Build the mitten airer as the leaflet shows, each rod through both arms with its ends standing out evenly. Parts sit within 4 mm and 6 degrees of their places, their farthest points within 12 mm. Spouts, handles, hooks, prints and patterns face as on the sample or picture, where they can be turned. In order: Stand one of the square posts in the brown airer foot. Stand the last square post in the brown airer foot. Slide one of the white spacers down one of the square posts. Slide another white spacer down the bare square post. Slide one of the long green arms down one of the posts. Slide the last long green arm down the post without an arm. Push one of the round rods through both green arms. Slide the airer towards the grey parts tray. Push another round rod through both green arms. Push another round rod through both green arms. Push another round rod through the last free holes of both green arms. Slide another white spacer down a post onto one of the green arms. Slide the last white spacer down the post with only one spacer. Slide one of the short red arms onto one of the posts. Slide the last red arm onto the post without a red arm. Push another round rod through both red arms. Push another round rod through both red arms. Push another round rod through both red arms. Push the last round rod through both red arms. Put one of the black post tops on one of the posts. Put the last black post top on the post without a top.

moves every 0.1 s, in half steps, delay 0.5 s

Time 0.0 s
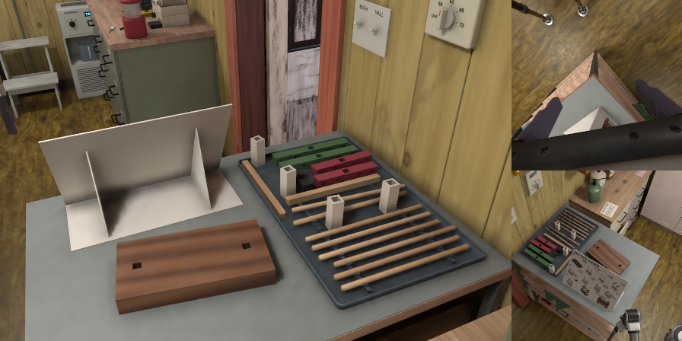C533 R346628487501600500508500600110e267599521

hold
R500496500
R500484500e500484500
R500470500e500470500
R500458500e500460500
R500450500e502456499
R500454500e502456499
R500458500e500458500
R500460500e500460500
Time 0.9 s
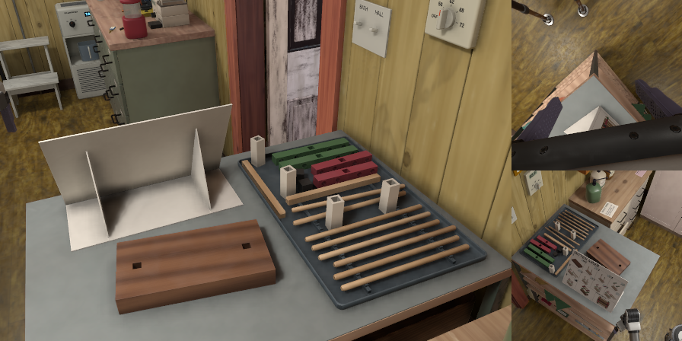C533 R346624487501600500508500600110e267595521

R500460500e500460500
R500462500e500462500
R500464500e500464500
R500466500e500464500
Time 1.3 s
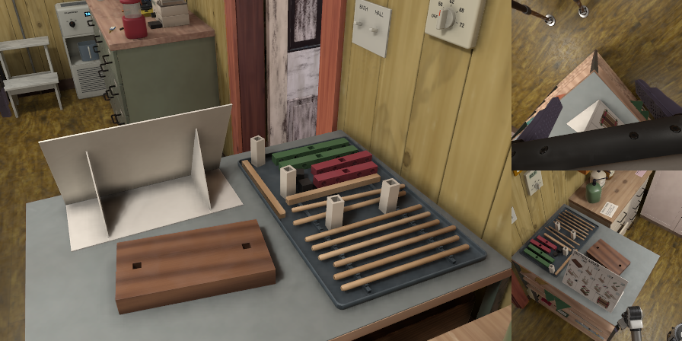C533 R346614487501600500508500600110e268586521

R500462500e500462500
R500464500e500462500
R500474500e498466501
R500488500e498480501
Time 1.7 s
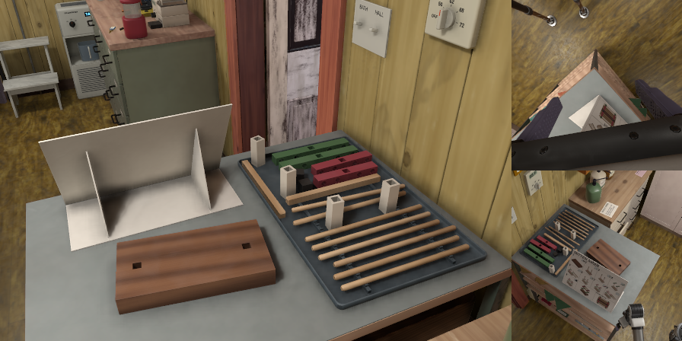C533 R346605487501600500508500600110e268577521

hold
hold
hold
hold
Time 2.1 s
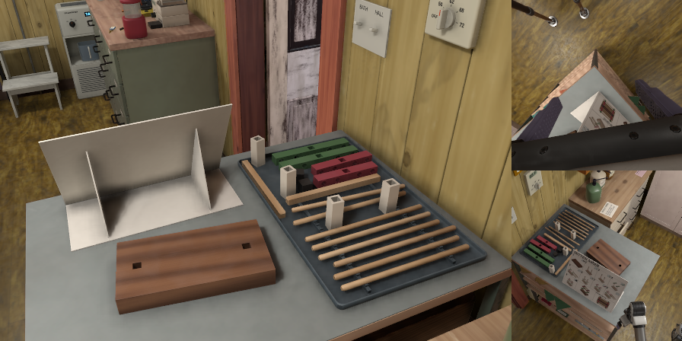C533 R346598487501600500508500600110e267569521

hold
B500501499
B501504498
B501507496
B501510494
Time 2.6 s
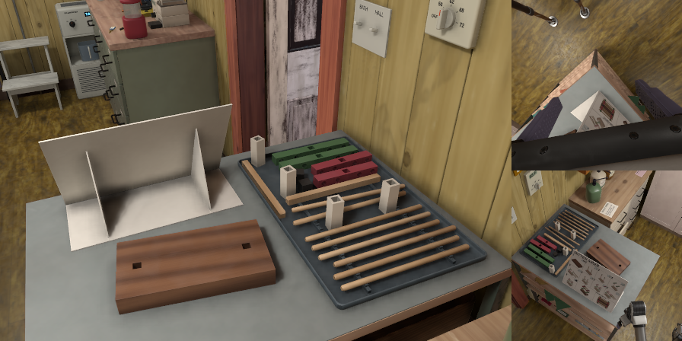C533 R346598487501600500508500600110e267569521

B502513493
B503516491
B503519489
B503522488
B504525486
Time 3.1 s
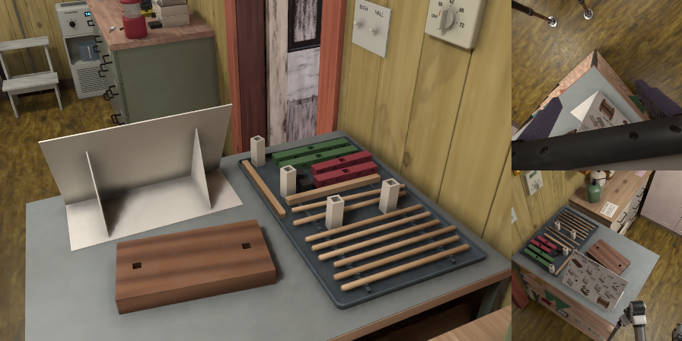C533 R347598488501600500509500600110e269569523

B504527485
B505530483
B505532482
B506534481
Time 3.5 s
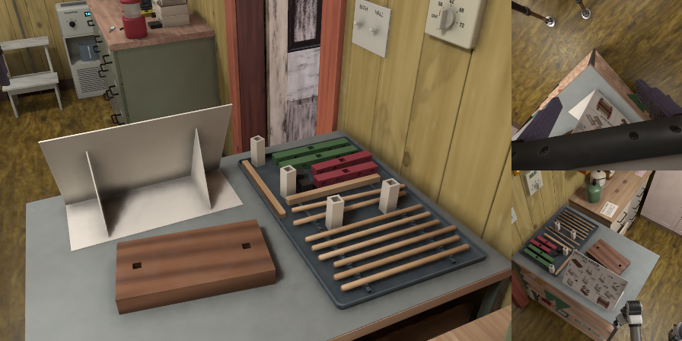C533 R350598492501600500512500599110e273569530

B506536480
B506538478
B506539478
B507540477
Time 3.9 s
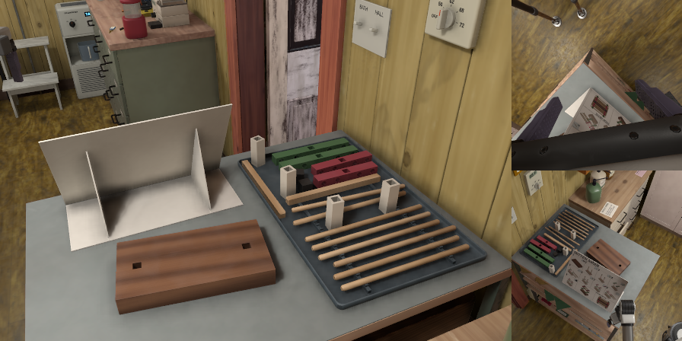C533 R355597498501600500517500599110e281569540

B507542476
B507543476
B507544476
B508544475
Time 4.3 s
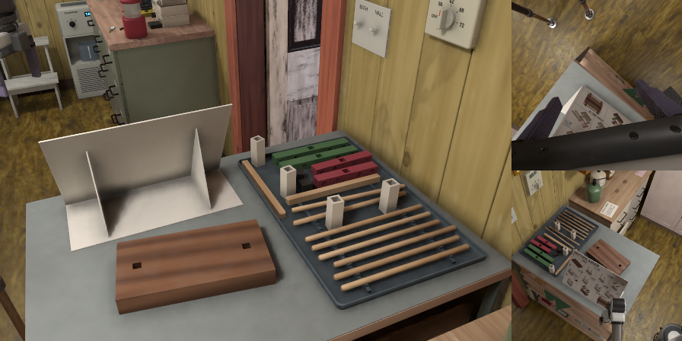C533 R363598505501600500523500597110e292569553

B508544474
B508545474
B507545475
B507544475
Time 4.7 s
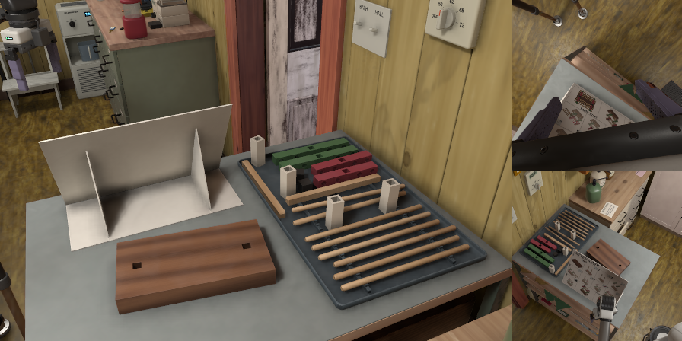C533 R372598514501600500530500595110e305569566

B507543475
B508543476
B507542476
B507541477
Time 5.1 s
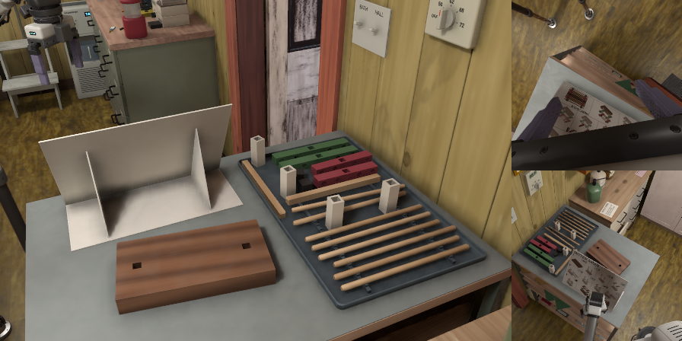C533 R382597521501600500537500593110e320569579

B507540478
B506538479
B506536479
B506534480
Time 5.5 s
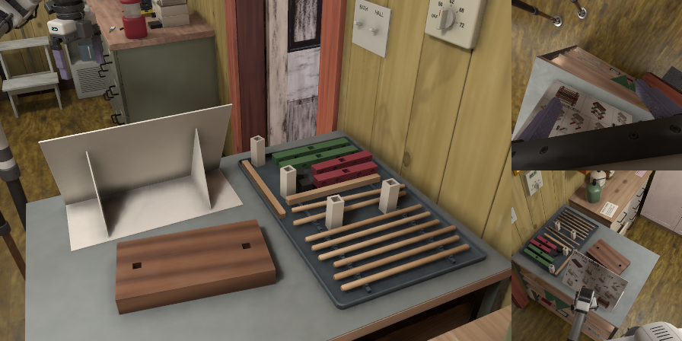C533 R393597528501600500544500590110e335569590

B505532482
B504530483
B504528484
B504525486
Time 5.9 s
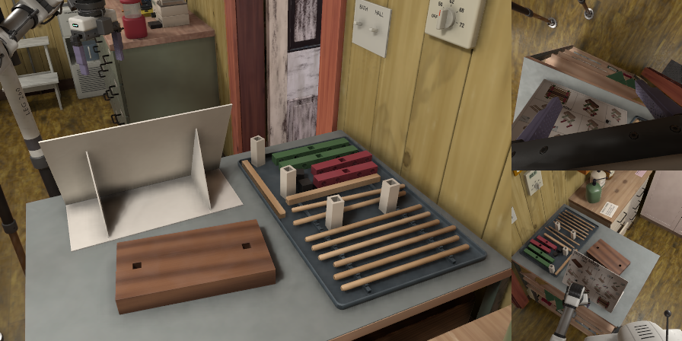C533 R403598534501600500550500586110e349569599

B504522488
B503519489
B503517490
B502514492
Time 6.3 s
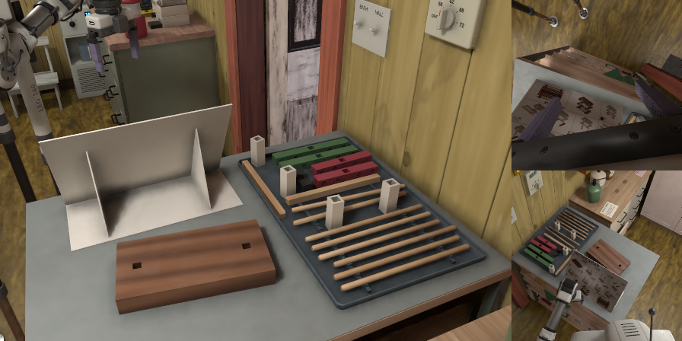C533 R411598538501600500555500584110e360569606

B501511494
B501507496
B501504498
hold
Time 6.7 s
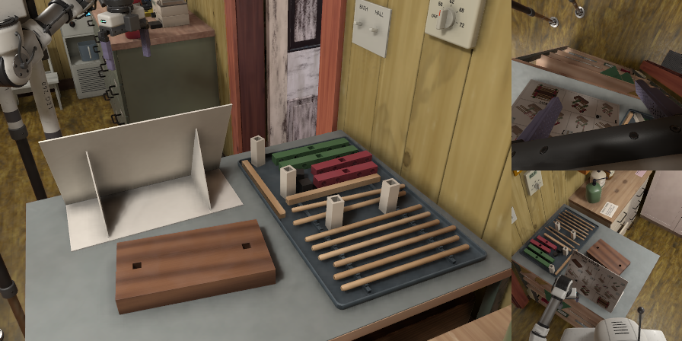C533 R417598540501600500558500581110e368569610

hold
hold
B500501500
B503504500
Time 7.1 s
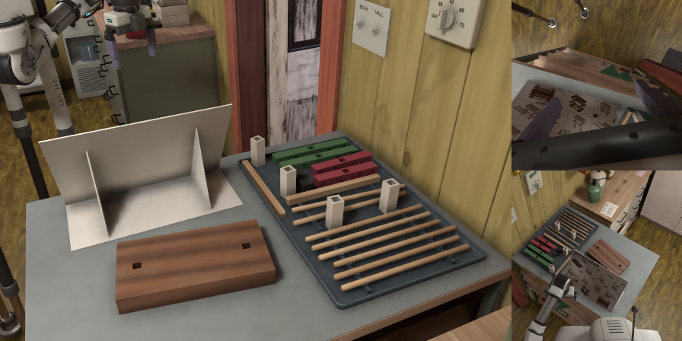C533 R420597541501600500559500580110e371569611

B506508500
B510513500
B514518500
B517523500
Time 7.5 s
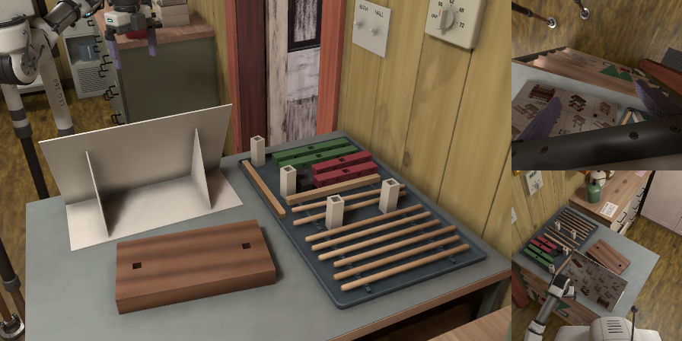C533 R420597541501600500559500580110e371569611

B520528500
B523531500
B525534500
B527537500
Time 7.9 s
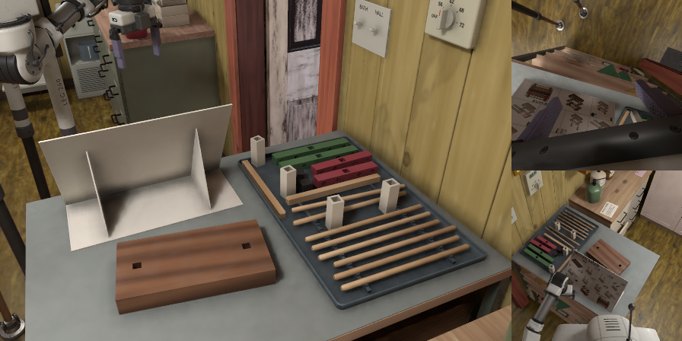C533 R425597542501600500559500580110e378569613

B529539500
B530541500
B531542500
B531543500
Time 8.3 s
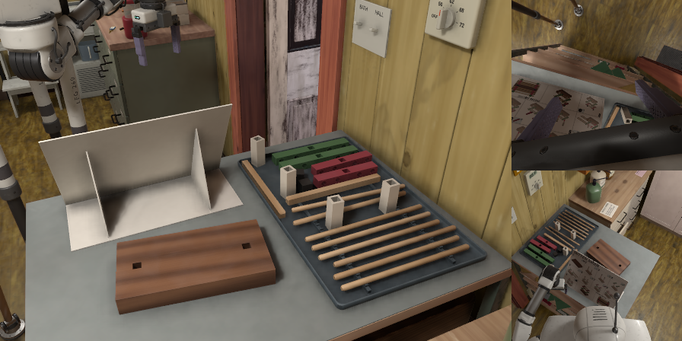C533 R440597547501600500559500581110e394569618

B531542500
B531541500
B530540500
B528538500
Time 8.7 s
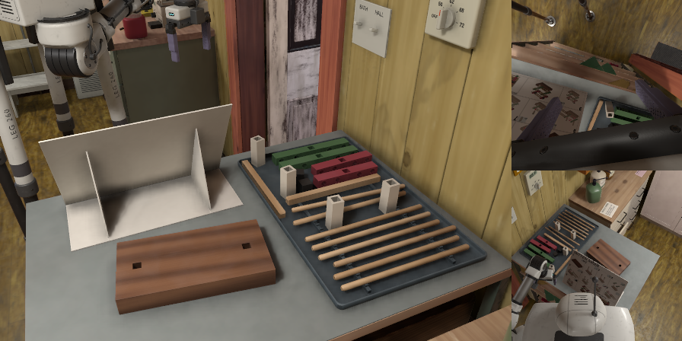C533 R461598553501600500559500581110e415569625

B526536500
B523532500
B521529500
B518525500
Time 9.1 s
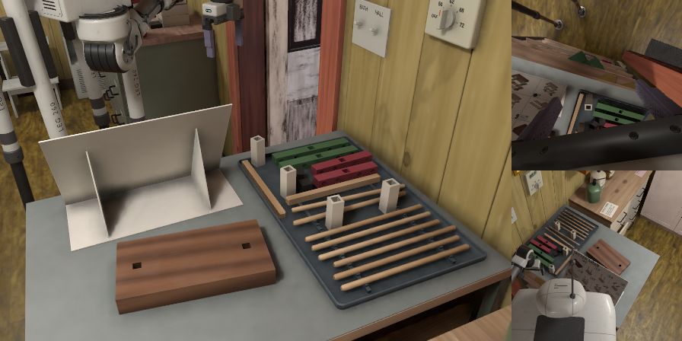C533 R483597560501600500559500581110e437569631

B515520500
B511515500
B508510500
B504506500
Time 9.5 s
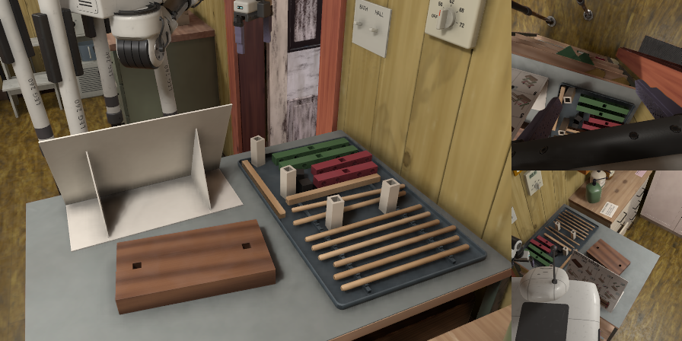C533 R501598566501600500559500581110e454569637

hold
hold
hold
hold
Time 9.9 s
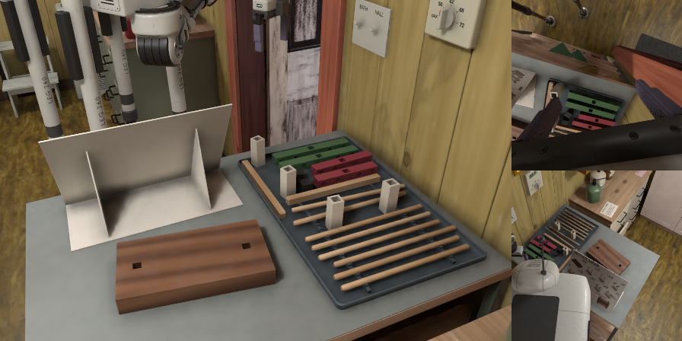C533 R511598569501600500559500581110e462569639

hold
hold
hold
R499508487500502500460
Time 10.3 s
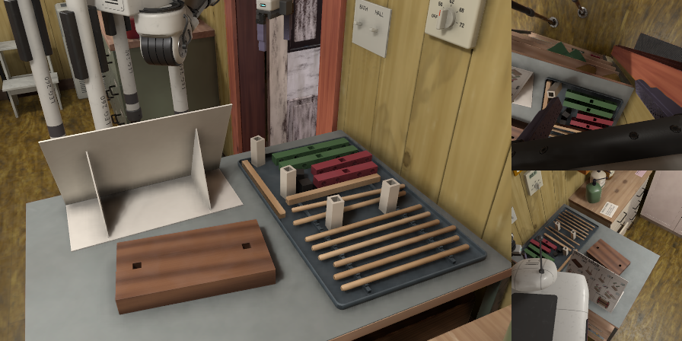C533 R511597569501600500559500581110e463569639

R497516473497506499460
R495530452495510498460
R491544432492512497500
R490552418490516496460e546516485
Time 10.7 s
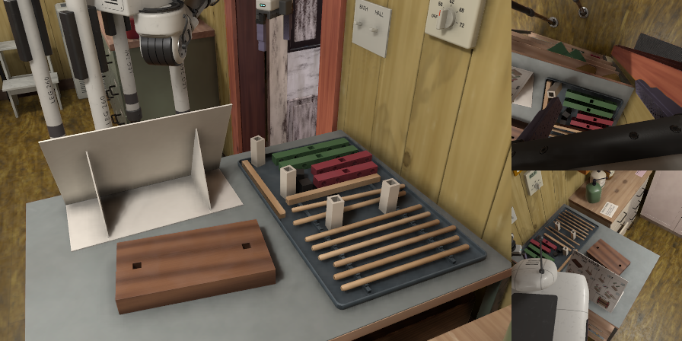C533 R511597569501600500559500581110e463569639

R490554413490518496460
R491556411491518493470
R491556411491518493500
R491556411489516494500
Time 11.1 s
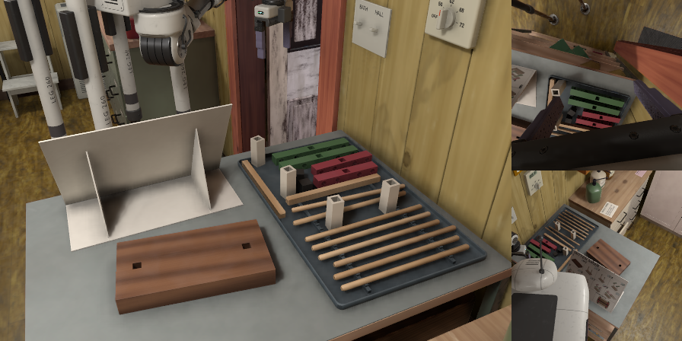C533 R510604559502600496565501576092e469571638

R491556411489516494500
R489556410491518493500
R490554409491518493500
R491554411491518493500
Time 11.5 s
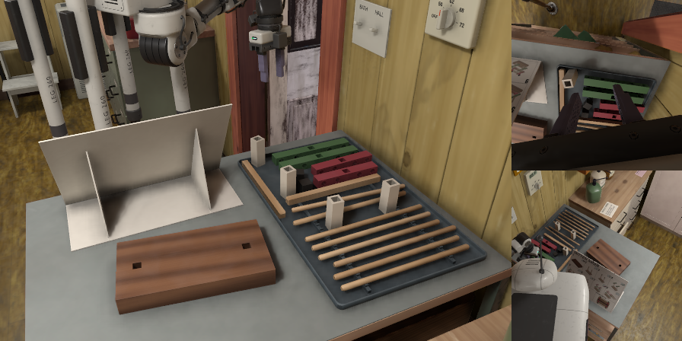C533 R508616539505599489575503567047e483575632

R491556411491516493500
R491556411490516491500
R491554411490516491500
R493550414490516491500
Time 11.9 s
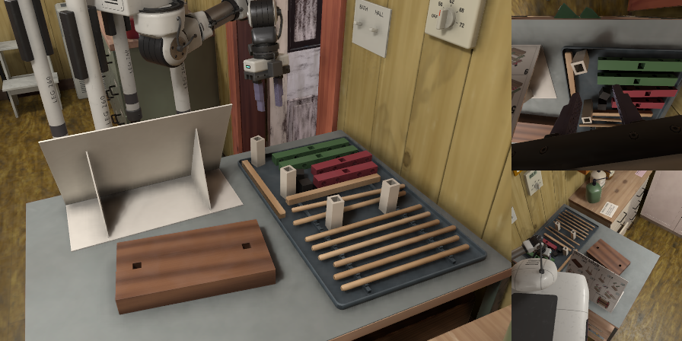C533 R506628519508598481583504556047e498579620

R495546424492514492500
R497534445493510494500
R497522467496506495500
R499510483
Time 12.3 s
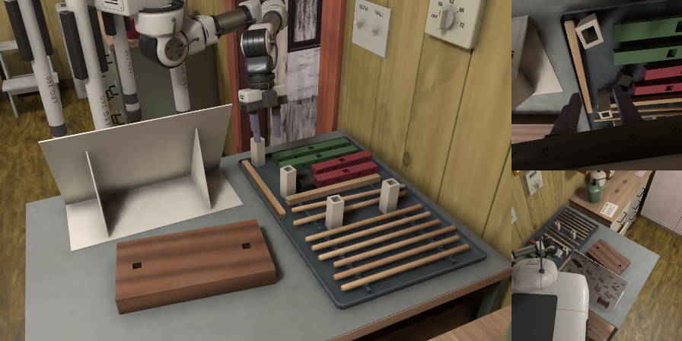C533 R504641500511596474589502545047e512584604

hold
hold
hold
R503508501
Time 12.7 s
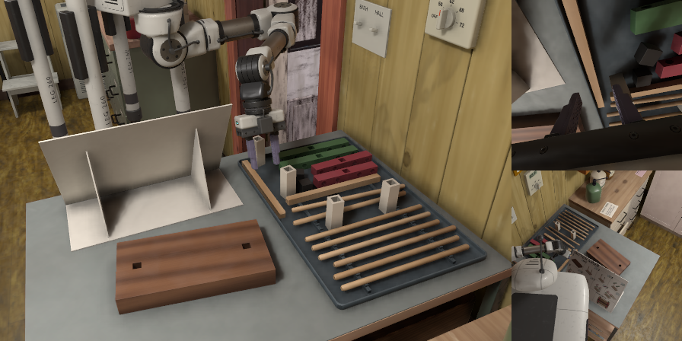C533 R503649487512594469593500537047e518588593

R505520502
R508534503
R508546503497500499500
R505544502
R503532501
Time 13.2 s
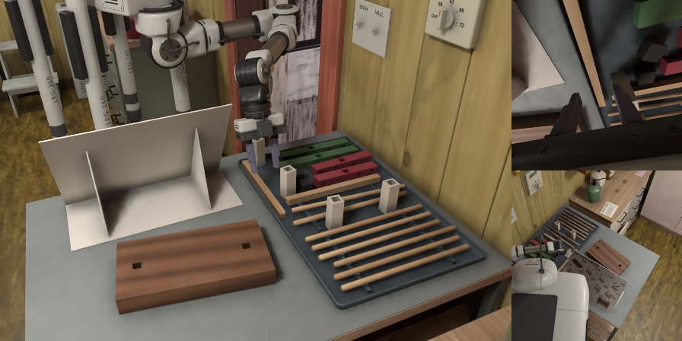C533 R503649486513594468593500537047e518589592

R500522500
R500514500
R500506500
R500502500
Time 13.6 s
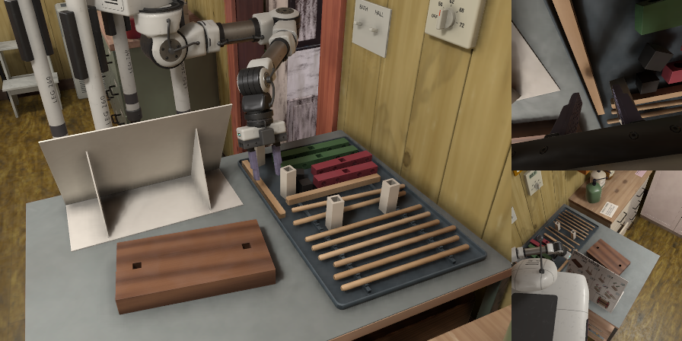C533 R504657487513594467593500537047e518593593

R508500503
R516500507
R521500509
R520500507
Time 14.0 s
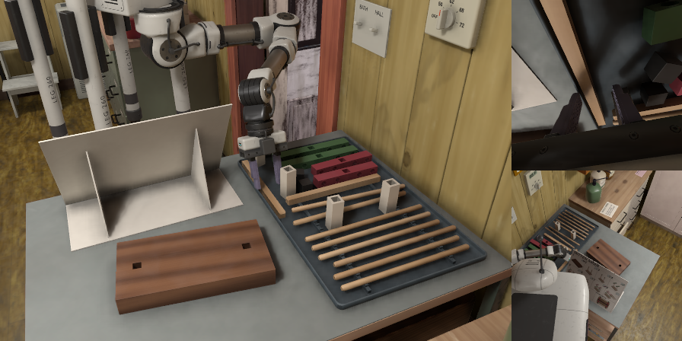C533 R505662487513594467593500537047e518595593

R512500504
hold
R500492500
R498486501500500500480
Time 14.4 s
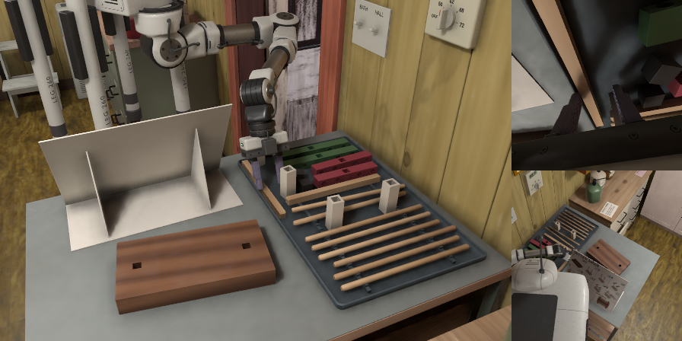C533 R507662488513594467593500537047e517595595

R492486497
R487490495
R484498493
R484502493
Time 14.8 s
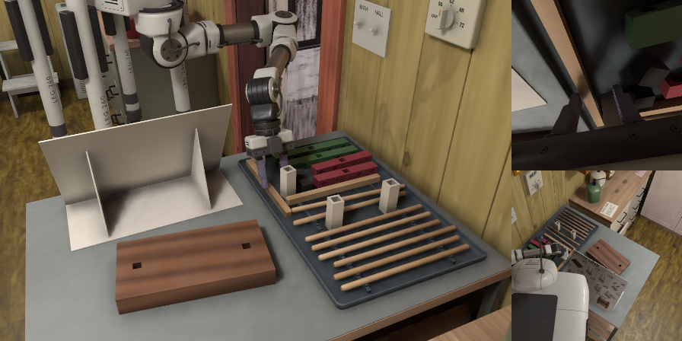C533 R509662489513594467593500537047e517594596

hold
hold
hold
R500510500e499514498
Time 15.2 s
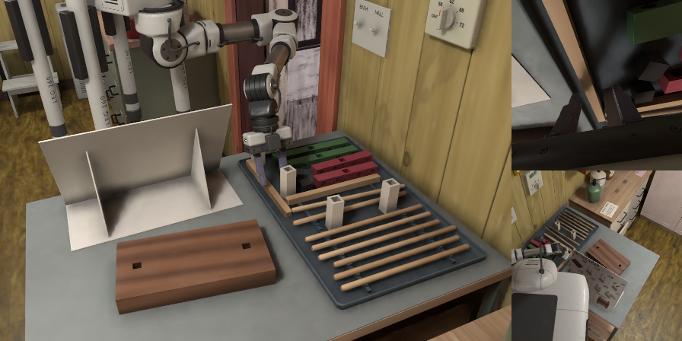C533 R507659488513594467593500537036e517593595

R497520499
R499526498502498499500
R500522500
R500514500
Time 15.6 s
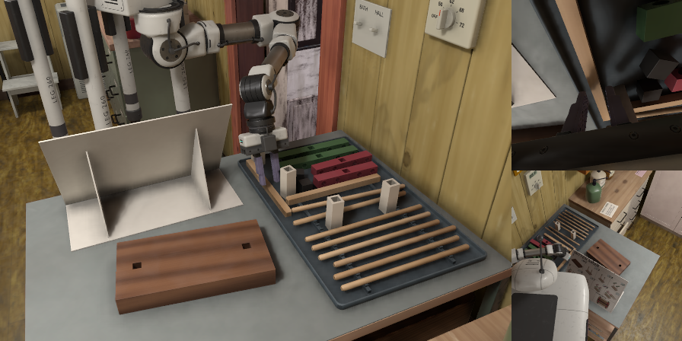C533 R505659487513594467593500537027e518593594

hold
hold
R500500500500500500473
hold
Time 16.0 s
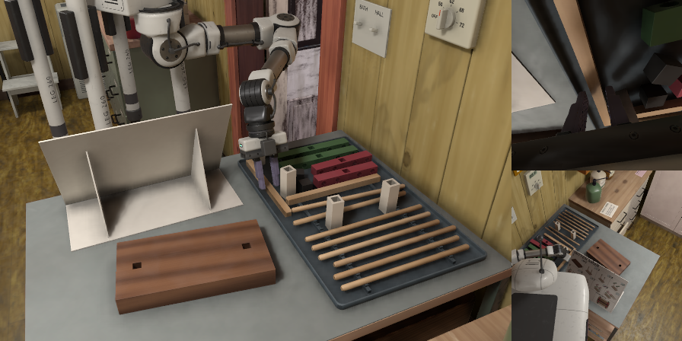C533 R505664487514594468593499538027e518596593

hold
hold
hold
hold
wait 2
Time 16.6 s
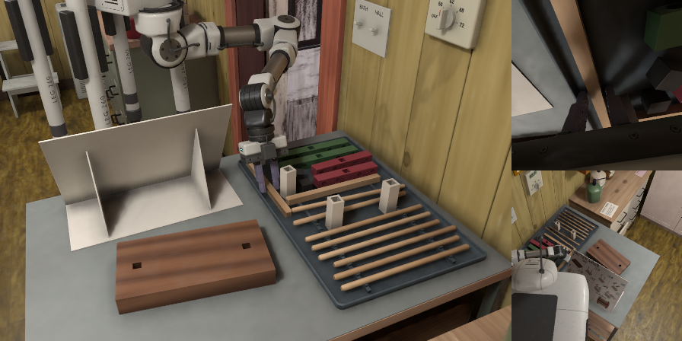C533 R505665487514594468593499538027e518597593

R500484500
R500466500
R500438500
R500414500e497458503
R500398500
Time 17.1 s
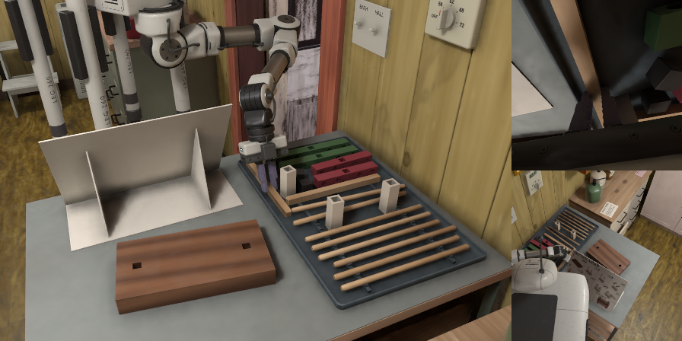C533 R505665487514594468593499538015e518597593

R500394500
R500392500
R499392498
R500392494498498501500
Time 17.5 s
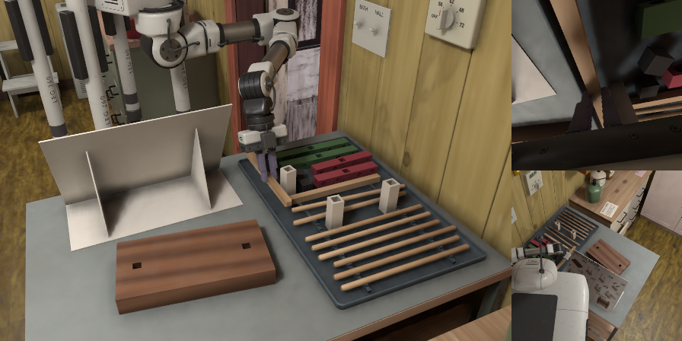C533 R505652487514594468592499538015e518589593

R499394487499498503500
R497400471499494509500
R493408451498490516500
R489428427496486521500
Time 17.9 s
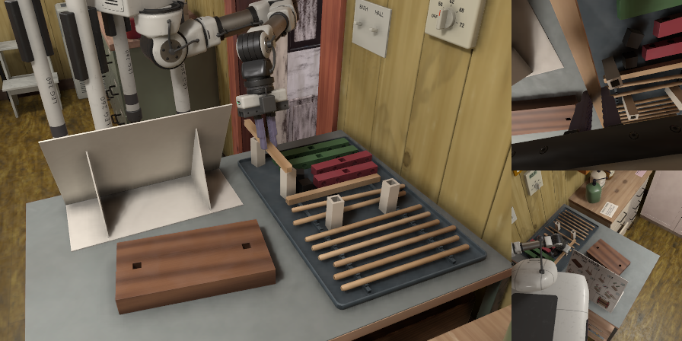C533 R505628487514594468592499538015e516577594

R486448408495484526500
R484470398497482529500
R485486396498480531500
R485494396500478530500
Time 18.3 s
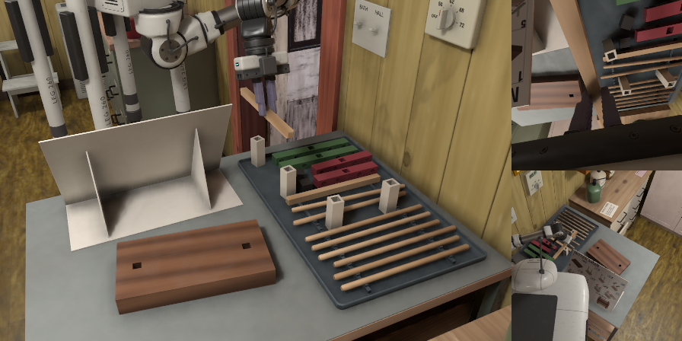C533 R504606481509594468590506542015e517567587

R485496396500480530500
R483498397502480532500
R481500402504480531500
R479504411504480531500
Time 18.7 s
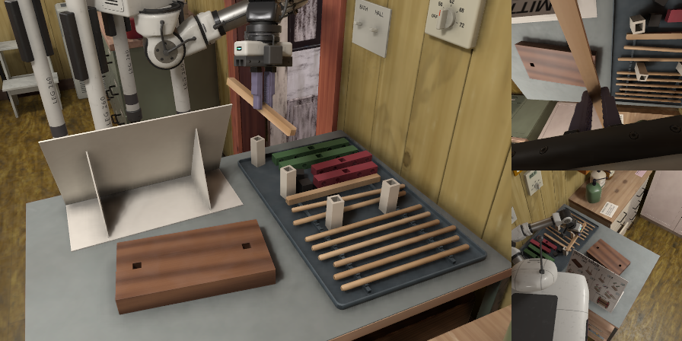C533 R501598460493594466580526554015e521564566

R476508421506480530500
R472510432509482531500
R468512438509482531500
R466514445509482531500
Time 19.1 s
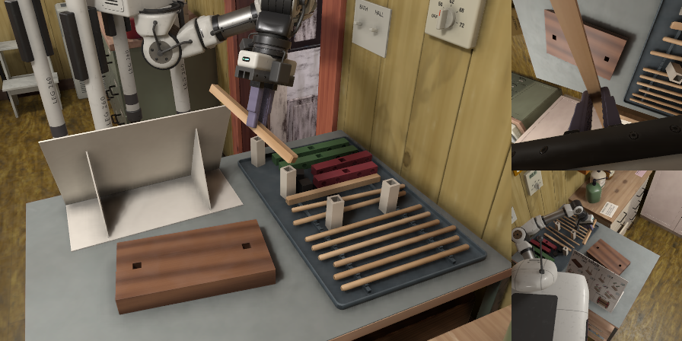C533 R497597437476591466563541566015e521567544

R464516450510484530500
R462518455513484531500
R460520460513484531500
R458522466513484531500e490526465
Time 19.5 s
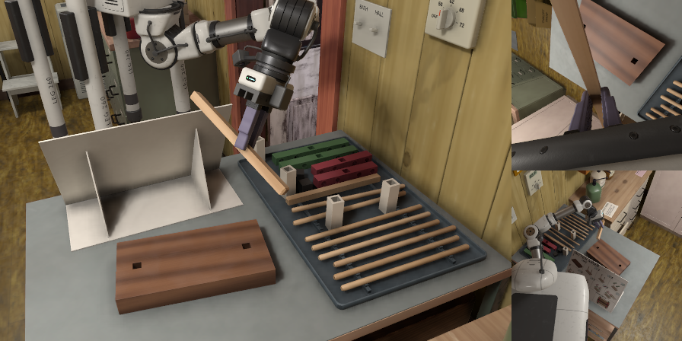C533 R491599421459585467542550576015e519572528

R457522470515486531500
R454524473515486531500
R453526476517486530500
R453526480517488530500
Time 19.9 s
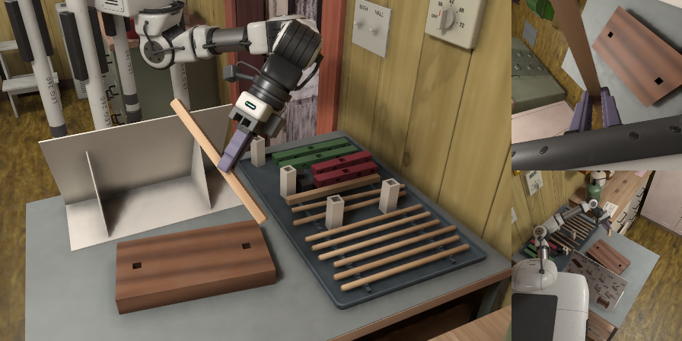C533 R483603411444576469520549585015e516579518

R453528485517490530500
R452530488519490531500
R450530490521490530500
R449530493520492528500
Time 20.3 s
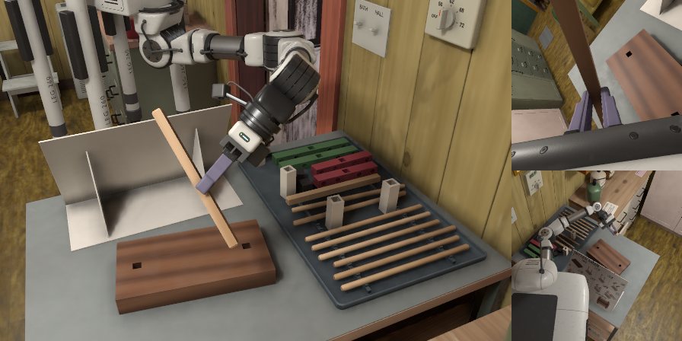C533 R473609405430565470500541591015e514586512

R448530495520494528500
R451530496520494528500
R454530499521496524500
R465522499516498517500
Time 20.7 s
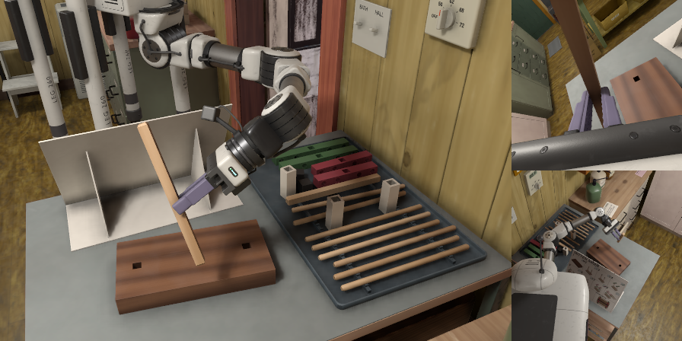C533 R462615402419552473484525595015e511595508

R478512500509498511500
R492506501
R498502501501500502500
hold
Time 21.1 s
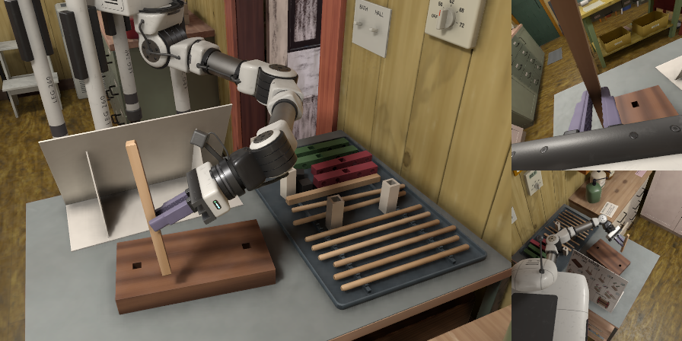C533 R451622401411538476477506597015e509605505

hold
R493500509
R482502525
R468506543
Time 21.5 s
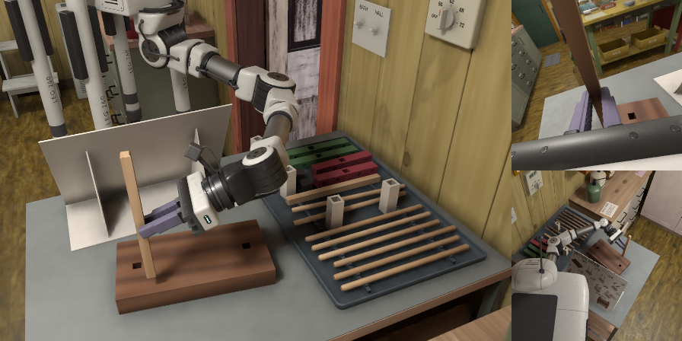C533 R448624401409535477476501597015e508608505

R458508554501502502500e524508542
R460514551
R470520538
R484524519
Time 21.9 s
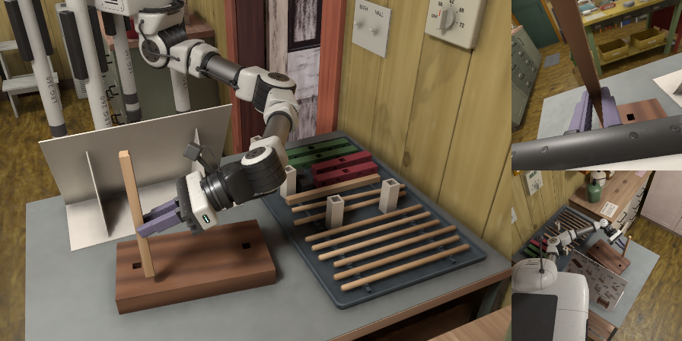C533 R446624404409535477476501597015e509608507

R496522506
R500522500
R502524499
R500526500
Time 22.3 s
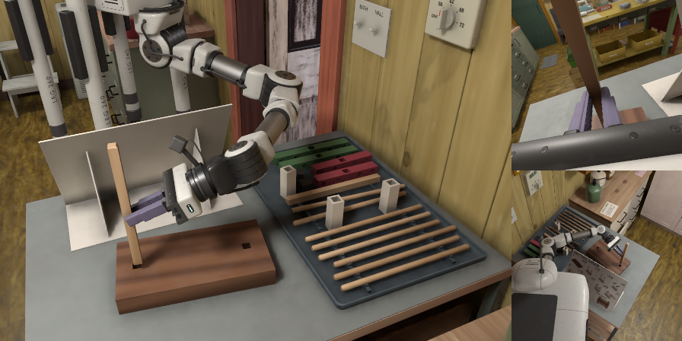C533 R438627414409534478477501597015e513611515

R500530500
R497528499
hold
hold
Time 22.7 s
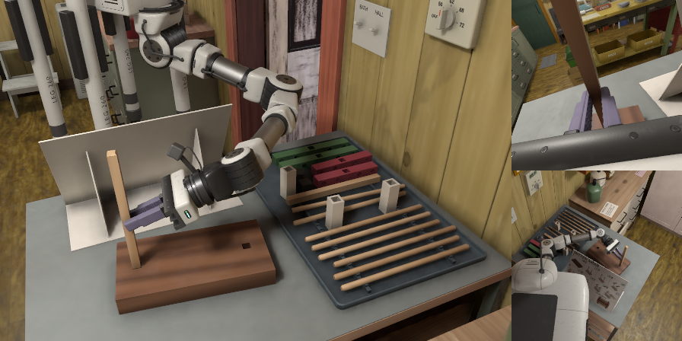C533 R438631415408533478477501597015e513613515

hold
R497530499
R497538499
R497544499
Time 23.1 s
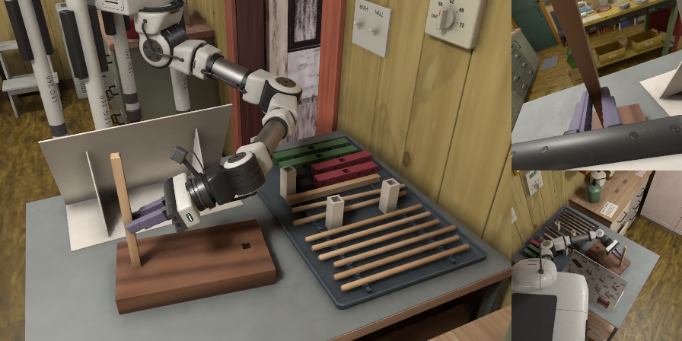C533 R438633415408532477477501597015e513615516

R497546499
R497546499
R497542499
hold
hold
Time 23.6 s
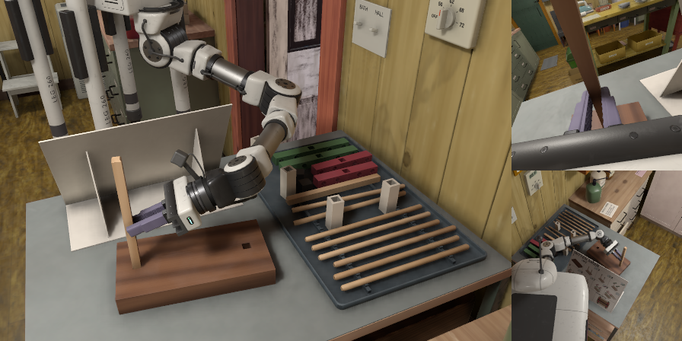C533 R438636415408532477477501597015e512617516

R497530497
R497524497
R497512499
R497502499
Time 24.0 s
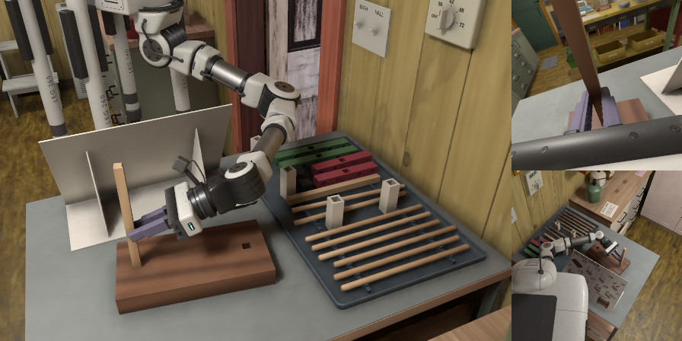C533 R438638415408532477477501597015e512618516

hold
hold
hold
R500502500501500497513
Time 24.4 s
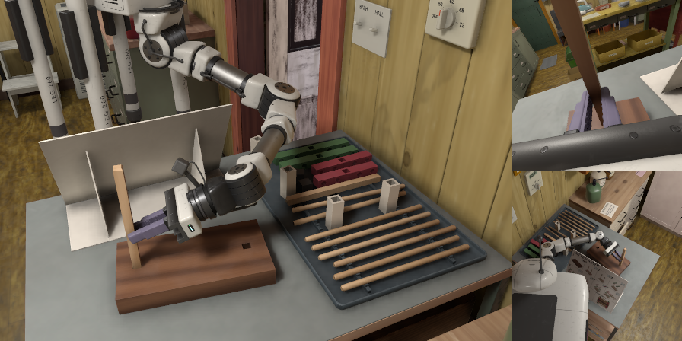C533 R438638415408532478477501597015e512618516

hold
hold
hold
R500500500
hold
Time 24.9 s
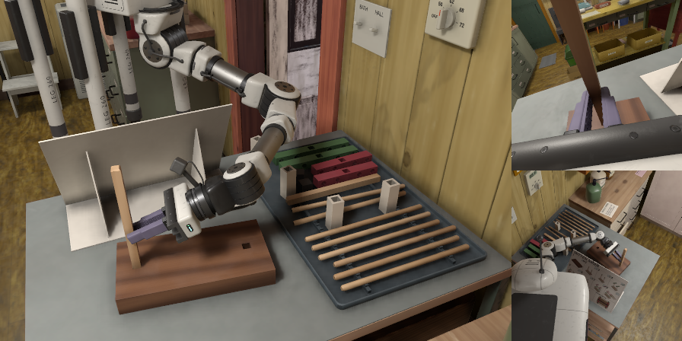C533 R438638414408534478477501597015e512617515

R507496501
R519492505
R541488511
R567482520501500497500
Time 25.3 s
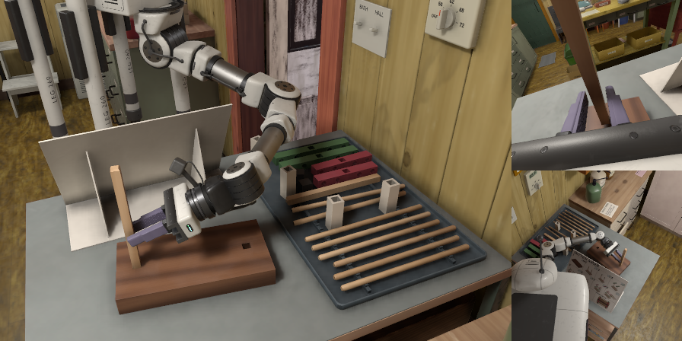C533 R438639414409534478477500597028e512617515

R583486533504500488500e529462538
R588498546508500477500e533444543
R587510553511500469500e530440546
R586516555512500467500e526436548
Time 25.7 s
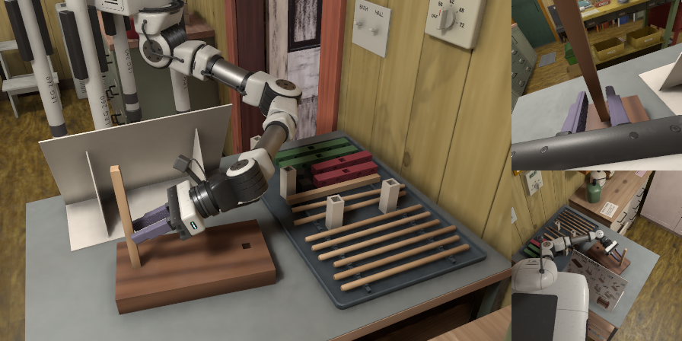C533 R442637416409534478477500597028e513616517

R586518555512500467500e522438547
R586518557513500464500
R585516558513500464500
R585516558511498465500
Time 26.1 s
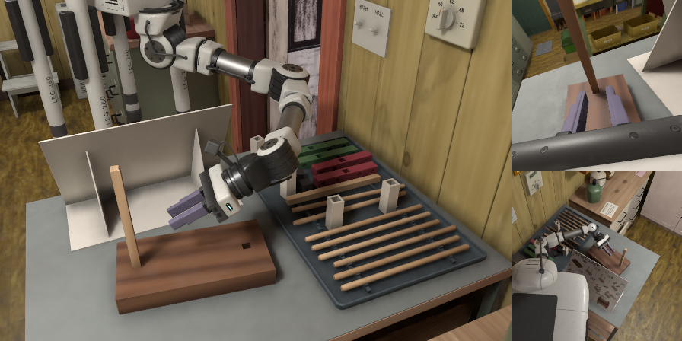C533 R461636425415549480476499597028e520606527

R586516557511498465500
R588514557511498465500
R586514557511498465500
R586514555511498465500
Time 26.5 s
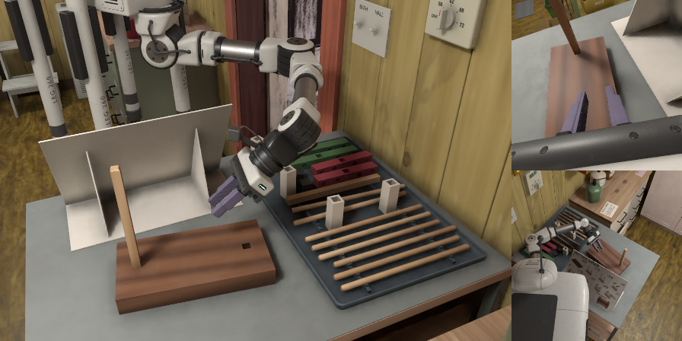C533 R480640438431571485475496597028e524593537

R588514557511498465500e494444528
R588512557511498465500e493446529
R589512558511498463500
R588512557511498463500
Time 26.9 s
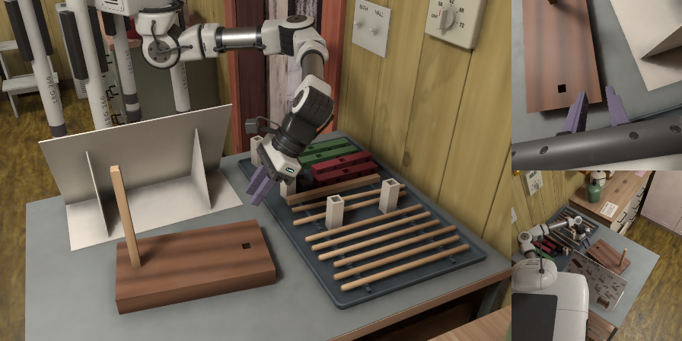C533 R499643450452587490472495596028e525582546

R588510557511498465500
R588510557510498466500
R589510558509498464500
R588508557509498464500e497492529
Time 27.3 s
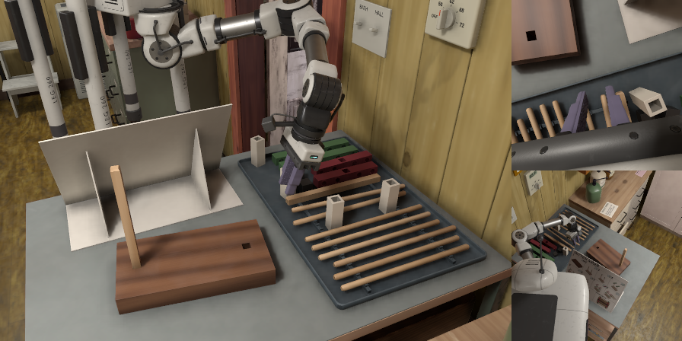C533 R518646463478597498469495595028e523571553

R586508555509498464500e499500529
R580508551508498466500e498500527
R565504542506498474500e501510523
R545504529505498481500e504518520
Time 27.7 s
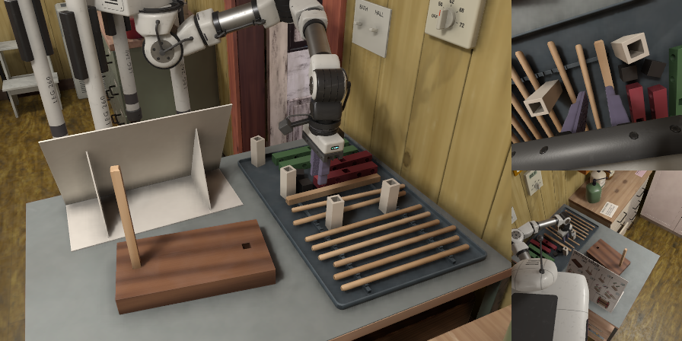C533 R538648476504600505466497594028e521564559

R525502513502500488500
R509500505
R501500502
hold
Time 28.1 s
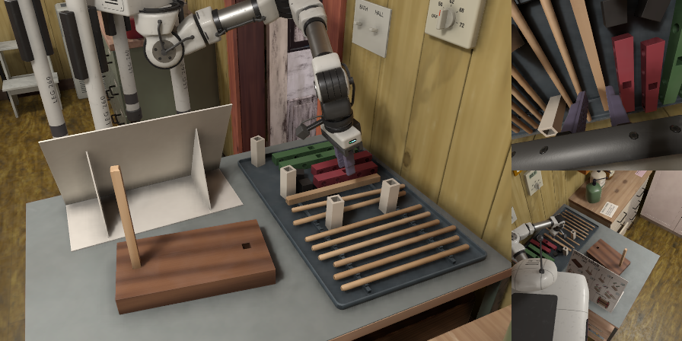C533 R555649487527596511464500593028e521565565

hold
R500510500
R500520500
R500532500
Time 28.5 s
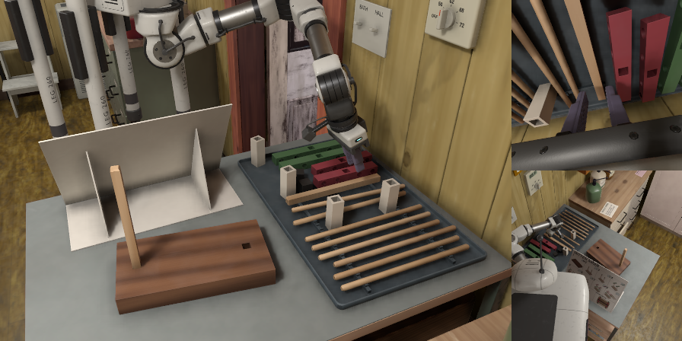C533 R558649489532594512464501593028e522567566

R500542500500498500500
R500546500
R499544498
R499534498
R500524500
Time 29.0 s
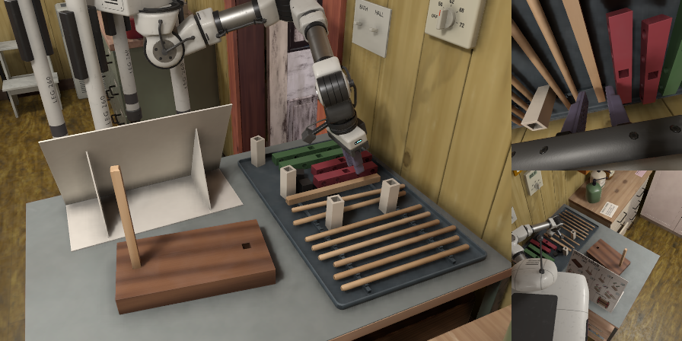C533 R558652489532594512464501593028e522569566

R501512502
hold
R500500500
R500500500500500500472
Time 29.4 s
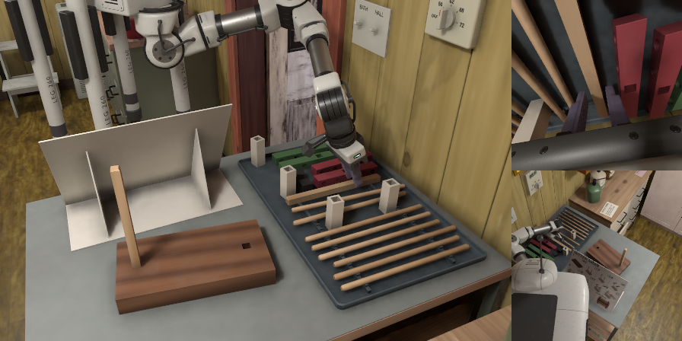C533 R558662489532594512463500593028e524574564

hold
hold
hold
hold
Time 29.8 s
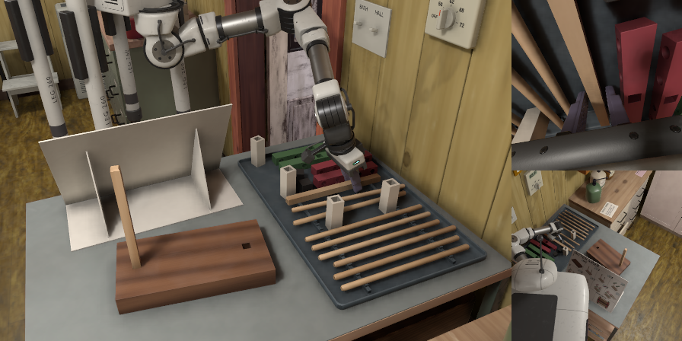C533 R558664489532594512463501593028e524575564

hold
hold
hold
R500486500
R497472499
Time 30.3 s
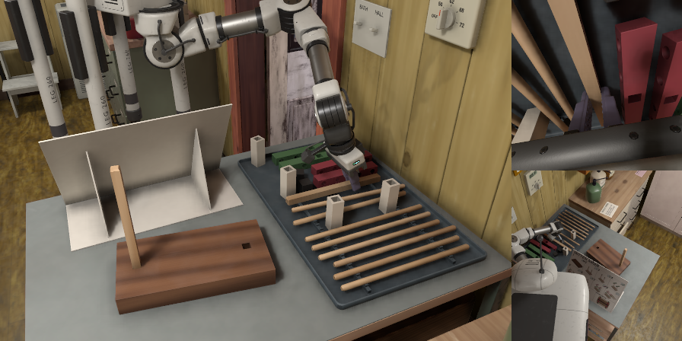C533 R558664489532594512463501593015e524575564

R487454495500500506500
R473446487497502514500
R454458478494502522500
R438478471493502529500
R432488467492502534500
R431488468493502535500
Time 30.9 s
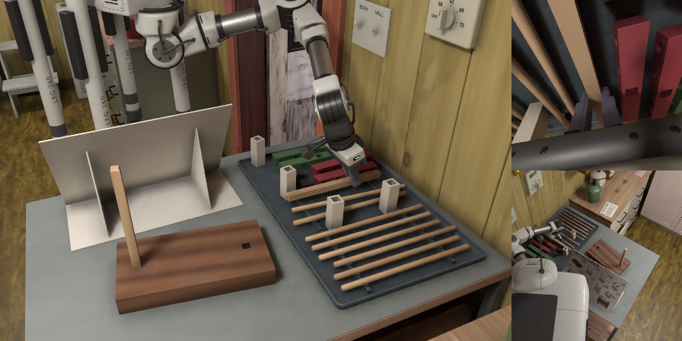C533 R557659489531594512463500593015e523571565

R430488466491502536500
R431488464491502536500
R434486460491504536500
R439486456490504534500
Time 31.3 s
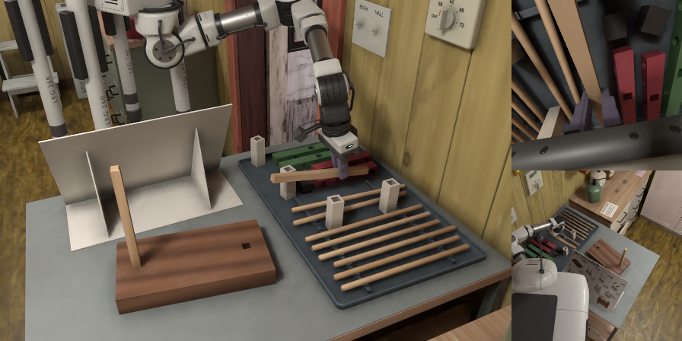C533 R545652483511599507465497594015e523572565

R445486451490502534500
R449484445490502534500
R454484441489502535500
R457484438489502535500
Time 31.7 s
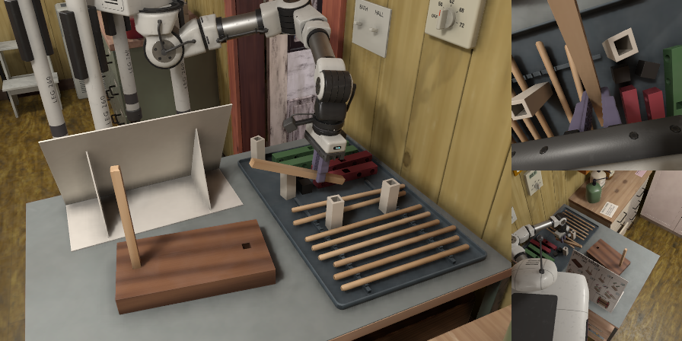C533 R530649475484599500468494595015e524578563

R460484434489502535500
R463482431489502535500
R466482428489502535500
R469482424488500533500
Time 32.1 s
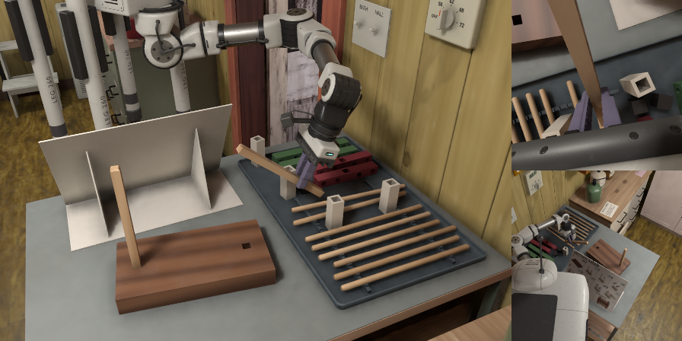C533 R519646463459591494471494596015e526586556

R471482425490500532500
R472480423488500533500
R473480420488500533500
R478482420488500533500
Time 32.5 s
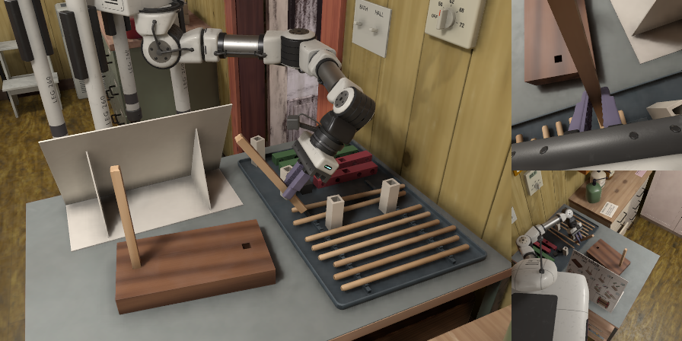C533 R510642448436576487475495597015e525596543

R481482423488500533500
R482482430490500528500
R487488447493500520500
R493492468495500513500
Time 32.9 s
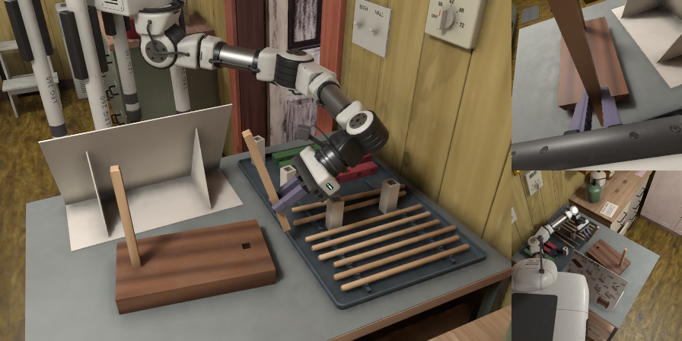C533 R504638431419556482476497597015e520604526

R498496486
hold
R500500500
hold
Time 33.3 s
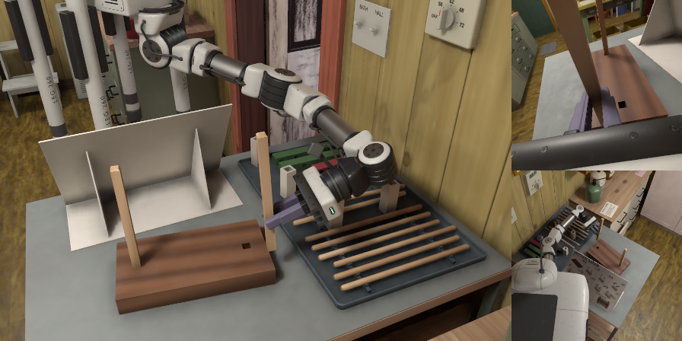C533 R500635416409537479477499597015e510608507

R499500503
R493502509
R483504522
R469504539500498500500e543520577
R457506553
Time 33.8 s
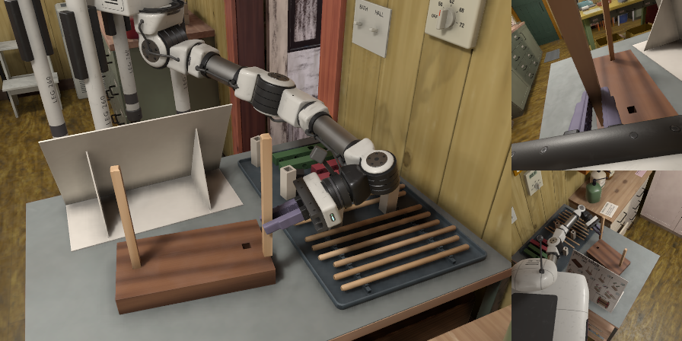C533 R500634414408534479477500597015e508608505

R459514552
R470520538
R484524519
R496522506
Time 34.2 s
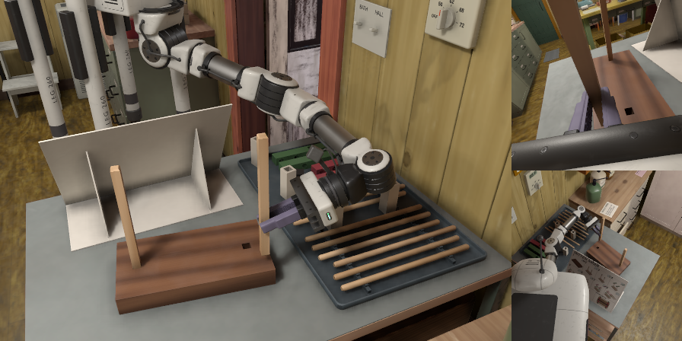C533 R497635418409534478477500597015e513610515

R500522500
R500524500
R498528501
R497534499
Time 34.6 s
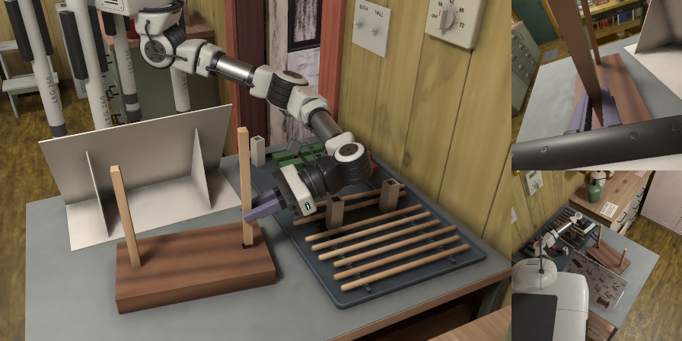C533 R490638427409534478476500597015e518616527

R497532499
R497530499
hold
hold
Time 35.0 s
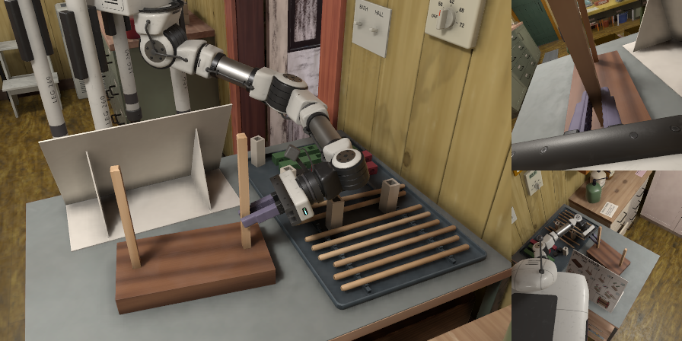C533 R490641427408533477476501597015e517618527

R497538499
R497548499
R497556497
R497560497
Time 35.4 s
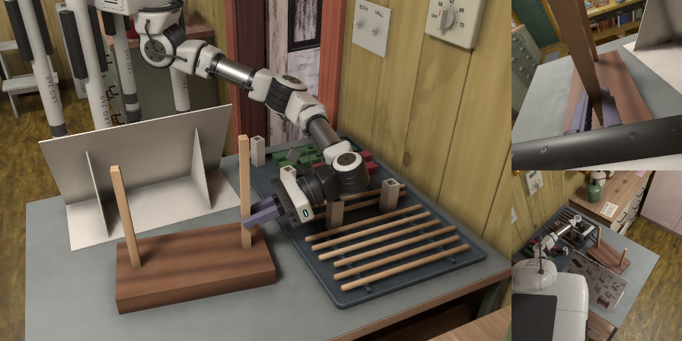C533 R490642427408532477476501597015e517618527

R497558499
R497556499
R497550499
R497546499
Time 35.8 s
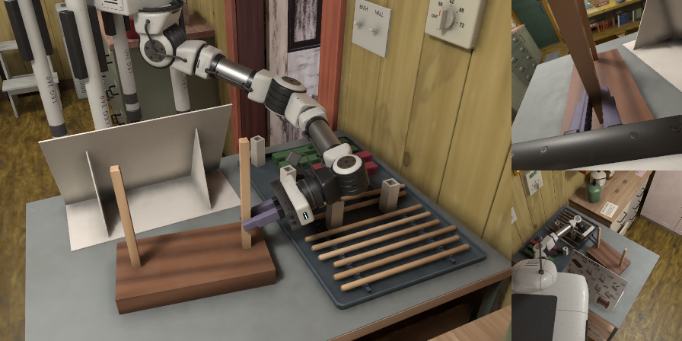C533 R490645427408532477476501597015e516620526

R497538499
R497528499
R497518499
R497508499
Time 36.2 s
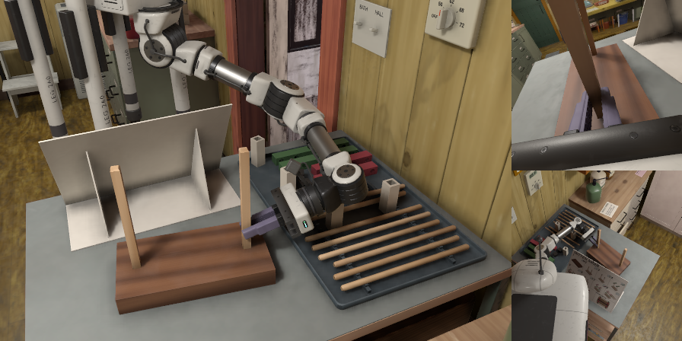C533 R490648427408532477476502597015e515621525

R497506499
hold
hold
R500500500500500500500
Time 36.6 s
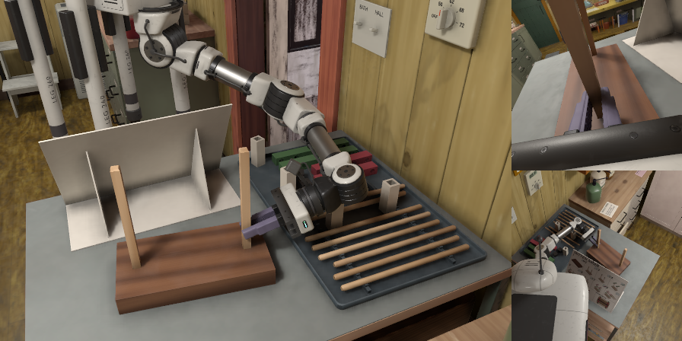C533 R490648427408532477476501597015e515621526

hold
hold
hold
R500500500500500500513
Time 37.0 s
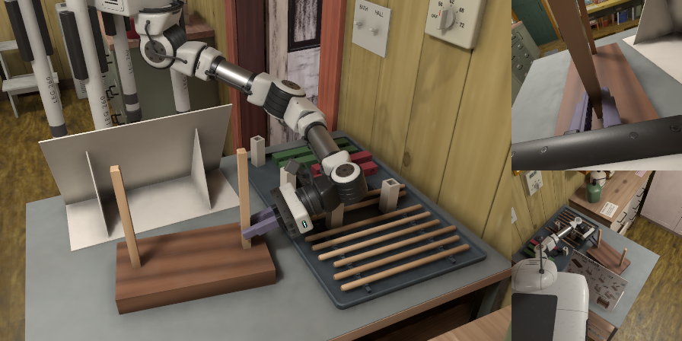C533 R490648427408533477476501597015e516621526

hold
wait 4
R504500500
R515498505501500497500
R532492509
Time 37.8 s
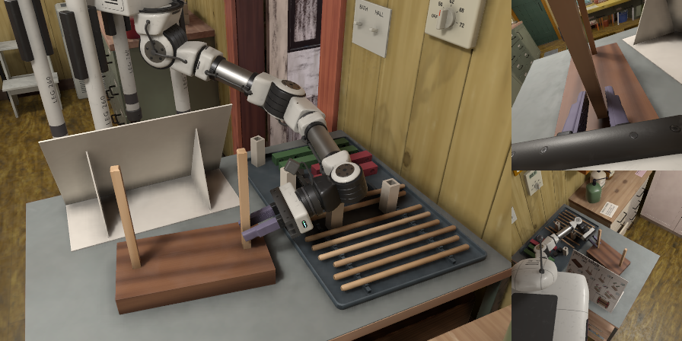C533 R490648427408533477476501597028e516621526

R556482514502500499500
R562478520507498501511
R547480526513494501500
R527486528520490501500
R509492531527488502500
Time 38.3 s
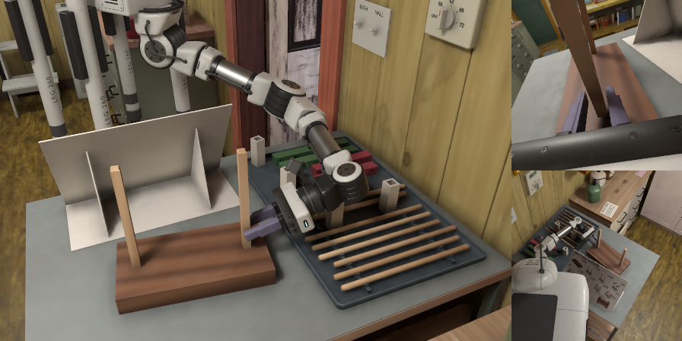C533 R492648428409534478476500597028e516620526

R499494533531486502500
R497494534533484501500
R499494533533482501500
R497496534534484503500
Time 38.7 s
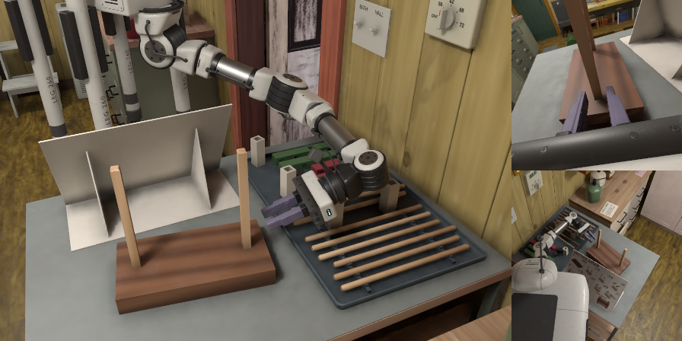C533 R503643433409535477473493596037e518616529

R496494532532484504500
R498494531531482502500
R499494533531482502500
R497494534529482503500e511468541
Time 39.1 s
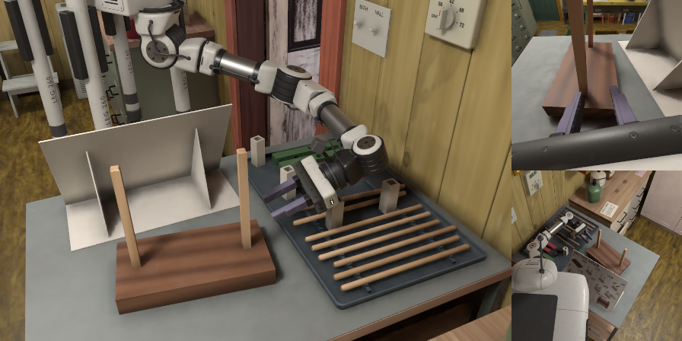C533 R503642440412540476463471588039e522613539

R497494534529482503500e509466542
R499494533529482503500e505474539
R499494533530482505500
R497494534530480505500
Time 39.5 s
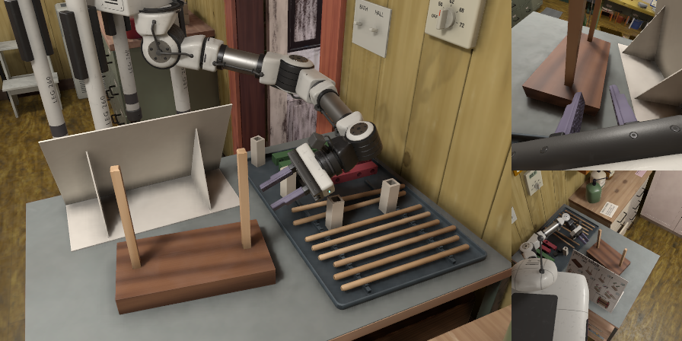C533 R502640447414544474452450572039e524609549

R496494532529480503500
R498494531529480503500
R499496533530480505500
R499496533528478506500
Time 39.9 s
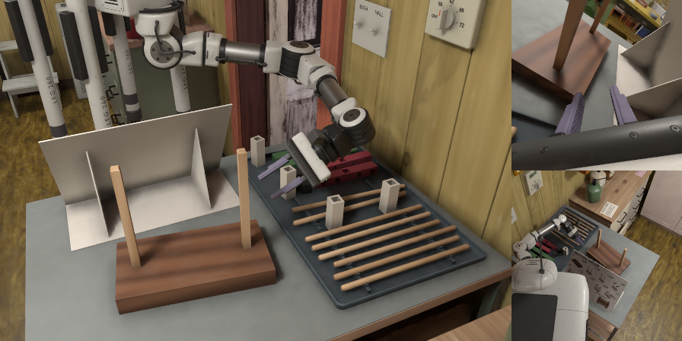C533 R502639454417548472445435552039e525603558

R496496532528478504500
R496496532528478504500
R497496534528478506500
R499498533528478506500
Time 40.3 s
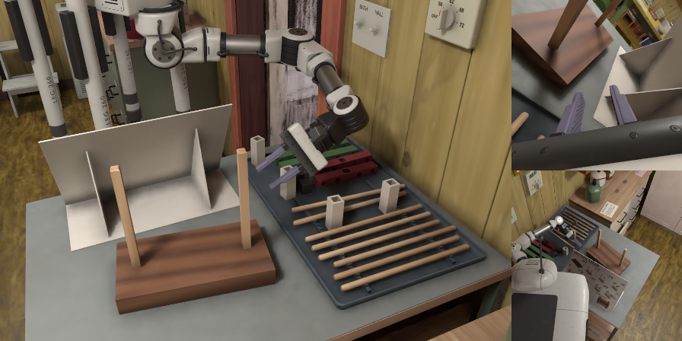C533 R501638461420552471441424527039e525596566

R499498533526478506500
R499498533526478505500
R499498533528478504500
R496498532528478506500
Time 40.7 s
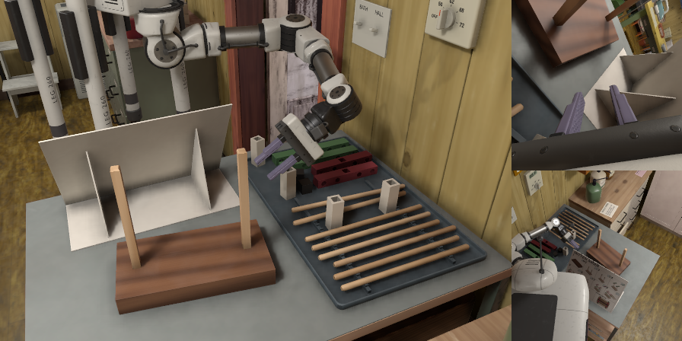C533 R500637468423555469442419500039e524588574

R496498532526476506500e484454524
R499500533526476505500
R499498533526476505500
R497498534526476506500
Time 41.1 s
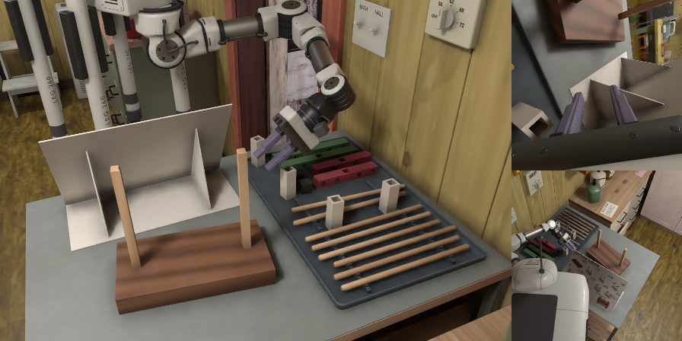C533 R500636476426559467447419473039e522580581

R496500532525476507500
R499500533524476505500
R499500533526474505500e481478527
R497500534524474505500e481492534
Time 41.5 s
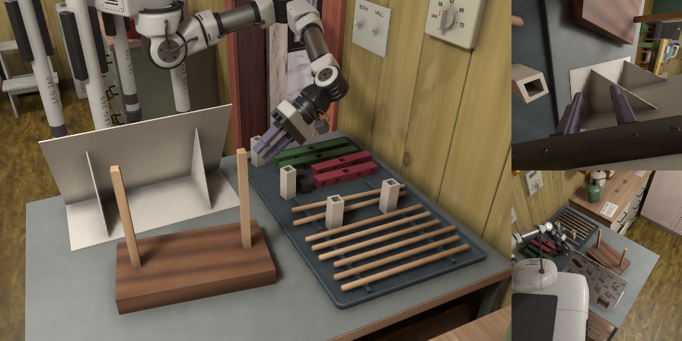C533 R499636483430563466458425448039e518570586

R497500534525474507500e481494534
R499500533525474507500e482494529
R498500531524474505500e481496532
R498502531522474506500e480498534
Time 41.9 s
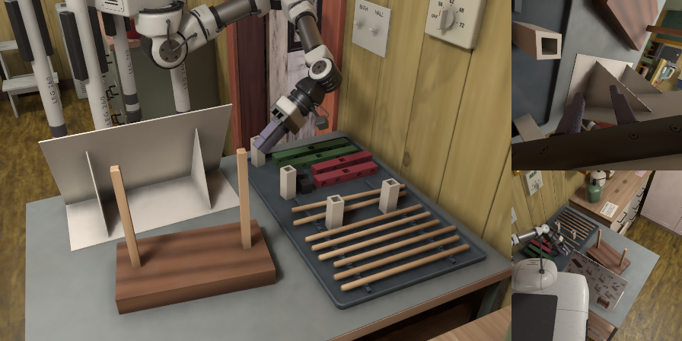C533 R499636490433566466473436428039e513563592

R497502534522474506500e479496533
R499502533522474506500e477496533
R499500533522472506500e476498531
R499500533522472506500e474498532
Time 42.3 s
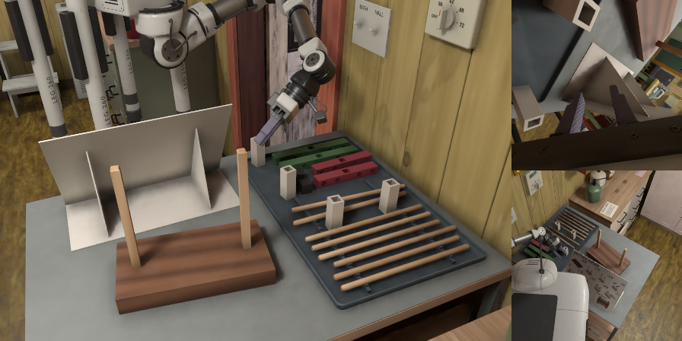C533 R498636498437569465492449414039e509562599

R497502534522472506500e475498530
R496502532520472507500e474500532
R498502531520472507500e474502532
R499502533520472507500e473504533
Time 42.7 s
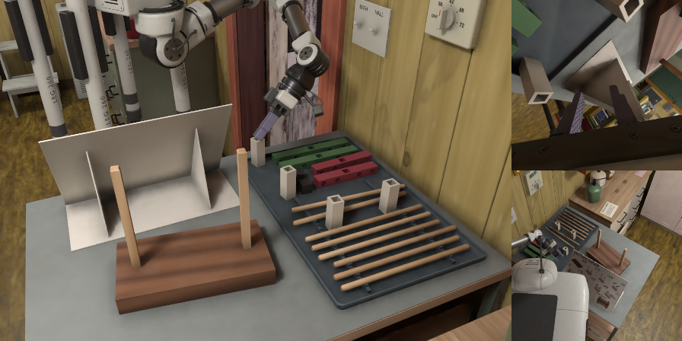C533 R498636505441572464513465407039e504561607

R499502533518470508500e471502529
R498500531518472508500e472506531
R498500527516476507500e476508525
R499502518510484504500e485510517
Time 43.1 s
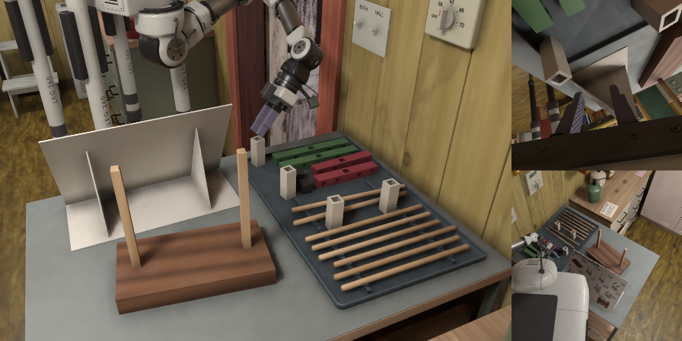C533 R497637512446575463535481408039e498561614

R499502509505492502500e493506509
R500500504e496502506
Re499502503
R500500500502500499500
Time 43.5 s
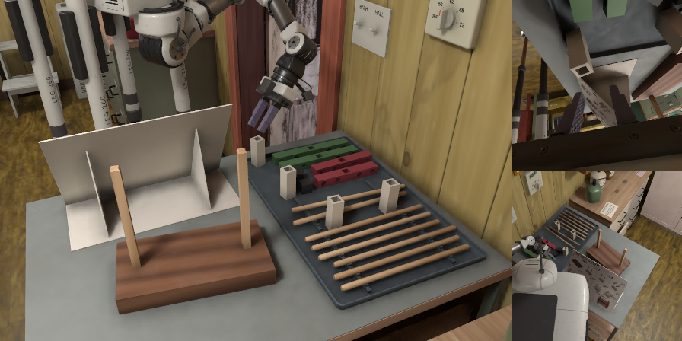C533 R497637519450578463555495417039e492562620

hold
R500500500500500500500
R500504500
R502518499
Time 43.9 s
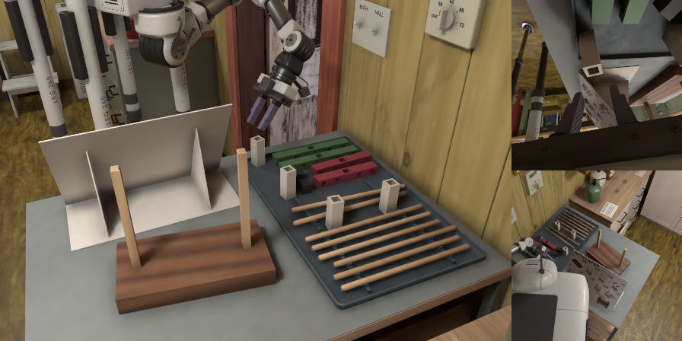C533 R497637521451578462560499420039e491563622

R504536498500498500500
R504554498
R502558499
R500548500
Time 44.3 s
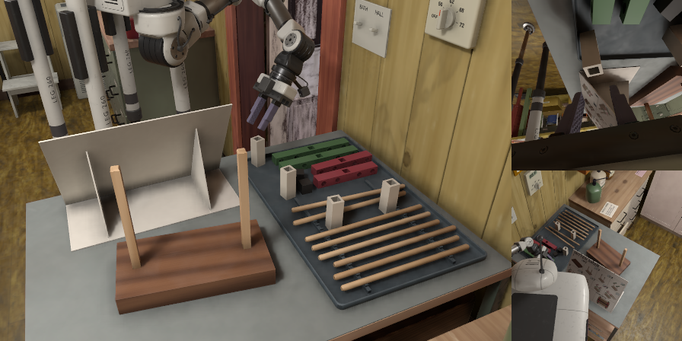C533 R497637521451579463560500420039e491563622

R500532500
R500514500
R500504500
R500500500499500498461
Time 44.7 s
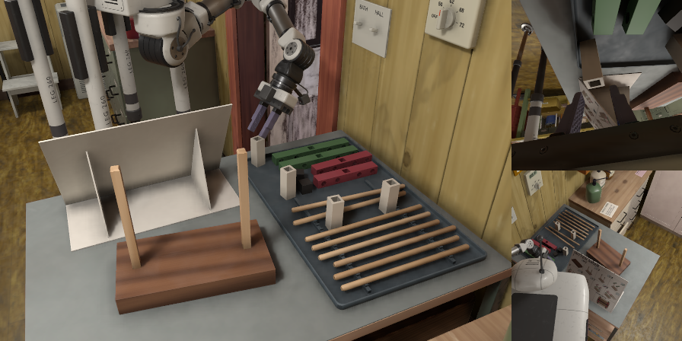C533 R497646521451579462561500420039e494567621

hold
hold
hold
hold
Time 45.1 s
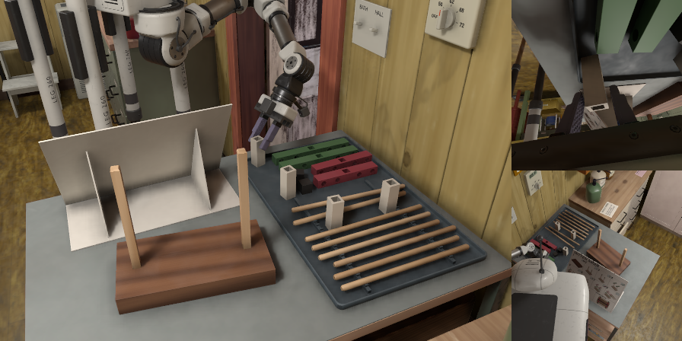C533 R497652521451579462561500420039e496569620

hold
hold
hold
R500486500
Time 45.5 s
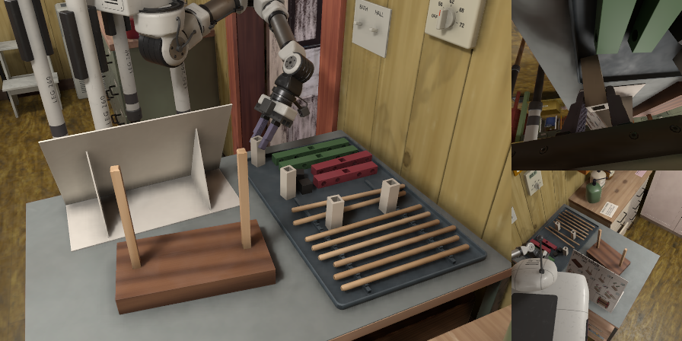C533 R497652521452579462561499420027e495569620

R500468500
R497442499e483474505
R491418493e477472507
R477408481500504500500e485488506
R466406471501506502500e497494499
R459408465501506502500e508502494
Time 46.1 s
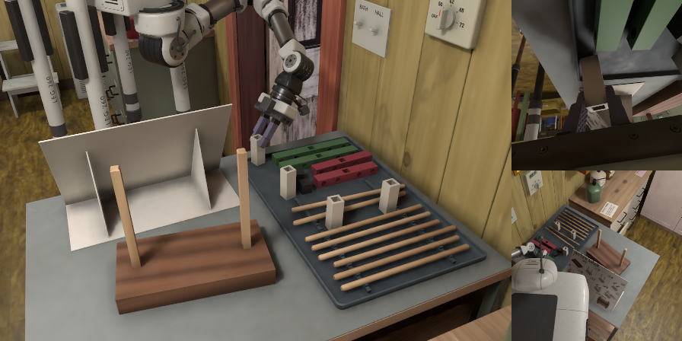C533 R497649521452579462561499420027e494567621

R454410463500508500500e514494486
R453410461498508501500e516484476
R453410459498508501500e526496474
R453410459500508500500e530494468
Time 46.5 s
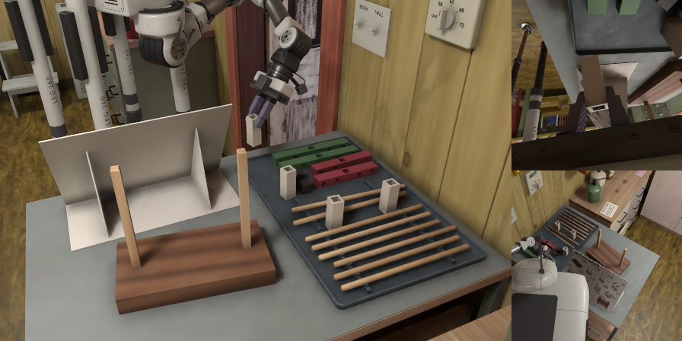C533 R493629517451579463559499419027e491563621

R453412459501508502500e534492462
R453414454499508503500e538490450
R453418448498508501500e548494437
R451426440500508500500e553494420
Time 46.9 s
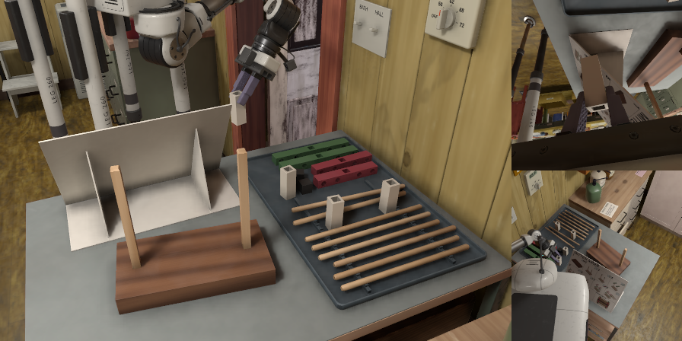C533 R483610509450580466554499416027e495561617

R451434429499508503500e557496403
R452446420499508503500e556500388
R452454416498508501500e546494381
R453464413498510501500e536494377
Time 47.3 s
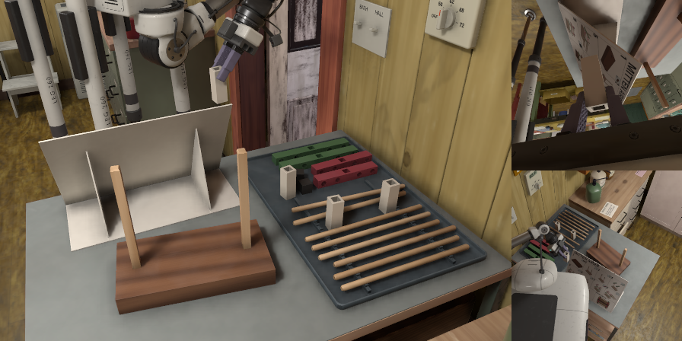C533 R473591499448580469549499413027e503558606

R455474408498510501500e524492375
R458482405500508500500e517502369
R459488402500508500500e509508371
R461496401498508501500e494498381
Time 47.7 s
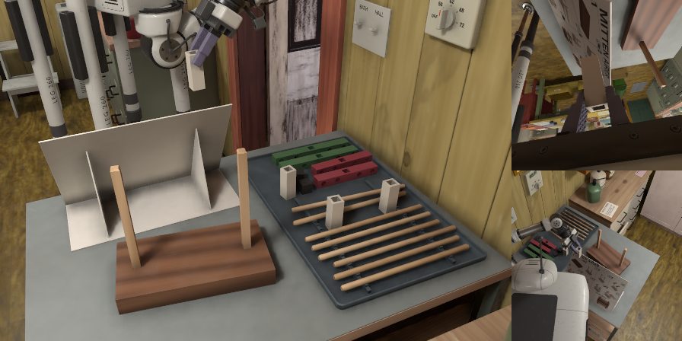C533 R462578482445579473544499410027e514557582

R465502400498508501500e483492392
R467506399498508501500e481508387
R467512399498508501500e478526384
R469518400498508501500e470524391
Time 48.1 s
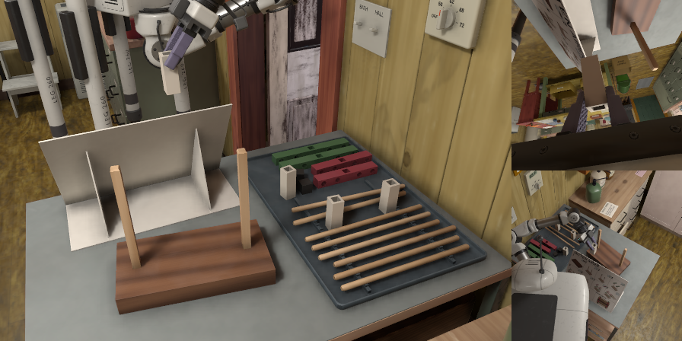C533 R453573461443579477537500407027e518557554

R472520401498508501500e461514401
R474520405497506499500e457510412
R476520415497506499500
R485516437
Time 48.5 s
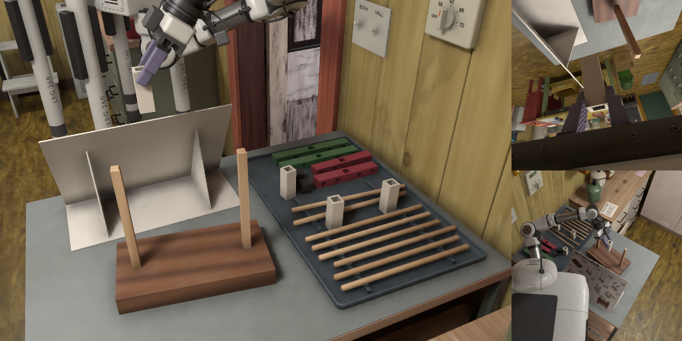C533 R445575439441578481530500405027e514558528

R493512462500502500500
R499504483
hold
R502502499
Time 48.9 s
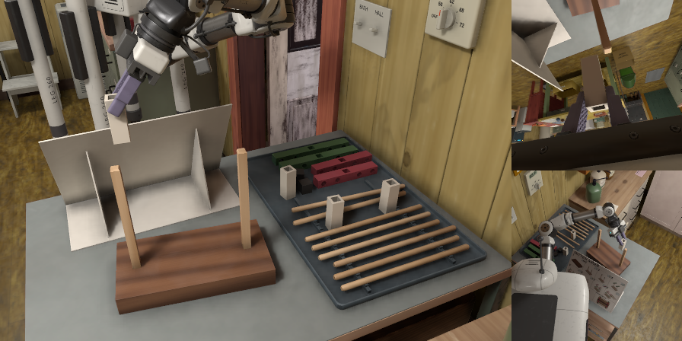C533 R438579419440578484524499403027e505561508

hold
hold
hold
Re498486505
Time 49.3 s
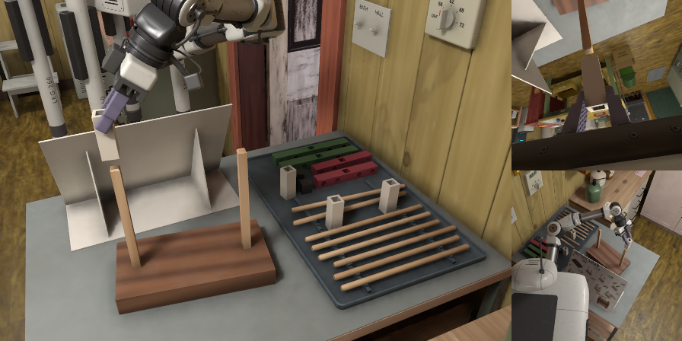C533 R437580414440578485523499403027e502562503

Re495470513
Re492458516
R500498500e488454518
Re487458516
hold
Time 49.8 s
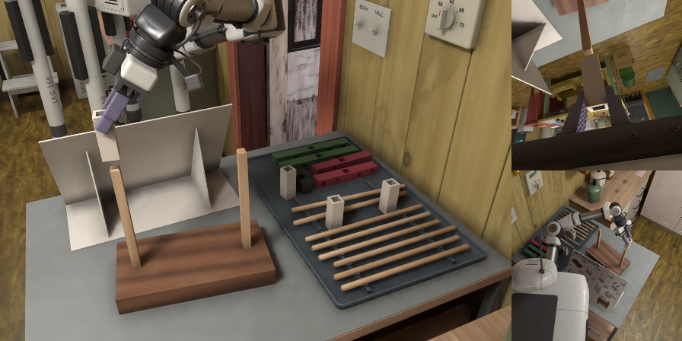C533 R437580413440578485523499403027e502561504

hold
hold
R499512503e508514499
R497524503e516532496
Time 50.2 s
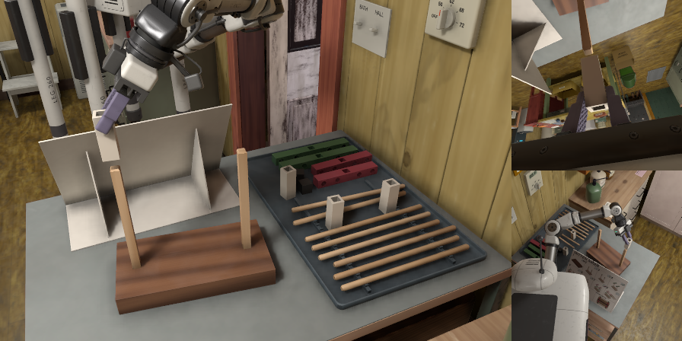C533 R437580414440578485523499403027e499552507

R498528501e515534494
R500528500e511528495
R500522500e509522496
R498516501e507520497
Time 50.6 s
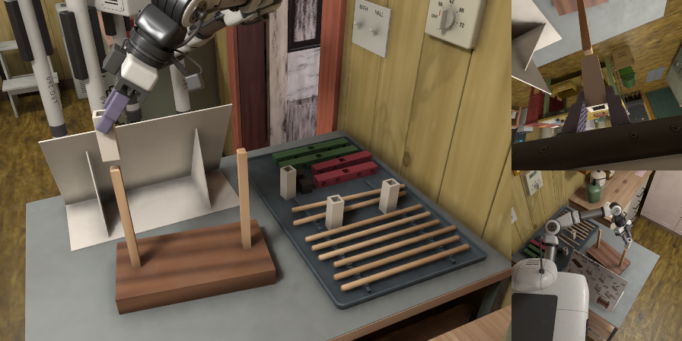C533 R437580414440578485523499403027e500552507

hold
R500502500
hold
hold
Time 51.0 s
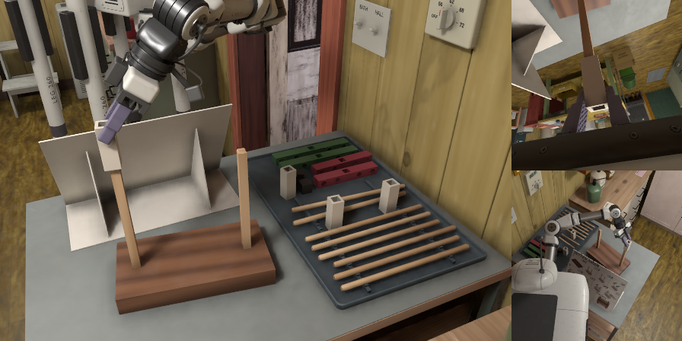C533 R437587414440578485523499403027e503559506

R500512500
R500528500
R500550500
R501568502
R500582500
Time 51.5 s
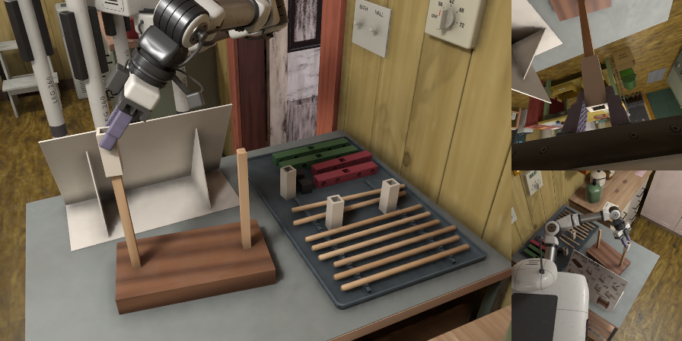C533 R437588414440578485523499403027e503560506

R502592499
R500598500
R500598500
R500598500
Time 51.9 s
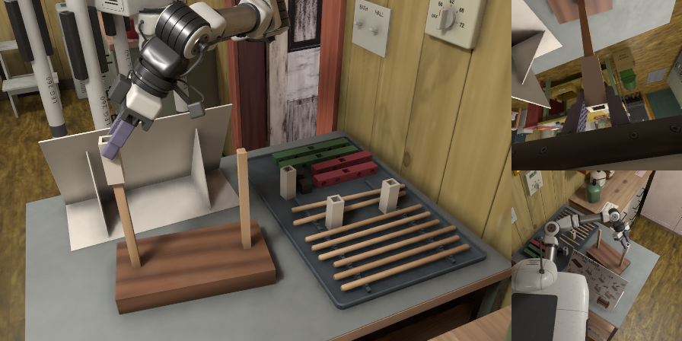C533 R437596414440578485523499403027e505564506

R500596500
R500588500
R500576500
R500554500
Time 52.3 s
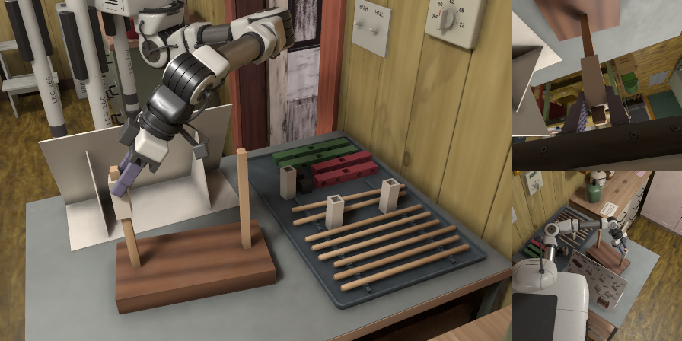C533 R437617414440578485523499403027e508574506

R498534501
hold
R498504501
hold
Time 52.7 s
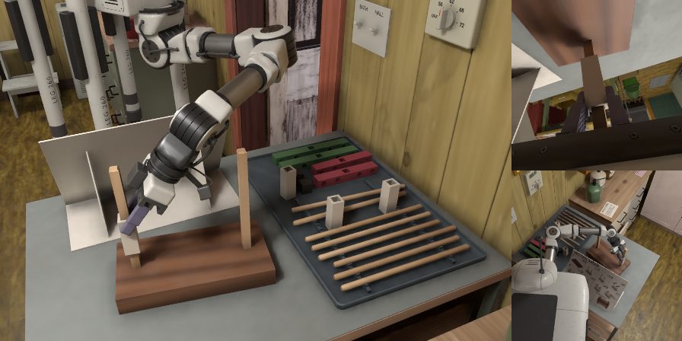C533 R437637414440578485523499403027e509583505

hold
R499502498501498502512
hold
hold
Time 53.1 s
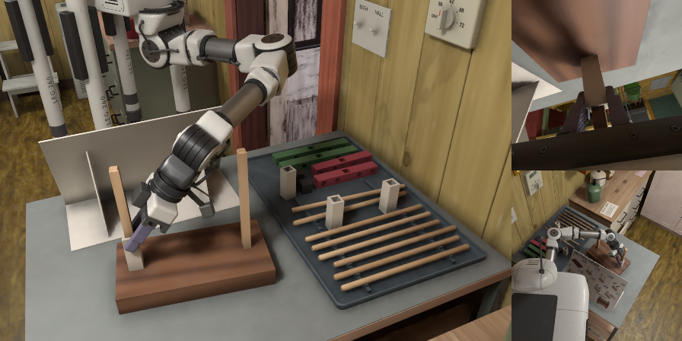C533 R437643414440579485523499403027e509585505

hold
hold
hold
R503492501
R503480501
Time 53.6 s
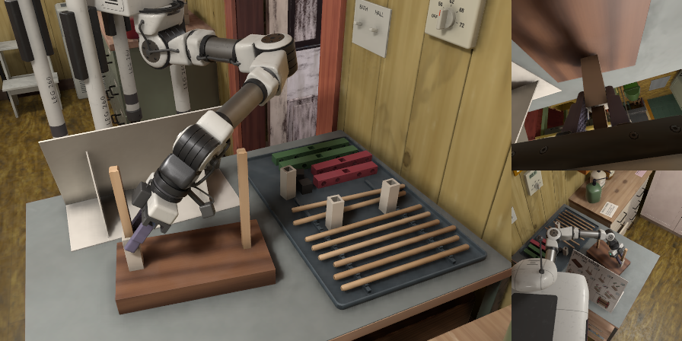C533 R437643414440578484524499403031e509585505

R507456501e502484506
R512430502e505476511
R514410503e504462514
R513400505
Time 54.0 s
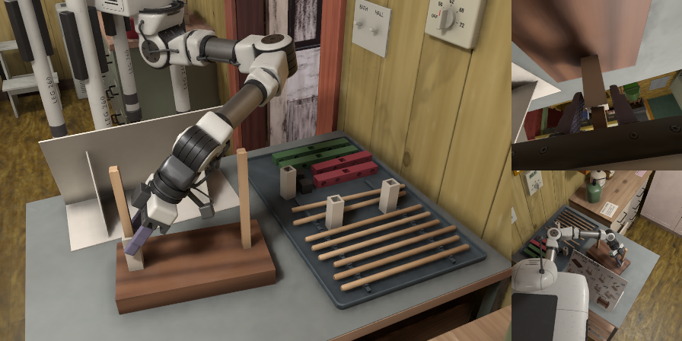C533 R437643414440578484524499403039e509585505

R515398505
R518400506
R524418516
R536446530
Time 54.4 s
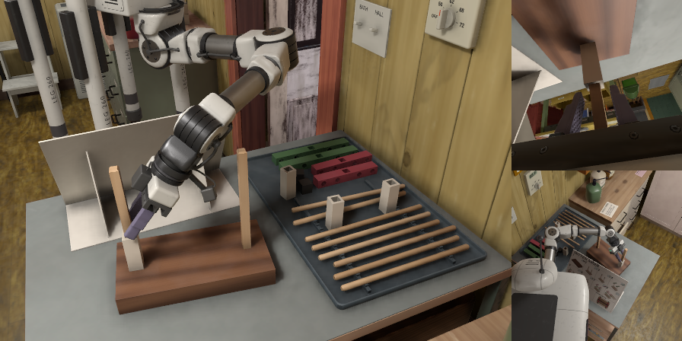C533 R439629414440578484524499403039e510579507

R551478546
R566506559500498500500
R572520570
R573524572
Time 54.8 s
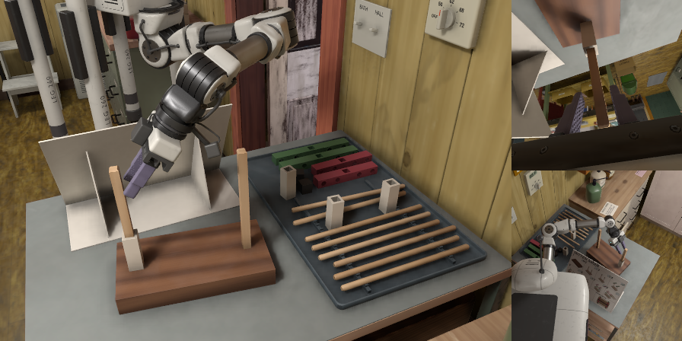C533 R443608417440578484524499403039e510569510

R576524568500498500500
R581526560
R586530551
R589532543503498501500e515532552
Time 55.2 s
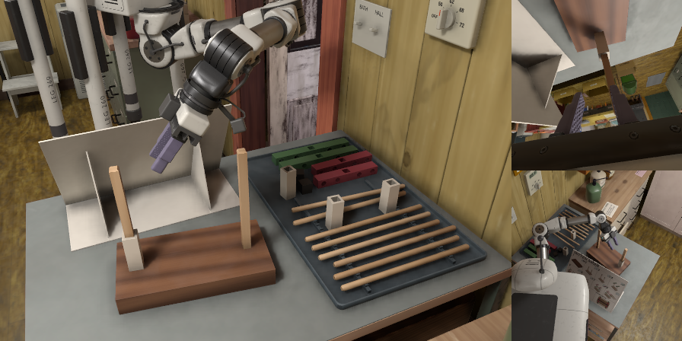C533 R457607429440578483526499403039e517569525

R593534535
R596536527
R597536520499498498500
R597536516
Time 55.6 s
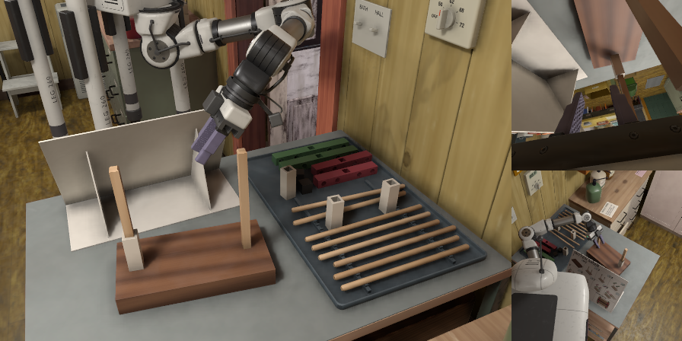C533 R474613442440578482527498404039e523573542

R598538511502498499500
R596538508
R597538503500498500500
R598538501
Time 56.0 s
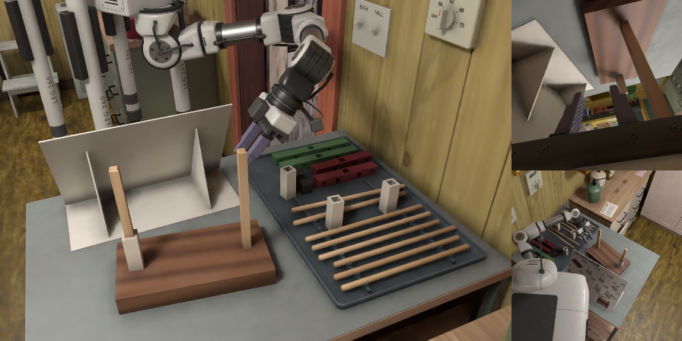C533 R495620449440578482528499404039e525580550

R594536498499498498500
R587534496
R570530497502498499500
R549520497
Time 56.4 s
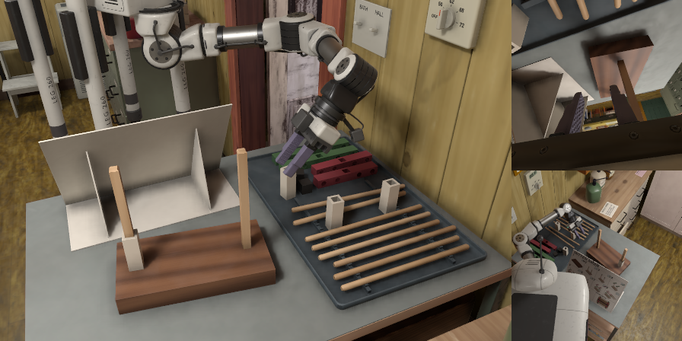C533 R517628451440578481529500404039e525585549

R527510497
hold
hold
hold
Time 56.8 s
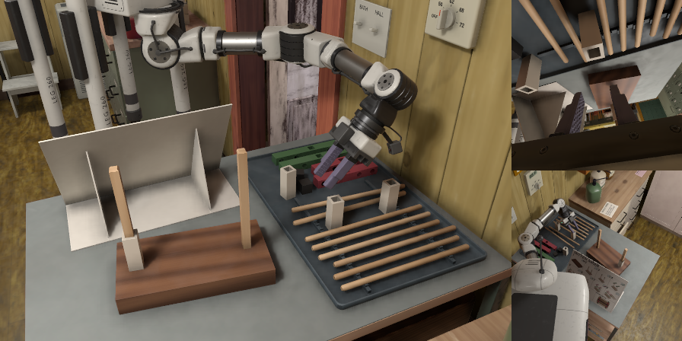C533 R535636451440578481530500405039e524590540

hold
R500510500
R500520500
R500532500
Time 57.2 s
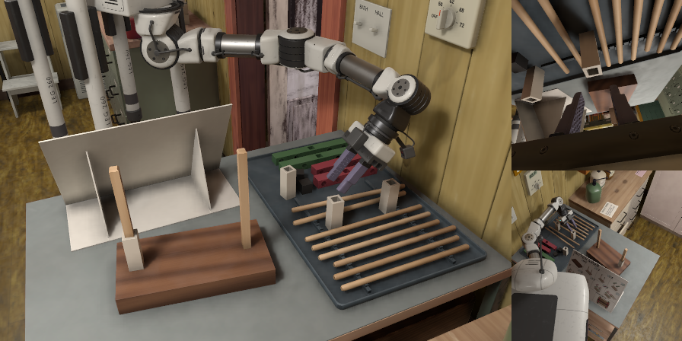C533 R539637451441578481531500405039e524590538

R500540500
R500546500
R500546500497502499500
R500536500
R500524500500500500500
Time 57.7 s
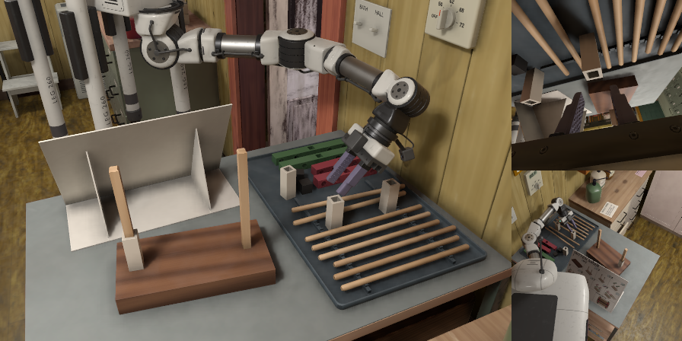C533 R539640451441578481531500405039e524592538

hold
R500504500
R500500500500500500461
hold
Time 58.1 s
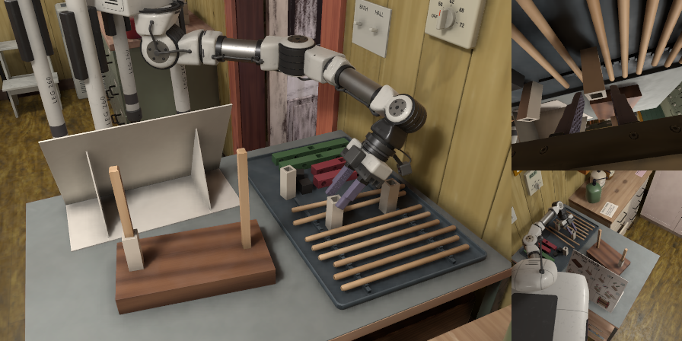C533 R539650451441578481530499405039e524597537

hold
hold
hold
hold
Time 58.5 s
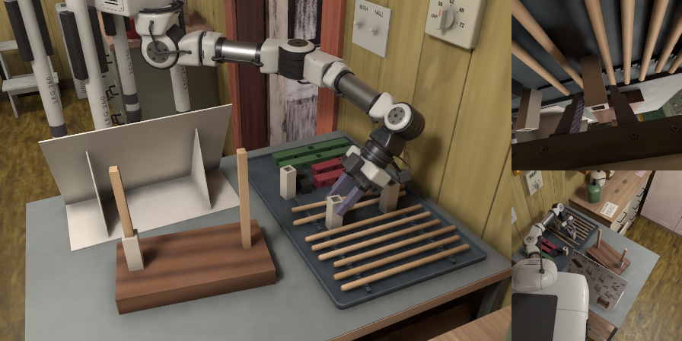C533 R539652451441578481530500405039e524598537

hold
hold
R500486500
R500468500
R497442499
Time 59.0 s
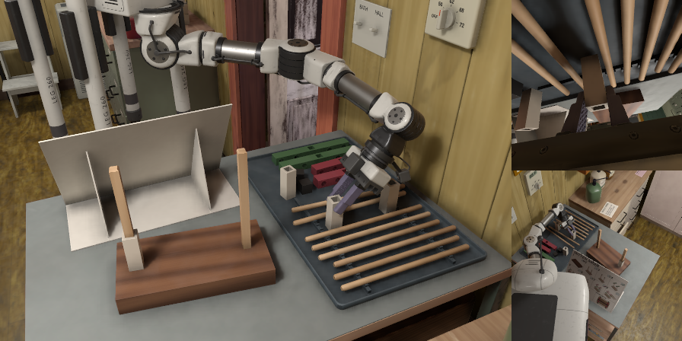C533 R539652451441578481530500405027e524598537

R492420497
R481406491500502500500
R470402486
R462402481
R459404480500502500500
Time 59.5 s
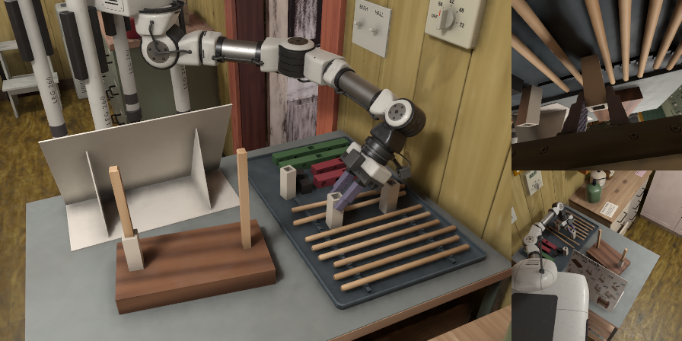C533 R539647451441578481530500405027e524594538

R457404479
R455406480
R452408479499502503500
R449412476
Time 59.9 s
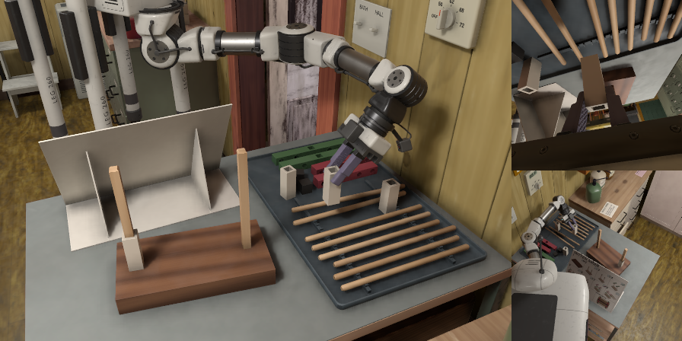C533 R534627449441579481529500404027e523584538

R440418471500504500500
R432426467
R426436463500502500500
R421448461499502503500
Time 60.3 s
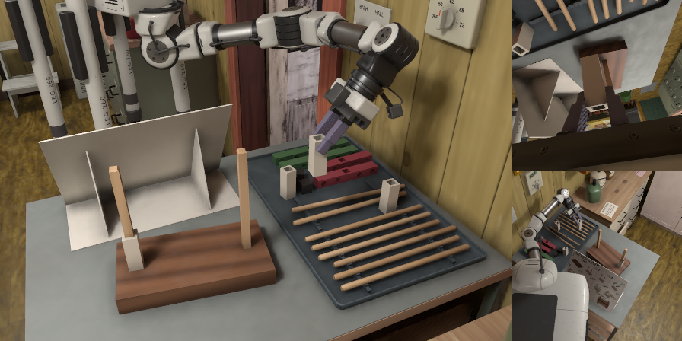C533 R524606444441579482528499404027e521573535

R419462460499504503500
R422474463500504500500
R441486472
R465494482
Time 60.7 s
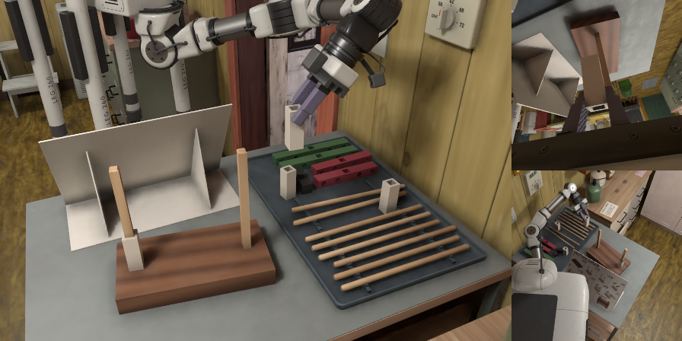C533 R511588437440579483526499404027e517565529

R485500491
R495500498
hold
hold
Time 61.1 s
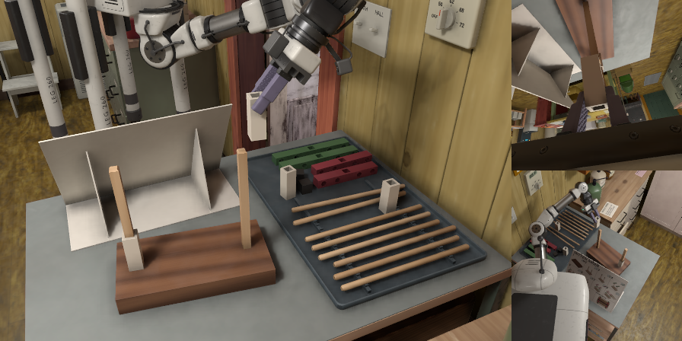C533 R494581429440578485524499403027e513561523

R500512500
R500526500
R500530500
R500526500
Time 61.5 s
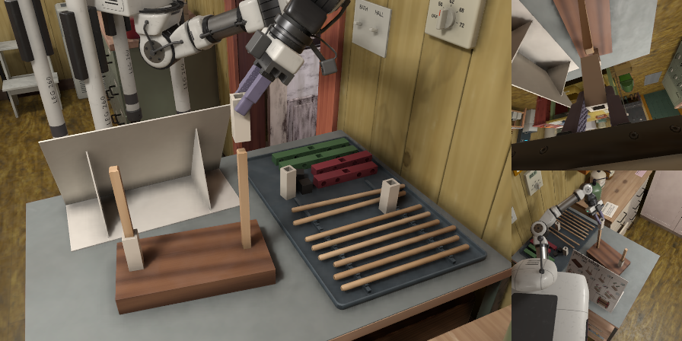C533 R490580427440578484524499403027e513561522

R501520502
R503516501
hold
R500502500
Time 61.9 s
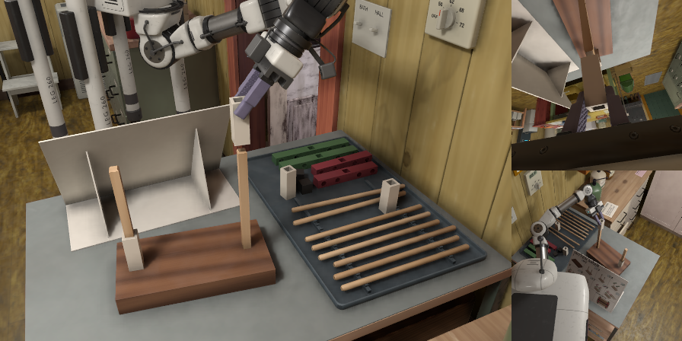C533 R490584427439578484524499403027e514563523

hold
hold
R499512498
R499528498
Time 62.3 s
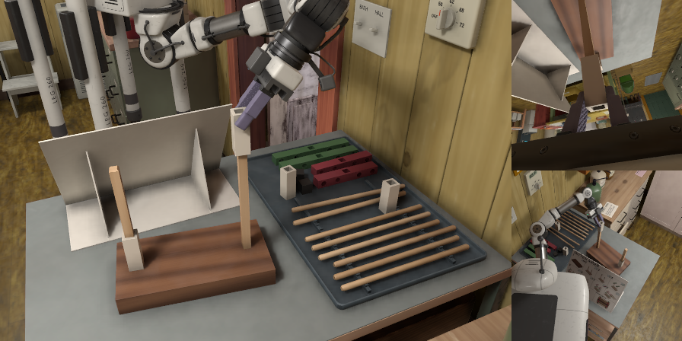C533 R491588428439578484524499403027e515564524

R499548498
R500566500
R500584500
R500594500
R502598499
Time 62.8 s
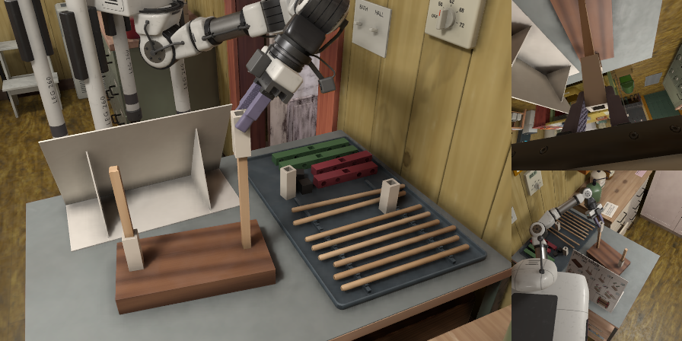C533 R490590427440578484524499403027e515566524

R502596499
R500598500
R500596500
R500588500
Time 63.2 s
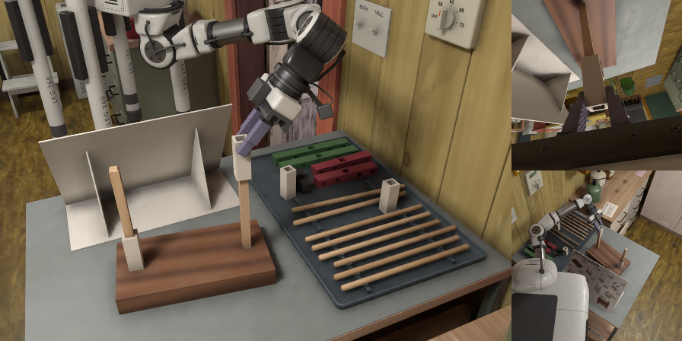C533 R490606427440578485524499403027e518574526

R500576500
R500554500
R500532500
R500516500
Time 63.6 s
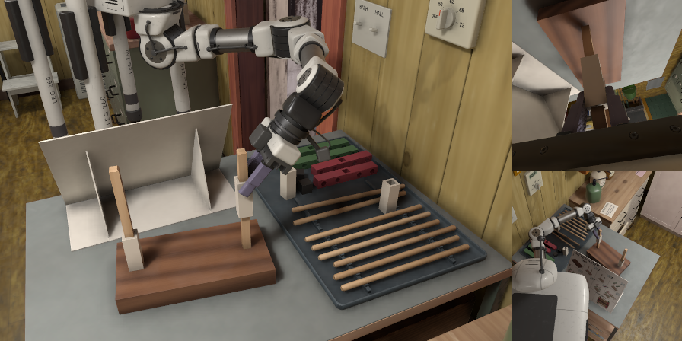C533 R490627427439578484524499403027e520584526

hold
hold
R502500499500500500512
hold
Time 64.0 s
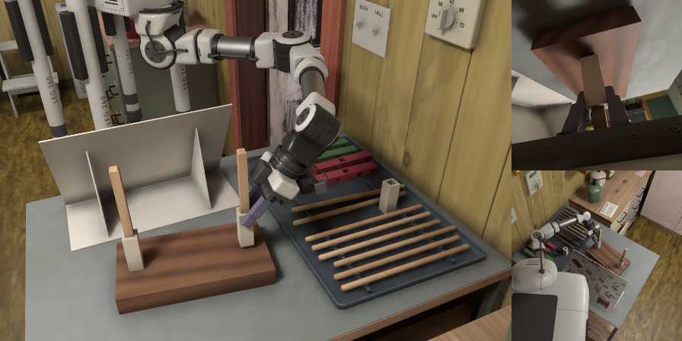C533 R490642427440578485524499403027e521590526

hold
hold
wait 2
R500492500
R503478501
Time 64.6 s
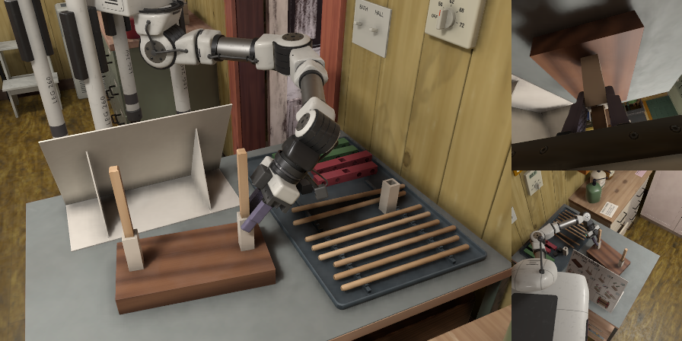C533 R491643427440578484524499403027e521591526

R507454501
R512428504
R514406503
R515396505
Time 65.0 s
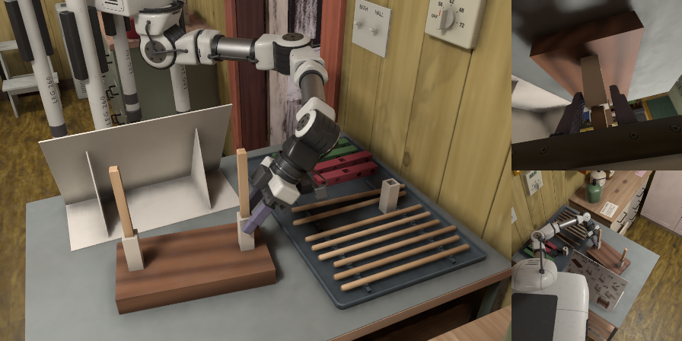C533 R491643427440578484524499403039e521590526

R516396507
R518404508
R524428516502500495500
R537466532504500490500
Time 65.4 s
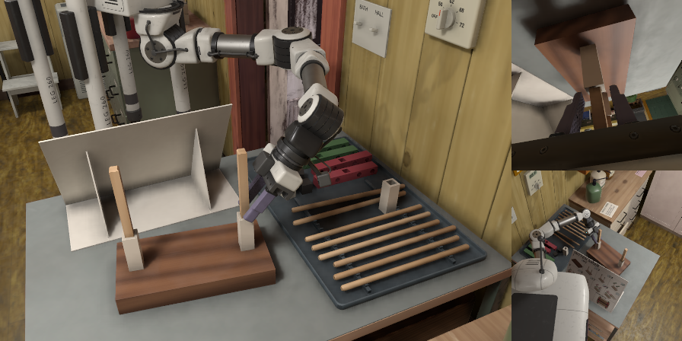C533 R492631427440578484524499403039e520583527

R552504552508498482500
R564536565510498476500
R569550573509498475500
R568552576509496475500
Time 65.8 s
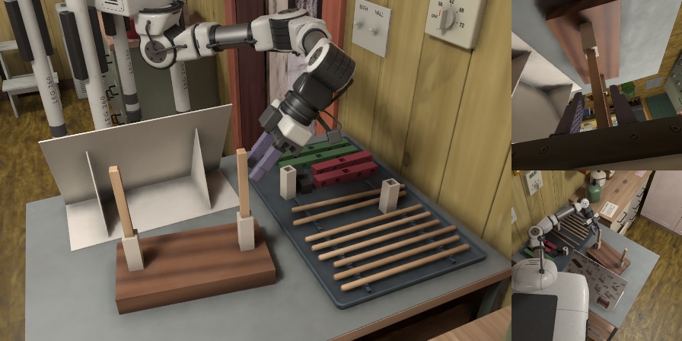C533 R496609429440579484524499403039e519573527

R563550580510496472500
R555550586510496472500
R545548592509496475500e502488577
R538544597509498475500e499488581
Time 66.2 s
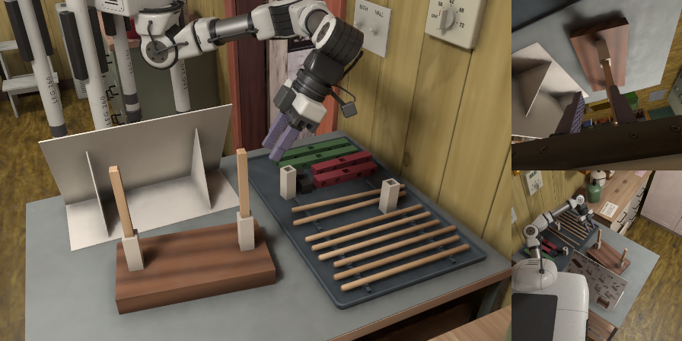C533 R508611441453587488525501403039e521569538

R532544597507498475500
R526542600508496477500
R521542602508496477500e489506584
R518540601508498477500e488514585
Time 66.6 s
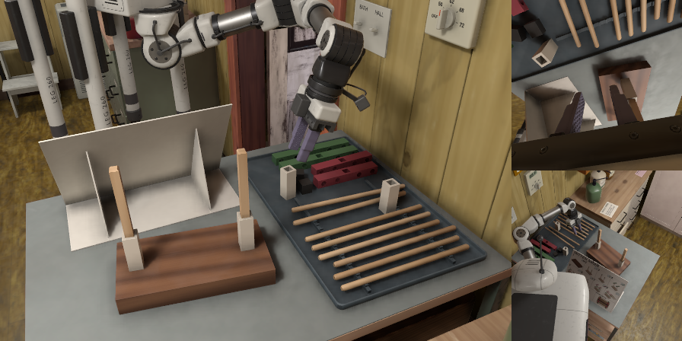C533 R521622459472596493529502404039e522565554

R516538602508498477500e478500583
R512538603506496478500e474506584
R509536605507496480500e473520587
R508536603507496480500e466512585
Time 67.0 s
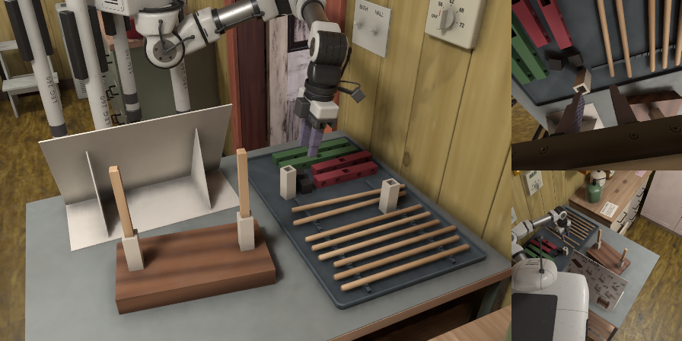C533 R528632481490599499531502405039e520564573

R506536599507498480500
R505532595505498481500
R502524579505498485500
R502518553502498490500
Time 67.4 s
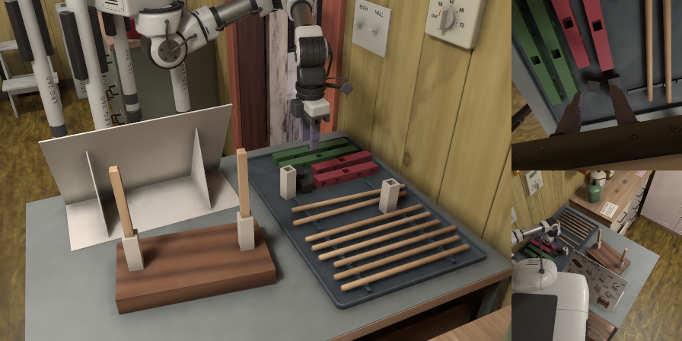C533 R531641504507600503534501406039e514566592

R503510527502498495500
R500504511501500497500
hold
hold
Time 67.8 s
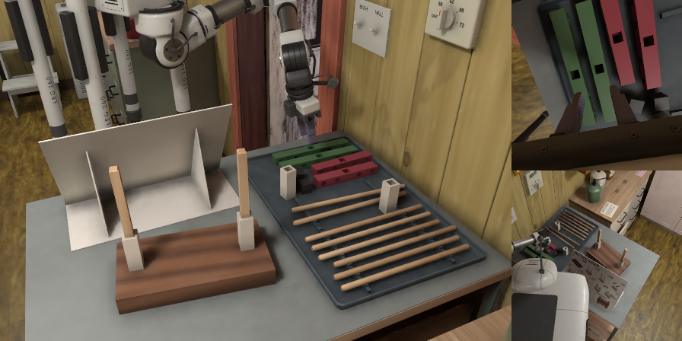C533 R532648525521597508536499407039e505565608

hold
R502508499
R500520500
R500532500
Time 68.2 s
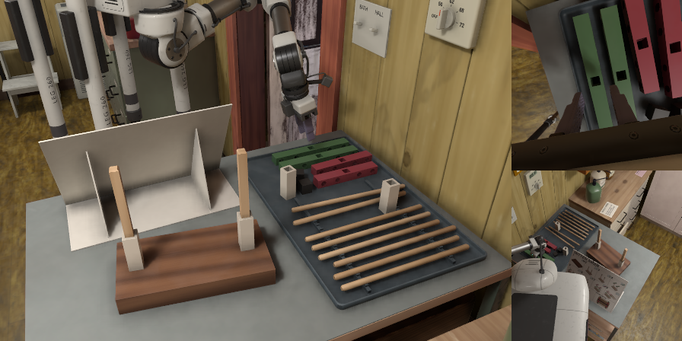C533 R532650531525596509536499407039e503565610

R497542499
R499546498
R500544500
R500536500
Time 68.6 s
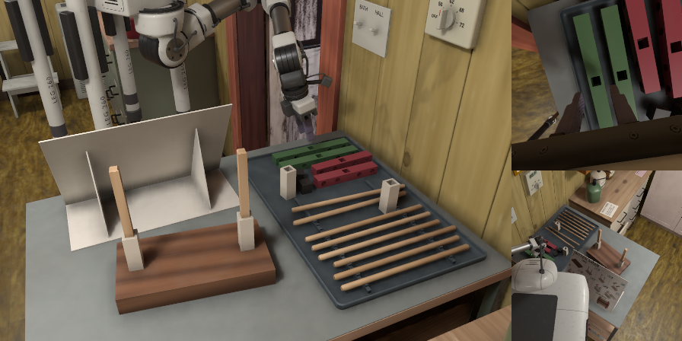C533 R532651531525596509536499407039e503566610

R500524500
R500512500
hold
hold
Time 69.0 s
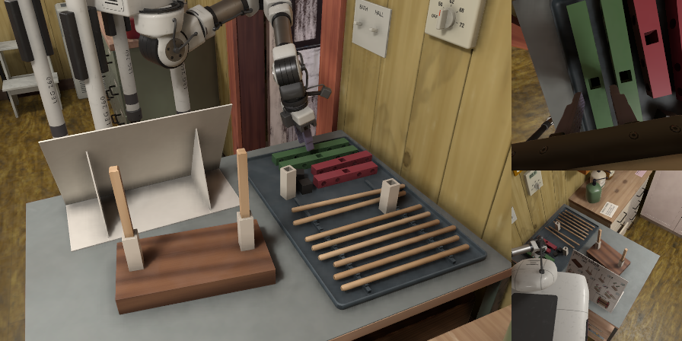C533 R532660530525596509536499407039e506572609

R500500500500500500461
hold
hold
hold
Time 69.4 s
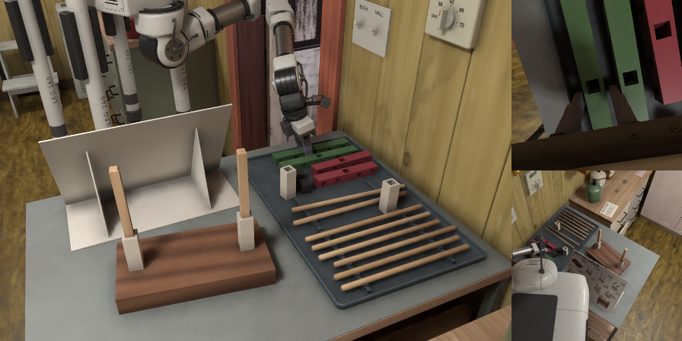C533 R532665531525596509536499407039e507574608

hold
hold
hold
hold
R500486500
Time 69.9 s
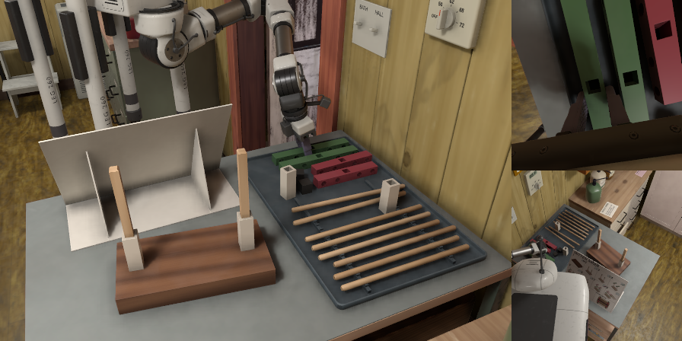C533 R532665531525596509536499407027e507574608

R500468500
R496440495500502500500
R489418489500504500500
R478412472501512502500
R465414456502520504500e505490487
R458418446502524506500e516502481
R456422445500524506500
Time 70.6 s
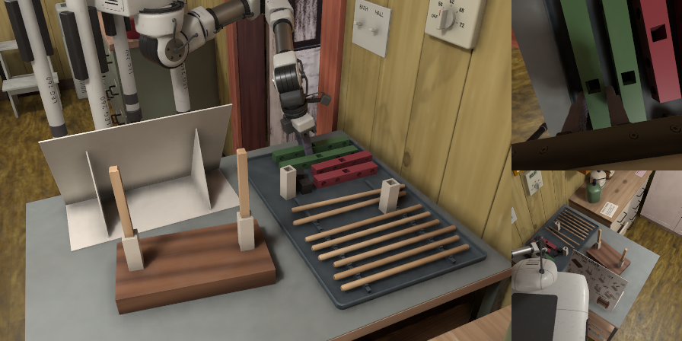C533 R532660530525596509536499407027e505569609

R455424443500524504500e520492464
R455424443502526504500e529506460
R455424443502526504500e526494453
R454424441500526504500
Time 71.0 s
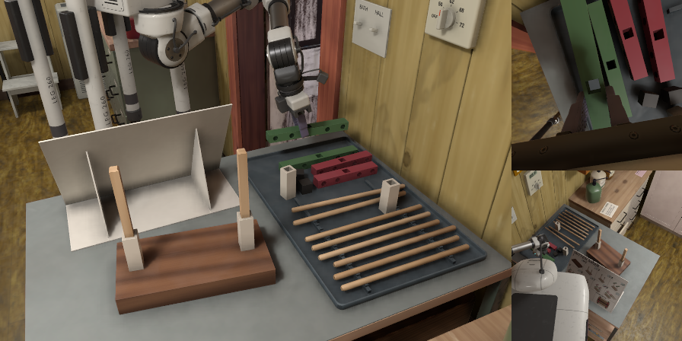C533 R526640523524597506526500403027e505564607

R454424441499526503500
R454424441499526503500
R451426440499526503500
R451428438499526503500
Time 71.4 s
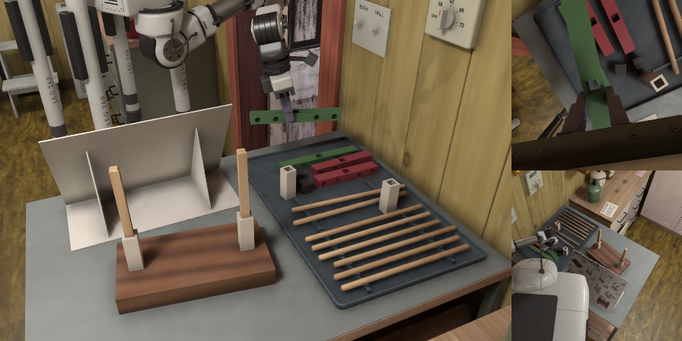C533 R516623511522598503507501400027e510562598

R450432436499528503500
R448434433499530503500e516492418
R445438430498532501500e522506407
R444446428498532501500e509494407
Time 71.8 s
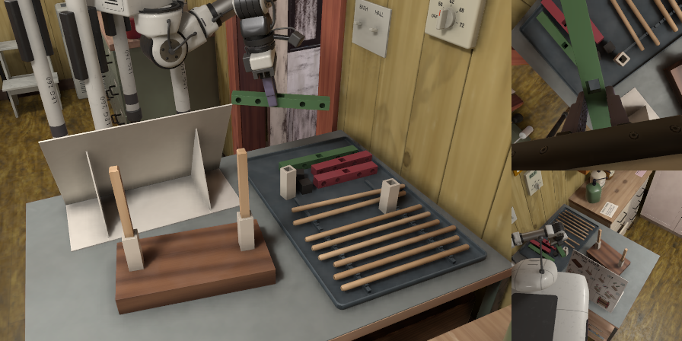C533 R506606498520598498487501401027e512555585

R443450426498532501500e496480411
R439454426498534501500
R437462422498534501500
R436472418498536501500
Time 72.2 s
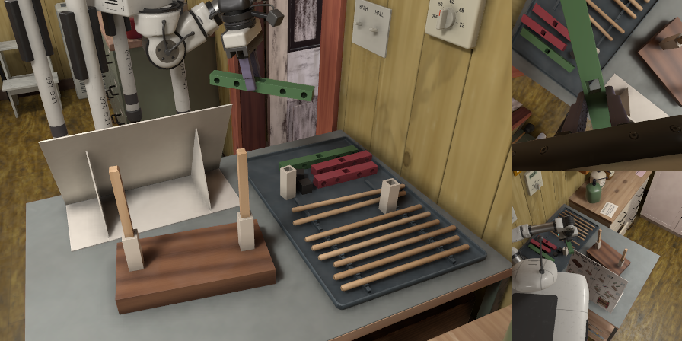C533 R494591483517598494465500406027e515552567

R436480418496536500500e480498409
R436486418495536498500e486524398
R436496418495536498500e482528399
R436502418496536500500e470514413
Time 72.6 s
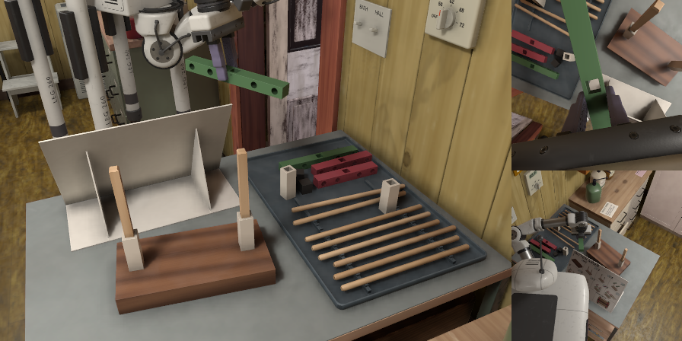C533 R481581467514598489442499418027e513547547

R436502418495536498500e463506422
R437504420494536496500
R437514420494536496500
R440528423494534496500
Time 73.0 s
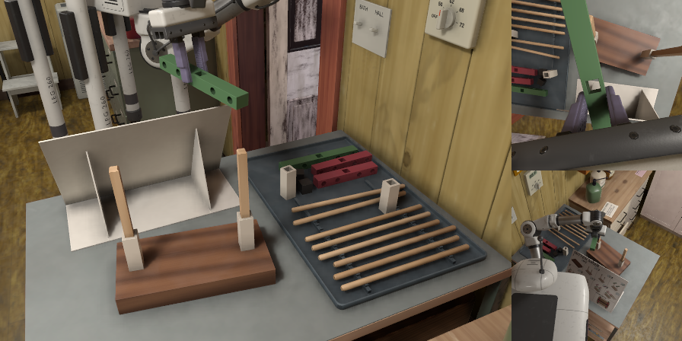C533 R467577449511598483422498437027e509549526

R454550441495524498500
R472566464497516499500
R489558483497508499500
R498540494
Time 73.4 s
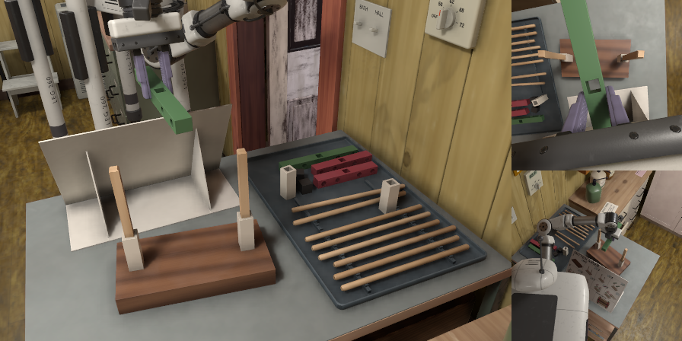C533 R453578431508597478408499461027e500551509

R500520500
hold
hold
hold
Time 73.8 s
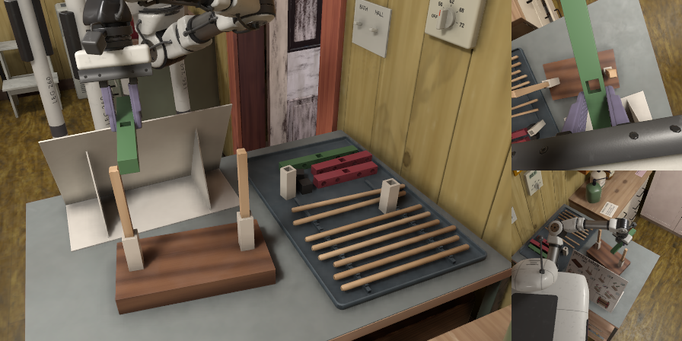C533 R444589420506597475403500477027e497556501

R490502498
R479506496
R467516494
R467524494
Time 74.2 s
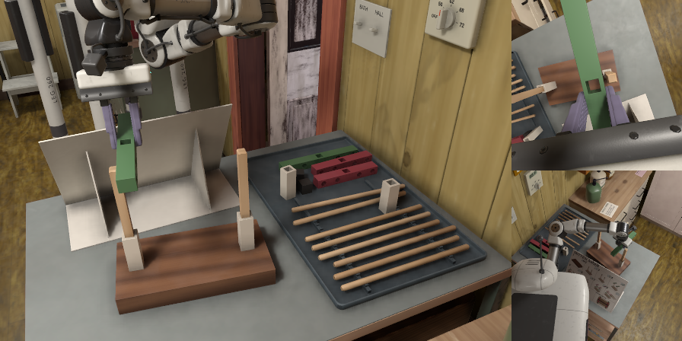C533 R444593419506596474403500477027e498557501

R477526497
R493522499
R500518500
R500512500
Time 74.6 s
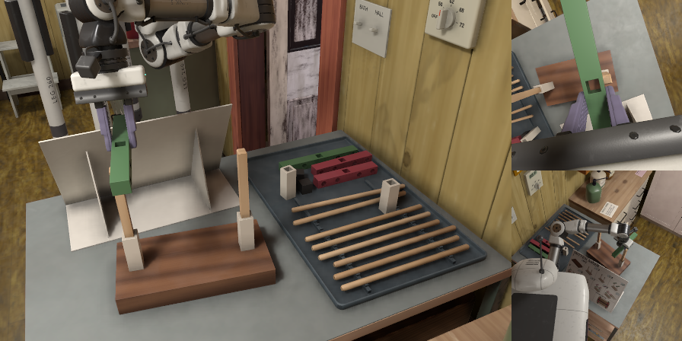C533 R440595418506596474403500477027e496558499

R500506500
R500502500
hold
hold
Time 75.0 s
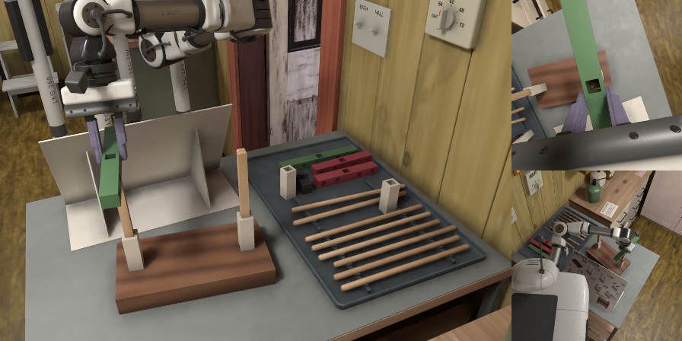C533 R437600418506596474403500477027e495560497

R500512500
R501528502e507520497
R503552501
R504570500
R503586501
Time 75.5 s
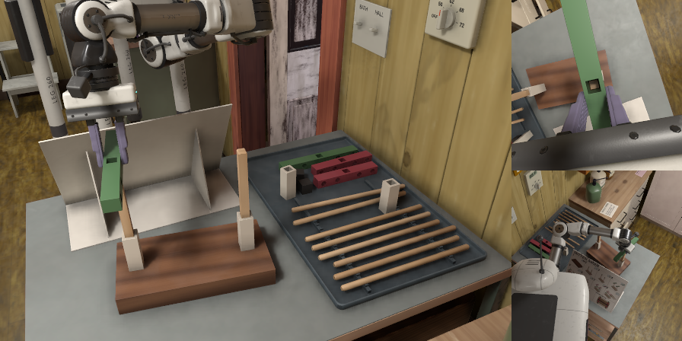C533 R437601418506596474403500477027e495560497

R501594502
R501592502
R500580500
R500556500
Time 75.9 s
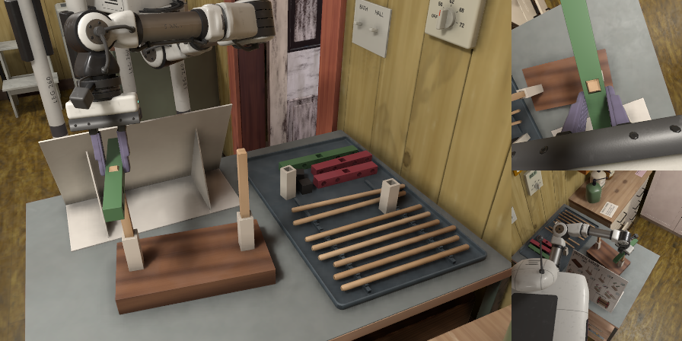C533 R437609418506596474403500477027e497566496

R500532500
R500514500
R500504500
hold
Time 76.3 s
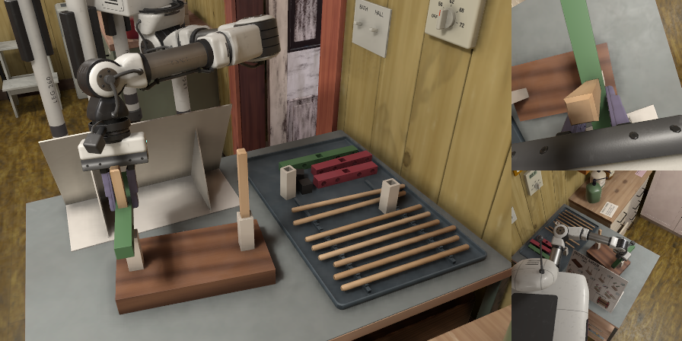C533 R437629418506596474403500477027e499574495

hold
R500502500502500499512
hold
hold
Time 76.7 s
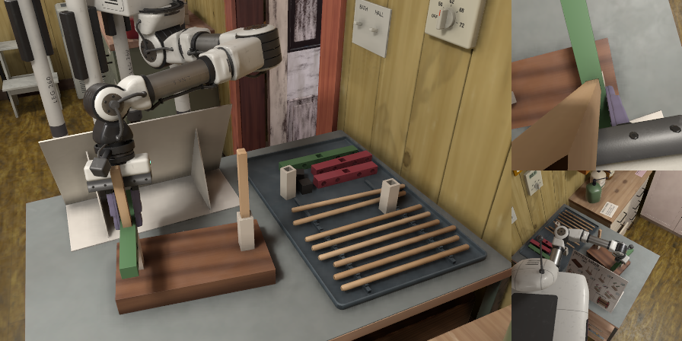C533 R437636418506596474403500477027e500576495

hold
hold
hold
R499492503
R500478504
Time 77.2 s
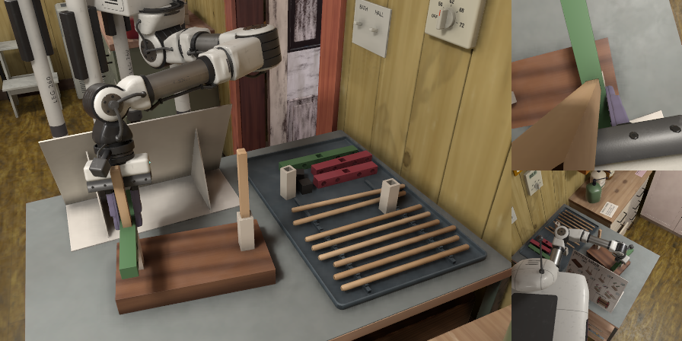C533 R437636418506596474403500477027e499576495

R501456513
R502430521501498502500
R523422529501488502500
R552432537503478503500
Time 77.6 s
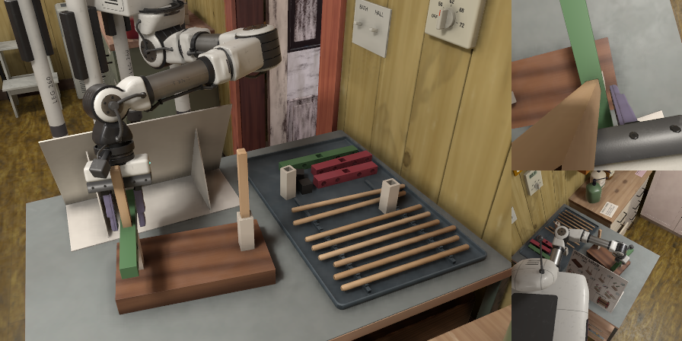C533 R437636418506597475403500477039e499576495

R576446542504470505500
R587456544504466505500e539484562
R591462542505464502500e537488563
R591462542505462502500
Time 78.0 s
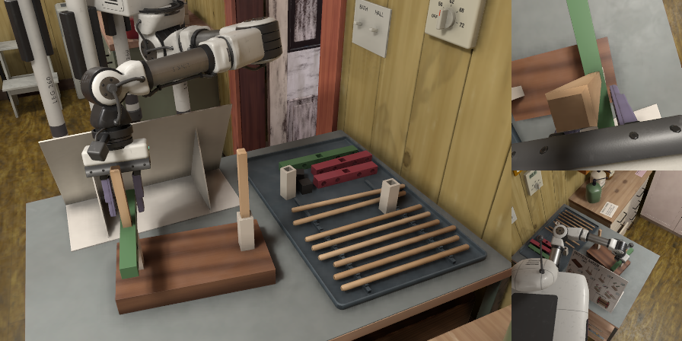C533 R438624421506597475403499475039e501569499

R590466545505462502500
R590472549504464500500
R587482553504464500500
R585492558503462501500
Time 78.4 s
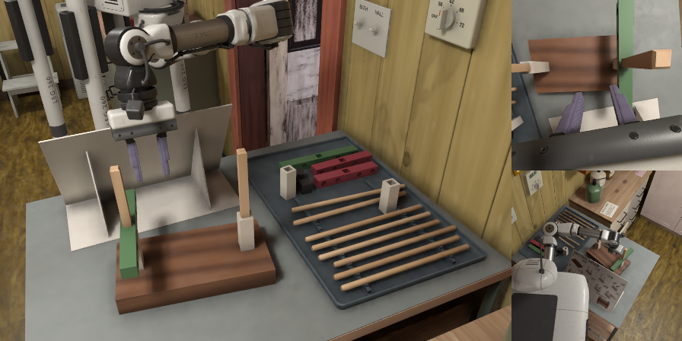C533 R455613431508597479412497453039e510565513

R580504562502462499500
R578514567504464498500e521506576
R574524573504464498500e519514579
R573530576502464499500
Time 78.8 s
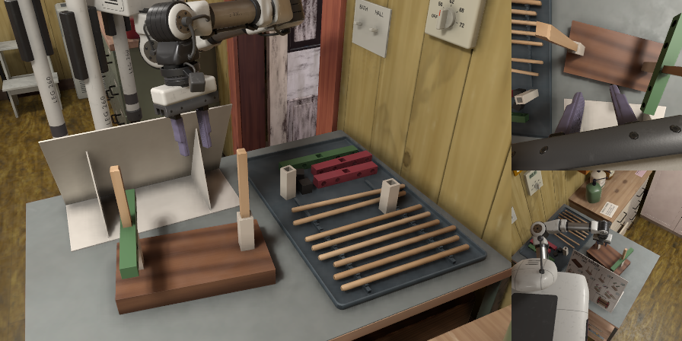C533 R474606441512598485428498430039e515561528

R569536578501464497500
R564542577501464497500
R561546579501466497500
R559548580501468497500
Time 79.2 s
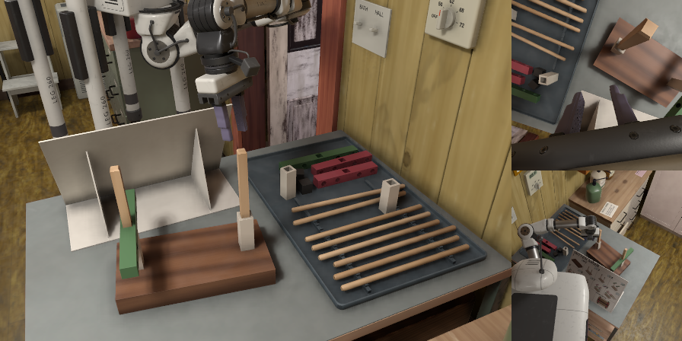C533 R492607456515598490451499413039e520563545

R556550578503468497500
R554552577503468497500e494524574
R552554578501470497500e490530576
R550558579500470496500e487532573
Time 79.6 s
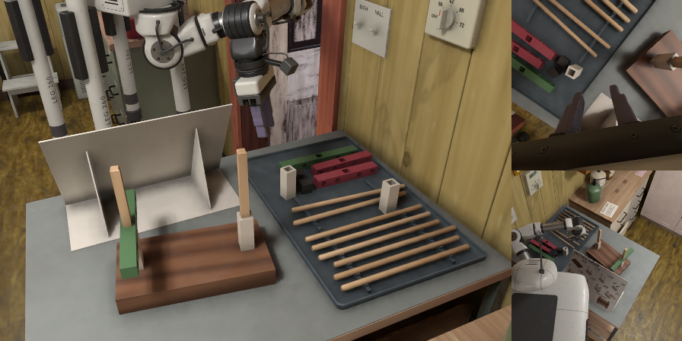C533 R507616473519598495476500403039e521566564

R550558579500470496500e482524570
R549558577500470496500e480526567
R547558576500472496500e478528563
R541558572500474496500e477524559
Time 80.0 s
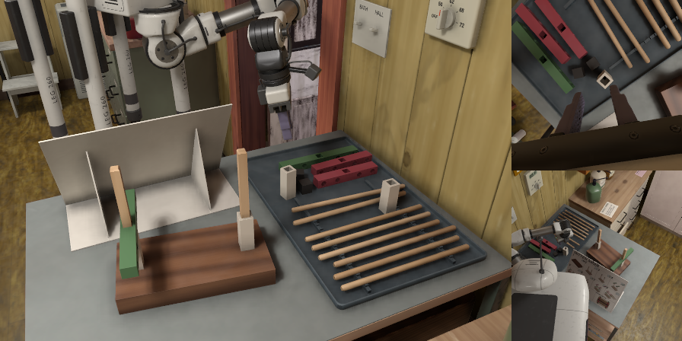C533 R519627490521598501500501400039e520571581

R533546560500480496500
R522530538498486496500
R513518521499492498500
R506506508
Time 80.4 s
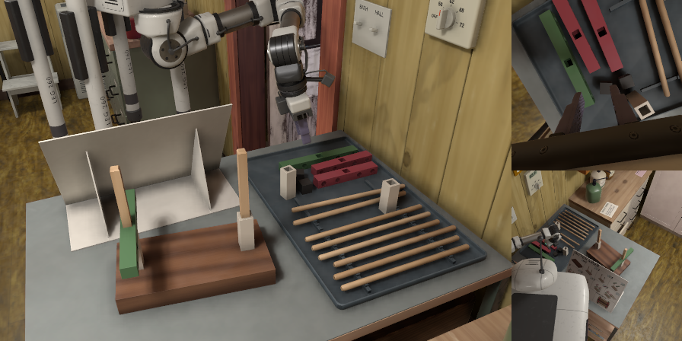C533 R530640508523597506523501403039e515577596

hold
hold
hold
R500510500
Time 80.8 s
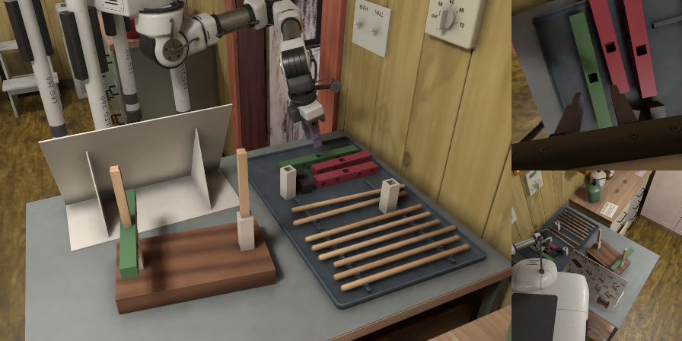C533 R536649519525597509536499407039e512581603

R500522500
R499534498
R499542498
R498546501
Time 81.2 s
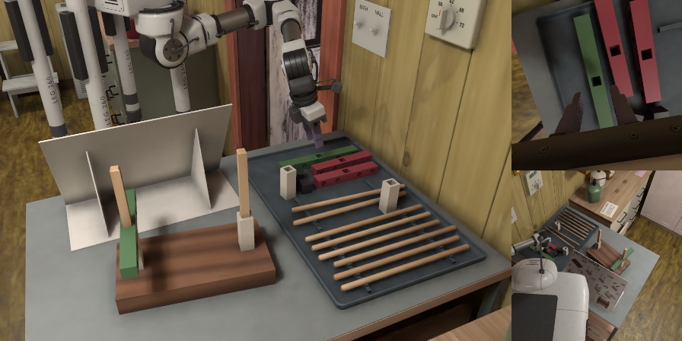C533 R537649520525596509536499407039e512580603

R498544501
R499534498
R499524498
R500514500
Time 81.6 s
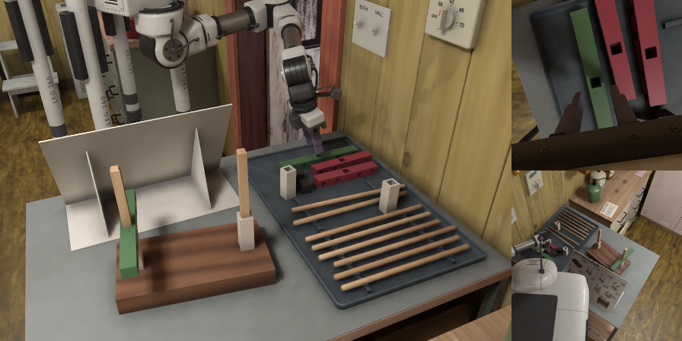C533 R537656519525596509536500407039e513584603

hold
hold
R500498500500500500461
hold
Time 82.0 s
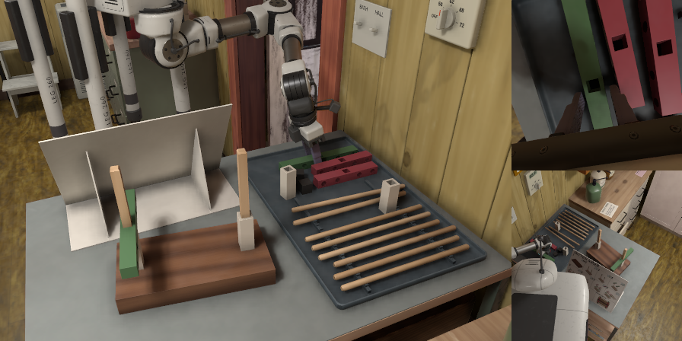C533 R536664519525597509536500407039e513588602

hold
hold
hold
hold
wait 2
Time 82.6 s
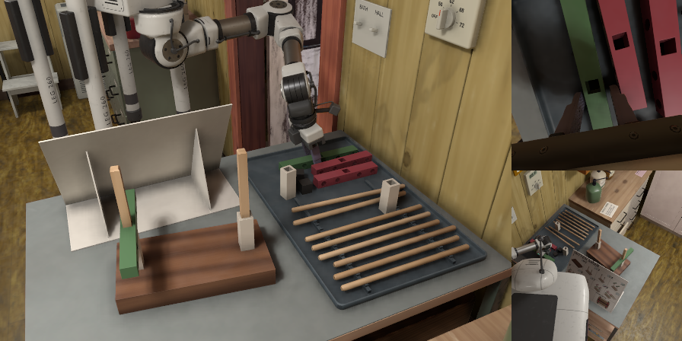C533 R536664519525596509536500407039e513588602

R500486500
R499468498
R496442495500502500500
R493424488501508502500
R484428467502518504500
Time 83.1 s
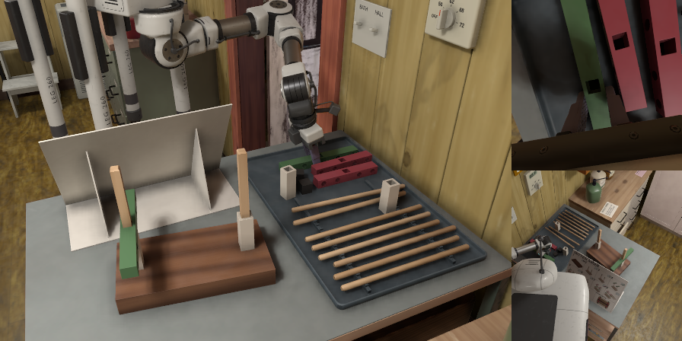C533 R536664519525596509536500407027e513588602

R479442450502528504500
R476452441502534506500
R471456436500536506500
R471458434500536504500
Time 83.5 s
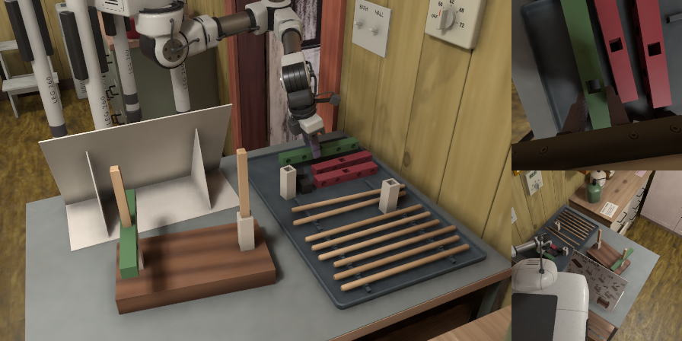C533 R536653518524597508534500406027e513582602

R471458436500536504500
R471458436500536504500
R471458436500536504500
R471458436499536503500
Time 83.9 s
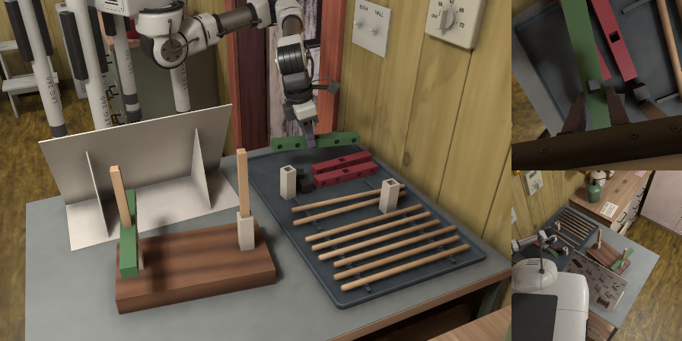C533 R530641506522597504510502401027e516577594

R473458435498536501500
R473456435498536501500
R471456436499536503500
R472458438496536502500
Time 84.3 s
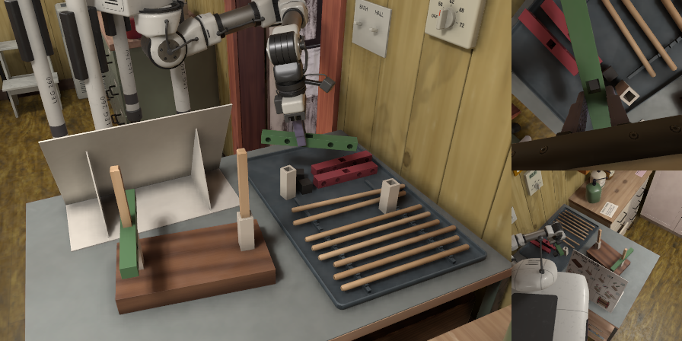C533 R524632492519598498483502402027e520573583

R471458436496536502500
R471458436498536501500e504496442
R471458436497536499500
R471458436497536499500
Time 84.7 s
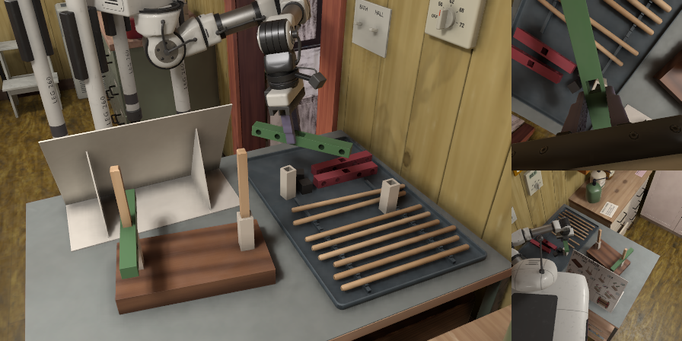C533 R518623477517598493456501410027e522570571

R471456436497536499500
R471456436495536498500
R471458436495536498500
R472458438497536497500
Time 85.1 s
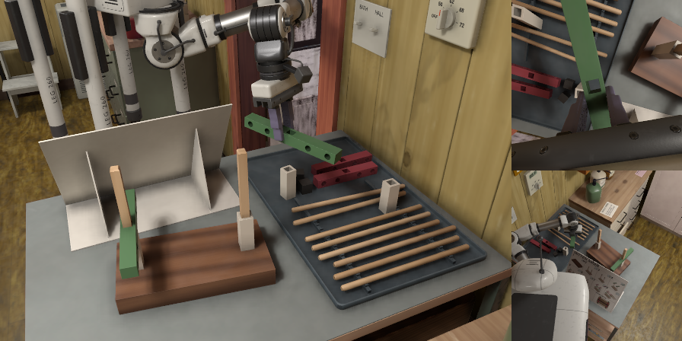C533 R511613463513598487433499426027e523569558

R474458437497536497500
R475460439494534496500
R475462445494530496500
R481472460497522497500
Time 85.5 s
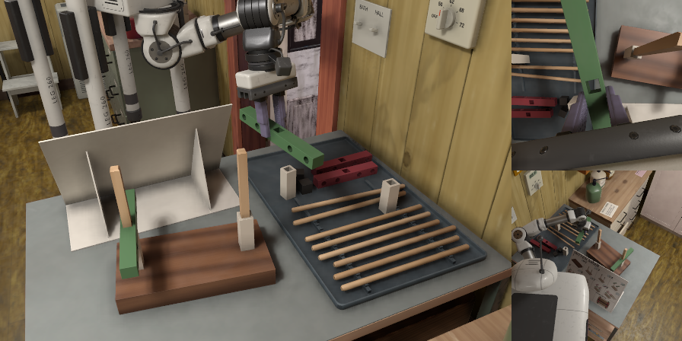C533 R505604449510598481415498447027e521566546

R488482477497514499500
R495492489
hold
hold
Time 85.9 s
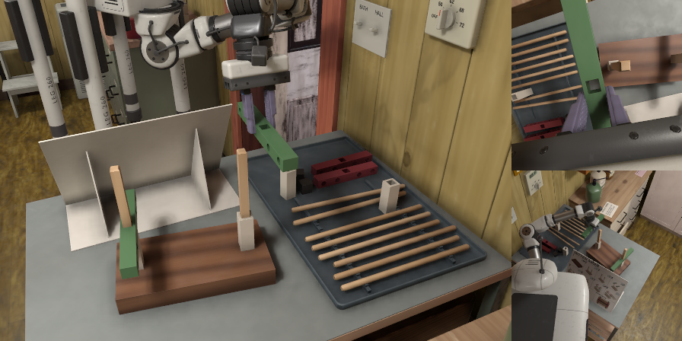C533 R500595436507597476405500470027e518563534

hold
R490504498
R479508496
R467516494
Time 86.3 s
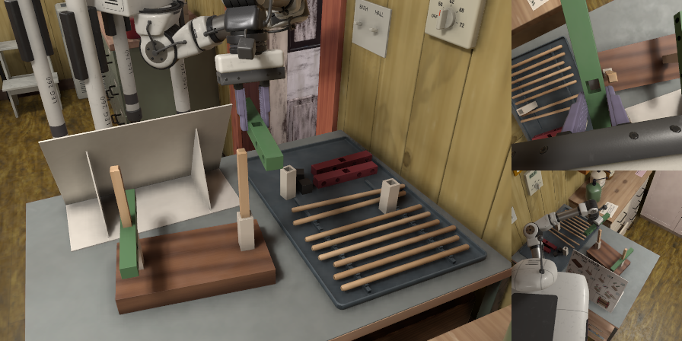C533 R498593433506597475403500476027e517563531

R465522493
R476524495
R492522497
R500518500
R500514500
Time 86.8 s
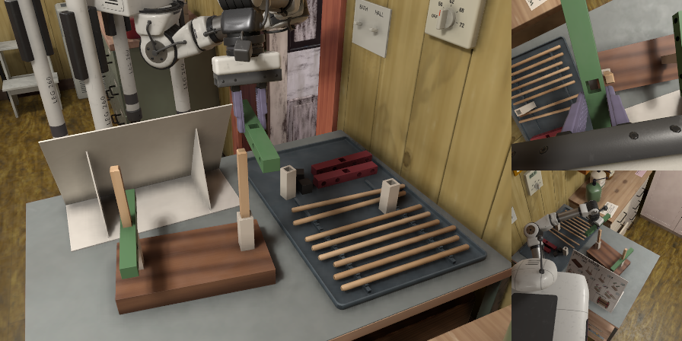C533 R495594432506597475403500476027e516563529

hold
R500502500
hold
hold
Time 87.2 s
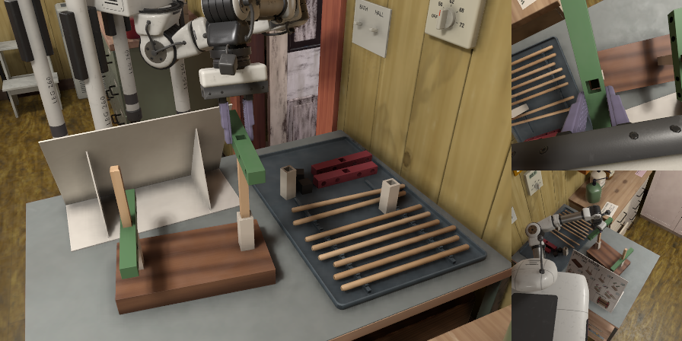C533 R491599431506597475403500476027e517565528

R500512500
R500528500
R500550500
R500570500e512538504
R500586500e513550501
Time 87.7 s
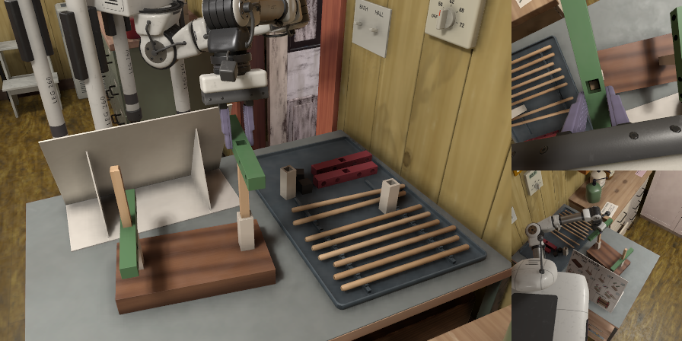C533 R491601431506597475403500476027e517565528

R500594500e512548504
R500590500
R500580500
R500558500
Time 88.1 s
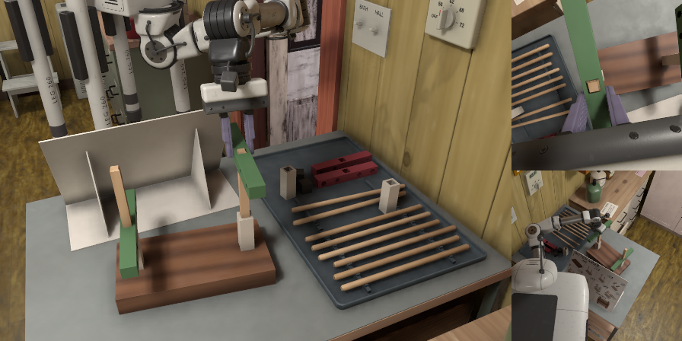C533 R491609431506597475403500476027e519570529

R500534500
R500514500
hold
hold
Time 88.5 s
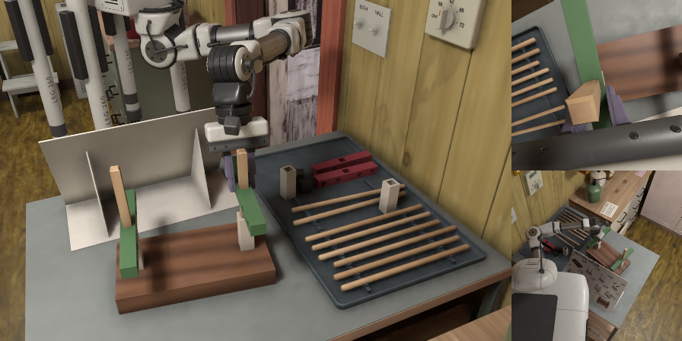C533 R491629431506597475403500476027e521580529

R500502500500500500512
hold
hold
hold
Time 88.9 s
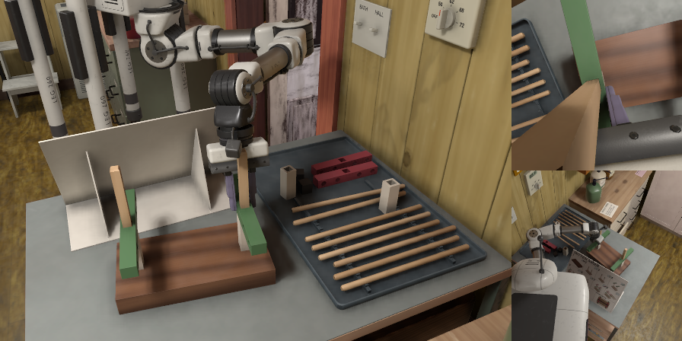C533 R491635431506596474403500476027e521582529

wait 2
R499492503
R500480504
R500460511500502500500
R501438519
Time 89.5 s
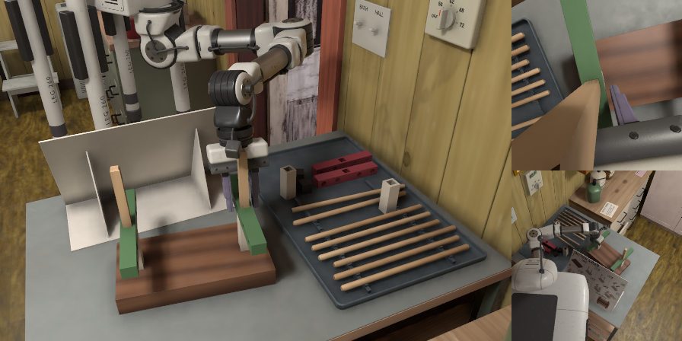C533 R491636431506596475403500476039e521582529

R513440525501508497478
R531462528505516496500
R554488532507524495500
R573508535508530494500
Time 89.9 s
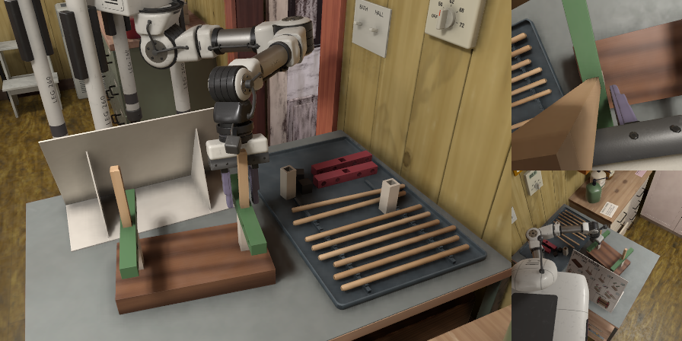C533 R491631432506596474403500477039e521580531

R580518536508532494500
R580520536508534494500
R580520536508534494500
R582520535507534495500
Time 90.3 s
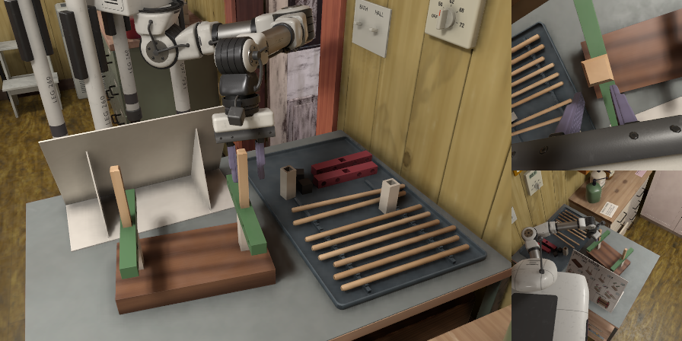C533 R497622438506597476401503488027e522576537

R582520535507536495500
R582520535508536494500
R580518536509534496500
R580518536507534497500
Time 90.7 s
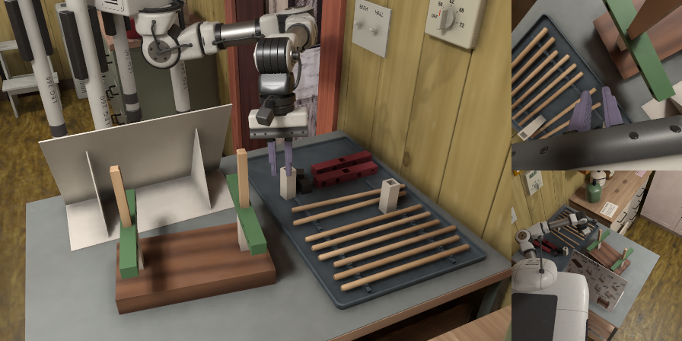C533 R515626446505598481401508513017e524579546

R583518537507536497500
R582520535507536497500
R580520536507536497500
R580520536507536497500
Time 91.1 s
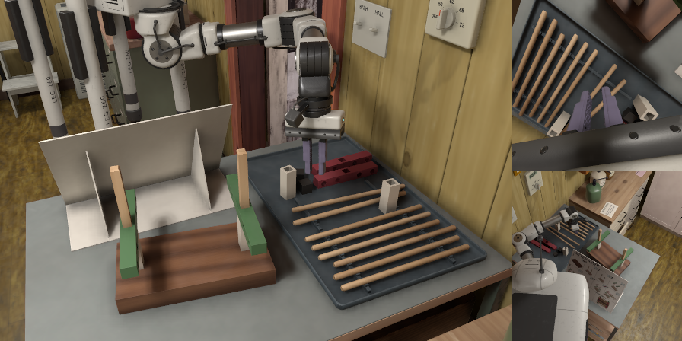C533 R533631454504599486409509539017e525582552

R582518535506534498500
R582518535506534498500
R580520536507536497500
R580522536508536499500
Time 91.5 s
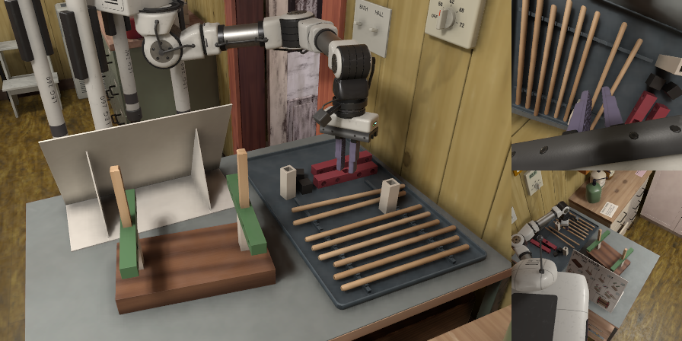C533 R551635463502600491423507563017e525584555

R577528533506534500500
R569540530504530500500
R550544522504524500500
R526538511
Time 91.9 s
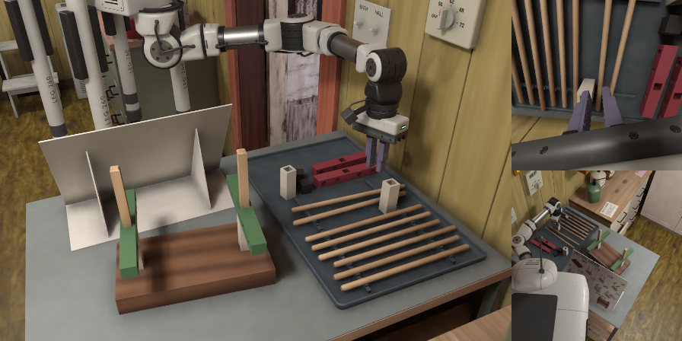C533 R569639471501600496442504581017e526586553

R510526502
R503510501
hold
hold
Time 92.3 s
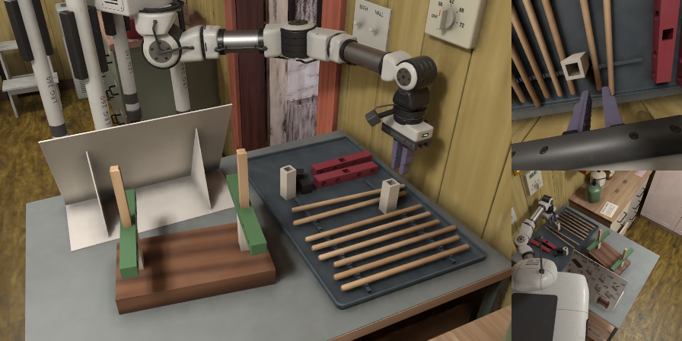C533 R583647478500600500462500592017e525590547

hold
R500514500500502500500
R498532501
R498550501
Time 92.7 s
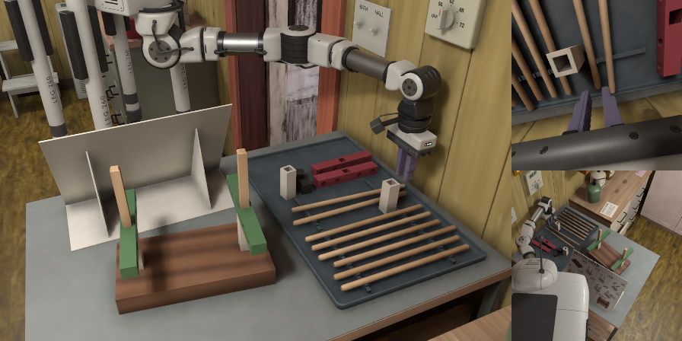C533 R584651478500600500463500593017e525591547

R500560500
R500552500
R499538498
R500518500
R500506500
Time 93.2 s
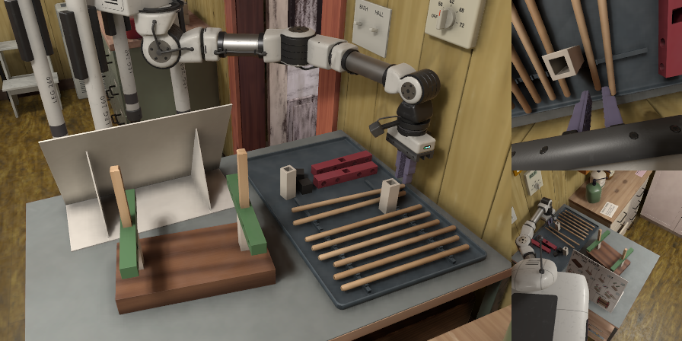C533 R584655478500600500464500593017e525594547

hold
R500500500500500500483
hold
hold
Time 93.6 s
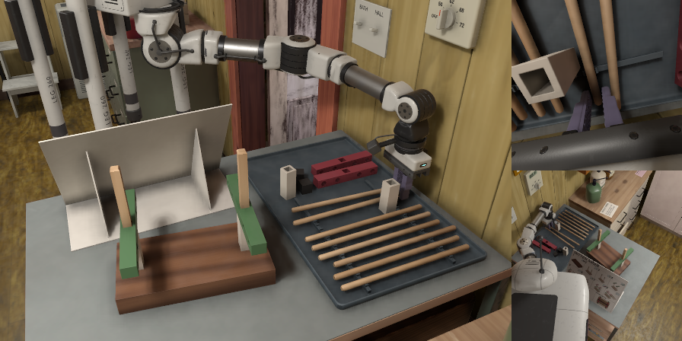C533 R584665478500600500463500593017e525599546

hold
hold
hold
hold
hold
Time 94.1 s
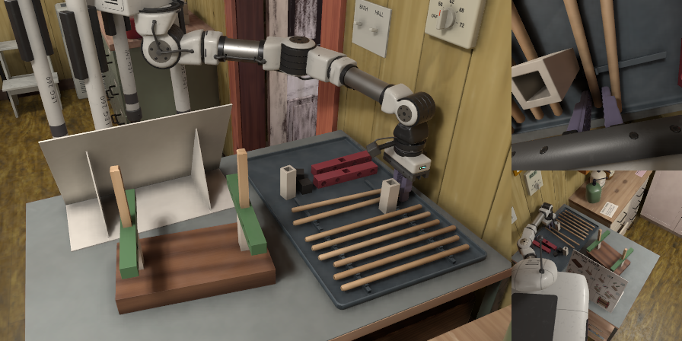C533 R584666478500600500463500593011e525599546

R500486500
R500470500
R500444500
R498422501
R496408500
R487408501
R463430505500504500500e503472529
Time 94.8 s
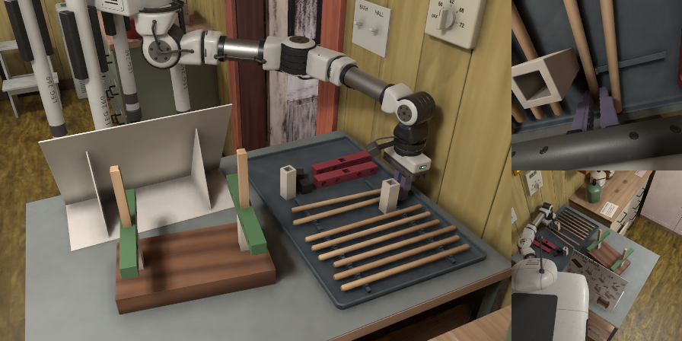C533 R584664478500600500463500593010e525597547

R438458506500506500500
R422482506500506500500
R418494499501508502500
R440498480501510502500
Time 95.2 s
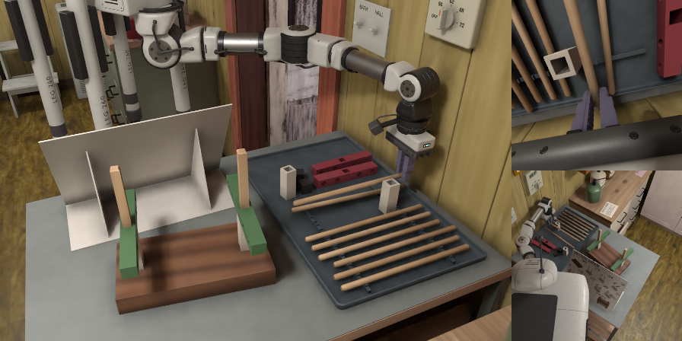C533 R583646478501600500463500593010e525588548

R473498457501510502500
R507500434501508502500
R530500425498508501500
R519500431498508501500
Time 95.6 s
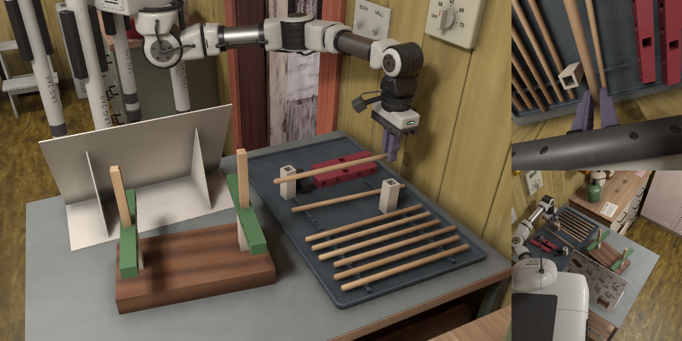C533 R570638479502600500467501595010e526585559

R499500446
R484498467499502498500
R477498486
R482500494
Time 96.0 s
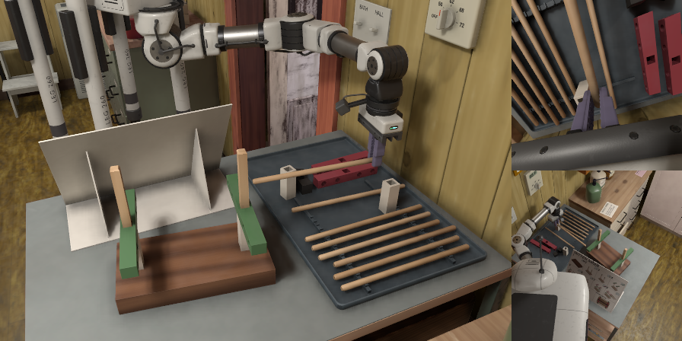C533 R566637468500600500474500597010e525585546

hold
hold
hold
hold
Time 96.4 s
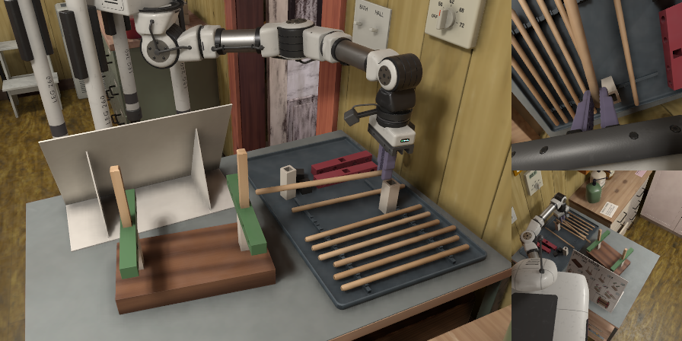C533 R565637458501600500477500597010e524585539

R497500499
R493500499
R490500498
R488500498
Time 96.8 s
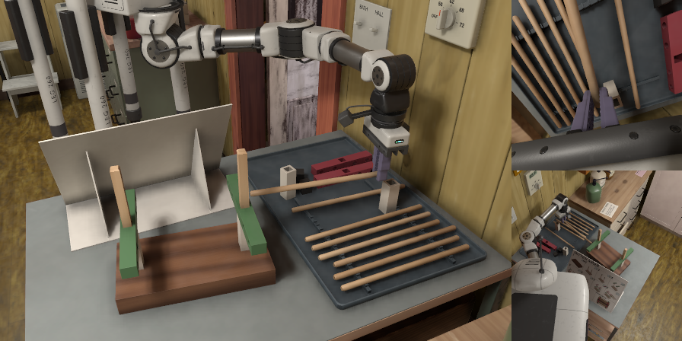C533 R564637458500600500477500597010e524585539

R488500498
R488500498
R488500498
R488500498
R490500498
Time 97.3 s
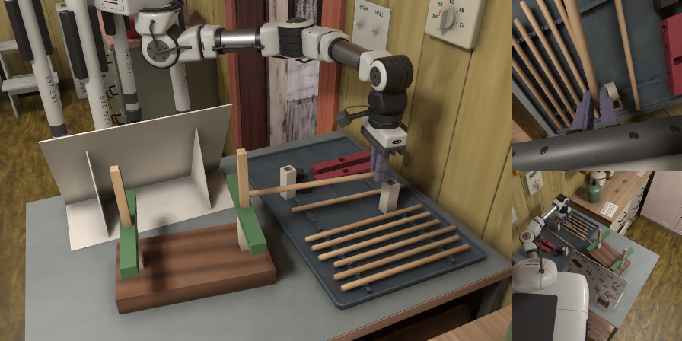C533 R562637458501600500477500597010e524585540

R490500498
R488500498
R491500499
R497500499
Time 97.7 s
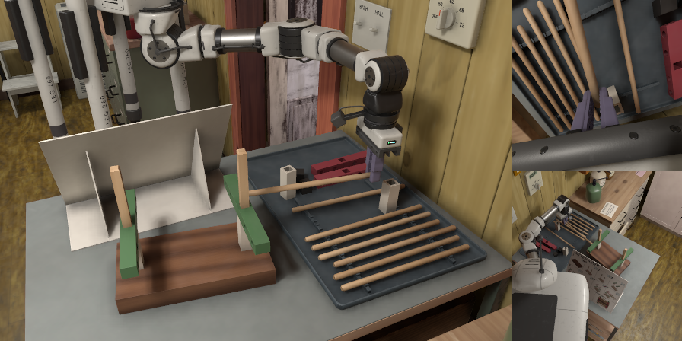C533 R559637457500600500477501597010e524585540

hold
hold
R497500499
R486500497
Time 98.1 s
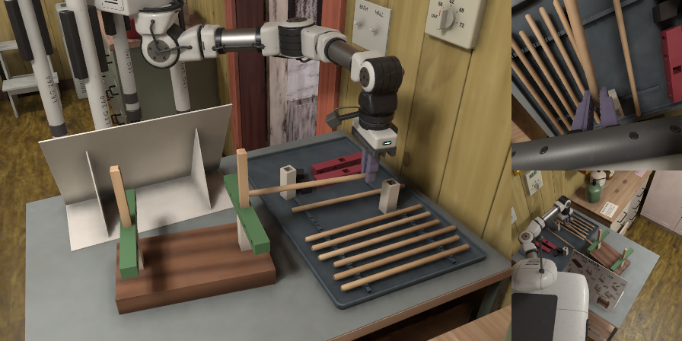C533 R557637457500600499477501597010e524585541

R469500493
R444500486
R423500482
R411500478
R401500474
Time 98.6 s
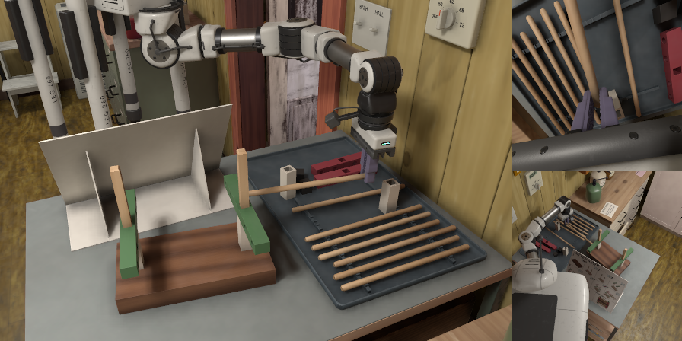C533 R556637456500600500477501597010e524585541

R399500475
R401500476
R404500477
R409500479501504502500
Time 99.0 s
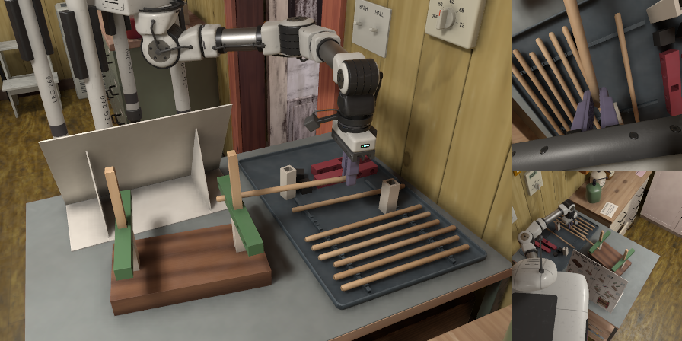C533 R542637453501600499476501597010e524584542

R429500484
R454500489
R476500495
R490500498
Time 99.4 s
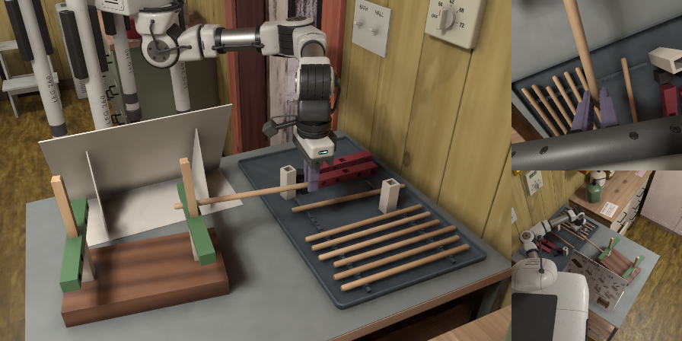C533 R521637448501600499476501597010e524584538

hold
hold
R495500498
R490500496
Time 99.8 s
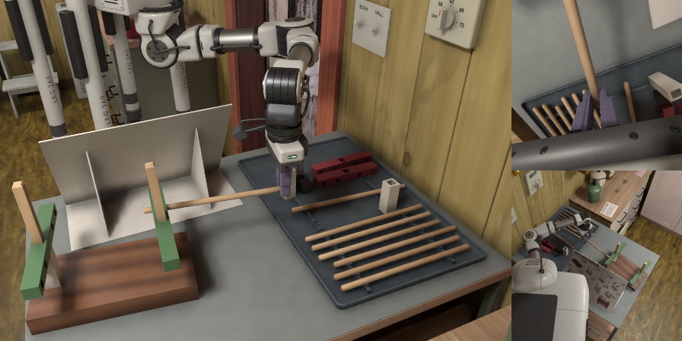C533 R511637445501600500476501597010e523583535

R485500495
R485500495
R485500495
R485500495
R483500496
R485500495
R485500495
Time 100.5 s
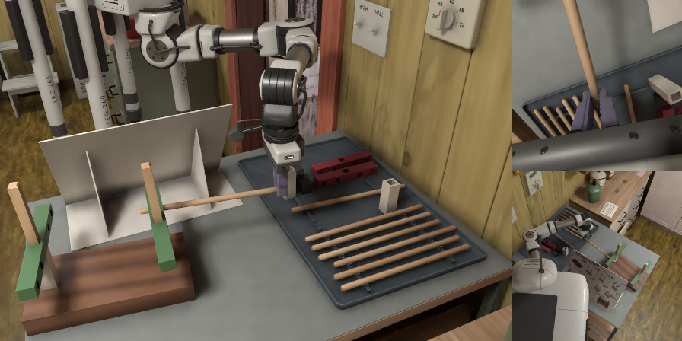C533 R509637445501600500476500597010e523583534

R485500495
R485500495500502500500
R485500495
R485500495
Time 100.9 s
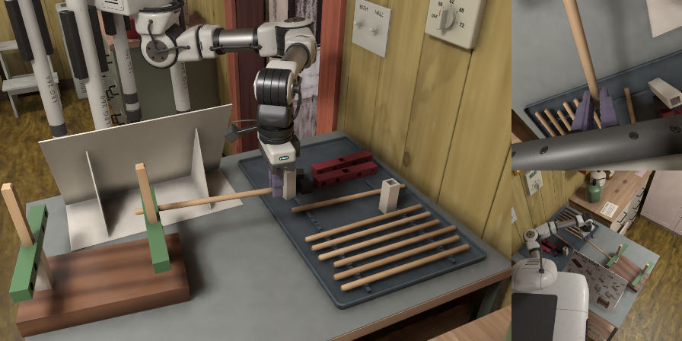C533 R507637444501600500476501597010e522583533

R485500495
R485500495e499510492
R485500495e499510492
R485500495e498502496
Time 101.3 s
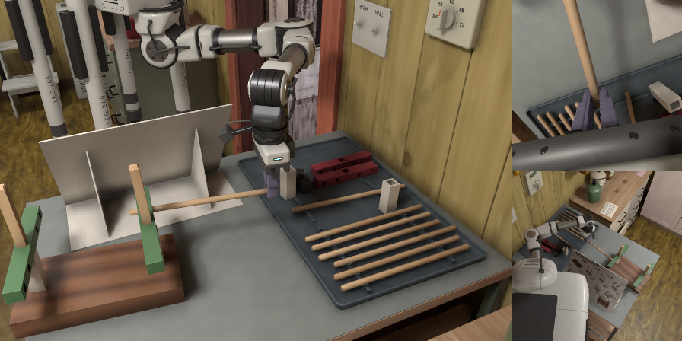C533 R504637444501600500476501597010e522583532

R485500495
R485500495
R486500497
R490500498
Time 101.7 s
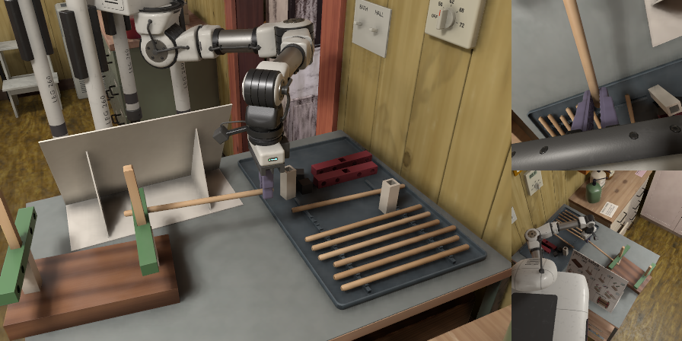C533 R502637443501600500476501597010e522584531

hold
hold
R500500500
R503500503500500500500
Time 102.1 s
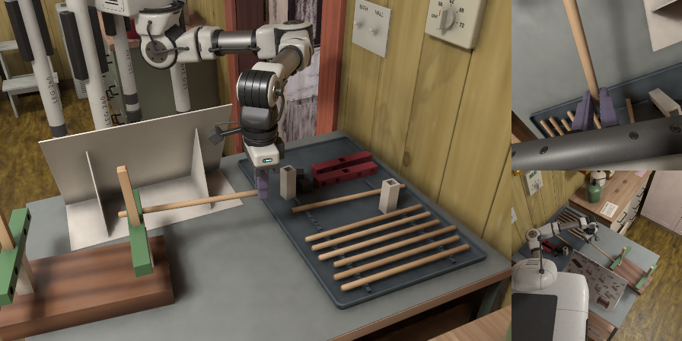C533 R499637443501600500476501597010e521584530

R502500510500496500500
R501500517500494500500
R501500517501494502500
R499500513501496502500
R499500507500498500500
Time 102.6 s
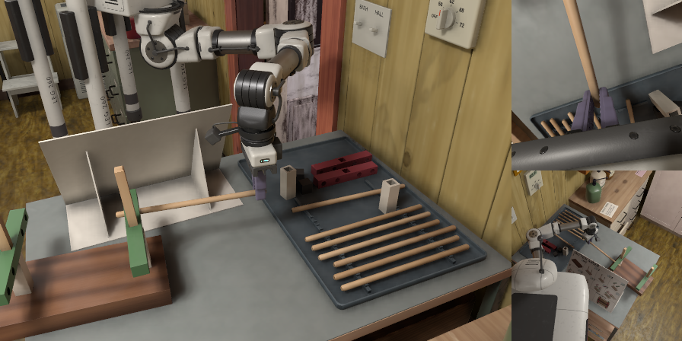C533 R499637443501600500476501597010e521584530

hold
hold
hold
R496500500
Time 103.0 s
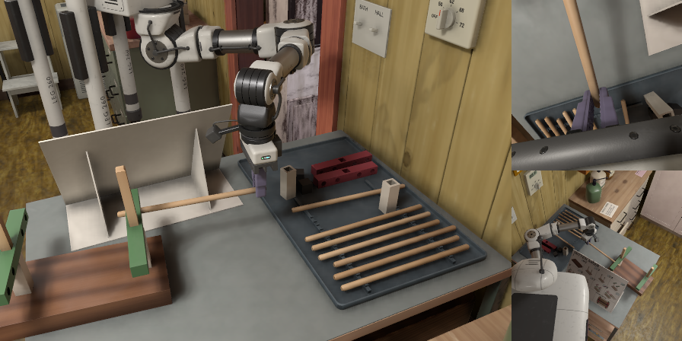C533 R499637446501600500472500596010e522584533

R490500498
R488500496
R490500498
R490500498
R488500498
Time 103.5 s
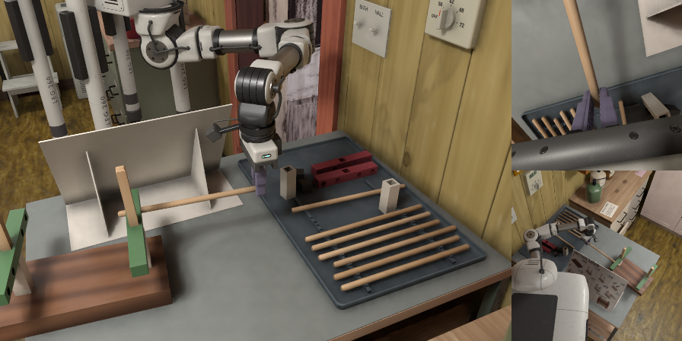C533 R499637446501600500471500596010e522583533

R488500496
R488500496
R488500496
R490500498
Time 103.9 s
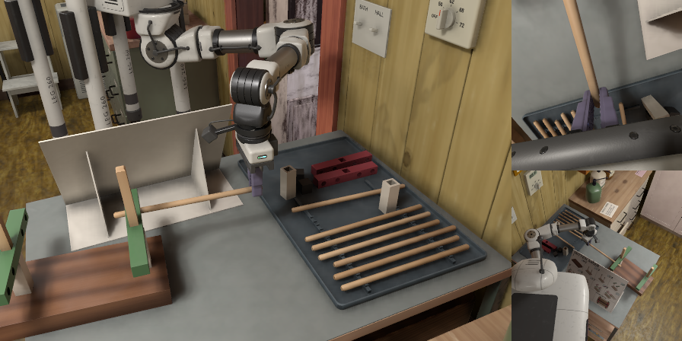C533 R497637446501600500471500596010e522583532

R490500498
R488500498
R488500496
R488498496
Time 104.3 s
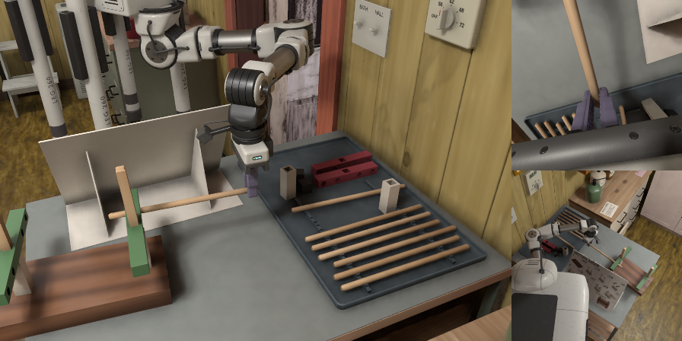C533 R494637445501600500471500596010e522583531

R488498498
R488500498
R490500496
R490500496
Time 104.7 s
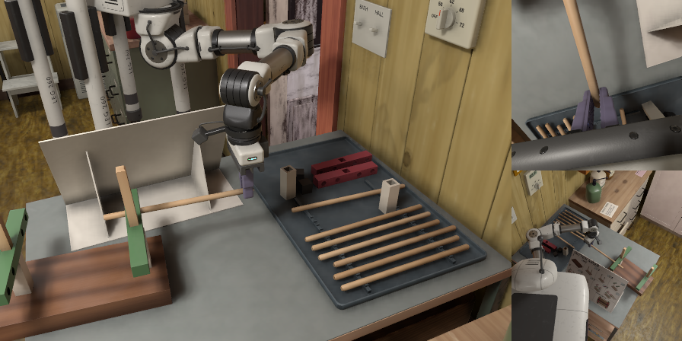C533 R492637444501600500471501596010e521583529

R488500498
R488500498
R490500496
R490500496
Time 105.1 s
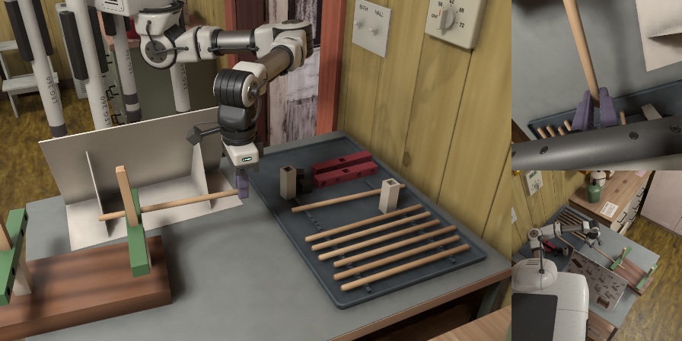C533 R489637443501600500471501596010e521583528

R488500498
R488500498500500500500
R488498496
R490500496
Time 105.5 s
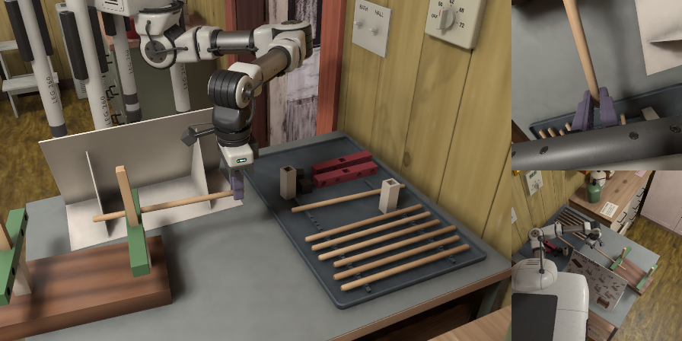C533 R487637443501600500471501596010e520583526

R490500498
R490500498
R488500498
R488500496
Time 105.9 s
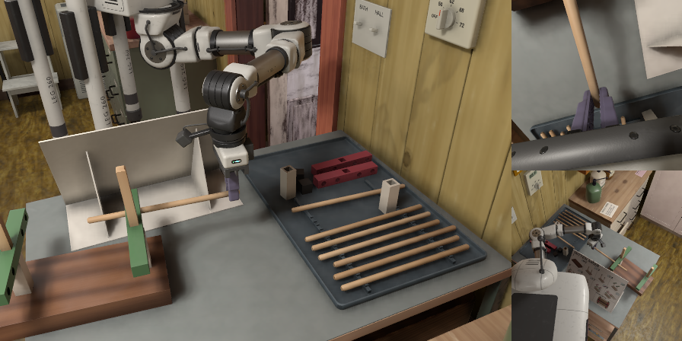C533 R484637442501600500471501596010e519583525

R488500496
R490500498
R490498498
R488498496
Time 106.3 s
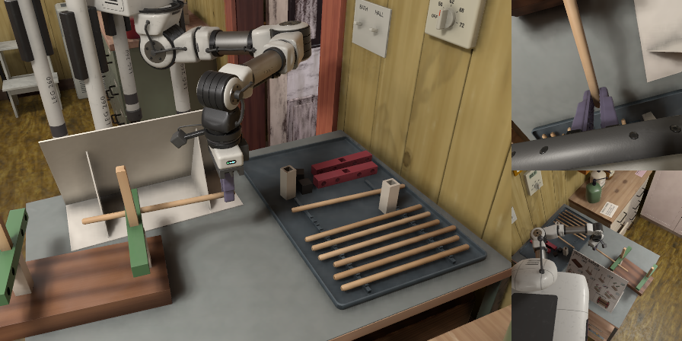C533 R482637441501600500471501596010e519582523

R488500496
R488500498500500500500
R490500498
R490500496
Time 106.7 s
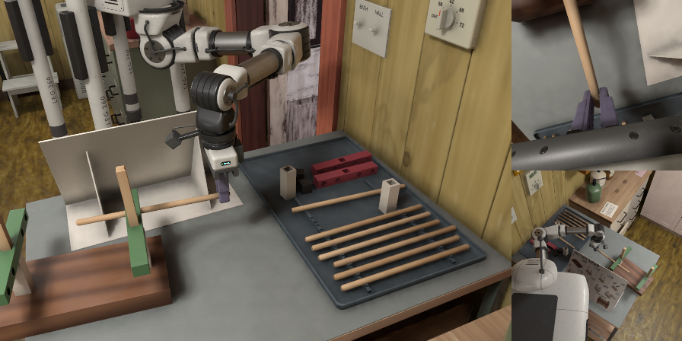C533 R480637441501600500471500596010e518582522

R488500496
R488500498
R490500498
R490500498
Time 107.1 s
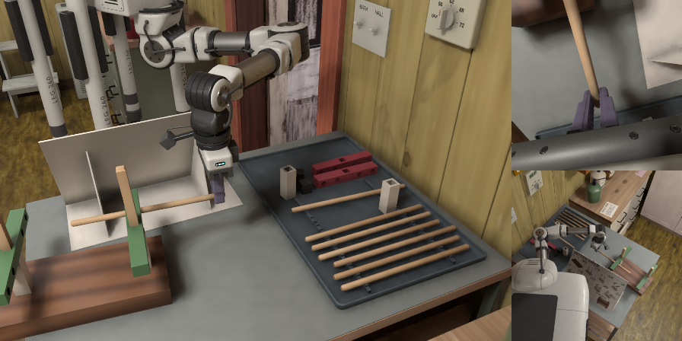C533 R477637440501600500471501596010e518582520

hold
R497500499
hold
hold
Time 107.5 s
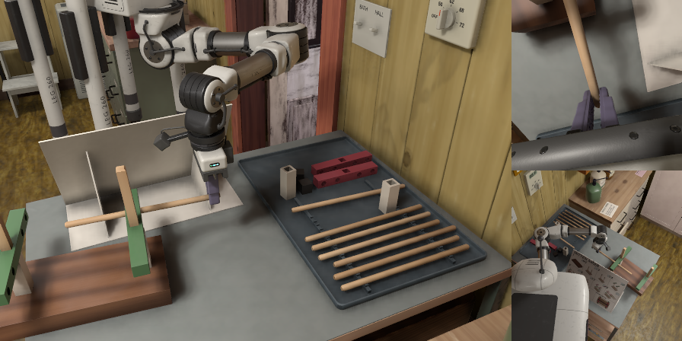C533 R475637439501600500471501596010e517582519

hold
R496500500
R490500498
R488500496
R490498496
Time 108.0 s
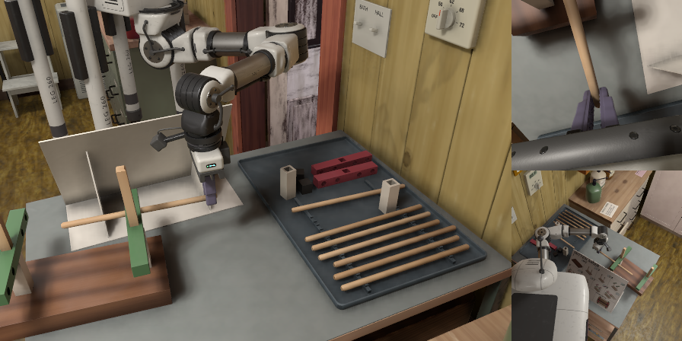C533 R474637439501600500471501596010e517582518

R490498498
R490500498
R488500496
R488500496
R490500498
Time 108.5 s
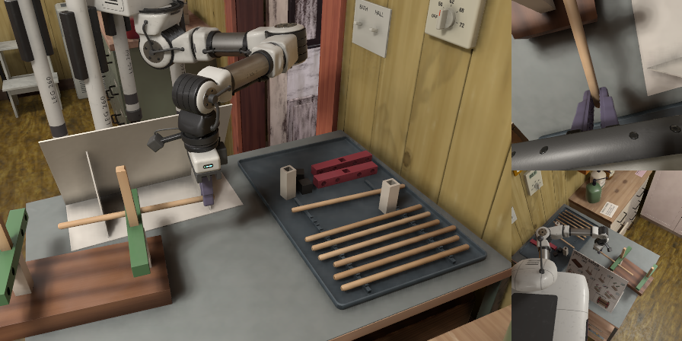C533 R472637438501600500471501596010e516582517

R490500498
R488500496
R488500496
R490500498
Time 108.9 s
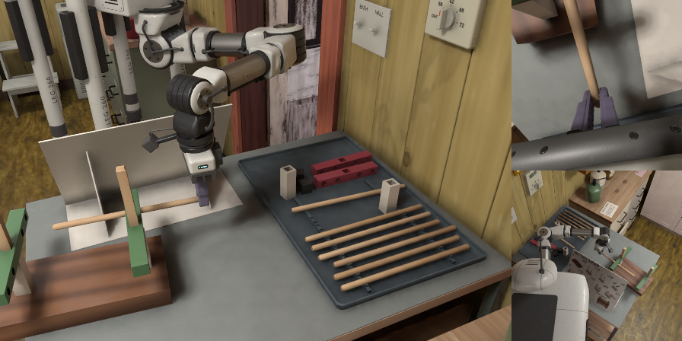C533 R469637437501600500471501596010e515582515

R490500498
R488500496
R488500496
R490500498
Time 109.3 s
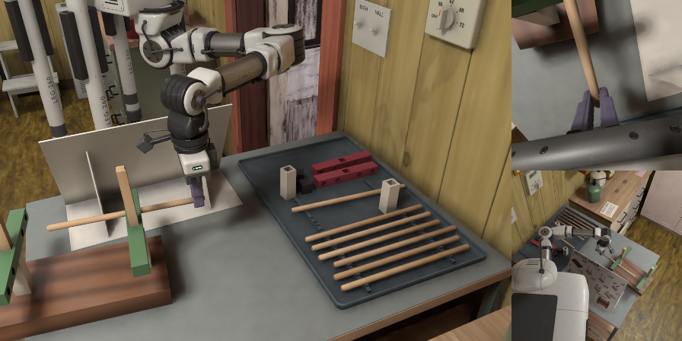C533 R467637437501600500471501596010e514581513

R490500498
R490500496
R488500496
R488500496
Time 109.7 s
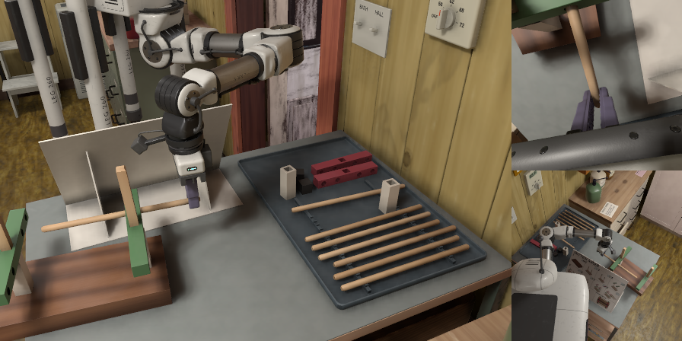C533 R465637436501600500471501596010e513581512

R490500498
R490500498
hold
R497500499
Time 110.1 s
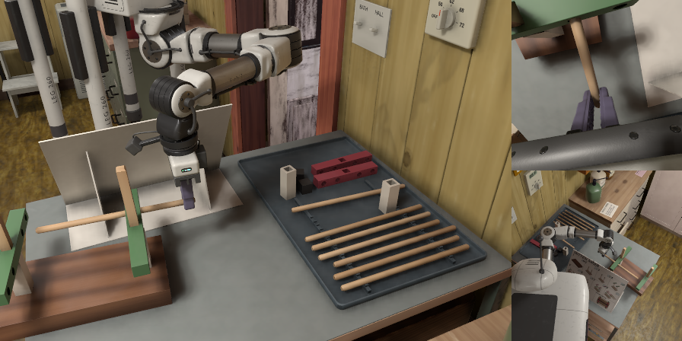C533 R462637435501600500471500596010e512581510

hold
hold
hold
R497500497
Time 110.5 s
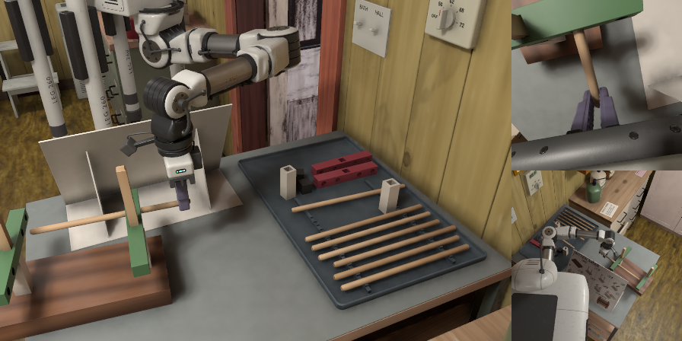C533 R460637435501600500471501596010e511581509

R491500495500502500500
R490502496500504500500
R490500496
R490500498
R490500498
R488500496
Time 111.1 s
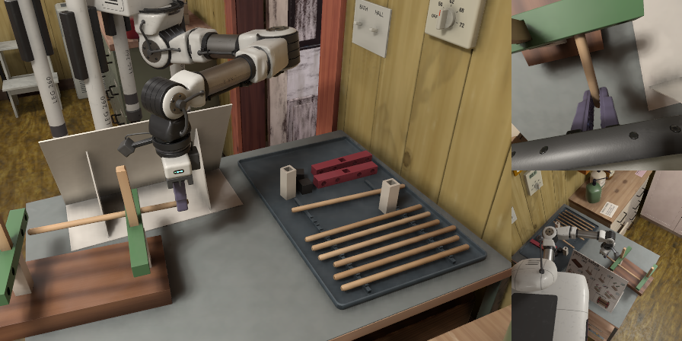C533 R459637434501600500472500596010e511581508

R488500496
R488500498
R488500498
R488500498
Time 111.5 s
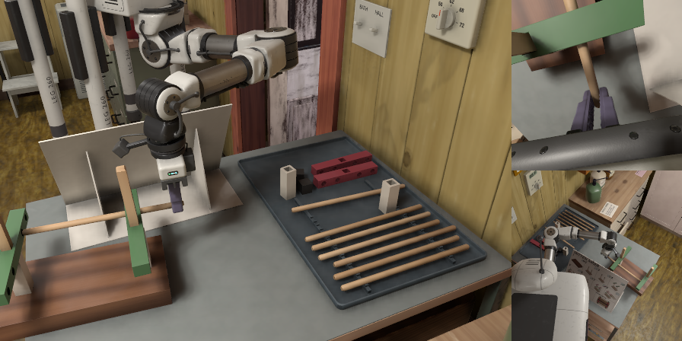C533 R457637433501600500472501596010e510581506

R488500498
R488500496
R488500496
R488500498
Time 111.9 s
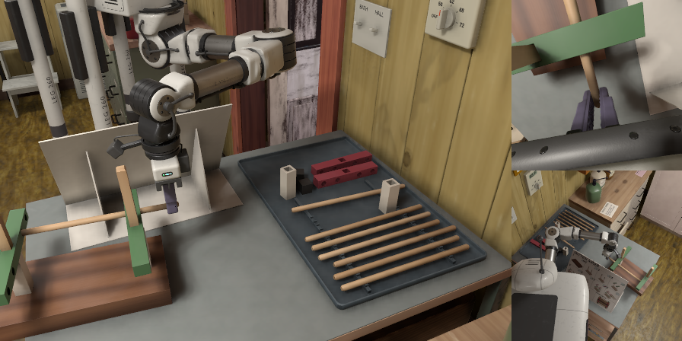C533 R455637432501600500472501596010e509581505

R490500498
R490500498
R488500498
R488500496
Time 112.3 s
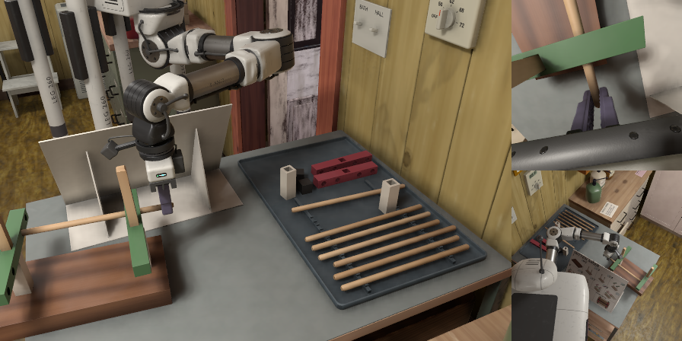C533 R452637432501600500472501596010e507581503

R488500496
R490500498
hold
R498500501
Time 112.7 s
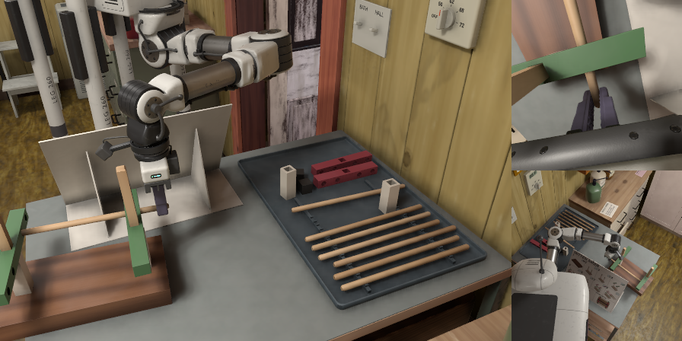C533 R450637431501600500472501596010e506581501

hold
hold
R500500500500502500511
hold
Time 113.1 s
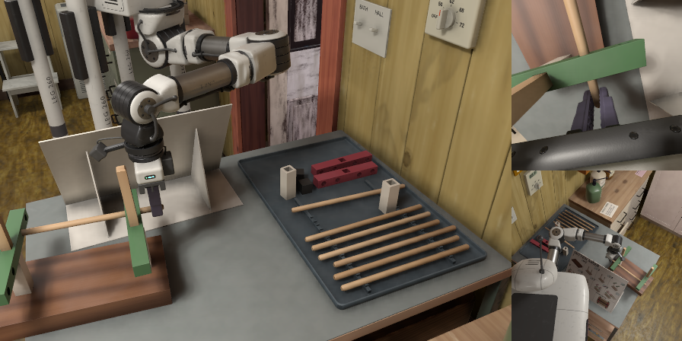C533 R448637430501600500472501596010e505581500

hold
R498500501500500500500
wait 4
R505500502
R517500504
R531500507
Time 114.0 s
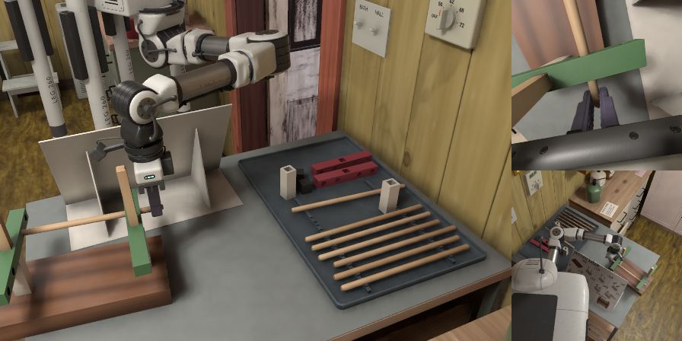C533 R448637430501600499473501596013e505581500

R543502510500500504500e526514532
R545506509498500510511e531524539
R531510502494500518500
R515514494493500525500
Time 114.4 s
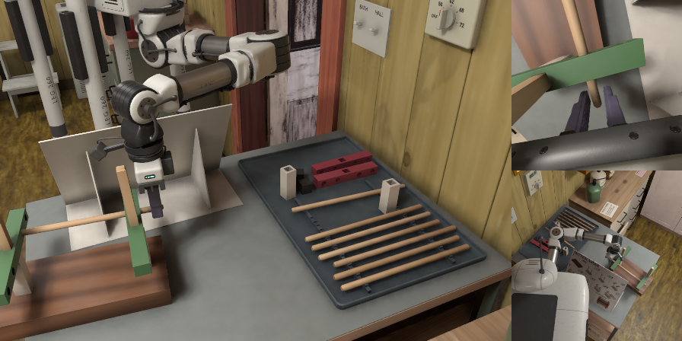C533 R449637431501600500473501596021e506581501

R508516488491500532500
R507516484490500534500
R505516485490500534500
R503516486489500535500
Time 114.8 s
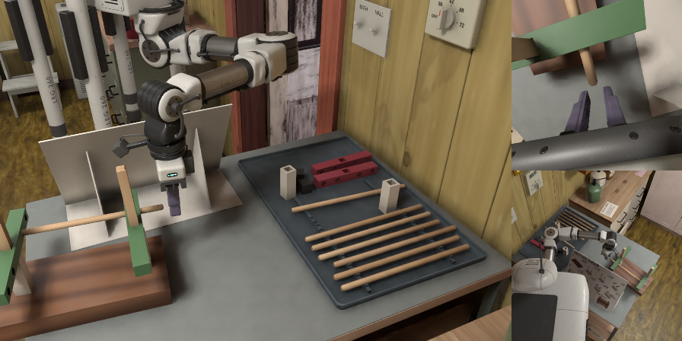C533 R458638432494600497473501596021e512585509

R498516486489500537500
R495516483491500536500
R492516482490500534500
R491514482490500534500
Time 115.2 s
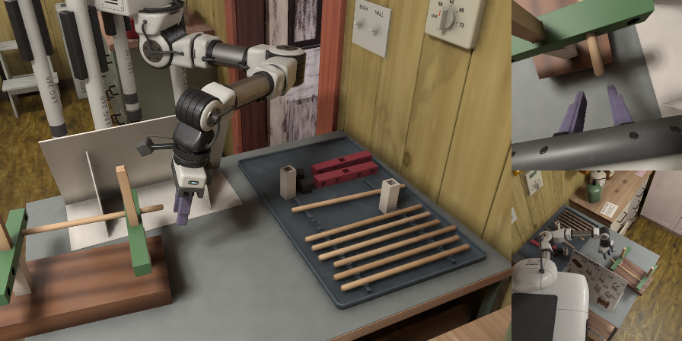C533 R459642430470595491473501596032e516597516

R489512483490500534500
R488512481489500537500
R488514481489500537500
R486512482490500534510
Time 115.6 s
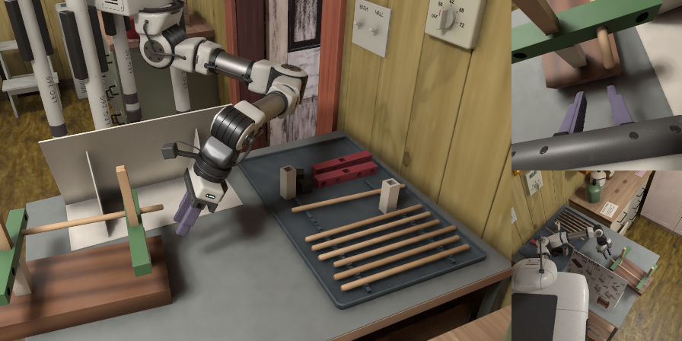C533 R458645426445582484473501596032e516611521

R486510482491500532500
R487508484493500529500
R491508489494500522500
R493504494496500512500
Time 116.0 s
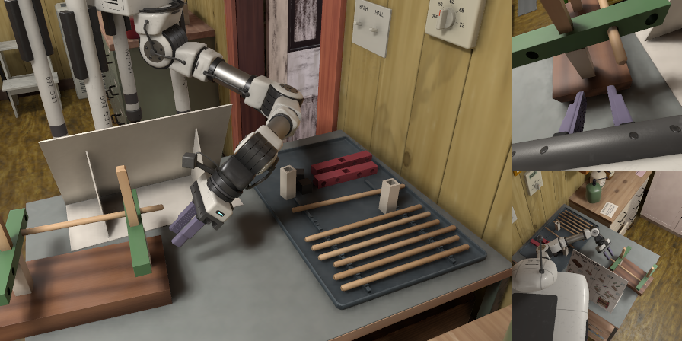C533 R456648422425563478473501596032e513626523

hold
R500500500
hold
hold
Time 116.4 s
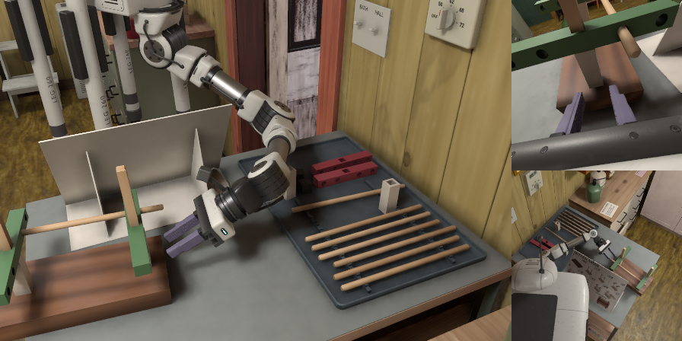C533 R453650419414544476473500596042e507636523

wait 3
Re517474504
Re531448502
R500500500e531442502
Re528438499
Re523440499
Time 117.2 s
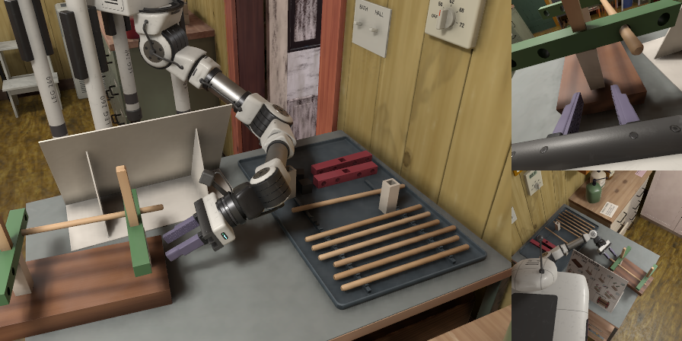C533 R453651419413543475473501596042e507636523

Re519438494
Re515444494
hold
hold
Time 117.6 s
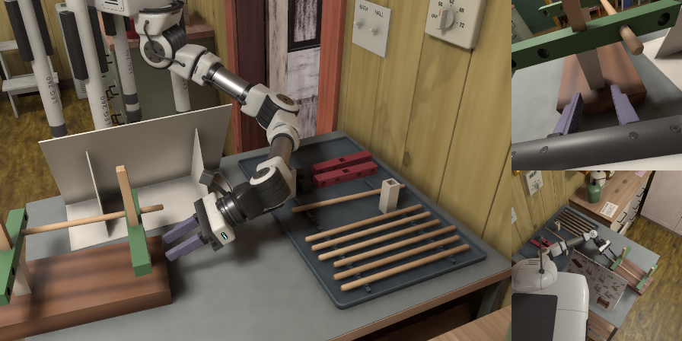C533 R453651418413543475473501596042e513624523

R500500500
hold
hold
R490502498
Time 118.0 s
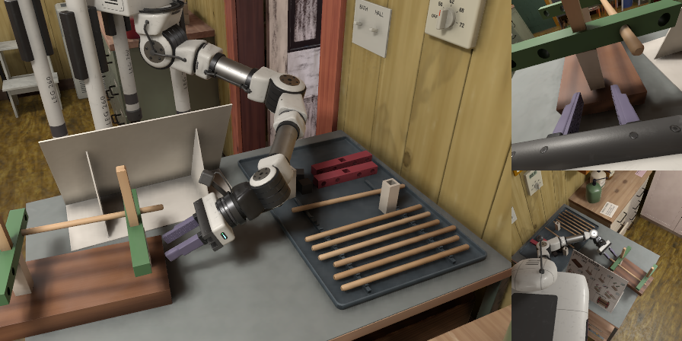C533 R453651418413543475473501596042e516614522

R478506494500498500500
R468510491
R463510489
R463506489
R466504490
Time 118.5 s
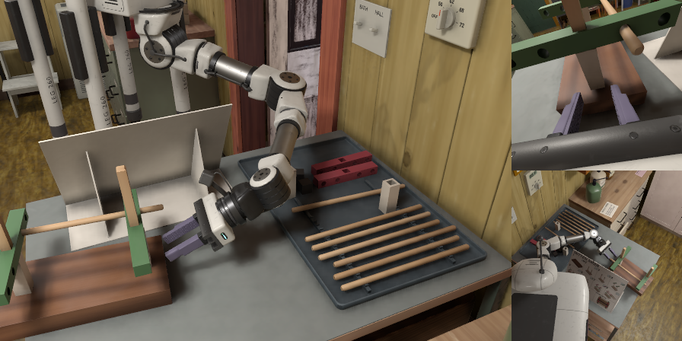C533 R452651418413543475473501596042e516614522

R471502493
R478502494
R488500496
hold
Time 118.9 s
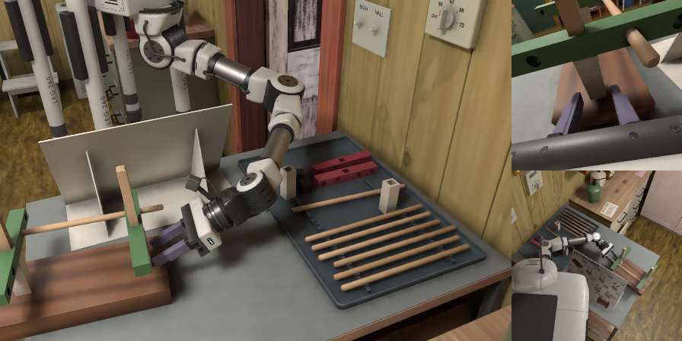C533 R445652416413543474472501596042e514615519

hold
R502500499501500502460
R500500500501500502460
R500500500500500500460
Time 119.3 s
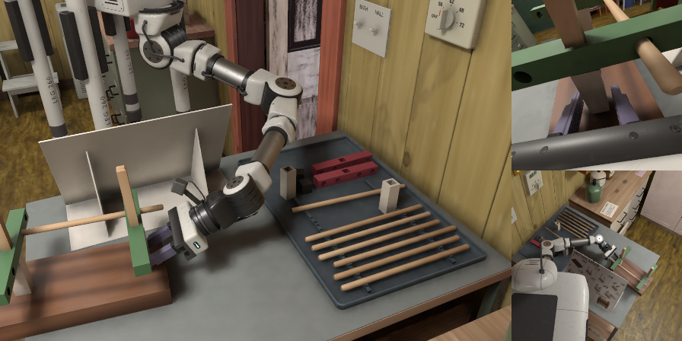C533 R440653415413543475472501596042e513616516

R500500500500500500462
hold
hold
hold
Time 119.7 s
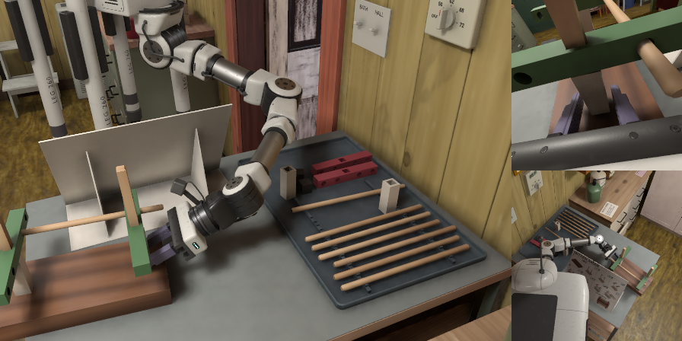C533 R440653415413542475472500596038e513616516

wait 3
R508500503
R518500506e506494508
R532500509e508494514
R546500511e510498520
R553500513e512498523
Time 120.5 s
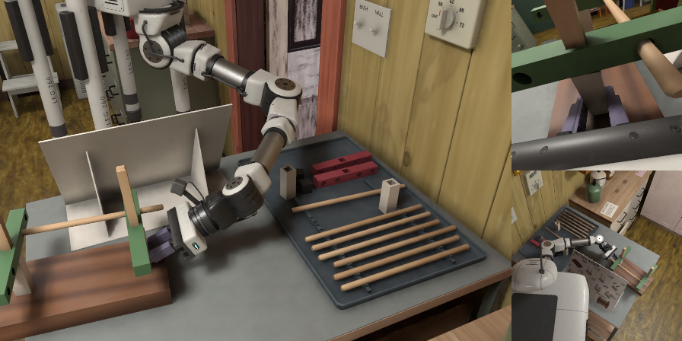C533 R440653415413542475472500596027e513616516

R554500515498500501500e511498521
R556500514e510502524
R556500514e508502520
R556500514501500502500e507504521
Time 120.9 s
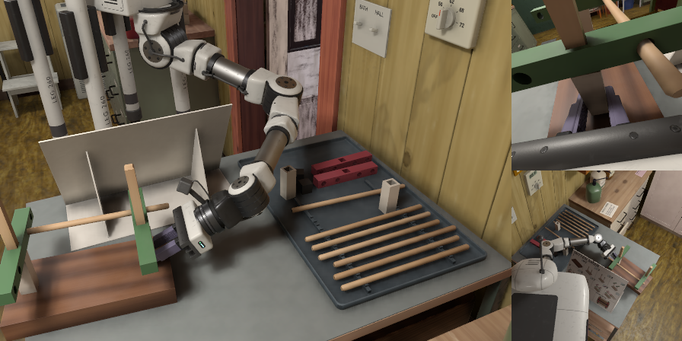C533 R445653416413542475472500596027e514616519

R556500514e507502521
R554500515e507498517
R554500515498498501500
R548500512
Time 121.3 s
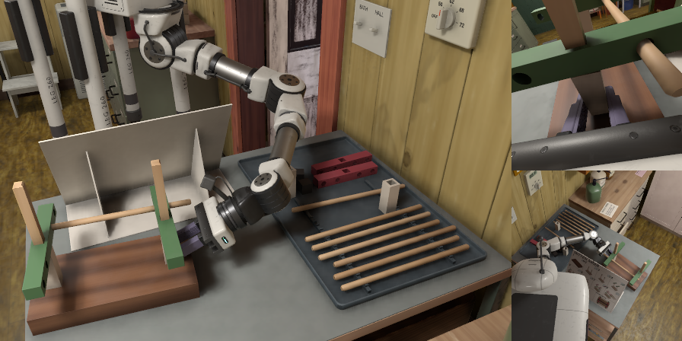C533 R455653419412541475473501596027e516616523

R539500510
R524500505
hold
R504500500501500502500
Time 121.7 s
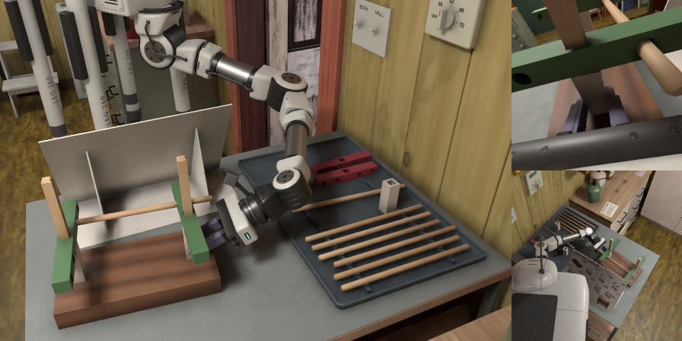C533 R466653422412540474472500596027e518616527

hold
hold
R504500500500500500515
hold
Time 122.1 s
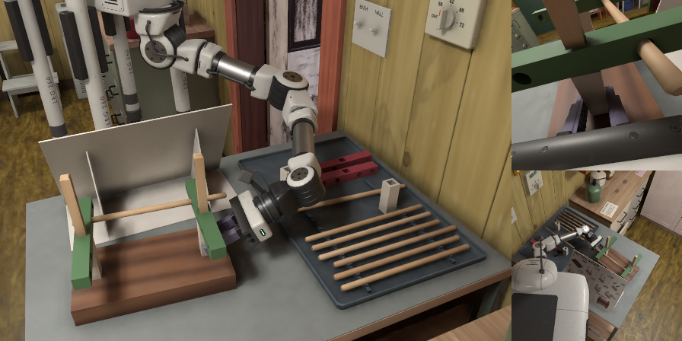C533 R470653424412540474472501596027e518616528

hold
hold
hold
hold
R505498502
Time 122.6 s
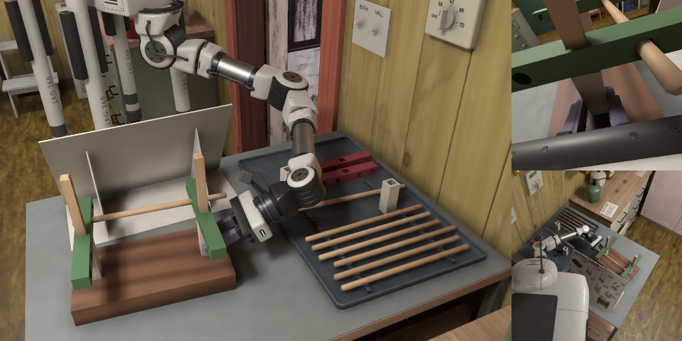C533 R470653424412540475472500596028e518616528

R515494505
R529486507
R548478512
R564474514500500500497
R576476512
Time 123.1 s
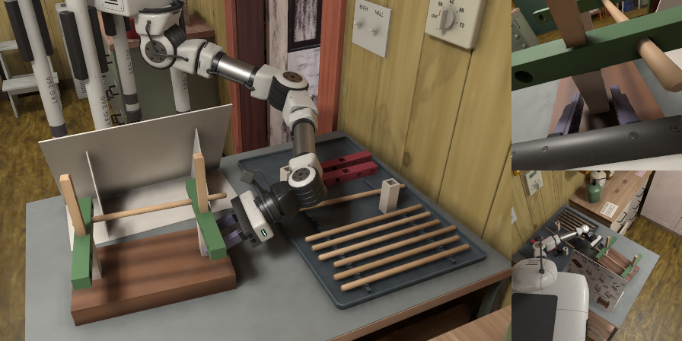C533 R471653424412540474472500596042e518616528

R578484507
R575494499
R559500497
R540502497
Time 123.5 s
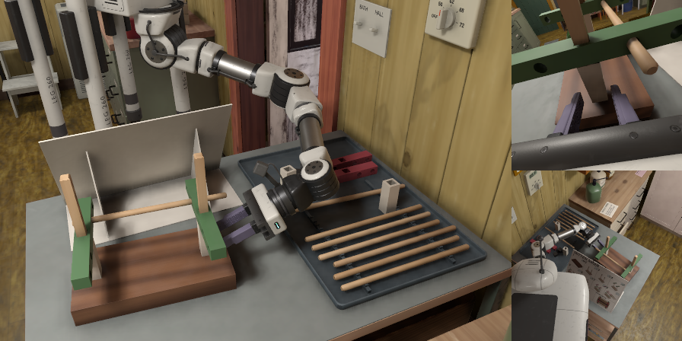C533 R481648426412540474472500596042e519614530

R521500498
hold
R502500499
hold
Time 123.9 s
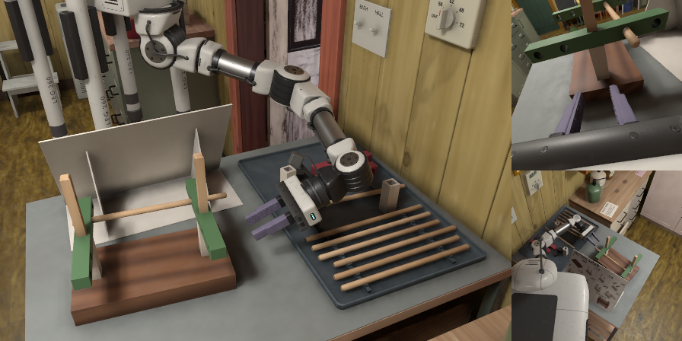C533 R497646427412540474472500596039e519612527

hold
B501501499
B502506494
B504512488
B506518482
B509524477
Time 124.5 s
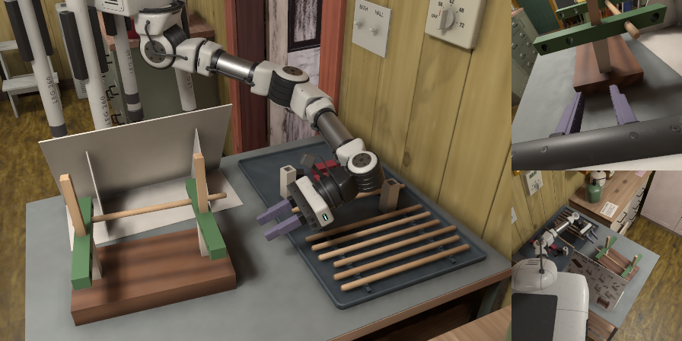C533 R500646427412540474472500596039e518611525

B511529472
B513533468
B514536464
B514538462
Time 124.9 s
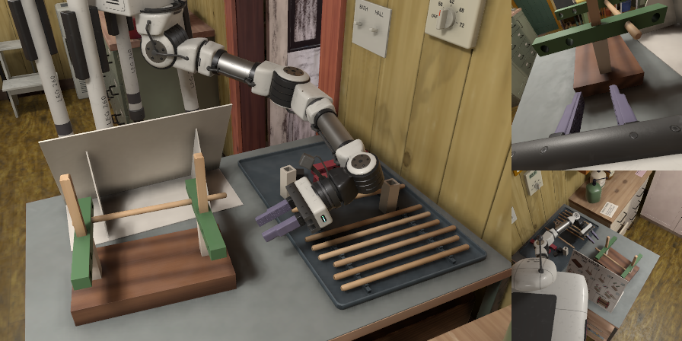C533 R499646426411540477475500597039e520611524

B515540461
B515540460
B515539461
B515538463
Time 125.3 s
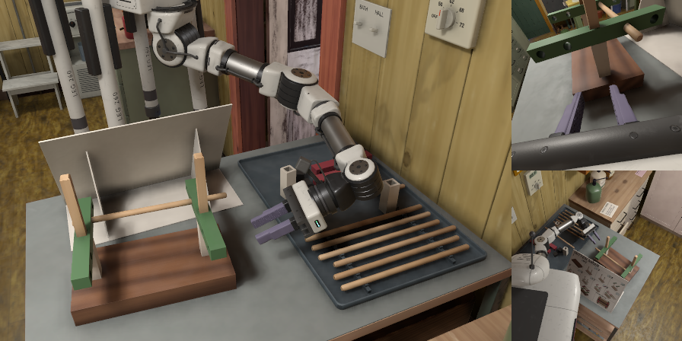C533 R495646424410540485483500599039e525611519

B514535465
B512531468
B510527473
B508522478
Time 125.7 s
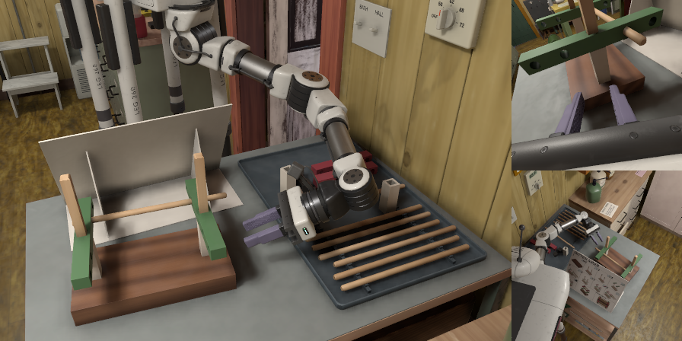C533 R490646422408540496495500600039e532611513

B506517484
B504511490
B501505495
hold
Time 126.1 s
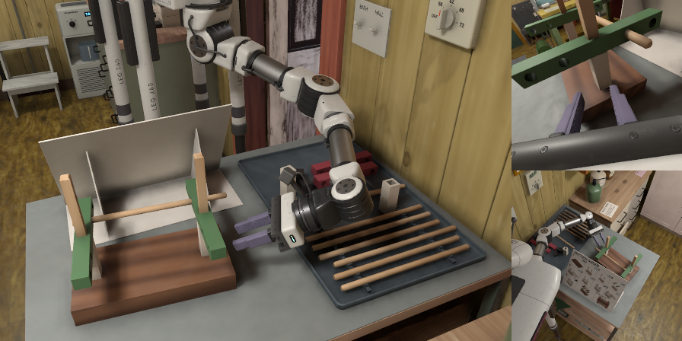C533 R486646421408540505506500600039e536611507

hold
hold
hold
hold
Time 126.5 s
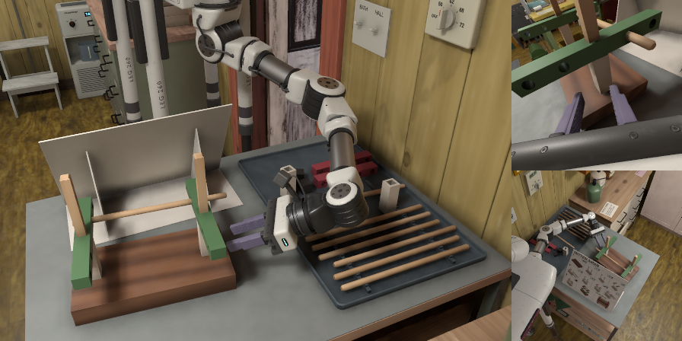C533 R484646420409540509510500599039e538611505

hold
R513502501500498496482
R534502503500496489500
R563504506501494480500
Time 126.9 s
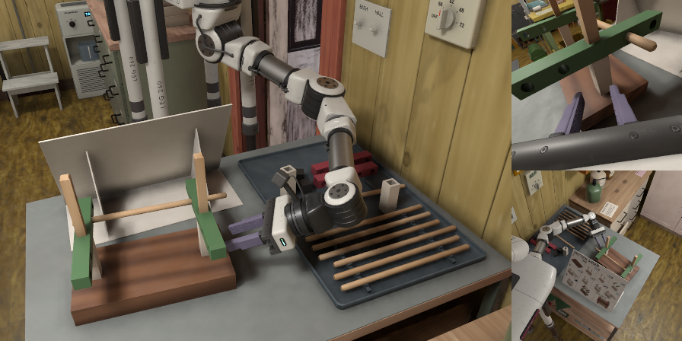C533 R484646420409540509510500599039e537611505

R587506507502492473500
R605508508501490467500
R610506511501488465500
R612506510501486465500
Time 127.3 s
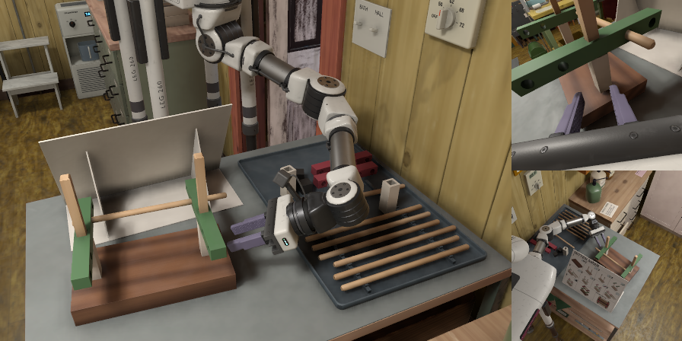C533 R487647421410543508509500600039e539610506

R614506509501486465500e521454524
R614506509499486466500e519454525
R615504511499486466500
R615504511499486466500
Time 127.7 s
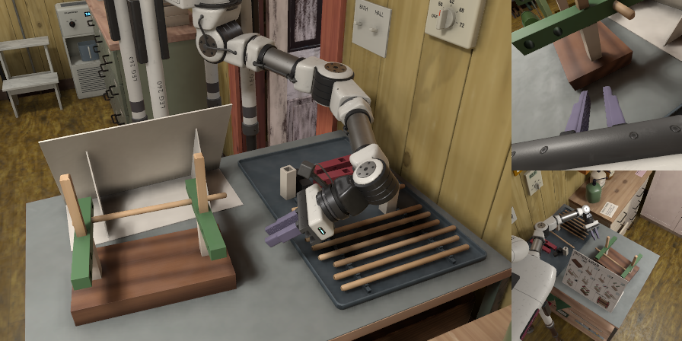C533 R509648423422563502501498600021e545602511

R614504509499486466500
R614504509499484466500
R615504511499484466500
R615504511497484467500
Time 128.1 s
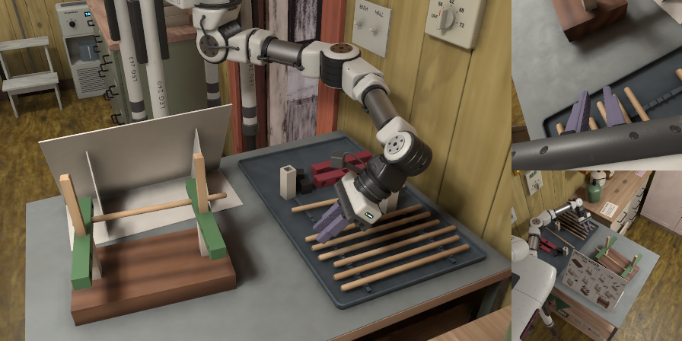C533 R534649425441580494489499599021e549593516

R617502510496484465500
R617500510494484466500
R614500509495484467500
R610500509495486467500
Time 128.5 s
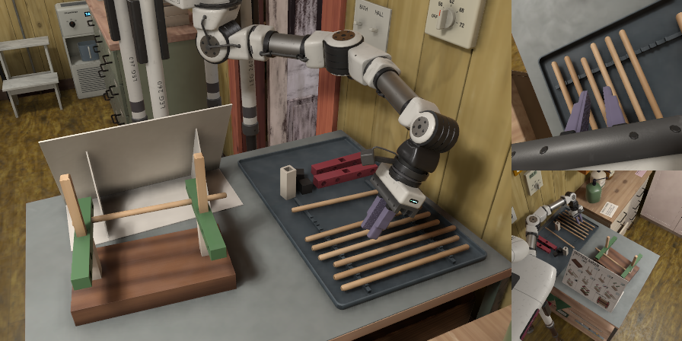C533 R559650427464593488478504597021e551587520

R601500508494486470500
R574500506495490478500
R545500505496494486500
R520502501
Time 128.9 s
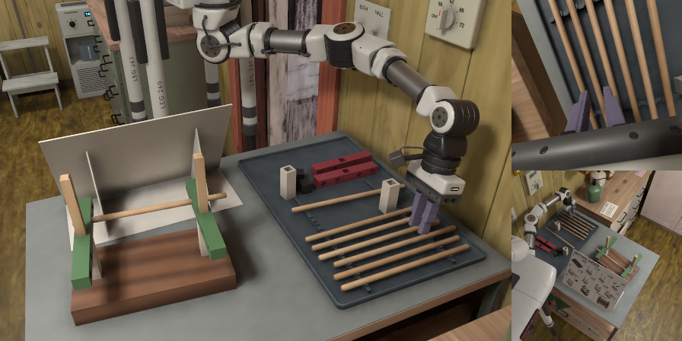C533 R585650430490598482469514594021e552584522

R506500500
R500500500
hold
R500502500
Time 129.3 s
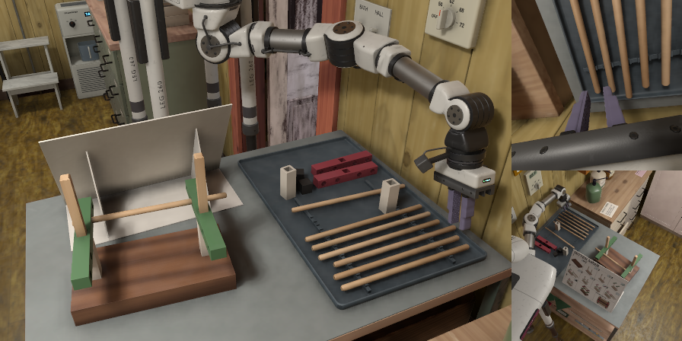C533 R601650432508597479465522591021e552584522

R501514497
R501530493
R502546490
R504552488
R502548490
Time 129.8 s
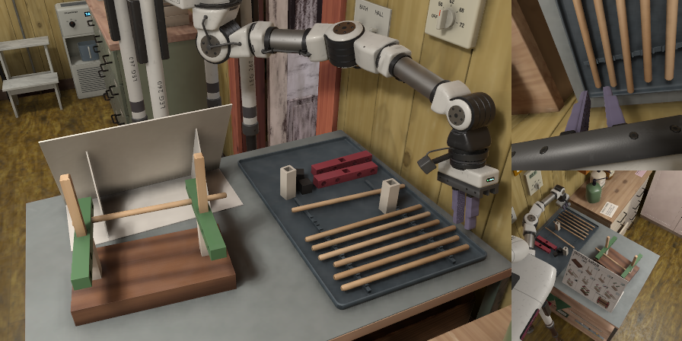C533 R602650432509597479465523591021e552584522

R501536493
R503520497
hold
hold
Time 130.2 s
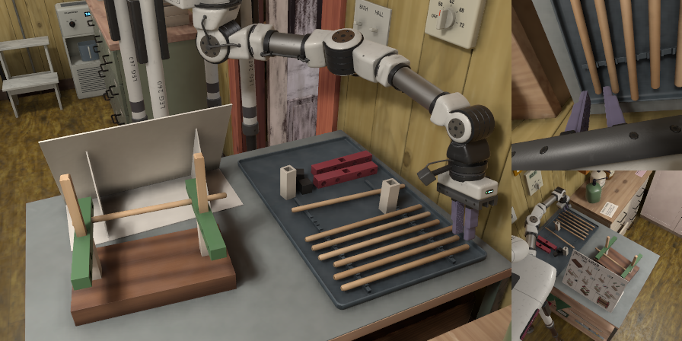C533 R603659430508597479465523591021e550590518

R500498500500500500479
hold
hold
hold
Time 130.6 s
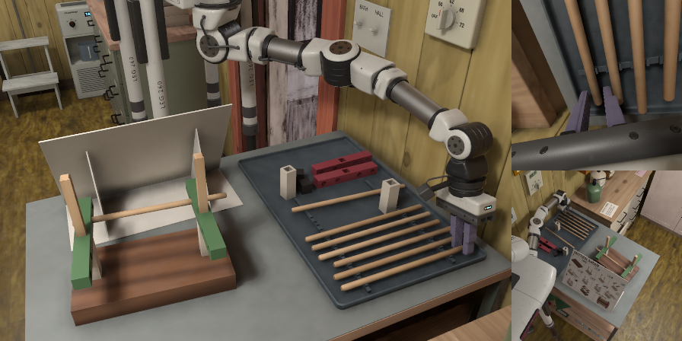C533 R603664429508597479465523591021e549594516

hold
hold
hold
hold
R500488500
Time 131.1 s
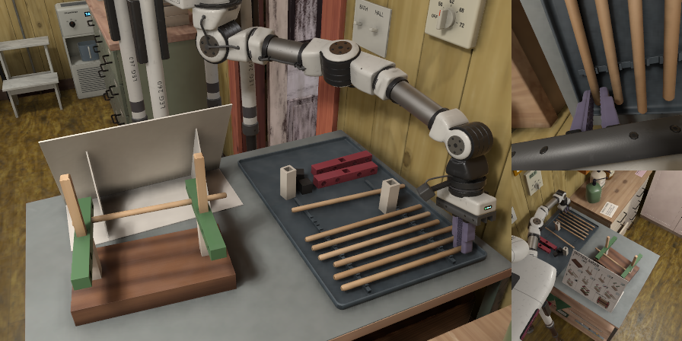C533 R603664429508597479465523591010e549593516

R498474501
R492452501502500499500
R479436502504500500500
R453436506508502503500e506440519
R428448508510506504500
R413460510510508504500
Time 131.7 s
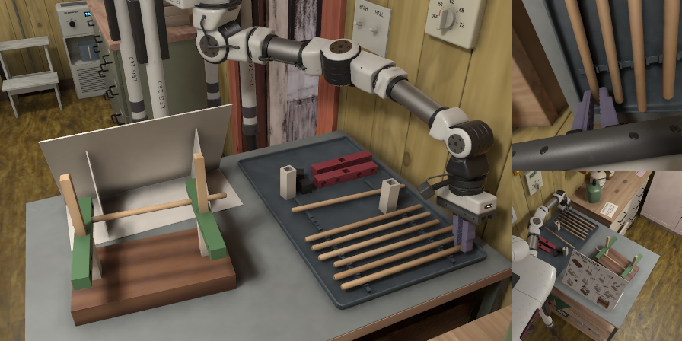C533 R603661429509597479465523591010e549592516

R408466512513506505500
R405466511513506505500
R407466510513508505500
R407466510513508505500
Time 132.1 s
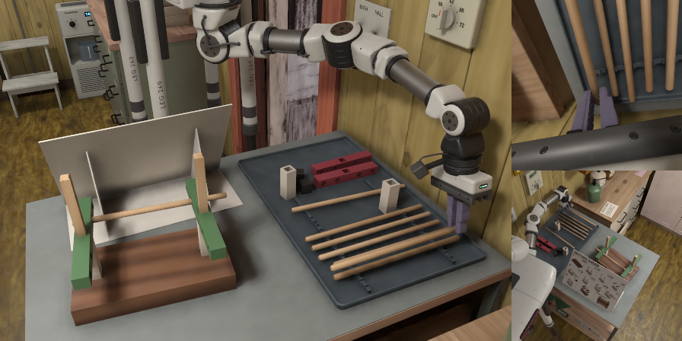C533 R594648430507598484466518592010e551580521

R408468508513506505500
R416476502509504505500
R428486498506504504500
R448494494
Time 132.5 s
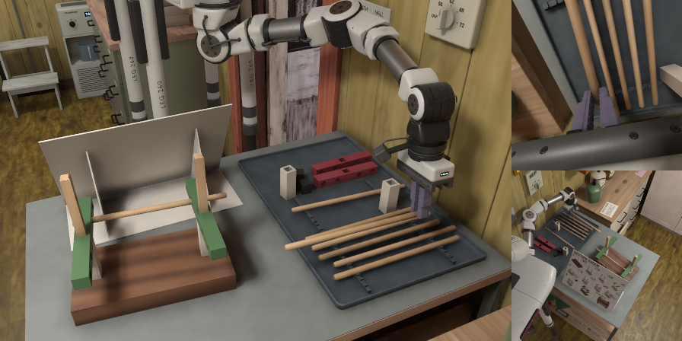C533 R573641432504600492471509595010e550570524

R466498492
R485500495
R495500498
hold
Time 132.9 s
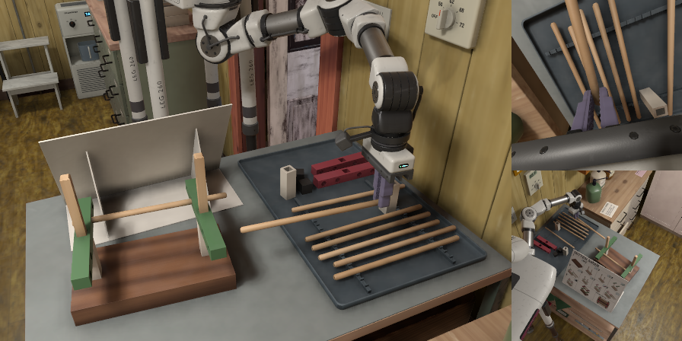C533 R555635433501600499475501597010e548565523

hold
hold
R497500499
R493500499
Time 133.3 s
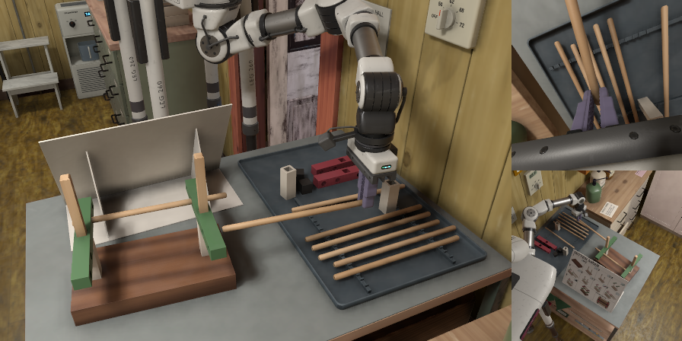C533 R551635432501600500475501597010e547564522

R490500498
R490500496
R488500496
R488500498
R490500498
R490500496
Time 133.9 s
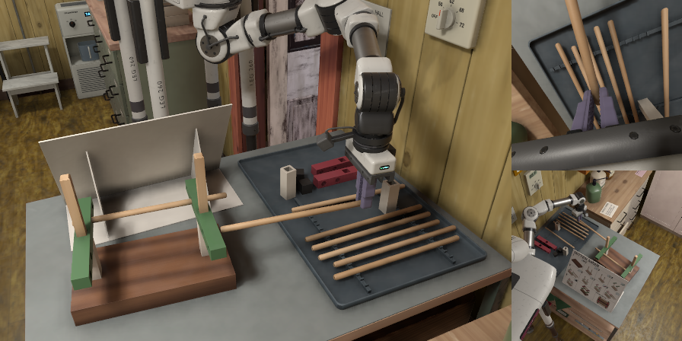C533 R549635431501600499475501597010e547564521

R488500496
R488500496
R488500498
R488500498
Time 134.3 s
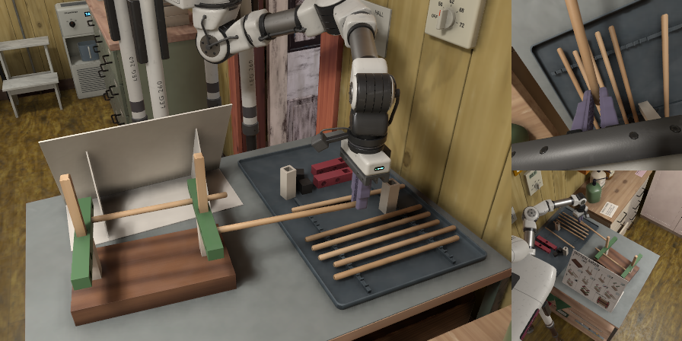C533 R547635431501600499475501597010e546564521

R493500499
hold
hold
R486500497
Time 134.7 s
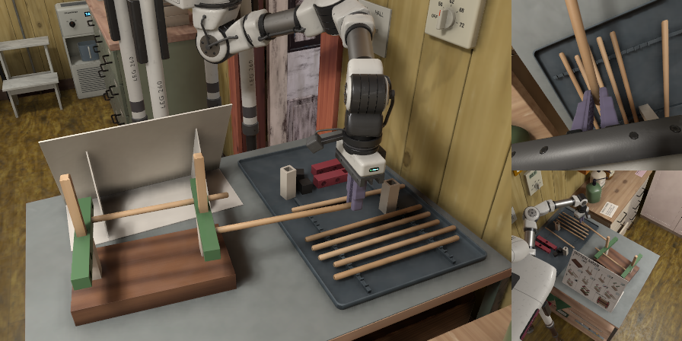C533 R544635430500600499475501597010e546564520

R468500491
R449500486
R439500484
R446500485
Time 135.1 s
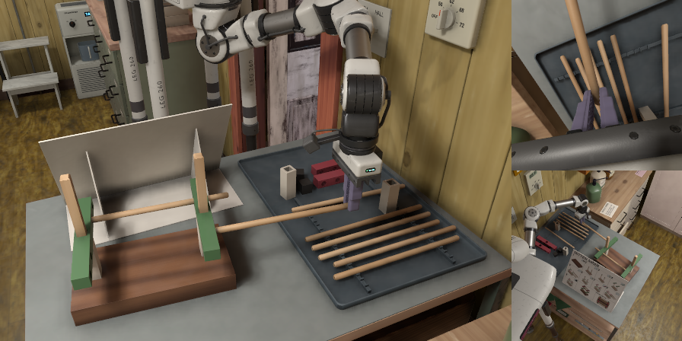C533 R544635430500600499475501597010e545563520

R461500490
R481502495
R495502498
hold
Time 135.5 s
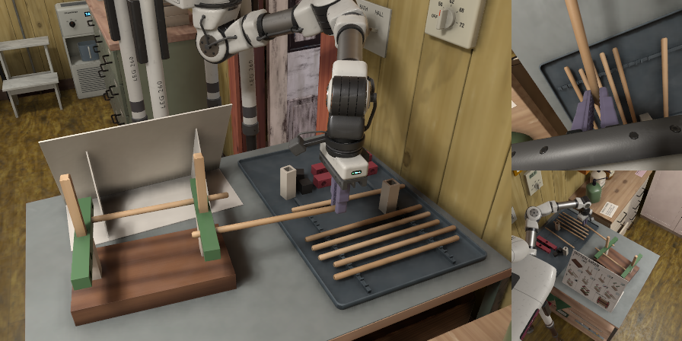C533 R534635427500600499475501597010e543563516

R500500500
R497500499
R488500496
R474500494
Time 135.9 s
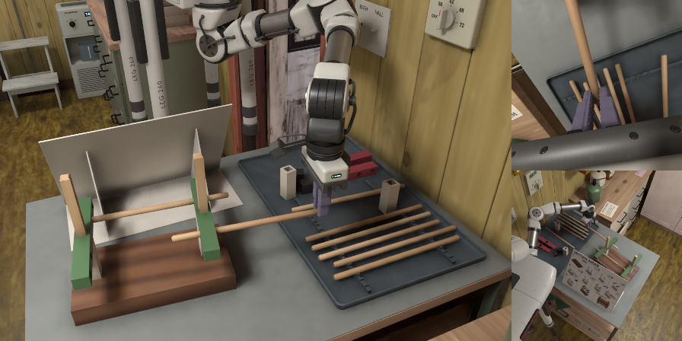C533 R528635426500600499475501597010e542563514

R452500488e490512480
R431500481e484514472
R420500479
R415500479
R417500478
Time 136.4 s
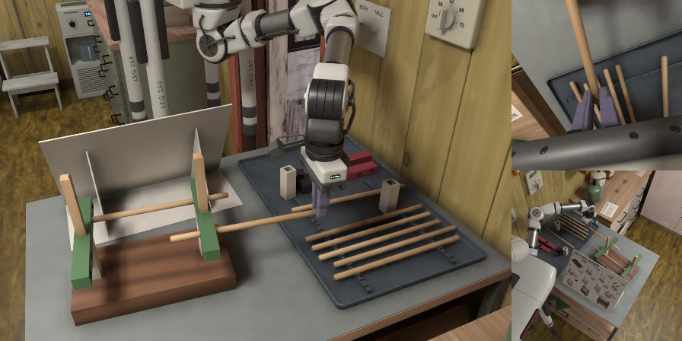C533 R526635425500600499475501597010e541562513

R424500479
R444502484
R464502491
R485500500500496500500
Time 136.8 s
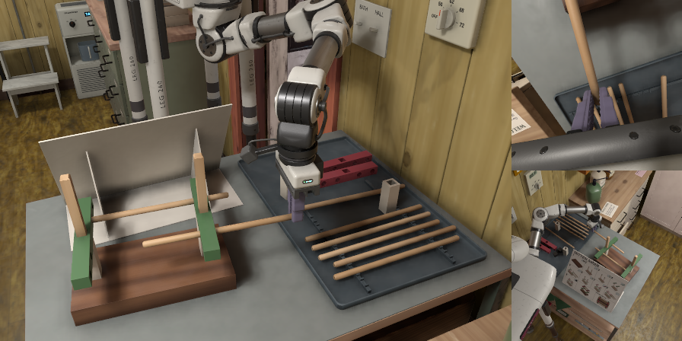C533 R511635421500600499475501597010e535564506

R499500507500494500500
R503500507
R504500505
R504500500
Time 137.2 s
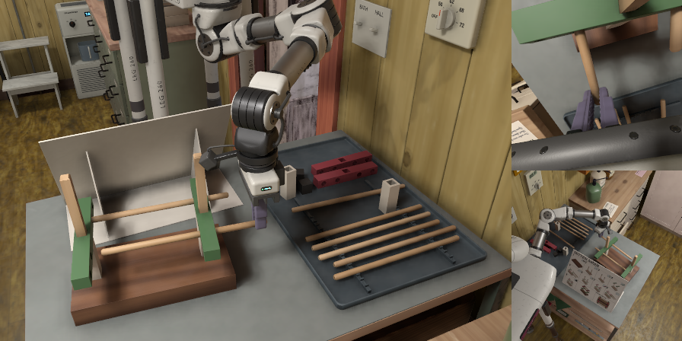C533 R497635417500600499475501597010e530565500

R503500497
hold
hold
hold
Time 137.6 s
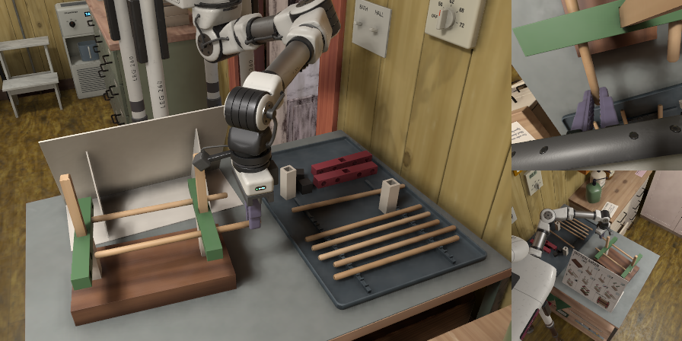C533 R496635418500600499472501596010e530564501

hold
R497500497
R492500497
R490500498
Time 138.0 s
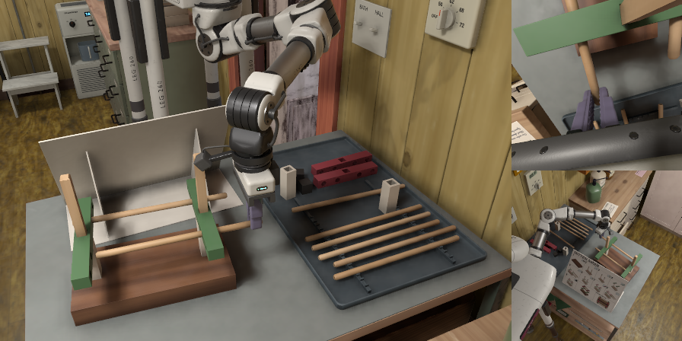C533 R496635417500600499472501596010e530564501

R490500498
R488500496
R488500496
R488500496
R490500496
R490500498
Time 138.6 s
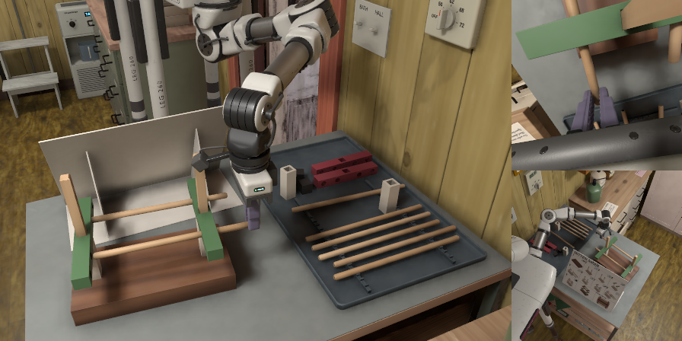C533 R495635417500600499472501596010e529564500

R490500498
R490500496
R490500496
R488500498
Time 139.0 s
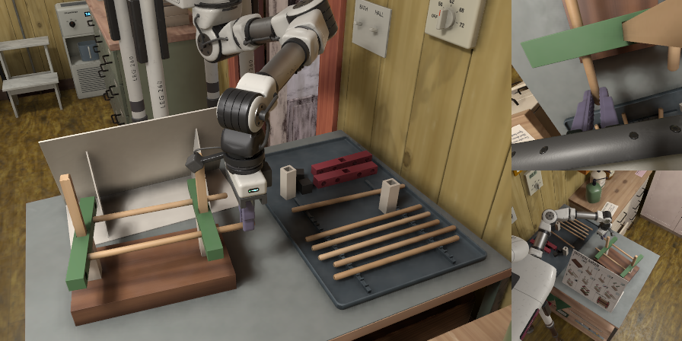C533 R492635416500600499472501596010e528565499

R488500498
R490500496
R490500496
R490500498
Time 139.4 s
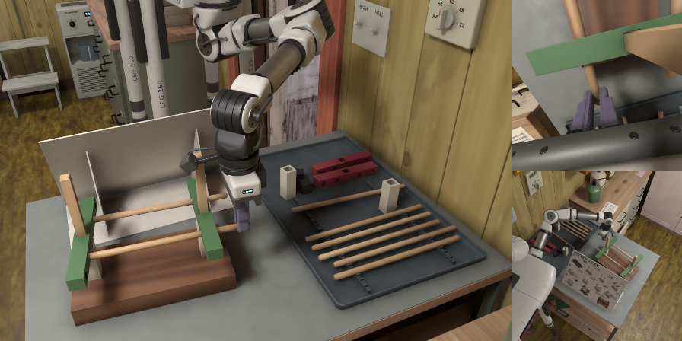C533 R490635415500600499472501596010e526565497

R490500498
R488500496
R501500502
hold
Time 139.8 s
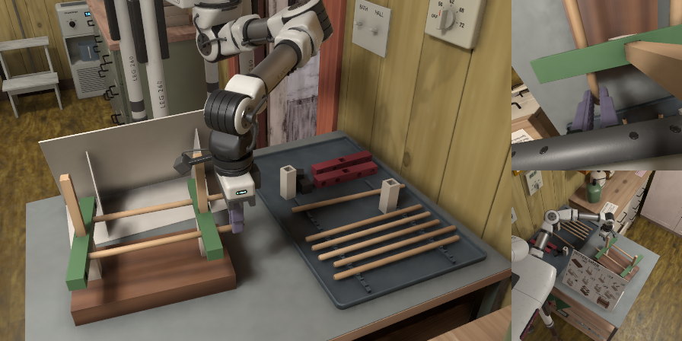C533 R488635415500600499472501596010e525565496

hold
hold
hold
hold
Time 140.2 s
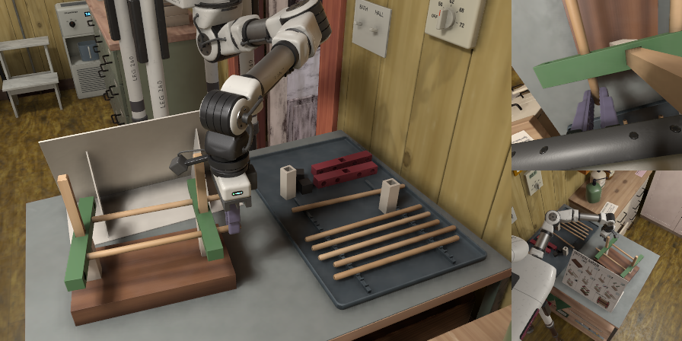C533 R486635414500600499472501596010e525565496

R501500497500502500500
R501500497500504500500
R502502499
hold
R503500501
R503500501
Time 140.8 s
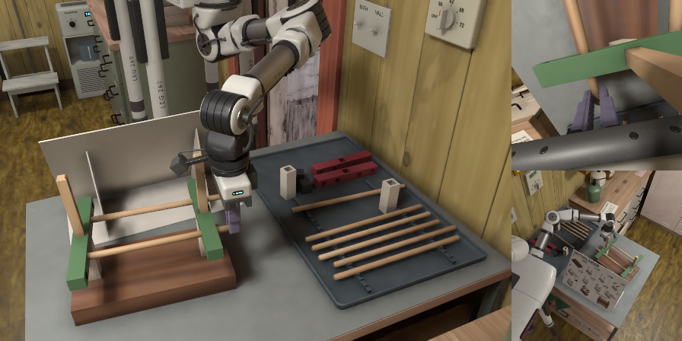C533 R487635415500600499472501596010e525565496

R503500501500500500500
R503500501500498500500
R501500502
hold
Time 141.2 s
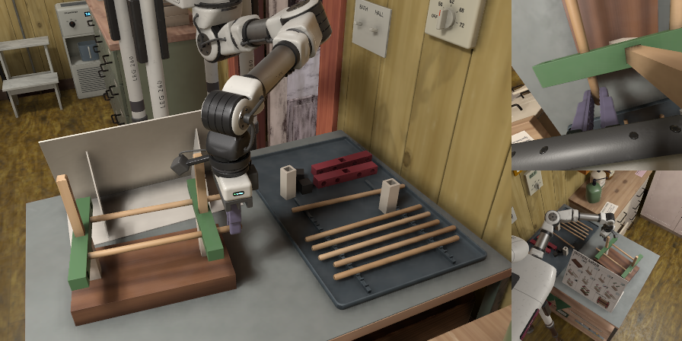C533 R487635414500600499473501596010e525565496

hold
hold
R500500500500500500511
hold
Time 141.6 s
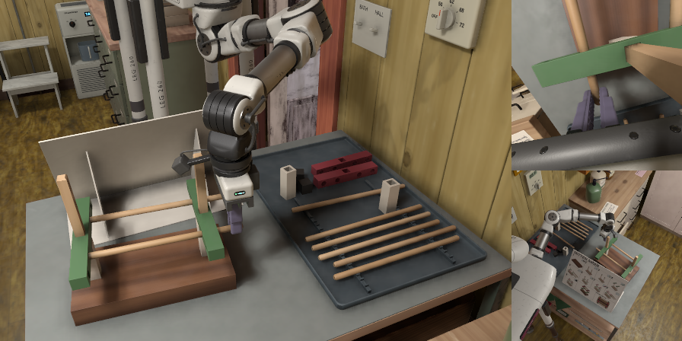C533 R487635415500600499473501596010e525565496

hold
hold
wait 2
R500492500
R500480500
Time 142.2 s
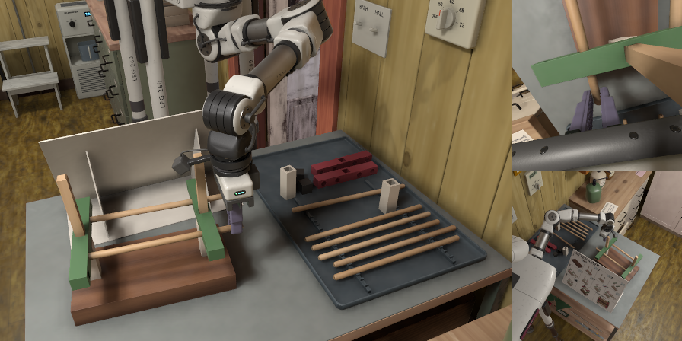C533 R487635415500600499472501596021e525565496

R504464500
R514450503
R534458510500498500500e523500519
R563484515e539514525
R584508519
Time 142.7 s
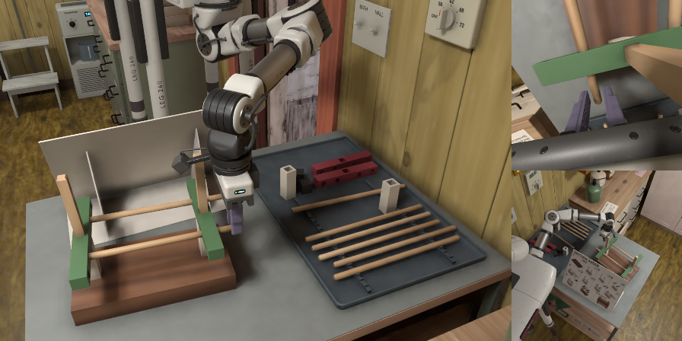C533 R487633415500600499472501596021e525564497

R593520522502498499500
R595524526
R597524525500498500500
R599524524500496500500
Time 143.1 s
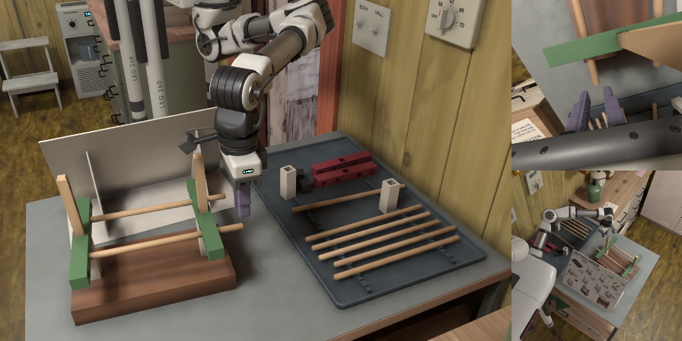C533 R495626417500600499471501596021e530563501

R599524524
R598524522500498500500
R596524523500498500500
R597524525
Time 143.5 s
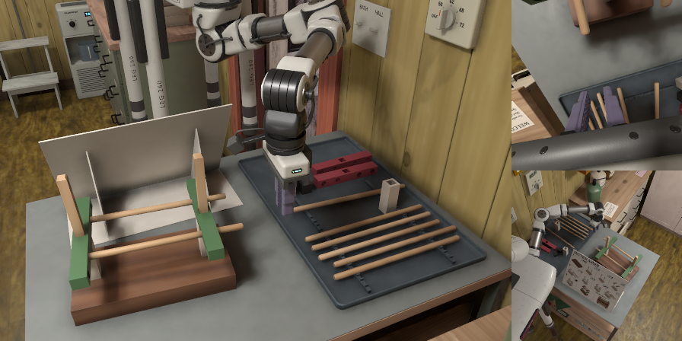C533 R516630422500600500470500595021e539566509

R599524524499498498500
R599524524
R596526523500496500500
R596524523
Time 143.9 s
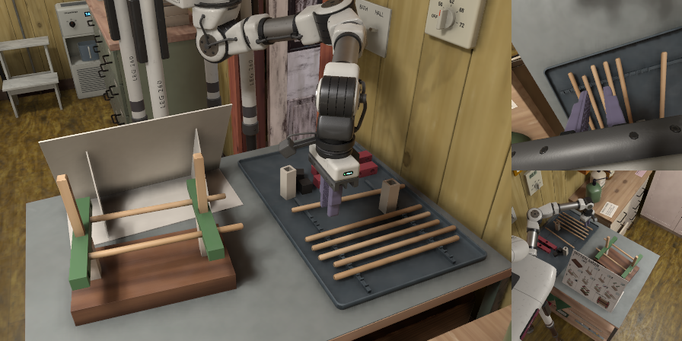C533 R538636427500600500468500595021e546570517

R597524525500498500500
R599524524
R598524522499498498500
R593524522
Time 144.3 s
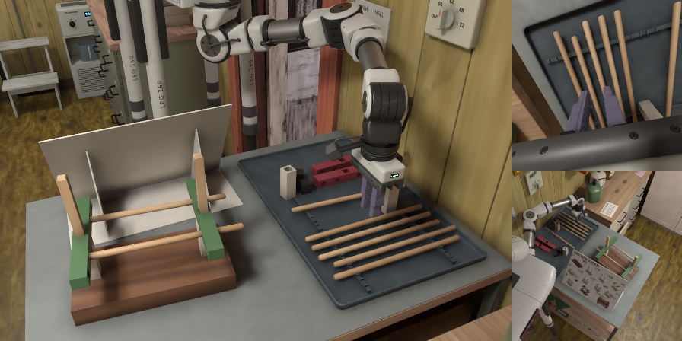C533 R559641433500600500467500594021e551574523

R587522522500498500500
R572518518
R548512511501498497500
R526506506501498497500
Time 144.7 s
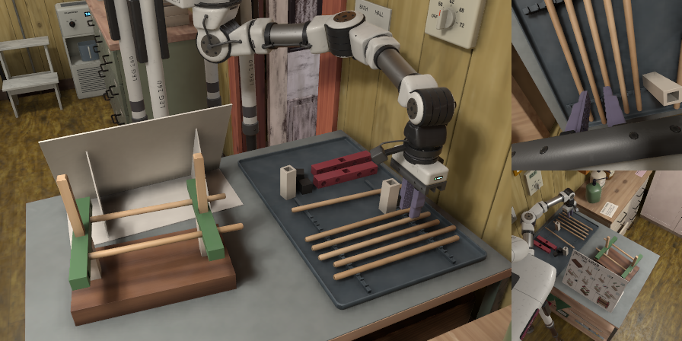C533 R581646438500600500465500594021e552580524

hold
hold
hold
hold
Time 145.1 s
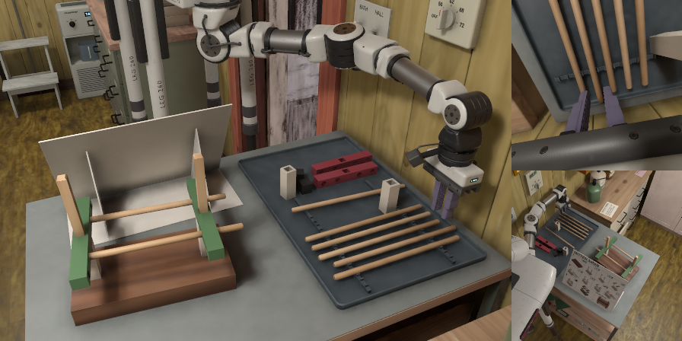C533 R596651442500600500464500593021e551585521

R500508500
R500520500
R499534498
R499542498
R500546500
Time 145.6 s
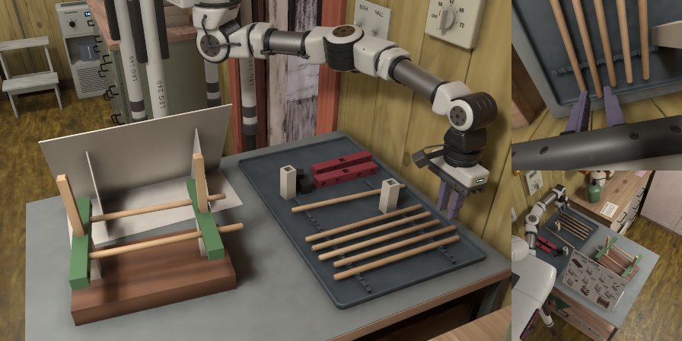C533 R597651443501600500464500593021e551586520

R500544500
R500534500
R500524500
R500512500
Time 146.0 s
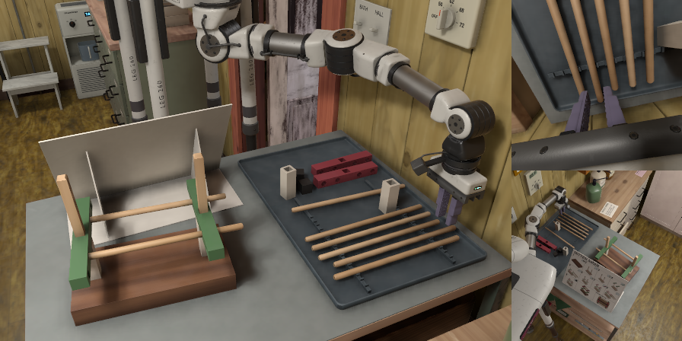C533 R597657443501600500464500593021e551589519

hold
R500500500
R500500500498500501479
hold
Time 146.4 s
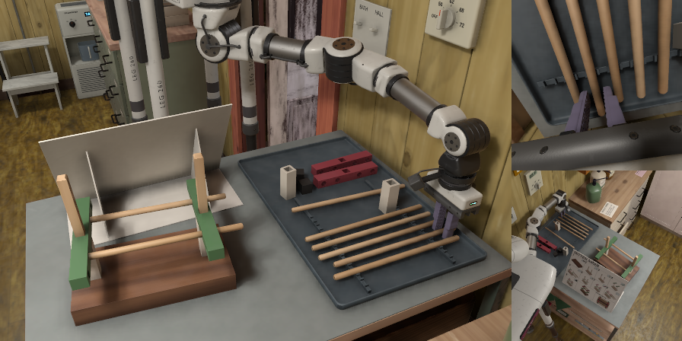C533 R597665443501600501464500593021e551593519

R500500500500500500500
hold
hold
hold
hold
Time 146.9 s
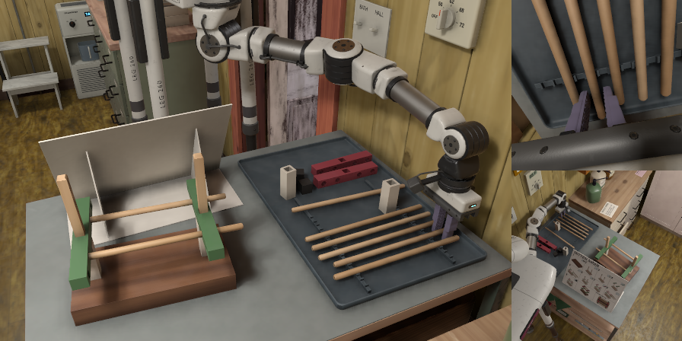C533 R597666443500600500464500593021e551594519

hold
R500488500
R499472498
R492450497
R481434491500502500500
R457438479500504500500
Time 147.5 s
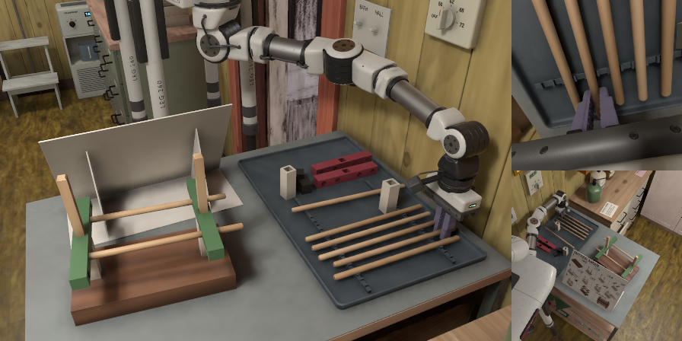C533 R597666443500600500464500593010e551594519

R432450466501506502500
R420460457501506502500
R417464456500506500500
R418466458500508500500
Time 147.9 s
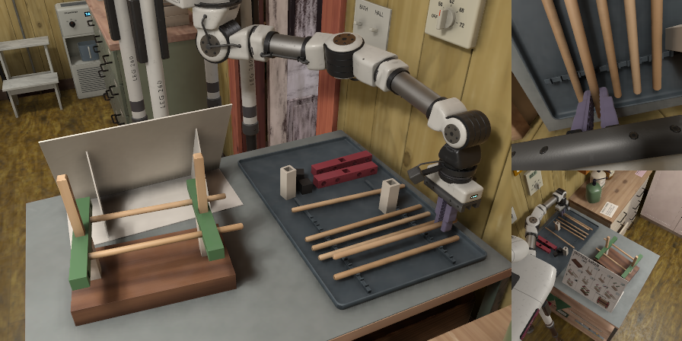C533 R596656441501600500464501593010e551588520

R417466456500508500500
R417468456501506502500e474476469
R418470458501506502500
R423476467
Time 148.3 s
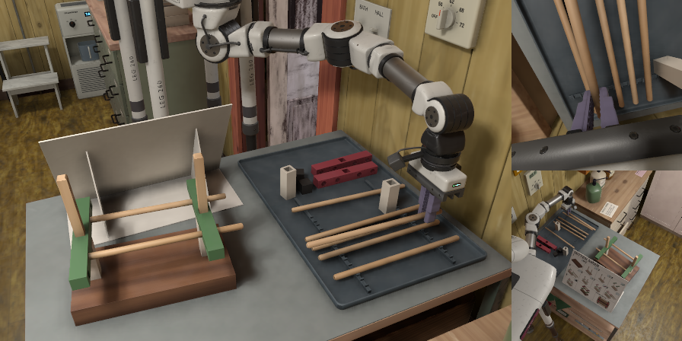C533 R579646433501600500468500595010e549581518

R433486474498502501500
R449492482498502501500
R466498490
R483500496
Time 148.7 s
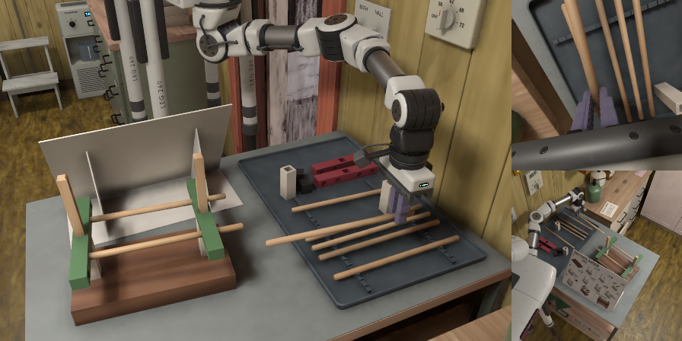C533 R561639423500600500473500596010e544576512

hold
hold
R500500500
R497500499
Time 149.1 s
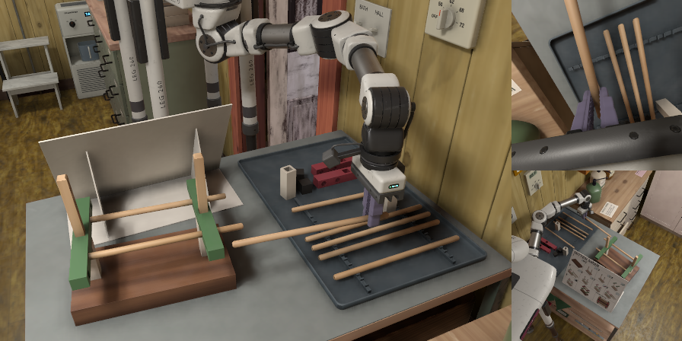C533 R550637419500600500474501597010e542574510

R492500497
R490500498502500499500
R490500498
R490500498
R488500498
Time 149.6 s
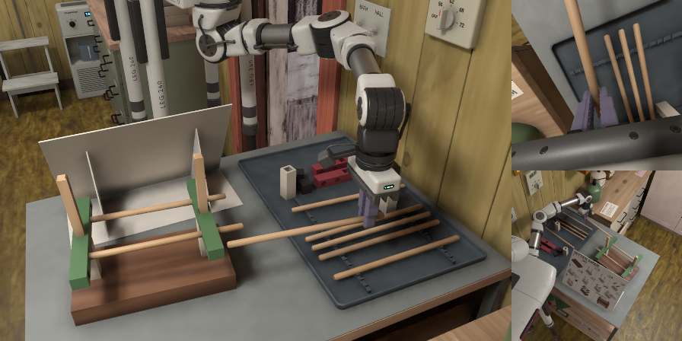C533 R549637419500600500475501597010e542574509

R488500496
R490500496
R490500496
R488500498
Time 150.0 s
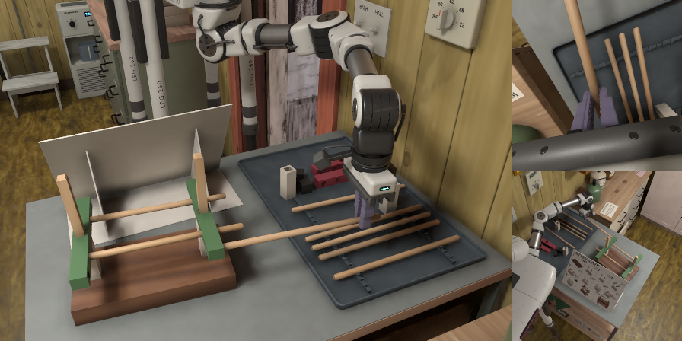C533 R547637418501600500474500597010e541574508

R488500498
R488500498
R488500496
R490500498
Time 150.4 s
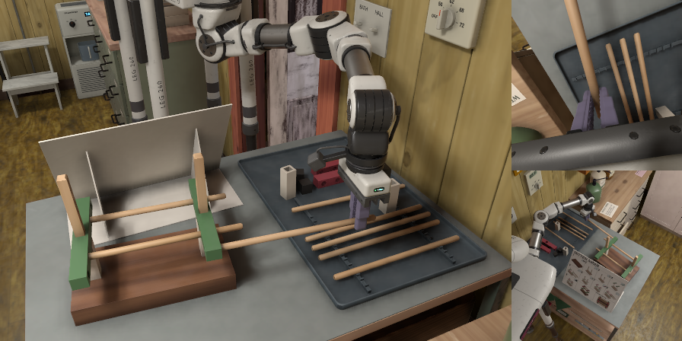C533 R544637418501600500474500597010e540574508

hold
hold
hold
R500500500
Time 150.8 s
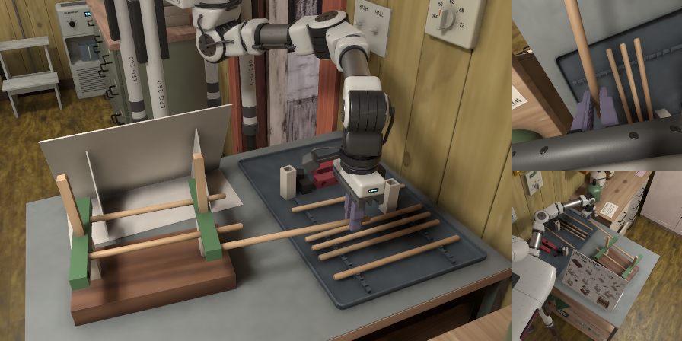C533 R542637417501600500475500597010e540574507

R495500498
R485500495
R468500491
R452500488
R442500485
R449500486
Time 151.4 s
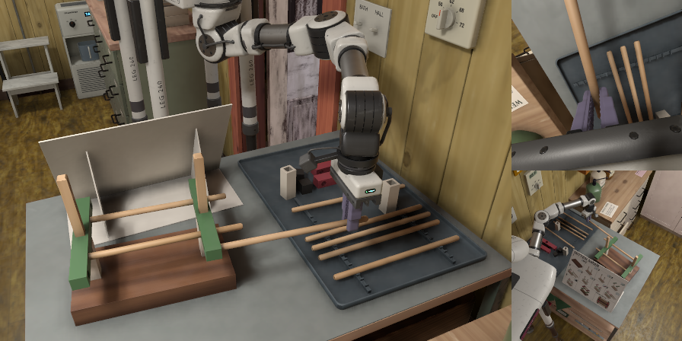C533 R541637417501600500474500597010e540574507

R468500491
R485500495
hold
hold
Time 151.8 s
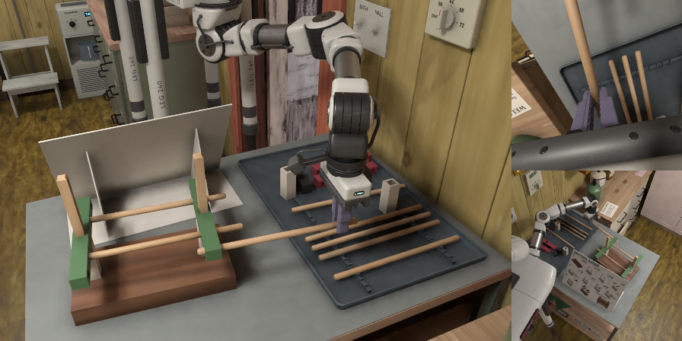C533 R533637415501600500474500597010e537574504

R490500498
R474500494
R450500488
R432500483
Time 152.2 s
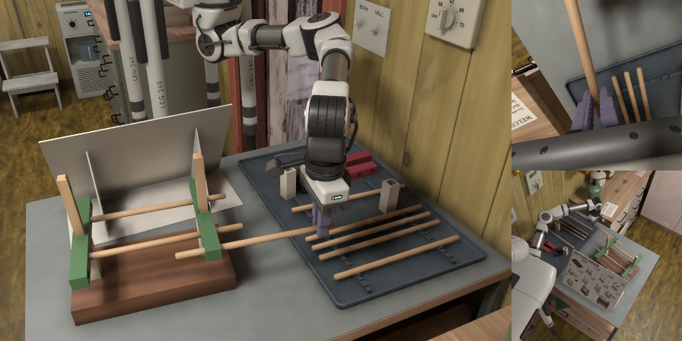C533 R527637413501600500475500597010e536573503

R420500479
R417500478
R418500480
R425500481
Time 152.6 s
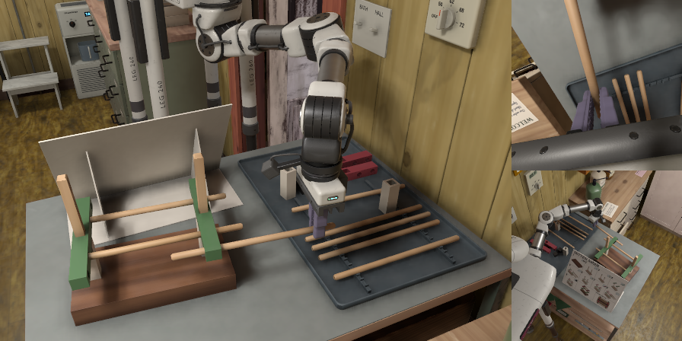C533 R523637412501600500474500597010e534573501

R444500486498500501500
R466500490
R485500495
hold
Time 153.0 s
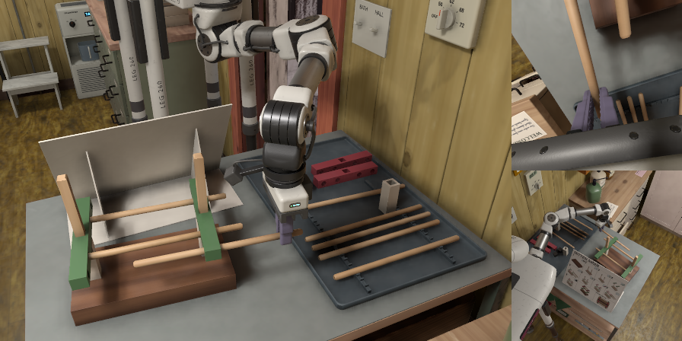C533 R505637407501600500475500597010e526573494

R500500500
hold
hold
R496500502500498500500
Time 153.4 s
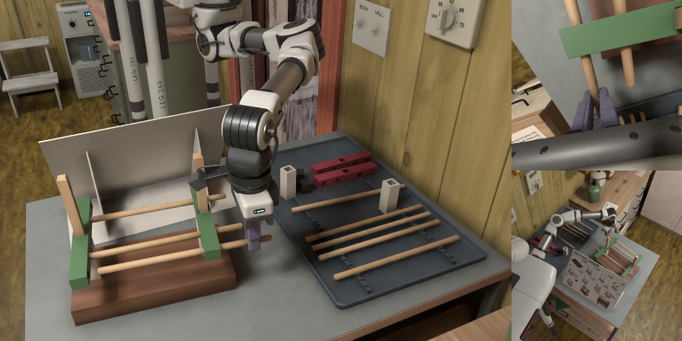C533 R495637405500600500474501597010e521574491

R492500501500496500500
R488500498
R488500498
R490500498
R490500498
R490500496
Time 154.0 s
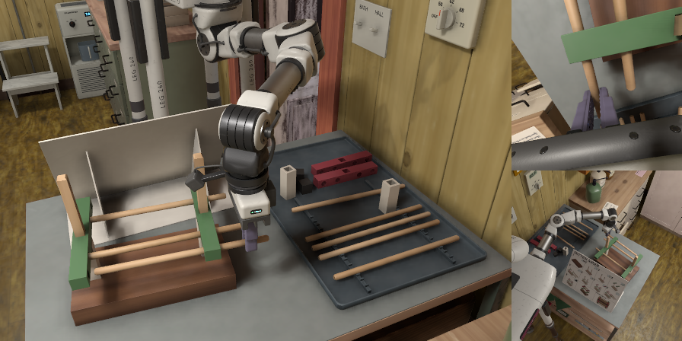C533 R494637405500600500473501596010e521574491

R488500496
R488500496
R488500496
R500500500500500500500
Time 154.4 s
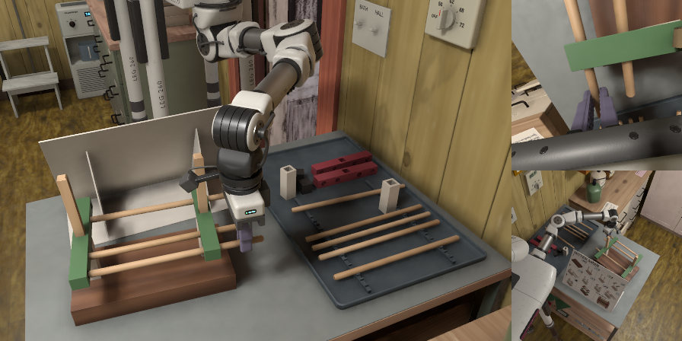C533 R492637404500600500473501596010e520574490

hold
hold
hold
hold
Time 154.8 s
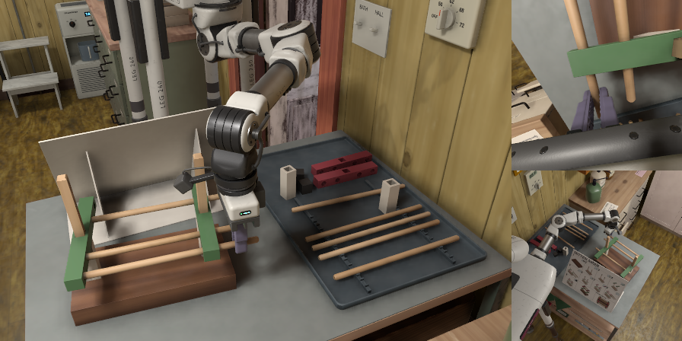C533 R489637403500600500472501596010e518574489

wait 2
R499500503500502500500
R500500504
R502500504
R503500503
R504500505
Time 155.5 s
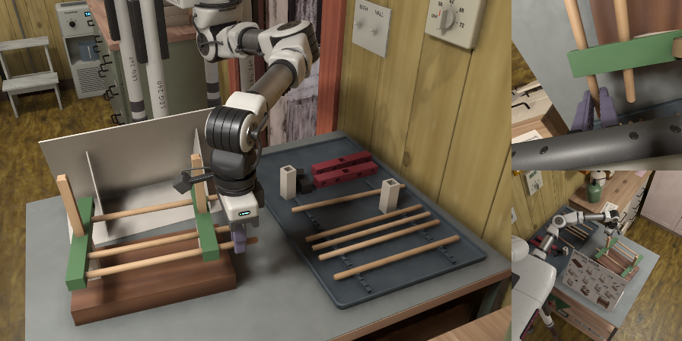C533 R490637403500600500472501596010e519574489

R505500502
hold
R502500499
R501500497
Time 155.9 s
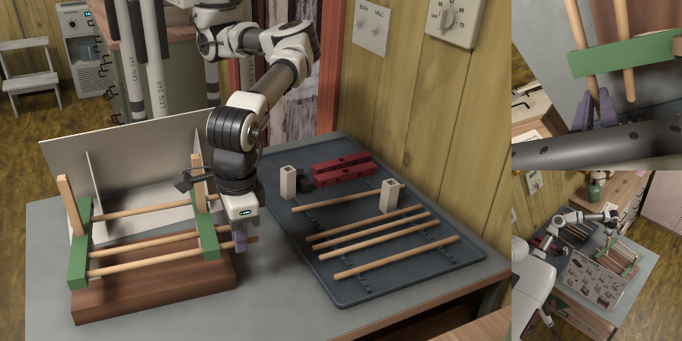C533 R490637404500600499472501596010e519574490

hold
hold
hold
hold
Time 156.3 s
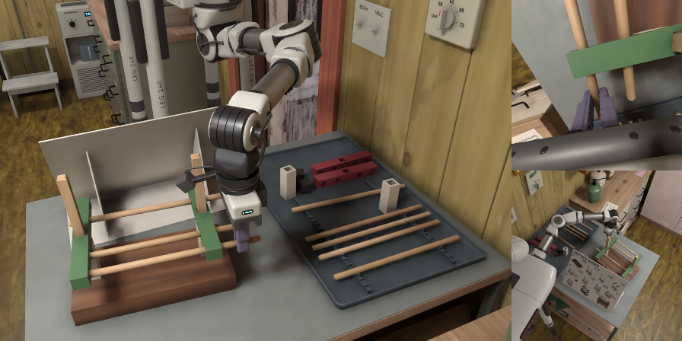C533 R491637404500600500472501596010e520574490

R498500501
R496500500
R493500499
R490500498
R488500496
R488500496
R488500498
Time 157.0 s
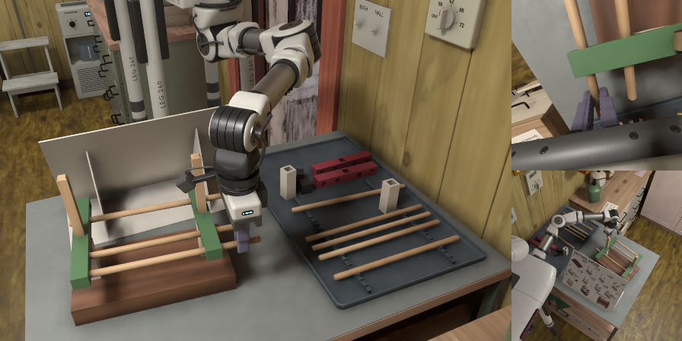C533 R491637404500600500473501596010e520574490

R490500498
R490500498
hold
hold
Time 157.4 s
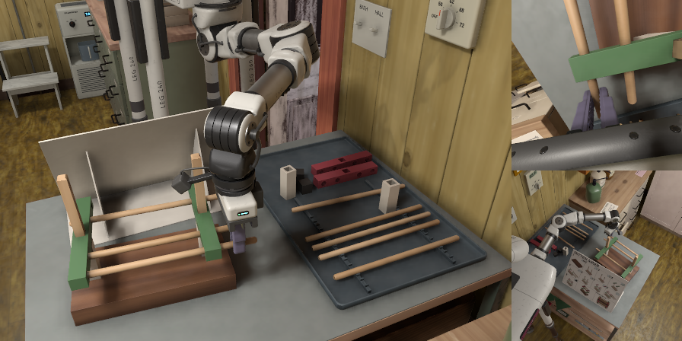C533 R488637403500600500473501596010e518574489

hold
R500500500500504500500
R502500499500506500500
R503500501
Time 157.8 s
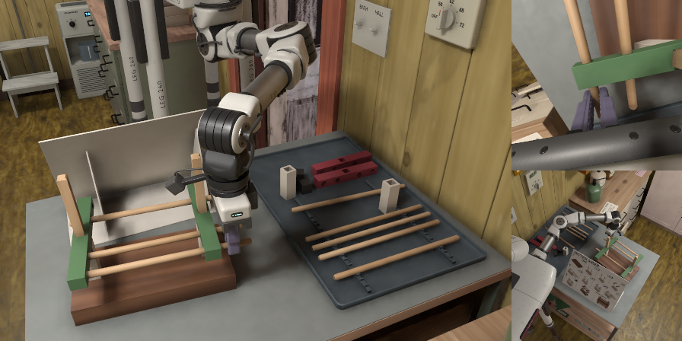C533 R486637403500600500472501596010e517574488

R503500503
R505500502
R505500502
R503500503502502499500
R501500502502500499500
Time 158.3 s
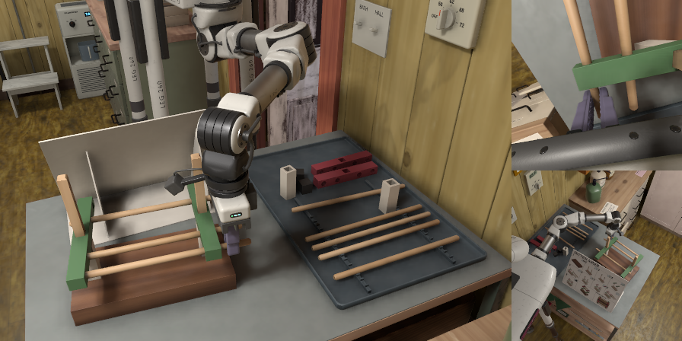C533 R487637402500600499473501596010e517574488

R499500503500500500500
hold
hold
hold
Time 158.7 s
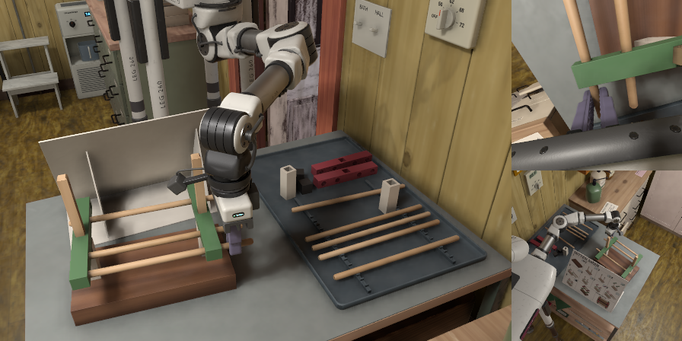C533 R488637403500600499474501596010e517574488

R500500500500500500526
hold
hold
hold
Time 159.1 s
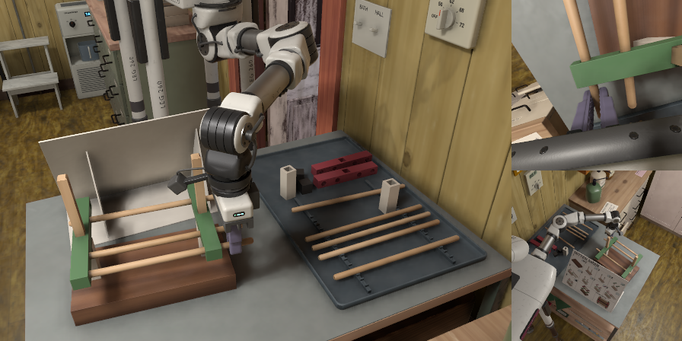C533 R488637403500600500473500596010e518574489

hold
hold
R507500501
R519500505
R536500509
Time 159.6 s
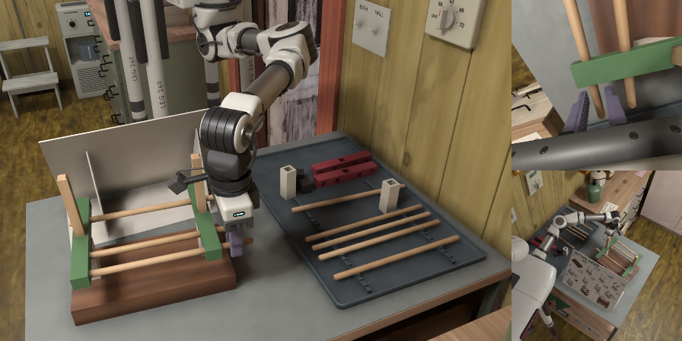C533 R488637403500600500473500596036e518574489

R551500514
R547498520
R531494524
R513490527
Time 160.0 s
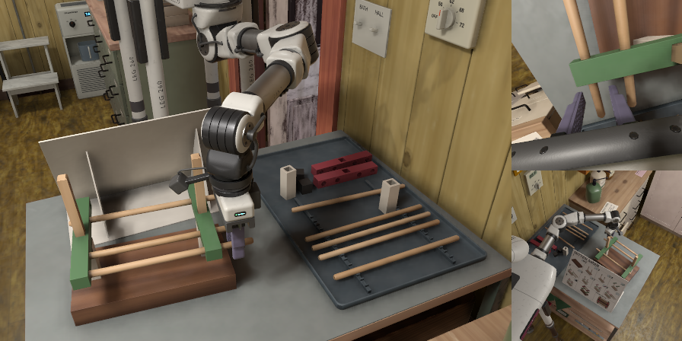C533 R489637404500600500473500596036e519574489

R501488528
R494490522
R496496510
hold
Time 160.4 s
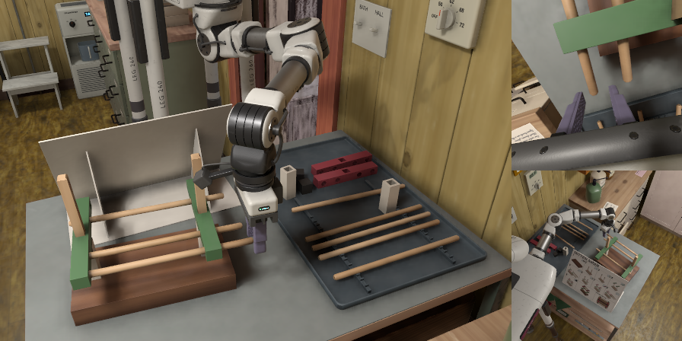C533 R499637408500600500473501596036e526573494

hold
R497500499
R493500499
R490500498
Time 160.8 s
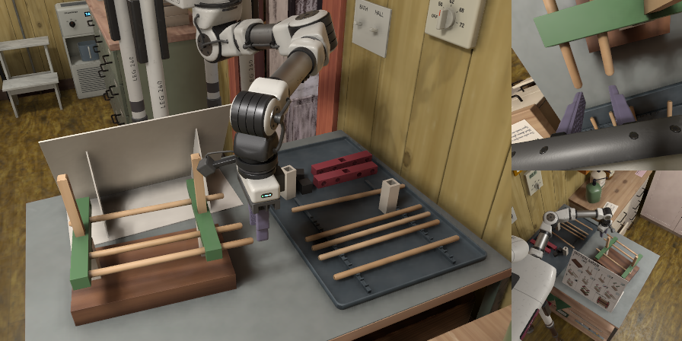C533 R498635412500600499473501596036e529571497

R490500498
R488500496
R488500496
R488500498
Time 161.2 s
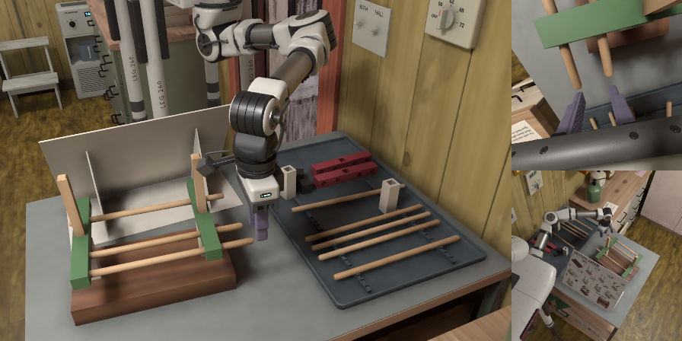C533 R498635412500600500473500596036e528571497

R490500498500498500500
R490500496
R488500496
R488500498
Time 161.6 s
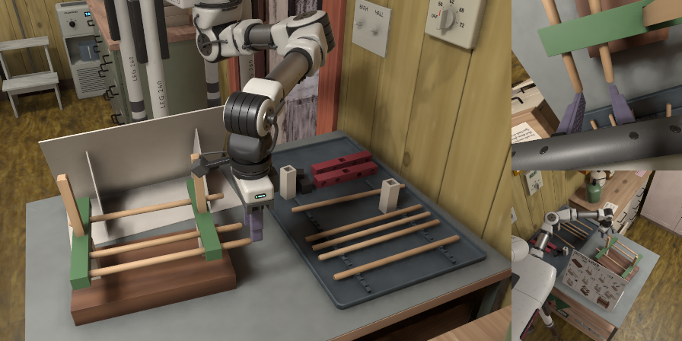C533 R495635411500600500473500596036e527571496

R488500498
R488500498
R488500496
R500500500
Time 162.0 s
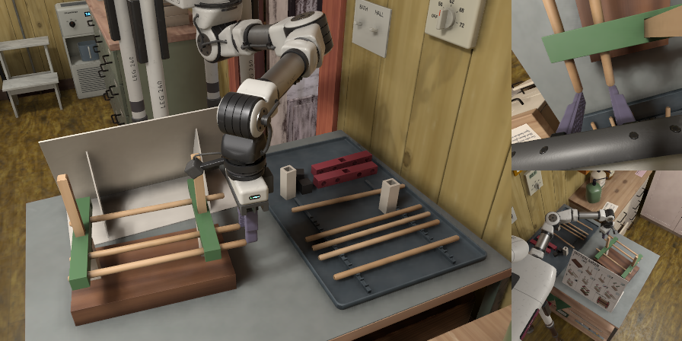C533 R493635411500600500472500596036e526571495

hold
hold
hold
hold
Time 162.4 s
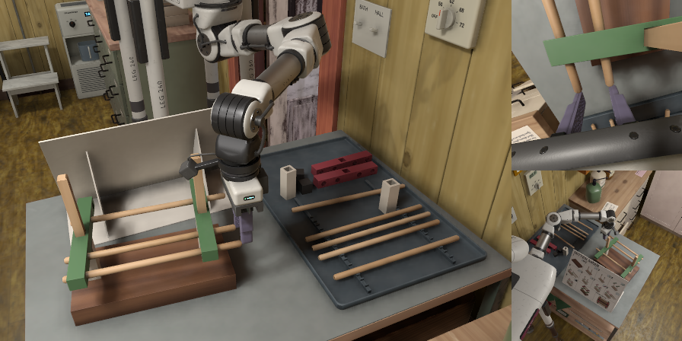C533 R491635410501600500472500596036e525571494

hold
R512500502
R520502502500500500485
R517506493
R509510479
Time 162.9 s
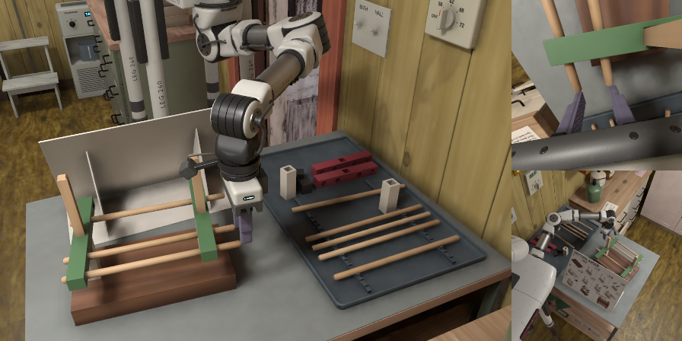C533 R491635410500600500472500596036e525571494

R504512472
R502510473
R487504479
R473502487
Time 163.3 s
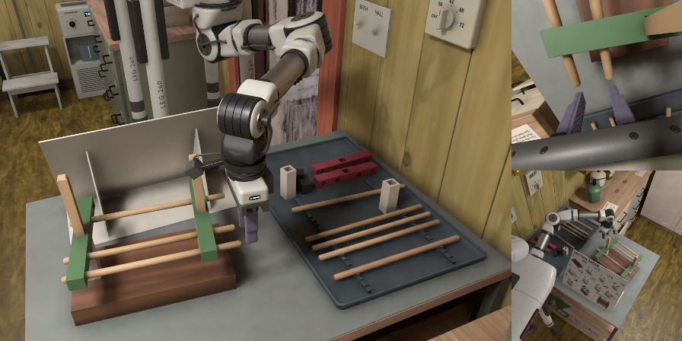C533 R494635410500600500472500596036e526571495

R470502491
R475500493
R486500497
hold
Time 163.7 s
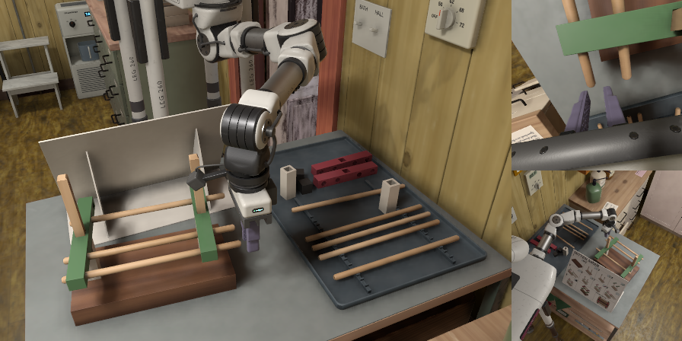C533 R494637405500600500472500596021e521574491

hold
R500500500500500500479
hold
hold
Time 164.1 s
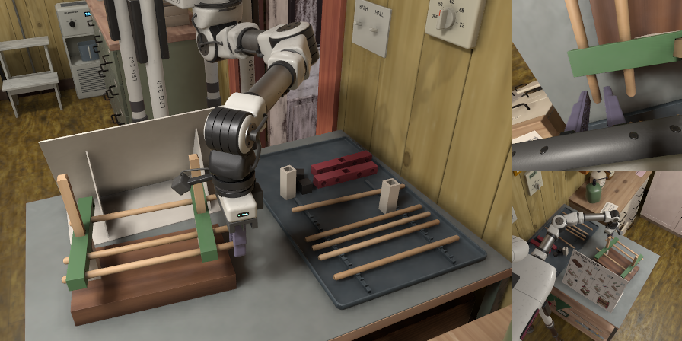C533 R488637403500600500472500596021e518574489

hold
hold
hold
hold
hold
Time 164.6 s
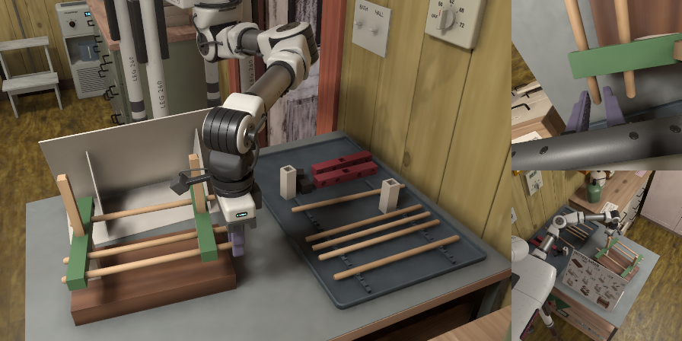C533 R488637403500600500472500596011e518574489

R501500502500502500500
R500500504
R502500504
R504500505
R506500504
R508500503
R506500500
R503500497
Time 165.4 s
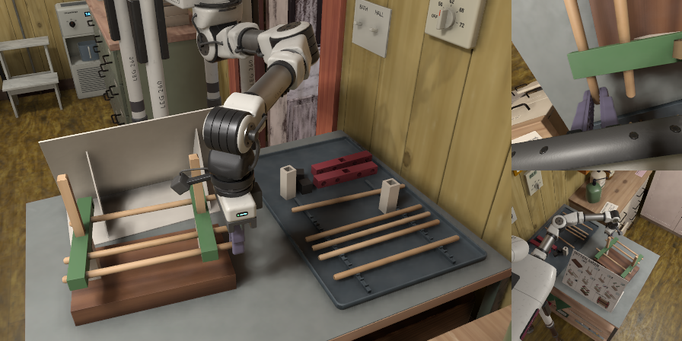C533 R489637403500600499472501596010e519574489

R499500498500500500500
hold
hold
hold
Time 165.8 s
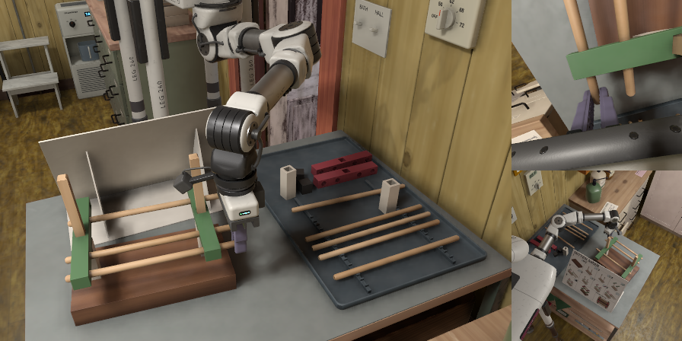C533 R490637404500600500472500596010e520574490

R499500498500500500526
hold
R500500500
hold
hold
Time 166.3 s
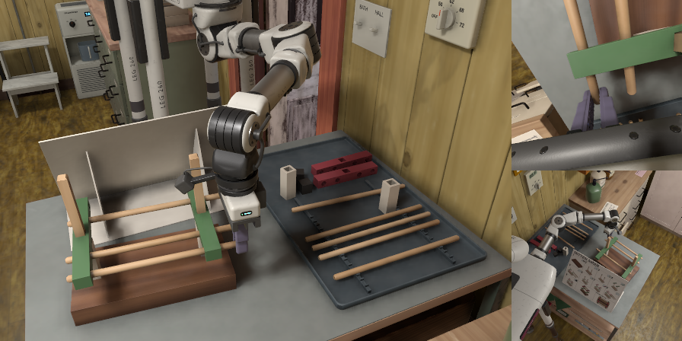C533 R490637404500600500472500596010e519574489

hold
R507500501
R522500506
R530498514
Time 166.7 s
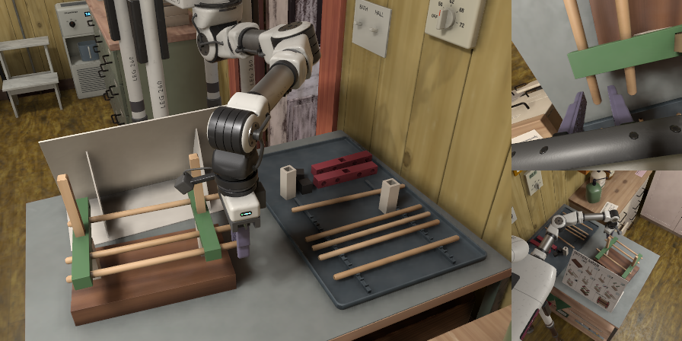C533 R490637404500600500472500596036e519574489

R524494522
R513490527
R501486528
R494488522
hold
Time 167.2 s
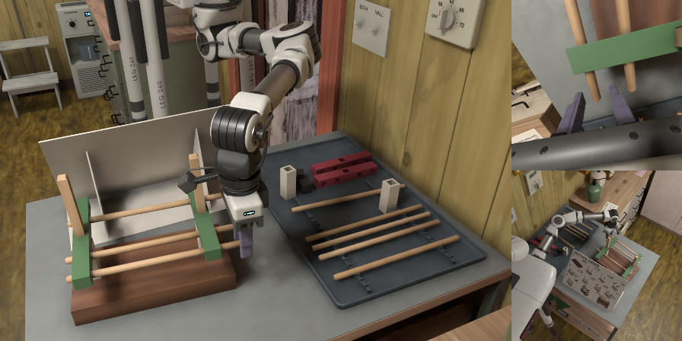C533 R493637405500600500472500596036e522574491

hold
R500502500
hold
R498500501
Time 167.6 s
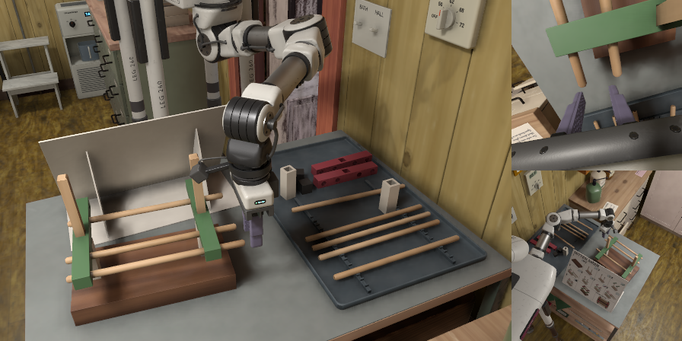C533 R495635410500600499472501596036e527571495

R493500499
R490500496
R488500496
R488500498
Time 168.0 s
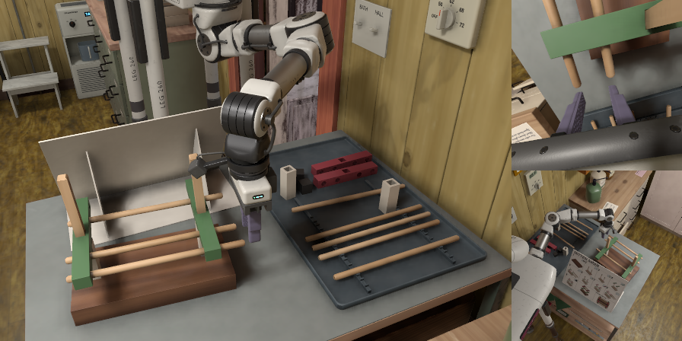C533 R495635411500600500472500596036e527571496

R488500498
R490500496
R490500496
R490502498
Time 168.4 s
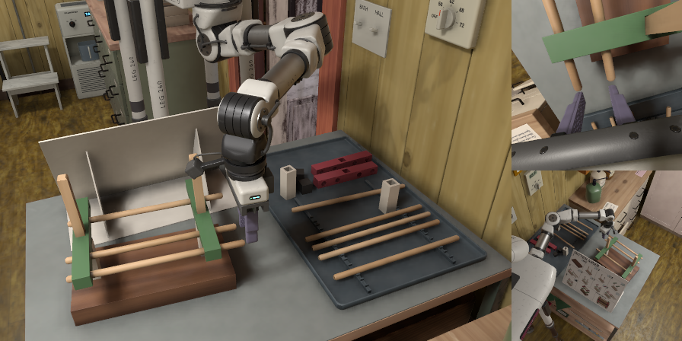C533 R493635410500600500472500596036e526571495

hold
hold
hold
R500490500
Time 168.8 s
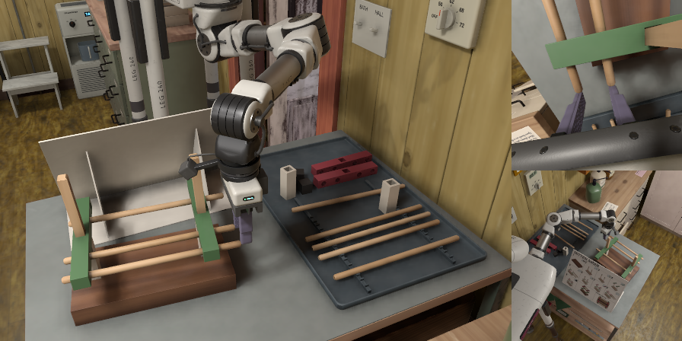C533 R491635410500600500472500596036e524571494

R500476500
R502456499
R508446499502500499504
R521454498
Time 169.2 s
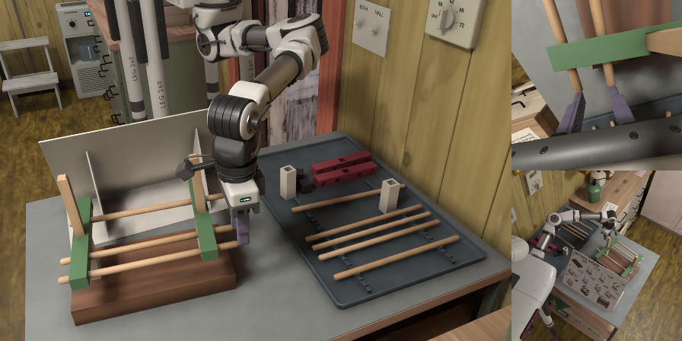C533 R490635410500600500472500596036e524571493

R535472496500500500500
R550486496
R559496495
R548500495
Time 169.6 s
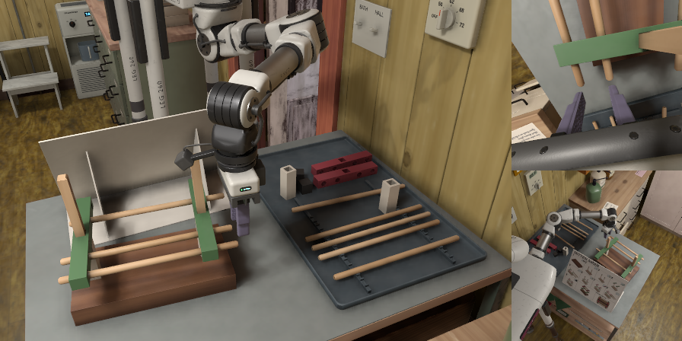C533 R491627409500600500472500596036e523568494

R529502497
R513500499
R504500500
hold
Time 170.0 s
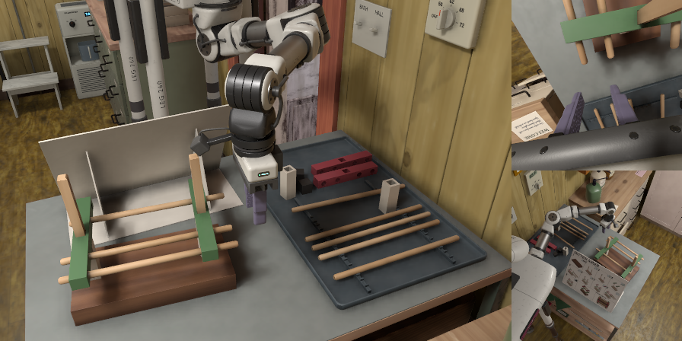C533 R501623409500600500472500596040e525567496

hold
hold
B499495500
B498487500
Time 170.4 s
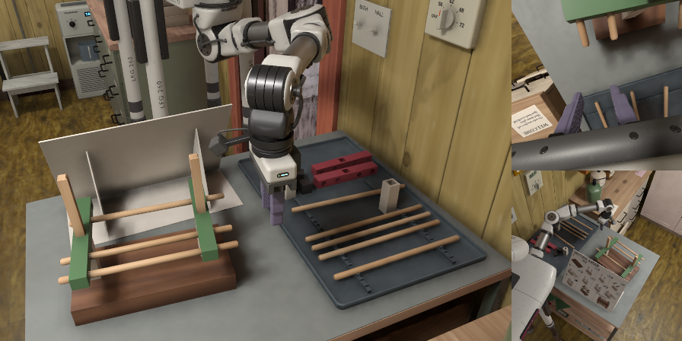C533 R505623408500600500472500596040e526567496

B497478500
B497471500
B496467500
B496465500
B495465500
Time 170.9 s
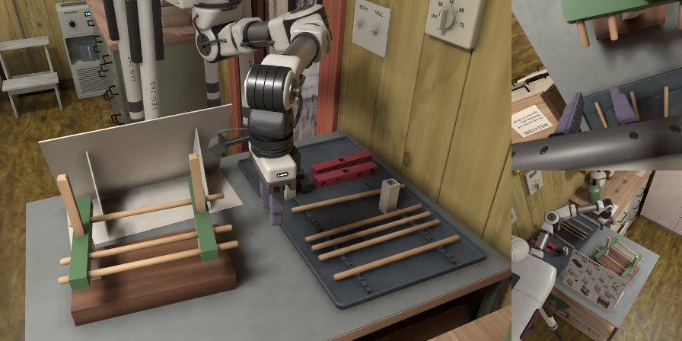C533 R503623408500600500472500596040e524567495

B496467500
B497473500
B498481500
R504500500 B498489500
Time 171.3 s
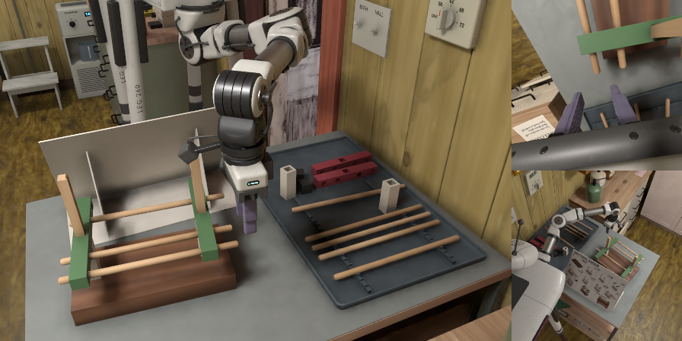C533 R490623402500600500472500596040e511567489

hold
hold
hold
hold
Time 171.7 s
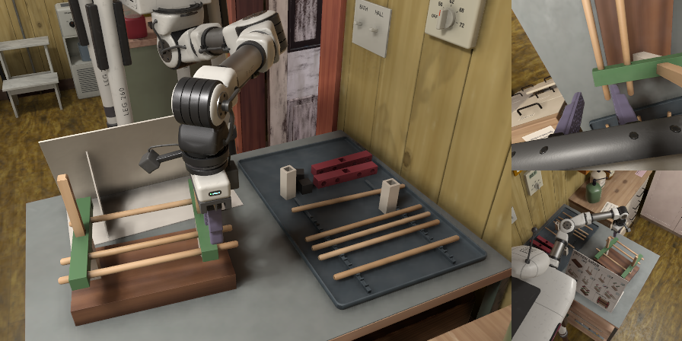C533 R478623396501600500472500596040e500567484

hold
R510502509500500500481
R524504521
R543508536
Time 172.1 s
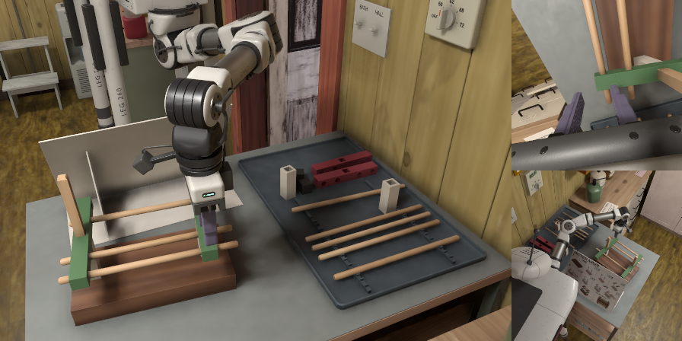C533 R478623396500600500472500596040e499567484

R559512549
R572514559
R576514564
R577514566500498500500
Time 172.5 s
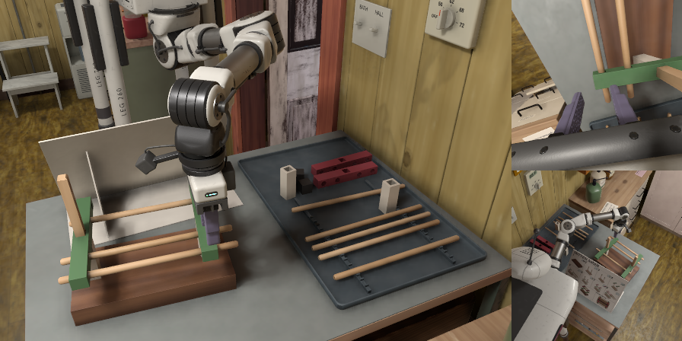C533 R480623398500600500472500596040e502567486

R578514567
R580516567
R580516567
R577516566
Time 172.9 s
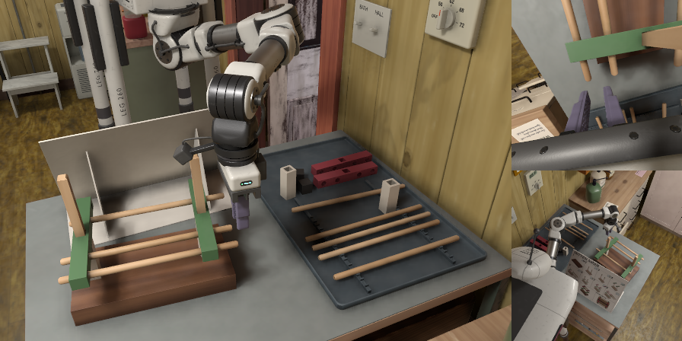C533 R495626411501600500472500596021e514567499

R577516566
R577516566
R580514567
R580514567500498500500
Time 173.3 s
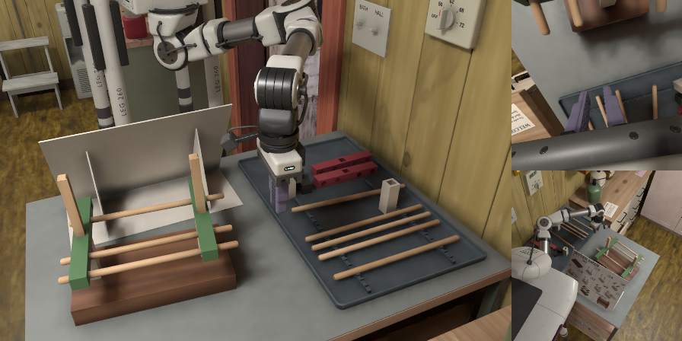C533 R512629425501600499472501596021e524567515

R577516566
R577516566
R580516567
R580516567
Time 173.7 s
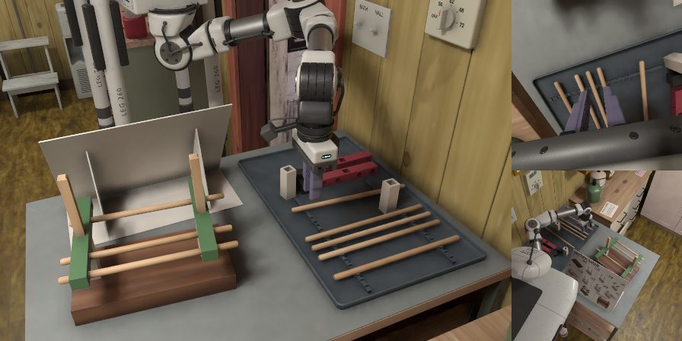C533 R529633440501600500472501596021e530568531

R577516566
R577514566
R579514565
R579516565500498500500
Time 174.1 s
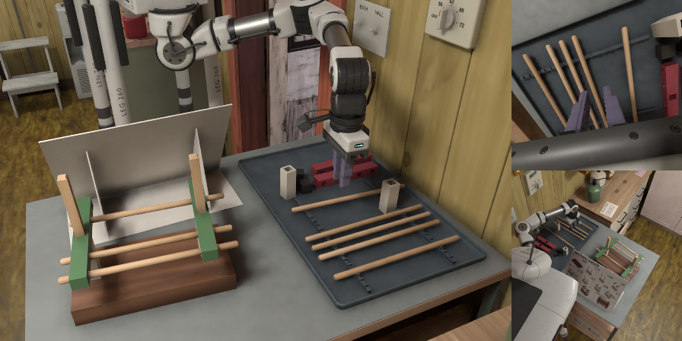C533 R547636455501600499471501596021e533571544

R576520564
R568532559
R557540548
R536540529
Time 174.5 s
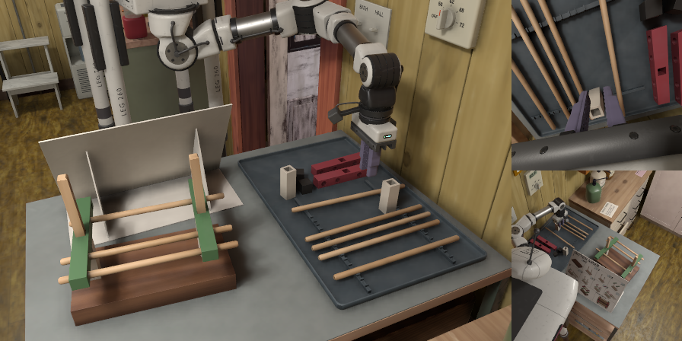C533 R564639470501600500471501596021e534574555

R513530510
R503518501
R500506500
hold
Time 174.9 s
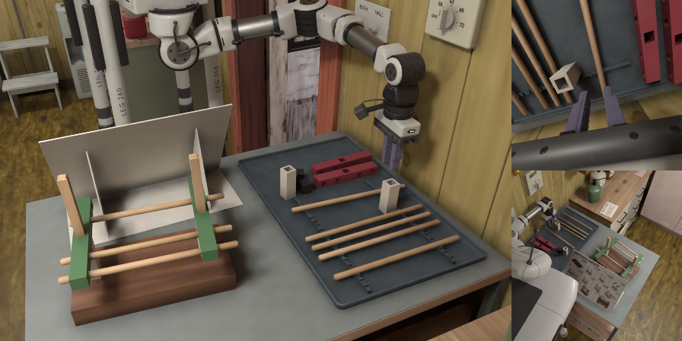C533 R579646482500600500470500595021e535579561

hold
R500508500
R500520500
R500534500
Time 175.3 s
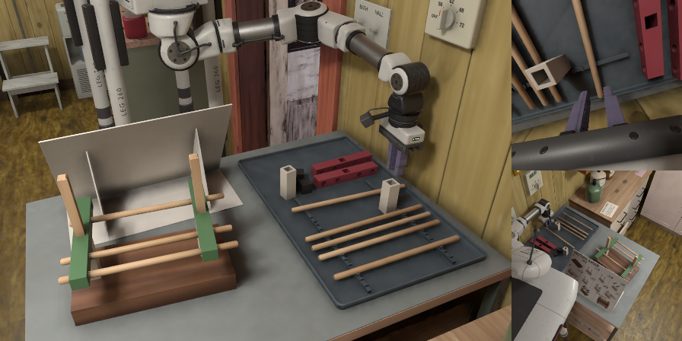C533 R580651484501600500470500595021e535581561

R500542500
R500546500
R500546500
R500536500
R500524500
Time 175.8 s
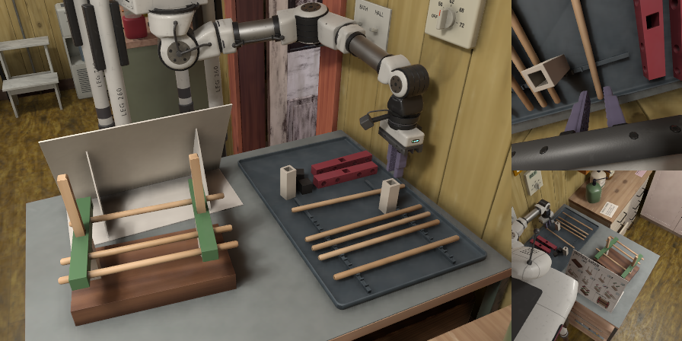C533 R580653484501600500470500595021e535583561

R500512500
hold
hold
R500500500500500500479
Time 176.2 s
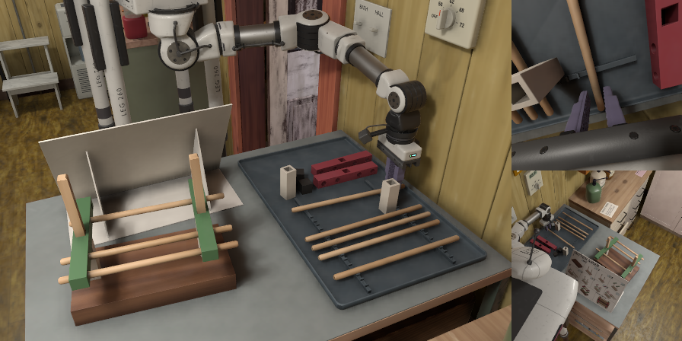C533 R580663484500600500470500595021e536588561

hold
hold
hold
hold
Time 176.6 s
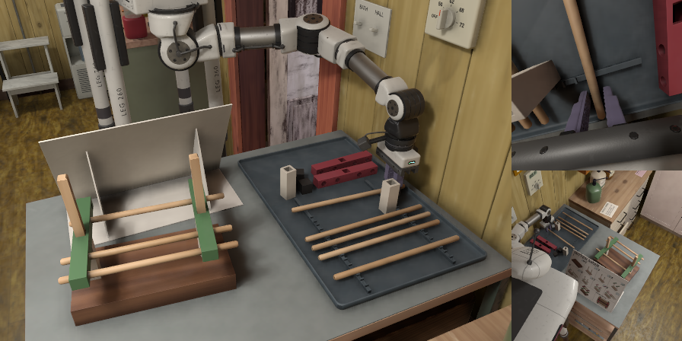C533 R581666484501600500470500595021e536588561

hold
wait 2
R500486500
R497470499
R482448494
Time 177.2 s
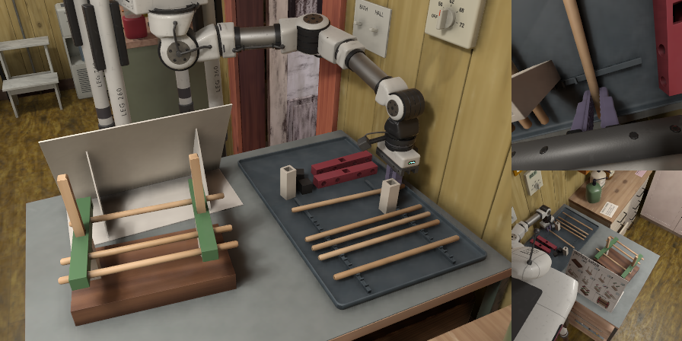C533 R581666484501600500470500595010e536588561

R465432489
R440436481e493450509
R419448477
R409454473
R408456471
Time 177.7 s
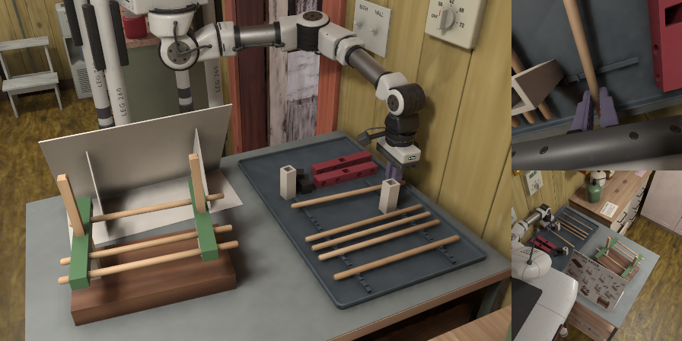C533 R579659483501600500470501595010e535585561

R411456472
R411458472
R416468474
R425478477
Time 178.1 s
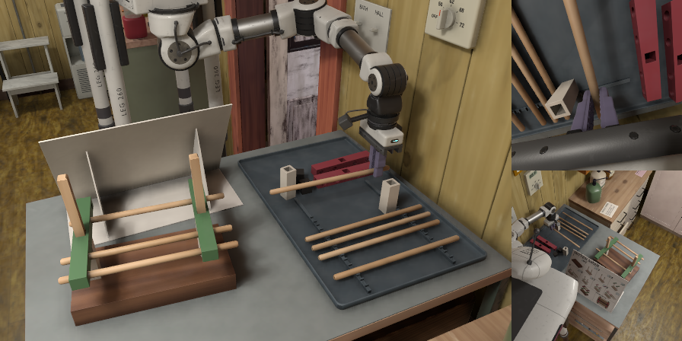C533 R563647478501600500470501595010e534575563

R445490482
R462496487
hold
R495500498
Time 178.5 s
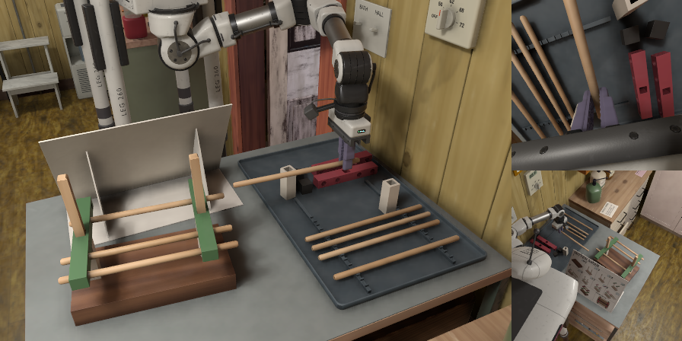C533 R544638472501600499470501595010e532568561

hold
R500500500502500499500
hold
hold
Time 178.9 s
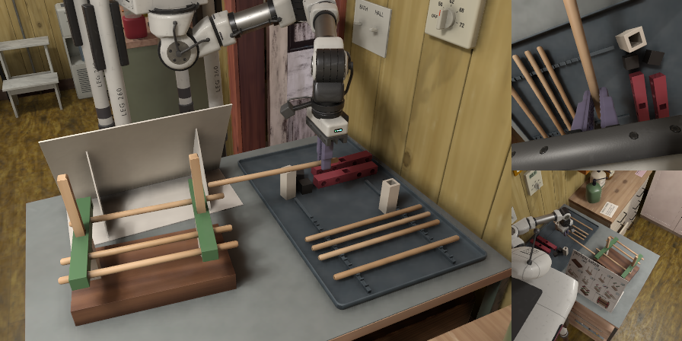C533 R535637469501600499470501595010e532566559

R497500499
R493500499
R490500498
R490500498
R490500498
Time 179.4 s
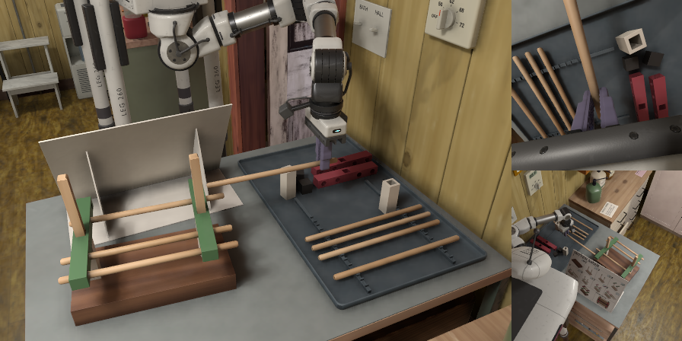C533 R535637469501600500470500595010e532566559

R488500496
R488500496
R490500496
R490500498
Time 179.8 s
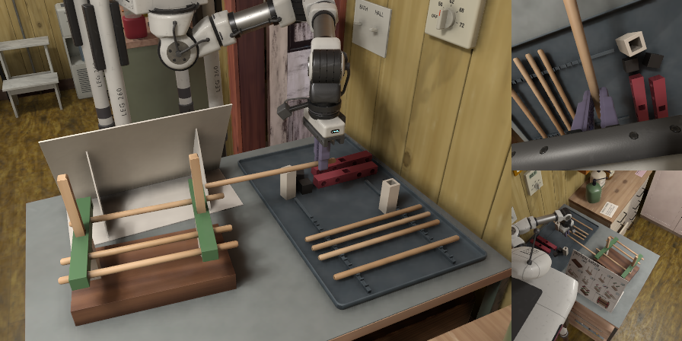C533 R533637469501600500470500595010e532566558

R488500498
R488500496
R490500496
R490500496
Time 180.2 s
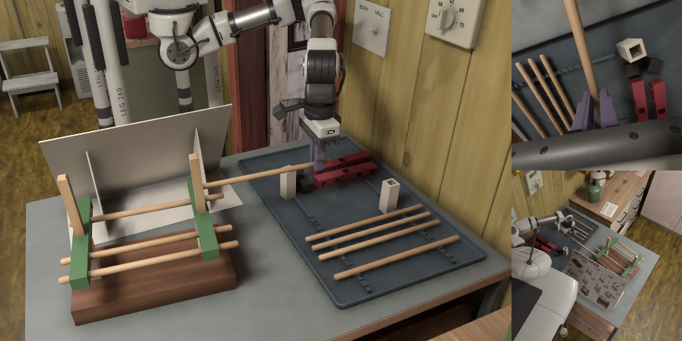C533 R531637468501600500470500595010e532566557

R490500496
R490500496
R492500497
R496500500
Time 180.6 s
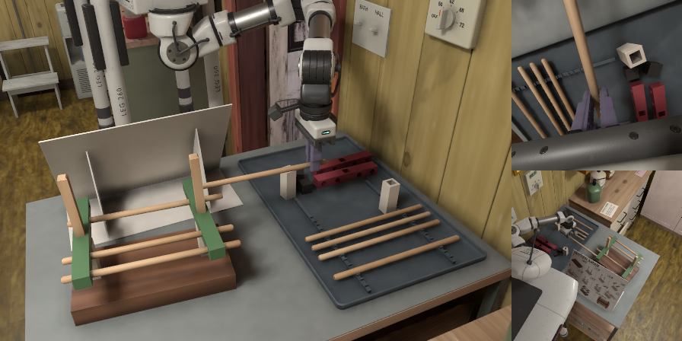C533 R528637467501600500470500595010e532565557

hold
hold
hold
R487500495
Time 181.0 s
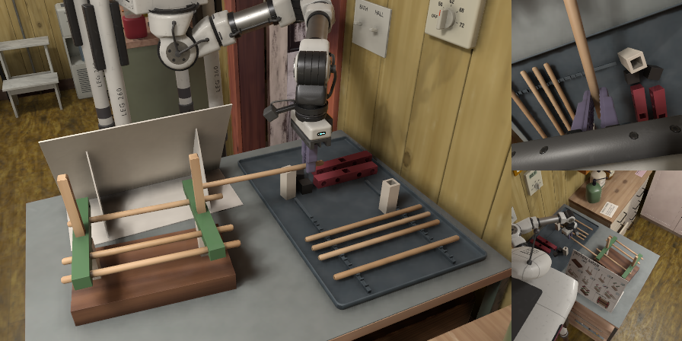C533 R526637466501600500470500595010e532565556

R470500491
R451502486
R439502482
R446502484
R463500489
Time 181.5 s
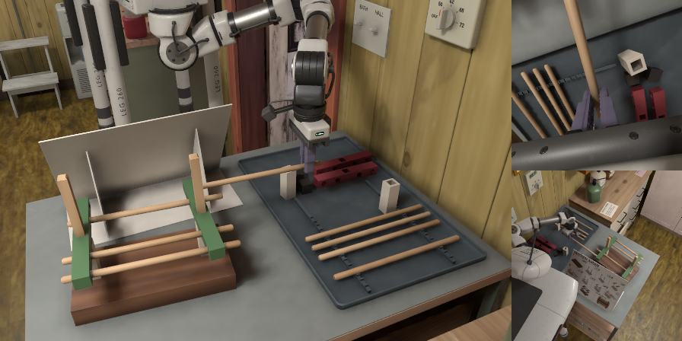C533 R526637466501600500470500595010e532565555

R482500494
R495500498
hold
hold
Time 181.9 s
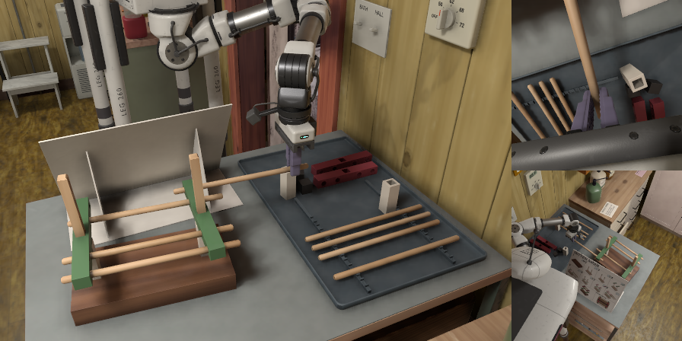C533 R514637463501600500470500595010e531564550

hold
R488500496
R473500492
R453500485
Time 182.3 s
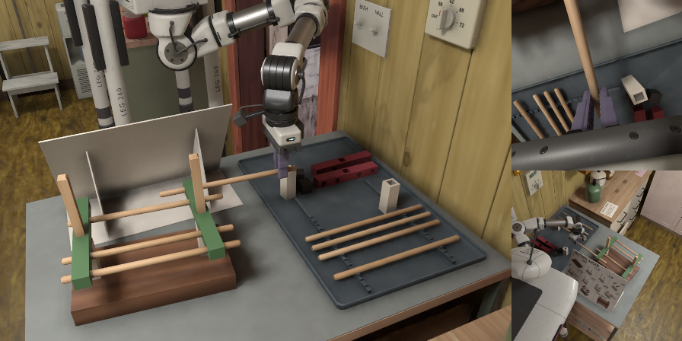C533 R511637462501600500470500595010e531563549

R433500480
R420500475e501522450
R418500473e501530445
R418502475
R425500477
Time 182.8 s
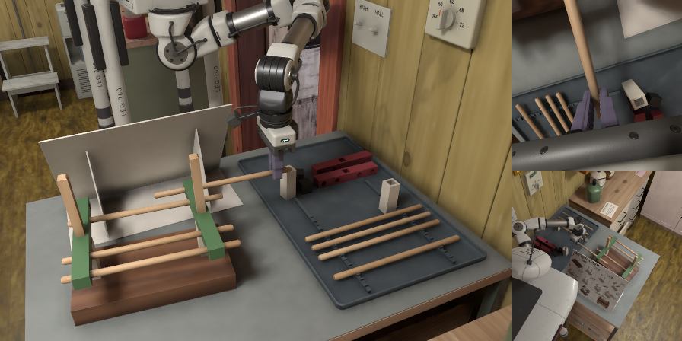C533 R505637460501600500470500595010e531563545

R445500482498502501500
R465500489
R487500495500502500500
R502500495500504500500
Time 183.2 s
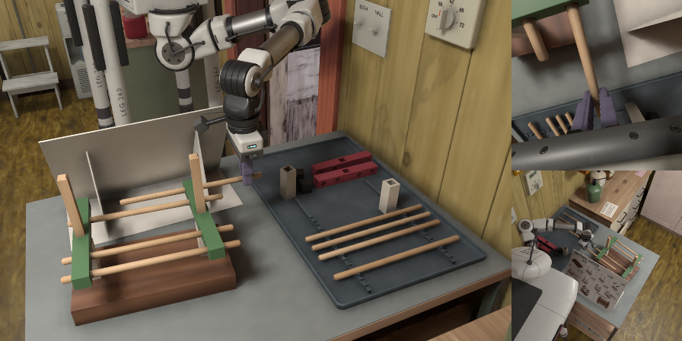C533 R487637454501600500470500595010e530566533

R507500497
R506500500
R503500501
R502500504
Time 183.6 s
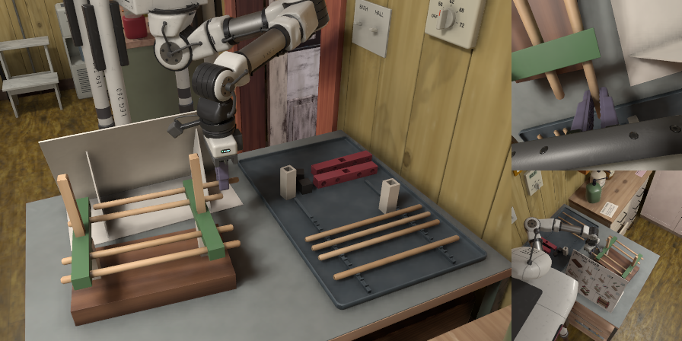C533 R479637452501600499471501596010e528565526

hold
hold
hold
hold
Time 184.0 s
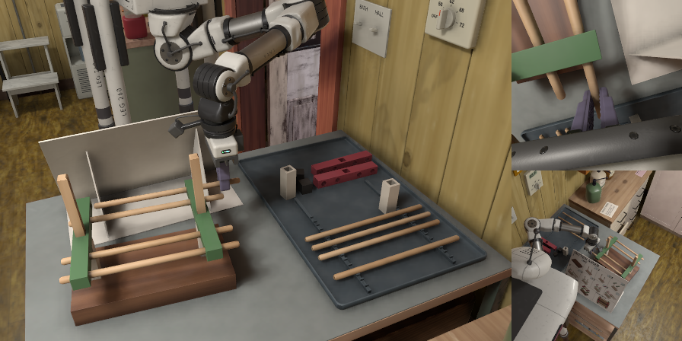C533 R480637451501600499472501596010e528566527

R497500499
R495500498
R492500497
R490500498
R490500498
R490500498
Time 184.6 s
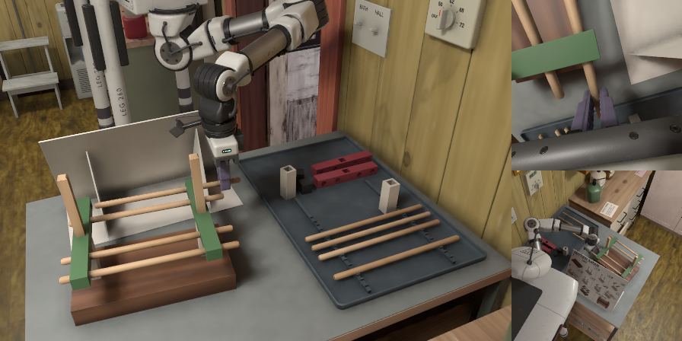C533 R480637452501600499472501596010e528566527

R488500496
R488500496
R488500496
R490502498
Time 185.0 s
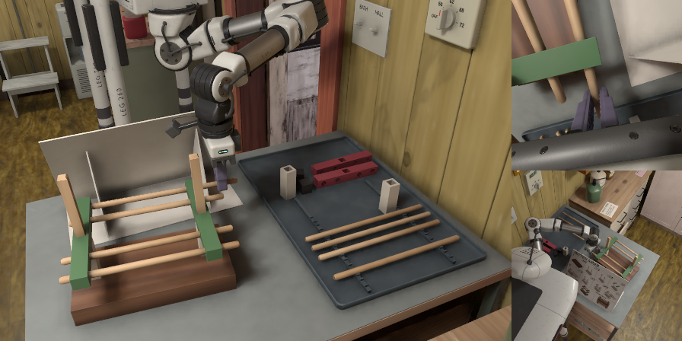C533 R478637451501600499472501596010e528566526

R490502498
R490500498
R488500496
R490500498
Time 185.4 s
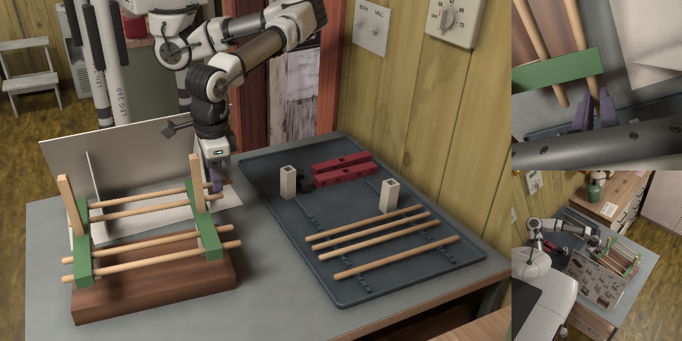C533 R475637450501600499472501596010e527565524

hold
hold
hold
hold
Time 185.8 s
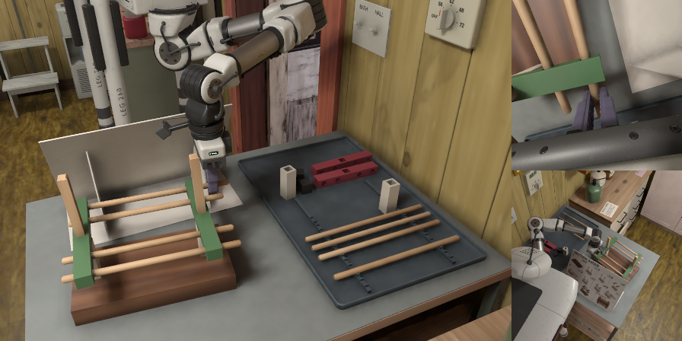C533 R473637450501600499472501596010e526565522

R500500500500498500500
R501500502500496500500
R503500501
R507500501
R509500501
R507500501
R504500500500500500500
R502500499500502500500
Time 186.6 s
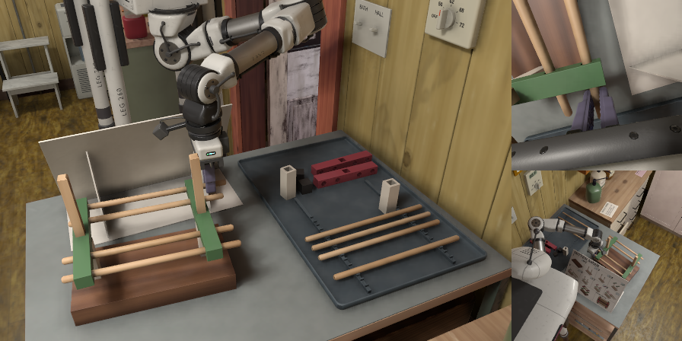C533 R473637450500600499471501596010e526565522

hold
hold
R500500500500500500526
hold
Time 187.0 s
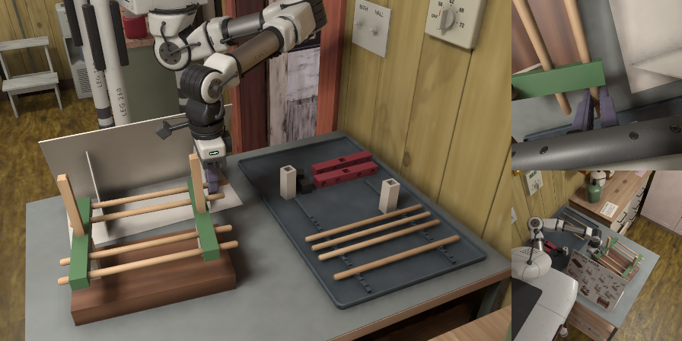C533 R474637450500600499471501596010e527565523

hold
hold
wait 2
R502500499
R512500504
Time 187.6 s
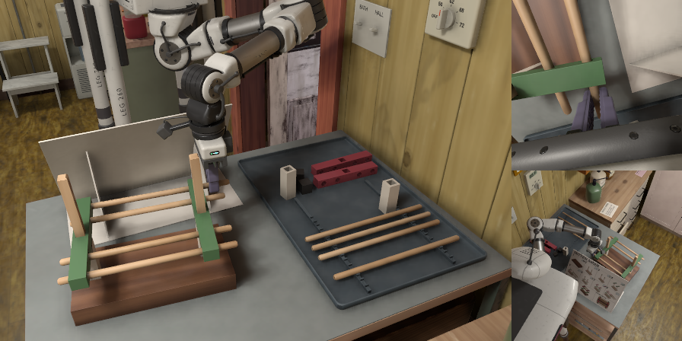C533 R474637450500600499472501596010e527565523

R527500508
R544500512
R553500513
R547496504
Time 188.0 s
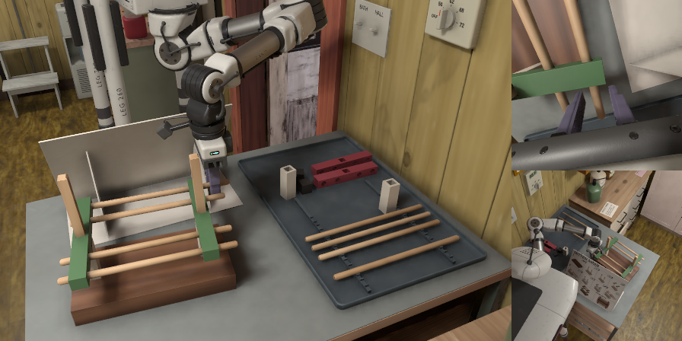C533 R474637450500600499472501596036e527565523

R533492491
R519488479
R510488476
R504492483
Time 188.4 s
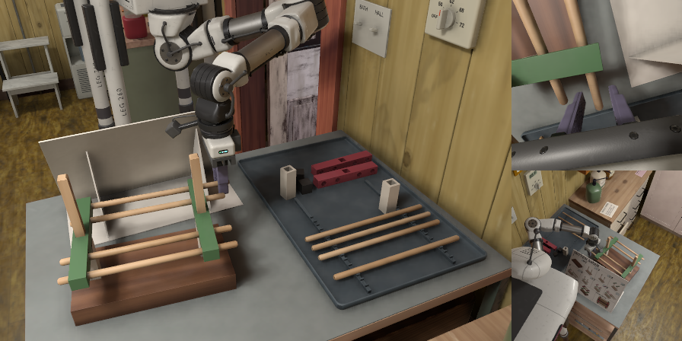C533 R482637452500600499472501596036e529566529

hold
hold
hold
R498500501
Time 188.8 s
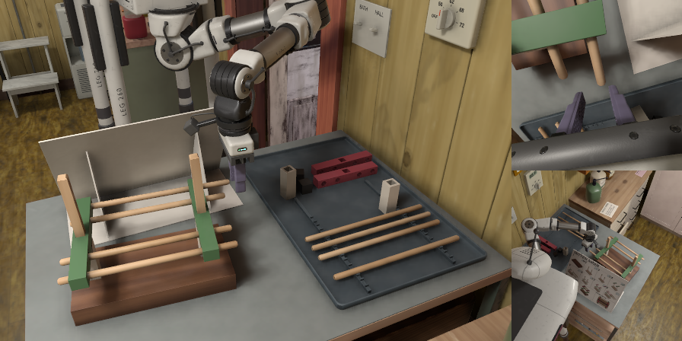C533 R488635449500600499472501596036e529566529

R493500499
R490500498
R488502496
R488502496
R490500496
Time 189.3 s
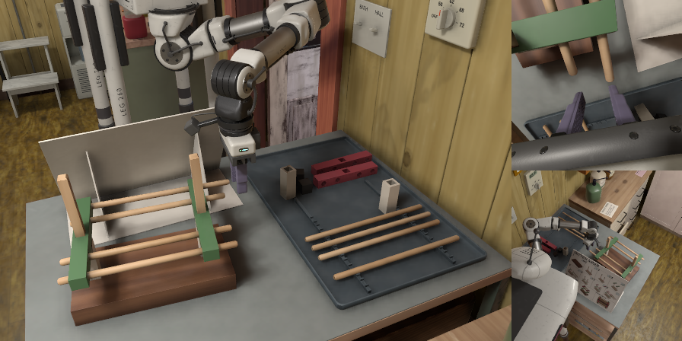C533 R488634448500600499472501596036e529566529

R490500498
R488500498
R488500496
R490500496
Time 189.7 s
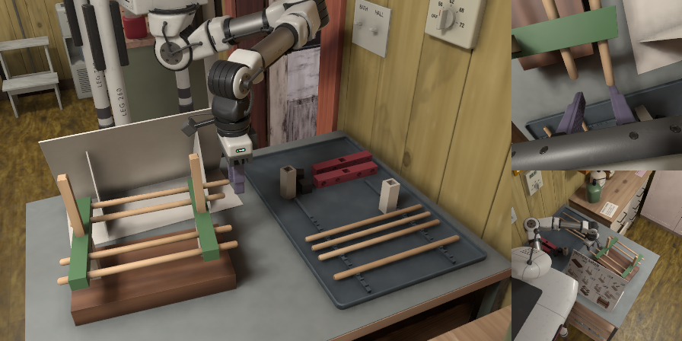C533 R486635448501600499472501596036e528566527

R490500496
R490500496
R488500498
R488500498
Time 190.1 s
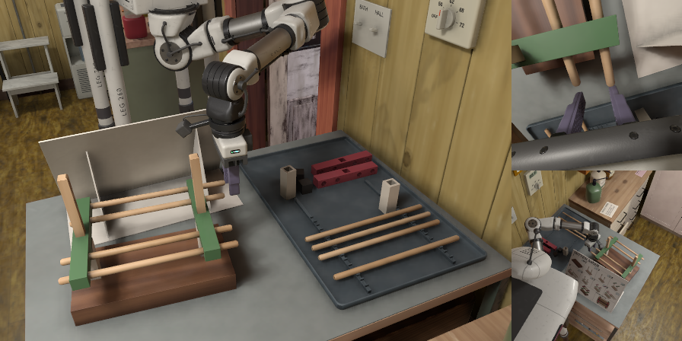C533 R484635447501600499472501596036e528566525

R490500496500502500500
R490500496
R488500496
R490500498
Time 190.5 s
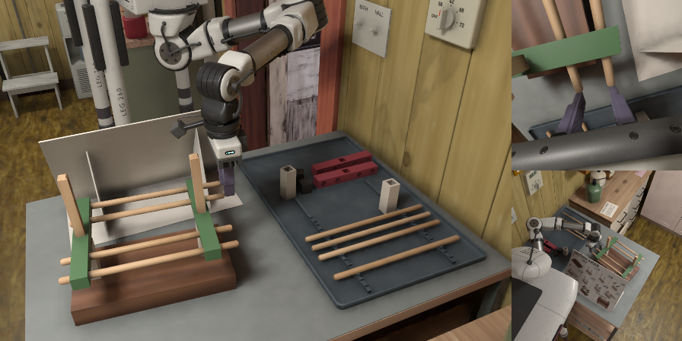C533 R481635446501600499472501596036e527566523

R495500498
hold
hold
R503500501
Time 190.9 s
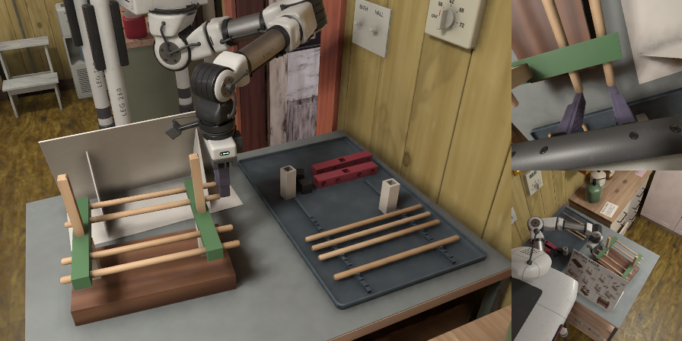C533 R479635445501600499473501596036e526565522

R515500505
R528500510
R545500514
R556500516
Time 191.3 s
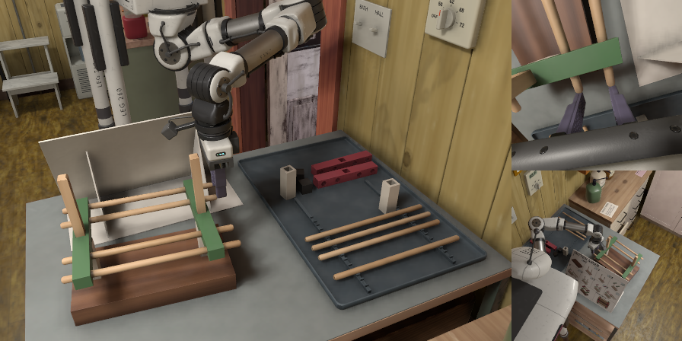C533 R478635445501600499473501596036e526565521

R561500516
R560500514
R550500501
R541500479
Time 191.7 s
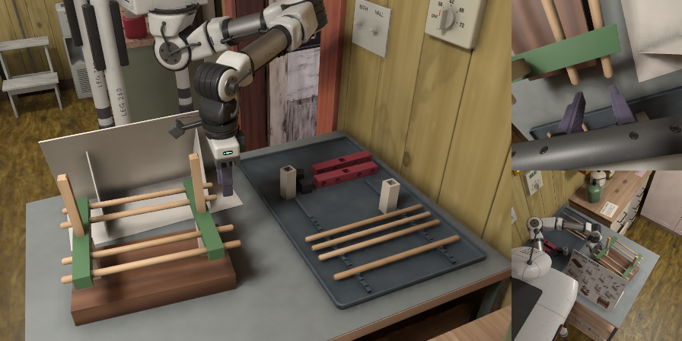C533 R484635447500600499473501596036e528566526

R532500446
R528500417
R528502400
R529502397
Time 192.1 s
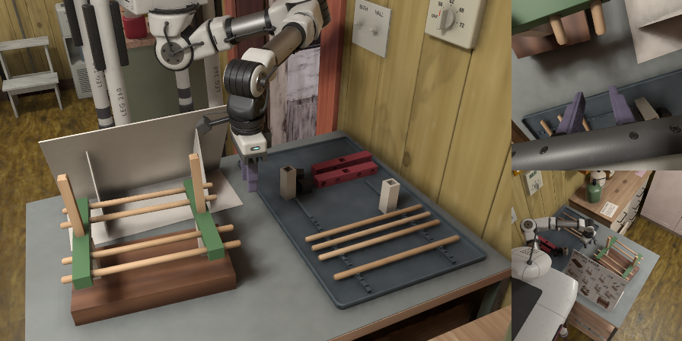C533 R496635449500600499473501596036e530567533

R526500405
R519500416
R497500441
R472500464
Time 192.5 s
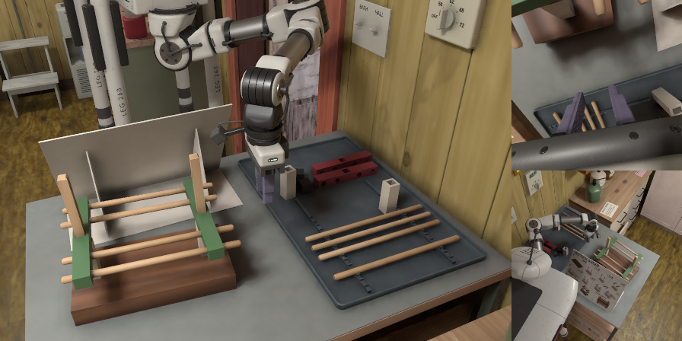C533 R503635433500600500473500596036e527570520

R456500477
R449500482
R448500485
R451500486
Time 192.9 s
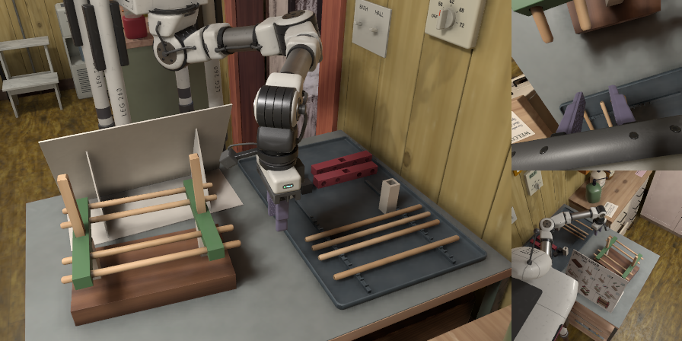C533 R507635416500600500473500596036e520573505

R460500488
R473500492
R481500495
R486500497
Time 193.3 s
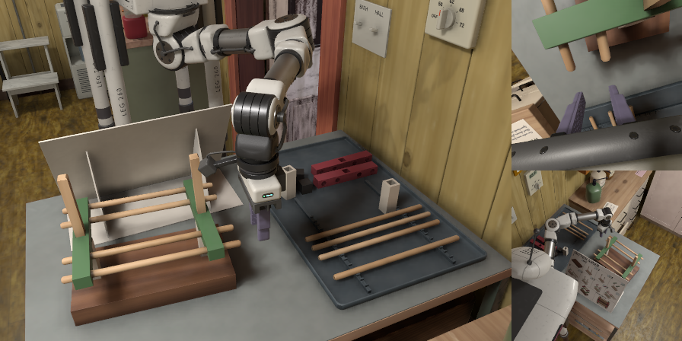C533 R496635412501600500473500596036e516573500

R493500499
R497500499
hold
hold
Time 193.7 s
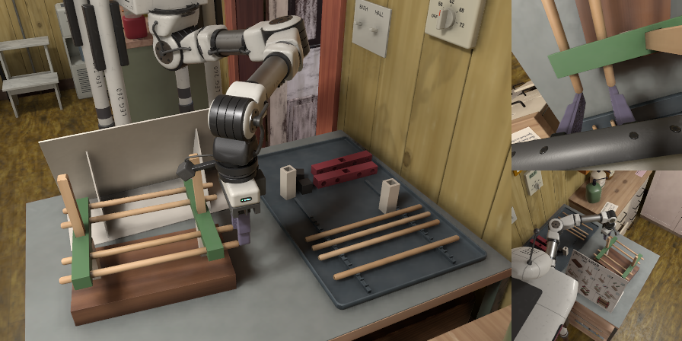C533 R489635410501600500473501596036e514573497

R500486500
R501468502
R503450503500496500500
R509444505501490497503
R518462512502480495500
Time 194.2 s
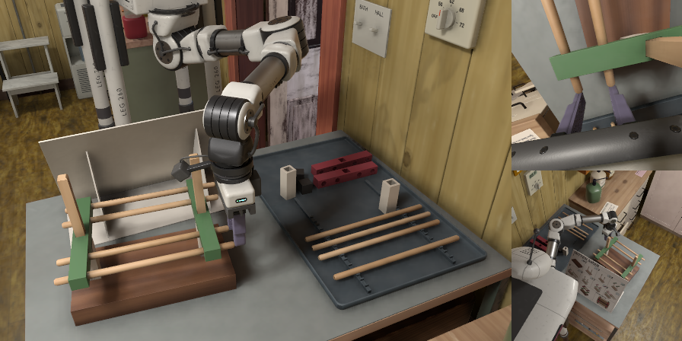C533 R488635409501600500473501596036e514573496

R527486517501472493500
R533502521501468493500
R534506520503464492500
R535506522502464490500
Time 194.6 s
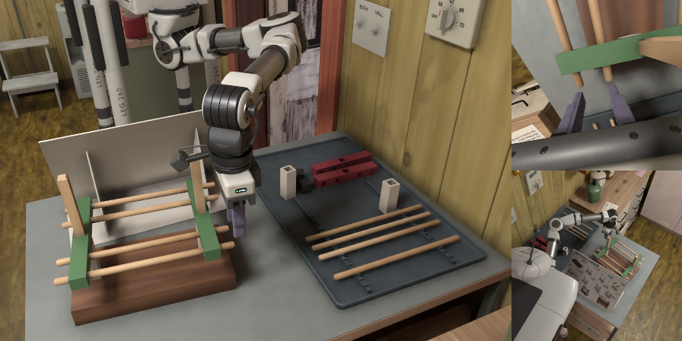C533 R489627410501600500471501596036e513568497

R533506523500464489500
R533506523498464490500
R535506522499464492500
R535508522501464491500
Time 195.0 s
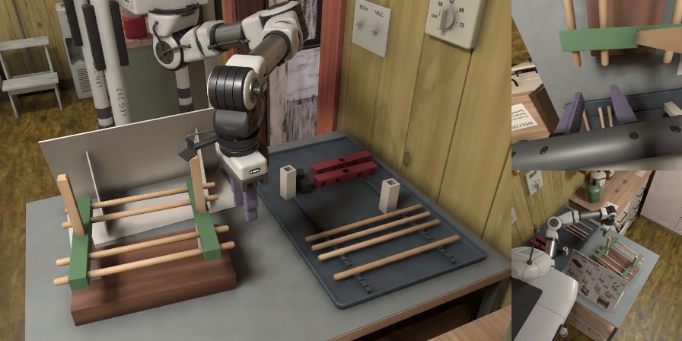C533 R495624414506600502451501587039e514565500

R533508523500464489500
R533506521497464488500
R535506522497466488500e511500517
R535506522495466489500e518516517
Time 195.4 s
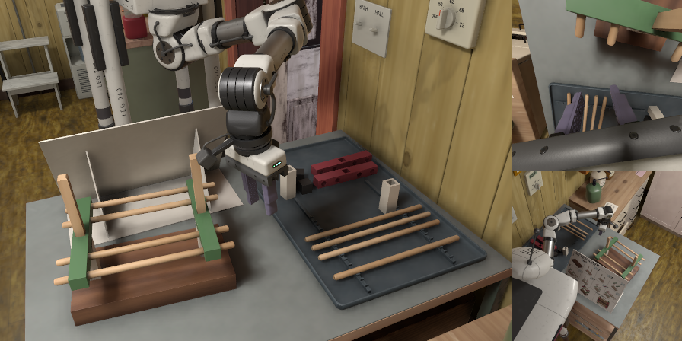C533 R502625419512599504429506570039e516563505

R534506520495464489500
R533506521495464489500
R533506523495466489500
R533506523493466488500
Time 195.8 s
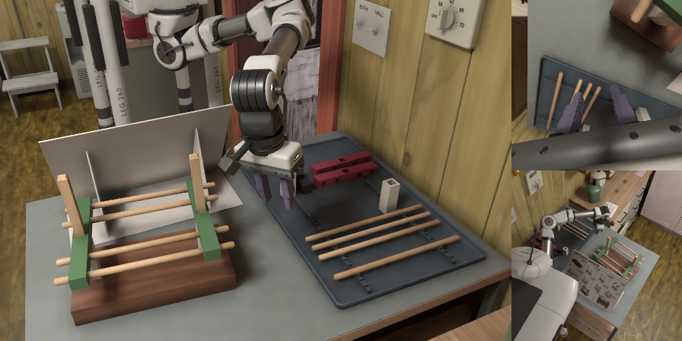C533 R510627423519598507413513548039e518562508

R535506522493466488500
R535506522493466488500
R534506520493466488500e511508517
R534506520491466489500e517520519
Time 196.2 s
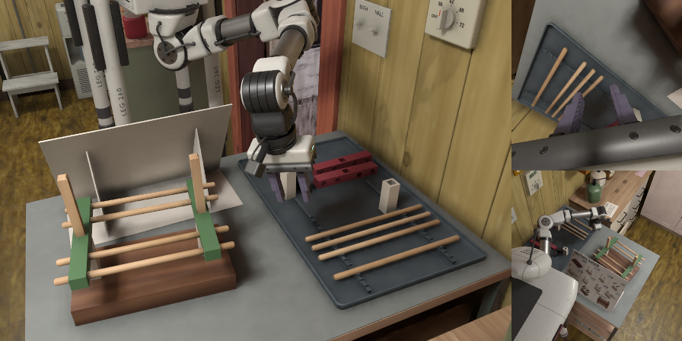C533 R517628428524597509405522522039e520562512

R533508523490466487500e514514518
R533506523490466487500
R533506521490468487500
R535506522490468487500
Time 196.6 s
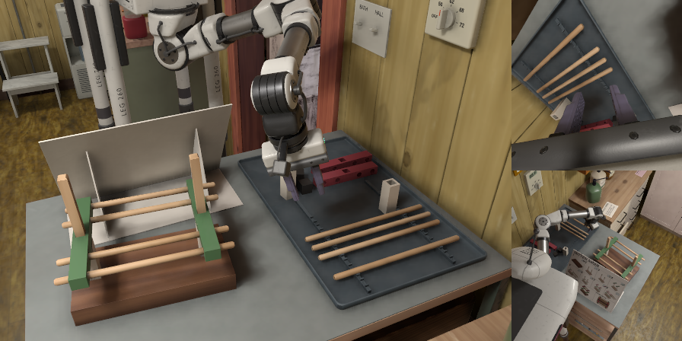C533 R525630433531595511405531496039e522562516

R535506522490466487500
R533504523490466487500
R535504522489468485500
R535506522488468486500
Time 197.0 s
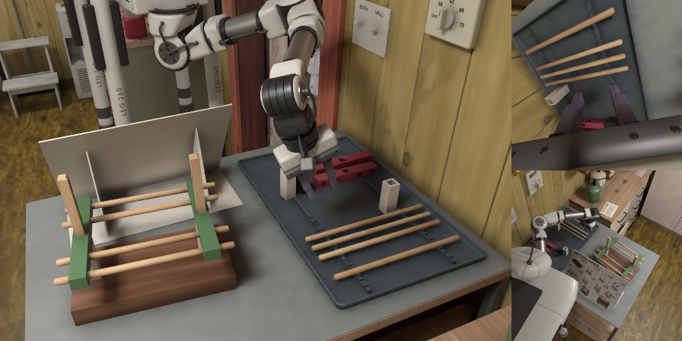C533 R532631438536592513413538469039e524563519

R533506523488468486500
R533506523488468486500
R533506523488470486500
R535506522488470486500
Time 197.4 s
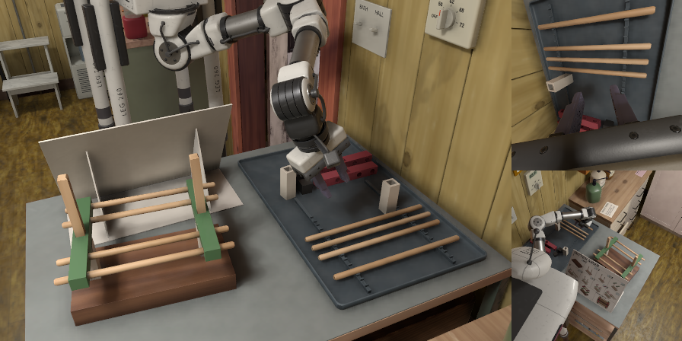C533 R540632443542589516428543446039e525562522

R534506520486468486500
R534506520485468485500
R533506523485470485500
R533504523485472485500
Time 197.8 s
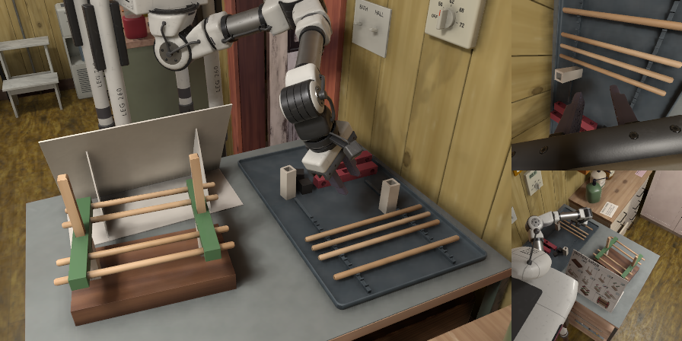C533 R548634448548586518449544426039e526562526

R533506523484472483500
R533506523484470483500
R533506521482470483500
R534504520482472483500
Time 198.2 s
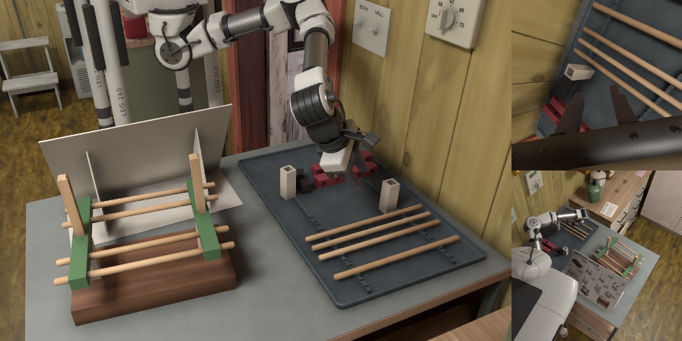C533 R555635453552583521473539412039e527562528

R535506522482474483500
R533506523482472483500
R533504521482472482500
R532504519482476483500
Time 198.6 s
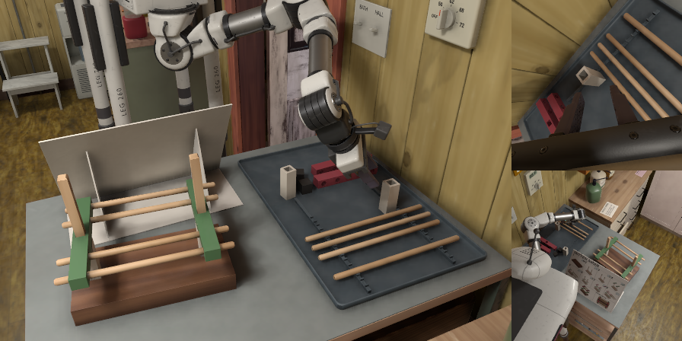C533 R563636458557578523498530405039e528563531

R529504518483478485500
R521504515486484488500
R513504510492490492500
R506502504497494497500
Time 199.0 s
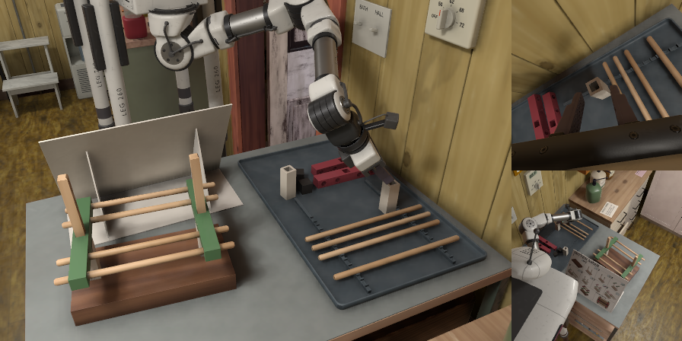C533 R570637463562574525522515404039e529564534

R503500501
hold
hold
R500508500
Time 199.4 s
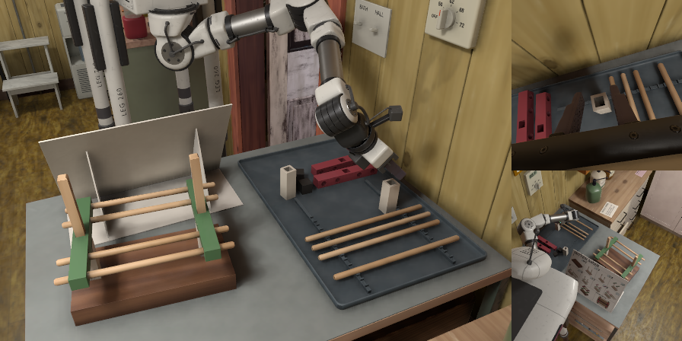C533 R575638466566571526536501407039e530566536

R498520501
R498534501
R500542500
R500546500
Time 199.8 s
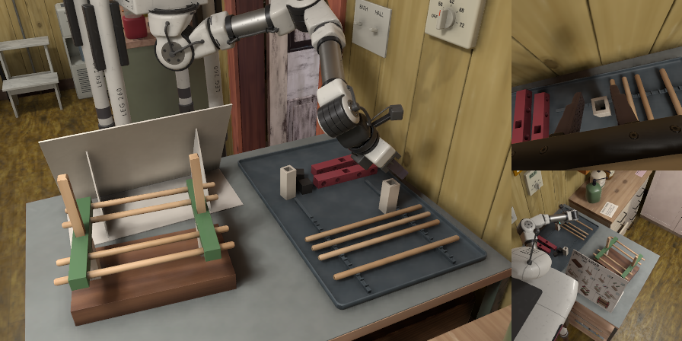C533 R576638467566571527538500407039e530566536

R500544500
R500536500
R501524502
R500512500
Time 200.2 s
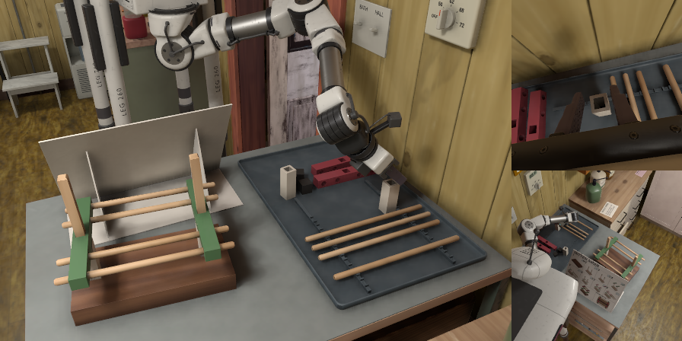C533 R576645467566570527538500407039e531569535

hold
hold
R500500500500500500461
hold
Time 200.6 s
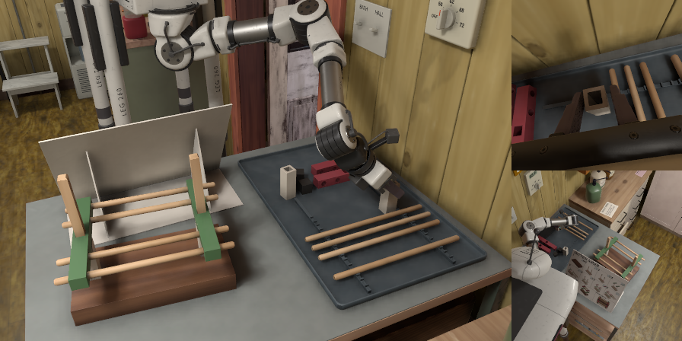C533 R576653467566570527538500407039e532574534

hold
hold
hold
hold
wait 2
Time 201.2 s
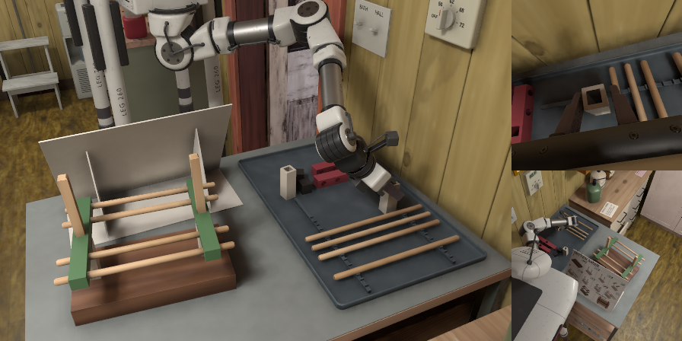C533 R576653467566570527538500407032e532574533

R500486500
R498470501
R491446499500502500500
R482428499501506502500
R455432497500512506500
R426448494500520511500e497470534
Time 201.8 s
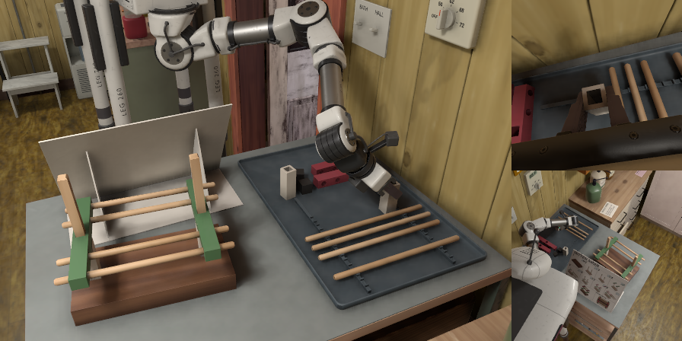C533 R576653467566570527538500407027e532574534

R409458490500524511500e504494535
R403464490502528510500
R401468491502528510500
R401468491500528511500e498492516
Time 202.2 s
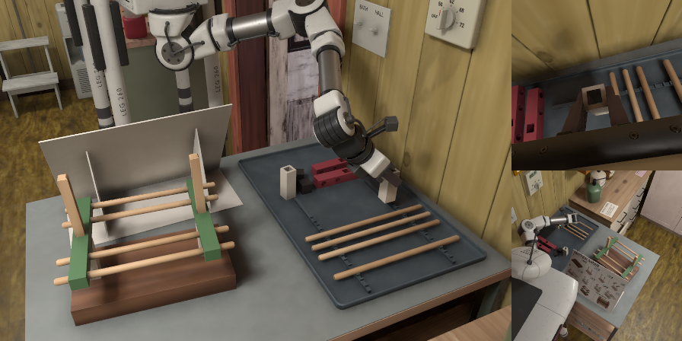C533 R573640467566571525535500406027e530565537

R400468489499528509500e505510513
R402468489499530509500e502506506
R401466485500530506500
R401466480500530506500
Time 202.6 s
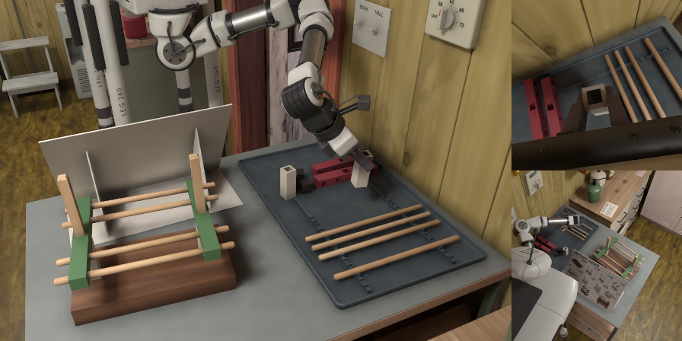C533 R553631465564576512515503401027e530561544

R401464476500530504500
R404464473498532505500
R405464468497532503500
R405464464497532503500
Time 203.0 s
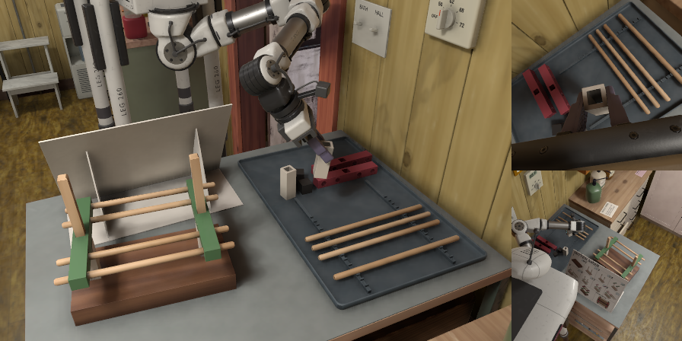C533 R531624462560580498493503400027e530561545

R407464458499532503500
R409464458498532501500e490506444
R410462455496532500500e491522437
R411462452496532500500e483510438
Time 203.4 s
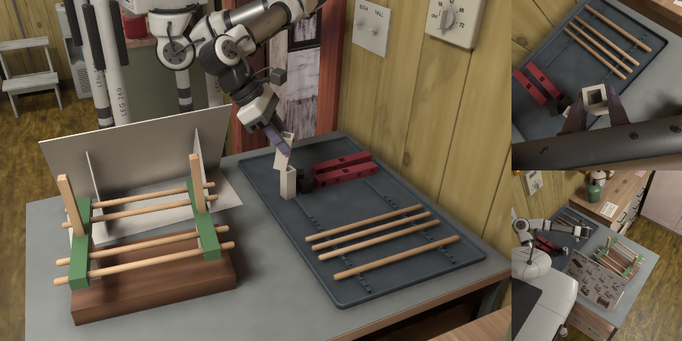C533 R510616457555582484470501405027e528557539

R412462450496532500500
R412462450496532500500
R411462448495532498500
R412462445494532496500e465492441
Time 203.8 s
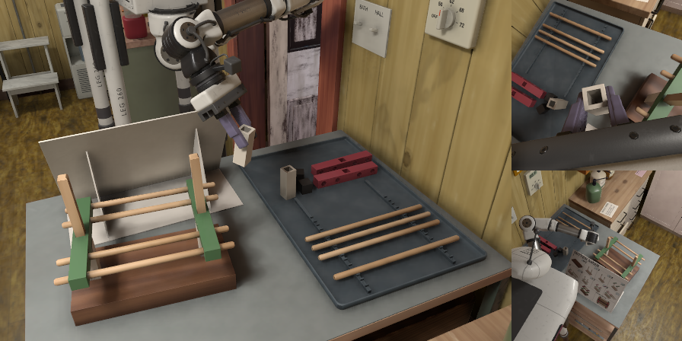C533 R489607448549582469448499415027e525557527

R414462445492532497500e467518431
R416462444492532497500e464518435
R417462441491530495500e457500444
R419460440491530493500e453492450
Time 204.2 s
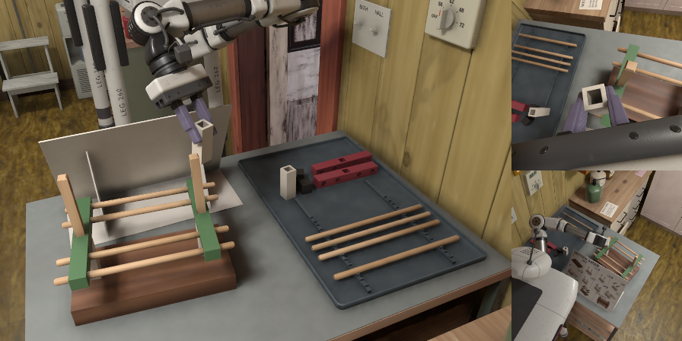C533 R470599437540580456429497430027e518554514

R422462443491528493500e457514444
R432468450492524492500e462520449
R452478462493518494500
R469484476495512498500
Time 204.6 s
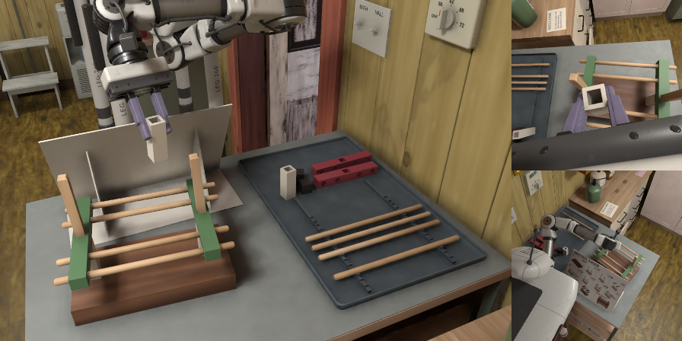C533 R451591424531577444414497449027e509556500

R485490491497506499500
hold
hold
hold
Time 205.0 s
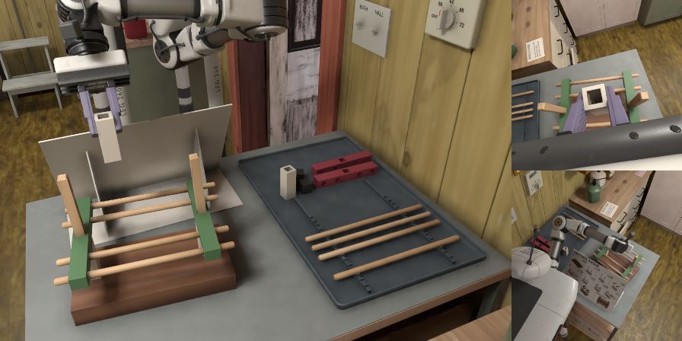C533 R435583413523572434406500467027e500557490

hold
hold
R503502501
hold
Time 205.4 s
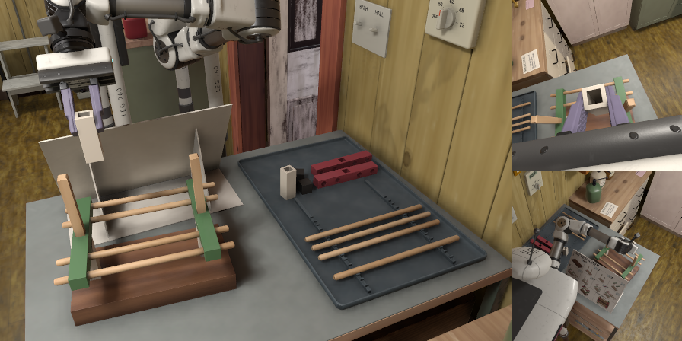C533 R432581411521570432405500470027e499557489

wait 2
R490500496
R475502493
R455504486
R442508481
R445514482498502501500
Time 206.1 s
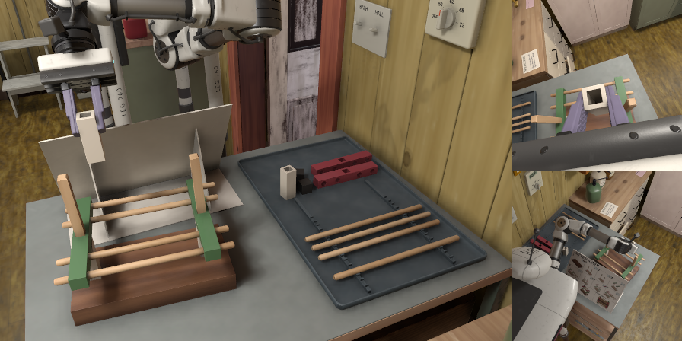C533 R432582411521570432405500470027e500557489

R460520486
R480522493
R493520499
R500518500
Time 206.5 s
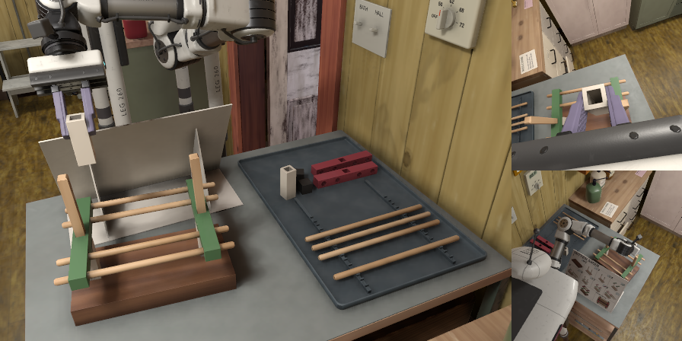C533 R425582408521570432405500470027e492556484

R502514499
R500508500
hold
hold
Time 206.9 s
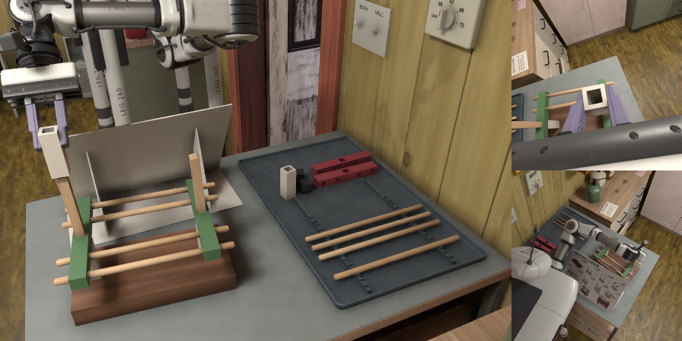C533 R418587406521570432404500471027e488558481

hold
R500500500
R500502500
R503510501
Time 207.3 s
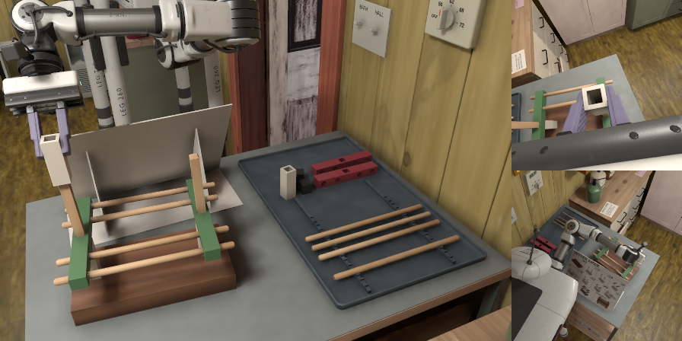C533 R418589406521570432404500471027e489559481

R504522500
R504540500500502500500
R505558502
R505574502502502499500
R502582499
R500578500
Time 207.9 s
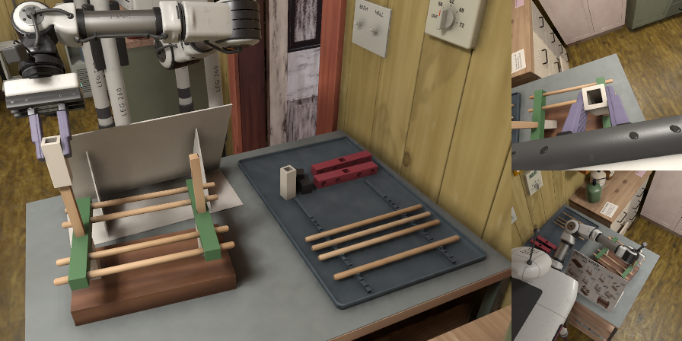C533 R418592406520570431404500471027e489560481

R500566500
R501546502
R501528502
R500512500
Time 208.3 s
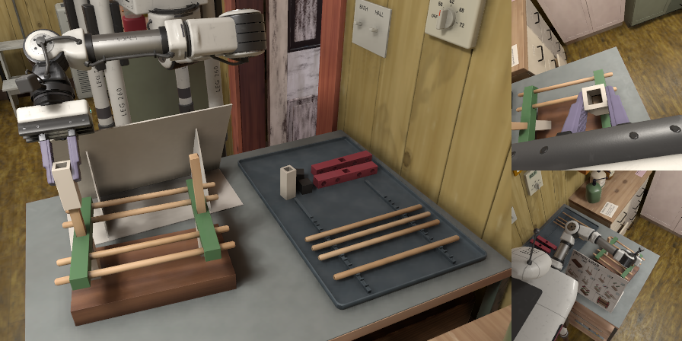C533 R419607406520570432404500472027e492567479

hold
hold
R500500500500500500512
hold
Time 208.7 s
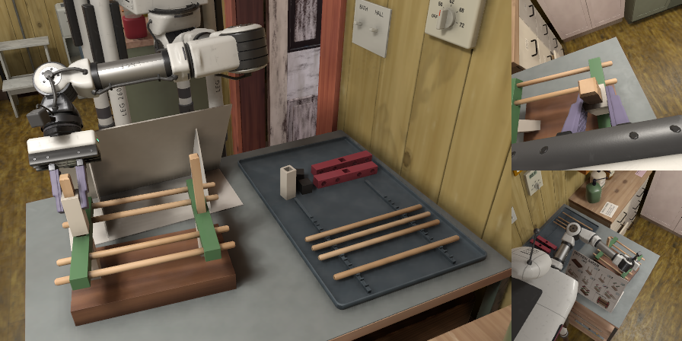C533 R419618406520570432404500473027e492572478

hold
hold
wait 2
R500496504
R497486514
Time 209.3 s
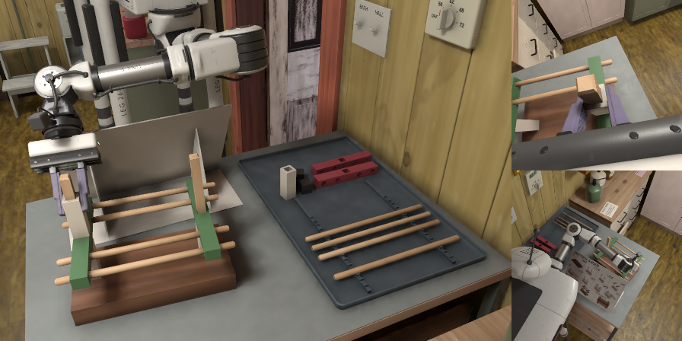C533 R419618406520570432404500473035e492572478

R491468532
R486448549
R497444560502504499500
R520452565504512500500
R548466563507520501500
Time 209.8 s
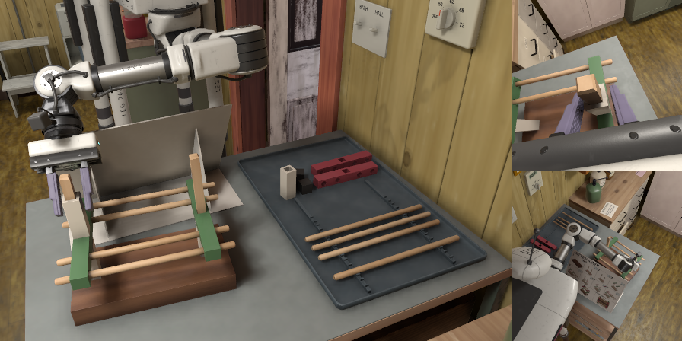C533 R419617407520570432404500473039e492571478

R571482557509526501500
R585494554508532499500
R589498554508534499500
R589496554508534499500
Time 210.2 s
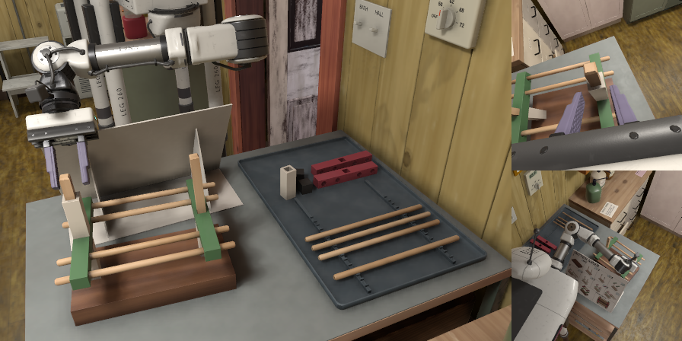C533 R418607418518571432403500475039e497565483

R587496553506534500500
R587498553505534502500e565572625
R589498552505534502500e551580624
R589498554503534501500e533576621
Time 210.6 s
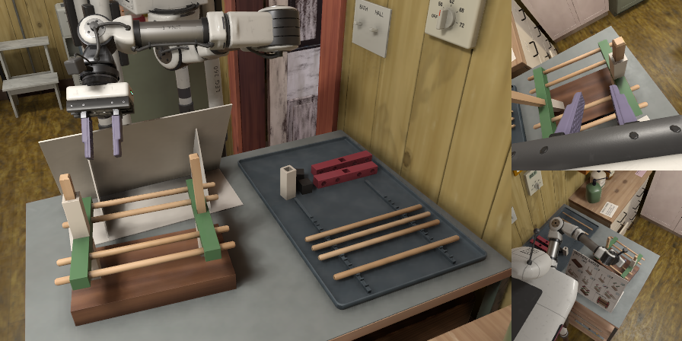C533 R434603431504574433400502496039e518570504

R588498555503534501500e521576615
R588500555503534501500e509580600
R587500553500534500500
R587504553498534501500
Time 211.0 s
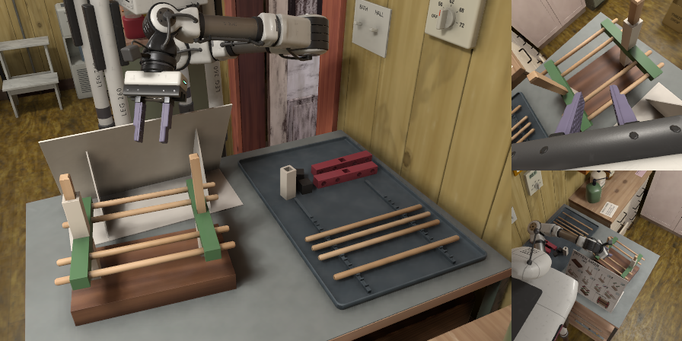C533 R453602443487577438402501522039e533585531

R589502554499534503500
R588504555499534503500
R588504555497534503500
R588508555497534503500
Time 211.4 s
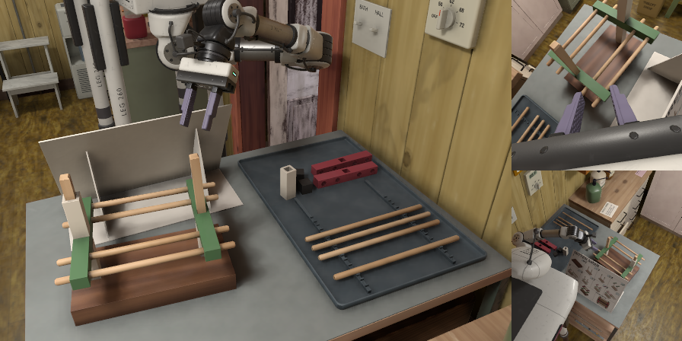C533 R472602455471577444411500546039e536602554

R589512552495534504500
R580528547495530504500e488520529
R566556540497526503500e487514538
R546580528499518503500e485510547
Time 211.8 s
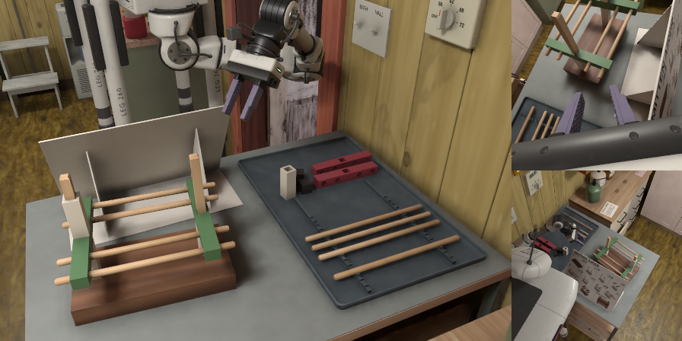C533 R492602467456575451425500567039e532614567

R523596514e479528539
R509602505500502500500e474548521
R502600499
R500580500
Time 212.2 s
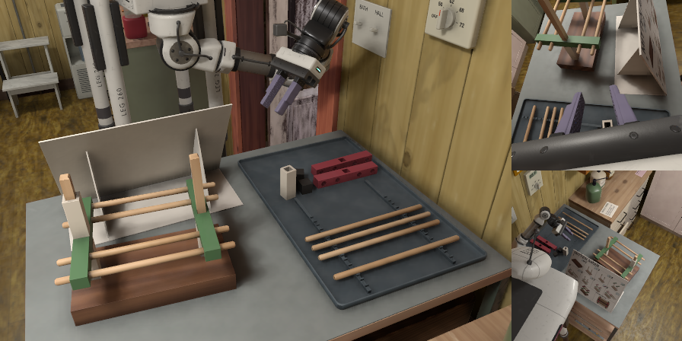C533 R510607479443572460443500582039e529620574

R500554500501500497500
R500530500
hold
hold
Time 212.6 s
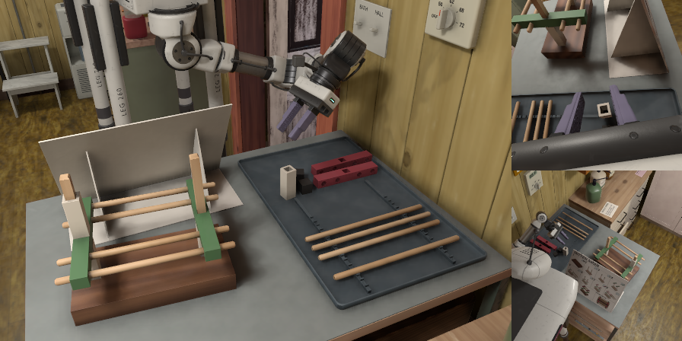C533 R514628482439570463448500586039e524629580

hold
hold
hold
hold
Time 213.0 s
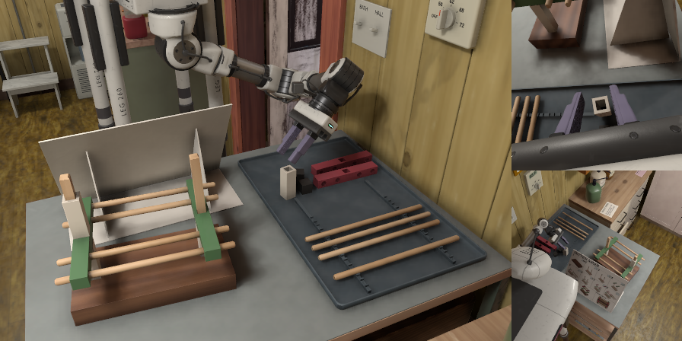C533 R514639482440571463448500586039e521633581

hold
R500508500
R500520500
R500532500
R500542500
R500546500
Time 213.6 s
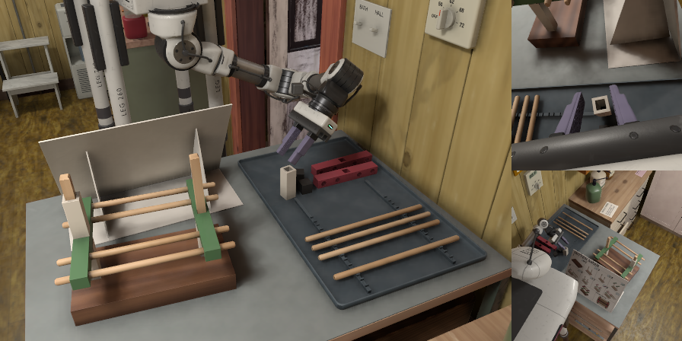C533 R514639482440571463448500586039e521633581

R500546500
R500536500
R499524498
R500512500
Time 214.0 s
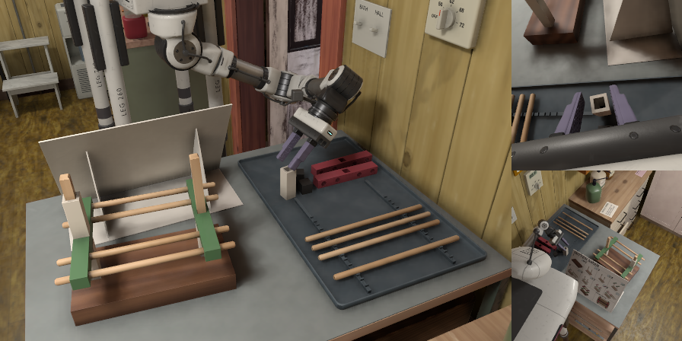C533 R514645482440571463448500586039e519636582

hold
hold
R500500500500500500461
hold
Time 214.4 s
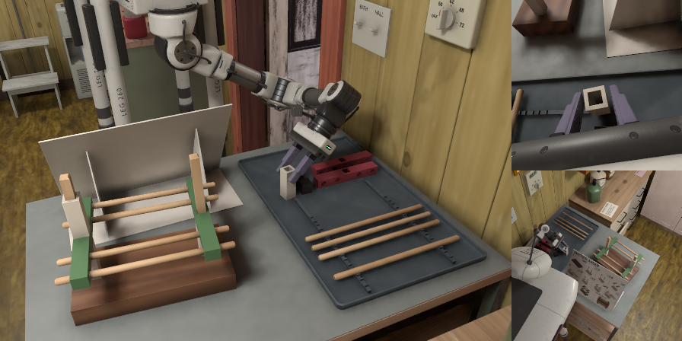C533 R514653481440571463448500586039e517640582

hold
hold
hold
hold
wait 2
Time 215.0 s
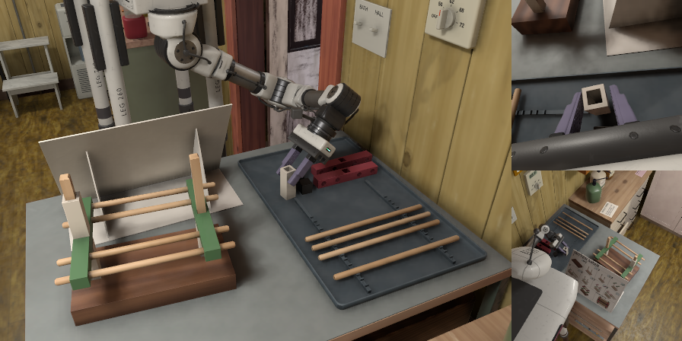C533 R514654482440571463448500586036e516640582

R502486499
R499470498
R495446493
R490426487500502500500
R480418472500506500500
R468420455500508500500
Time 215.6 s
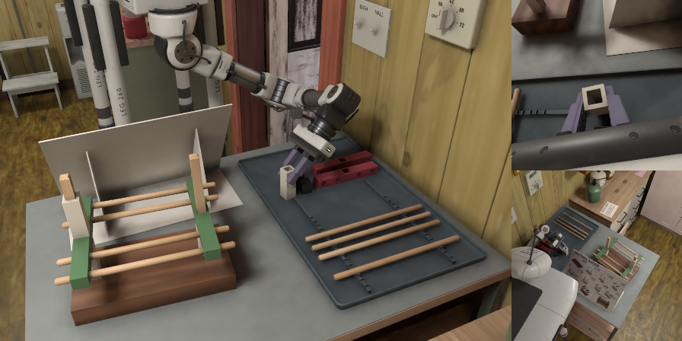C533 R514653482440571463448500586027e517640582

R464422444500508500500
R463424442498508501500
R461426443498510501500
R461428443500510500500
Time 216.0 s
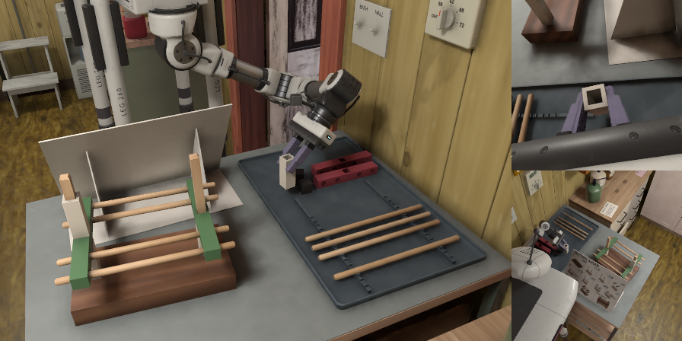C533 R513640479440571464449500586027e523632578

R461426443500510500500
R461426443499508503500
R461426443499508503500
R461426443498510501500
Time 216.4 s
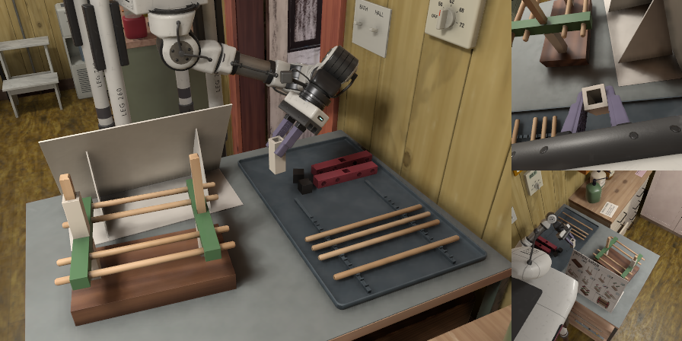C533 R505623467438571468455501589027e531620564

R461426443500510500500
R461428443500508500500
R463432446498508501500
R468438453498508501500
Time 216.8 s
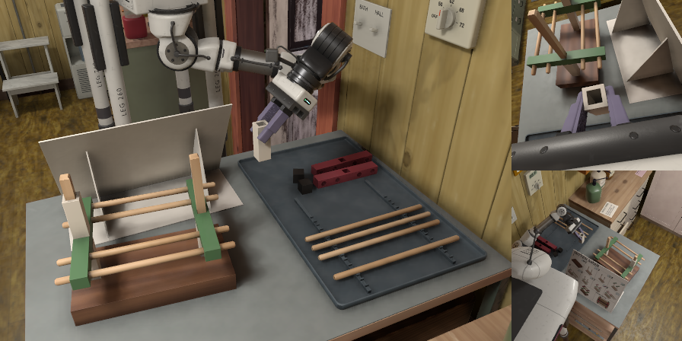C533 R496607454435571473462500592027e534608547

R477454466
R486472478500502500500
R494488490
hold
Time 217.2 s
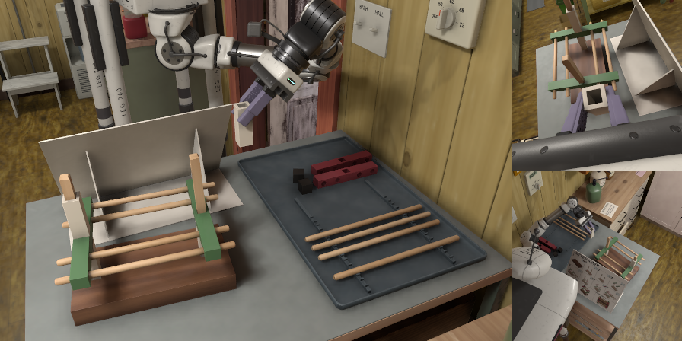C533 R488590442433571478469500595027e533595529

R500500500
hold
R499500498
R491502493
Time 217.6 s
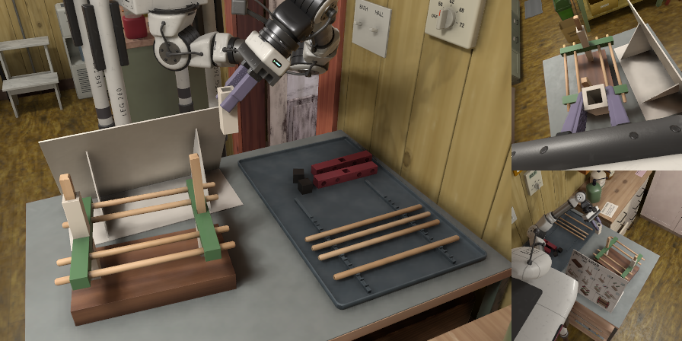C533 R483582435432571480472500596027e531589522

R478502483
R458504466
R444508454
R444514454
R455518465
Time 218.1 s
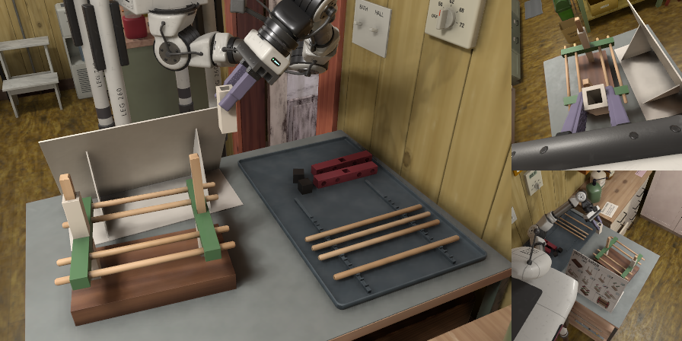C533 R483582435432571480472500596027e530589522

R475520480
R491522493
R499522498
R500516500
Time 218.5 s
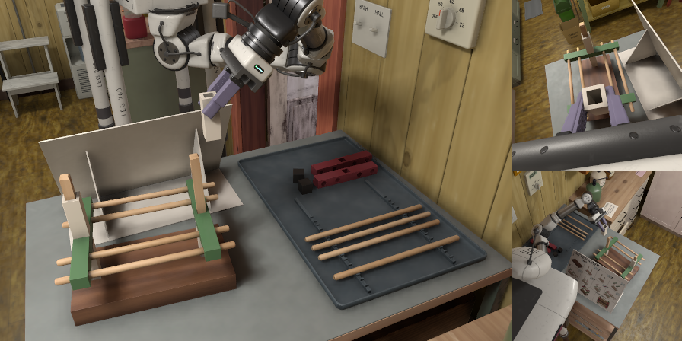C533 R473583427432571481473500596027e527588513

R500508500
hold
hold
hold
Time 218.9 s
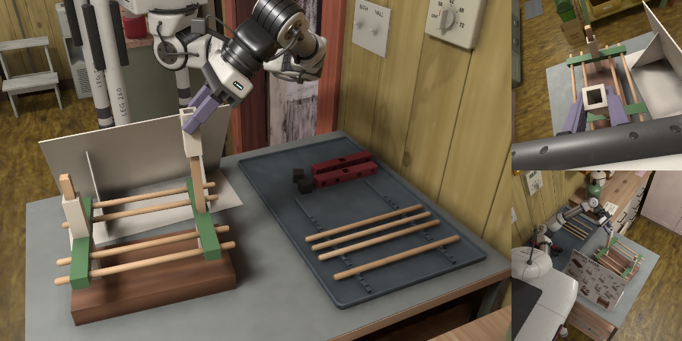C533 R468588423432571480472500596027e526590511

R503510501
R503524501
R504542500
R505558502
R505574502
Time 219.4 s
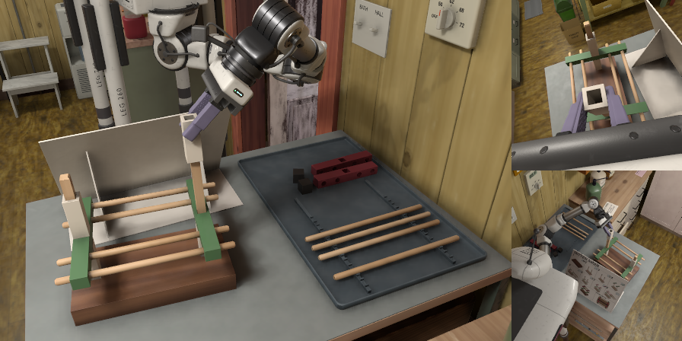C533 R468589423432571480472500596027e526591512

R504582500
R500578500
R500566500
R500546500
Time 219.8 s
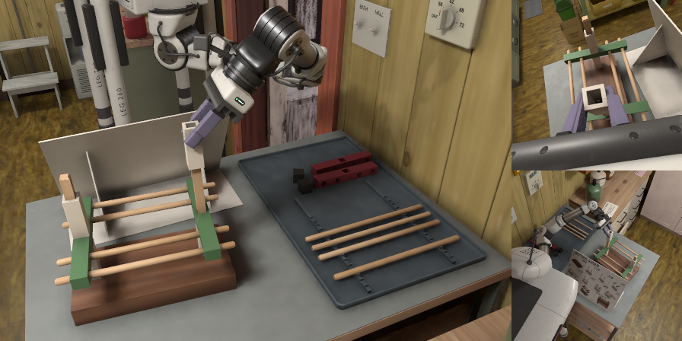C533 R469596423432571480472500596027e527597514

R500528500
R500512500
hold
hold
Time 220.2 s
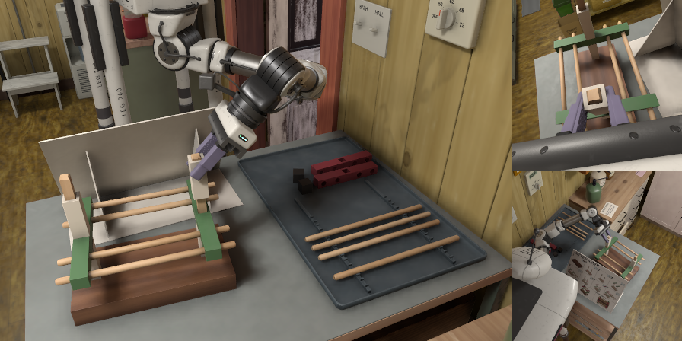C533 R469613423432571480472500596027e527606517

R500498500500500500512
hold
R500500500
hold
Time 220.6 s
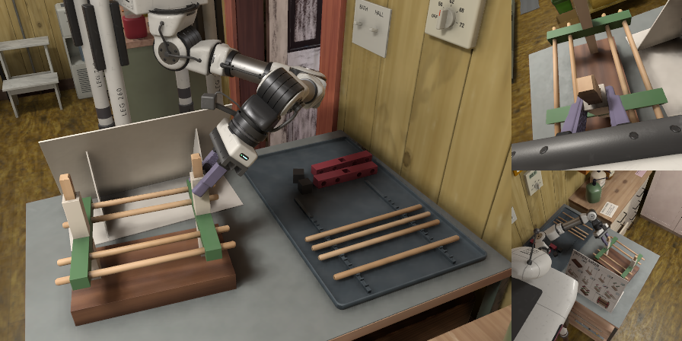C533 R469618423432571480472500596027e527608517

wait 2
R503498501
R510490502
R522478506
R540458512
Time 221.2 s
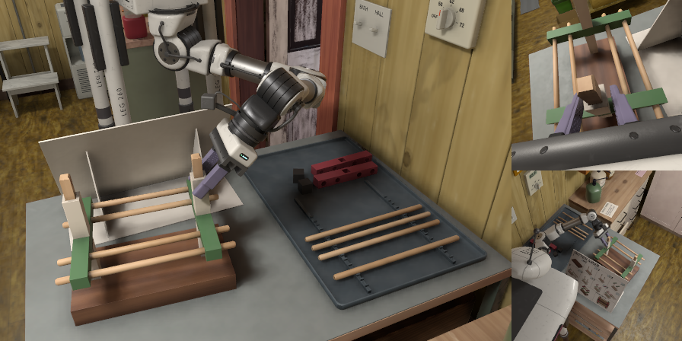C533 R469618423432571480472500596039e527608517

R554438515
R550420516
R538406513
R522398506
R512398502501500497500
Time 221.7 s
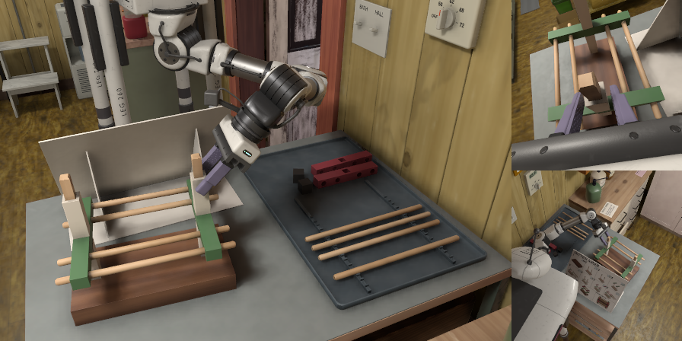C533 R473615424432571480472500596039e528606519

R528406504503498492500
R552420506505498487500
R580448510509498479500e488422498
R599476513511498474500e489414509
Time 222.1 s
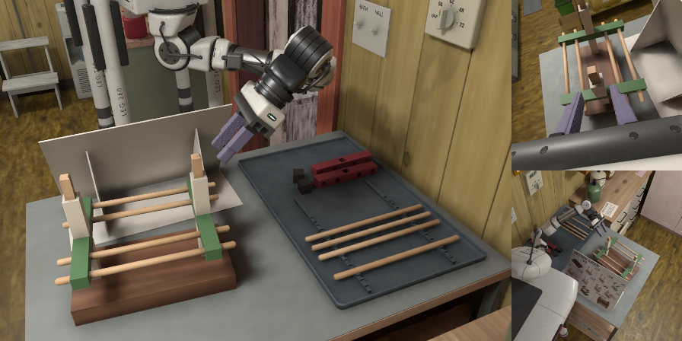C533 R483596427432571480472500596039e529594518

R610494515513498473500e485410517
R613500518512498471500e482428509
R610510526511498469500e488456507
R603522535512498467500
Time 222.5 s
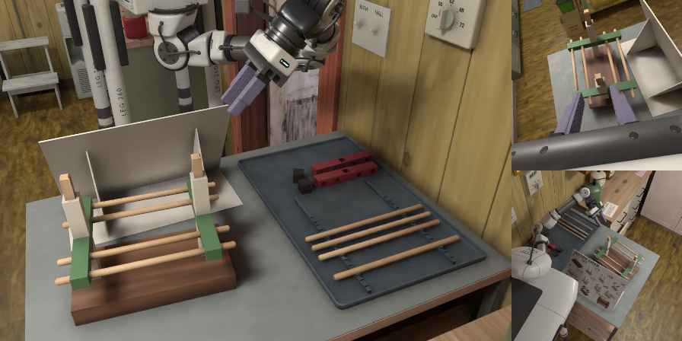C533 R491577428438576482471500596039e527577516

R592538551512498467500
R578552563513496469500
R564562571511496469500
R552566574510498472500
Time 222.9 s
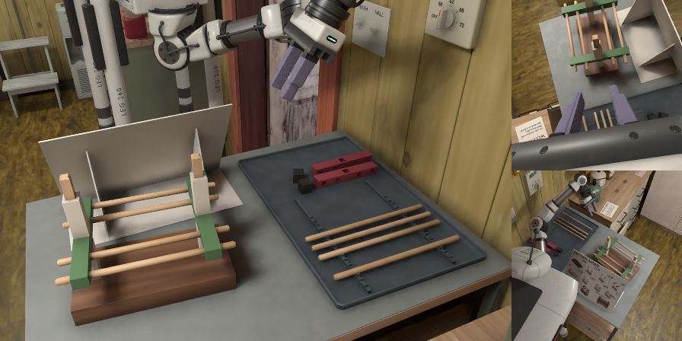C533 R515576432455589489469497595039e524563519

R542570576509498475500
R534570577508498477500
R530572578508498477500
R526572578509498479500
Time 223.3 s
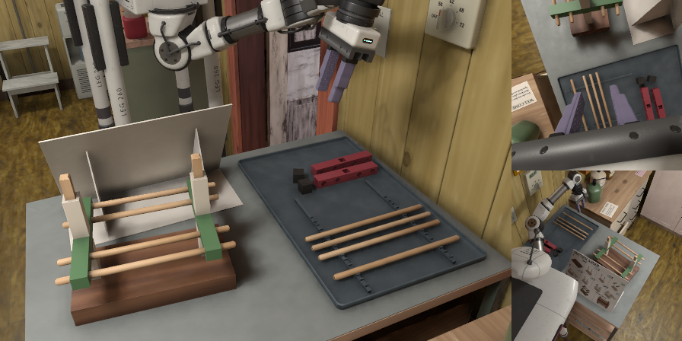C533 R534585444478597497466495594039e528562530

R521572576507498480500
R519572577507498480500
R515572578507498480500
R512572577506498482500
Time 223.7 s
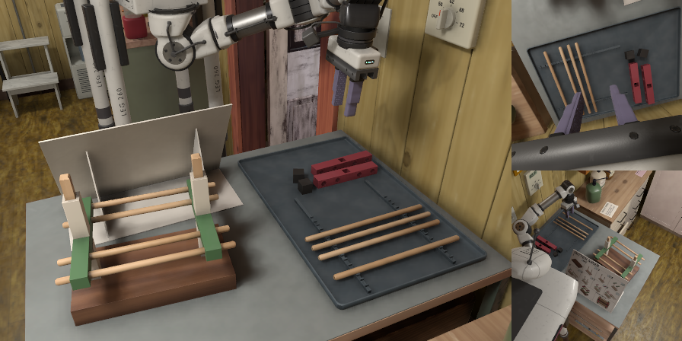C533 R543600461497600503464496593039e532565548

R512572577506498482500
R511572578506498482500
R508574577506498482500
R507572575506498482500
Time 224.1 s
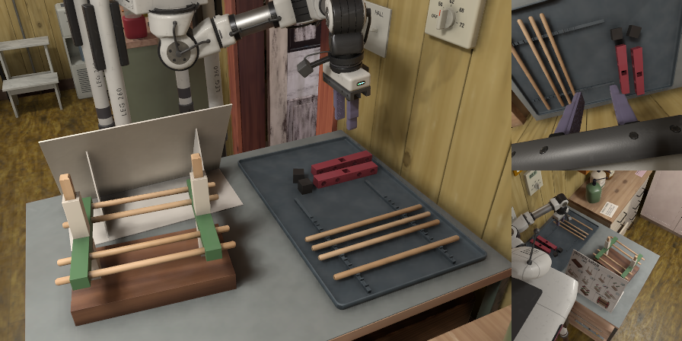C533 R547616478513599508462497593039e532569565

R506568573507498484500
R504562568505500485500
R503546549502500490500
R501528530502498495500
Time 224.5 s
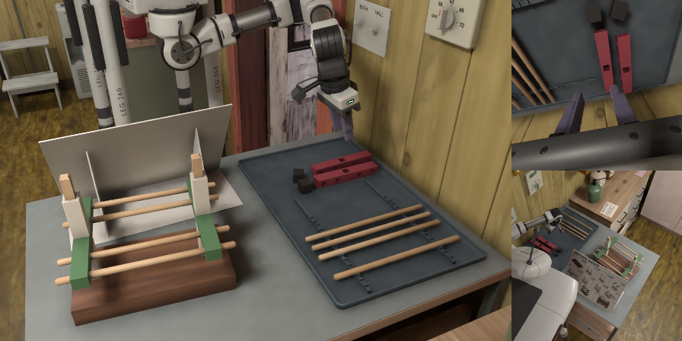C533 R550632495526596512461499592039e530573580

R501514513
hold
hold
hold
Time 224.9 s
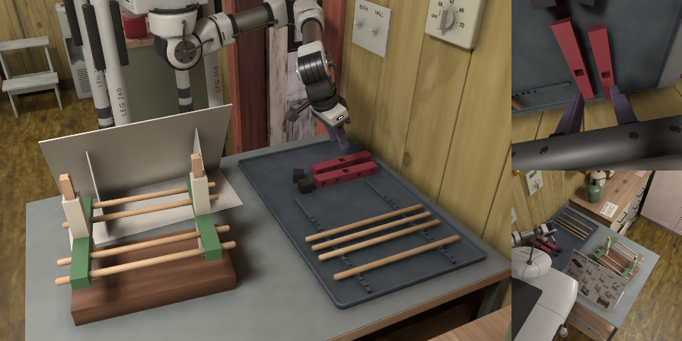C533 R551647510538591516460500592039e526577590

R497500497499500503500
R491500495497500508500
R482502492492500516500
R474504489488500524500
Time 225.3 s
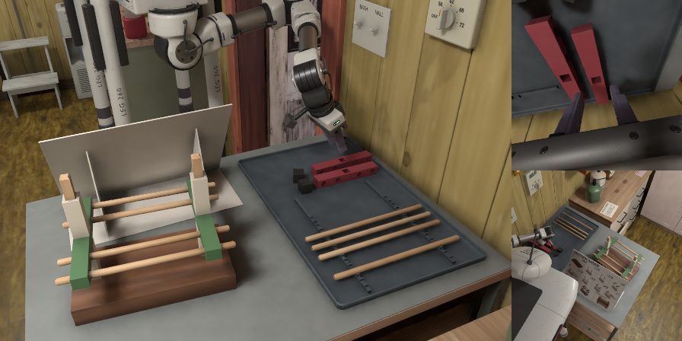C533 R551649513539591517459500591039e526577591

R469504487486502530500
R468504485487500531500
R469502487486500530500
R470502486487500527500e496532512
R479500491491500519500e498526505
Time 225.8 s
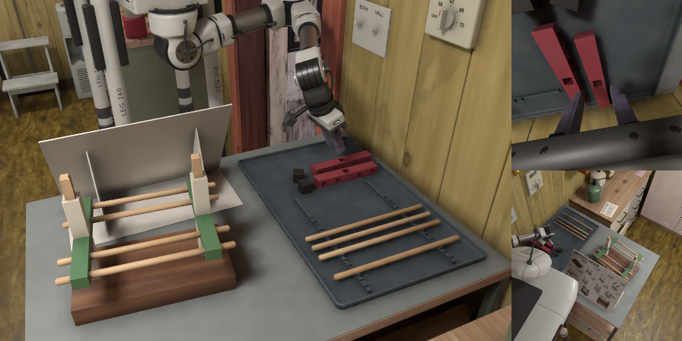C533 R548649512531594513459501591039e525580593

R487500495496500512500e500518504
R493500499498500505500e499506503
Re499502503
hold
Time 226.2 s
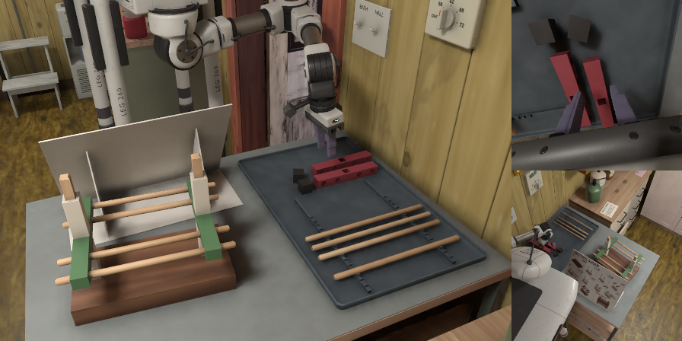C533 R541650509509600503459501591039e524586597

hold
R502510499
R500522500
R500534500
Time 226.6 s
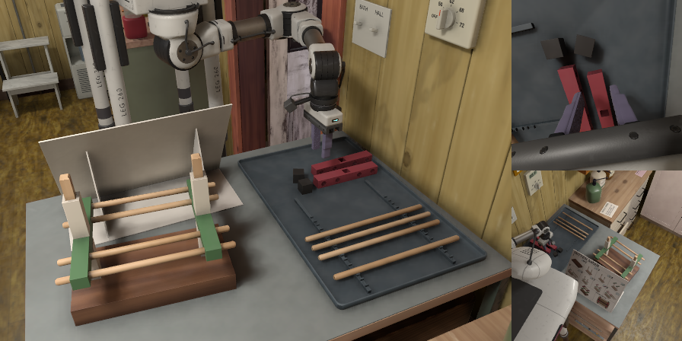C533 R539650508501600500459501591039e524588597

R500542500
R500546500
R500544500
R500534500
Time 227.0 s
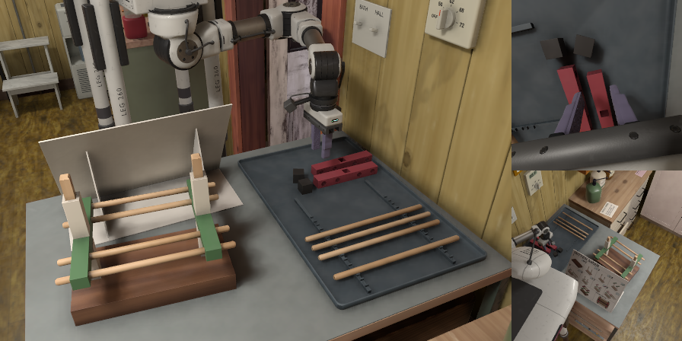C533 R539652508501600500459501591039e524589597

R500524500
R500514500
hold
hold
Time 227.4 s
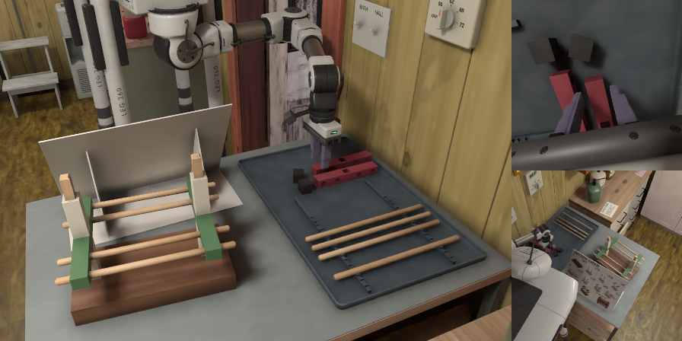C533 R539661508501600500459501591039e525594597

R500498500500500500461
hold
hold
hold
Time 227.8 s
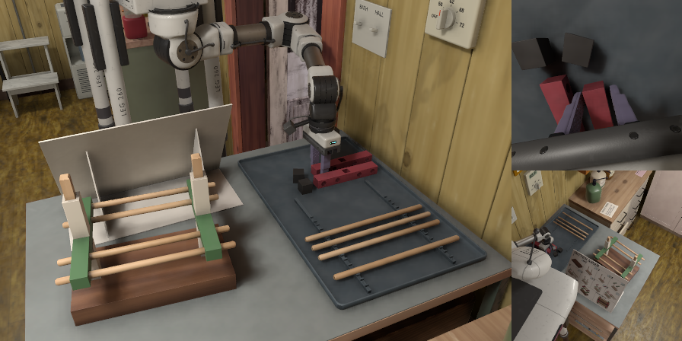C533 R539666508501600500459501591039e525595597

hold
hold
hold
hold
R500486500
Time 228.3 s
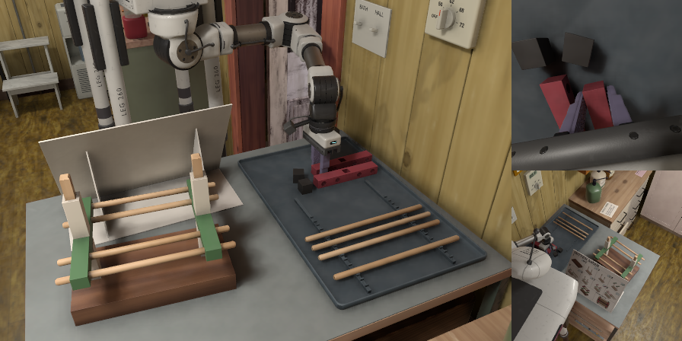C533 R539665508501600500459501591028e525595597

R499468498
R496442495500502500500
R487422490500506500500
R469416476500514500500
R449422460501522502500e515468468
R438428450501528502500
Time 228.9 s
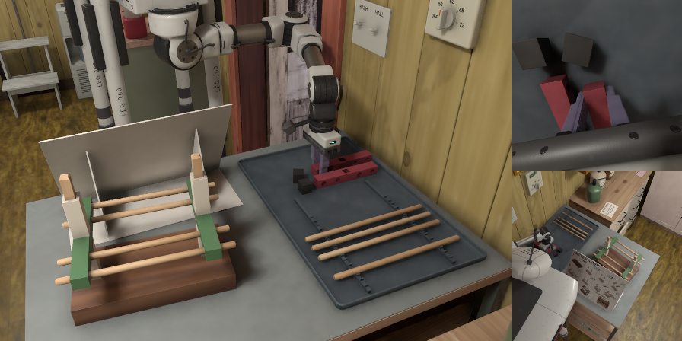C533 R539663508501600500459501591027e525593597

R436434449500530500500
R436434449500530500500
R435434447500530500500
R435434447500528500500
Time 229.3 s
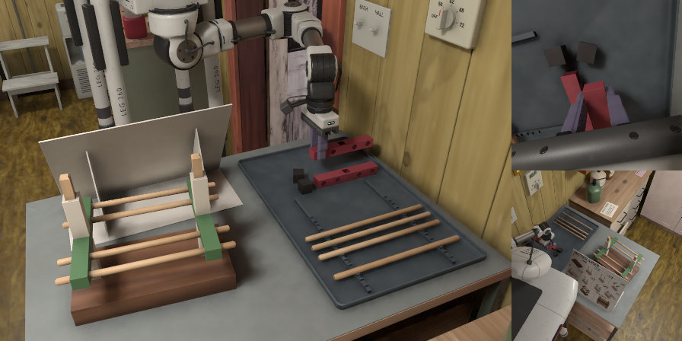C533 R534647504501600499466501594027e526585593

R435436447500528500500
R435438447500530500500
R431442444500532500500
R429446443500532500500
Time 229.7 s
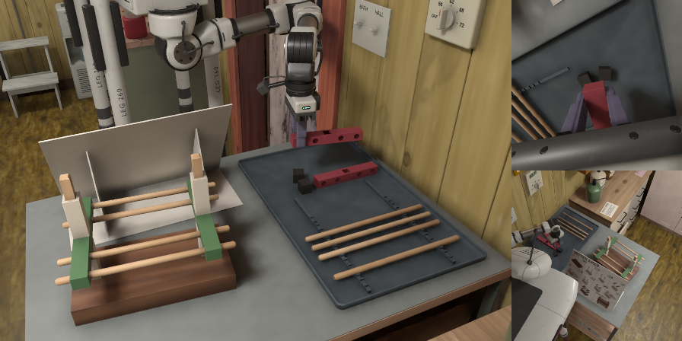C533 R520632492501600499488501599027e530577580

R428450441500532500500
R425454440500534500500
R425458438498534501500
R422464437498534501500
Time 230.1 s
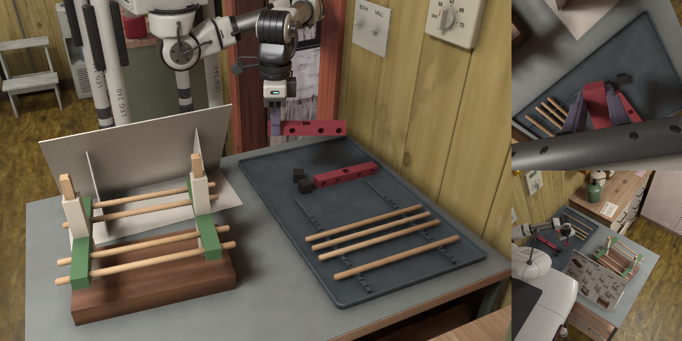C533 R505618480501600499511501599027e532569564

R422466437500536500500
R421470435500536500500
R419474436500536500500
R419478436498536501500
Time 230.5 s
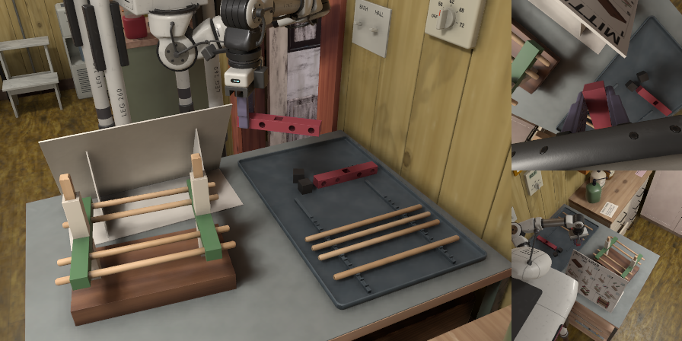C533 R489607467501600500536500593027e531563543

R419480436498536501500
R419484436498536501500
R419486434500536500500
R420488433500536500500
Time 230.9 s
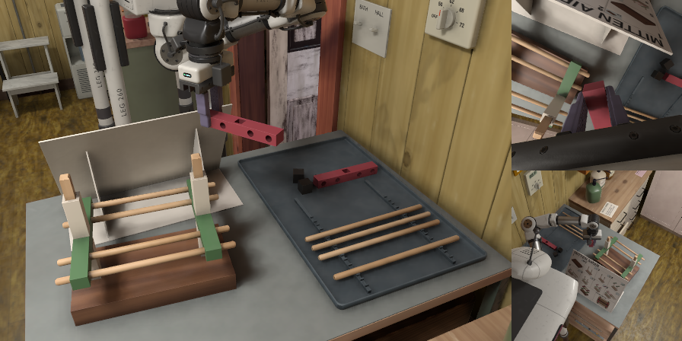C533 R471600453500600500560500580027e523559521

R421490435497536499500
R425494440497534499500e433496437
R431496444498530501500e434496445
R450498458498522501500
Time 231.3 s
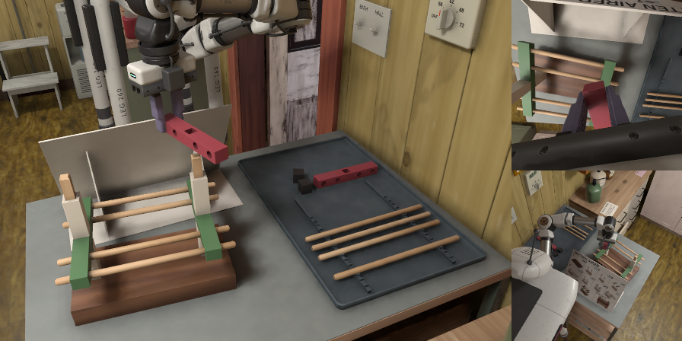C533 R453596439500600500579500561027e511558501

R470498474498514501500
R487498490
R497500497
hold
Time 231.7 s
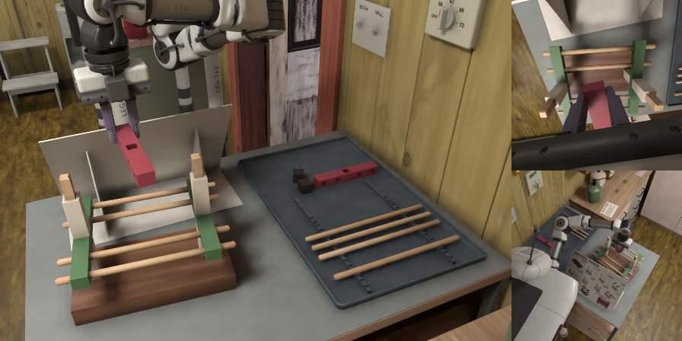C533 R436594425500600500593500538027e496558486

hold
R489500505
R475502508
R450504514
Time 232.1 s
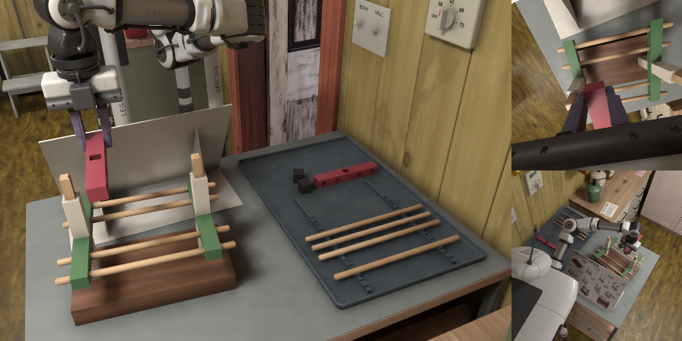C533 R430594420500600499596500529027e492558483

R432508519
R435514520499502498500
R450520516
R473522507
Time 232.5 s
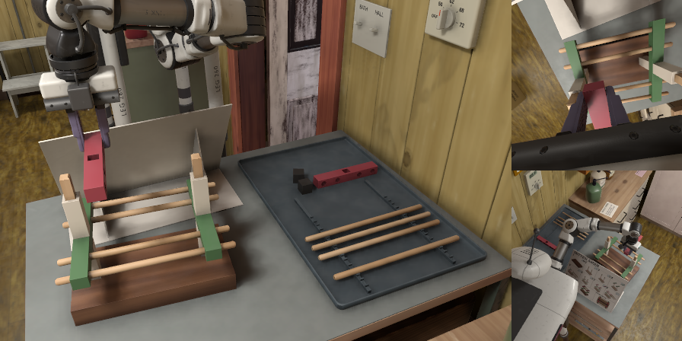C533 R428594421500600499596501529027e491558482

R490522502
R500520500
R502514499
R500508500
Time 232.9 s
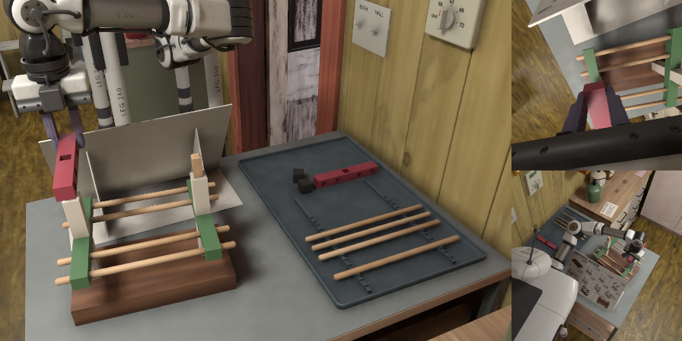C533 R414597425501600499596500529027e484558479

hold
hold
hold
R500508500
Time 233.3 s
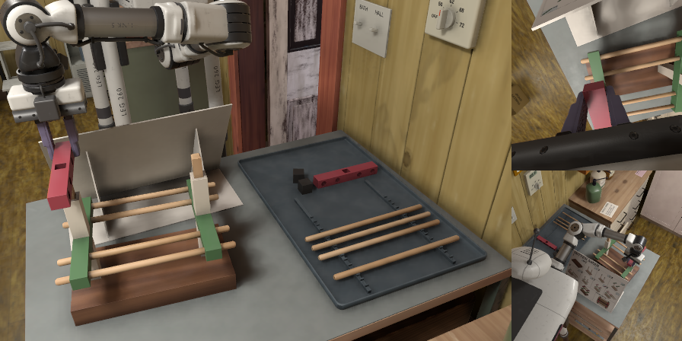C533 R413601425500600499596500529027e485560478

R502518499
R504530500
R503536501500502500500
R503532501
R501520502
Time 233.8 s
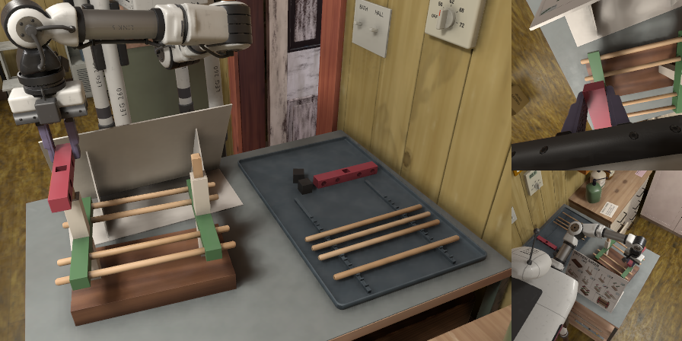C533 R413602425500600499596500529027e485560478

R501510502
hold
hold
R500500500500500500512
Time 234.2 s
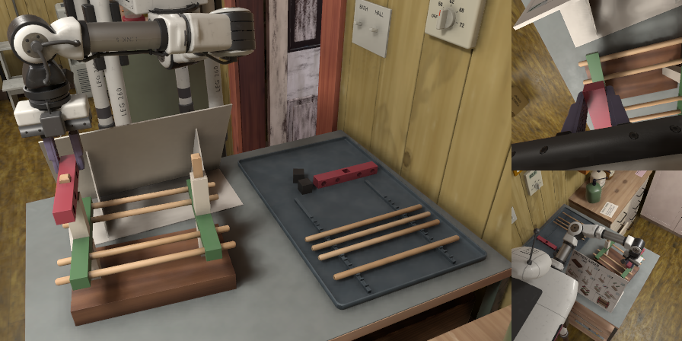C533 R414609425500600499596500528027e487564477

hold
hold
hold
R500492500
R500480500
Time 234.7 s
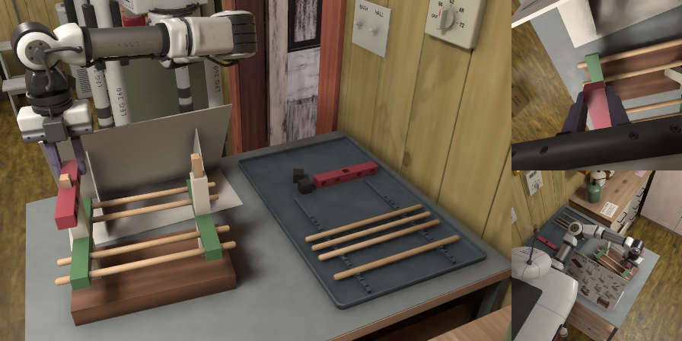C533 R414610425500600499596500527027e487564477

R502460499500498500500
R506438500
R522440506502494499500
R546464511503486497500
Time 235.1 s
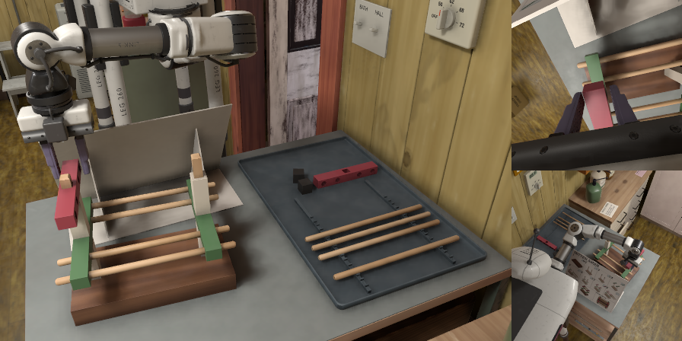C533 R414610425500600499596500527039e487564477

R571494514502478495500
R590516519501474493500
R600528521501470493500
R602532521501470493500
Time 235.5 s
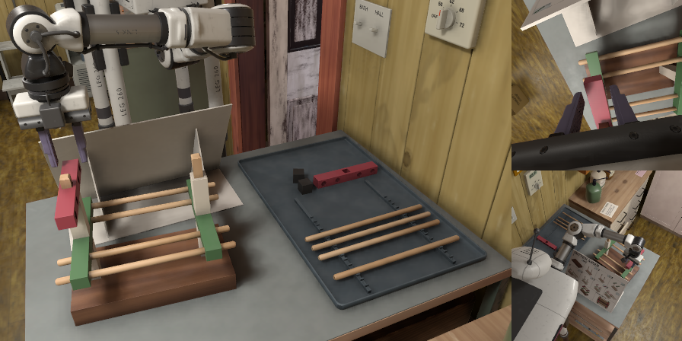C533 R415600425500600499596500529039e486559479

R602530521501470491500
R602530523502470490500
R601530525501470491500
R601530525501470491500
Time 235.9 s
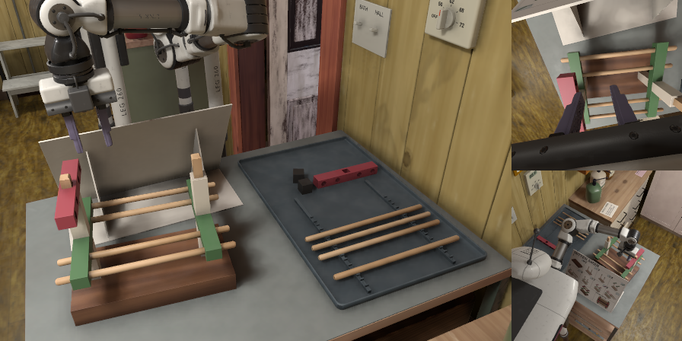C533 R432600429504600501589496545039e498558488

R600530528500470489500
R597530531498470490500
R597530536498470490500
R596530538498470490500
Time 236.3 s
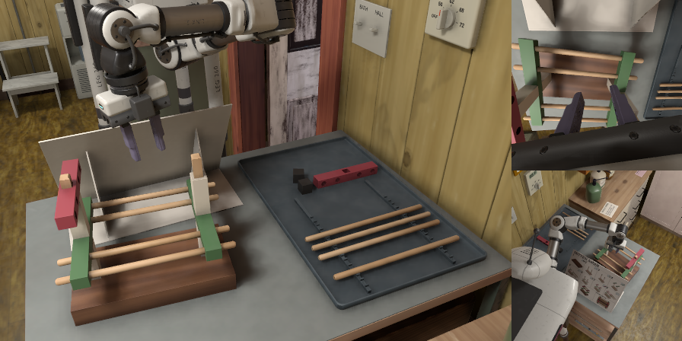C533 R454607434510599503576490564039e511560499

R595530541498470490500
R593530546498470490500
R590530551496470491500
R588530555496470491500
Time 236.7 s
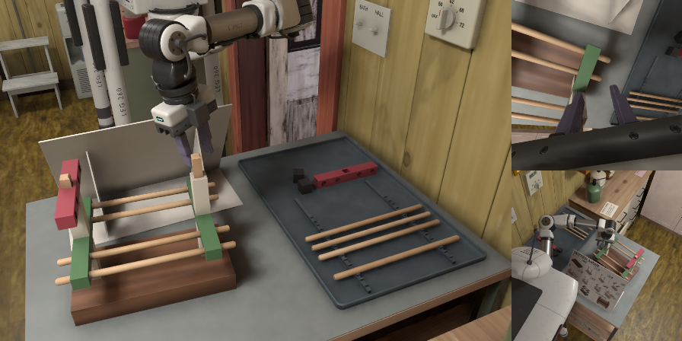C533 R476613441516599505559487580039e520561513

R586528557495470489500
R584528561497472488500
R582528563495472489500
R581528564495472489500
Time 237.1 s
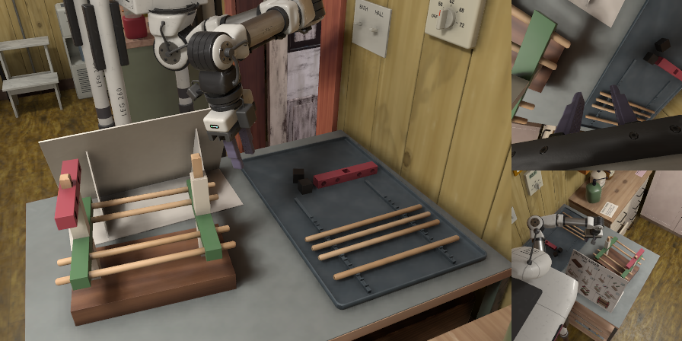C533 R497620450522597507538485591039e527562528

R578528567495472489500
R577528570494472490500
R576528573494474490500
R575528571494474490500
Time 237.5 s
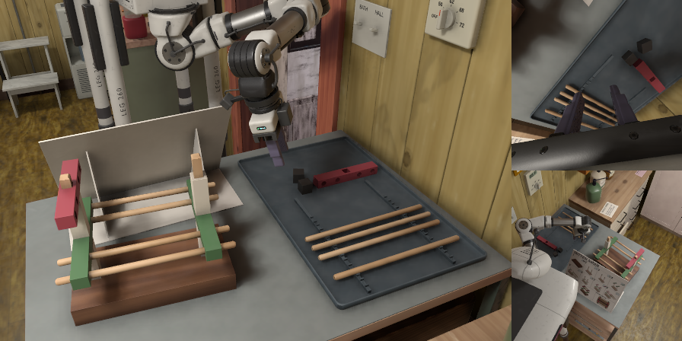C533 R516626463527596510515486598039e531562545

R575528571494474490500
R576530568494474490500
R571536566494474490500
R562546556494478490500
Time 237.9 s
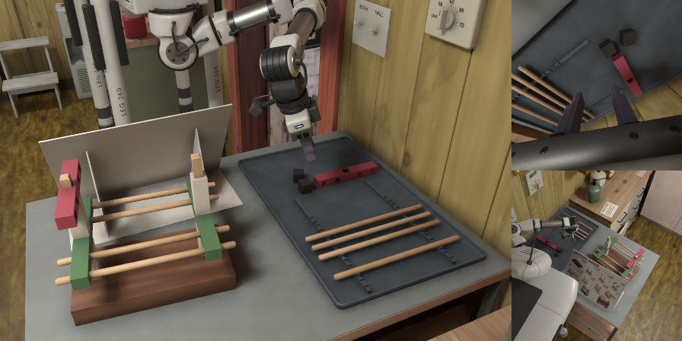C533 R533633479533594512493490599039e531564562

R545548540495484493500
R522540521498492496500
R505526507
R500510500
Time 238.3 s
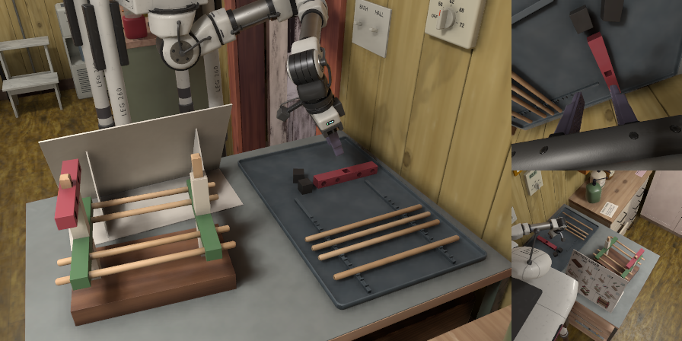C533 R549639494537592514473496596039e529566576

hold
hold
R500508500
R500520500
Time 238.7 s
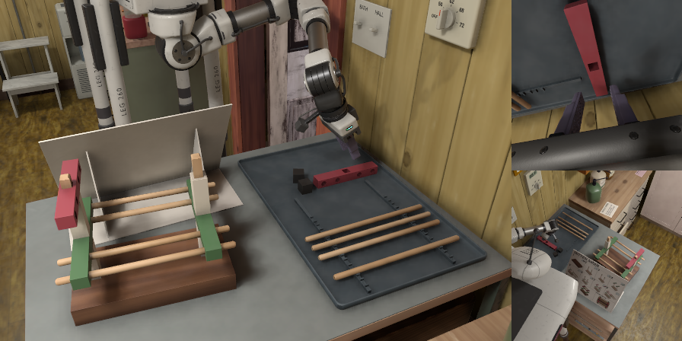C533 R557649502540591516463500593039e529571579

R499532498
R497542499
R498546501
R500544500
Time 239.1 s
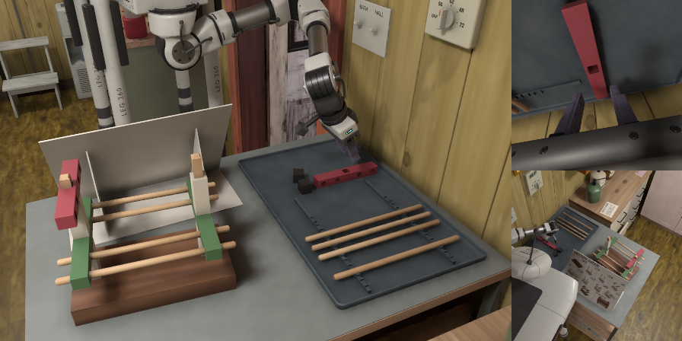C533 R557650502540590516464500593039e529571579

R500534500
R500524500
R500512500
hold
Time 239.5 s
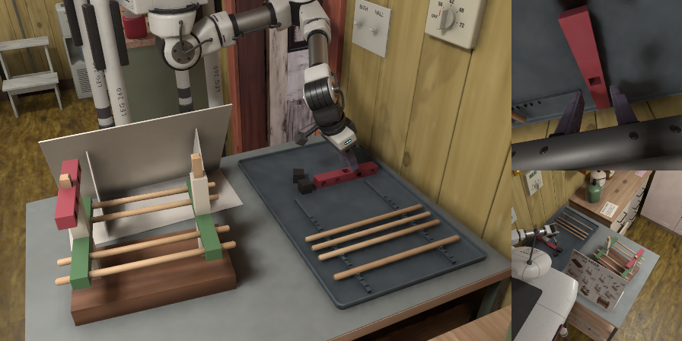C533 R557658502540590516464500593039e531575578

hold
R500500500499500498461
hold
hold
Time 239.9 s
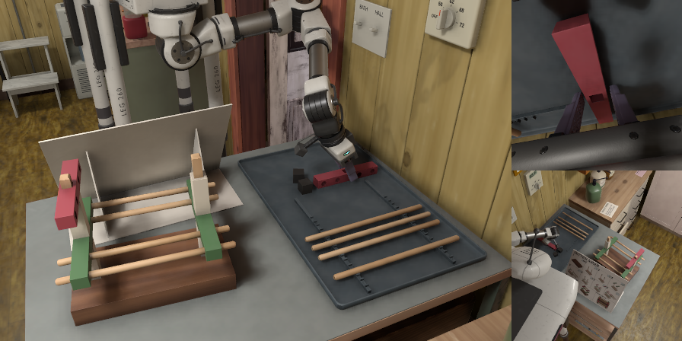C533 R557664502540590516464500593039e532578577

hold
hold
hold
hold
hold
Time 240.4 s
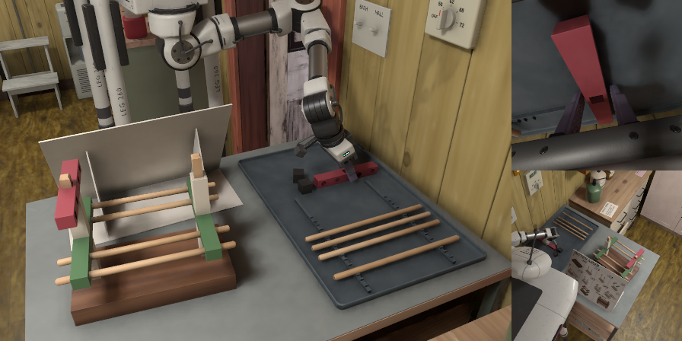C533 R557664502541590515464500593028e532578577

R500486500
R497470499499502503500
R490448491499506503500
R480432482502512504500e493468503
R465436469502522506500
R456448457501530508500
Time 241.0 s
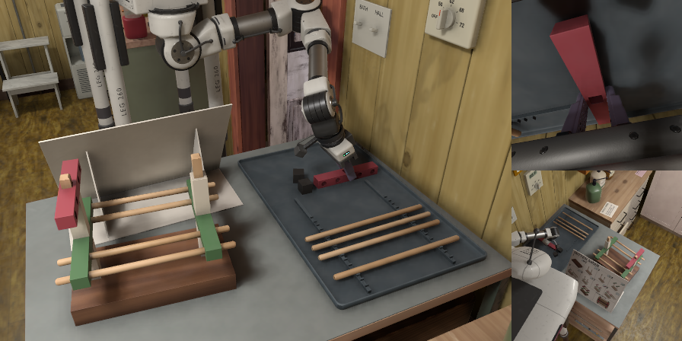C533 R557663502540590515464500593027e531578577

R450456452499532509500
R447456450499534509500
R446456449501534508500
R447456450500534506500
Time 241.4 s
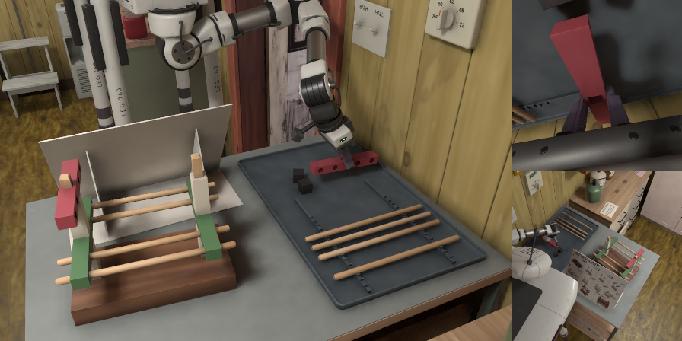C533 R553650498539591512473499596027e530571578

R447456450500534504500
R447456450498536505500
R449456450498536505500
R450456452499534503500
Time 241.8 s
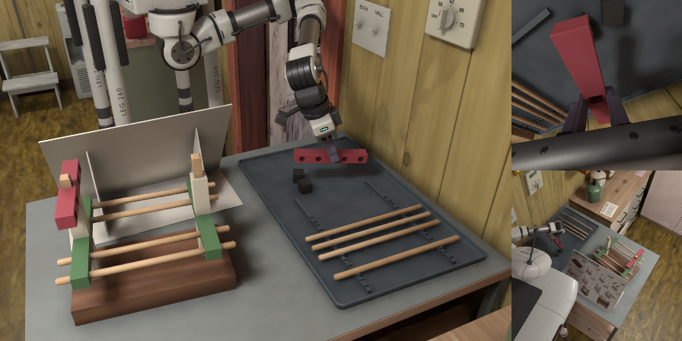C533 R541640487535594502498498600027e530567573

R448456452498534501500
R447456450496536502500
R447456450496536502500
R447456450498534501500
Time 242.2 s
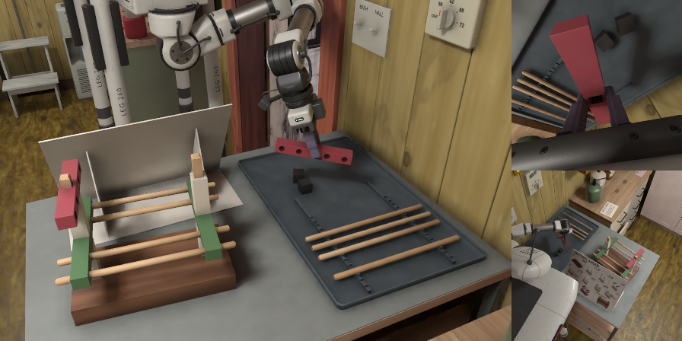C533 R530631476531595493525499597027e530563568

R447456450497534499500e504504457
R449456450496534500500e511528454
R449456450496534500500e509524453
R447456450495536498500e500504452
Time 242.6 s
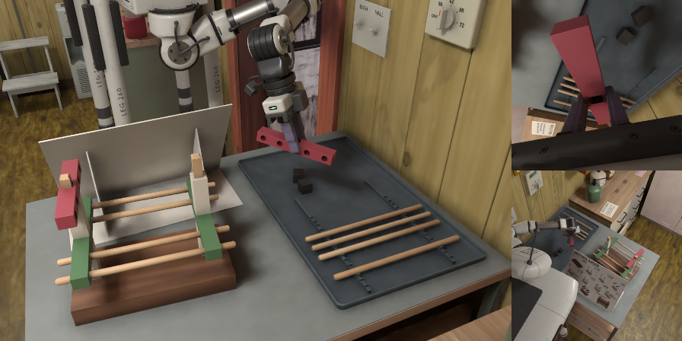C533 R518621465527595483550501587027e530560561

R447454450497536497500
R447454450494534496500
R447454450494534496500
R448456452494534496500
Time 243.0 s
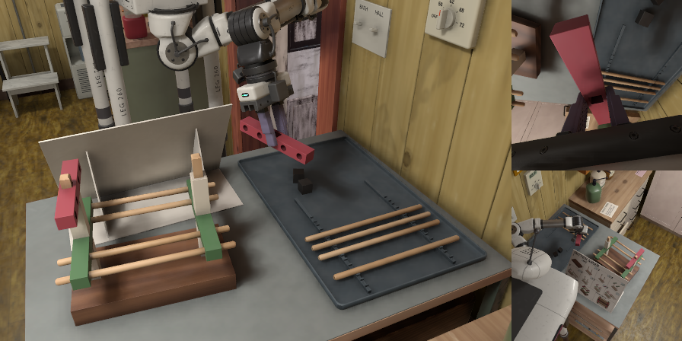C533 R507611454522594474571503571027e531563551

R451458455493532494500
R455462460493528494500
R468472470494520496500
R480482482497512497500
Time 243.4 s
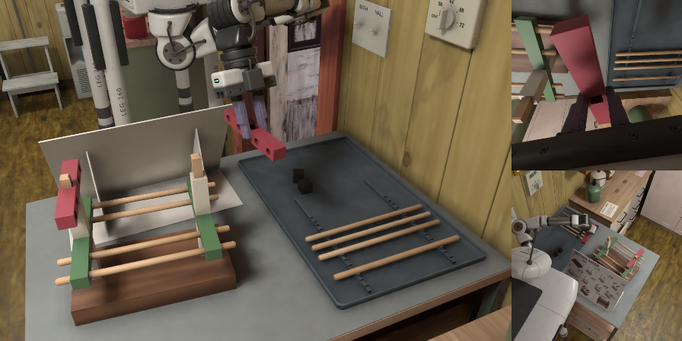C533 R495601443517593466587502549027e530561540

R492492490
R497498497500502500500
R500500500
hold
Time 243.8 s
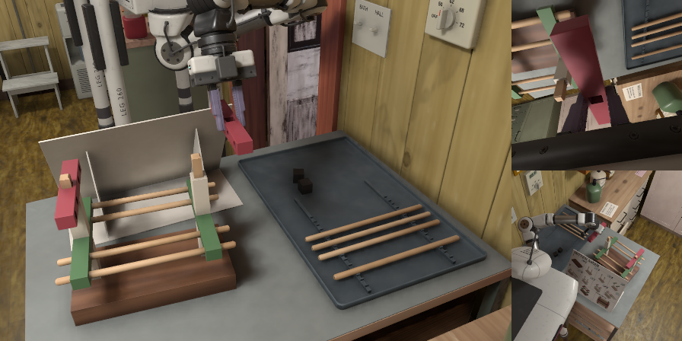C533 R486593434513590459595500530027e527559532

hold
hold
R492502492
R480504482
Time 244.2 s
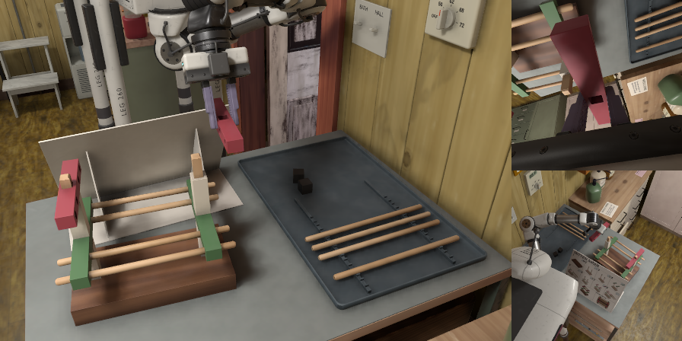C533 R484592433512590458596500528027e527558531

R462504466e490520444
R450506453e482524425
R453516454e480516437
R464520465e482504457
R480522482
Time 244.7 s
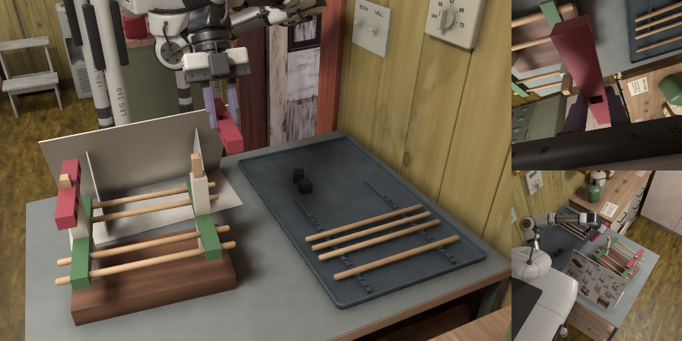C533 R483592432512590458596500528027e526558528

R493520494
R500520500
R500514500
R500508500
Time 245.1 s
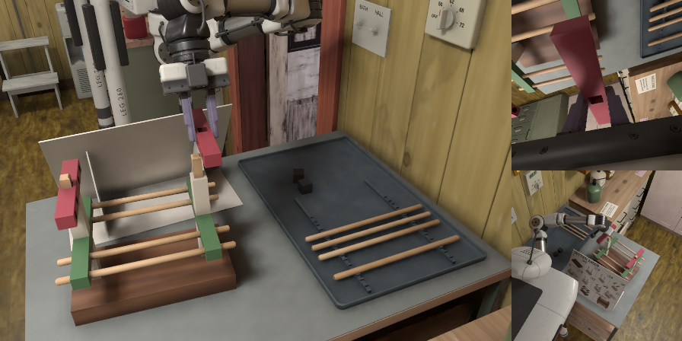C533 R474595423512590459596500528027e522561515

hold
hold
hold
R501508502
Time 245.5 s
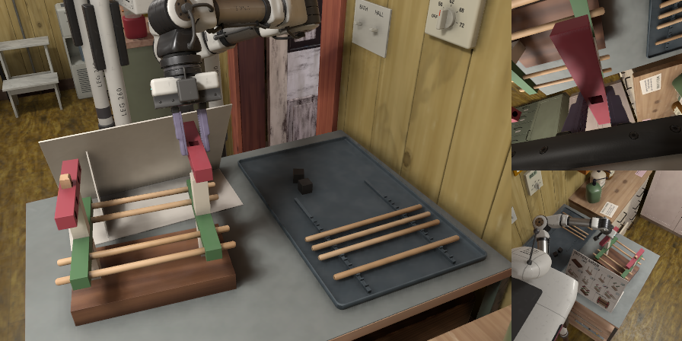C533 R472599421512590458596500528027e522563514

R501518502
R501530502
R500536500
R500532500
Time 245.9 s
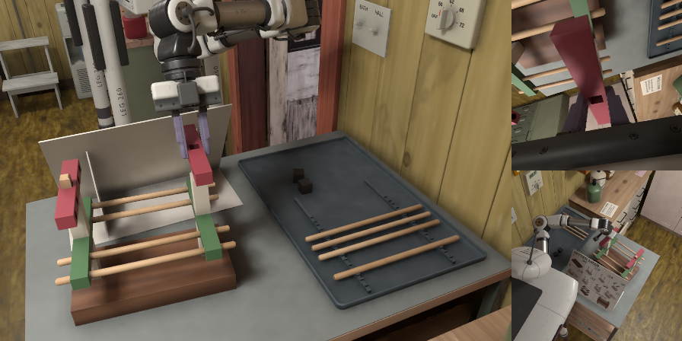C533 R472600421512590458596500528027e522563514

R501522502
hold
R500502500
R500500500
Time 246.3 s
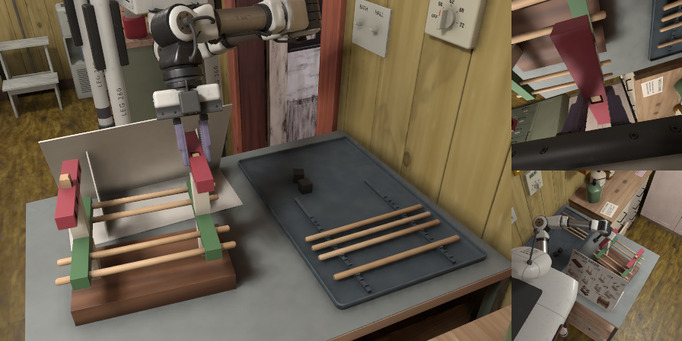C533 R472606422512590458596500528027e523566514

hold
R500500500500500500512
hold
hold
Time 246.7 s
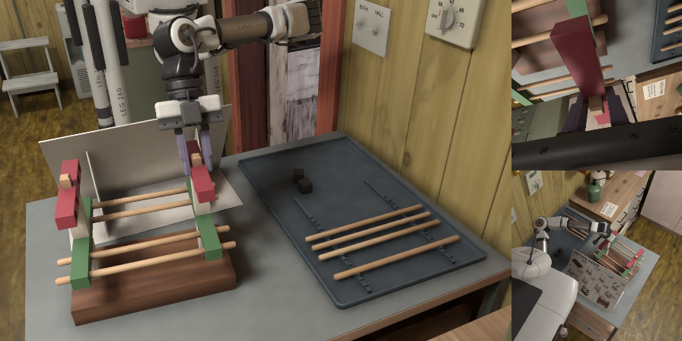C533 R472609422512590458596500528027e523567514

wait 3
R500498500
R498488505
R496474512
R495452524500498500500
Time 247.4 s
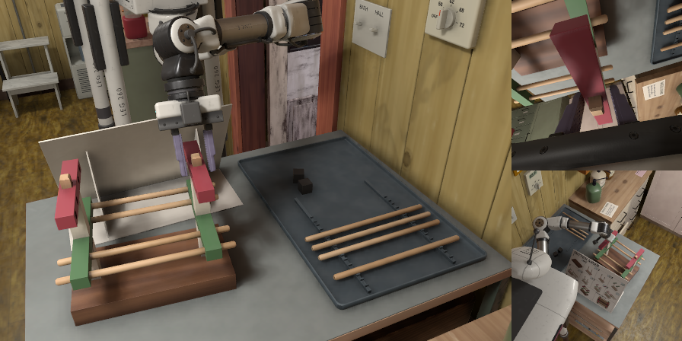C533 R472609422512590458596500528039e523567514

R496438532501498502500
R511448532502494504500
R532474530503486507482
R556506526503478512500
R575530525504472514500
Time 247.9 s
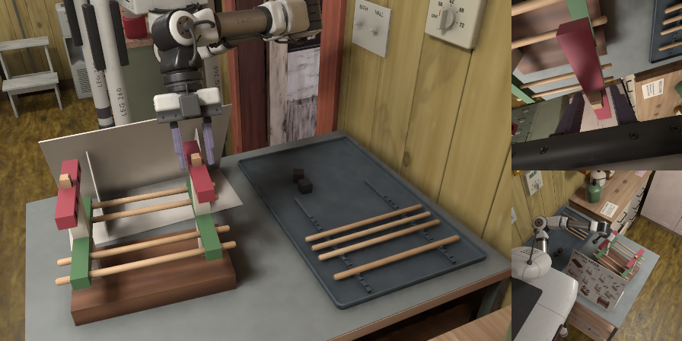C533 R472603424512590458596500528039e523564516

R583540524506470515500
R585542523506468515500
R585542523505468513500
R586542525505468513500e518536544
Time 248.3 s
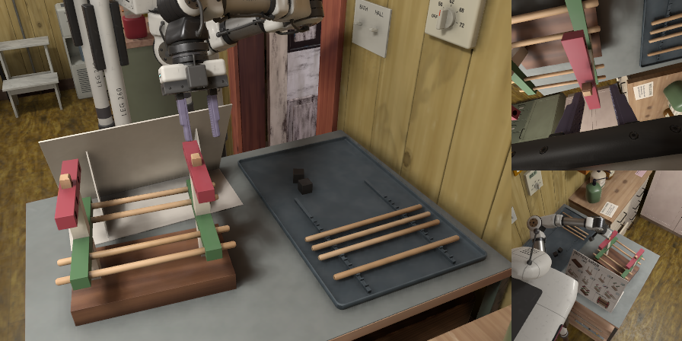C533 R478597431511591461593505538037e526562524

R586540525505468513500e515534541
R585540523507466512500e513532536
R585542523506466510500e509526533
R586542525506466510500
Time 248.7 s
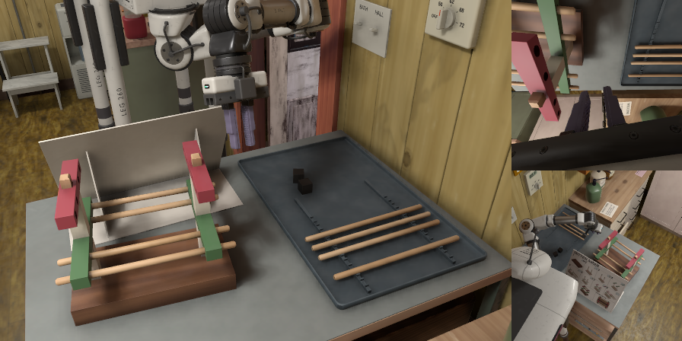C533 R497606437510594467580513559021e531569535

R587542527506468510500
R586540525506468510500
R585542523508466508500
R585542523508466508500
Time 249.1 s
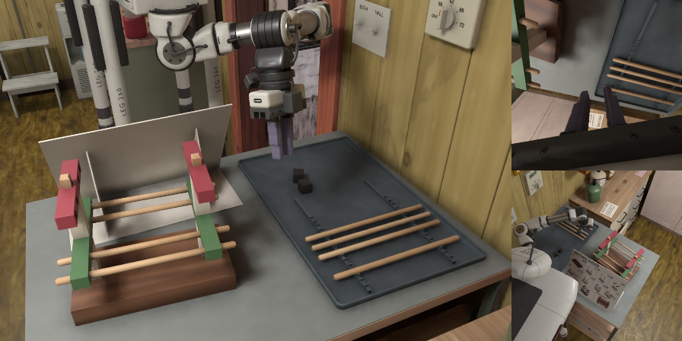C533 R516615442508596473561516577021e534577543

R586540525508466508500
R586540525508466508500
R585542523507466506500
R585542523507466506500
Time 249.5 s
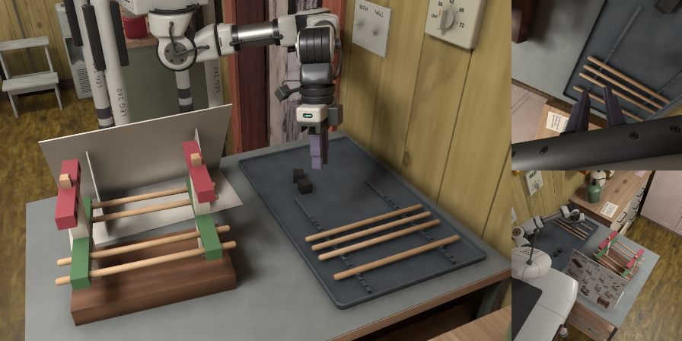C533 R535624448506598480538516591021e535581548

R585540523507466506500
R583540524507466506500
R585540523508466503500
R586540525508466503500
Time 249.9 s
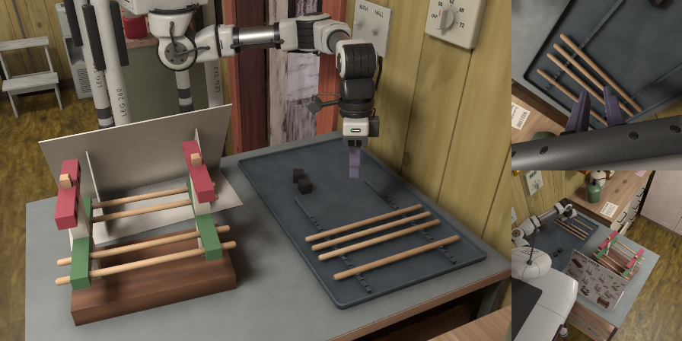C533 R554634453504599487513512598021e536585549

R581538523508468503500
R571534520507472501500
R551526514506480500500
R532514509504486500500
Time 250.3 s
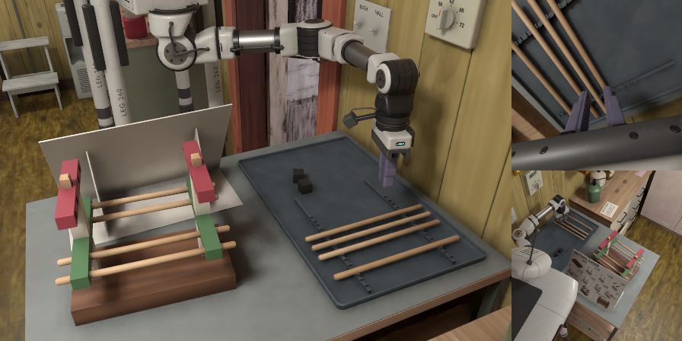C533 R573643459502600494486506599021e536588545

R515506505
hold
hold
hold
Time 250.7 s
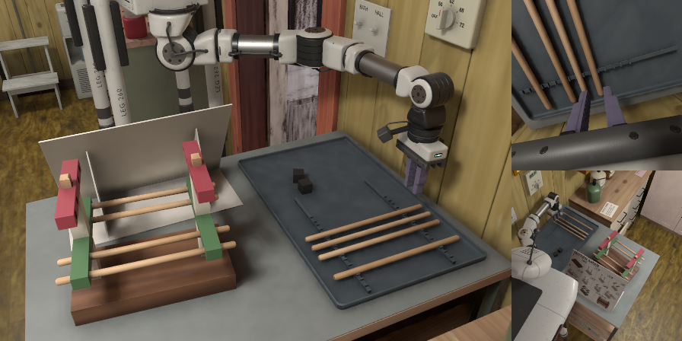C533 R587650463500600499466501594021e535591537

R501508497
R502520499
R500532500
R500542500
R499546498
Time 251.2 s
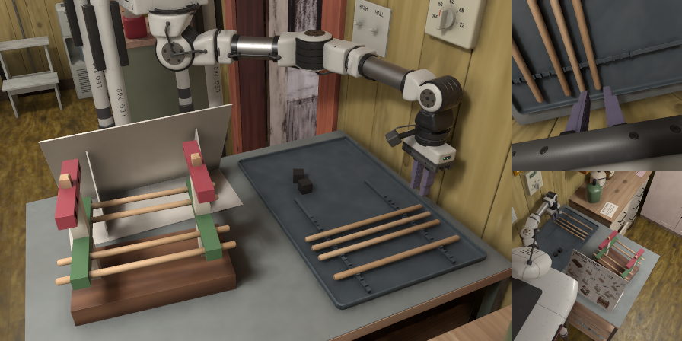C533 R589651464500600500463500593021e534592536

R500544500499500498500
R500536500
R500524500
R500512500
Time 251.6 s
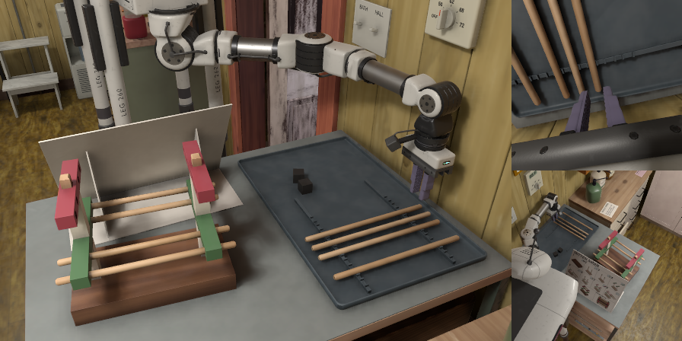C533 R590656464500600500463500593021e534595535

hold
hold
R500500500500500500479
hold
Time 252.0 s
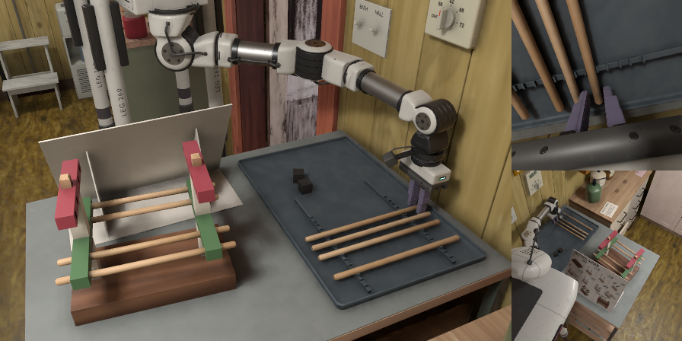C533 R590665464501600500463500593021e534599535

hold
hold
hold
hold
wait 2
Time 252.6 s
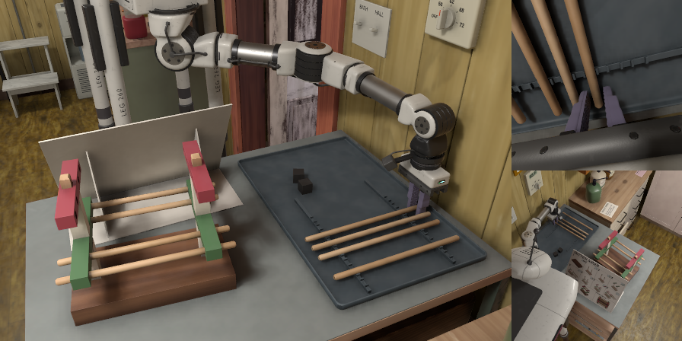C533 R590666464501600500463500593021e534599535

R500484500
R497466499
R490438498
R480418498
R457412496500502500500
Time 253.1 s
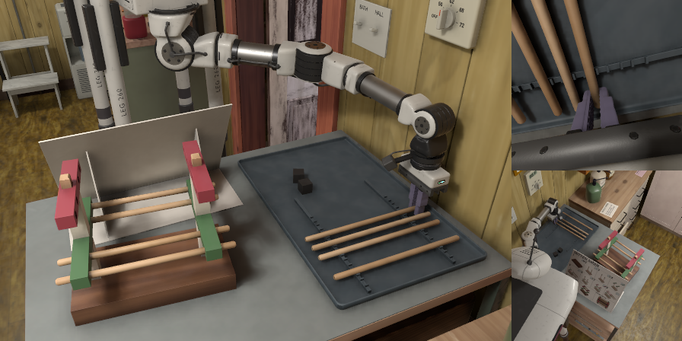C533 R590666464501600500463500593010e534599535

R438414491501504502500
R428418489501504502500e501466528
R426420488501504502500
R426420489501504502500
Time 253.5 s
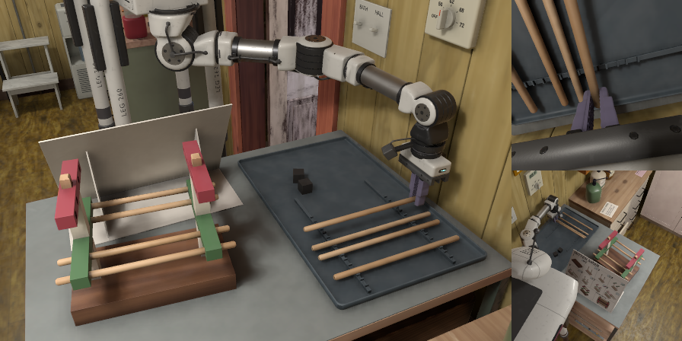C533 R587654463501600500463501593010e535593538

R424420490501504502500
R424420490
R426424488501502502500
R427438485500504500500
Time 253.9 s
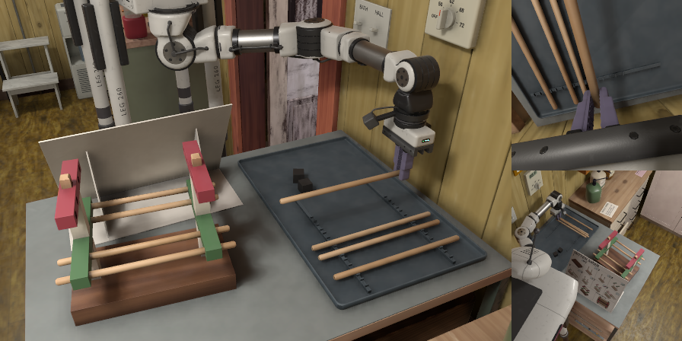C533 R573635461501600500466501594010e535584544

R430454483
R444476486
R461492490
R481500495
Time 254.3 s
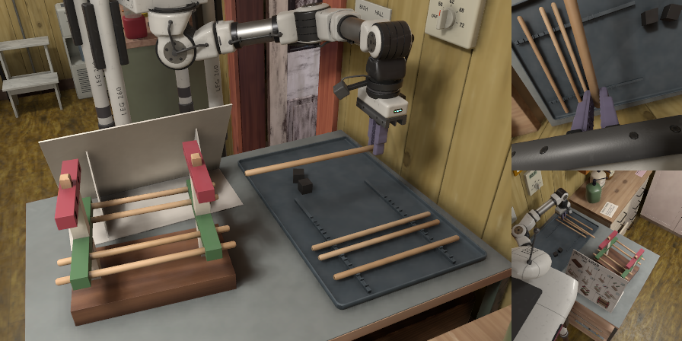C533 R556618459501600500468500595010e534575545

hold
R500500500499500503500
hold
R499500498
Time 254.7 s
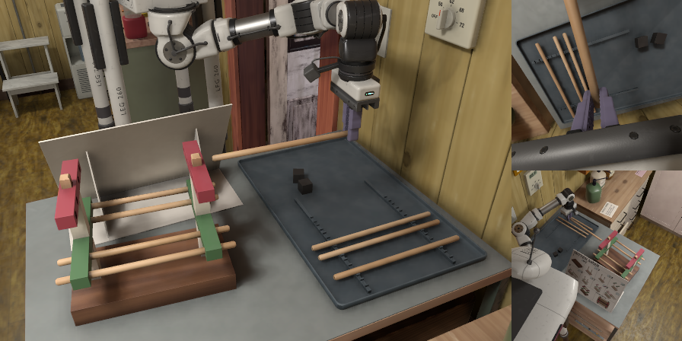C533 R544611456501600500469501595010e533571544

R497500497
R492500497
R490500498
R490500496
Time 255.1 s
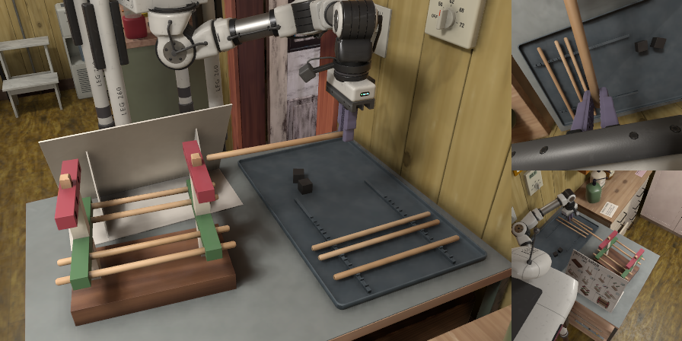C533 R543611455500600499469501595010e533571544

R490500496
R490500496
R488500498
R488500498
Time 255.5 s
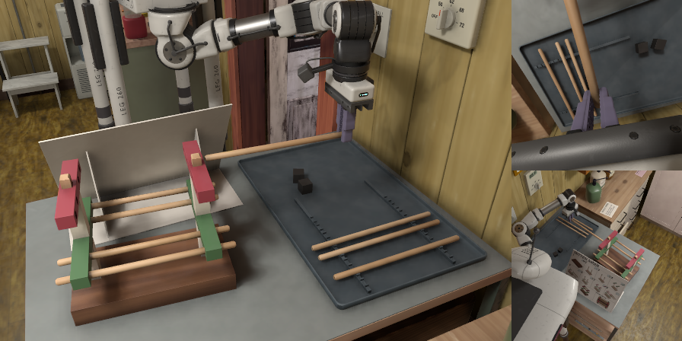C533 R542611455500600499469501595010e533571543

R490498496
R488498496
R488500496
R500500500
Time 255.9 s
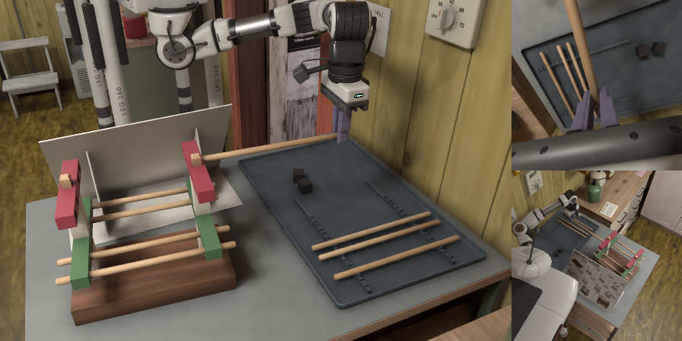C533 R540611454500600499470501595010e533571543

hold
hold
hold
hold
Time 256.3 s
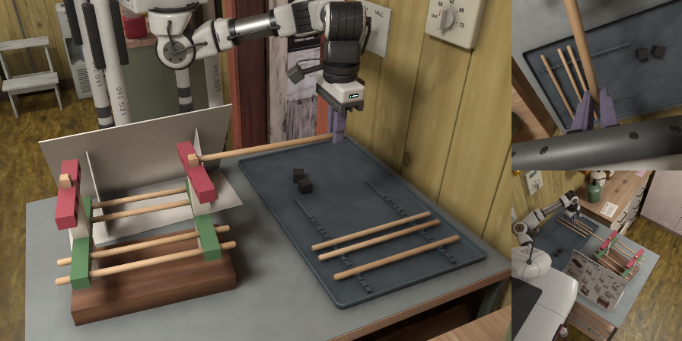C533 R537611453500600499469501595010e533571542

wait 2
R503500501
R507500501
R510500502
R512500504
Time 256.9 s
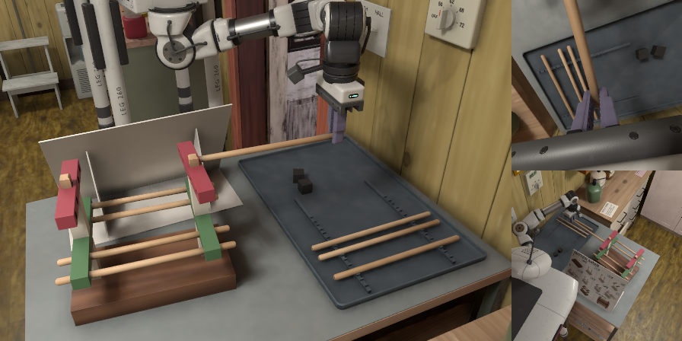C533 R538611453500600499469501595010e533571542

R512500504
R510500504
R510500504
hold
hold
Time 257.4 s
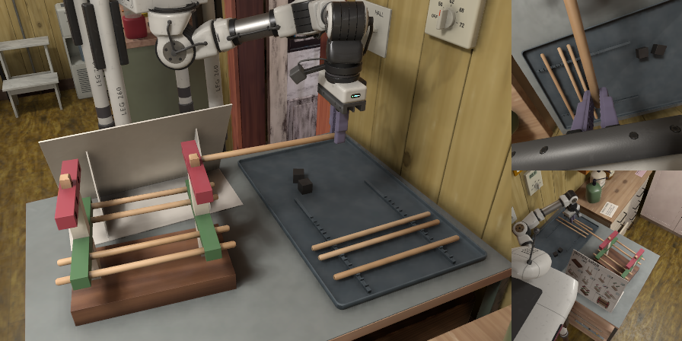C533 R539611454500600499469501595010e533571543

hold
R501500502
R497500503
R494500502
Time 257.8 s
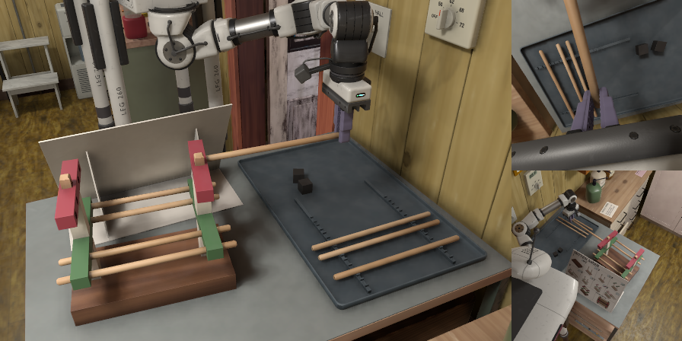C533 R542611455500600499469501595010e533571543

R491498499
R488498496
R488500496
R488500496
R488500496
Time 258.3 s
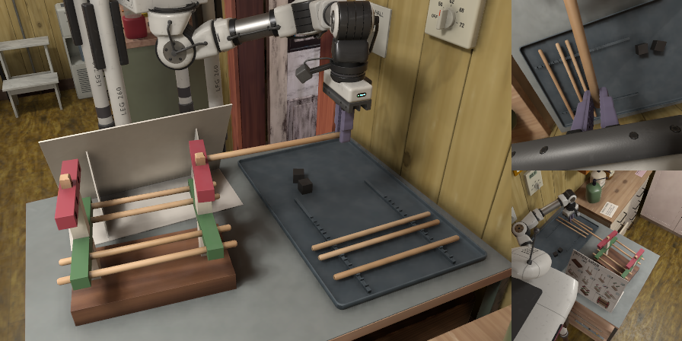C533 R541611455500600499469501595010e533571544

R488500496
R490500498
hold
R500500500
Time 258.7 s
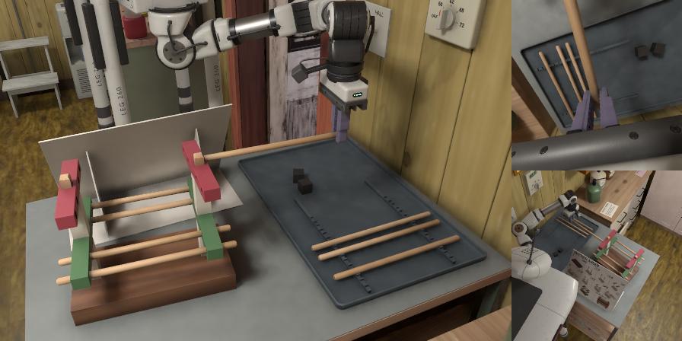C533 R539611455500600499469501595010e533571543

hold
hold
hold
hold
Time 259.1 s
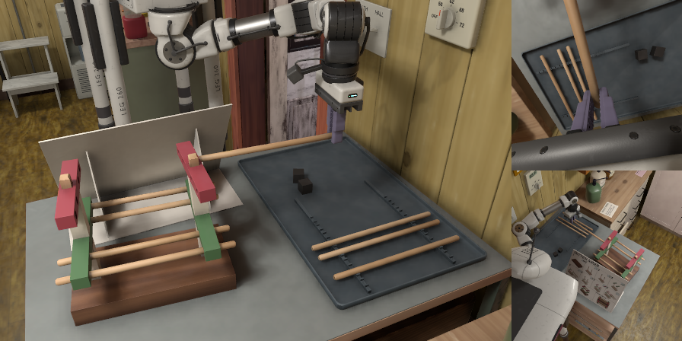C533 R537611454500600499469501595010e533571543

hold
R503500501
R507500501
R510500502
R510498504
R512498504
R512500504
R510500504
R508500503
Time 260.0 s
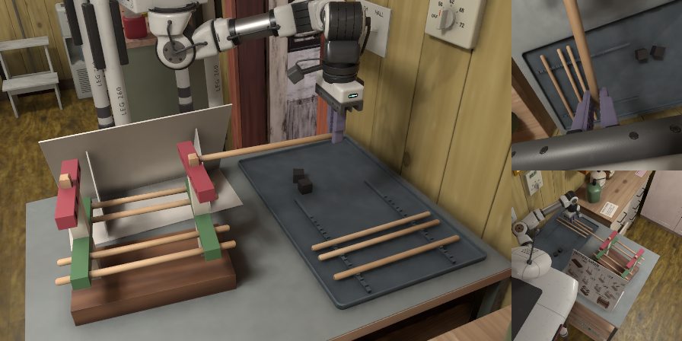C533 R538611454500600499469501595010e533571543

hold
hold
hold
R496498502
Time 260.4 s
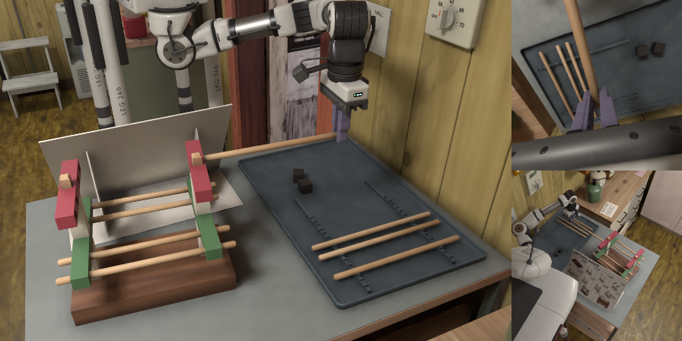C533 R541611455500600499469501595010e533571544

R493496503
R488496503501500502500
R488496503
R488498498
R488498496
R488500496
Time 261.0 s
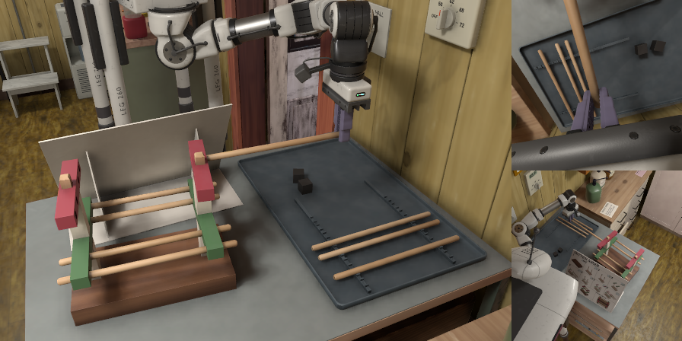C533 R541611455501600499469501595010e533571544

R488500496
R488500496
R500500500
hold
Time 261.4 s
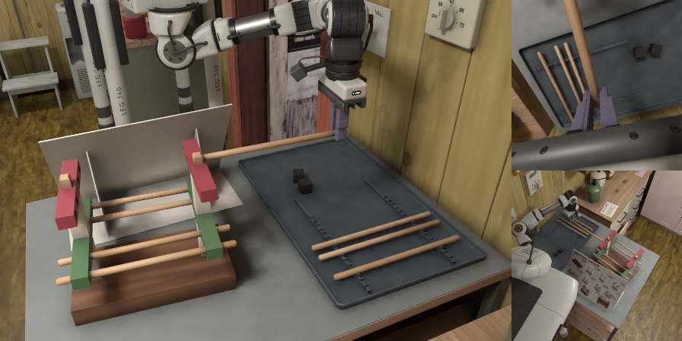C533 R539611455501600500468500595010e533570544

hold
R500498500
hold
hold
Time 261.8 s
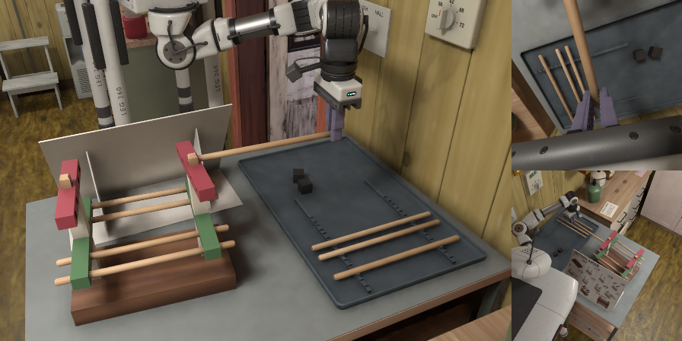C533 R537611455501600500469500595010e533570543

hold
R498498501
R496498502
R494498500
R490498498
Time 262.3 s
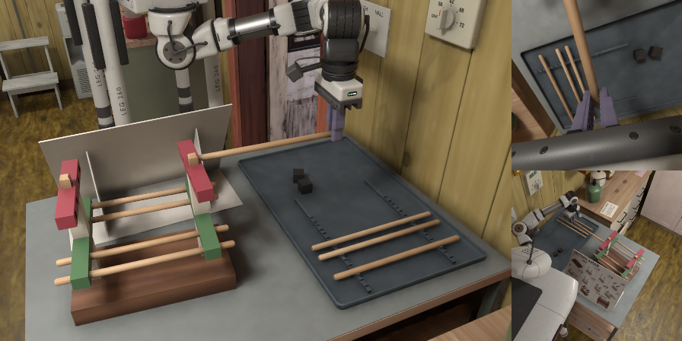C533 R537611455500600500469500595010e533570543

R488498496
R501500502
R505500502
hold
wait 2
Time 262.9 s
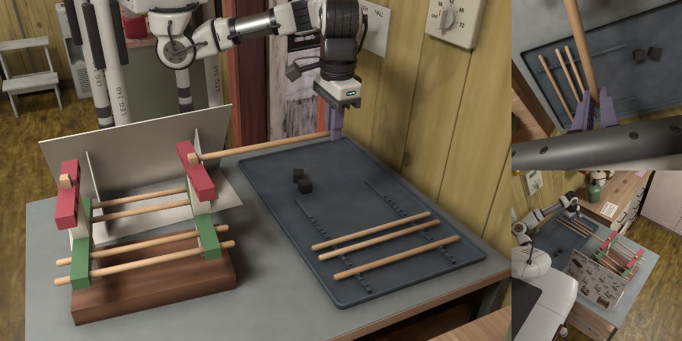C533 R536610455501600500468500595010e533570543

hold
R500498500
R504498500
R508498503
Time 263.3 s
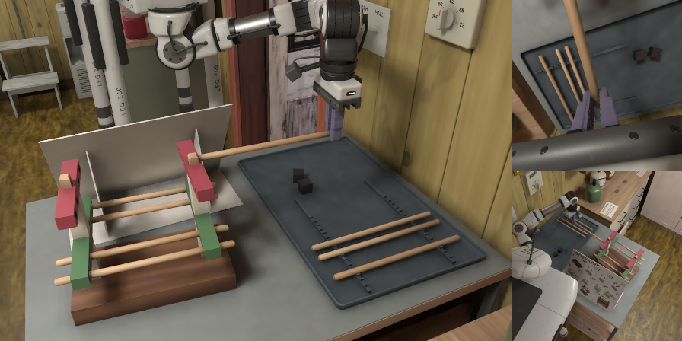C533 R537611455500600500468500595010e533570544

R510500504
hold
hold
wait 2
R498502501
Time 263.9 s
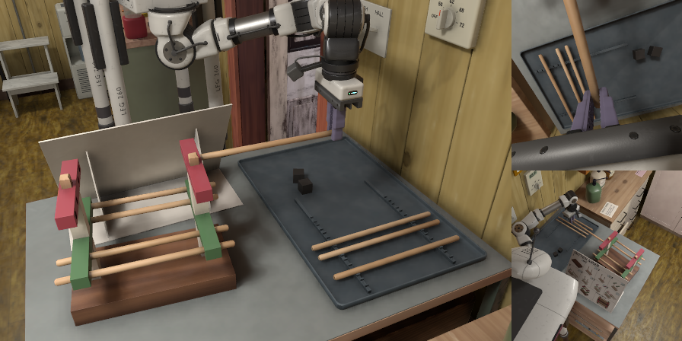C533 R538610455500600500468500595010e533570544

R494504500
R491502499
R488500498
R488500496
R488500496
R500500500
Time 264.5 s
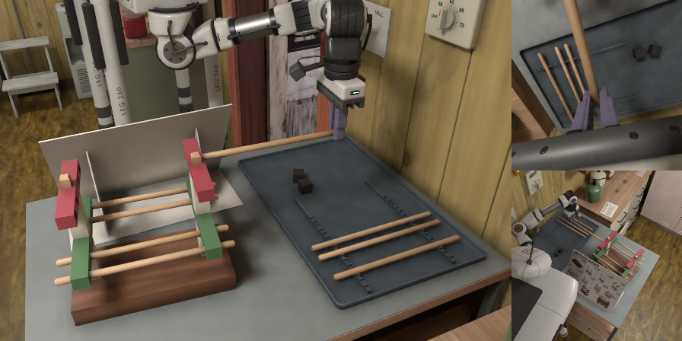C533 R538611456500600500468500595010e533571544

hold
hold
hold
hold
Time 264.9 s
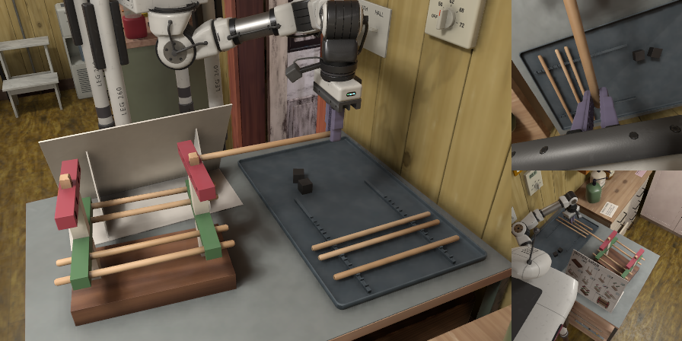C533 R536611455500600500468500595010e533571544

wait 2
R503498501
R508498503
R510500504
R510500504
hold
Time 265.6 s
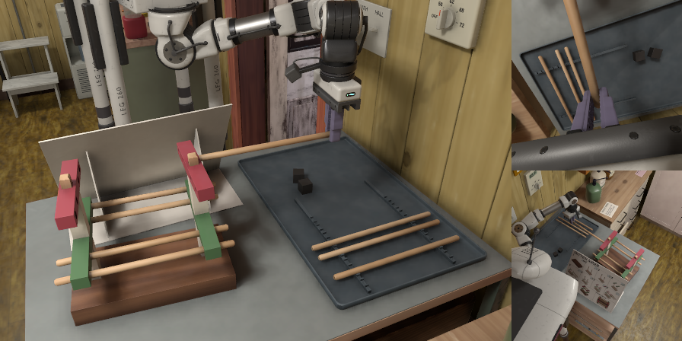C533 R537611455500600500468500595010e533571544

hold
hold
hold
R497498503
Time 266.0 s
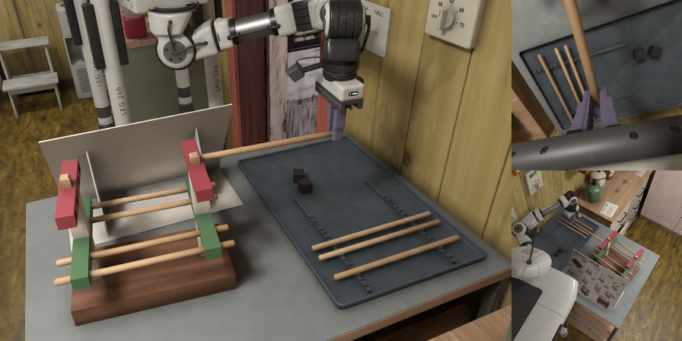C533 R538611456500600500468500595010e533571544

R494498507498500501500
R491498504
R488500498
R487500495
R488500496
R500500500
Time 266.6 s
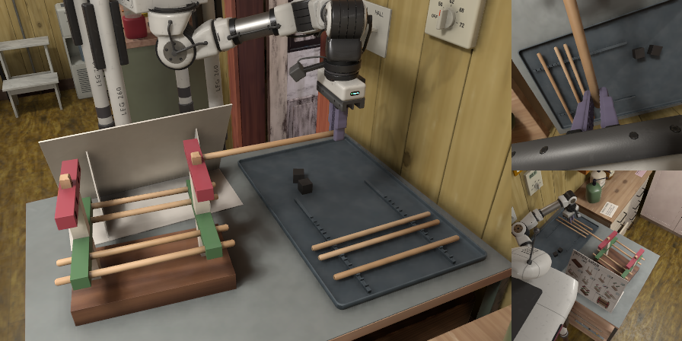C533 R538611456500600500468500595010e533571545

hold
hold
hold
hold
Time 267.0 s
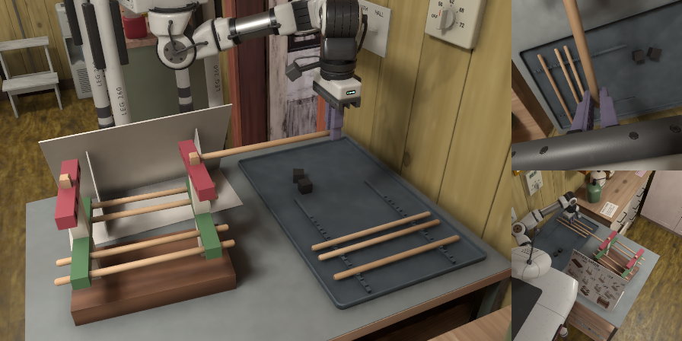C533 R536611456500600499468501595010e533571545

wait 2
R503498501
R506498504
R509498505
R510500504
hold
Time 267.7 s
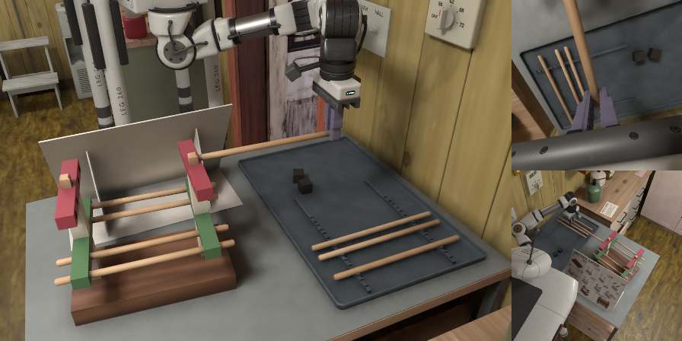C533 R537611456500600499468501595010e533571545

hold
hold
R500498500
R499498498
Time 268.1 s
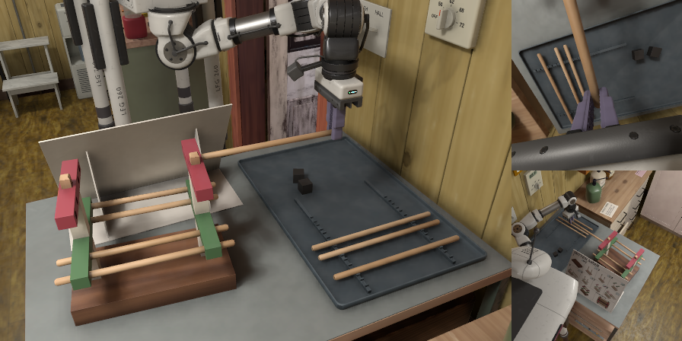C533 R538611457500600499468501595010e533571546

R498498496
R494498496
R490500496501500502500
R487500495
R487500495
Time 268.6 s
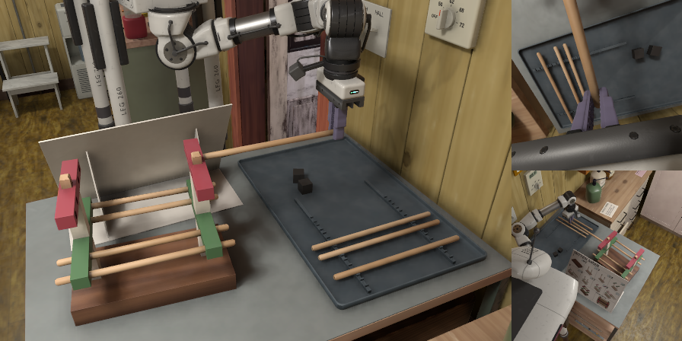C533 R538611457500600499468501595010e533571546

R488500496
R488498496
R503500501
hold
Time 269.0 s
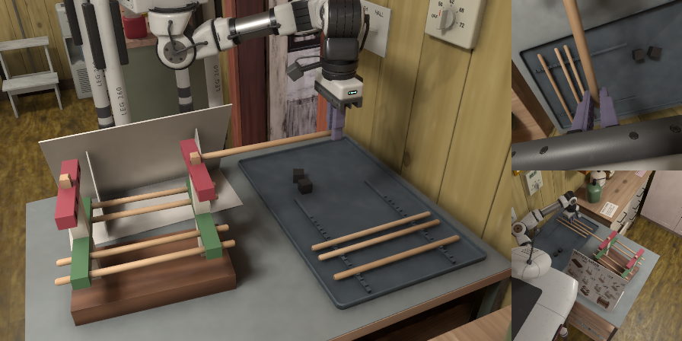C533 R537611456500600500468500595010e533570544

R503500501
hold
hold
hold
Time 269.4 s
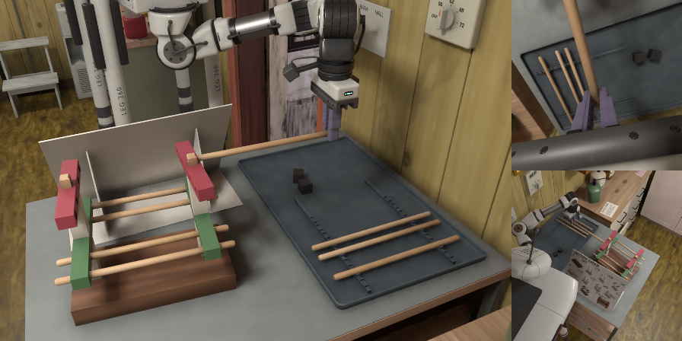C533 R536611455500600500468500595010e533570544

R501498502
R505498502
R510500504
R510500504
R508500503
R505500502
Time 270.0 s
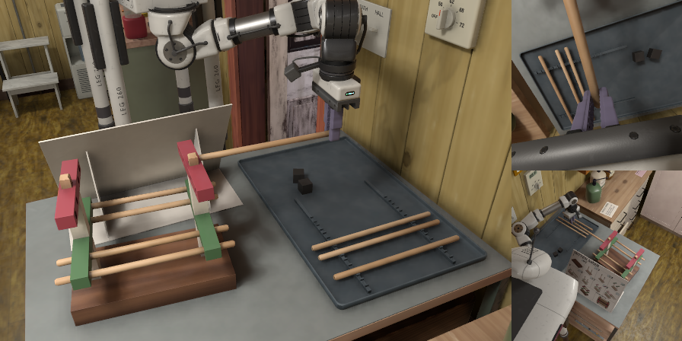C533 R536611456500600500468500595010e533570544

hold
hold
hold
R500496500
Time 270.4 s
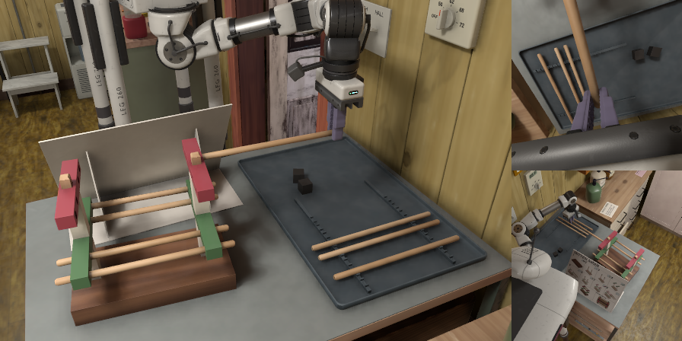C533 R538611456500600500468500595010e533571545

R497492499
R495492498
R490494498
R488498496499502503500
R487498495
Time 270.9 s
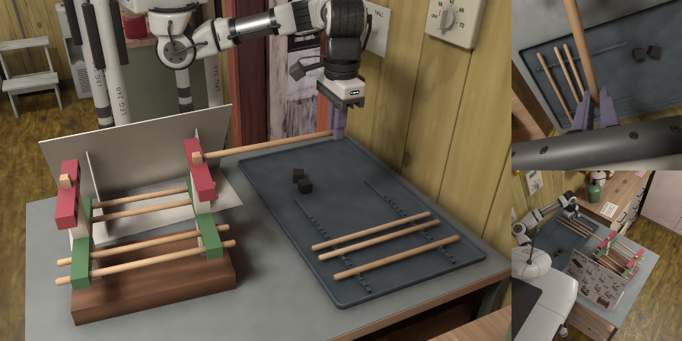C533 R538611456500600500468500595010e533570545

R487498495
R503500501
hold
R503500503
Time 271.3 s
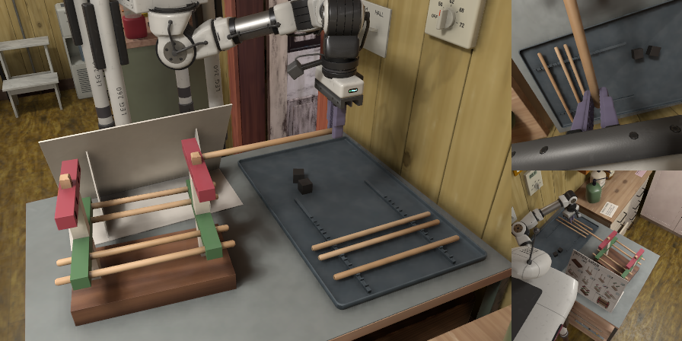C533 R537610456501600500468500595010e533570544

hold
hold
hold
hold
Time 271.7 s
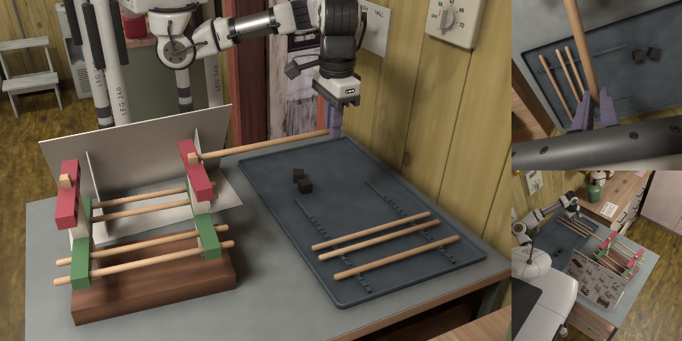C533 R537610456500600500468500595010e533570544

R504498500
R508498503
R510500504
R510500504
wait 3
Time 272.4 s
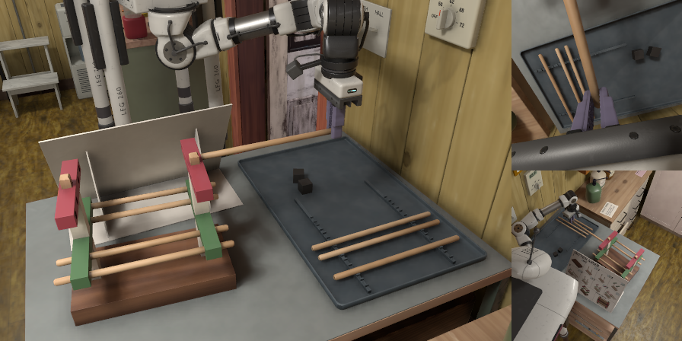C533 R538610456501600500468500595010e533570544

R500502496
R499506492499502503500
R498508490
R496506491
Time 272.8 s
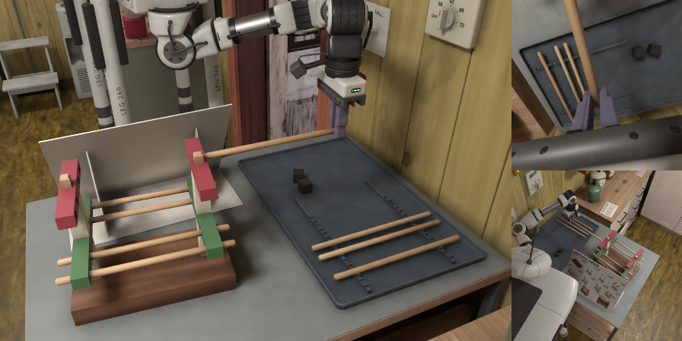C533 R539610456501600500468500595010e533570545

R497504493
hold
hold
hold
R497500499
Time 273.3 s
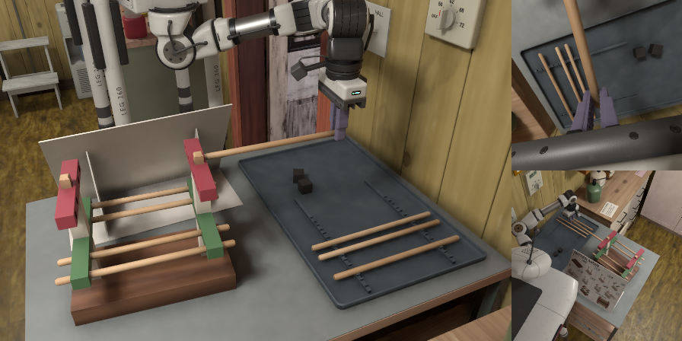C533 R539611455499600499469500595010e533571543

R493500499
R490500498
R490500496
R490500496
R488500496
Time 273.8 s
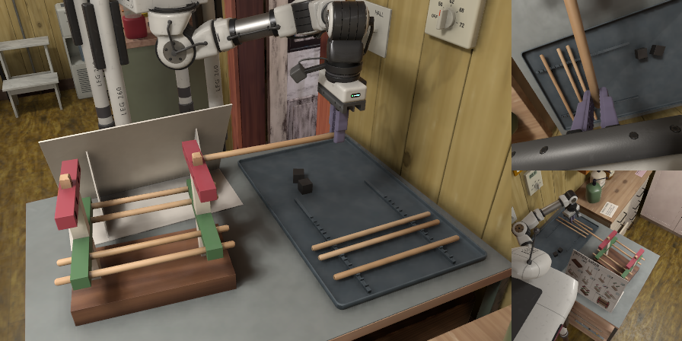C533 R538611454499600499469500595010e533571543

R487500495
R487500495
R500500500
R505500502
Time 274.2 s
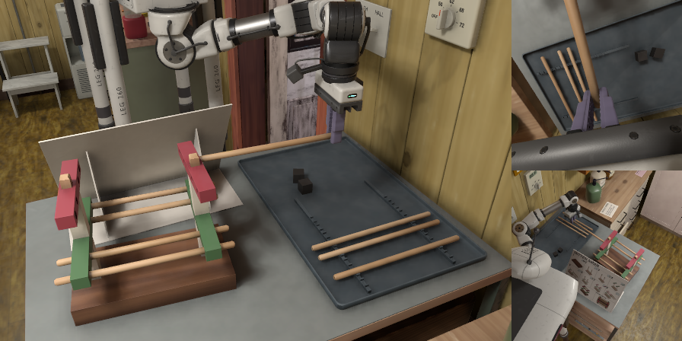C533 R536611454499600499469500595010e533571542

hold
hold
hold
hold
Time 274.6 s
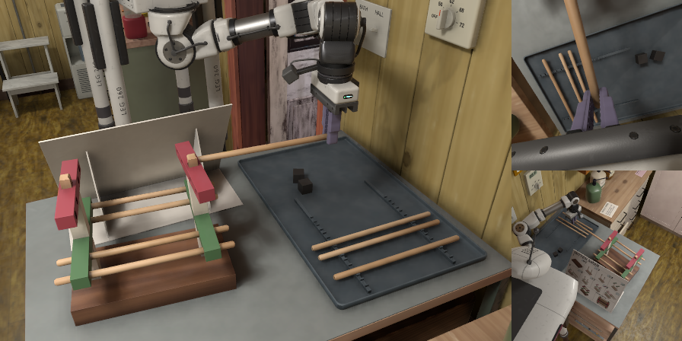C533 R535611453499600499469500595010e533571542

hold
R499498503501498497500
R499494507
R498494510501496497500
R498494510501496497500
R496494506
R491498499
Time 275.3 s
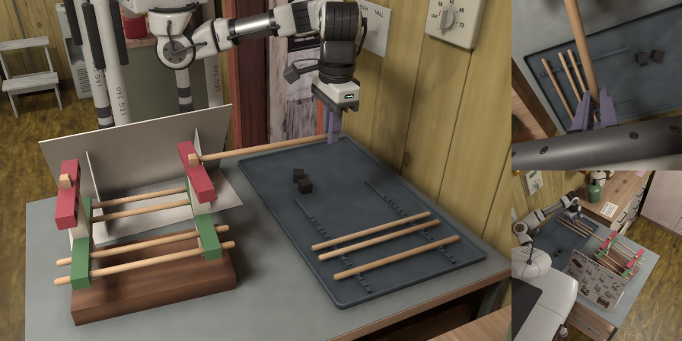C533 R535611453499600499469500595010e533571542

R488500496
R487500495
R500500500
hold
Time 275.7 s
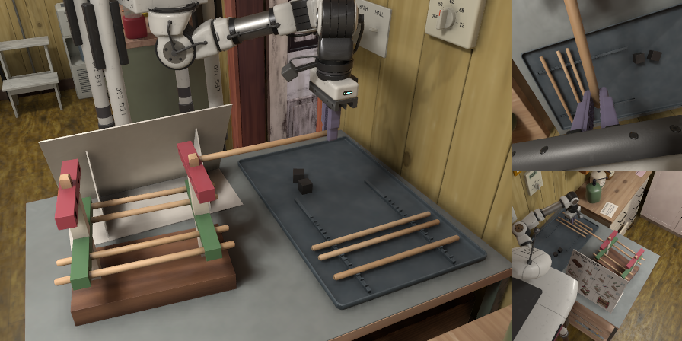C533 R535610455501600500466500594010e533569544

hold
hold
hold
hold
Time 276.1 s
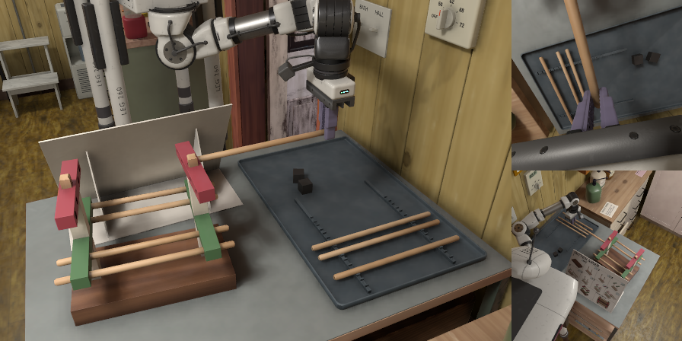C533 R533610455501600500466500594010e533569543

hold
R497498497
R492498497
R487500495
R485500495
R487500495
R487500495
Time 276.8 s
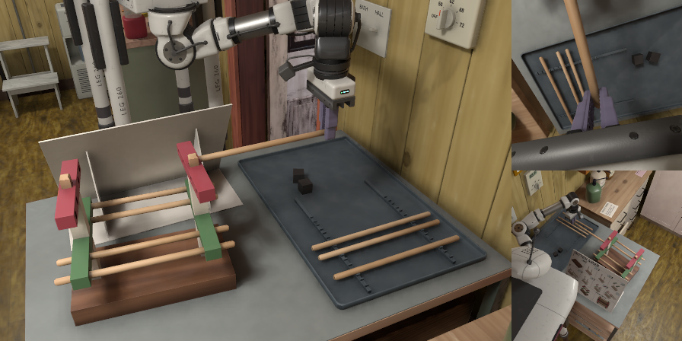C533 R534610455501600500466500594010e533569543

R484500493
R484500493
R487500495
R487500495
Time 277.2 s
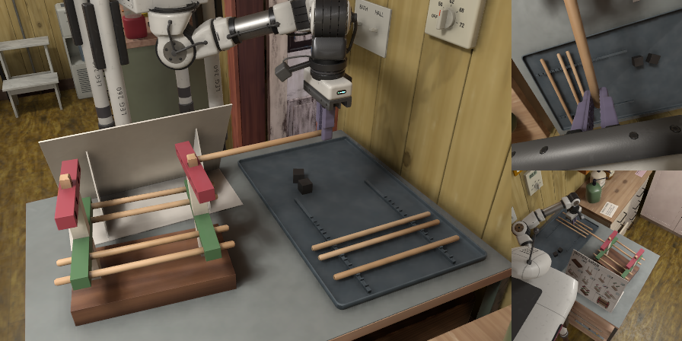C533 R532610454501600500466500594010e533569543

hold
hold
hold
hold
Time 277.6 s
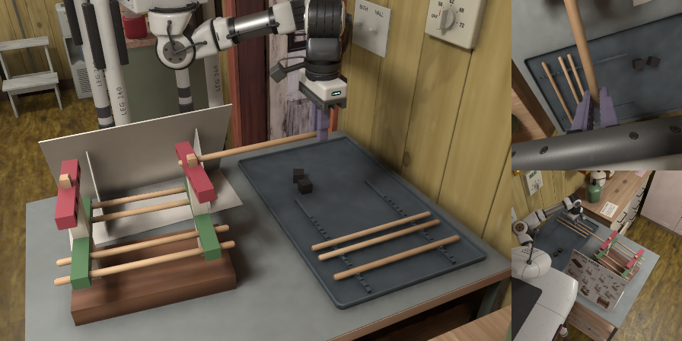C533 R529610453501600500466500594010e532569542

R492500497
R489502494
R486502493
R486502493499502503500
R486500493
R486500493
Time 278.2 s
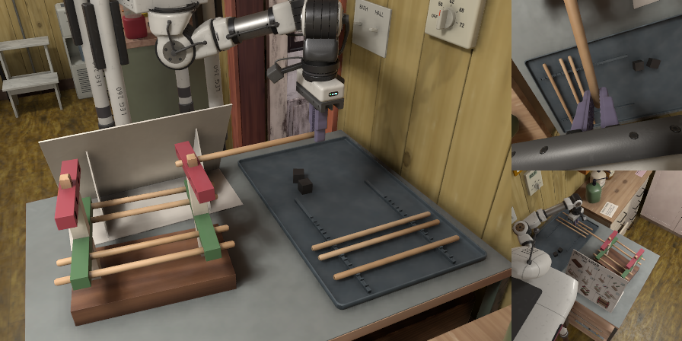C533 R528610453501600500466500594010e532569541

R486500493
R486500493
R486500493500502500500
R486500493
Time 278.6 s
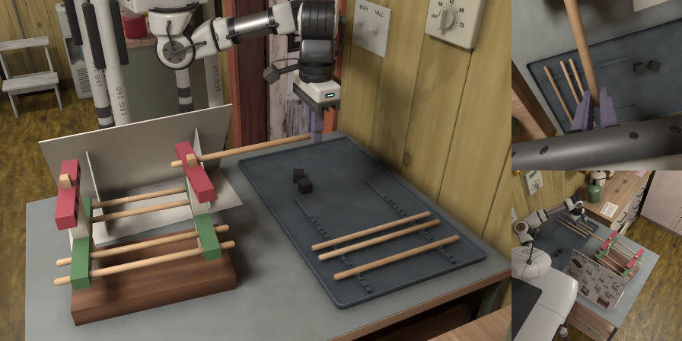C533 R526610452501600500467500594010e532569540

R486500493499502503500
R486502493
R486502493
R486500493498502501500
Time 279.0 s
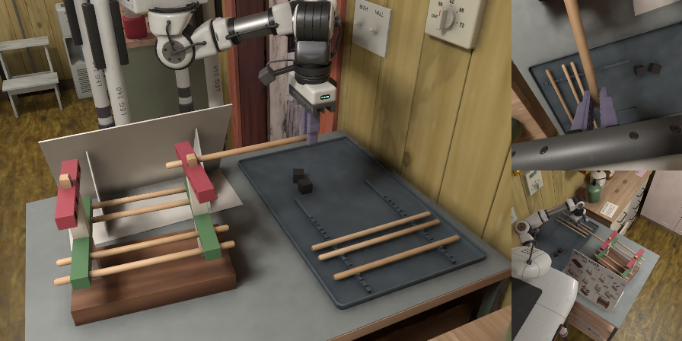C533 R524610450501600500467500595010e532569539

R486500493
R486500493501502502500
R486500493501502502500
R486500493
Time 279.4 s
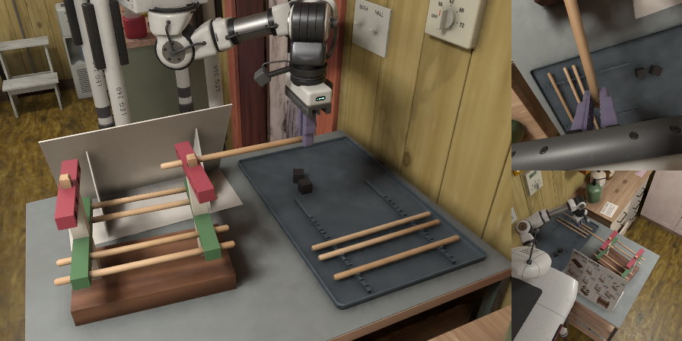C533 R522610449500600500468500595010e532569537

R486500493498502501500
R486502493
R484502493499502503500
R484502493
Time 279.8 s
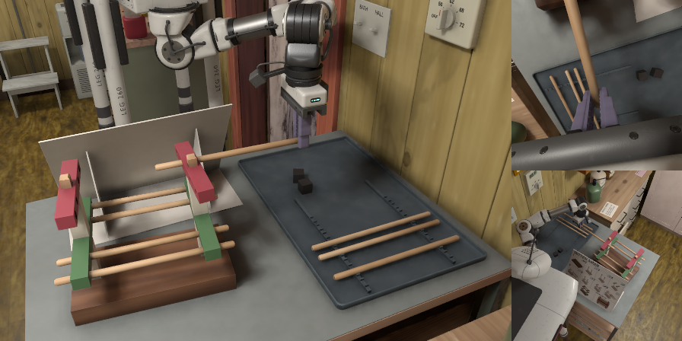C533 R520610448500600500469500595010e531569536

R484500492
R501500502
R506498504
hold
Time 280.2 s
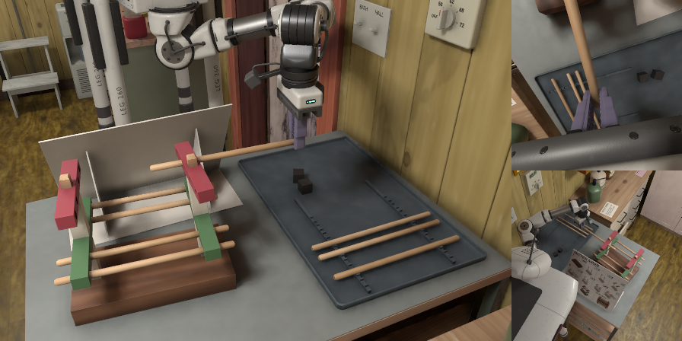C533 R518611447500600499470501595010e531569535

hold
hold
hold
R500500504
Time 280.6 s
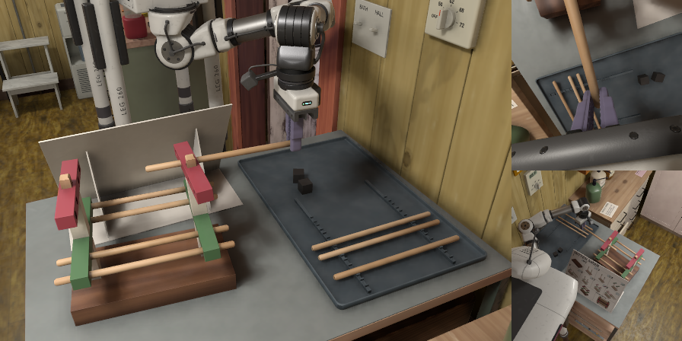C533 R517611447500600499470500595010e531569535

R499500509500498500500
R498498512
R500498511500500500500
R499500507500500500500
R500500504
hold
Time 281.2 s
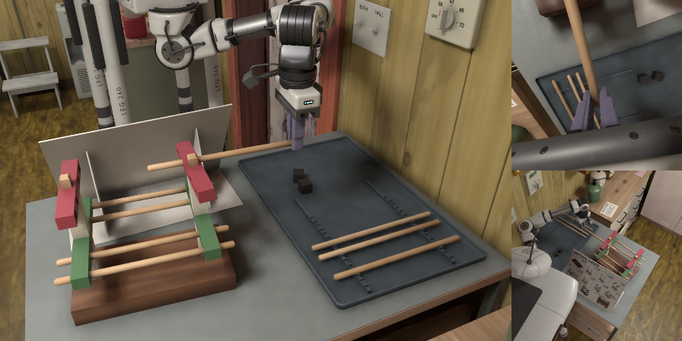C533 R517611447500600499470501595010e531569536

hold
hold
R495500498
R490500498
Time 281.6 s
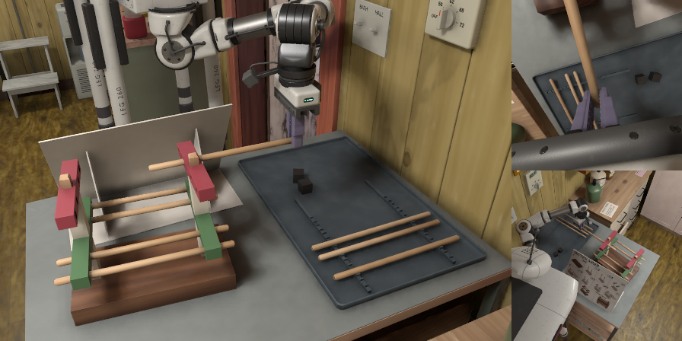C533 R517611449500600499468501595010e532569537

R488500496
R487500495
R485500495
R485500495
R485500495
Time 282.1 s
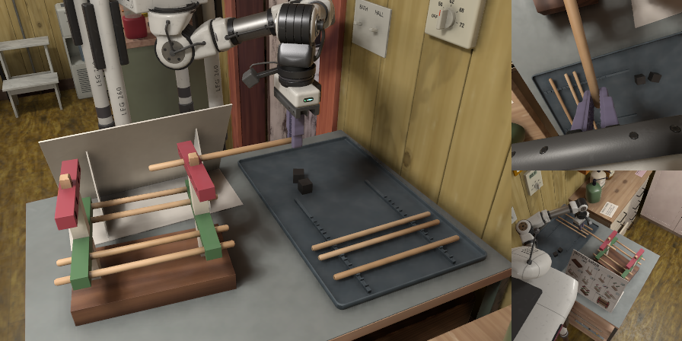C533 R517611449500600499468501595010e532568537

R485500495
R485500495
R484500493
R484500493
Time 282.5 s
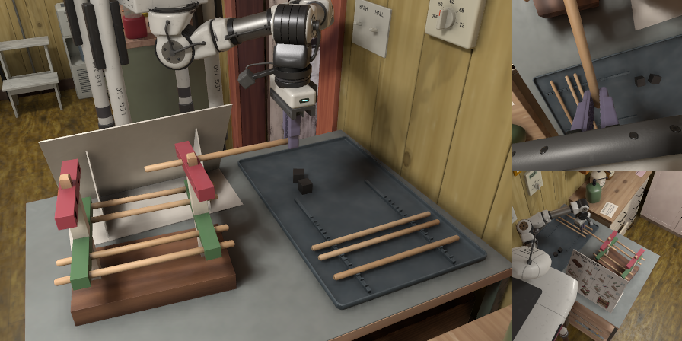C533 R515611448500600499468501595010e531568536

R485500495
R485500495501502502500
R485500495
R485500495
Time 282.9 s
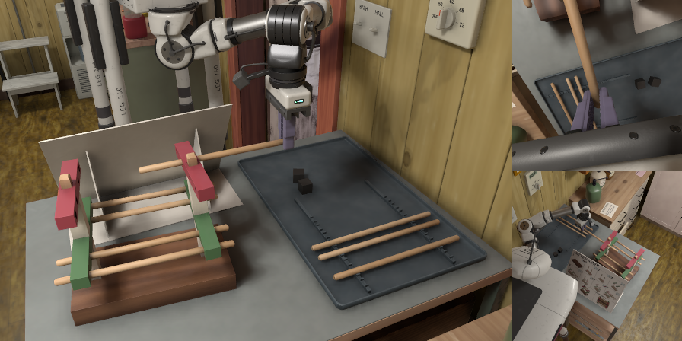C533 R512611447500600499468501595010e531568534

R485500495
R483500496
R483500496
R484500493
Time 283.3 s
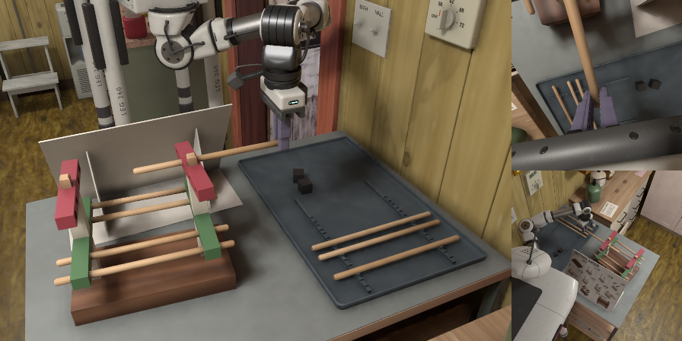C533 R510611446500600500468500595010e531568533

R484500493
R485500495
R485500495
R485500495
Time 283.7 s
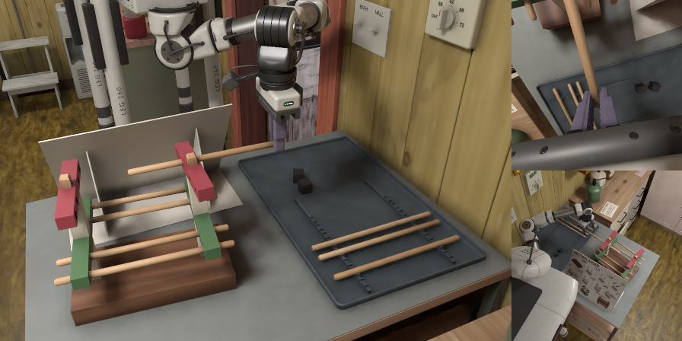C533 R507611446500600500468500595010e530567532

R485500495
R485500495
R484500493
R484500493
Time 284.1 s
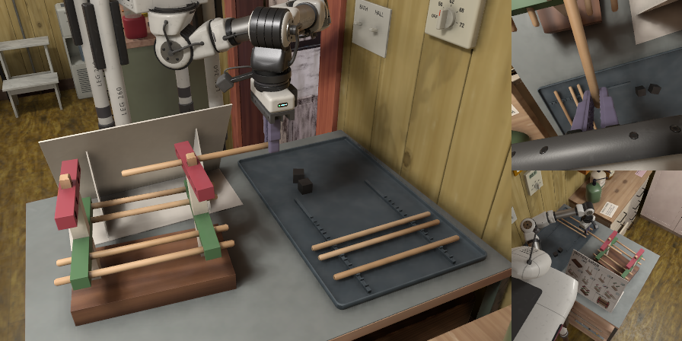C533 R505611445500600500468500595010e530567530

R485500495
R485500495498502501500
R485500495
R482500494
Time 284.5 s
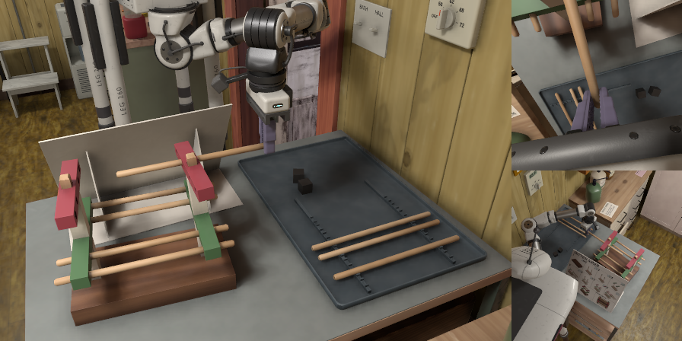C533 R503611444500600500468500595010e529567529

R482500494
R483500496
R485500495
R485500495
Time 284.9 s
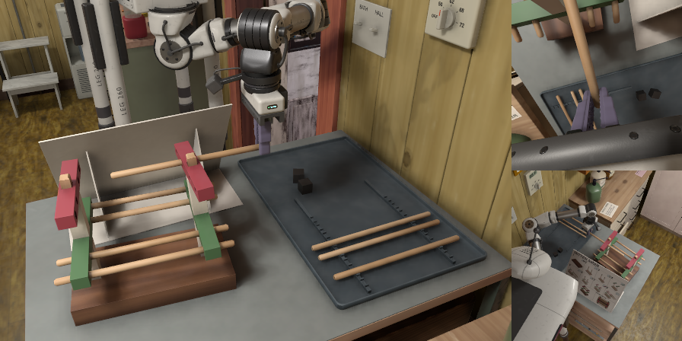C533 R501611443500600499468501595010e529567528

R485500495
R483500496
R482500494
R484500493
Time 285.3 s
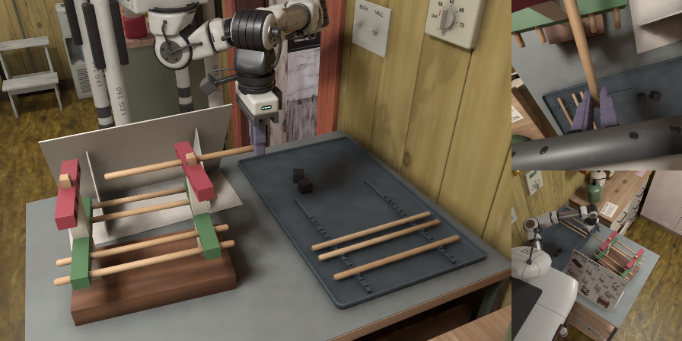C533 R498611442500600499468501595010e528567526

R485500495
R485500495501502502500
R485500495
R485500495
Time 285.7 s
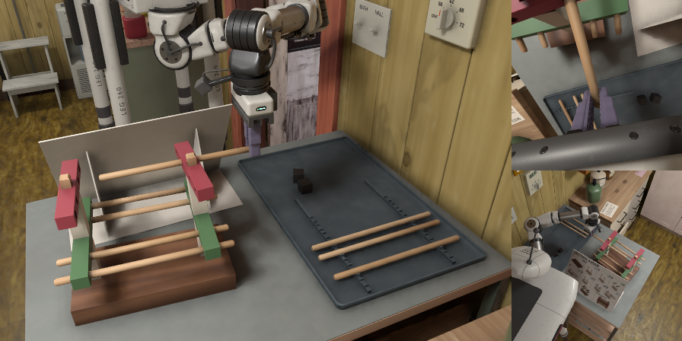C533 R496611442500600499468501595010e528566525

R485500495
R483500496
R485500495
hold
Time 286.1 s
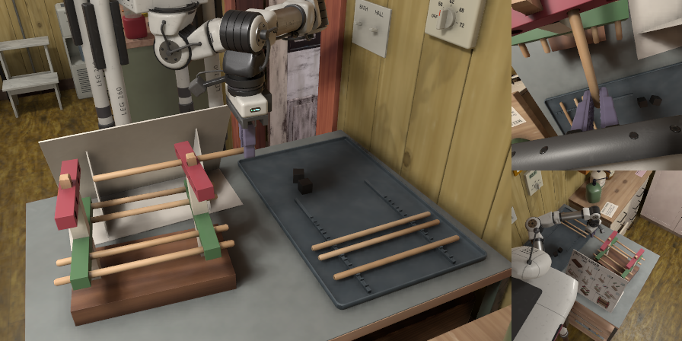C533 R493611441500600500469500595010e527566523

hold
hold
R496500500498502501500
R490500498
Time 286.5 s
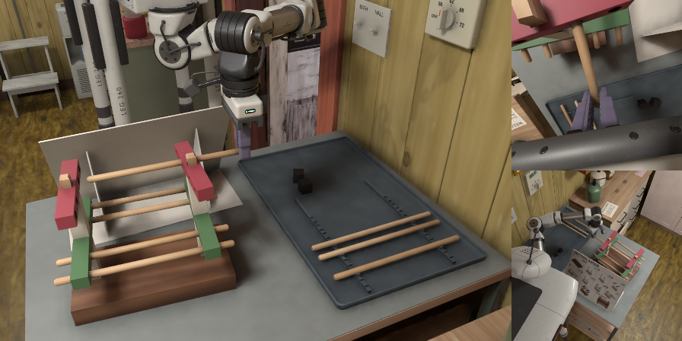C533 R491611440500600500469500595010e527566522

R486498497500504500500
R483498496
R500500500500500500500
hold
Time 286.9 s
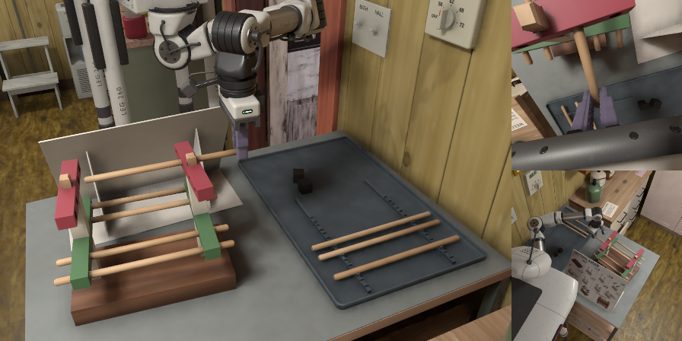C533 R490611440500600499469501595010e527566522

hold
R500500500500502500500
hold
hold
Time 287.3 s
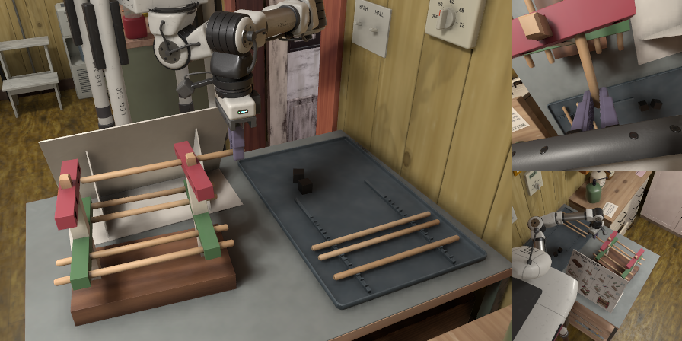C533 R489611439500600499470501595010e526566521

R499500503
hold
R497500503
R493498503
R489498500
R486500497
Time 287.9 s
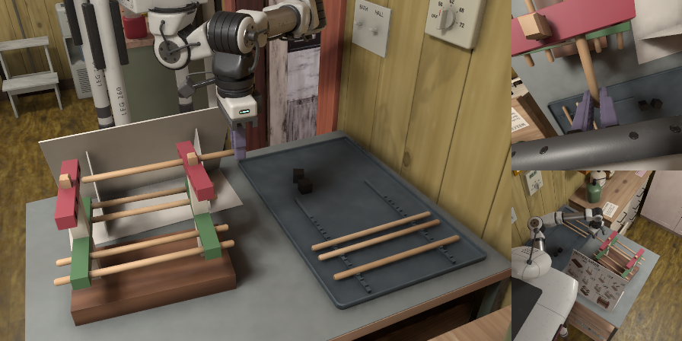C533 R489611439500600499470501595010e526566521

R483500496
R483500496
R483500496
R483500496
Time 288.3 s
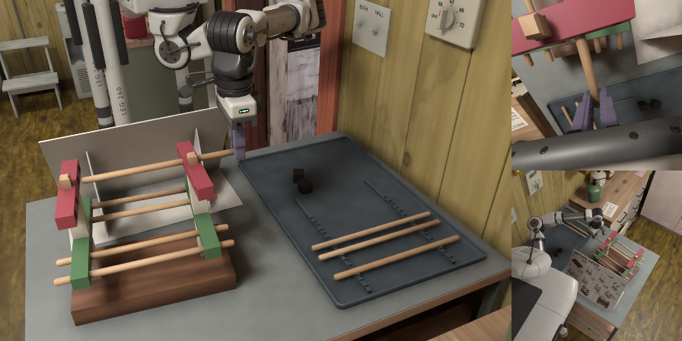C533 R489611440501600499469501595010e526565521

R500500500500500500500
R503500501500502500500
hold
hold
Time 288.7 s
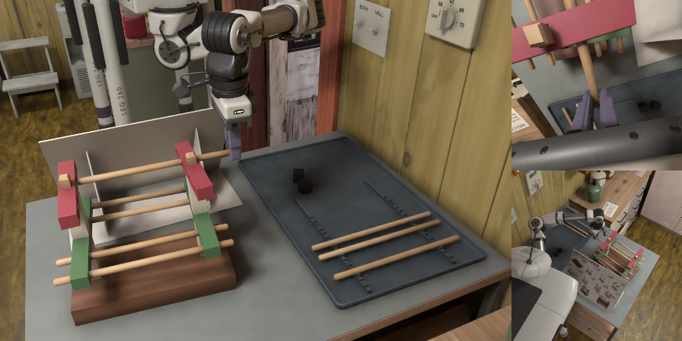C533 R487611439501600499469501595010e526565520

R498500501
hold
hold
R498500501501502502500
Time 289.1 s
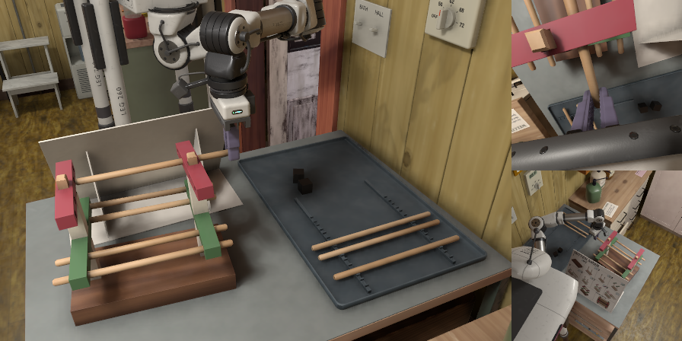C533 R487611439501600499470501595010e525565520

R498500501502502504500
R496500500
R493500499
R488500498
R486500497499502503500
R483500496
R483498496500500500500
R484498498
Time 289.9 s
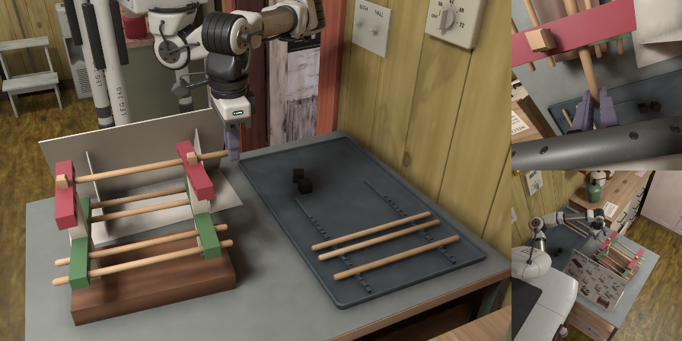C533 R486611439499600500470500595010e525566519

R486500497
R486500497500500500500
hold
hold
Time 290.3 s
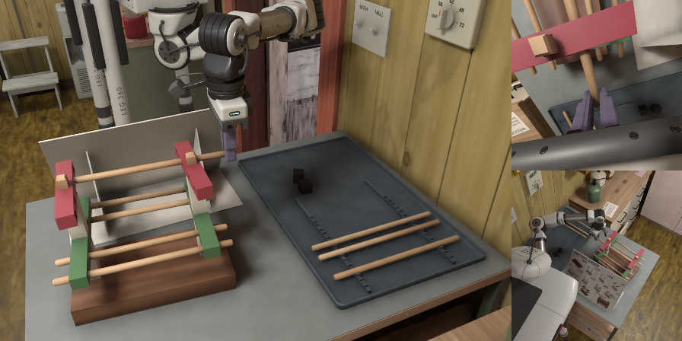C533 R484611438499600500470500595010e525565518

hold
R495500498
R490500498501500502500
R488500496
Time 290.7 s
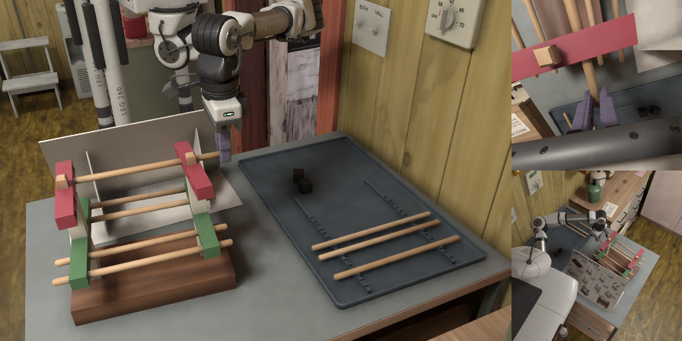C533 R482611438499600500469500595010e524565517

R485500495
R485500495498498501500
R485500495
R485500495
R485500495
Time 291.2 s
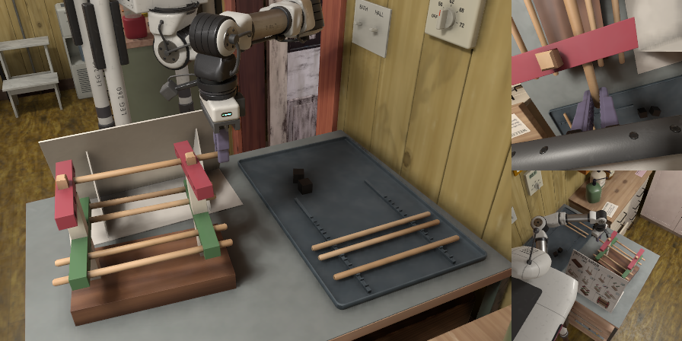C533 R481611437499600500469500595010e524565516

R485500495
R485500495
R485498495
R485498495
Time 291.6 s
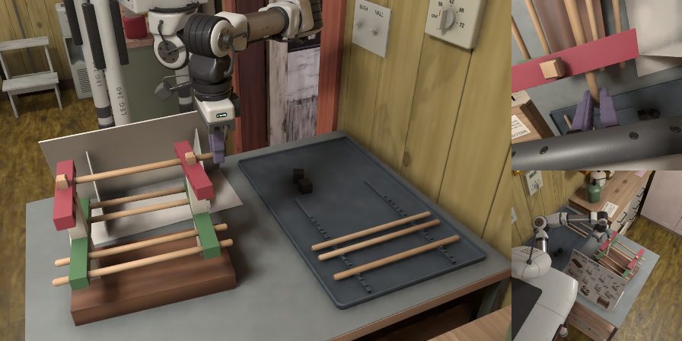C533 R479611437499600499468500595010e523565515

R485500495
R485500495499500503500
R485498495
R485498495
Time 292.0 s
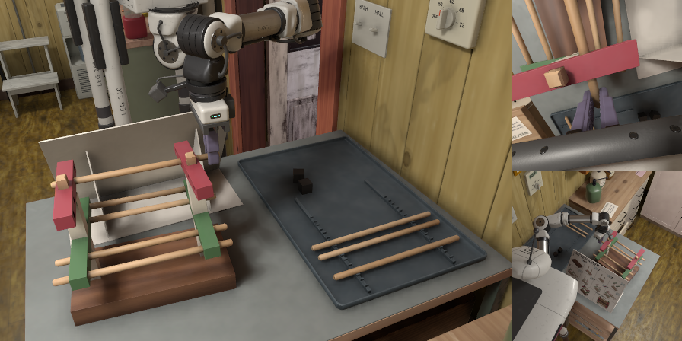C533 R476611436499600499468500595010e522565513

R485498495
hold
hold
hold
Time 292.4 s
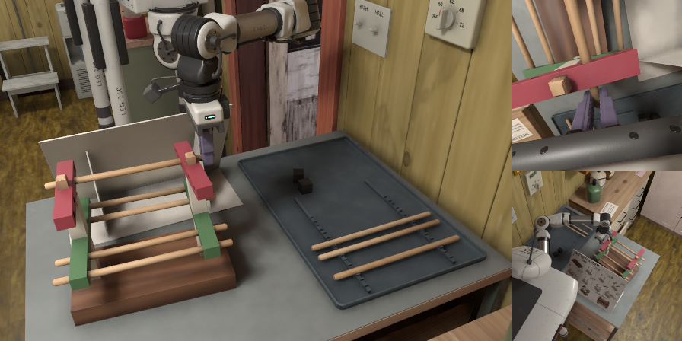C533 R474611435499600499468500595010e521564512

R503500497500502500500
R510500494500504500500
R517500493500504500500
R517500495500504500500
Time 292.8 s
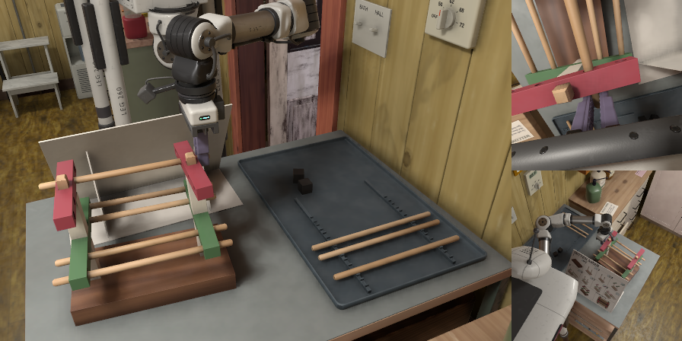C533 R472611434499600499468500595010e521564511

R512500497
hold
R499500498
R496500500
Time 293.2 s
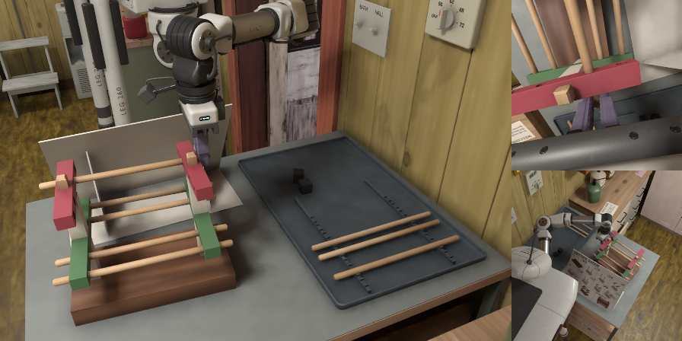C533 R474611434499600499470500595010e521565511

hold
hold
hold
R500500500500500500511
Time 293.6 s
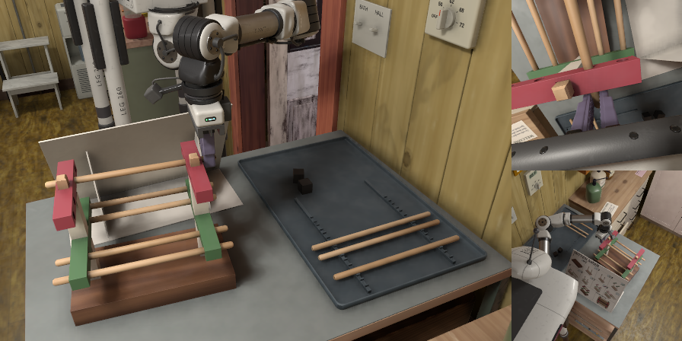C533 R476611433499600500472500596010e521565511

hold
hold
hold
R500498500
R500486500
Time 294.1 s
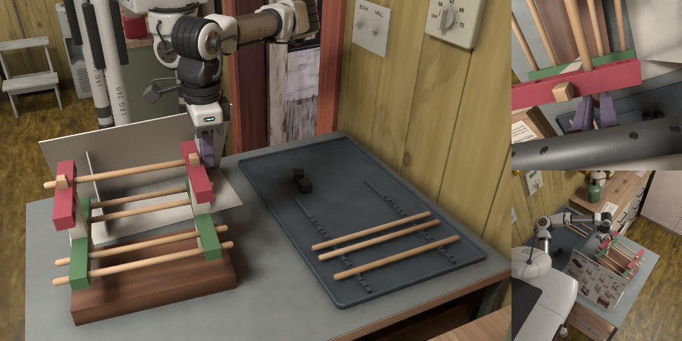C533 R475611433499600499471500596010e521565511

R500470500
R503446501
R507432501
R522444502497500499500
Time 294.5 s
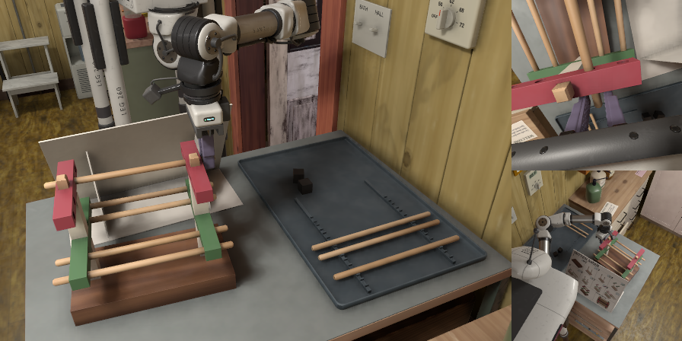C533 R475611433499600499471500596021e521565511

R542472502495498498500
R569506504495498498500
R587532505492498497500
R593544505490498498500
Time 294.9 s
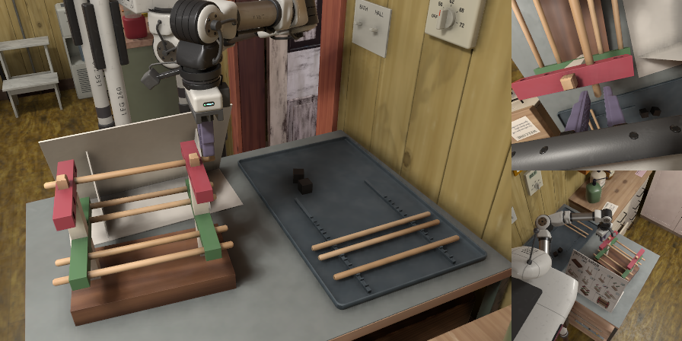C533 R476600433499600499471500596021e519560511

R596544506492498497500
R596544506491498495500
R596546506490498496500
R596546506490498496500
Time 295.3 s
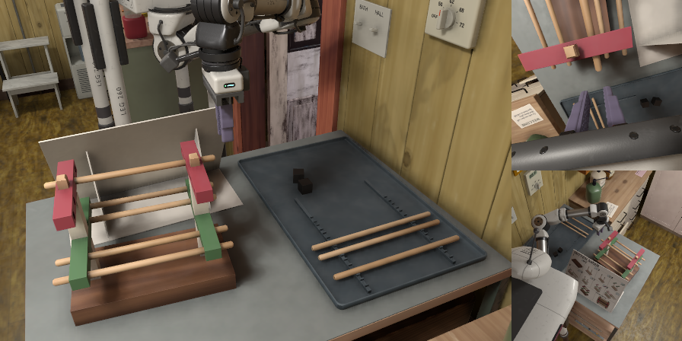C533 R489600434501600495470505595021e524561518

R596544506492498497500
R596544506492498497500
R596544506490498496500
R596544506490498496500
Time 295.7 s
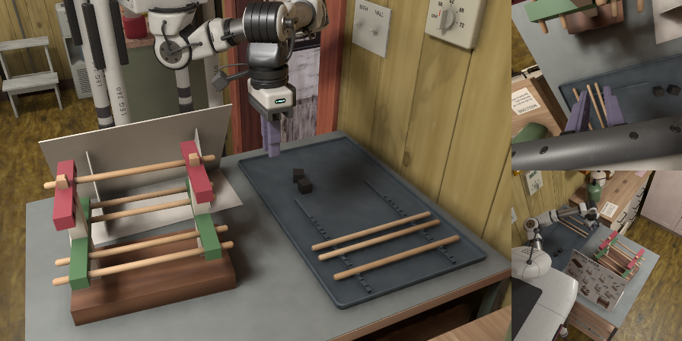C533 R511610436504599488469513594021e530568529

R596544506491498495500
R596544506491498495500
R596544506490496496500
R596544506490496496500
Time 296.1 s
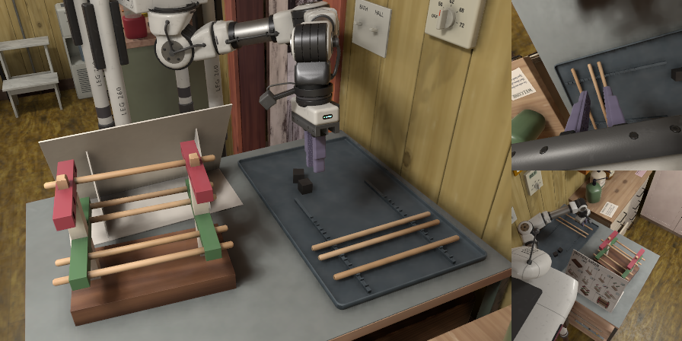C533 R532620437506598481468520593021e533576537

R596544506490498496500
R595544504490498498500
R596544506490498498500
R596544506490498496500
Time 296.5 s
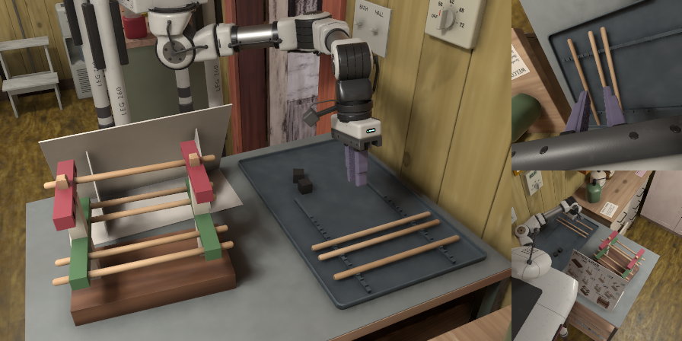C533 R553630439510596475467527591021e535583542

R593544505491498495500
R588540505491498495500
R580536504492498497500
R559526502493498499500
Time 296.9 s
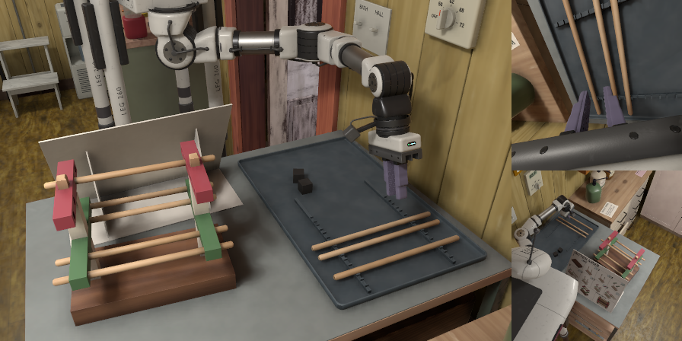C533 R574640440512594468466534588021e536591543

R535516501495500498500
R517506499
hold
hold
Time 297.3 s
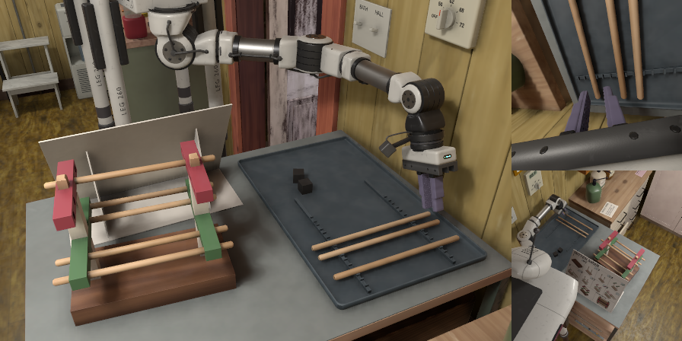C533 R594649442515592463466540585021e535597539

hold
R500508496
R503516492
R505528487
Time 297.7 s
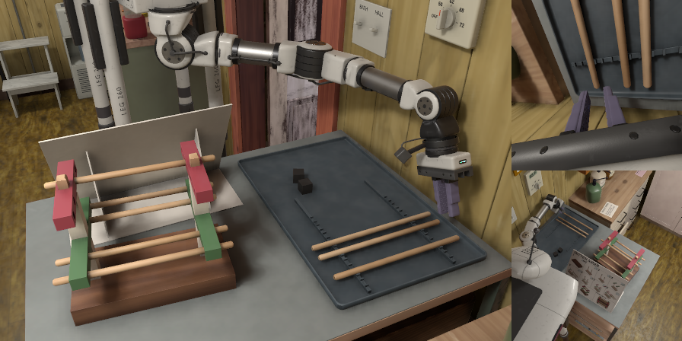C533 R598651442516591461467542584021e534599537

R506538482
R505542481
R508540482
R505532487
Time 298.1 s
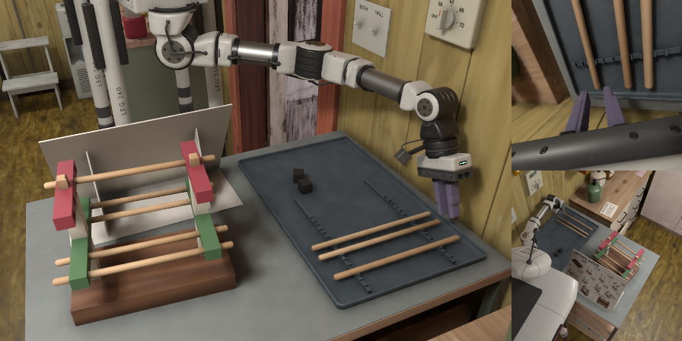C533 R599653441516591461467542584021e534599536

R504522490
hold
R499502498
hold
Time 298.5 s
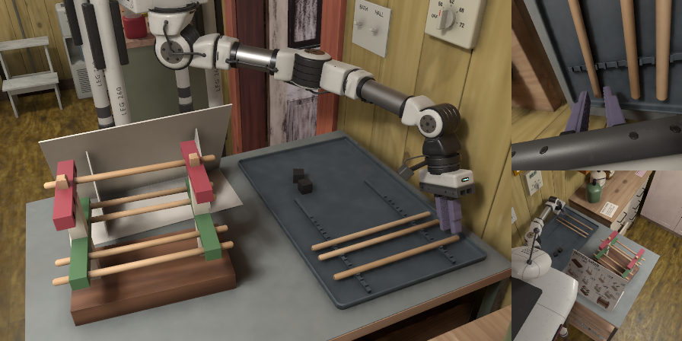C533 R600661437515591461467542584021e532603529

R500500500500498500479
hold
hold
hold
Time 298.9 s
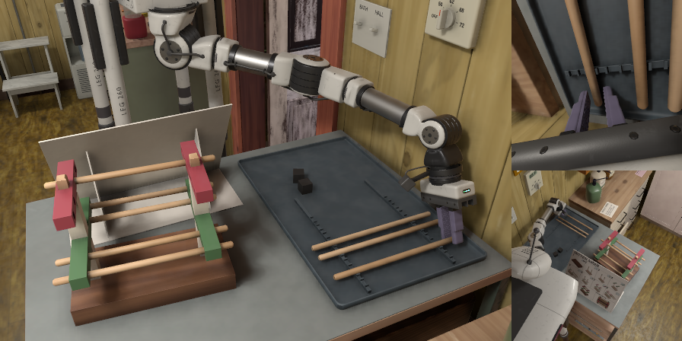C533 R601664436516591461467542584021e531604526

hold
hold
hold
hold
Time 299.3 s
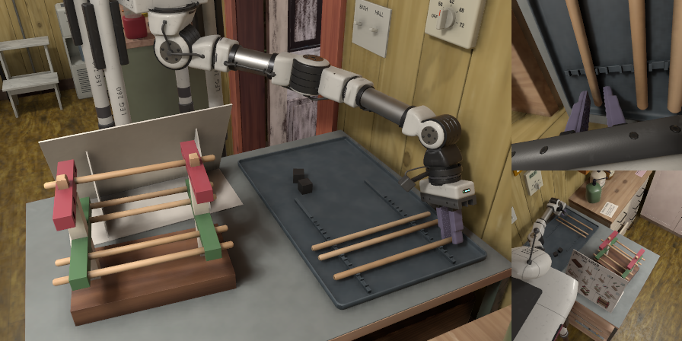C533 R601664436516591461466542584020e531604526

R500488500
R500470500
R494446500503502501500
R481426501505502502500
R460420503510502502500
R441424505515504505500
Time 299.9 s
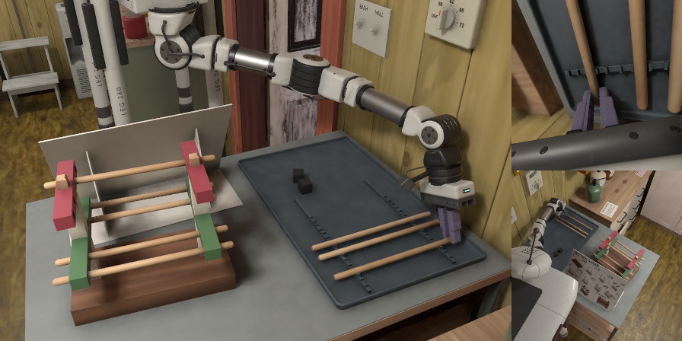C533 R601664436516591461466542584010e531604526

R431430505518506508500
R425432503520506507500
R424432504520504507500
R424430505521504509500
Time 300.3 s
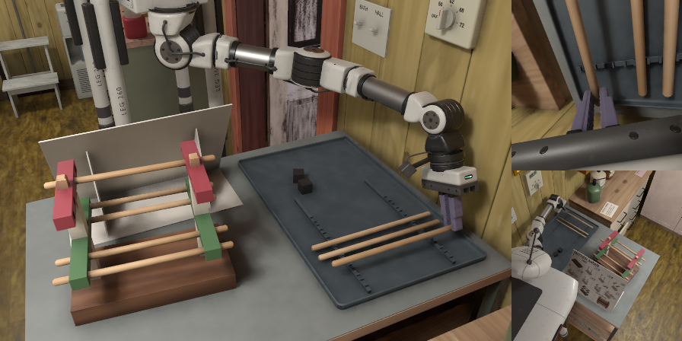C533 R598651436515592463466540585010e533596529

R422430506521506509500
R422430504520506507500
R424430504519506509500
R424434504519506509500
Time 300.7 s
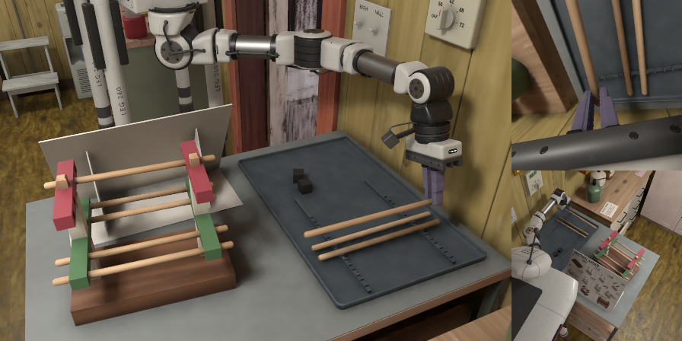C533 R583635437511596476469527591010e533585530

R426448498516504507500
R432466493510502504500
R447482492
R465494493e500504496
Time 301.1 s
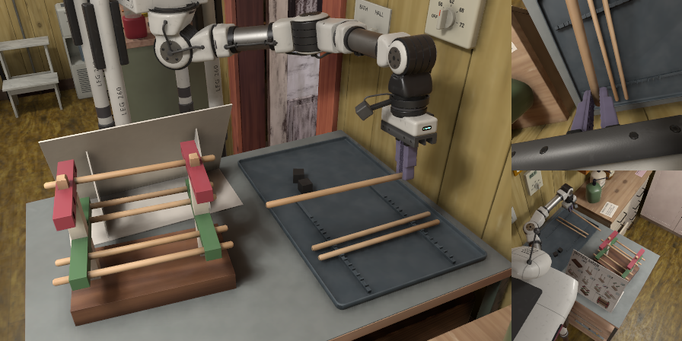C533 R566620438505599490471511595010e531575527

R483500496
hold
hold
hold
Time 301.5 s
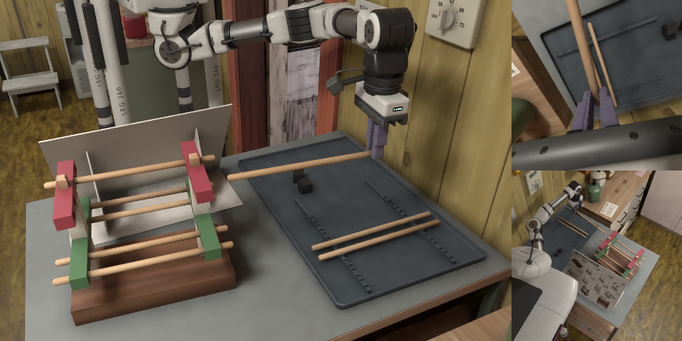C533 R551610437501600500473501596010e528570523

R497500499
R495500498
R492500497
R490500498
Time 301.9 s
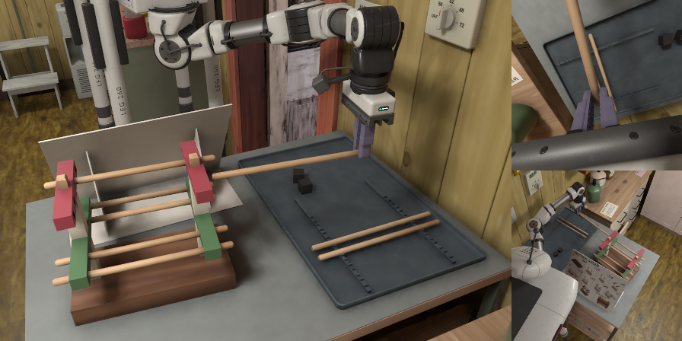C533 R547610437500600500473500596010e528571523

R488500498
R488498498
R488498496
R488500496
R490500496
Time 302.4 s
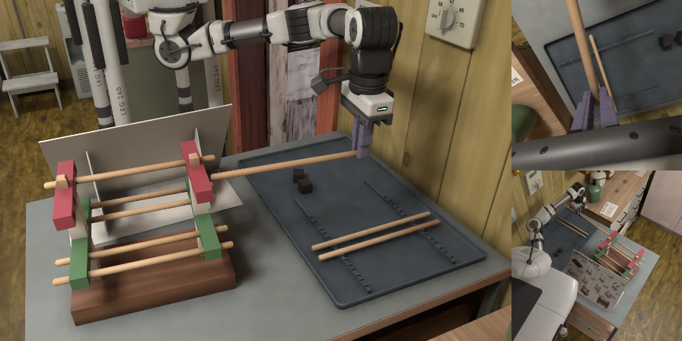C533 R546610436500600500473501596010e528571523

R490500498
R488500498
R488500498
R492500497
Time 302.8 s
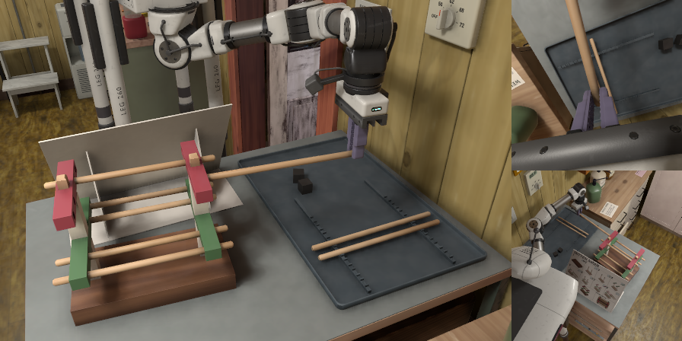C533 R544610436500600499473501596010e528570523

hold
hold
R486500497
R471500493
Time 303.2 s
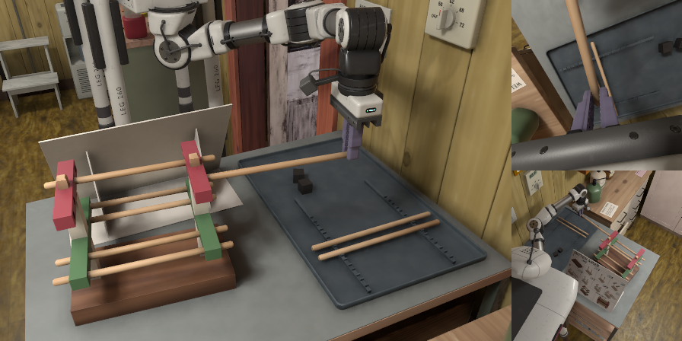C533 R541610435500600499473501596010e528570523

R451500486
R441500483501502502500
R448500485
R463500489
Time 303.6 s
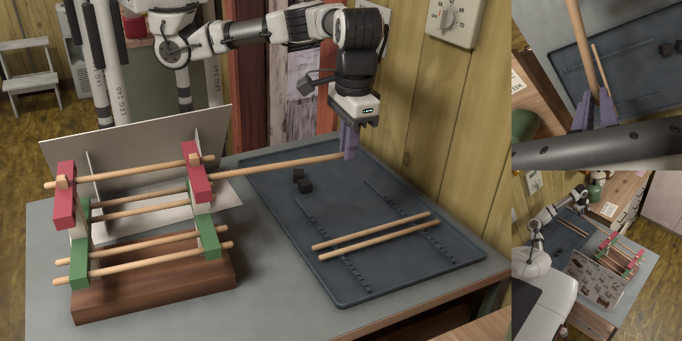C533 R540610435500600499473501596010e528570522

R481500495500500500500
hold
hold
R488500498
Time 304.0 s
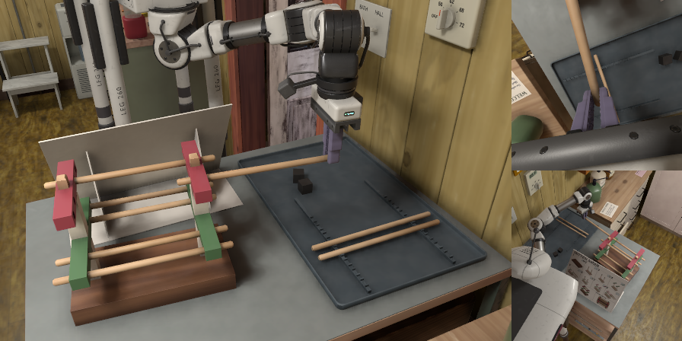C533 R530610431500600500474500597010e527570520

R474500494
R452498488
R432498483500498500500
R421500481
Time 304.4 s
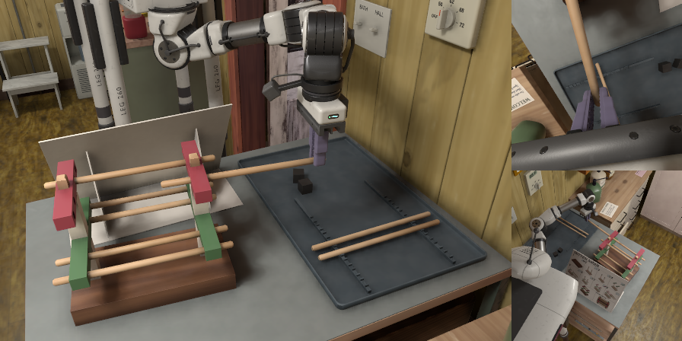C533 R526610430500600500474500597010e527570519

R418500480
R419500482500498500500
R425500481
R444500486
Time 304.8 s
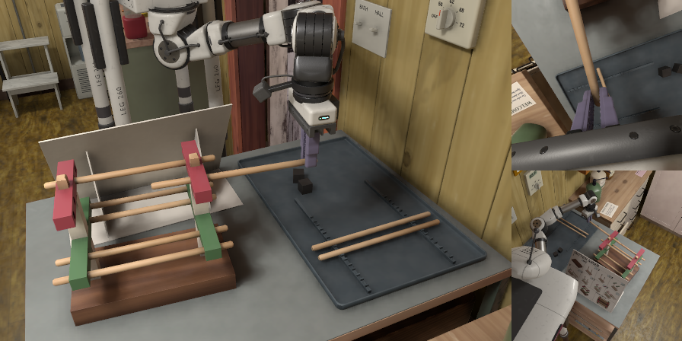C533 R518610428500600500474500596010e525569516

R466500490
R483500496
hold
hold
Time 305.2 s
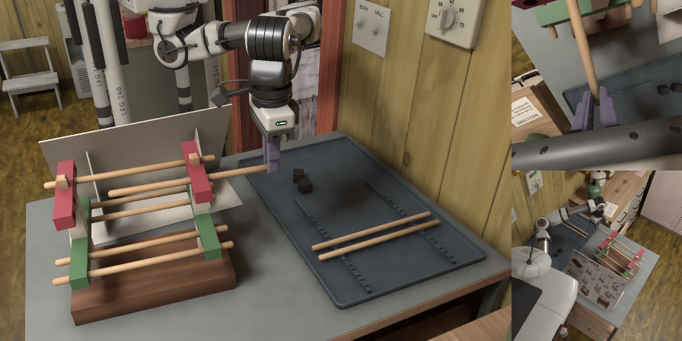C533 R500610424500600500472500596010e521568509

hold
R500500500
R496500500
R490500498500498500500
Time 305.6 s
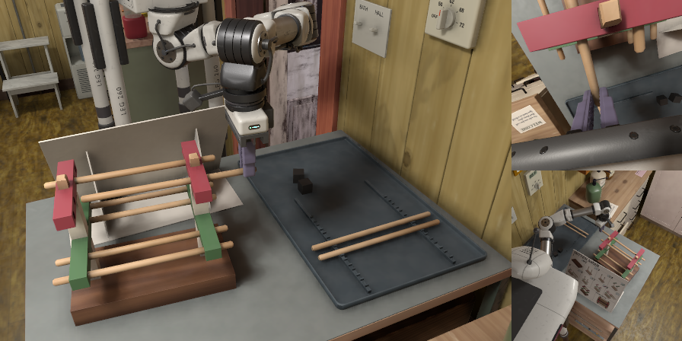C533 R494610422500600500472500596010e520568507

R488498496
R490498496
R490500498
R490500498
R490500498
R490500496
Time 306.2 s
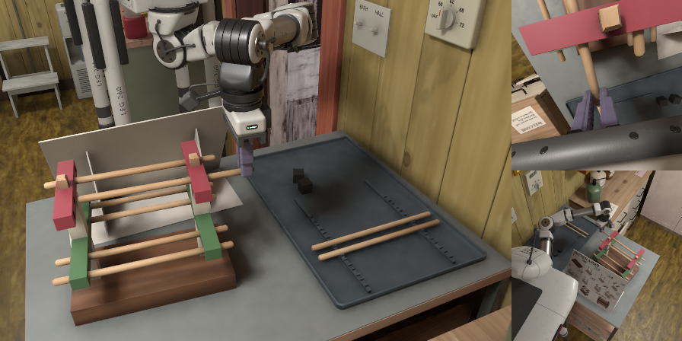C533 R492609422500600500471500596010e520567506

R488500496
R488500496
R490500498
R490500498
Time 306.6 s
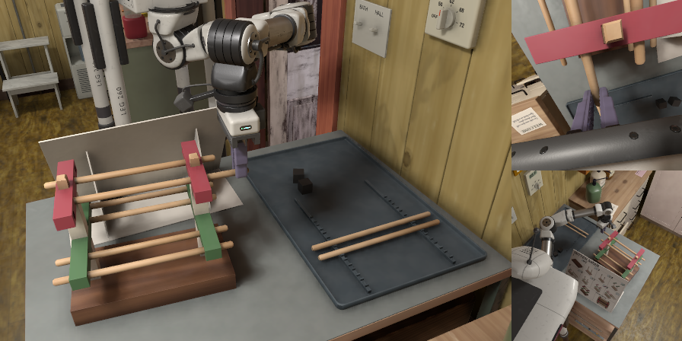C533 R490609421500600500471500596010e519567505

R490500498
R488500496
R488500496
R490500496
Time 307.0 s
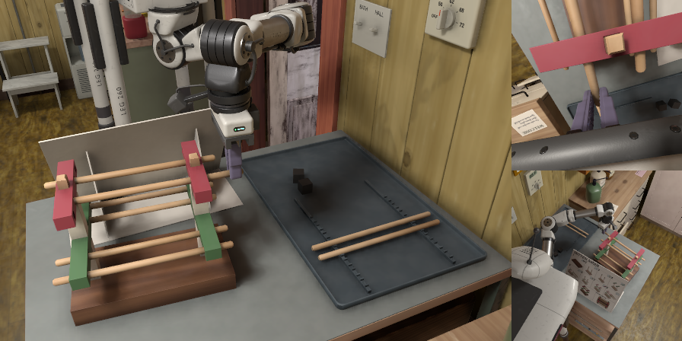C533 R488609421500600500471500596010e518567504

R490500498
R490498498
hold
hold
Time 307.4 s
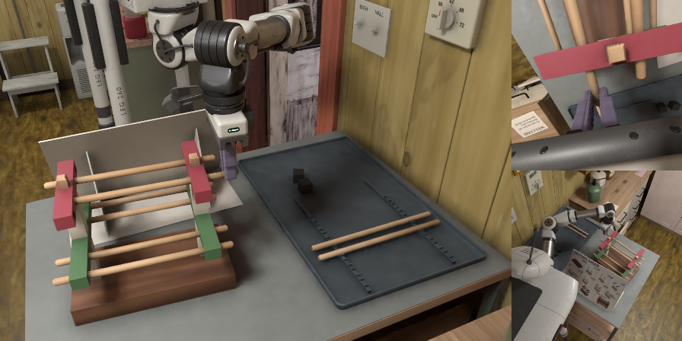C533 R485609420500600500471500596010e517567503

hold
R500500500500500500511
hold
hold
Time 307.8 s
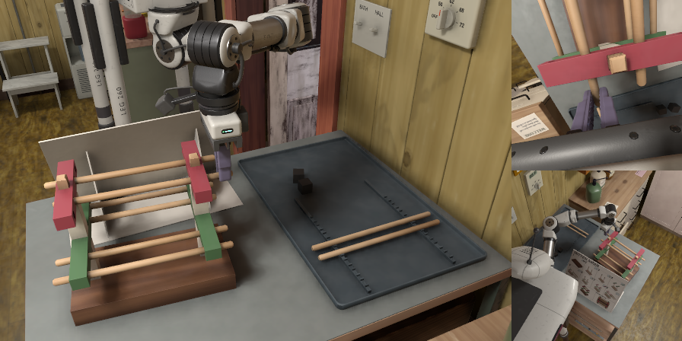C533 R483609419500600500471500596010e516567502

hold
hold
hold
R500496500
R500484500
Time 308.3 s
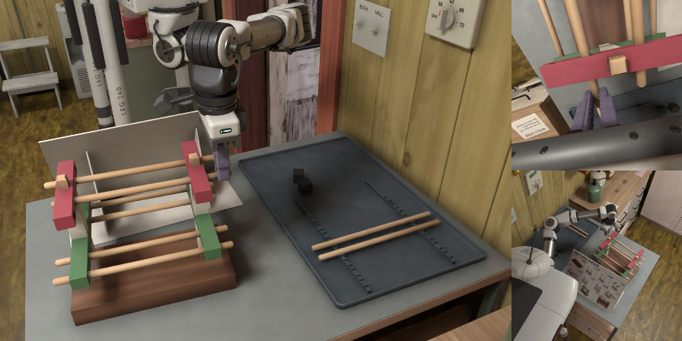C533 R483609419500600500471500596021e516567502

R503470503
R510456504
R527458508
R550486516
R568516524500498500500
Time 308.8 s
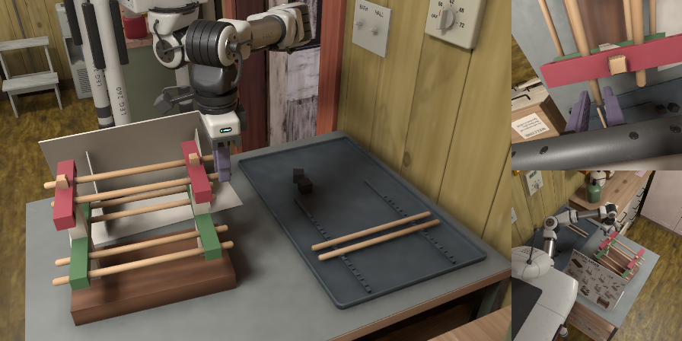C533 R483608419500600500471500596021e516566502

R581534527
R588542529500498500500
R588544531
R588544531500498500500
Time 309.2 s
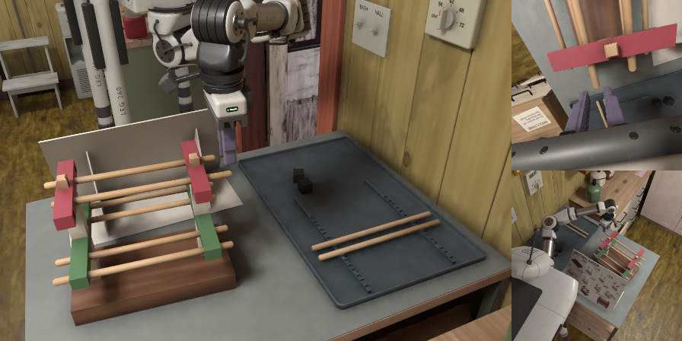C533 R489601421500600500471500596021e517563505

R588544531
R590544530500498500500
R588542531500496500500
R588542529
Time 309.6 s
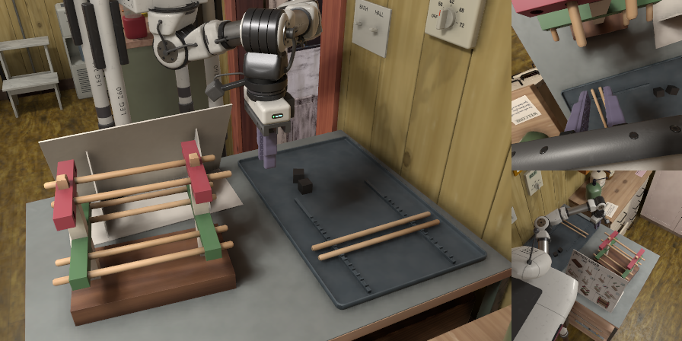C533 R508609428500600500470500595021e525568515

R588544529
R590544530500498500500
R588542531
R588542531499498498500
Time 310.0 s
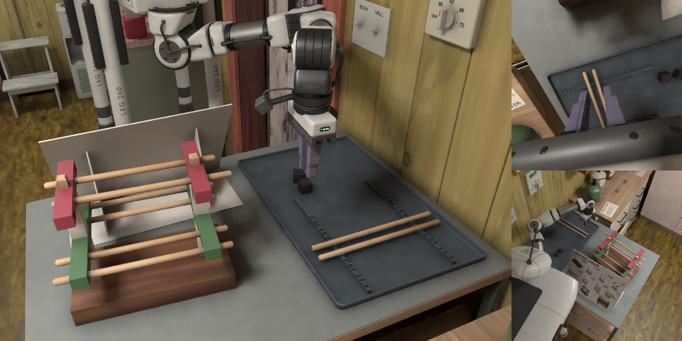C533 R527619435500600500468500595021e530574524

R588542529501498497500
R588544531502498499500
R588544529500498500500
R588544529
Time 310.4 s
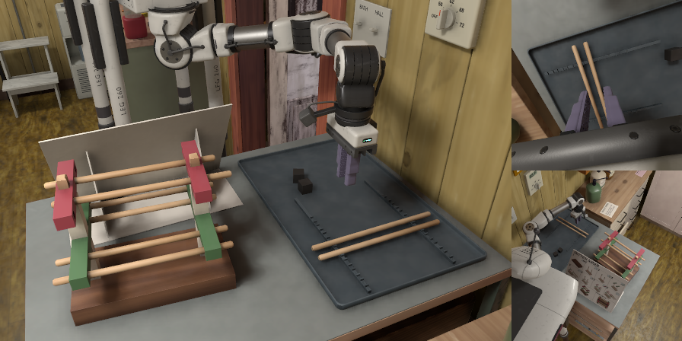C533 R547628441499600500467500594021e532579530

R588542531499498498500
R588542529499496498500
R582540527
R567534522
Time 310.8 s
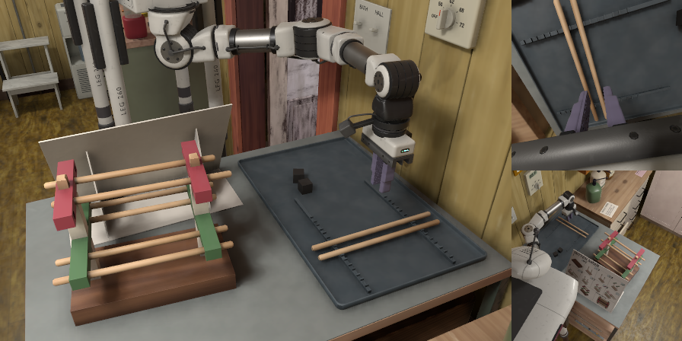C533 R566638448499600500466500594021e533584532

R547522515
R527512508
R512504504
hold
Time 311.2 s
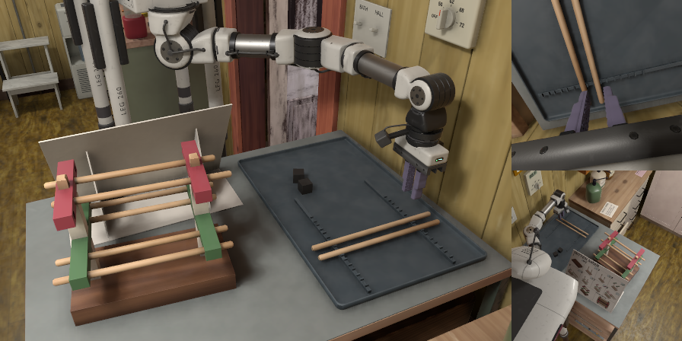C533 R585647455499600500464500593021e533589528

hold
hold
R500500500500498500500
R500504500
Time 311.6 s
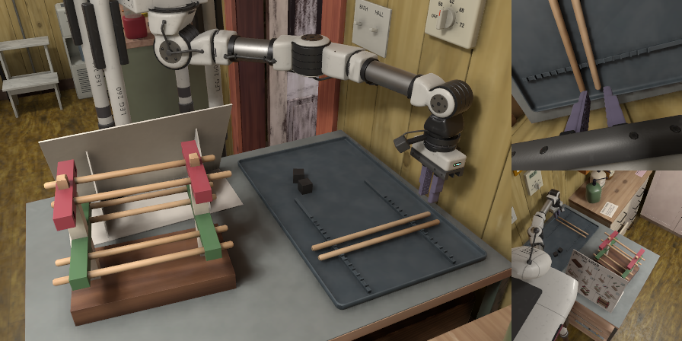C533 R592651457500600500464500593021e531591524

R500512500
R499524498
R499536498
R498544501
R498546501
R500542500
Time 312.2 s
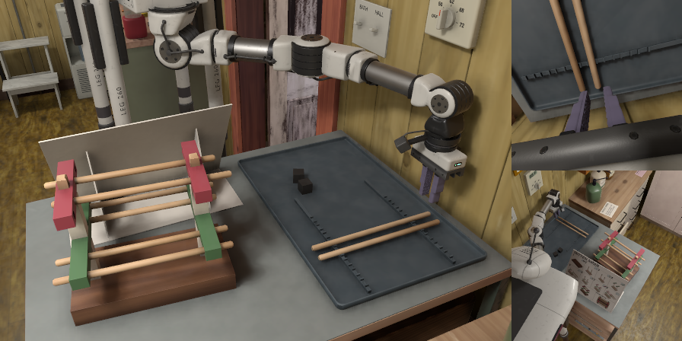C533 R592652457500600500463500593021e531592524

R500532500
R500520500
R500510500
hold
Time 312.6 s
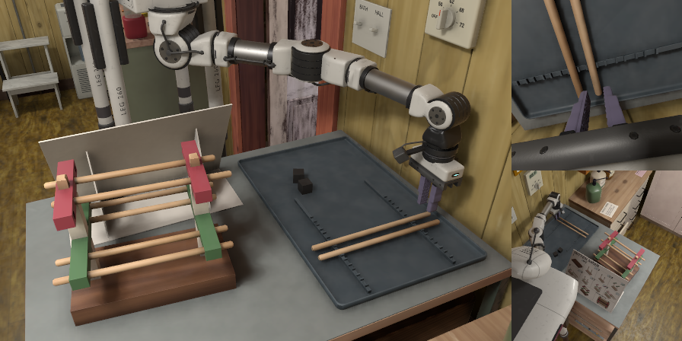C533 R592660457500600500463500593021e531596524

hold
R501498502500500500479
hold
R500500500
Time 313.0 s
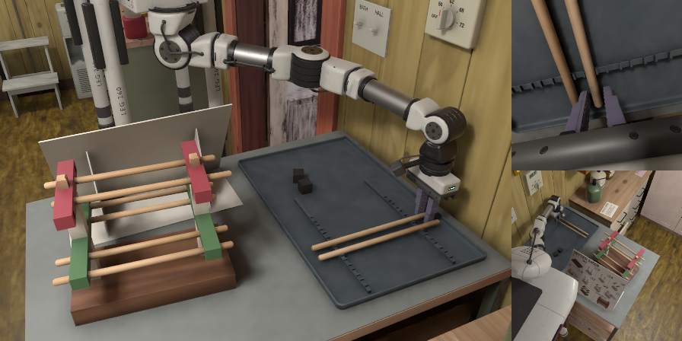C533 R592666457500600500463500593021e531599523

hold
hold
hold
hold
hold
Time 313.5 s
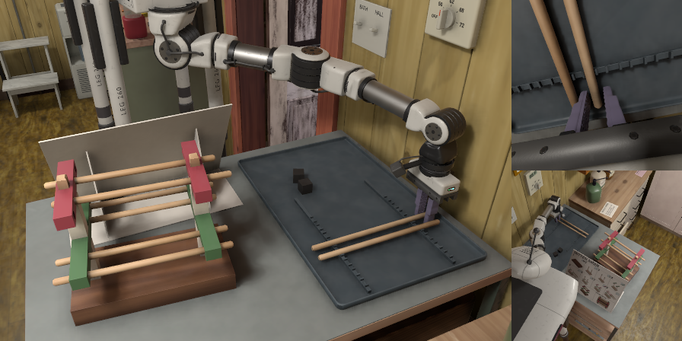C533 R592666457500600500463500593021e531599523

R500488500
R500470500
R494444500
R482426503
R461420510500502500500
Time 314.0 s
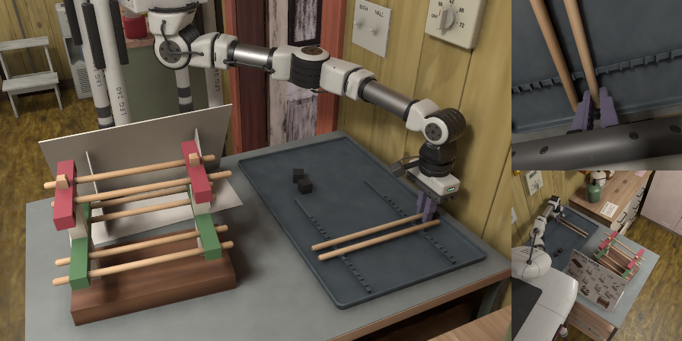C533 R592666457500600500463500593010e531599523

R441424516
R431428518501504502500
R427430517e508472555
R424432516501502502500
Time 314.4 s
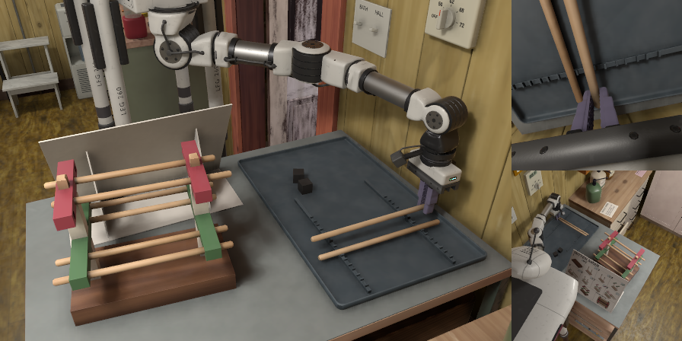C533 R590655457500600500463500593010e532593527

R424432516501504502500
R425430518
R425432518499502503500
R426432515499504503500
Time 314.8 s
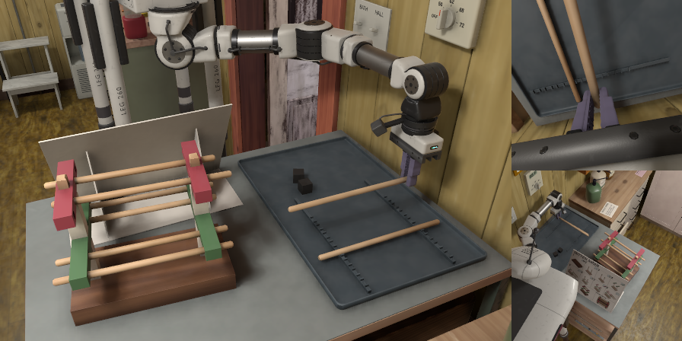C533 R576639461501600500465500594010e535585541

R426434515
R427448506501502502500
R430464499
R447482492
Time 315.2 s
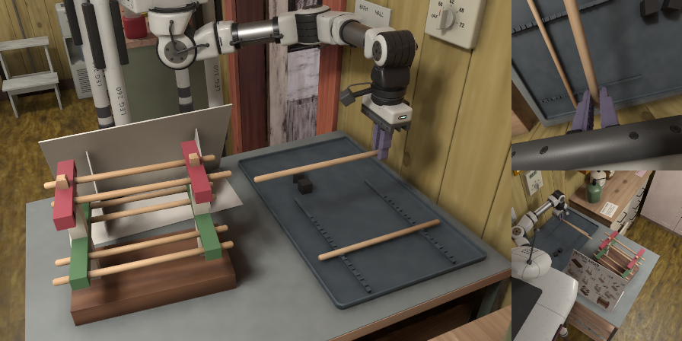C533 R560624464501600500467501594010e535577551

R466494490
R482500494
hold
hold
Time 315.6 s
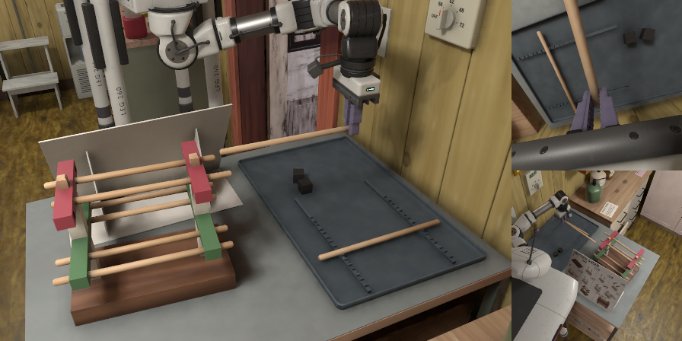C533 R544612466500600500469500595010e534571554

hold
R497500499
R493498499
R490498498
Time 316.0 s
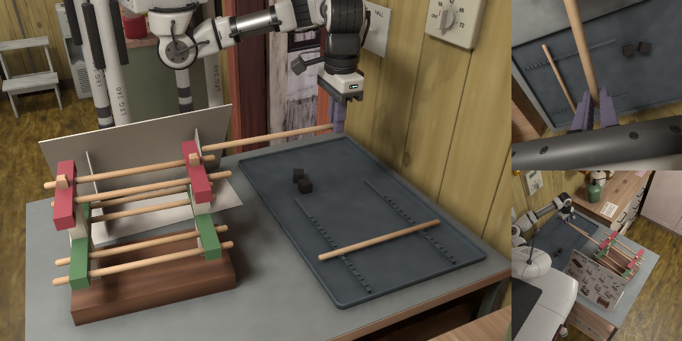C533 R540611465500600500469500595010e534570553

R490500498
R490500498
R490500498
R490500496
R488500496
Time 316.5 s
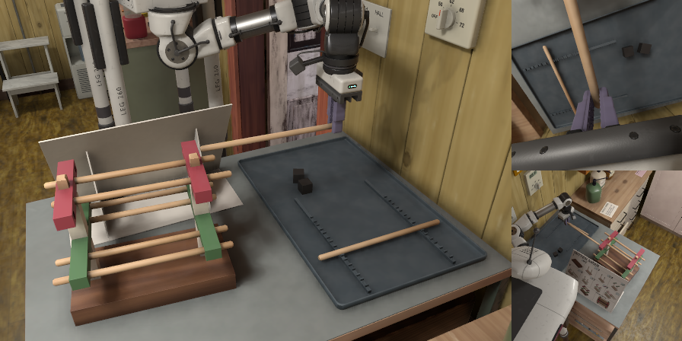C533 R538611464500600500469500595010e534570553

R488500496
R490500496
R490500496
R488500496
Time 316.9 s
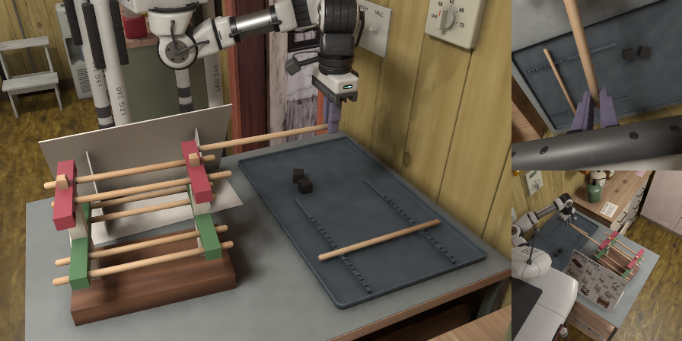C533 R536611464500600500469500595010e533570553

R487500495
R502500499
hold
hold
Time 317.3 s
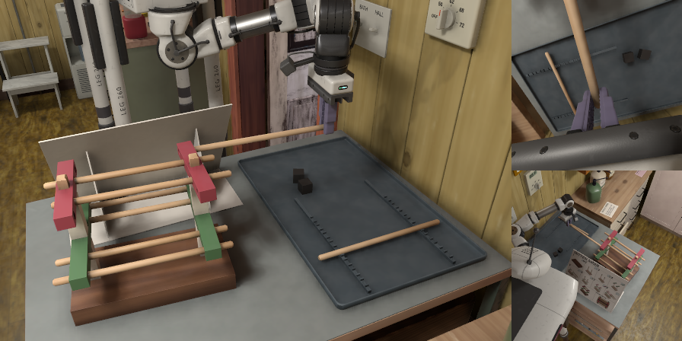C533 R534611463500600500469500595010e533570552

hold
hold
hold
R500500500
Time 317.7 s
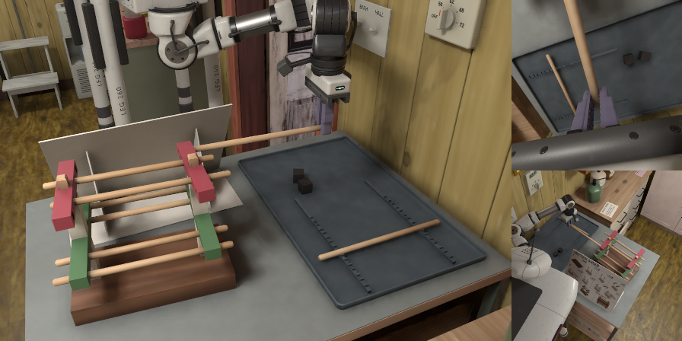C533 R534611463500600500469500595010e533570552

R496500500
R491500499
R488498498500498500500
R488498496
R502500499
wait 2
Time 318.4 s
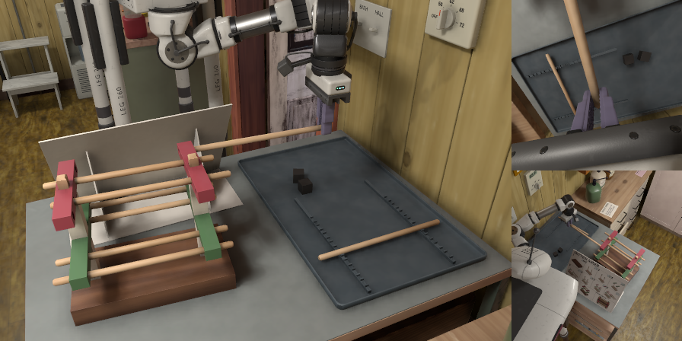C533 R533611463500600500469500595010e533570552

hold
hold
hold
hold
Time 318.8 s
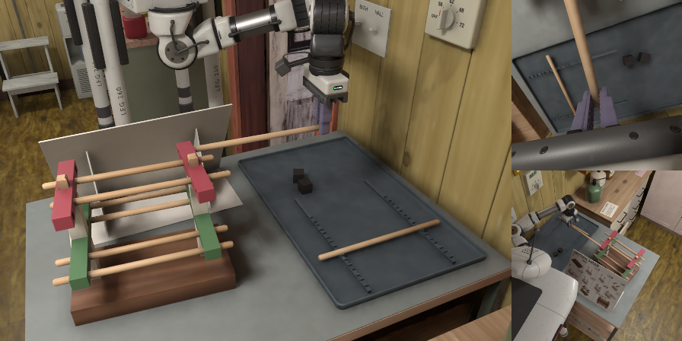C533 R533611463500600500469500595010e533570552

R504500500
R509500501
R512500502
R512500502
R512500502
R512500502
R512500504500500500500
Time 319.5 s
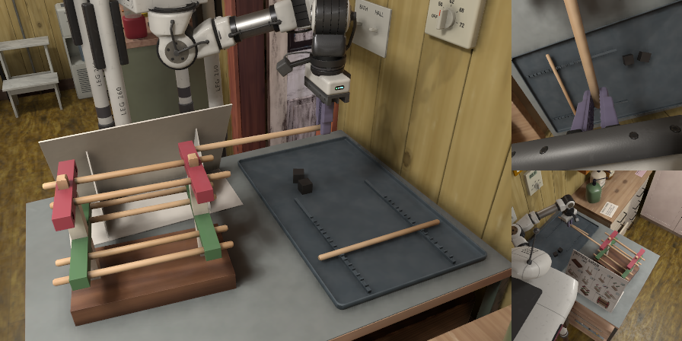C533 R533611463500600500469500595010e533570552

R514500503
R514500503
R512500502
R512500504
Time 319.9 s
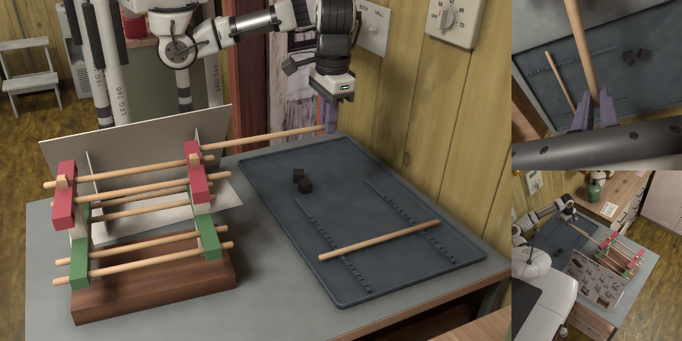C533 R536611463500600500469500595010e533570552

R512500504
R514500503
R514500503
R512500502500500500500
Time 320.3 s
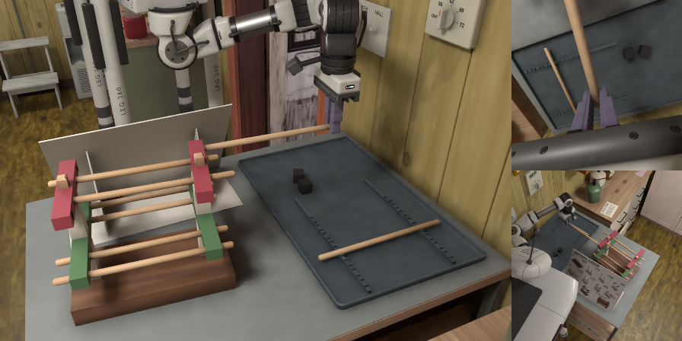C533 R538611464500600500469500595010e533570552

R509500501500502500500
R510500502
R510500502
hold
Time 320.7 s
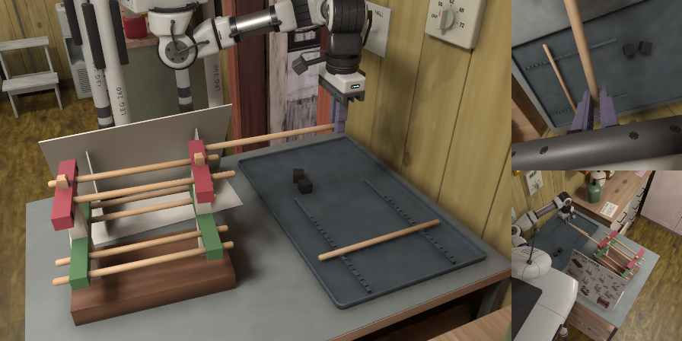C533 R541611464500600500469500595010e534570553

hold
hold
hold
R511500500
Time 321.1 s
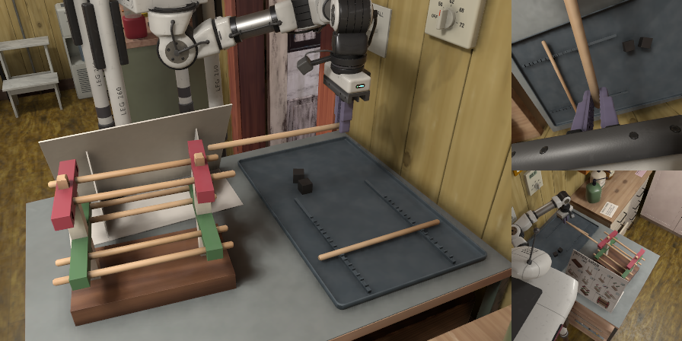C533 R543611465500600500470500595010e534571553

R526500500
R543500495500502500500
R555500486
R548500459
R536500431499502498500
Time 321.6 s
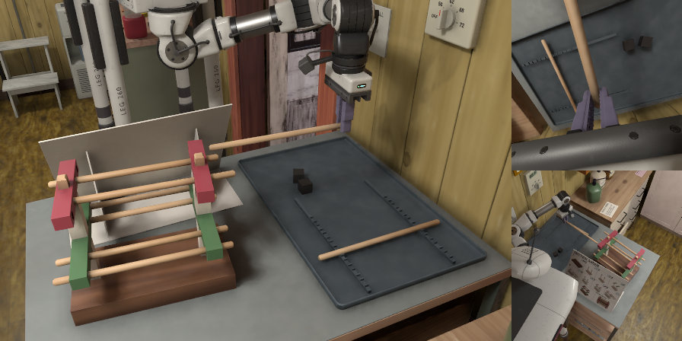C533 R544611465500600500470500595010e534571553

R531500412499504498500
R530500405499504498500
R528500406497504499500
R524500412497504499500
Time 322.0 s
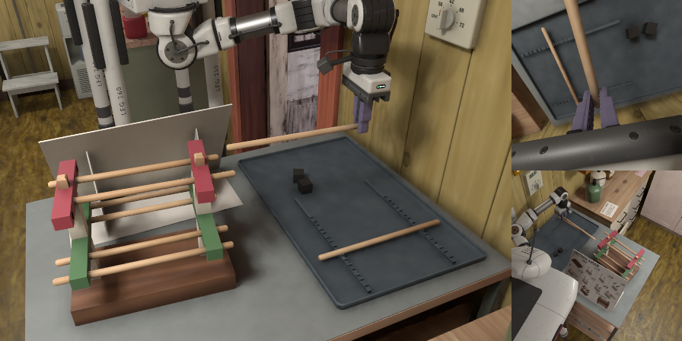C533 R555611461499600500470500596010e534571547

R504500427
R482500445499502498500
R464500461
R454500472
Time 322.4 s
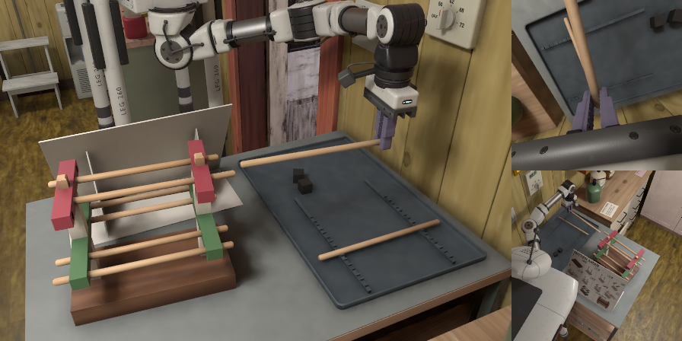C533 R561611442499600500473500596010e529571524

R457500481
R470498486
R484498493
R495500498
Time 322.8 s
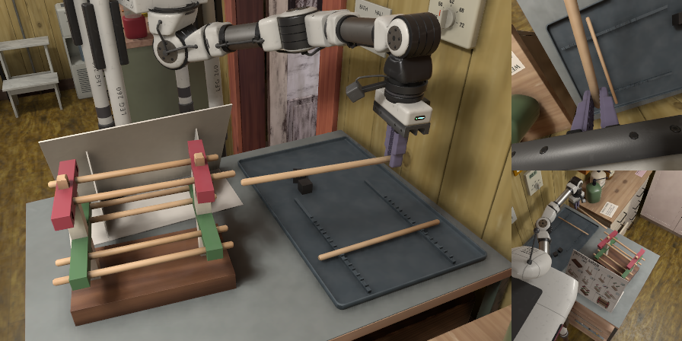C533 R559612429500600500475500597010e523571510

hold
hold
hold
R495500498
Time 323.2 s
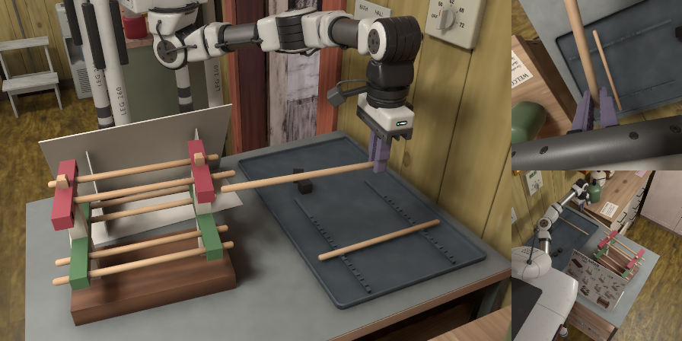C533 R552611426500600500475500597010e523571510

R490500498
R488500498
R490500498
R490500498
R488500498
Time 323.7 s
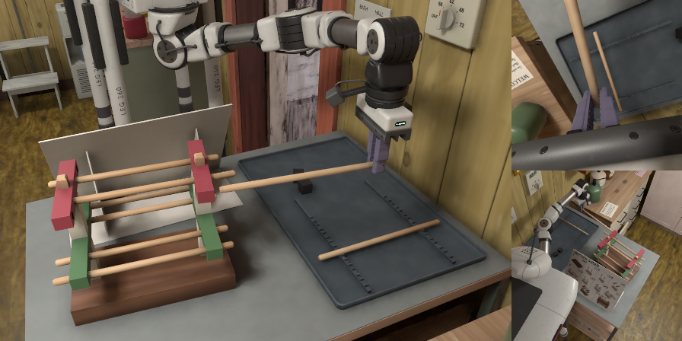C533 R551611426500600499475500597010e523571510

R488500498
R488500496
R488500496
R490500498
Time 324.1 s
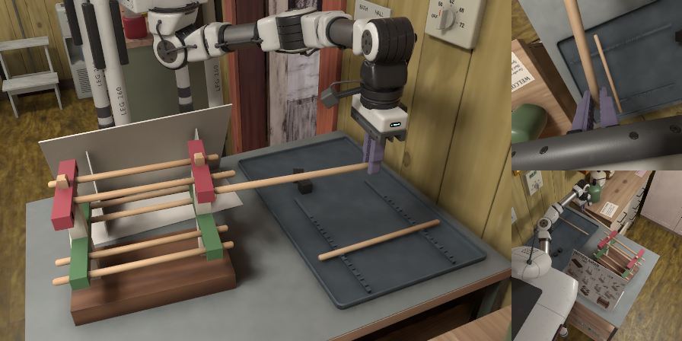C533 R549611425500600499475501597010e523571510

R490500498
R493500499
hold
R500500500
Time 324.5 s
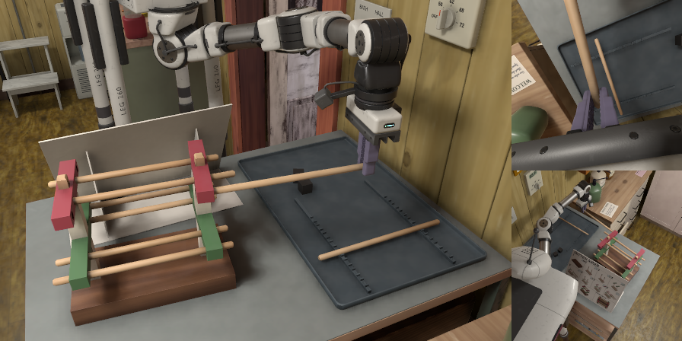C533 R546612424500600499475501597010e523571510

hold
hold
R488500496
R473500492
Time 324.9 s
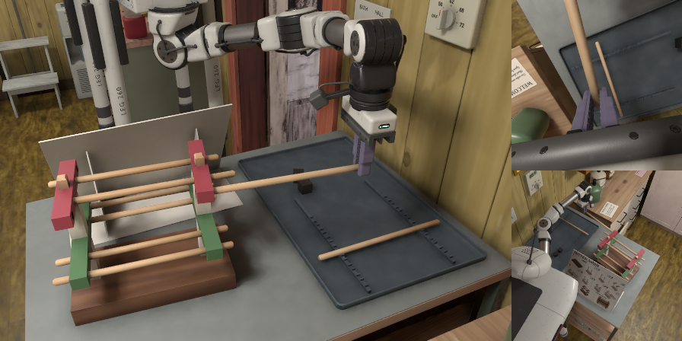C533 R545612424500600499475501597010e523571510

R455500486
R441500483
R444500484502500499500
R458498487
R475500493500502500500
hold
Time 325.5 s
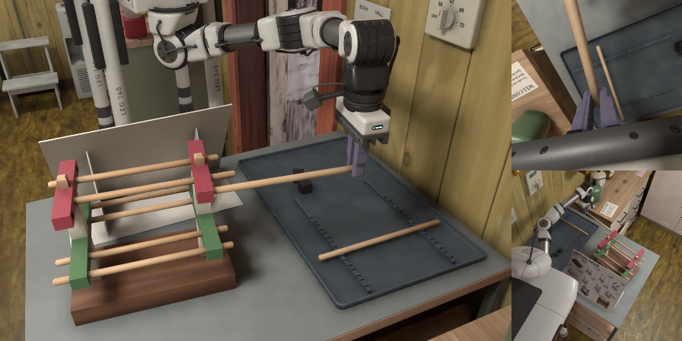C533 R540612423500600499475501597010e523571510

hold
R498500501
hold
R502500504500500500500
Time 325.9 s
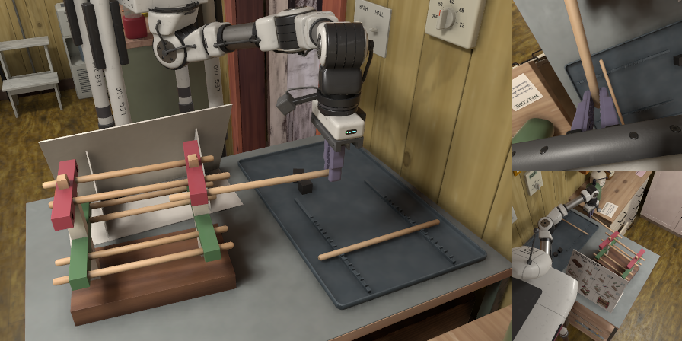C533 R531611420500600500475500597010e521570508

R507500506500498500500
R510500509
R511500511502498499500
hold
R503498503500500500500
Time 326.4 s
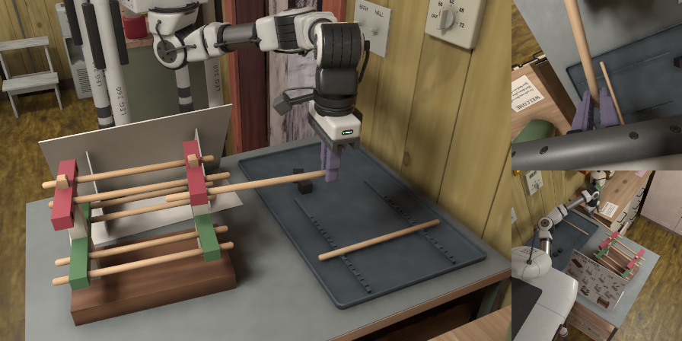C533 R530611420500600500475500597010e522570509

hold
hold
hold
R497500499
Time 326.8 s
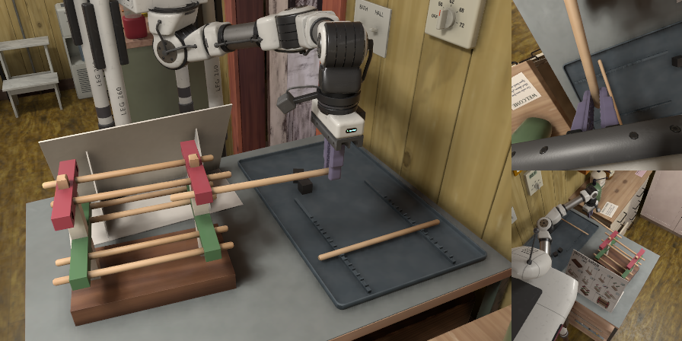C533 R532611422500600500473500596010e522570510

R493500499
R490500498
R488500496
R488500496
R488500496
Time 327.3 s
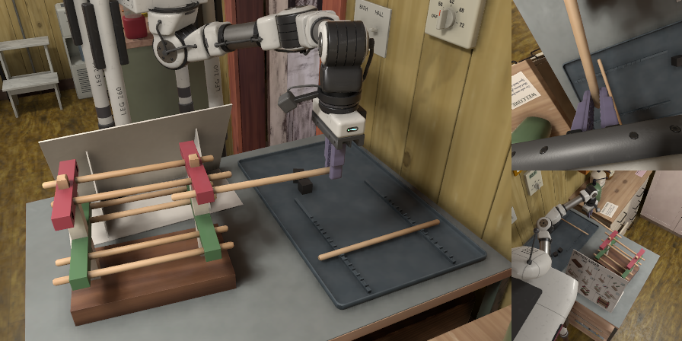C533 R532611422500600500473500596010e522570510

R488500496
R485500495
R500500500
hold
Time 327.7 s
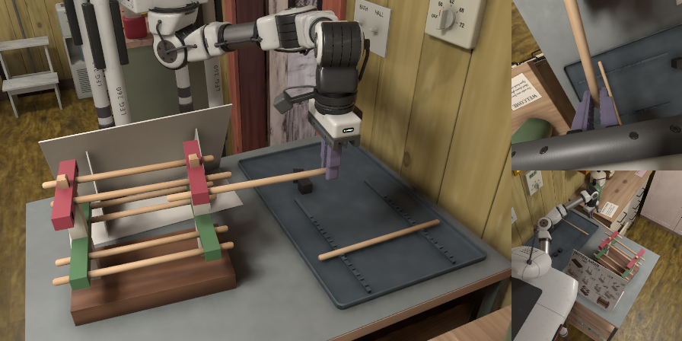C533 R530611421500600500473500596010e522570510

hold
hold
hold
hold
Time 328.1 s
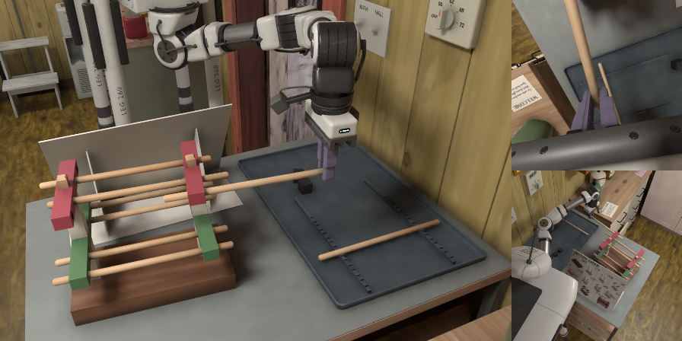C533 R529611421500600500473500596010e522570509

R499500498
R500498496
R503498492500502500500
R504498490500502500500
R504498490500502500500
R504498490499502498500
R504498490499502498500
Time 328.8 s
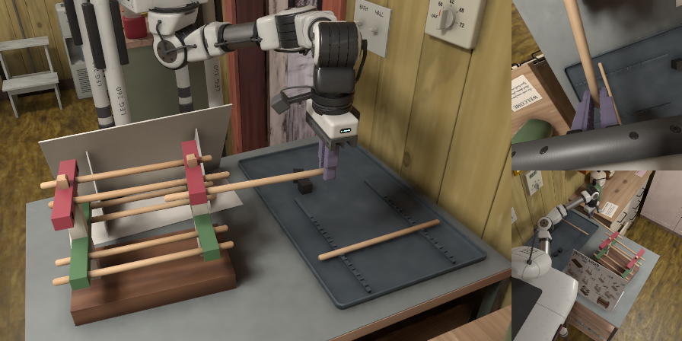C533 R529611421500600500474500597010e522570509

R502498490
R497500493
R491500495
R488500496
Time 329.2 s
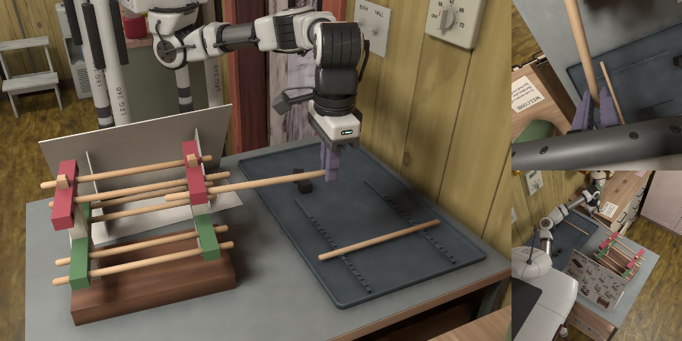C533 R530611419501600500477500597010e520570507

R485500495
R485500495
R485502495
R485502495
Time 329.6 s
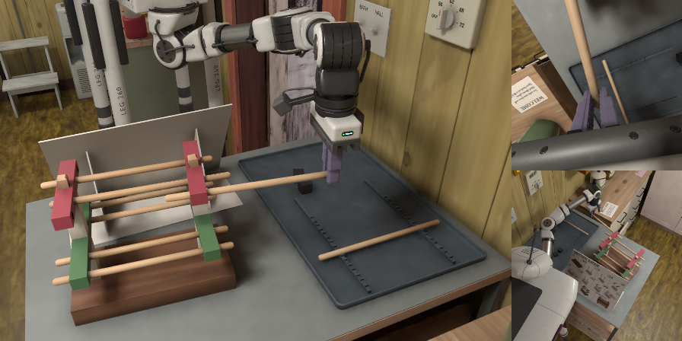C533 R530611417501600500478500598010e519570505

R486500497
R486500497
R485500495
R485500495
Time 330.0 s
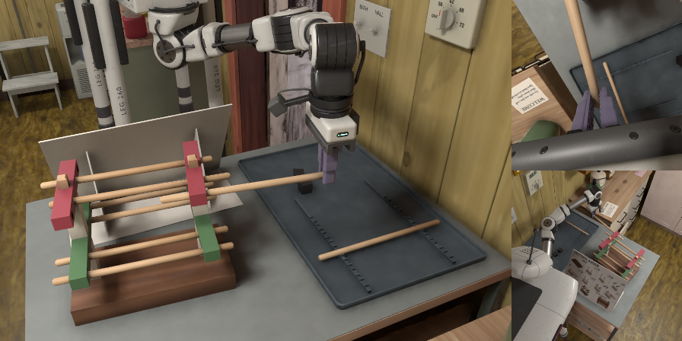C533 R528611417502600500478500598010e519570505

R483500496
R483500496
R486500497
R486500497
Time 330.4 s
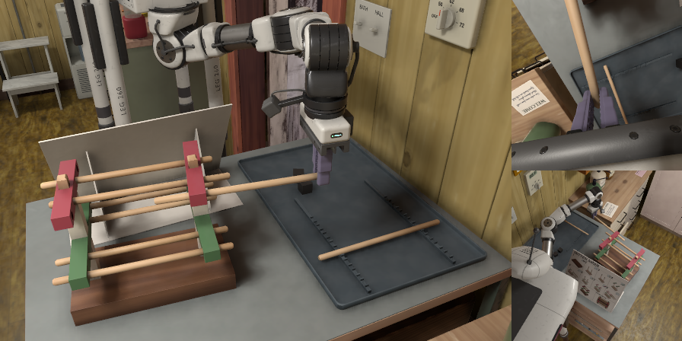C533 R526611416501600500478500598010e519570505

R486502497
R485502495
R485500495
R485500495
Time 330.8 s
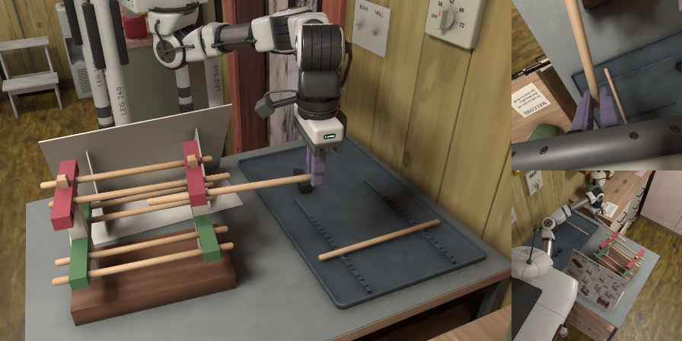C533 R523611416502600500478500598010e519570504

R486500497
R486500497
R486500497
R485500495499498503500
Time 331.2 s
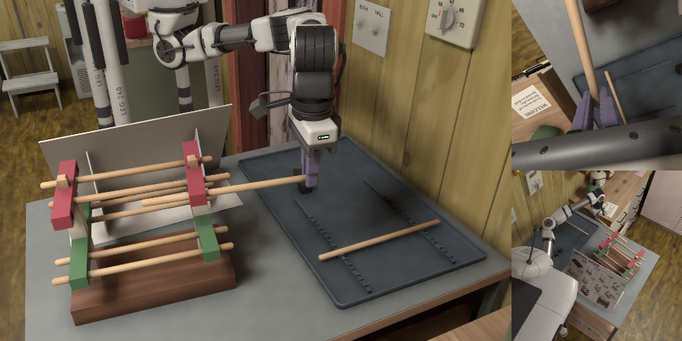C533 R521611415501600500478500598010e518570504

R485500495
R483500496
R483500496
R485500495
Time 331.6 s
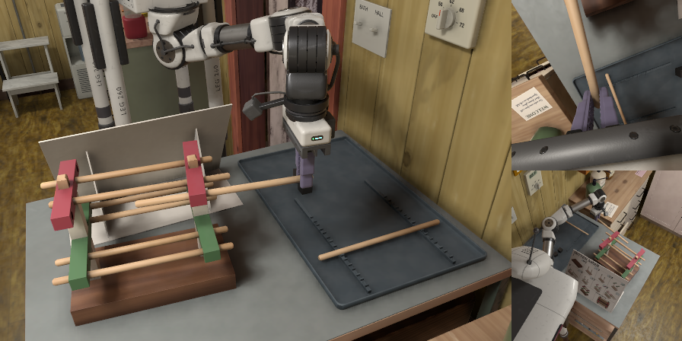C533 R518611415502600500478500598010e518569503

R486500497
R484500498
R485500495
R485500495
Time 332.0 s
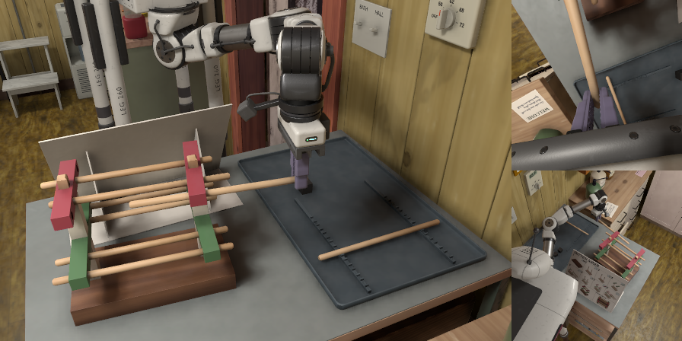C533 R516611414501600500478500597010e518570503

R485500495
R483500496
R483500496
R486498497
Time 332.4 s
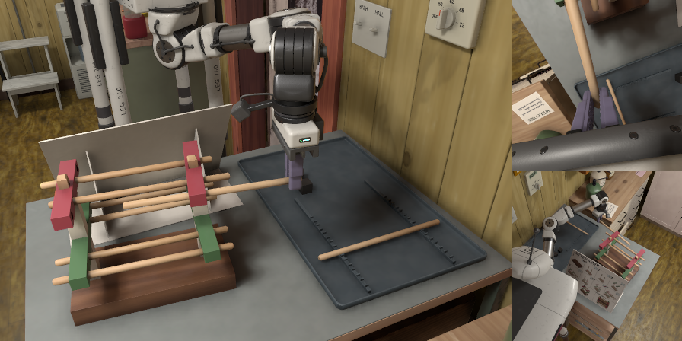C533 R513611414501600500477500597010e517570502

R486498497
R485500495
R485500495
R486500497
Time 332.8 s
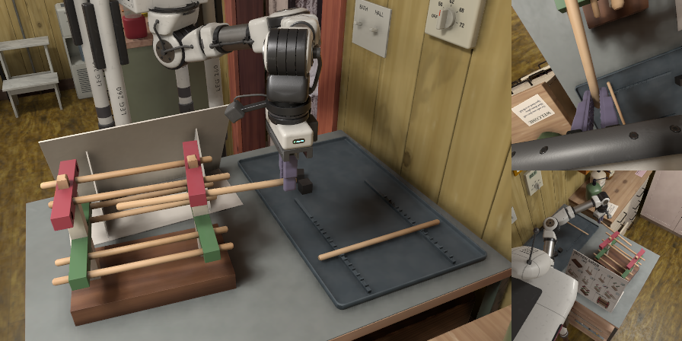C533 R511611413501600500478500597010e517570502

R486500497
R485500495
R483500496501498502500
R483500496
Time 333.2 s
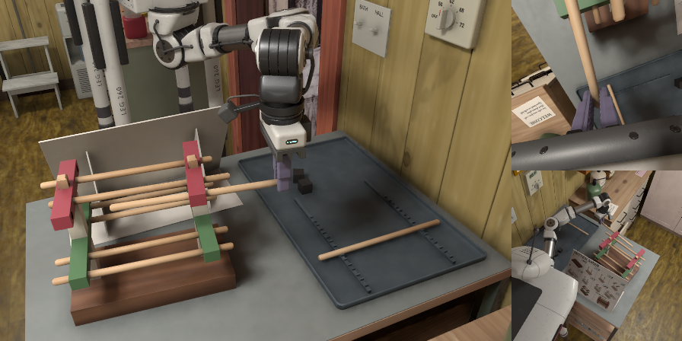C533 R508611413501600500478500597010e516569501

R485500495
R485500495498498501500
R486500497
R486500497
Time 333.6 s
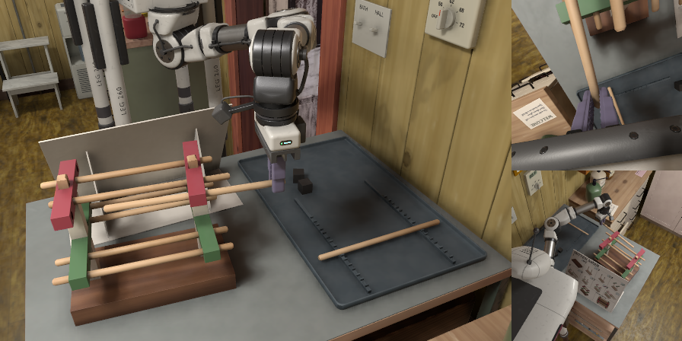C533 R506611412501600500477500597010e516569500

R485500495
R485500495
R485500495
R485500495
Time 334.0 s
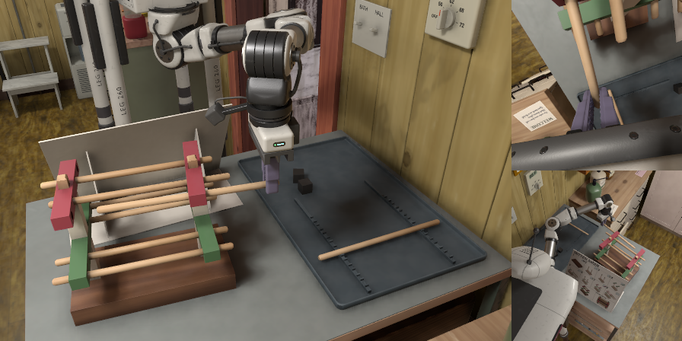C533 R503611412501600500477500597010e515569500

R485500495
R485500495
R483500496
hold
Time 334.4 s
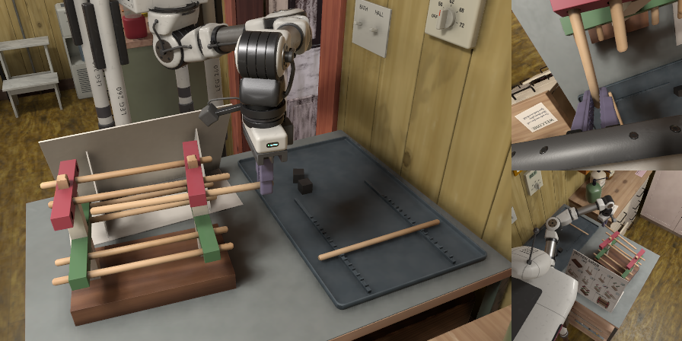C533 R501611411501600500477500597010e515569499

hold
R495500498
hold
hold
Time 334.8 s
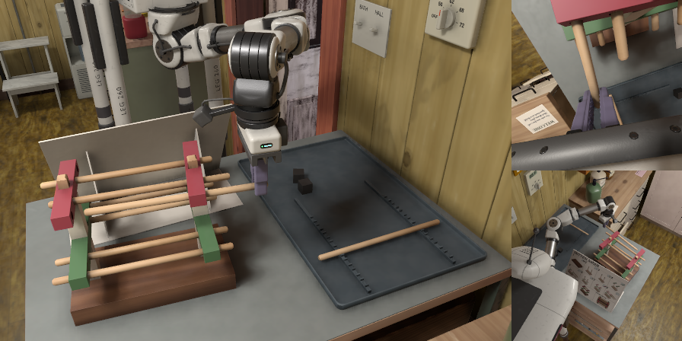C533 R499611411501600500477500597010e514569498

R493500499499498503500
R488500498499496503500
R486500497499494503500
R484500498499494503500
hold
R492500497
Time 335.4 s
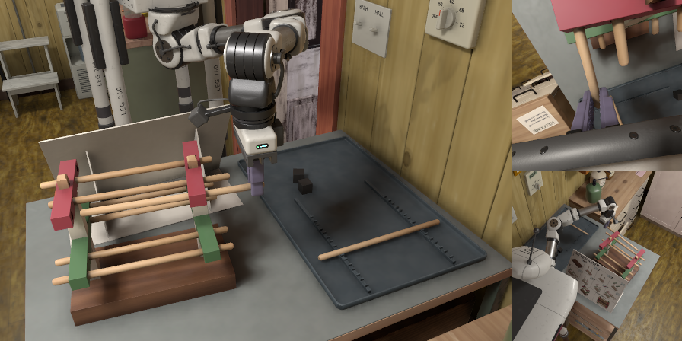C533 R498611410501600500477500597010e514569498

R494500496499498503500
hold
hold
R490500498
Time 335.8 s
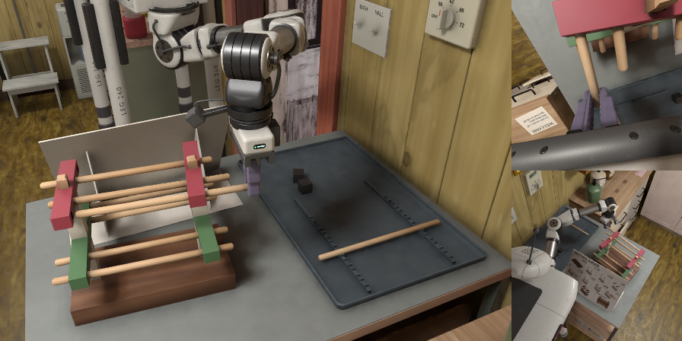C533 R496611410500600500474500597010e514569498

R485500495
R500500500500500500500
R503500501499498503500
R503502501499498503500
hold
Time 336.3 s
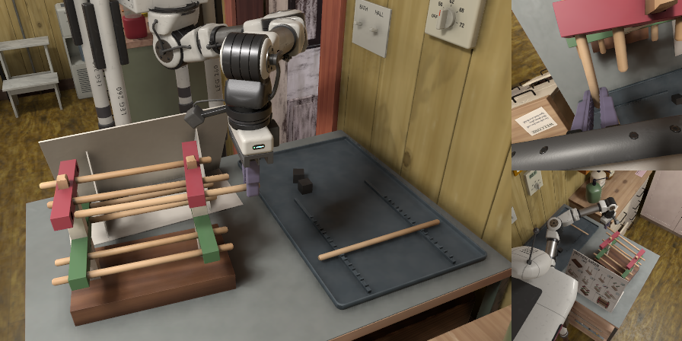C533 R496611410500600500474500597010e514569497

hold
hold
hold
R498500496500502500500
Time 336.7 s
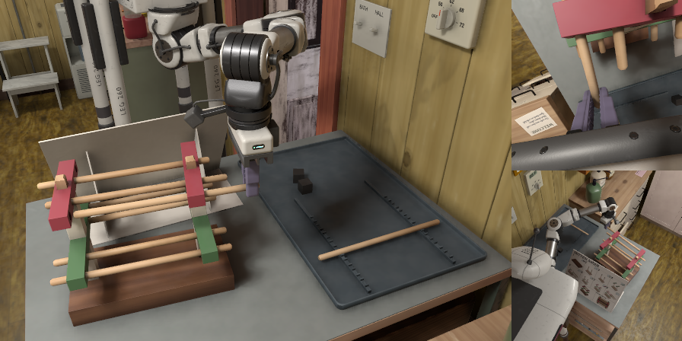C533 R496612410499600499474500597010e514569498

R501498491500506500500
R498498490500506500500
R492498492
R489500494
R487500495
R484500493499500503500
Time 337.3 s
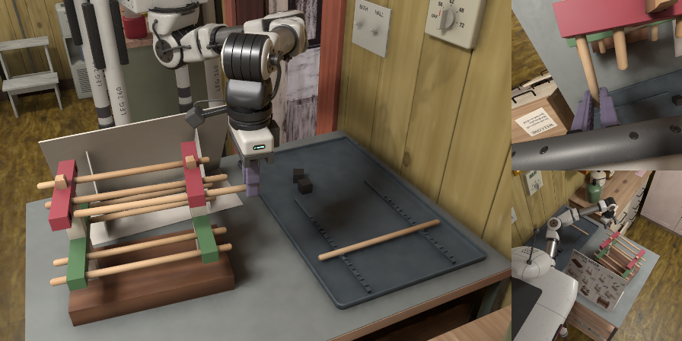C533 R496612410499600500475500597010e513570497

R484498493
R485498495
R488498496
hold
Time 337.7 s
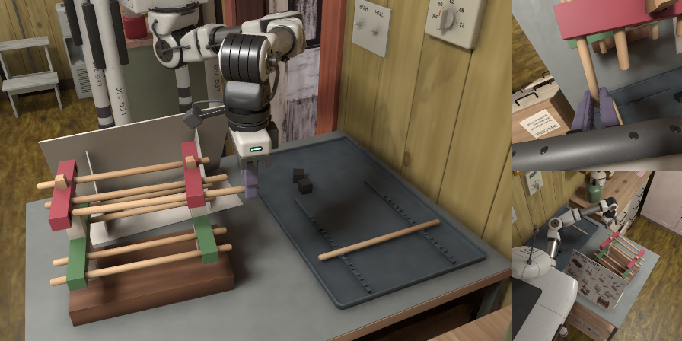C533 R495612409499600500478500598010e512570496

R500500500
hold
R500500500500500500500
hold
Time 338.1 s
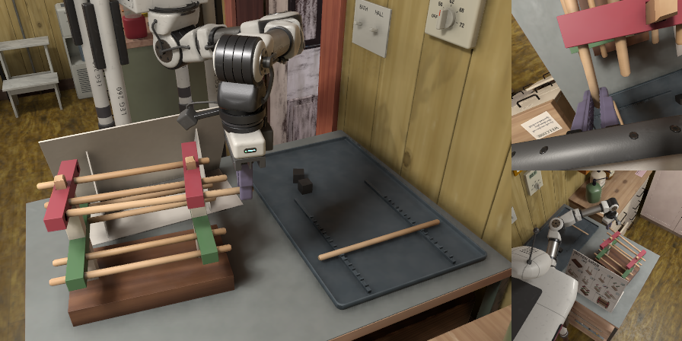C533 R493612408499600500478500598010e512569495

hold
hold
R502496499500500496500
R506492500501500491500
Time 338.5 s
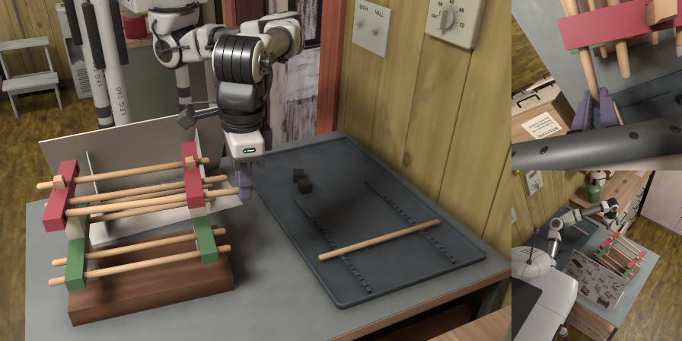C533 R493612408499600500478500598010e512570495

R504490498502502488500
R503488497502502488500
R501492497501502491500
hold
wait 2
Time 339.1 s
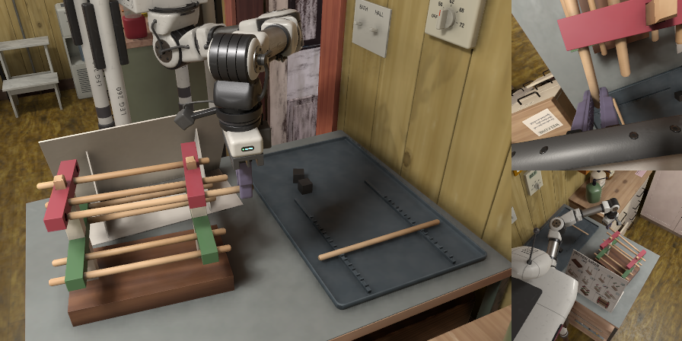C533 R493610408505600501479500598010e510568494

R497500499502500499500
R495502498
R492502497
R488502498
R486502497
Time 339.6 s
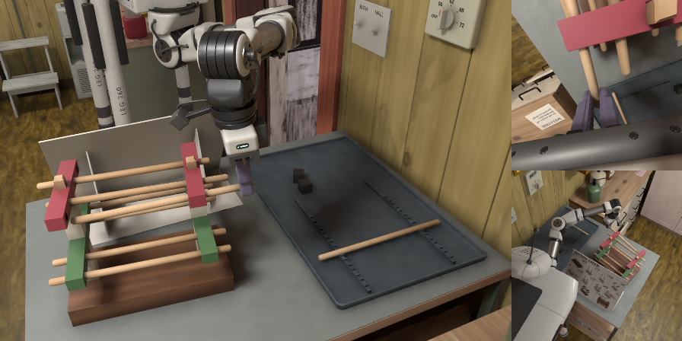C533 R494609408509600501480501598010e509566494

R485502495
R485502495
R484502498
hold
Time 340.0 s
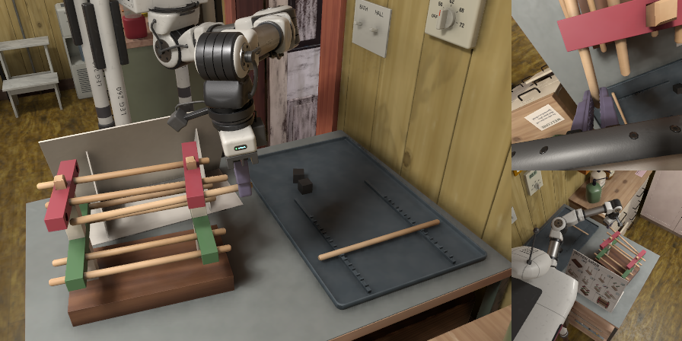C533 R493609408509600502481500598010e509566493

R493500499
hold
hold
R492502497
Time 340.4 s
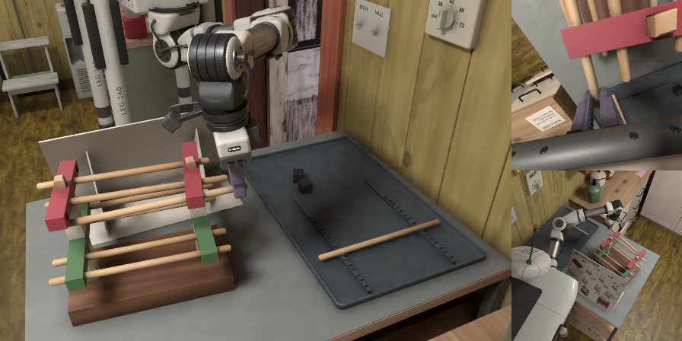C533 R490610407509600502480500598010e508566492

R490502498
hold
R497500499499498503500
R504500505499496503500
R514498512498492501500
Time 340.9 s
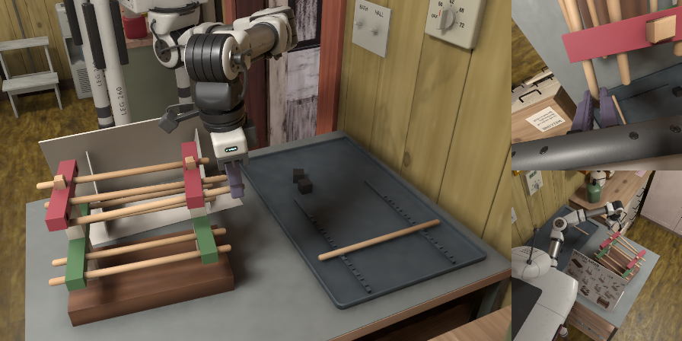C533 R489610407509600502481500598010e507566492

R520498518500490500500
R523498519502490499500
R516500513
hold
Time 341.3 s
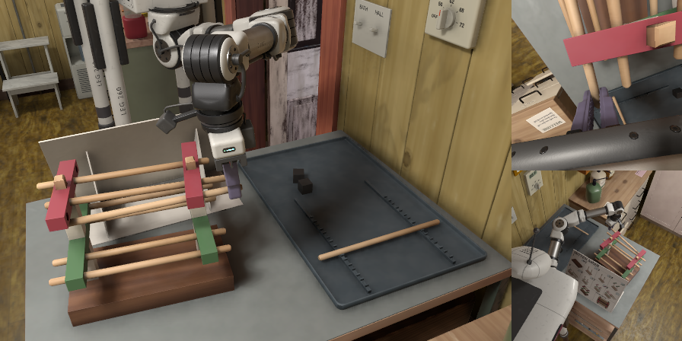C533 R489610407509600502479500598010e508566492

hold
hold
R507500501499500498500
R510500502
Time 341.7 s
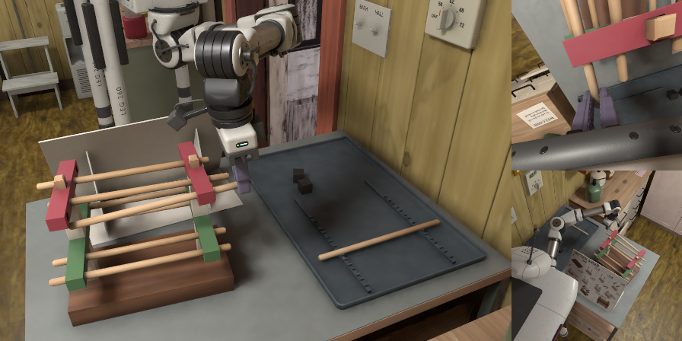C533 R493610410508600502473500596010e511566495

R507502501499500503500
R504504500498500505500
R503508501498500510500
R501508502496500512500
R500506500
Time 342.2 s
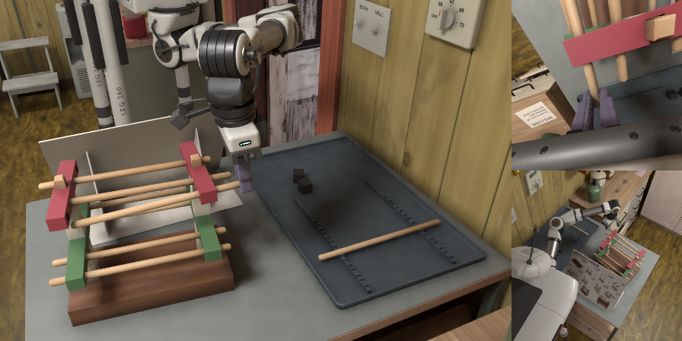C533 R494610411508600502473501596010e511566496

hold
hold
hold
R500500500501502502500
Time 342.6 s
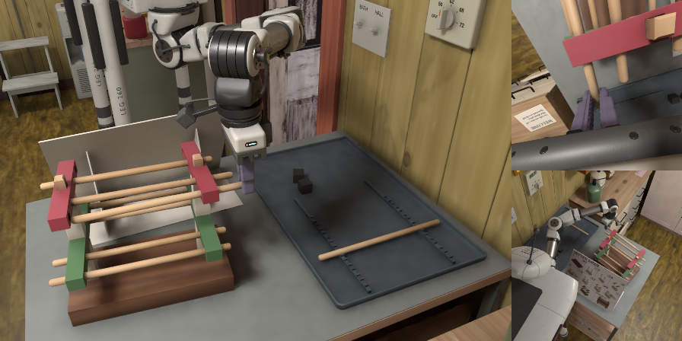C533 R494611411501600500472501596010e514568498

hold
R496500500
R490500498
R488500496
R488500496
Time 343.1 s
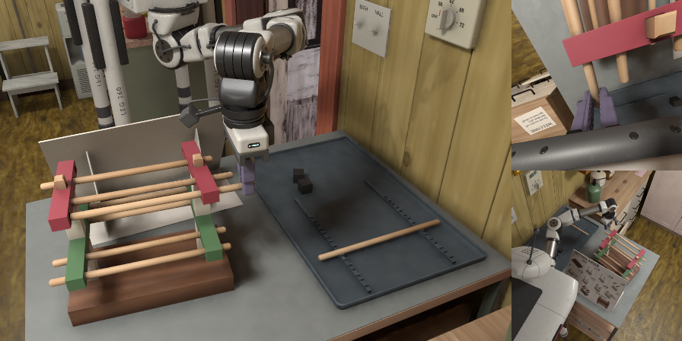C533 R494611411500600500473500596010e514569498

R488500498
R488500498
R488500496
R488500496
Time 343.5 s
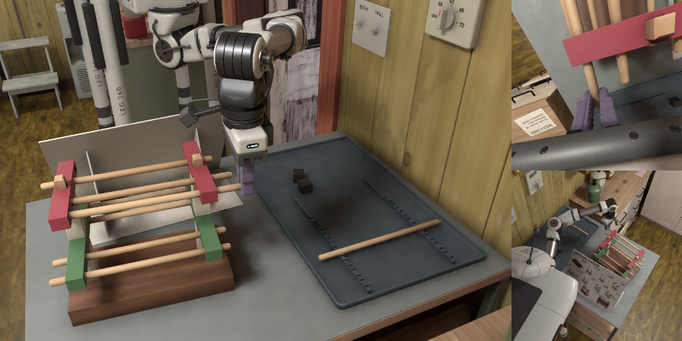C533 R493611410499600500473500596010e513569497

R490500498
R493500499
hold
hold
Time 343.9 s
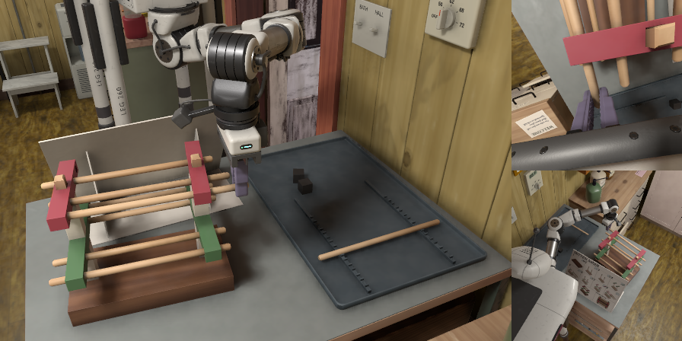C533 R491611410500600500473500596010e512569496

R503502501
R505502502
R508502503
R507500501
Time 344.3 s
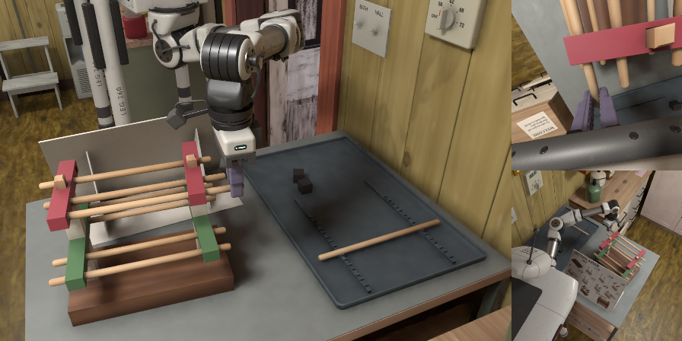C533 R489611409500600500473500596010e512569495

R504500500
hold
hold
R500500500499500498520
hold
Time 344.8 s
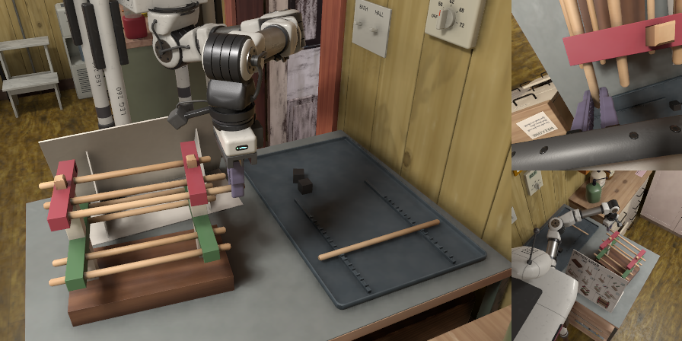C533 R490611410499600500473500596010e512569496

hold
hold
hold
hold
R508500503
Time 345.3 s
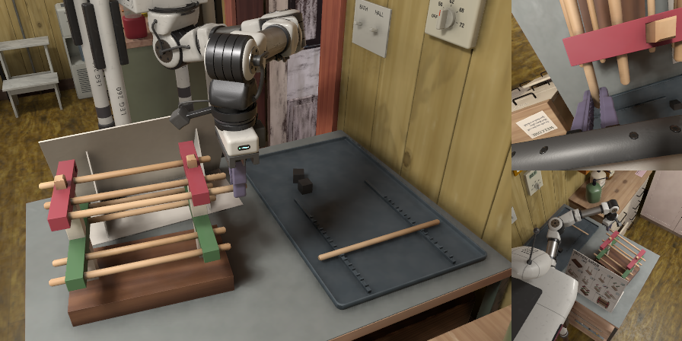C533 R490611410500600499473501596010e512569496

R522500506
R531498511
R532496519
R521492526
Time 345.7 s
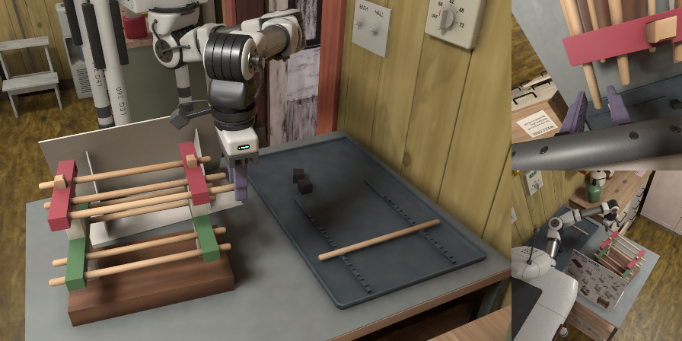C533 R490611410500600499473501596030e512569496

R505486528
R496488521
R496496510
R499500503
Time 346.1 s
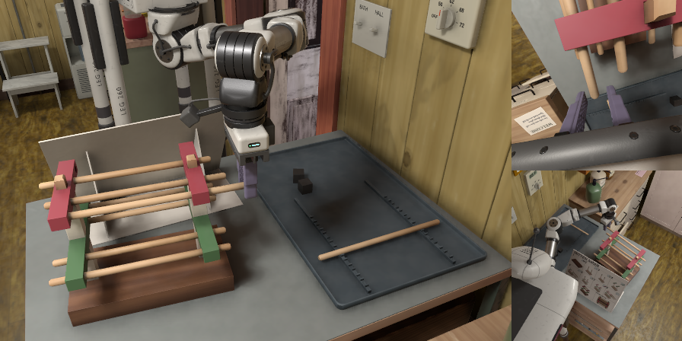C533 R496611412500600499473501596030e515569500

hold
hold
R497500499
R492500497
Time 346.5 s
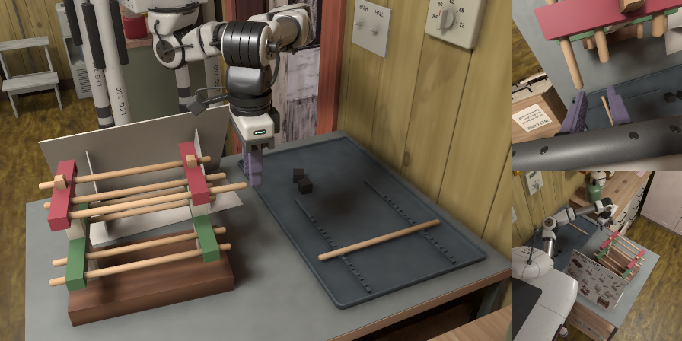C533 R496609417500600499473501596030e517567503

R490500496
R488500496
R488500498
R488500498
R488498496
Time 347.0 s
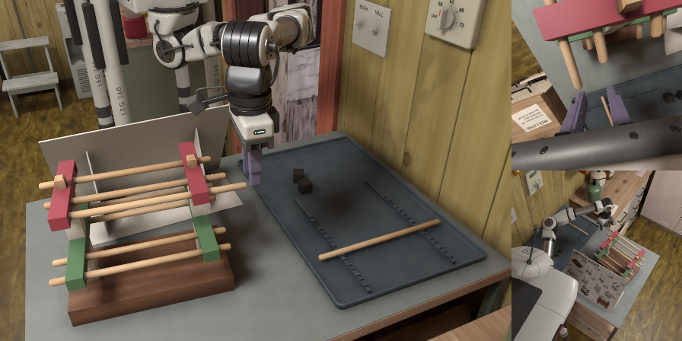C533 R496609417500600499473501596030e517567503

R500500500
hold
hold
hold
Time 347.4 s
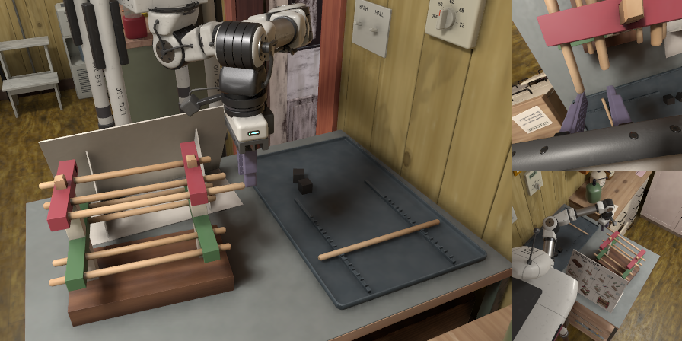C533 R494609416500600499473501596030e516567502

hold
hold
R505486502500500500540
R510474502500500500540
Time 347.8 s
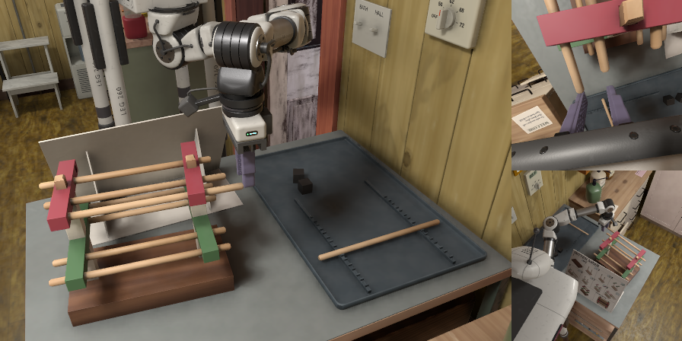C533 R493609416500600499473501596030e516567502

R507464501500502500540
R502462499500504500540
R498476496500512500540
R495492493500520500540
R492500490500530500539
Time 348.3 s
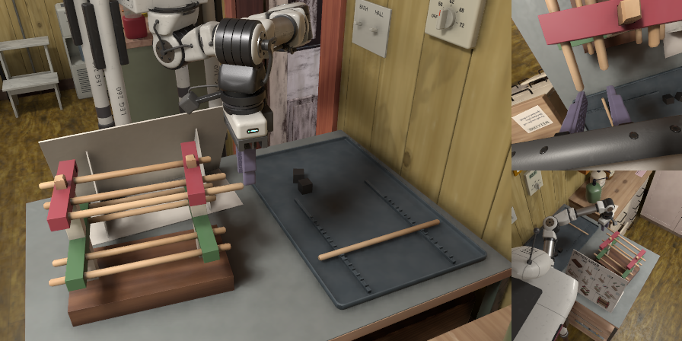C533 R494606416500600499473501596030e516566502

R489502489500534500500
R487502490500536500500
R489502489500536500500
R488500488500536500500
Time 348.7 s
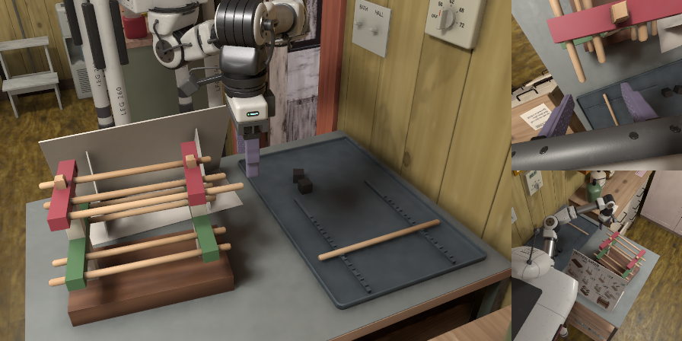C533 R494601416500600499482501598070e515564501

R486500488500538500500
R486502488500538500500
R489502489500536500500
R489502489500536500500
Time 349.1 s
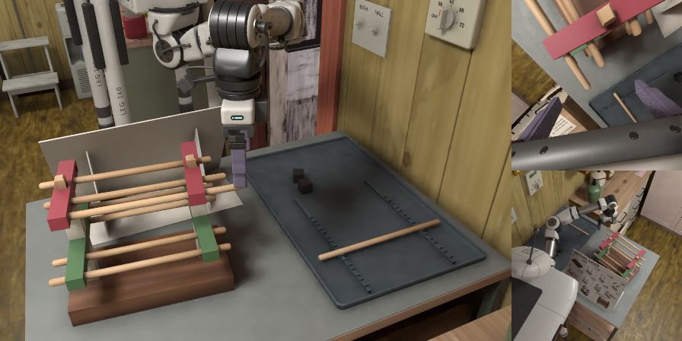C533 R492601413500600499509501600109e513565499

R489500489500536500500
R488500488500536500500
R488502488500536500500
R489502489500536500500
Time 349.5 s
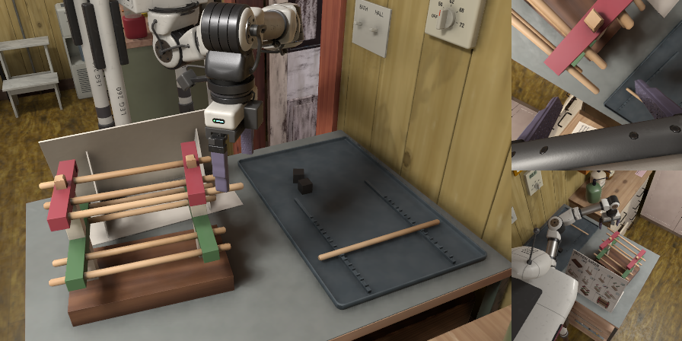C533 R489601411500600500537500593109e511566496

R489500489500536500500
R486500488500536500500
R489502489500536500500
R489502489500534500500
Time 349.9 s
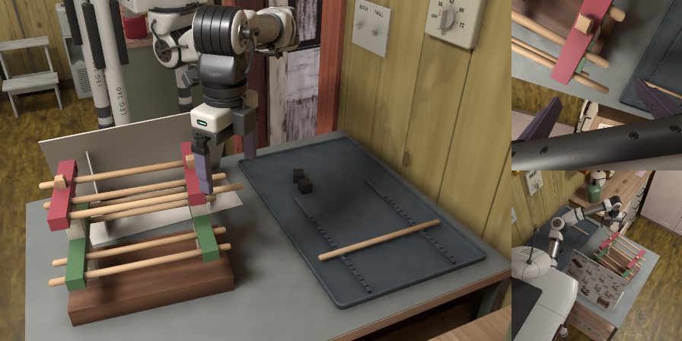C533 R487602408500600500561500579109e509567493

R489502489500530500500
R492500492500524500500
R496500495500514500500
R497500499498506501500
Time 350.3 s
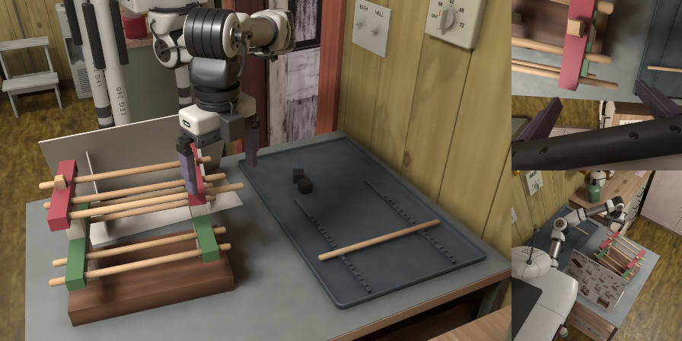C533 R484602406500600500581500559109e506567490

hold
hold
hold
hold
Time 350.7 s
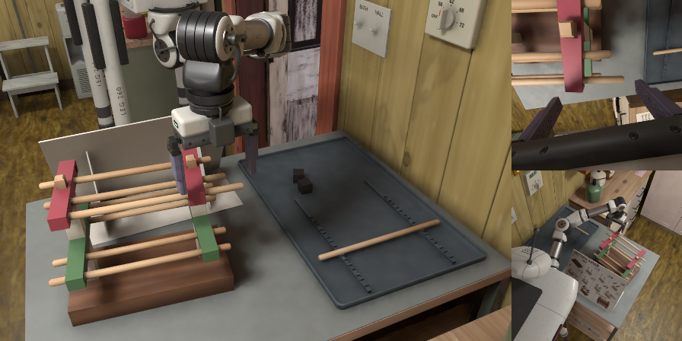C533 R482602404500600500590500544109e504568488

R500502500
R500506500
R500510500
R500510500
R500510500
R500512500
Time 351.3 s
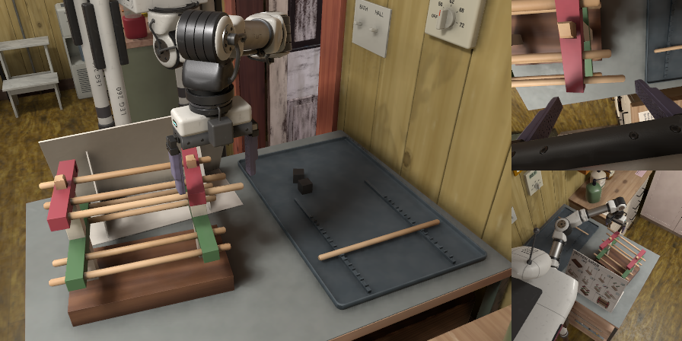C533 R482602404499600500590501543109e505568489

R500512500
R502510499
R502510499
R500512500
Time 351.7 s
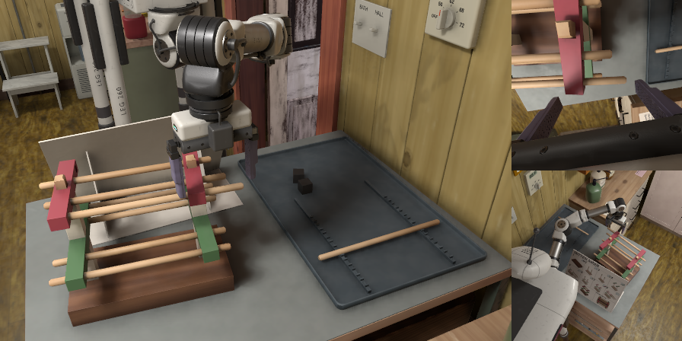C533 R482604404499600500590501543109e505569489

R500512500
R500512500
R500512500
R500510500501500497500
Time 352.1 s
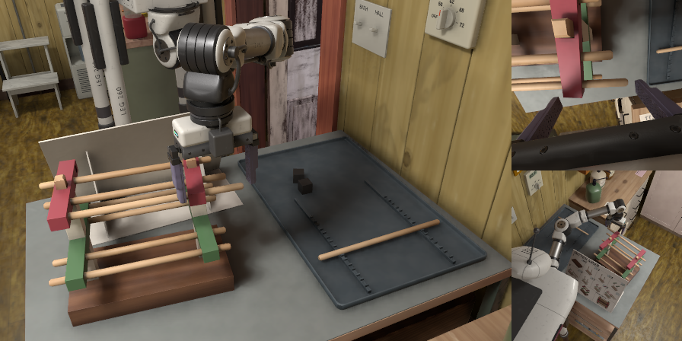C533 R482607404499600500590501543109e506570489

hold
R498500501500500500500
R500500500
hold
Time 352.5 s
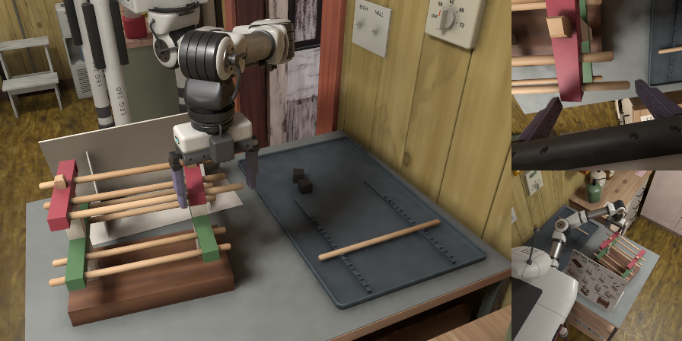C533 R482610404499600500590501543109e507572489

hold
R500500500500500500497
hold
R498500501
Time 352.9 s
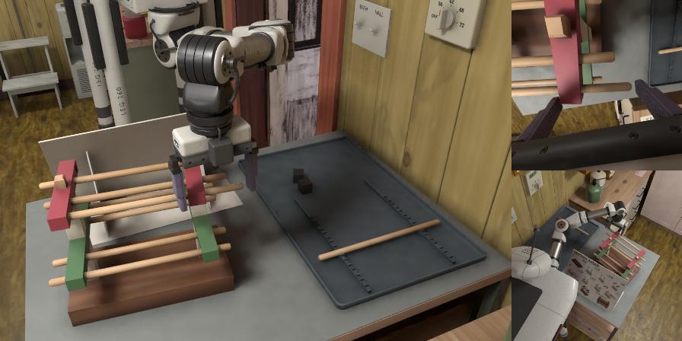C533 R482610404500600500590500543109e506572489

R497500499
R497500499500500500497
R497500499
R498500501500500500497
hold
R500500500500500500497
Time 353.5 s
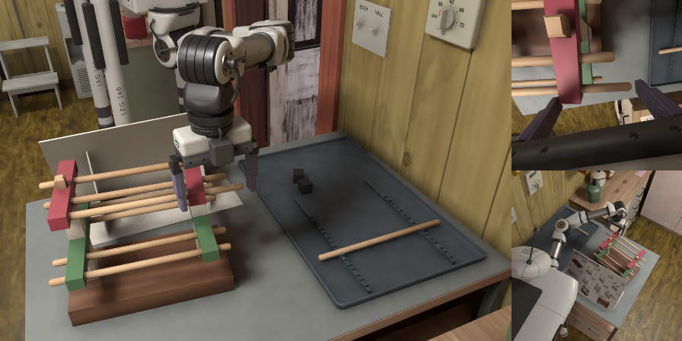C533 R482610404500600500590500543106e506572489

hold
R497500499500500500497
hold
R497500499500500500497
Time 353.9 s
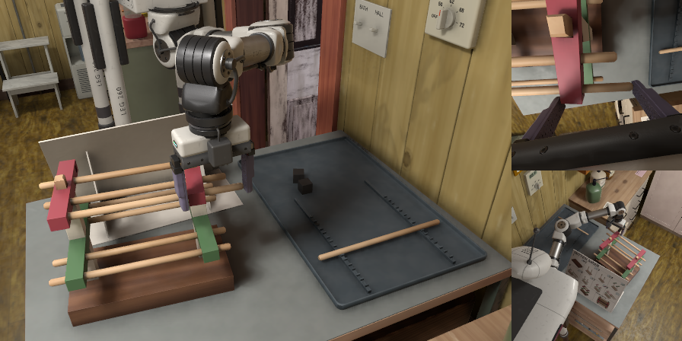C533 R482610404500600500590500543100e506572489

hold
R500500500500500500497
hold
R500500500500500500497
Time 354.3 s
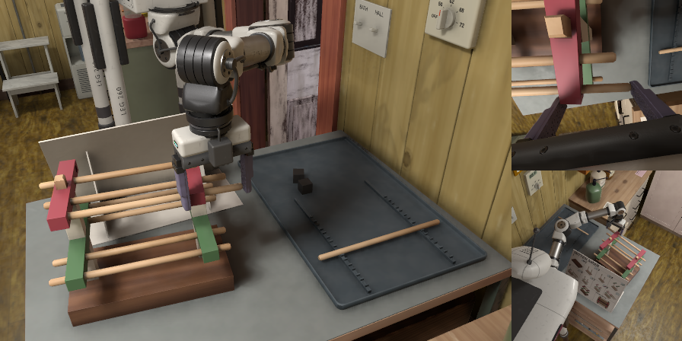C533 R482610404500600500590500543095e506572489

hold
R498500501500502500497
hold
R500500500500500500497
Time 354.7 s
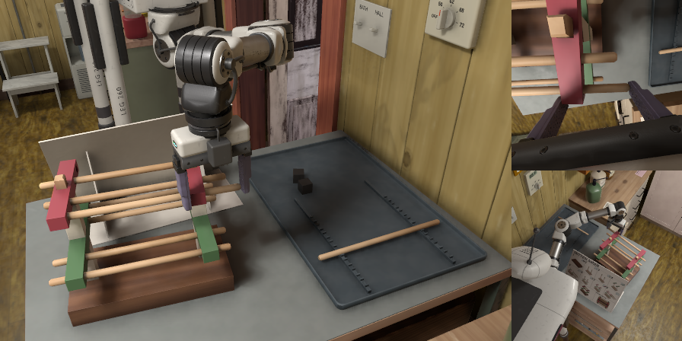C533 R482610404500600500590500544091e506572488

hold
hold
R500500500500500500497
hold
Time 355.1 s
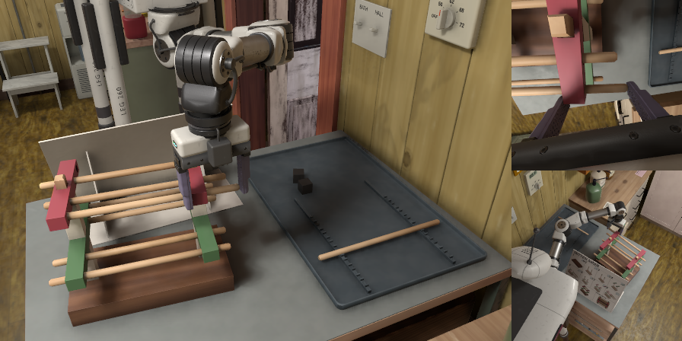C533 R481610404501600500590500543086e506572488

R500500500500502500497
hold
R500500500500500500497
hold
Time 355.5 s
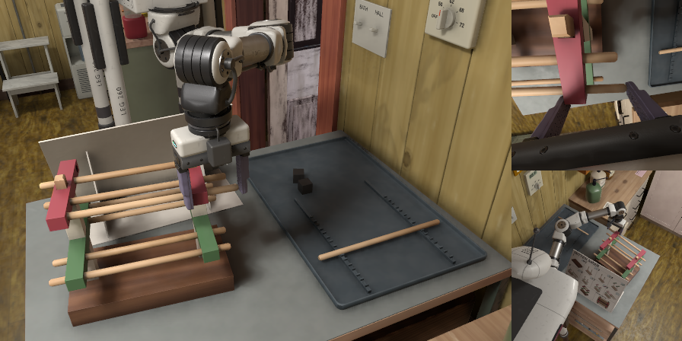C533 R482610404501600500590499544082e506571488

R500500500500502500497
hold
R500500500500500500497
hold
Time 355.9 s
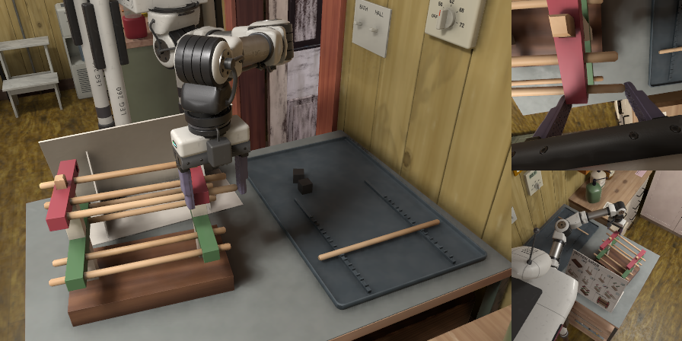C533 R482610404501600500590499544078e506571488

R500500500500500500497
hold
R499500503500502500497
hold
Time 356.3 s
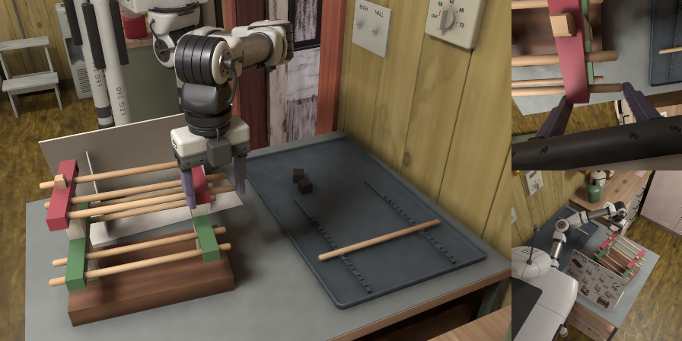C533 R482610404501600500590500543073e506571488

R500500500501500502497
hold
R500500500500500500497
hold
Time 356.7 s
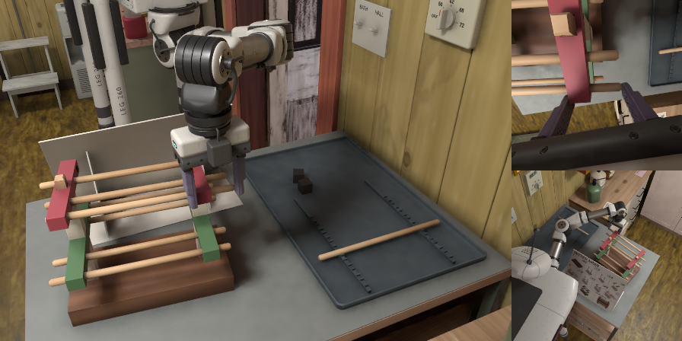C533 R482610404501600500590500544069e506571488

R500500500500500500497
hold
R500500500500502500497
hold
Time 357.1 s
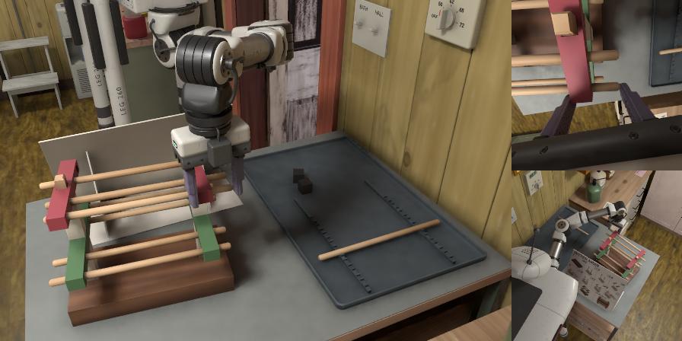C533 R481610404500600500590500544064e506572488

R501500502500500500497
hold
R500500500500500500497
hold
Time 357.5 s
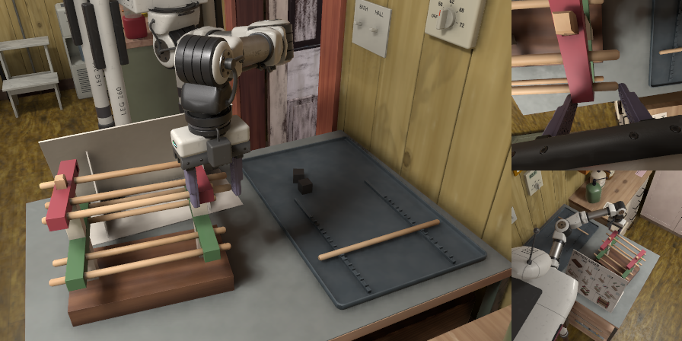C533 R481610404500600500590500544060e506572488

hold
hold
hold
hold
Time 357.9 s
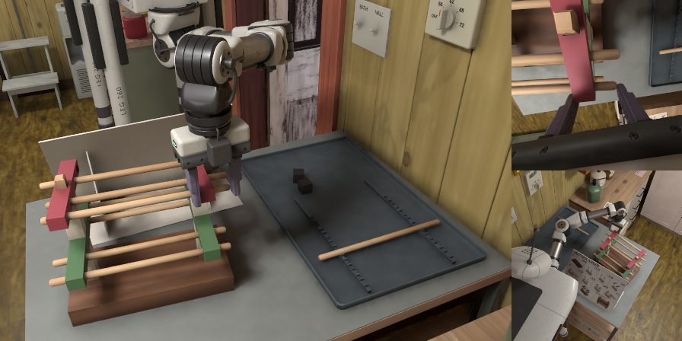C533 R481610404500600500590500544056e506572488

R498502501
hold
R497500499
R497500499
R497500499
R497500499
R497500499
R497500499
R497500499
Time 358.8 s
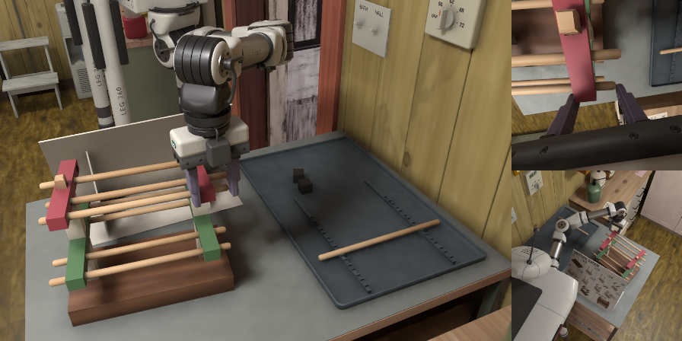C533 R481610404500600500590500543055e506572488

R497500499
R497500499
hold
hold
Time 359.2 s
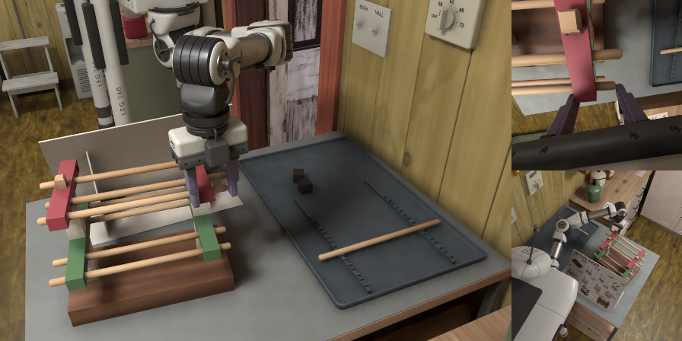C533 R481610404500600500590500543055e506572488

R498500501500500500515
hold
R500500500
hold
hold
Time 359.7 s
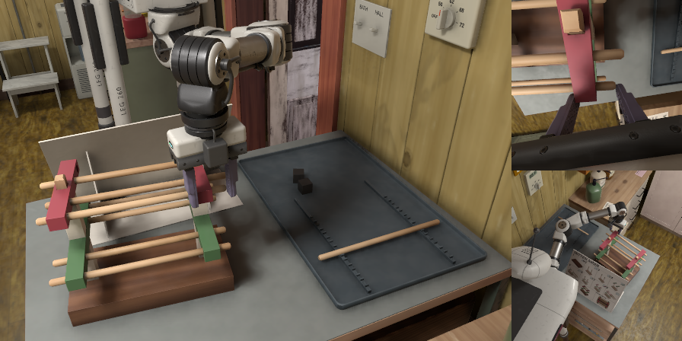C533 R480610403500600500590500543055e505572488

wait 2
R500488500
R500474500
R503454503500498500500
R510444504498496501460
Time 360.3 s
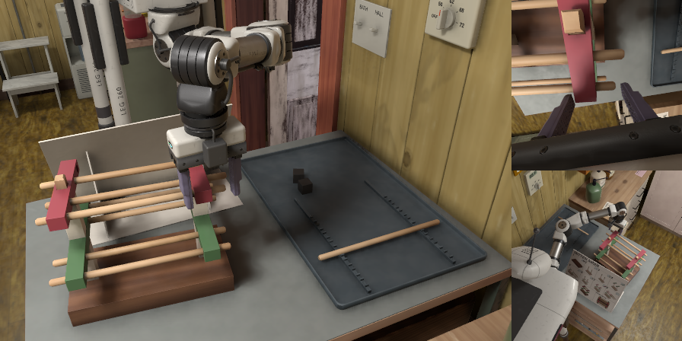C533 R480610403500600500590500543070e505572488

R531460511497490499460
R552490522497482499460
R571518529497474499500
R581534534496468500500
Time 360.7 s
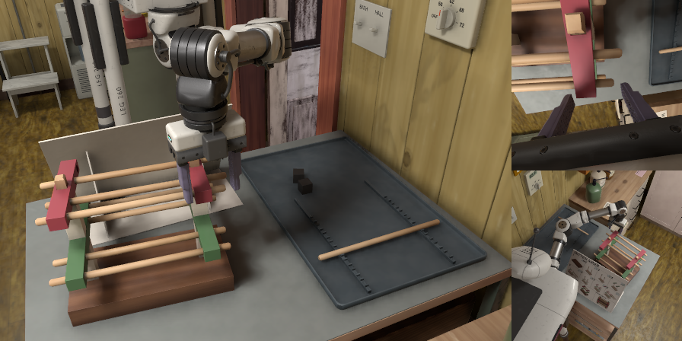C533 R480605404500600500590500544070e504569488

R586540536496466500461
R587542538496468500500
R587542538496468500500
R587542538496468500500
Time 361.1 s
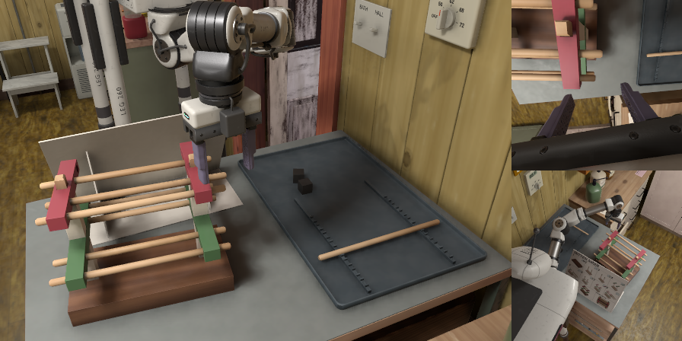C533 R491601408501600498583500555060e510567494

R586540536494468500500
R586540536494466500500
R586542536494466500500
R586540536494468500500
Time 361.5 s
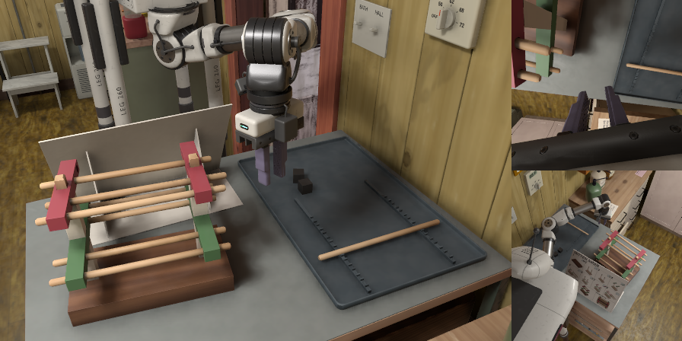C533 R510610416502600495567503574021e521572507

R587540538494468502500
R587540538494468502500
R586542536494468502500
R586542536494468502500
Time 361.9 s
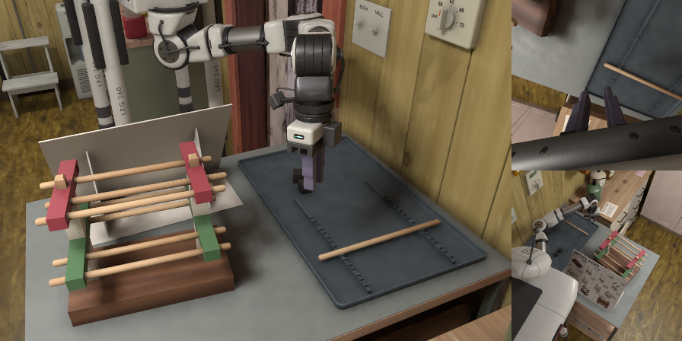C533 R529619424504599490546507588021e528577519

R587540538494468500500e512530534
R587540538494468500500
R586540536494468502500
R586540536493468503500
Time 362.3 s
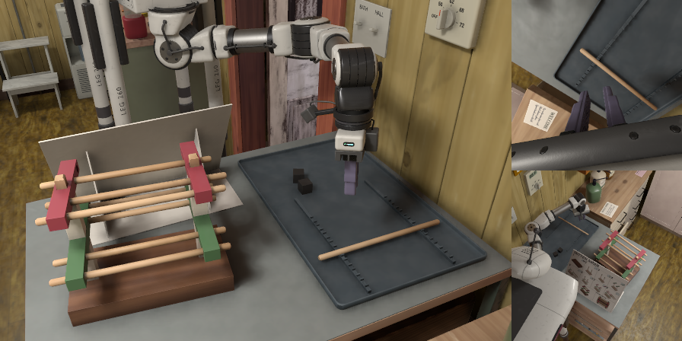C533 R548628432504599487523511597021e532582529

R586540536493468503500
R587540538493468503500
R582538535494470502500
R573536530494472502500
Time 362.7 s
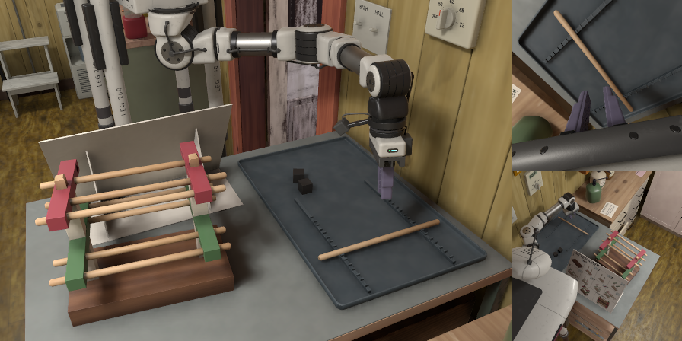C533 R567637441506599484499516599021e534588535

R554526521494480502500
R534516514496488502500
R516506507498494501500
hold
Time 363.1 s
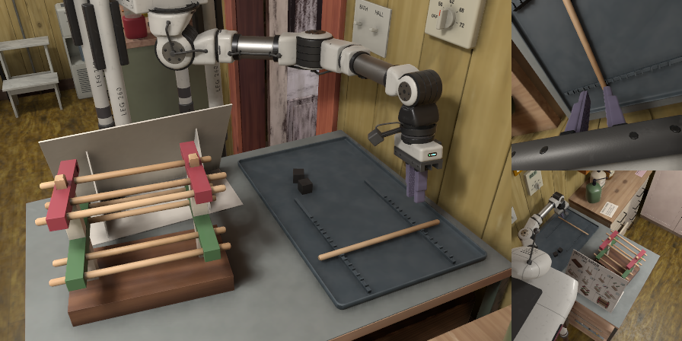C533 R586646449508598481475520595021e535593538

R500500500
hold
hold
R501508497
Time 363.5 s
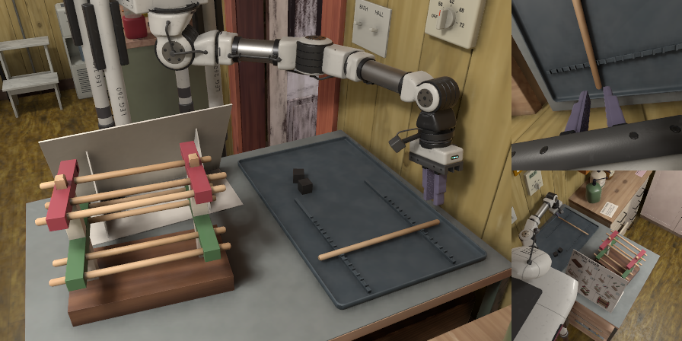C533 R594650453508597479464523591021e535595537

R502518495
R501530493
R503540492
R503546492
R502544490
R503536492
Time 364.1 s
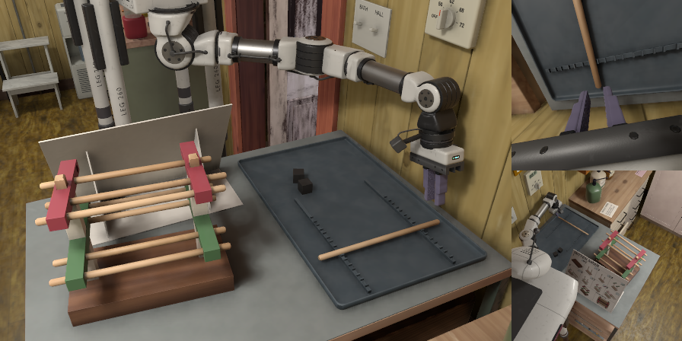C533 R594651452508597479464523591021e534596536

R502526495
R501514497
R500504500
hold
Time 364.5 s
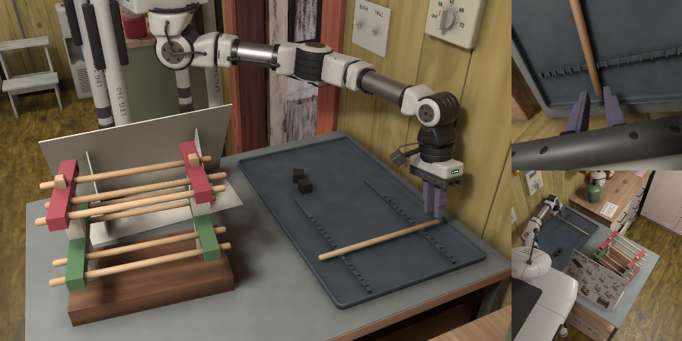C533 R595660451508597479464522591021e533601533

R500500500502500499479
hold
hold
hold
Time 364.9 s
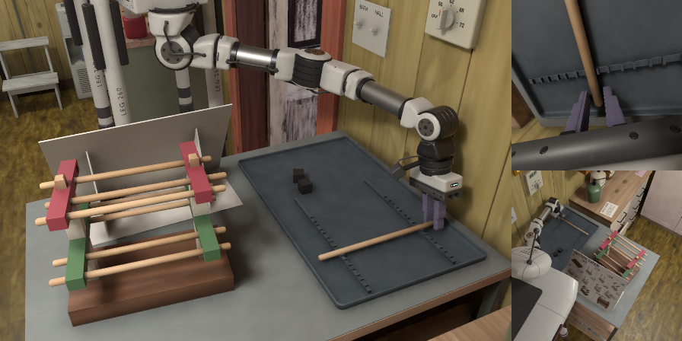C533 R595665450508597479464522591021e533602532

hold
hold
hold
hold
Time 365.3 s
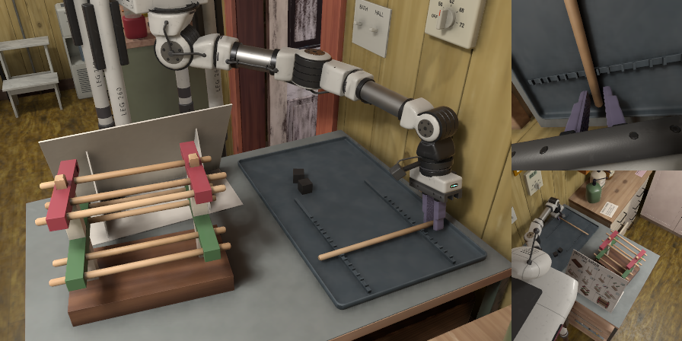C533 R595665449509598480465522591017e533602531

R500486500
R498468501
R491442504
R480422508503500501500
R457420516505502502500
R436426522508502503500
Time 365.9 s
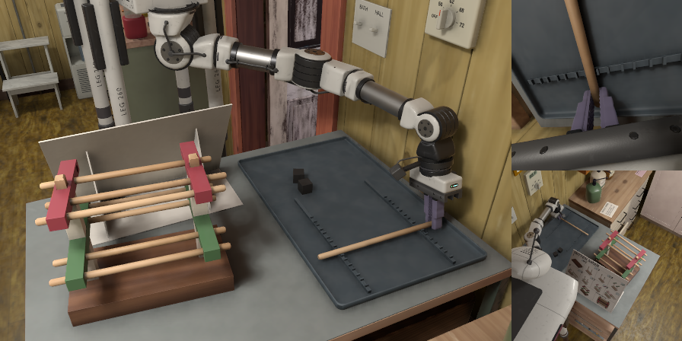C533 R595665450509598480465522591010e533602531

R426430526509502505500
R423432528510504504500e505470537
R421434528511504506500
R420434527511504506500
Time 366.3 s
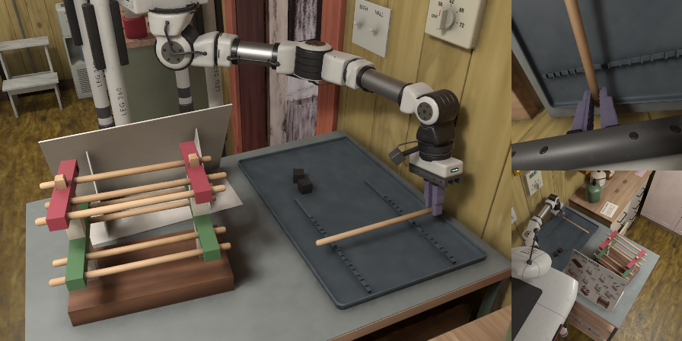C533 R592651451509598481465521591010e535594537

R422430526510502504500
R421432528510502504500
R421434528509504507500
R422436526509504507500e492448518
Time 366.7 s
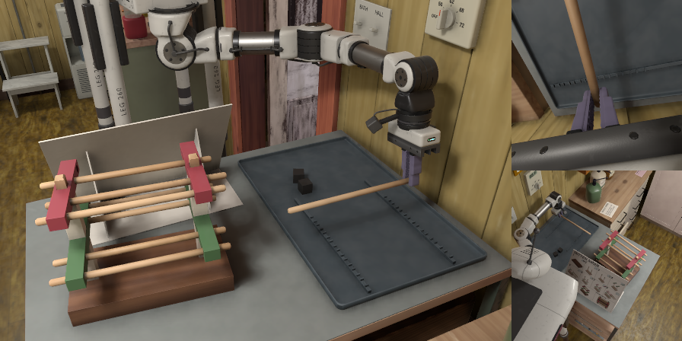C533 R576636456507599487466514593010e536587547

R422448515509502505500e489440511
R427464506e492458501
R443482498503500503500e495480498
R463492494
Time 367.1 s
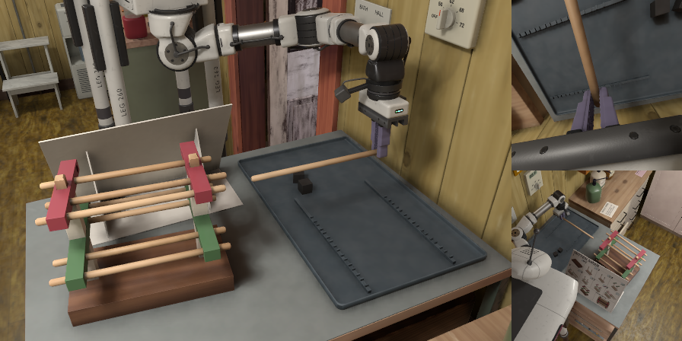C533 R559621462504600494468506595010e535578552

R482498494
hold
hold
hold
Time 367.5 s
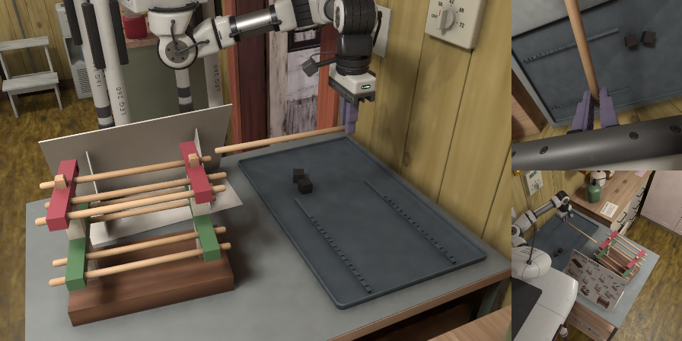C533 R543611465501600499469501595010e533569554

R497500499
R494502496
R491502495
R490500496
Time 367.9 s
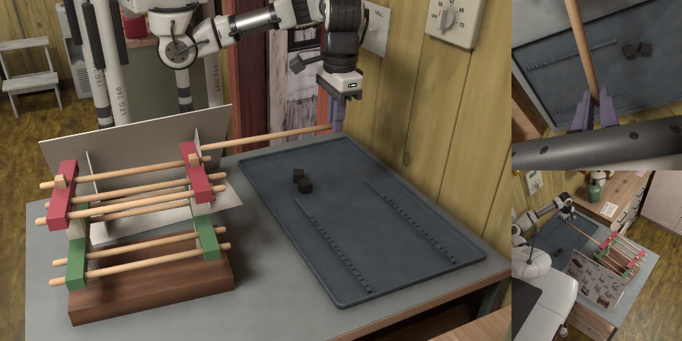C533 R539610464500600500469500595010e533568553

R488500498500502500500
R488500498
R490500496
R490498496
R488500496
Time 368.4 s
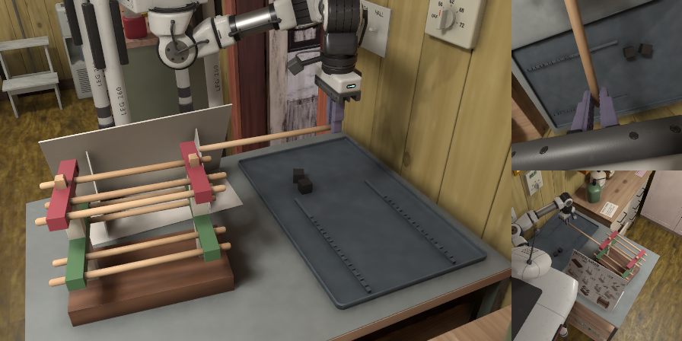C533 R538611463500600500469501595010e533568552

R488500496
R490500496
R490500498
R490500498
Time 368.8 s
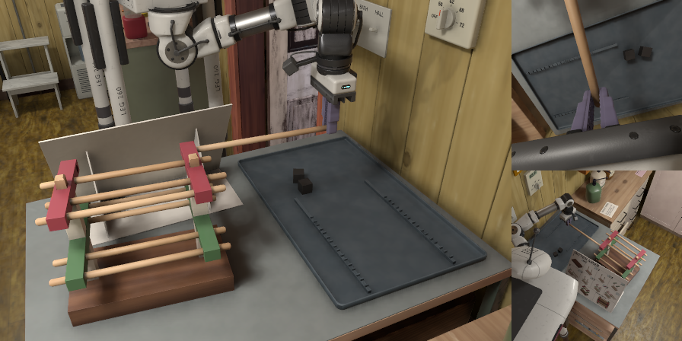C533 R535611463501600500470501595010e533568552

R493500499
hold
hold
hold
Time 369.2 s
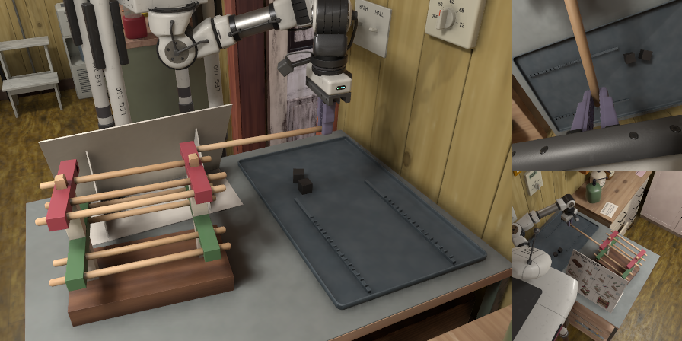C533 R533611462501600500470501595010e533568551

R499500498
R495500498
R490500498
R488500498
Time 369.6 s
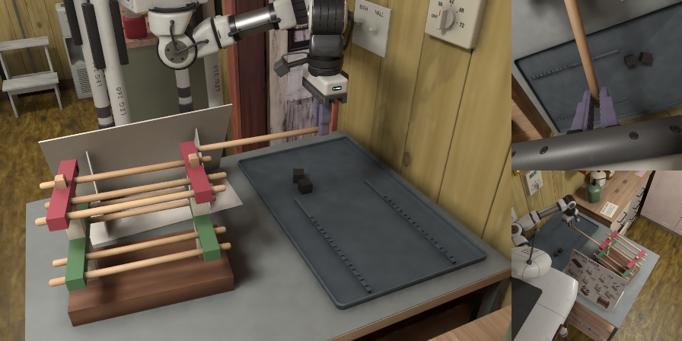C533 R532611462500600500470501595010e533568551

R488500496
R488500496
R490500496
R490500498
R488500498
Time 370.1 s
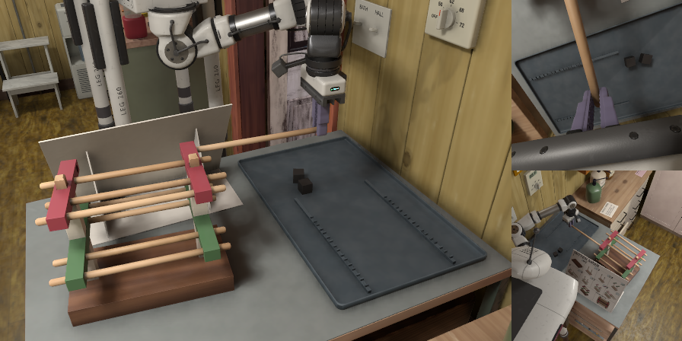C533 R530611461501600500470501595010e533568550

R488500496
R490500496
R490500496
hold
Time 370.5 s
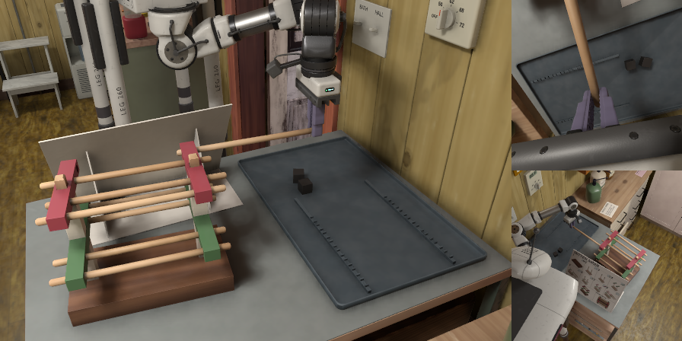C533 R528611460501600500470501595010e533567549

hold
hold
R490500498
R475500493
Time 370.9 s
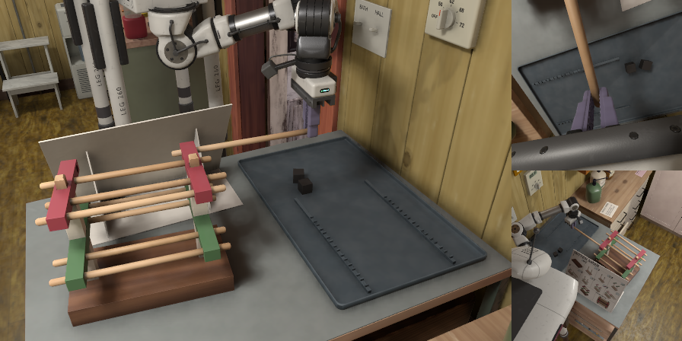C533 R525611460500600500470501595010e533567549

R455498486
R438498480
R427500476
R423500476
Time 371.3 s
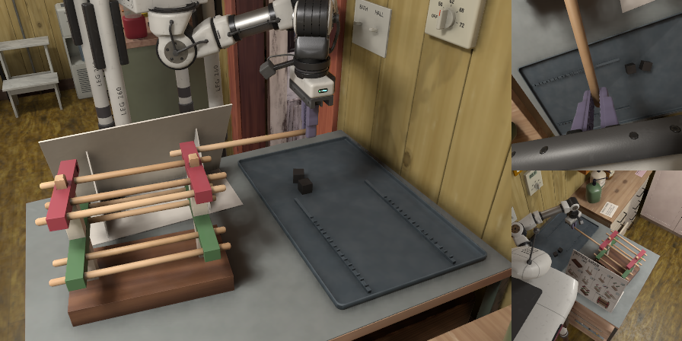C533 R524611459500600500470501595010e533567548

R421500476500502500500
R423500476
R425500477
R433500478
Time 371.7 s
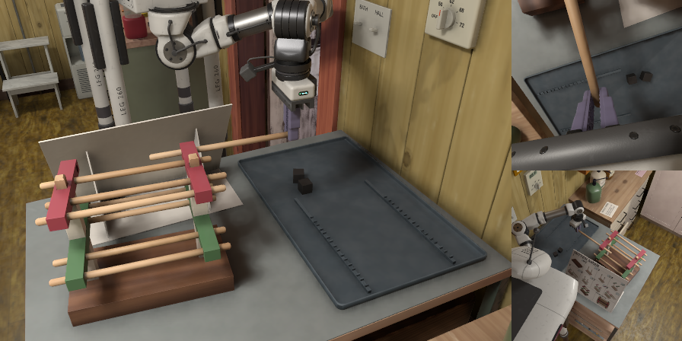C533 R512611455501600499470501595010e532565542

R450500484
R468500490
R485500495
hold
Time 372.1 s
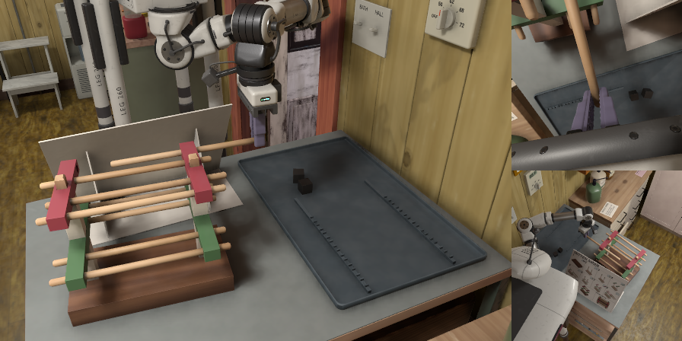C533 R495611450501600499471501596010e529563533

hold
R500500500500502500500
R497500497
R494500496500502500500
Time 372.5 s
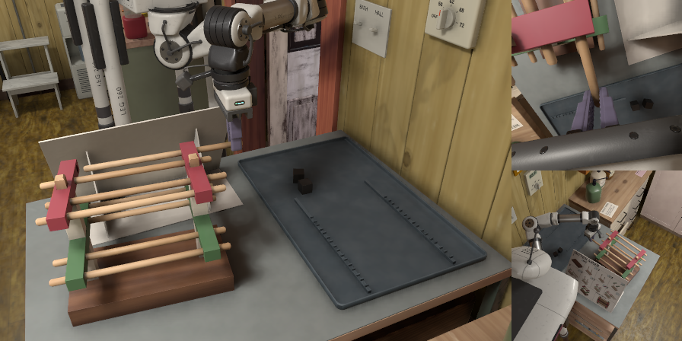C533 R487611447501600499471501596010e527562527

R491500495
R490500496
R490500498
R490500498
R488500496
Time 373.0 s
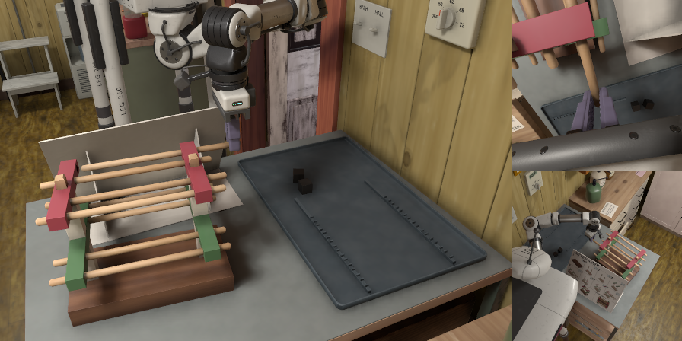C533 R486611447501600499472501596010e527562527

R488500496
R490500496
R490500498
R490500498
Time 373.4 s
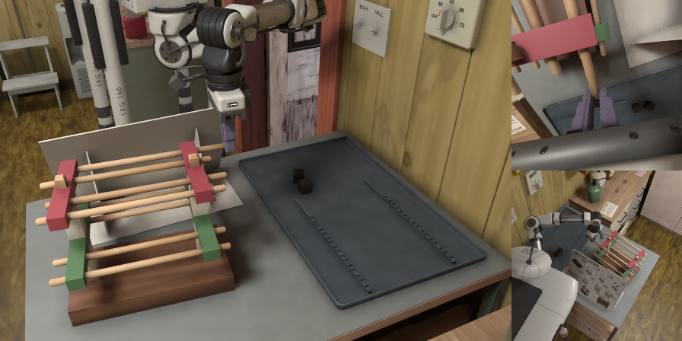C533 R484611446501600499472501596010e526562525

R488500496
R488500496
R490500496
R492500497
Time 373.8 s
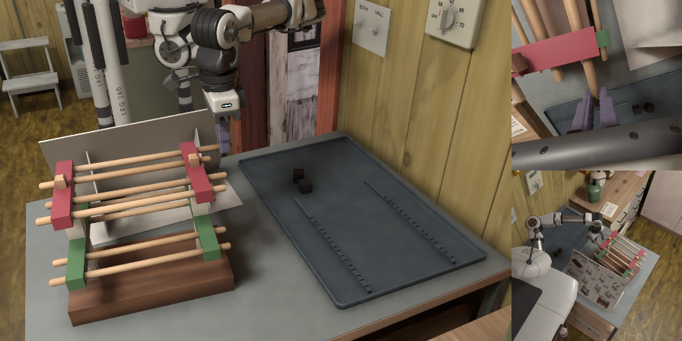C533 R482611445501600499472501596010e526561524

R496500500
hold
hold
hold
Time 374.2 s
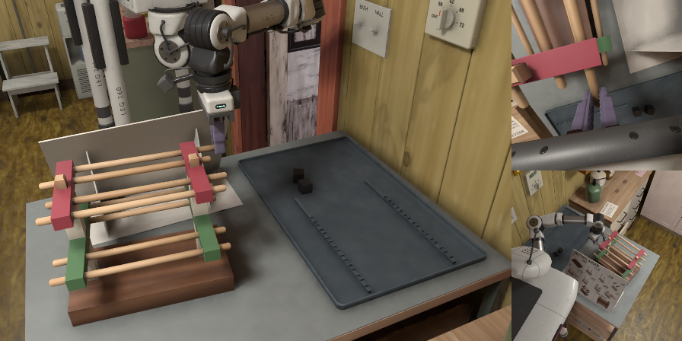C533 R479611444501600499472501596010e525561522

R501500497
R502500495
R503500497500498500500
R504500498
R504500500
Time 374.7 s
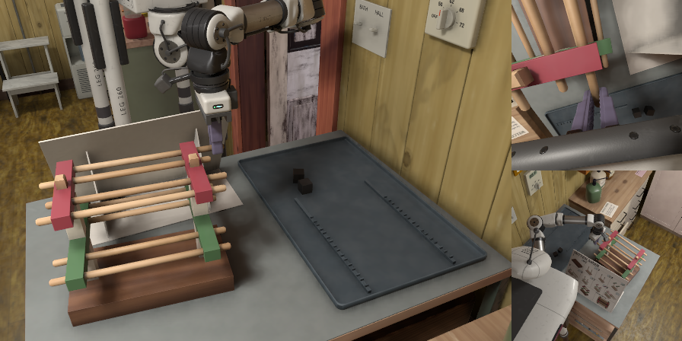C533 R478611444501600499472501596010e525561522

R504500500
R503500503
R502500504
R499500503500500500500
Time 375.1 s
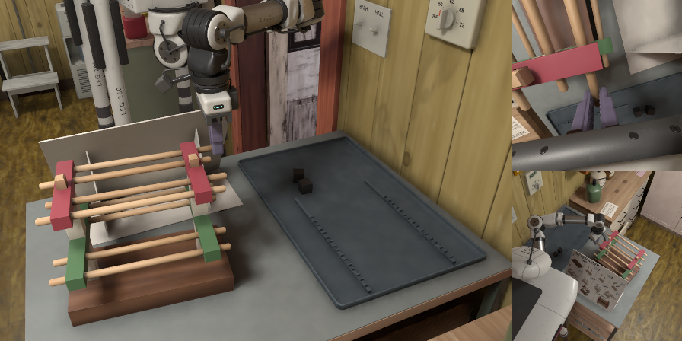C533 R479610444501600500473501596010e525561521

hold
hold
hold
R500500500500500500520
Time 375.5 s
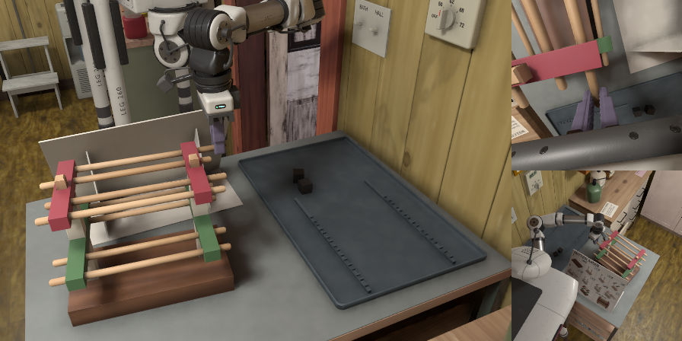C533 R480610444501600499472501596010e525561522

hold
hold
hold
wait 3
R508500503
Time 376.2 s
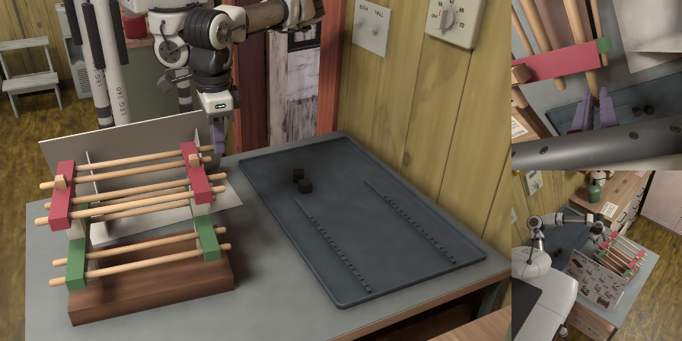C533 R479610444501600499472501596011e525561522

R518500506
R529500507
R537500506
R533496495
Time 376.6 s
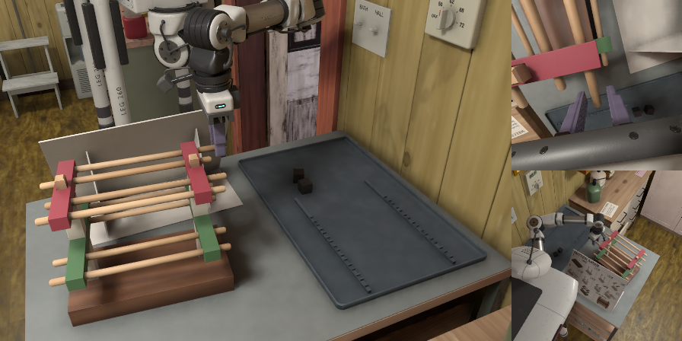C533 R479610444501600499472501596030e525561522

R518492482500502500500
R510492476
R505494481500502500500
R504496490
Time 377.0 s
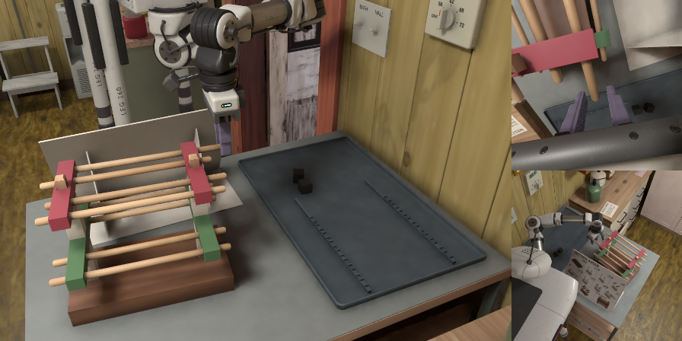C533 R484610446501600499472501596030e527562526

hold
hold
hold
hold
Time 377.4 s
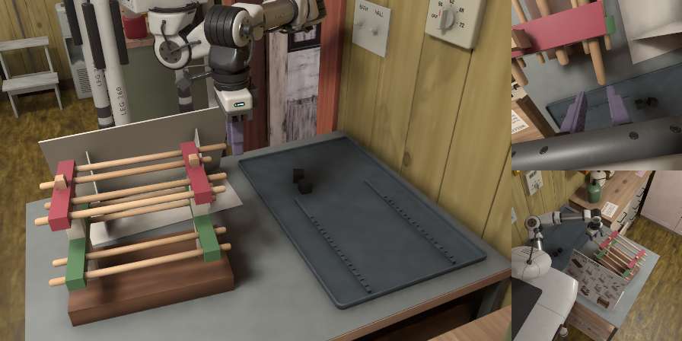C533 R488609442500600499473501596030e526562523

hold
R495500498
R490500498
R488500496
R488500496
R490500498
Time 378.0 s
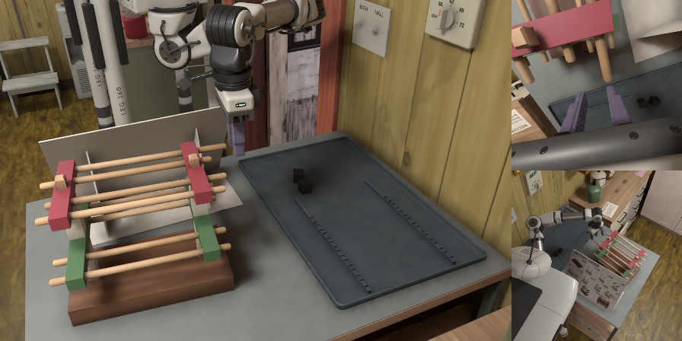C533 R489609441500600499473501596030e526562523

R490500498
R488500498
R488500496
R490500496
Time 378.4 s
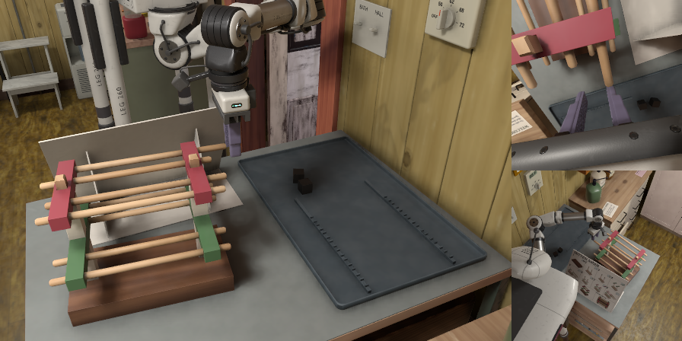C533 R486609441500600499473501596030e525562522

R490500496
R488500498
R488500498
R490500496
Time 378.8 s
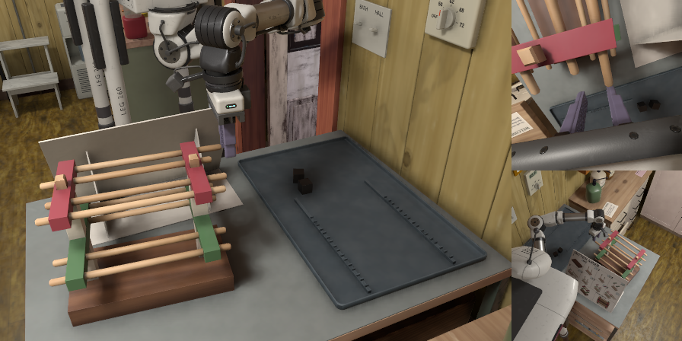C533 R484609440500600499473501596030e524561520

R490500496
R490500498
R490500498
hold
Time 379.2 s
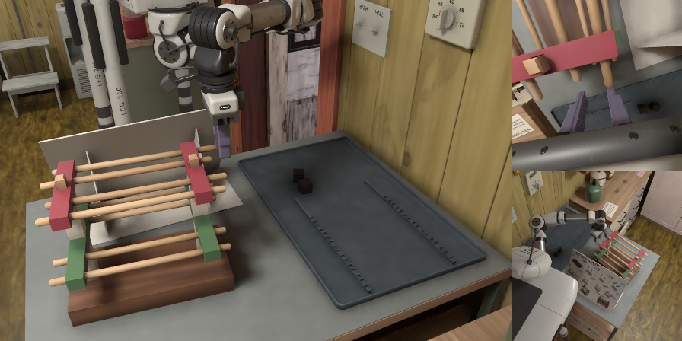C533 R481609439500600499473501596030e524561519

hold
hold
R506502500
R512502497500500500491
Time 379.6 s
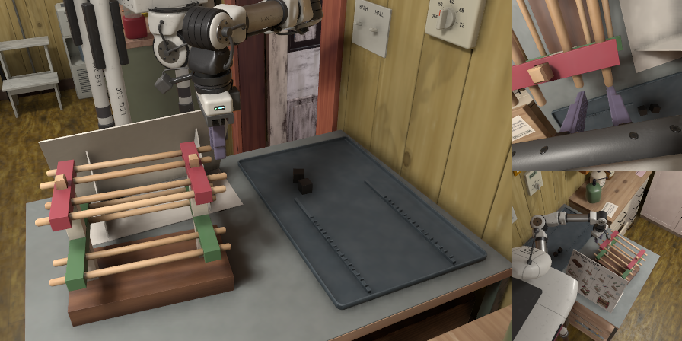C533 R479609439500600499473501596030e523561517

R511506485
R506510474
R494508474
R482504483
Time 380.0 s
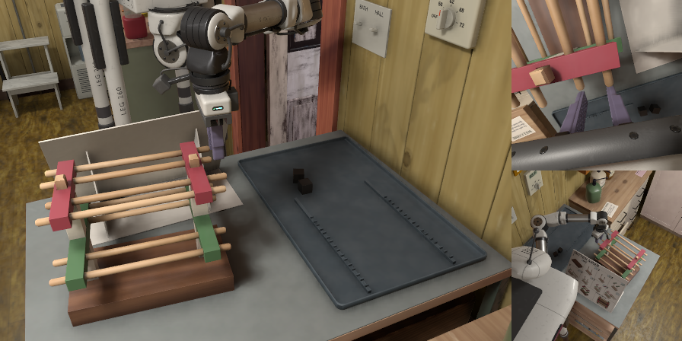C533 R479609439500600499473501596030e523561517

R479500491
R481500495
R488500496
hold
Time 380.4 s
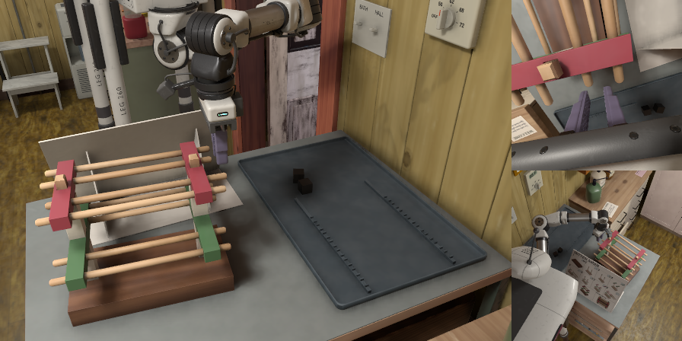C533 R480610434500600500473500596021e522562514

hold
R500500500500500500479
R500500500
hold
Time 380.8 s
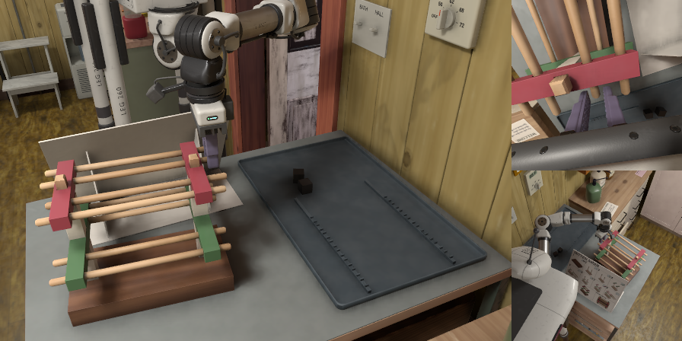C533 R477611433500600499474501596021e520562511

hold
hold
hold
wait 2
R503500501
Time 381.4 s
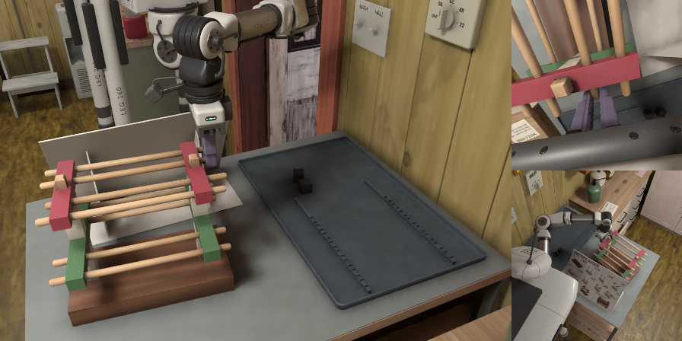C533 R477610433500600499473501596010e520562511

hold
R504500500
R504500500
R504500500
R503500501499500503500
R503500501
R500500500500500500500
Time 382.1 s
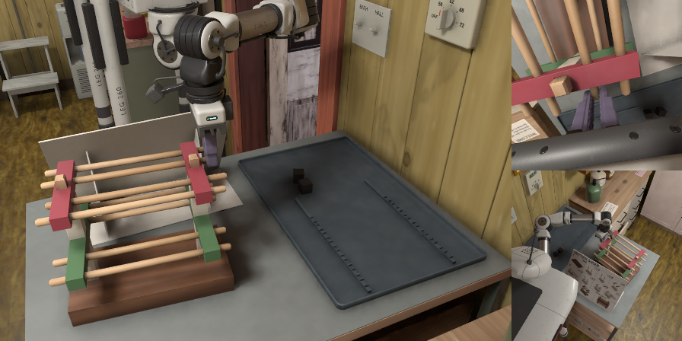C533 R477610433500600499474501596010e521562512

hold
hold
R500500500500500500520
hold
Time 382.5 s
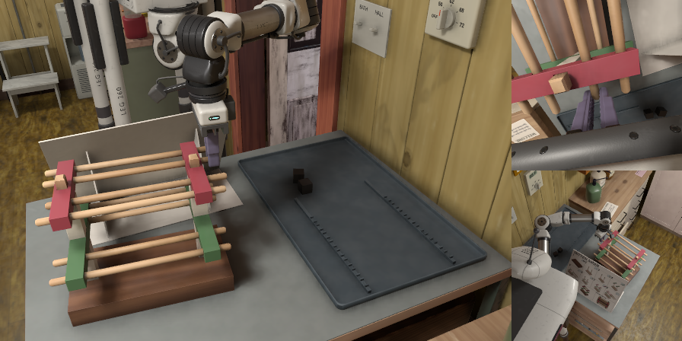C533 R478611433500600499473501596010e521562513

hold
hold
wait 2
R503500501
R515500505
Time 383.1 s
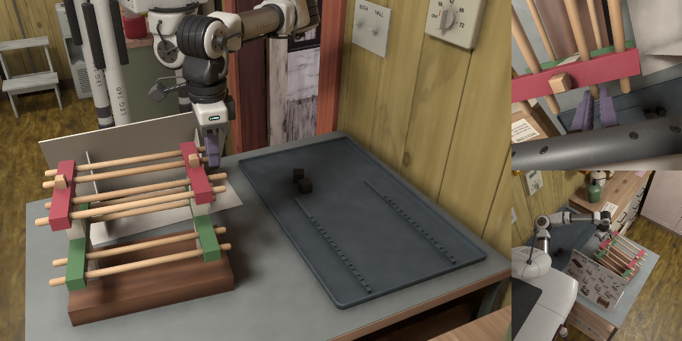C533 R478611433500600499473501596010e521562512

R528500506
R535498496
R536498483
R528498463
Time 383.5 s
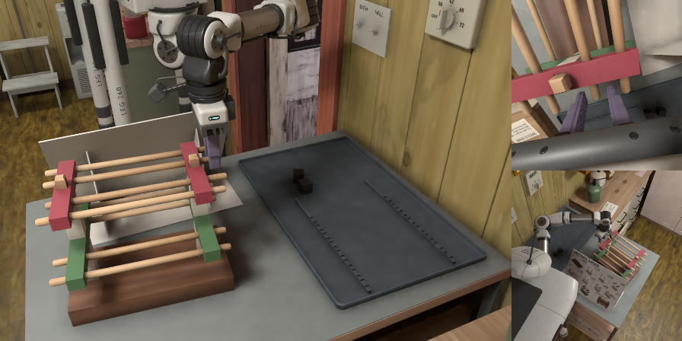C533 R478610433500600499473501596030e521562512

R519496447
R516494439
R516496439
R514496451
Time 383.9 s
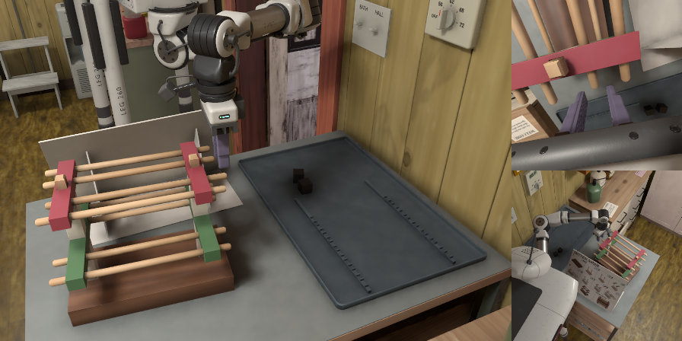C533 R484610433500600499474501596030e522563514

R510496466
R505498481
hold
hold
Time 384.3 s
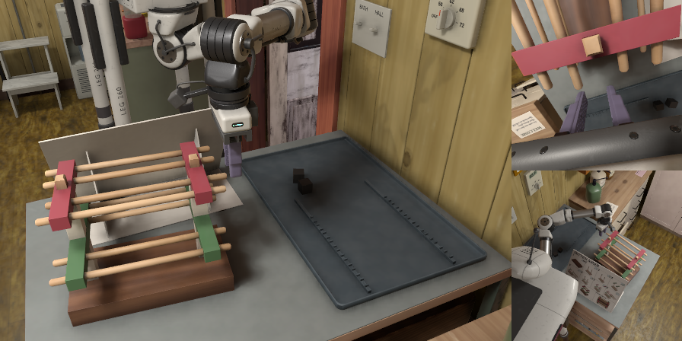C533 R489609421500600500473500596030e517564505

hold
R496500500
R490500498
R485500495
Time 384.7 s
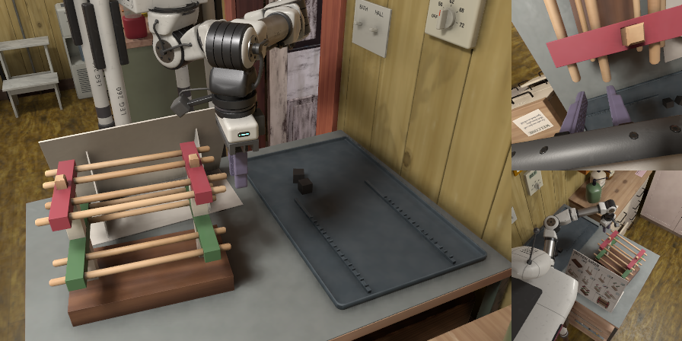C533 R490609415500600500473500596030e515564501

R485500495
R488500496
R490500498
R493500499
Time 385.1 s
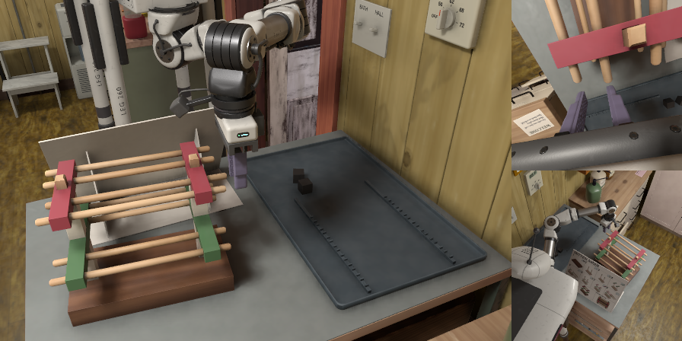C533 R489609415500600499473501596030e514564501

hold
hold
hold
R500486500
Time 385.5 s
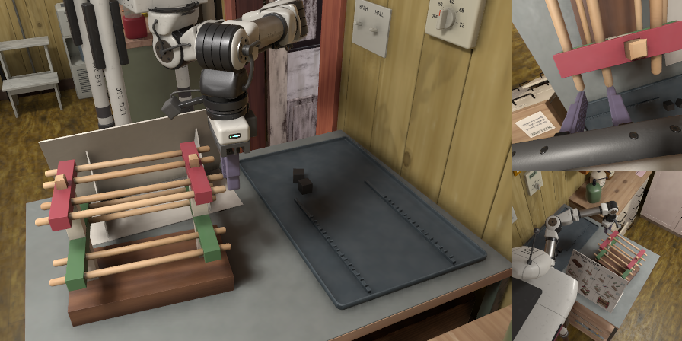C533 R487609414500600499473501596030e513564499

R501472502
R502458506500496500500
R507454512500492500509
R514474524500484500500
R520504537500476500500
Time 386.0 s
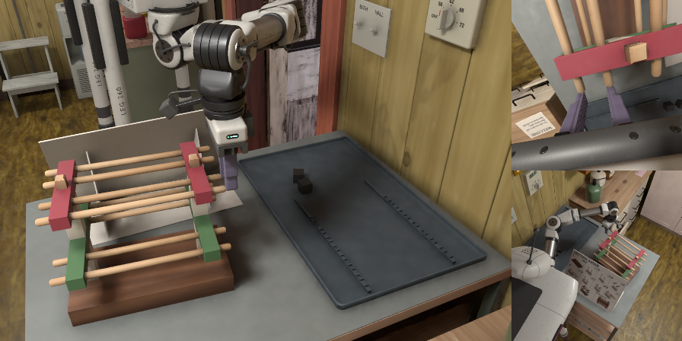C533 R486609414500600500473500596030e513563499

R526526548500470500500
R531536554500466500500
R532540556500464500500
R531542554501464502500
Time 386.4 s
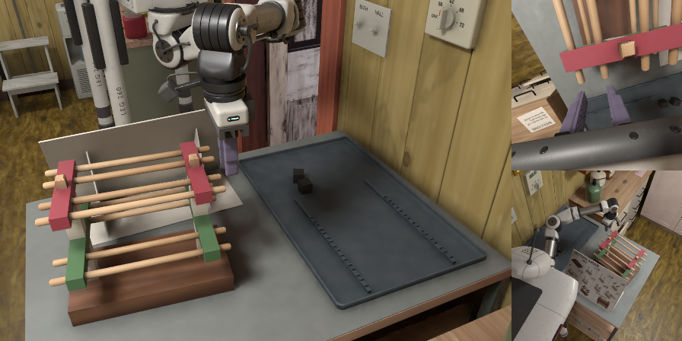C533 R487600416500600499469501595030e513559502

R531542554501464502500
R532540556502464499500
R532538556502466499500
R529540555500466500500
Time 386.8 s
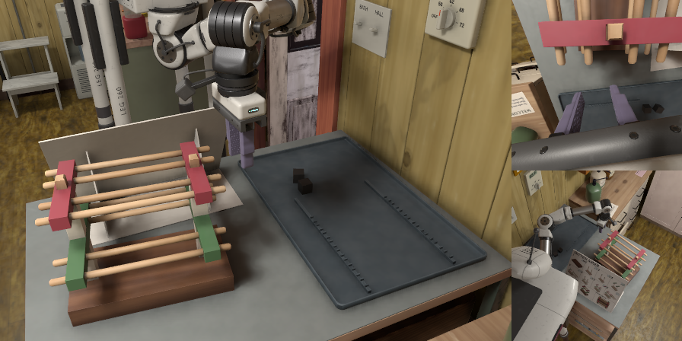C533 R493606426501600499448501585039e521560514

R529540555500464500500
R531540554501464502500
R531540554501466502500
R532540556500466500500
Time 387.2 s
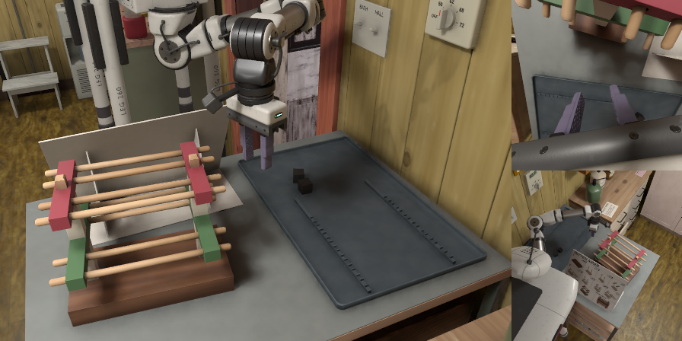C533 R500615439501600499427501568039e527562527

R532540556500464500500
R529538555500464500500
R529540555502464499500
R531540554502466499500
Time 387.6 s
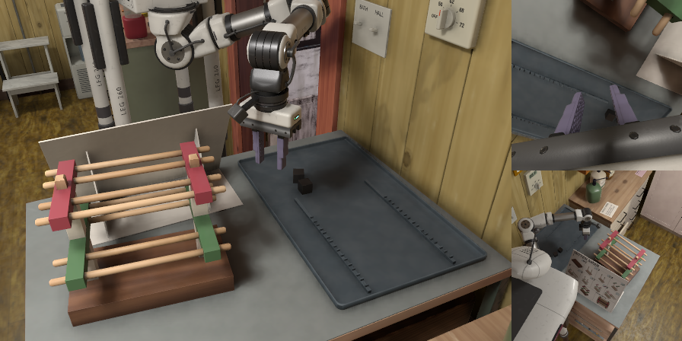C533 R507624451500600499411500546039e531564540

R531540554500466500500
R531540554500464500500
R530540557500464500500
R529538555500466500500
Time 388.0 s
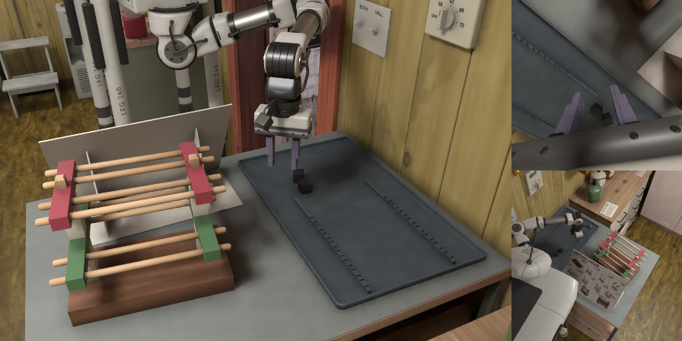C533 R513632463500600499402500520039e532566553

R528536553500468500500
R527534545500470500500
R520526533502478499500
R511514521500488500500
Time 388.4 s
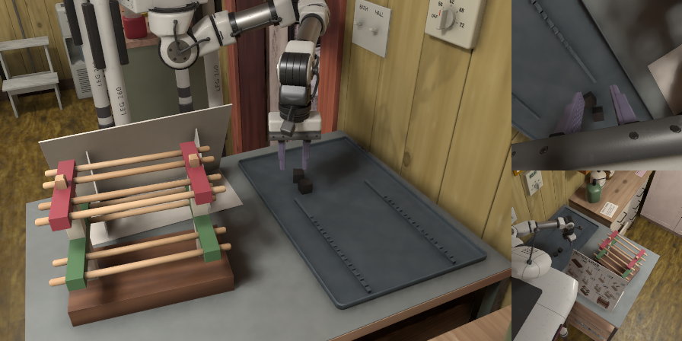C533 R520641475500600500400500493039e532568565

R505506511500494500500
hold
hold
R499510498
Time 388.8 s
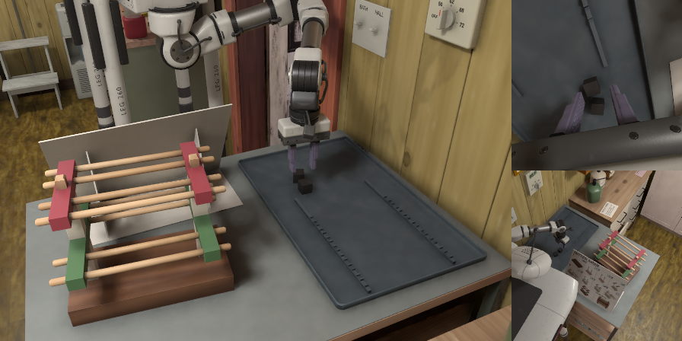C533 R526649486500600499405500470039e531570575

R499520498
R502532499
R502542499
R500544500
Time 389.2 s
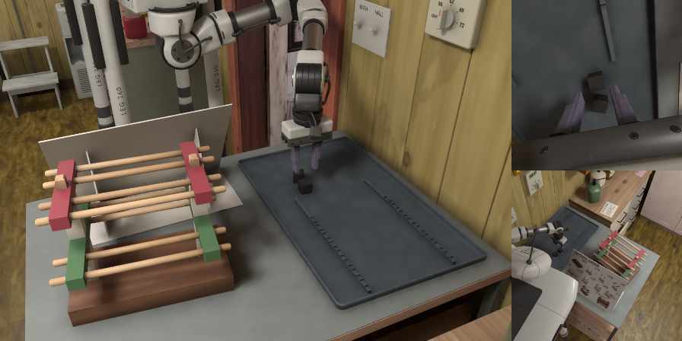C533 R527650488501600500406500466039e530570576

R500544500
R500536500
R500524500
R500512500
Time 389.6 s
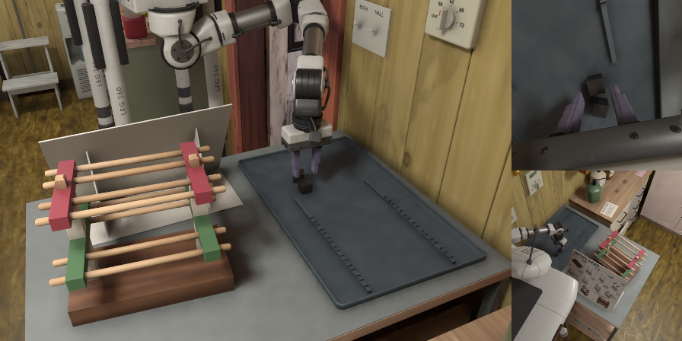C533 R527656488500600500406500466039e531574575

hold
hold
R500500500500500500461
hold
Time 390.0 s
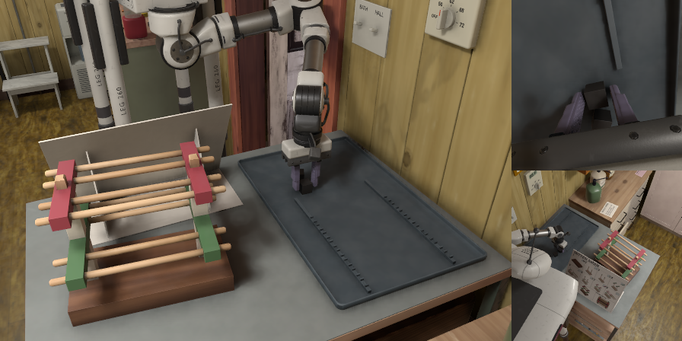C533 R527664488500600500406500466039e532578574

hold
hold
hold
hold
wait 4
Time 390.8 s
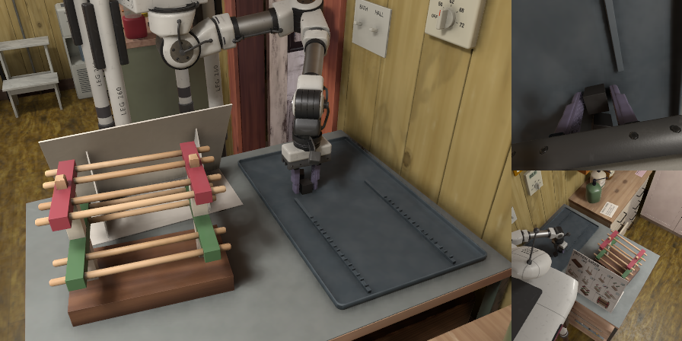C533 R527665488501600500406500466039e533578573

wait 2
R500484500
R499466498
R491442489
R479424476
R466418460
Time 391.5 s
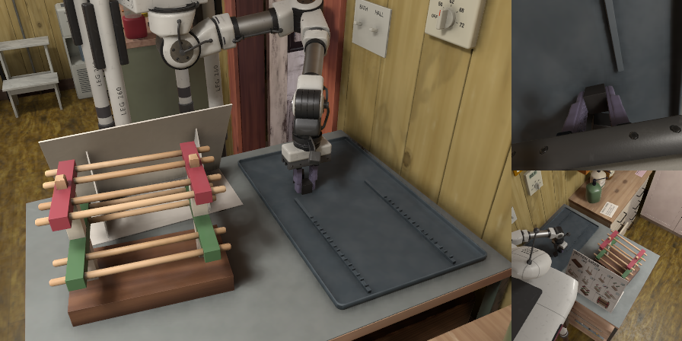C533 R527665488501600500406500466027e533578573

R456422447
R451424440
R451426438e498472438
R451426438e497478436
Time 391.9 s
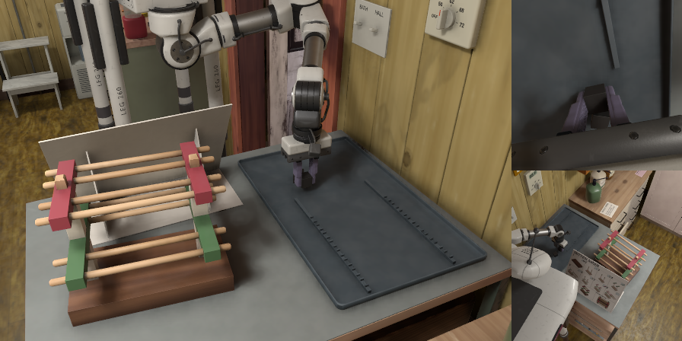C533 R526656486501600499406500466027e532571572

R451426438e503500434
R451426438500502500500e500498431
R451428438
R449428439e486484426
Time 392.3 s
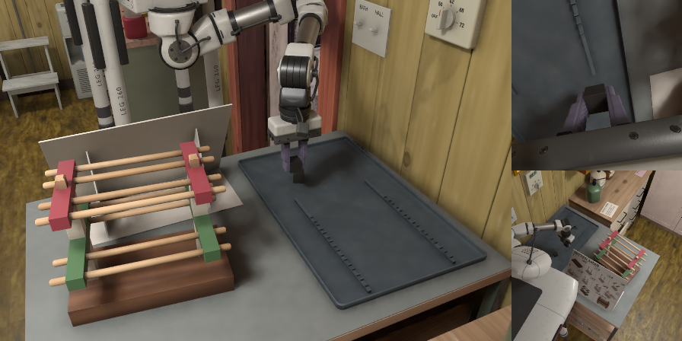C533 R516638474501600500406501466027e531564560

R446428438e488496423
R442434439e481488421
R438438439
R432442440
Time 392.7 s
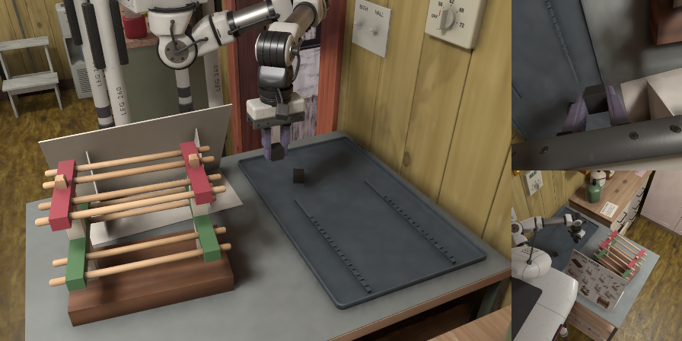C533 R505622461500600500406500467027e530561545

R427446439
R424452441
R418458443e454494420
R413466447e453510418
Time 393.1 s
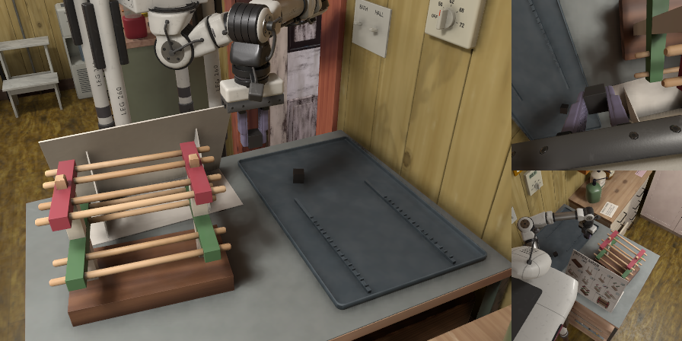C533 R493607447500600500406500467027e526557528

R410474449e446504423
R408482449500502500500
R404488451
R401494454
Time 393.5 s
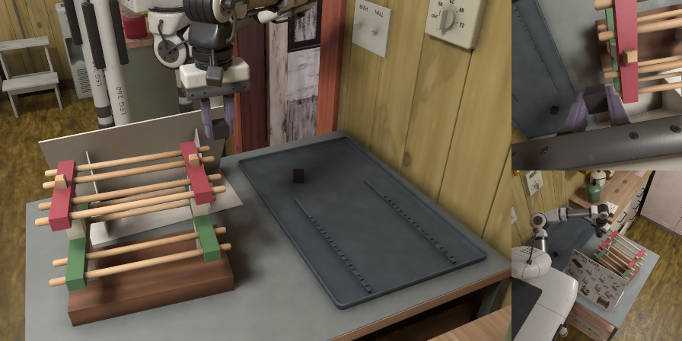C533 R477595434500600500406500467027e516552511

R401500459
R400506461
R399512464
R405516468498502501500
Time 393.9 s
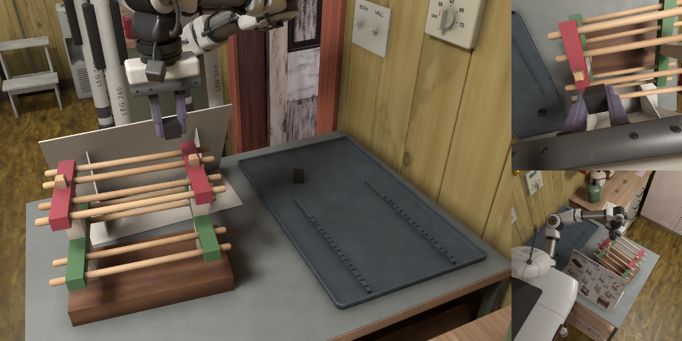C533 R457590423500600501405500468027e502552494

R413516473
R436514481
R460510488
R482504494
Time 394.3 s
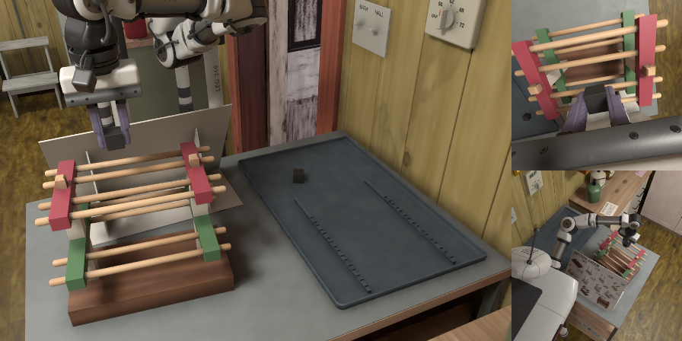C533 R435590413500600501405500468027e486552482

hold
hold
R502512499
R501524497
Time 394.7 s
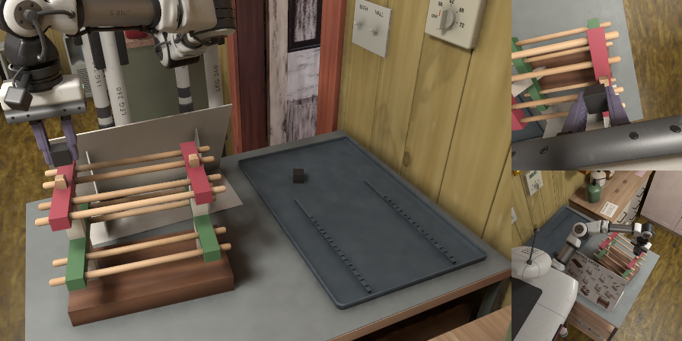C533 R418594408500600500405500469027e474554476

R501530497
R500528500
R501524502
R503520501500502500500
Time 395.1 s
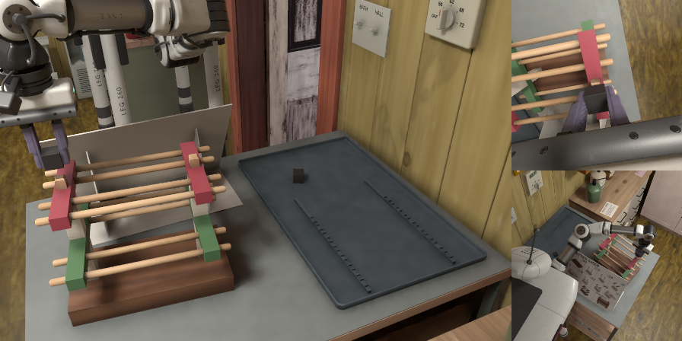C533 R416594408500600500405500469027e474555475

R504522500499506498500
R507522501499508498500
R505514502
hold
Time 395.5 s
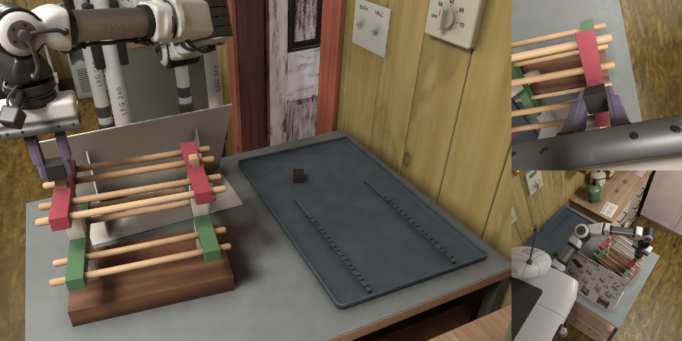C533 R417600407500600500405500469027e476557475

hold
R500506500
R503510501
R503512501
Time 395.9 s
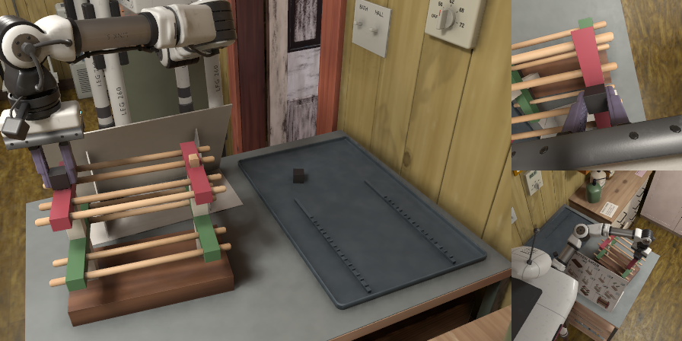C533 R417604408500600499404500473027e477559475

R502510499
R502508499
R502506499
R502504499
R502500499
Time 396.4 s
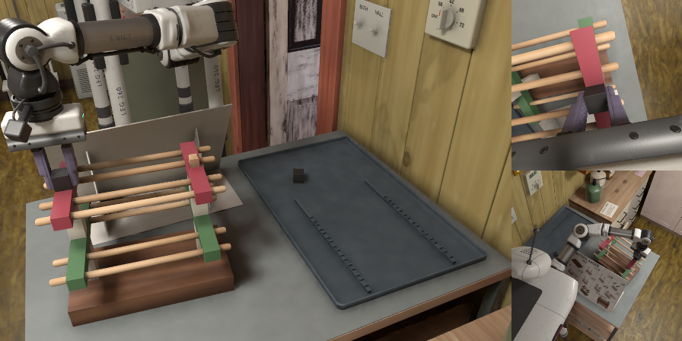C533 R418604408500600499404500473027e478559475

hold
hold
R500500500500500500513
hold
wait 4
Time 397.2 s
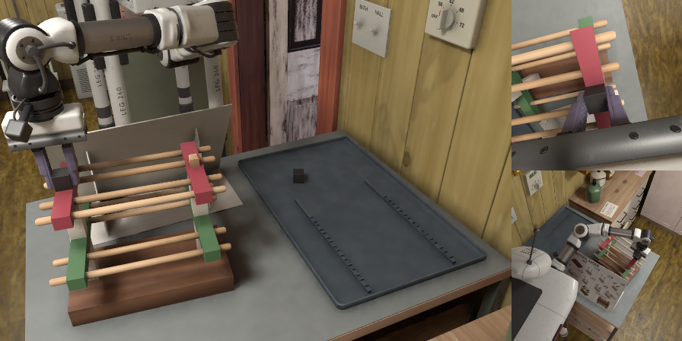C533 R418604408500600500404500473027e478559475

R500498500
R500486500
R500468500500502500500
R503442501
R512424504500506500500
R534434514499516503500
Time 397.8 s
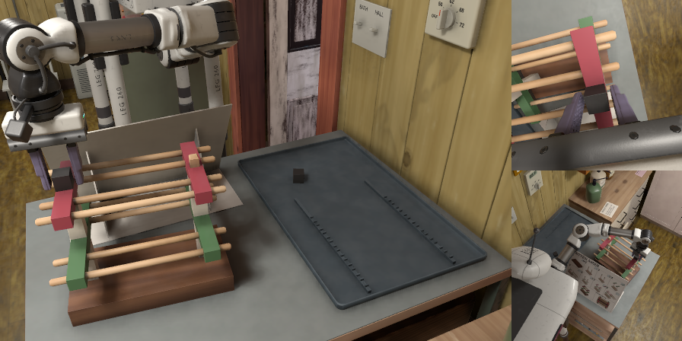C533 R418604408500600500404500473040e478558475

R555454523500524506500
R570470527500532506500
R578478531500536506500
R578482533500536506500
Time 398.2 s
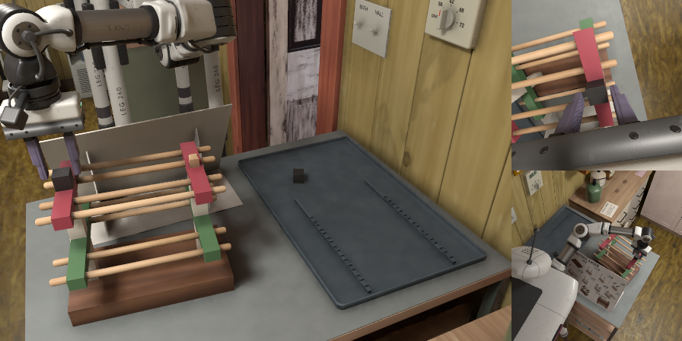C533 R418595408500600500403500474040e476554476

R578482533499536507500
R577484533499536507500
R577488533499536507500
R576496538498536505500
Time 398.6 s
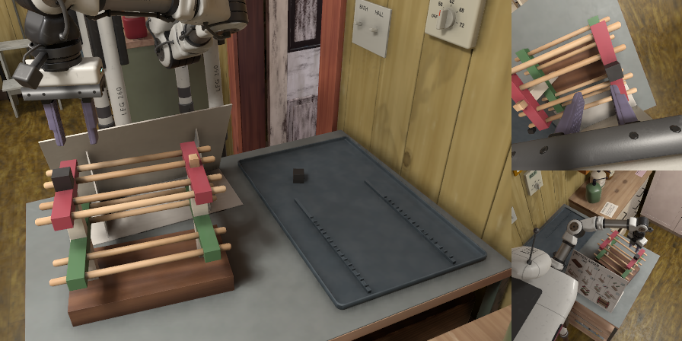C533 R431585413496600499400496494040e488552483

R575506545496536506500
R573516550496536506500
R572526554497536508500e563532563
R571536557497536508500e560528572
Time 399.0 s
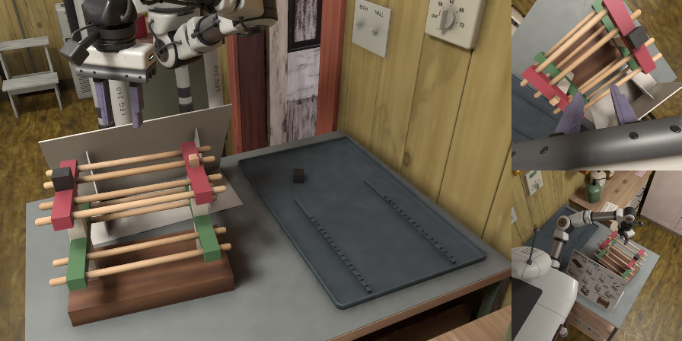C533 R448582421491600500403491522040e502554493

R570542560496536506500e556520583
R567548563494536507500e551522587
R566552566494534507500e547534587
R564556566496532506500e539530590
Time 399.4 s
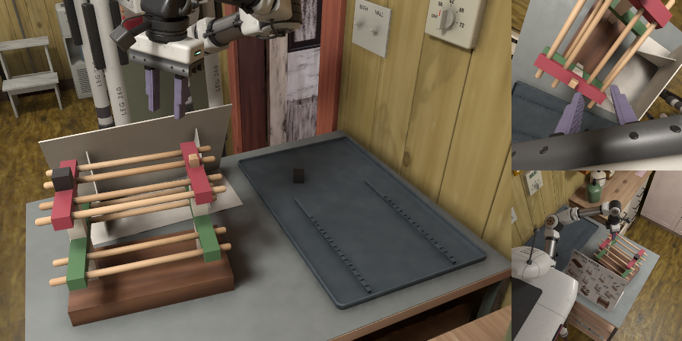C533 R464584431486599500413488548040e516561505

R562558565496532506500e533536586
R558560567494532507500e529546585
R555564566494530507500e520532591
R555564566494530507500e514534587
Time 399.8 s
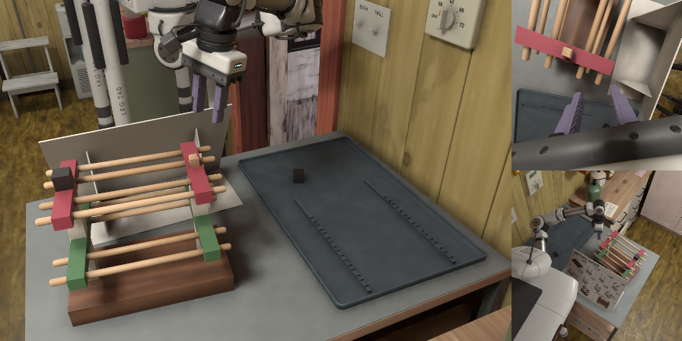C533 R480593445481598500430487570040e528567525

R554564567493530505500
R553566565493528505500
R551568566493528505500
R549570566493528505500e493542578
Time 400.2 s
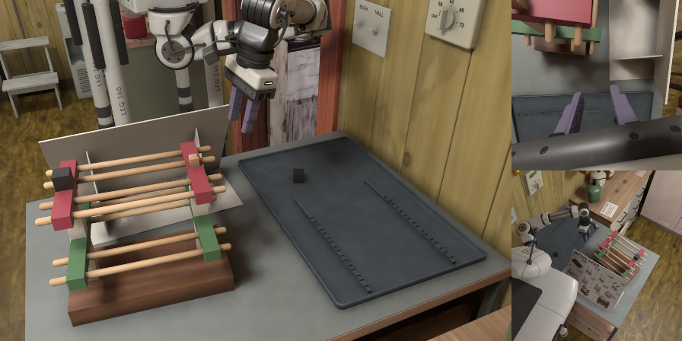C533 R493607459476597500449488585040e534575544

R548568564493526505500e488520581
R548568564493526505500
R548570564493526505500
R546568563493524505500
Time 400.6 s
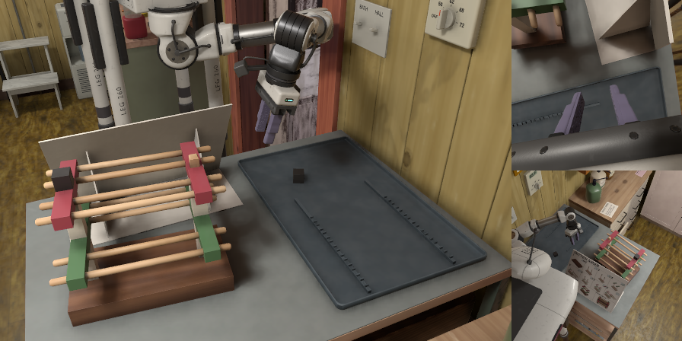C533 R505621474473596501470491595040e535588562

R539562557493522505500
R528546542494516502500
R519528525498510501500
R509512511
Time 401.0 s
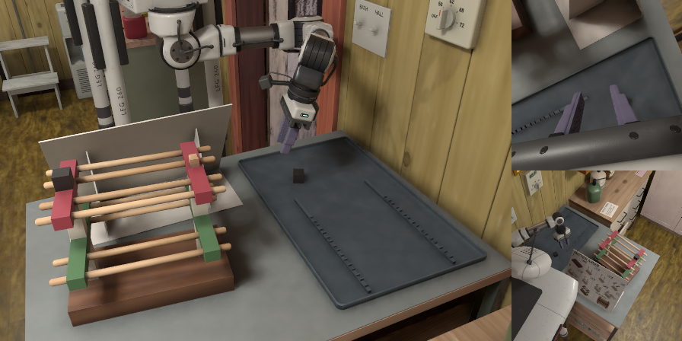C533 R515637488469595501490495599040e532596579

hold
R500500500
hold
hold
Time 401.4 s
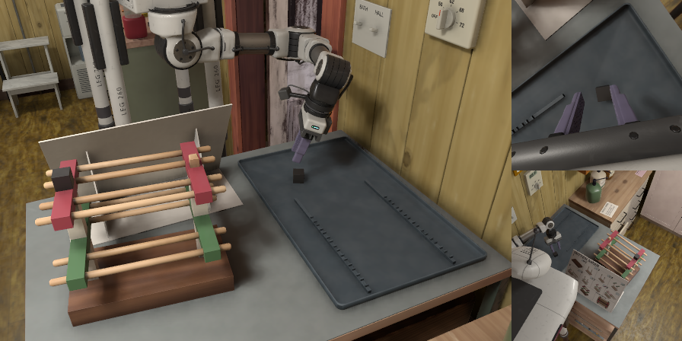C533 R523649499466594502504500600040e528603587

R500500500498500494500
R500502500497500488500
R502502499498500479500
R504502498499500470500
R502502499499500466500
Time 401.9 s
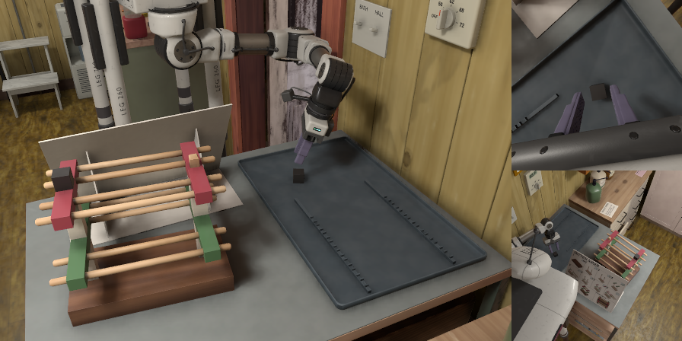C533 R523649500466594502505499600040e528603588

R502502499498500468500
R502502499499500477500
R502502499498500486500
R500500500499500492500
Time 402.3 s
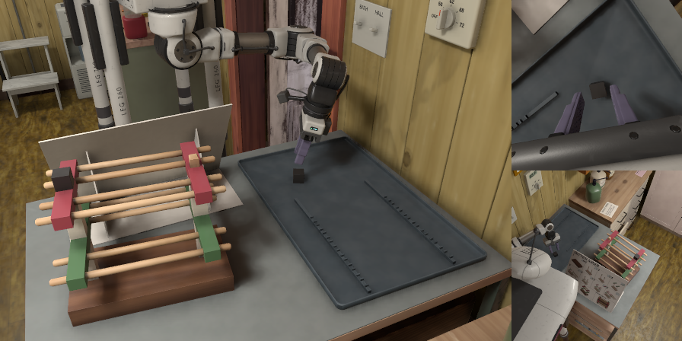C533 R524650500478598501506500600040e528601589

hold
R500500500
hold
hold
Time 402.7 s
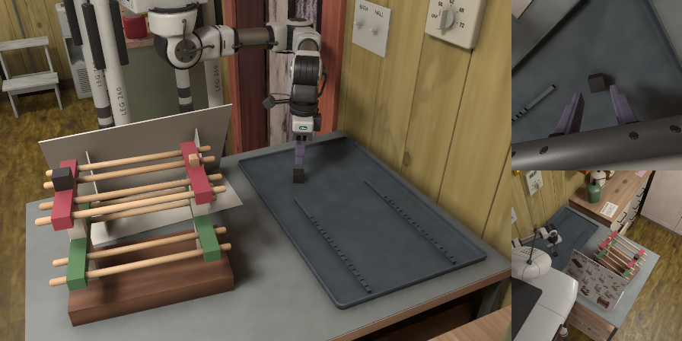C533 R524650500499600500505500600040e528597590

hold
R500510500
R500520500
R500532500
R500542500
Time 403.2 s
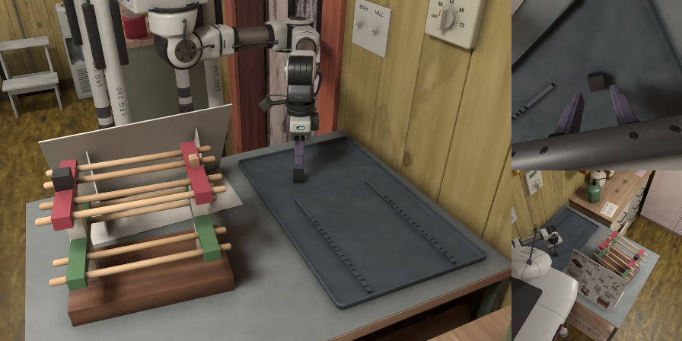C533 R524650500501600500505500600040e528597590

R500546500
R500544500500502500500
R500536500
R500524500
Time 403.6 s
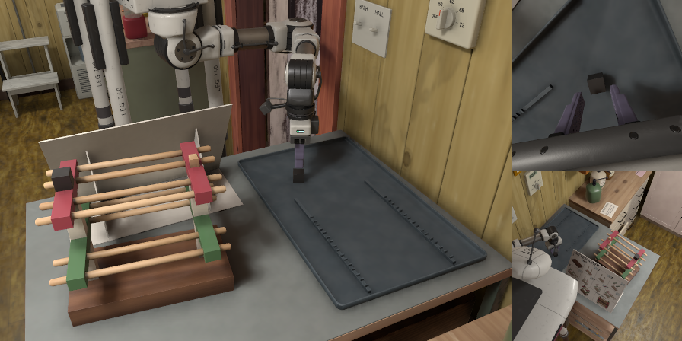C533 R524654500501600500505500600040e528599590

R500512500
hold
hold
R500500500500500500460
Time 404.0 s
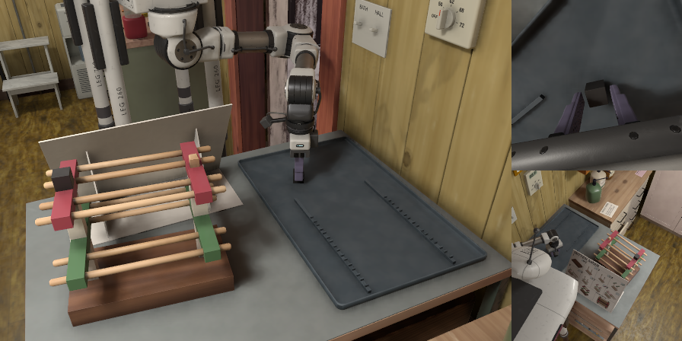C533 R524664500501600500506500600040e527603590

hold
hold
hold
hold
hold
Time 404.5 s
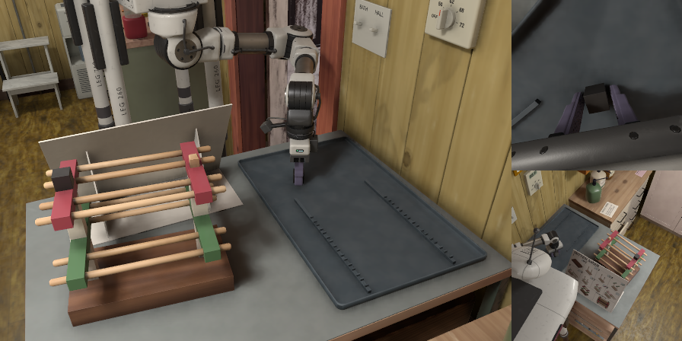C533 R524665500501600500506500600040e527603590

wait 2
R500484500
R499466498
R492440490500498500500
R485420478500496500500e513468475
R473414461500494500500
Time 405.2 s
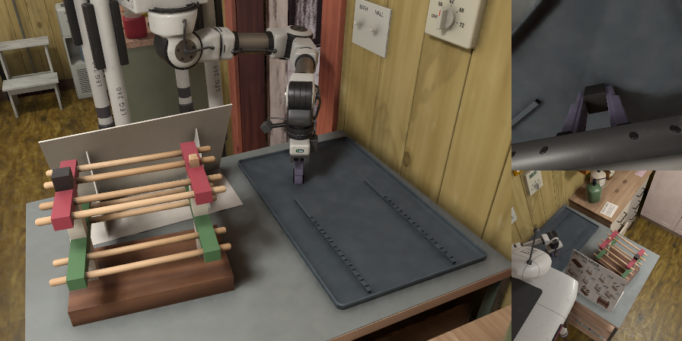C533 R524665500501600500506500600027e527603590

R464414450501494502500
R461416443501494502500
R460418441500492500500
R458418441500492500500
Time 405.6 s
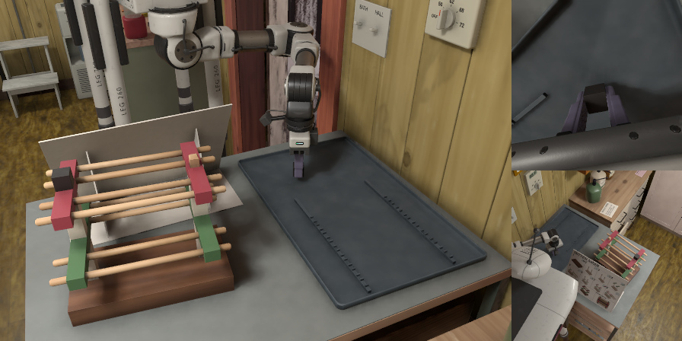C533 R523655498501600500505500600027e529598588

R458418441500492500500e504418431
R457422438500492500500e497412430
R454426435498492501500
R452432431498492501500
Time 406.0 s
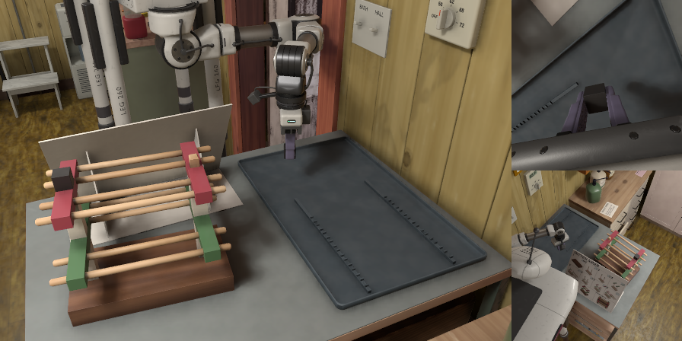C533 R515636487500600500500500600027e534588573

R450438427500490500500
R447444424500490500500
R444448422498490501500
R443454420498490501500
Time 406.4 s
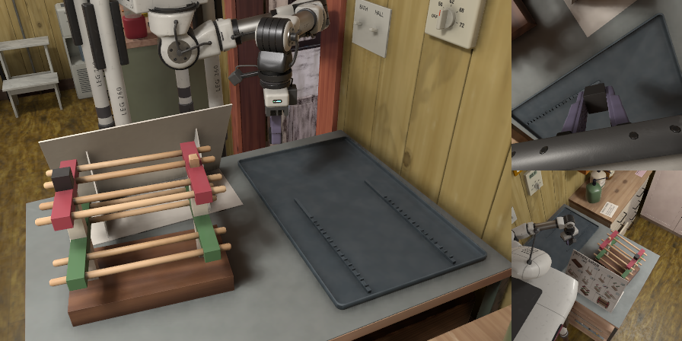C533 R506619474501600500494500600027e534571556

R442460418500490500500e465478404
R441468416499490498500e459486402
R441474414499488498500
R442478418498488501500
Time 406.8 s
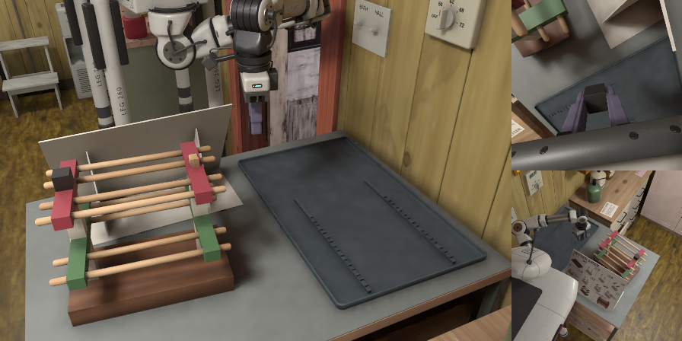C533 R494605457500600500487500599027e529562536

R447482424498490501500
R461490443
R476494462497496499500
R489498483
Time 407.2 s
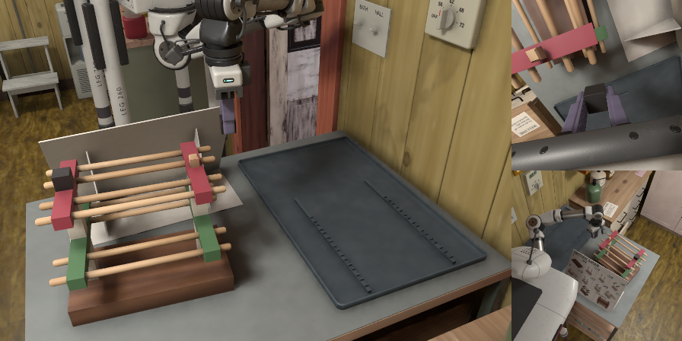C533 R482597439500600500479500598027e520557515

hold
hold
R503500501
hold
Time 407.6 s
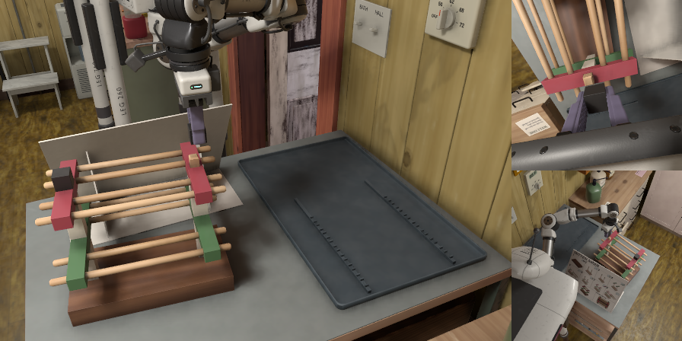C533 R471594424500600500473500596027e511555502

hold
R500510500
R500522500
R500526500
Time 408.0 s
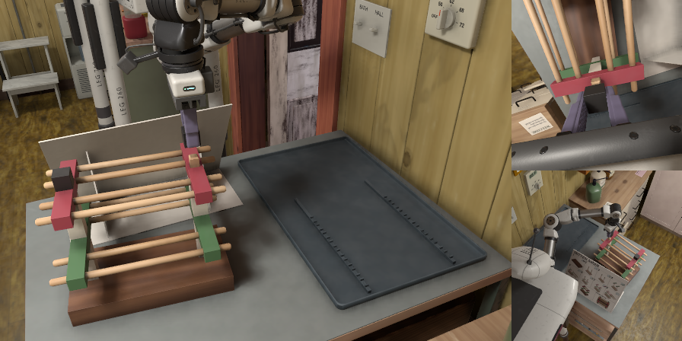C533 R471594423500600499472501596027e511555502

R502524499
R500522500
R500520500
R500522500
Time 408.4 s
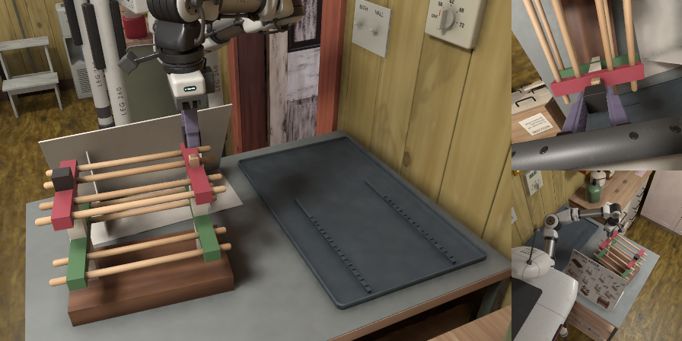C533 R471595423500600499472501596027e512556502

R502524499
R502524499503502501500
R502522499
R501514497
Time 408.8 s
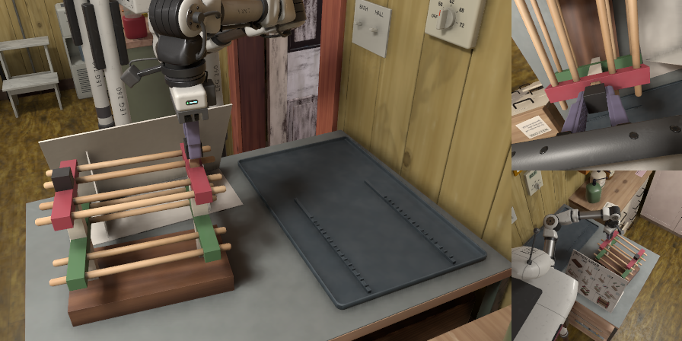C533 R471600423500600499472501596027e513559502

R500512500500500500500
R500510500
R502508499
R501504497
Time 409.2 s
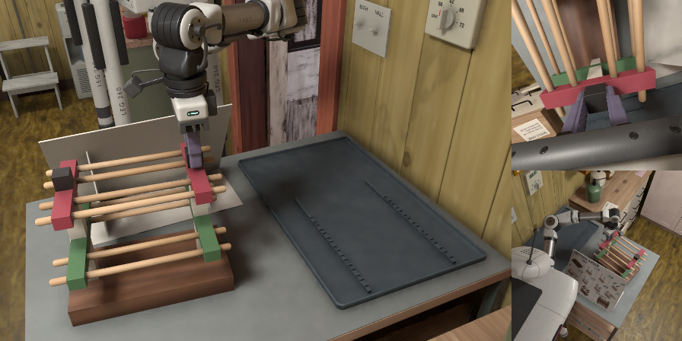C533 R471604423500600500473500596027e513560502

R501502497
R500500500
hold
hold
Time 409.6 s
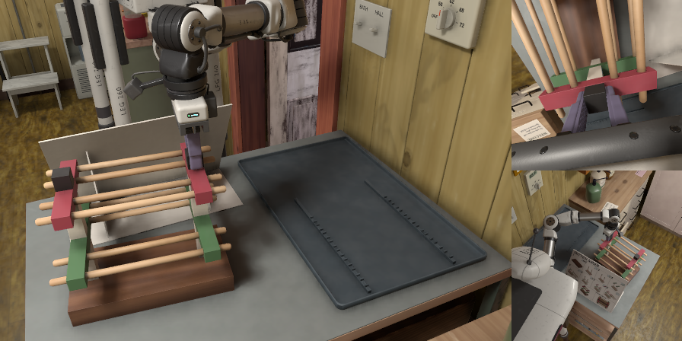C533 R471604423500600499473501596027e513560502

R500500500500500500513
hold
hold
hold
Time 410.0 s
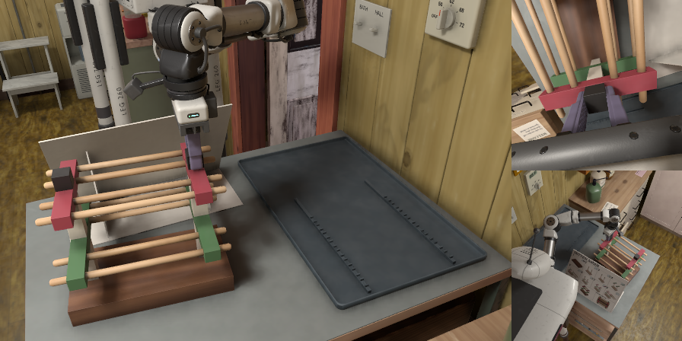C533 R471604423500600500473500596027e513560502

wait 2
R500494500
R500482500
R500462500
R502442499
R507440497498500505500
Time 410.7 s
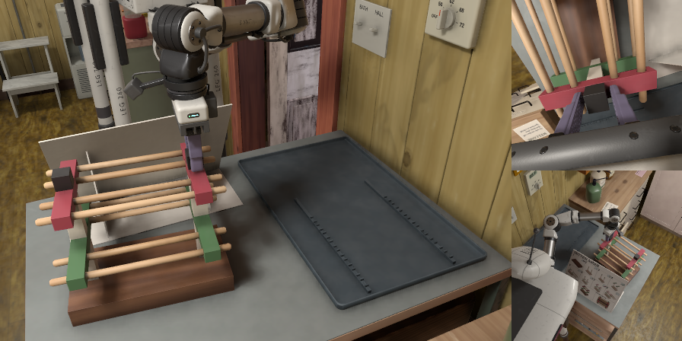C533 R471604423500600500473500596040e513560502

R517458493496500512500
R528486490495500519481
R540512486494500526500
R547526483491500532500
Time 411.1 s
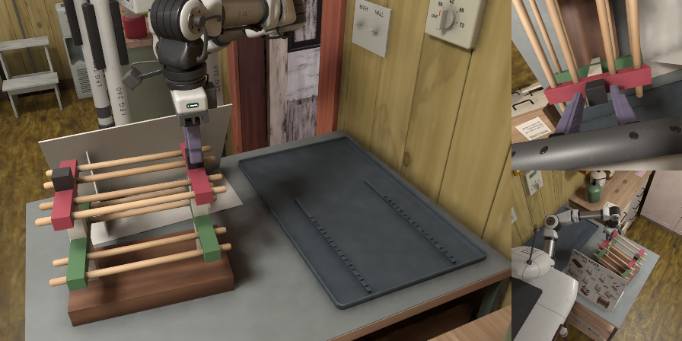C533 R471596423500600500473500596040e512557502

R549530482491500532500
R550530484491500532500
R548532485490500532500
R542546487491500530500
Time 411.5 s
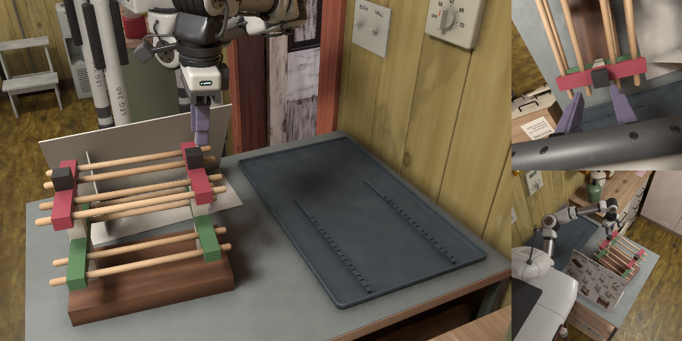C533 R477592421486599496473500596040e515560504

R536566487495500524500
R524584490496500517500
R511596495
R504598498
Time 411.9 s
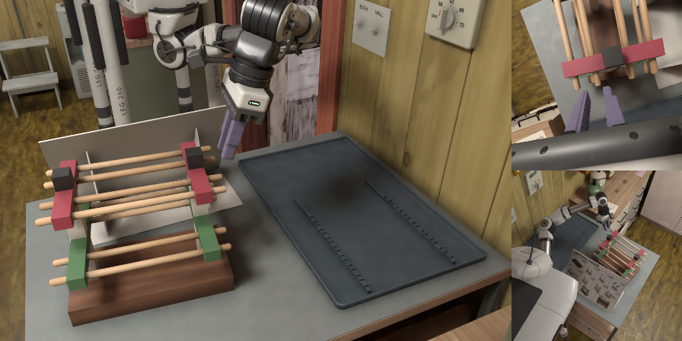C533 R488599417462592489473500596021e522573509

R500596500500500500500
R491586499
R479564496
R471538493
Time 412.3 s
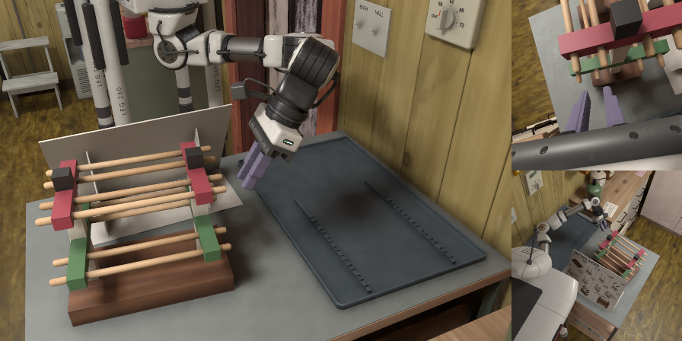C533 R493617415451586486473500596021e526588511

R470516491
R478504494
hold
R497498499
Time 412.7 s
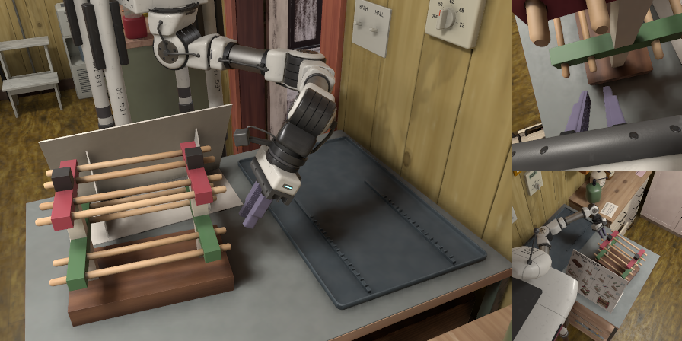C533 R491635415450586486473500596021e526598512

hold
hold
R493500499
R483498496
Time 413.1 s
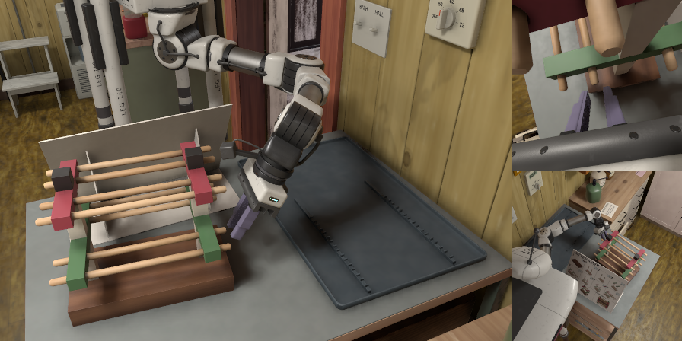C533 R487637414451586486473500596021e525599511

R481498495
R482498494
R490500496
hold
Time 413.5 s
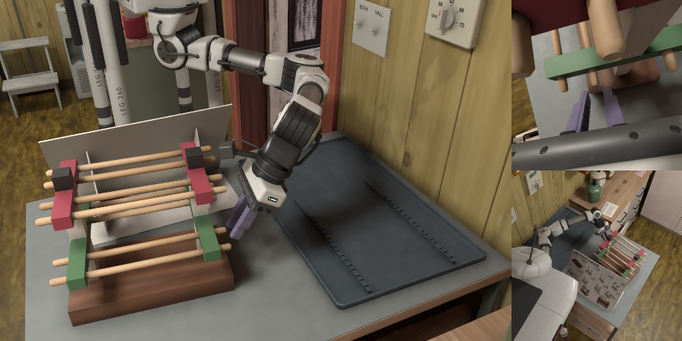C533 R486637413451586486473500596021e525599510

R500500500
R500500500498500501479
hold
hold
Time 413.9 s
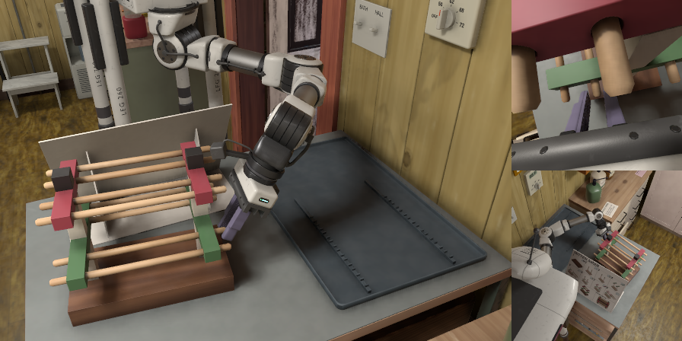C533 R482636412451586486473500596021e525598509

R500500500
hold
hold
hold
hold
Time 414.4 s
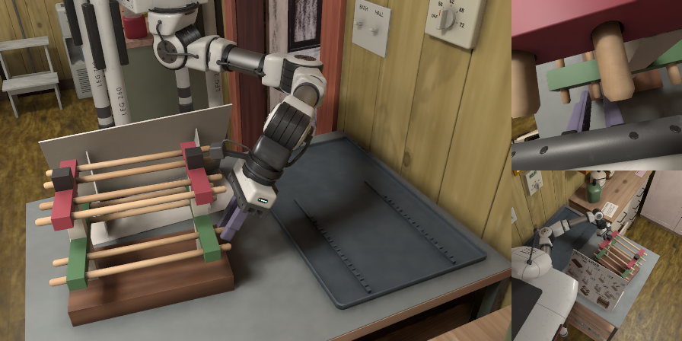C533 R482636412450586486473501596011e525599509

R503500501
hold
R504500500
R504500500
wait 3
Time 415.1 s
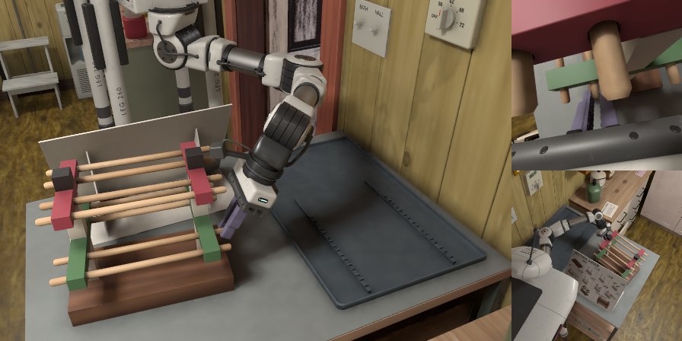C533 R483636412450586486473501596010e525599510

R500500500502500499511
hold
hold
hold
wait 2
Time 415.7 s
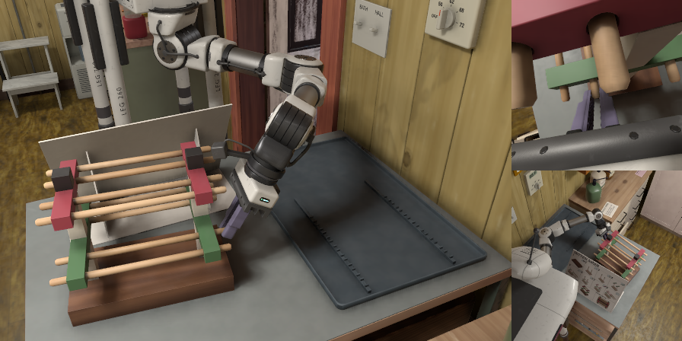C533 R483636413450586486473500596010e525598509

R505500502
R515500505
R523502503
R526502500
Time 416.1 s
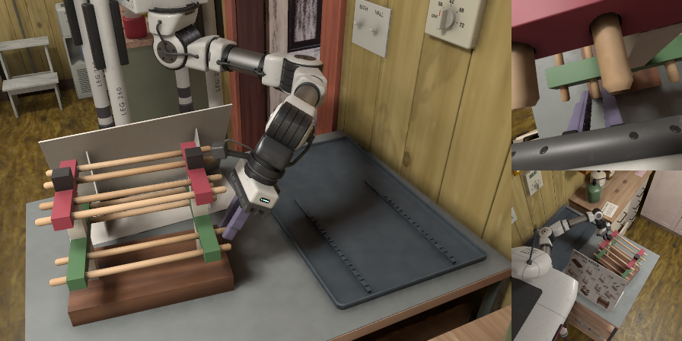C533 R483636413450586486473500596021e525598509

R522502486
R517502467
R510502457
R508502456
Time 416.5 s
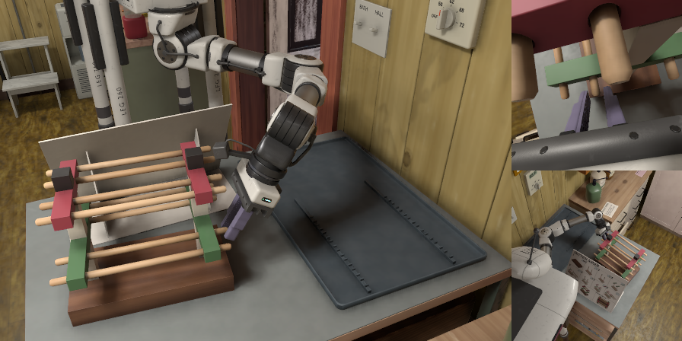C533 R485636413451586486473500596021e525598510

R499500466
R483500481
R476500490
R477500492
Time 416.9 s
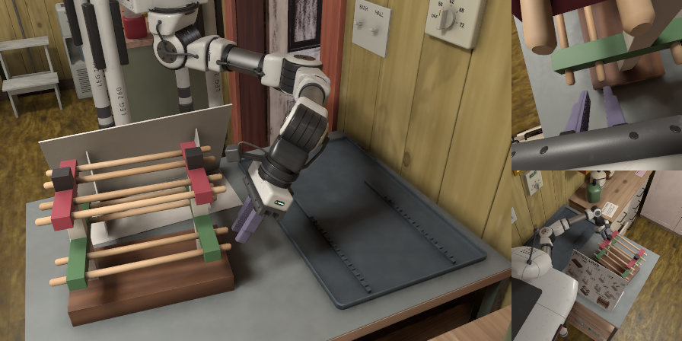C533 R490637409450586487473500596021e522598505

R483500496
hold
hold
R500500500
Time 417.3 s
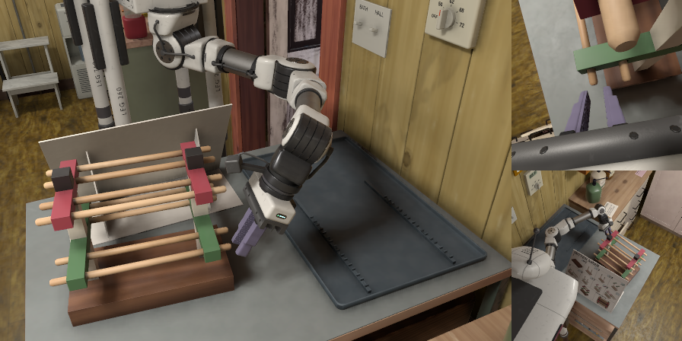C533 R488637403451586487473500596021e519597500

R499500498500500500479
hold
hold
hold
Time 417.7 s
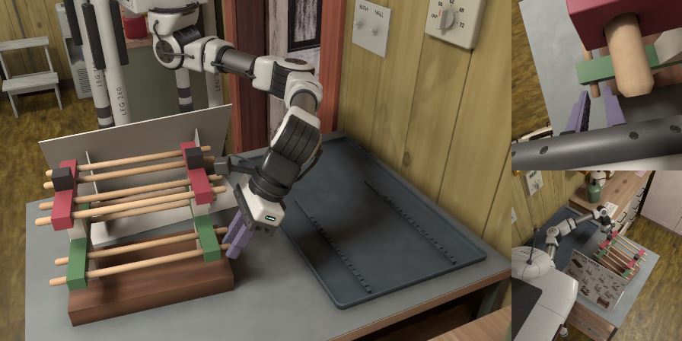C533 R485637402451586486473500596021e519597499

hold
hold
hold
hold
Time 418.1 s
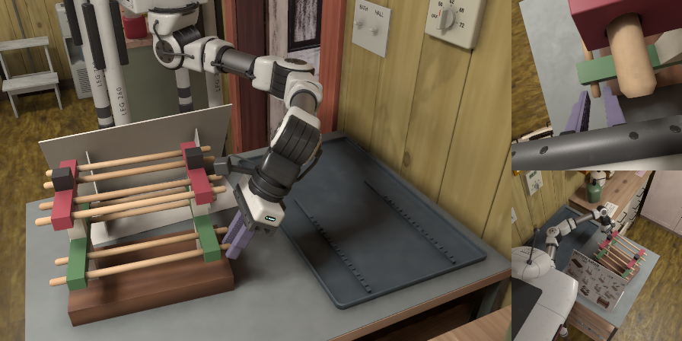C533 R485637402451586486473500596014e518597499

R503500501
hold
R505500502
R504500500
R504500500498498501500
hold
R500500500500500500500
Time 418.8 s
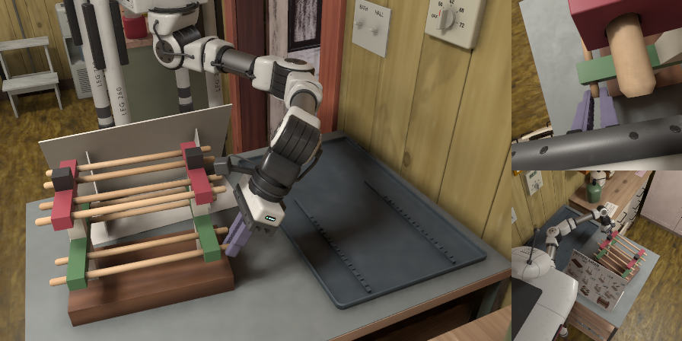C533 R485637402451586486473500596010e518597499

hold
R500500500500500500511
hold
hold
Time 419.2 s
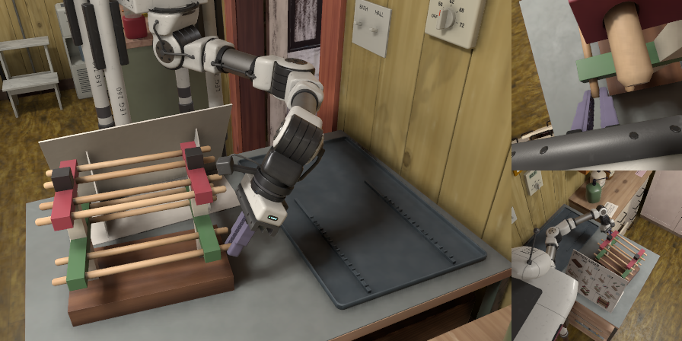C533 R486637402451586486473500596010e519597500

hold
R500498500
R507488501
R517474504
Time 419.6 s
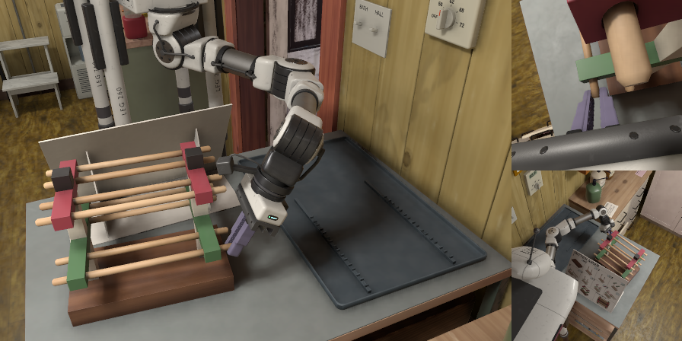C533 R486637402451586486473500596012e519597500

R535458511
R554452516500500500540
R576472521500500500540
R591502525500500500540
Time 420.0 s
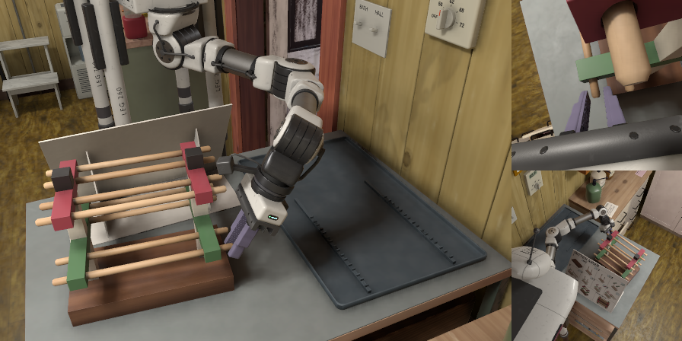C533 R486637402451586486473500596021e519597500

R598524529500500500540
R598532529500500500540
R594534528500500500539
R586530525
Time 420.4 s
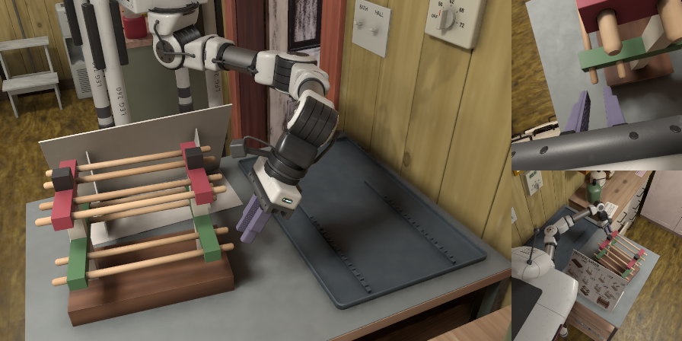C533 R496628405451586486473501596021e521592503

R563522517
R539512510
R517506504
hold
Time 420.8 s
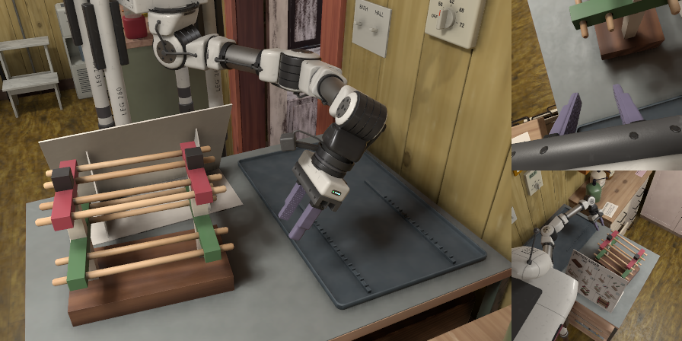C533 R517633411450586485473500596063e523595506

R500500500
hold
hold
hold
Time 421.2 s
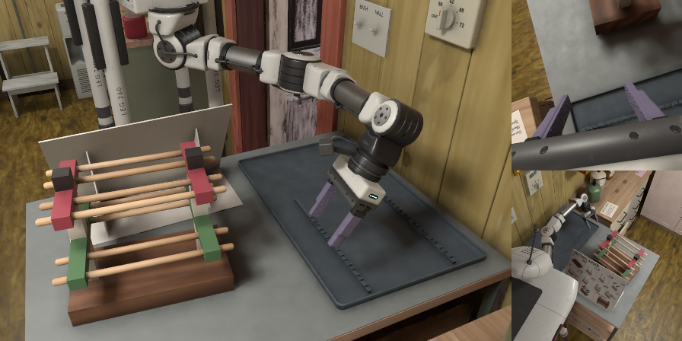C533 R529637415450586486473500596080e523595506

hold
hold
hold
hold
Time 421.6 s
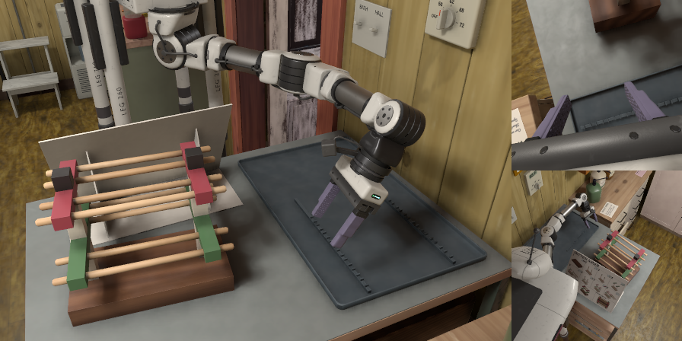C533 R529637415451586486473500596080e523595506

hold
hold
hold
hold
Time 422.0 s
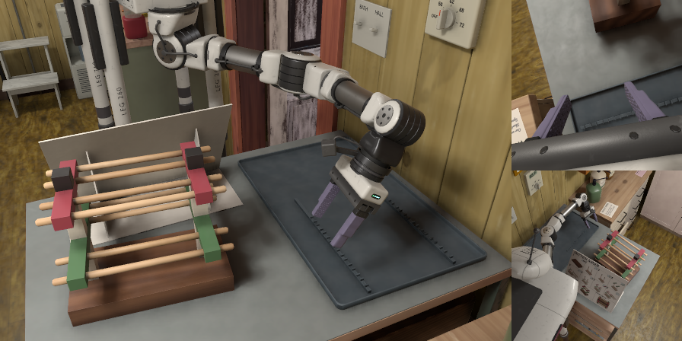C533 R529637415451586486473500596080e523595506

done
